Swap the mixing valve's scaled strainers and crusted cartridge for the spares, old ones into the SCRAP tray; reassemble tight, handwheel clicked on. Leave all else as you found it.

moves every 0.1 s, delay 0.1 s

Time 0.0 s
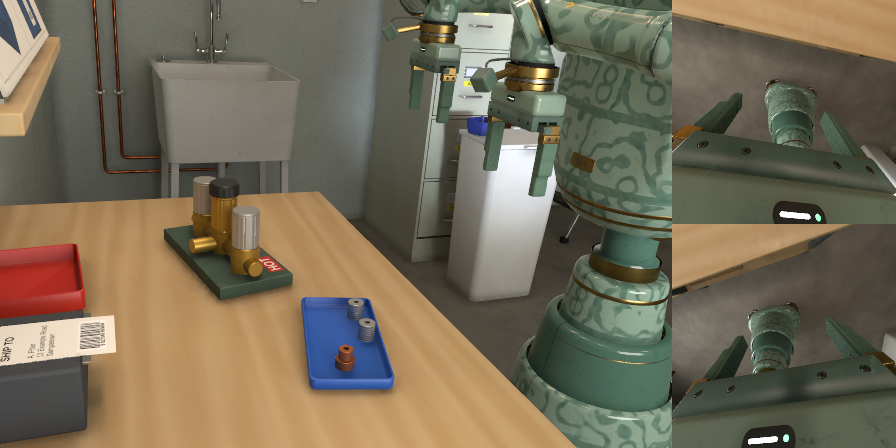C521 R545554536500600499470501596110e546502609 L566562462500600500471500596110e607510401

hold
B501500501
B503499504
R500500500 L500500500 B507497508
B510496513
B513496517
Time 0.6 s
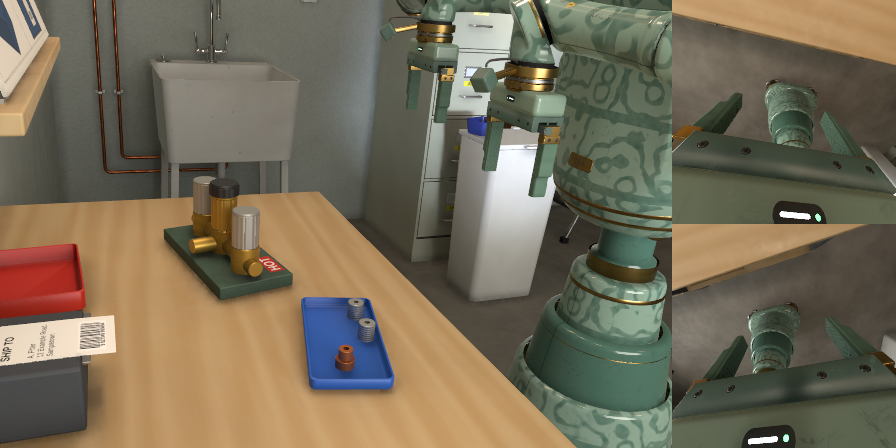C521 R543554534500600499468501595110e541502607 L565562461500600500469500595110e607510401

B516495520
B519493523
B522493527
B524492530
B525492531
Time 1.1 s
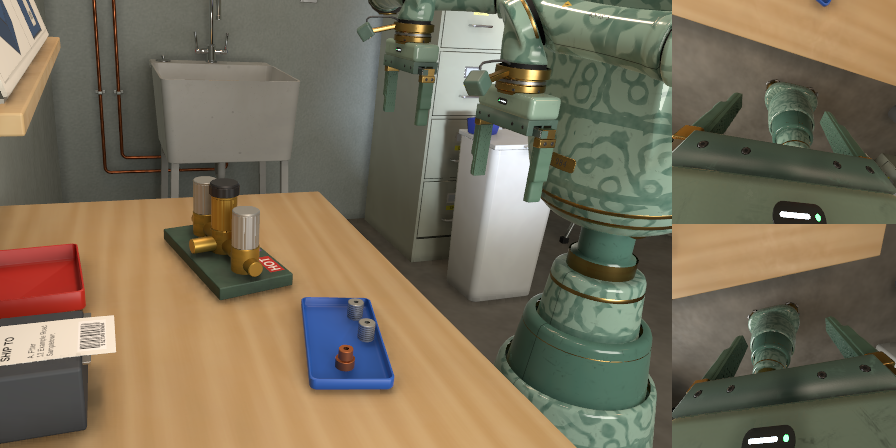C521 R531554524501600499460501591110e522502597 L560562453500600500460500592110e607510397

B526491533
B527491534
B528491535
B528491535
B528491535
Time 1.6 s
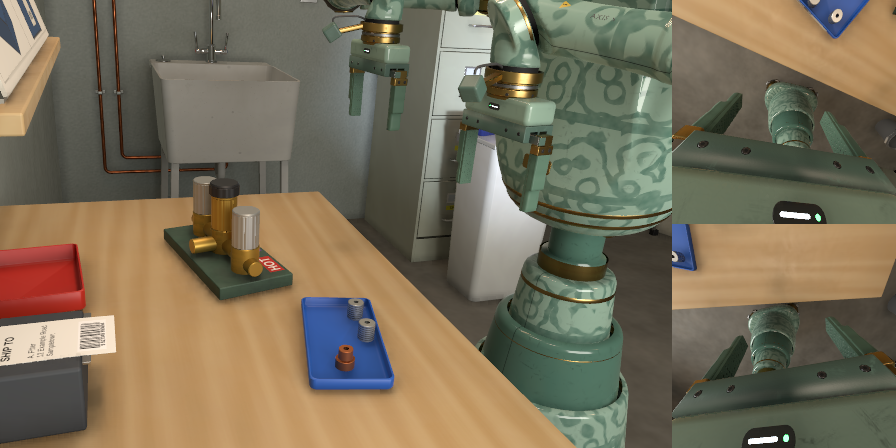C521 R516554509501600499448501586110e499502580 L554562442500600500448500586110e608510393

B527491534
B526492532
B525492530
B523492528
B520493525
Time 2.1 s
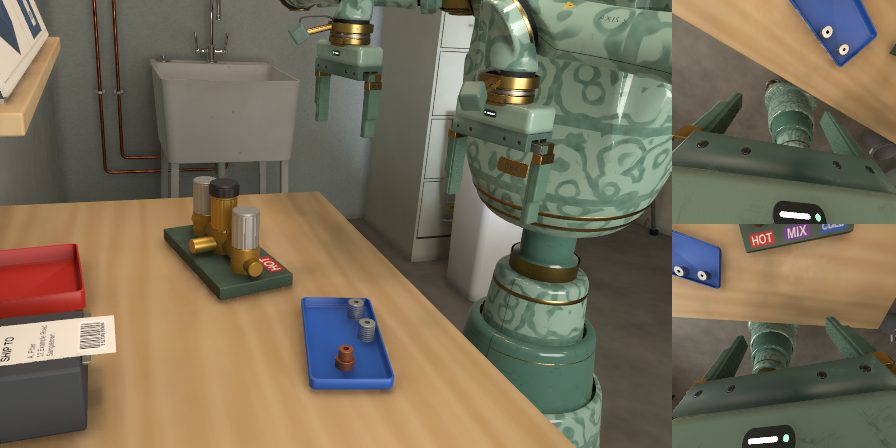C521 R505554494501600499439501579110e482502565 L550562432500600500439500580110e609510389

B517494522
B515495518
B512496515
B509497511
B505498507
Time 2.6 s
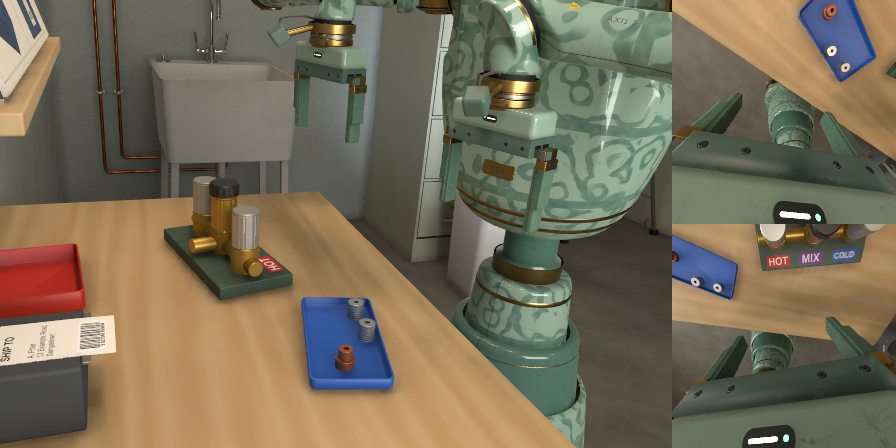C521 R499554484501600500433501575110e469502551 L548562425500600501434500575110e611510387

hold
hold
hold
hold
hold
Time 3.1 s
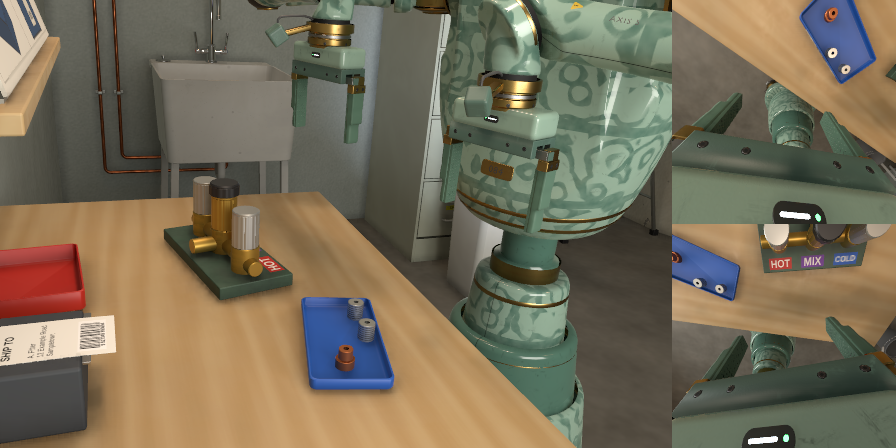C521 R499554483501600499433501574110e468502550 L548562425500600500433500574110e611510387

hold
hold
Re499502499 Le499501499
R500499500e498504499 L500499500e498502498
Re498505499 Le498502497
R500498500e498504498 Le498502497
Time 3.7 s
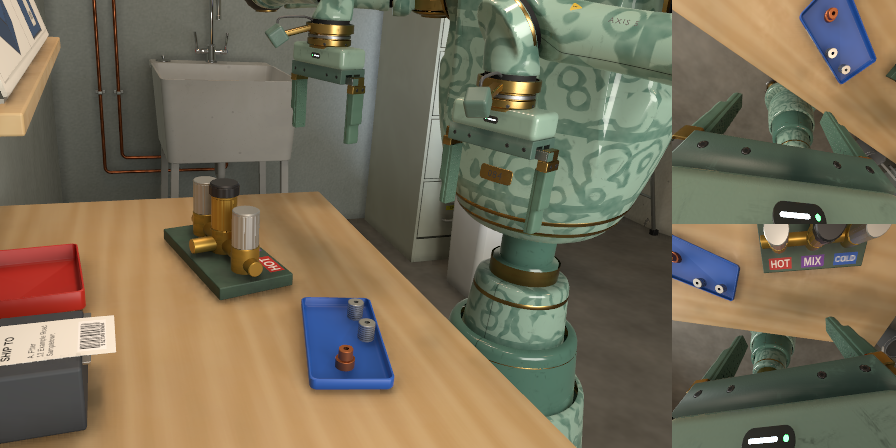C521 R498554483501600499433501574110e467503549 L548562425500600500433500574110e610511386

Re497506498 L501498501e498504496
Re497507497 Le497504496
Re496508497 Le497504495
Re496508497 Le496504495
Re496509496 Le496505495
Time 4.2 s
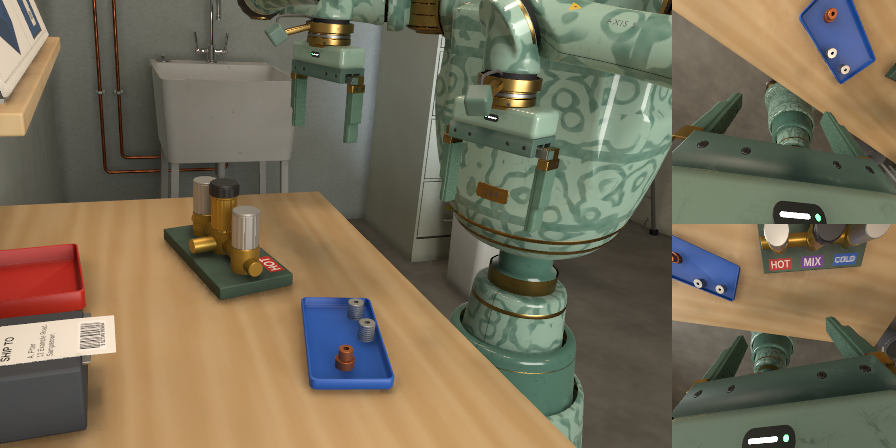C521 R499554484501600499433501574110e466506549 L548562425500600500433500574110e609512384

Re496510496 Le496505495
R501499500e496510495 Le496505495
Re496510495 L500499501e496505495
Re496509495 Le496505496
Re496508496 Le496504496
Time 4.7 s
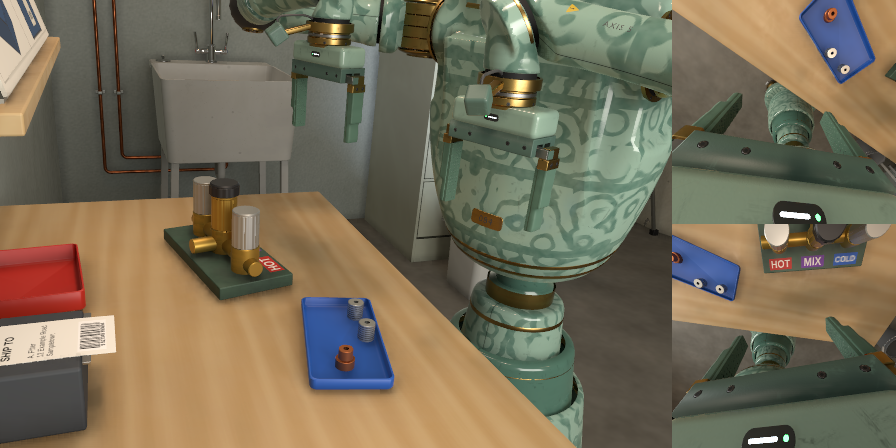C521 R499553483501600499433501574110e463513546 L548562425500600500433500574110e606516381

Re496509495 Le496504496
Re496510495 Le497505496
Re496508495 Le497504496
R500500500e496509495 L501500501e497505496
Re496509494 Le497505496
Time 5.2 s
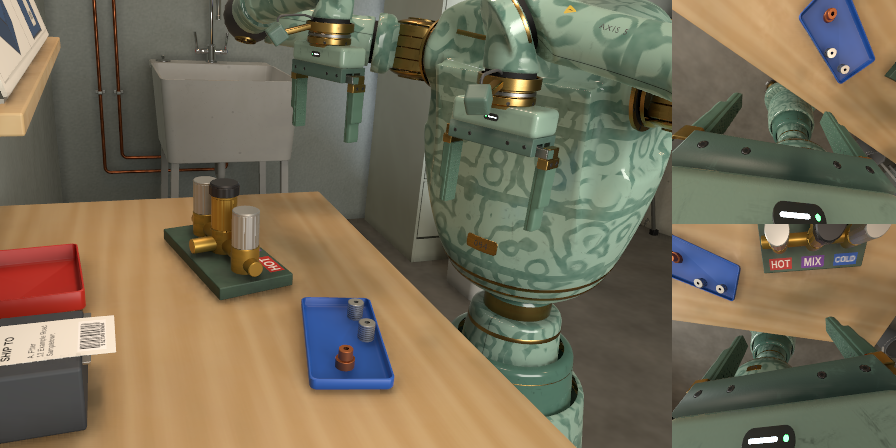C521 R499553483501600499433501574110e461517543 L549562425500600500433500574110e604518379

Re496509494 Le496505497
Re496509494 L500500500e496505497
Re496510493 Le496505497
Re496510492 Le496506497
Re496509493 Le497506497
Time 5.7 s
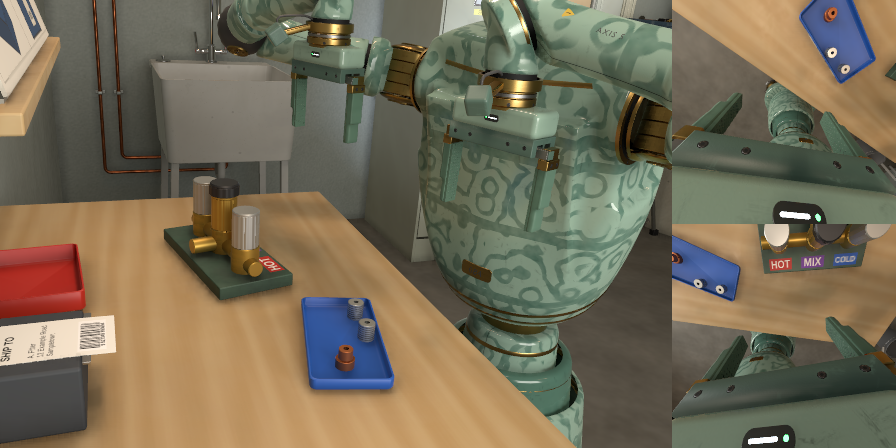C521 R499553484501600499433501574110e459523540 L549562425500600500433500574110e602521378

R500500500 L500500501
R500500500500501500500e498506496 L500500501e498504498
Re498506496 Le498505498
Re498506496 Le499504498
hold
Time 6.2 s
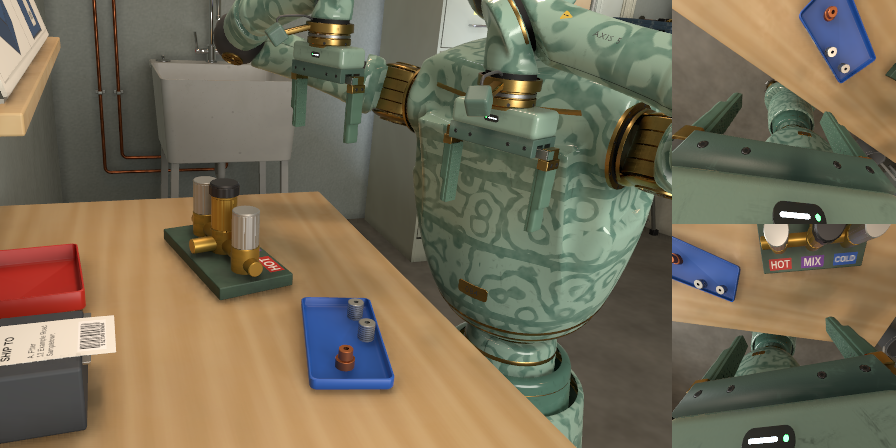C521 R498554483501600499433501574110e458526538 L548562425501600500433500574110e601523377

L501501501
hold
Re499503499 Le500502499
hold
hold
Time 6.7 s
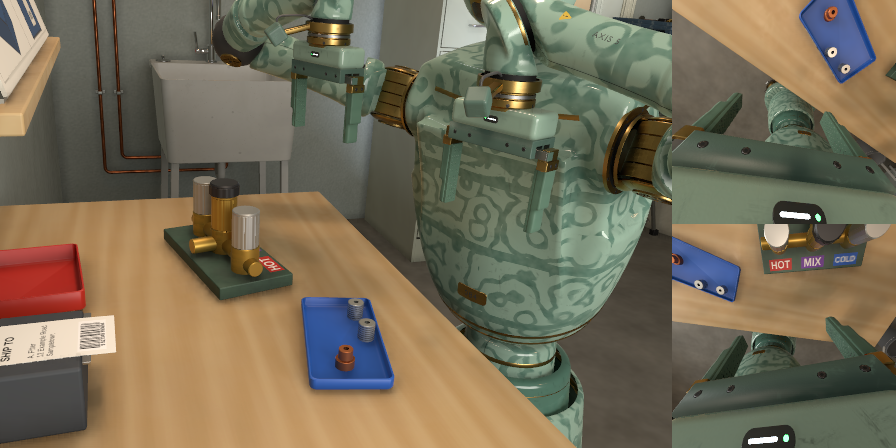C521 R498554483501600499433501574110e458526537 L548562425501600500433500574110e601523377

hold
R498501500500510500460 L500500491
R495503500500523500460 L499500479
R491503499500536500475 L498501467
R489503500500545500500 L498501459500500501500
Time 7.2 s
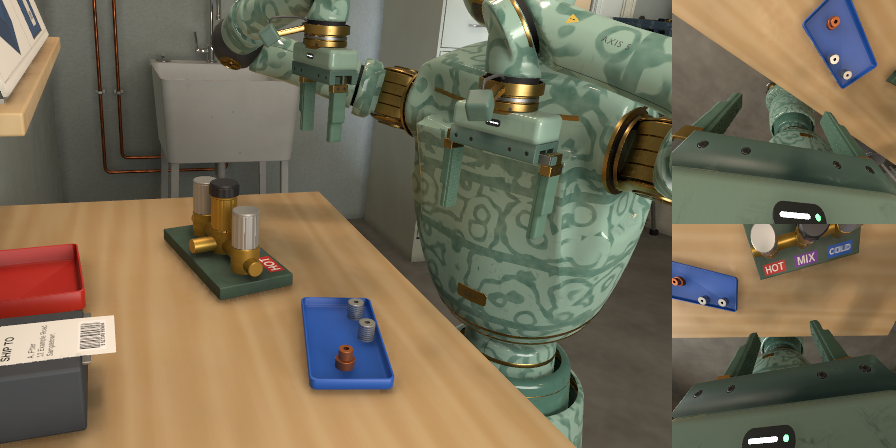C521 R496554483501600499459501591064e457528538 L548562417501600500433500574110e605525375

R487504500500551500500 L498501454
R487505500500554500500 L497501450
R487504500500555500500e499504507 L497501449
R486504500500555501500e500501508 L497502450e510502499
R486504500500555501500e499502507 L498506455e509500501
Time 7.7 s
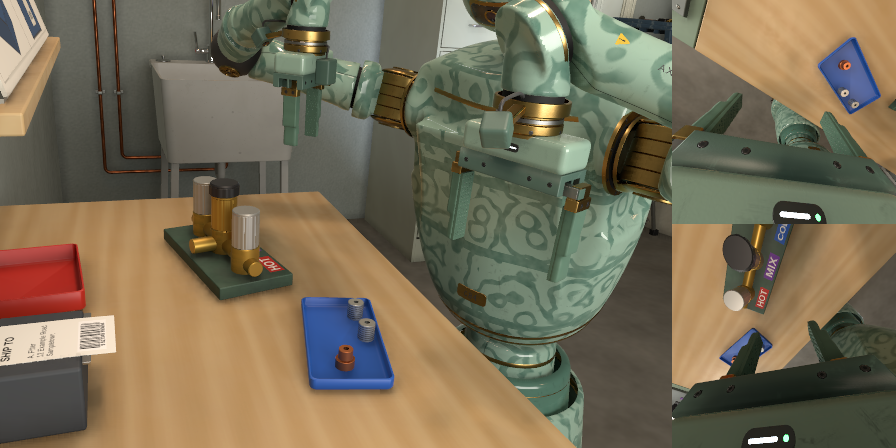C521 R489557483501600500555500583064e456531542 L545563391500600501433499574110e613531374

R487504500500555500500e500502508 L498510463e505508498
R487504500500554500500 L499514476
R487504499500554500500e500503504 L499514489
R487504500500555501500e499505505 L500509497
R487504500500555501500e500502505
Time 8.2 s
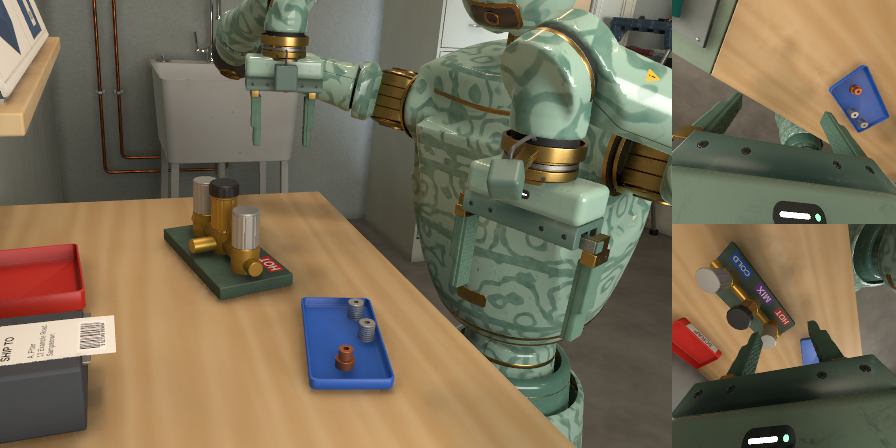C521 R481559483501600500600499496064e456533545 L544570379500600501433499574110e615535373

R486504500500555501500e499505505 L500500501
R487504500500554501500e500502504
R487505500500555501500e500502505
R487504500500555501500e500502505
R487504500500554500500e500503503
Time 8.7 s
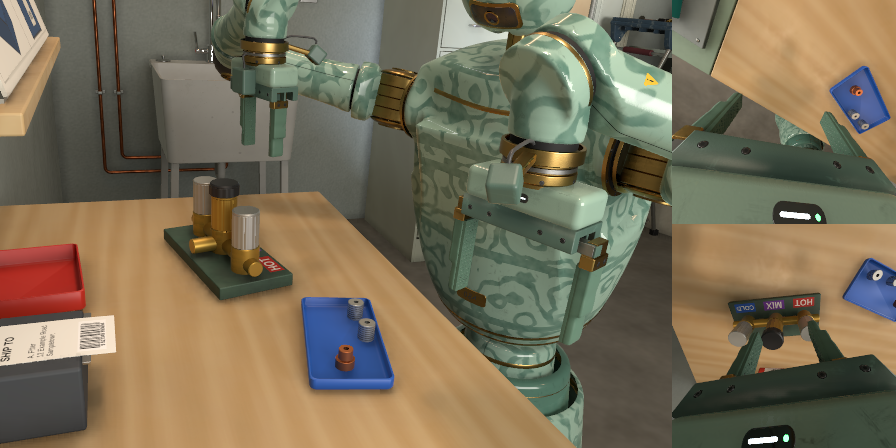C521 R475561483500600500557500418064e456534547 L544570379500600500433500574110e615535373

R486504499499554500500e500503504
R486504500500555501500e499505503
R487504500500555501500e500502502
R487504499500555501500e500501503
R488504500500554501500e500502503
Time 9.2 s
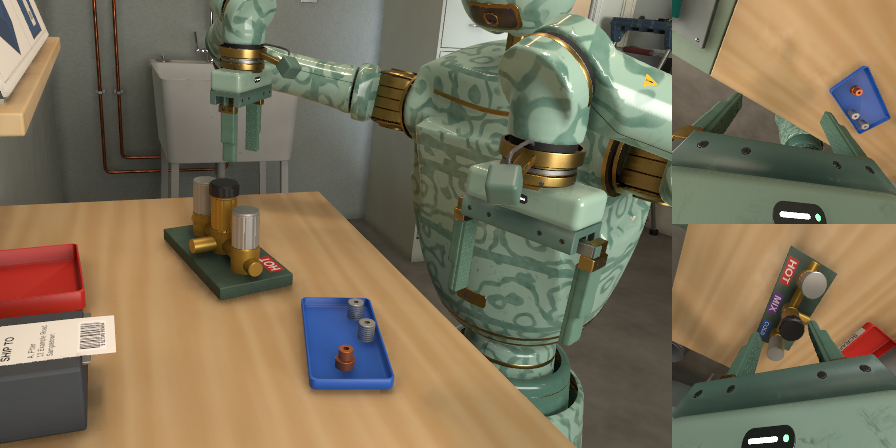C521 R467564482500600500459500409064e456536549 L544570379500600500433500574110e615535373

R489507500500554501500e499506502
R490508500500554501500e499507502
R494508500500552501500e500503503
R497508500499546501500
R499509501499533500500
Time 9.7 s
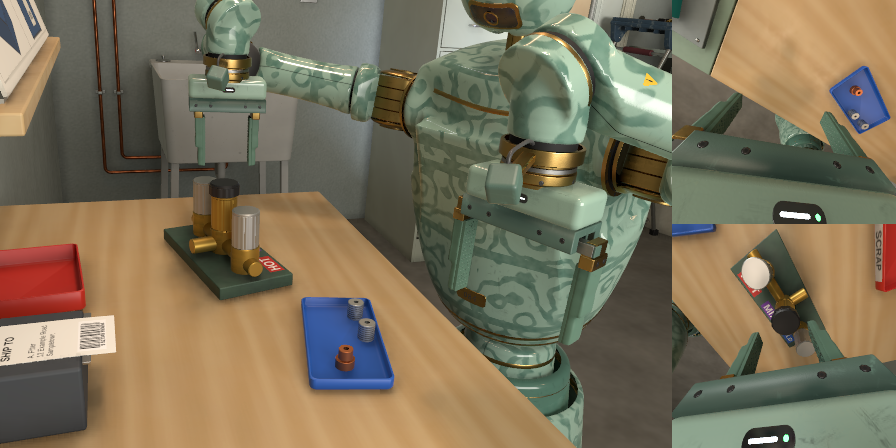C521 R462568482500600500400500492064e456539550 L544570379500600500433500574110e615535373

R499509501500519500500
R500505500500508500500
R501501500500503500500
hold
hold
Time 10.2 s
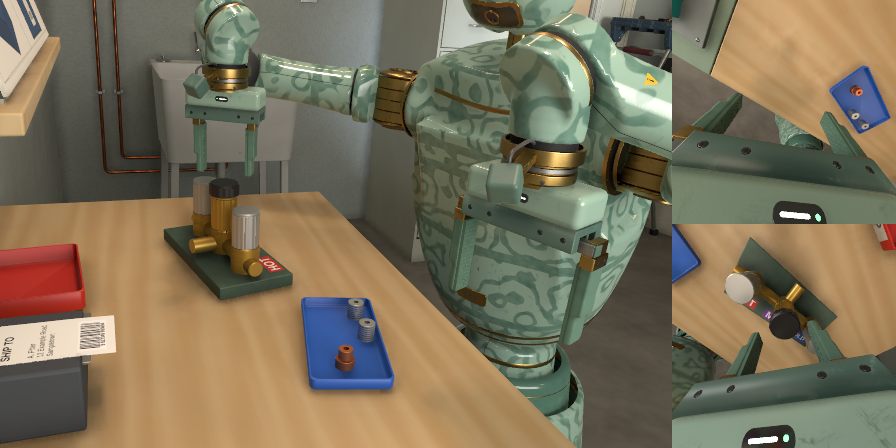C521 R461571482500600500401500511064e455541550 L544570379500600500433500574110e615535373

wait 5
R501499501 L501499501
hold
hold
hold
R500502501
R499504501499500499500
R499509500
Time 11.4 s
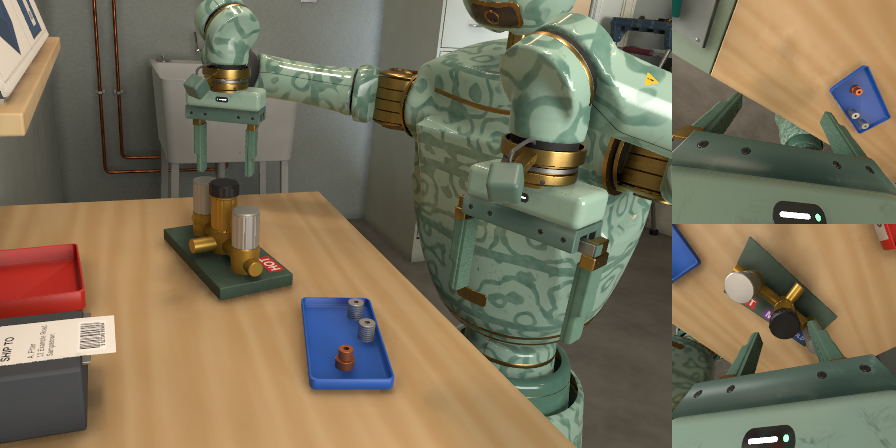C521 R461572483501600500401501510064e456542551 L544570379500600500433500574110e615535373

R500514500
R501516501
R501514501
R500508500
R500503500
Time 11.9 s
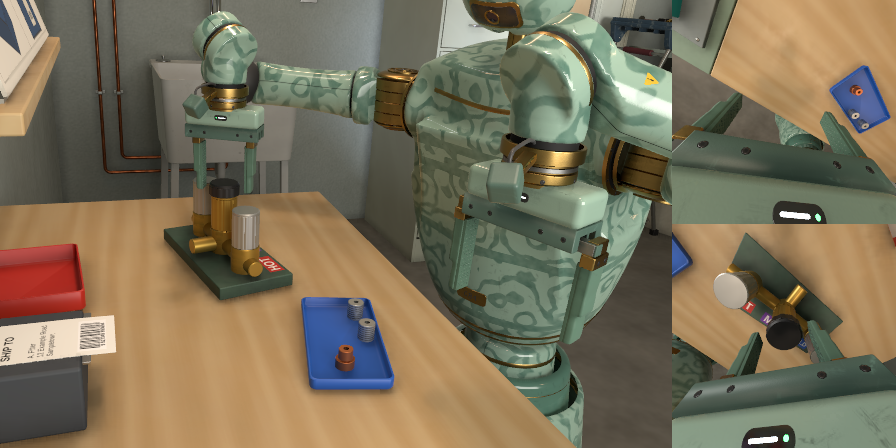C521 R461579482501600499401501510064e455547552 L544570379500600500433500574110e615535373

hold
R501499501500500500460
R501499501500500500460
R501499500500500500460
R501499500500500500490
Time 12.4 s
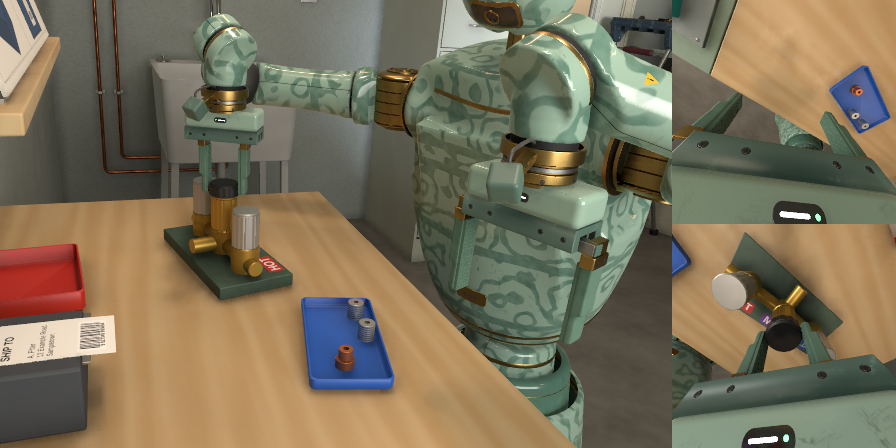C521 R461579483501600499401501511046e455547552 L544570379500600500433500574110e615535373

R501498500500499500490
R501491500500499500490
R500482500
R498473501
R493476503
R481487508
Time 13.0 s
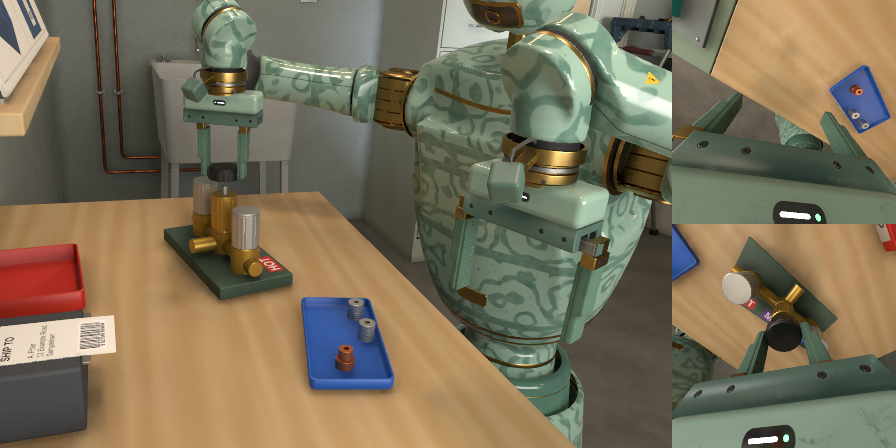C521 R460571483501600499400501509046e456543551 L545570379500600500433500574110e615535373

R469499513
R461510517
R456515518
R453517519
R453518519
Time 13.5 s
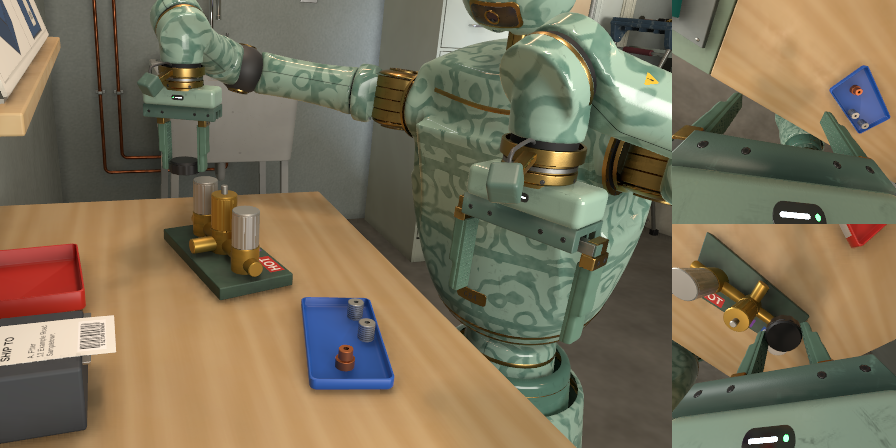C521 R439575492502600499400502510046e457542559 L544570379500600500433499574110e615535373

R453518519
R454518519
R460520517
R468525513
R481535507
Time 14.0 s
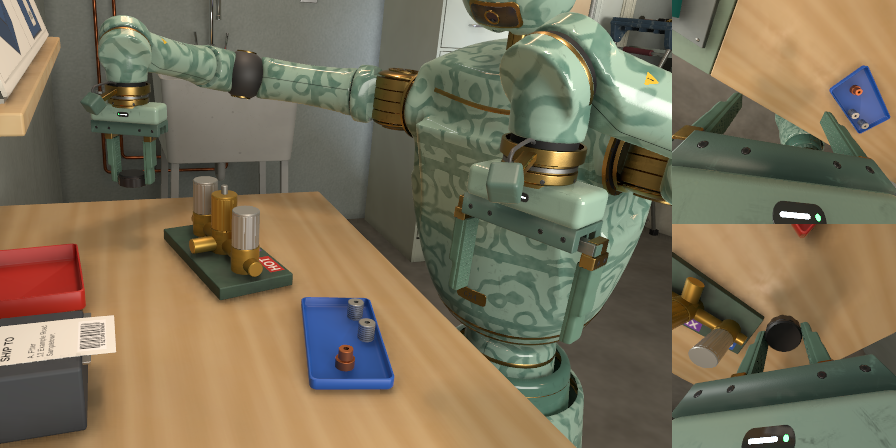C521 R417586501501600499400501510046e457546560 L544570379500600500433500574110e615535373

R493544503
R499543501
R501536500
R501526500
R501518500
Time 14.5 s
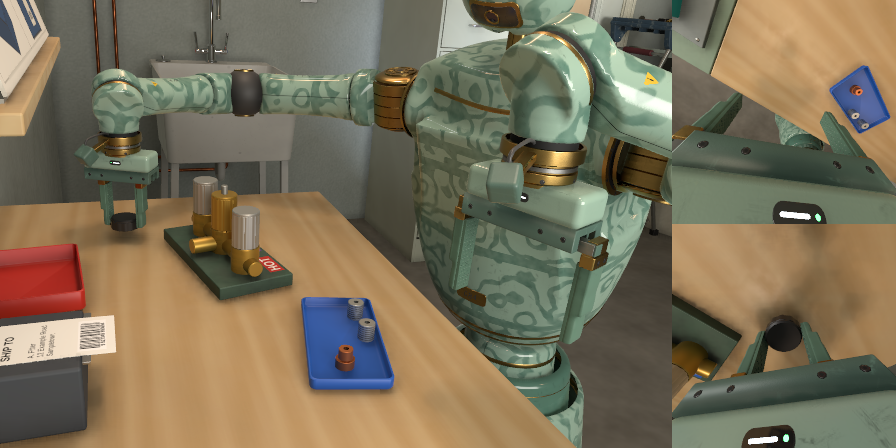C521 R415607502501600499401501510046e458555560 L544570379500600500433500574110e615535373

R501509501
hold
hold
R500500500
R500500500500500500516
hold
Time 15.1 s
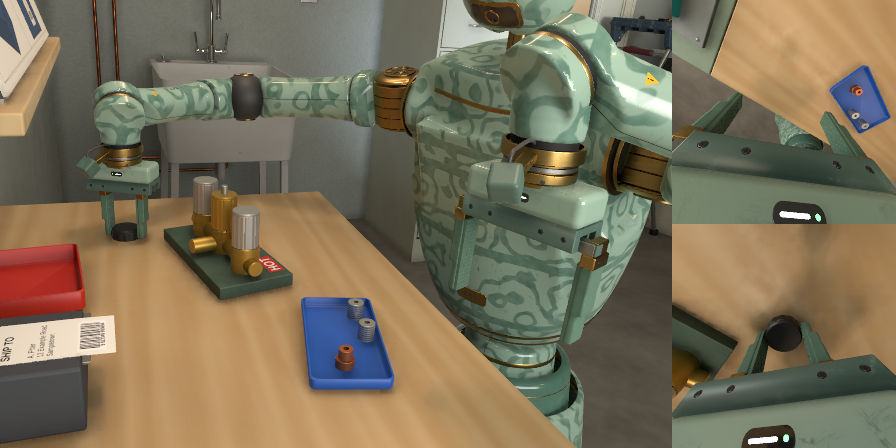C521 R415609502501600499401501510047e458556561 L544570379500600500433500574110e615535373

hold
hold
R501498500
R501490500500503500500
R500480501500507500500
R500469501500511500500
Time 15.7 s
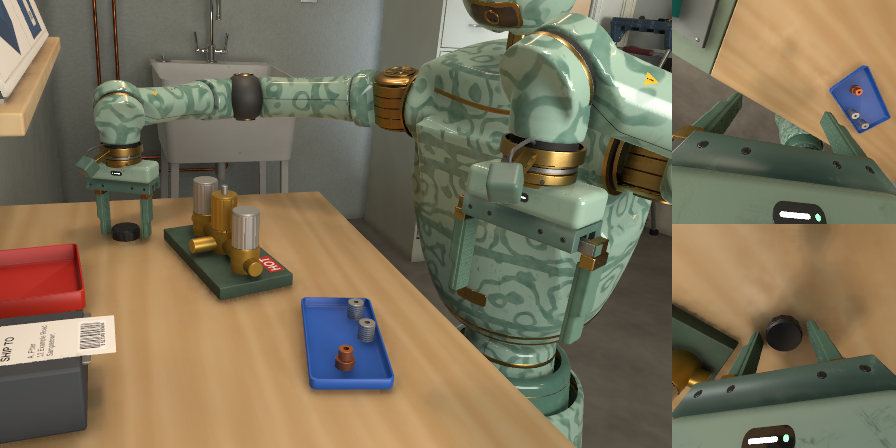C521 R415606502501600499401501513062e458554561 L544570379500600500433500574110e615535373

R501461500500514500500
R506458499500516500500
R513461499501517500494
R526468499501517500500
R538476499500517500500
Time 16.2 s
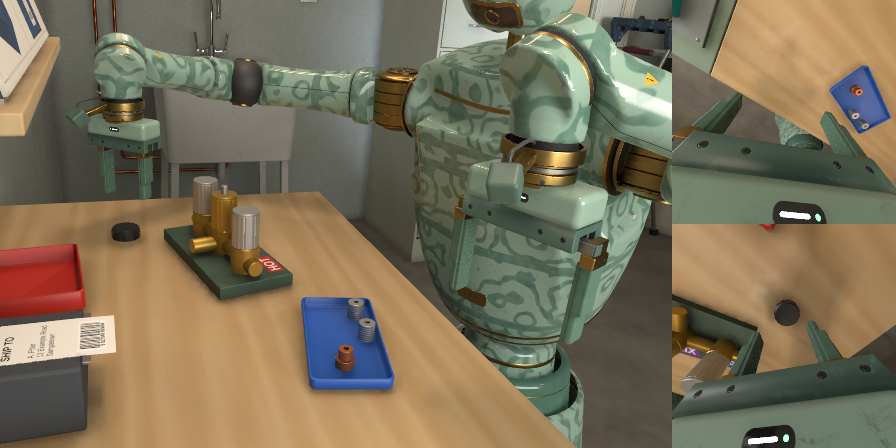C521 R418586501500600499408501540056e458547562 L544570379500600500433500574110e615535373

R544479499500517500500
R545480498500517499500
R545481498500517499500
R543484498500517499500
R535496499500516499500
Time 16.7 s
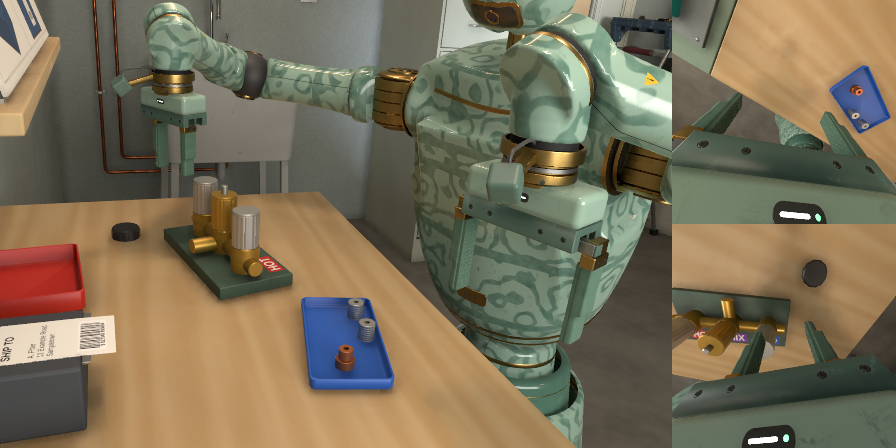C521 R442575500500600499426500567056e459545566 L544570379500600500433500574110e615535373

R525510499500516499500e499519498
R512524499500515500500e499535495
R504531500500513500500e502542496 L500499500
R501526501500510499500e504534497
R501518501500507499500e503522498
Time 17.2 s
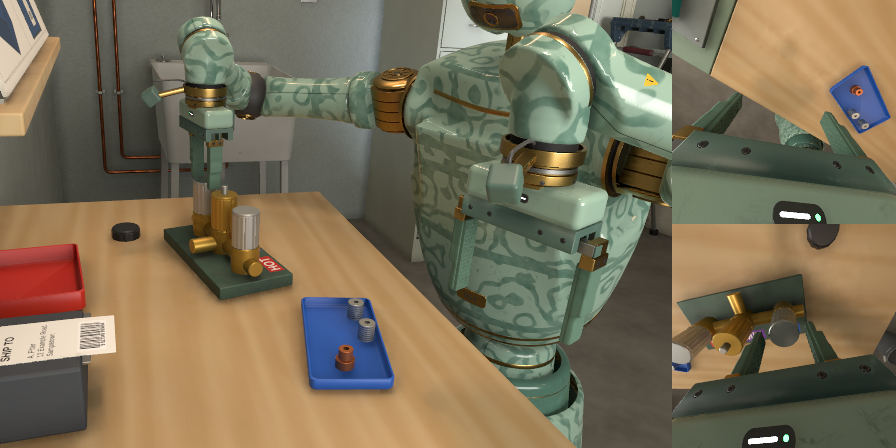C521 R450585499500600499447501585056e460561565 L544569379500600500433500574110e615535373

R501509500500503500500e502512500
Re501504501
hold
R501500500500500500460
R500500500500500500460
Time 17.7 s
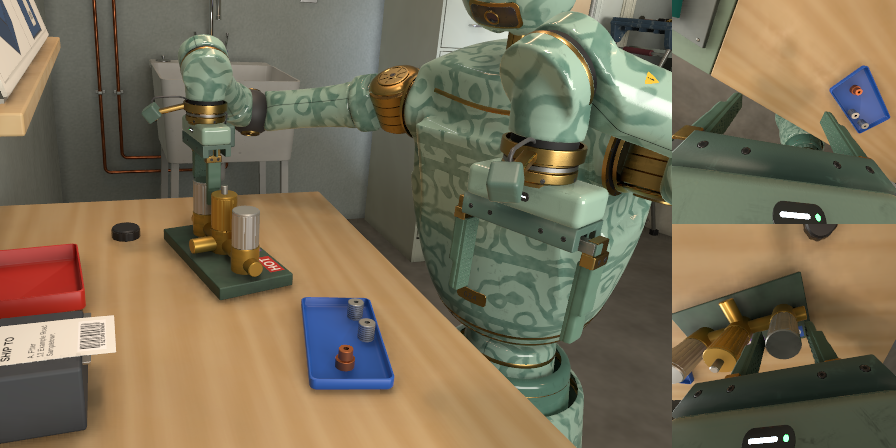C521 R450588499501600499451501587055e460564565 L545569379500600500433500574110e615535373

R500500500500500500460
R500500500500500500490
R500500500500500500490
R500500500500500500490
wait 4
R500499500500476500500e499489505
R500500500500453500500
R500500500500444500500e499479508
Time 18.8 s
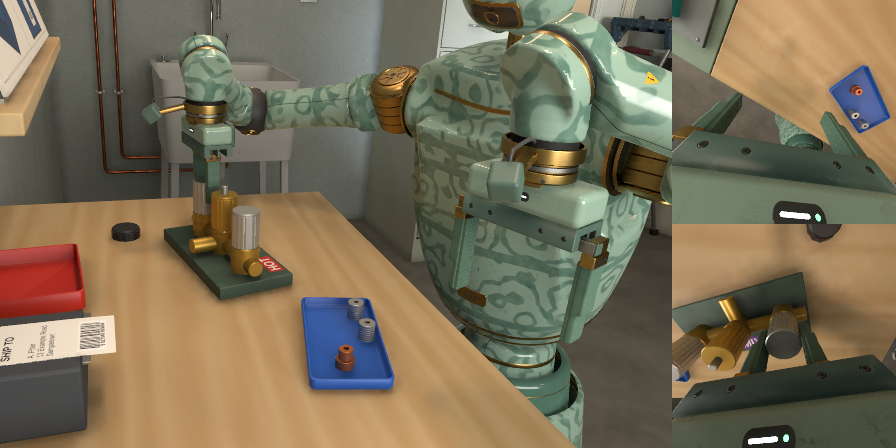C521 R450588499501600499440501580040e460562566 L544569379500600500433500574110e615535373

R500500500500443500500
R500500500500444500500
R501500500500444500500
R501500500500444500500
R502500500500444500500
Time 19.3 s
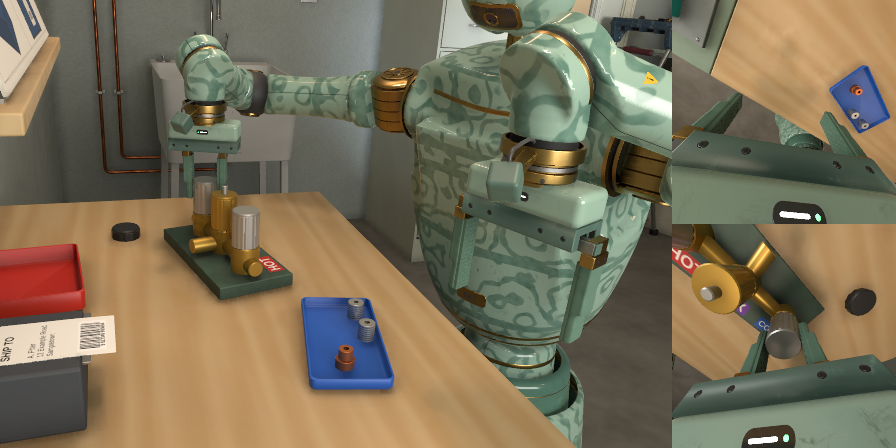C521 R450588499501600499401501488040e460554569 L544569379500600500433500574110e615535373

R502500500500444500500
R502500500500444500500
R503500500500445500500
R503500500500445500500
R503500501500444500500
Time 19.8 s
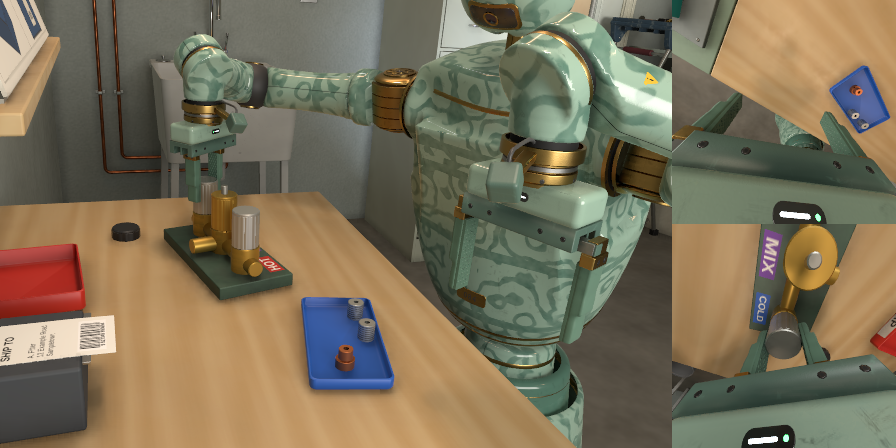C521 R450588499501600499470500405040e460550569 L544570379500600500433500574110e615535373

R503500501500444500500
R503500501500445499500
R503500502500444499500
R503500502500444499500
R503500502500444499500
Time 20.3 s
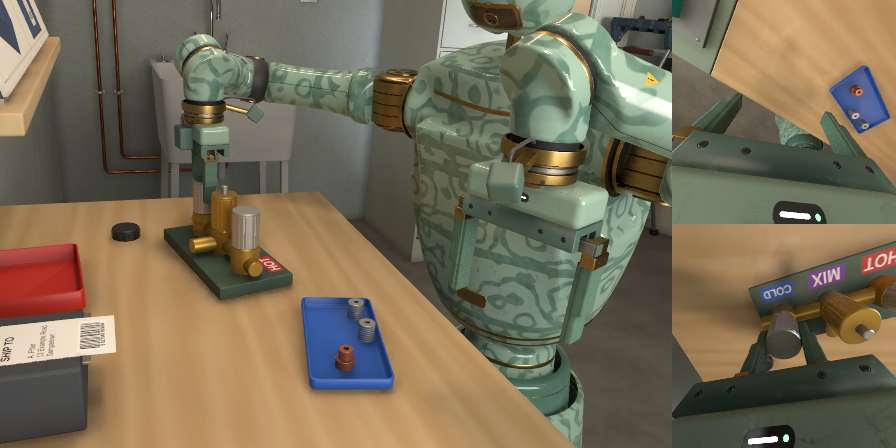C521 R450588499500600499567499426040e460547570 L544570379500600500433500574110e615535373

R503500503500445499500
R503500503500445499500
R502500503500444499500
R502500503500444499500
R502500503500445499500
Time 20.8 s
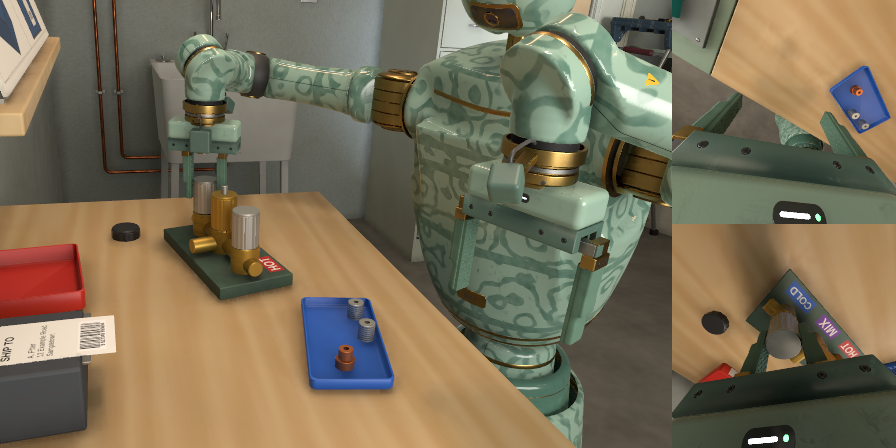C521 R450588498500600499598500521040e461545570 L545570379500600500433499574110e615535373

R501500503500445499500
R501500503500445499500
R500500503500444499500
R500500503500444499500
R500500503500445500500
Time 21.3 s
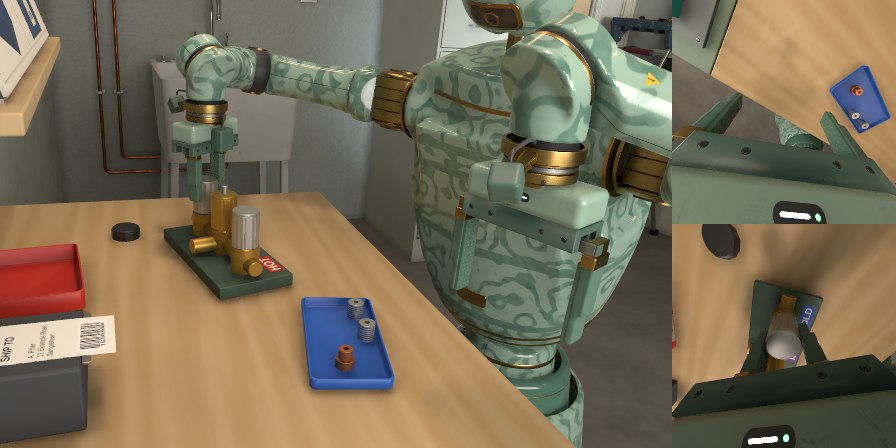C521 R450588499500600499541501591040e461544571 L545570379500600500433499574110e615535373

R500500502500445500500e501493501
R500500502500447500500
R500500502500459500500
R500500502500474500513
R500500501500488500500
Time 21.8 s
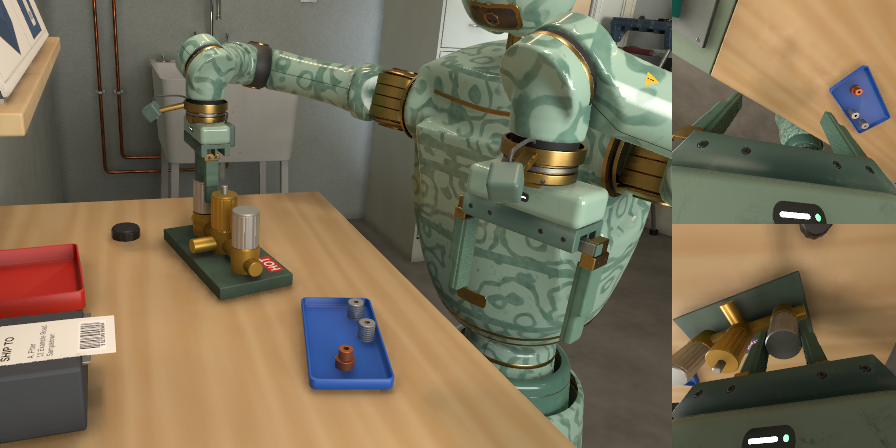C521 R450588499501600499450501587040e461541571 L544570379500600500433500574110e615535373

hold
hold
R500500500500500500500
hold
R501499501
R501499501
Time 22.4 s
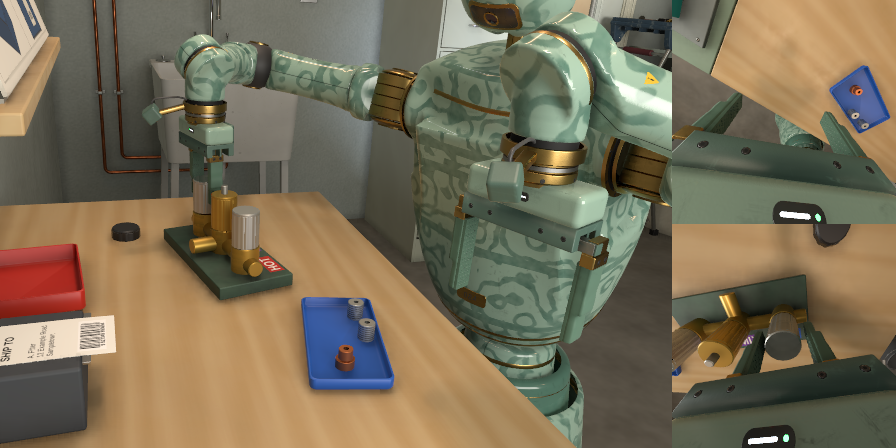C521 R450588499501600499441501580053e461541571 L544569379500600500433500574110e615535373

hold
R500500500500504500500
R500500500500523500500
R500499500501544500500
R501499501501554500500
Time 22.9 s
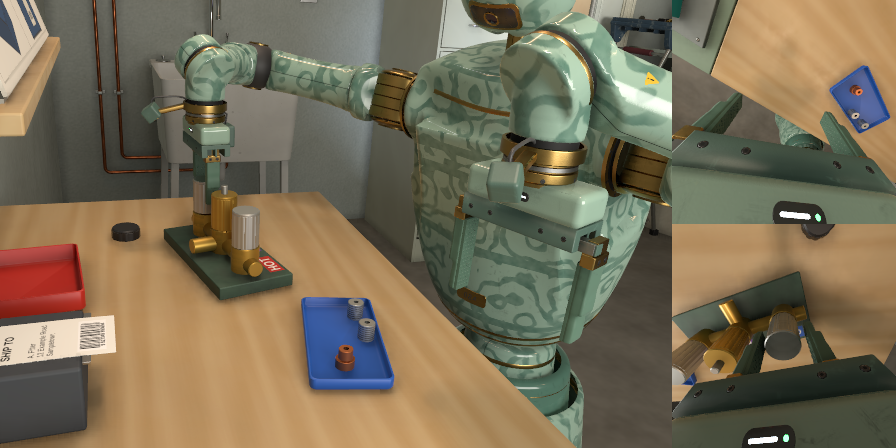C521 R450588499501600499461501592053e461541571 L544569379500600500433500574110e615535373

R501499500500556500500
R500500500500555500500
R500500501500555500500
R501499501500556501500
R501499500500556501500
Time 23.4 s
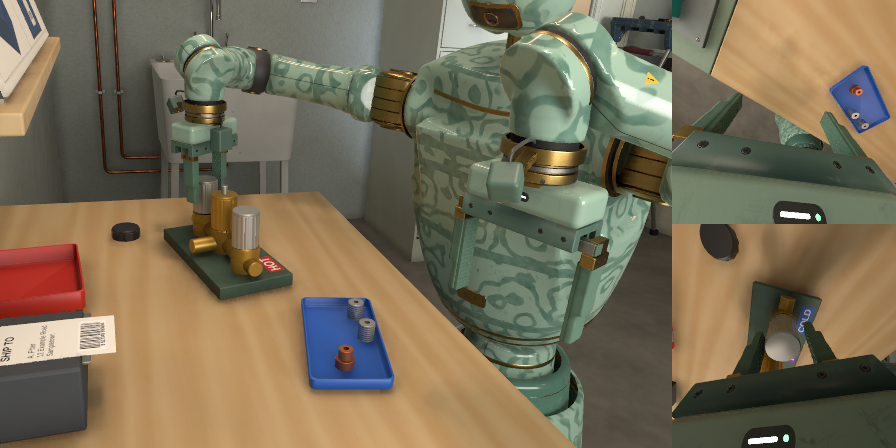C521 R450588499501600499567500574053e461544571 L544569379500600500433500574110e615535373

R500500500500556500500
R500500500500556500500
R500499500500555500500e500501500
R501499500500555500500
R501499501500556500500
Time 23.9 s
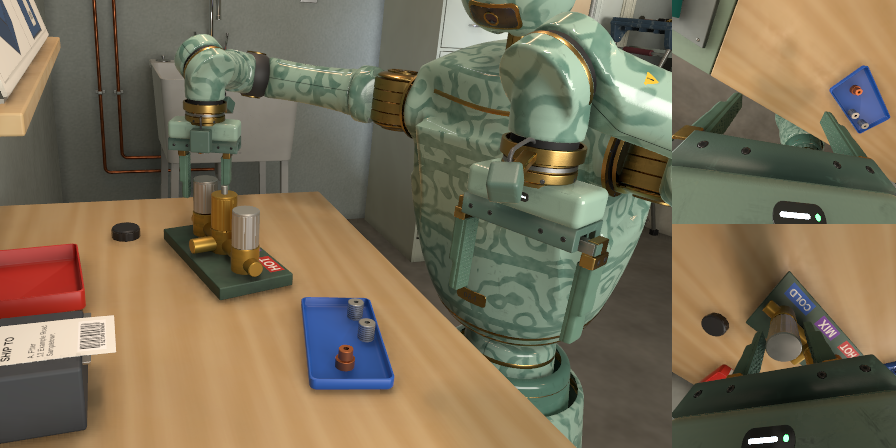C521 R450588499501600499598499479053e461546571 L544569379500600500433500574110e615535373

R501500501501556500500
R500500500501556500500
R500500500500556500500
R501499500500555501500
R500499501500555501500
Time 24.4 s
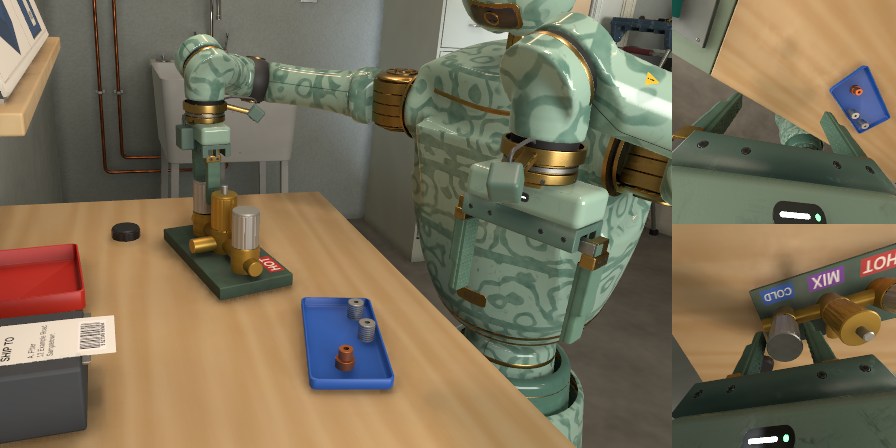C521 R450588499501600499531499405053e461549570 L544569379500600500433500574110e615535373

R501499500500555500500
R500500500500555500500
R500500500500556500500
R500499500500556500500
R501499501500556500500
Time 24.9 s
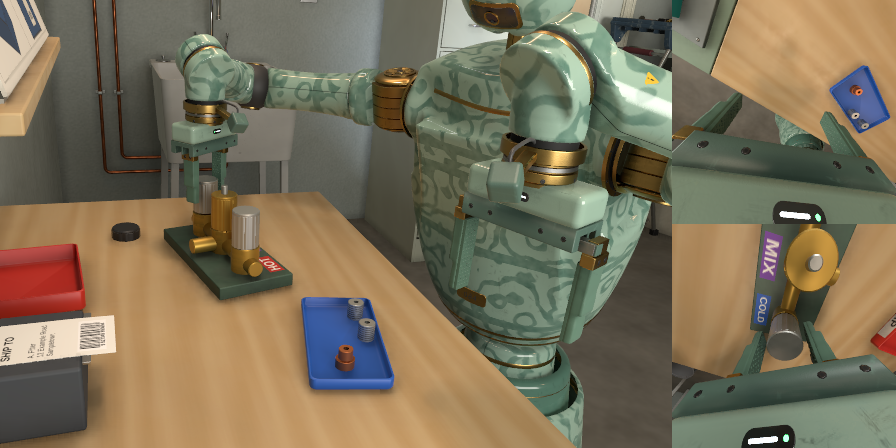C521 R450588499501600499433500425053e460552569 L544569379500600500433500574110e615535373

R501500501501556500500
R501500500501555500500
R500499500500555500500
R500499500500555500500e500504499
R501499500500556500500
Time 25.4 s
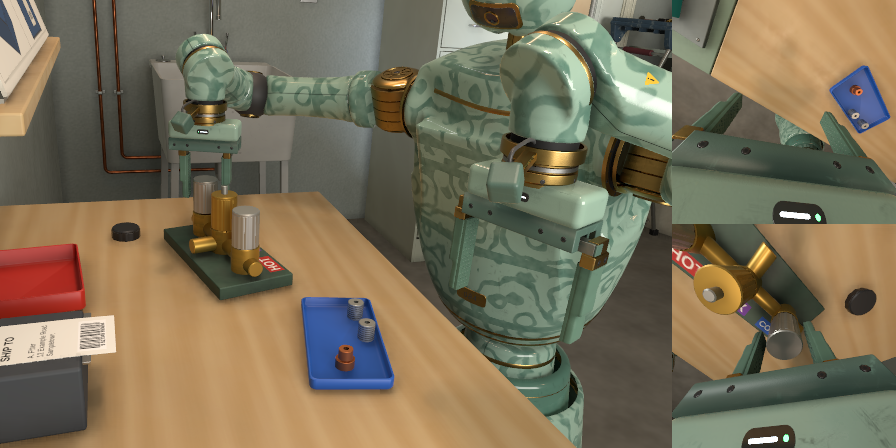C521 R450588499501600499402501519053e460556568 L544569379500600500433500574110e615535373

R501499500500556500500
R500500500500553500500
R500500500500540500500
R501499500500525500500
R501499500500512500500
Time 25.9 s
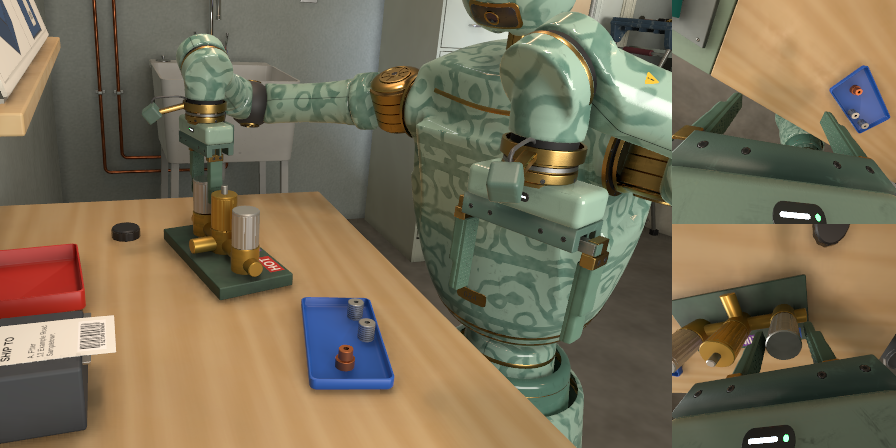C521 R450588499501600499448501585053e460562566 L544569379500600500433500574110e615535373

R500500500500504500500
hold
R501499501500500500460
R501499501500500500460
R500500500500499501460
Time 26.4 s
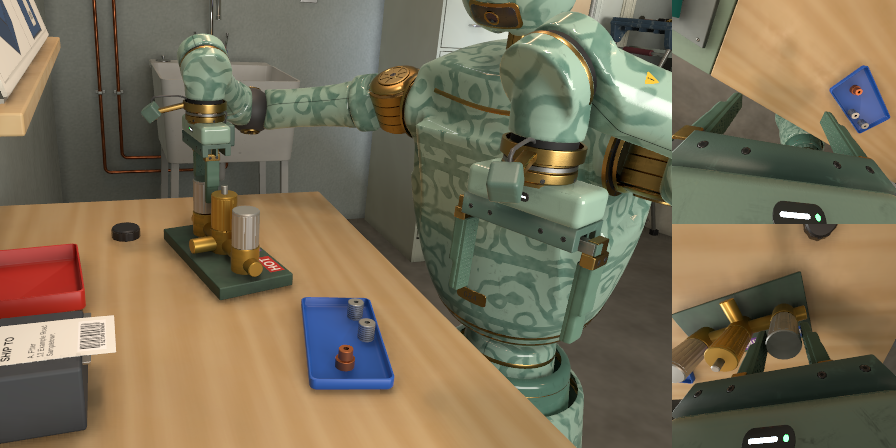C521 R450588499501600499451501587040e460563565 L544569379500600500433500574110e615535373

R500500500500499501490
R500500500500500500490
R500500500500500500490
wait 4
R500500501500477500500e500491505
R500500501500454500500
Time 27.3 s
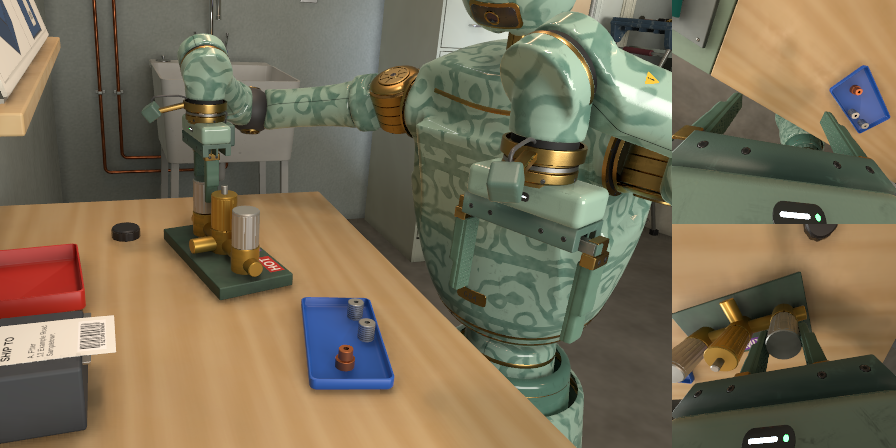C521 R450588499501600499447501585040e460562566 L544569379500600500433500574110e615535373

R500500501500445500500e499481506
R500500500500444500500
R501500500500444500500
R501500500500444500500
R501500500500444500500
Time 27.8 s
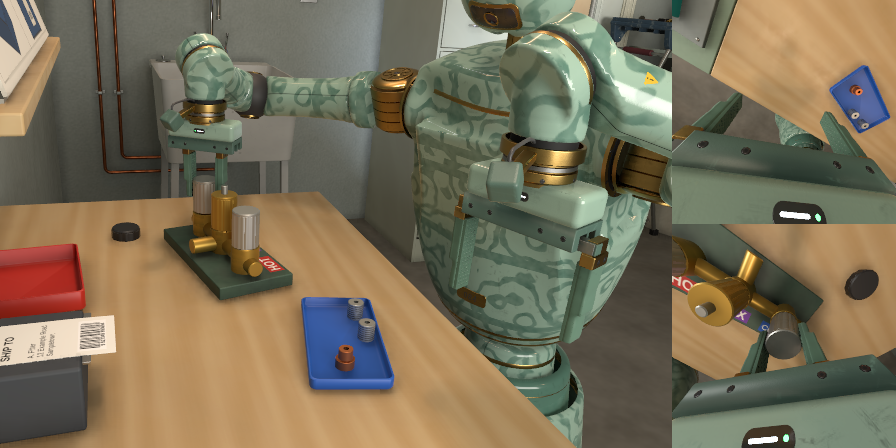C521 R450588499501600499400501509040e460555568 L544569379500600500433500574110e615535373

R501500500500444500500
R502500500500444500500
R502500500500445500500
R502500501500444500500
R503500501500444500500
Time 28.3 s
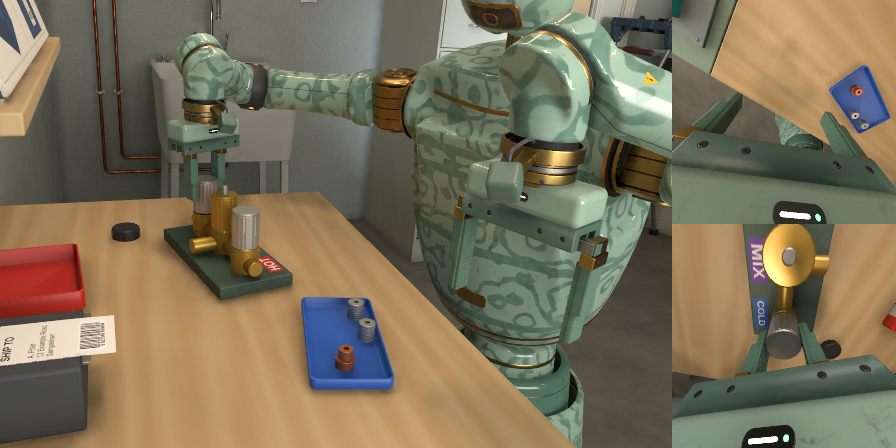C521 R450588499501600499450500413040e460551569 L544570379500600500433500574110e615535373

R503500501500444500500
R503500501500445499500
R503500501500445499500
R503500502500444499500
R503500502500444499500
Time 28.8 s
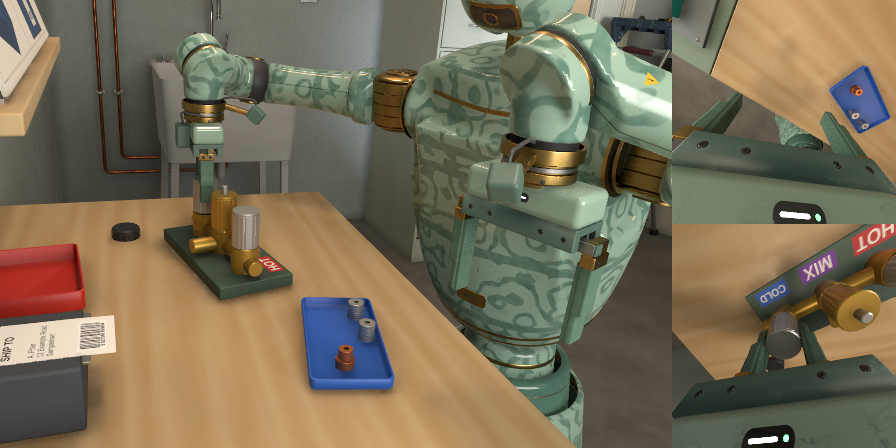C521 R450588499500600499550499413040e460548570 L544570379500600500433500574110e615535373

R503500502500444499500
R503500503500444499500
R502500503500445499500
R502500503500445499500
R502500503500444499500
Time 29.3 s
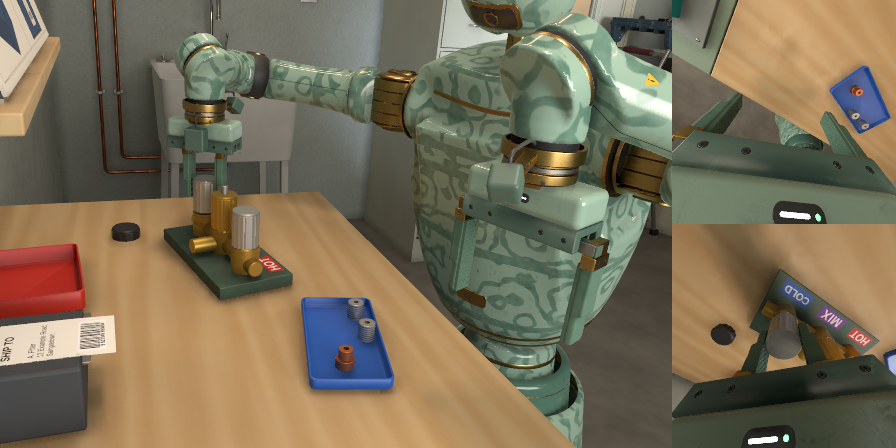C521 R450587499500600499599500489040e461546570 L544570379500600501433499574110e615535373

R502500503500445499500
R501500503500445499500
R501500503500445499500
R501500503500444499500
R500500503500444499500e501493500
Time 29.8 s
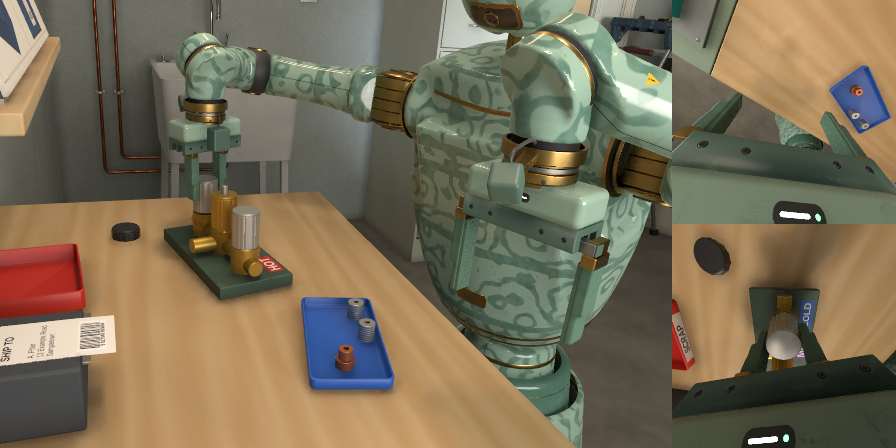C521 R450587499500600499560501580040e461544571 L545570379500600500433499574110e615535373

R500500503500444500500
R500500502500444500500
R500500502500447500500
R500500502500460500500
R500500502500474500513
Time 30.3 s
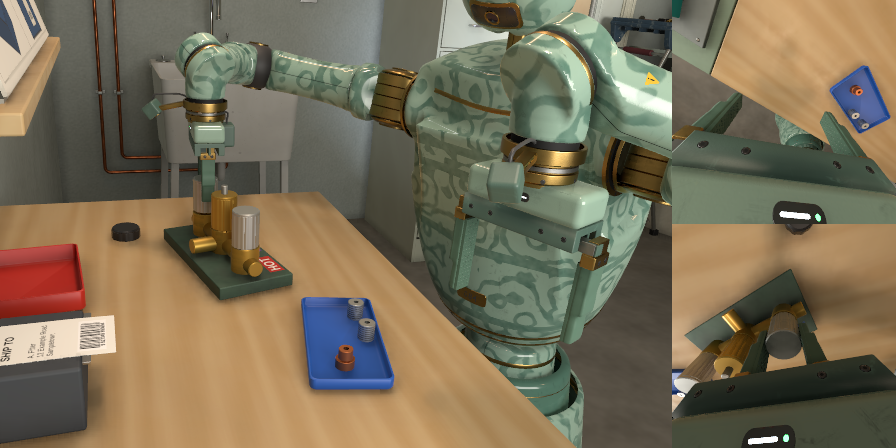C521 R450587499501600499455501589040e461541571 L544570379500600500433500574110e615535373

R500500501500487500500
hold
hold
hold
R501500501
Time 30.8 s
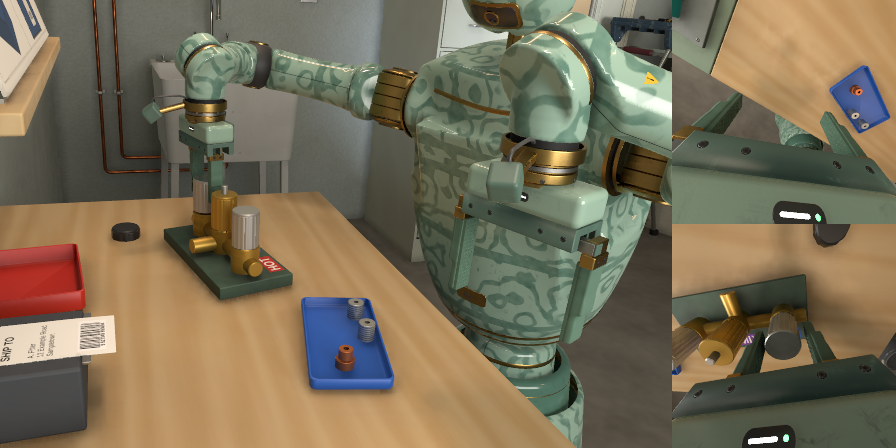C521 R450587499501600499440501580053e461541571 L544569379500600500433500574110e615535373

hold
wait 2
R500499500500523500500
R500499500500547500500
R500500500500556500500
R501500501501556500500
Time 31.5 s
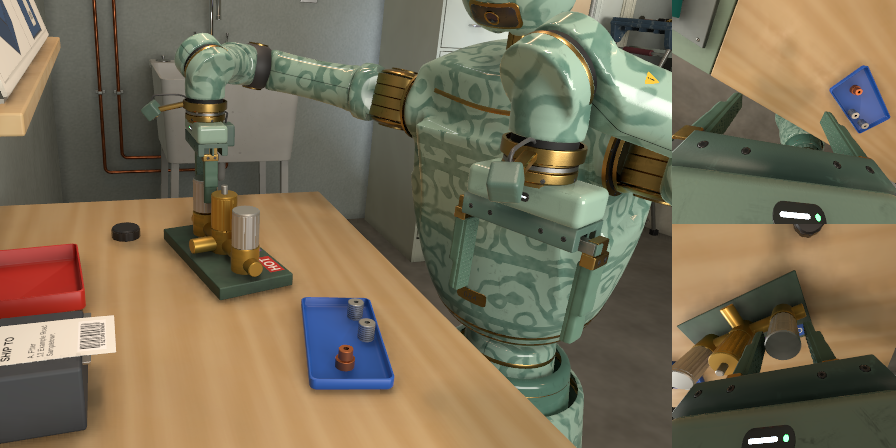C521 R450587499501600499481501598053e461542571 L544569379500600500433500574110e615535373

R501499501501555500500
R500499500500555500500
R500500500500556500500
R500500500500556501500e500501501
R501499500500555501500
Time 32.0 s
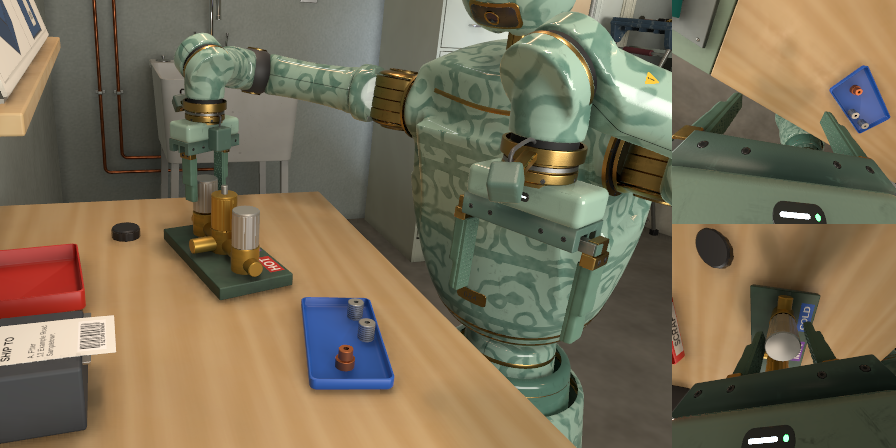C521 R450588499501600499575500566053e461544571 L544569379500600500433500574110e615535373

R501499501500555500500
R501500501500556500500
R500500500500556500500
R500499500500555500500
R501499501500556500500
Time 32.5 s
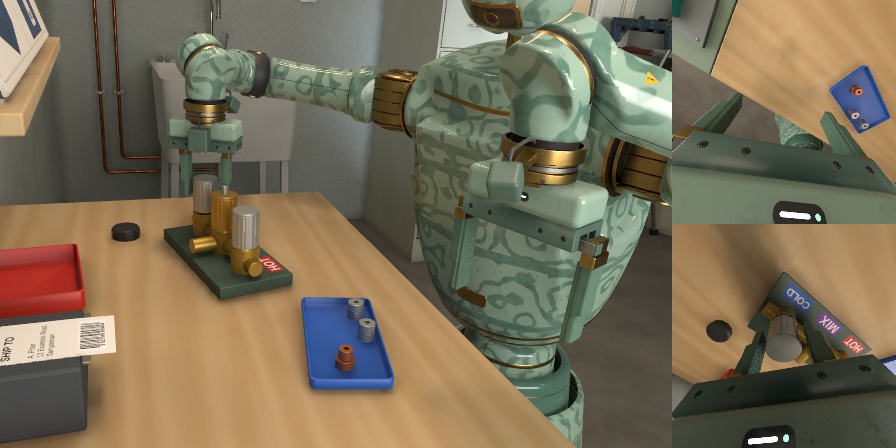C521 R450588499501600499595499469053e461546570 L544569379500600500433500574110e615535373

R501499501500556500500
R500500500501556500500
R500500500501555500500
R500499500500555501500
R501499500500556501500
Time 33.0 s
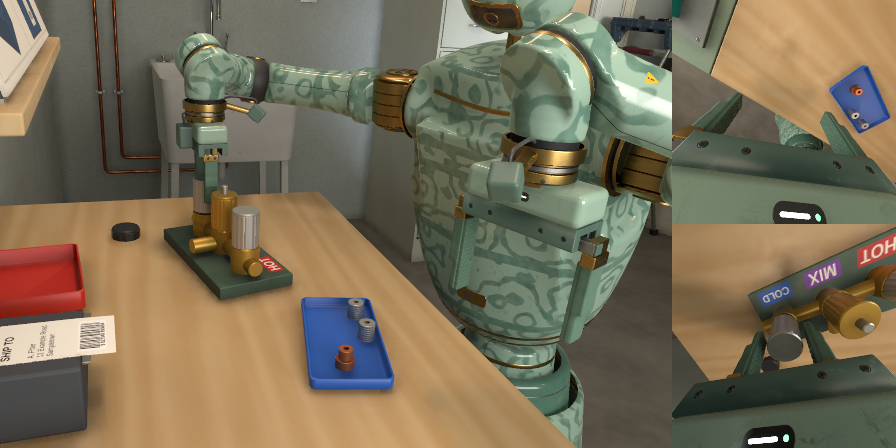C521 R450588499501600499521499402053e461549570 L544570379500600500433500574110e615535373

R501500500500556500500
R501500500500556500500
R500499500500556500500
R500499500500555500500
R500500501500555500500e500503499
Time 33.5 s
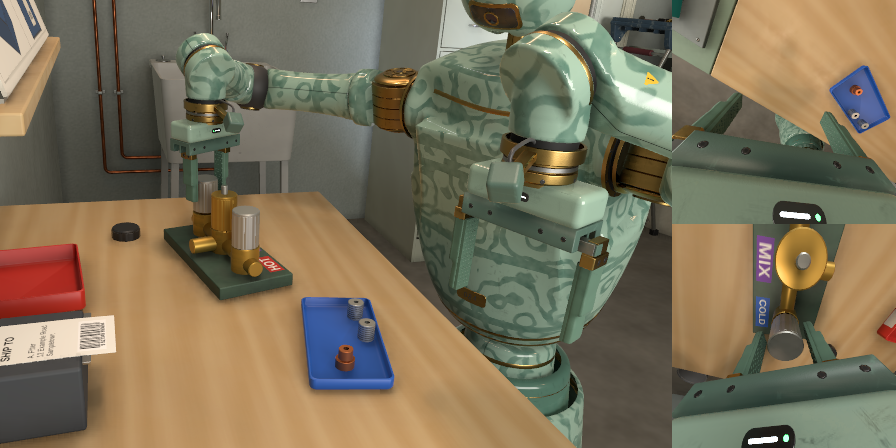C521 R450587499500600499426500433053e460553569 L544569379500600500433500574110e615535373

R501500501500555500500
R501499500500556500500
R501499500500556500500
R500499500500555500500
R500499500500555500500
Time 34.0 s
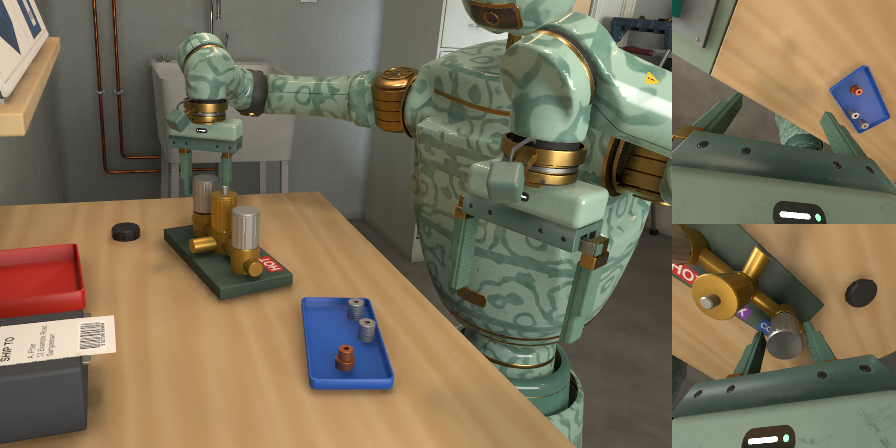C521 R450587499500600499405501530053e460556568 L544570379500600500433500574110e615535373

R500500500500553500500
R501500500500541500500
R501500500500526500500
R501500500500512500500
hold
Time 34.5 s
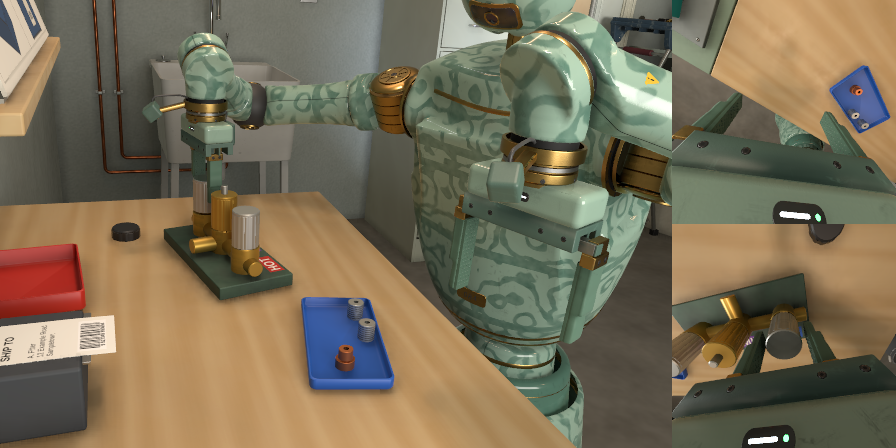C521 R450588499500600499448501585053e460562566 L544569379500600500433500574110e615535373

R500499501500500500500
R500499501500500500460
R500499501500500500460
R500499500500500500461
hold
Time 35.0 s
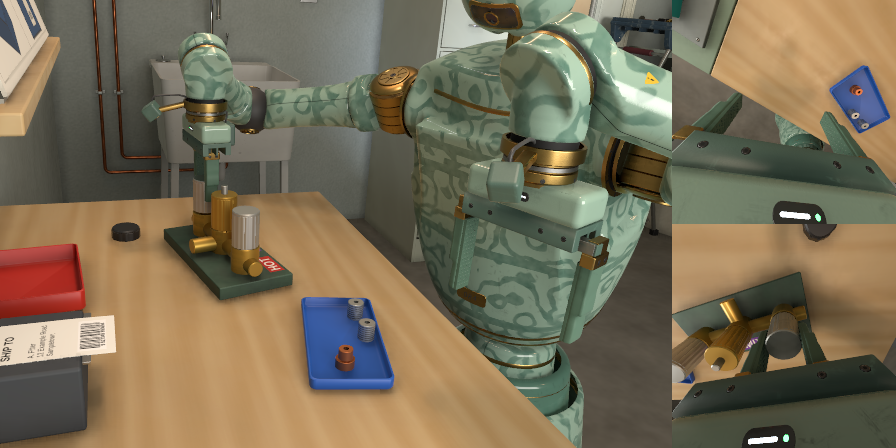C521 R450588499501600499451501587040e460563565 L544569379500600500433500574110e615535373

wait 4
R500499501500476500500e500490504
R500499501500453500500
R500499501500445500500e500481508
R500499500500444500500
R501499500500444500500
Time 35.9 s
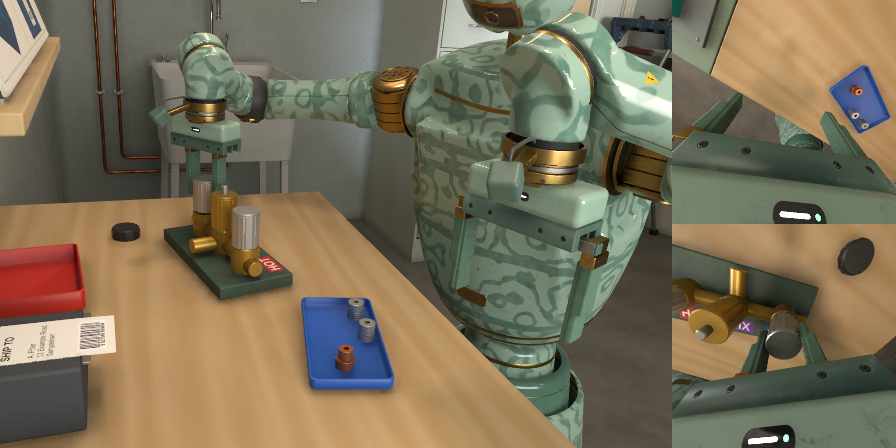C521 R450587499501600499408501540040e460558567 L544569379500600500433500574110e615535373

R501499500500444500500
R501498500500444500500
R502498500500444500500
R502498500500444500500
R502498500500444500500
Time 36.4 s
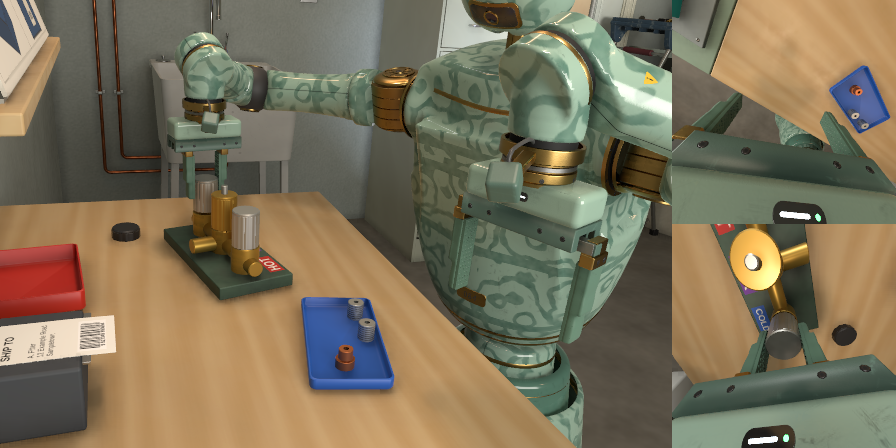C521 R450587499501600499426500432040e460552569 L544570379500600500433500574110e615535373

R502498501500445500500
R502498501500444500500
R503498501500444500500
R503497501500444500500
R503497501500444500500
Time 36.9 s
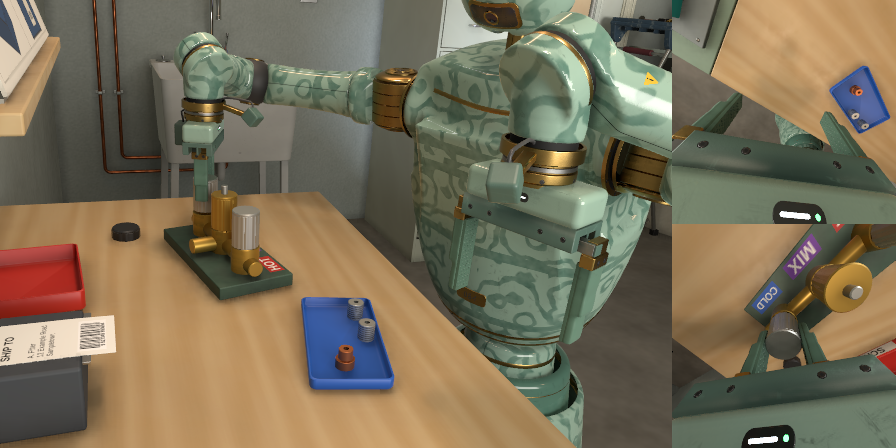C521 R450587499500600499521499402040e460548570 L544570379500600500433500574110e615535373

R503497502500444500500
R503497502500445499500
R503497502500444499500
R503497502500444499500
R502496503500445499500
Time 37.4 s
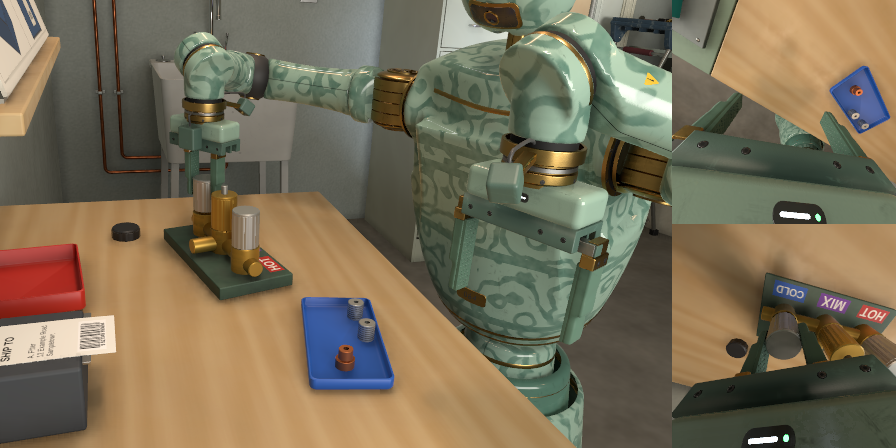C521 R450587499500600499595500469040e461546570 L544570379500600500433500574110e615535373

R502496503500444499500
R502496503500444499500
R502496503500445499500
R501496503500445499500
R501496503500444499500
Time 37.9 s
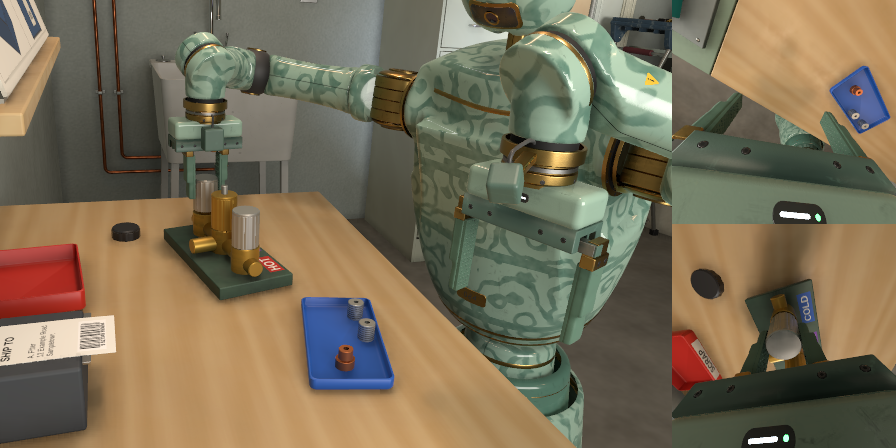C521 R450587499500600499575501567040e461544571 L544570379500600500433499574110e615535373

R501495503500444499500
R500495503500445499500
R500495502500445500500
R500495502500445500500
R500495502500447500500
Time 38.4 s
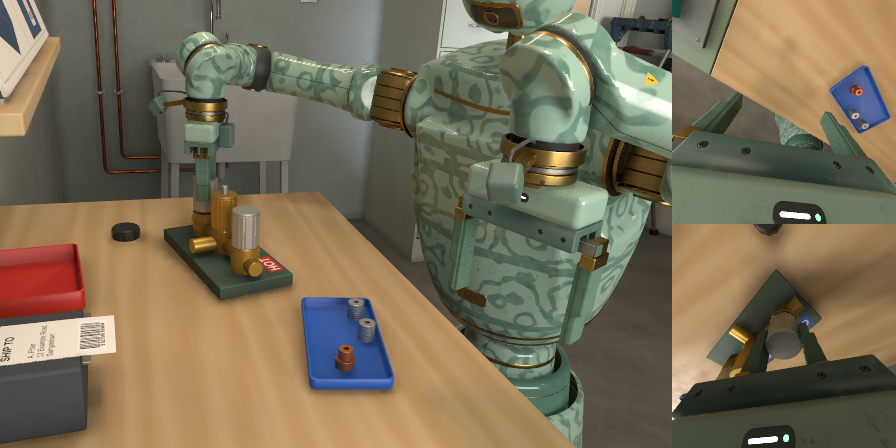C521 R450587499501600499480501598040e461542571 L544570379500600500433500574110e615535373

R500495502500460500500e501492501
R500495502500475500500
R500498501500487500500
hold
R501499500
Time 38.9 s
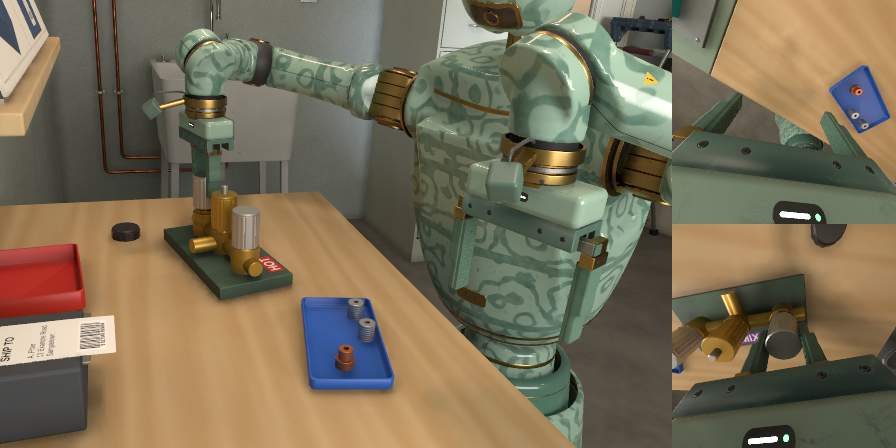C521 R450586499501600499440501580040e462540571 L544570379500600500433500574110e615535373

hold
hold
hold
R500490500500502500500
R500479500500504500500
R500470500500506500500
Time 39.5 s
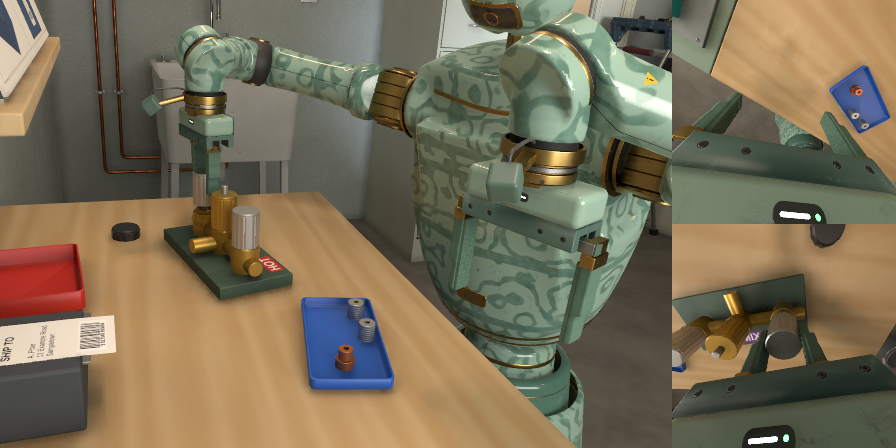C521 R450582499501600499443501582040e462538571 L544570379500600500433500574110e615535373

R499466502500509500500
R494477507501510500500
R487494512501511500500
R480514518500511500500
R476527522500511500500
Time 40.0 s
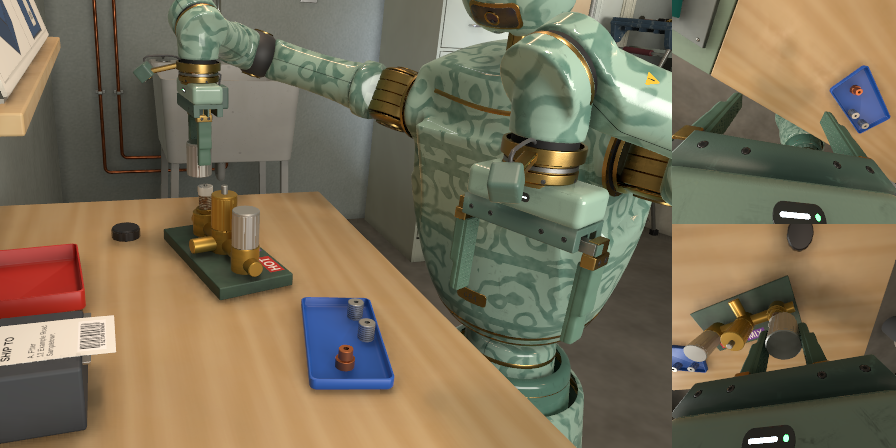C521 R445575504501600499459501591040e463537573 L544570379500600500433499574110e615535373

R473532525500512500500
R473533525500512501500
R475534523500511501500
R477534521500511500500
R485531514500510500500
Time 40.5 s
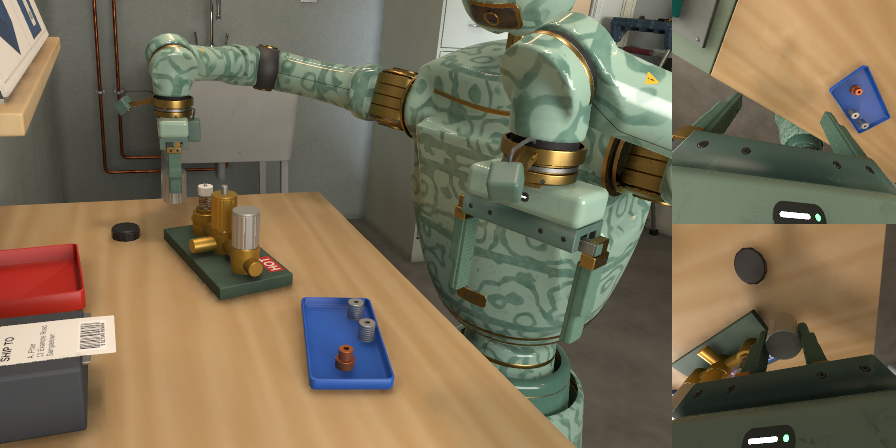C521 R432592516501600499477501597040e466543580 L544569379500600500433499574110e615535373

R494527507500507501500
R499521502500504501500
R500515501
R500508500500500500500
hold
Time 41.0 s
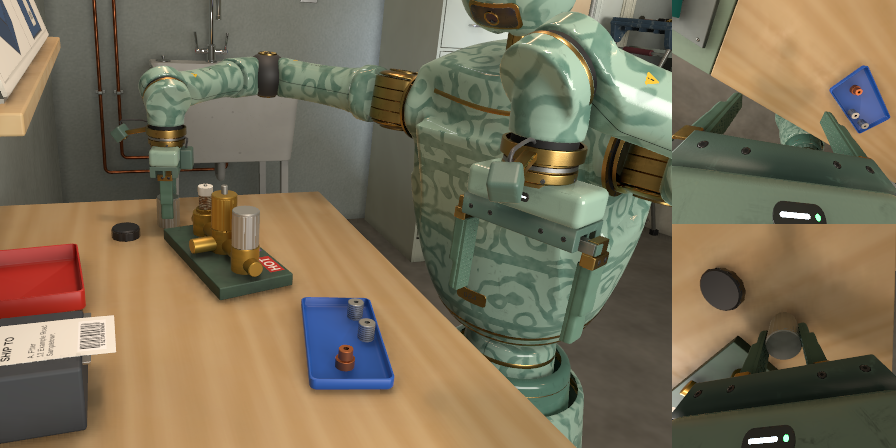C521 R429604518500600499487501599040e466547581 L545569379500600500433499574110e615535373

hold
hold
R500502500500500500515
hold
hold
hold
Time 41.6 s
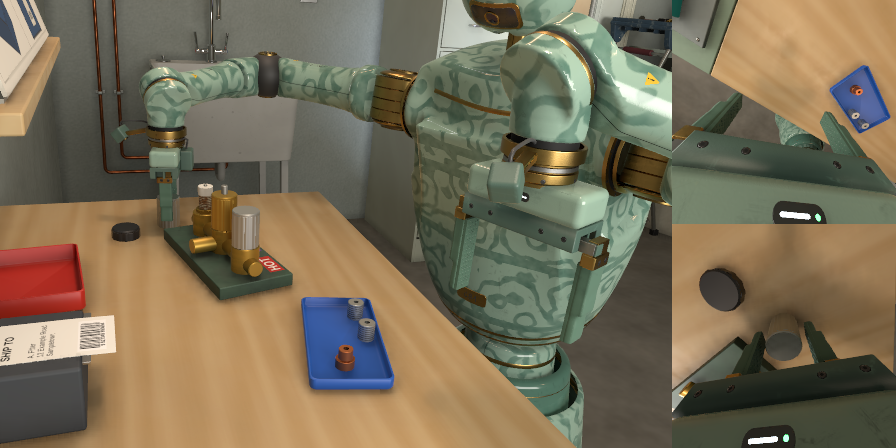C521 R429605518500600499487501599055e466547581 L544570379500600500433500574110e615535373

R501494500
R501486500
R501476500
R502467499
R508464494
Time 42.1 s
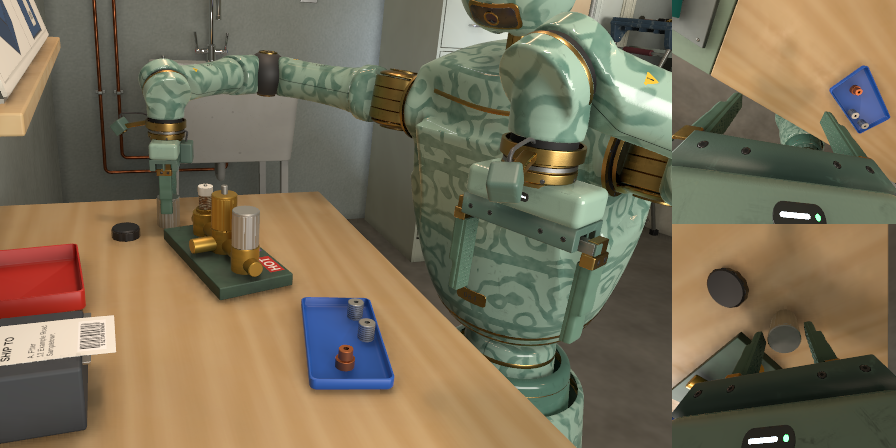C521 R429599518500600499487501599055e466546581 L544569379500600500433500574110e615535373

R517466485
R525470478501500500486
R529471475
R529473475e493486484
R528476477e494485484
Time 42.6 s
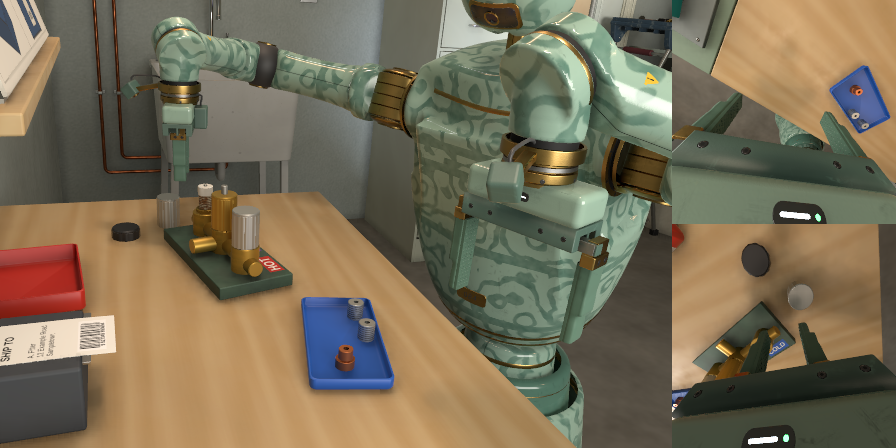C521 R439581510500600500487500599041e464541576 L544570379500600500433500574110e615535373

R524483480
R519495484
R512505490
R506512496
R502511499
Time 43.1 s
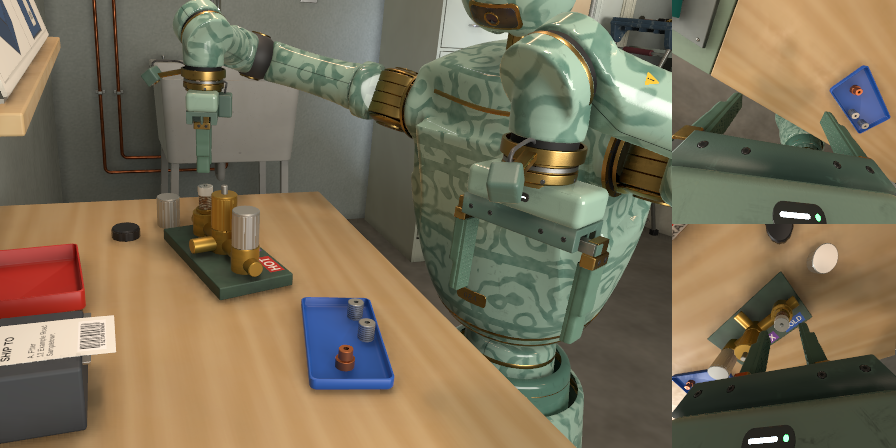C521 R450576499500600500487500599041e461537570 L544570379500600500433500574110e615535373

R501505500
R501501501499500500500
hold
hold
R500499500
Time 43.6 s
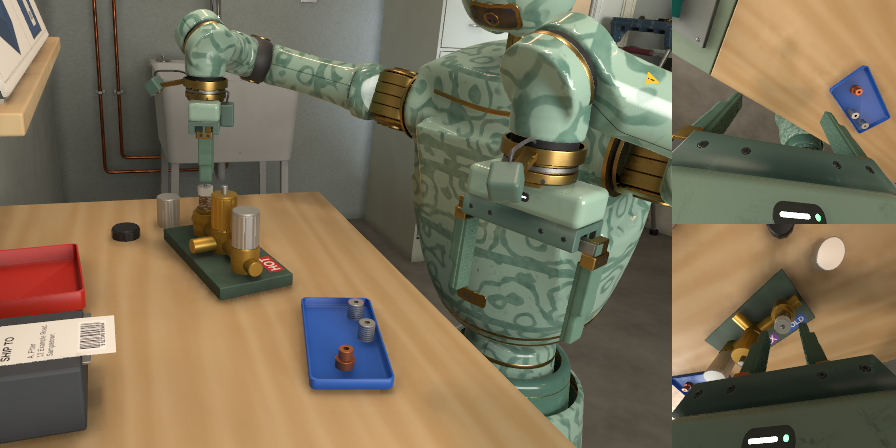C521 R450579499501600499487501599041e461538570 L544569379500600500433500574110e615535373

hold
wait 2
R500501499
R499503499
R499508499
R500512500
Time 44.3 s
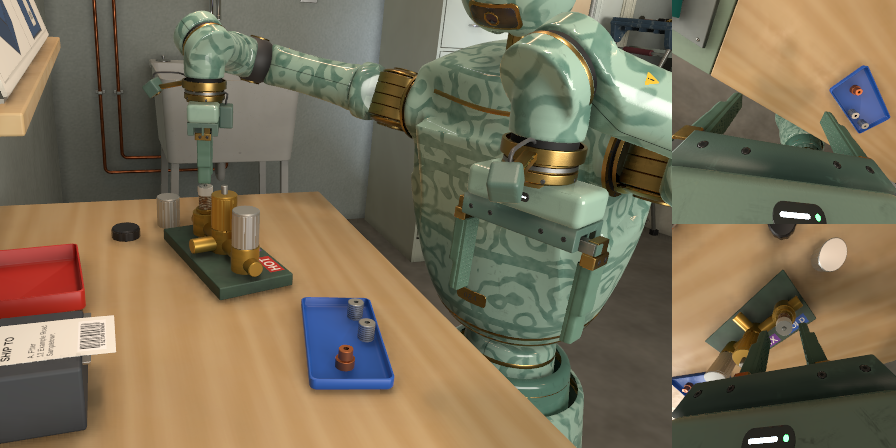C521 R450580499501600499487501599041e461539570 L544569379500600500433500574110e615535373

R501513501
R501512501
R501507500
hold
hold
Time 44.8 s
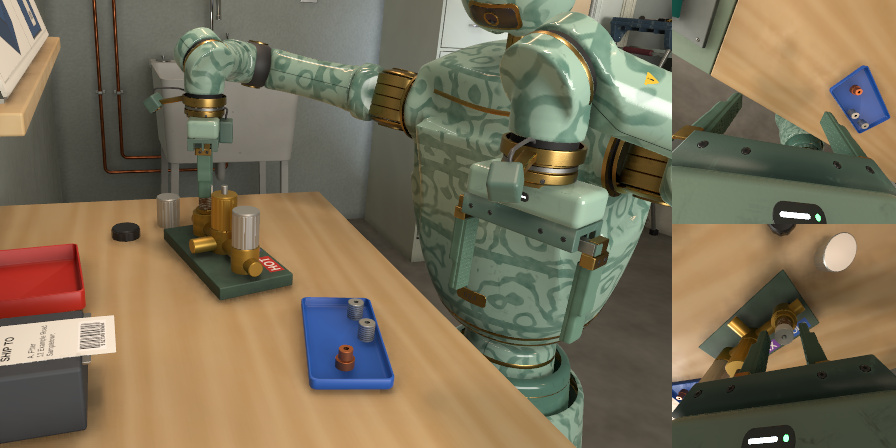C521 R450585499501600499487501599041e461541570 L544569379500600500433500574110e615535373

R500500501500500500460
hold
hold
R501499500
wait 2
R501498500
R500491500
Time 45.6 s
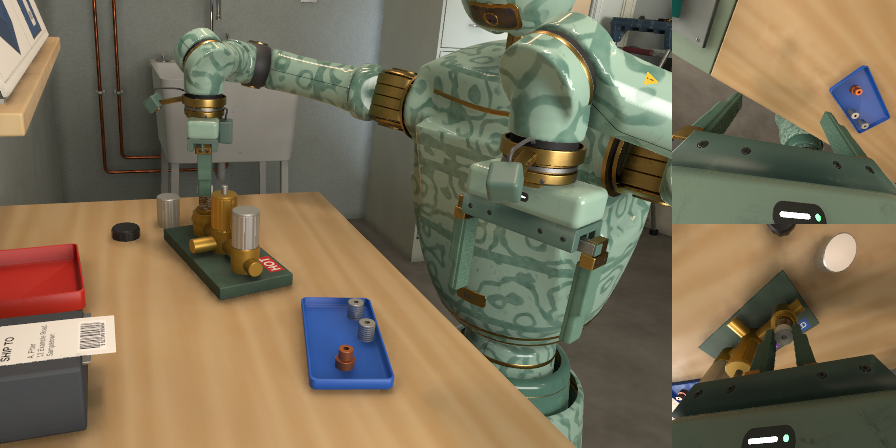C521 R450586499501600499487501599024e461541571 L544569379500600500433500574110e615535373

R500482500
R500475499
R499475498
R494482495
R488497491
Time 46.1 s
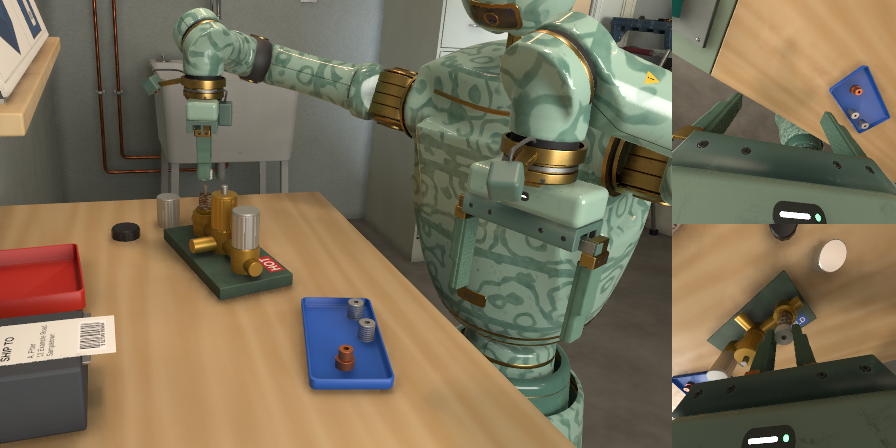C521 R449576498501600499487501599024e461537568 L545569379500600500433500574110e615535373

R482516486
R478529483
R475534480
R473536479
R472537478
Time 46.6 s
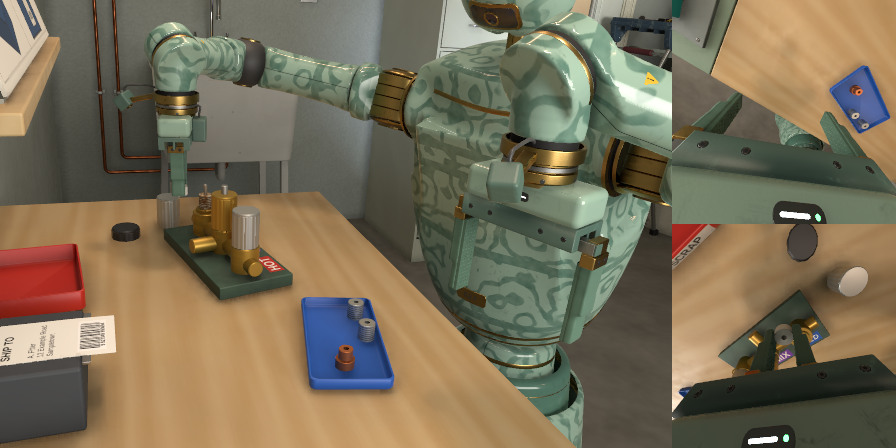C521 R439586491501600499487501599024e458539561 L544569379500600500433500574110e615535373

R474536479
R481533485
R488529491
R495523496
R499517499500500501500
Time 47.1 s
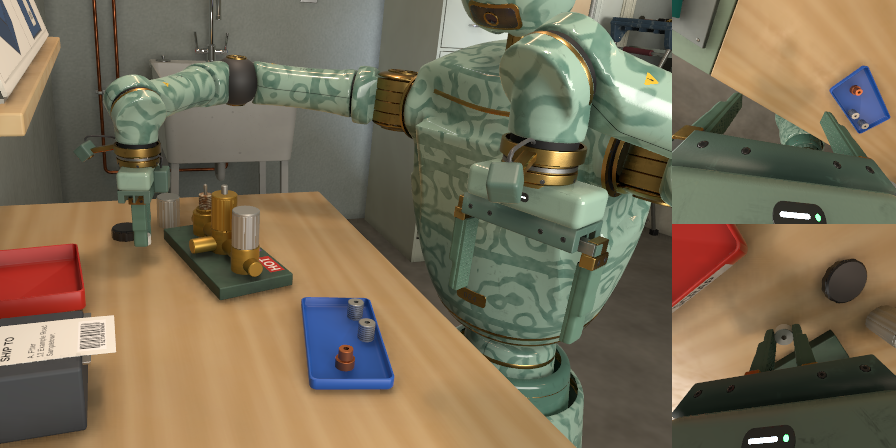C521 R427605481501600499487501599024e455548549 L544569379500600500433500574110e615535373

R500509500
hold
R501500501
hold
hold
R500501501
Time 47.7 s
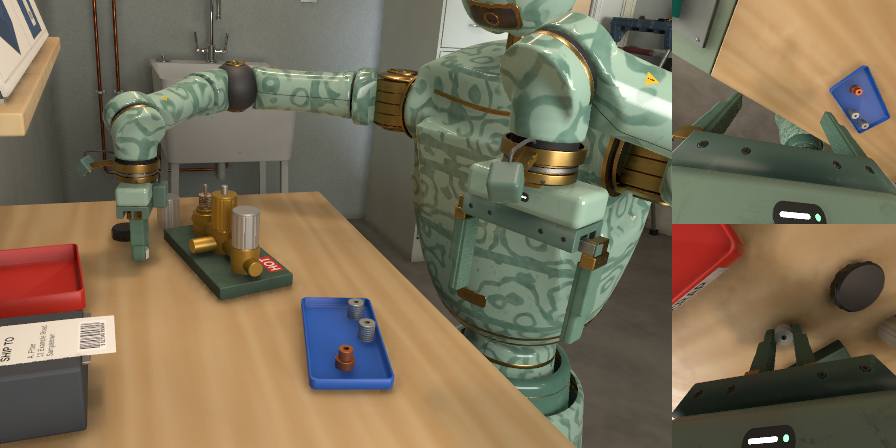C521 R427609481501600499487501599024e455549549 L545569379500600500433500574110e615535373

R500502501
hold
hold
R500502500500500500515
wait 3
R501493501
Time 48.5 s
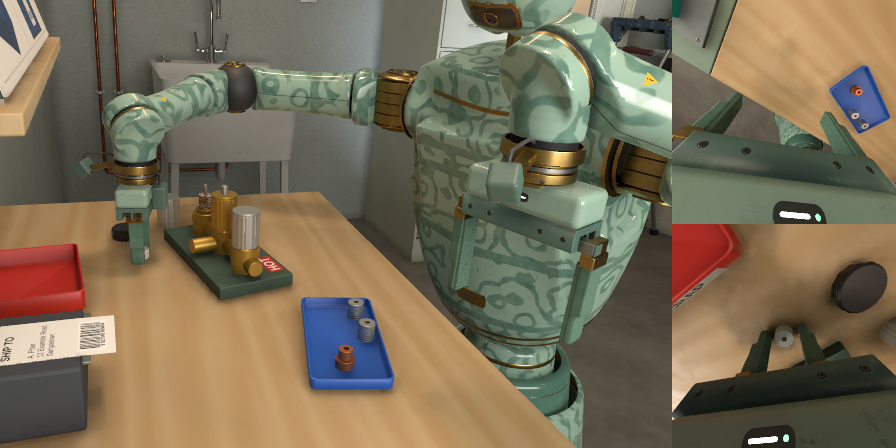C521 R427609481501600499487501599039e455549549 L544570379500600500433500574110e615535373

R501483501
R506472505
R515464512
R524461519
R529461524
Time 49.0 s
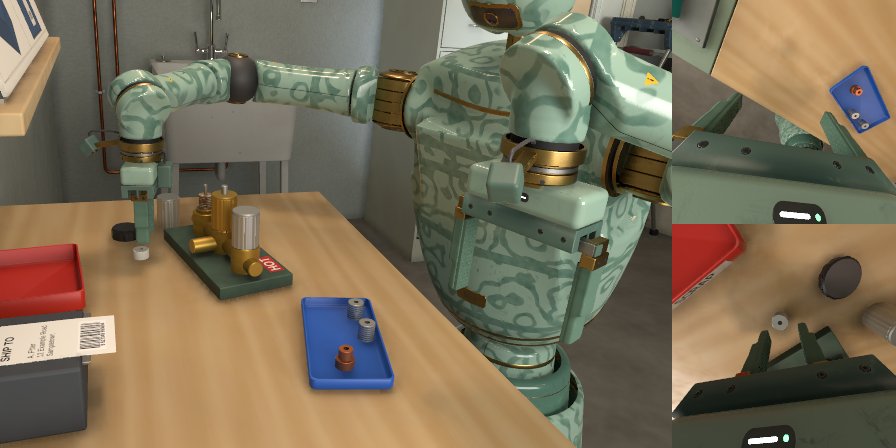C521 R430599483500600499487501599039e456544552 L544570379500600500433500574110e615535373

R531463525
R531465524
R528474522
R522487518
R515504512
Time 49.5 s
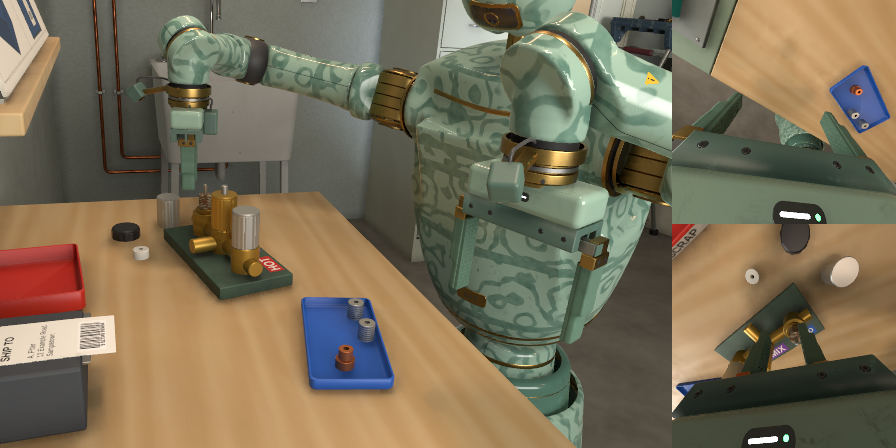C521 R447580496500600499487501599039e461538568 L545569379500600500433499574110e615535373

R508522506
R504529503
R502525502
R501515501
R500506500
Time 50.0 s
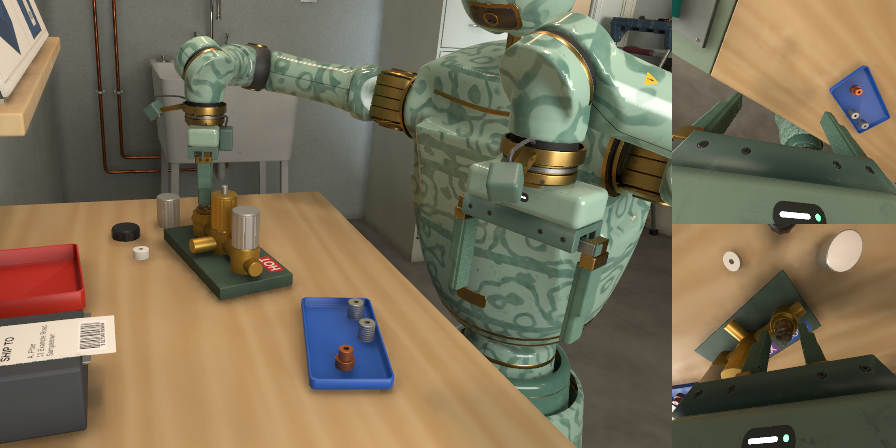C521 R450590499500600499487501599039e461542571 L544570379500600500433500574110e615535373

hold
hold
R501499500500500500461
hold
hold
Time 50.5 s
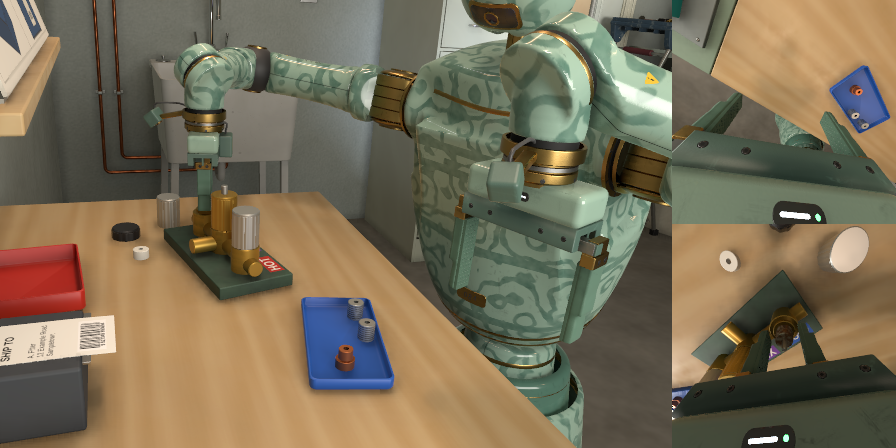C521 R450591499501600499487501599021e461543571 L544569379500600500433500574110e615535373

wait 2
R500497500
R500495500
R500494500
R500493500
hold
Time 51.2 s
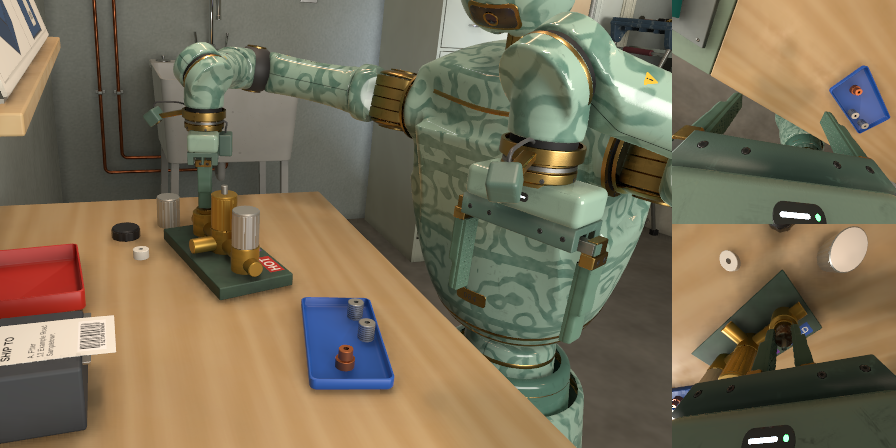C521 R450591499501600500487501599021e461543571 L544569379500600500433500574110e615535373

hold
hold
R501488500
R500479500500499500500
R500474500
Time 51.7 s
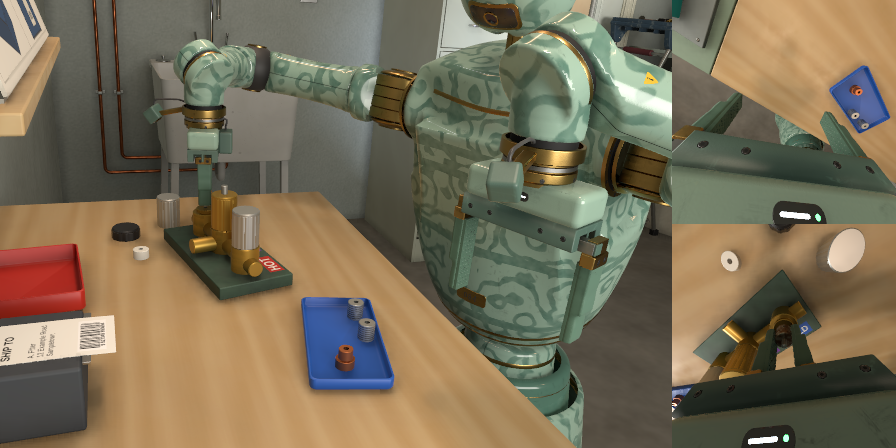C521 R450589499501600500487501599021e461542571 L544569379500600500433500574110e615535373

R500472499499499501500
R497468497499498503500
R493470492499498505500
R484487483499498506500
R474506473498498507500
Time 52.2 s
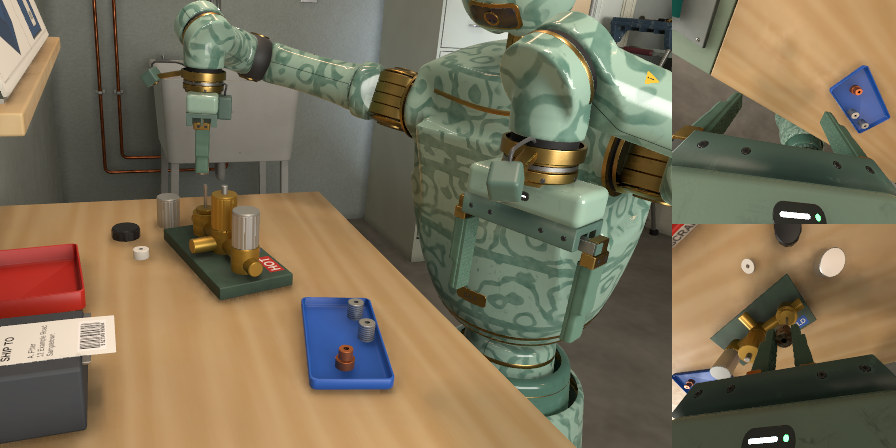C521 R448573496496600498483501599021e460536566 L545569379500600500433500574110e615535373

R467515466498498508500
R464517463498498508500
R463518461497497509500
R463518461497497509500
R463518461497497510500
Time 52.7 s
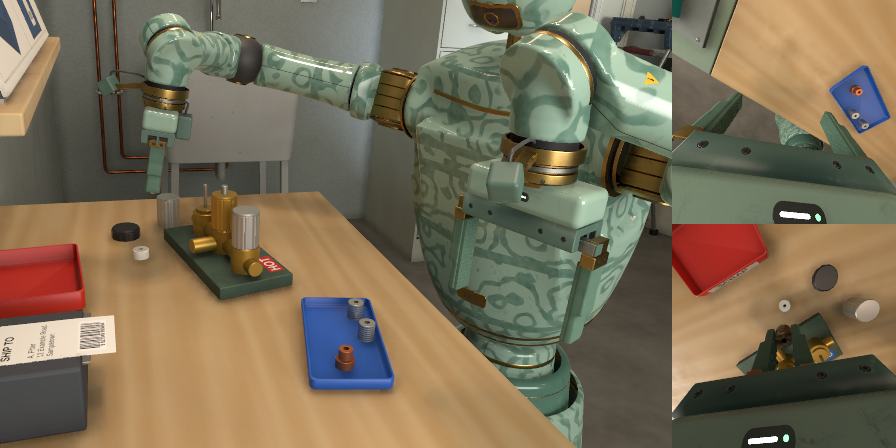C521 R431581480484599495480502598021e456537552 L544570379500600500433500574110e615535373

R463517461497497510500
R463517461498498509500
R464517462498498509500
R466517464498498509500
R470515468498498507500
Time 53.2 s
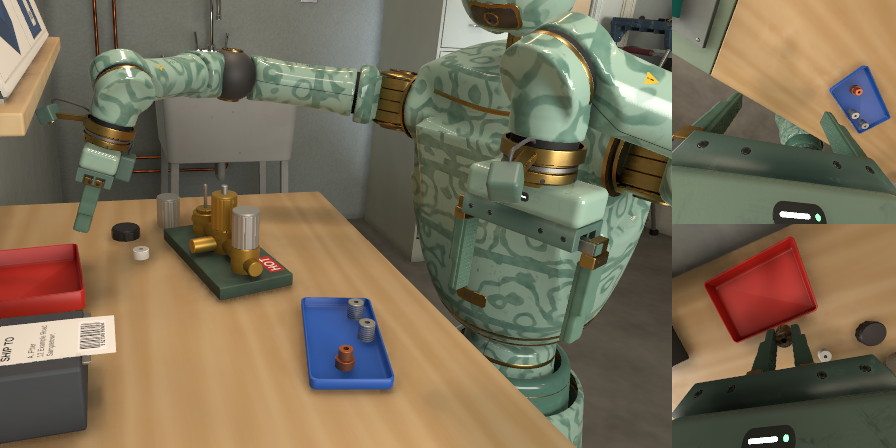C521 R409591457468594491475501597021e456543527 L544570379500600500433500574110e615535373

R479513478498498506500
R488511488
R495507496499499503500
hold
R501500501500500500500
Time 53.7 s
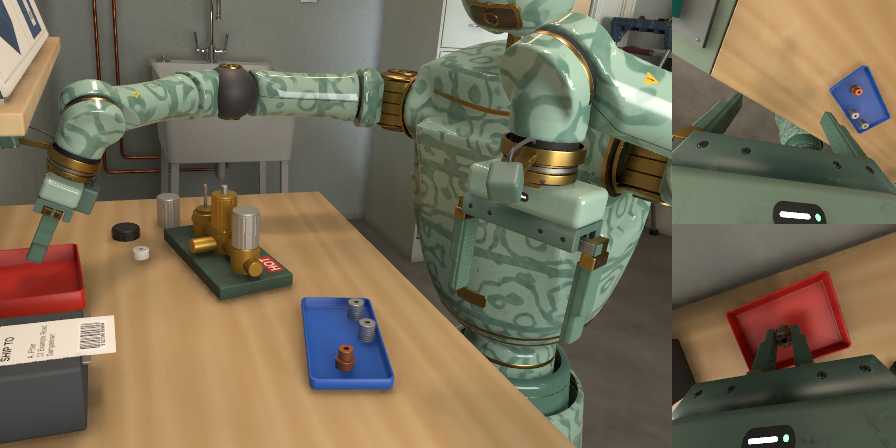C521 R400597449461591488472501596021e457546519 L544569379500600500433500574110e615535373

hold
hold
R500502501
R500506501
R501514500
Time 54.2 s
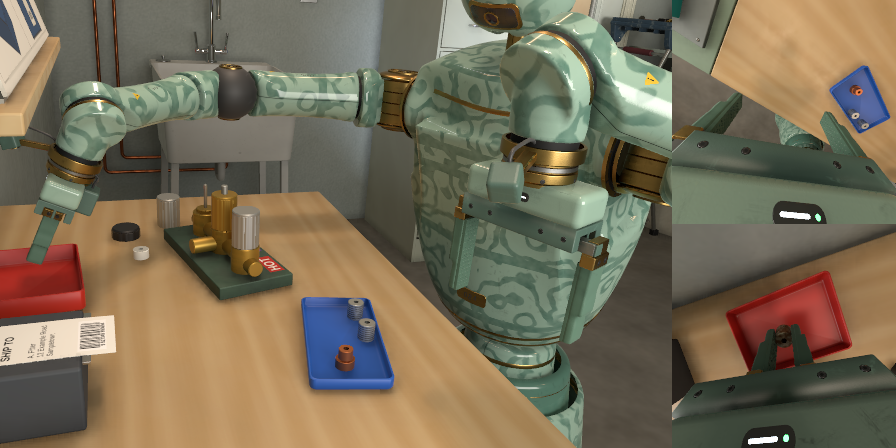C521 R401597449461592488472501596021e457547519 L544570379500600500433500574110e615535373

R501520500
R501520500
R500517501
R500509501
hold
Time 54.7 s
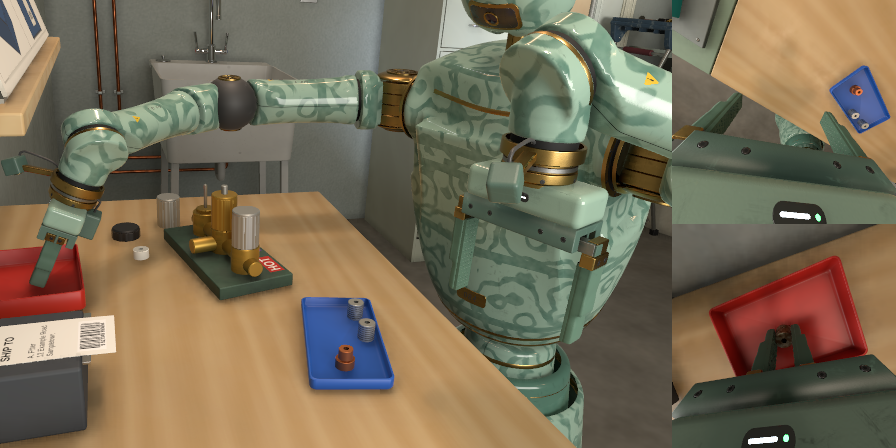C521 R400606449461591488472501596021e457552519 L544569379500600500433500574110e615535373

hold
R501501501
R501500501500500500515
hold
hold
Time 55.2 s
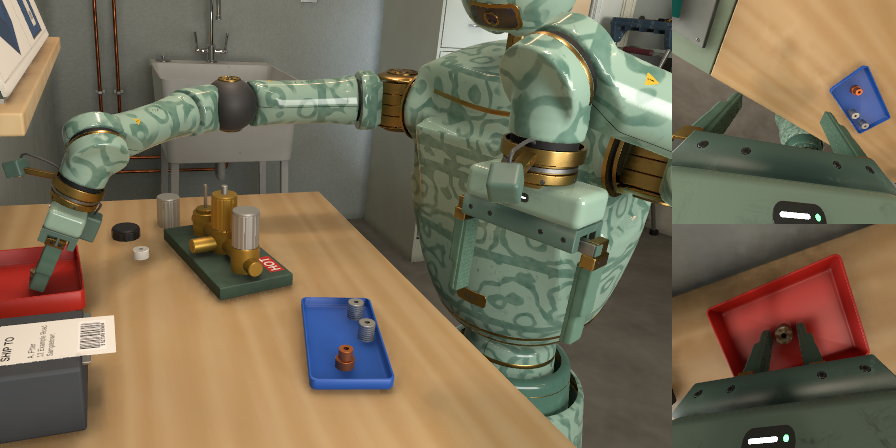C521 R401607449461591488472501596036e457552519 L544570379500600500433500574110e615535373

hold
R500497500
R500488500
R503478500
R512473500501500498500
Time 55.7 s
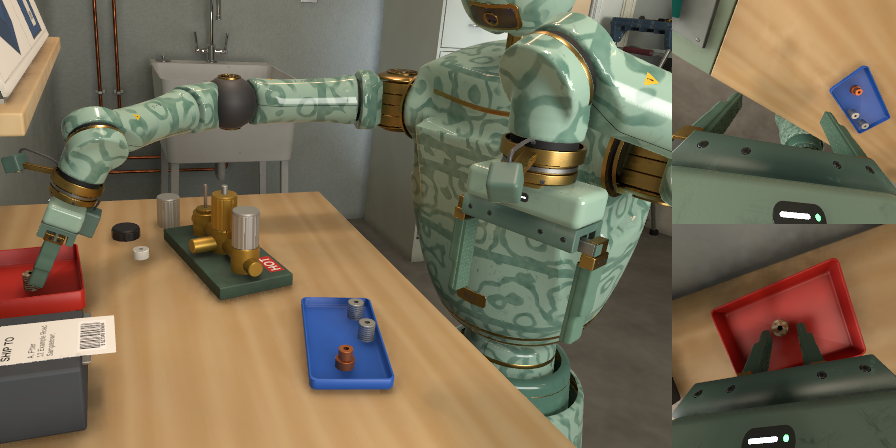C521 R401604449461591488472501596036e457551519 L544570379500600500433500574110e615535373

R524474500501500496504
R539480498501500495500
R550488498502500495500
R556493497502500495500
R557494497502501495500
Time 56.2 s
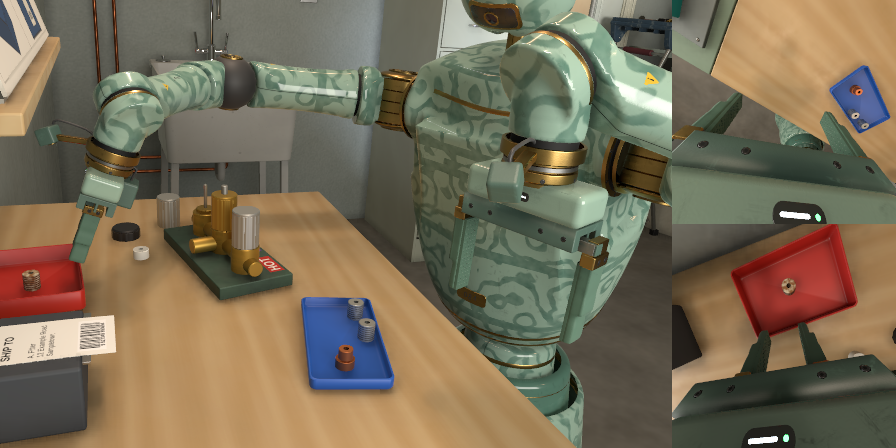C521 R422593447468594490472501596040e456542523 L544570379500600500433500574110e615535373

R557493498501501494500
R558493497501500494500e501497497
R557493497502500495500
R557494497502500495500
R558493497501500494500
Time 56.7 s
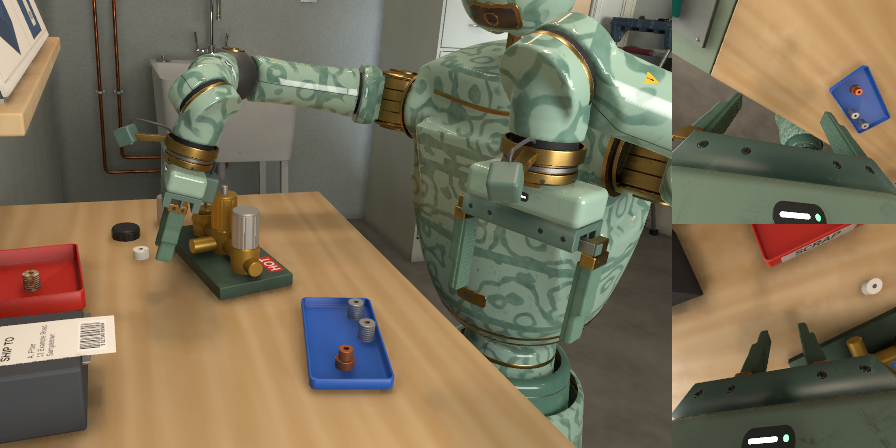C521 R449590445476597493473500596040e457540522 L544569379500600500433500574110e615535373

R558493497501500494500
R557493497502500494500
R558493497502500494500
R558493497501500495500
R557493497501500495500e510502476
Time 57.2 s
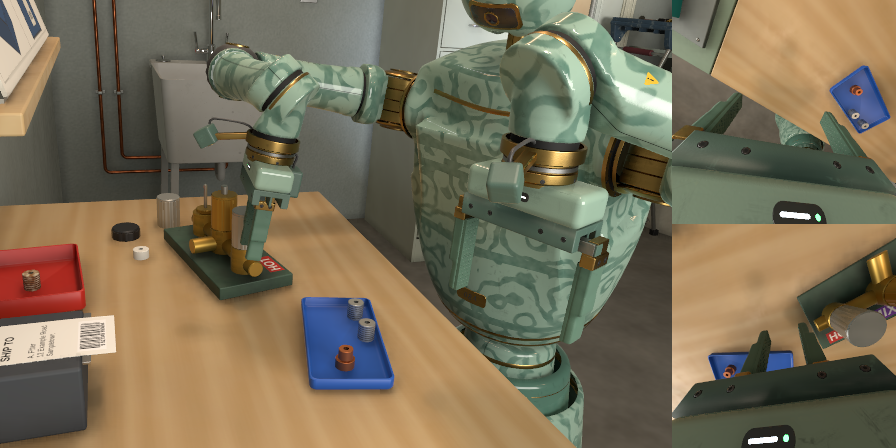C521 R483586443486599495473501596040e460537511 L544570379500600500433500574110e615535373

R557493497502500494500e512504473
R556495497502500494500e514505472
R551500497501500495500
R543508498501500495500
R528522499501500495500
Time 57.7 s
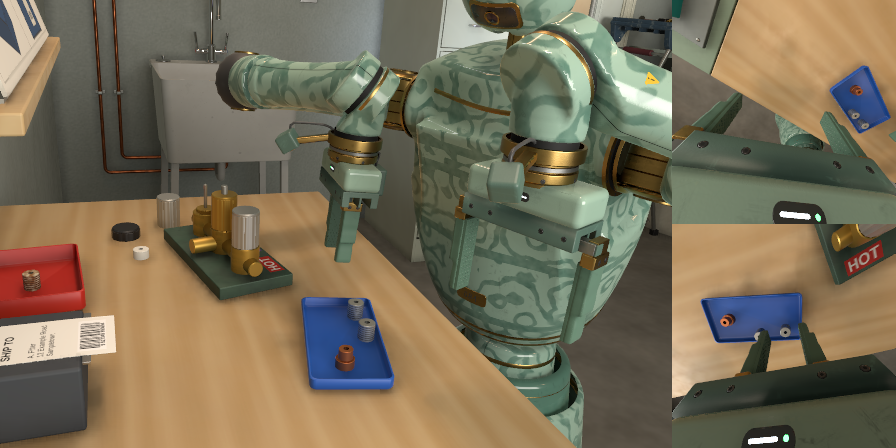C521 R511586441495600498473501596040e467540497 L545569379500600500433500574110e615535373

R513534500501500495500
R504532501501499496500
R501522501
R501511501
hold
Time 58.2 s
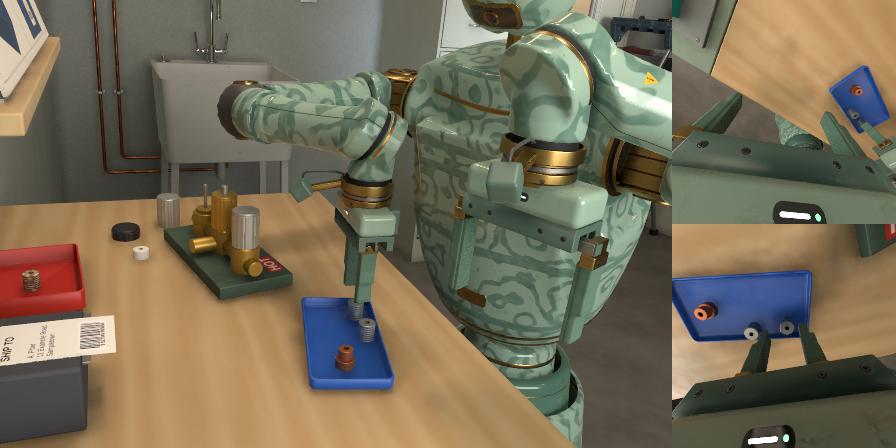C521 R514599441500600499472501596040e467549496 L544569379500600500433500574110e615535373

R500500500
hold
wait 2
R500500502
R500502503
R501506503
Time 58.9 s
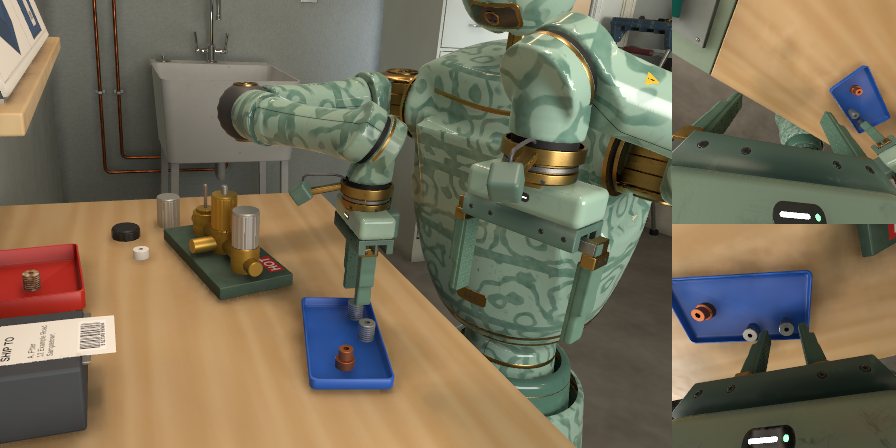C521 R514599441500600499472501596040e467550497 L544570379500600500433500574110e615535373

R501509503e500510501
R500512502
R500512501
R500507500
R500502500
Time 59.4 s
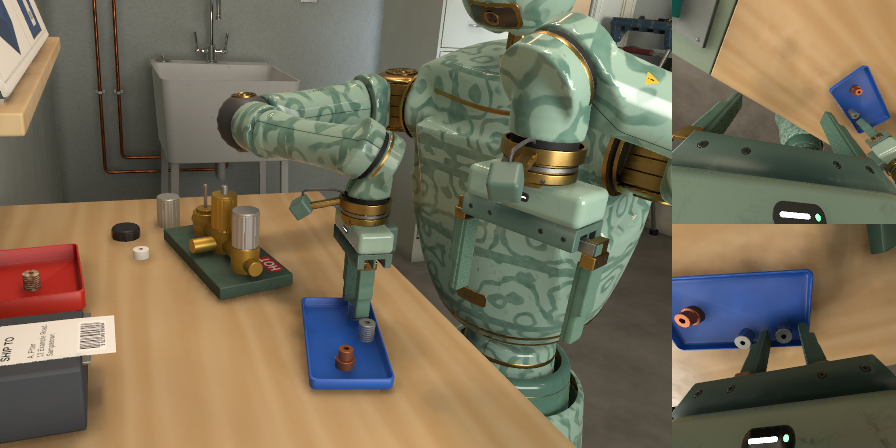C521 R514605442500600499472501596040e467555498 L544570379500600500433500574110e615535373

hold
R501500501500500500460
hold
hold
R500499500
R500497500
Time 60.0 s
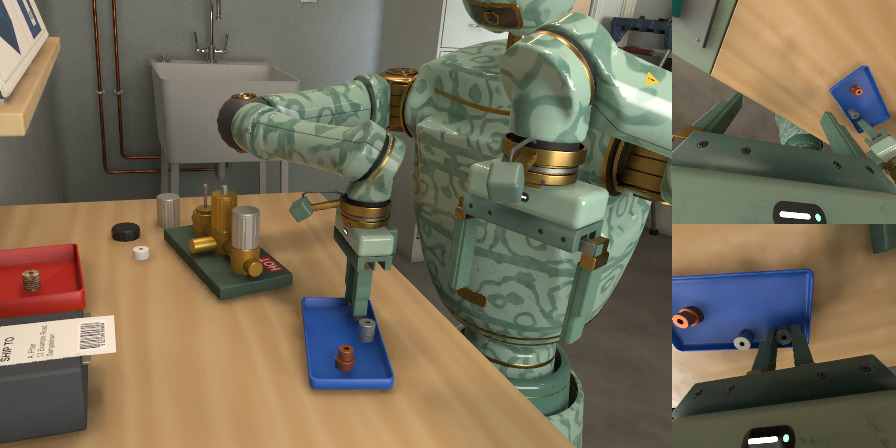C521 R514605442500600499472501596020e467555497 L544569379500600500433500574110e615535373

R500488500
R499478501
R495470506
R487467512
R475471522
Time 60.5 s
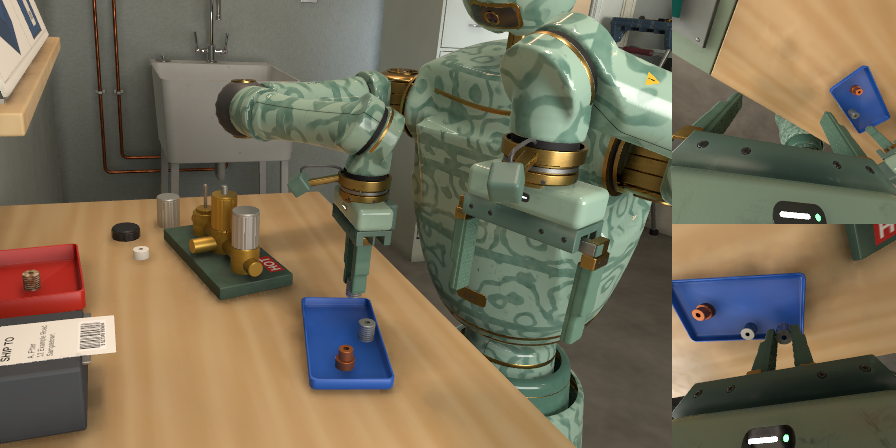C521 R512595443500600499472501596020e466549498 L545570379500600500433499574110e615535373

R466477530e480488539
R462481534501501500500e481491544
R460481535
R460481535501500500500
R460481536
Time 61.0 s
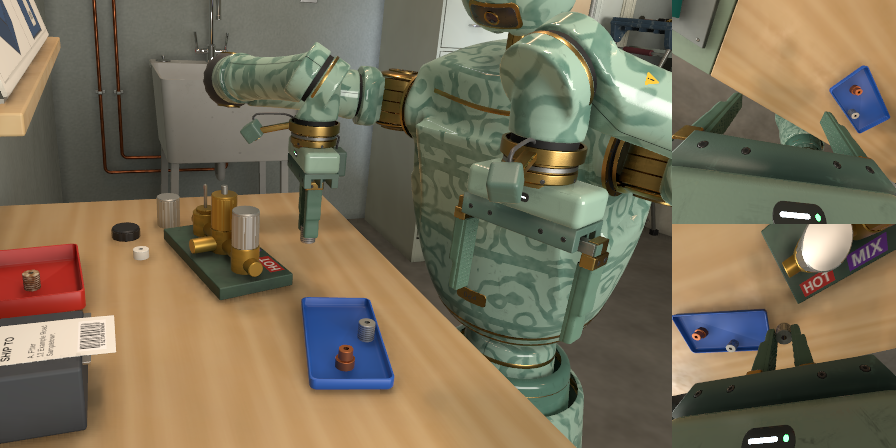C521 R491582462501600499473502596020e456540525 L544569379500600500433499574110e615535373

R460481536
R460481535
R460481535
R460481535
R460481535
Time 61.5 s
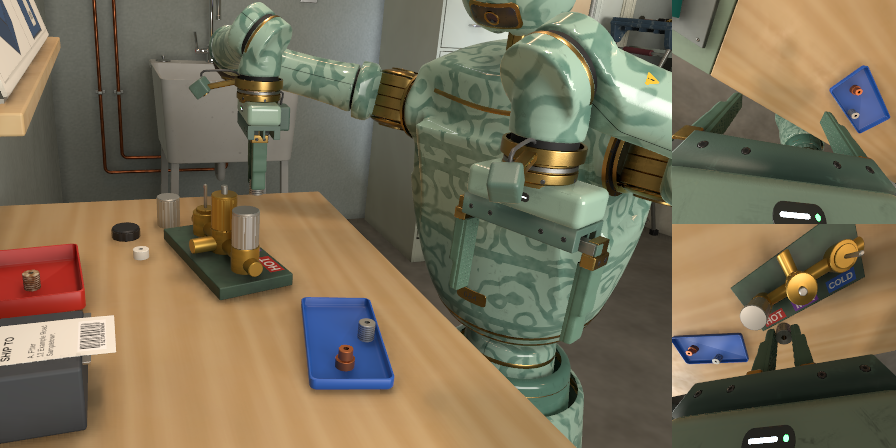C521 R470572481501600498473502596020e457534551 L544569379500600500433499574110e615535373

R460482535
R462484533
R465489530501500500500
R474505522
R484521514
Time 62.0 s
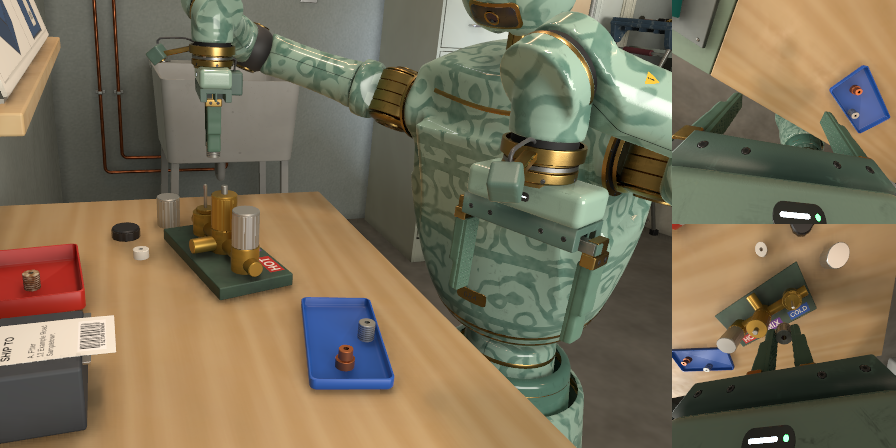C521 R452567497501600499472502596020e461533567 L544569379500600500433499574110e615535373

R493526507
R498521502
R500511500
hold
hold
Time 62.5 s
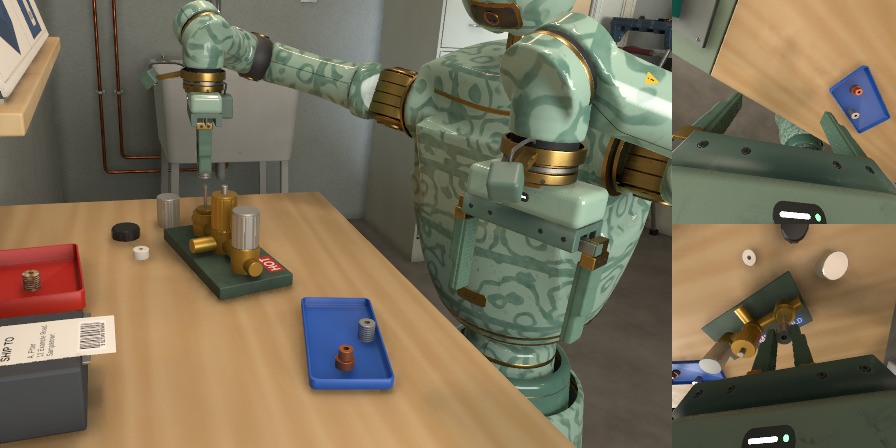C521 R450575499500600499473501596020e461537569 L544569379500600500433500574110e615535373

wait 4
R501501501
R502503501
R502506501
R501507501
R500507501
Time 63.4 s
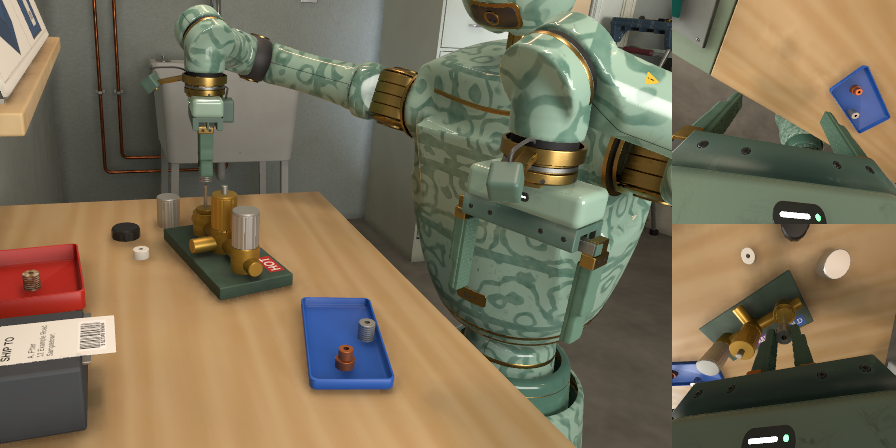C521 R450578499500600499472501596020e461538570 L544569379500600500433500574110e615535373

R500506501
R501504500
R501501500
hold
hold
R501506501
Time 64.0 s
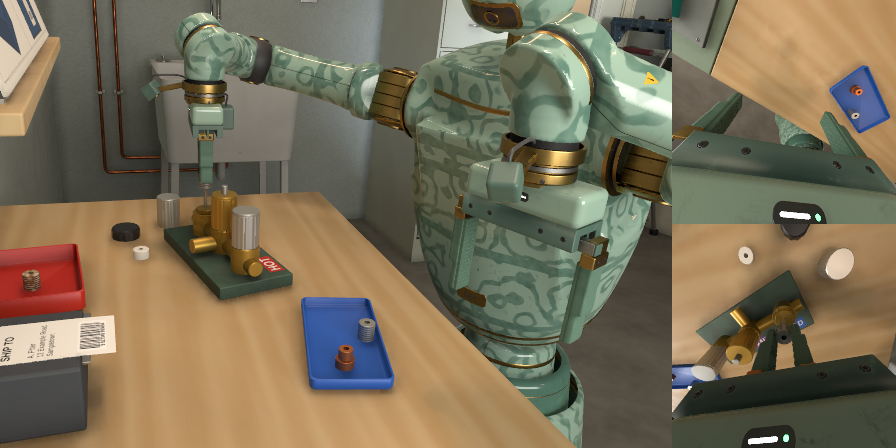C521 R450580499500600499473501596020e461539570 L544569379500600500433500574110e615535373

R501513501
R501517500
R501517500
R501515501
R501511501
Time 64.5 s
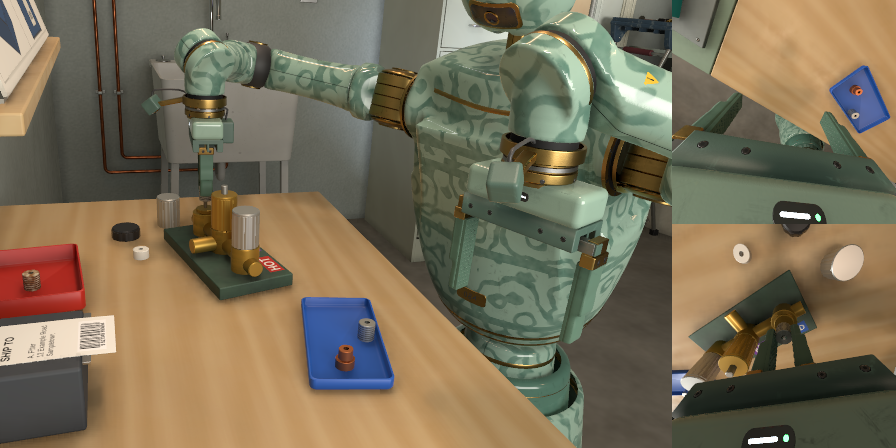C521 R450587499500600499473501596020e461541571 L544569379500600500433500574110e615535373

R501509500
R501507500
R501508500
hold
hold
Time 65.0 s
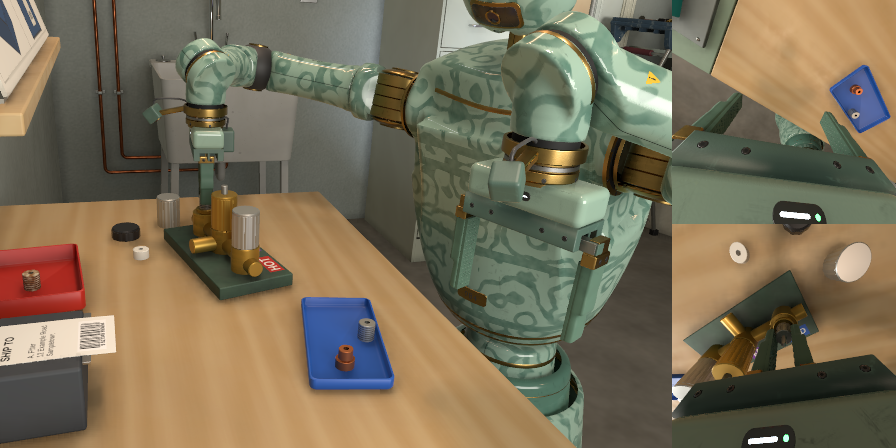C521 R450589499500600499473501596020e461542571 L545569379500600500433499574110e615535373

hold
R500504501
R501501501500500499516
R501500500
hold
hold
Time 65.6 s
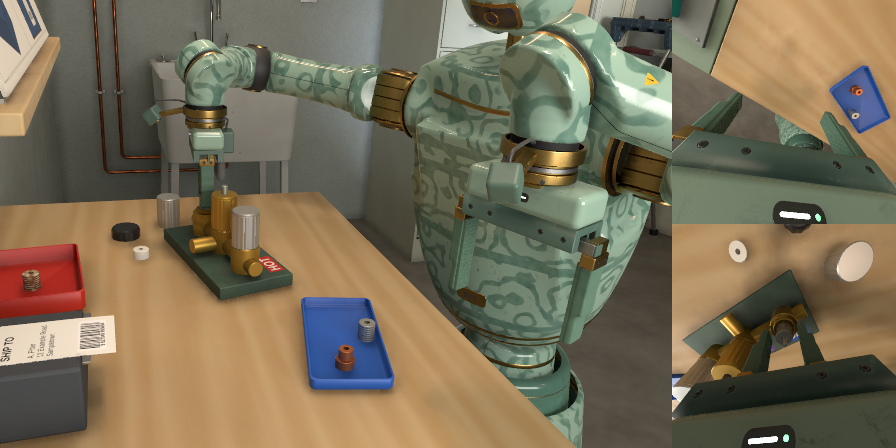C521 R450590499501600499472501596036e461542571 L544570379500600500433500574110e615535373

R500497501
R500488501500501500500
R499479500500502501500
R496476496500503501500
R491480492500503500507
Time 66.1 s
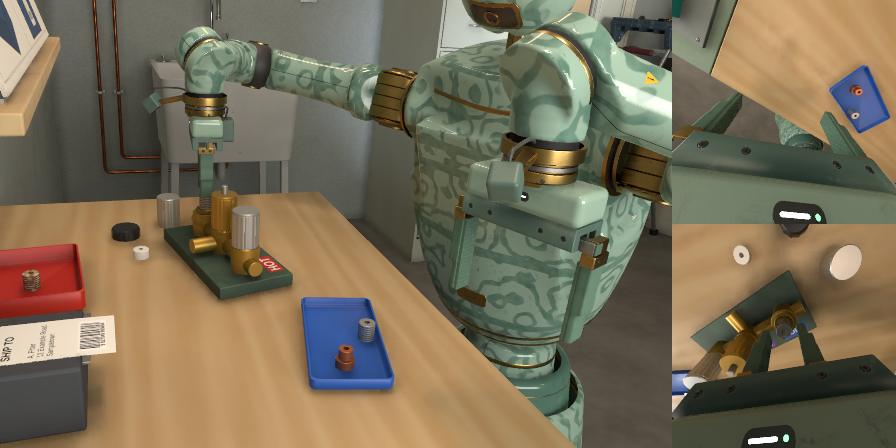C521 R450584499500600499474501597036e461541571 L544569379500600500433500574110e615535373

R482497485501503500500
R474514480501503500500
R469526476500503500500
R467531474499503500500
R468533475499503501500
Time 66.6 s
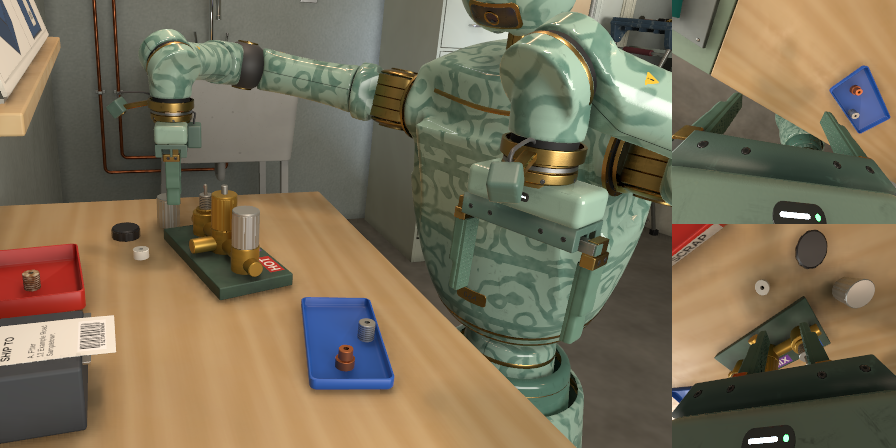C521 R435590487501600499481501598043e457541557 L544569379500600500433500574110e615535373

R473532478500503501500
R483527486500502501500
R493521495
R498511500499501501500
R500503500
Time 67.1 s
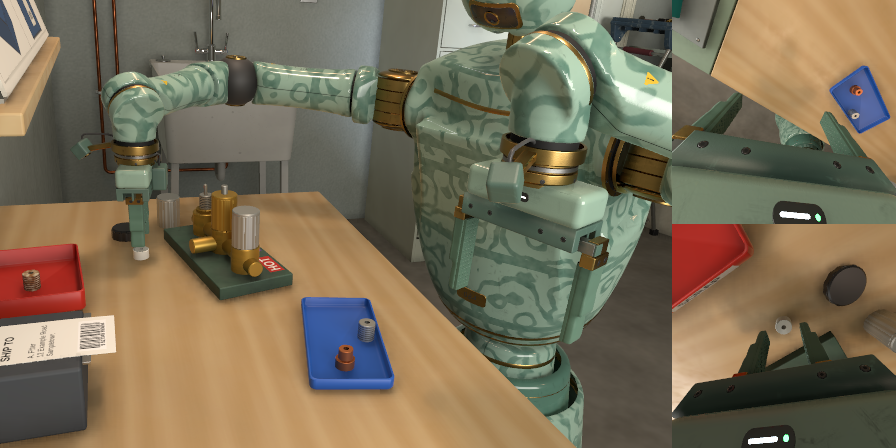C521 R427602481501600500484501599043e455546549 L544569379500600500433500574110e615535373

hold
R501500500
hold
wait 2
R500501501
R500503501
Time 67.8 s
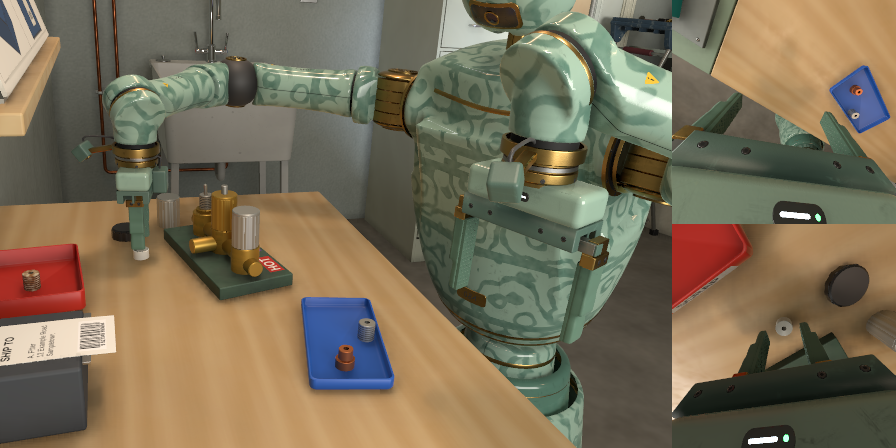C521 R427603481500600499484501599043e455547549 L544569379500600500433500574110e615535373

R501507500
R501511500
R501512500
R500510501
R500506501
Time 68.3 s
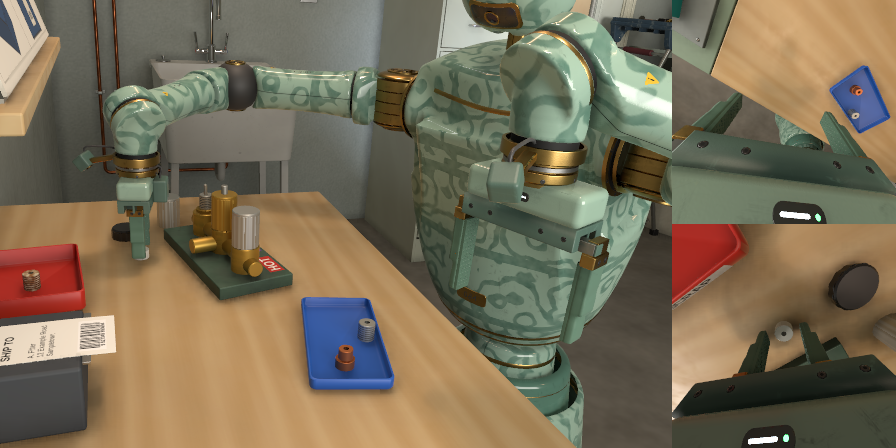C521 R427607481500600499485501599043e455549549 L544570379500600500433500574110e615535373

hold
hold
R501499500500500500460
R501499500500500500460
R500499500500500500468
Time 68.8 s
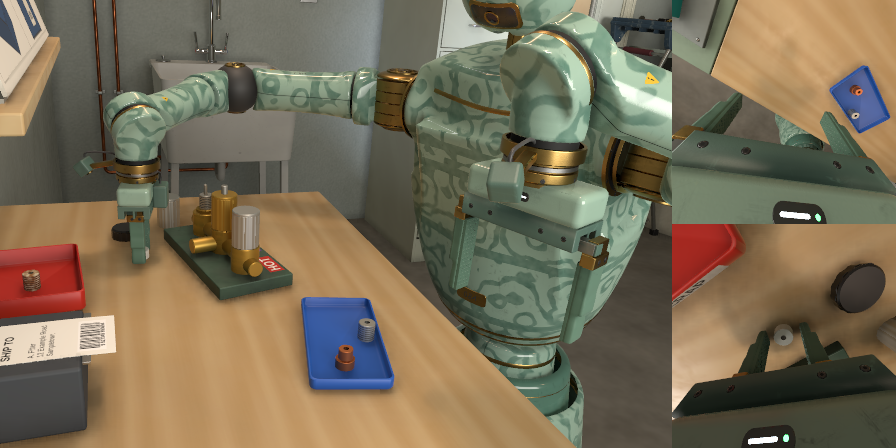C521 R427609481501600499485501599024e455549549 L544569379500600500433500574110e615535373

hold
R501498500
R501490500
R502481502
R508472507
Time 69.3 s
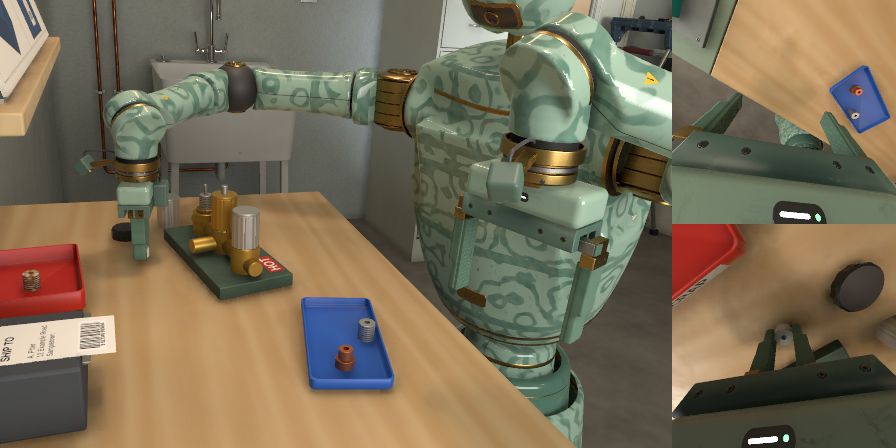C521 R427607481500600499485501599024e455549549 L544570379500600500433500574110e615535373

R515466513
R521464518
R525464520
R527463521
R527464521
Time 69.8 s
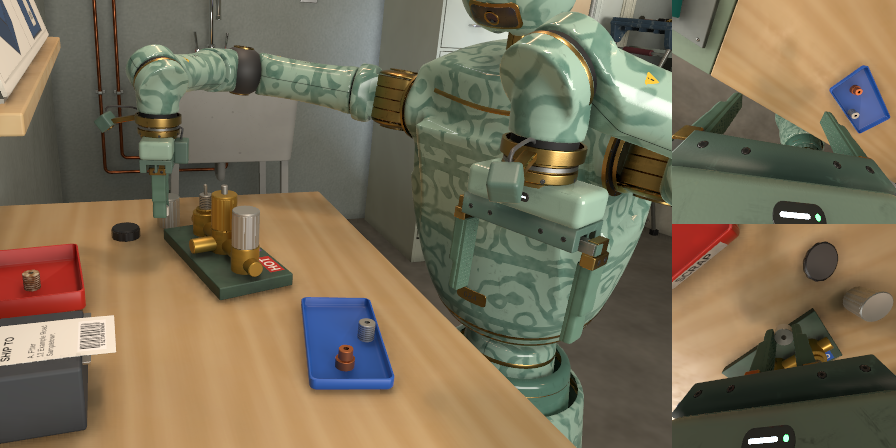C521 R437588489500600499484501599024e458540561 L544569379500600500433499574110e615535373

R525467520
R522472518
R517485514
R513497511
R508507506
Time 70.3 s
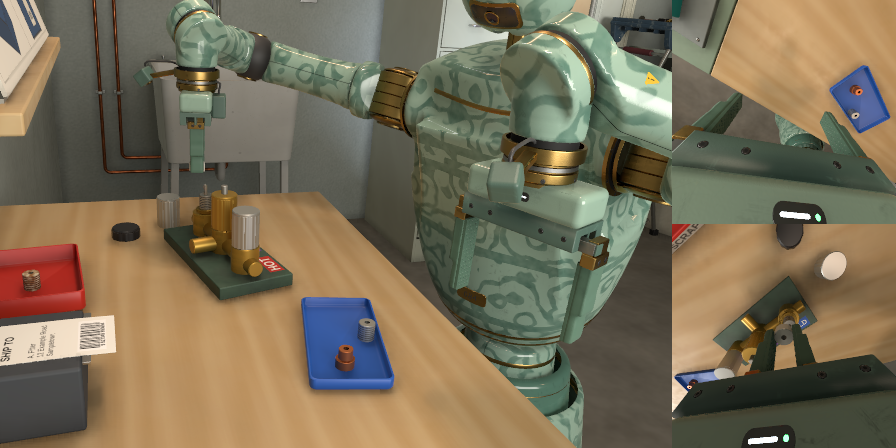C521 R449575498500600499484501599024e461537569 L545569379500600500433499574110e615535373

R504512503
R501509501
hold
hold
hold
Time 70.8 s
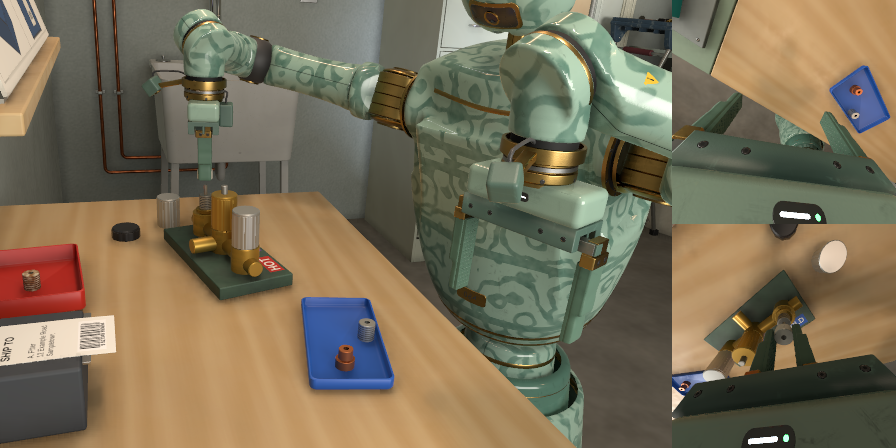C521 R450579499500600499484501599024e461538570 L544569379500600500433500574110e615535373

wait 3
R501501500
R501503500
R501505501
R501506501
R501506500
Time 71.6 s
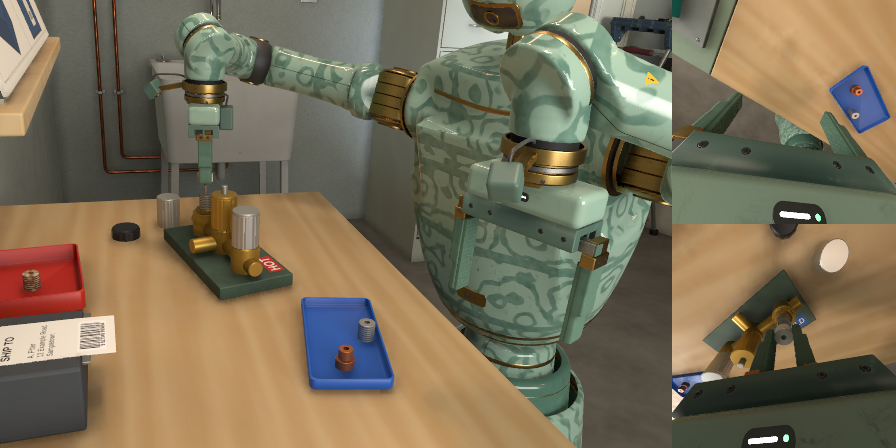C521 R450581499500600499484501599024e461539570 L544569379500600500433500574110e615535373

R501505500
R500503500
hold
hold
R500507500
R501513500
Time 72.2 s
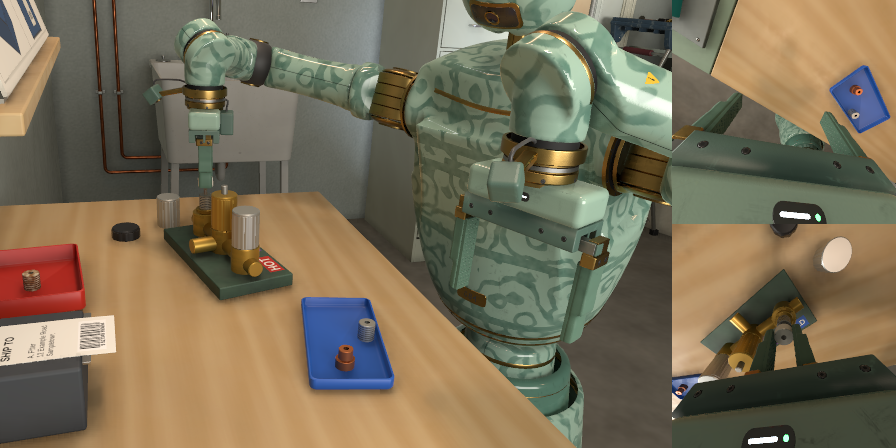C521 R450582499500600499484501599024e461540570 L544569379500600500433500574110e615535373

R501515501
R501514500500500500500
R501509500
hold
hold
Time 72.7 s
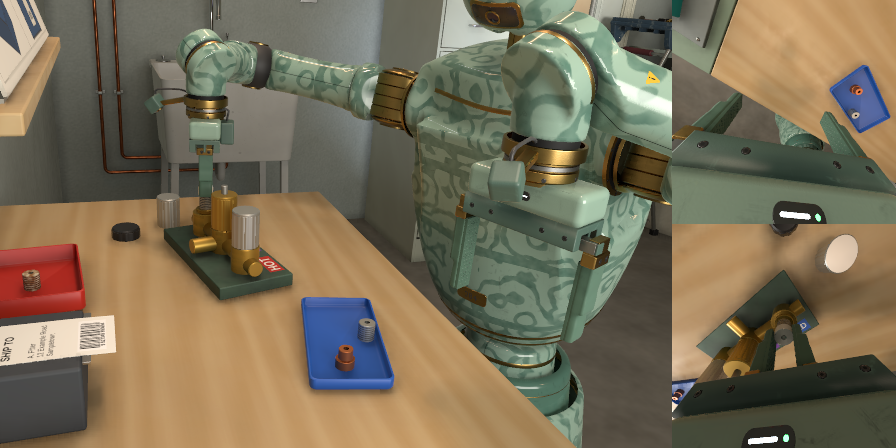C521 R450586499499600499484501599024e461541570 L545569380500600500433500574110e615535373

R501504500
R501501500500500499515
R501500500
hold
hold
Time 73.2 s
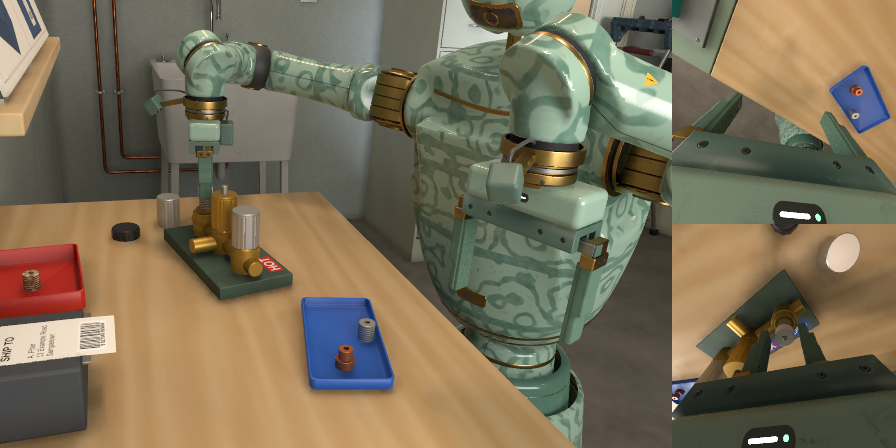C521 R450586499500600499484501599038e461541570 L544570379500600500433500574110e615535373

R500498501
R500491501
R499482501
R496479504
R490482509500501500520
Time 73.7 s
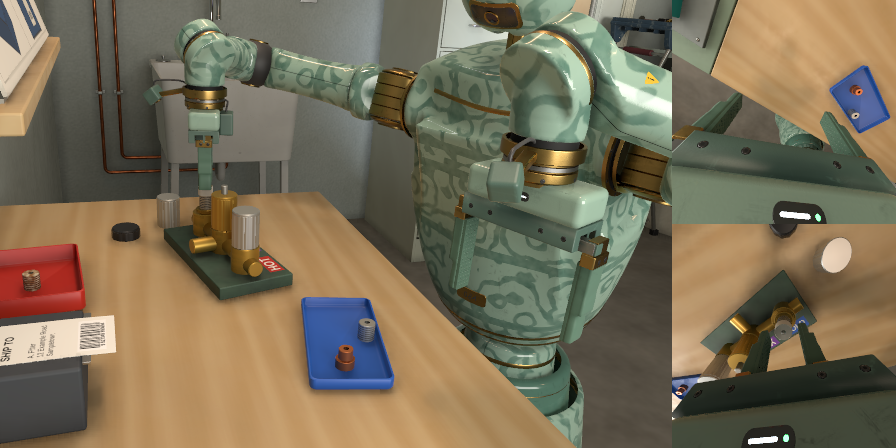C521 R450581499500600499484501599038e461540570 L544569379500600500433500574110e615535373

R481494517
R473506524500501500500
R469514529
R468517530501501500500
R471519526
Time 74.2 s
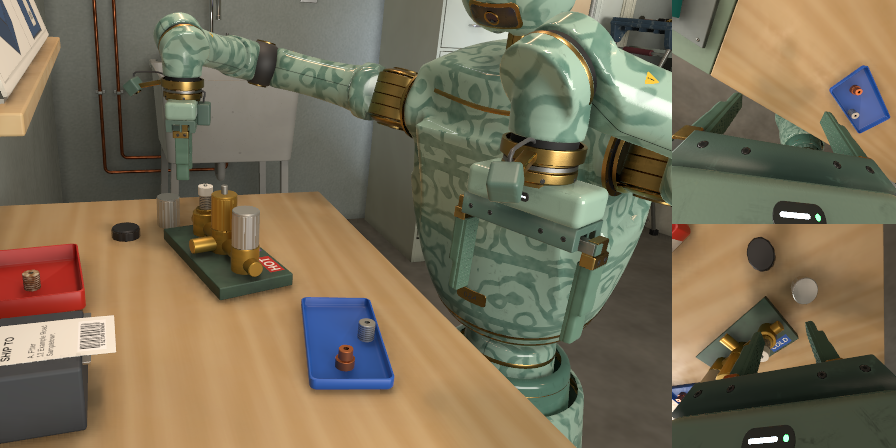C521 R437582511501600499486501599058e464541576 L544569379500600500433500574110e615535373

R477520521500501501500
R486519513
R495516505
R500509501
R501502500
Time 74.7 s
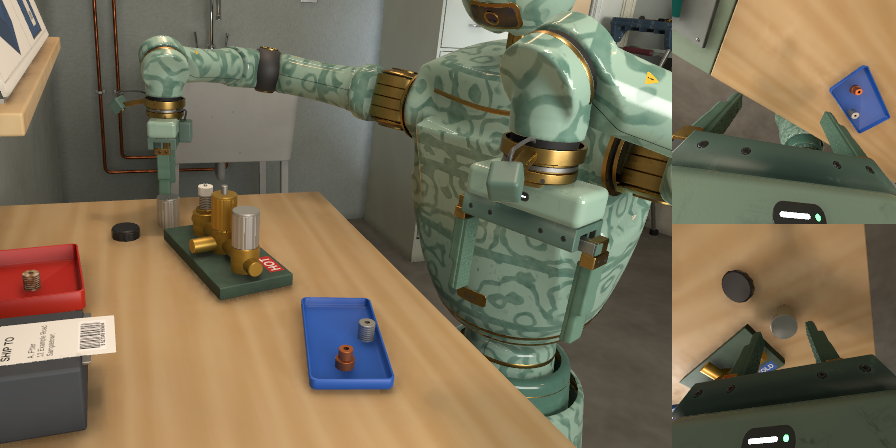C521 R429592518500600499487501599058e466544581 L544569379500600500433500574110e615535373

hold
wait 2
R500502500
R500504500
R500509501
R501514501
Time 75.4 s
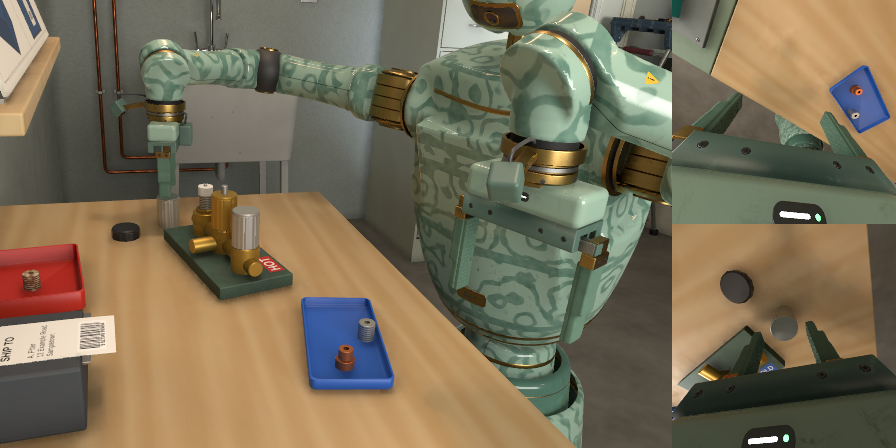C521 R429593518500600499487501599058e466545581 L544569379500600500433500574110e615535373

R501518501
R500519500
R500517500
R501513500
R501507500
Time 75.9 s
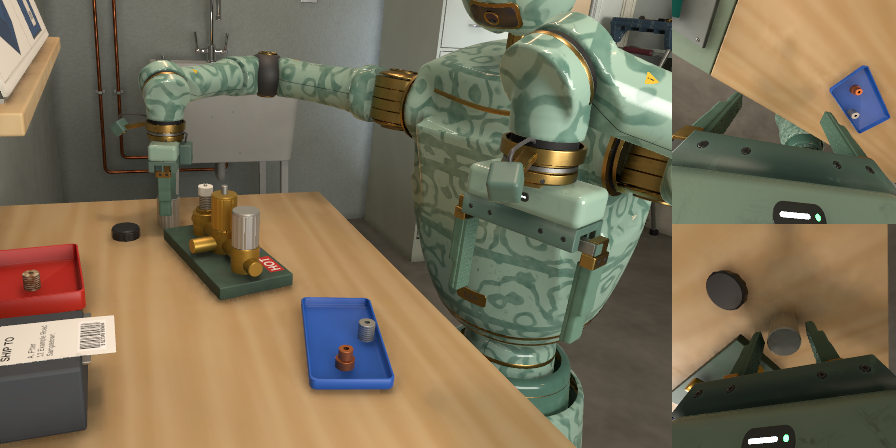C521 R429602518500600499487501599058e466547581 L544569379500600500433500574110e615535373

hold
R500499501
R500499501500500500460
R500499500500500500460
R500499500500500500460
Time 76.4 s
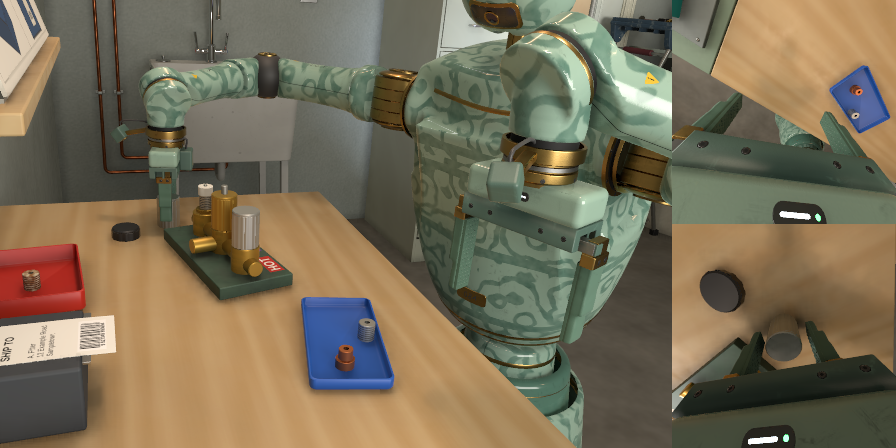C521 R429604519500600499487501599050e466547581 L544569379500600500433500574110e615535373

R500499500500500500490
R501498500500500500490
R501490500500498500490
R501481500500495500500
R503471498500492500500
R507463495500489500500
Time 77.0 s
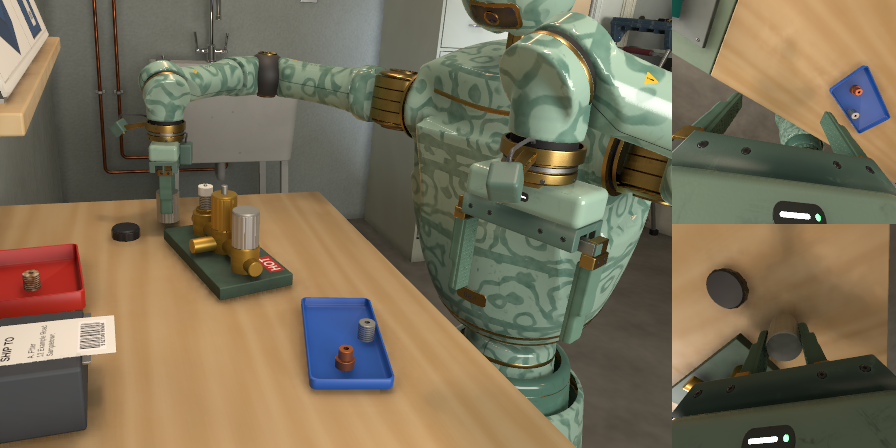C521 R429600518500600499484501599040e466546581 L544569379500600500433500574110e615535373

R515462487500487500500
R523465480500487500500
R526467477500487500500e493484485
R527467476500487500500e495476485 Le500499500
R528468476500487500500e498471484
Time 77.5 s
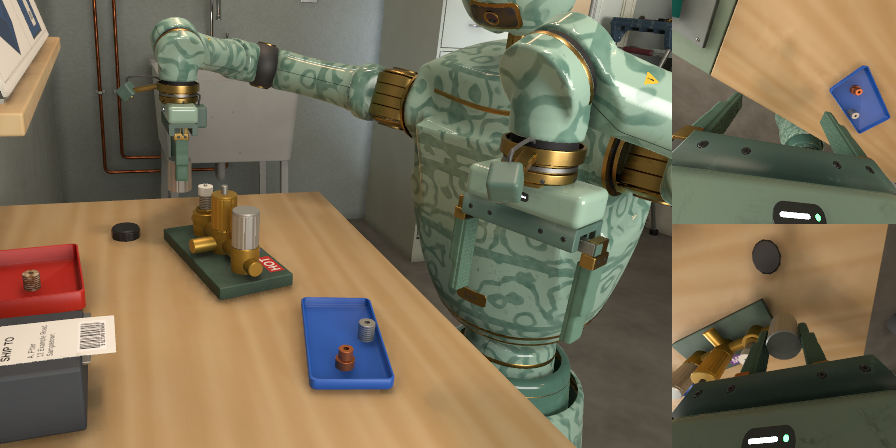C521 R439580509500600499459501591039e464538575 L544569379500600500433500574110e615535373

R527471477500487499500e499470484
R521483482500488499500e501474488
R514498488500489500500e502483494
R508508494500492500500
R504511498500495499500
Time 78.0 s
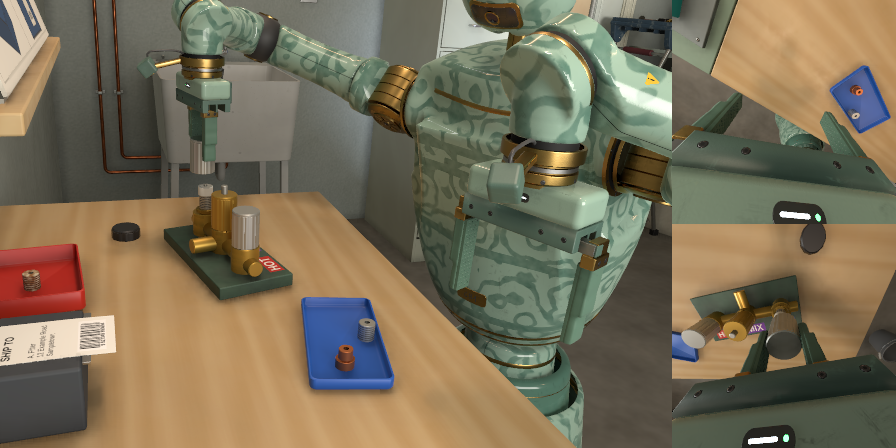C521 R449571499500600500441500581039e464527570 L544570379500600500433500574110e615535373

R501508500
hold
hold
hold
hold
hold
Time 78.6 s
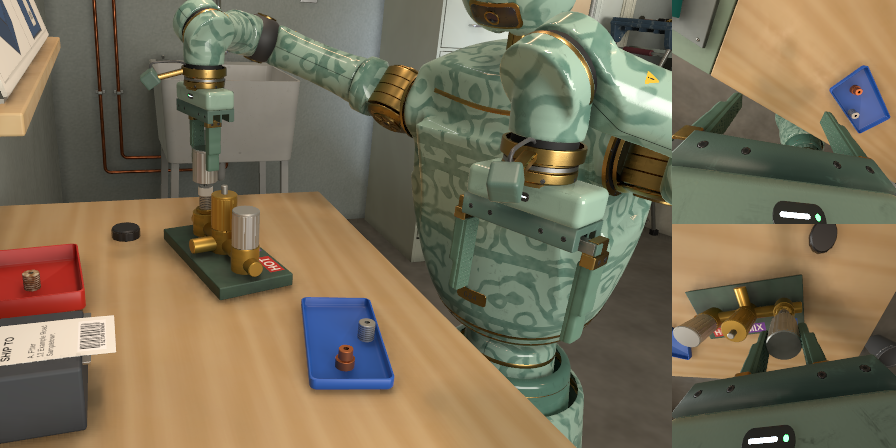C521 R450574499501600500438501578039e463528570 L544569379500600500433500574110e615535373

hold
R501502501499500501500
R501506501
R500510500
R500514500
R500519501
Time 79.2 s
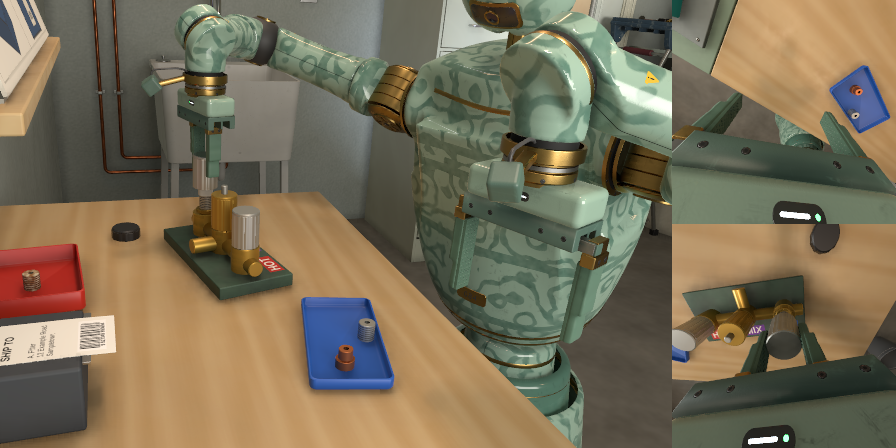C521 R450579499500600499438501578039e463530571 L544570379500600500433500574110e615535373

R501521501
R501517500
R500512500500504500500
R500506501500523500500
R500501501500544500500
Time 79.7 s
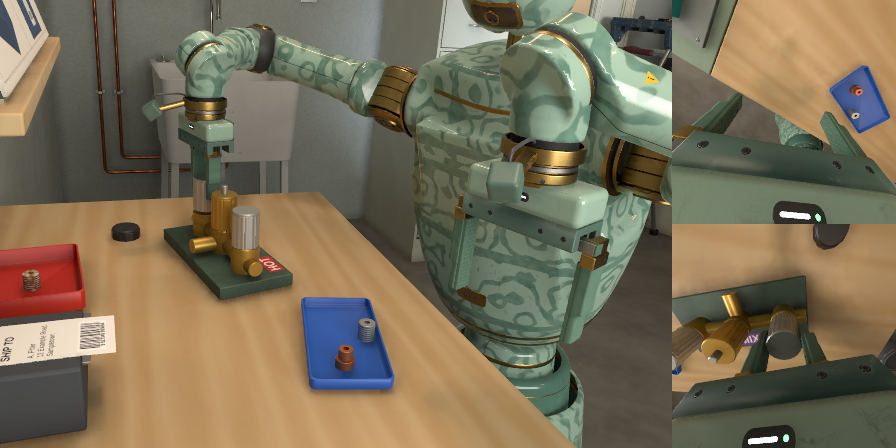C521 R450587499500600499450501586040e463533571 L544569379500600500433500574110e615535373

R501501501500554500500
R501501501500556500500
R501501501500556500500e499502501
R501501501500557500500
R501501501500557500500
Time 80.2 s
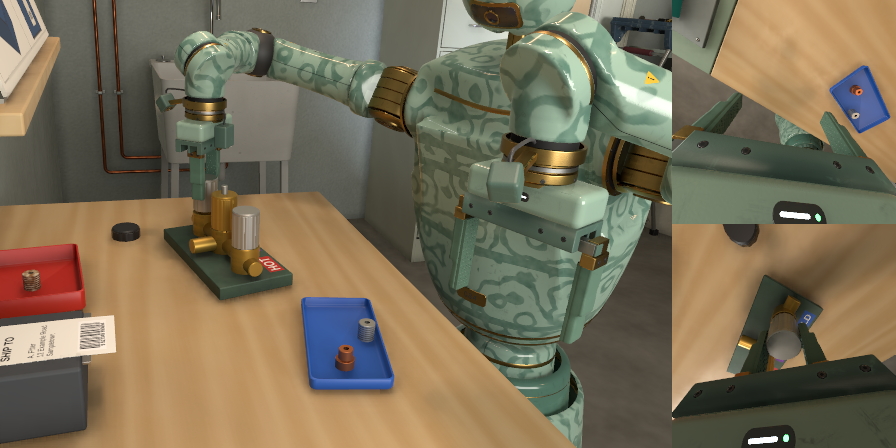C521 R450587499500600499547501588039e462535571 L544569379500600500433500574110e615535373

R501501501500556500500
R501501501500556501500
R501501501500557501500e500501502
R501501501500557501500
R501501501500556501500
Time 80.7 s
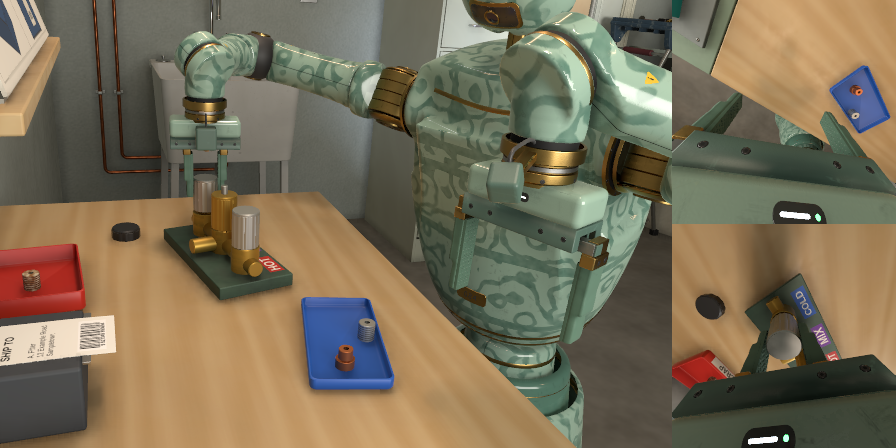C521 R450587499500600499600500503039e462536571 L544570379500600500433500574110e615535373

R501501501500556501500
R501501501500556501500
R501501501500556501500
R502500501500557501500
R502500501500557501500e500501501
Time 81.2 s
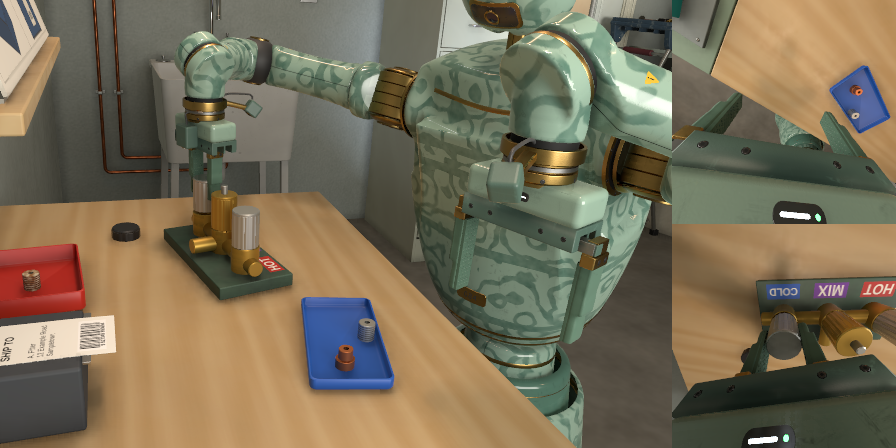C521 R450587499500600499562499422039e462539571 L544570379500600500433500574110e615535373

R502500500500556501500
R501500500500556500500
R501500500500557500500
R501500500500556500500
R501500500500556500500
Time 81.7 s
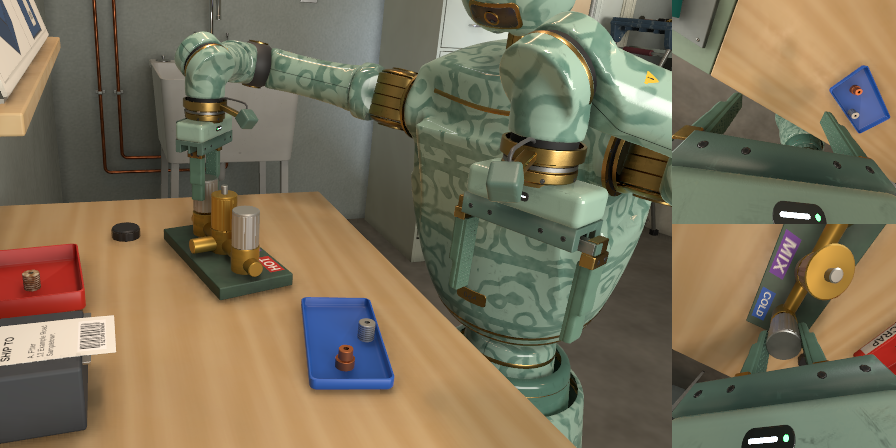C521 R450587499500600499463499407039e461540571 L544569379500600500433500574110e615535373

R501500500500556500500
R501500500500555500500e500501501
R501500500500555500500
R501500500500556500500
R501500500500556500500
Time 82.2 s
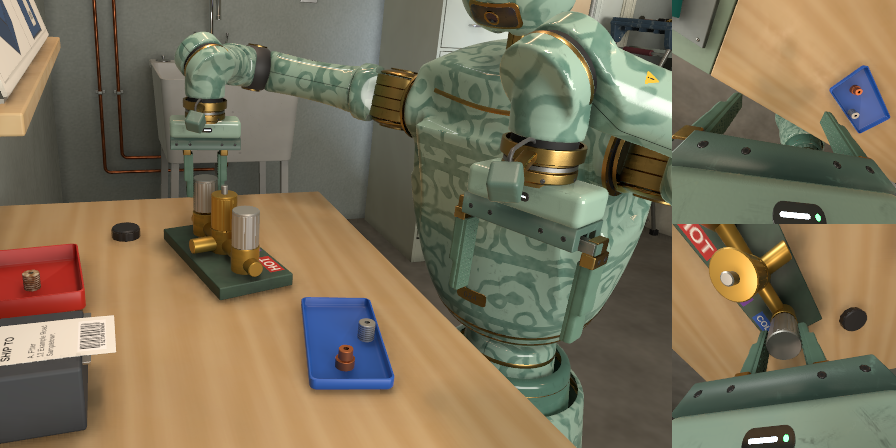C521 R450587499500600499400500496039e461543570 L544569379500600500433500574110e615535373

R501500500500553500500
R501500500500539500500
R501500500500525501500
R501500500500518501500
R500500500500516501500e498516496
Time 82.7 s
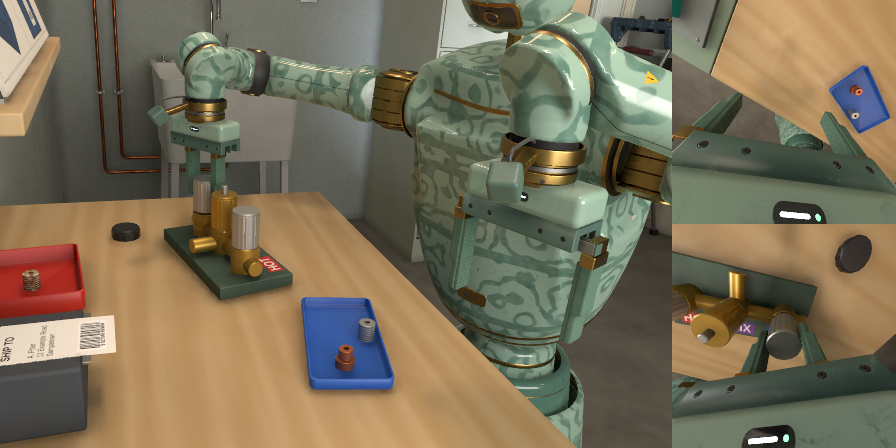C521 R450587499500600499419501558039e461545570 L544569379500600500433500574110e615535373

R500500500500515501500e497529492
R500500500500516501500e498532491
R500500499499517501500e500528492
R501500499499518501500
R501500499499517501500
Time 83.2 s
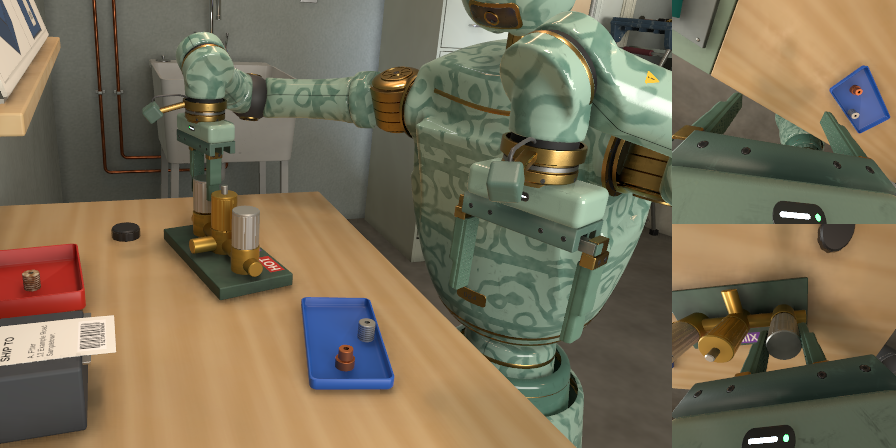C521 R450587499500600499440500580039e460559566 L544569379500600500433500574110e615535373

R501500499500510500500
hold
hold
hold
R501500500500499500513
hold
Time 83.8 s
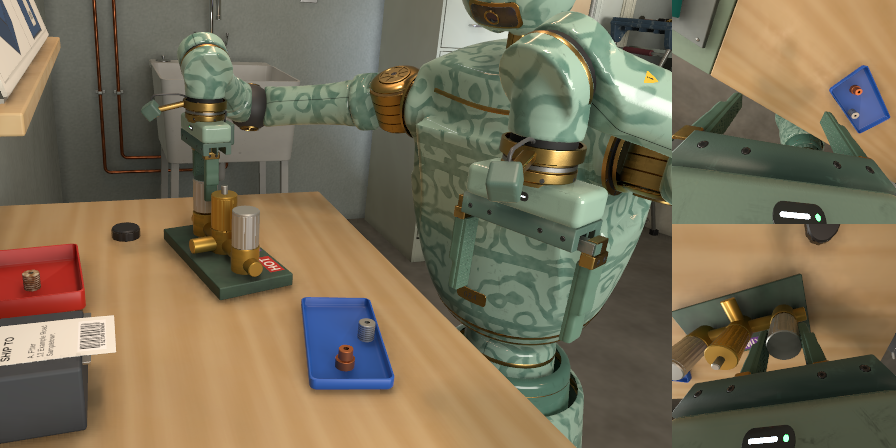C521 R450587499500600499448501585048e460561565 L544569379500600500433500574110e615535373

hold
hold
R500499501500493500500
R500499501500472500500e500490505
R500499500500454500500
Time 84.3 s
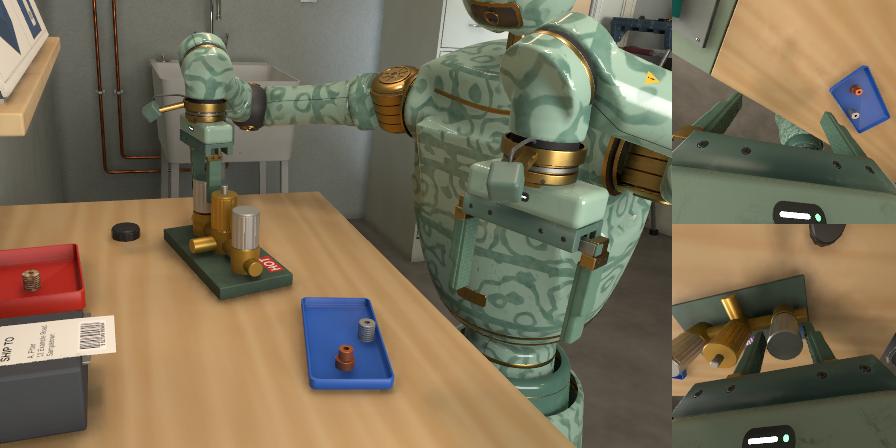C521 R450587499500600500433500574052e460560566 L544569379500600500433500574110e615535373

R500499500500446500500
R500500501500444500500
R500500501500444500500
R501499500500445500500
R501499500500445500500
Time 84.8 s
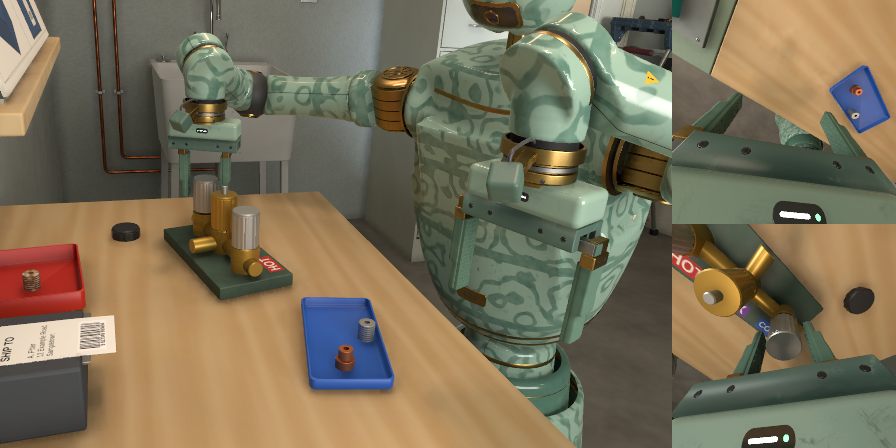C521 R450587499500600499400500491052e460555568 L544569379500600500433500574110e615535373

R500499501500445500500
R500499501500444500500
R501500500500444500500
R501500500500445500500
R500499501500445500500
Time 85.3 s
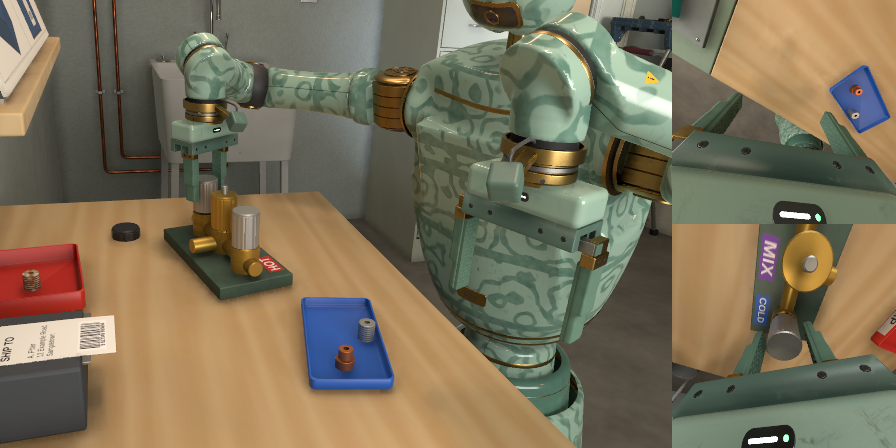C521 R450587499500600499467499406052e460550569 L544570379500600500433500574110e615535373

R500499501500444500500
R500500500500444501500
R501500500500444500500
R501499501500445500500
R500499501500445500500
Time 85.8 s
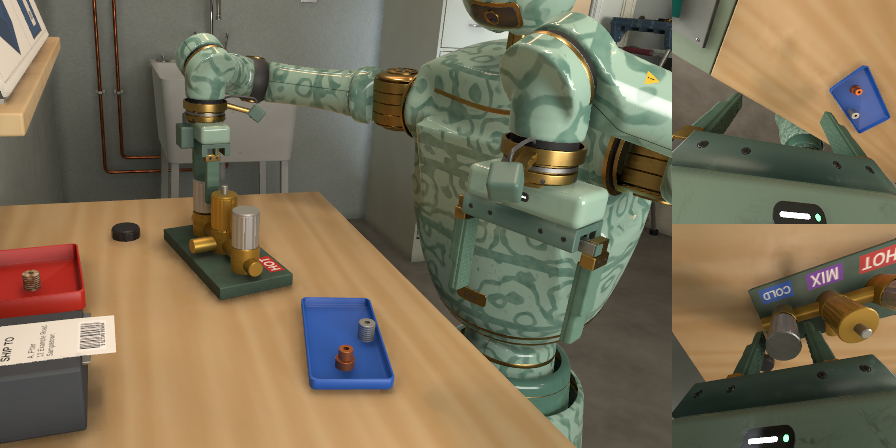C521 R450587499500600499565499424052e461547570 L544570379500600500433500574110e615535373

R500499500500445500500
R501499500501444500500
R501500500500444500500
R500500500500444500500
R500499501500444500500
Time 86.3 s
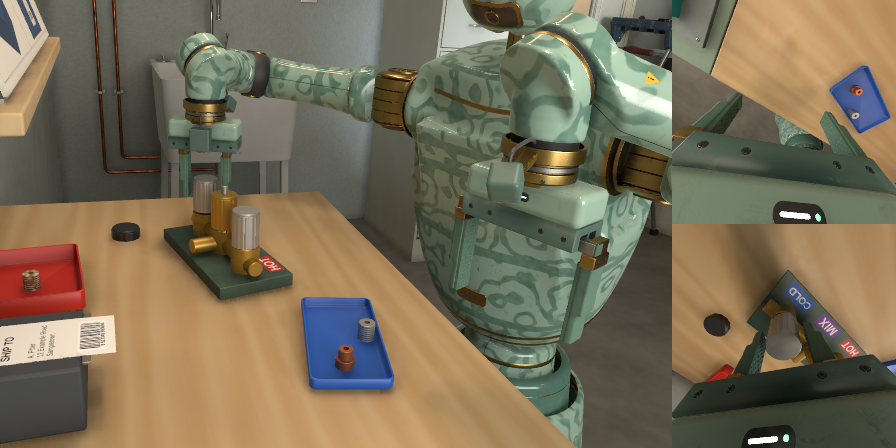C521 R450587499500600499600500508052e461545570 L544569379500600500433500574110e615535373

R501499500500445500500
R501499500500445500500
R500499501500444500500
R500500501500444500500
R501500501501445500500
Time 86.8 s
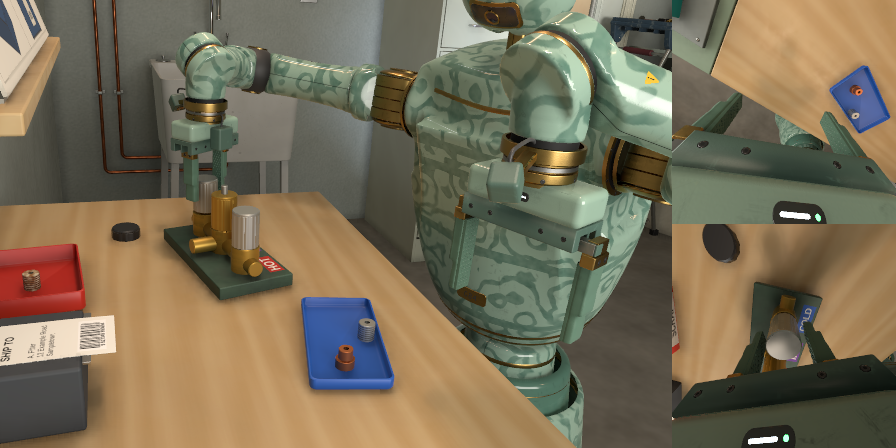C521 R450587499500600499544501590052e461543571 L544569379500600500433500574110e615535373

R501499500501445500500
R501499500500444500500
R500499500500449500500
R500500501500462500500
R500500501500477500500
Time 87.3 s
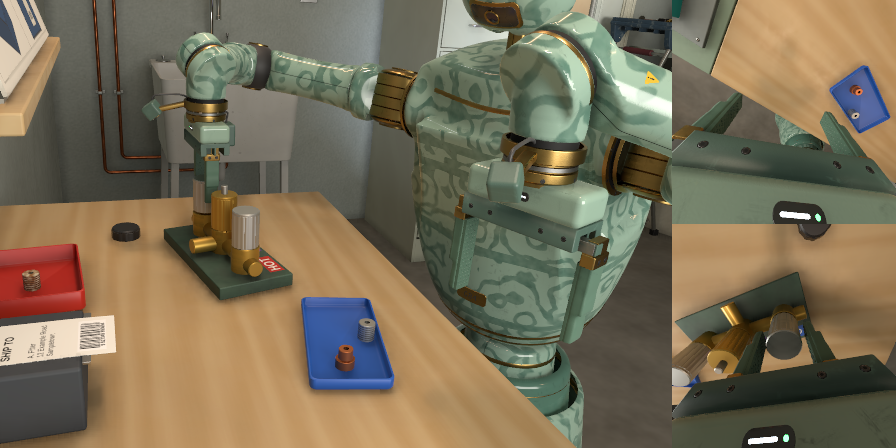C521 R450587499500600499445501584052e461541571 L544569379500600500433500574110e615535373

R501500500500490500500
R501499500e500496499
hold
R500499500500500500460
R500499501500500500460
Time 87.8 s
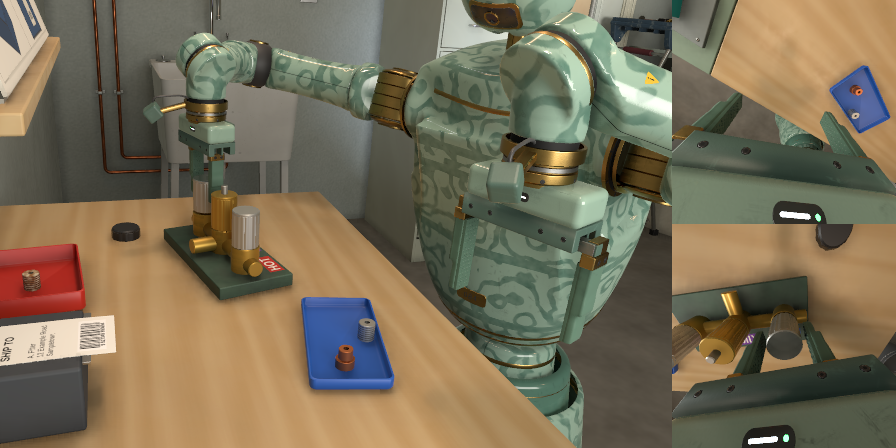C521 R450587499500600499438501578040e461540571 L544569379500600500433500574110e615535373

R501499501500500500490
R501499500500500500490
R501499500500500500490
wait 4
R501500501500523500500
R501500500500547500500
R501500500500555500500
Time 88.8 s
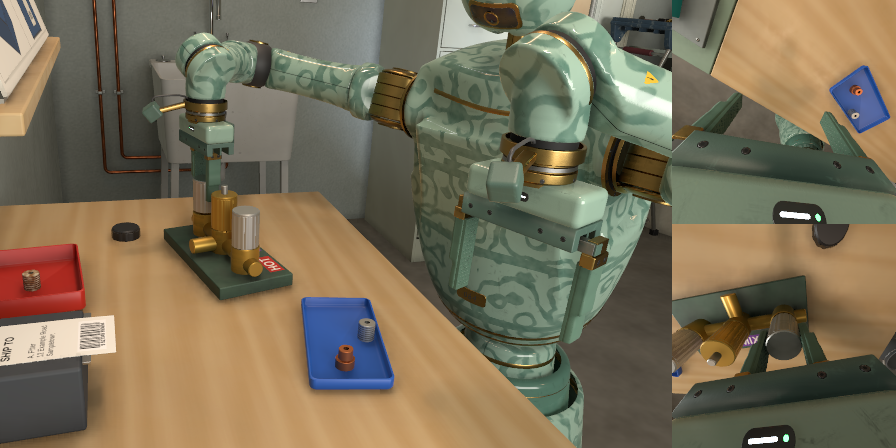C521 R450587499500600499448501586040e461541571 L544569379500600500433500574110e615535373

R501500500500555500500
R501500500500556500500
R501500501500556500500
R501499501499556500500
R501499501499556500500
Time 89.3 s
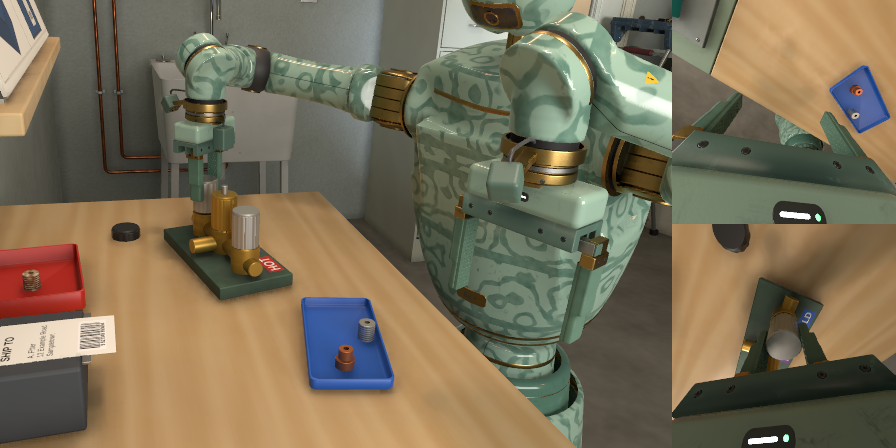C521 R450587499500600499557500582040e461544570 L544570379500600500433500574110e615535373

R501499501499556500500
R501499500499556501500
R501499500499556501500
R501499501499555501500e501501502
R501499501500555501500
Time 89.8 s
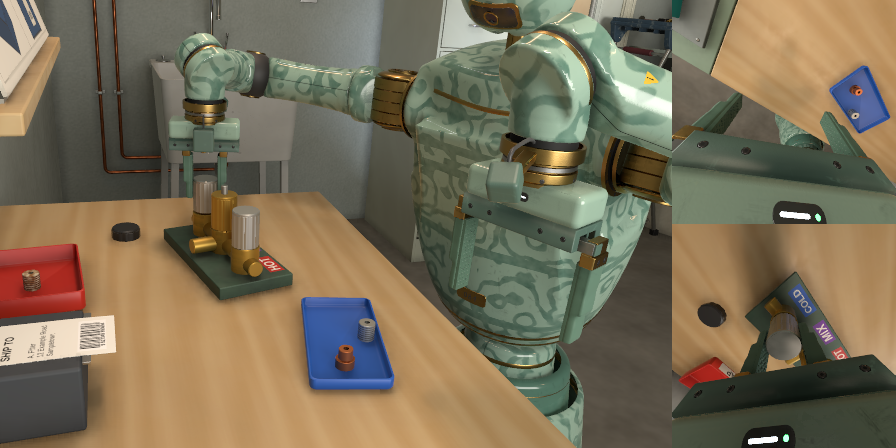C521 R450587499500600499600500492040e461546570 L544570379500600500433500574110e615535373

R501499501500556501500
R501499501500556501500
R501499501500556501500
R501499501500556501500
R501499501500556501500
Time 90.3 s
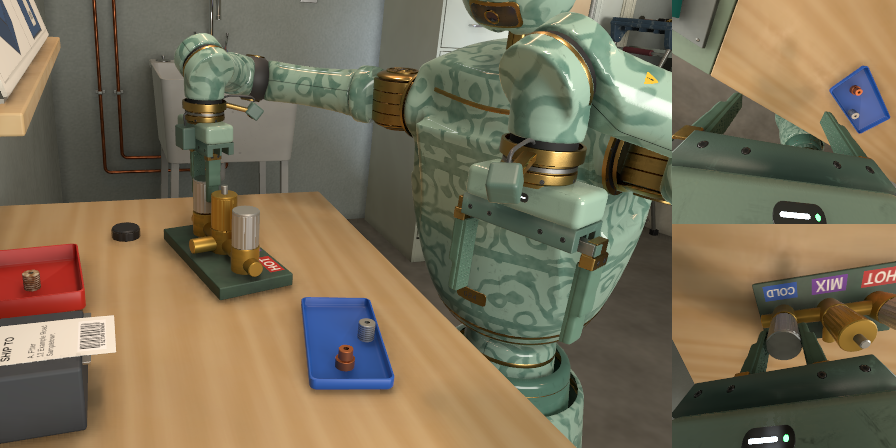C521 R450588499501600499544499410040e461548570 L544570379500600500433500574110e615535373

R501499501500556501500
R501499500500556501500
R501499500500555501500
R501499500500555500500
R501499500500556500500
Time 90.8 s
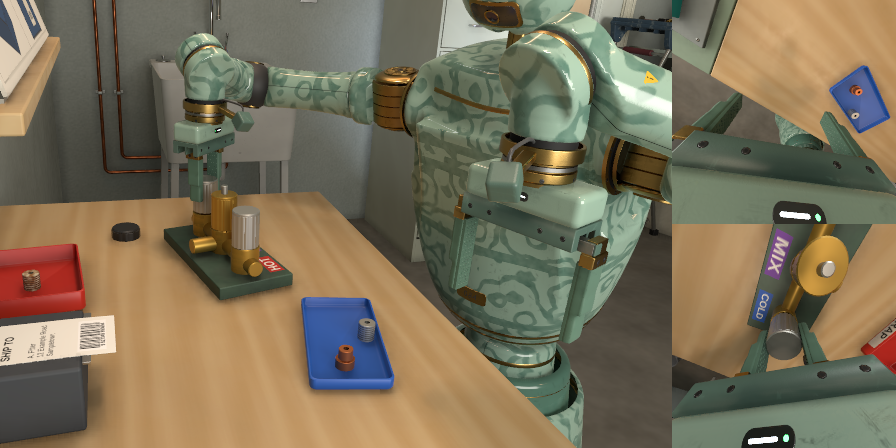C521 R450588499500600499454499411040e460551569 L544569379500600500433500574110e615535373

R501499500500556500500
R501499500500556500500
R501499500500556501500
R501499500500556501500
R501499500499556501500
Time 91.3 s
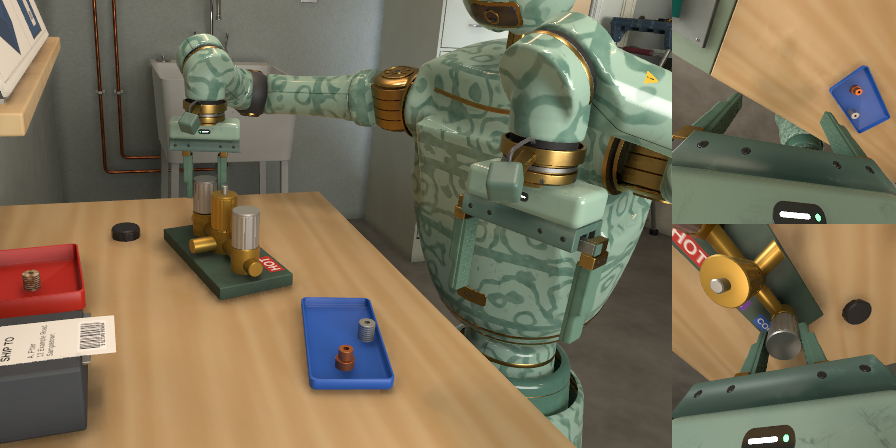C521 R450588499500600500400500506040e460556567 L544569379500600500433500574110e615535373

R501499500499555501500e500507499
R501499500499553501500
R501499499499541501500e500511496
R501499499500526501513
R501499499500513501500
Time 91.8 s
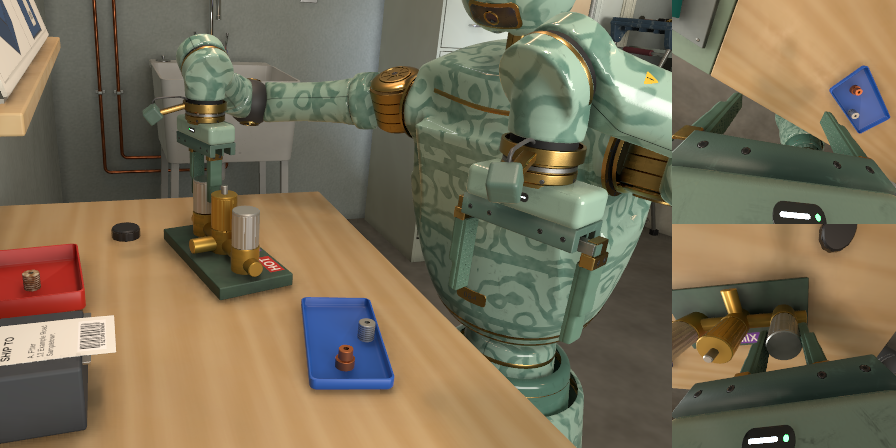C521 R450588499500600499442501581040e460561566 L544569379500600500433500574110e615535373

hold
hold
hold
R500499501
hold
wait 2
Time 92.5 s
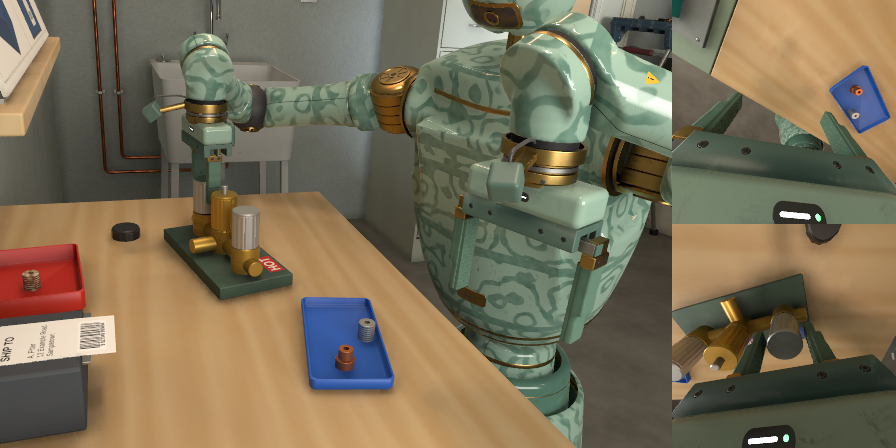C521 R450588499500600499448500585053e460562565 L544569379500600500433500574110e615535373

R500499500500476500500e500491504
R500500501500453500500
R501500501500446500500
R501500501501445500500e500484506
R500499500501444500500
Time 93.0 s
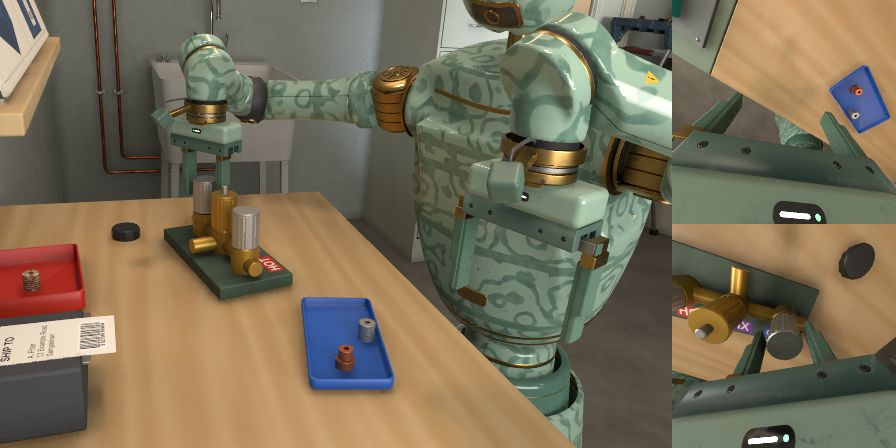C521 R450588499499600499407500536053e460558567 L544569379500600500433500574110e615535373

R500499500500445499500
R500499501500445499500
R500499501500445500500
R501499500500445500500
R501499500500444500500
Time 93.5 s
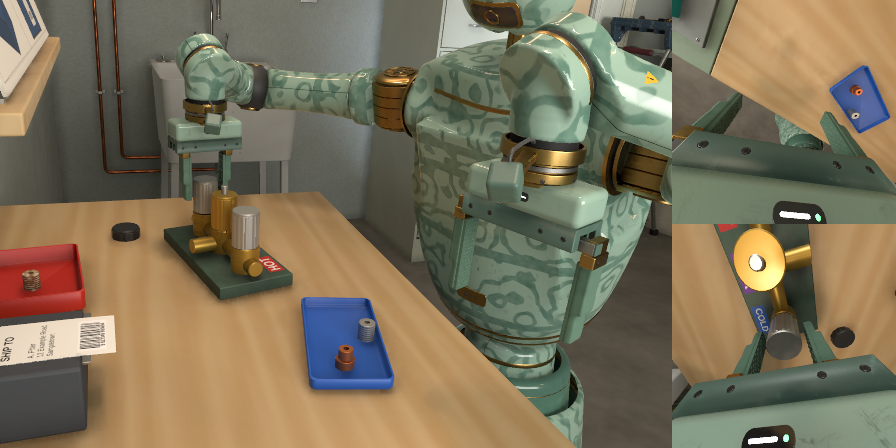C521 R450588499500600499428500430053e460551569 L544569379500600500433500574110e615535373

R500500500500444500500
R500500501500445500500
R500499501500445500500
R501499501500445500500
R501499500500444500500
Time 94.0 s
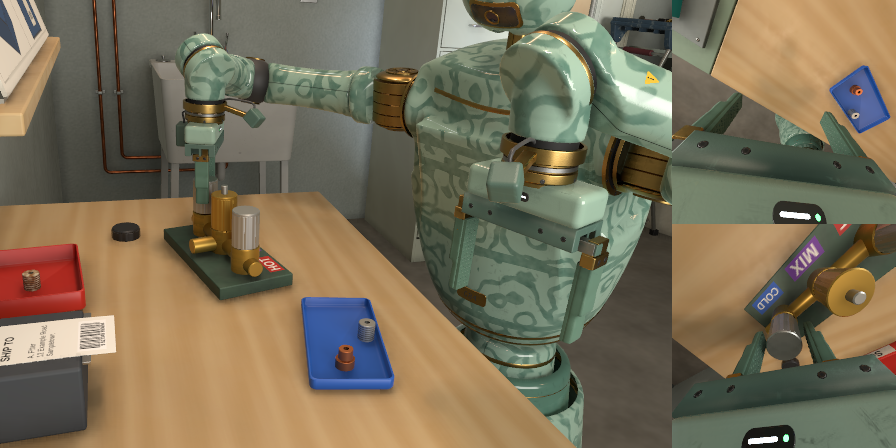C521 R450588499500600499524499403053e461548570 L544569379500600500433500574110e615535373

R501499500500444500500
R500499500500444500500
R500500501500444500500
R500500500500445500500
R501499500500445500500
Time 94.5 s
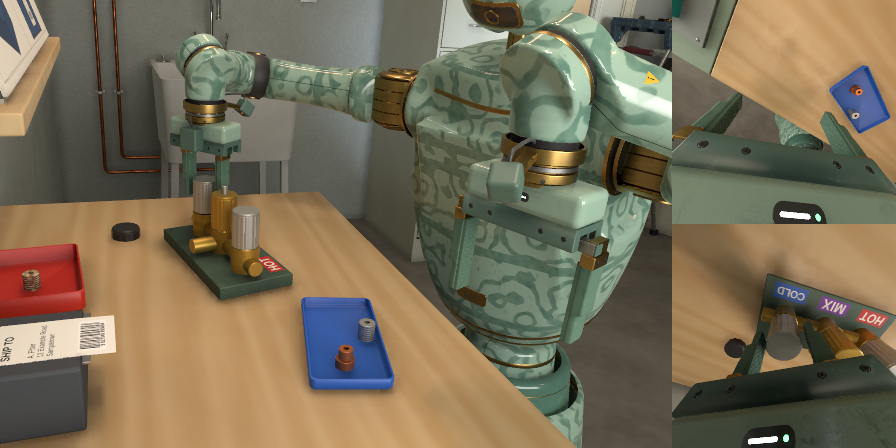C521 R450588499500600499593500463053e461546570 L544569379500600500433500574110e615535373

R501499500500444500500
R500499501500444500500
R500500501500445500500
R501500500500445500500
R501500500500444500500
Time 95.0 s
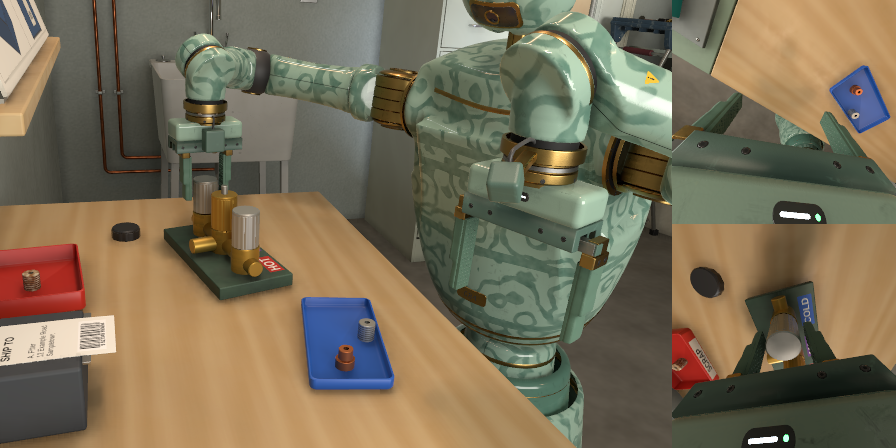C521 R450588499500600499579501561053e461544571 L544569379500600500433500574110e615535373

R500499500500444500500
R500499501501445500500
R500499501501445500500e500492499
R501499500500444500500
R501499500500446500500
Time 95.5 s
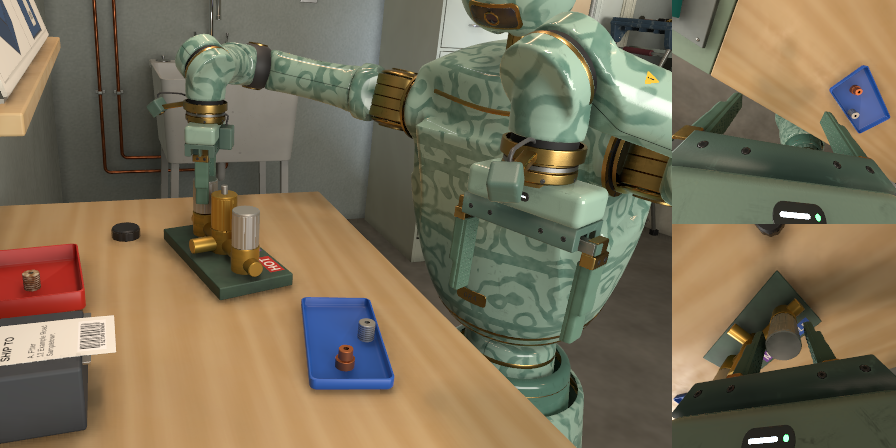C521 R450588499500600499487500599053e461541571 L544570379500600500433500574110e615535373

R500499501500460500500
R500500501500475500500
R500500500500488500500
R501499500500496500500
hold
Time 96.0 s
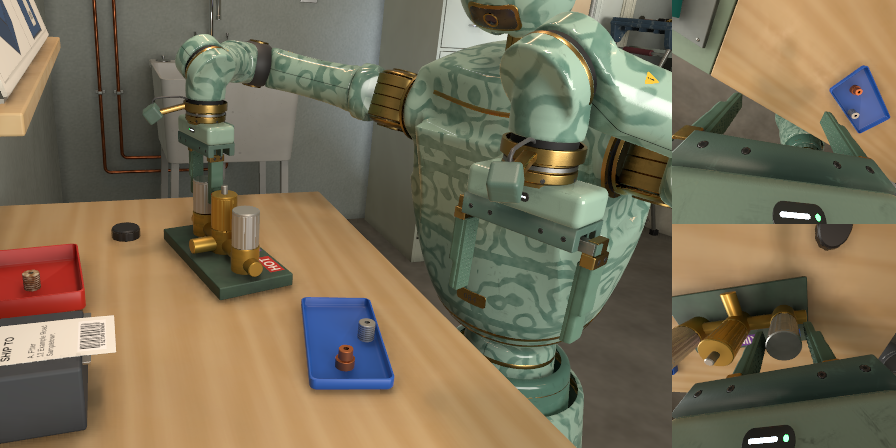C521 R450588499500600499438501578053e461540571 L544569379500600500433500574110e615535373

R501499501500500500460
R500500500500500500460
R500500500500500500460
R500500500500500500490
R500500500500500500490
R500500500500500500490
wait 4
R500500500500524500500
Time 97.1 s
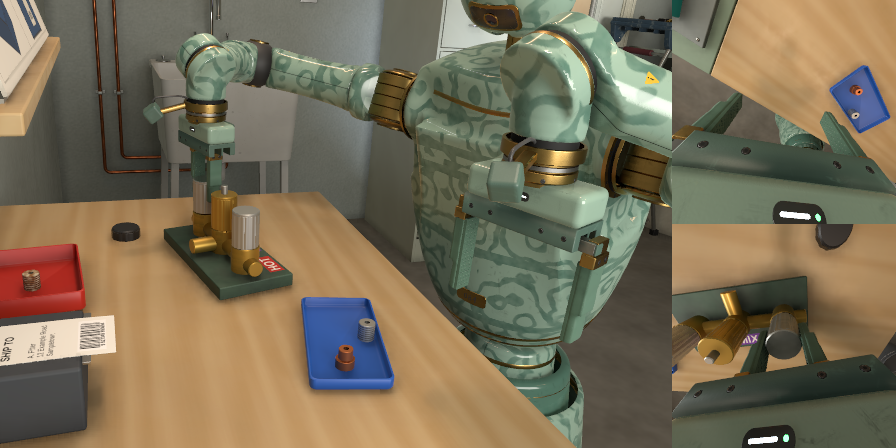C521 R450588499500600499438501578040e461540571 L544569379500600500433500574110e615535373

R500500500500547500500
R500500500500555500500
R500500500500555500500
R500500500500556500500
R500500500500556500500
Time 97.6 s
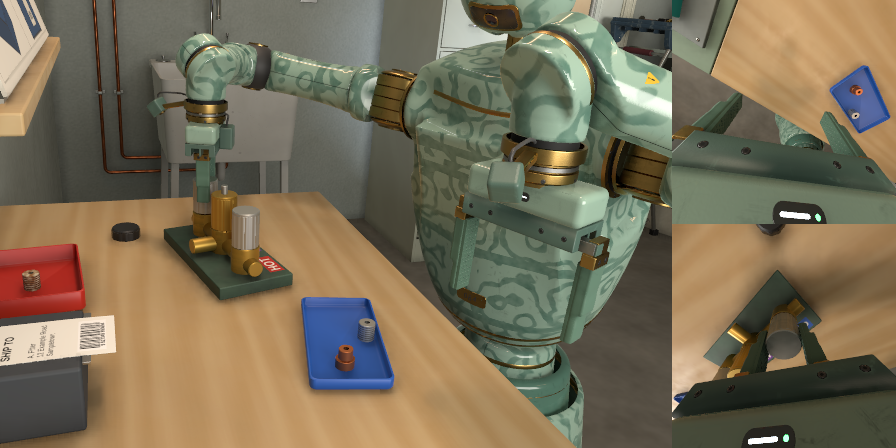C521 R450588499500600499508501600040e461542571 L545569379500600500433500574110e615535373

R500500501500556500500
R500500501499556500500
R500500501499556500500e501501502
R500500501500556501500
R500500501500556501500
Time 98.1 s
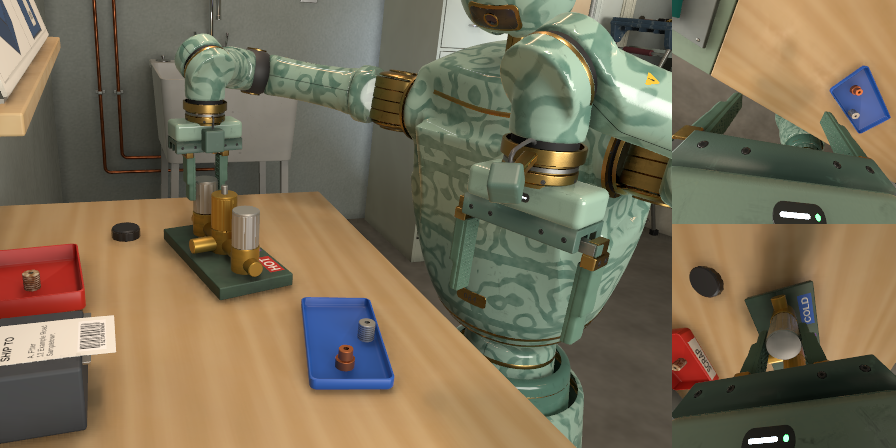C521 R450588499500600499594500533040e461544570 L544569379500600500433500574110e615535373

R501500501500555501500
R501500501500555501500
R501500501500556501500
R501500501500556501500
R501500501500556501500
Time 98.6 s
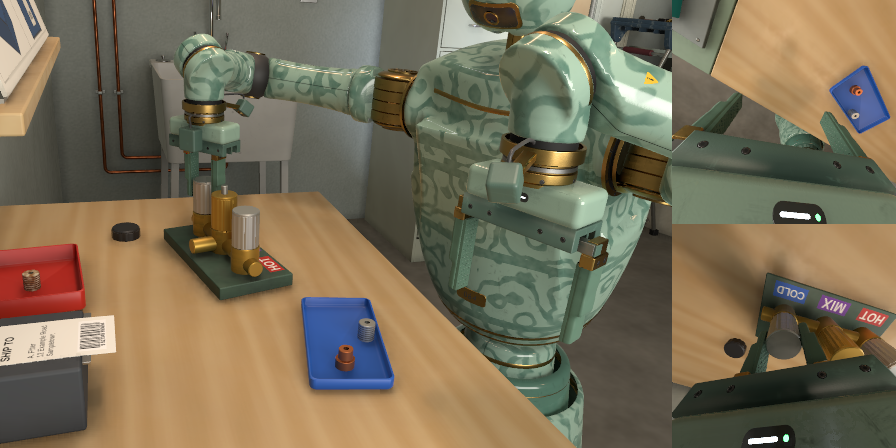C521 R450588499501600499583499444040e461546570 L544570379500600500433500574110e615535373

R501500501500556501500
R502500501500555501500
R502500501500556501500
R502500501500556501500
R502500501500555501500
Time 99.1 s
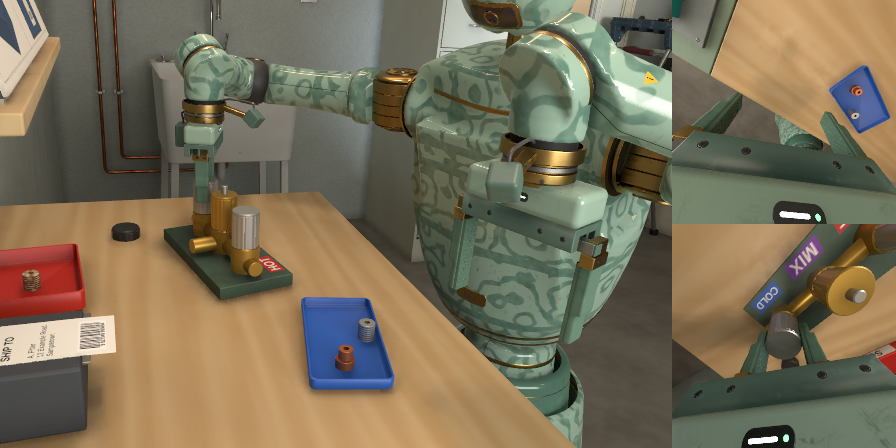C521 R450588499500600499482499402040e460550570 L544570379500600500433500574110e615535373

R502500500500555500500
R502500500500556500500
R502500500500556500500e500503500
R502500500500555500500
R501500499499556500500
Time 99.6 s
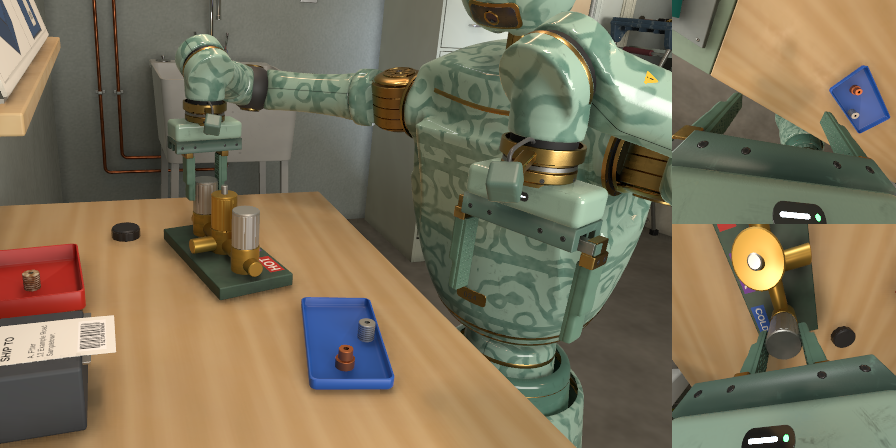C521 R450588499500600499410500456040e460552569 L544569379500600500433500574110e615535373

R501500499499556501500
R501500499499556501500
R501500499499555501500
R501499499500553501500
R500499499500541501500e500518493
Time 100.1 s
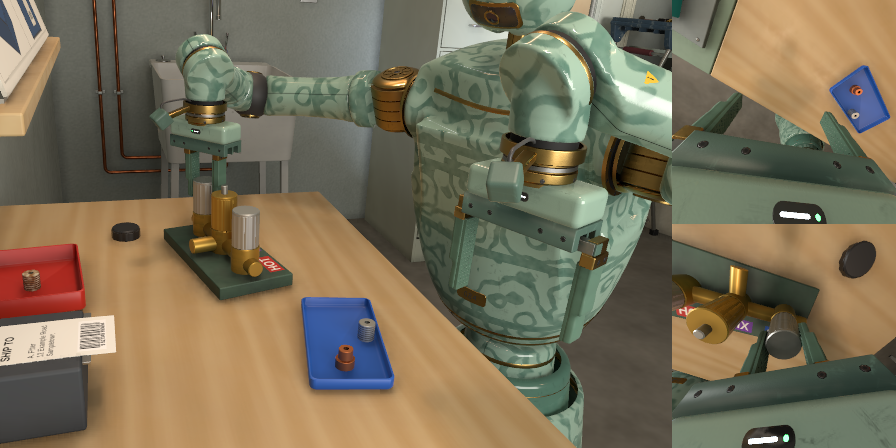C521 R450588499500600499416501555040e460556568 L544569379500600500433500574110e615535373

R500499499499527501500
R501500500500513501500
R502500500500506500500
hold
hold
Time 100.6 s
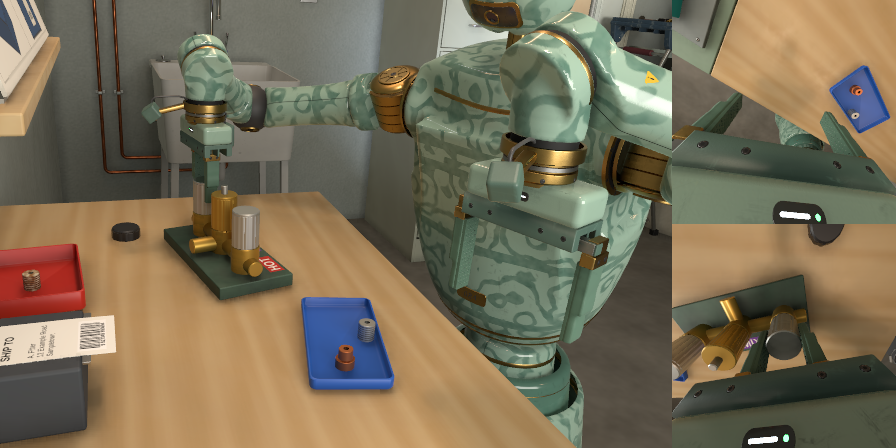C521 R450588499500600499446501584040e460562565 L544569379500600500433500574110e615535373

R501500500500502500515
hold
hold
R501499500
R501497500500500500500
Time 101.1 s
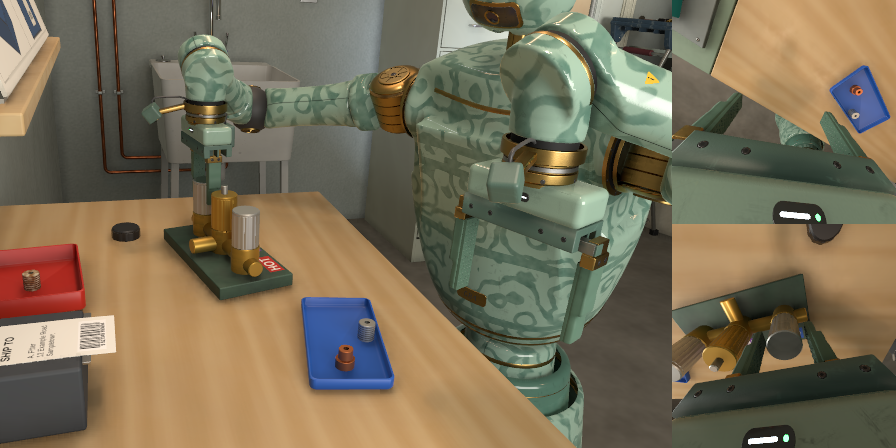C521 R450588499500600499447501585055e460562565 L544570379500600500433500574110e615535373

R500489500500498500500
R500479500500495500500
R501467499500493500500e495471497
R504462496500491500500e495464495
R511468485500490500500e494470485
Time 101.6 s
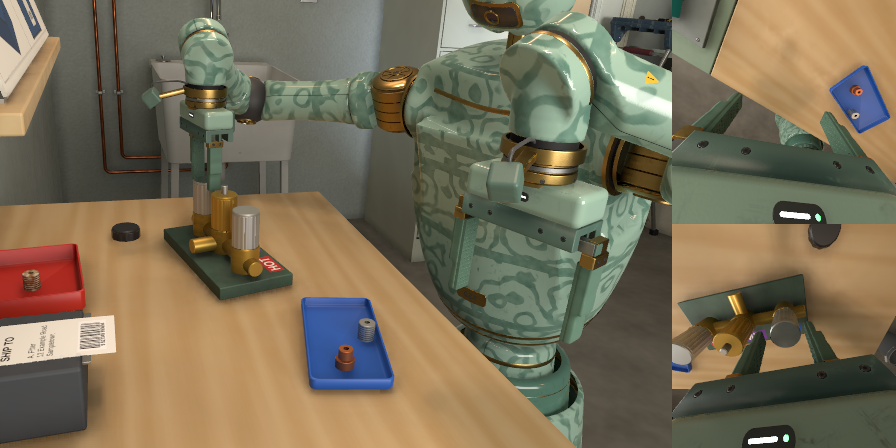C521 R450577498500600499441501581055e458551564 L544569379500600500433500574110e615535373

R519481473500489500500e493482473
R525492463500489500500
R529499458500489500500
R530502457500489500500
R529503458499489500500
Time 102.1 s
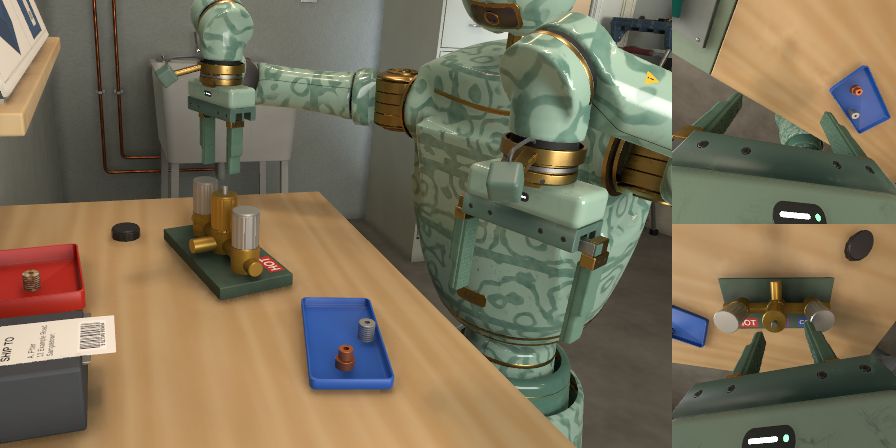C521 R461571483500600500427500568055e455547549 L544569379500600500433500574110e615535373

R525510464499490500500
R520519472499490500500
R511529484500490500500
R504534495500491500500
R501529500499493500500
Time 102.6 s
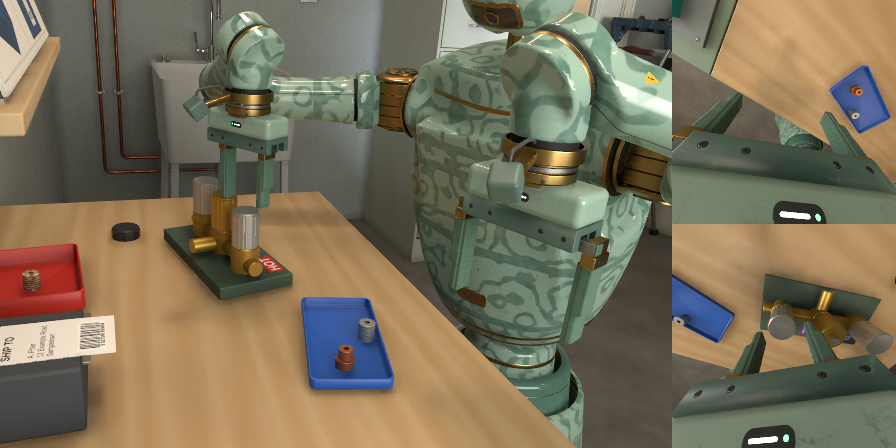C521 R472581466500600500414500551055e455554531 L544570379500600500433500574110e615535373

R500520501499496500500
R500510501
R501503501500499500500
hold
R500499500500500500460
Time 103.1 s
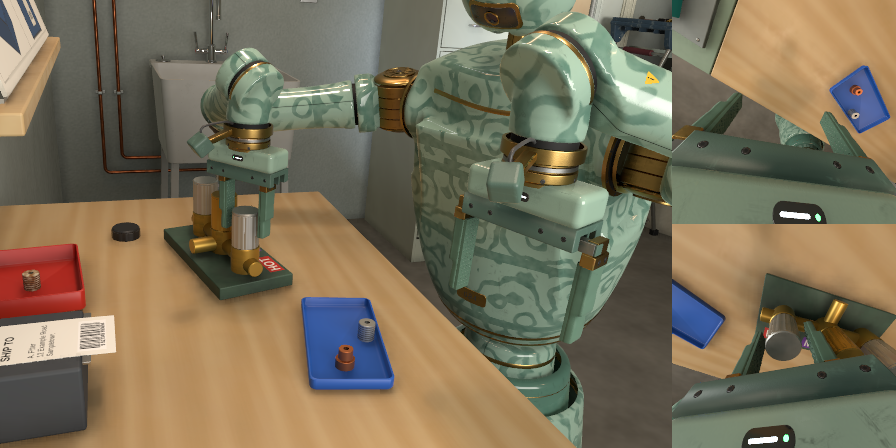C521 R472588466500600499412500547055e455558532 L544569379500600500433500574110e615535373

R500499500500500500460
R500499500500500500460
R500499501500500500490
R500499501500500500490
R500499501500500500490
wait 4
R500499501500477500500
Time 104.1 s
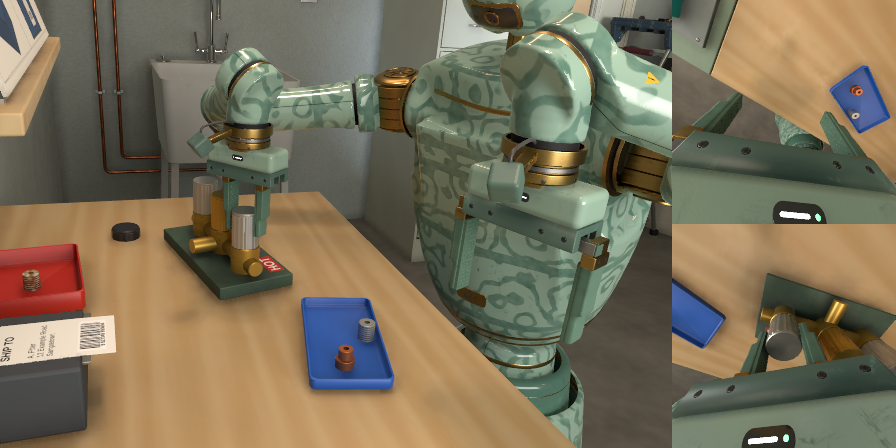C521 R472588465500600499411500546040e455558532 L544570379500600500433500574110e615535373

R500499501500454500500
R500499501501444500500
R500499501501443501500
R500499501501443501500
R500499501501443501500
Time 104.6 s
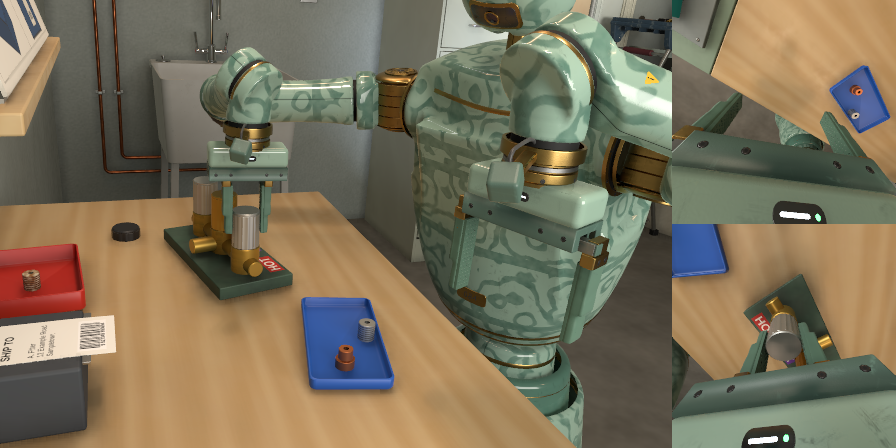C521 R472588465500600499411500455040e455552534 L544570379500600500433500574110e615535373

R500499501501444501500
R500499501501444501500
R500499502501444501500
R500499502501444501500
R500499501501444501500
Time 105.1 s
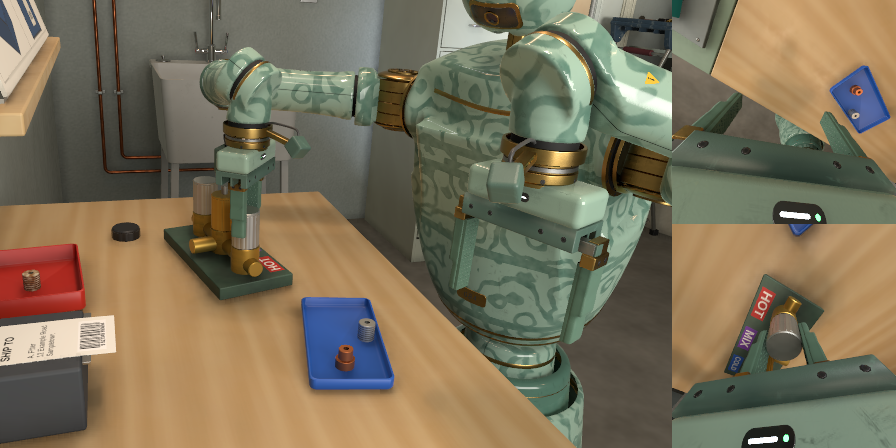C521 R472588465500600499495499400040e455545536 L544570379500600500433500574110e615535373

R500499501501444500500
R500499501501444501500
R500499502501445501500
R500499502501445501500
R500499502501444501500
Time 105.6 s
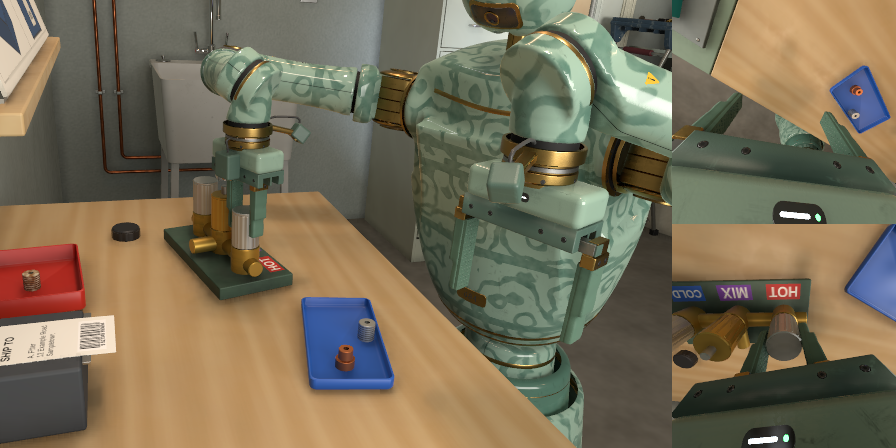C521 R472588465500600499584499445040e455539537 L544570379500600500433500574110e615535373

R500499502501444501500
R500499502501444501500
R500499502501444501500
R500499502501445501500
R500499502501445501500
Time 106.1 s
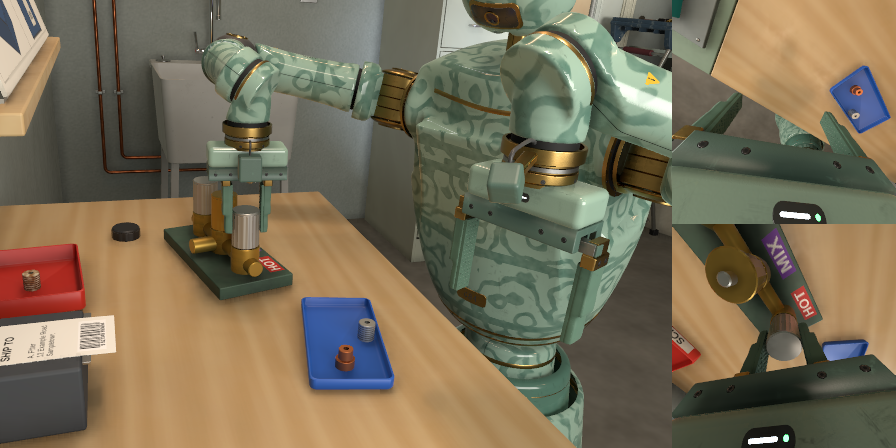C521 R472588465501600499590500545040e456534537 L544570379500600500433500574110e615535373

R499499502501444501500
R499499502500444501500
R499499502500444501500
R499499502500444501500
R500499502500445501500
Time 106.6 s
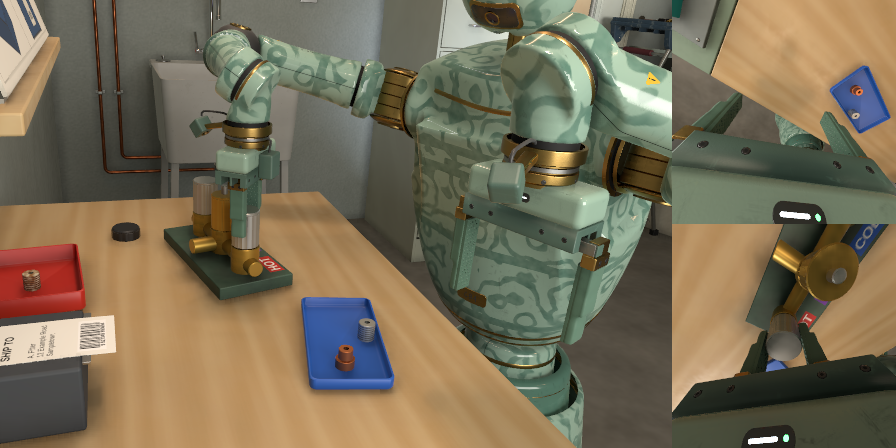C521 R472588465501600499507501600040e456530537 L545570379500600500433499574110e615535373

R500499502500444501500
R500499502500444501500
R499499502500444501500
R499499502500447501500
R500499502500459501500
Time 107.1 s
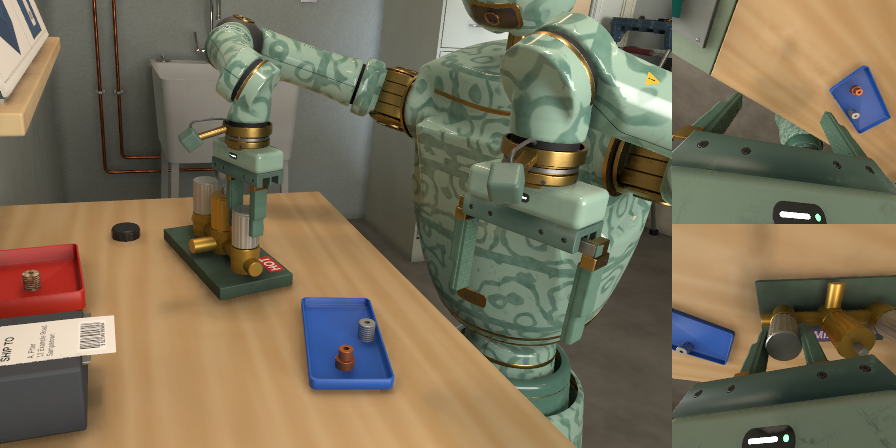C521 R472588465500600499418501557040e457527537 L545570379500600500433499574110e615535373

R500500502500475501513
R500500502500488501500
R500499502500496501500
R500499500
hold
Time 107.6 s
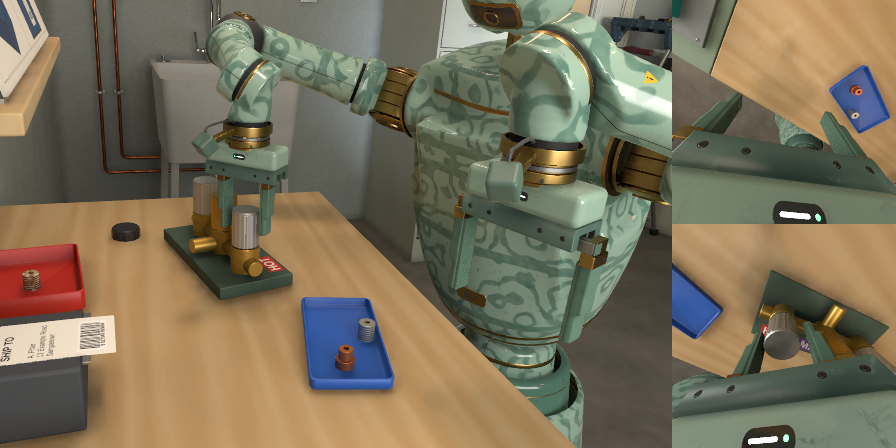C521 R472588466500600499407500536053e458526537 L544569379500600500433500574110e615535373

hold
hold
R500499501500523500500
R500499500500546500500
R500500500499555500500
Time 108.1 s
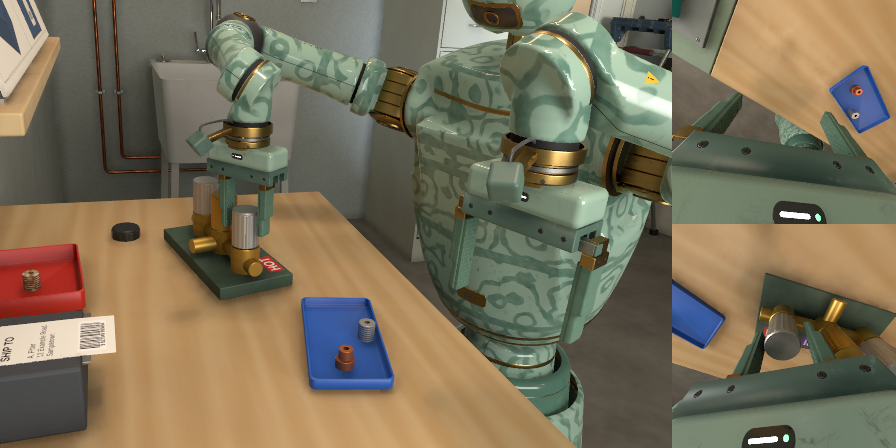C521 R472588466500600499417500556053e457527537 L544569379500600500433500574110e615535373

R501500500499556500500
R501499501499556500500
R500499501500556500500
R500500501500556500500
R500500500499555500500
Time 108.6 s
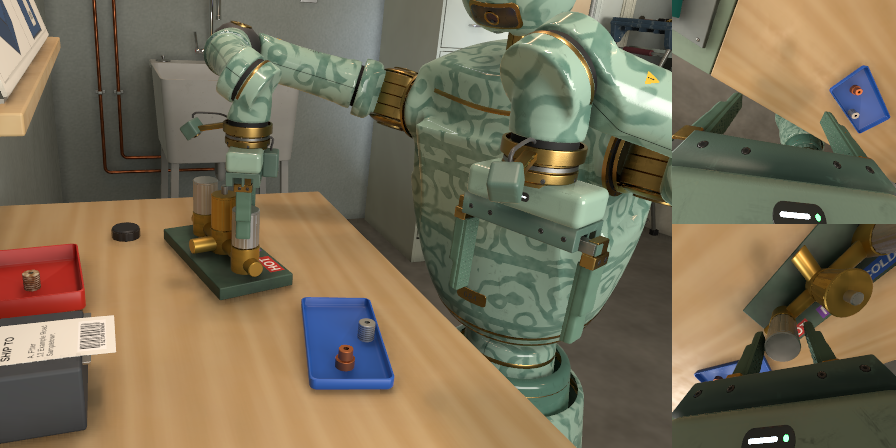C521 R472588466500600500507500600053e457530537 L544569379500600500433500574110e615535373

R501499500499555500500
R501499501499556500500
R501500501499556500500
R500500500500556500500
R500499500500555500500
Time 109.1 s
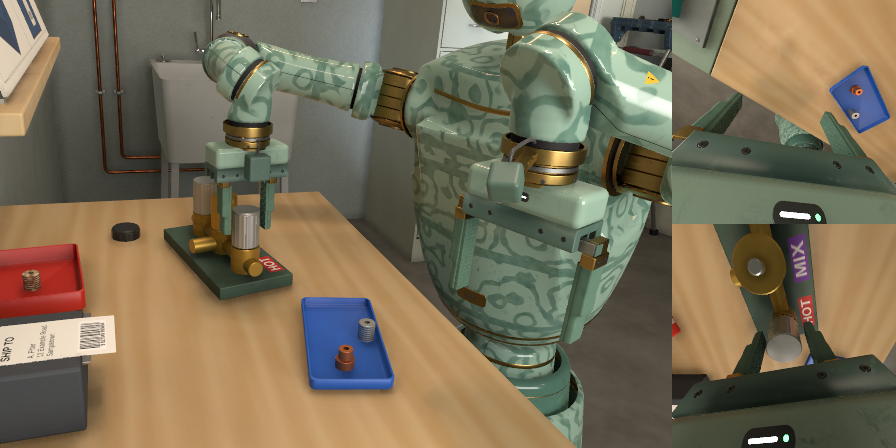C521 R472588466500600499594500534053e455535537 L544569379500600500433500574110e615535373

R501499500499555500500
R501500501499556500500
R500500500500556500500
R500499500500556500500
R501499500500555500500
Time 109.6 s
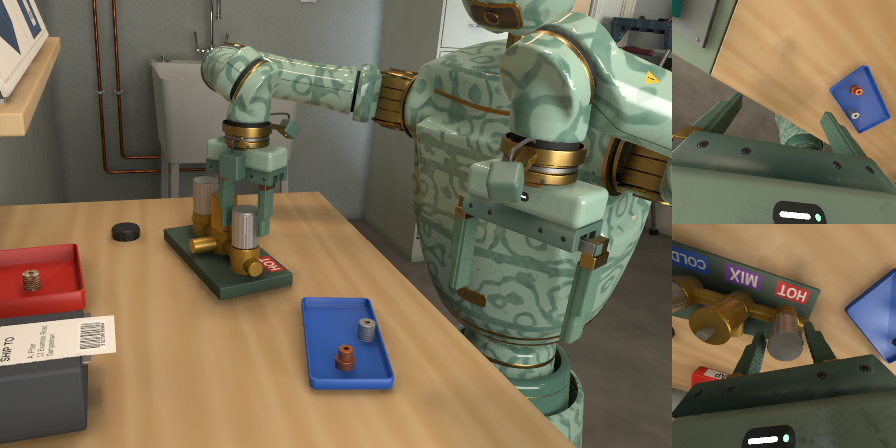C521 R472588466500600499577499436053e455540536 L544570379500600500433500574110e615535373

R501500501500555500500
R501500501500556500500
R500499500499556501500
R500499500499555501500
R501500500500556500500
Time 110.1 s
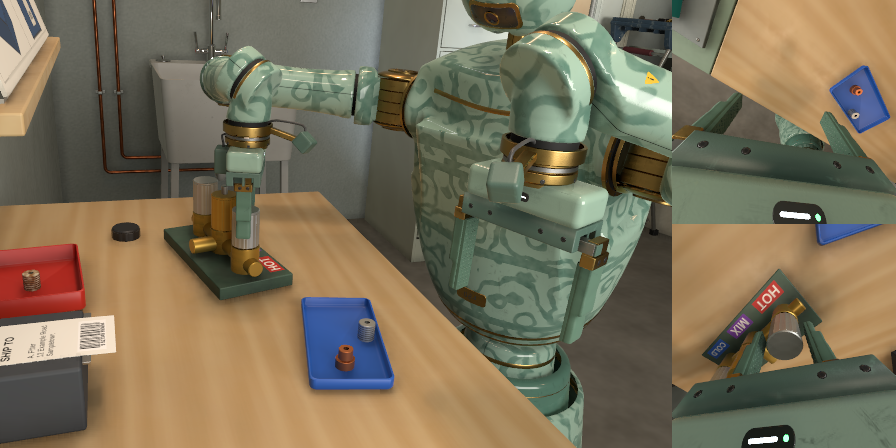C521 R472588466500600499484499401053e455546536 L544569379500600500433500574110e615535373

R501500500500556500500
R500499500499556500500
R500499501499556500500
R501500501500555500500
R501500500500555500500
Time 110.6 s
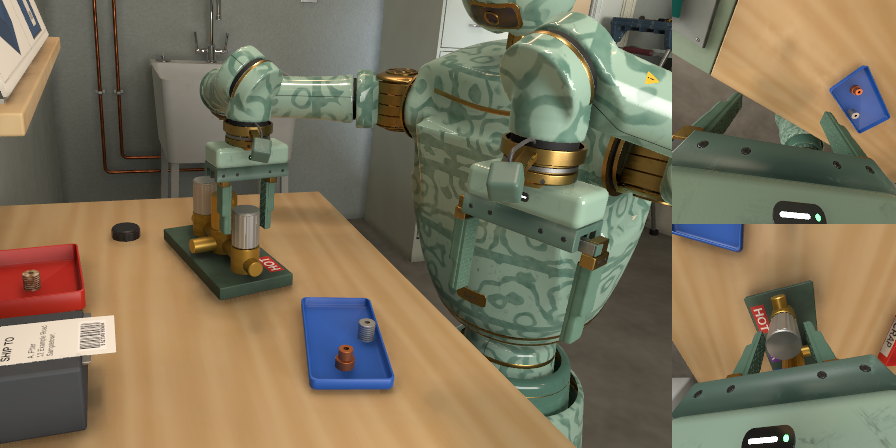C521 R472588466500600499411499455053e455551535 L544569379500600500433500574110e615535373

R500500500499555500500
R500500500499553500500
R501500501500541500500
R501499501500525500500
R501499500500512500500
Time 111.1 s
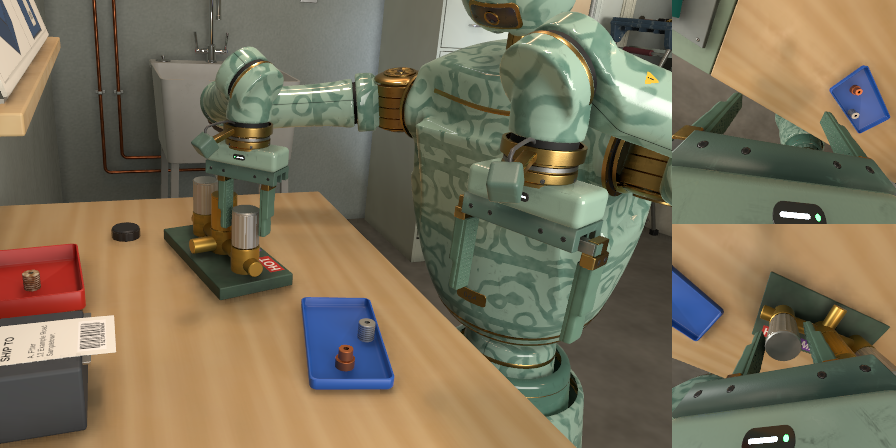C521 R472588466500600499410500544053e455557533 L544570379500600500433500574110e615535373

hold
hold
R500499501500499500460
R500499501500500500460
R500499501500500500460
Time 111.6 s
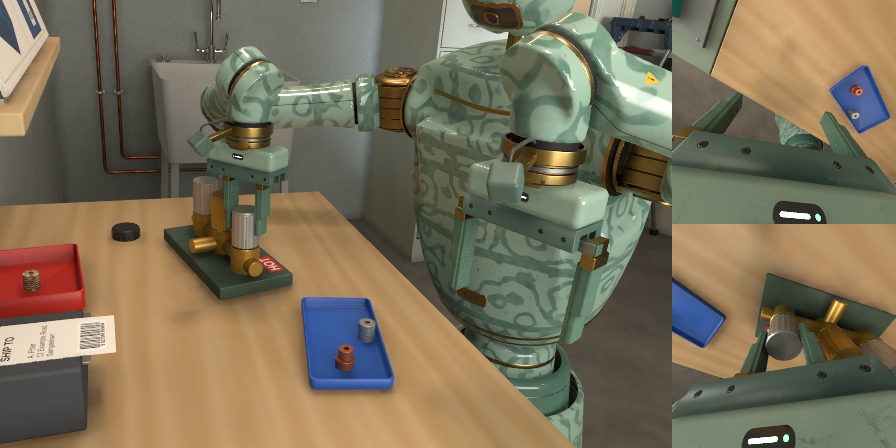C521 R472588466500600499412500547040e455557532 L544570379500600500433500574110e615535373

hold
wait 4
R500499501500477500500
R500499501500454500500
R500499501501445500500
R500499501501444500500
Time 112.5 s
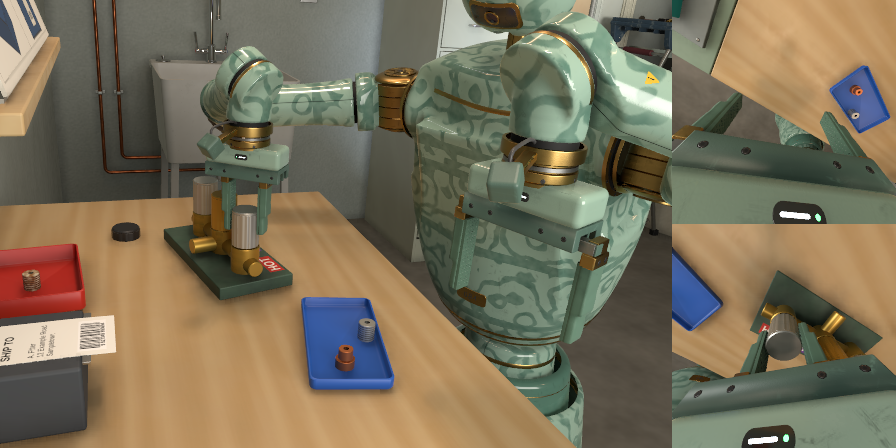C521 R472588465500600499400500505040e455554534 L544569379500600500433500574110e615535373

R500499501501444501500
R500499501501443501500
R500499501501444501500e500490501
R500499501501444501500
R500499501501444500500
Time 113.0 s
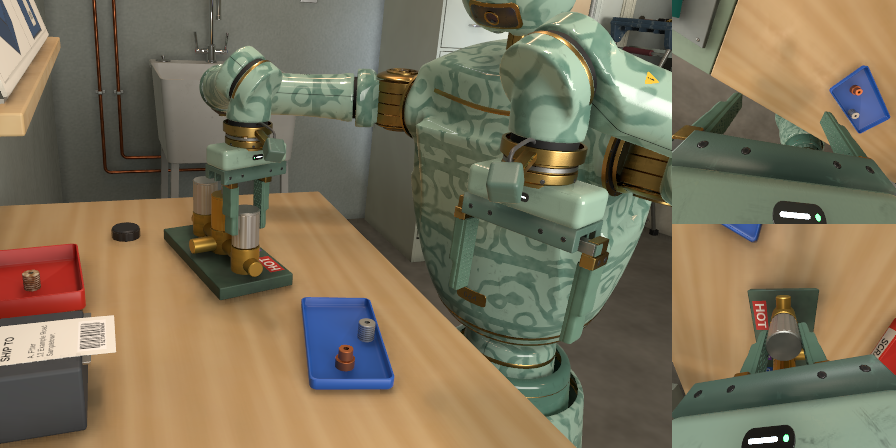C521 R472588465500600499437499422040e455549535 L544570379500600500433500574110e615535373

R500499501501444500500
R500499501501445501500
R500499502501445501500
R500500502501444501500
R500500502501444501500
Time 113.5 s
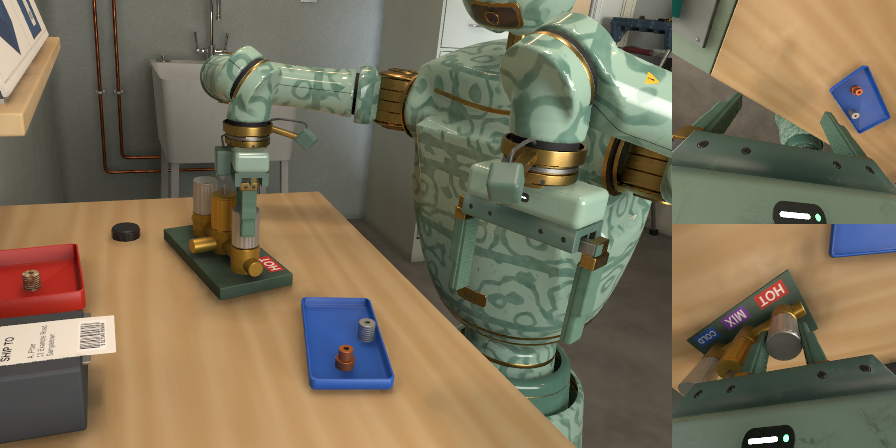C521 R472588465500600499545499411040e455541536 L544570379500600500433500574110e615535373

R500500502501444501500
R500500502501445501500
R500500502501444501500
R500500502501444501500
R500500502501445501500
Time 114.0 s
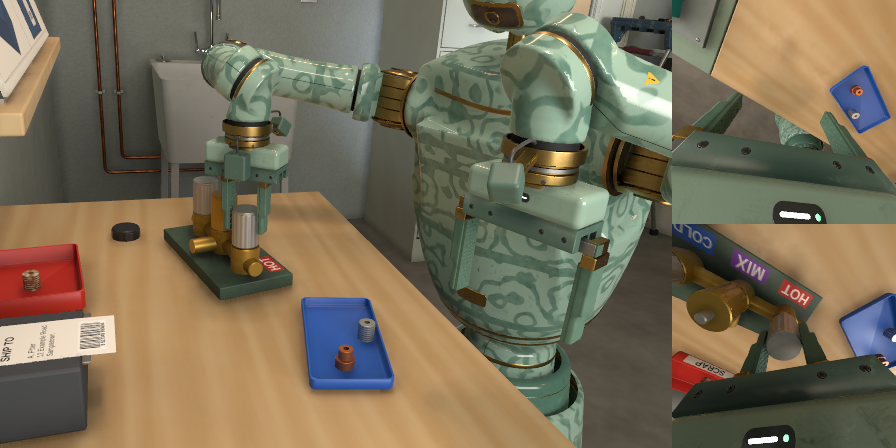C521 R472588465501600498599499484040e455537537 L545570379500600500433499574110e615535373

R500500502501444501500
R499500502501444501500
R499500502501444501500
R499500502500444501500
R499500502500445501500
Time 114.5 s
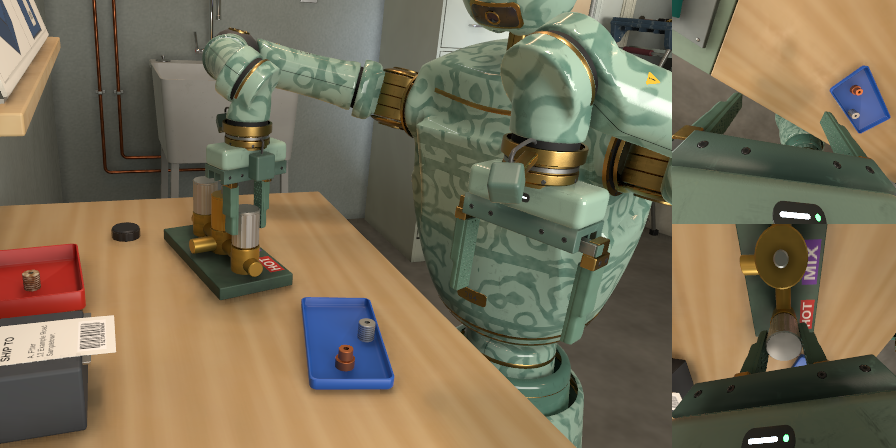C521 R472588465501600499555500583040e456532537 L545570379500600500433499574110e615535373

R499500502500445501500
R499500502500444501500
R499500502500444501500
R499500502500445501500
R499500502500444501500
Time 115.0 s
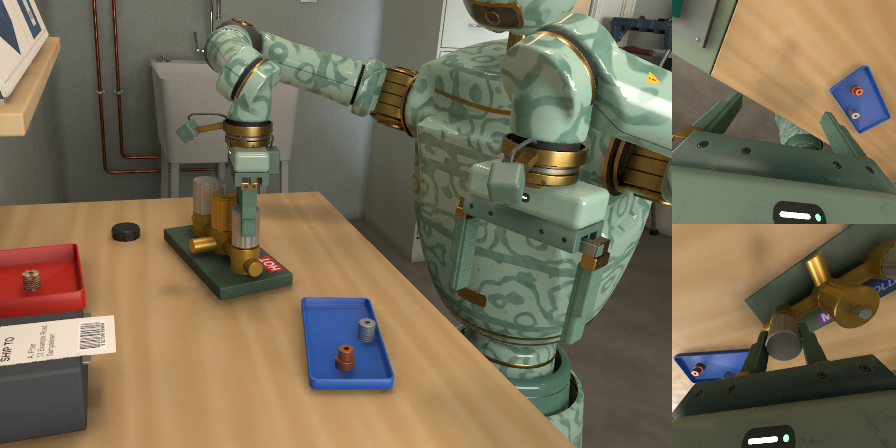C521 R472588465500600499456501590040e457528537 L545570379500600500433499574110e615535373

R499500502500446501500
R499500502500459501500
R499500502500475501513
R499500502500488501500
hold
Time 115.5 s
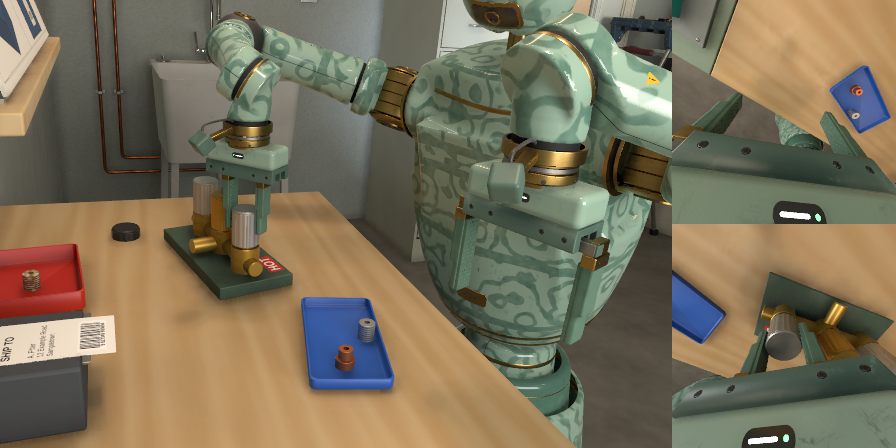C521 R472588465500600499408501539045e458526537 L545570379500600500433499574110e615535373

R501499500
hold
R501499500500500500500
hold
hold
R500500500500523500500
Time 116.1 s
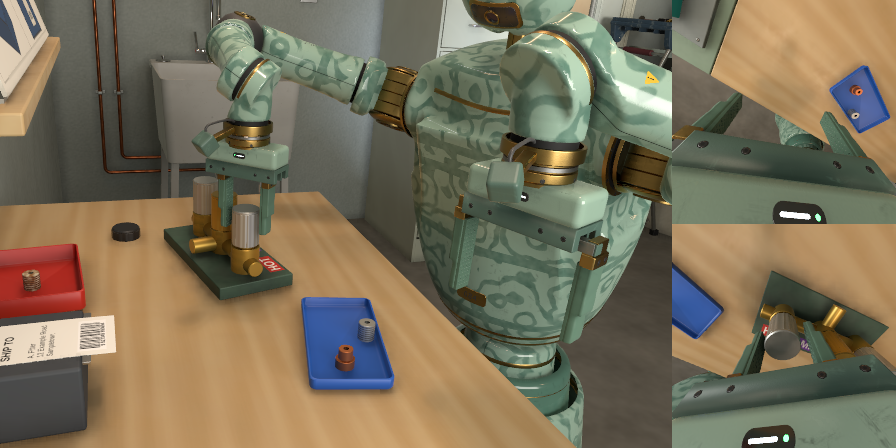C521 R472588466500600499407500536053e458526537 L544569379500600500433500574110e615535373

R500500500500546500500
R500499501500555500500
R500499501499556500500
R501500501499556500500
R501500500499556500500
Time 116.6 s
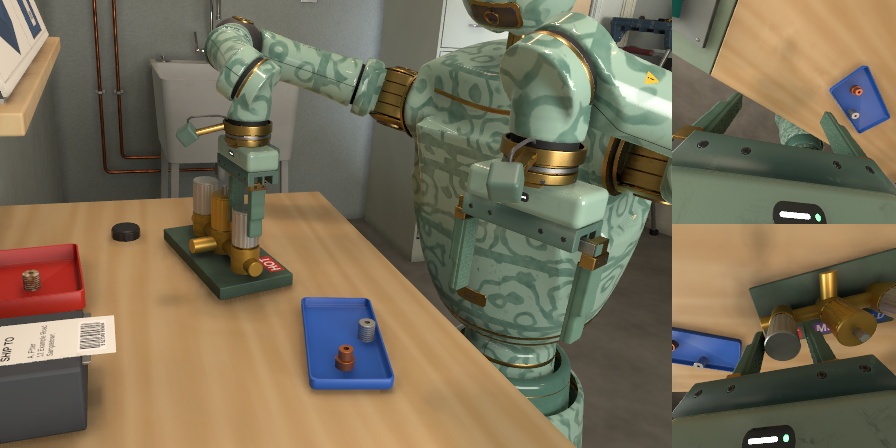C521 R472588466500600499466501594053e457529537 L544569379500600500433500574110e615535373

R500500500500556500500
R500499500500556500500
R501499500499556500500
R500499501499555500500
R500500501500555500500
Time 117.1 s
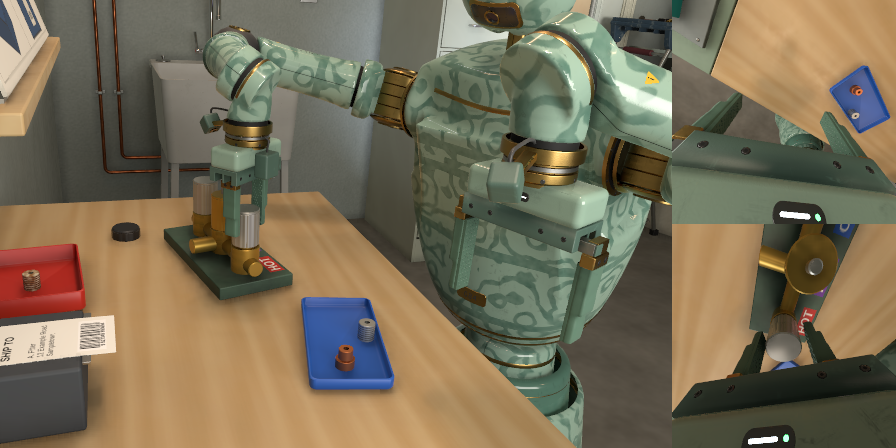C521 R472587465500600499556501583053e456532537 L544569379500600500433500574110e615535373

R500500500500556500500
R501500500499556500500
R501499500499555501500
R501499501500555500500
R501499500500556500500
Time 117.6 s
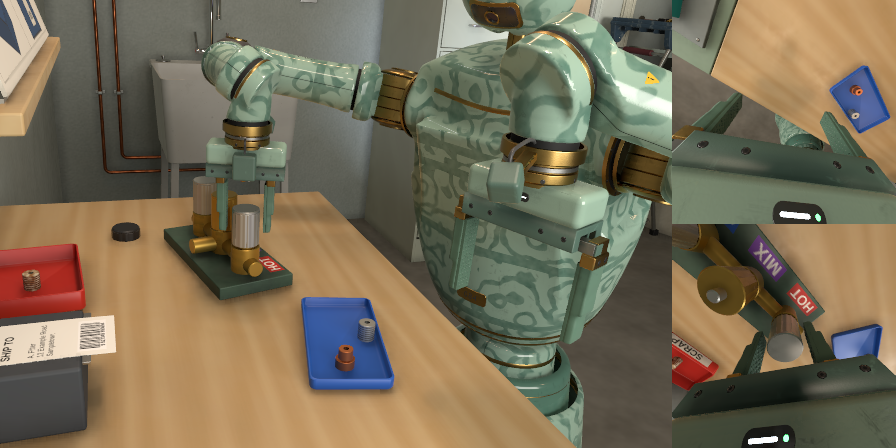C521 R472588466500600499600500494053e455537537 L544569379500600500433500574110e615535373

R500500500499556500500
R501500500499556500500
R500500501500555500500
R500500501500555500500
R501499500500556500500
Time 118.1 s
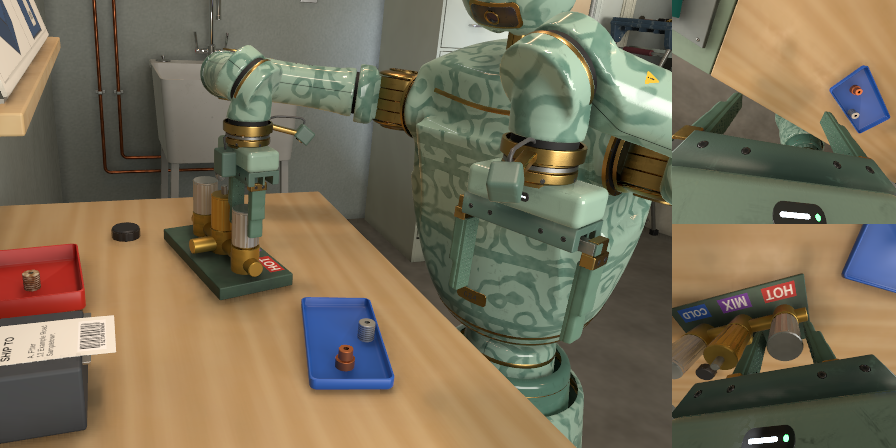C521 R472588466500600499545499411053e455542536 L544569379500600500433500574110e615535373

R501499500500556500500
R501500500500555500500
R500500501499556500500
R500499501499556501500
R500499500500555500500
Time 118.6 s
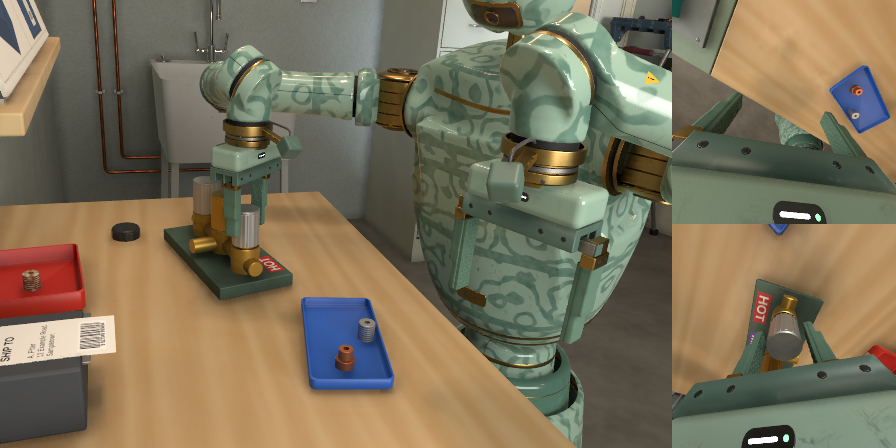C521 R472588466500600499437499423053e455549535 L544570379500600500433500574110e615535373

R501500500500555500500
R501500500500556500500
R501499500499555500500
R500499500499553500500
R500500501500540500500
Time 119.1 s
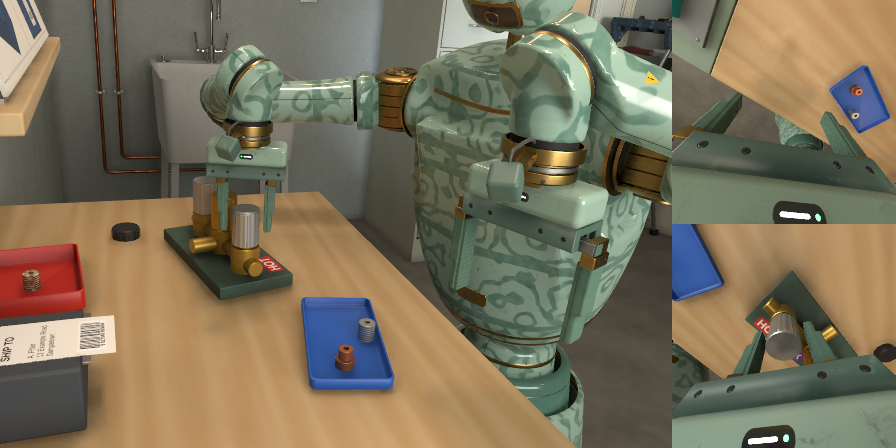C521 R472587466500600499401500515053e455556533 L544569379500600500433500574110e615535373

R501500501500525500500
R501499500500512500500
R501500500500504500500
hold
R500499501500499500460
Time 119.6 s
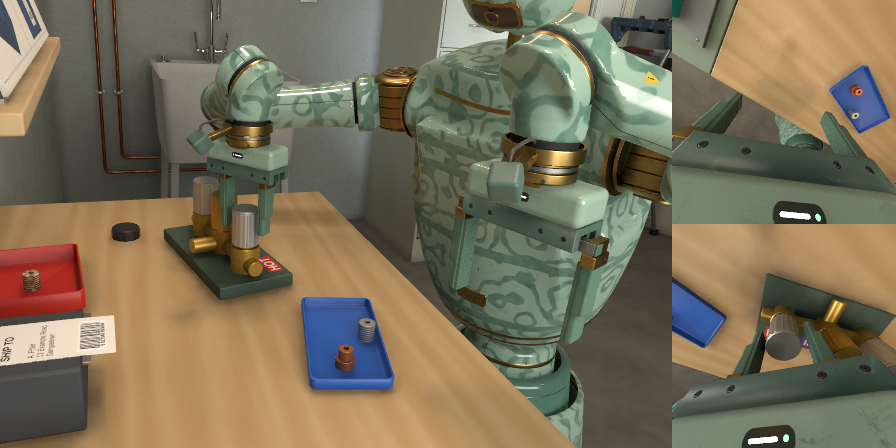C521 R472588466500600499412500547053e455557532 L544569379500600500433500574110e615535373

R500499501500499500460
R500499501500500500460
R500500500500500500490
R500500500500500500490
R500500500500500500490
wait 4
R500499501500477500500
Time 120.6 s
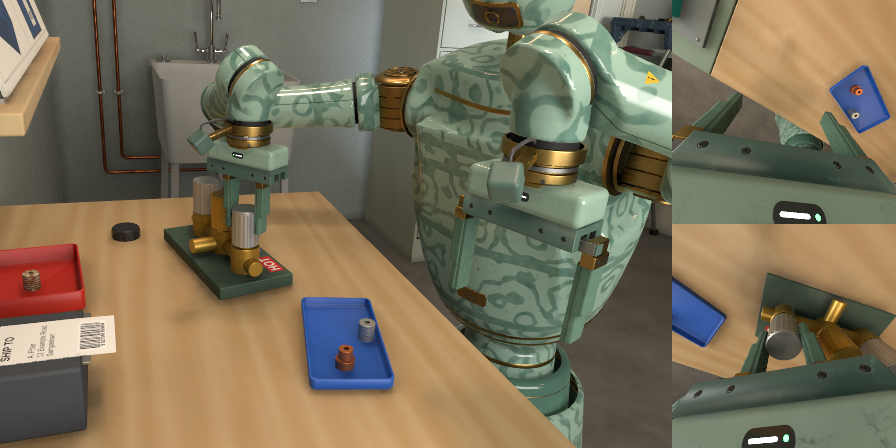C521 R472588466500600499411500546040e455557532 L544569379500600500433500574110e615535373

R500499501500454500500
R500499501501445500500
R500499501501444501500
R500499501501444501500
R500499501501444501500
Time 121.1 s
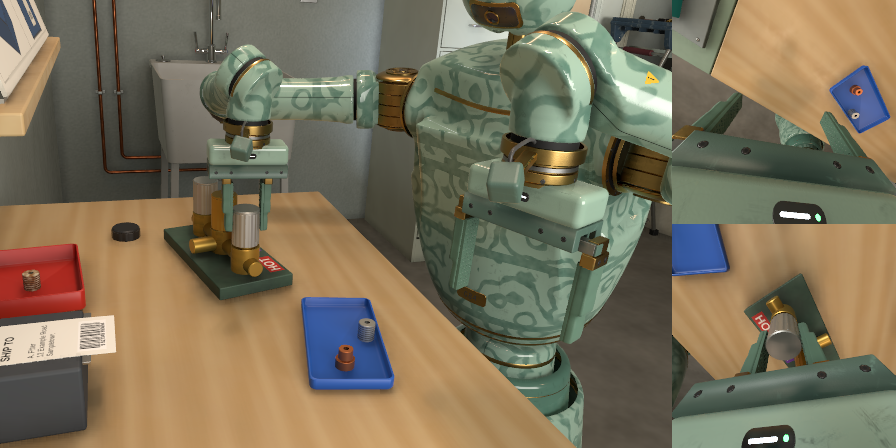C521 R472587466500600499411500454040e455550534 L544570379500600500433500574110e615535373

R500499501501444501500
R500498501501444501500
R500498501501445500500
R500498501501444500500
R501498501501444500500
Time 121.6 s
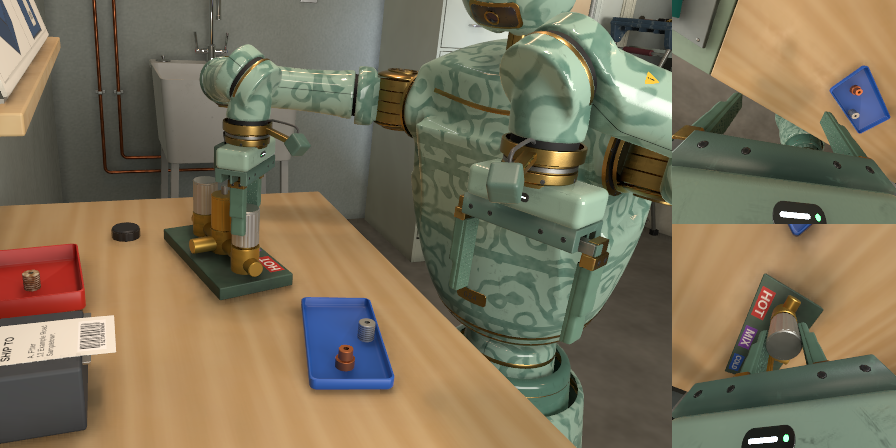C521 R472587465500600499495499400040e455544536 L544570379500600500433500574110e615535373

R501498502501445500500
R500498502501445501500
R500497502501444501500
R500497502501444501500
R500497502501444501500
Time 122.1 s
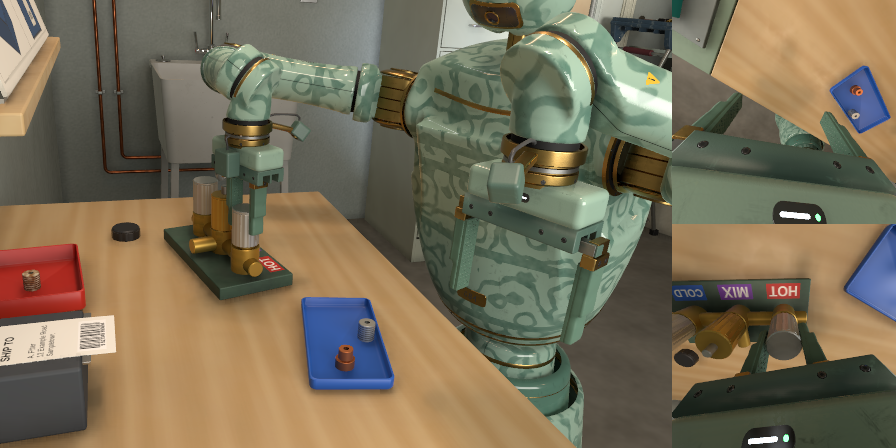C521 R472587465500600499583499445040e455538537 L544570379500600500433500574110e615535373

R500497502501444501500
R500497502501445501500
R500497502501445501500
R500496502501444501500
R500496502500444501500
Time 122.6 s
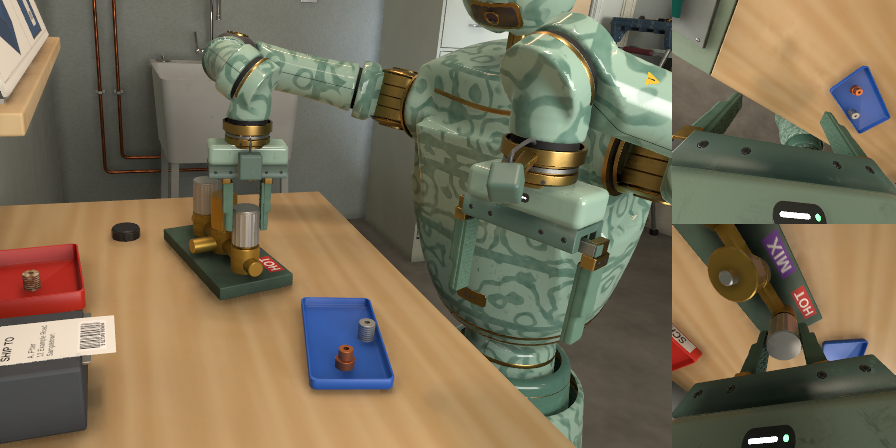C521 R472587465500600499590500544040e456533537 L544570379500600500433500574110e615535373

R499496502500444501500
R499496502500445501500
R499496502500444501500
R499496502500444501500
R499495502500444501500
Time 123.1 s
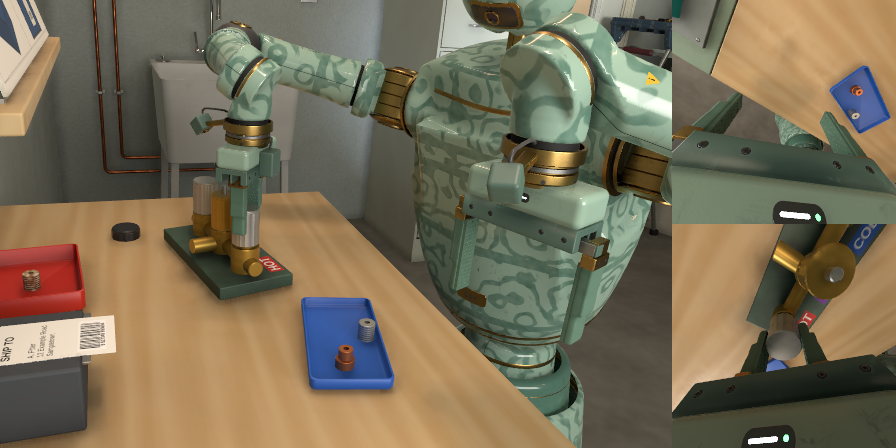C521 R472587465500600499506501600040e457529537 L544570379500600500433499574110e615535373

R499495502501445501500
R499495502501444501500
R499495502501444501500
R499495502501447501500
R499495502501460501500
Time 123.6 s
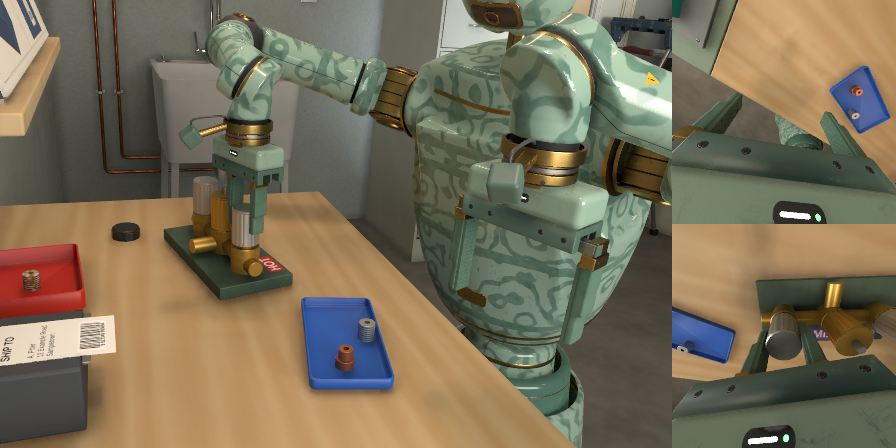C521 R472587465500600499418501557040e458526537 L544570379500600500433499574110e615535373

R499495501500474501500e502490500
R500498500500487500500e501493500
hold
hold
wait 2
R501491501500503500500
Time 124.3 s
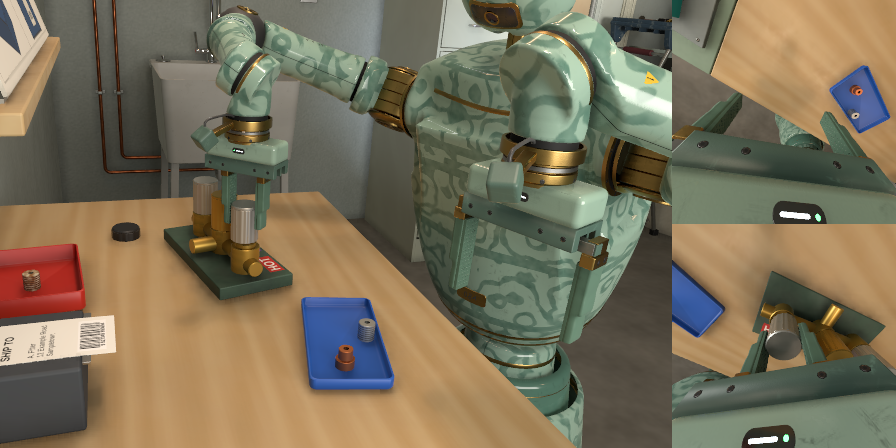C521 R472586466500600499407500536040e458524537 L544569379500600500433500574110e615535373

R501481501500506500500
R500470500500510500500
R499466500500515500500
R492474502500517500500
R484486505500518500500
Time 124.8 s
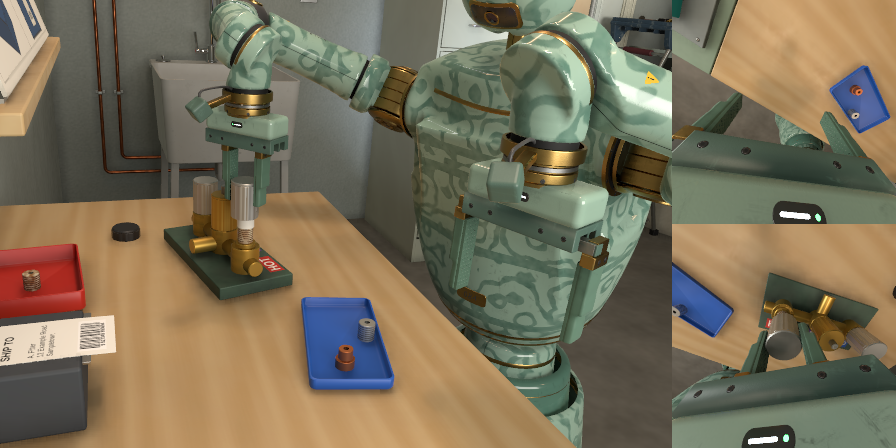C521 R471573466500600499415500552040e460518539 L544569379500600500433500574110e615535373

R474503508500518500500
R467515509500518500500
R464521510500518500500
R464521510500518501500
R464521511500518501500
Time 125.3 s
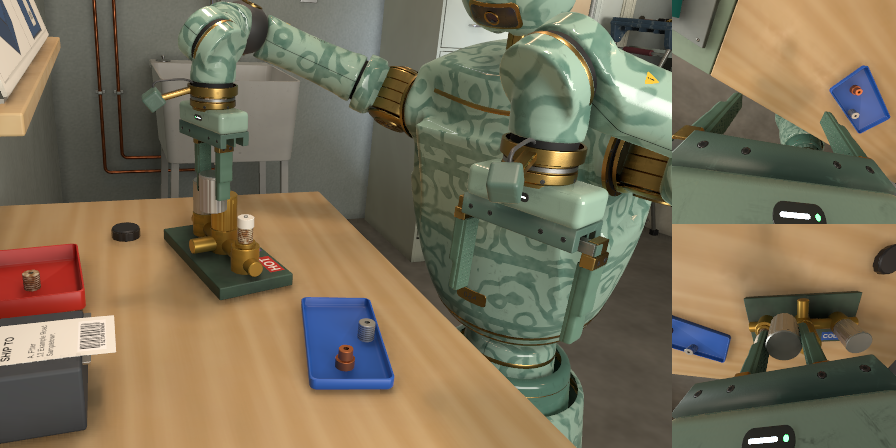C521 R455578470501600499437501578040e458523544 L544570379500600500433500574110e615535373

R464521510500518501500
R464521510500518500500
R465521510500518500500
R467522509500518501500
R471523508500518501500
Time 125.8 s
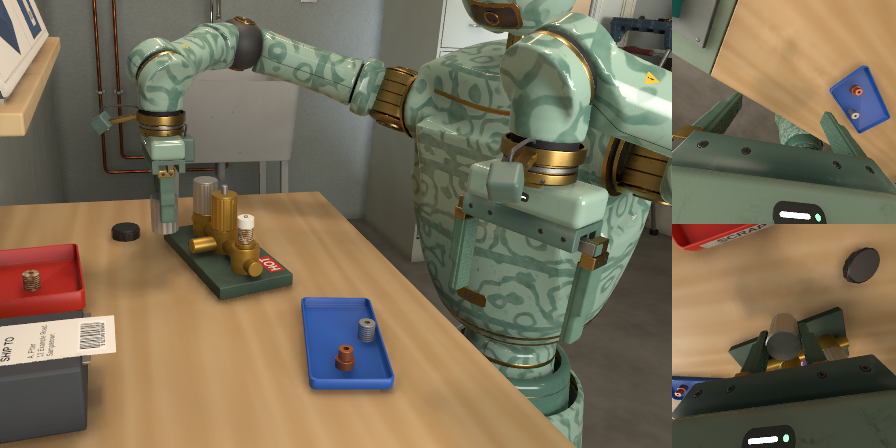C521 R437589475501600499464501593040e457529545 L544570379500600500433500574110e615535373

R481524506500515501500
R491523503500512501500
R498520501499507501500
R500515500
R501508500500500500500
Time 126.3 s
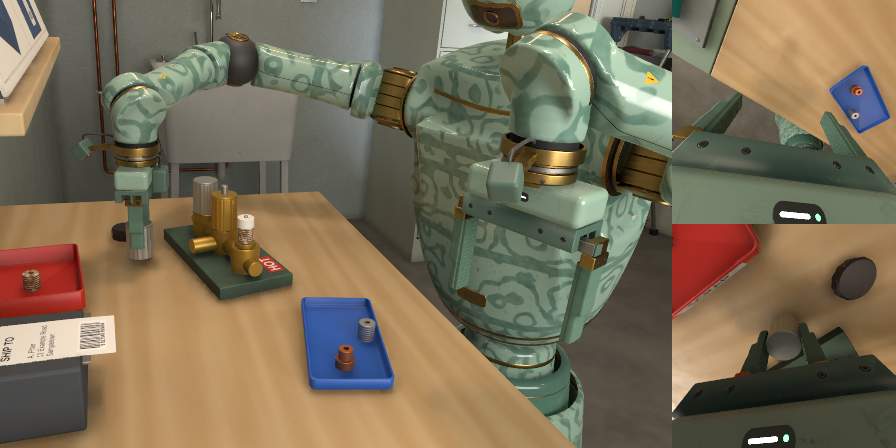C521 R428602478500600499488501599040e455536545 L544570379500600500433500574110e615535373

hold
hold
R501502500500500499515
hold
hold
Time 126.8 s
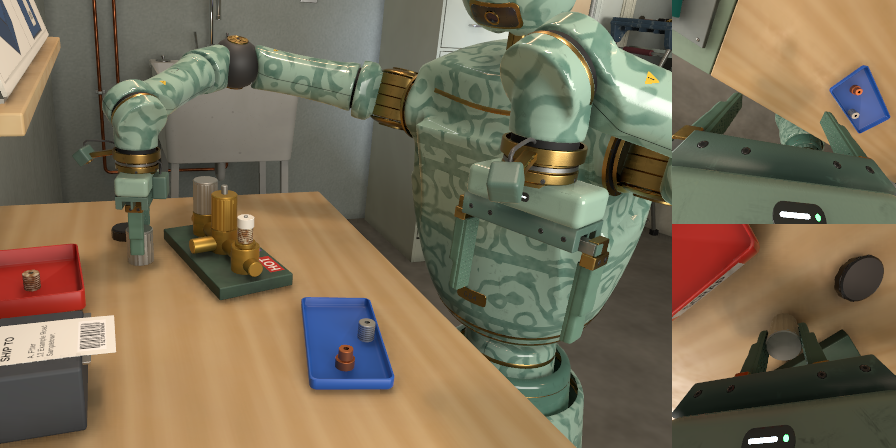C521 R428604478500600499489501599055e455538545 L544570379500600500433500574110e615535373

hold
R501497501
R501489501
R501479500
R501468500
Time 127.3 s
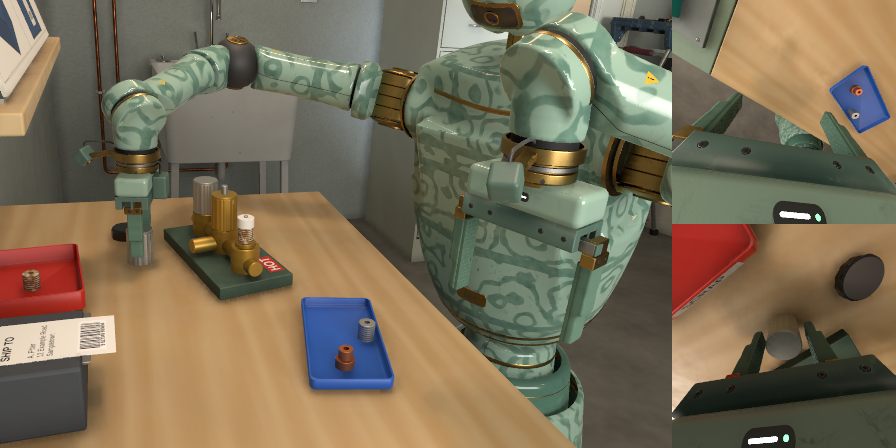C521 R428602478500600499489501599055e456536545 L544570379500600500433500574110e615535373

R504462499
R516465496
R529472493500500500486e504482501
R539478490
R545480489
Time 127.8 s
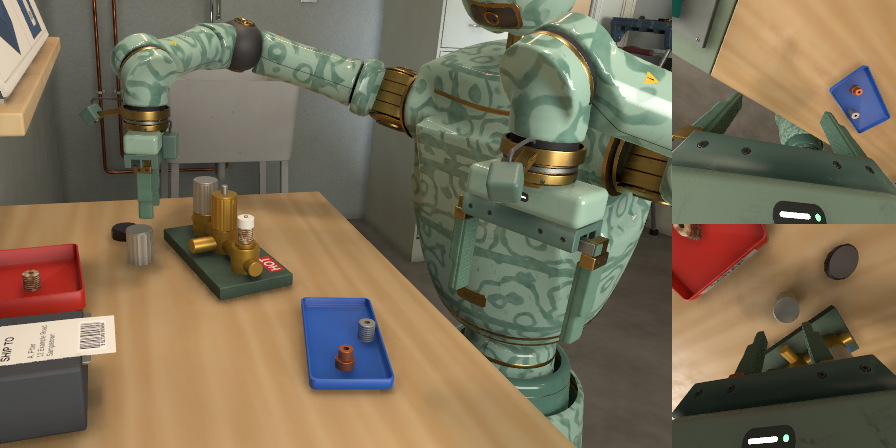C521 R435586476500600499488501599041e457528546 L544570379500600500433500574110e615535373

R547481489
R547481488500500500500
R546482488
R544484489
R537493491
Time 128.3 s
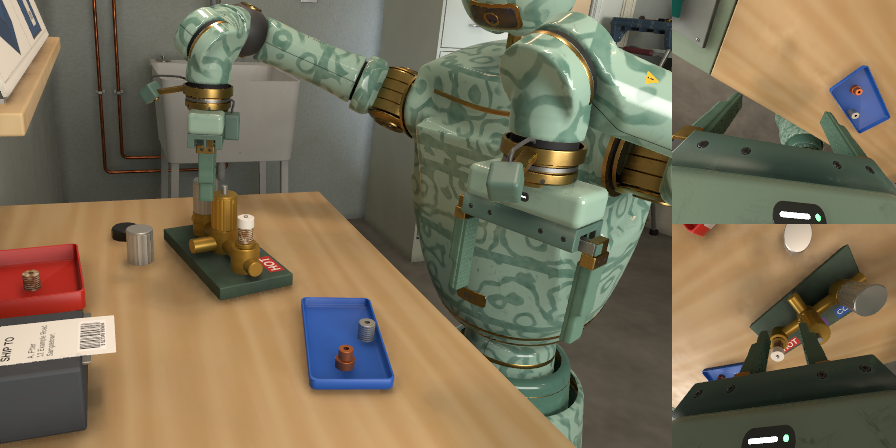C521 R459576469499600499488501599041e459522542 L544569379500600500433500574110e615535373

R529503493
R517512496
R506514498
R501510500
hold
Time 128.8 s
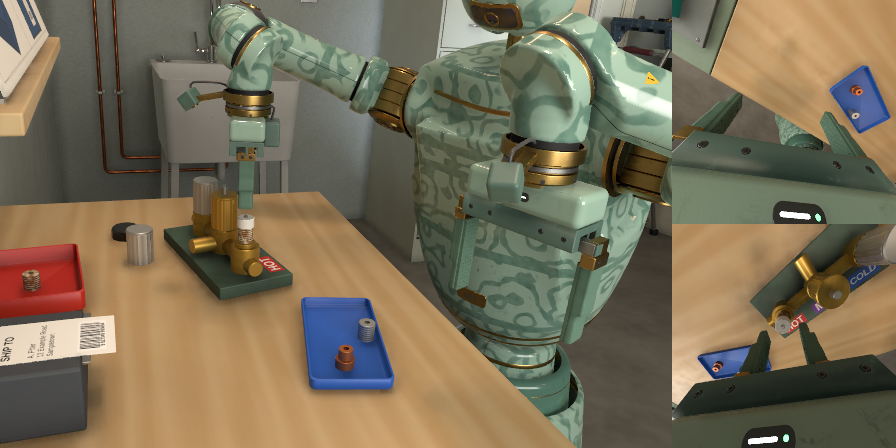C521 R472578466500600499488501599041e459522538 L544570379500600500433500574110e615535373

hold
hold
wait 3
R501501500
R501504499
R501508499
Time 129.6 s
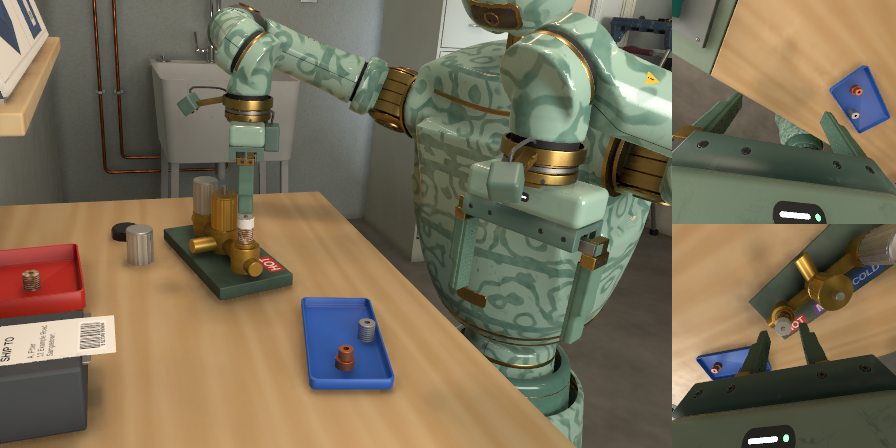C521 R472579466500600499488501599041e459523537 L544569379500600500433500574110e615535373

R501512500
R500513501
R500512501
R501507501
hold
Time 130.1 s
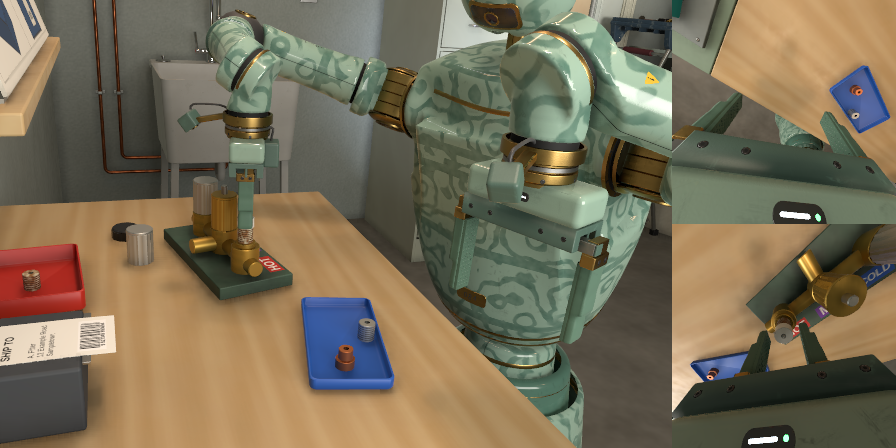C521 R472586465500600499488501599041e458526537 L544569379500600500433500574110e615535373

hold
R500499500500500500460
hold
hold
hold
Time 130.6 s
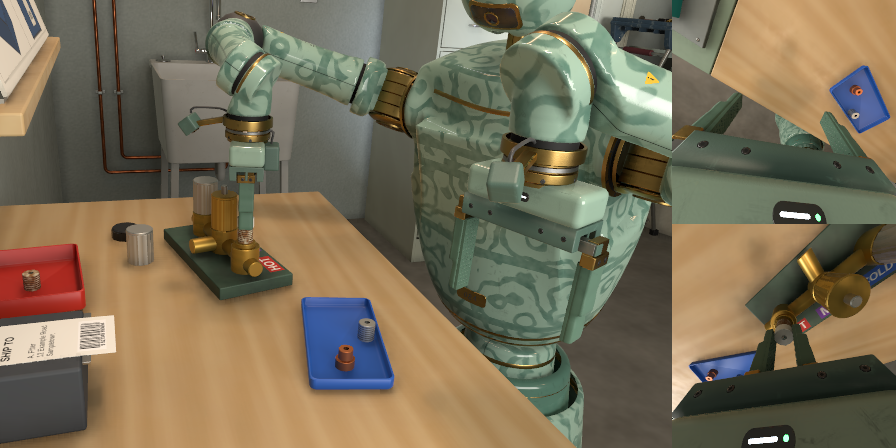C521 R472586465500600499488501599024e458526537 L544569379500600500433500574110e615535373

R500498500
R500491500
R500482500
R500475500
R498473500
R491484499
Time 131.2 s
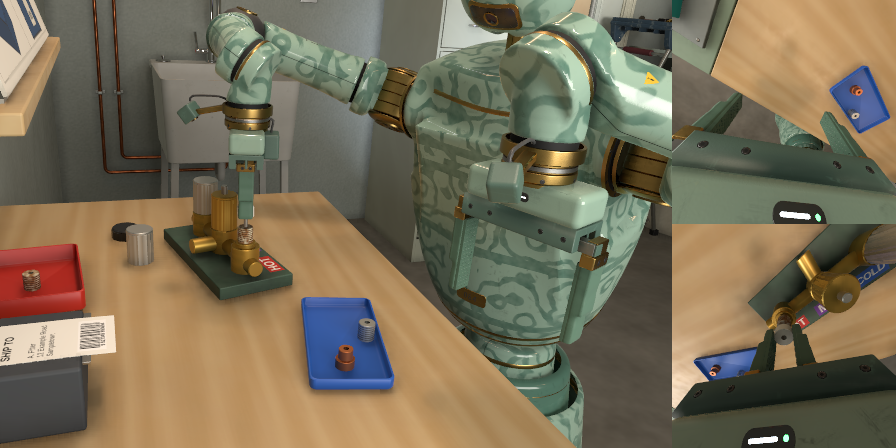C521 R472578465500600499488501599024e459522537 L544569379500600500433500574110e615535373

R483500497
R475517495
R470528494
R467534494
R465535493
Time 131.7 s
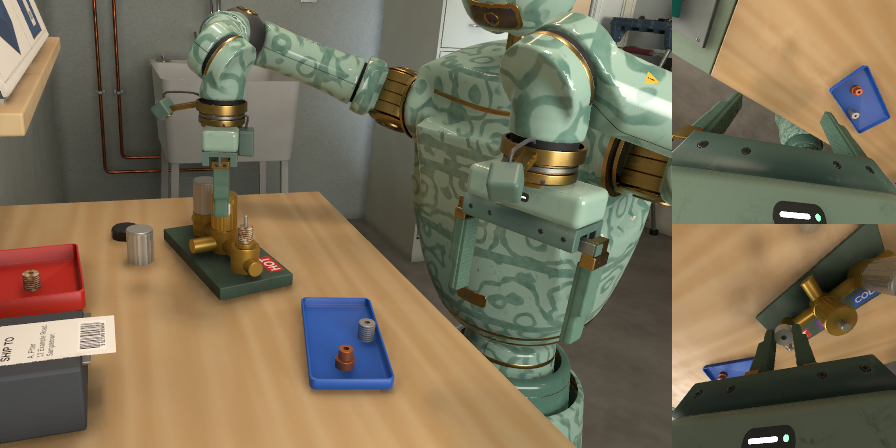C521 R460584463501600500488501599024e457527535 L544569379500600500433500574110e615535373

R464536493
R466536493
R474533494
R484529497
R492523499
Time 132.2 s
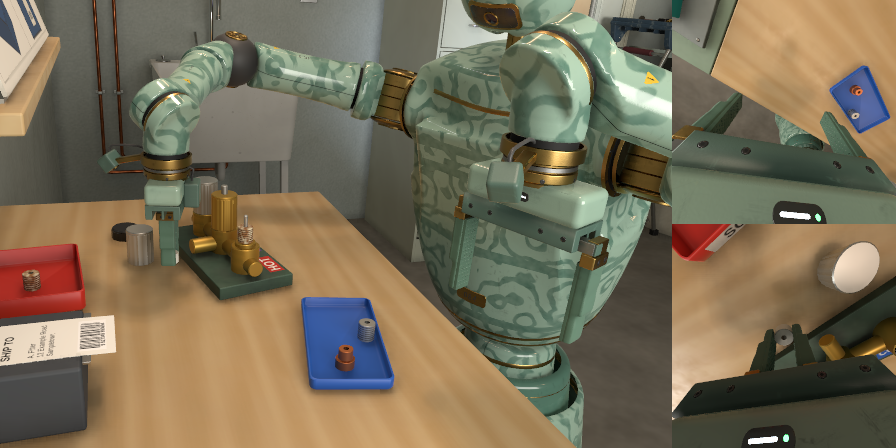C521 R444601460501600499489501599024e456535531 L544570379500600500433500574110e615535373

R498516500
R501508500
hold
R501501501
hold
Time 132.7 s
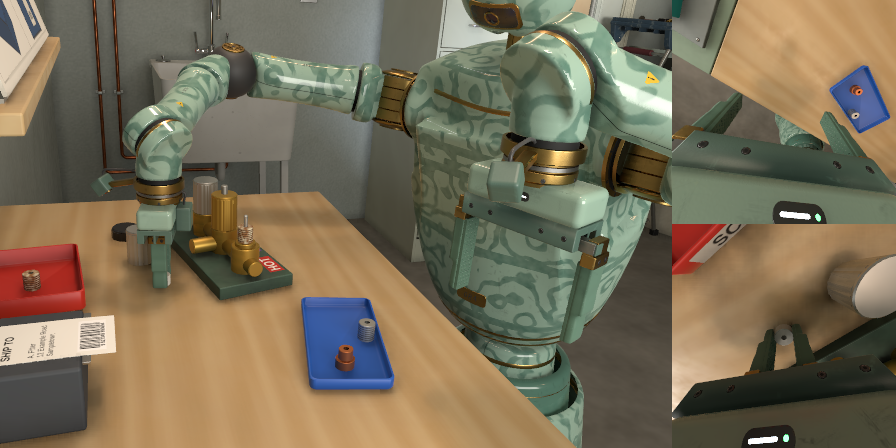C521 R442609459500600499489501599024e455539530 L544569379500600500433500574110e615535373

R501501501500500500515
hold
hold
R500499500
R500497500
R501489500
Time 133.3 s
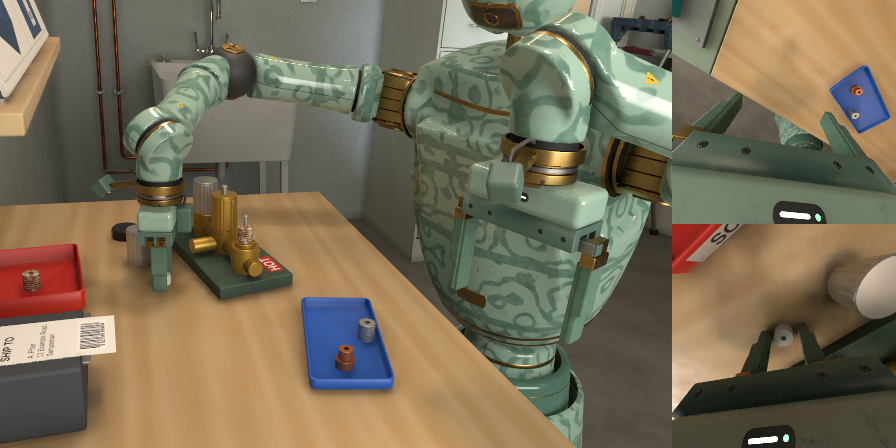C521 R442609459500600499489501599039e455539530 L544570379500600500433500574110e615535373

R503479501
R513470503
R524465506
R534465508
R540467509
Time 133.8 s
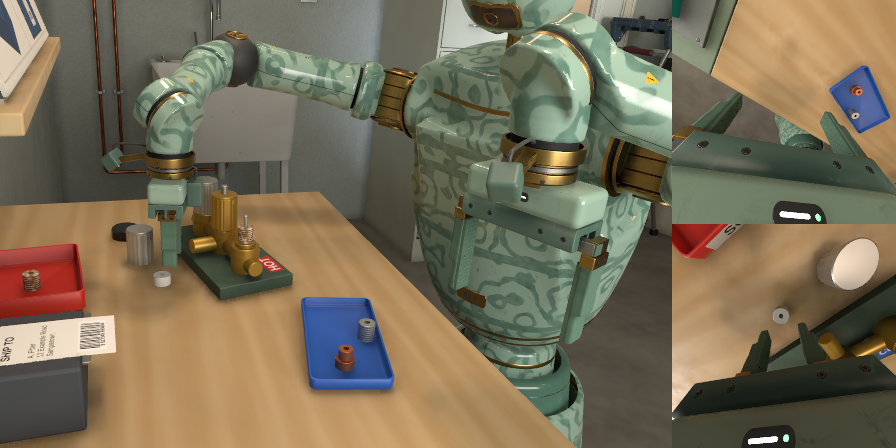C521 R449595461500600499488501599039e456531534 L544569379500600500433500574110e615535373

R541468509
R540470509
R534479508
R527491506
R517509504
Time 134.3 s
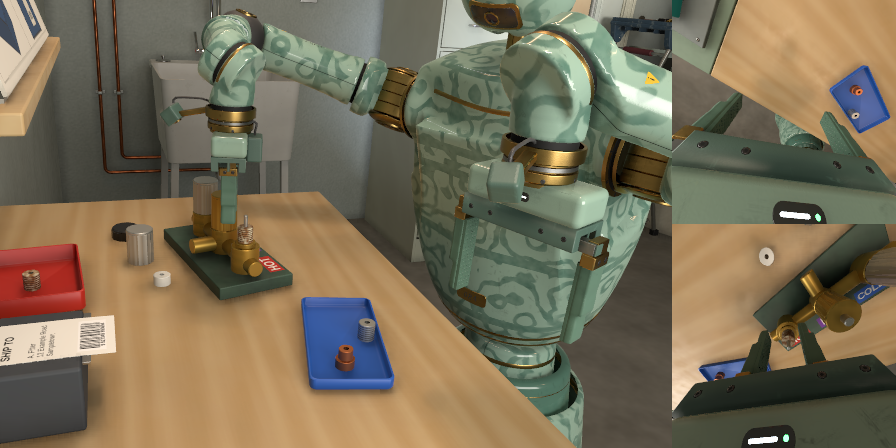C521 R469582465499600499488501599039e458524537 L545569379500600500433500574110e615535373

R509523502
R503525501
R501518501
R501509501
hold
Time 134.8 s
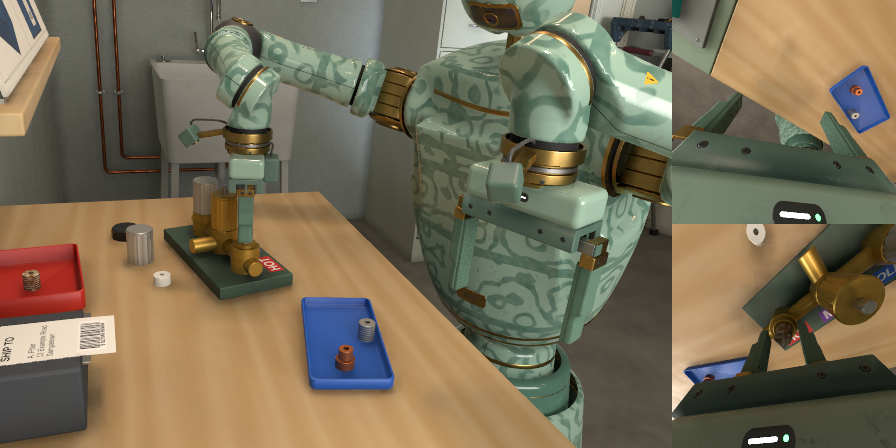C521 R472591465500600499489501599039e457529537 L544570379500600500433500574110e615535373

R500500500
R500500500500500500461
hold
hold
hold
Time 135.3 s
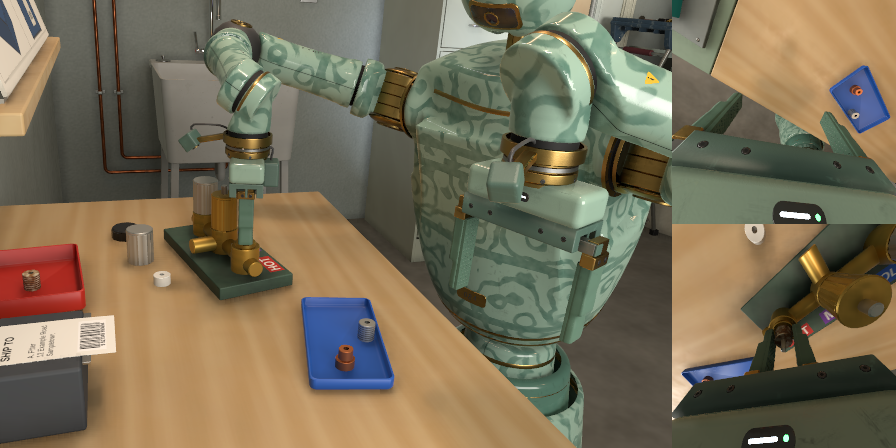C521 R472592465500600499489501599021e457530536 L544569379500600500433500574110e615535373

hold
R500497500
R500496500
R500494500
R500492500
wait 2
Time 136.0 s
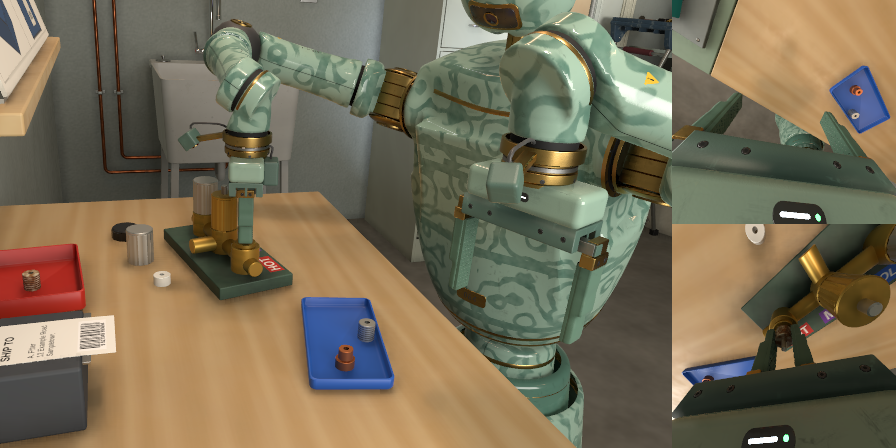C521 R472591465500600500488500599021e457529536 L544570379500600500433500574110e615535373

hold
R500492501500503500500
R500487501500507500500
R500482501500512501500
R500478500499516501500
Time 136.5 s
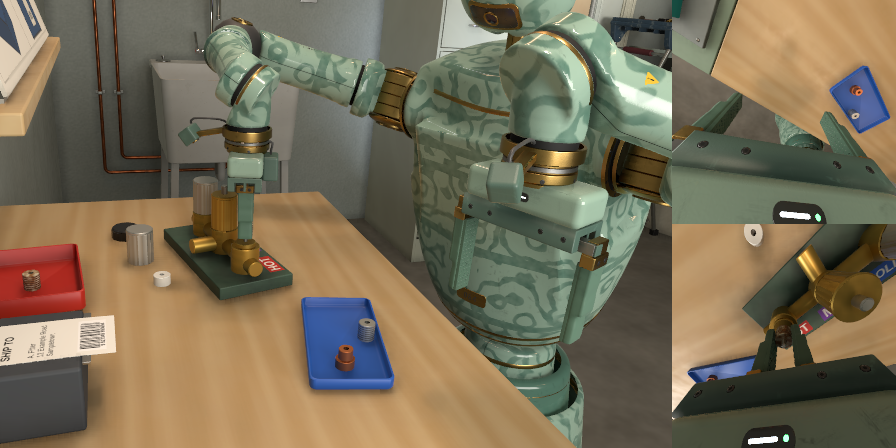C521 R472588465500600500495500600021e457528537 L544570379500600500433500574110e615535373

R501472500499518500500
R500471501500519500500
R499474500500519501500
R498482500499518502500e503491501
R494492500499518502500e502494502
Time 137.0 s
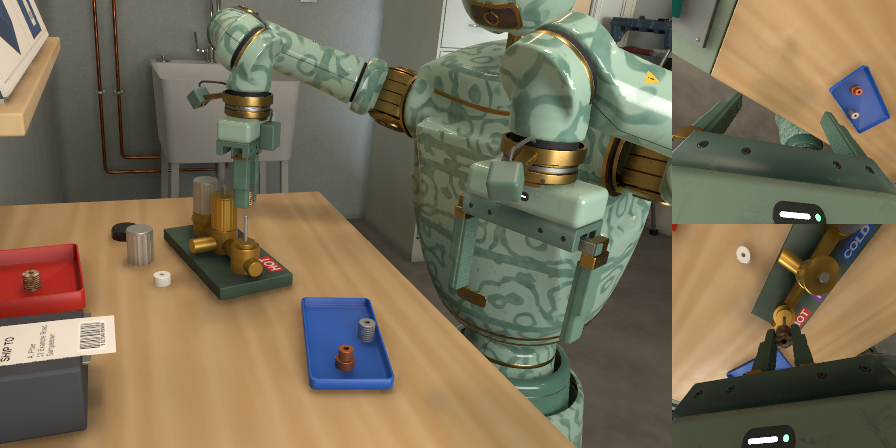C521 R472576465499600499529501596021e459522538 L545569379500600500433500574110e615535373

R490495500499519502500
R486497499498518502500
R484499499498518502500
R481503499498518502500
R480505499498518502500
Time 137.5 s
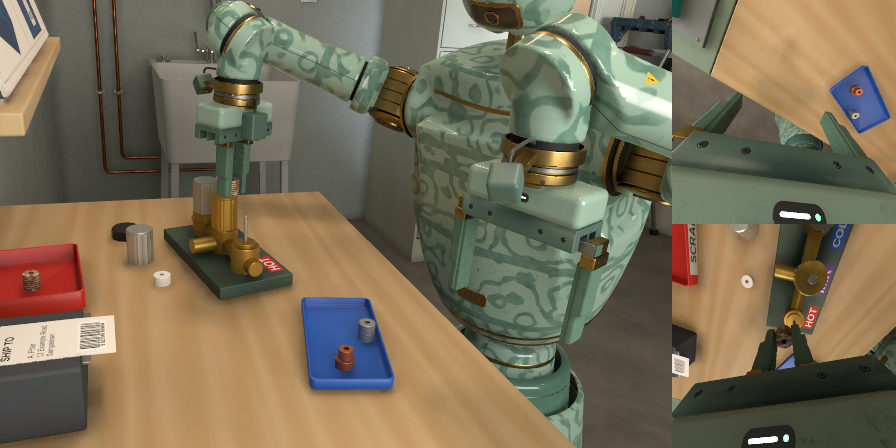C521 R465574465495600497560505580021e459522539 L544570379500600500433500574110e615535373

R479506499498518502500
R480506499498518502500
R479505499497518502500
R479505499497518502500
R480505498497518502500
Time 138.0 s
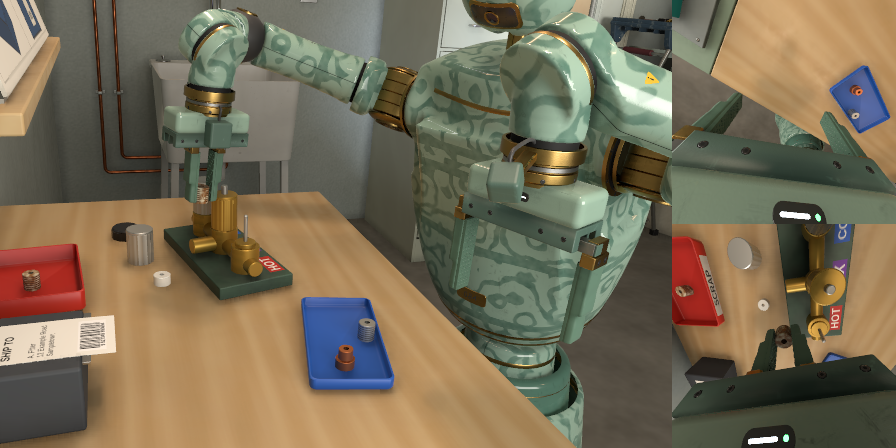C521 R453577464491600495583510555021e458526539 L544570379500600500433500574110e615535373

R480505498497518501500
R480506499497518501500
R479506499497518502500
R480505499496518502500
R480505498496518501500
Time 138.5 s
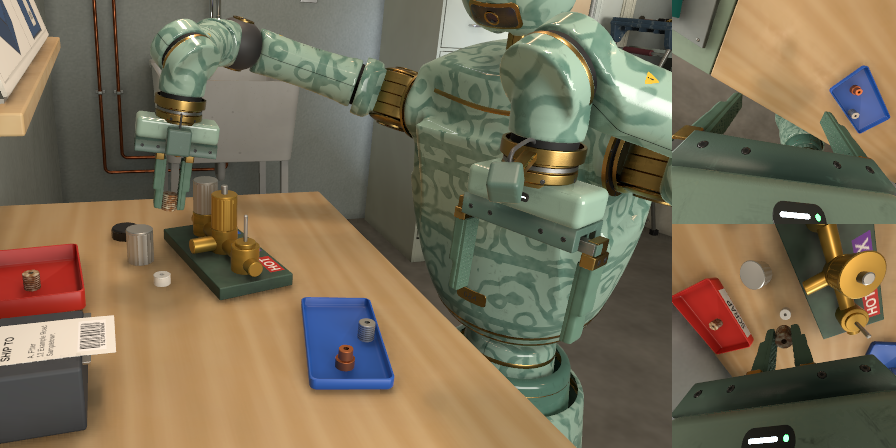C521 R442581463487599494596514523021e457529539 L544569379500600500433500574110e615535373

R480505498496518501500
R480505499497518501500
R480505499496518502500
R480505499496518502500
R479506499496517501500
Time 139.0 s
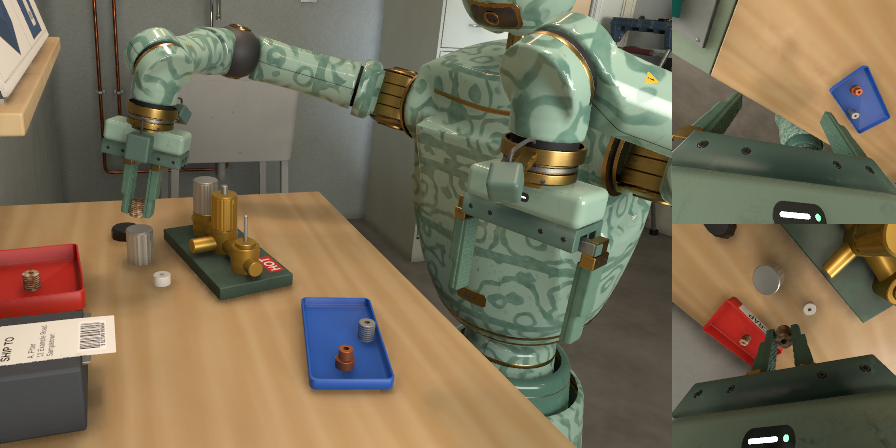C521 R430584463483598492598516488021e456533538 L544569379500600500433500574110e615535373

R479505498495517501500
R480505498495518501500
R480505499495518501500
R480506499495518501500
R479505498495517501500
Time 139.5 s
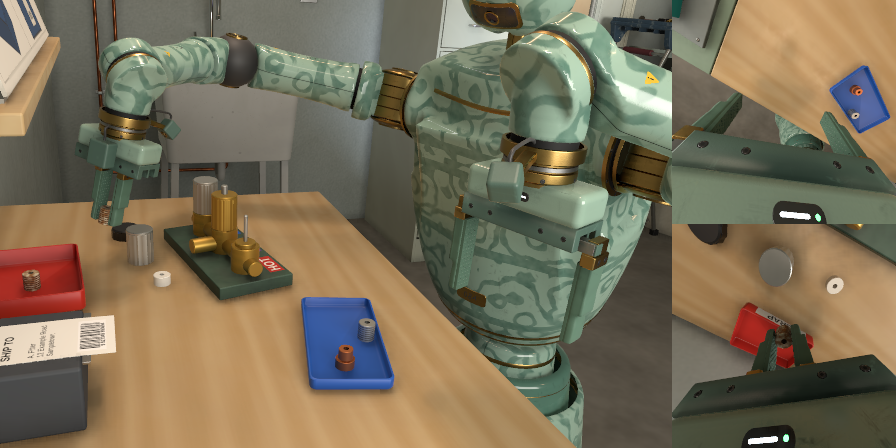C521 R419587462480597490588514455021e455537535 L544569379500600500433500574110e615535373

R479505499495517500500
R480505499495518500500
R479505498495518501500
R478506498495517501500
R479507499494517501500
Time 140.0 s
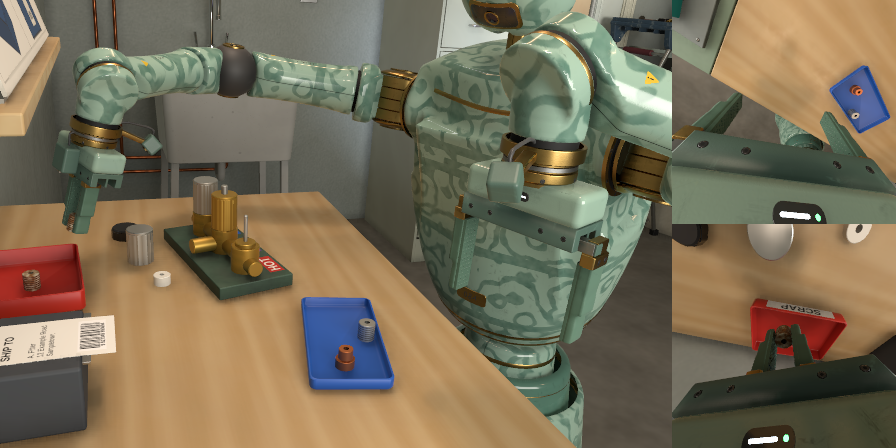C521 R407591461476596489568509428021e455540530 L544569379500600500433500574110e615535373

R480508499494517501500
R485508499494516500500
R491508499495515500500
R496508500496510501500
R499507500498505501500
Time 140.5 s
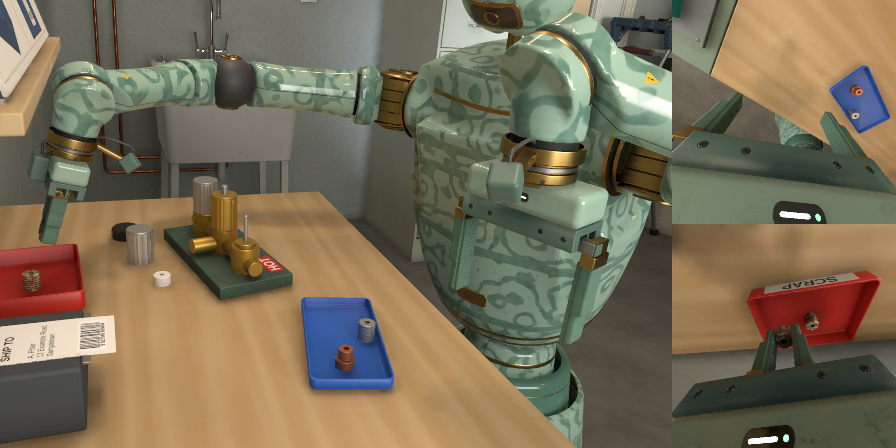C521 R399596460472595487544500410021e455545528 L544570379500600500433500574110e615535373

R500504501499502500500
hold
hold
hold
hold
R504502502
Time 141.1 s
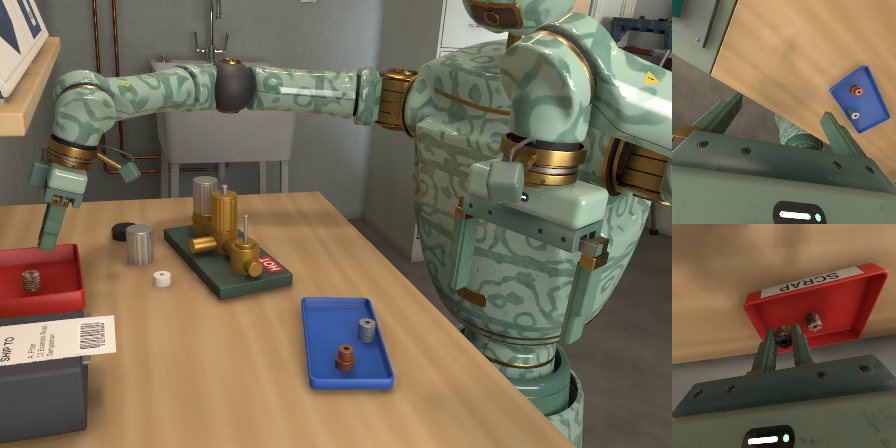C521 R399597460472595486541499409021e455545528 L544569379500600500433500574110e615535373

R507505503
R506512503
R503518501
R501520500
R500517500
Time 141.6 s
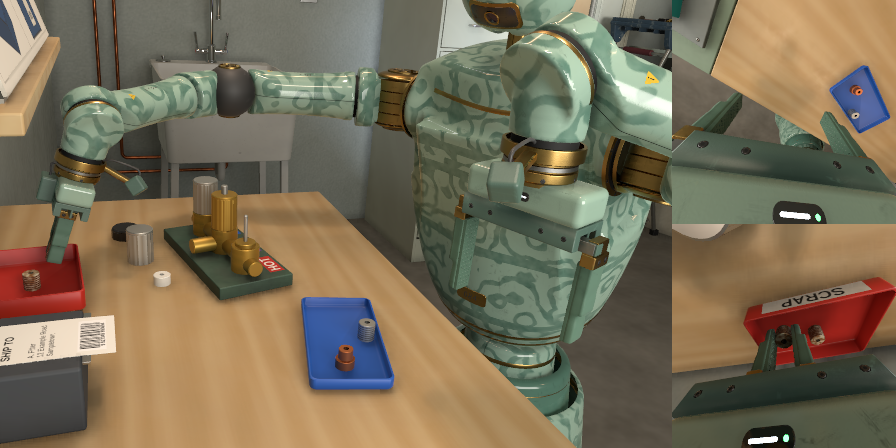C521 R401604461472595486541499409021e455548530 L544570379500600500433500574110e615535373

R500509501
hold
hold
R501501500500500500515
hold
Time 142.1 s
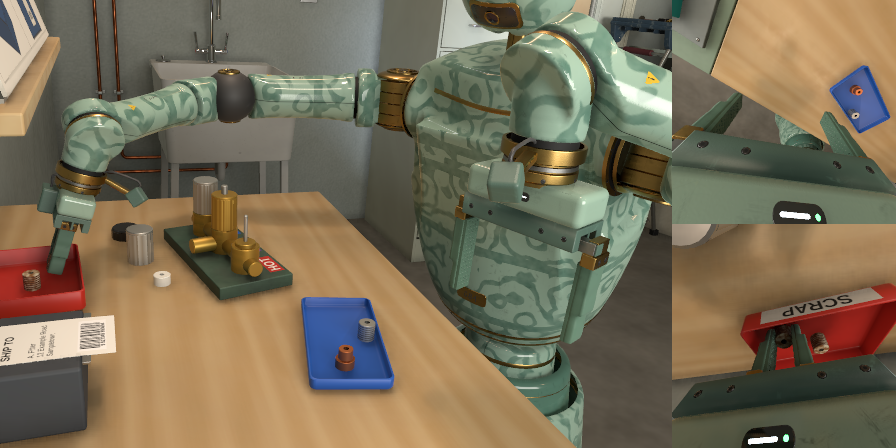C521 R401607461472595486541499409029e455550530 L544569379500600500433500574110e615535373

R500500500
hold
R500496501
R501488501
R502479500
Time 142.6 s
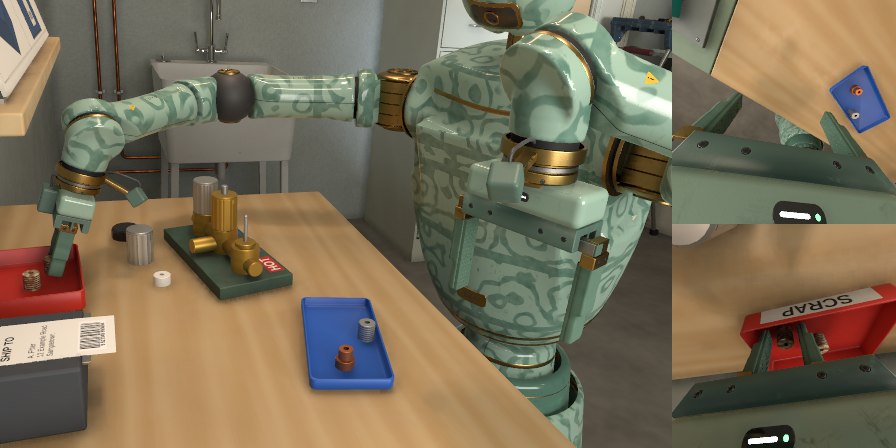C521 R401607461472595486541499409036e455550530 L544570379500600500433500574110e615535373

R509472498501502498500
R519471496501503497504
R534480491501503497500
R547491489501503496500
R553497487501504496500
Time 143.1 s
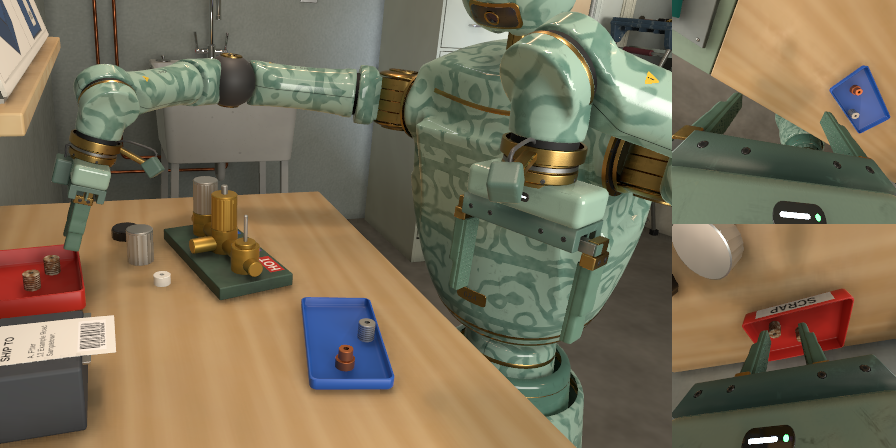C521 R414594457476596489537498407040e455543531 L544569379500600500433500574110e615535373

R554499486501504496500
R554499485500503496500
R554498486500503496500
R555499486501504495500
R555499485501504495500
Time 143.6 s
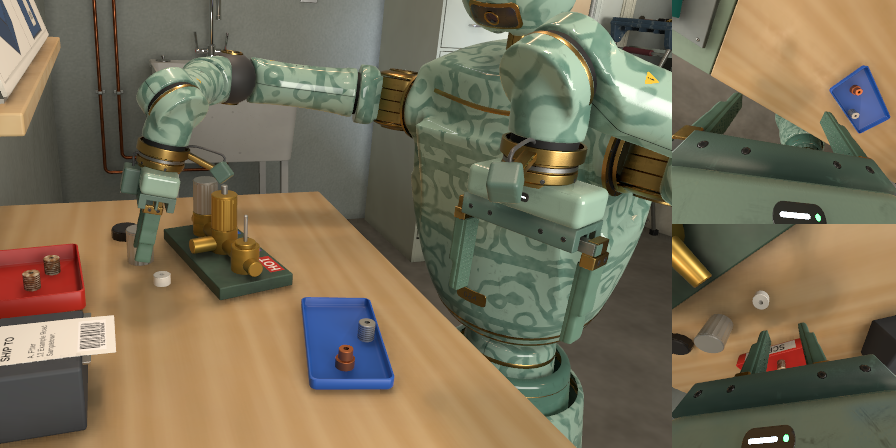C521 R440594450481598491531497405040e455542529 L544569379500600500433500574110e615535373

R555499485501503496500
R555498486501503496500
R555498486501504496500
R554498486501504496500
R553498486501503496500
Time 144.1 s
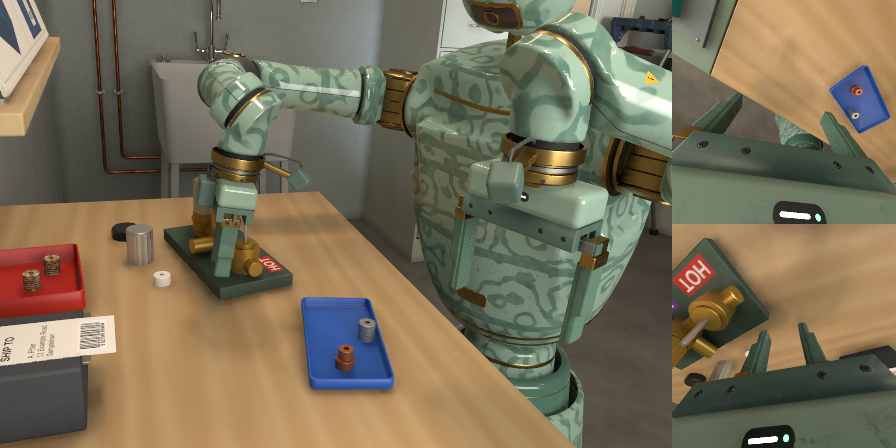C521 R469593441487599494524497403040e458541517 L544569379500600500433500574110e615535373

R554499486501503496500
R554499486501504496500
R554498486501504496500
R554498486501503496500
R552499487501503496500
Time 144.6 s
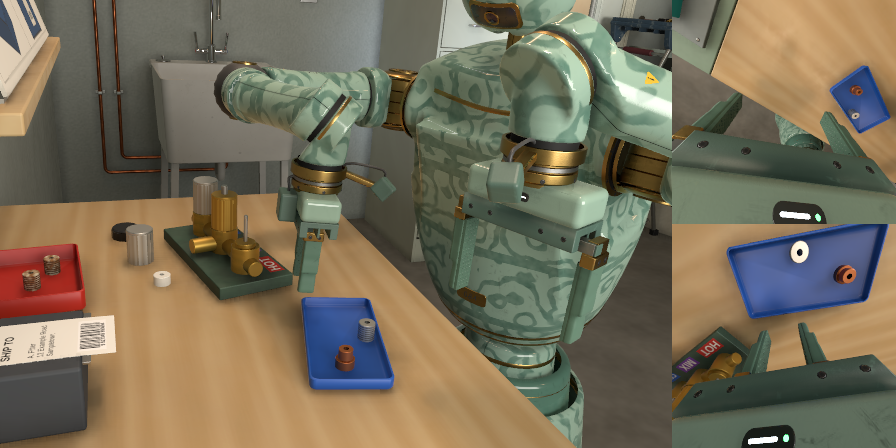C521 R501592432495600497517498402040e468543496 L544569379500600500433500574110e615535373

R545505489501503496500
R537512491501503497500
R522517494501502498500
R509517498500501498500
R502511500
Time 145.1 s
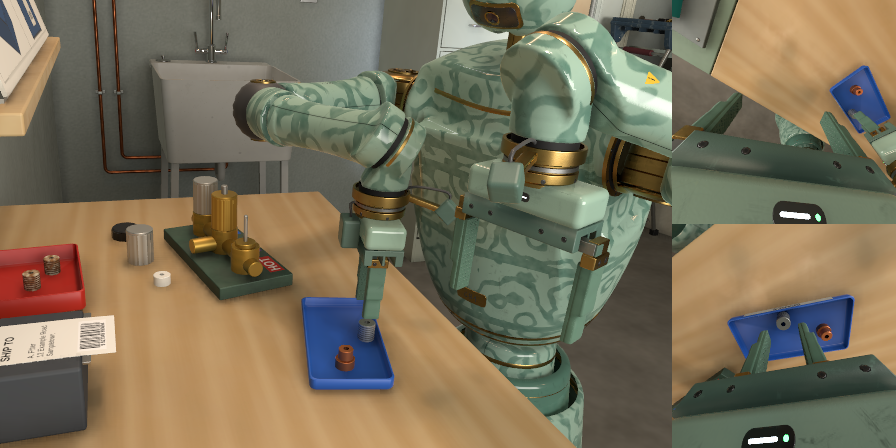C521 R517599428499600499513499401040e475548487 L544570379500600500433500574110e615535373

hold
R500500501500500500500
R500499501
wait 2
R501500501
R502502501
R502506501
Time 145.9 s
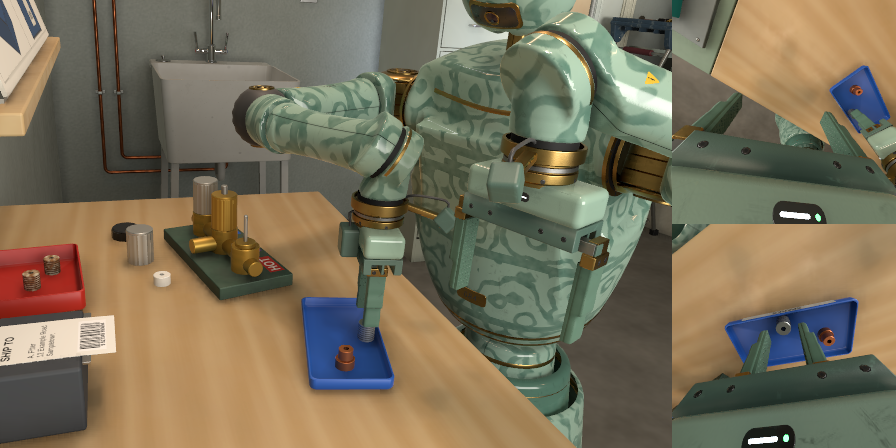C521 R518600428500600499512499401040e475550487 L544569379500600500433500574110e615535373

R501509501
R500510501
R500510501
hold
hold
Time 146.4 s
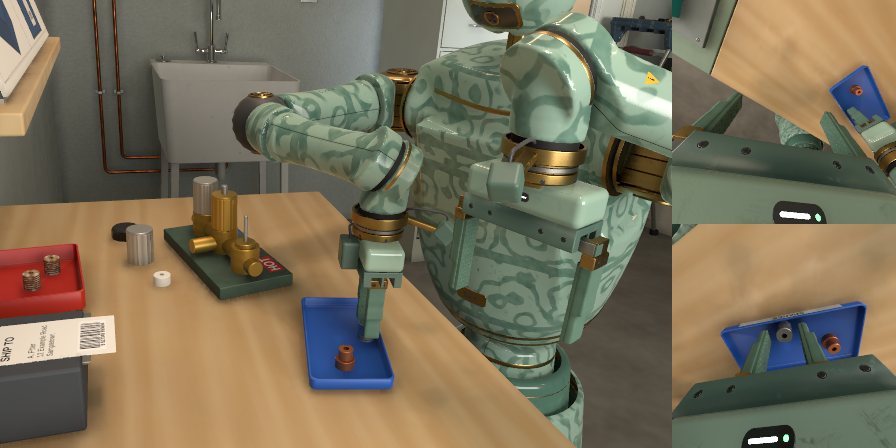C521 R518605428500600499512499401040e475552487 L544570379500600500433500574110e615535373

hold
R501500500500500500460
hold
hold
R500500501
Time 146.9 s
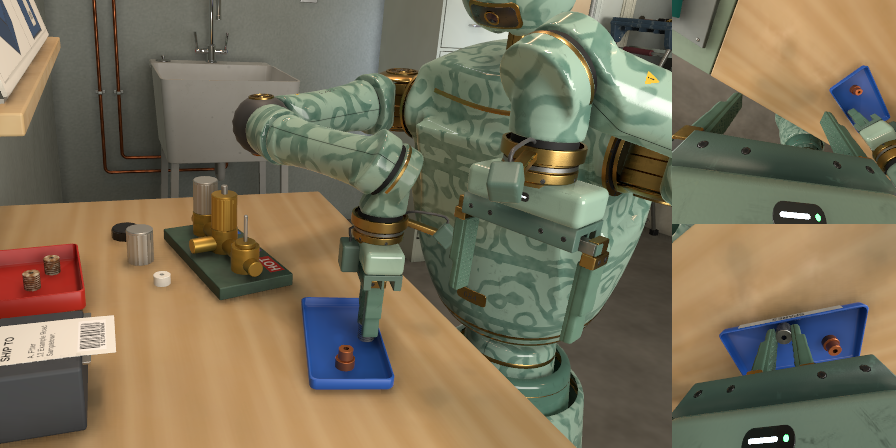C521 R518605428500600499512499401020e475553487 L544569379500600500433500574110e615535373

R500494501500498500500
R499484502500495500500
R491475507500492500500
R479472517500488500500
R468473525501485500500
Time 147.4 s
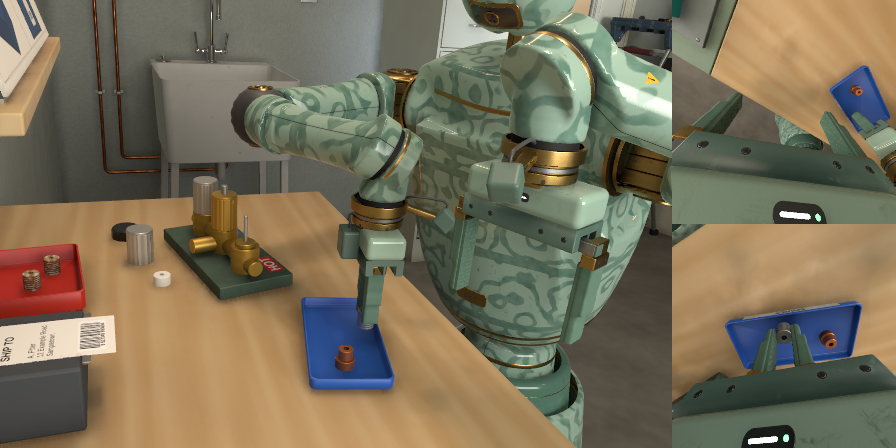C521 R515598430500600499522499402020e471546491 L545570379500600500433499574110e615535373

R463473529501484500500
R462474530501484500500
R462474531501484500500
R461474531501484500500
R461474531501484500500
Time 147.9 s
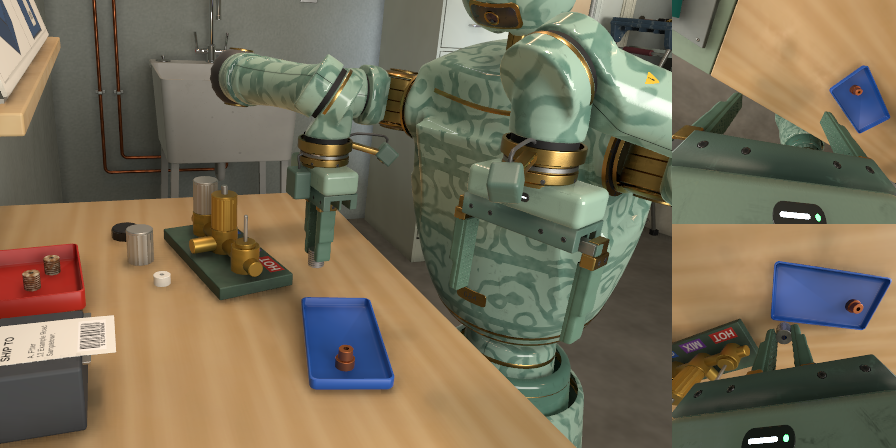C521 R496584446500600499550499413020e460535513 L544570379500600500433499574110e615535373

R461474531501484500500
R461474531501485500500
R465481528500485501500
R471492524500485501500
R480503516501487500500
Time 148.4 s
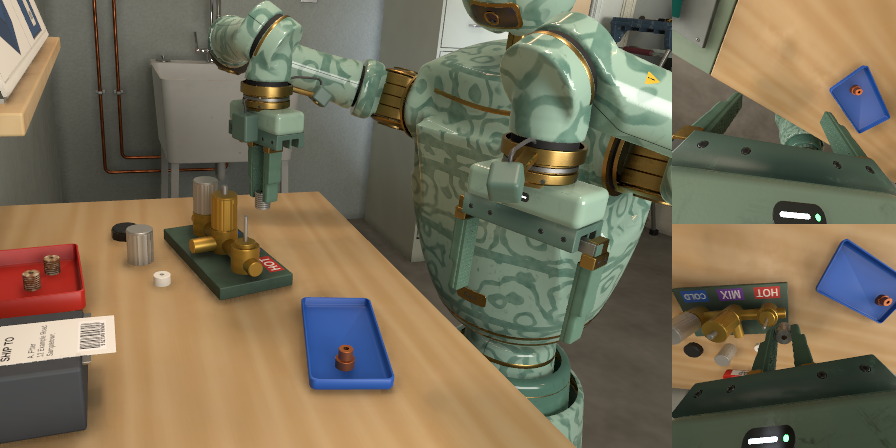C521 R476572462500600498573499431020e457528534 L544569379500600500433499574110e615535373

R490511508501492500500
R497512503501496500500
R500506501
hold
hold
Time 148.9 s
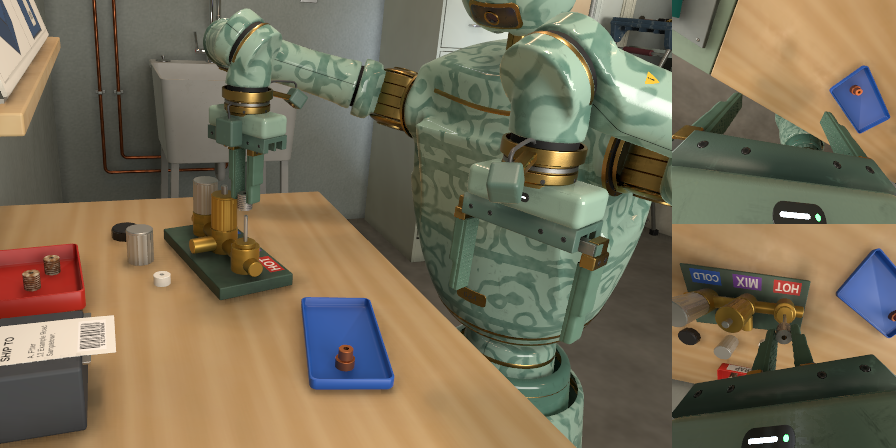C521 R472576465500600500580500440020e457529536 L544570379500600500433500574110e615535373

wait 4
R501501501
R502503501
R502505501
R501506501
R500507500
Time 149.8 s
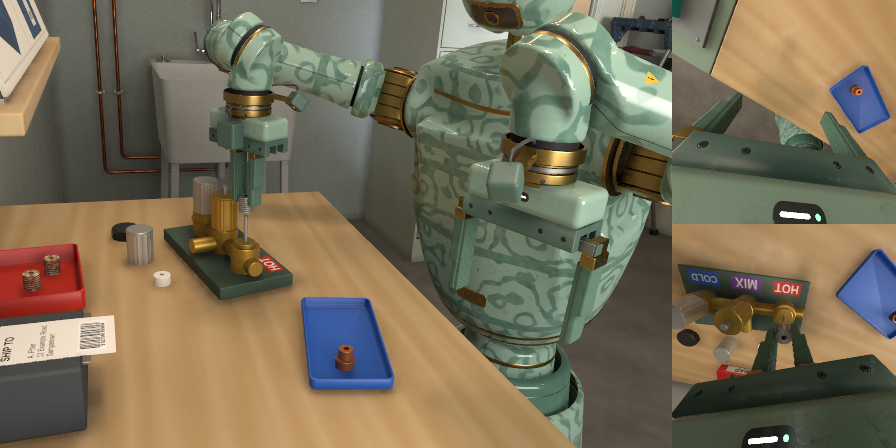C521 R472578465500600500580500439020e456531536 L544569379500600500433500574110e615535373

R500506500
hold
R501501501
hold
hold
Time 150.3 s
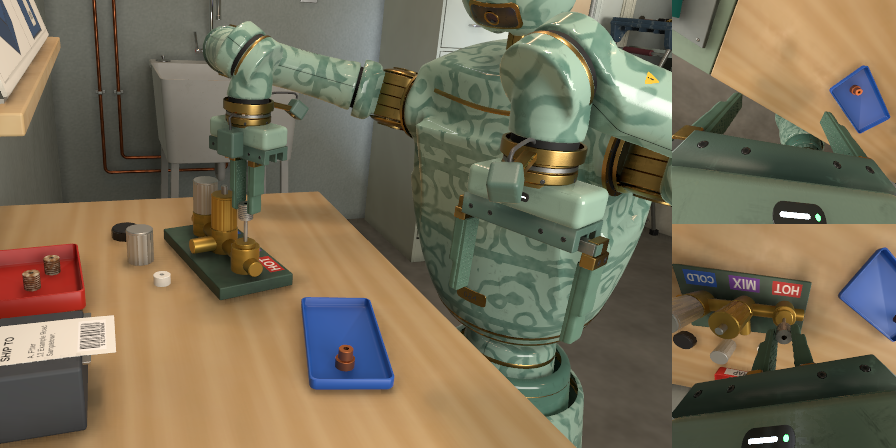C521 R472580465500600500580500440020e456532536 L544569379500600500433500574110e615535373

R500506500
R500513500
R501517501
R501517501
R500514500
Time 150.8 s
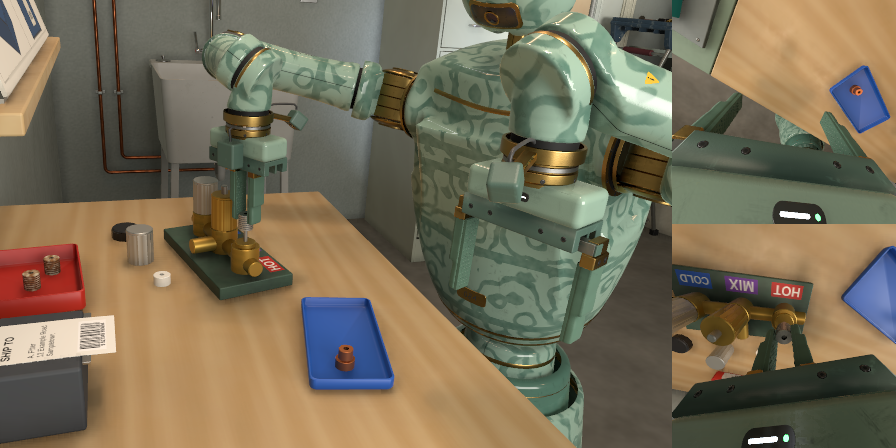C521 R472586465500600500580500440020e456535536 L544570379500600500433500574110e615535373

R500511500
R501509501
R501509501
hold
hold
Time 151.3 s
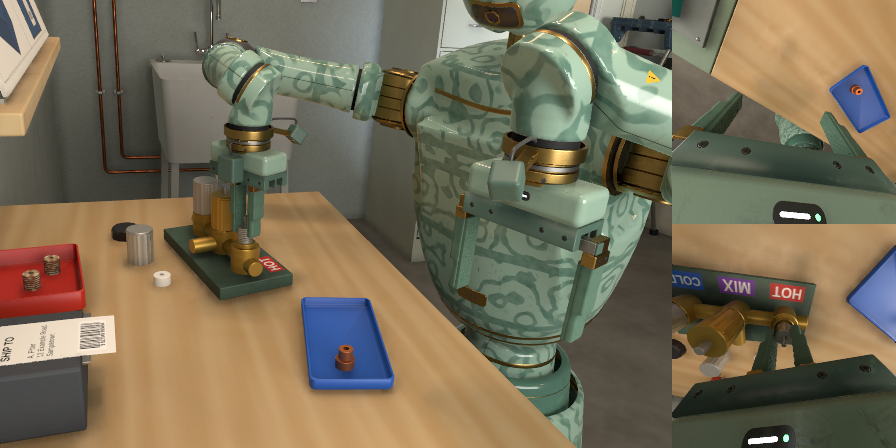C521 R472589465500600499580500439021e455537537 L545569379500600500433500574110e615535373

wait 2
R501504500
R501501500500500500516
hold
R500500501
R500498501
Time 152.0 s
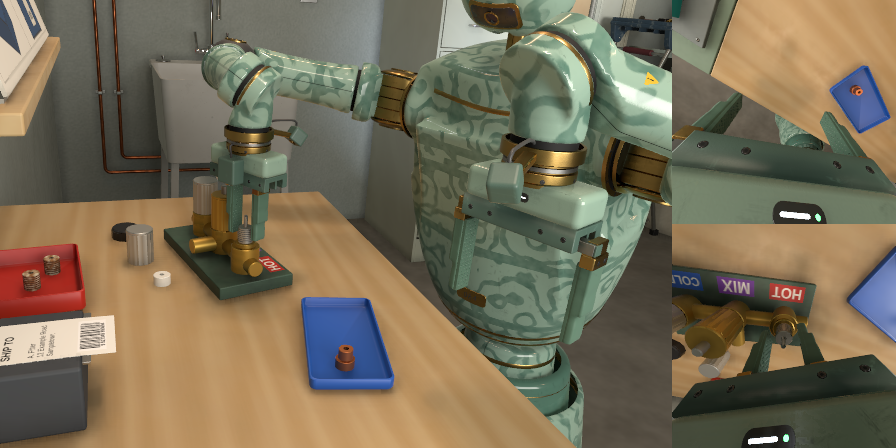C521 R472590465500600499580500439036e455537537 L544570379500600500433500574110e615535373

R501497500
R501490500
R500480500
R498473500
R495472499
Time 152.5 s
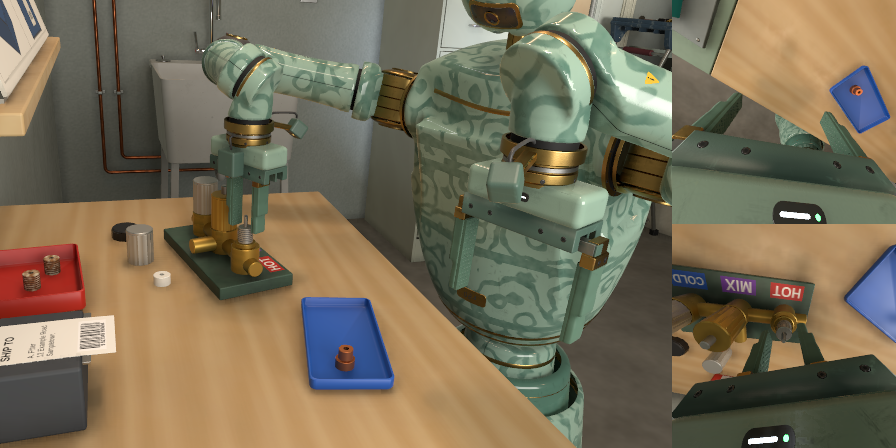C521 R472584465500600499580500440036e456533537 L544569379500600500433500574110e615535373

R486485497
R478501496501500500507
R469516494
R464525492
R461529491
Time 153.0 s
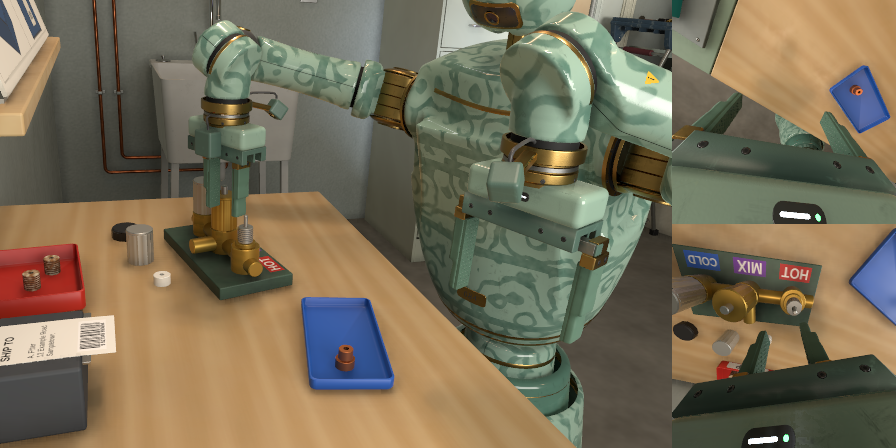C521 R461583463500600500580500439043e456534535 L544569379500600500433500574110e615535373

R461530492
R465530493
R471529494
R482525496
R493519498
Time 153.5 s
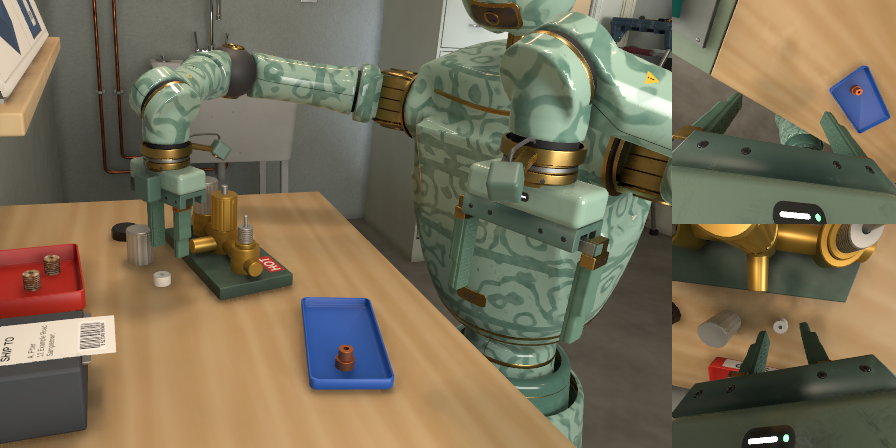C521 R442599459500600500579500439043e455541531 L544569379500600500433500574110e615535373

R499509500
R501502501
hold
hold
hold
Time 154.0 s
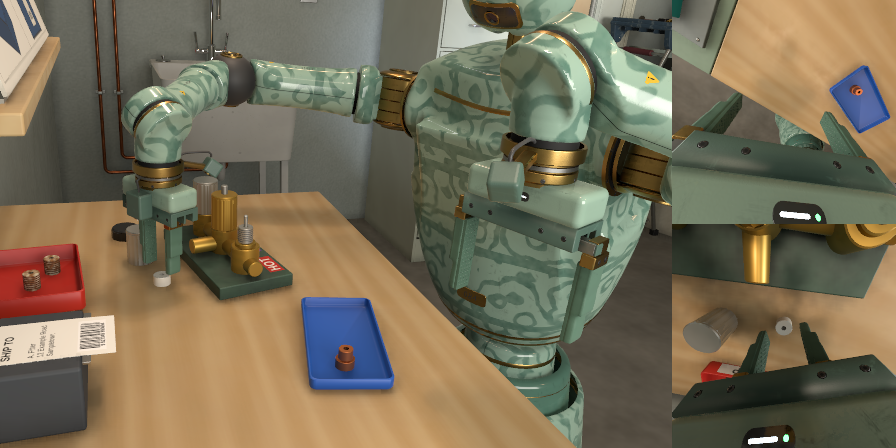C521 R442602459500600500579500439043e455543531 L544569379500600500433500574110e615535373

R501501501
R501503501
R501507501
R501511501
R501512501
R500511500
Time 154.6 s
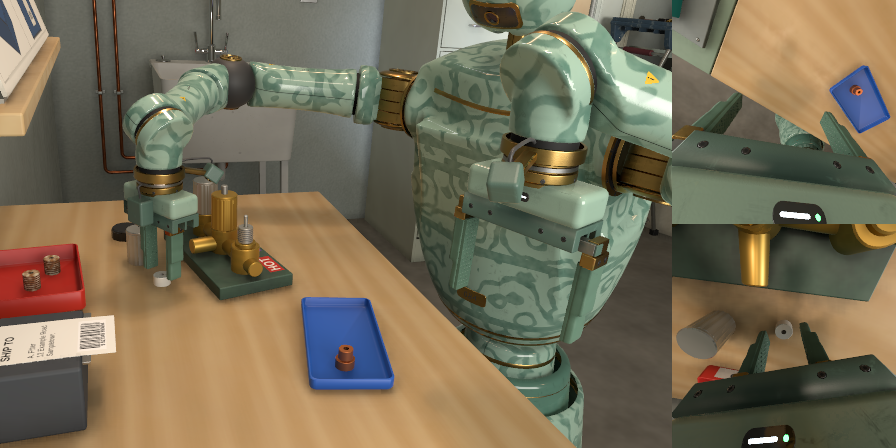C521 R442606459500600500580500439043e455545531 L544569379500600500433500574110e615535373

R500506500
hold
hold
R501499501500499500460
R500500500500499500460
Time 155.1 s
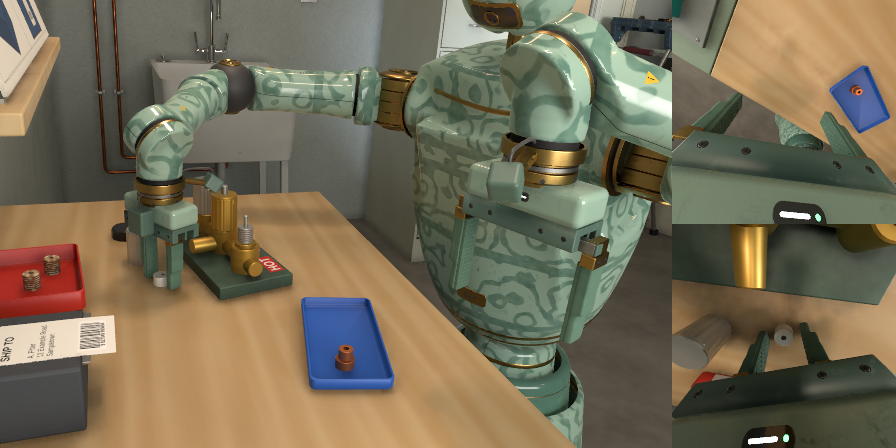C521 R442609459500600500580500440035e455546531 L544569379500600500433500574110e615535373

R500500500500500500465
hold
R501498501
R501491501500496500500
R502481501500492500500
R510472502500488500500
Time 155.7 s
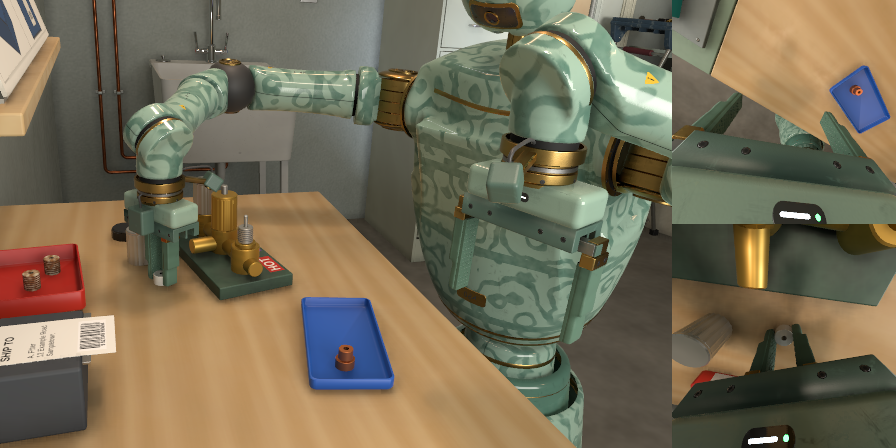C521 R442607459500600500581500442023e455545531 L544570379500600500433500574110e615535373

R520467504500484500500
R527465506500482499500
R531465507500481499500
R534466508500481499500
R534466508501481500500
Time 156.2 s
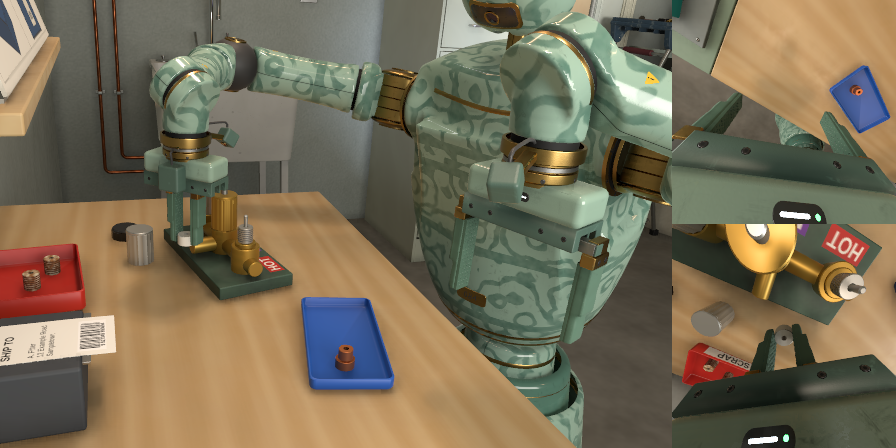C521 R455589462500600499596500471023e456534536 L544569379500600500433500574110e615535373

R534466508501481500500
R532470507501481499500
R526483506500482499500
R518497504500483499500
R510507502500488499500
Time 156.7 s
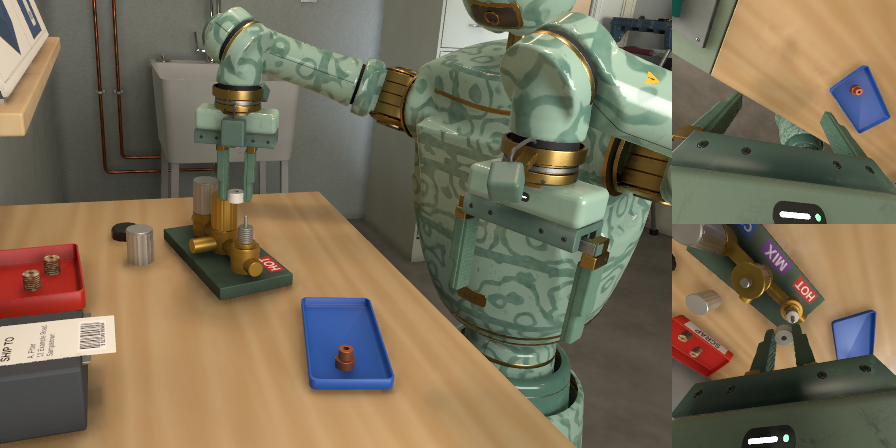C521 R470575465500600499600500503023e457527537 L545569379500600500433500574110e615535373

R504511501500493500500
R501508501
hold
R501500500
hold
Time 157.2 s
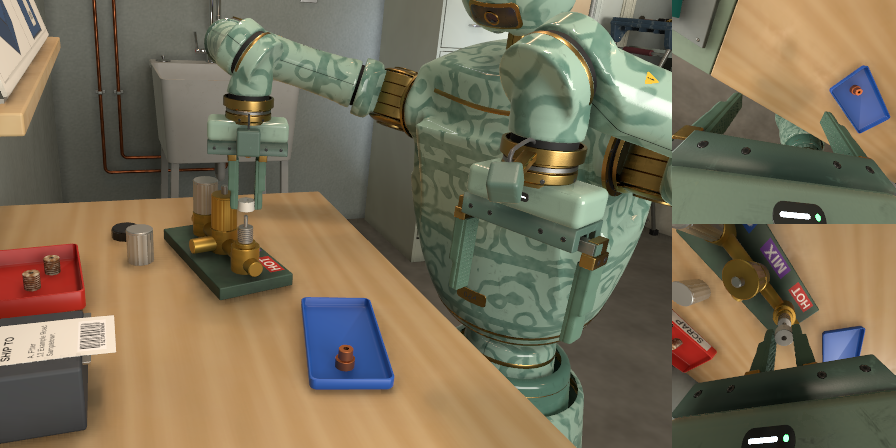C521 R472579465500600499599500515023e457528537 L544569379500600500433500574110e615535373

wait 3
R500502501
R500505501
R500508501
R501508501
R501505501
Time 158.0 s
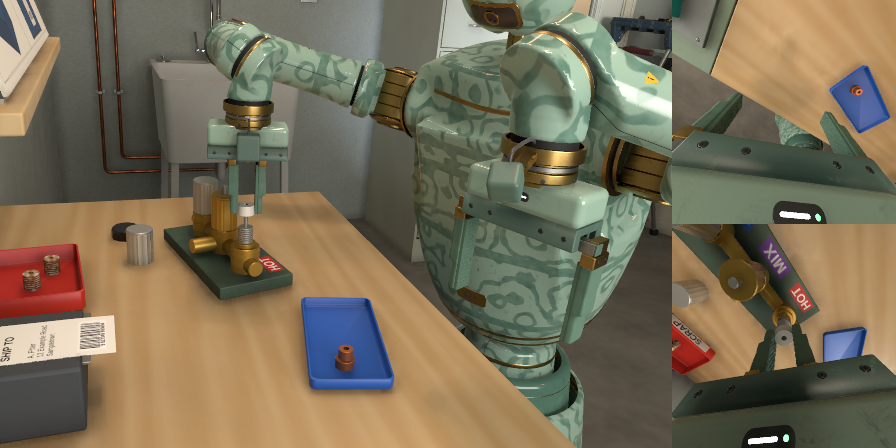C521 R472582465500600499599500515023e457530537 L544569379500600500433500574110e615535373

hold
hold
R500507501
R500513501
R501516501
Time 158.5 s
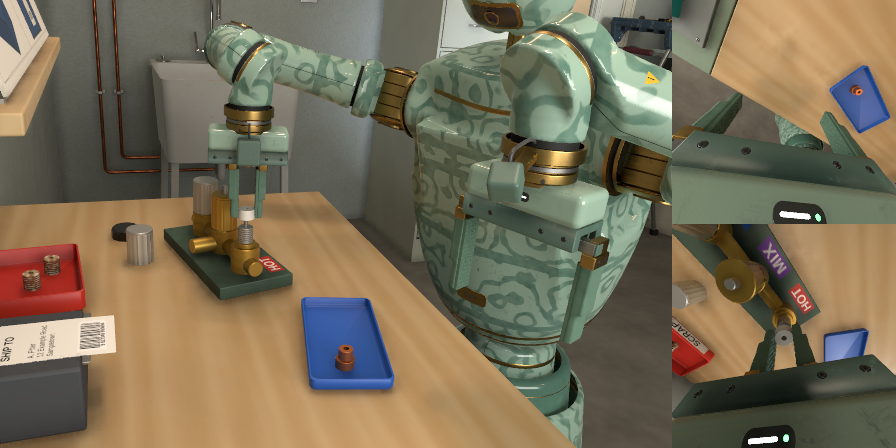C521 R472583466500600499599500515023e456530537 L544569379500600500433500574110e615535373

R501514501
R501509501
R501509501
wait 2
R501505501
R501501501501499499516
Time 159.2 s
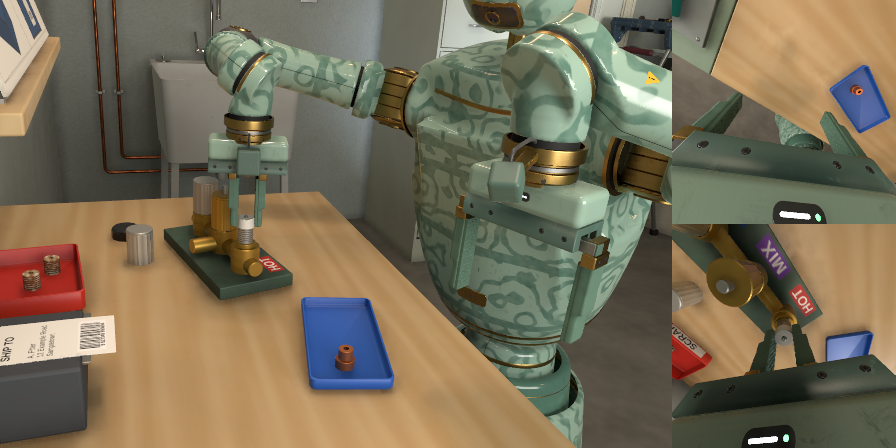C521 R472586466500600499599501515023e456532537 L545569379500600500433500574110e615535373

R501500501
hold
hold
R500498500
R500491500500497500500
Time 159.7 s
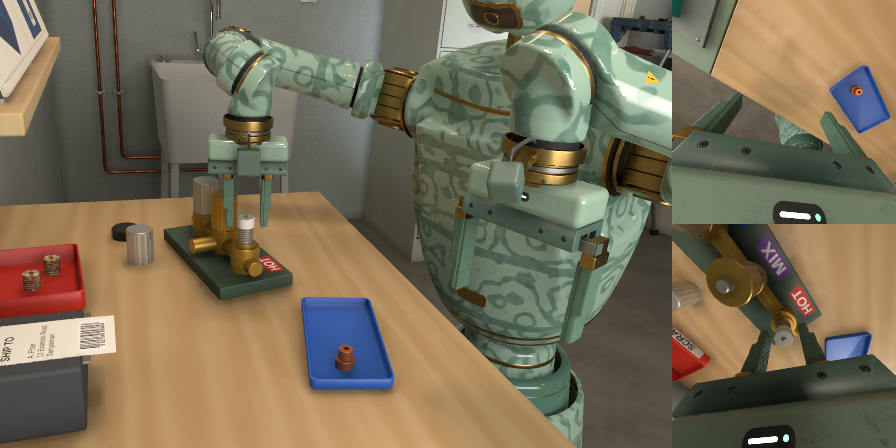C521 R472586466500600499599500516039e456532537 L544569379500600500433500574110e615535373

R500483500500493500500
R497475501500489500500
R492473503500486500500
R482481506500484500500
R471491508500483500520
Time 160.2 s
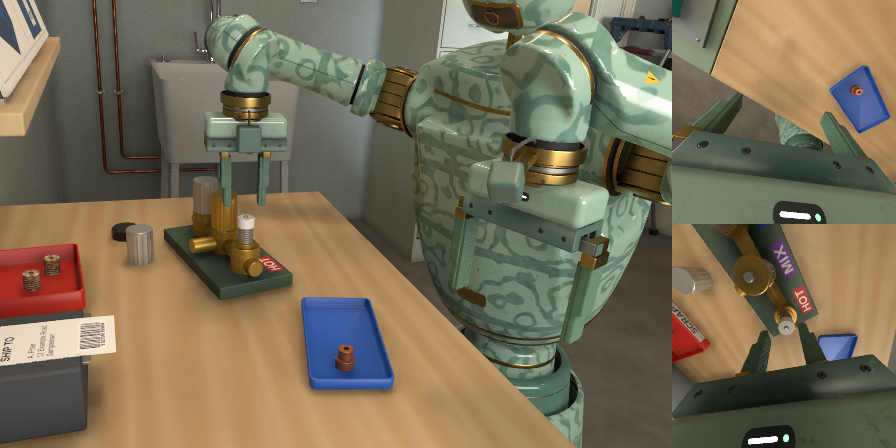C521 R470575466500600499594500534039e458526539 L545569379500600500433500574110e615535373

R464499510500483500500
R460504511500482500500
R458505511500482501500
R458505511500482501500
R458506511500482500500
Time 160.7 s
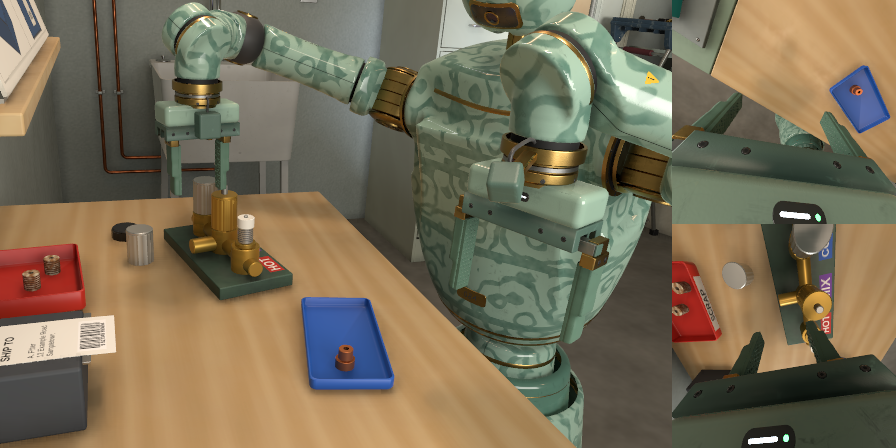C521 R451576471501600499580500559059e458526544 L544569379500600500433500574110e615535373

R459507511501482500500
R463511511501482501500
R470516509500483501500
R481522505500484501500
R490526503500486500500
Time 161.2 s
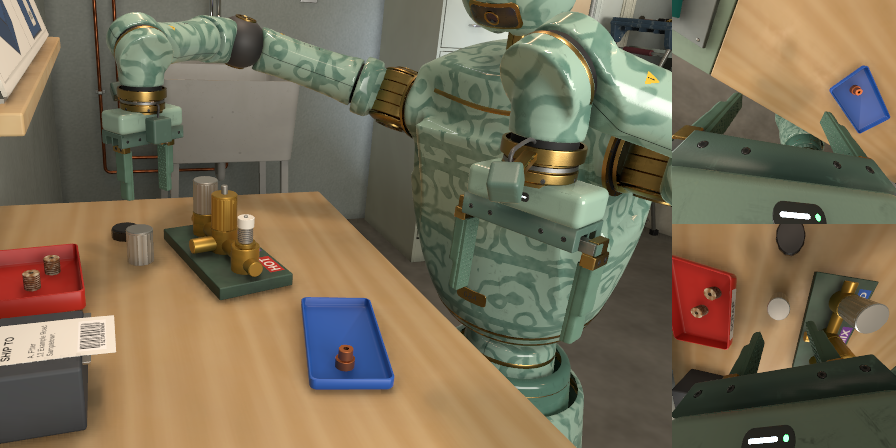C521 R431581477501600500557500582059e457528545 L544569379500600500433500574110e615535373

R497524501500490500500
R500518501500494501500
R501509500
hold
hold
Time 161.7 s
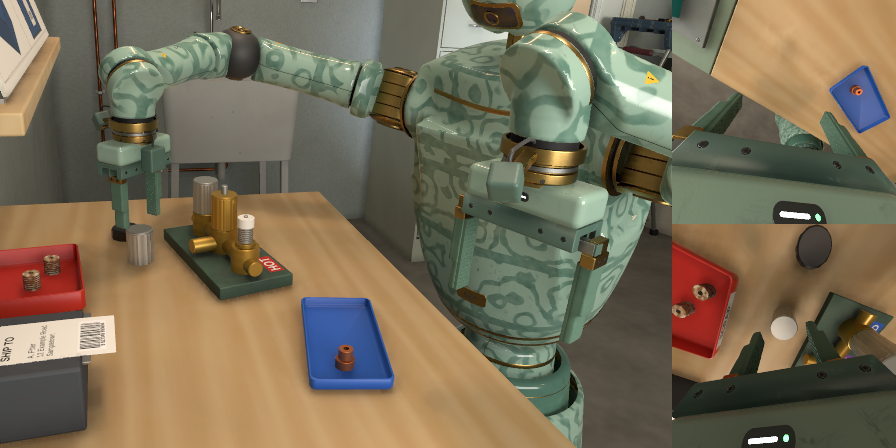C521 R428592478500600500542500591059e456533545 L544569379500600500433500574110e615535373

hold
hold
R501501500
R501504500
R500509501
R500513501
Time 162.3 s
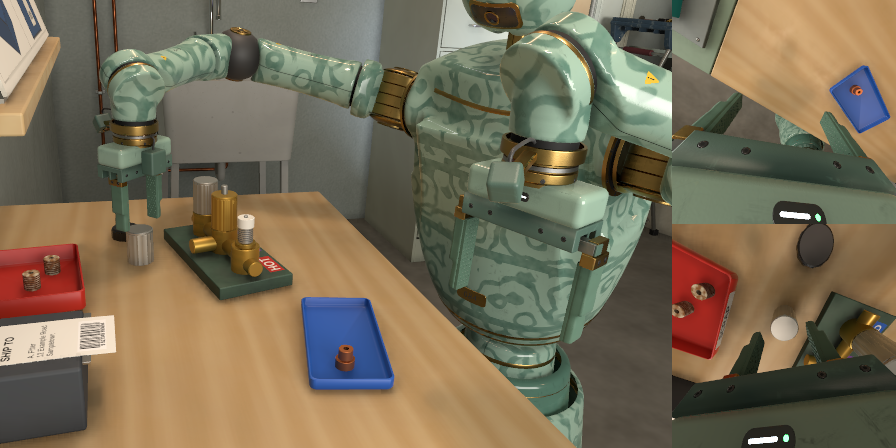C521 R428593478500600500542500591059e456533545 L544569379500600500433500574110e615535373

R501517501
R501519500
R500517501
R500513500
R501507501
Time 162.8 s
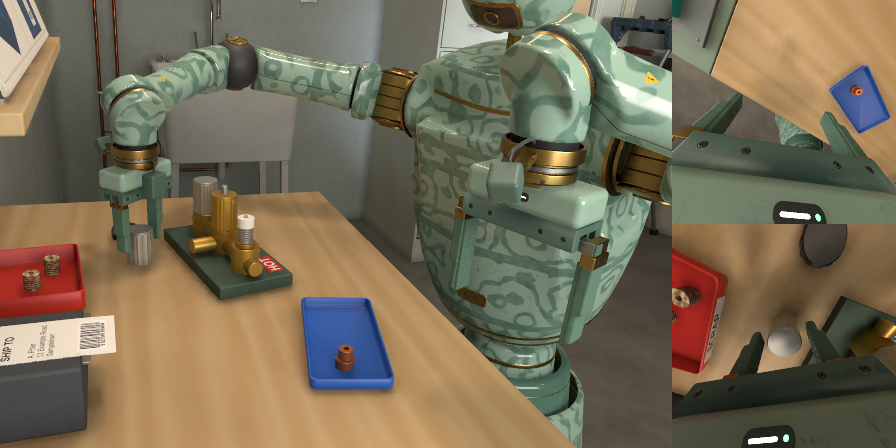C521 R428603478500600500543500590059e455538545 L544569379500600500433500574110e615535373

hold
hold
R500499500500500500460
R500499500500500500460
R501499500500500500460
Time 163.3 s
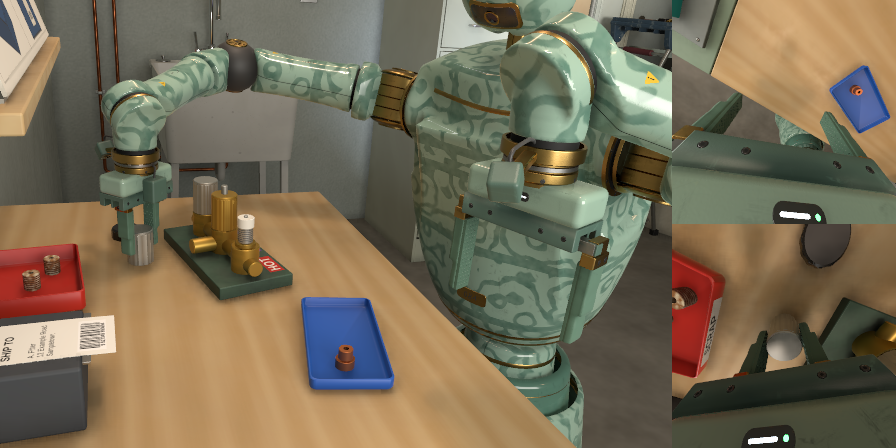C521 R428604478500600500543500590040e455539545 L544569379500600500433500574110e615535373

R501499500499500500490
R500498500499499500490
R500494501500496500490
R501489501500493500500
R503483500500489500500
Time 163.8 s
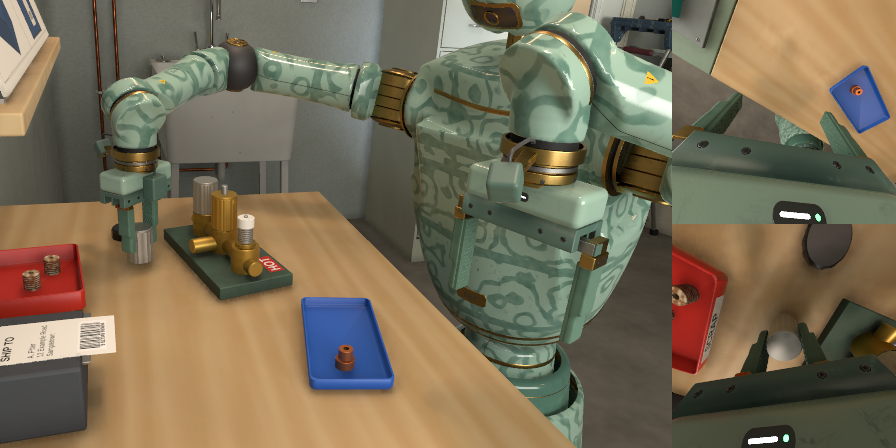C521 R428602478500600499539501592040e455538545 L544570379500600500433500574110e615535373

R506480498500485500500
R513480497501483500500
R519481496501482500500
R522482495500482499500
R522483494500482499500
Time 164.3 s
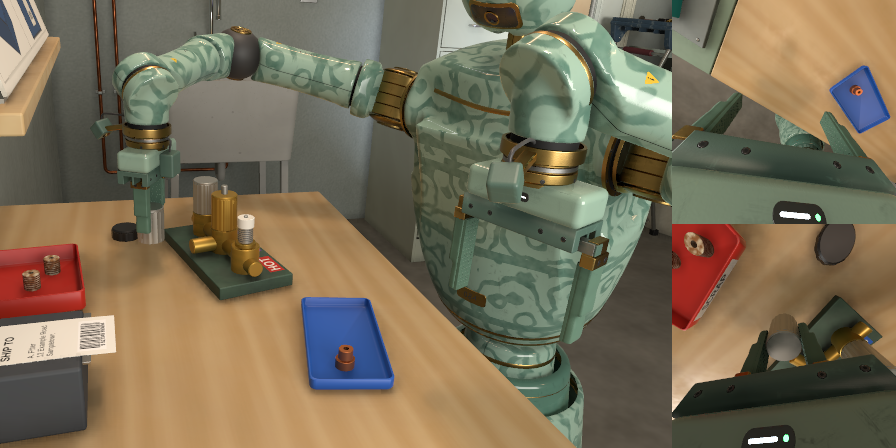C521 R435592476500600500507500600040e456532546 L544569379500600500433500574110e615535373

R523484494500482500500
R523484494500482500500
R523484495500482499500
R522484495500482499500
R522484495500482500500
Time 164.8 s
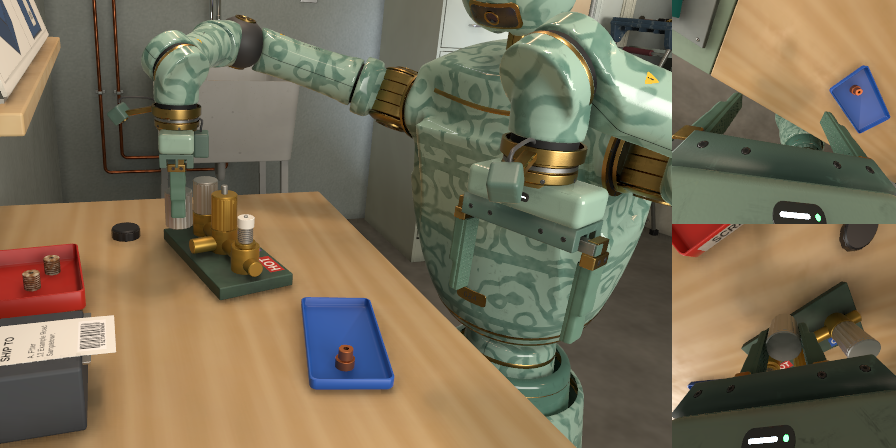C521 R446584473500600500476500597040e457528545 L544569379500600500433500574110e615535373

R522484495500482500500
R523484494500482500500
R523484494500482500500
R523484495500482500500
R522484495500482499500
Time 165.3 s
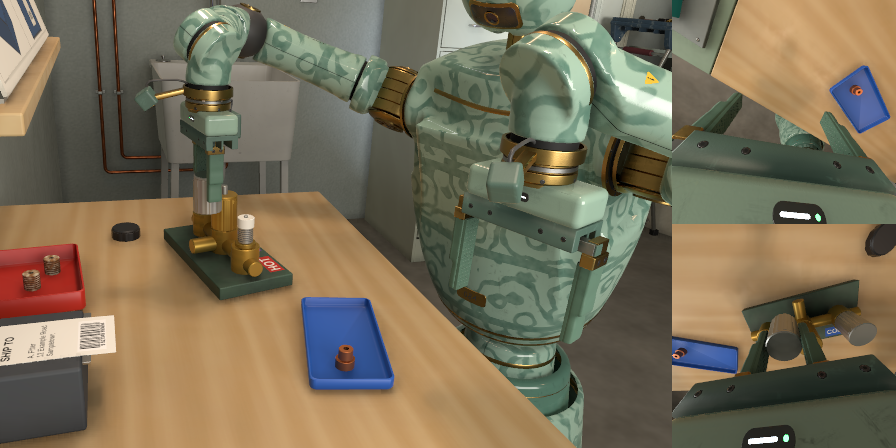C521 R458576469500600499445500583040e459523543 L544570379500600500433500574110e615535373

R522484494500482499500
R522485494500482500500
R520490495500482500500
R517495497500482500500
R512502498500483500500
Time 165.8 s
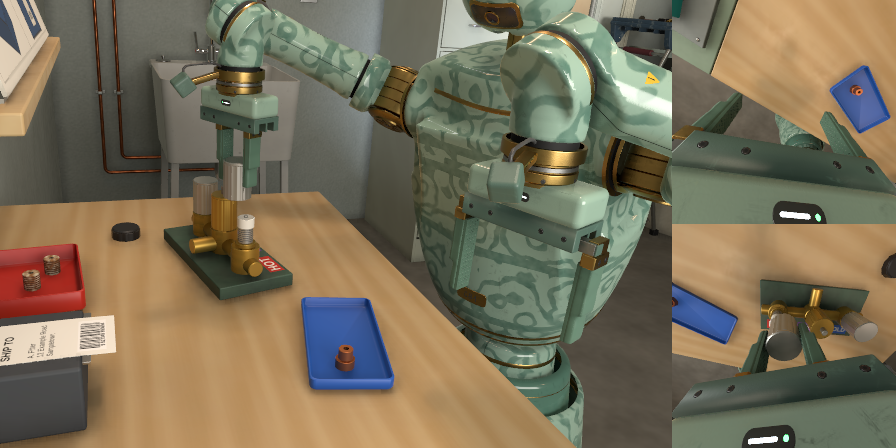C521 R470569466500600500420500560040e461518539 L544569379500600500433500574110e615535373

R508508498500485500500e502495499
R504511499500490499500e504491499
R501510500500494500500e505489500
R500505501e503493502
R500501501e501498501
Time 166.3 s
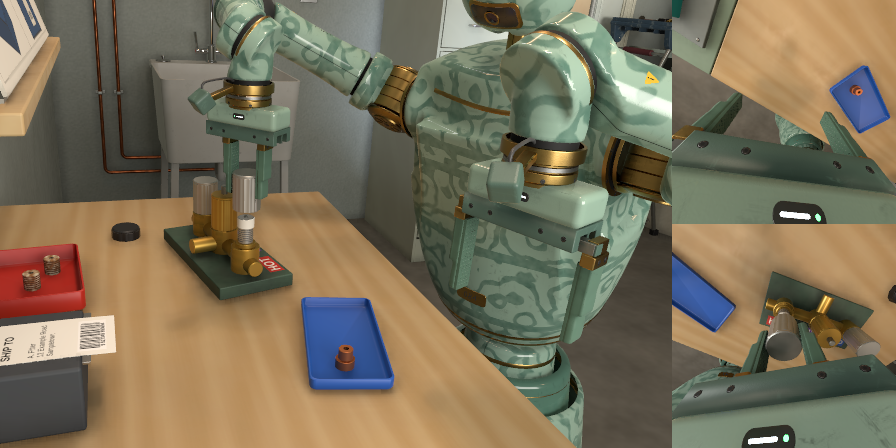C521 R472574465500600500409500542040e462514537 L544570379500600500433500574110e615535373

Re500500501
hold
hold
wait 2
R500502500
R500504500500499500500
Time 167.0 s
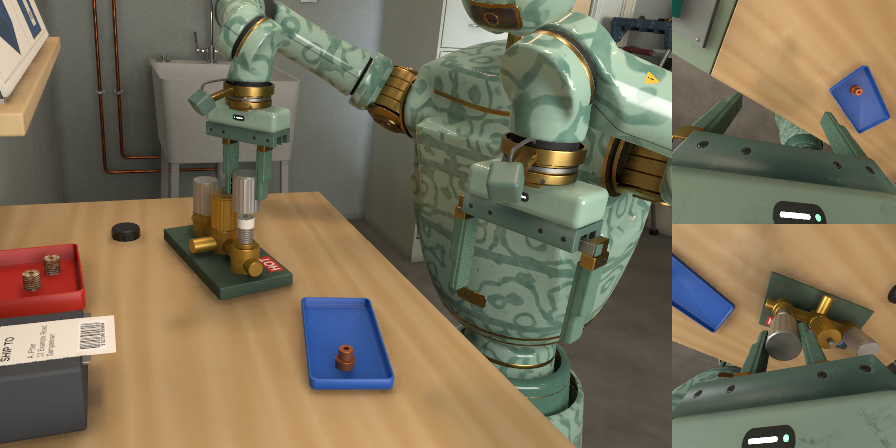C521 R472574465500600500409500542040e462514537 L544569379500600500433500574110e615535373

R500507500
R501510500500498500500
R501513501500498500500
R501516501500498500500
R500517500499497500500
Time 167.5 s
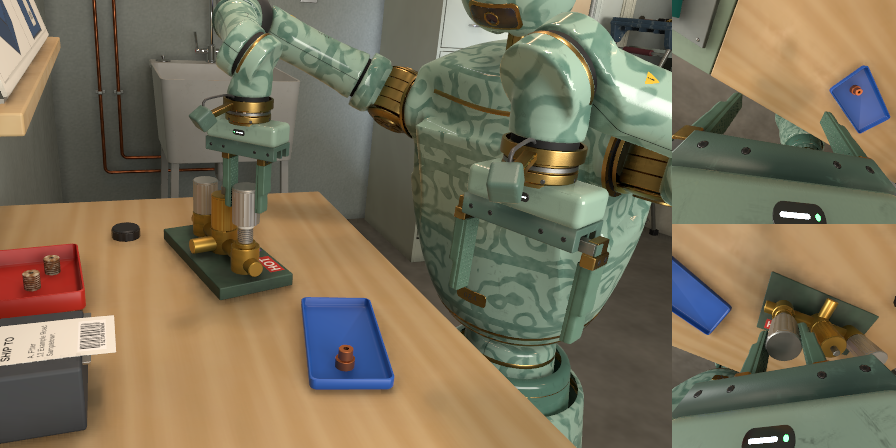C521 R472581465500600500408500539040e461517537 L544569379500600500433500574110e615535373

R500516500499497500500
R501513501500498500500
R501509501500503500500
R501505500500522500500
R500501501500543500500
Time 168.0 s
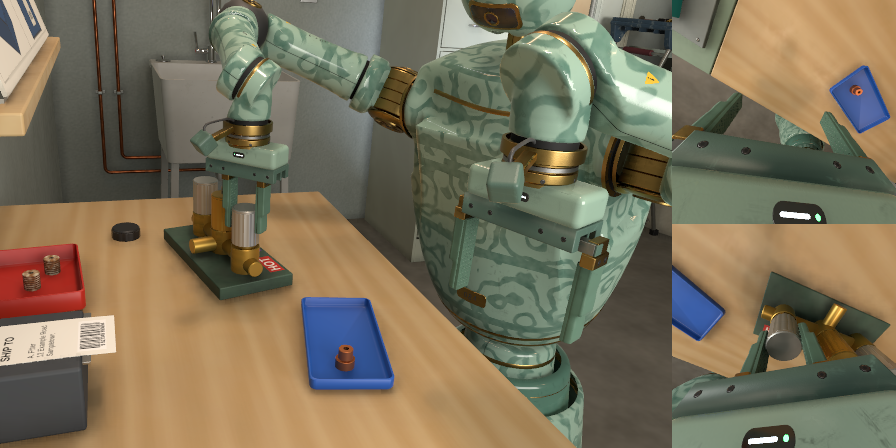C521 R472587465500600499413500549040e460520536 L544569379500600500433500574110e615535373

R500501501500554500500e499502501
R500501501500556500500
R500501501500556500500
R500501501499557500500
R500501501499556500500
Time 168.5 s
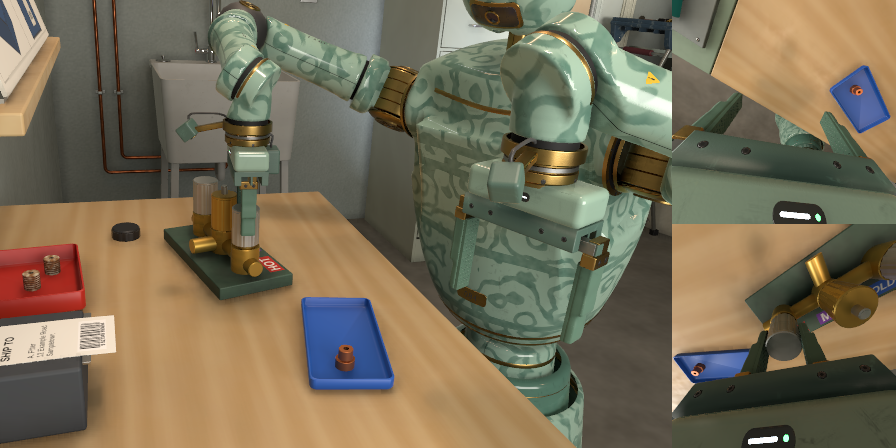C521 R472587465500600500485500599040e459522536 L545570379500600500433500574110e615535373

R500501501500556500500
R500501501500557500500e498503500
R500501501499557501500
R500501501500556501500
R500501501500556501500
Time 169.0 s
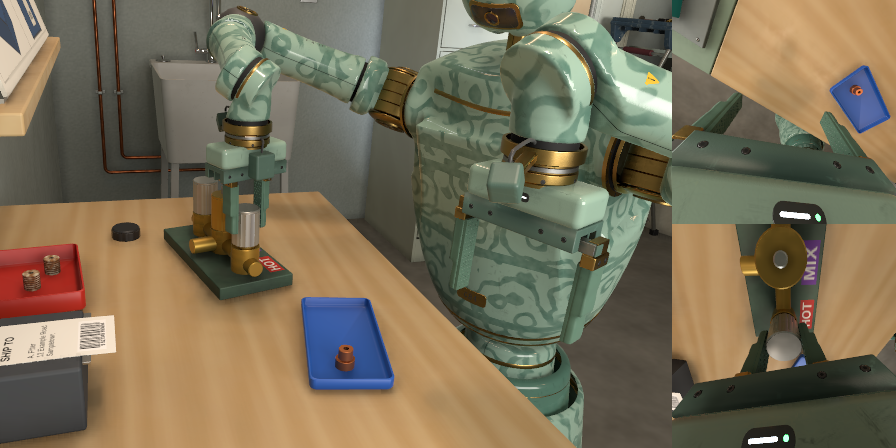C521 R472587465501600500584500554040e458524537 L544570379500600500433500574110e615535373

R501501501500556501500
R501501501500556501500
R501501501500557501500e499504499
R501501501500557501500
R501501501500556501500
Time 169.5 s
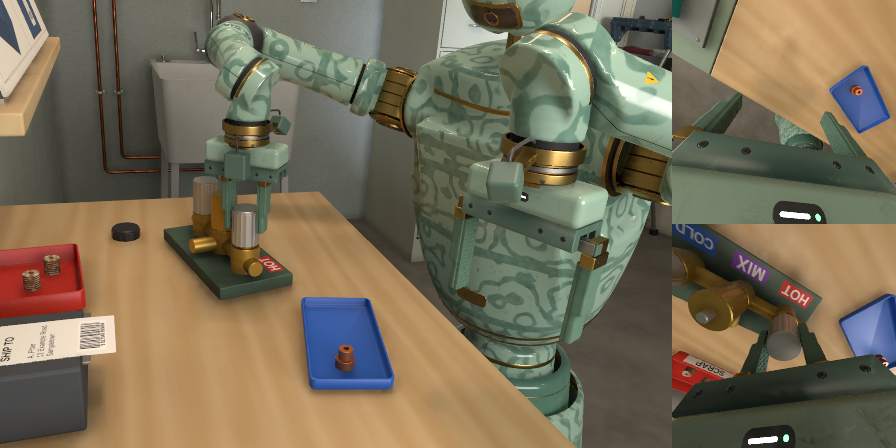C521 R472587465501600499589499454040e457527537 L544569379500600500433500574110e615535373

R501501501500556501500
R501501501500557501500
R501501501500556501500e499504500
R501501501500556501500
R501501500500556500500
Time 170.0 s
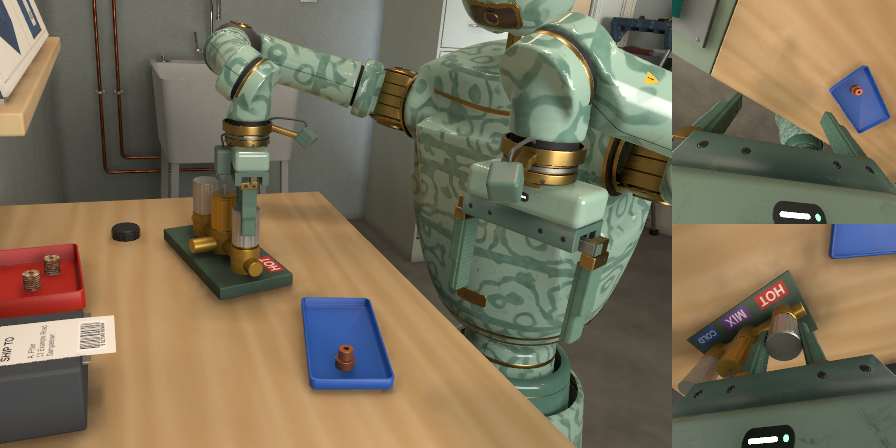C521 R472587465500600499506499400040e456531537 L544569379500600500433500574110e615535373

R501501500500557500500
R501501500500557500500
R501501500500556500500
R501501500500556500500
R501501500500556500500e499506499
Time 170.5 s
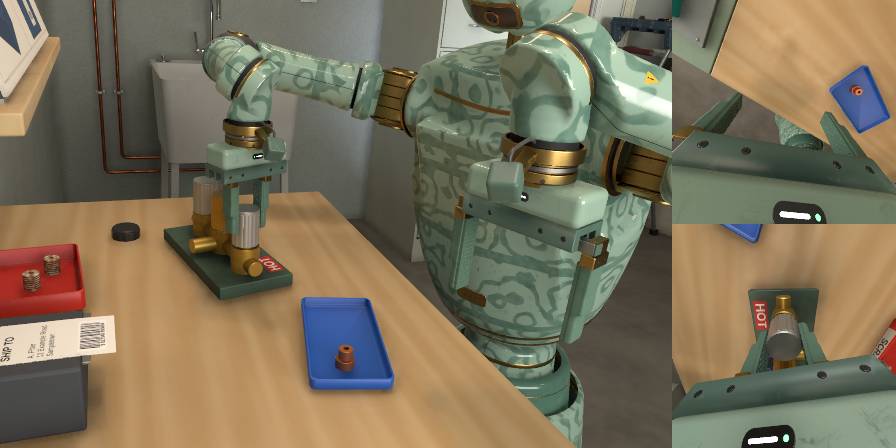C521 R472588465500600499423500437040e456534537 L544569379500600500433500574110e615535373

R501501500500554500500
R501501500500544500500
R501501500500533500500
R501501500500526500500e498518497
R501501499500525501500e498542492
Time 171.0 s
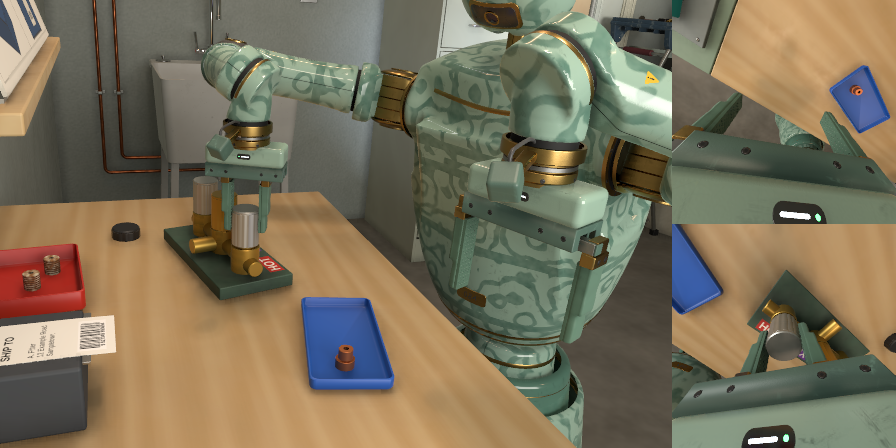C521 R472588465500600499401500517040e455540536 L544569379500600500433500574110e615535373

R501501499500524500500e500552489
R501501499499522500500e503545490
R501501499499516500500e503529493
hold
hold
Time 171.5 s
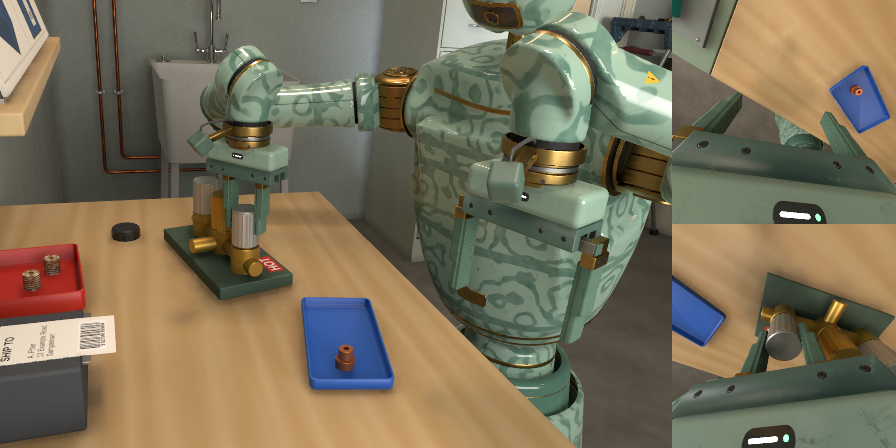C521 R472588466500600500411500546040e455557532 L544569379500600500433500574110e615535373

R501501499499500500513
hold
hold
hold
hold
R500499501500486500500
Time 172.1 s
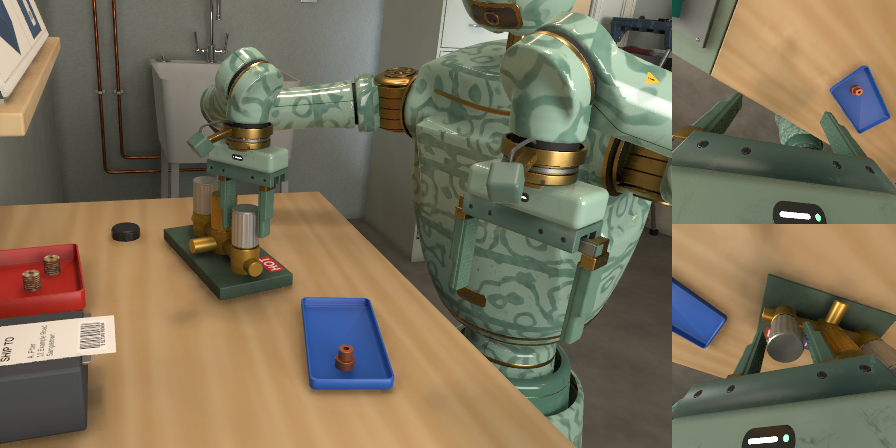C521 R472588465500600499412501547053e455558532 L544569379500600500433500574110e615535373

R500500501500463500500
R501499501501449500500
R501499500501445500500
R500499500500444500500
R500500501500444500500
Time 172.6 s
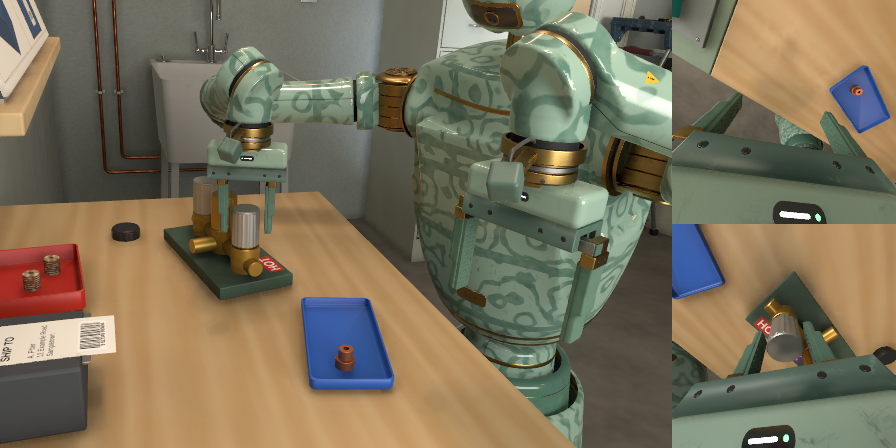C521 R472588465500600500404500472053e455552534 L544569379500600500433500574110e615535373

R500500501500445500500
R500499500500444500500
R500499500500444500500
R500499501500445500500
R501499501500445500500
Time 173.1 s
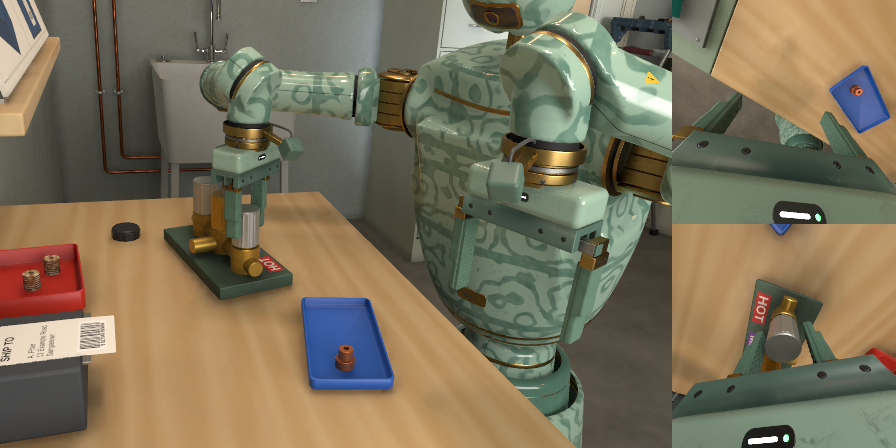C521 R472588465500600499476499403053e455545535 L544569379500600500433500574110e615535373

R501499501500444500500
R500499501500444500500
R500499500500445500500
R500500500500445500500
R501500500500444500500
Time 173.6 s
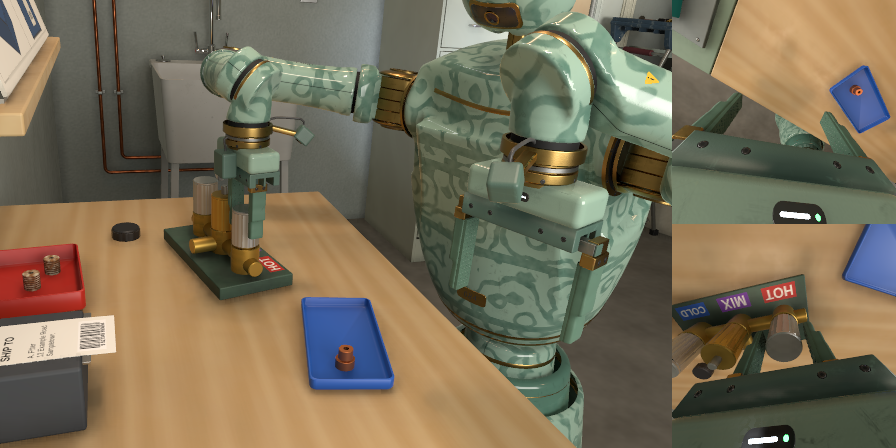C521 R472588465500600499572499430053e455539536 L544569379500600500433500574110e615535373

R501499501500444500500
R500499501500445500500
R500499501500445500500
R500499500500444500500
R501500500500444500500
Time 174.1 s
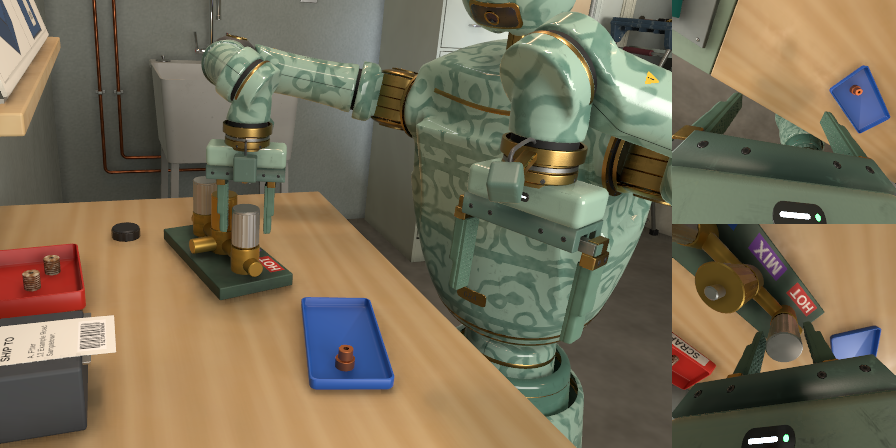C521 R472588465500600499596500527053e456534537 L544569379500600500433500574110e615535373

R501500500500445500500
R500499501500445500500
R500499501501445500500
R500499501500444500500
R501499500500444500500
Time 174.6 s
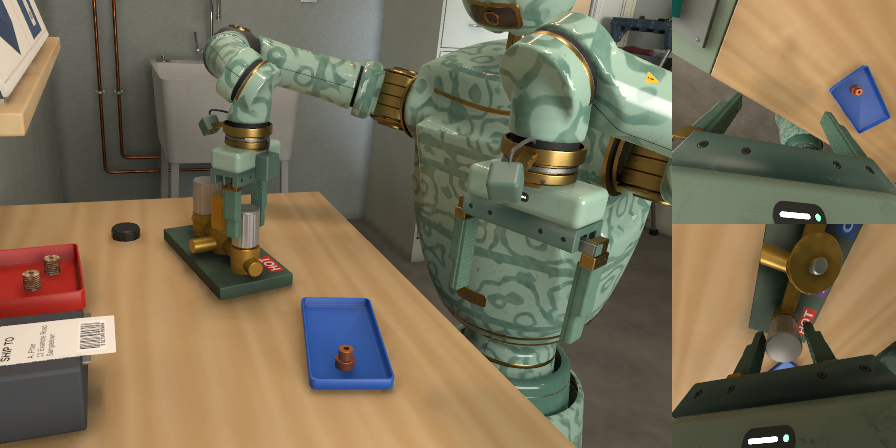C521 R472588465500600500535500594053e456531537 L544569379500600500433500574110e615535373

R501500500500444500500
R501499500500445500500
R500499501500444500500
R500499501501444500500
R500500501501454500500
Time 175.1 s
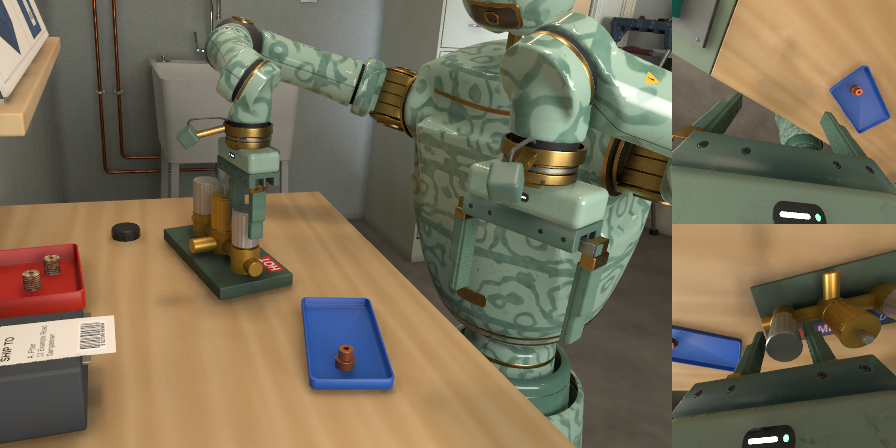C521 R472588465500600499437501578053e457528537 L544570379500600500433500574110e615535373

R500500500500469500500
R501499500500483500500
R501499500500493500500
hold
R500500501500500500460
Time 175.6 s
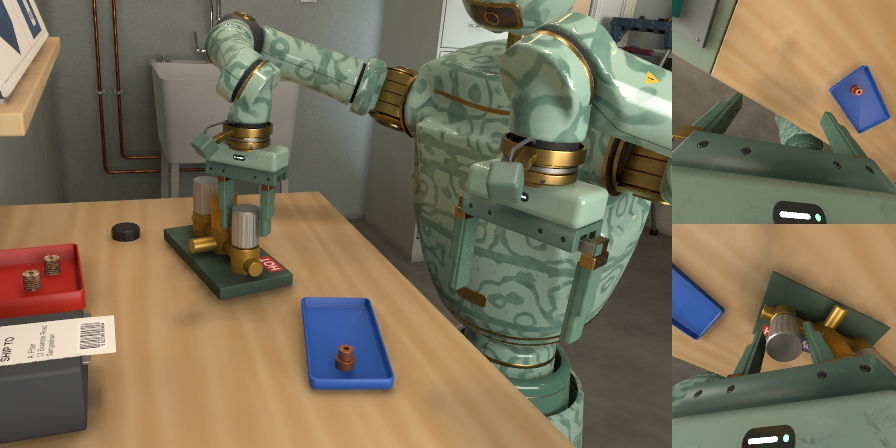C521 R472588465500600500407501535053e458526536 L544569379500600500433500574110e615535373

R500499501500501500460
R500499500500501500460
hold
hold
hold
R501499501500523500500
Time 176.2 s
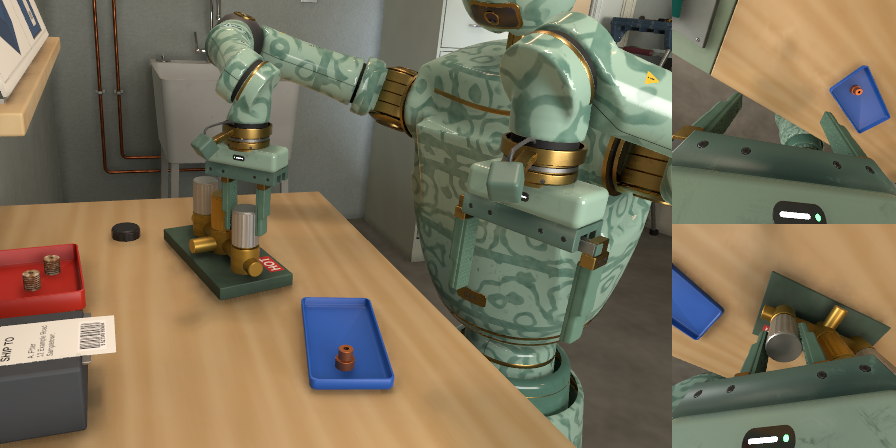C521 R472588465500600500407501536040e458526536 L544569379500600500433500574110e615535373

R501499501500546500500
R501499500500555500500
R501499500500556501500
R501499500500556501500
R500499500500556501500
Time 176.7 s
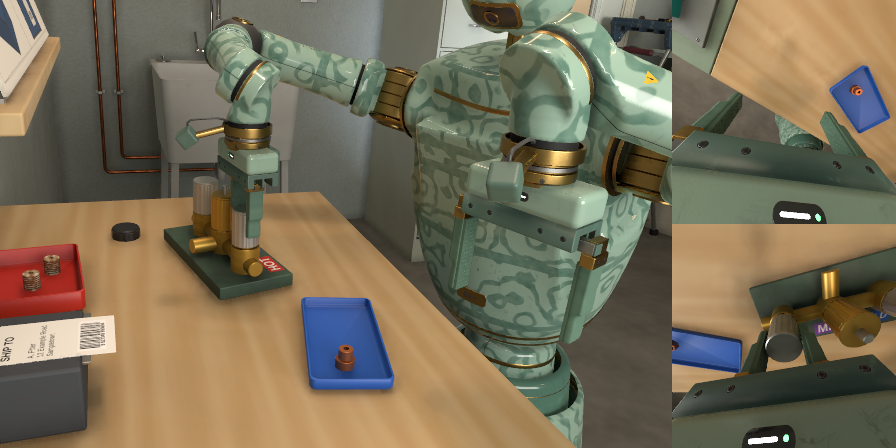C521 R472588465501600500466501594040e457529537 L544569379500600500433500574110e615535373

R500499500500555501500
R500499500500556501500
R501499500500556501500
R501499500500556501500
R501499500500555501500
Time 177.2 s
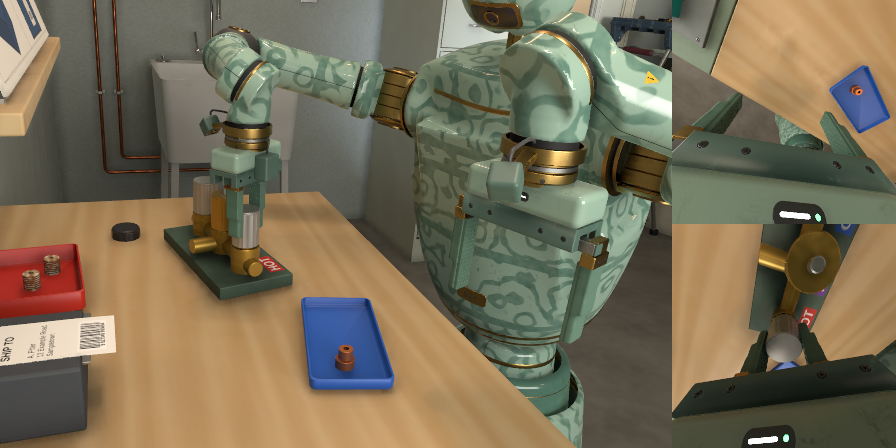C521 R472588465501600500564500577040e456533537 L544569379500600500433500574110e615535373

R501499500500556501500
R501499500500556501500
R501499500499555501500
R501499500499556501500
R501499500500556501500
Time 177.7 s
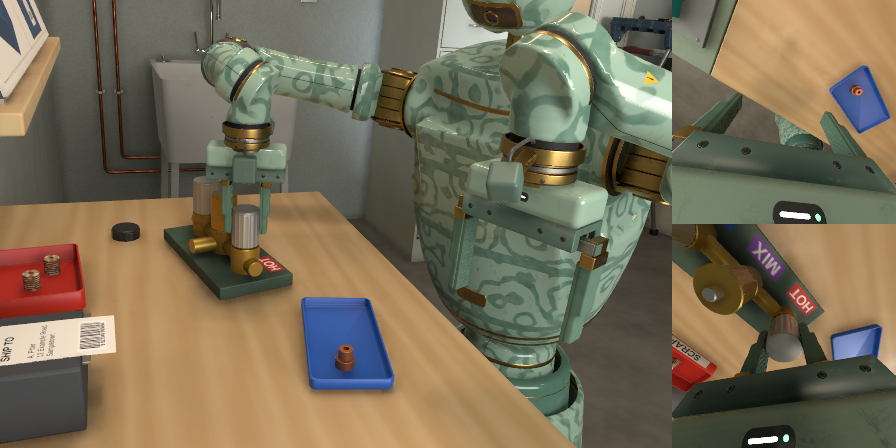C521 R472588465501600500600499494040e455537536 L544569379500600500433500574110e615535373

R501499500500556501500
R501499500500555501500
R501499500500555501500
R501499500500556501500
R501499500500556501500
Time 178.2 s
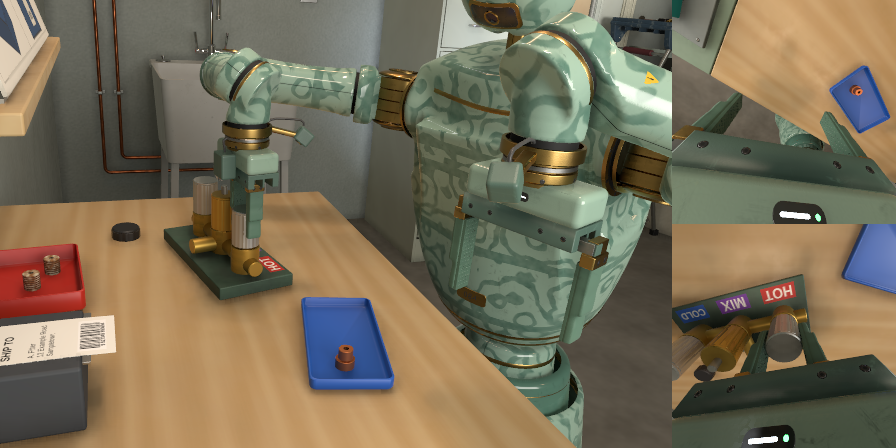C521 R472588465501600499535499406040e455544536 L544569379500600500433500574110e615535373

R501499500500555501500
R501499500500555501500
R501499500500556501500
R501499500500556500500
R501499500500556500500
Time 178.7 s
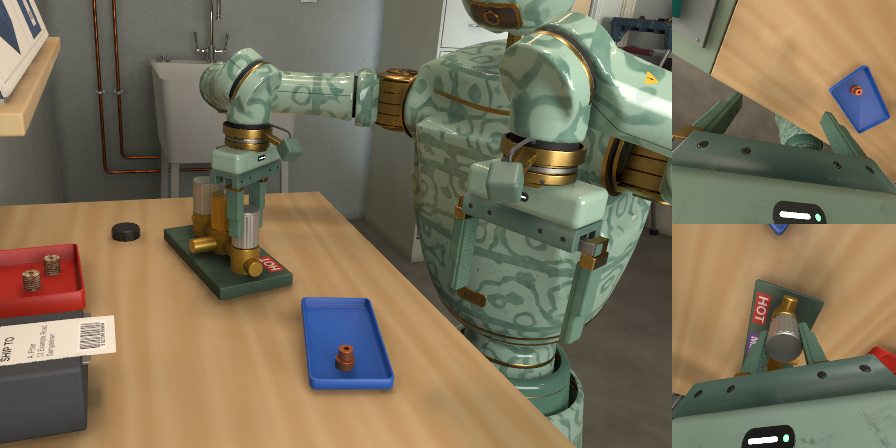C521 R472588465500600499437500422040e455549535 L544569379500600500433500574110e615535373

R501499500500556500500
R501499500499556500500
R501499500499555501500
R501499500499553501500
R501499500499541500500
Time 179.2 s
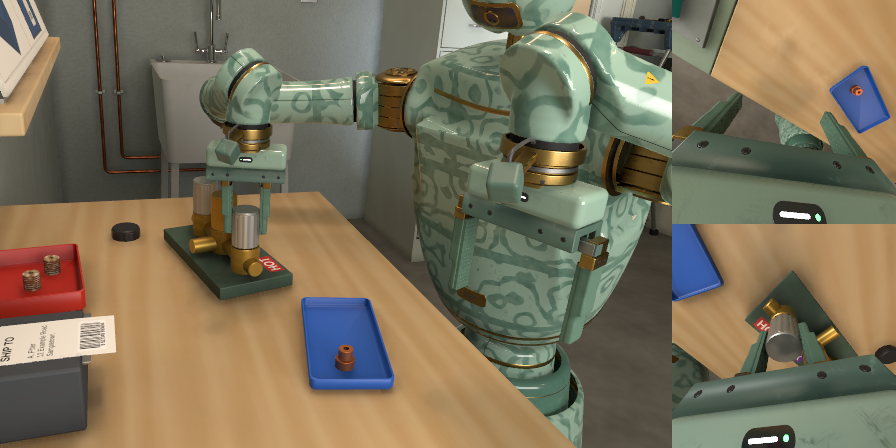C521 R472589465501600500400501505040e455555533 L544570379500600500433500574110e615535373

R501499499499526500513
R501499500500512500500
R501499500
hold
R500500500499500501500
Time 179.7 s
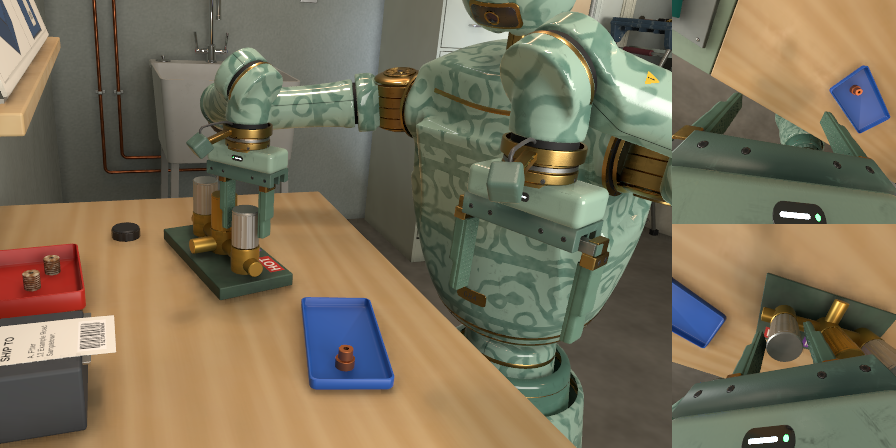C521 R472588465501600500412501547053e455557532 L544570379500600500433500574110e615535373

hold
R501499501500500500500
hold
hold
R500500500500477500500
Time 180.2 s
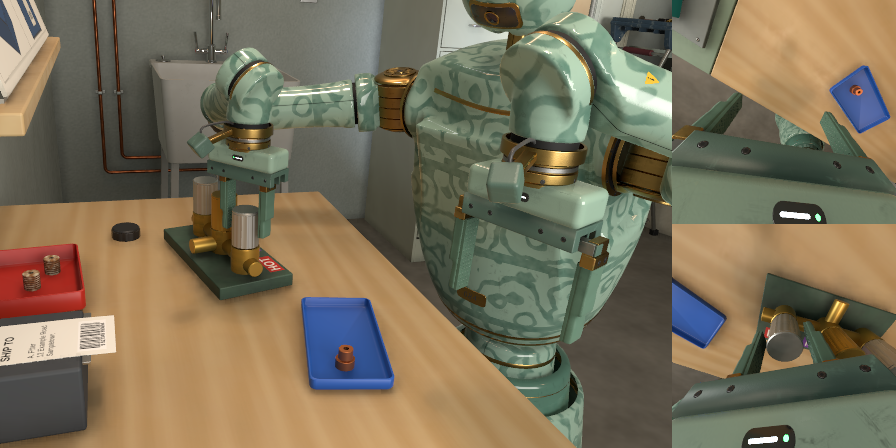C521 R472588465500600499412500547053e455557532 L544570379500600500433500574110e615535373

R500500500500453500500
R501499501500444500500
R500499501500444500500e499490503
R500499501501445500500
R500499500501445500500
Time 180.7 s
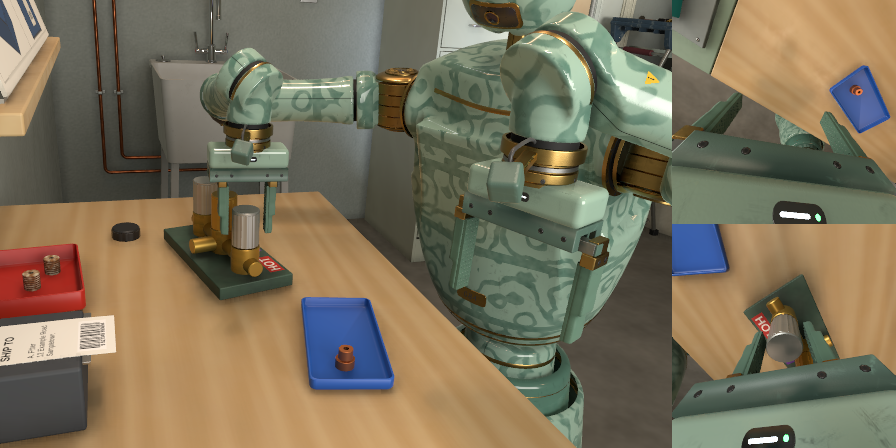C521 R472589465500600500411500454053e455552534 L544570379500600500433500574110e615535373

R501499500500445500500
R501499501500445500500
R500500501500444500500
R500500501500444500500
R500499501500444500500
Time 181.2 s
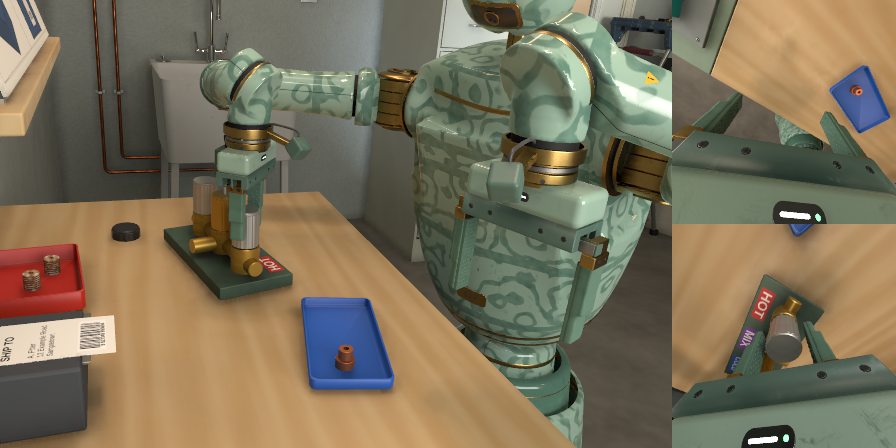C521 R472589465500600499495499400053e455545535 L544570379500600500433500574110e615535373

R501499501500445500500
R501499500500445500500
R500499500500444500500
R500499500500444500500
R500499501500444500500
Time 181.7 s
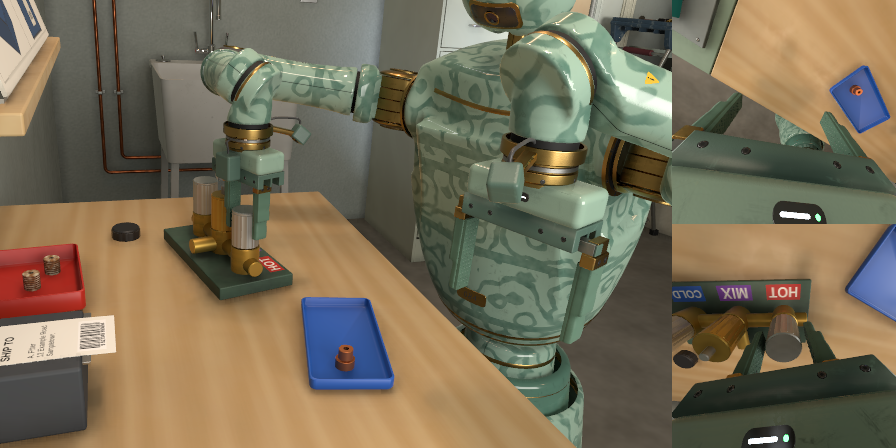C521 R472588465500600499584499445053e455539536 L544570379500600500433500574110e615535373

R501499501500445500500
R501500500501445500500
R500500500501444500500
R500499500500444500500
R500499501500445500500
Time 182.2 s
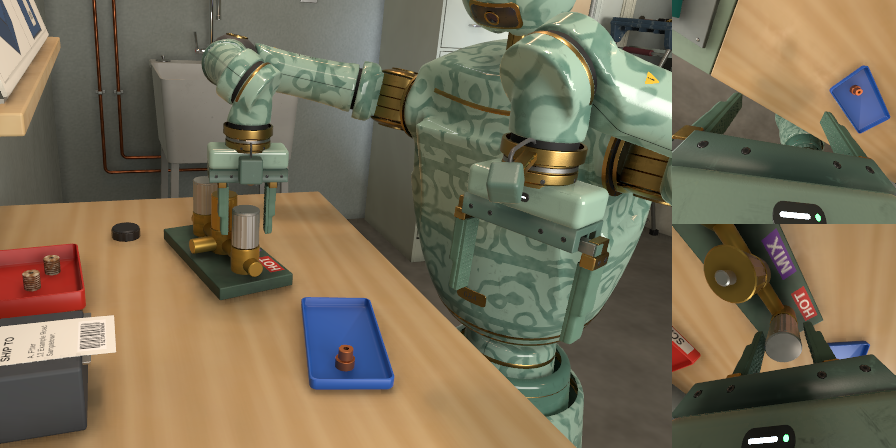C521 R472589465500600500594500535053e456535536 L544570379500600500433500574110e615535373

R501499501500445500500
R501499500500444500500
R500499500500444500500
R500500501501444500500
R500499501501445500500
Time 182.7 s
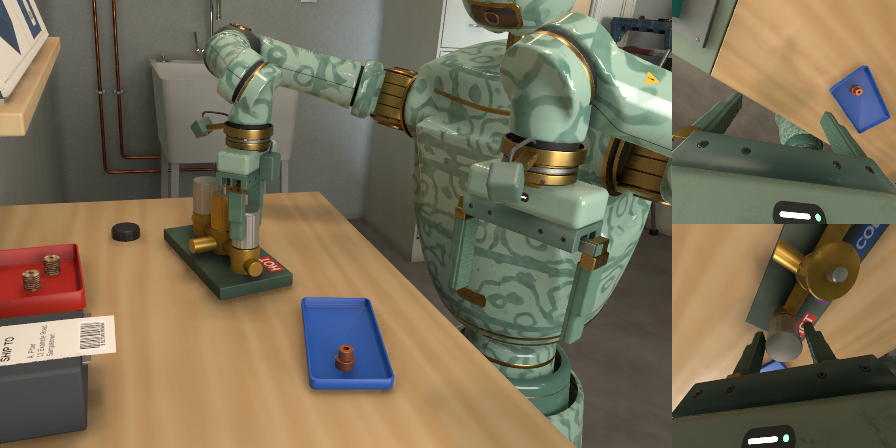C521 R472589465500600499507501600053e456530537 L544569379500600500433500574110e615535373

R500499500500445500500
R501499500500445499500
R501500501501444500500
R500500501500446500500
R501499500500459500500
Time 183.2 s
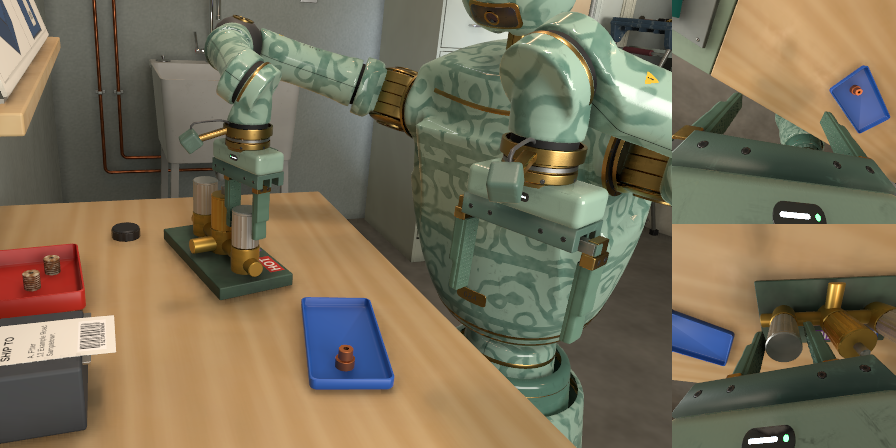C521 R472589465500600499418501557053e457527537 L544570379500600500433500574110e615535373

R500499500500475500500
R500499500500488500500
R500499501500496500500
hold
R501500500500500500460
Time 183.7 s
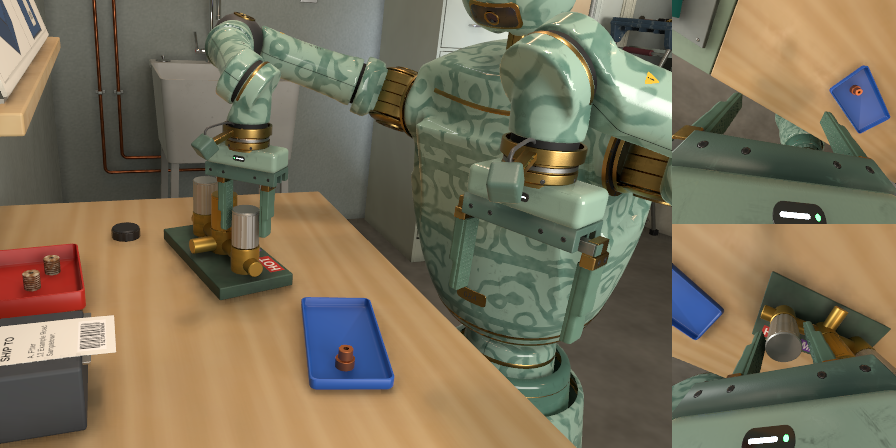C521 R472588465500600499407501536053e457526537 L544569379500600500433500574110e615535373

R501500500500500500460
R501499500500501500460
R501499500500501500490
R501499500500500500490
R501499500500500500490
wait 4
R501499500500523500500
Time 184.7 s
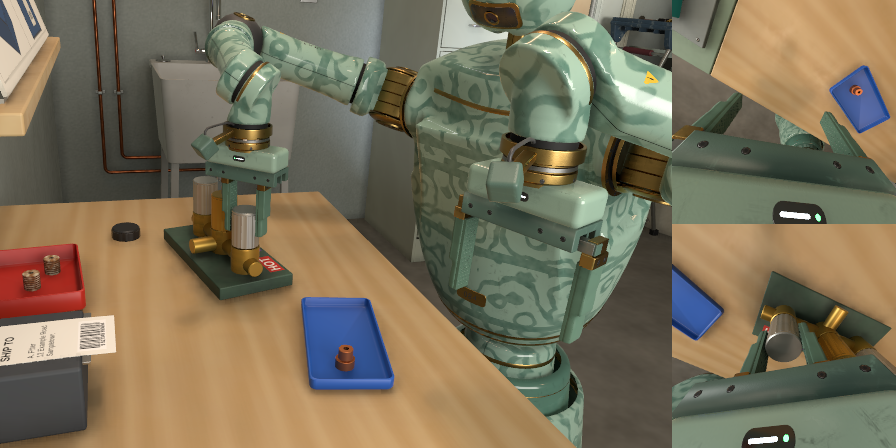C521 R472588465500600499407501536040e457526537 L544569379500600500433500574110e615535373

R501499500500546500500
R501499500500555500500
R500499500500556500500
R500499500500556500500
R500499500500556500500
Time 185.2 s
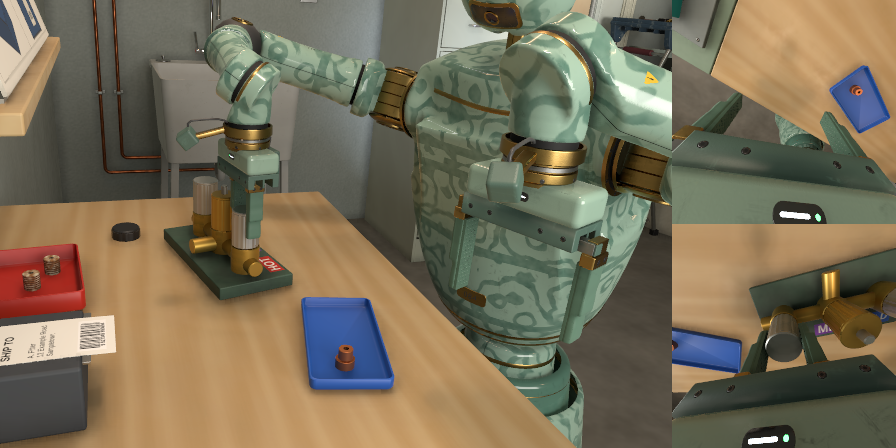C521 R472589465500600499466501594040e457530537 L544569379500600500433500574110e615535373

R501499500500556500500
R501499500500556501500
R501499500500556501500
R500499500500556500500
R500499500500556500500
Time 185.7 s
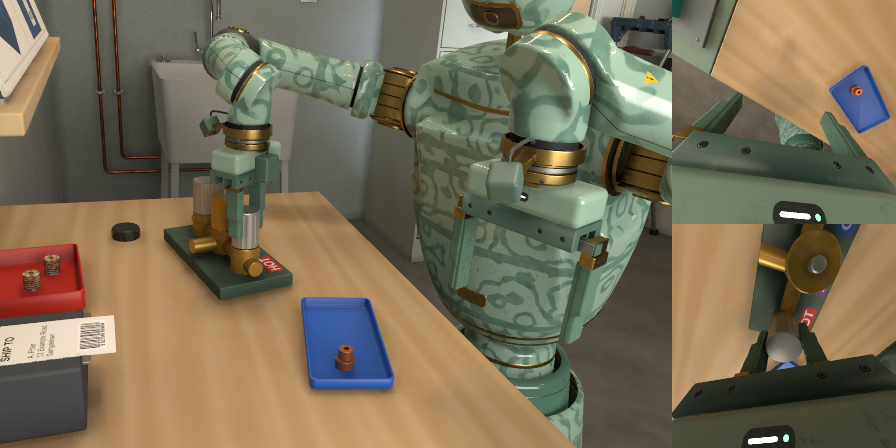C521 R472589465500600500556500583040e456533536 L544569379500600500433500574110e615535373

R501499500500556501500
R501499500500556501500
R501499500500556501500
R501499500500556501500
R501499500500555501500
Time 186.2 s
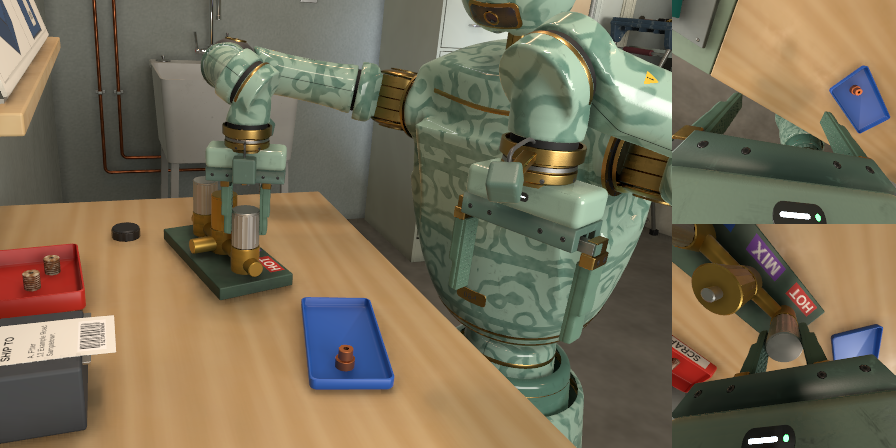C521 R472589465501600500599499483040e455538536 L544569379500600500433500574110e615535373

R501499500500555501500
R501499500500556501500
R501499500500556501500
R501499500500556501500
R501499500500555501500
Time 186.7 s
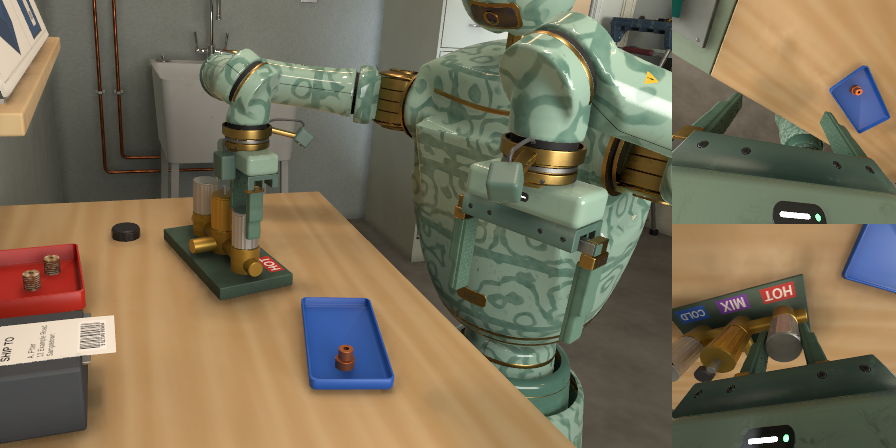C521 R472589465501600499545499411040e455543536 L544569379500600500433500574110e615535373

R501499500500555501500
R501499500500556501500
R501499500500556501500
R501499500500555500500
R501499500500555500500
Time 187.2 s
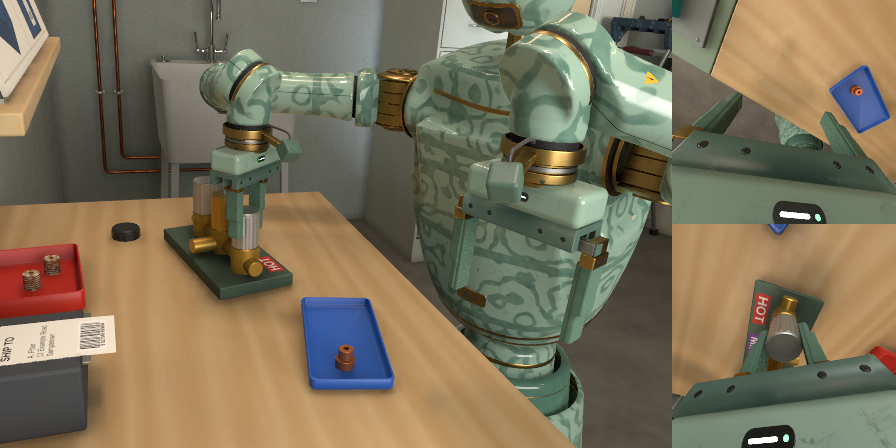C521 R472589465500600499437500422040e455550535 L544569379500600500433500574110e615535373

R501499500500556500500
R501499500500556500500
R501499499499556500500
R501499499499554501500
R501499499499541501500
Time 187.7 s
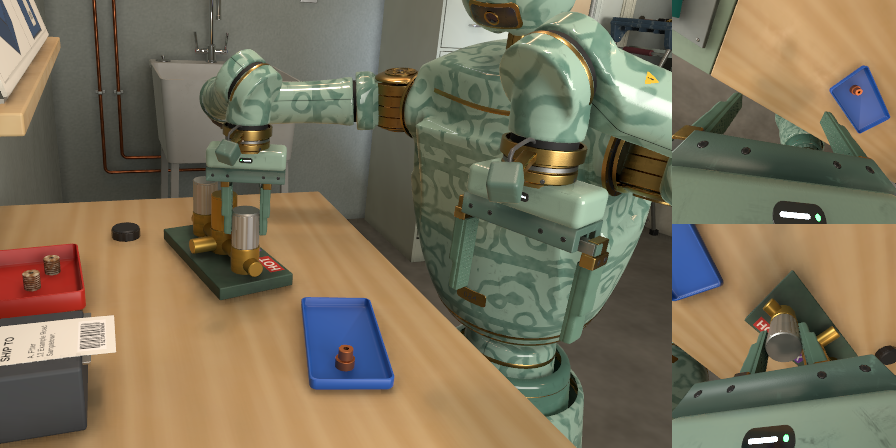C521 R472589465501600500400501505040e455555533 L544569379500600500433500574110e615535373

R501499500500527500500
R501499500500513500500
hold
hold
R502499501500503501515
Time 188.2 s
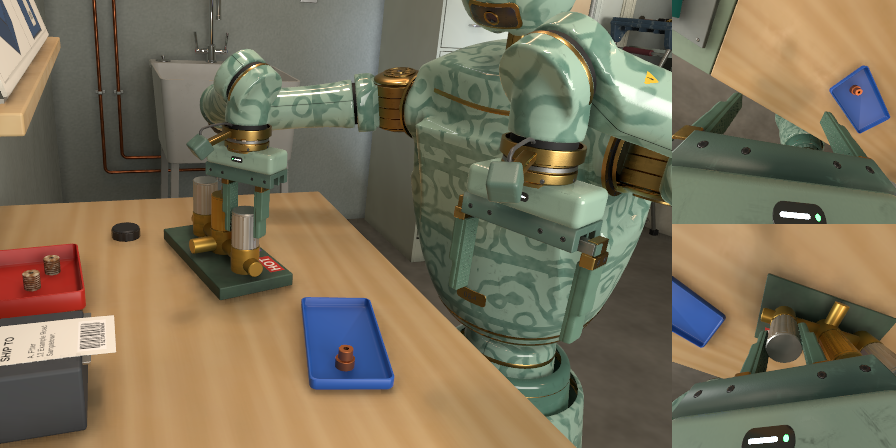C521 R472589465501600499411501545040e455558532 L544569379500600500433500574110e615535373

hold
hold
R500500500
R500498500
R500491500500501500500
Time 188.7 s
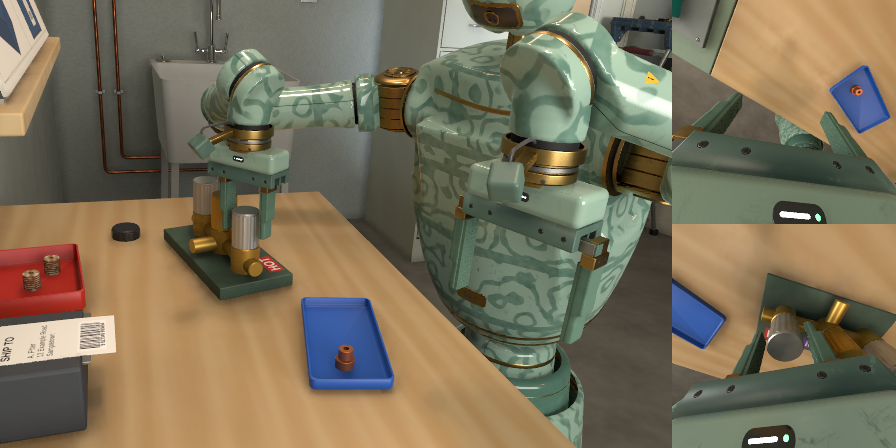C521 R472589465500600499412500547055e455558532 L544570379500600500433500574110e615535373

R501481501500502500500
R501471501500504500500
R499464502500505500500
R494467509500505500500
R488476519500506500500
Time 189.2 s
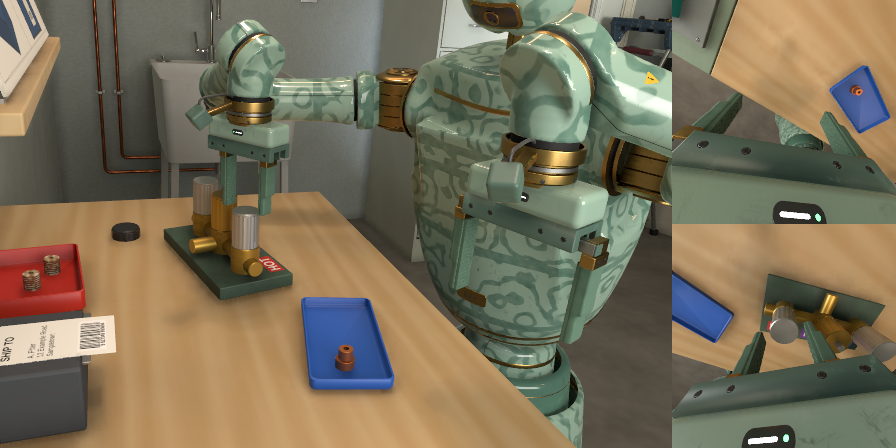C521 R472575466500600499415500552055e455548532 L544570379500600500433500574110e615535373

R481489529500506500500
R477501534500506499500
R481513530500506499500
R487522521500506500500
R493529511501505501500e502524513
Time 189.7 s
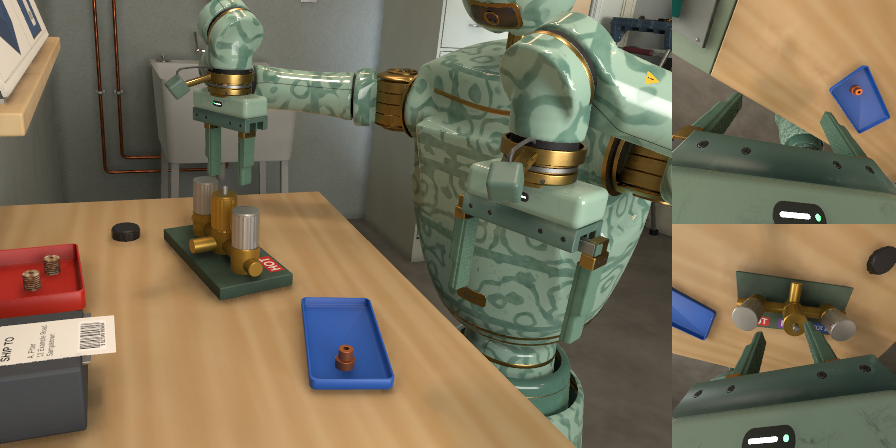C521 R462575481501600499421501562055e455550549 L544569379500600500433500574110e615535373

R498531504501505501500e502529504
R501526500500504500500e503526500
R501517500e502516501
R501508501e501508500
Re501505499
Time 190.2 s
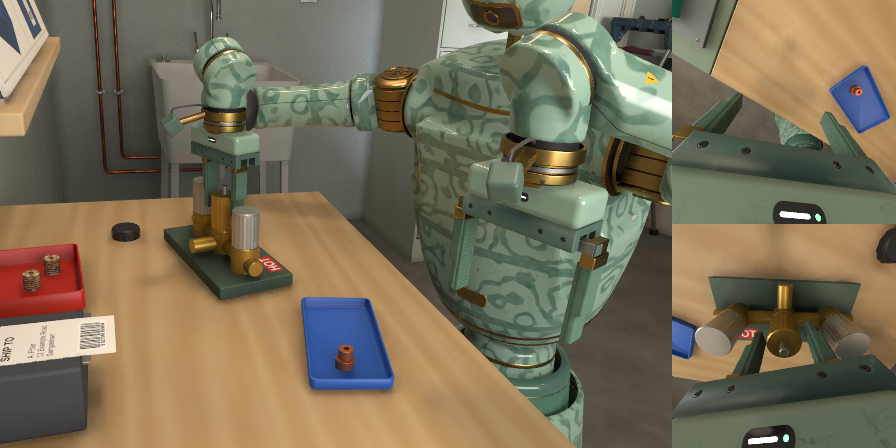C521 R461588482500600499425501567055e456561550 L544569379500600500433499574110e615535373

R500499500
R500499500500500500460
R500500500500500500460
R500500500500500500460
hold
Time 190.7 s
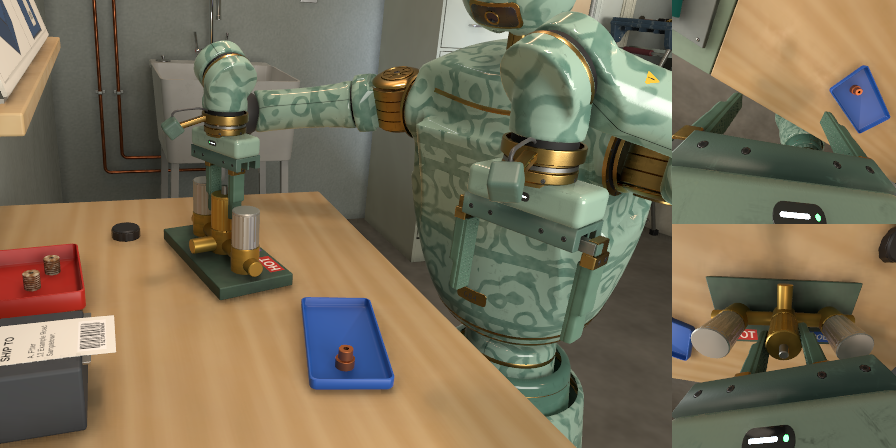C521 R461588482501600499425501567040e456561550 L544569379500600500433500574110e615535373

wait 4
R500500500500477500500
R500500500500454500500e498483506
R500500501500444500500
R500500501501444500500
R500500501501444501500
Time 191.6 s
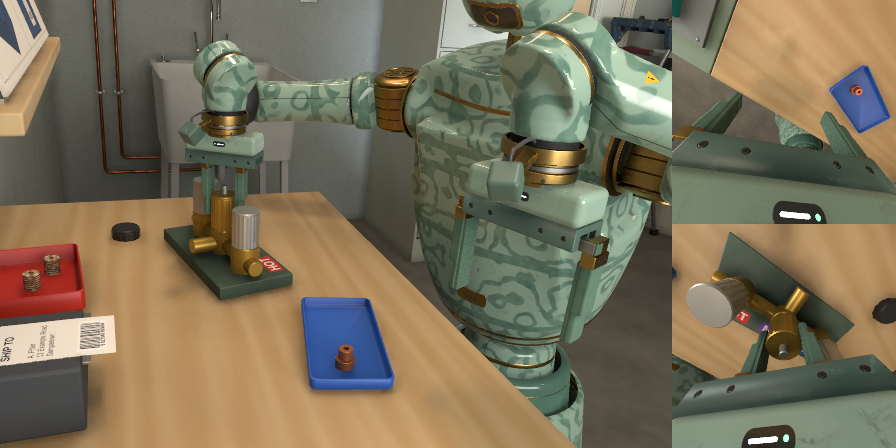C521 R461588482501600499400501509040e456556552 L544569379500600500433500574110e615535373

R500500500500444500500
R501500500500444500500
R501500501500444501500
R501500501500444501500
R501500501500445500500
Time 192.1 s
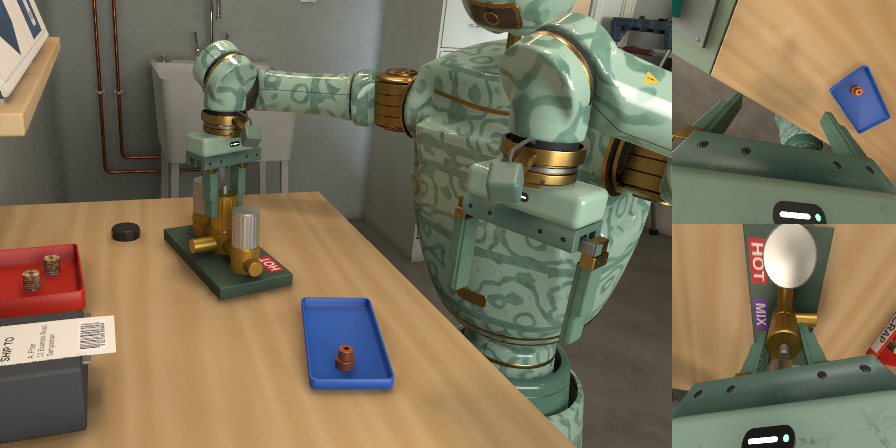C521 R461588482500600499451499413039e456549554 L544570379500600500433500574110e615535373

R501500501500444500500
R501500501500444500500
R501500501500444500500
R501500501500445500500
R501500501500444500500
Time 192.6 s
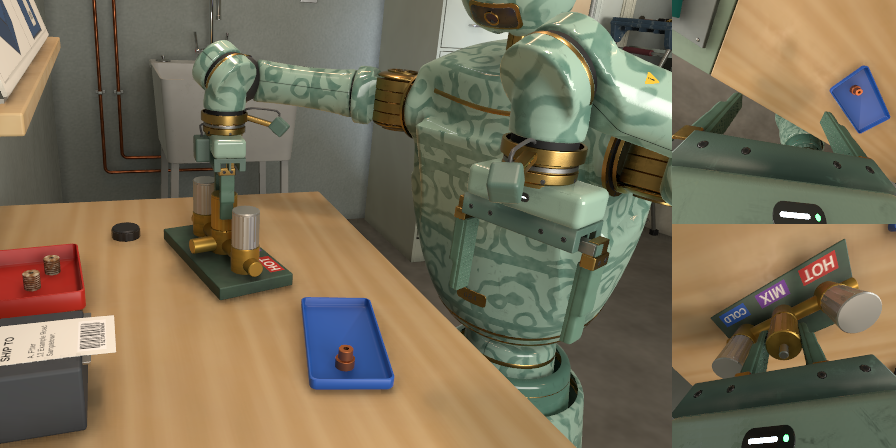C521 R461588482501600499551499414039e456545554 L544570379500600500433500574110e615535373

R501500502500444500500
R501500502500444500500
R501500502500445500500
R501500502500445500500
R501500502500444500500
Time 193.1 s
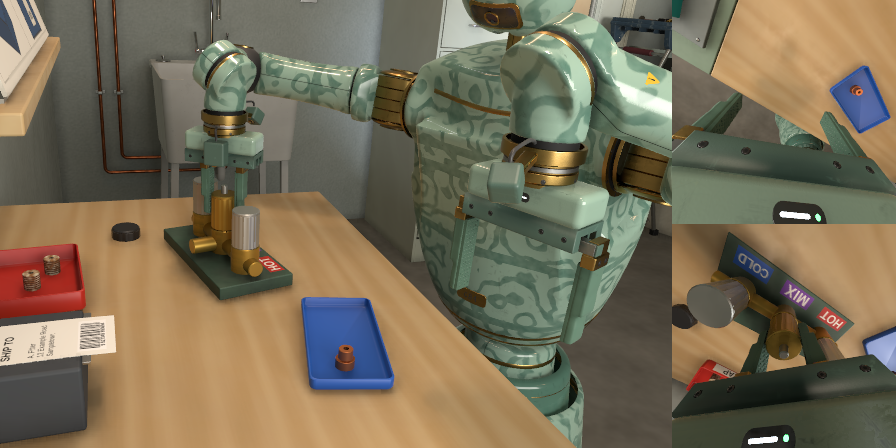C521 R461588482501600499599499490039e456541555 L544570379500600500433500574110e615535373

R500500502500444500500
R500500502500445500500
R500500502500444500500
R500500502500444500500
R500500502500445500500
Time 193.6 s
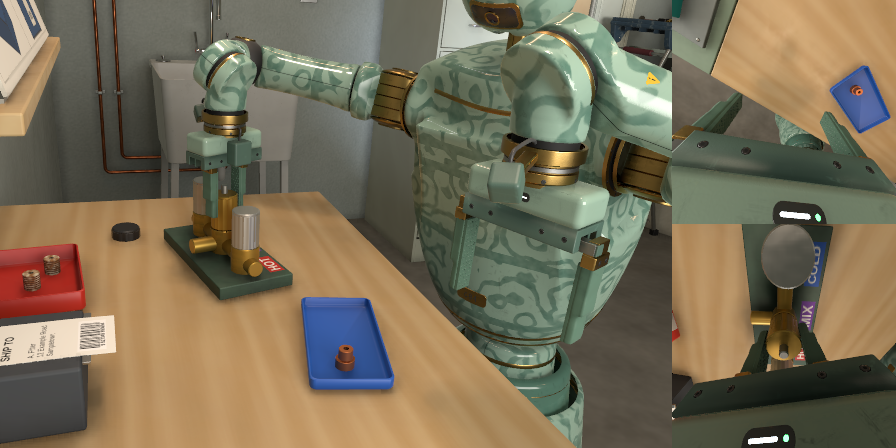C521 R461588482500600499550501587039e457537555 L545570379500600500433499574110e615535373

R500500502500445500500
R500500502500444500500
R500500502500444500500
R500500501500444500500
R500500501500447500500
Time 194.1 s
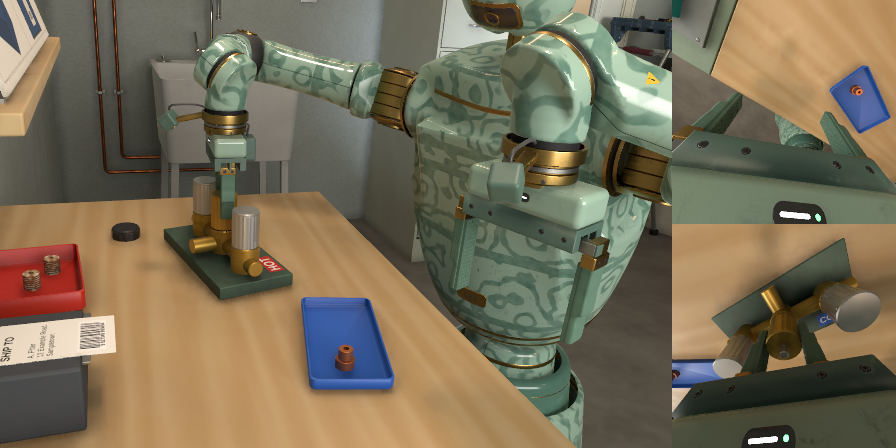C521 R461588482500600499450501587039e457534555 L544569379500600500433500574110e615535373

R500500501500460500500
R500500501500474500513
R500500501500487500500
hold
hold
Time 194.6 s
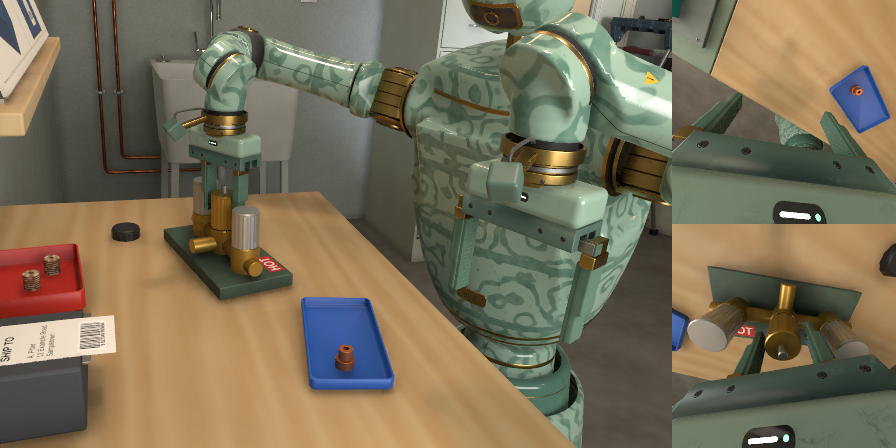C521 R461588482500600499418501557052e457533556 L544569379500600500433500574110e615535373

hold
hold
R500499501500523500500
R500500501500546500500
R501500500500555500500
R501500500500556500500e500501499
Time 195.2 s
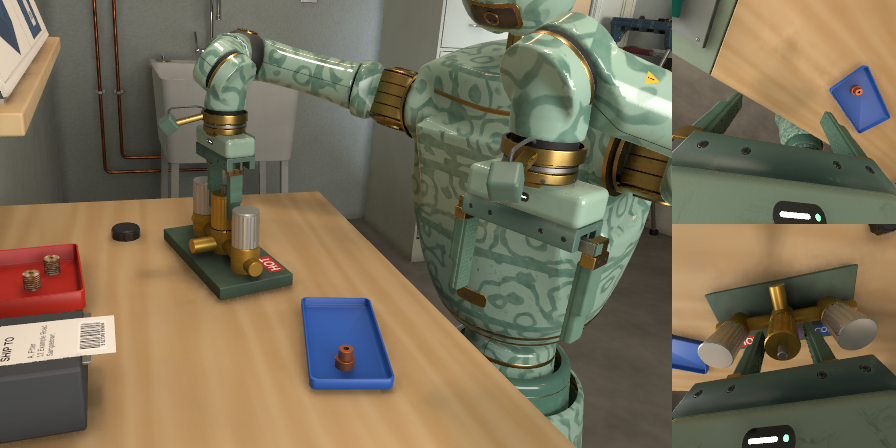C521 R461588482501600499450501587052e457534556 L544569379500600500433500574110e615535373

R500499500500556500500
R500499501500556501500
R500500501500555501500
R500500500500555500500
R501499500499556500500
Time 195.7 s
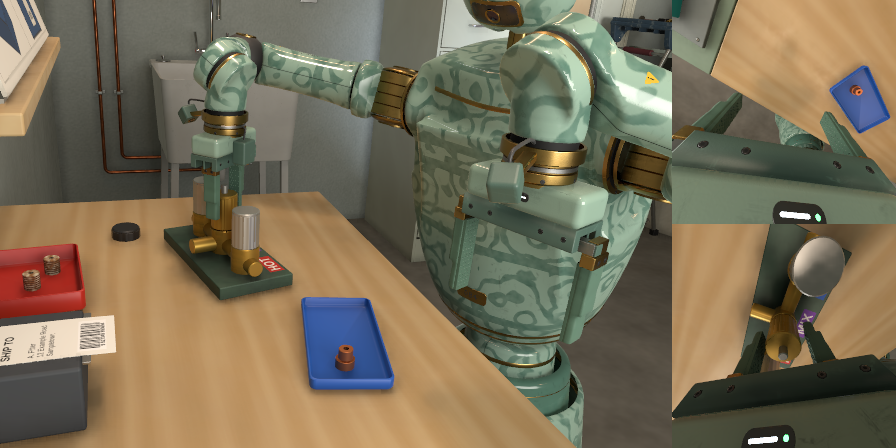C521 R461588482500600500559500581052e457537555 L544570379500600500433500574110e615535373

R501499500499556500500
R501500501500556500500
R500500500500556500500
R500500500500555500500
R500499501500556501500
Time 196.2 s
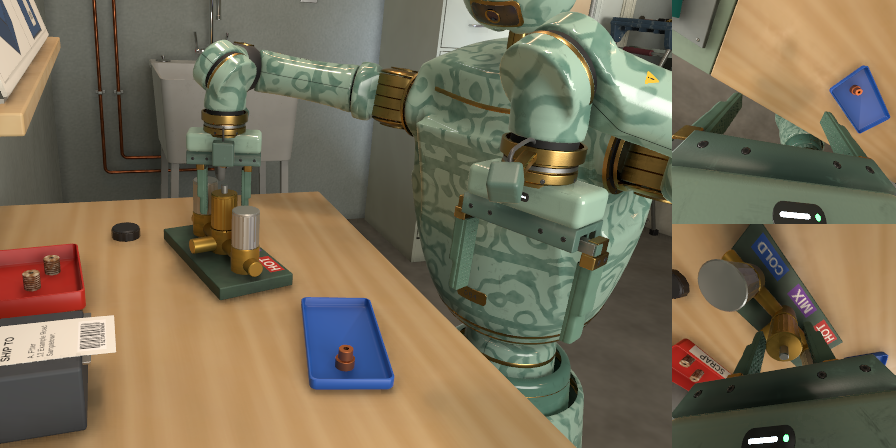C521 R461588482501600499600499500052e456540555 L544569379500600500433500574110e615535373

R501499501500556501500
R501500500500555500500
R500500500500555500500
R500499500500556500500
R501499500500556500500
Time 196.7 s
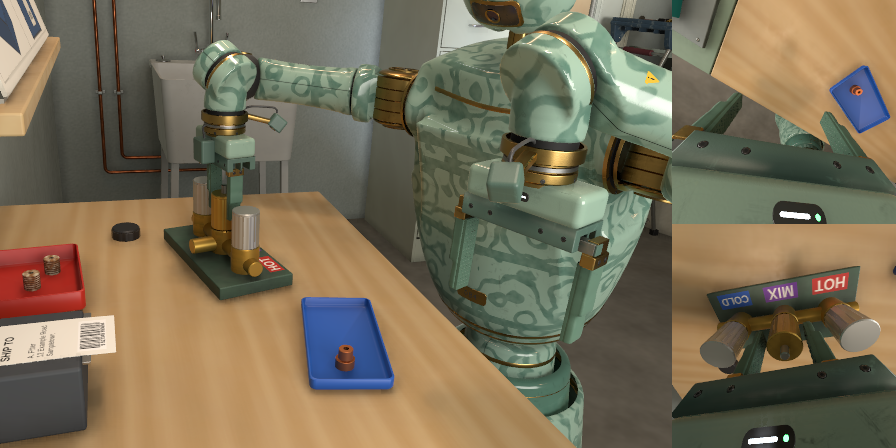C521 R461588482500600499541499409052e456545554 L544569379500600500433500574110e615535373

R501500500500555500500
R500500500500555501500
R500499501500556501500
R501499501500556500500
R501500500500555500500
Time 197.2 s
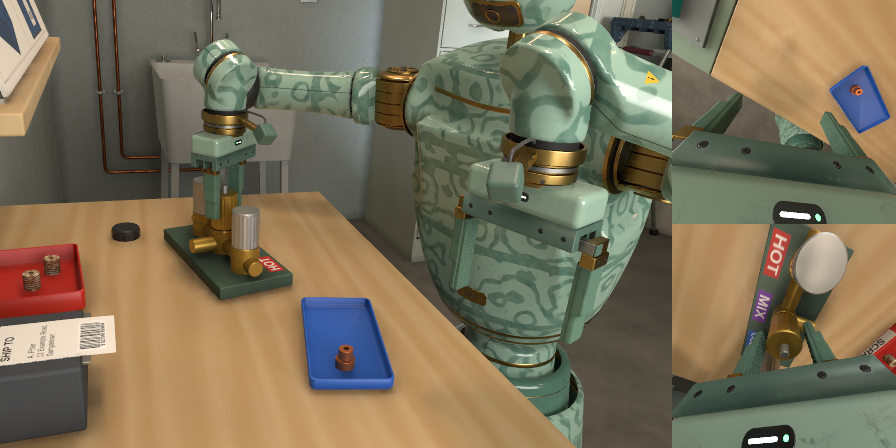C521 R461588482500600499442500419052e456550553 L544569379500600500433500574110e615535373

R501500500500555500500
R500500500500556500500
R500499500500555501500
R501499500500555501500
R501500500499556500500e500508498
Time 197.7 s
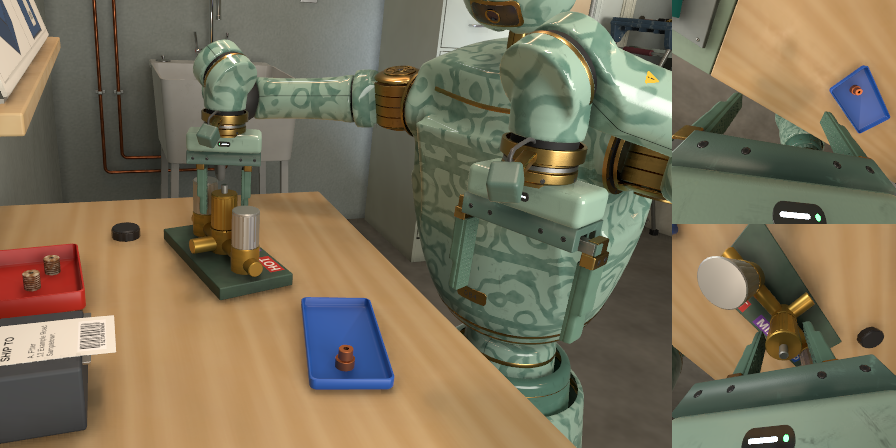C521 R461588482500600500400500509052e456556551 L544569379500600500433500574110e615535373

R500500501499553500500
R500499501500540500500
R501499500500525500500e501512495
R501499500500513500500
hold
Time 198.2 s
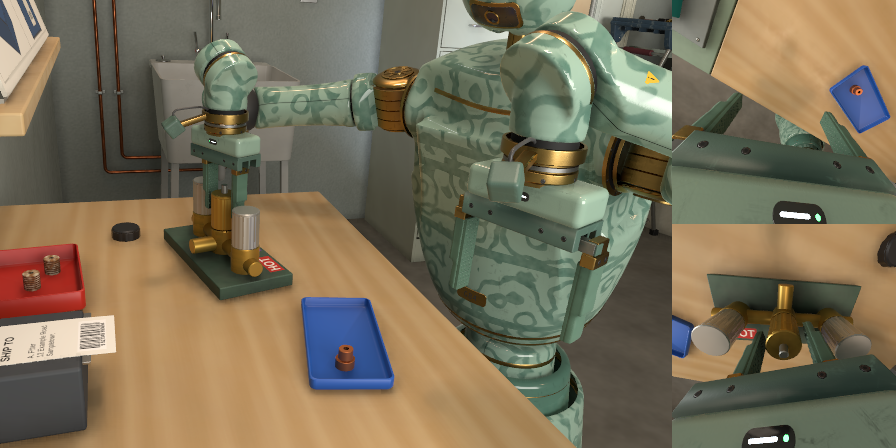C521 R461588482500600499426501567052e456560550 L544570379500600500433500574110e615535373

hold
R500500501500499500460
R500500500500500500460
R500500500500500500460
R500499500500500500490
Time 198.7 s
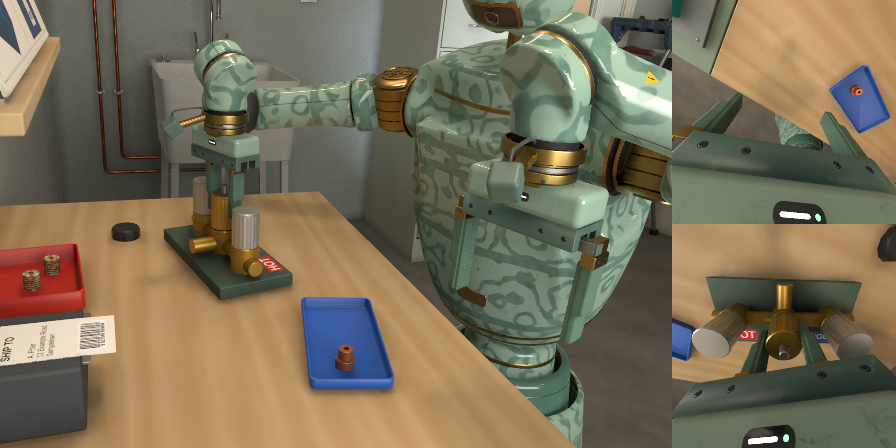C521 R461588482500600500426501567040e456560550 L544569379500600500433500574110e615535373

R500499500500500500490
R500499500500500500490
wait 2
R500499500500476500500
R500499500500453500500
R500499500500445500500e498483506
R500499501500444500500
R500499501500444500500
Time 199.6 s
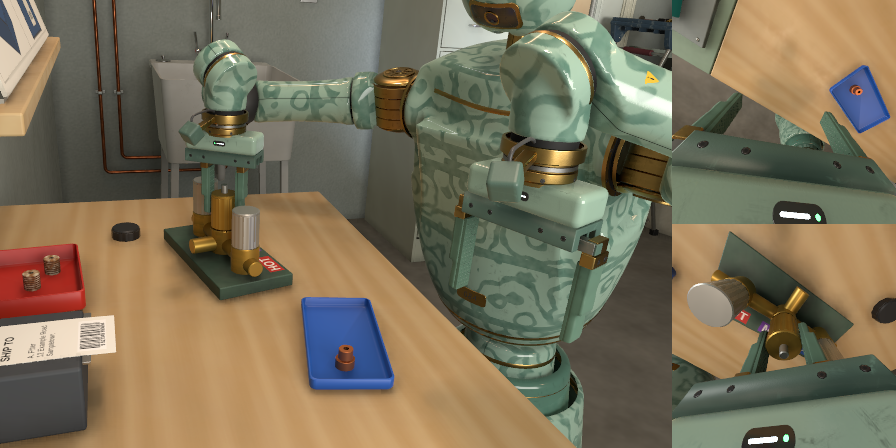C521 R461588482500600499400500509040e456556551 L544569379500600500433500574110e615535373

R500499501500444500500
R501499500501444500500
R501499501501445500500
R501499501500445500500
R501499501501444500500
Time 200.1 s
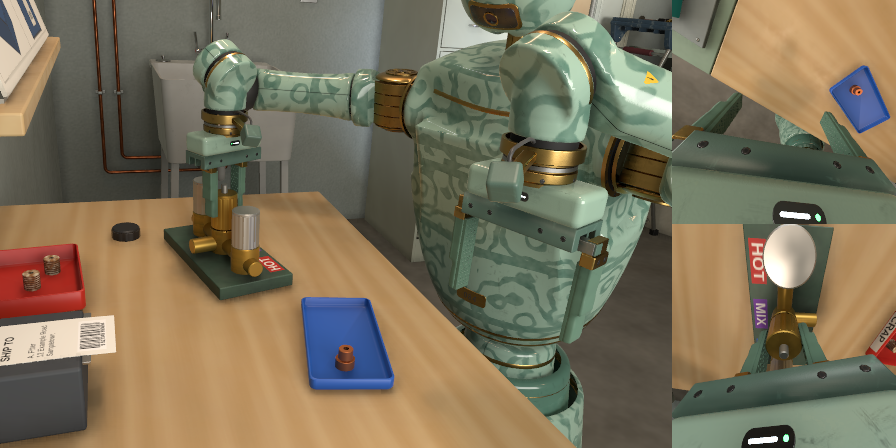C521 R461588482500600499442499418040e456550553 L544569379500600500433500574110e615535373

R501500501501444500500
R501500501501444500500
R501500501501444500500
R501500501501445500500
R501500501501445500500
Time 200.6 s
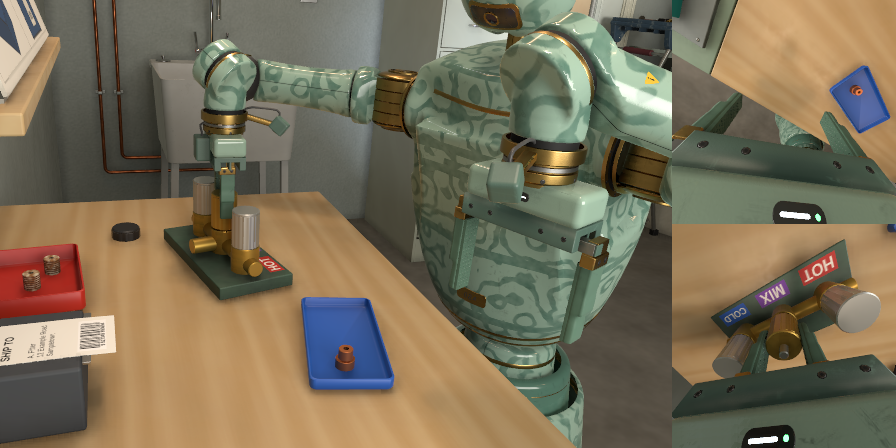C521 R461588482501600499551499414040e456544554 L544570379500600500433500574110e615535373

R501500502500444500500
R501500502500444500500
R501500502501444501500
R501500502500444501500
R500500502500444500500
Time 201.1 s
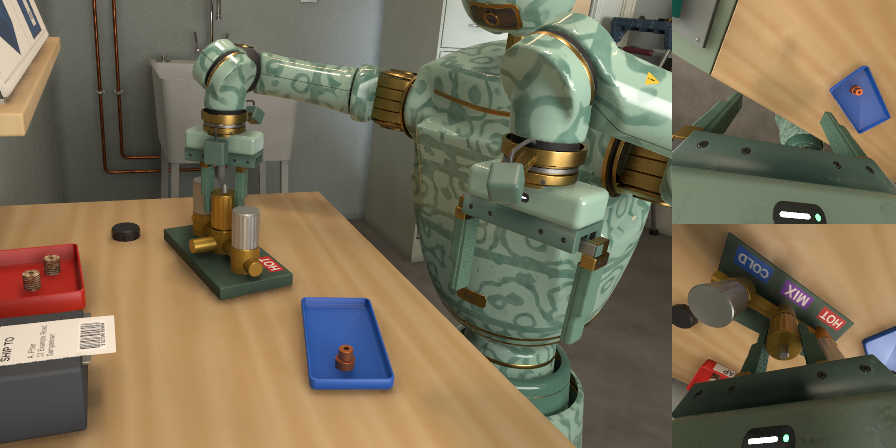C521 R461588482501600499600499501040e456540555 L544570379500600500433500574110e615535373

R500500502500445500500
R500500502500444501500
R500500502500444501500
R500500502500444500500
R500500502500445500500
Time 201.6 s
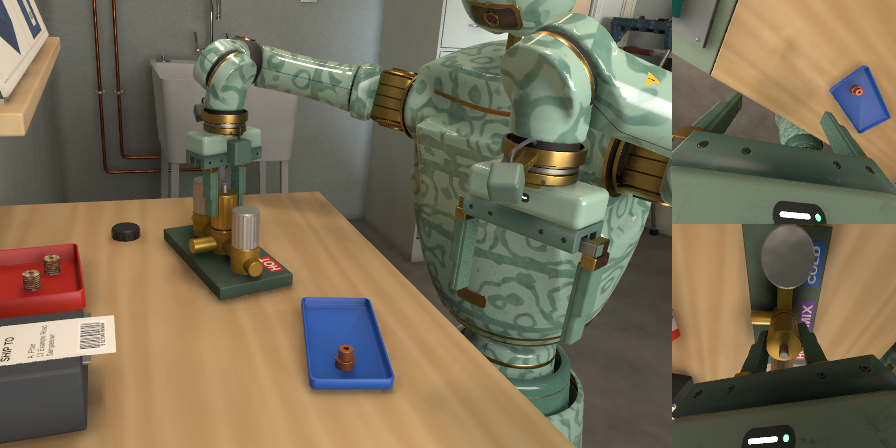C521 R461588482501600499550500587040e457537555 L545570379500600500433499574110e615535373

R500500502500445500500
R500500502500444500500
R500500501500444500500
R500500501500444500500
R500500501500447500500
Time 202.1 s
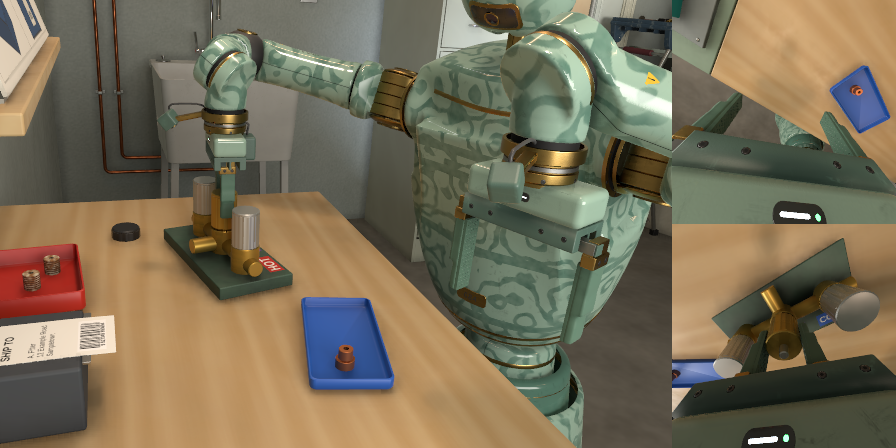C521 R461587482500600499450501587040e457534555 L544569379500600500433500574110e615535373

R500500501500459500500
R500500501500474500513
R500500501500487500500
hold
hold
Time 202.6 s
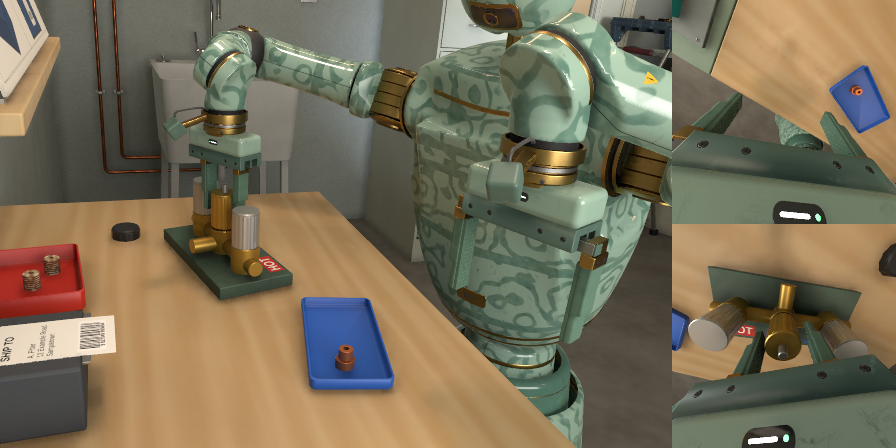C521 R461588482500600499418501557053e458533555 L544569379500600500433500574110e615535373

hold
hold
R500499501500523500500
R500499501500547500500
R501500500500555500500
R501500500500555501500e500501499
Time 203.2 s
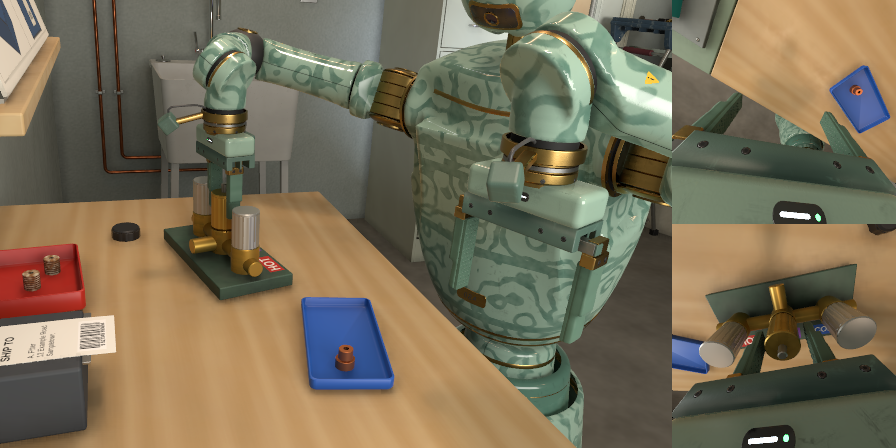C521 R461588482501600499460501592053e457535555 L544569379500600500433500574110e615535373

R500499500500556501500
R501499500499556500500
R500500501499555500500
R500500501500555500500
R501499500500556500500
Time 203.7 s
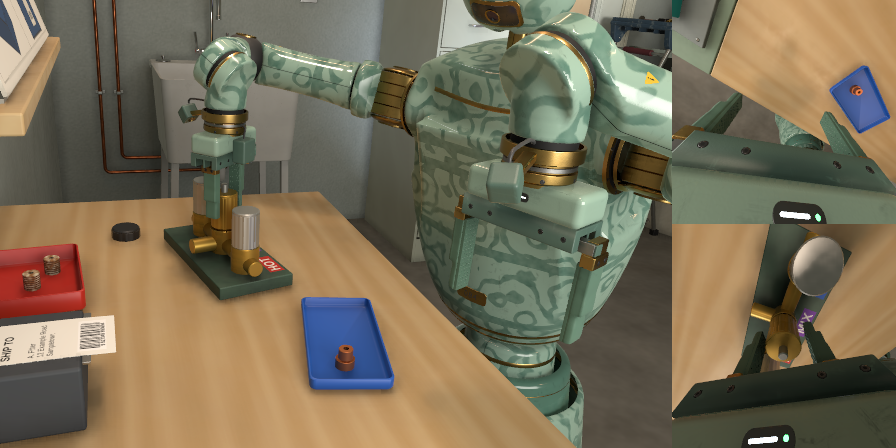C521 R461588482500600499559500581053e457537555 L544570379500600500433500574110e615535373

R501500500500556500500
R500500500500556500500
R500499501500555501500
R501499501500556501500
R501500500499556500500
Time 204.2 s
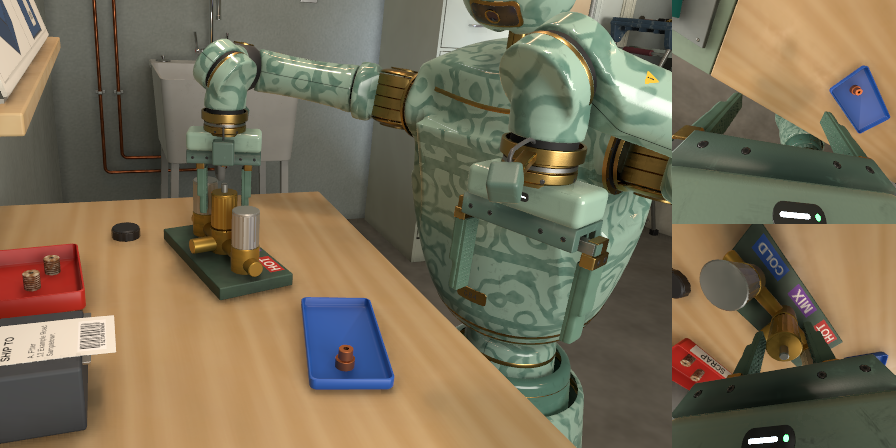C521 R461587482500600500599500490053e456541555 L544569379500600500433500574110e615535373

R500500500499556500500
R500499501500555500500
R500499500500555500500
R500500500500556500500
R501500500500556500500
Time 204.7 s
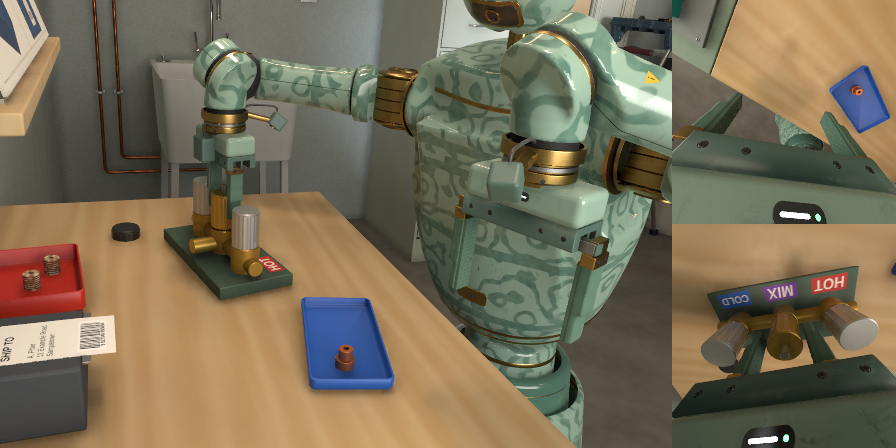C521 R461587482500600499551499414053e456544554 L544569379500600500433500574110e615535373

R501499500500555500500
R501499500500555501500
R500500501500556500500
R500500501500556500500
R501500500500555500500
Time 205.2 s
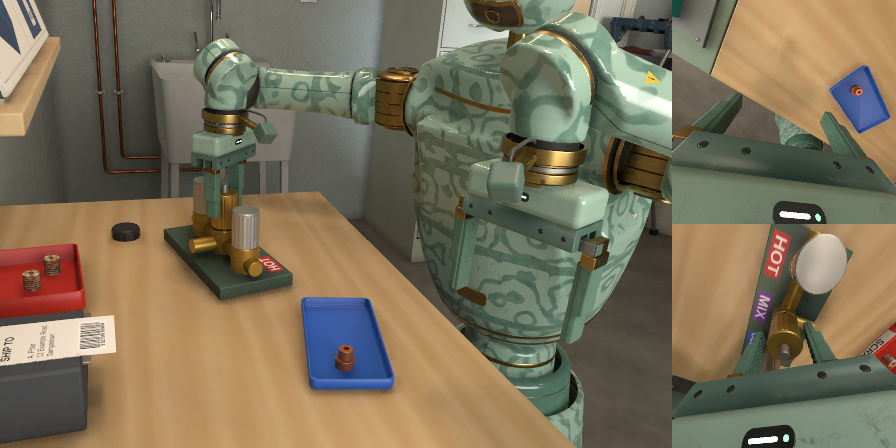C521 R461588483500600499442500418053e456550553 L544569379500600500433500574110e615535373

R501499500500556500500e499506497
R500499500500556500500
R500499501500555500500
R501499500500556500500
R501500500500556500500
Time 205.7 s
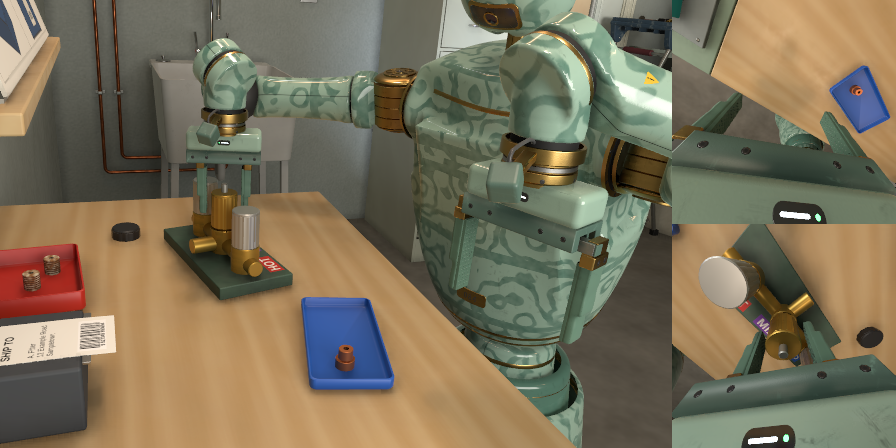C521 R461587482500600499400500509053e456555552 L544569379500600500433500574110e615535373

R500500500500553500500
R500500500500540500500
R501499500500525500500
R501499500500513500500
hold
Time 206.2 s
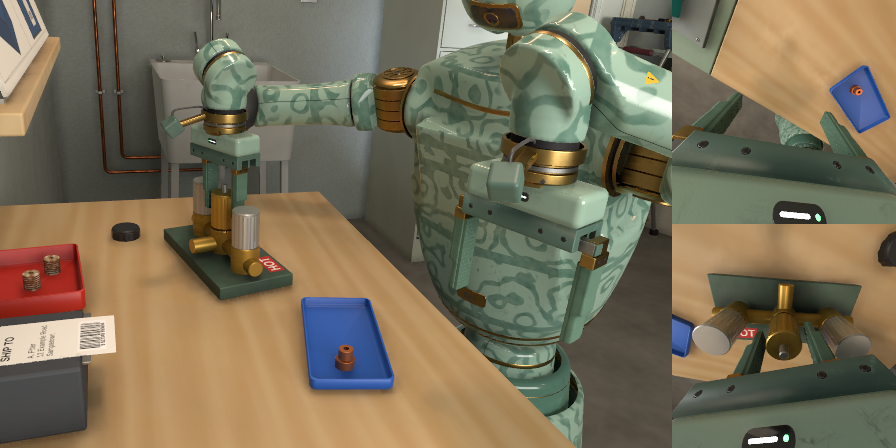C521 R461587482501600499426501567053e456559550 L544569379500600500433500574110e615535373

hold
R500500501500499501460
R500500501500499501460
R500499501500500500460
R501499500500500500490
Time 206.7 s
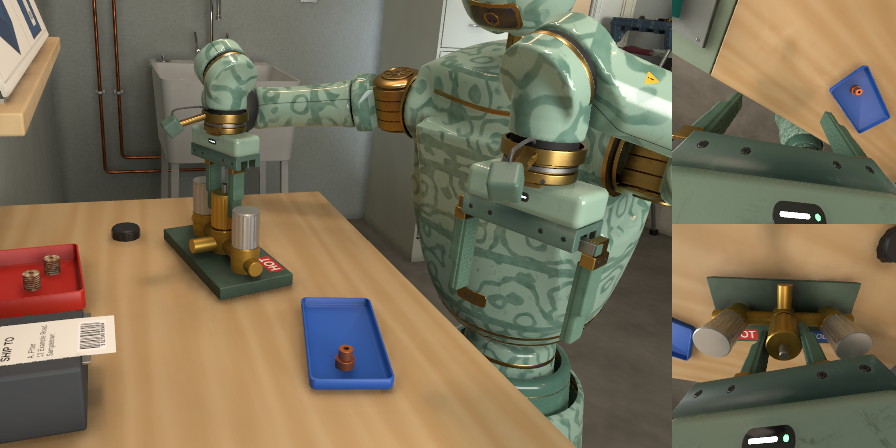C521 R461588482500600500426500567040e456560550 L544570379500600500433500574110e615535373

R501499500500500500490
R501499500500500500490
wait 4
R500499501500477500500
R500499501500453500500
R500499501500445500500
R500499501500445500500
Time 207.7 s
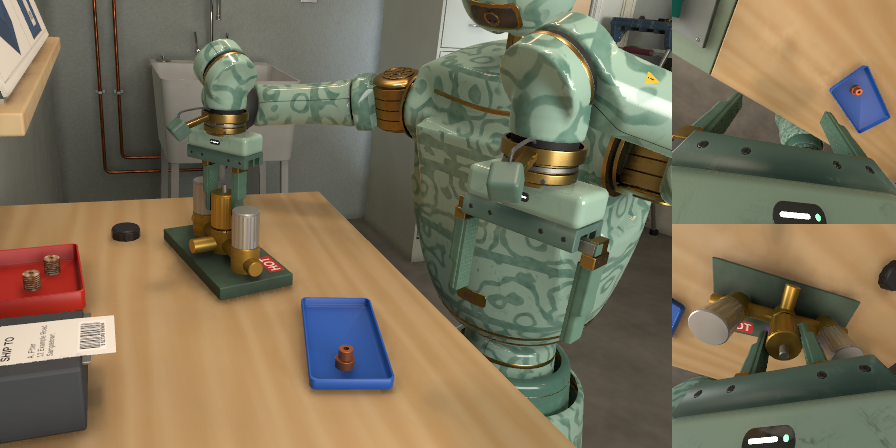C521 R461588482500600499404501529040e456556551 L544569379500600500433500574110e615535373

R500498501500444500500
R501498501501444500500
R501498501501444500500
R501498501500444500500
R501498501500444500500
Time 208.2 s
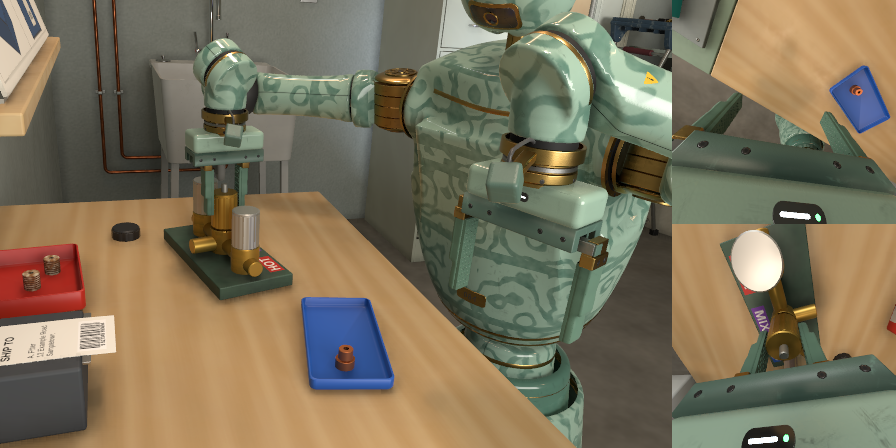C521 R461587482500600499427500432040e456550553 L544570379500600500433500574110e615535373

R501498501501445500500
R501497501501445500500
R501497501500444500500
R501497501500444500500
R501497501501445500500
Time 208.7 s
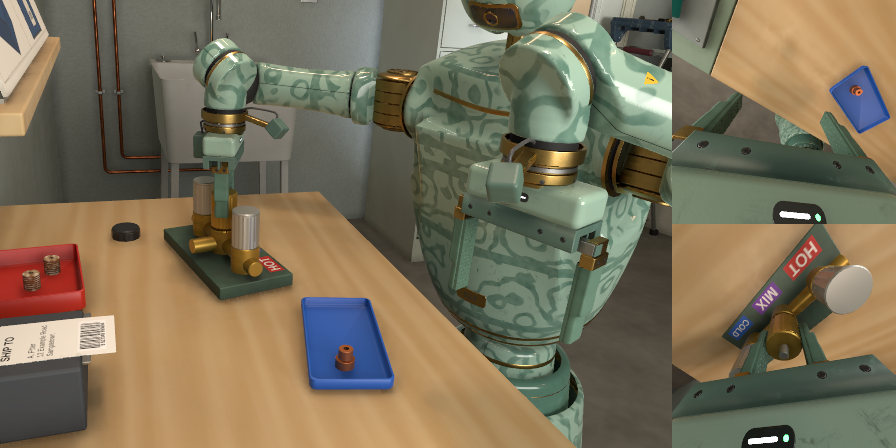C521 R461587482500600499512499401040e456546554 L544570379500600500433500574110e615535373

R501497501501445500500
R501497501500444500500
R501497502500444500500
R500496502500445500500
R500496502500444500500
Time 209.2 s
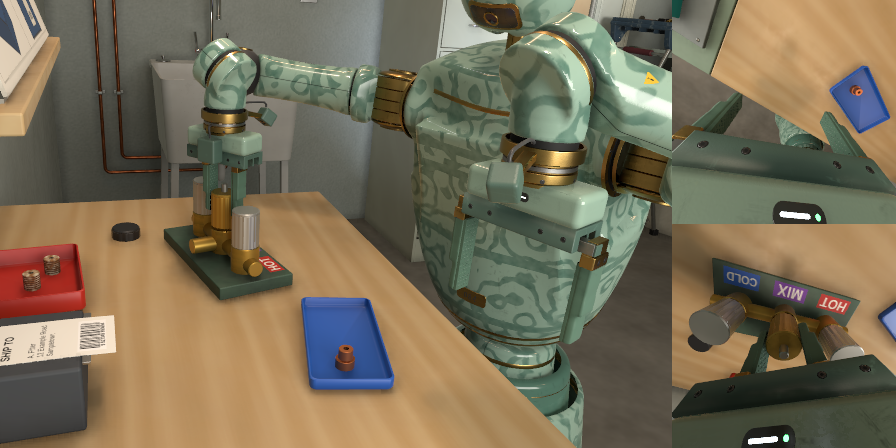C521 R461587482501600499592499460040e456542555 L544570379500600500433500574110e615535373

R500496501500444500500
R500496501500444500500
R500496502500444500500
R500496502500444500500
R500495502500445500500
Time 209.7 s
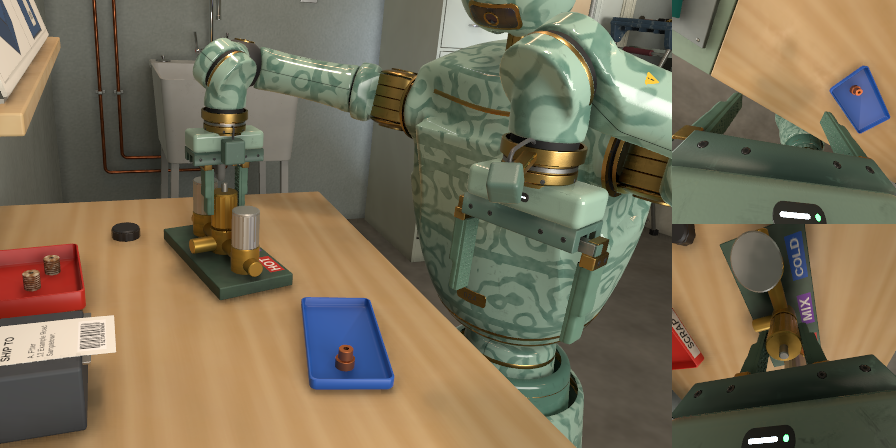C521 R461587482501600499574500567040e457538555 L544570379500600500433500574110e615535373

R500495502500445500500
R500495501500444500500
R500495501500444500500
R500495501500444500500
R500495501500444500500
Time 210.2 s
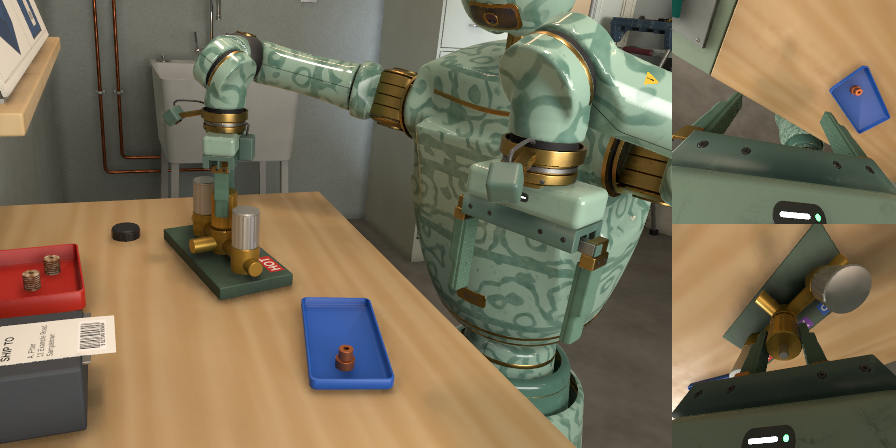C521 R461587482501600499479501598040e457535555 L544570379500600500433500574110e615535373

R500494501500447500500
R500494501500460500500
R500494501500475500500
R501498501500487500500
hold
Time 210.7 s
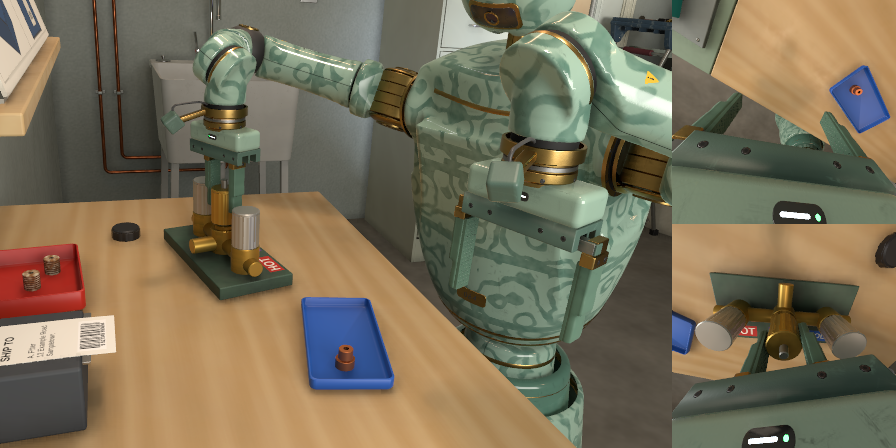C521 R461586482501600499419501559040e458532556 L544569379500600500433500574110e615535373

hold
hold
R500490501500503501500
R500480500500506501500
R500470500500511500500
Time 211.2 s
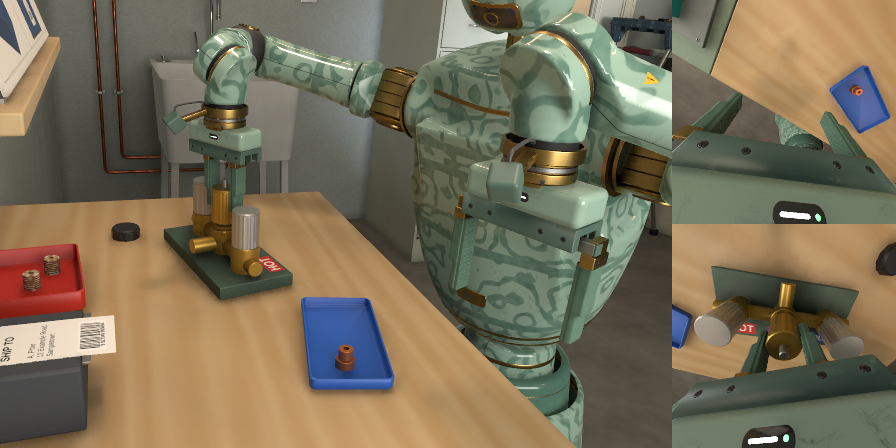C521 R461583482500600499420500560040e458531555 L544570379500600500433500574110e615535373

R499467500500516500500e504484497
R493475500500518500500e503488499
R485489500500519500500e501496499
R476507499500519500500e498505498
R471520499500518500500e497510497
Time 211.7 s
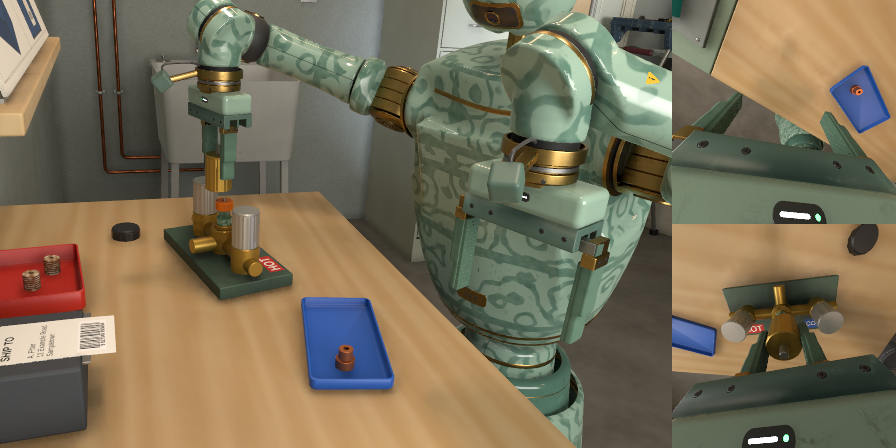C521 R458572482500600499439501579040e459526555 L545570379500600500433500574110e615535373

R468526499500518500500
R467527498500519501500
R467527498500519501500
R468527499500518501500
R468527499500518501500
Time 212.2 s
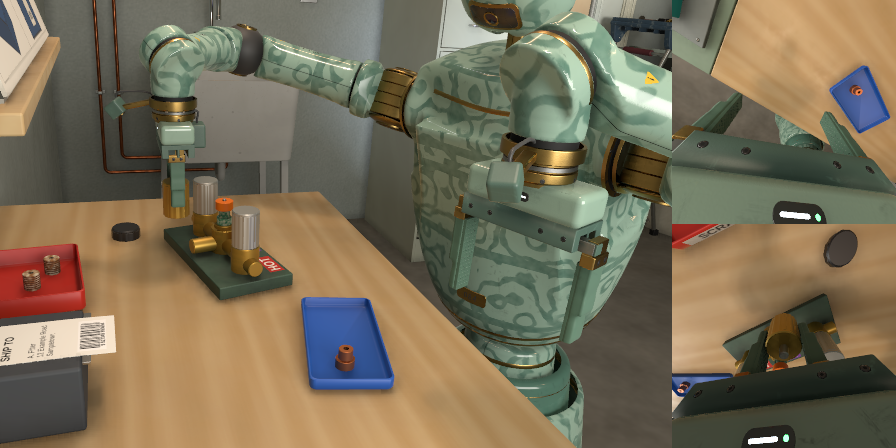C521 R440585481501600500470501596040e457533552 L544569379500600500433500574110e615535373

R469527499500518501500
R477526499499516501500
R487523499499513501500
R495519500500508501500
R499515500
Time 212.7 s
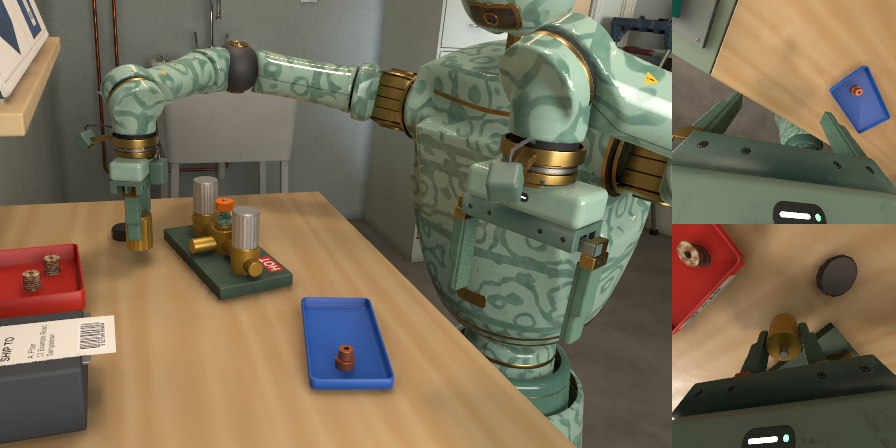C521 R426601481500600500503500600040e455541548 L544569379500600500433500574110e615535373

R501508500
R501502500
hold
hold
R500502500500500499515
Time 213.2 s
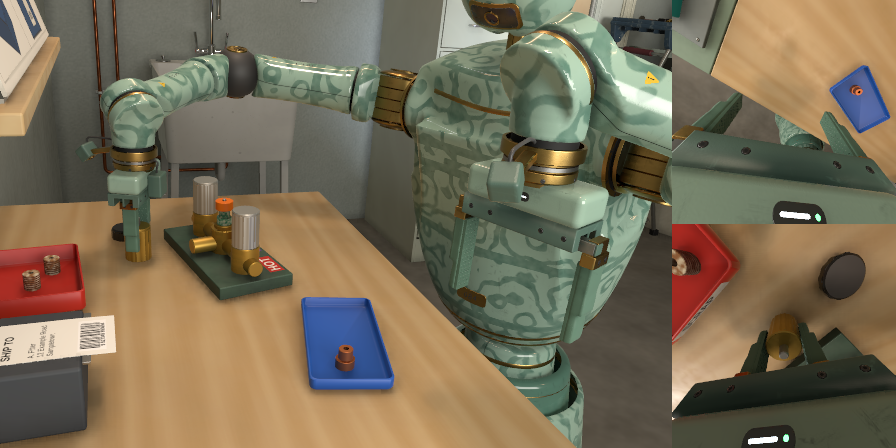C521 R426604481500600500504500600040e455542548 L544569379500600500433500574110e615535373

hold
hold
hold
R501493501
R501484501
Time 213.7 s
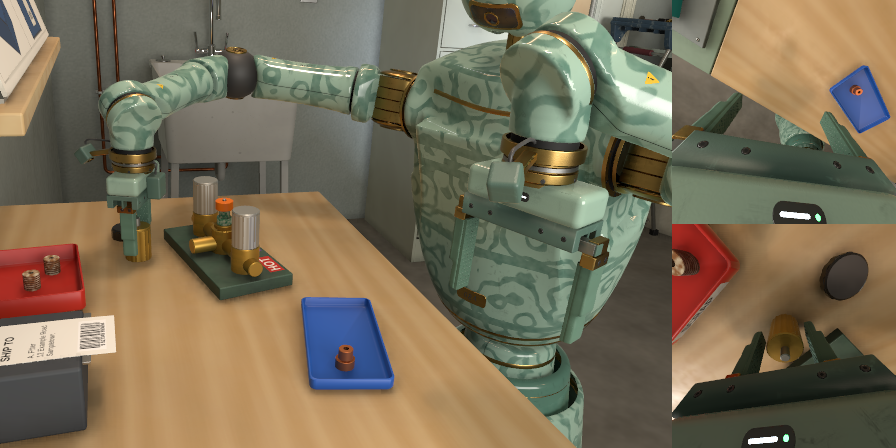C521 R426604481501600500504500600055e455542547 L544569379500600500433500574110e615535373

R501472500
R502462500
R511460501
R525466502
R537472503500500500489
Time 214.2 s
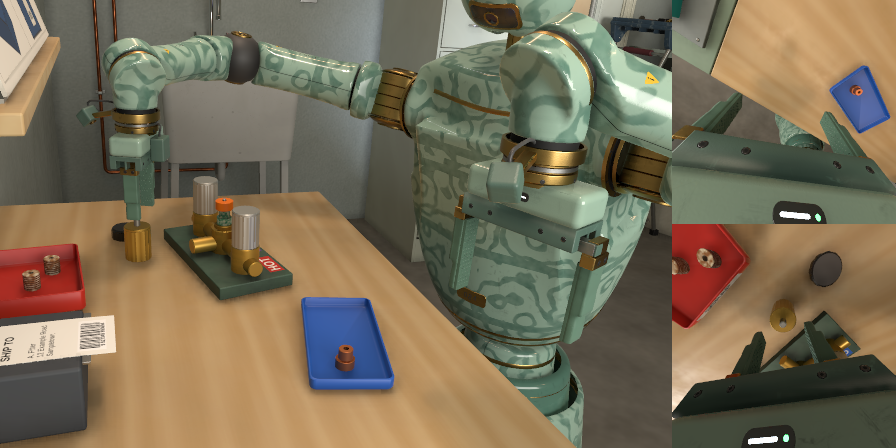C521 R431586481500600499504501600055e456534550 L544570379500600500433500574110e615535373

R544475503
R547476503500500500500
R546477503
R541484503
R534495502
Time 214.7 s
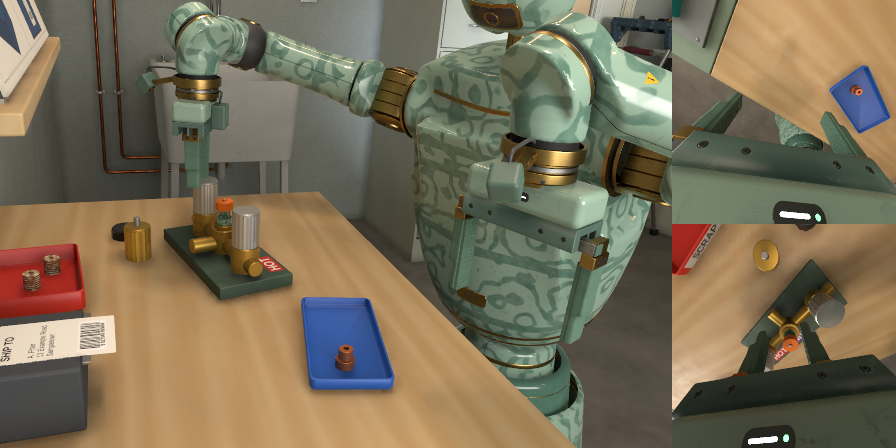C521 R455574482499600499504501600044e458529555 L545569379500600500433500574110e615535373

R523505501
R512513501
R504513501
hold
R501501500
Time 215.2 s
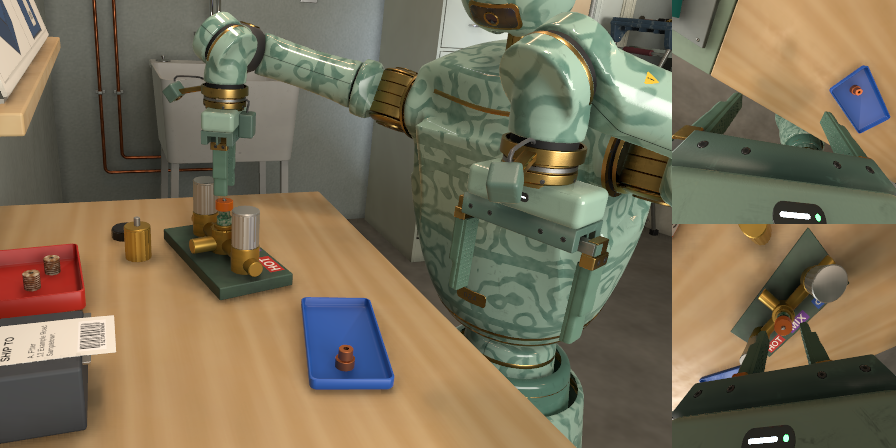C521 R461579482500600500504500600044e458531555 L544569379500600500433500574110e615535373

hold
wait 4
R500501500
R500504500
R500508500
R500512501
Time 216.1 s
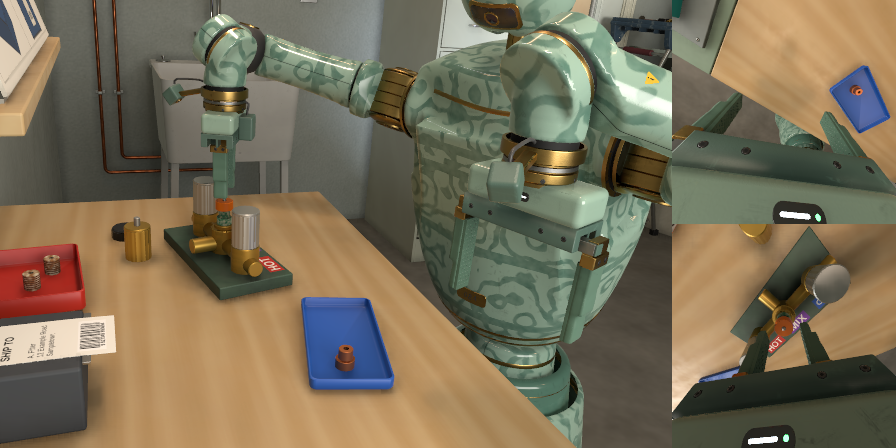C521 R461580482500600499504501600044e458532555 L544569379500600500433500574110e615535373

R501513501
R501511500
R501506500
hold
R500500501
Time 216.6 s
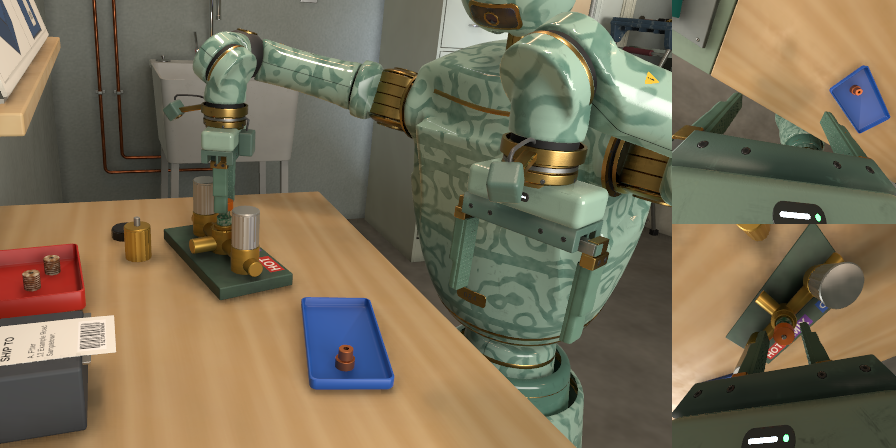C521 R461585482500600500504500600044e457534555 L544570379500600500433500574110e615535373

R500500501500500500460
R500499500500500500460
R501499500500500500473
hold
R501498501
R500491501
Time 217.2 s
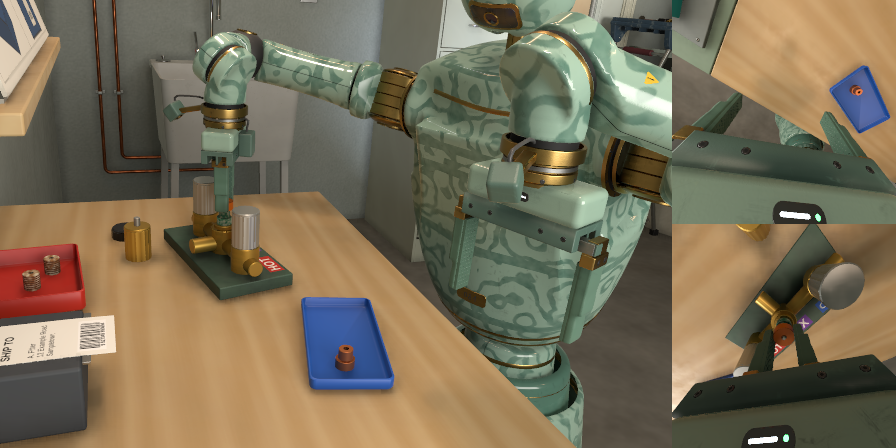C521 R461585482500600500504500600027e457534555 L544569379500600500433500574110e615535373

R500482500
R500476500
R498476498
R493487494
R487500489
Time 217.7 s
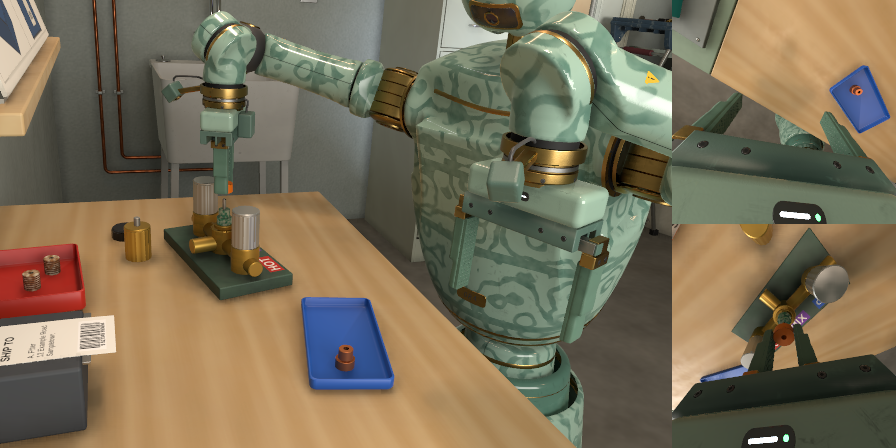C521 R461577482500600499503501600027e458531554 L544569379500600500433500574110e615535373

R481515484
R477526480
R474533478
R473535476
R473535477
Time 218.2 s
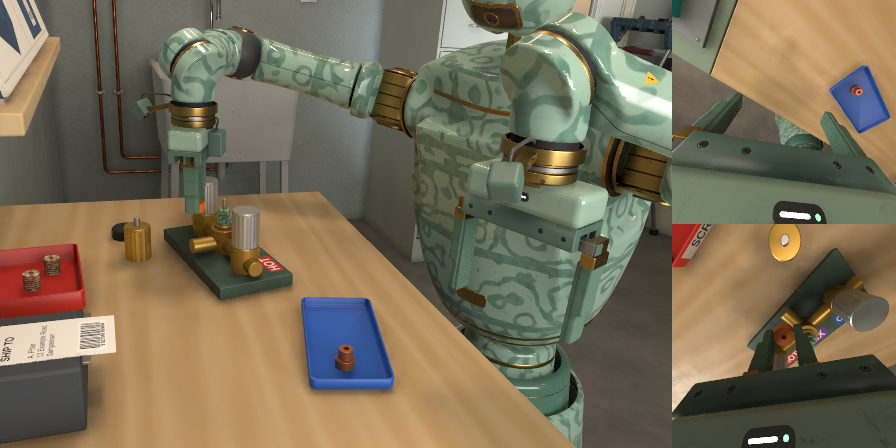C521 R448588471501600500504500600027e455535542 L544569379500600500433500574110e615535373

R475535479
R483534486
R492531493
R497525498
R500517500
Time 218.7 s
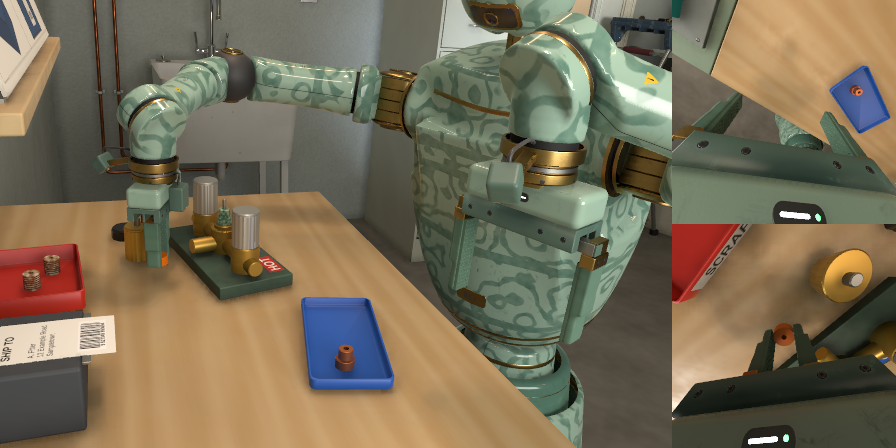C521 R439605464501600500504500600027e455544534 L544569379500600500433500574110e615535373

R501508500
hold
hold
R500500501500500500515
hold
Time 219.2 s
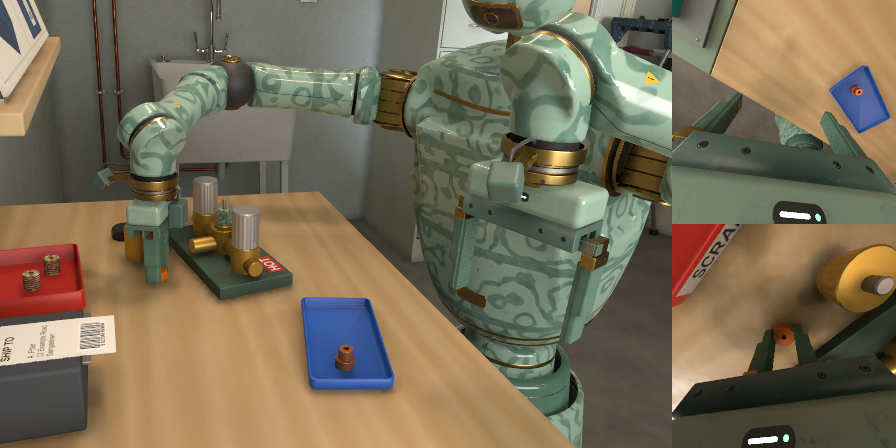C521 R439609463500600499504501600038e455545534 L544569379500600500433500574110e615535373

hold
hold
R501494500
R501486500
R502475501
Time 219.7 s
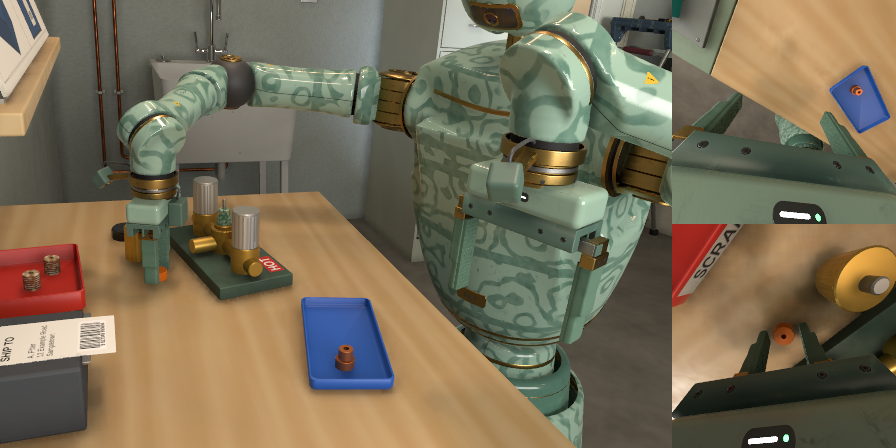C521 R439606463500600499504501600042e455544534 L544570379500600500433500574110e615535373

R504466504
R510463510
R520465518
R528468524
R530470526
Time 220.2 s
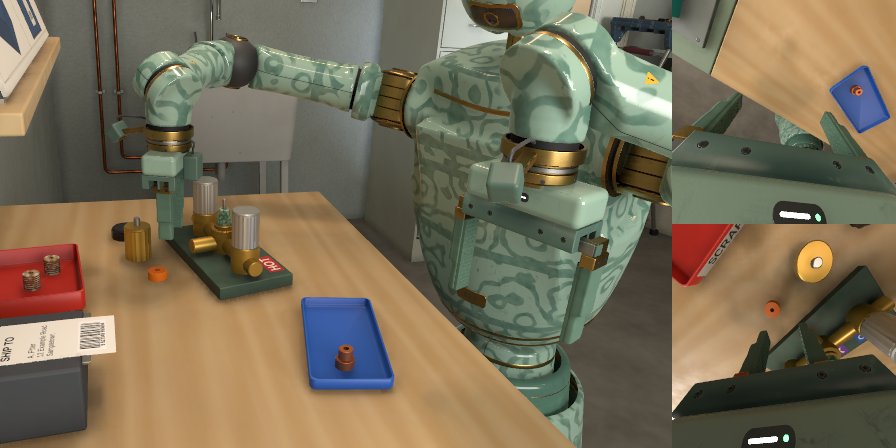C521 R445590469500600499504501600042e455536540 L544570379500600500433499574110e615535373

R529472525
R527476523
R523486520
R518500515
R511515509
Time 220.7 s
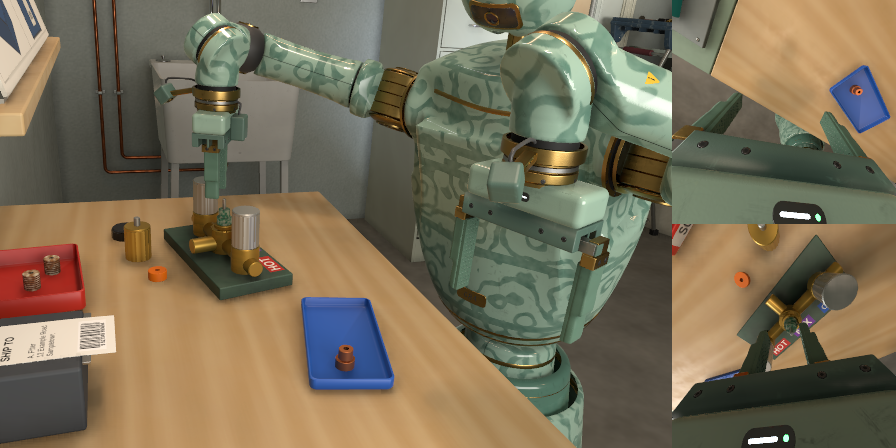C521 R460579481500600499504501600042e458532554 L545569379500600500433499574110e615535373

R505527504
R502528502
R501521501
R501513501
hold
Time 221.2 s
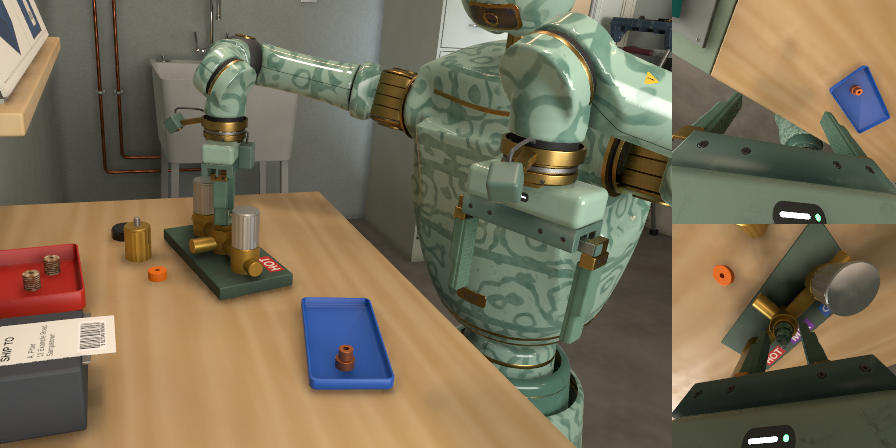C521 R461591482500600500504500600042e457537555 L544569379500600500433500574110e615535373

R500500500
hold
R500499500500500500460
R500500500500500500460
R501500501500500500467
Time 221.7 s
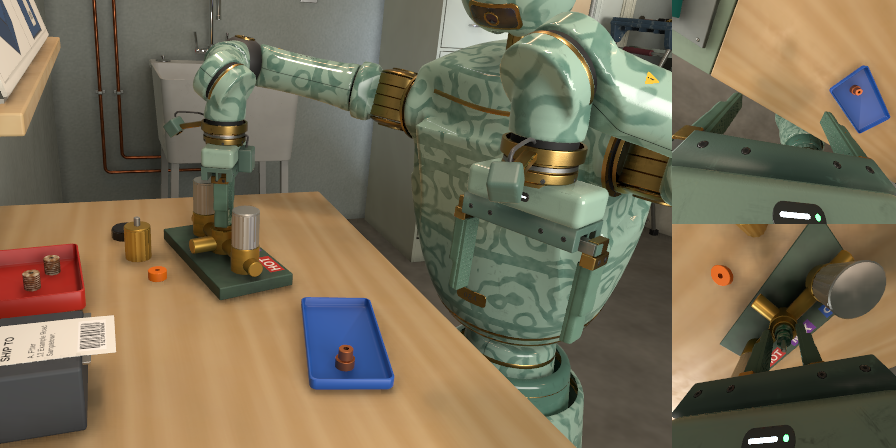C521 R461592482500600500504500600023e457537555 L544569379500600500433500574110e615535373

hold
R501499501
R501497501
R501495501
R501494500
R501493500
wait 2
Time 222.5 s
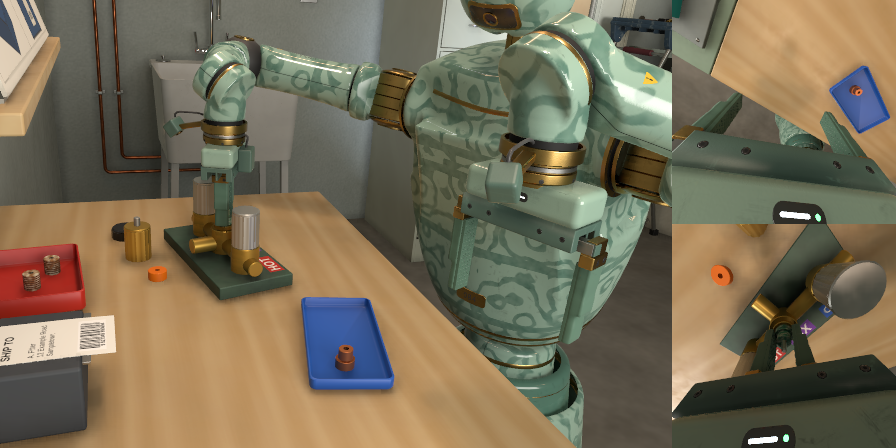C521 R461592482501600500504500600023e457537555 L544570379500600500433500574110e615535373

R501492501500522501500
R501491501500545501500
R501492500499554501500
R501493500499554500500
R501493500499554500500
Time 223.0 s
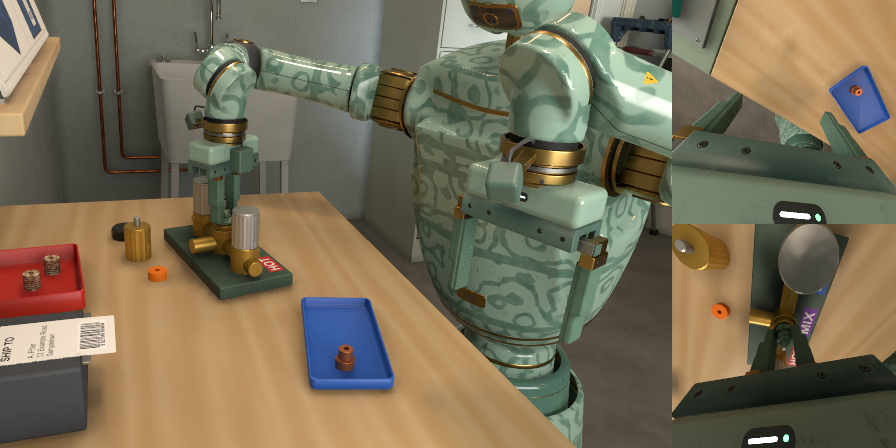C521 R461591482500600499569500572022e456539555 L544569379500600500433500574110e615535373

R500493501500555500500e500500500
R501493501500555501500
R501493500500555501500
R501493500500554501500
R500493500500554500500
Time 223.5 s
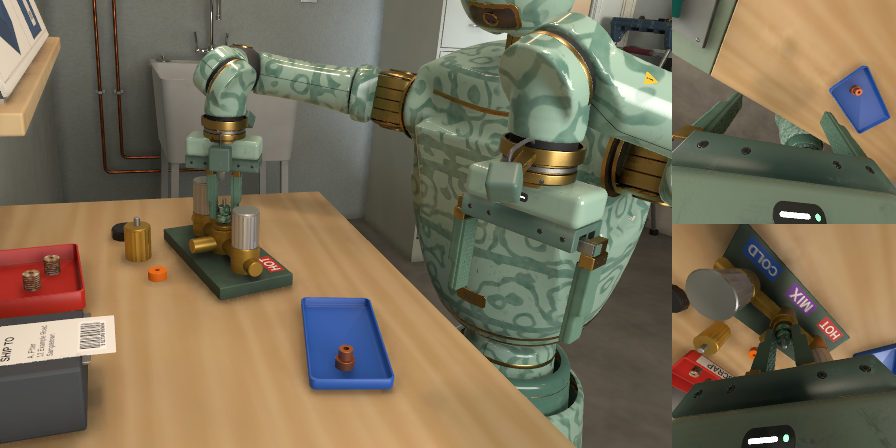C521 R461590482500600500599500488022e456541555 L544570379500600500433500574110e615535373

R500493500499554500500
R500493500499554501500
R501493500500555501500
R501493500500555501500
R500493500500555500500
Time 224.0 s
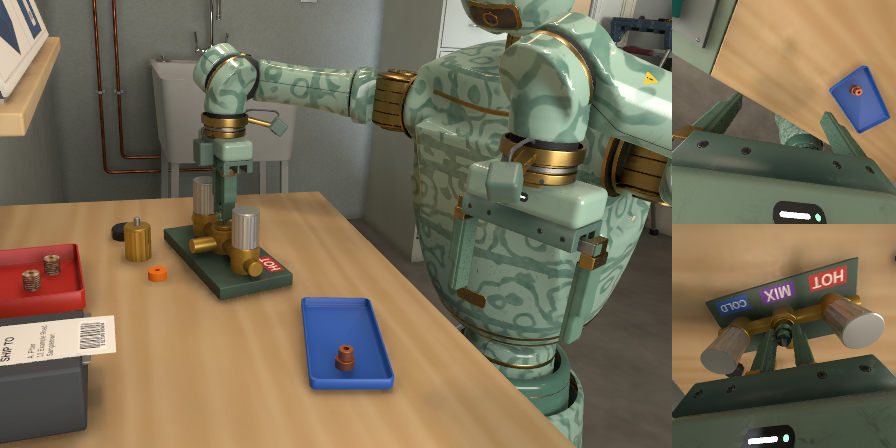C521 R461589482500600499533499406022e456546554 L544570379500600500433500574110e615535373

R500493500500554500500
R500493500500554501500
R500493500500555501500
R500493500499554501500
R500493500499554501500
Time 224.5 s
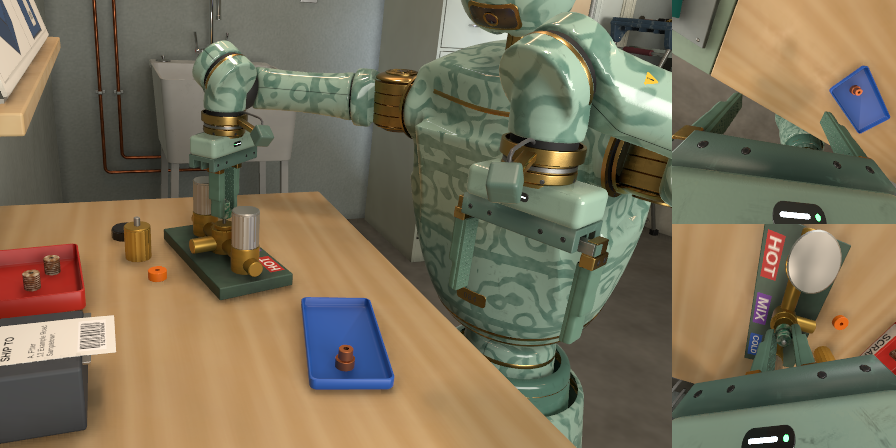C521 R461588482500600499437500422022e456550553 L544570379500600500433500574110e615535373

R501493500500554500500
R501493500500552500500
R500494500500539501500
R500494500500523501500
R501495500500511500500
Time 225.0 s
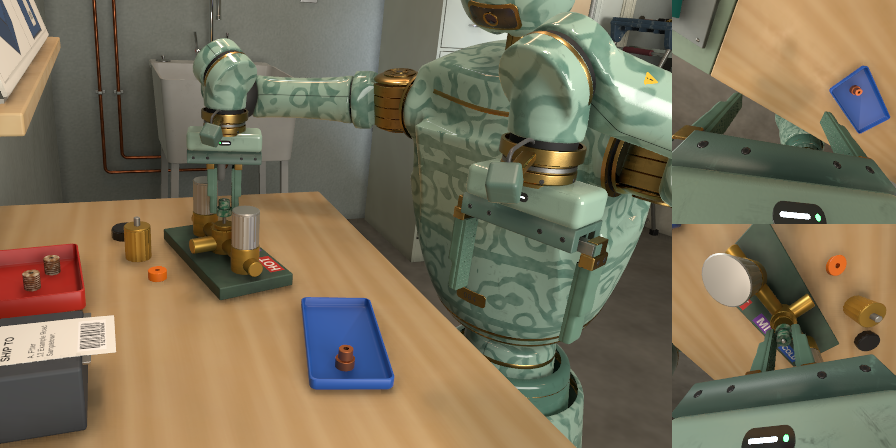C521 R461587482500600500401500489022e455554552 L544570379500600500433500574110e615535373

hold
hold
R500494500499479500500
R500493500500458500500
R500493501500450501500
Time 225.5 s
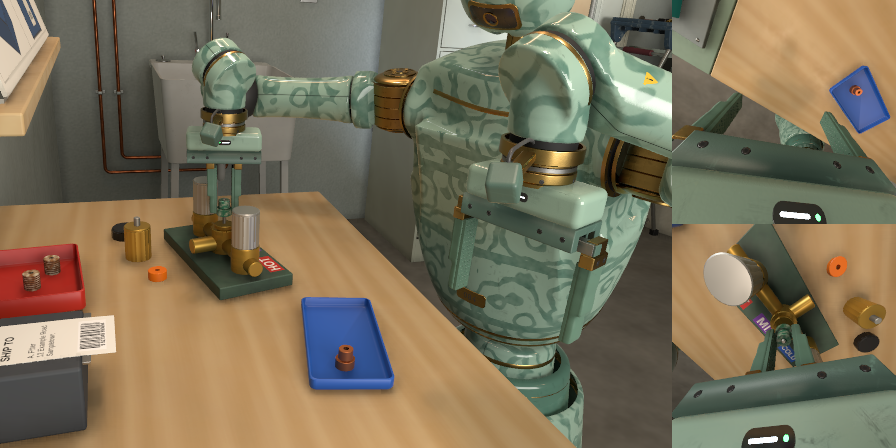C521 R461587482501600499404501473022e455553552 L544570379500600500433500574110e615535373

R500492501500449501500
R501492501500449500500
R501492501500450500500
R500492500500450500500
R500492500500450500500
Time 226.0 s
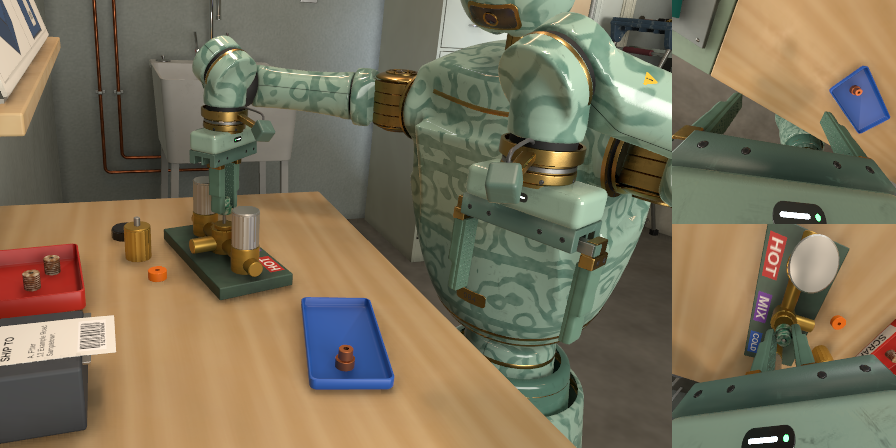C521 R461586482501600500464500407022e456548553 L544570379500600500433500574110e615535373

R500491500499450500500
R500491501499450501500
R500491501500450501500
R500491501500450501500
R500491500500449500500
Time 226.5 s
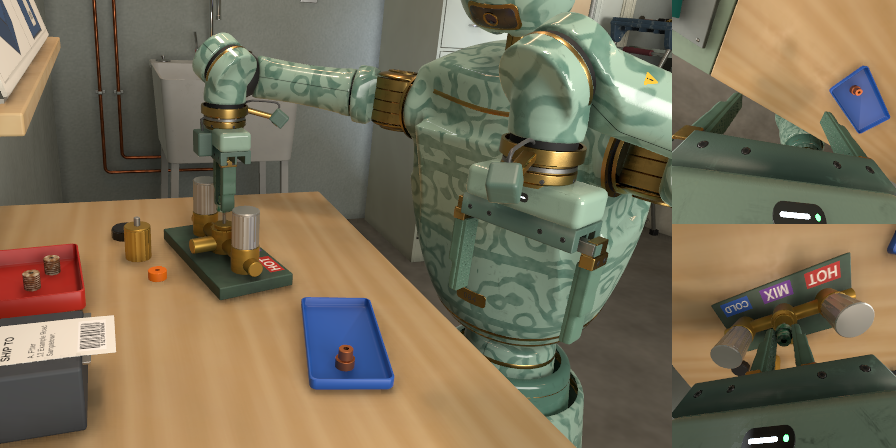C521 R461585482501600500554500416022e456543554 L544570379500600500433500574110e615535373

R500491500500450500500
R500491500500450500500
R500491500499450500500
R500491501499450501500
R500491501499450501500
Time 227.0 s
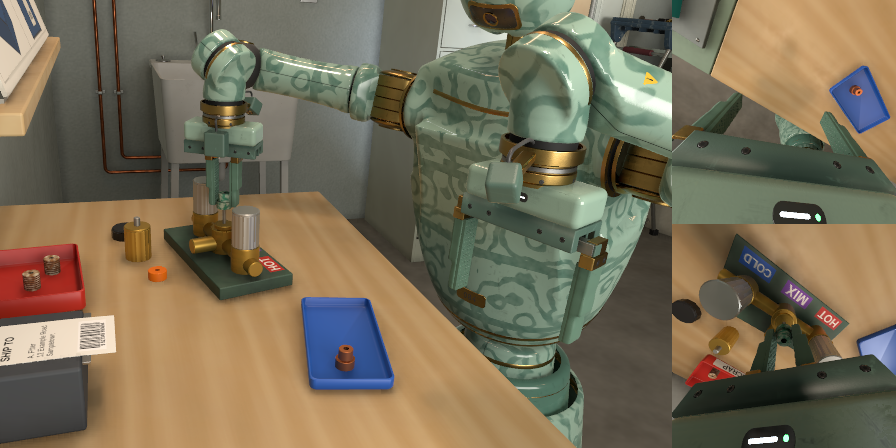C521 R461584482501600500600499493022e456539554 L544570379500600500433500574110e615535373

R500491500500450500500
R501496500501452500500
R501499501500465500500
R500499501500479500500
R500499501500490500500
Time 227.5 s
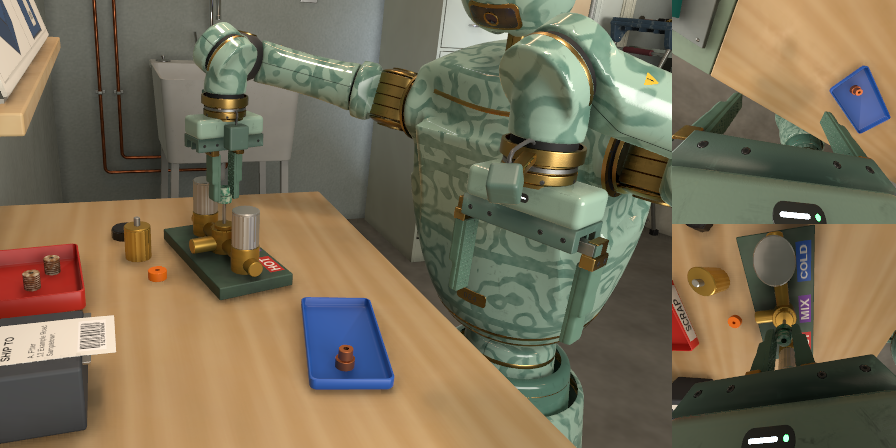C521 R461582482500600499574500568022e457535555 L544570379500600500433500574110e615535373

hold
hold
R501492500500497500500
R500485500500493501500
R497481498499489502500
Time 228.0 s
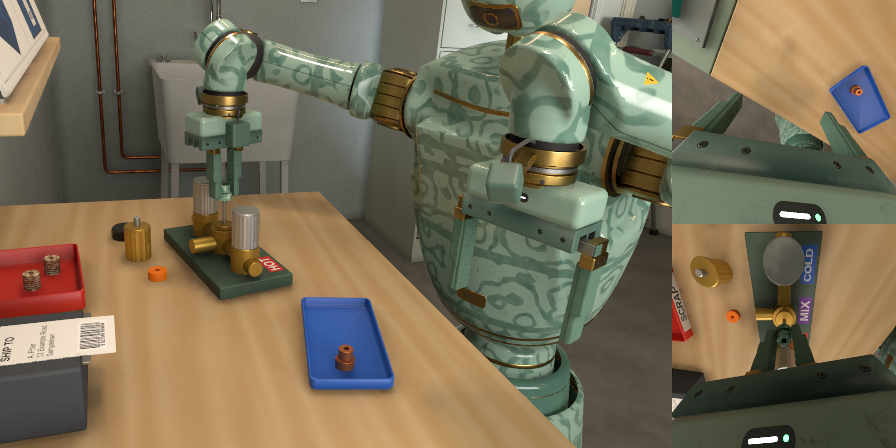C521 R461579482500600499568501573022e457533555 L544570379500600500433500574110e615535373

R492483494499486504500
R484492488499484505500
R478501483499483505500
R474508480499483505500
R472511479498483506500
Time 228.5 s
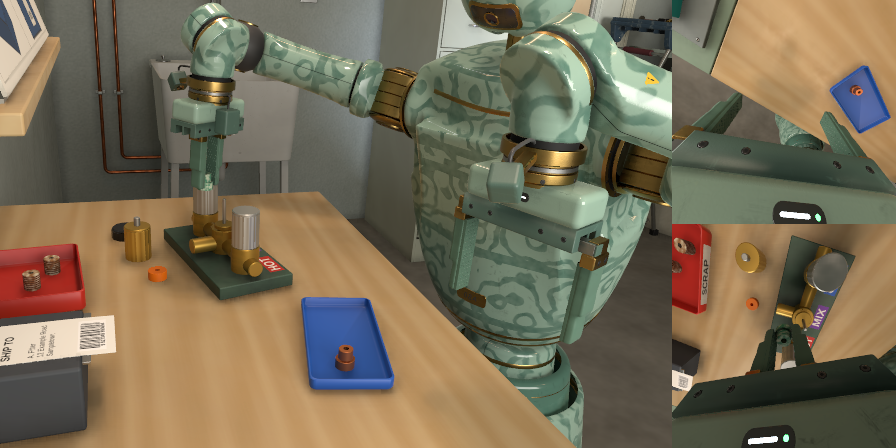C521 R451576475492600496543507590022e457530549 L544570379500600500433500574110e615535373

R471513478499483506500
R471512477499483507500
R471513478500483507500
R471513478500483507500
R471512478500483507500
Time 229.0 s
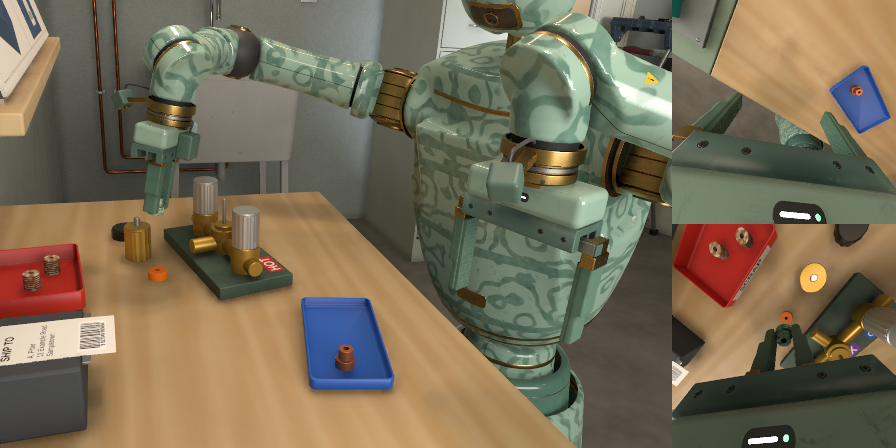C521 R437583464484598493515510598022e456532541 L544570379500600500433500574110e615535373

R471512478500483507500
R471512478501483507500
R471512478501483507500
R471512478501483508500
R471513478502484508500
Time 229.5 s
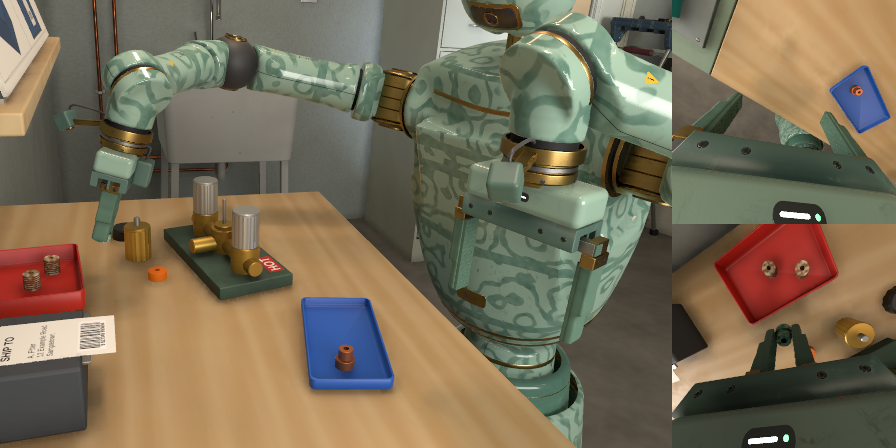C521 R419590451474596487479507597022e456536527 L544570379500600500433500574110e615535373

R473513479502485507500
R476512480502487507500
R485510488501491505500
R494508495500495503500
R499504499500497501500
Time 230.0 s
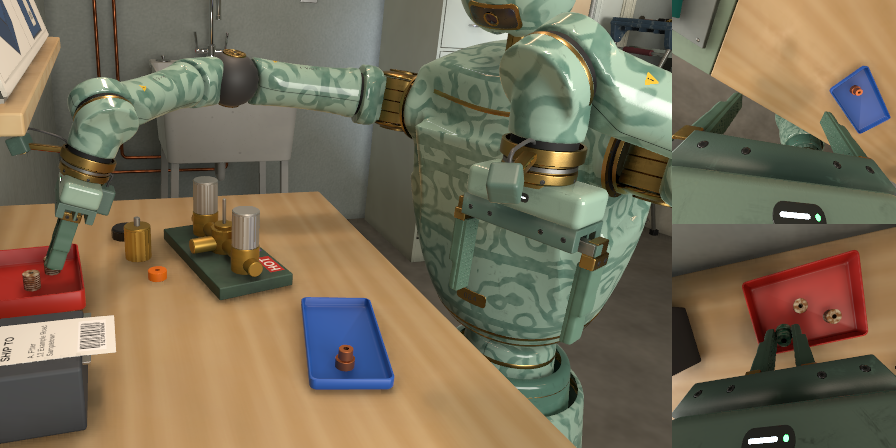C521 R409597443468593485459501591022e458541517 L544570379500600500433500574110e615535373

hold
R501499501500500500500
hold
hold
hold
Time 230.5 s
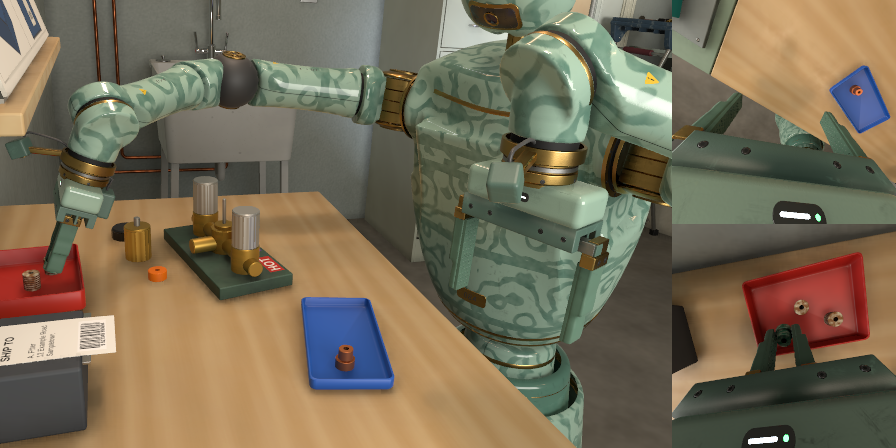C521 R409597443468593485458501591022e458541518 L544570379500600500433500574110e615535373

R500502500
R500506500
R501513500
R501518500
R501519501
R501516501
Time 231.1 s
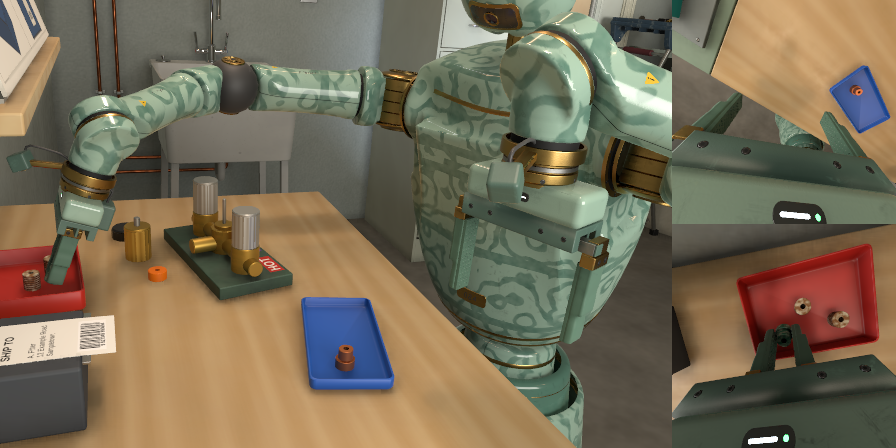C521 R409603443468593485459501591022e458544517 L544570379500600500433500574110e615535373

R500508501
hold
hold
hold
R500501500
R500500500500500500516
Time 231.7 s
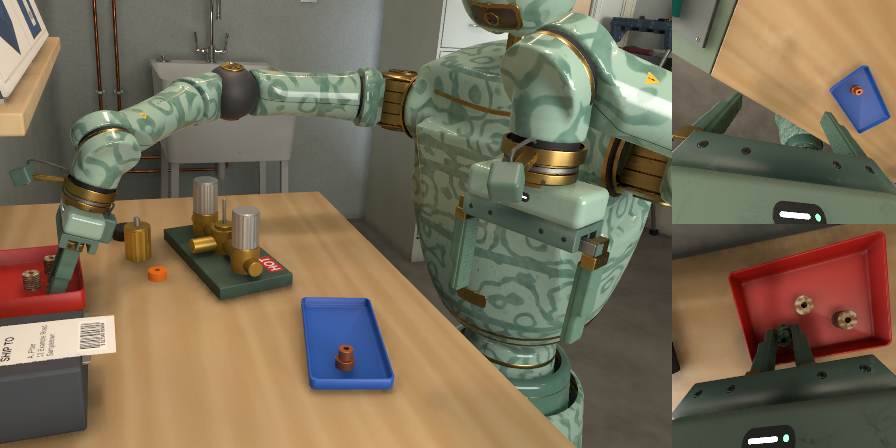C521 R409606443468593484459501591022e458546517 L545570379500600500433500574110e615535373

hold
hold
hold
R501497501
R501489501
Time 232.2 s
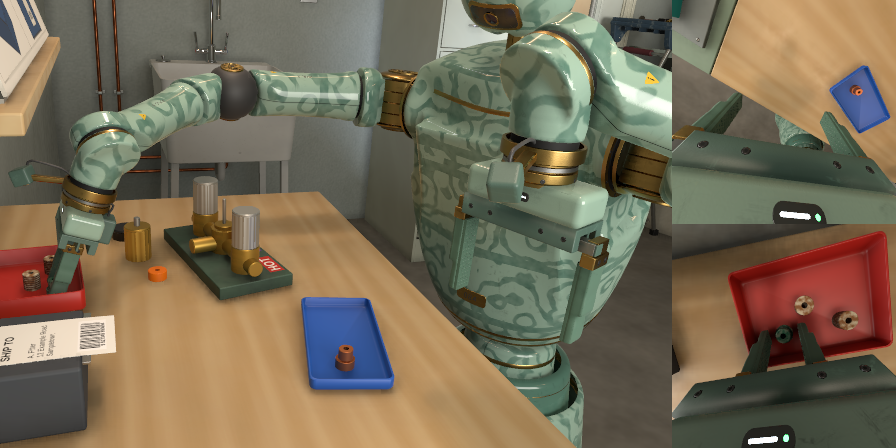C521 R409606443468593484459501591038e458546517 L544569379500600500433500574110e615535373

R502479500
R510474498501500499500
R520476495502501497497
R534483490502501496500
R545492487501501495500
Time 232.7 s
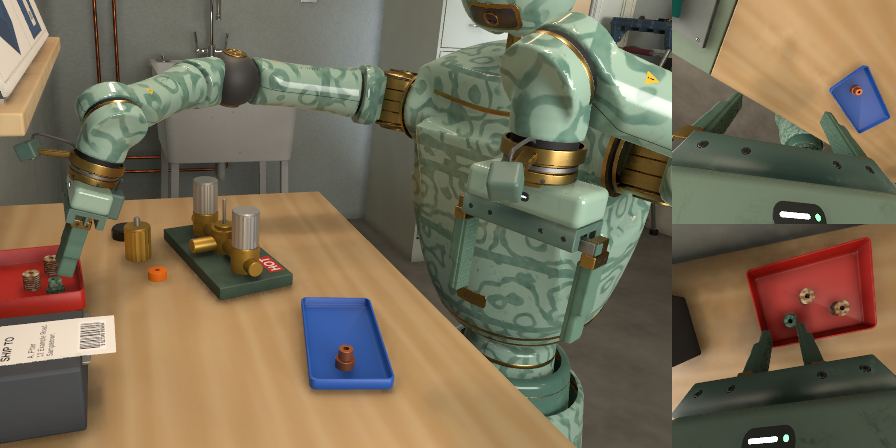C521 R415596442470594486459501591035e458540517 L544569379500600500433500574110e615535373

R551497486502501495500
R552497485502501496500
R553497484502501496500
R552497485502501495500
R552497485502500495500
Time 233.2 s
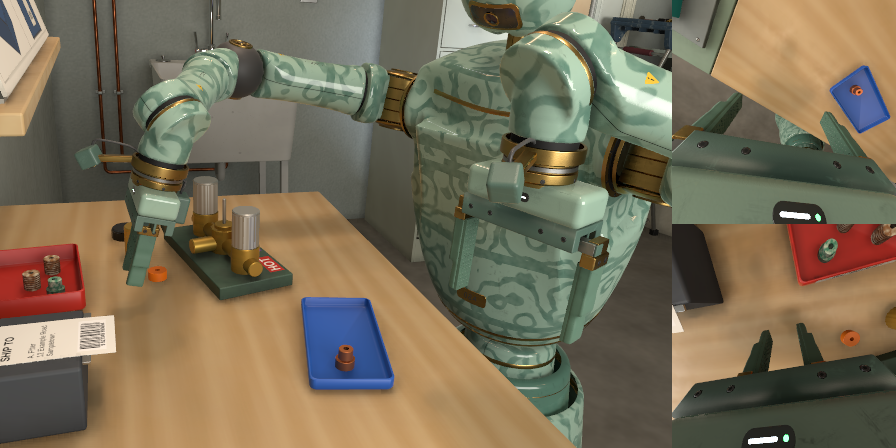C521 R442594433477597490461501592035e460536512 L544570379500600500433500574110e615535373

R553498485501500495500
R553498485501501495500
R552498485502501495500
R552497485502501495500
R552497485502501495500
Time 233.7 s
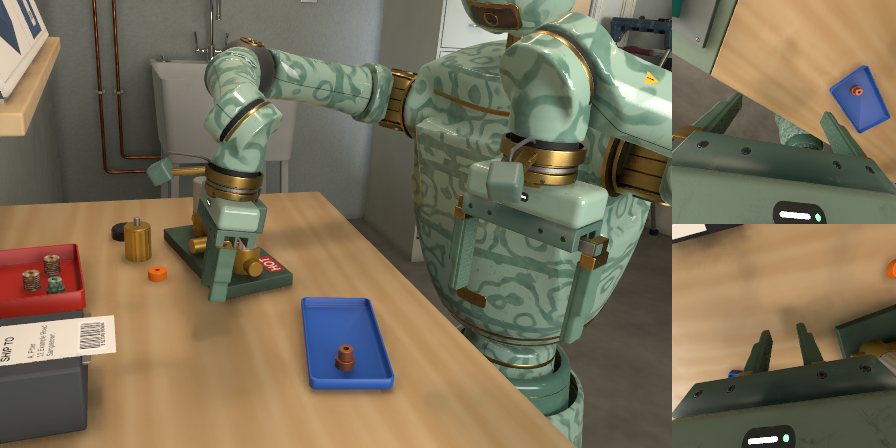C521 R470593424486599493462501592035e466534501 L544569379500600500433500574110e615535373

R552497485502500495500
R552497485502500496500e520504475
R552498485502501496500
R550499485501501495500
R544505488501501495500
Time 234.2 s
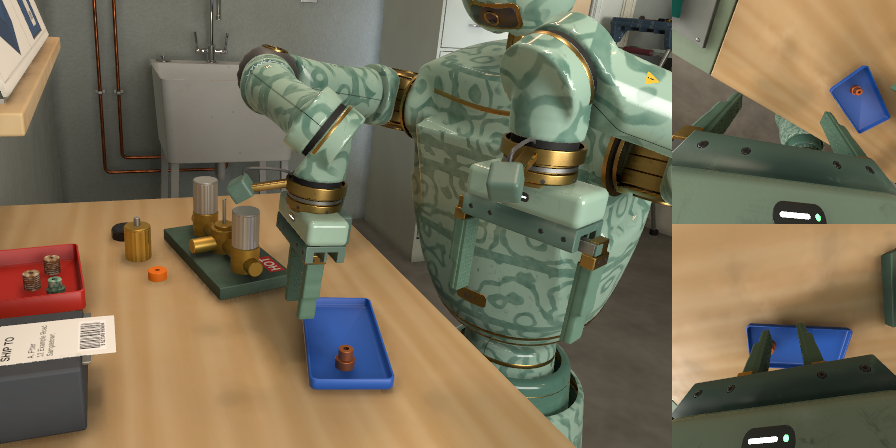C521 R501592414495600498464501593035e479535484 L544570379500600500433500574110e615535373

R535512491501501496500
R520517495501500497500
R508517498
R501510500500500499500
hold
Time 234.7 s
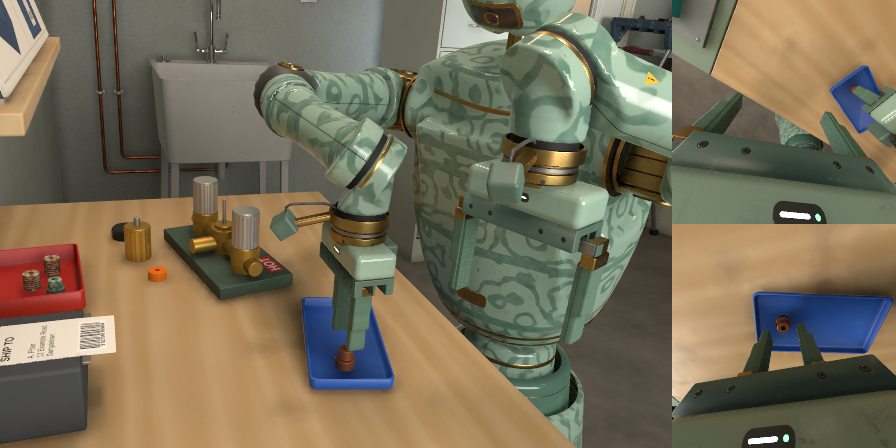C521 R511600411500600499464501593035e484540479 L544570379500600500433500574110e615535373

hold
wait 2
R501501500
R501503500
R500507500
R500509500
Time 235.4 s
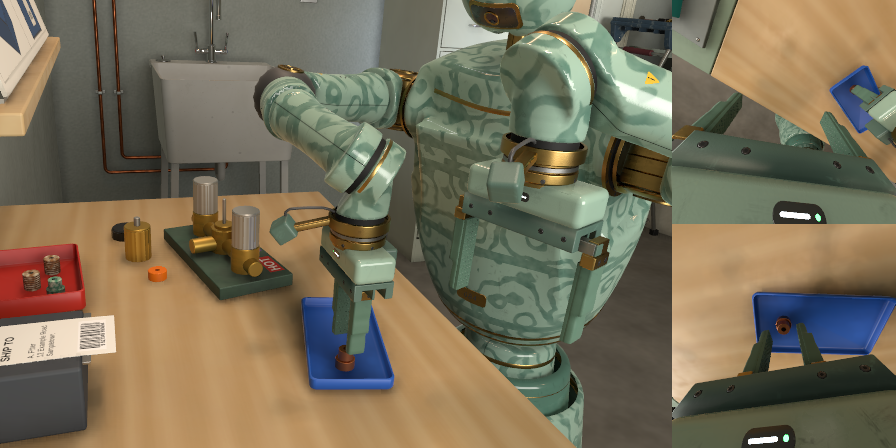C521 R511600411500600499464501593035e484541479 L544569379500600500433500574110e615535373

R500510500
R500509501
R501506501
hold
hold
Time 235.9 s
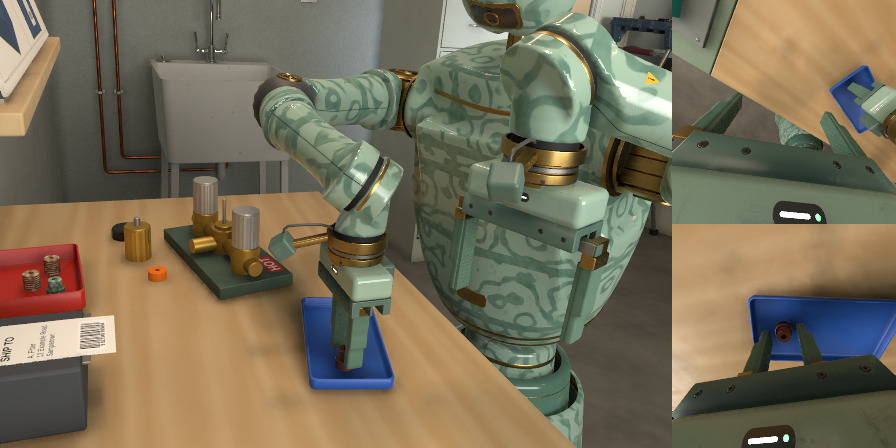C521 R511605411500600499464501593035e484544479 L544570379500600500433500574110e615535373

R500499500500500500465
hold
R500499501
hold
R500497501
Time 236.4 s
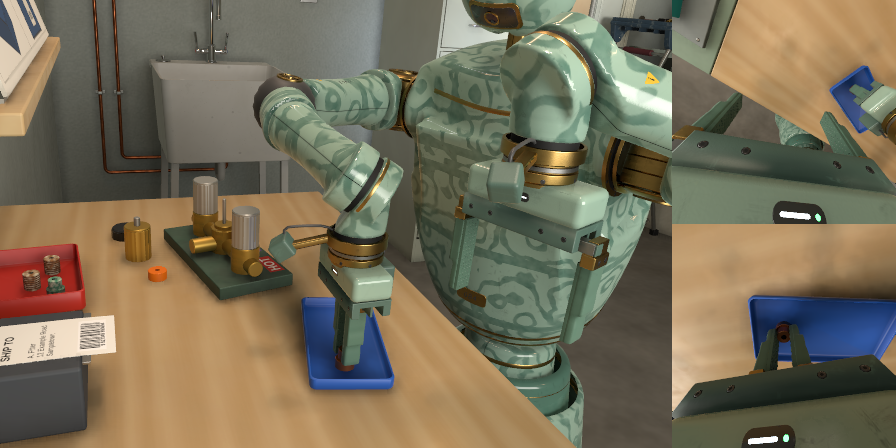C521 R511605411500600499464501593017e484544479 L544570379500600500433500574110e615535373

R500489500
R500478501
R497467506
R491462513
R482467525
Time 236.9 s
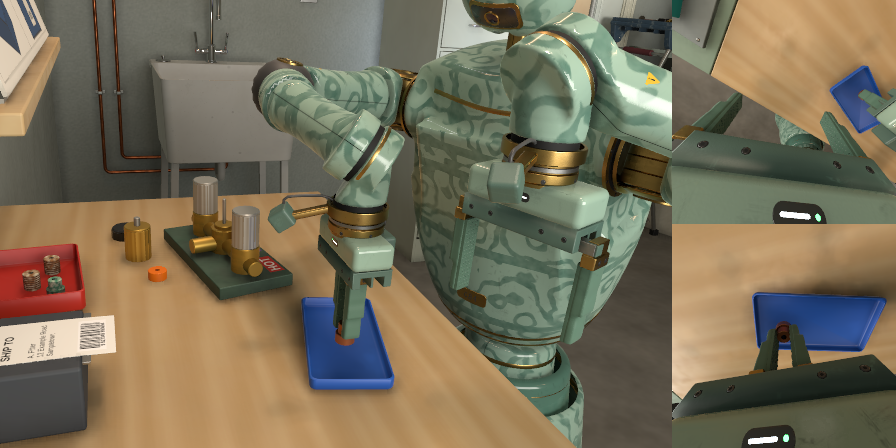C521 R510594413500600499464501593017e483538480 L545570379500600500433499574110e615535373

R474476536e470487533
R470482542e467493539
R469484543e470491542
R470485543
R470485543
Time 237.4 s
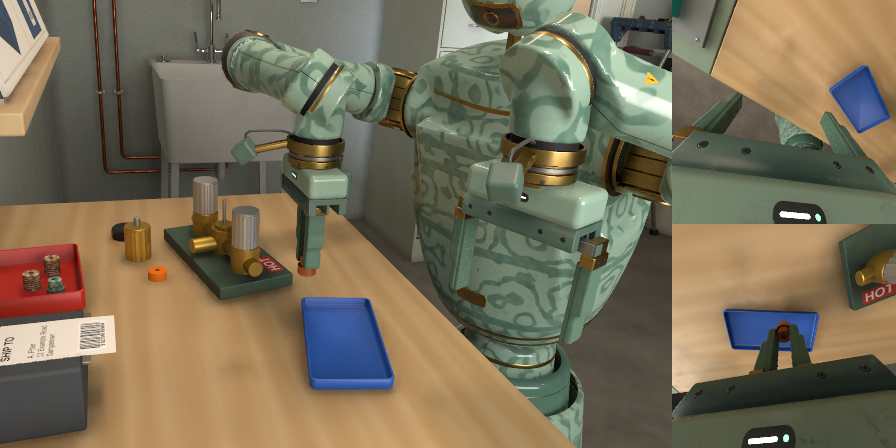C521 R494582435500600498464502593017e466529503 L544570379500600501433499574110e615535373

R469485544
R469485544
R469485543
R470485543
R470485543
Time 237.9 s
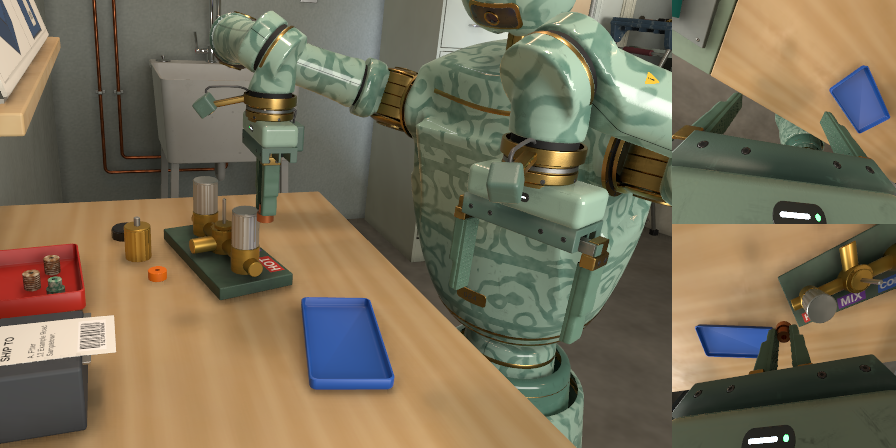C521 R478574458500600498464502593017e459525529 L544570379500600501433499574110e615535373

R470485543
R470485542501499500500
R472488539
R477501531501500500500
R484514522
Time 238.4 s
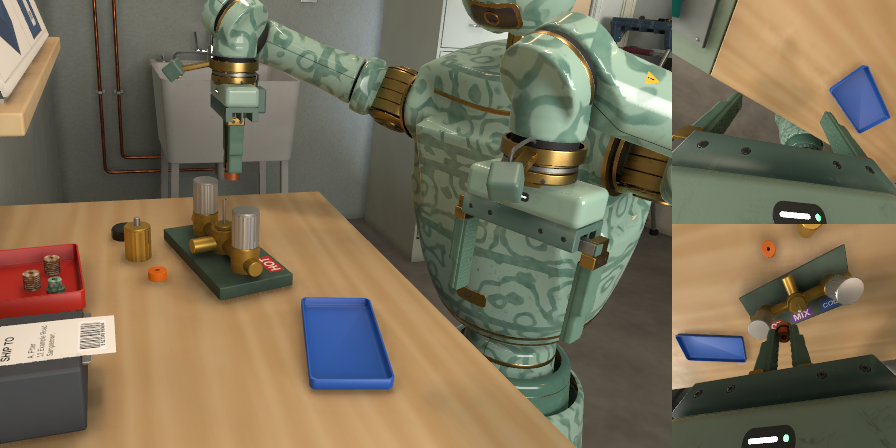C521 R464568477500600498463502593017e459524548 L544569379500600500433499574110e615535373

R492520512
R497518505
R500510501
hold
hold
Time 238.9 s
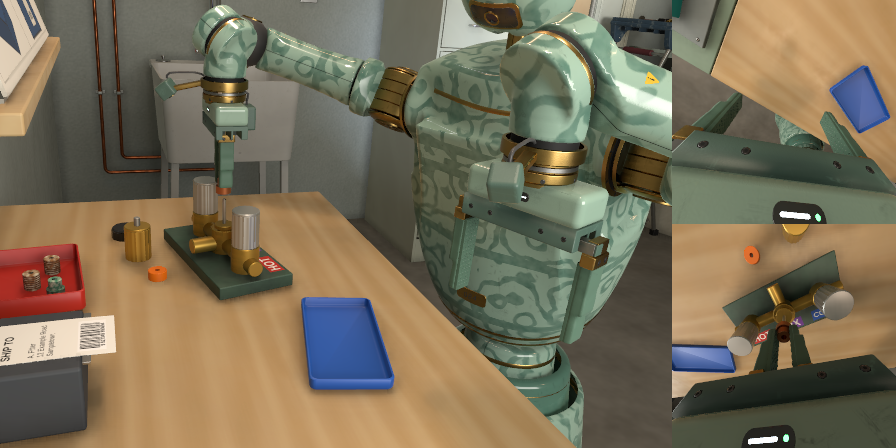C521 R461576482500600499463501593017e458528555 L544569379500600500433500574110e615535373

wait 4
R501501501
R502503501
R502505501
R501506501
R501507501
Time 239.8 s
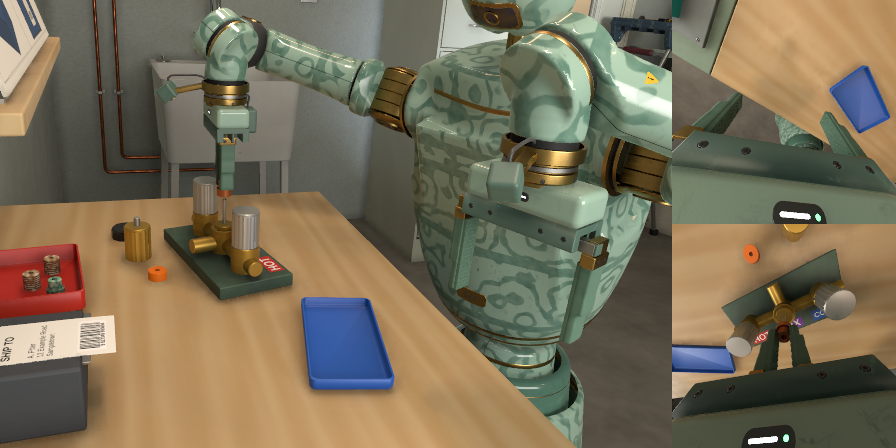C521 R461577482500600499463501593017e458529555 L544569379500600500433500574110e615535373

R501506501
R500503500
hold
hold
R500508501
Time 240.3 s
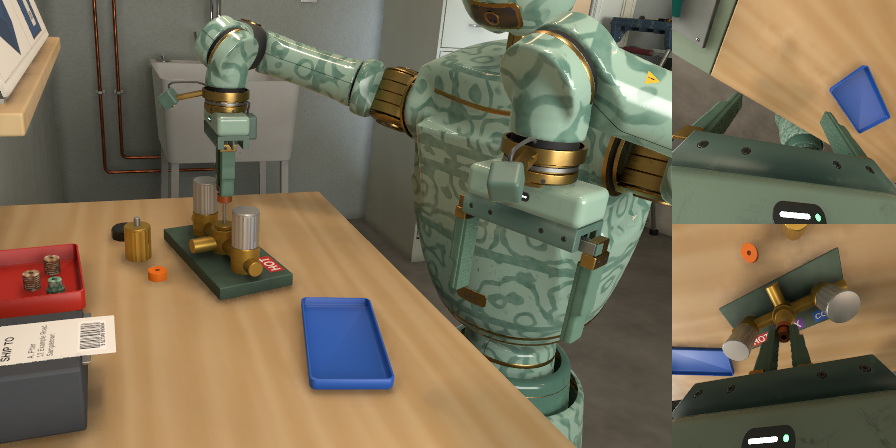C521 R461579482500600499463501593017e458530555 L544569379500600500433500574110e615535373

R501515501
R501520501
R501521501
R501519501
R501516501
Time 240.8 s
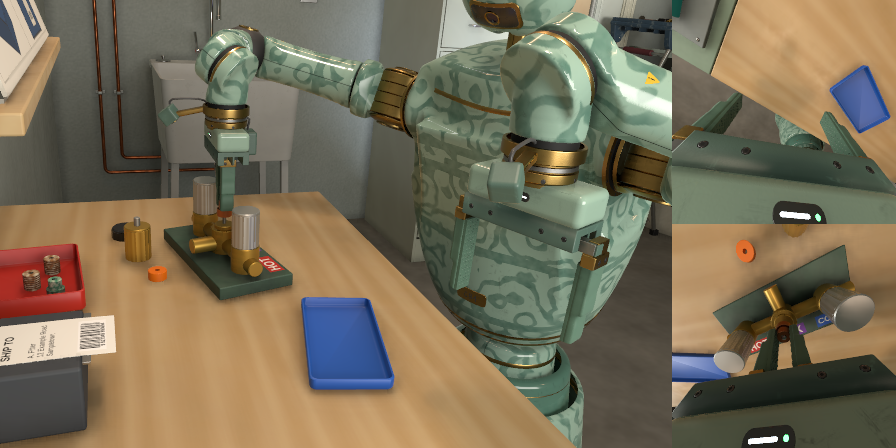C521 R461587482499600499464501593017e457534555 L545570379500600500433500574110e615535373

R501513501
R501511501
R501509501
hold
hold
R501504501
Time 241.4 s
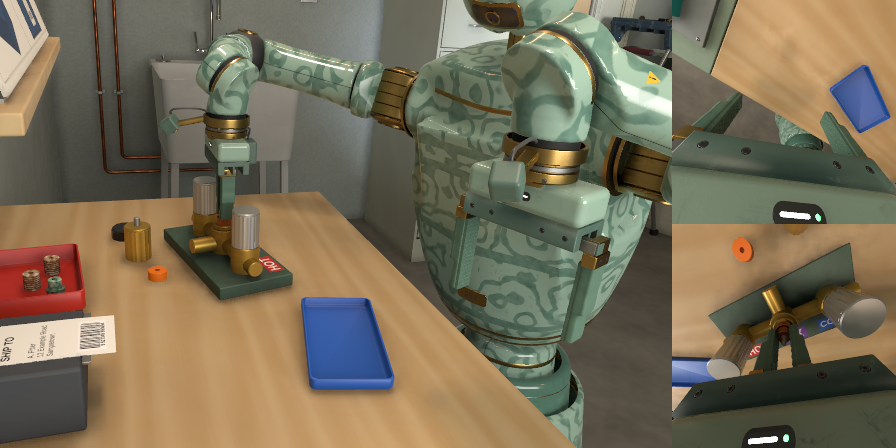C521 R461589482499600499464501593017e457535555 L545569379500600500433499574110e615535373

R501501501501500499515
hold
R501500500
hold
R500497500
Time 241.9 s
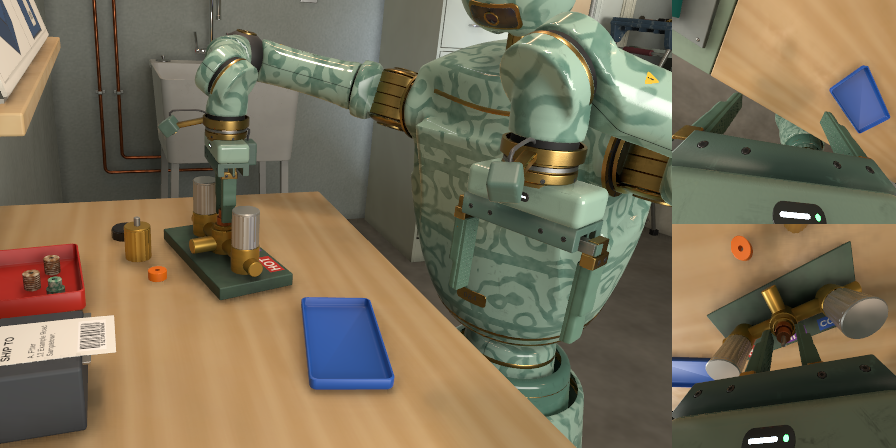C521 R461590482500600499464500593032e457535555 L544569379500600500433500574110e615535373

R500490500500501500500
R500482500500502500500
R497477498500503500500
R493477494500505500514
R486489488500506500500
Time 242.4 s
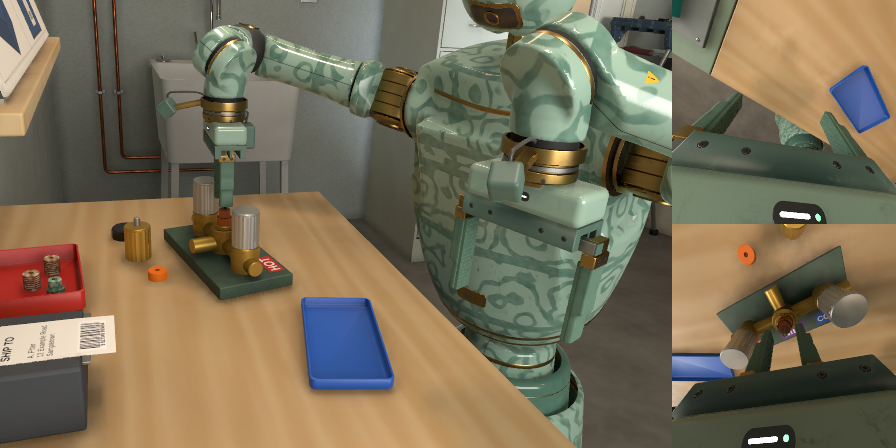C521 R460581481500600499468501595046e458531554 L544569379500600500433500574110e615535373

R479504482500506500500
R473516477500506500500
R469521473500506500500
R468523473500506501500
R471525475500505501500
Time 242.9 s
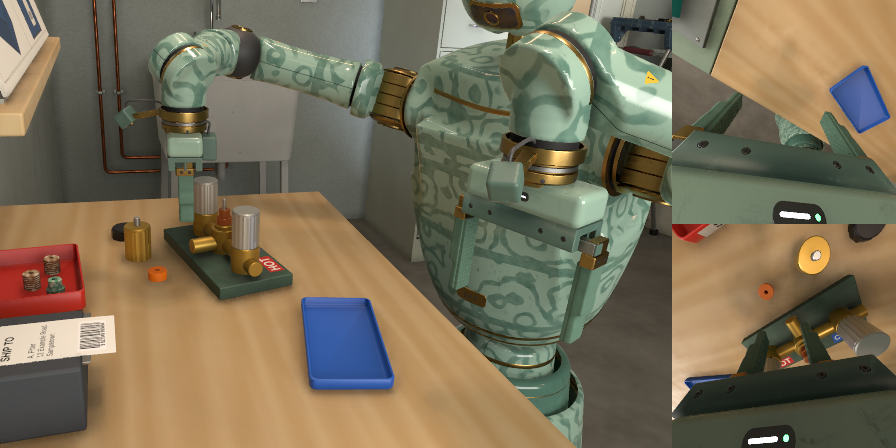C521 R445588469501600500479500598046e456533541 L544569379500600500433500574110e615535373

R480529483499505501500
R489531491499505501500
R495527497
R499519499500502501500
R501509500
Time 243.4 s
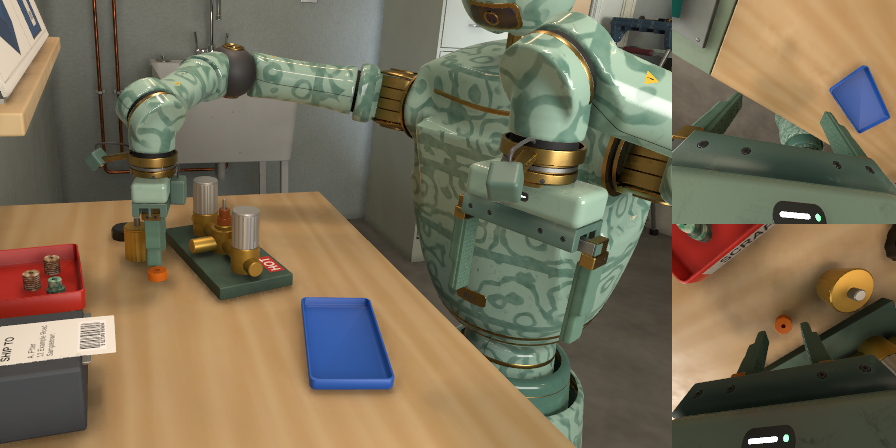C521 R439602463500600500486500599046e455541534 L544569379500600500433500574110e615535373

hold
R500500501
hold
hold
hold
R501501500
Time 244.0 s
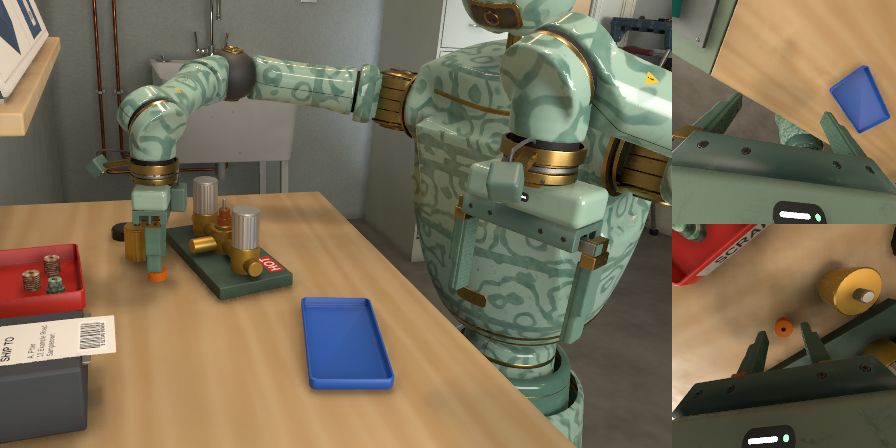C521 R439603464500600500487500599046e455541534 L544569379500600500433500574110e615535373

R500503500
R500507500
R500510500
R501511500
R501509501
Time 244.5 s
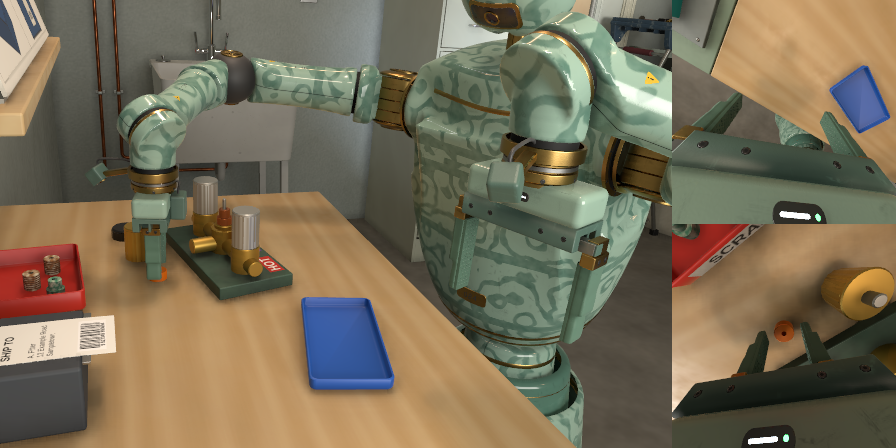C521 R439607463500600500487500599046e455543534 L544569379500600500433500574110e615535373

R501505501
hold
hold
R500499500499500500460
R500499500499500500460
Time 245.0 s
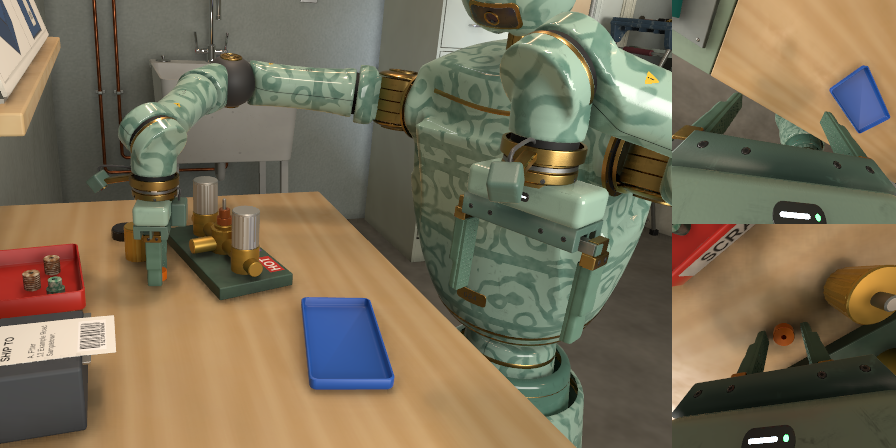C521 R439609463500600499487501599031e455544534 L544569379500600500433500574110e615535373

R500500501500500500469
hold
R500498500
R501491500500499500500
R502481501500497500500
R508472507500496500500
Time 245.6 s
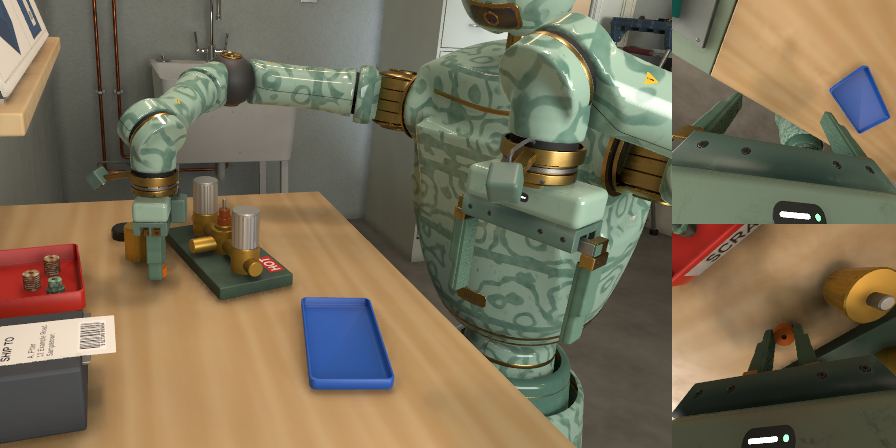C521 R439606463500600499485501599027e455543534 L544570379500600500433500574110e615535373

R515466513500495500500
R521463519500495499500
R525463522500494499500
R526464522501494500500
R526464522501494500500
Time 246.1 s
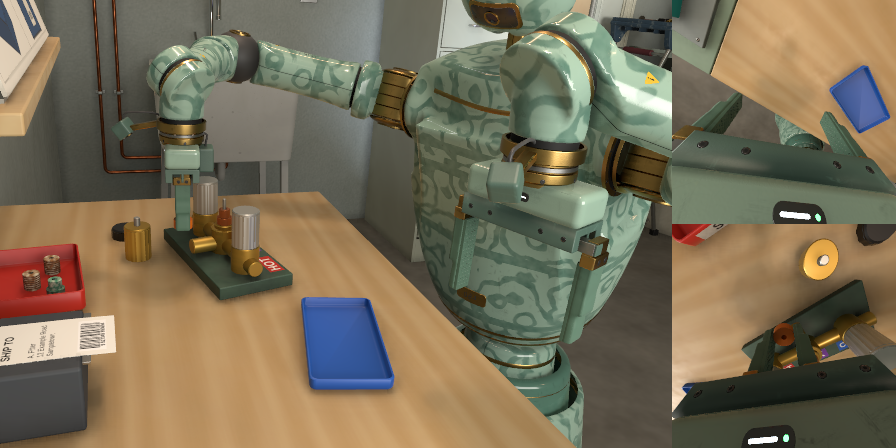C521 R450586473499600499474501597027e456532546 L544569379500600500433500574110e615535373

R524467521501494499500
R521472519500495499500
R517484515500495499500
R513497511501495500500
R508507506501497500500
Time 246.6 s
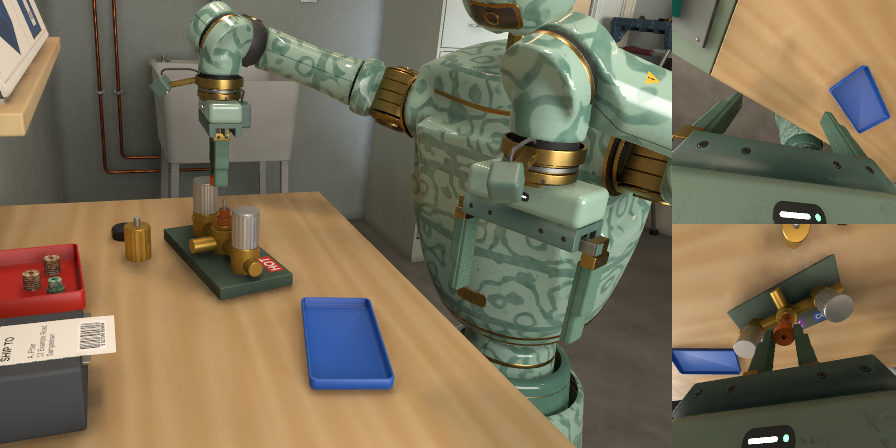C521 R460575482500600499465500594027e458528554 L544569379500600500433500574110e615535373

R503512502500498500500
R501509501
hold
hold
hold
hold
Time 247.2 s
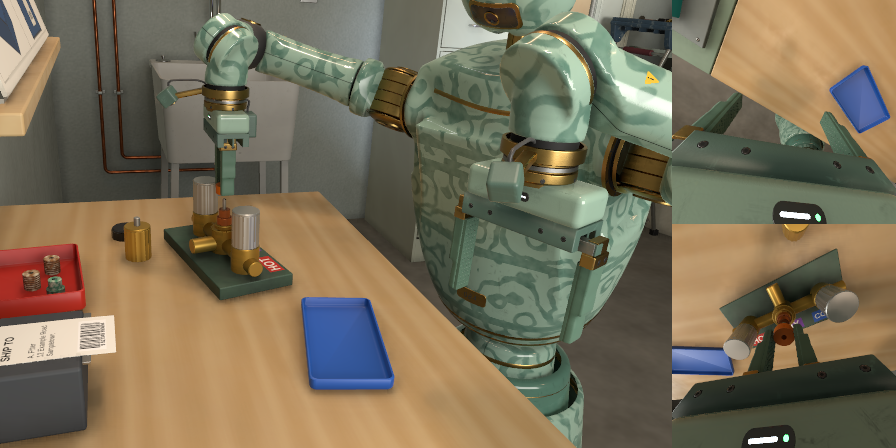C521 R461579482500600499463500593027e458530555 L544569379500600500433500574110e615535373

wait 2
R500501500
R500503500
R500505500
R501506501
R501506501
R500505501
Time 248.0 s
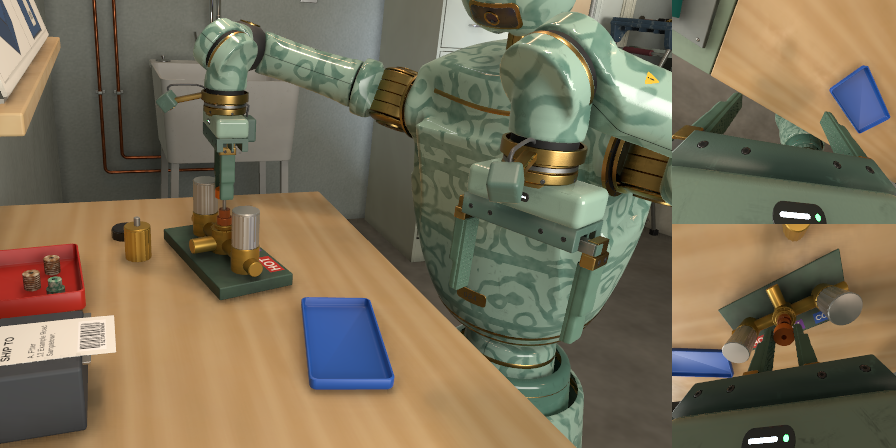C521 R461581482500600499463500593027e458531555 L544569379500600500433500574110e615535373

R500503500
hold
hold
R501506500
R501512501
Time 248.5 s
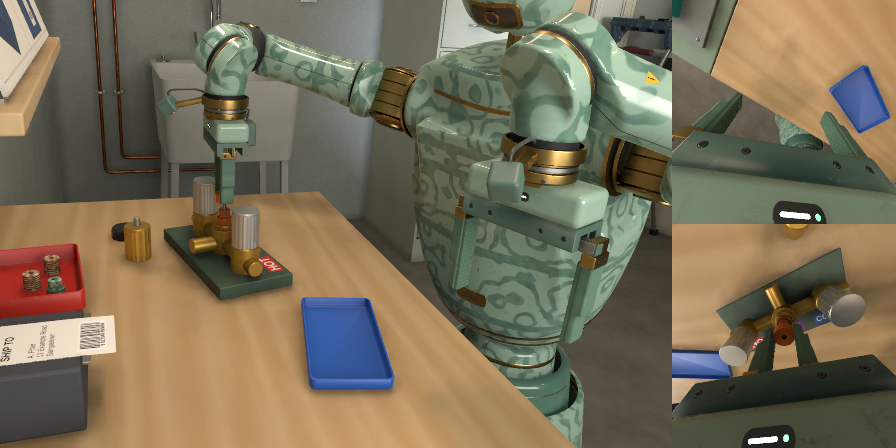C521 R461582482500600499463500593027e458531555 L544569379500600500433500574110e615535373

R500514501
R500513500
R501508500
hold
hold
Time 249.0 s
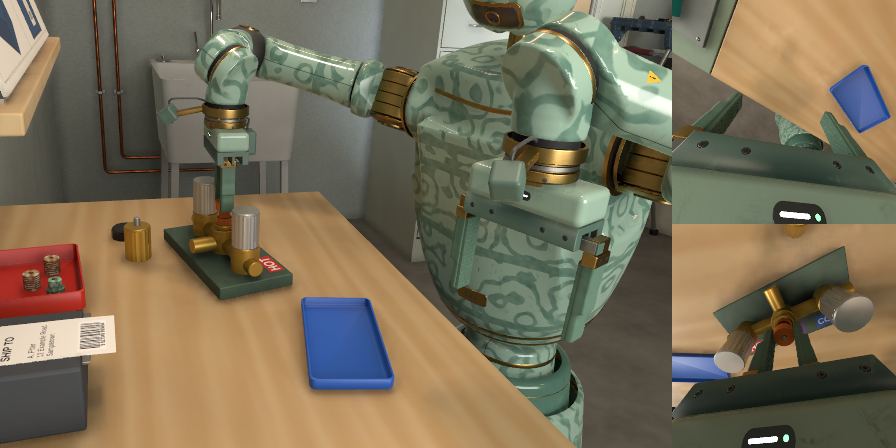C521 R461585482499600499463501593027e457533555 L545569380500600500433500574110e615535373

hold
R500505500
R501501500500500499515
hold
R500500500
hold
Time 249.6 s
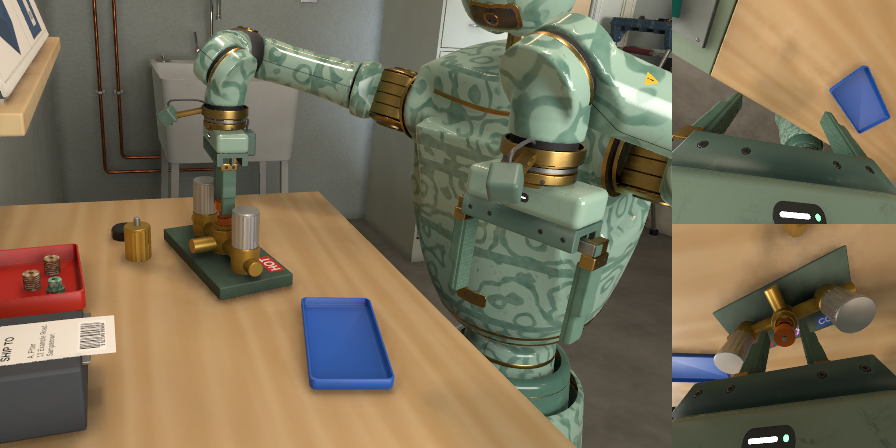C521 R461586482500600499463501593042e457533555 L544570379500600500433500574110e615535373

R501497501
R501489500500502500500
R498481500500504500500
R490479500500507500500
R479483499500509500517
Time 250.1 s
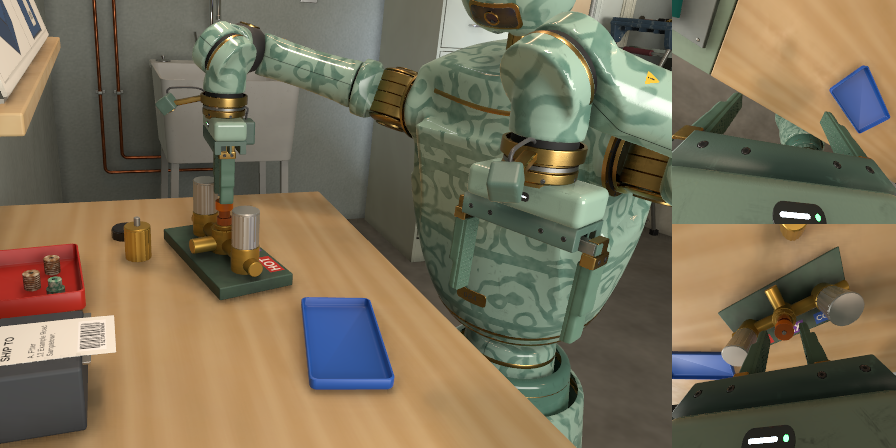C521 R459579482500600499469501595042e458530555 L545569379500600500433500574110e615535373

R466495498501510500500
R456506498501510500500
R450512498500510500500
R450514498500510501500
R456519499500510501500
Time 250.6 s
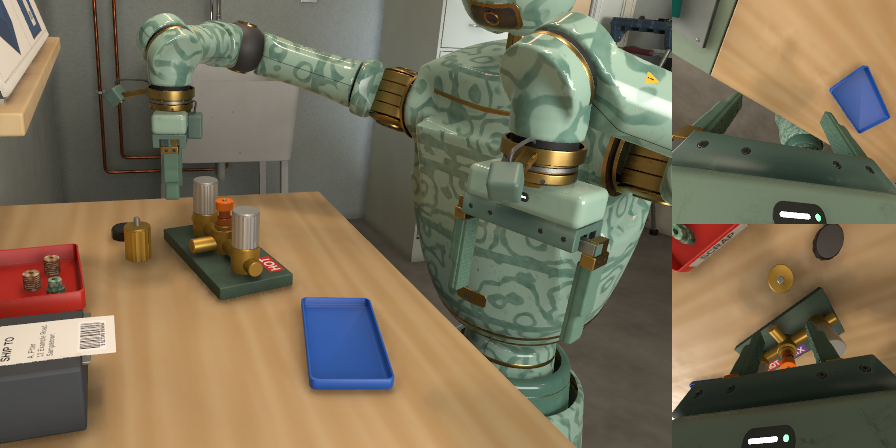C521 R439581481501600500485501599059e457531552 L544569379500600500433500574110e615535373

R466523499500509501500
R480523499500507501500
R492519500500504501500
R499511500499502501500
hold
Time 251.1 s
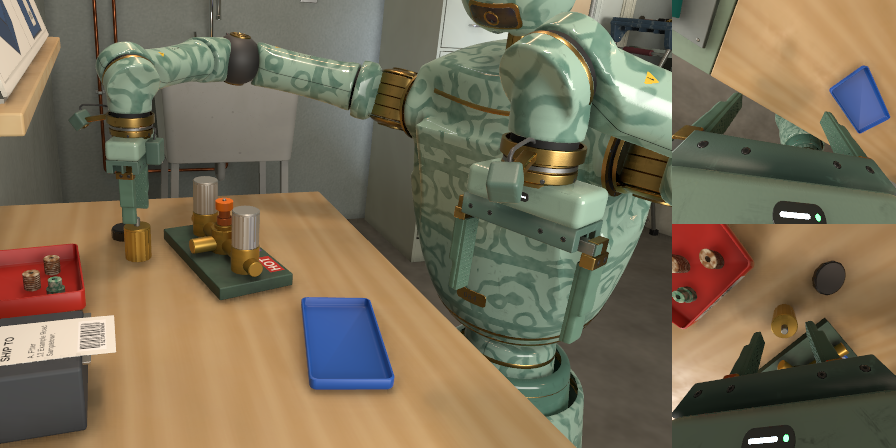C521 R426592481500600500498500600059e456536547 L544569379500600500433500574110e615535373

hold
hold
hold
R501501501
R501504501
R501509501
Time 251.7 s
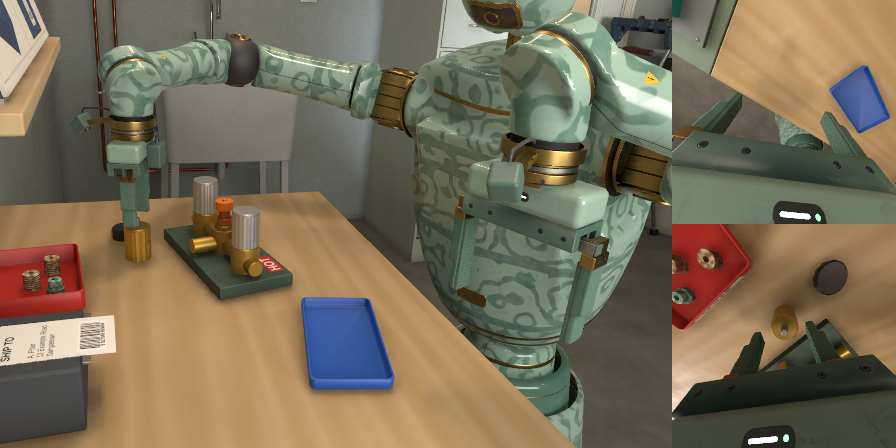C521 R426593481500600499498501600059e456537548 L544569379500600500433500574110e615535373

R500514501
R500518501
R500519501
R501517501
R501513500
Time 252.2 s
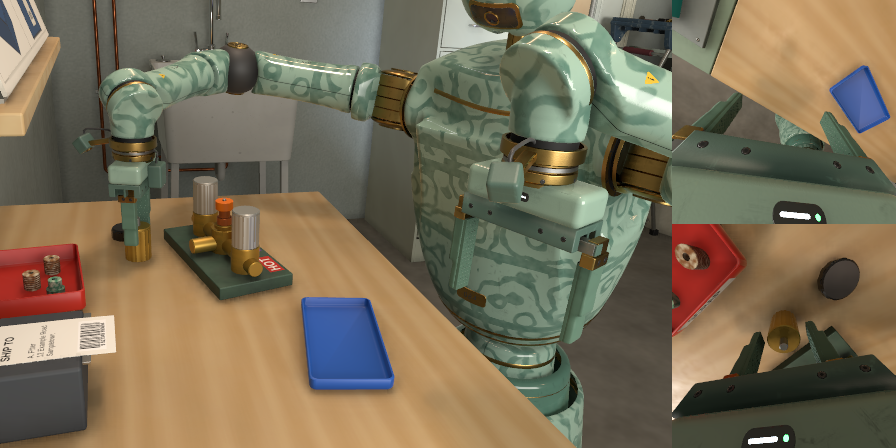C521 R426602481500600499498501600059e455541548 L544569379500600500433500574110e615535373

R501507500
hold
hold
R500499500500500500460
R500499500500500500460
R501500501500500500460
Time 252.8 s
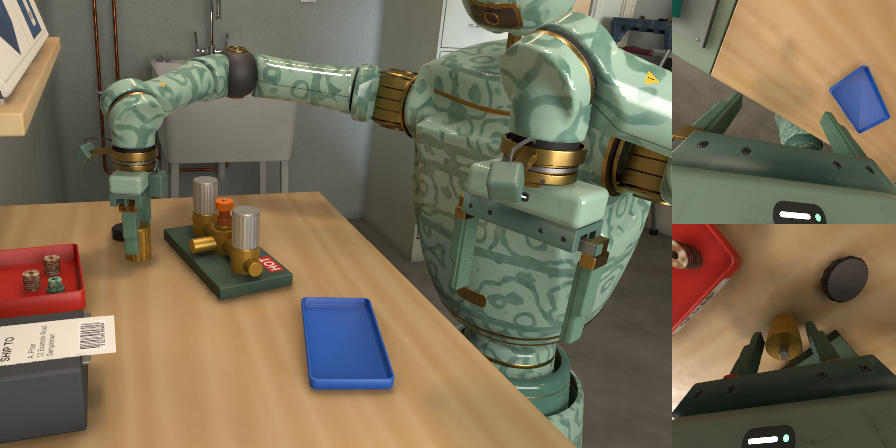C521 R426604481500600499498501600042e455542548 L544569379500600500433500574110e615535373

R501500501500500500490
R501498501500499500490
R500491500500496500490
R501482500500492500500
R506473500500488500500
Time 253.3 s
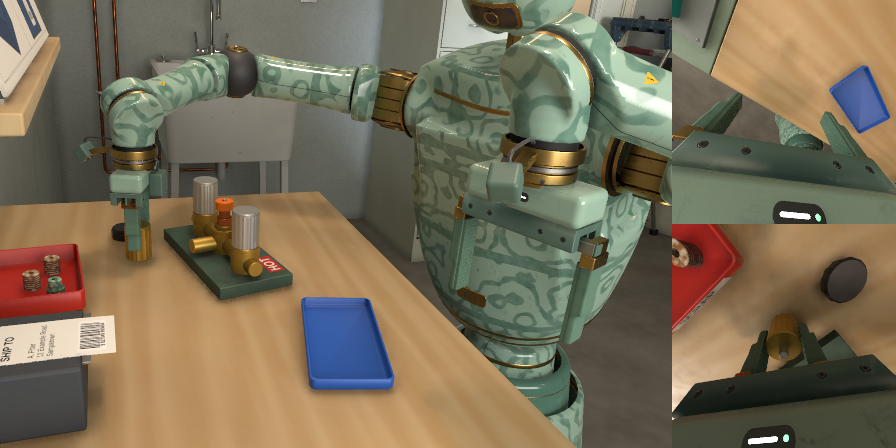C521 R426603481500600499496501600040e455541548 L544570379500600500433500574110e615535373

R513468501501484500500
R522468502501482500500
R529471502500481500500
R533472502500481500500
R534472502500481499500
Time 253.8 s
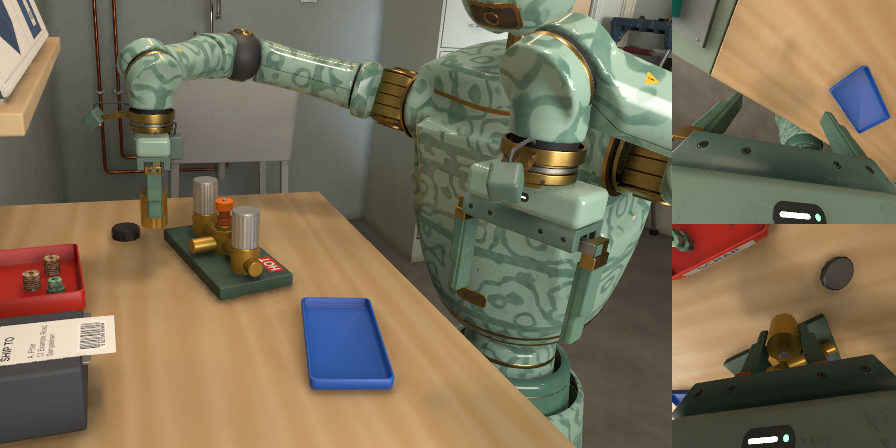C521 R437586481499600499463500593040e457532552 L544570379500600500433500574110e615535373

R534472502500481499500
R533472502500481499500
R533473502500481500500
R532477501500481500500
R526488501501482500500e505484499
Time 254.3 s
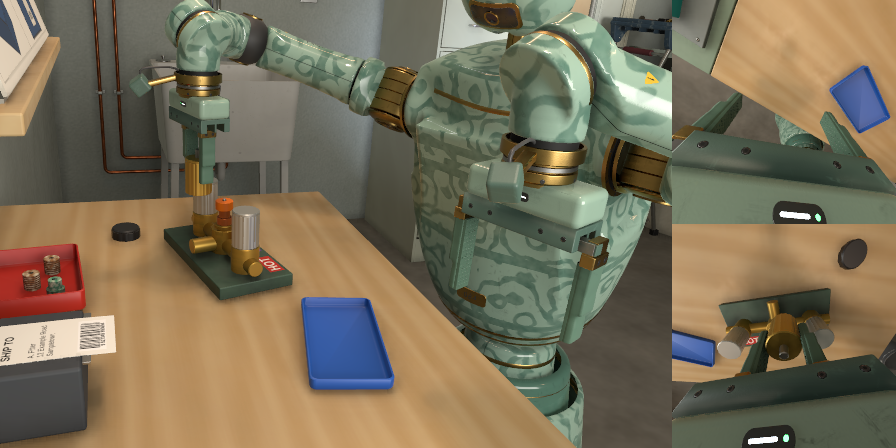C521 R455572482499600499433500574040e459525555 L544569379500600500433500574110e615535373

R518500501501484499500e511470500
R509509501500489499500e512471502
R503511501499494500500e508483502
R501508501e503494501
R500502501500499500500e501498500
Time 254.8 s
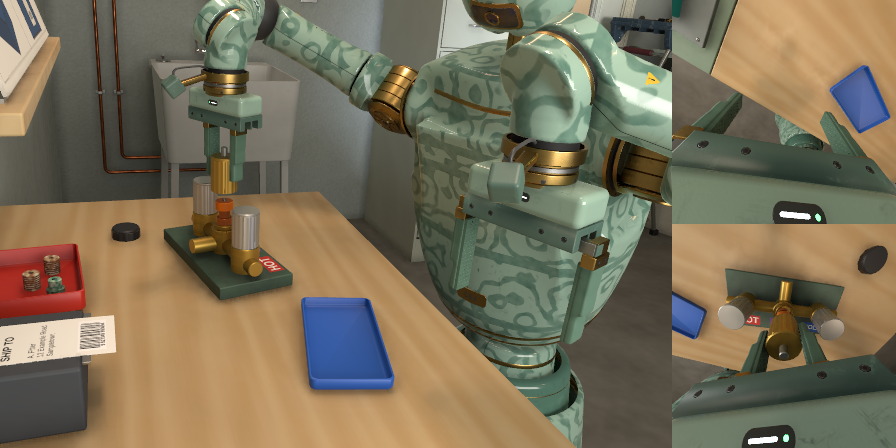C521 R461574482500600499419500558040e463515555 L544570379500600500433500574110e615535373

Re500500500
hold
R501499500
R501499500
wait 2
R501501500
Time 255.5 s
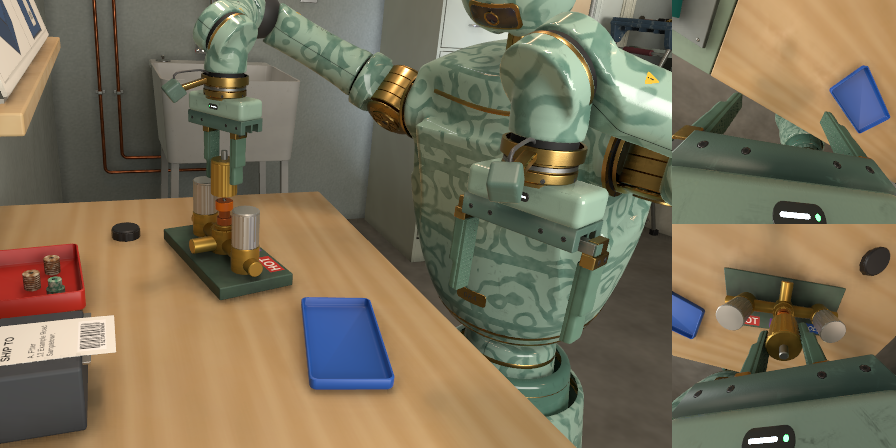C521 R461574482500600500418500558040e463515555 L544569379500600500433500574110e615535373

R501504500
R501507500
R501510500
R501513500
R501515501
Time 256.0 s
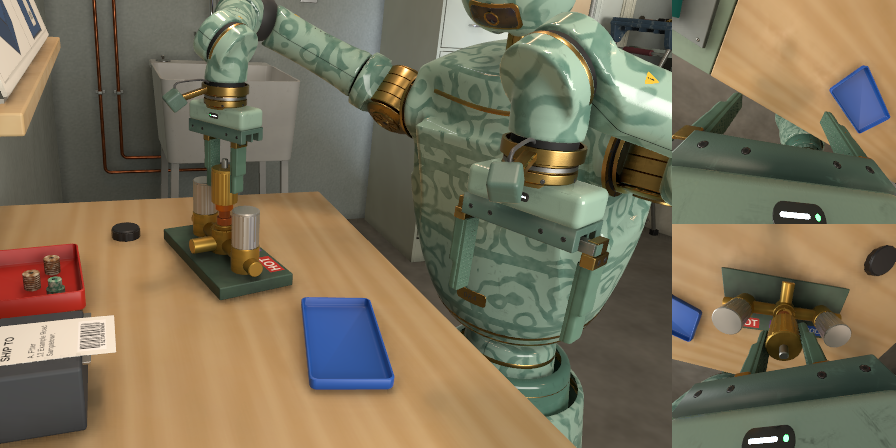C521 R461579482500600500418500558040e462517554 L544569379500600500433500574110e615535373

R501517501
R500516500
R500513501
R500509501499504500500
R501505501499523500500
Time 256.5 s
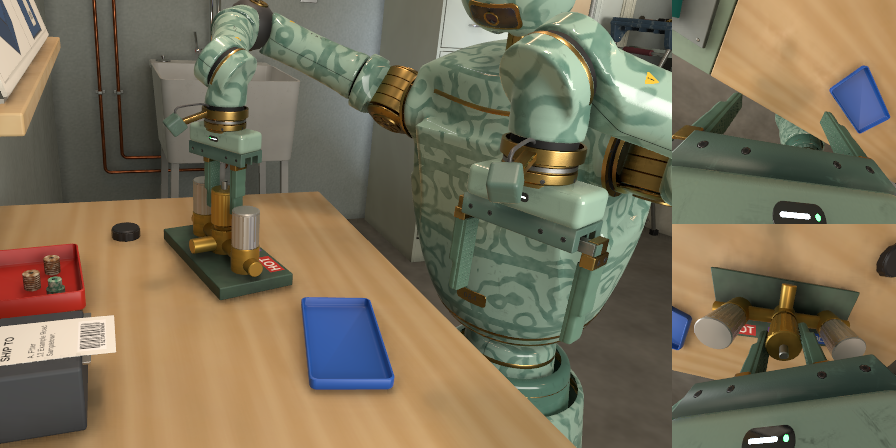C521 R461587482500600499420500560040e461521554 L544569379500600500433500574110e615535373

R501501500500543500500e500499500
R501501500500554500500
R501501500500556500500
R501501500500556500500
R501501500500557500500
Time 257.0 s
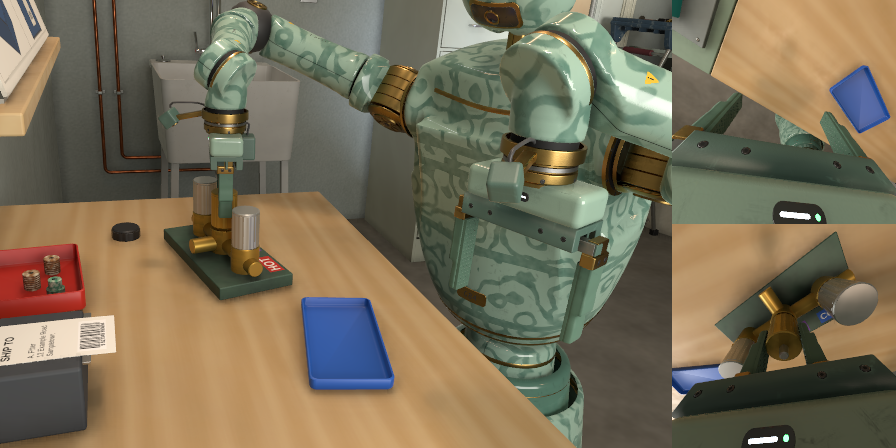C521 R461587482500600499500501600040e460522554 L544570379500600500433500574110e615535373

R501501500500557500500
R501501500500556500500
R501501500500556500500e499503501
R501501500500556501500
R501501500500556501500
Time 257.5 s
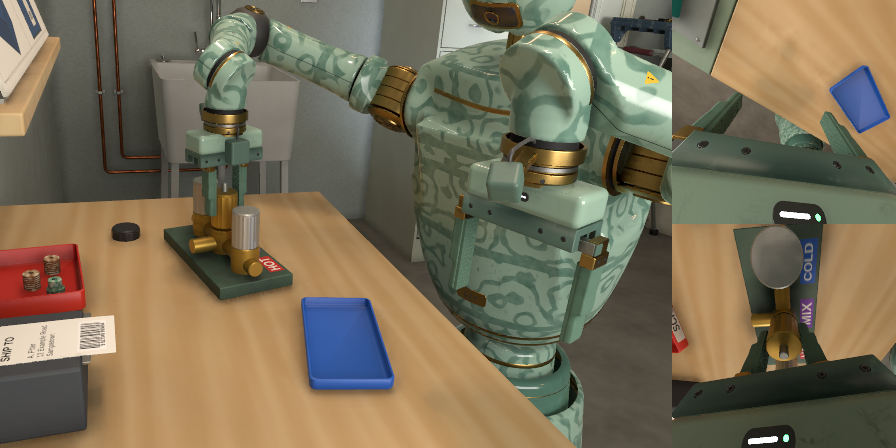C521 R461587482500600499586500551040e460524554 L544569379500600500433500574110e615535373

R501501500500556501500
R501501500500556501500e499503500
R501501500500556501500
R501501500500556501500
R501501500500556501500
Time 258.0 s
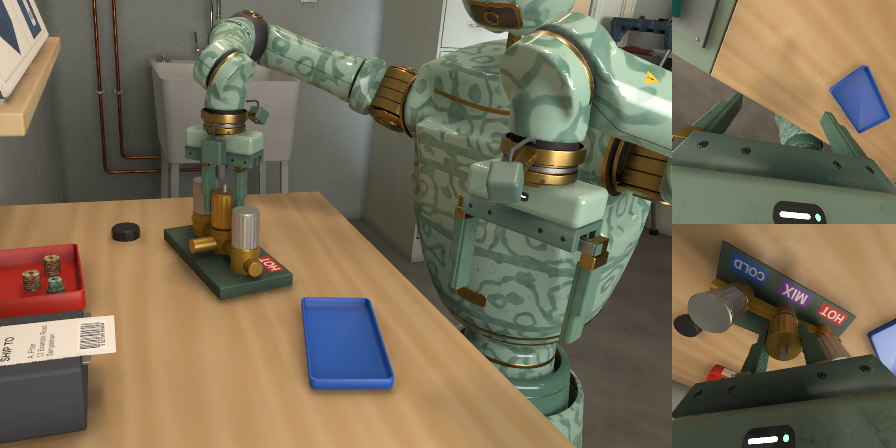C521 R461587482501600499587499451040e459527555 L544569379500600500433500574110e615535373

R501501500500556501500e499504500
R501501500500557501500
R501501500500557501500
R501501500500556501500
R502501500500556501500e499503499
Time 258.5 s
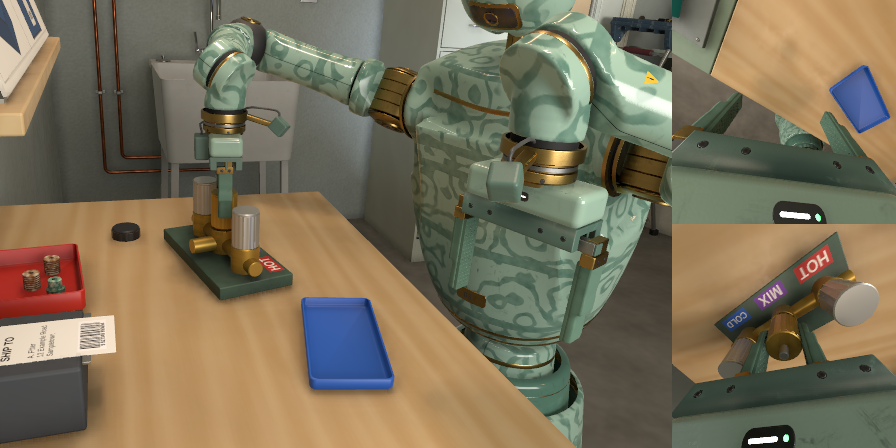C521 R461587482500600499501499400040e458530555 L544569379500600500433500574110e615535373

R502501500500556501500
R502501500500556500500
R502501500500556500500
R502501500500556500500e499504499
R501501499500556500500
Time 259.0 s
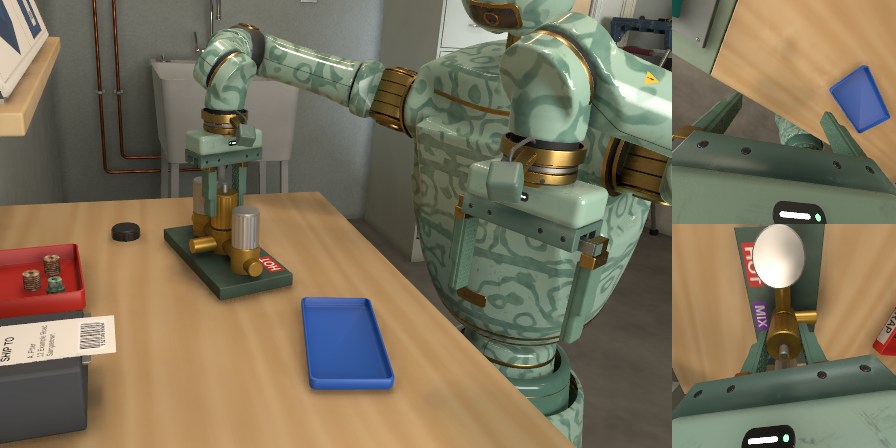C521 R461588482500600499420500440040e458532555 L544569379500600500433500574110e615535373

R501501499500556500500
R501501499500554500500
R501501499500540500500
R501501499500525501500
R502501499500518501500e497519497
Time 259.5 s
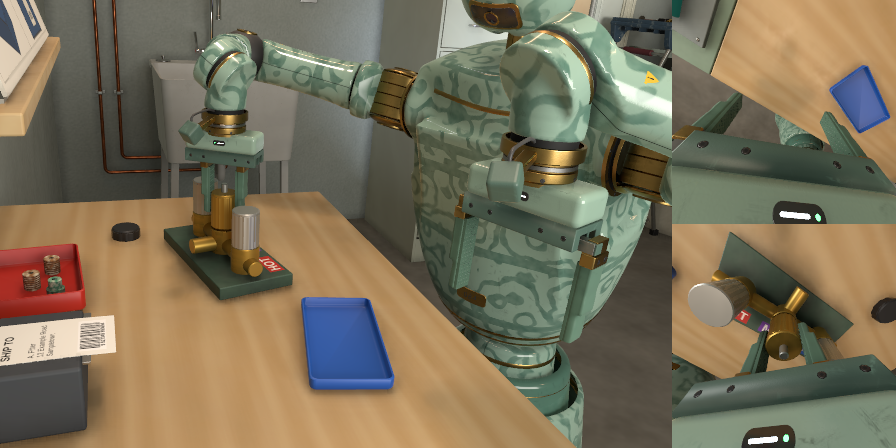C521 R461588482500600499404500526040e457535555 L544569379500600500433500574110e615535373

R501501499500517501500e495540494
R501501499500517501500e496547491
R501500499500517501500e498542490
R501500498499518501500e500536490
R501500498499519500500
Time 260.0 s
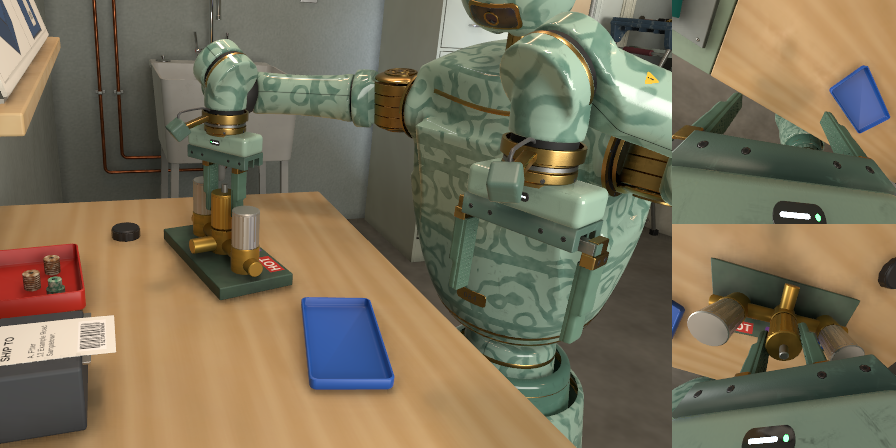C521 R461588482500600500417500555040e456555551 L544569379500600500433500574110e615535373

R501500498499516500500
R501500498499509500500
hold
hold
R501501499499500500513
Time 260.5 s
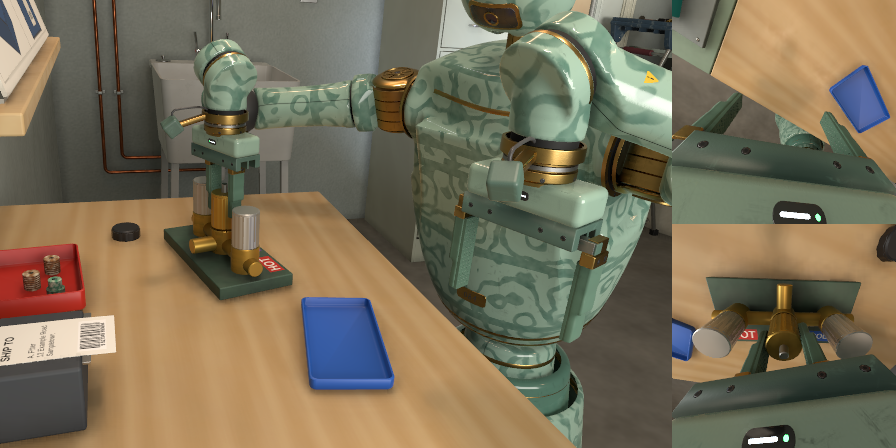C521 R461588482500600500426500567040e456560550 L544569380500600500433500574110e615535373

hold
hold
R501499500
R501499500500497500500
R501499500500478500500
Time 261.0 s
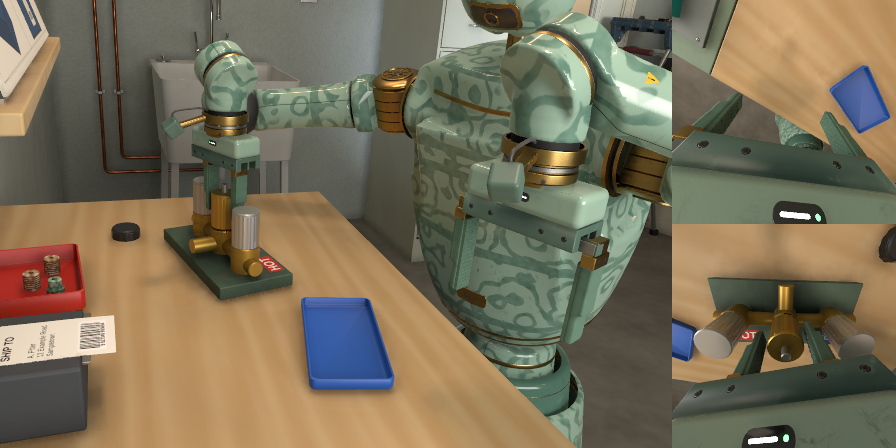C521 R461588482500600499425501566053e456560549 L544569379500600500433500574110e615535373

R500499501500457500500
R500499501500447501500
R501500501501445500500
R500500500501445500500
R500499500500445500500
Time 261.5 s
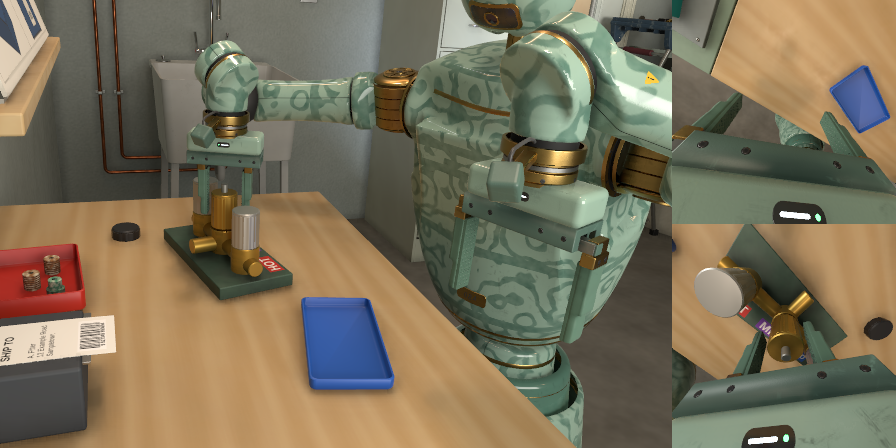C521 R461588482500600500401500490053e456556551 L544569379500600500433500574110e615535373

R500499501500444500500
R501499501500444500500
R501500500500445500500
R500500500501445500500
R500499501501444500500
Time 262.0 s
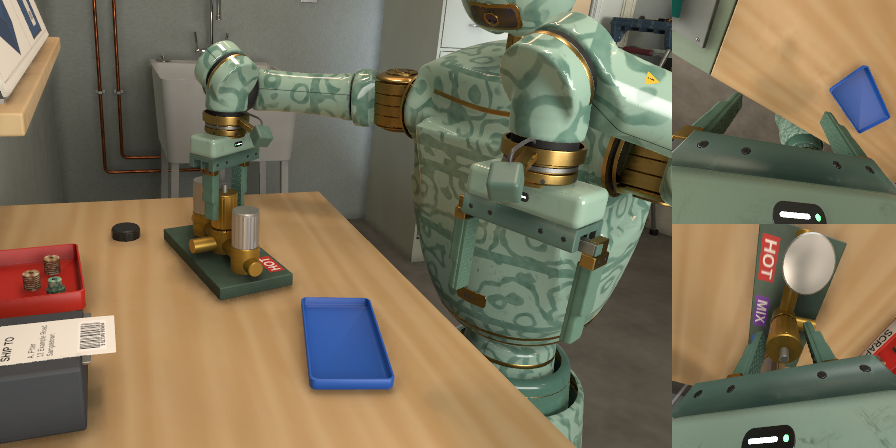C521 R461588482500600499459499409053e456550553 L544569379500600500433500574110e615535373

R500499501500444500500
R501499501500444500500
R501499500500445500500
R500499500500445500500
R500500500500445500500
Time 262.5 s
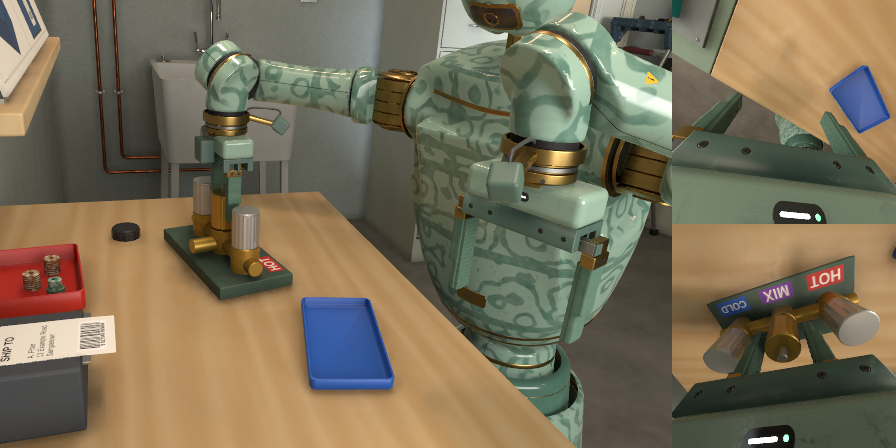C521 R461588482500600499558500418053e456545554 L544569379500600500433500574110e615535373

R500500501501444500500
R500499501501444500500
R501499500500445499500
R501499500500444499500
R500499501500444500500
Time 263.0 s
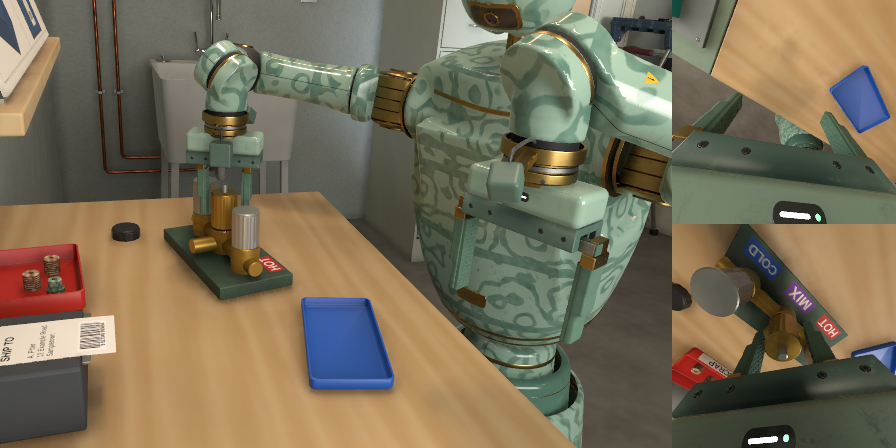C521 R461588482500600500598500519053e456540554 L544569379500600500433500574110e615535373

R500499501500444500500
R501500500500445500500
R501500500500445500500
R500499500500444500500
R500499501501444500500
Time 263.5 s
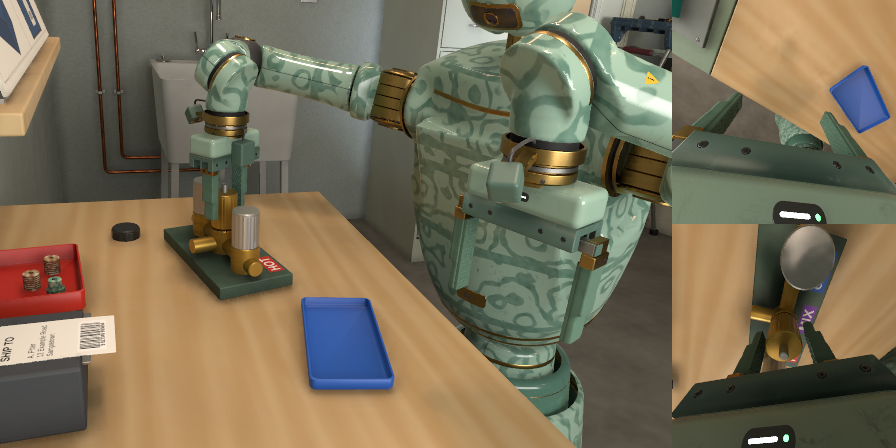C521 R461588482500600499533501594053e457537555 L544569379500600500433500574110e615535373

R500499501501444500500
R501500500500444500500
R501500500500444500500
R501499501501446500500
R500499501501458500500
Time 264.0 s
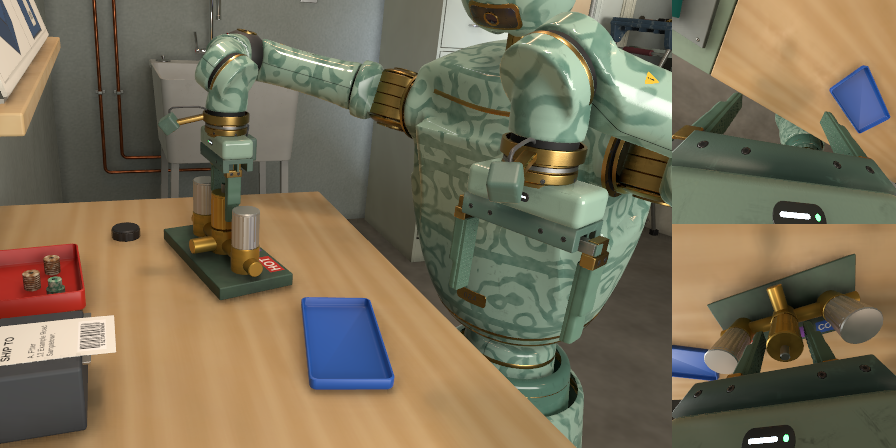C521 R461588482500600499435500576053e457534555 L544569379500600500433500574110e615535373

R500499500500473500500
R500500500500487500500
R500499500500496500500
hold
R501499501500500500460
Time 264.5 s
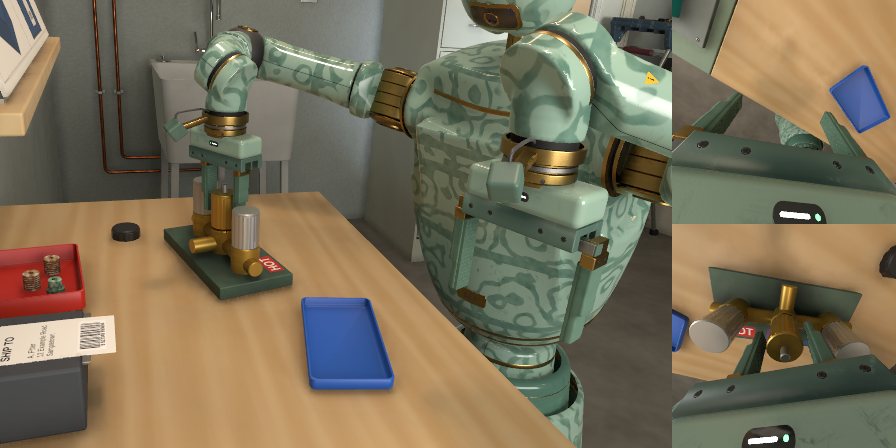C521 R461588482500600499418500558053e457533555 L544569379500600500433500574110e615535373

R501500501500500500460
R501500500500500500460
R502500500500500500490
R501500500500500500490
R501500500500500500490
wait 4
R502500500500524500500
R502500500500547500500e500500500
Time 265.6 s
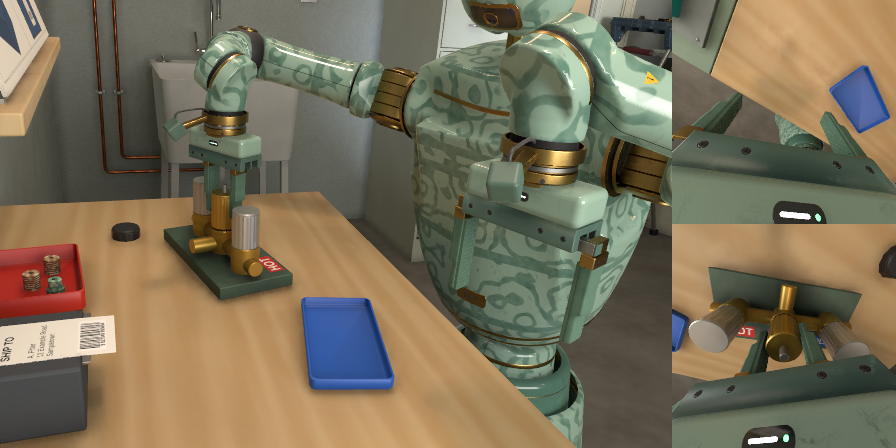C521 R461588482500600499420500561040e457534555 L544569379500600500433500574110e615535373

R502500500500555500500
R502500500500556500500
R502500500499557500500
R502500500499556500500
R502500500500556500500
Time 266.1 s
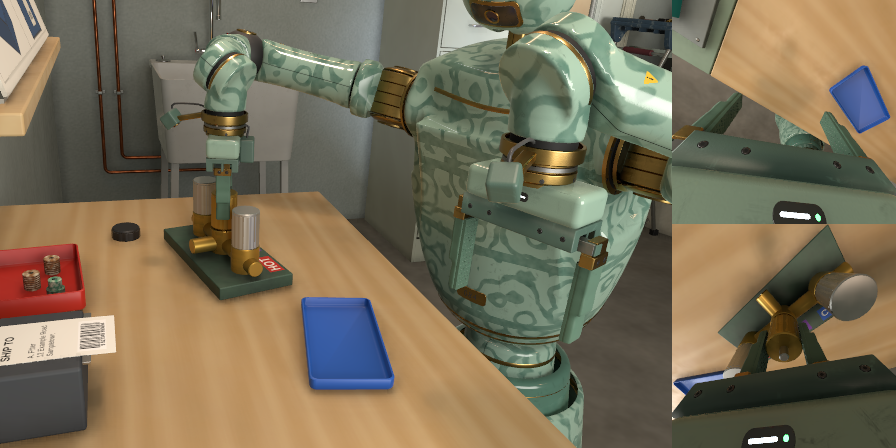C521 R461588482500600499510501599040e457536555 L544570379500600500433500574110e615535373

R501500500500557500500
R501500499499557501500
R501500499499556501500
R501500499499556501500
R501500499499557501500
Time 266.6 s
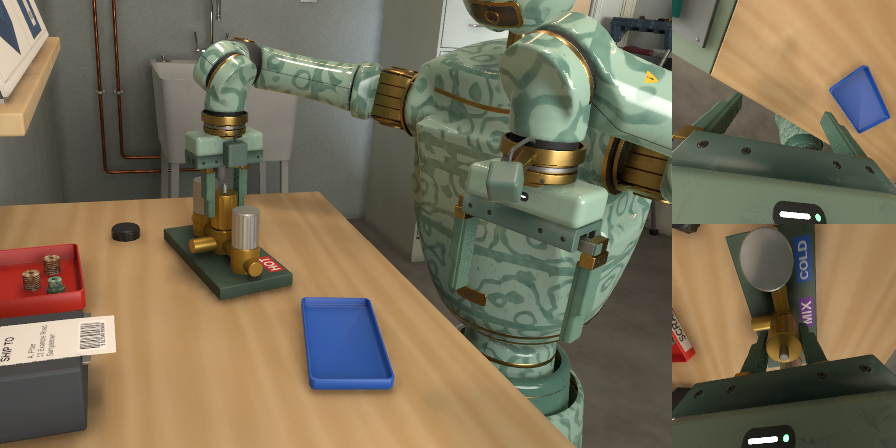C521 R461588482500600500591500542040e456539555 L544569379500600500433500574110e615535373

R501500499499557501500
R501500499499557501500
R501500499499557501500
R501500499500557501500
R501500499500556501500
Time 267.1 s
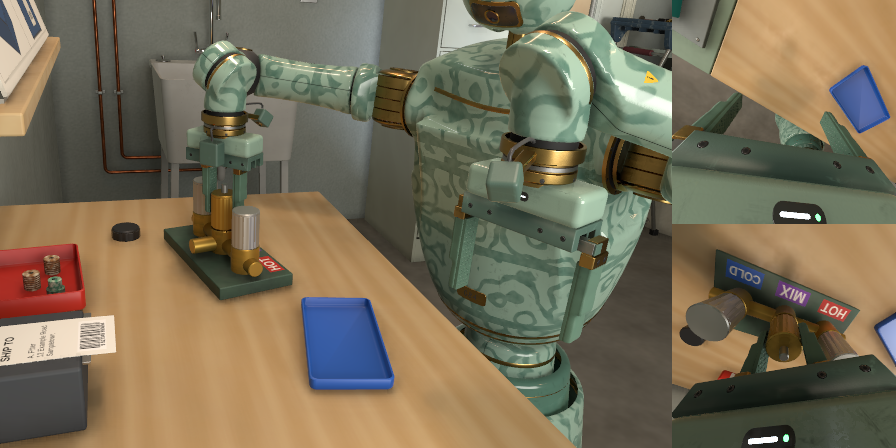C521 R461588482501600499581499442040e456544554 L544569379500600500433500574110e615535373

R501500499500556501500
R501500499500557501500
R501500499500557501500
R501499499500556501500
R501499499500556501500
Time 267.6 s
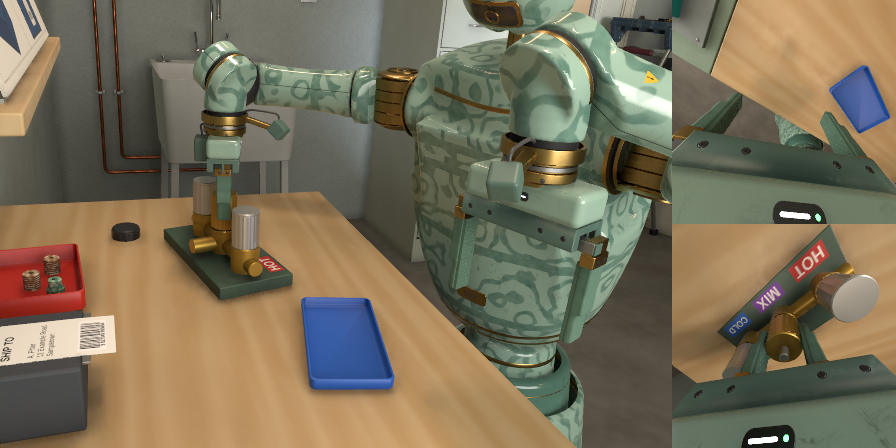C521 R461588482501600499491499400040e456549553 L544569379500600500433500574110e615535373

R501499499500556501500e499506497
R501499499500557501500
R501499499500557501500
R501499499500557501500
R501499499499556500500
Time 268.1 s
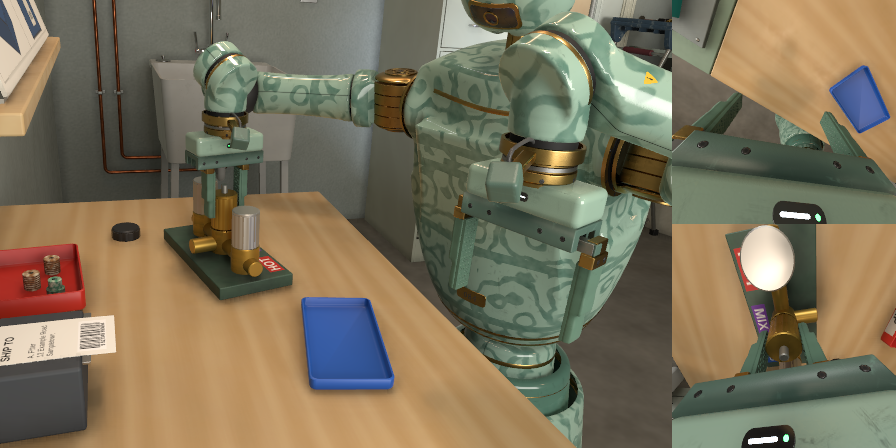C521 R461588482500600500409500457040e456553552 L544569379500600500433500574110e615535373

R501499499499556501500
R501499499499557501500
R501499499499554501500
R501499499499541501500
R502499499499527501513
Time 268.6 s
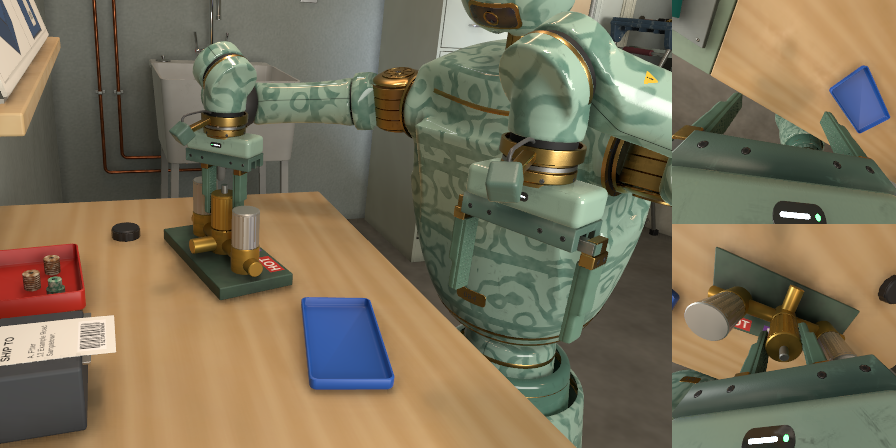C521 R461588482501600500411501546040e456558551 L544569379500600500433500574110e615535373

R502499499500514501500
hold
hold
hold
hold
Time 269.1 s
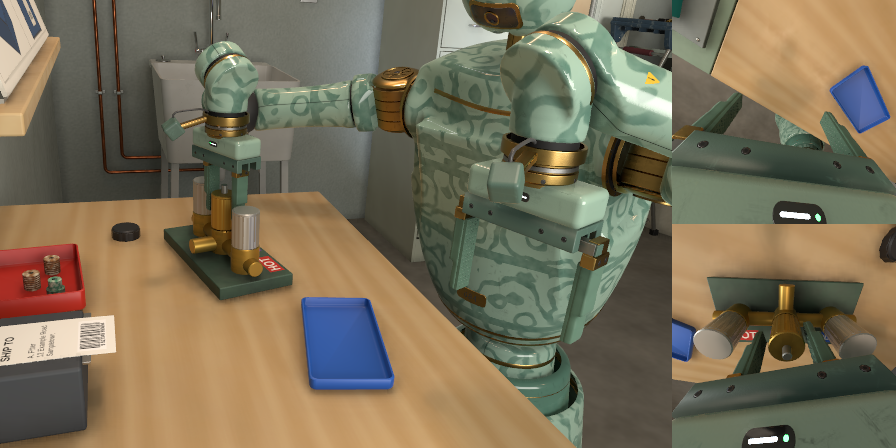C521 R461588482500600500426500567053e456560549 L544569379500600500433500574110e615535373

hold
R500500501500477500500
R500500501500454500500
R500499500500445500500
R500499500500444500500
R500499501500445500500
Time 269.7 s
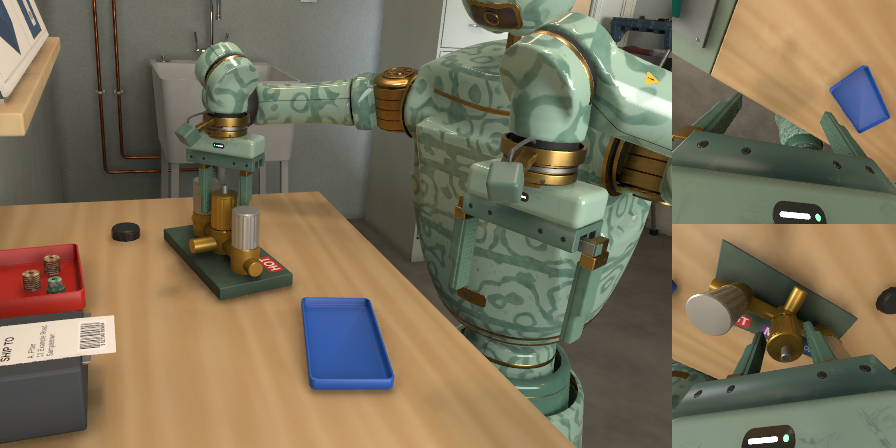C521 R461589482500600499400500508053e456556551 L544569379500600500433500574110e615535373

R500499501500445500500
R501499500501444500500
R501499500501444500500
R500499500500445500500
R500499501500445500500
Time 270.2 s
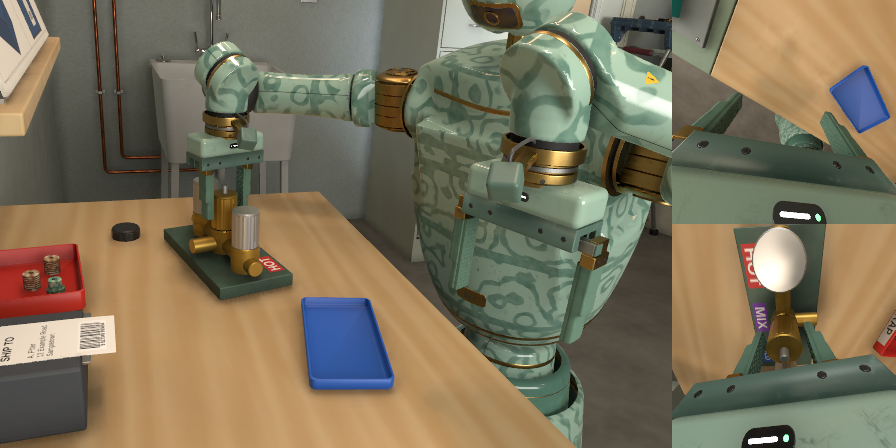C521 R461588482500600500435500424053e456551552 L544570379500600500433500574110e615535373

R500500501500445500500
R501500500500444500500
R501499500501444500500
R500499501501445500500
R500499501500445500500
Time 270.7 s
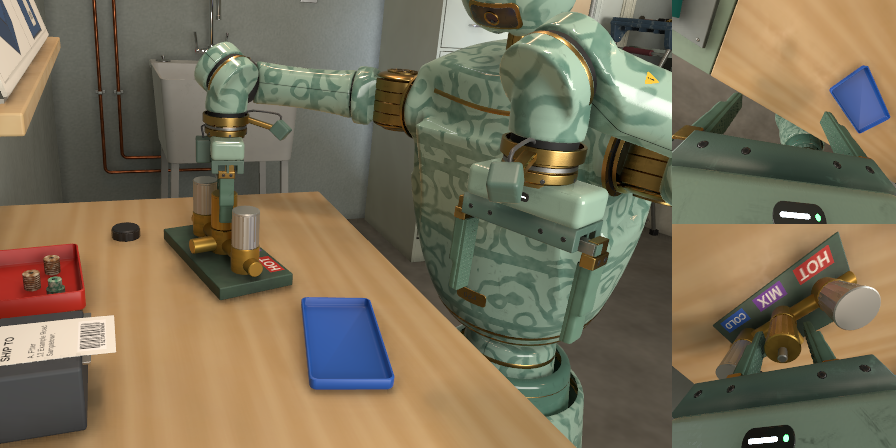C521 R461588482500600500542500409053e456545554 L544569379500600500433500574110e615535373

R500499500500444500500
R501499500500444500500
R501500501500445499500
R500500501501445499500
R500499500500444500500
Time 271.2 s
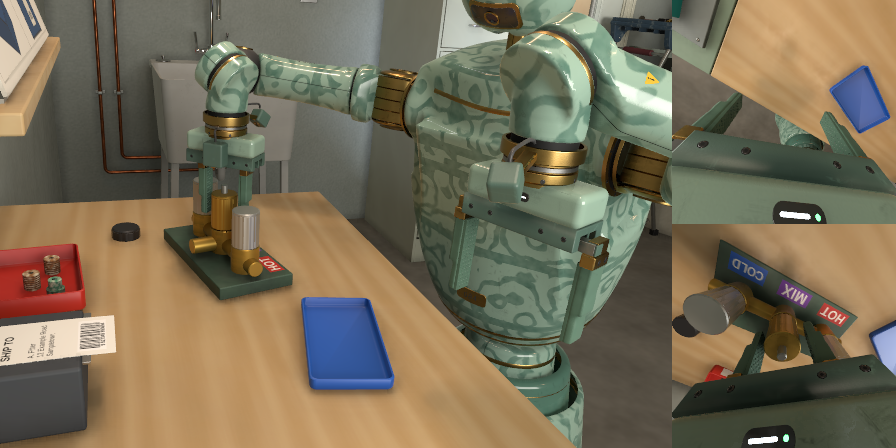C521 R461589482500600499599500490053e456541554 L544569379500600500433500574110e615535373

R501499500500444500500
R500499501500444500500
R500499501500445500500
R500499500500445500500
R501500500501445500500
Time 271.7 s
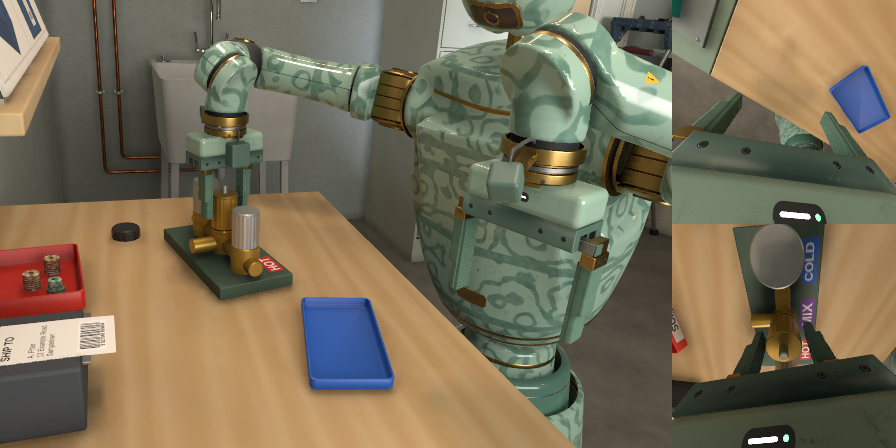C521 R461588482500600499559501581053e457537555 L544569379500600500433500574110e615535373

R501500500501444500500
R500499500500444500500
R500499501500445499500
R500499501500445500500
R501499500500447500500
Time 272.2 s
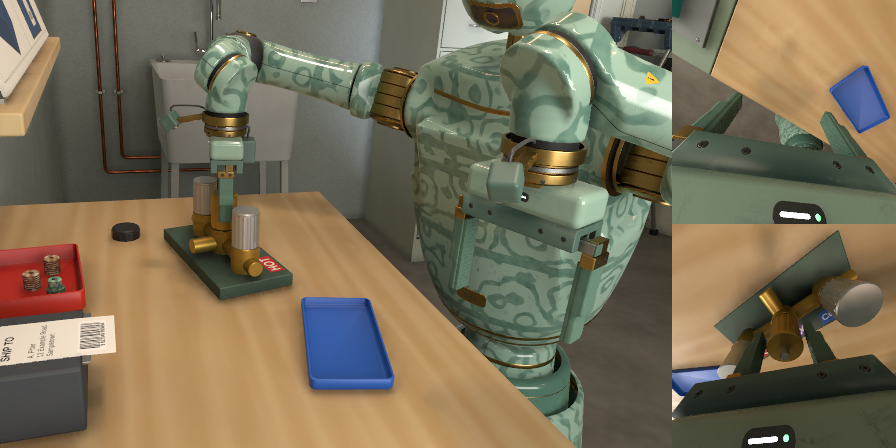C521 R461588482500600499460501592053e457534555 L544569379500600500433500574110e615535373

R501500500501459500500
R500500501501474500500
R500499501500488500500
hold
R501499500
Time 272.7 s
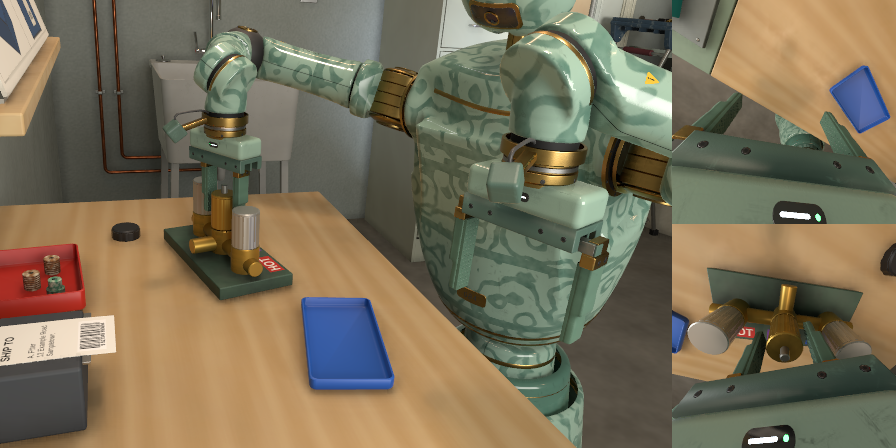C521 R461588482500600499418500558053e457533555 L544569379500600500433500574110e615535373

R501500500500500500460
R501500500500500500460
R500499501500500500460
R502499500500500500490
R502499500500500500490
R502499500500500500490
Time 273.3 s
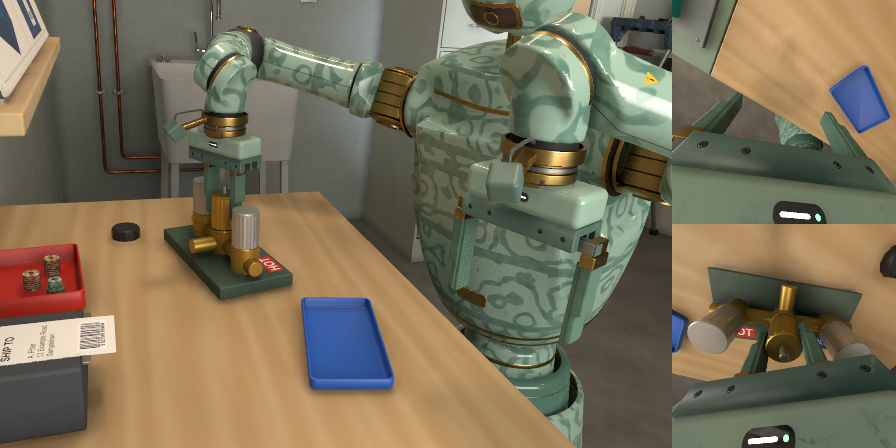C521 R461588482500600499418500558040e457533555 L544569379500600500433500574110e615535373

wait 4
R502499500500523500500
R502499500500546500500
R502499500500555500500
R502499500500556500500e499504501
R502499500499557500500
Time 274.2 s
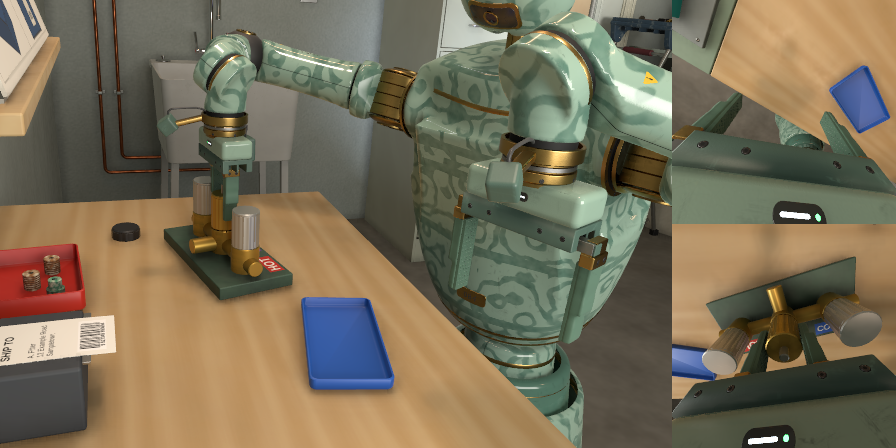C521 R461589482500600500469500595040e457535555 L544569379500600500433500574110e615535373

R502499500499557501500
R502499500500556501500
R502499500500556500500
R502499499499557500500
R502499499499557500500
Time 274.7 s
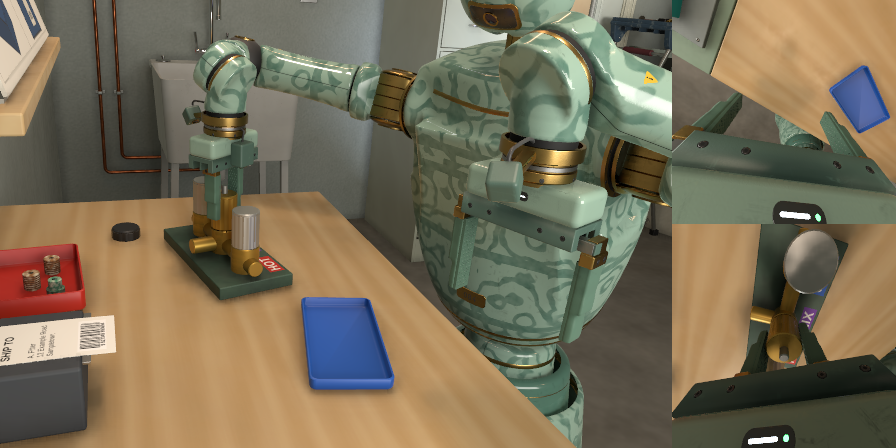C521 R461589482500600500566500575040e456539555 L544569379500600500433500574110e615535373

R502499499499556501500
R501499499499556501500
R501499499499557501500
R501499499499557501500e500504499
R501499499499557501500
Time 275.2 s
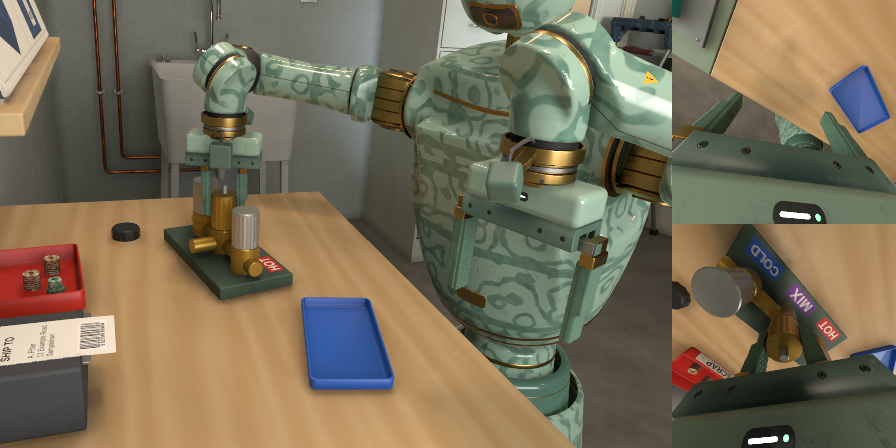C521 R461589482501600500598499480040e456542554 L544569379500600500433500574110e615535373

R501499499500556501500
R501499499500556501500
R501499499500556501500
R501499499500557501500
R501499499500557501500
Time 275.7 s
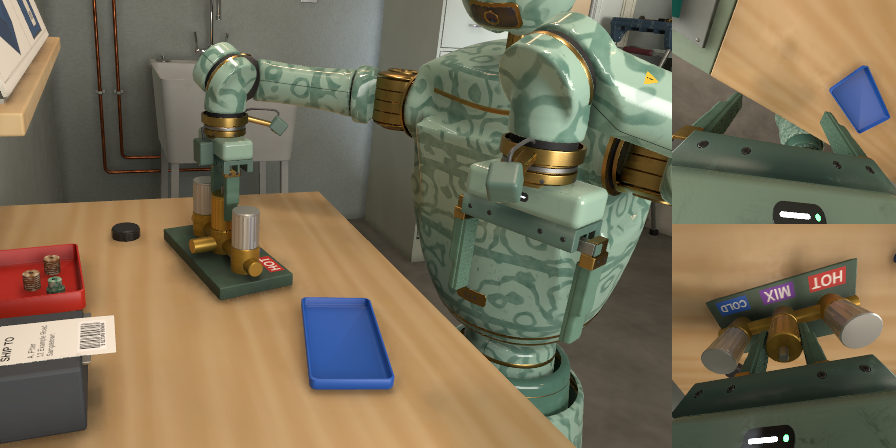C521 R461589482501600499533499406040e456546554 L544569379500600500433500574110e615535373

R501499499500557501500
R501499499500557501500
R501499499500557501500
R501499499500556501500
R501499500500556501500
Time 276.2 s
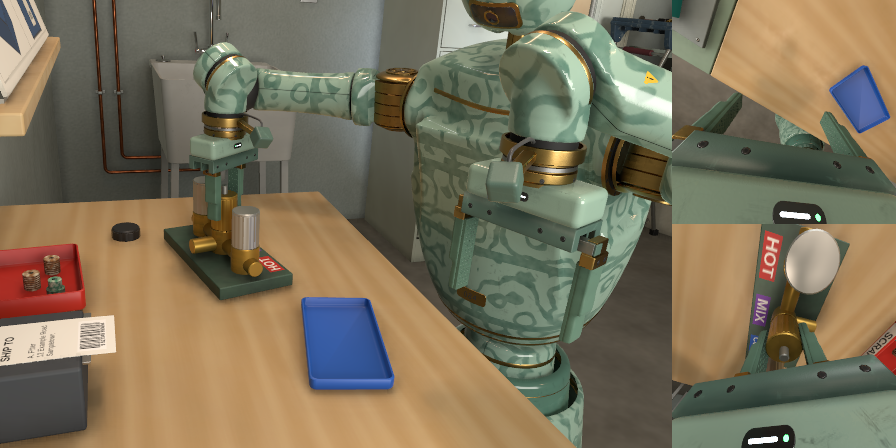C521 R461589482500600499434500425040e456551553 L544569379500600500433500574110e615535373

R501499500500557501500
R501499499500557501500
R501499499499556501500
R501499499499556501500
R501499499499554501500
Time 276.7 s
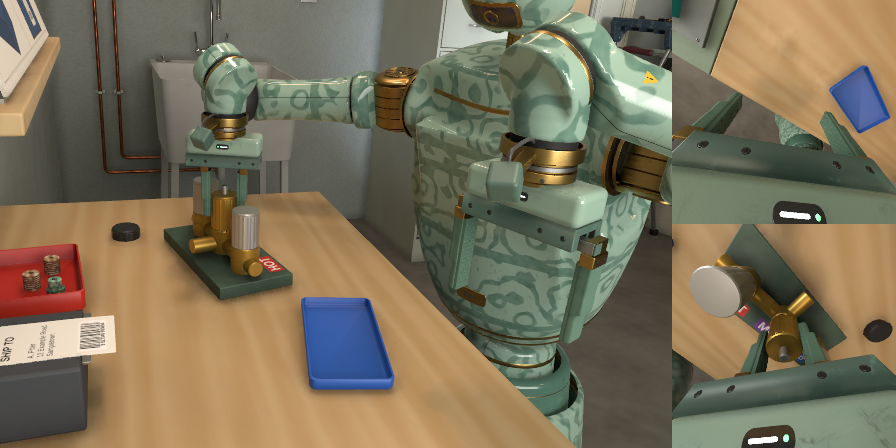C521 R461589482500600500402500518040e456557551 L544569379500600500433500574110e615535373

R501499499499542501500
R502499499499528501500e501512495
R502499500500515500500
hold
hold
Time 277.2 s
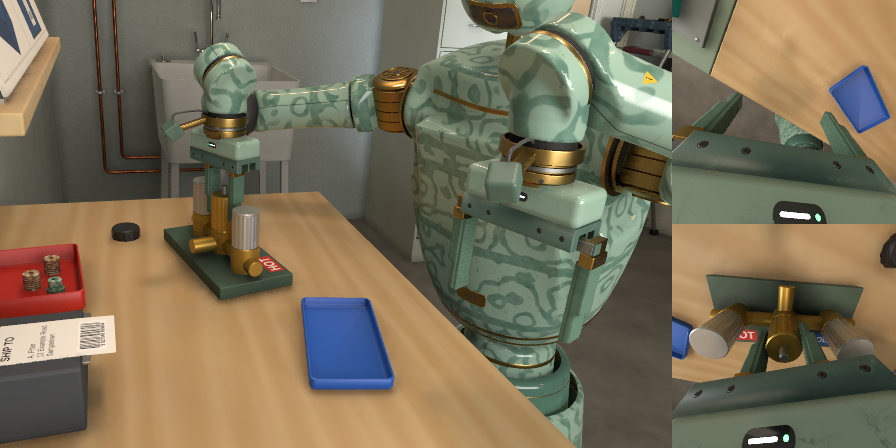C521 R461589482500600499424501565040e456561550 L544569379500600500433500574110e615535373

hold
R502499500500503501515
hold
hold
hold
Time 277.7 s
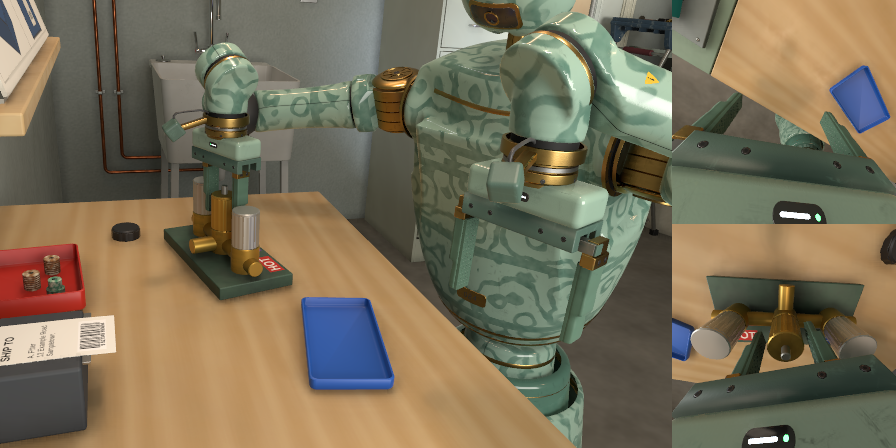C521 R461589482500600499425500566055e456561550 L545569379500600500433500574110e615535373

R500498500
R500489500500500500500
R500478500
R499468501
R497463502500499500500e498467499
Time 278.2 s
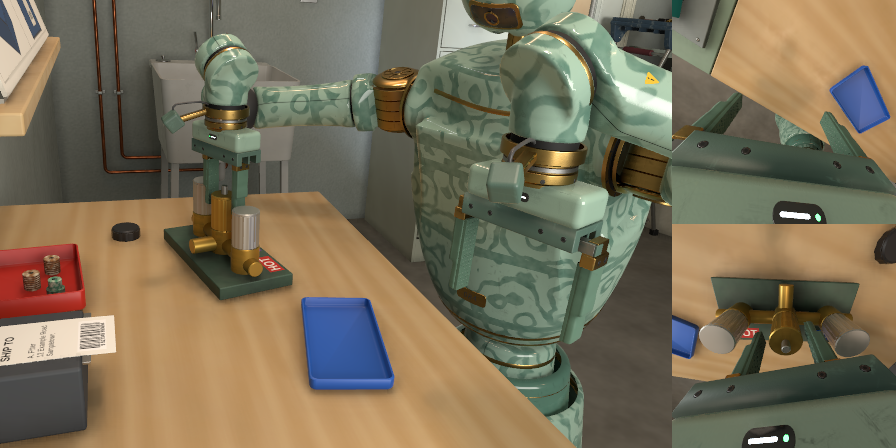C521 R461583482500600499426500567055e455555548 L544570379500600500433500574110e615535373

R487471506e499471507
R475485511500499500511e501482513
R463500515
R456509518500499500500
R453514520
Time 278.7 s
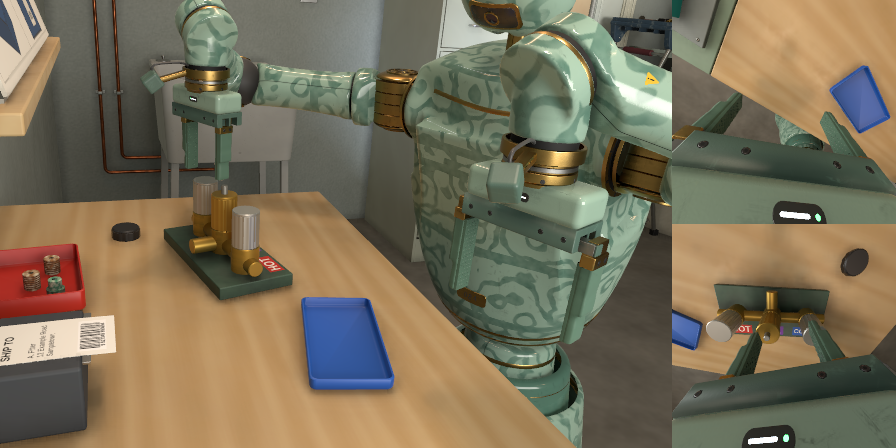C521 R449574487500600499424501565066e456547555 L544569379500600500433500574110e615535373

R453516519500499500500
R453516519500498501500
R453516519
R456520518501499501500
R462526516
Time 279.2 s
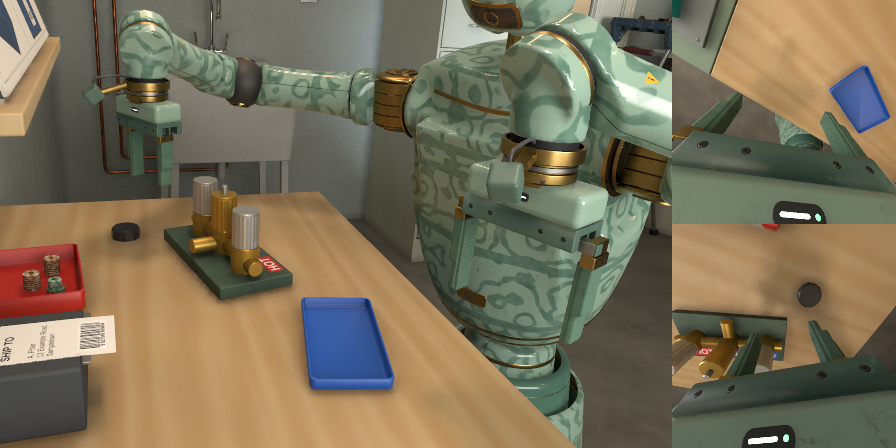C521 R423582498500600499423501564066e457549559 L544569379500600500433500574110e615535373

R476534510500499501500
R490539504500498501500
R498534501
R500522500
R500511500
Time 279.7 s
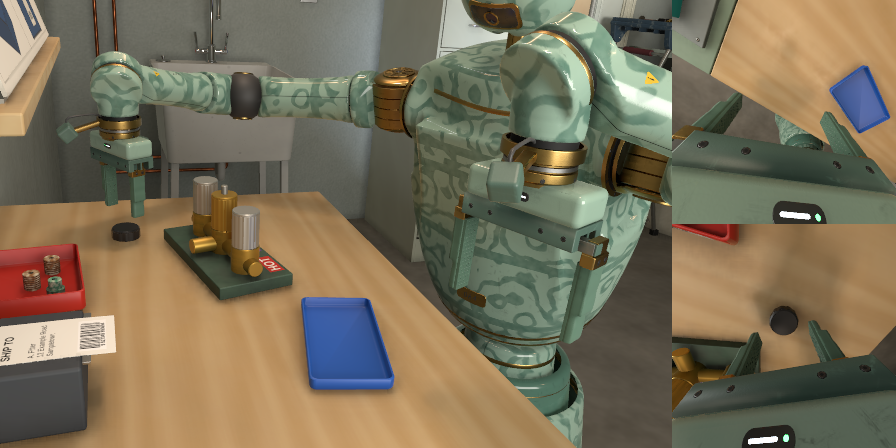C521 R415600501500600500422500562066e457556559 L544570379500600500433500574110e615535373

hold
hold
hold
hold
R501501501
R502504501
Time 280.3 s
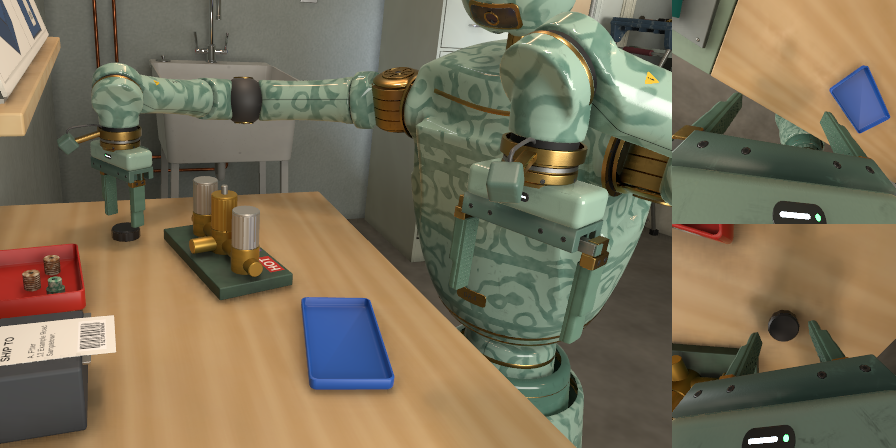C521 R414602501500600500422500562066e457557559 L544569379500600500433500574110e615535373

R501509501
R501513501
R501514500
R500512500
hold
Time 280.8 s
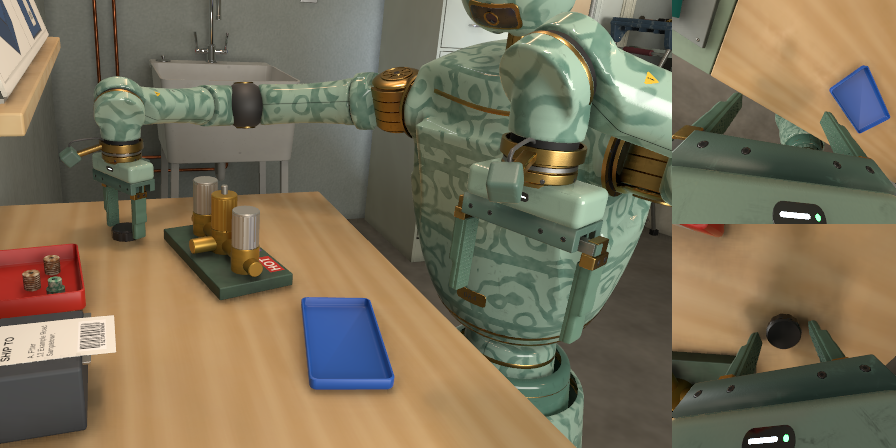C521 R415608501500600500422500562066e458559560 L544569379500600500433500574110e615535373

R500501500
hold
R501500501500500500460
R501500501500500500460
R500499500500500500460
R500499500500500500490
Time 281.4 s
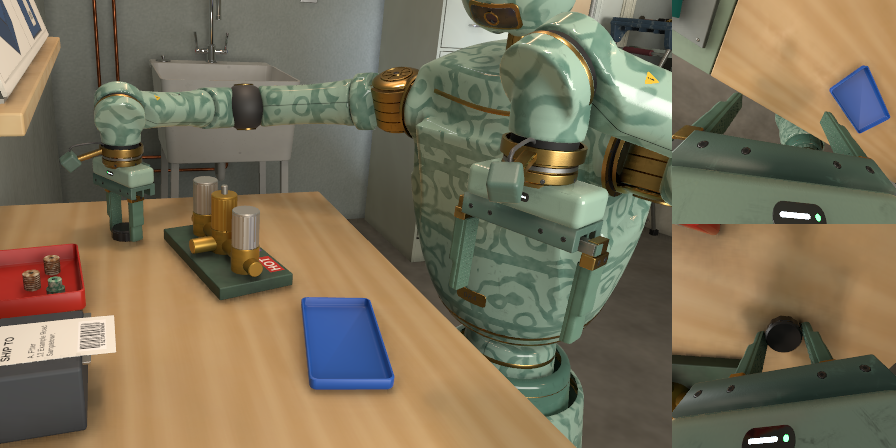C521 R415609502500600499422500562046e458560560 L544569379500600500433500574110e615535373

R501494500500499500490
R501485501500497500490
R500473501500495500500
R500462500500493500500
R506458498500492500500
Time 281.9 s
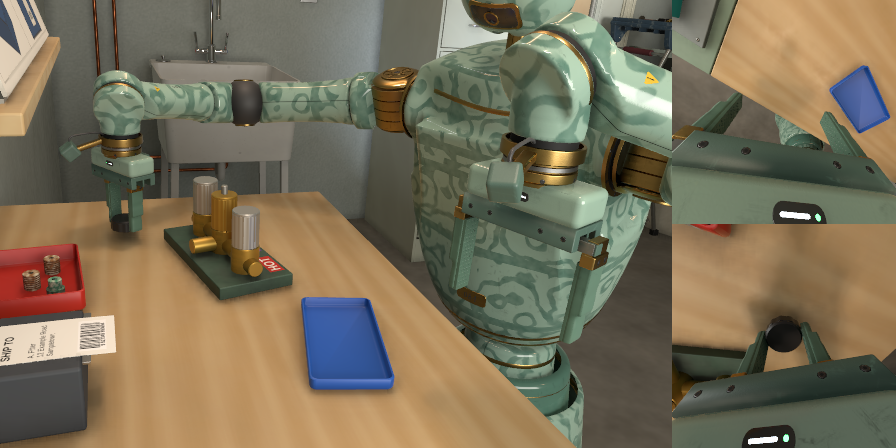C521 R415601502500600499418500558046e457555560 L544569379500600500433500574110e615535373

R515461495500491500500
R526468491500490500500
R535474486500490500500
R541477484500490499500
R544478483500490499500e499486496
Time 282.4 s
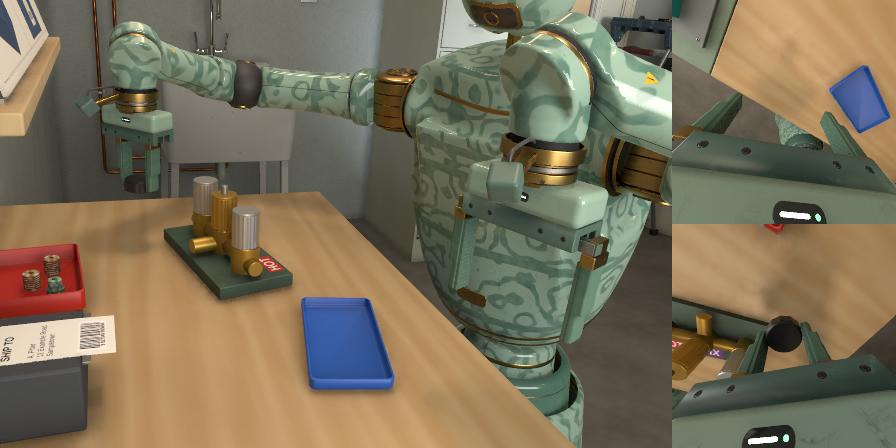C521 R427583496499600499409499542046e457548560 L544569379500600500433500574110e615535373

R545478483500490499500e499485494
R544478483500490499500
R544478483500490499500
R543479483500490499500
R538485485500490499500e499487486
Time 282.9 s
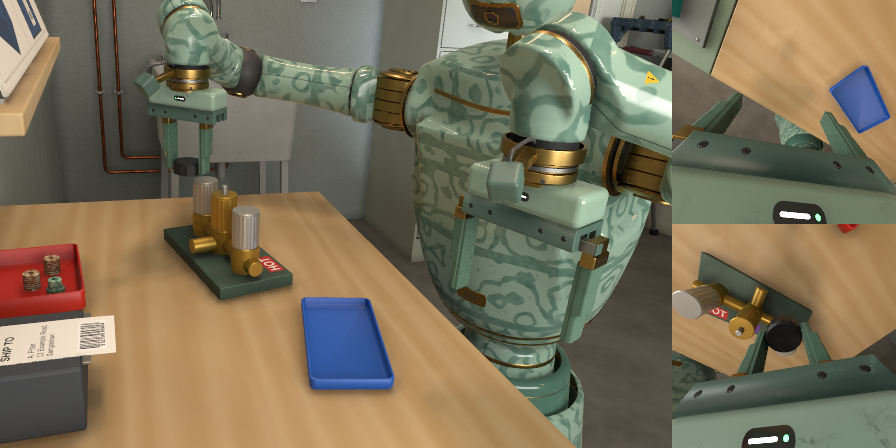C521 R448572488499600500403499526046e456543556 L544569379500600500433500574110e615535373

R531496488500491500500
R521506492499493500500
R510513496500495499500
R503512499500497499500
hold
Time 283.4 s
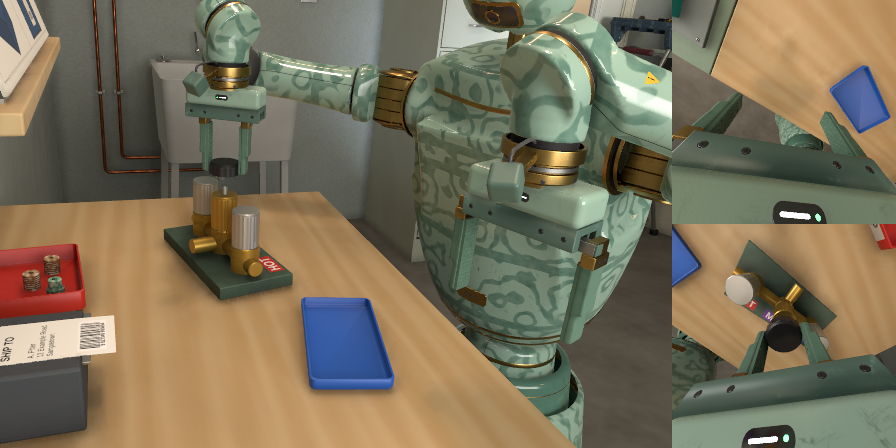C521 R461572482500600500401500511046e455542550 L544570379500600500433500574110e615535373

hold
hold
R500500500
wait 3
R499501501
R499503501
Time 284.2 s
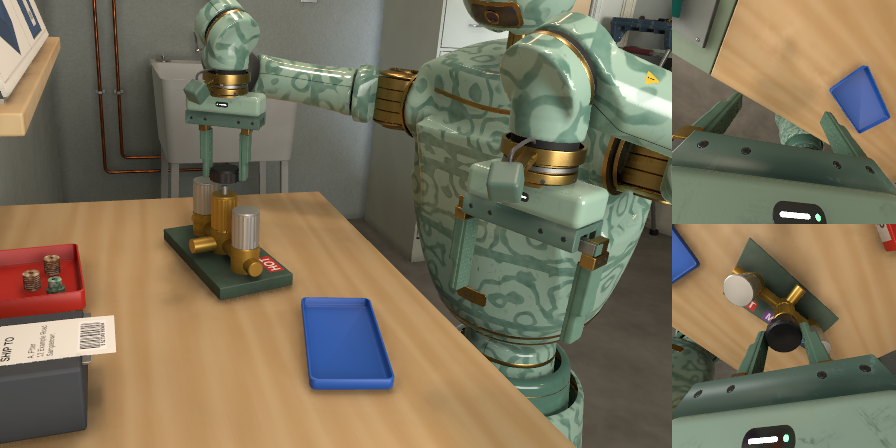C521 R462573482500600500401500510046e456542551 L544569379500600500433500574110e615535373

R499505501
R500506501
R501507501
R501506500
R500503500
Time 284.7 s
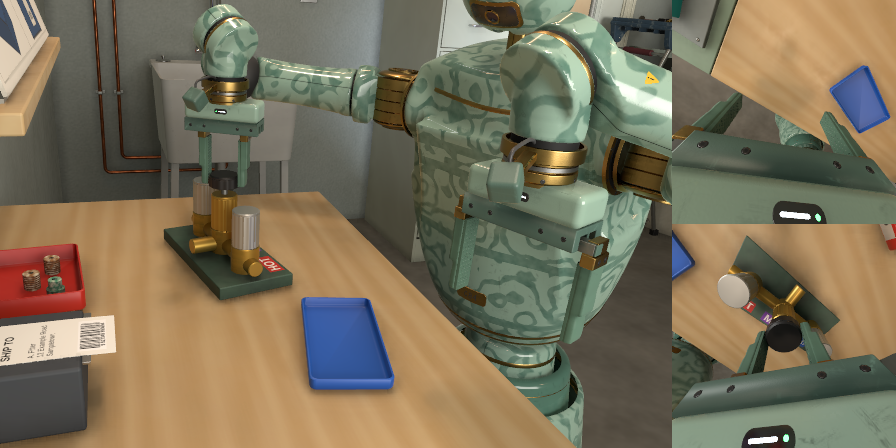C521 R461576482500600500401500511046e455544551 L544569379500600500433500574110e615535373

hold
hold
R500504500
R500508500
R501509501
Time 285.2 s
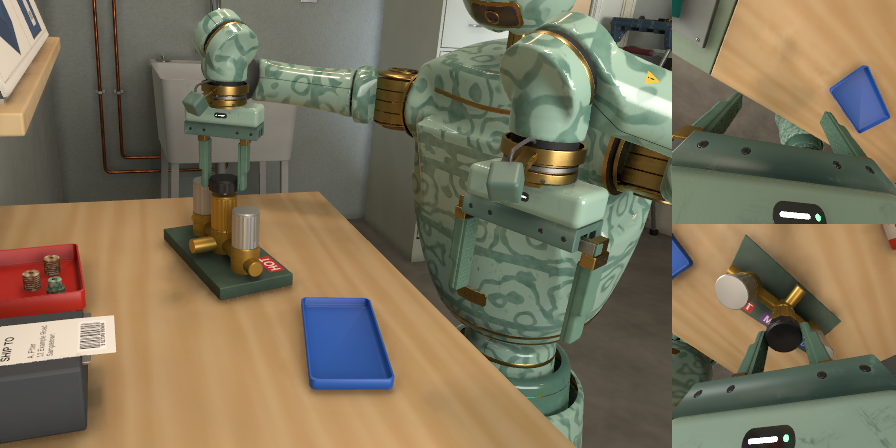C521 R461578482500600500401500511046e455545551 L544569379500600500433500574110e615535373

R501508501
R500511500
R500514500
hold
hold
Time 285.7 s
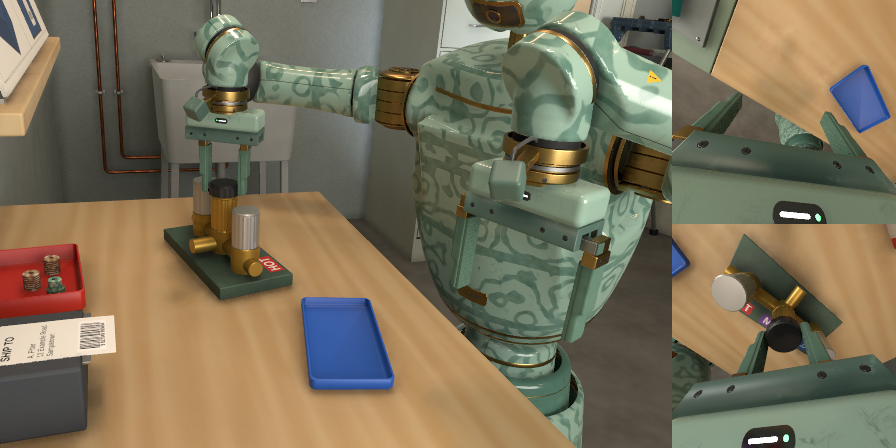C521 R461579482499600499401500511046e456546552 L545569380500600500433499574110e615535373

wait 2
R500509500
R500505500
R500501500
R500498500
R500497500
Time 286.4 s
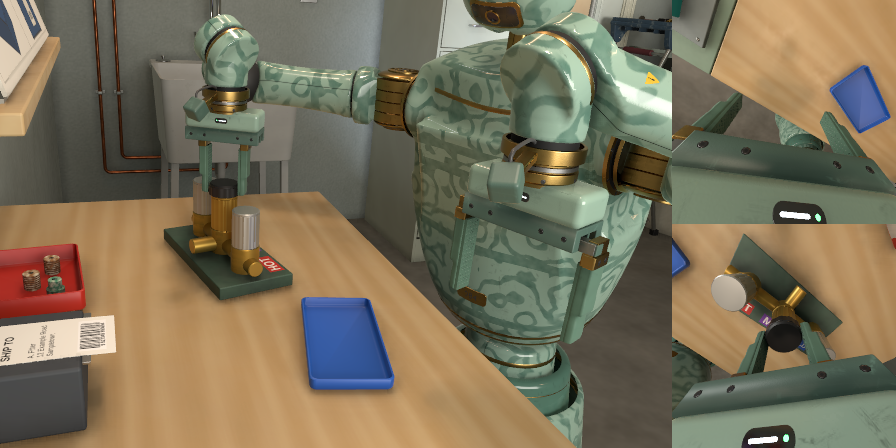C521 R461579482500600499401500511046e455546552 L545570379500600500433500574110e615535373

hold
hold
R500498500
R500499500
R500501500
R500502500500499500516
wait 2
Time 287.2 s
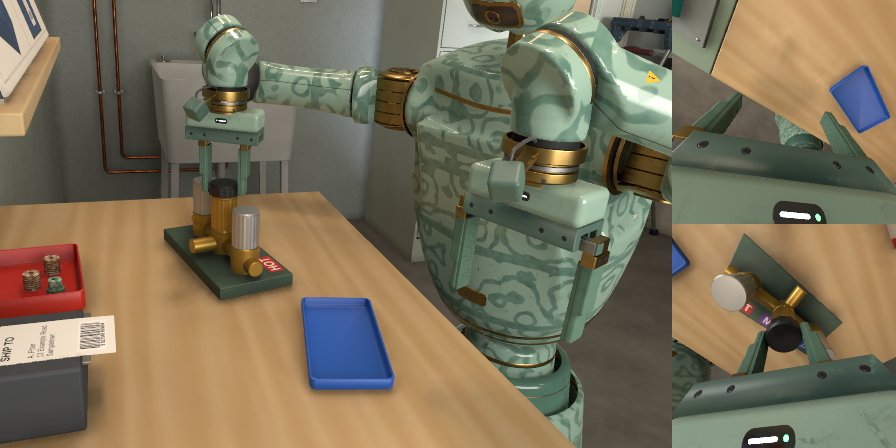C521 R461579482499600499401500510054e456546552 L545569379500600500433500574110e615535373

hold
R501498501
R501490500
R502480501
R507472508
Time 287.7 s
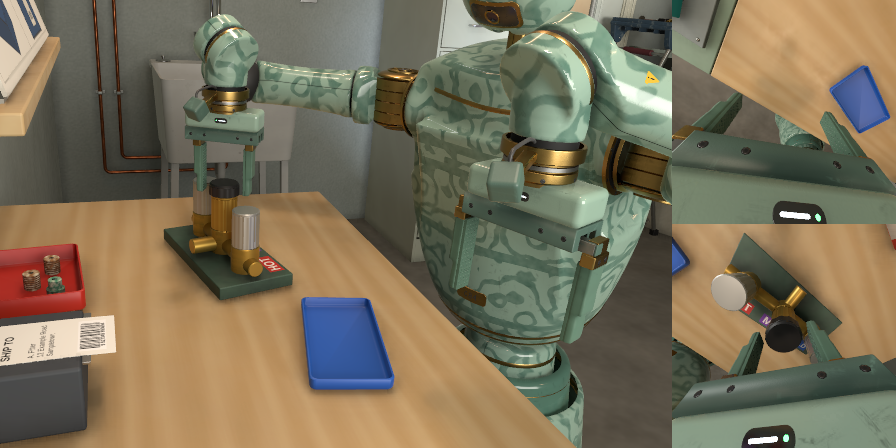C521 R461577482500600499400500510062e456544551 L544569379500600500433500574110e615535373

R512469516
R520470526
R526472533
R528473536500500499500
R528475536
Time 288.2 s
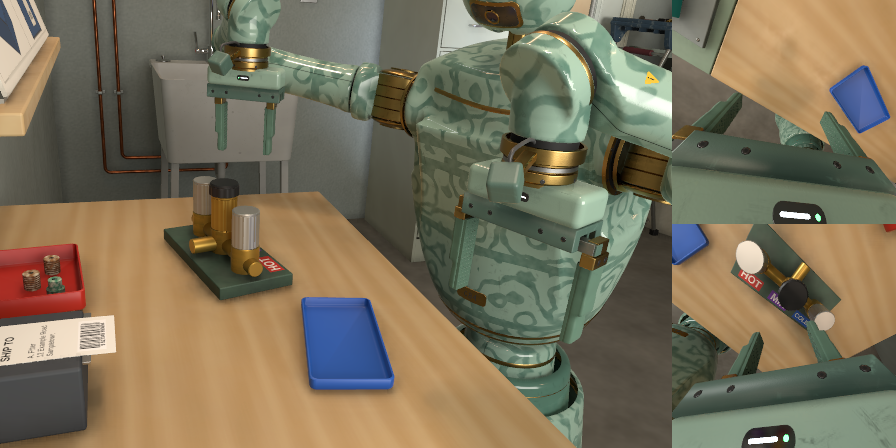C521 R471561494499600499400499510062e458536561 L544569379500600500433499574110e615535373

R525482532
R520491526
R513502516
R507510508
R503509503
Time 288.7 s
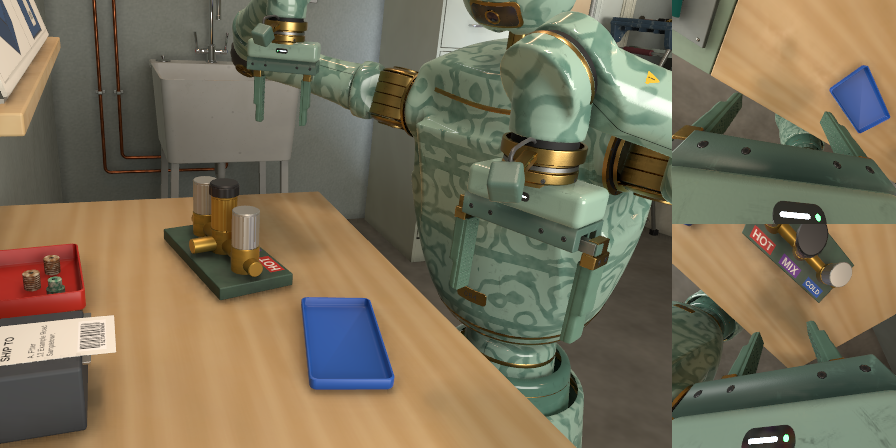C521 R481556507500600499400500510062e461536569 L544569379500600500433499574110e615535373

hold
R500500501500499500500
hold
hold
hold
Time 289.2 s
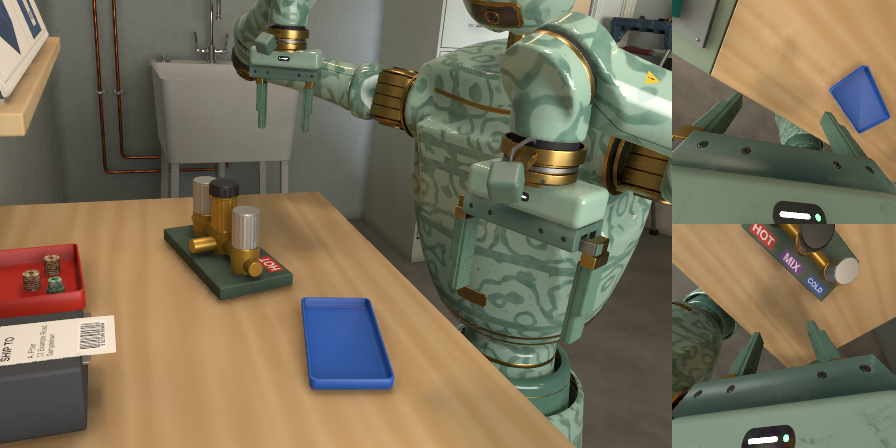C521 R481558508500600499400500509062e461537569 L544569379500600500433500574110e615535373

hold
hold
hold
hold
hold
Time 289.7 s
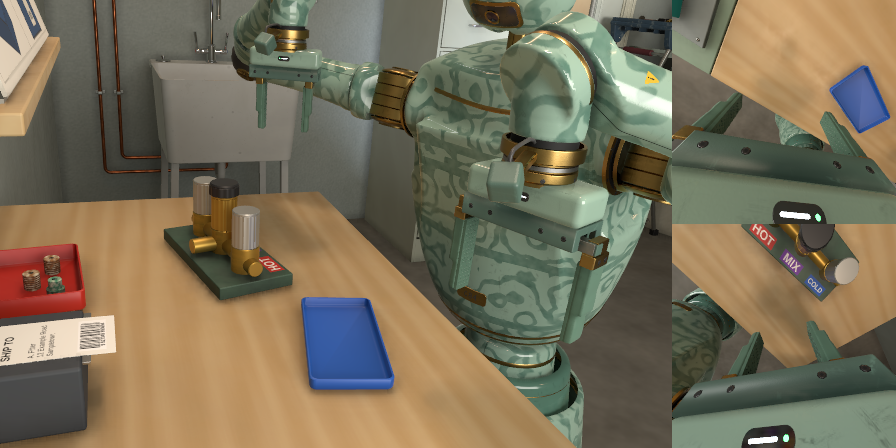C521 R481558508500600499400500509062e461537569 L544569379500600500433500574110e615535373

hold
hold
hold
hold
hold
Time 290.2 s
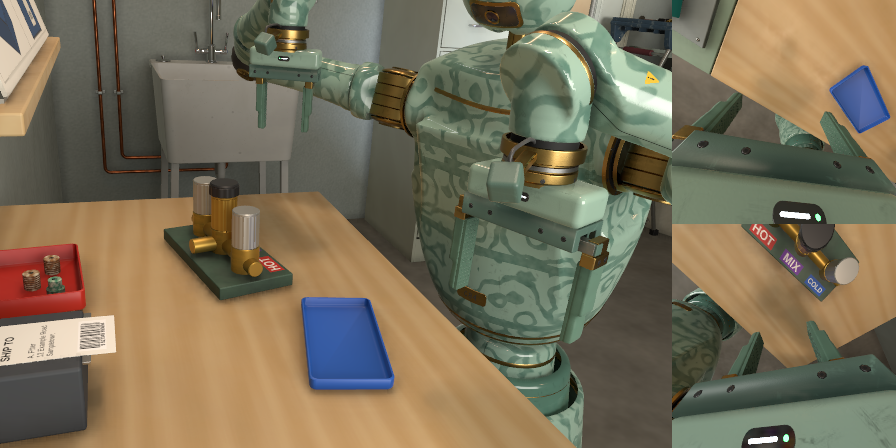C521 R481558508500600499400500509062e461537569 L544569379500600500433500574110e615535373

done
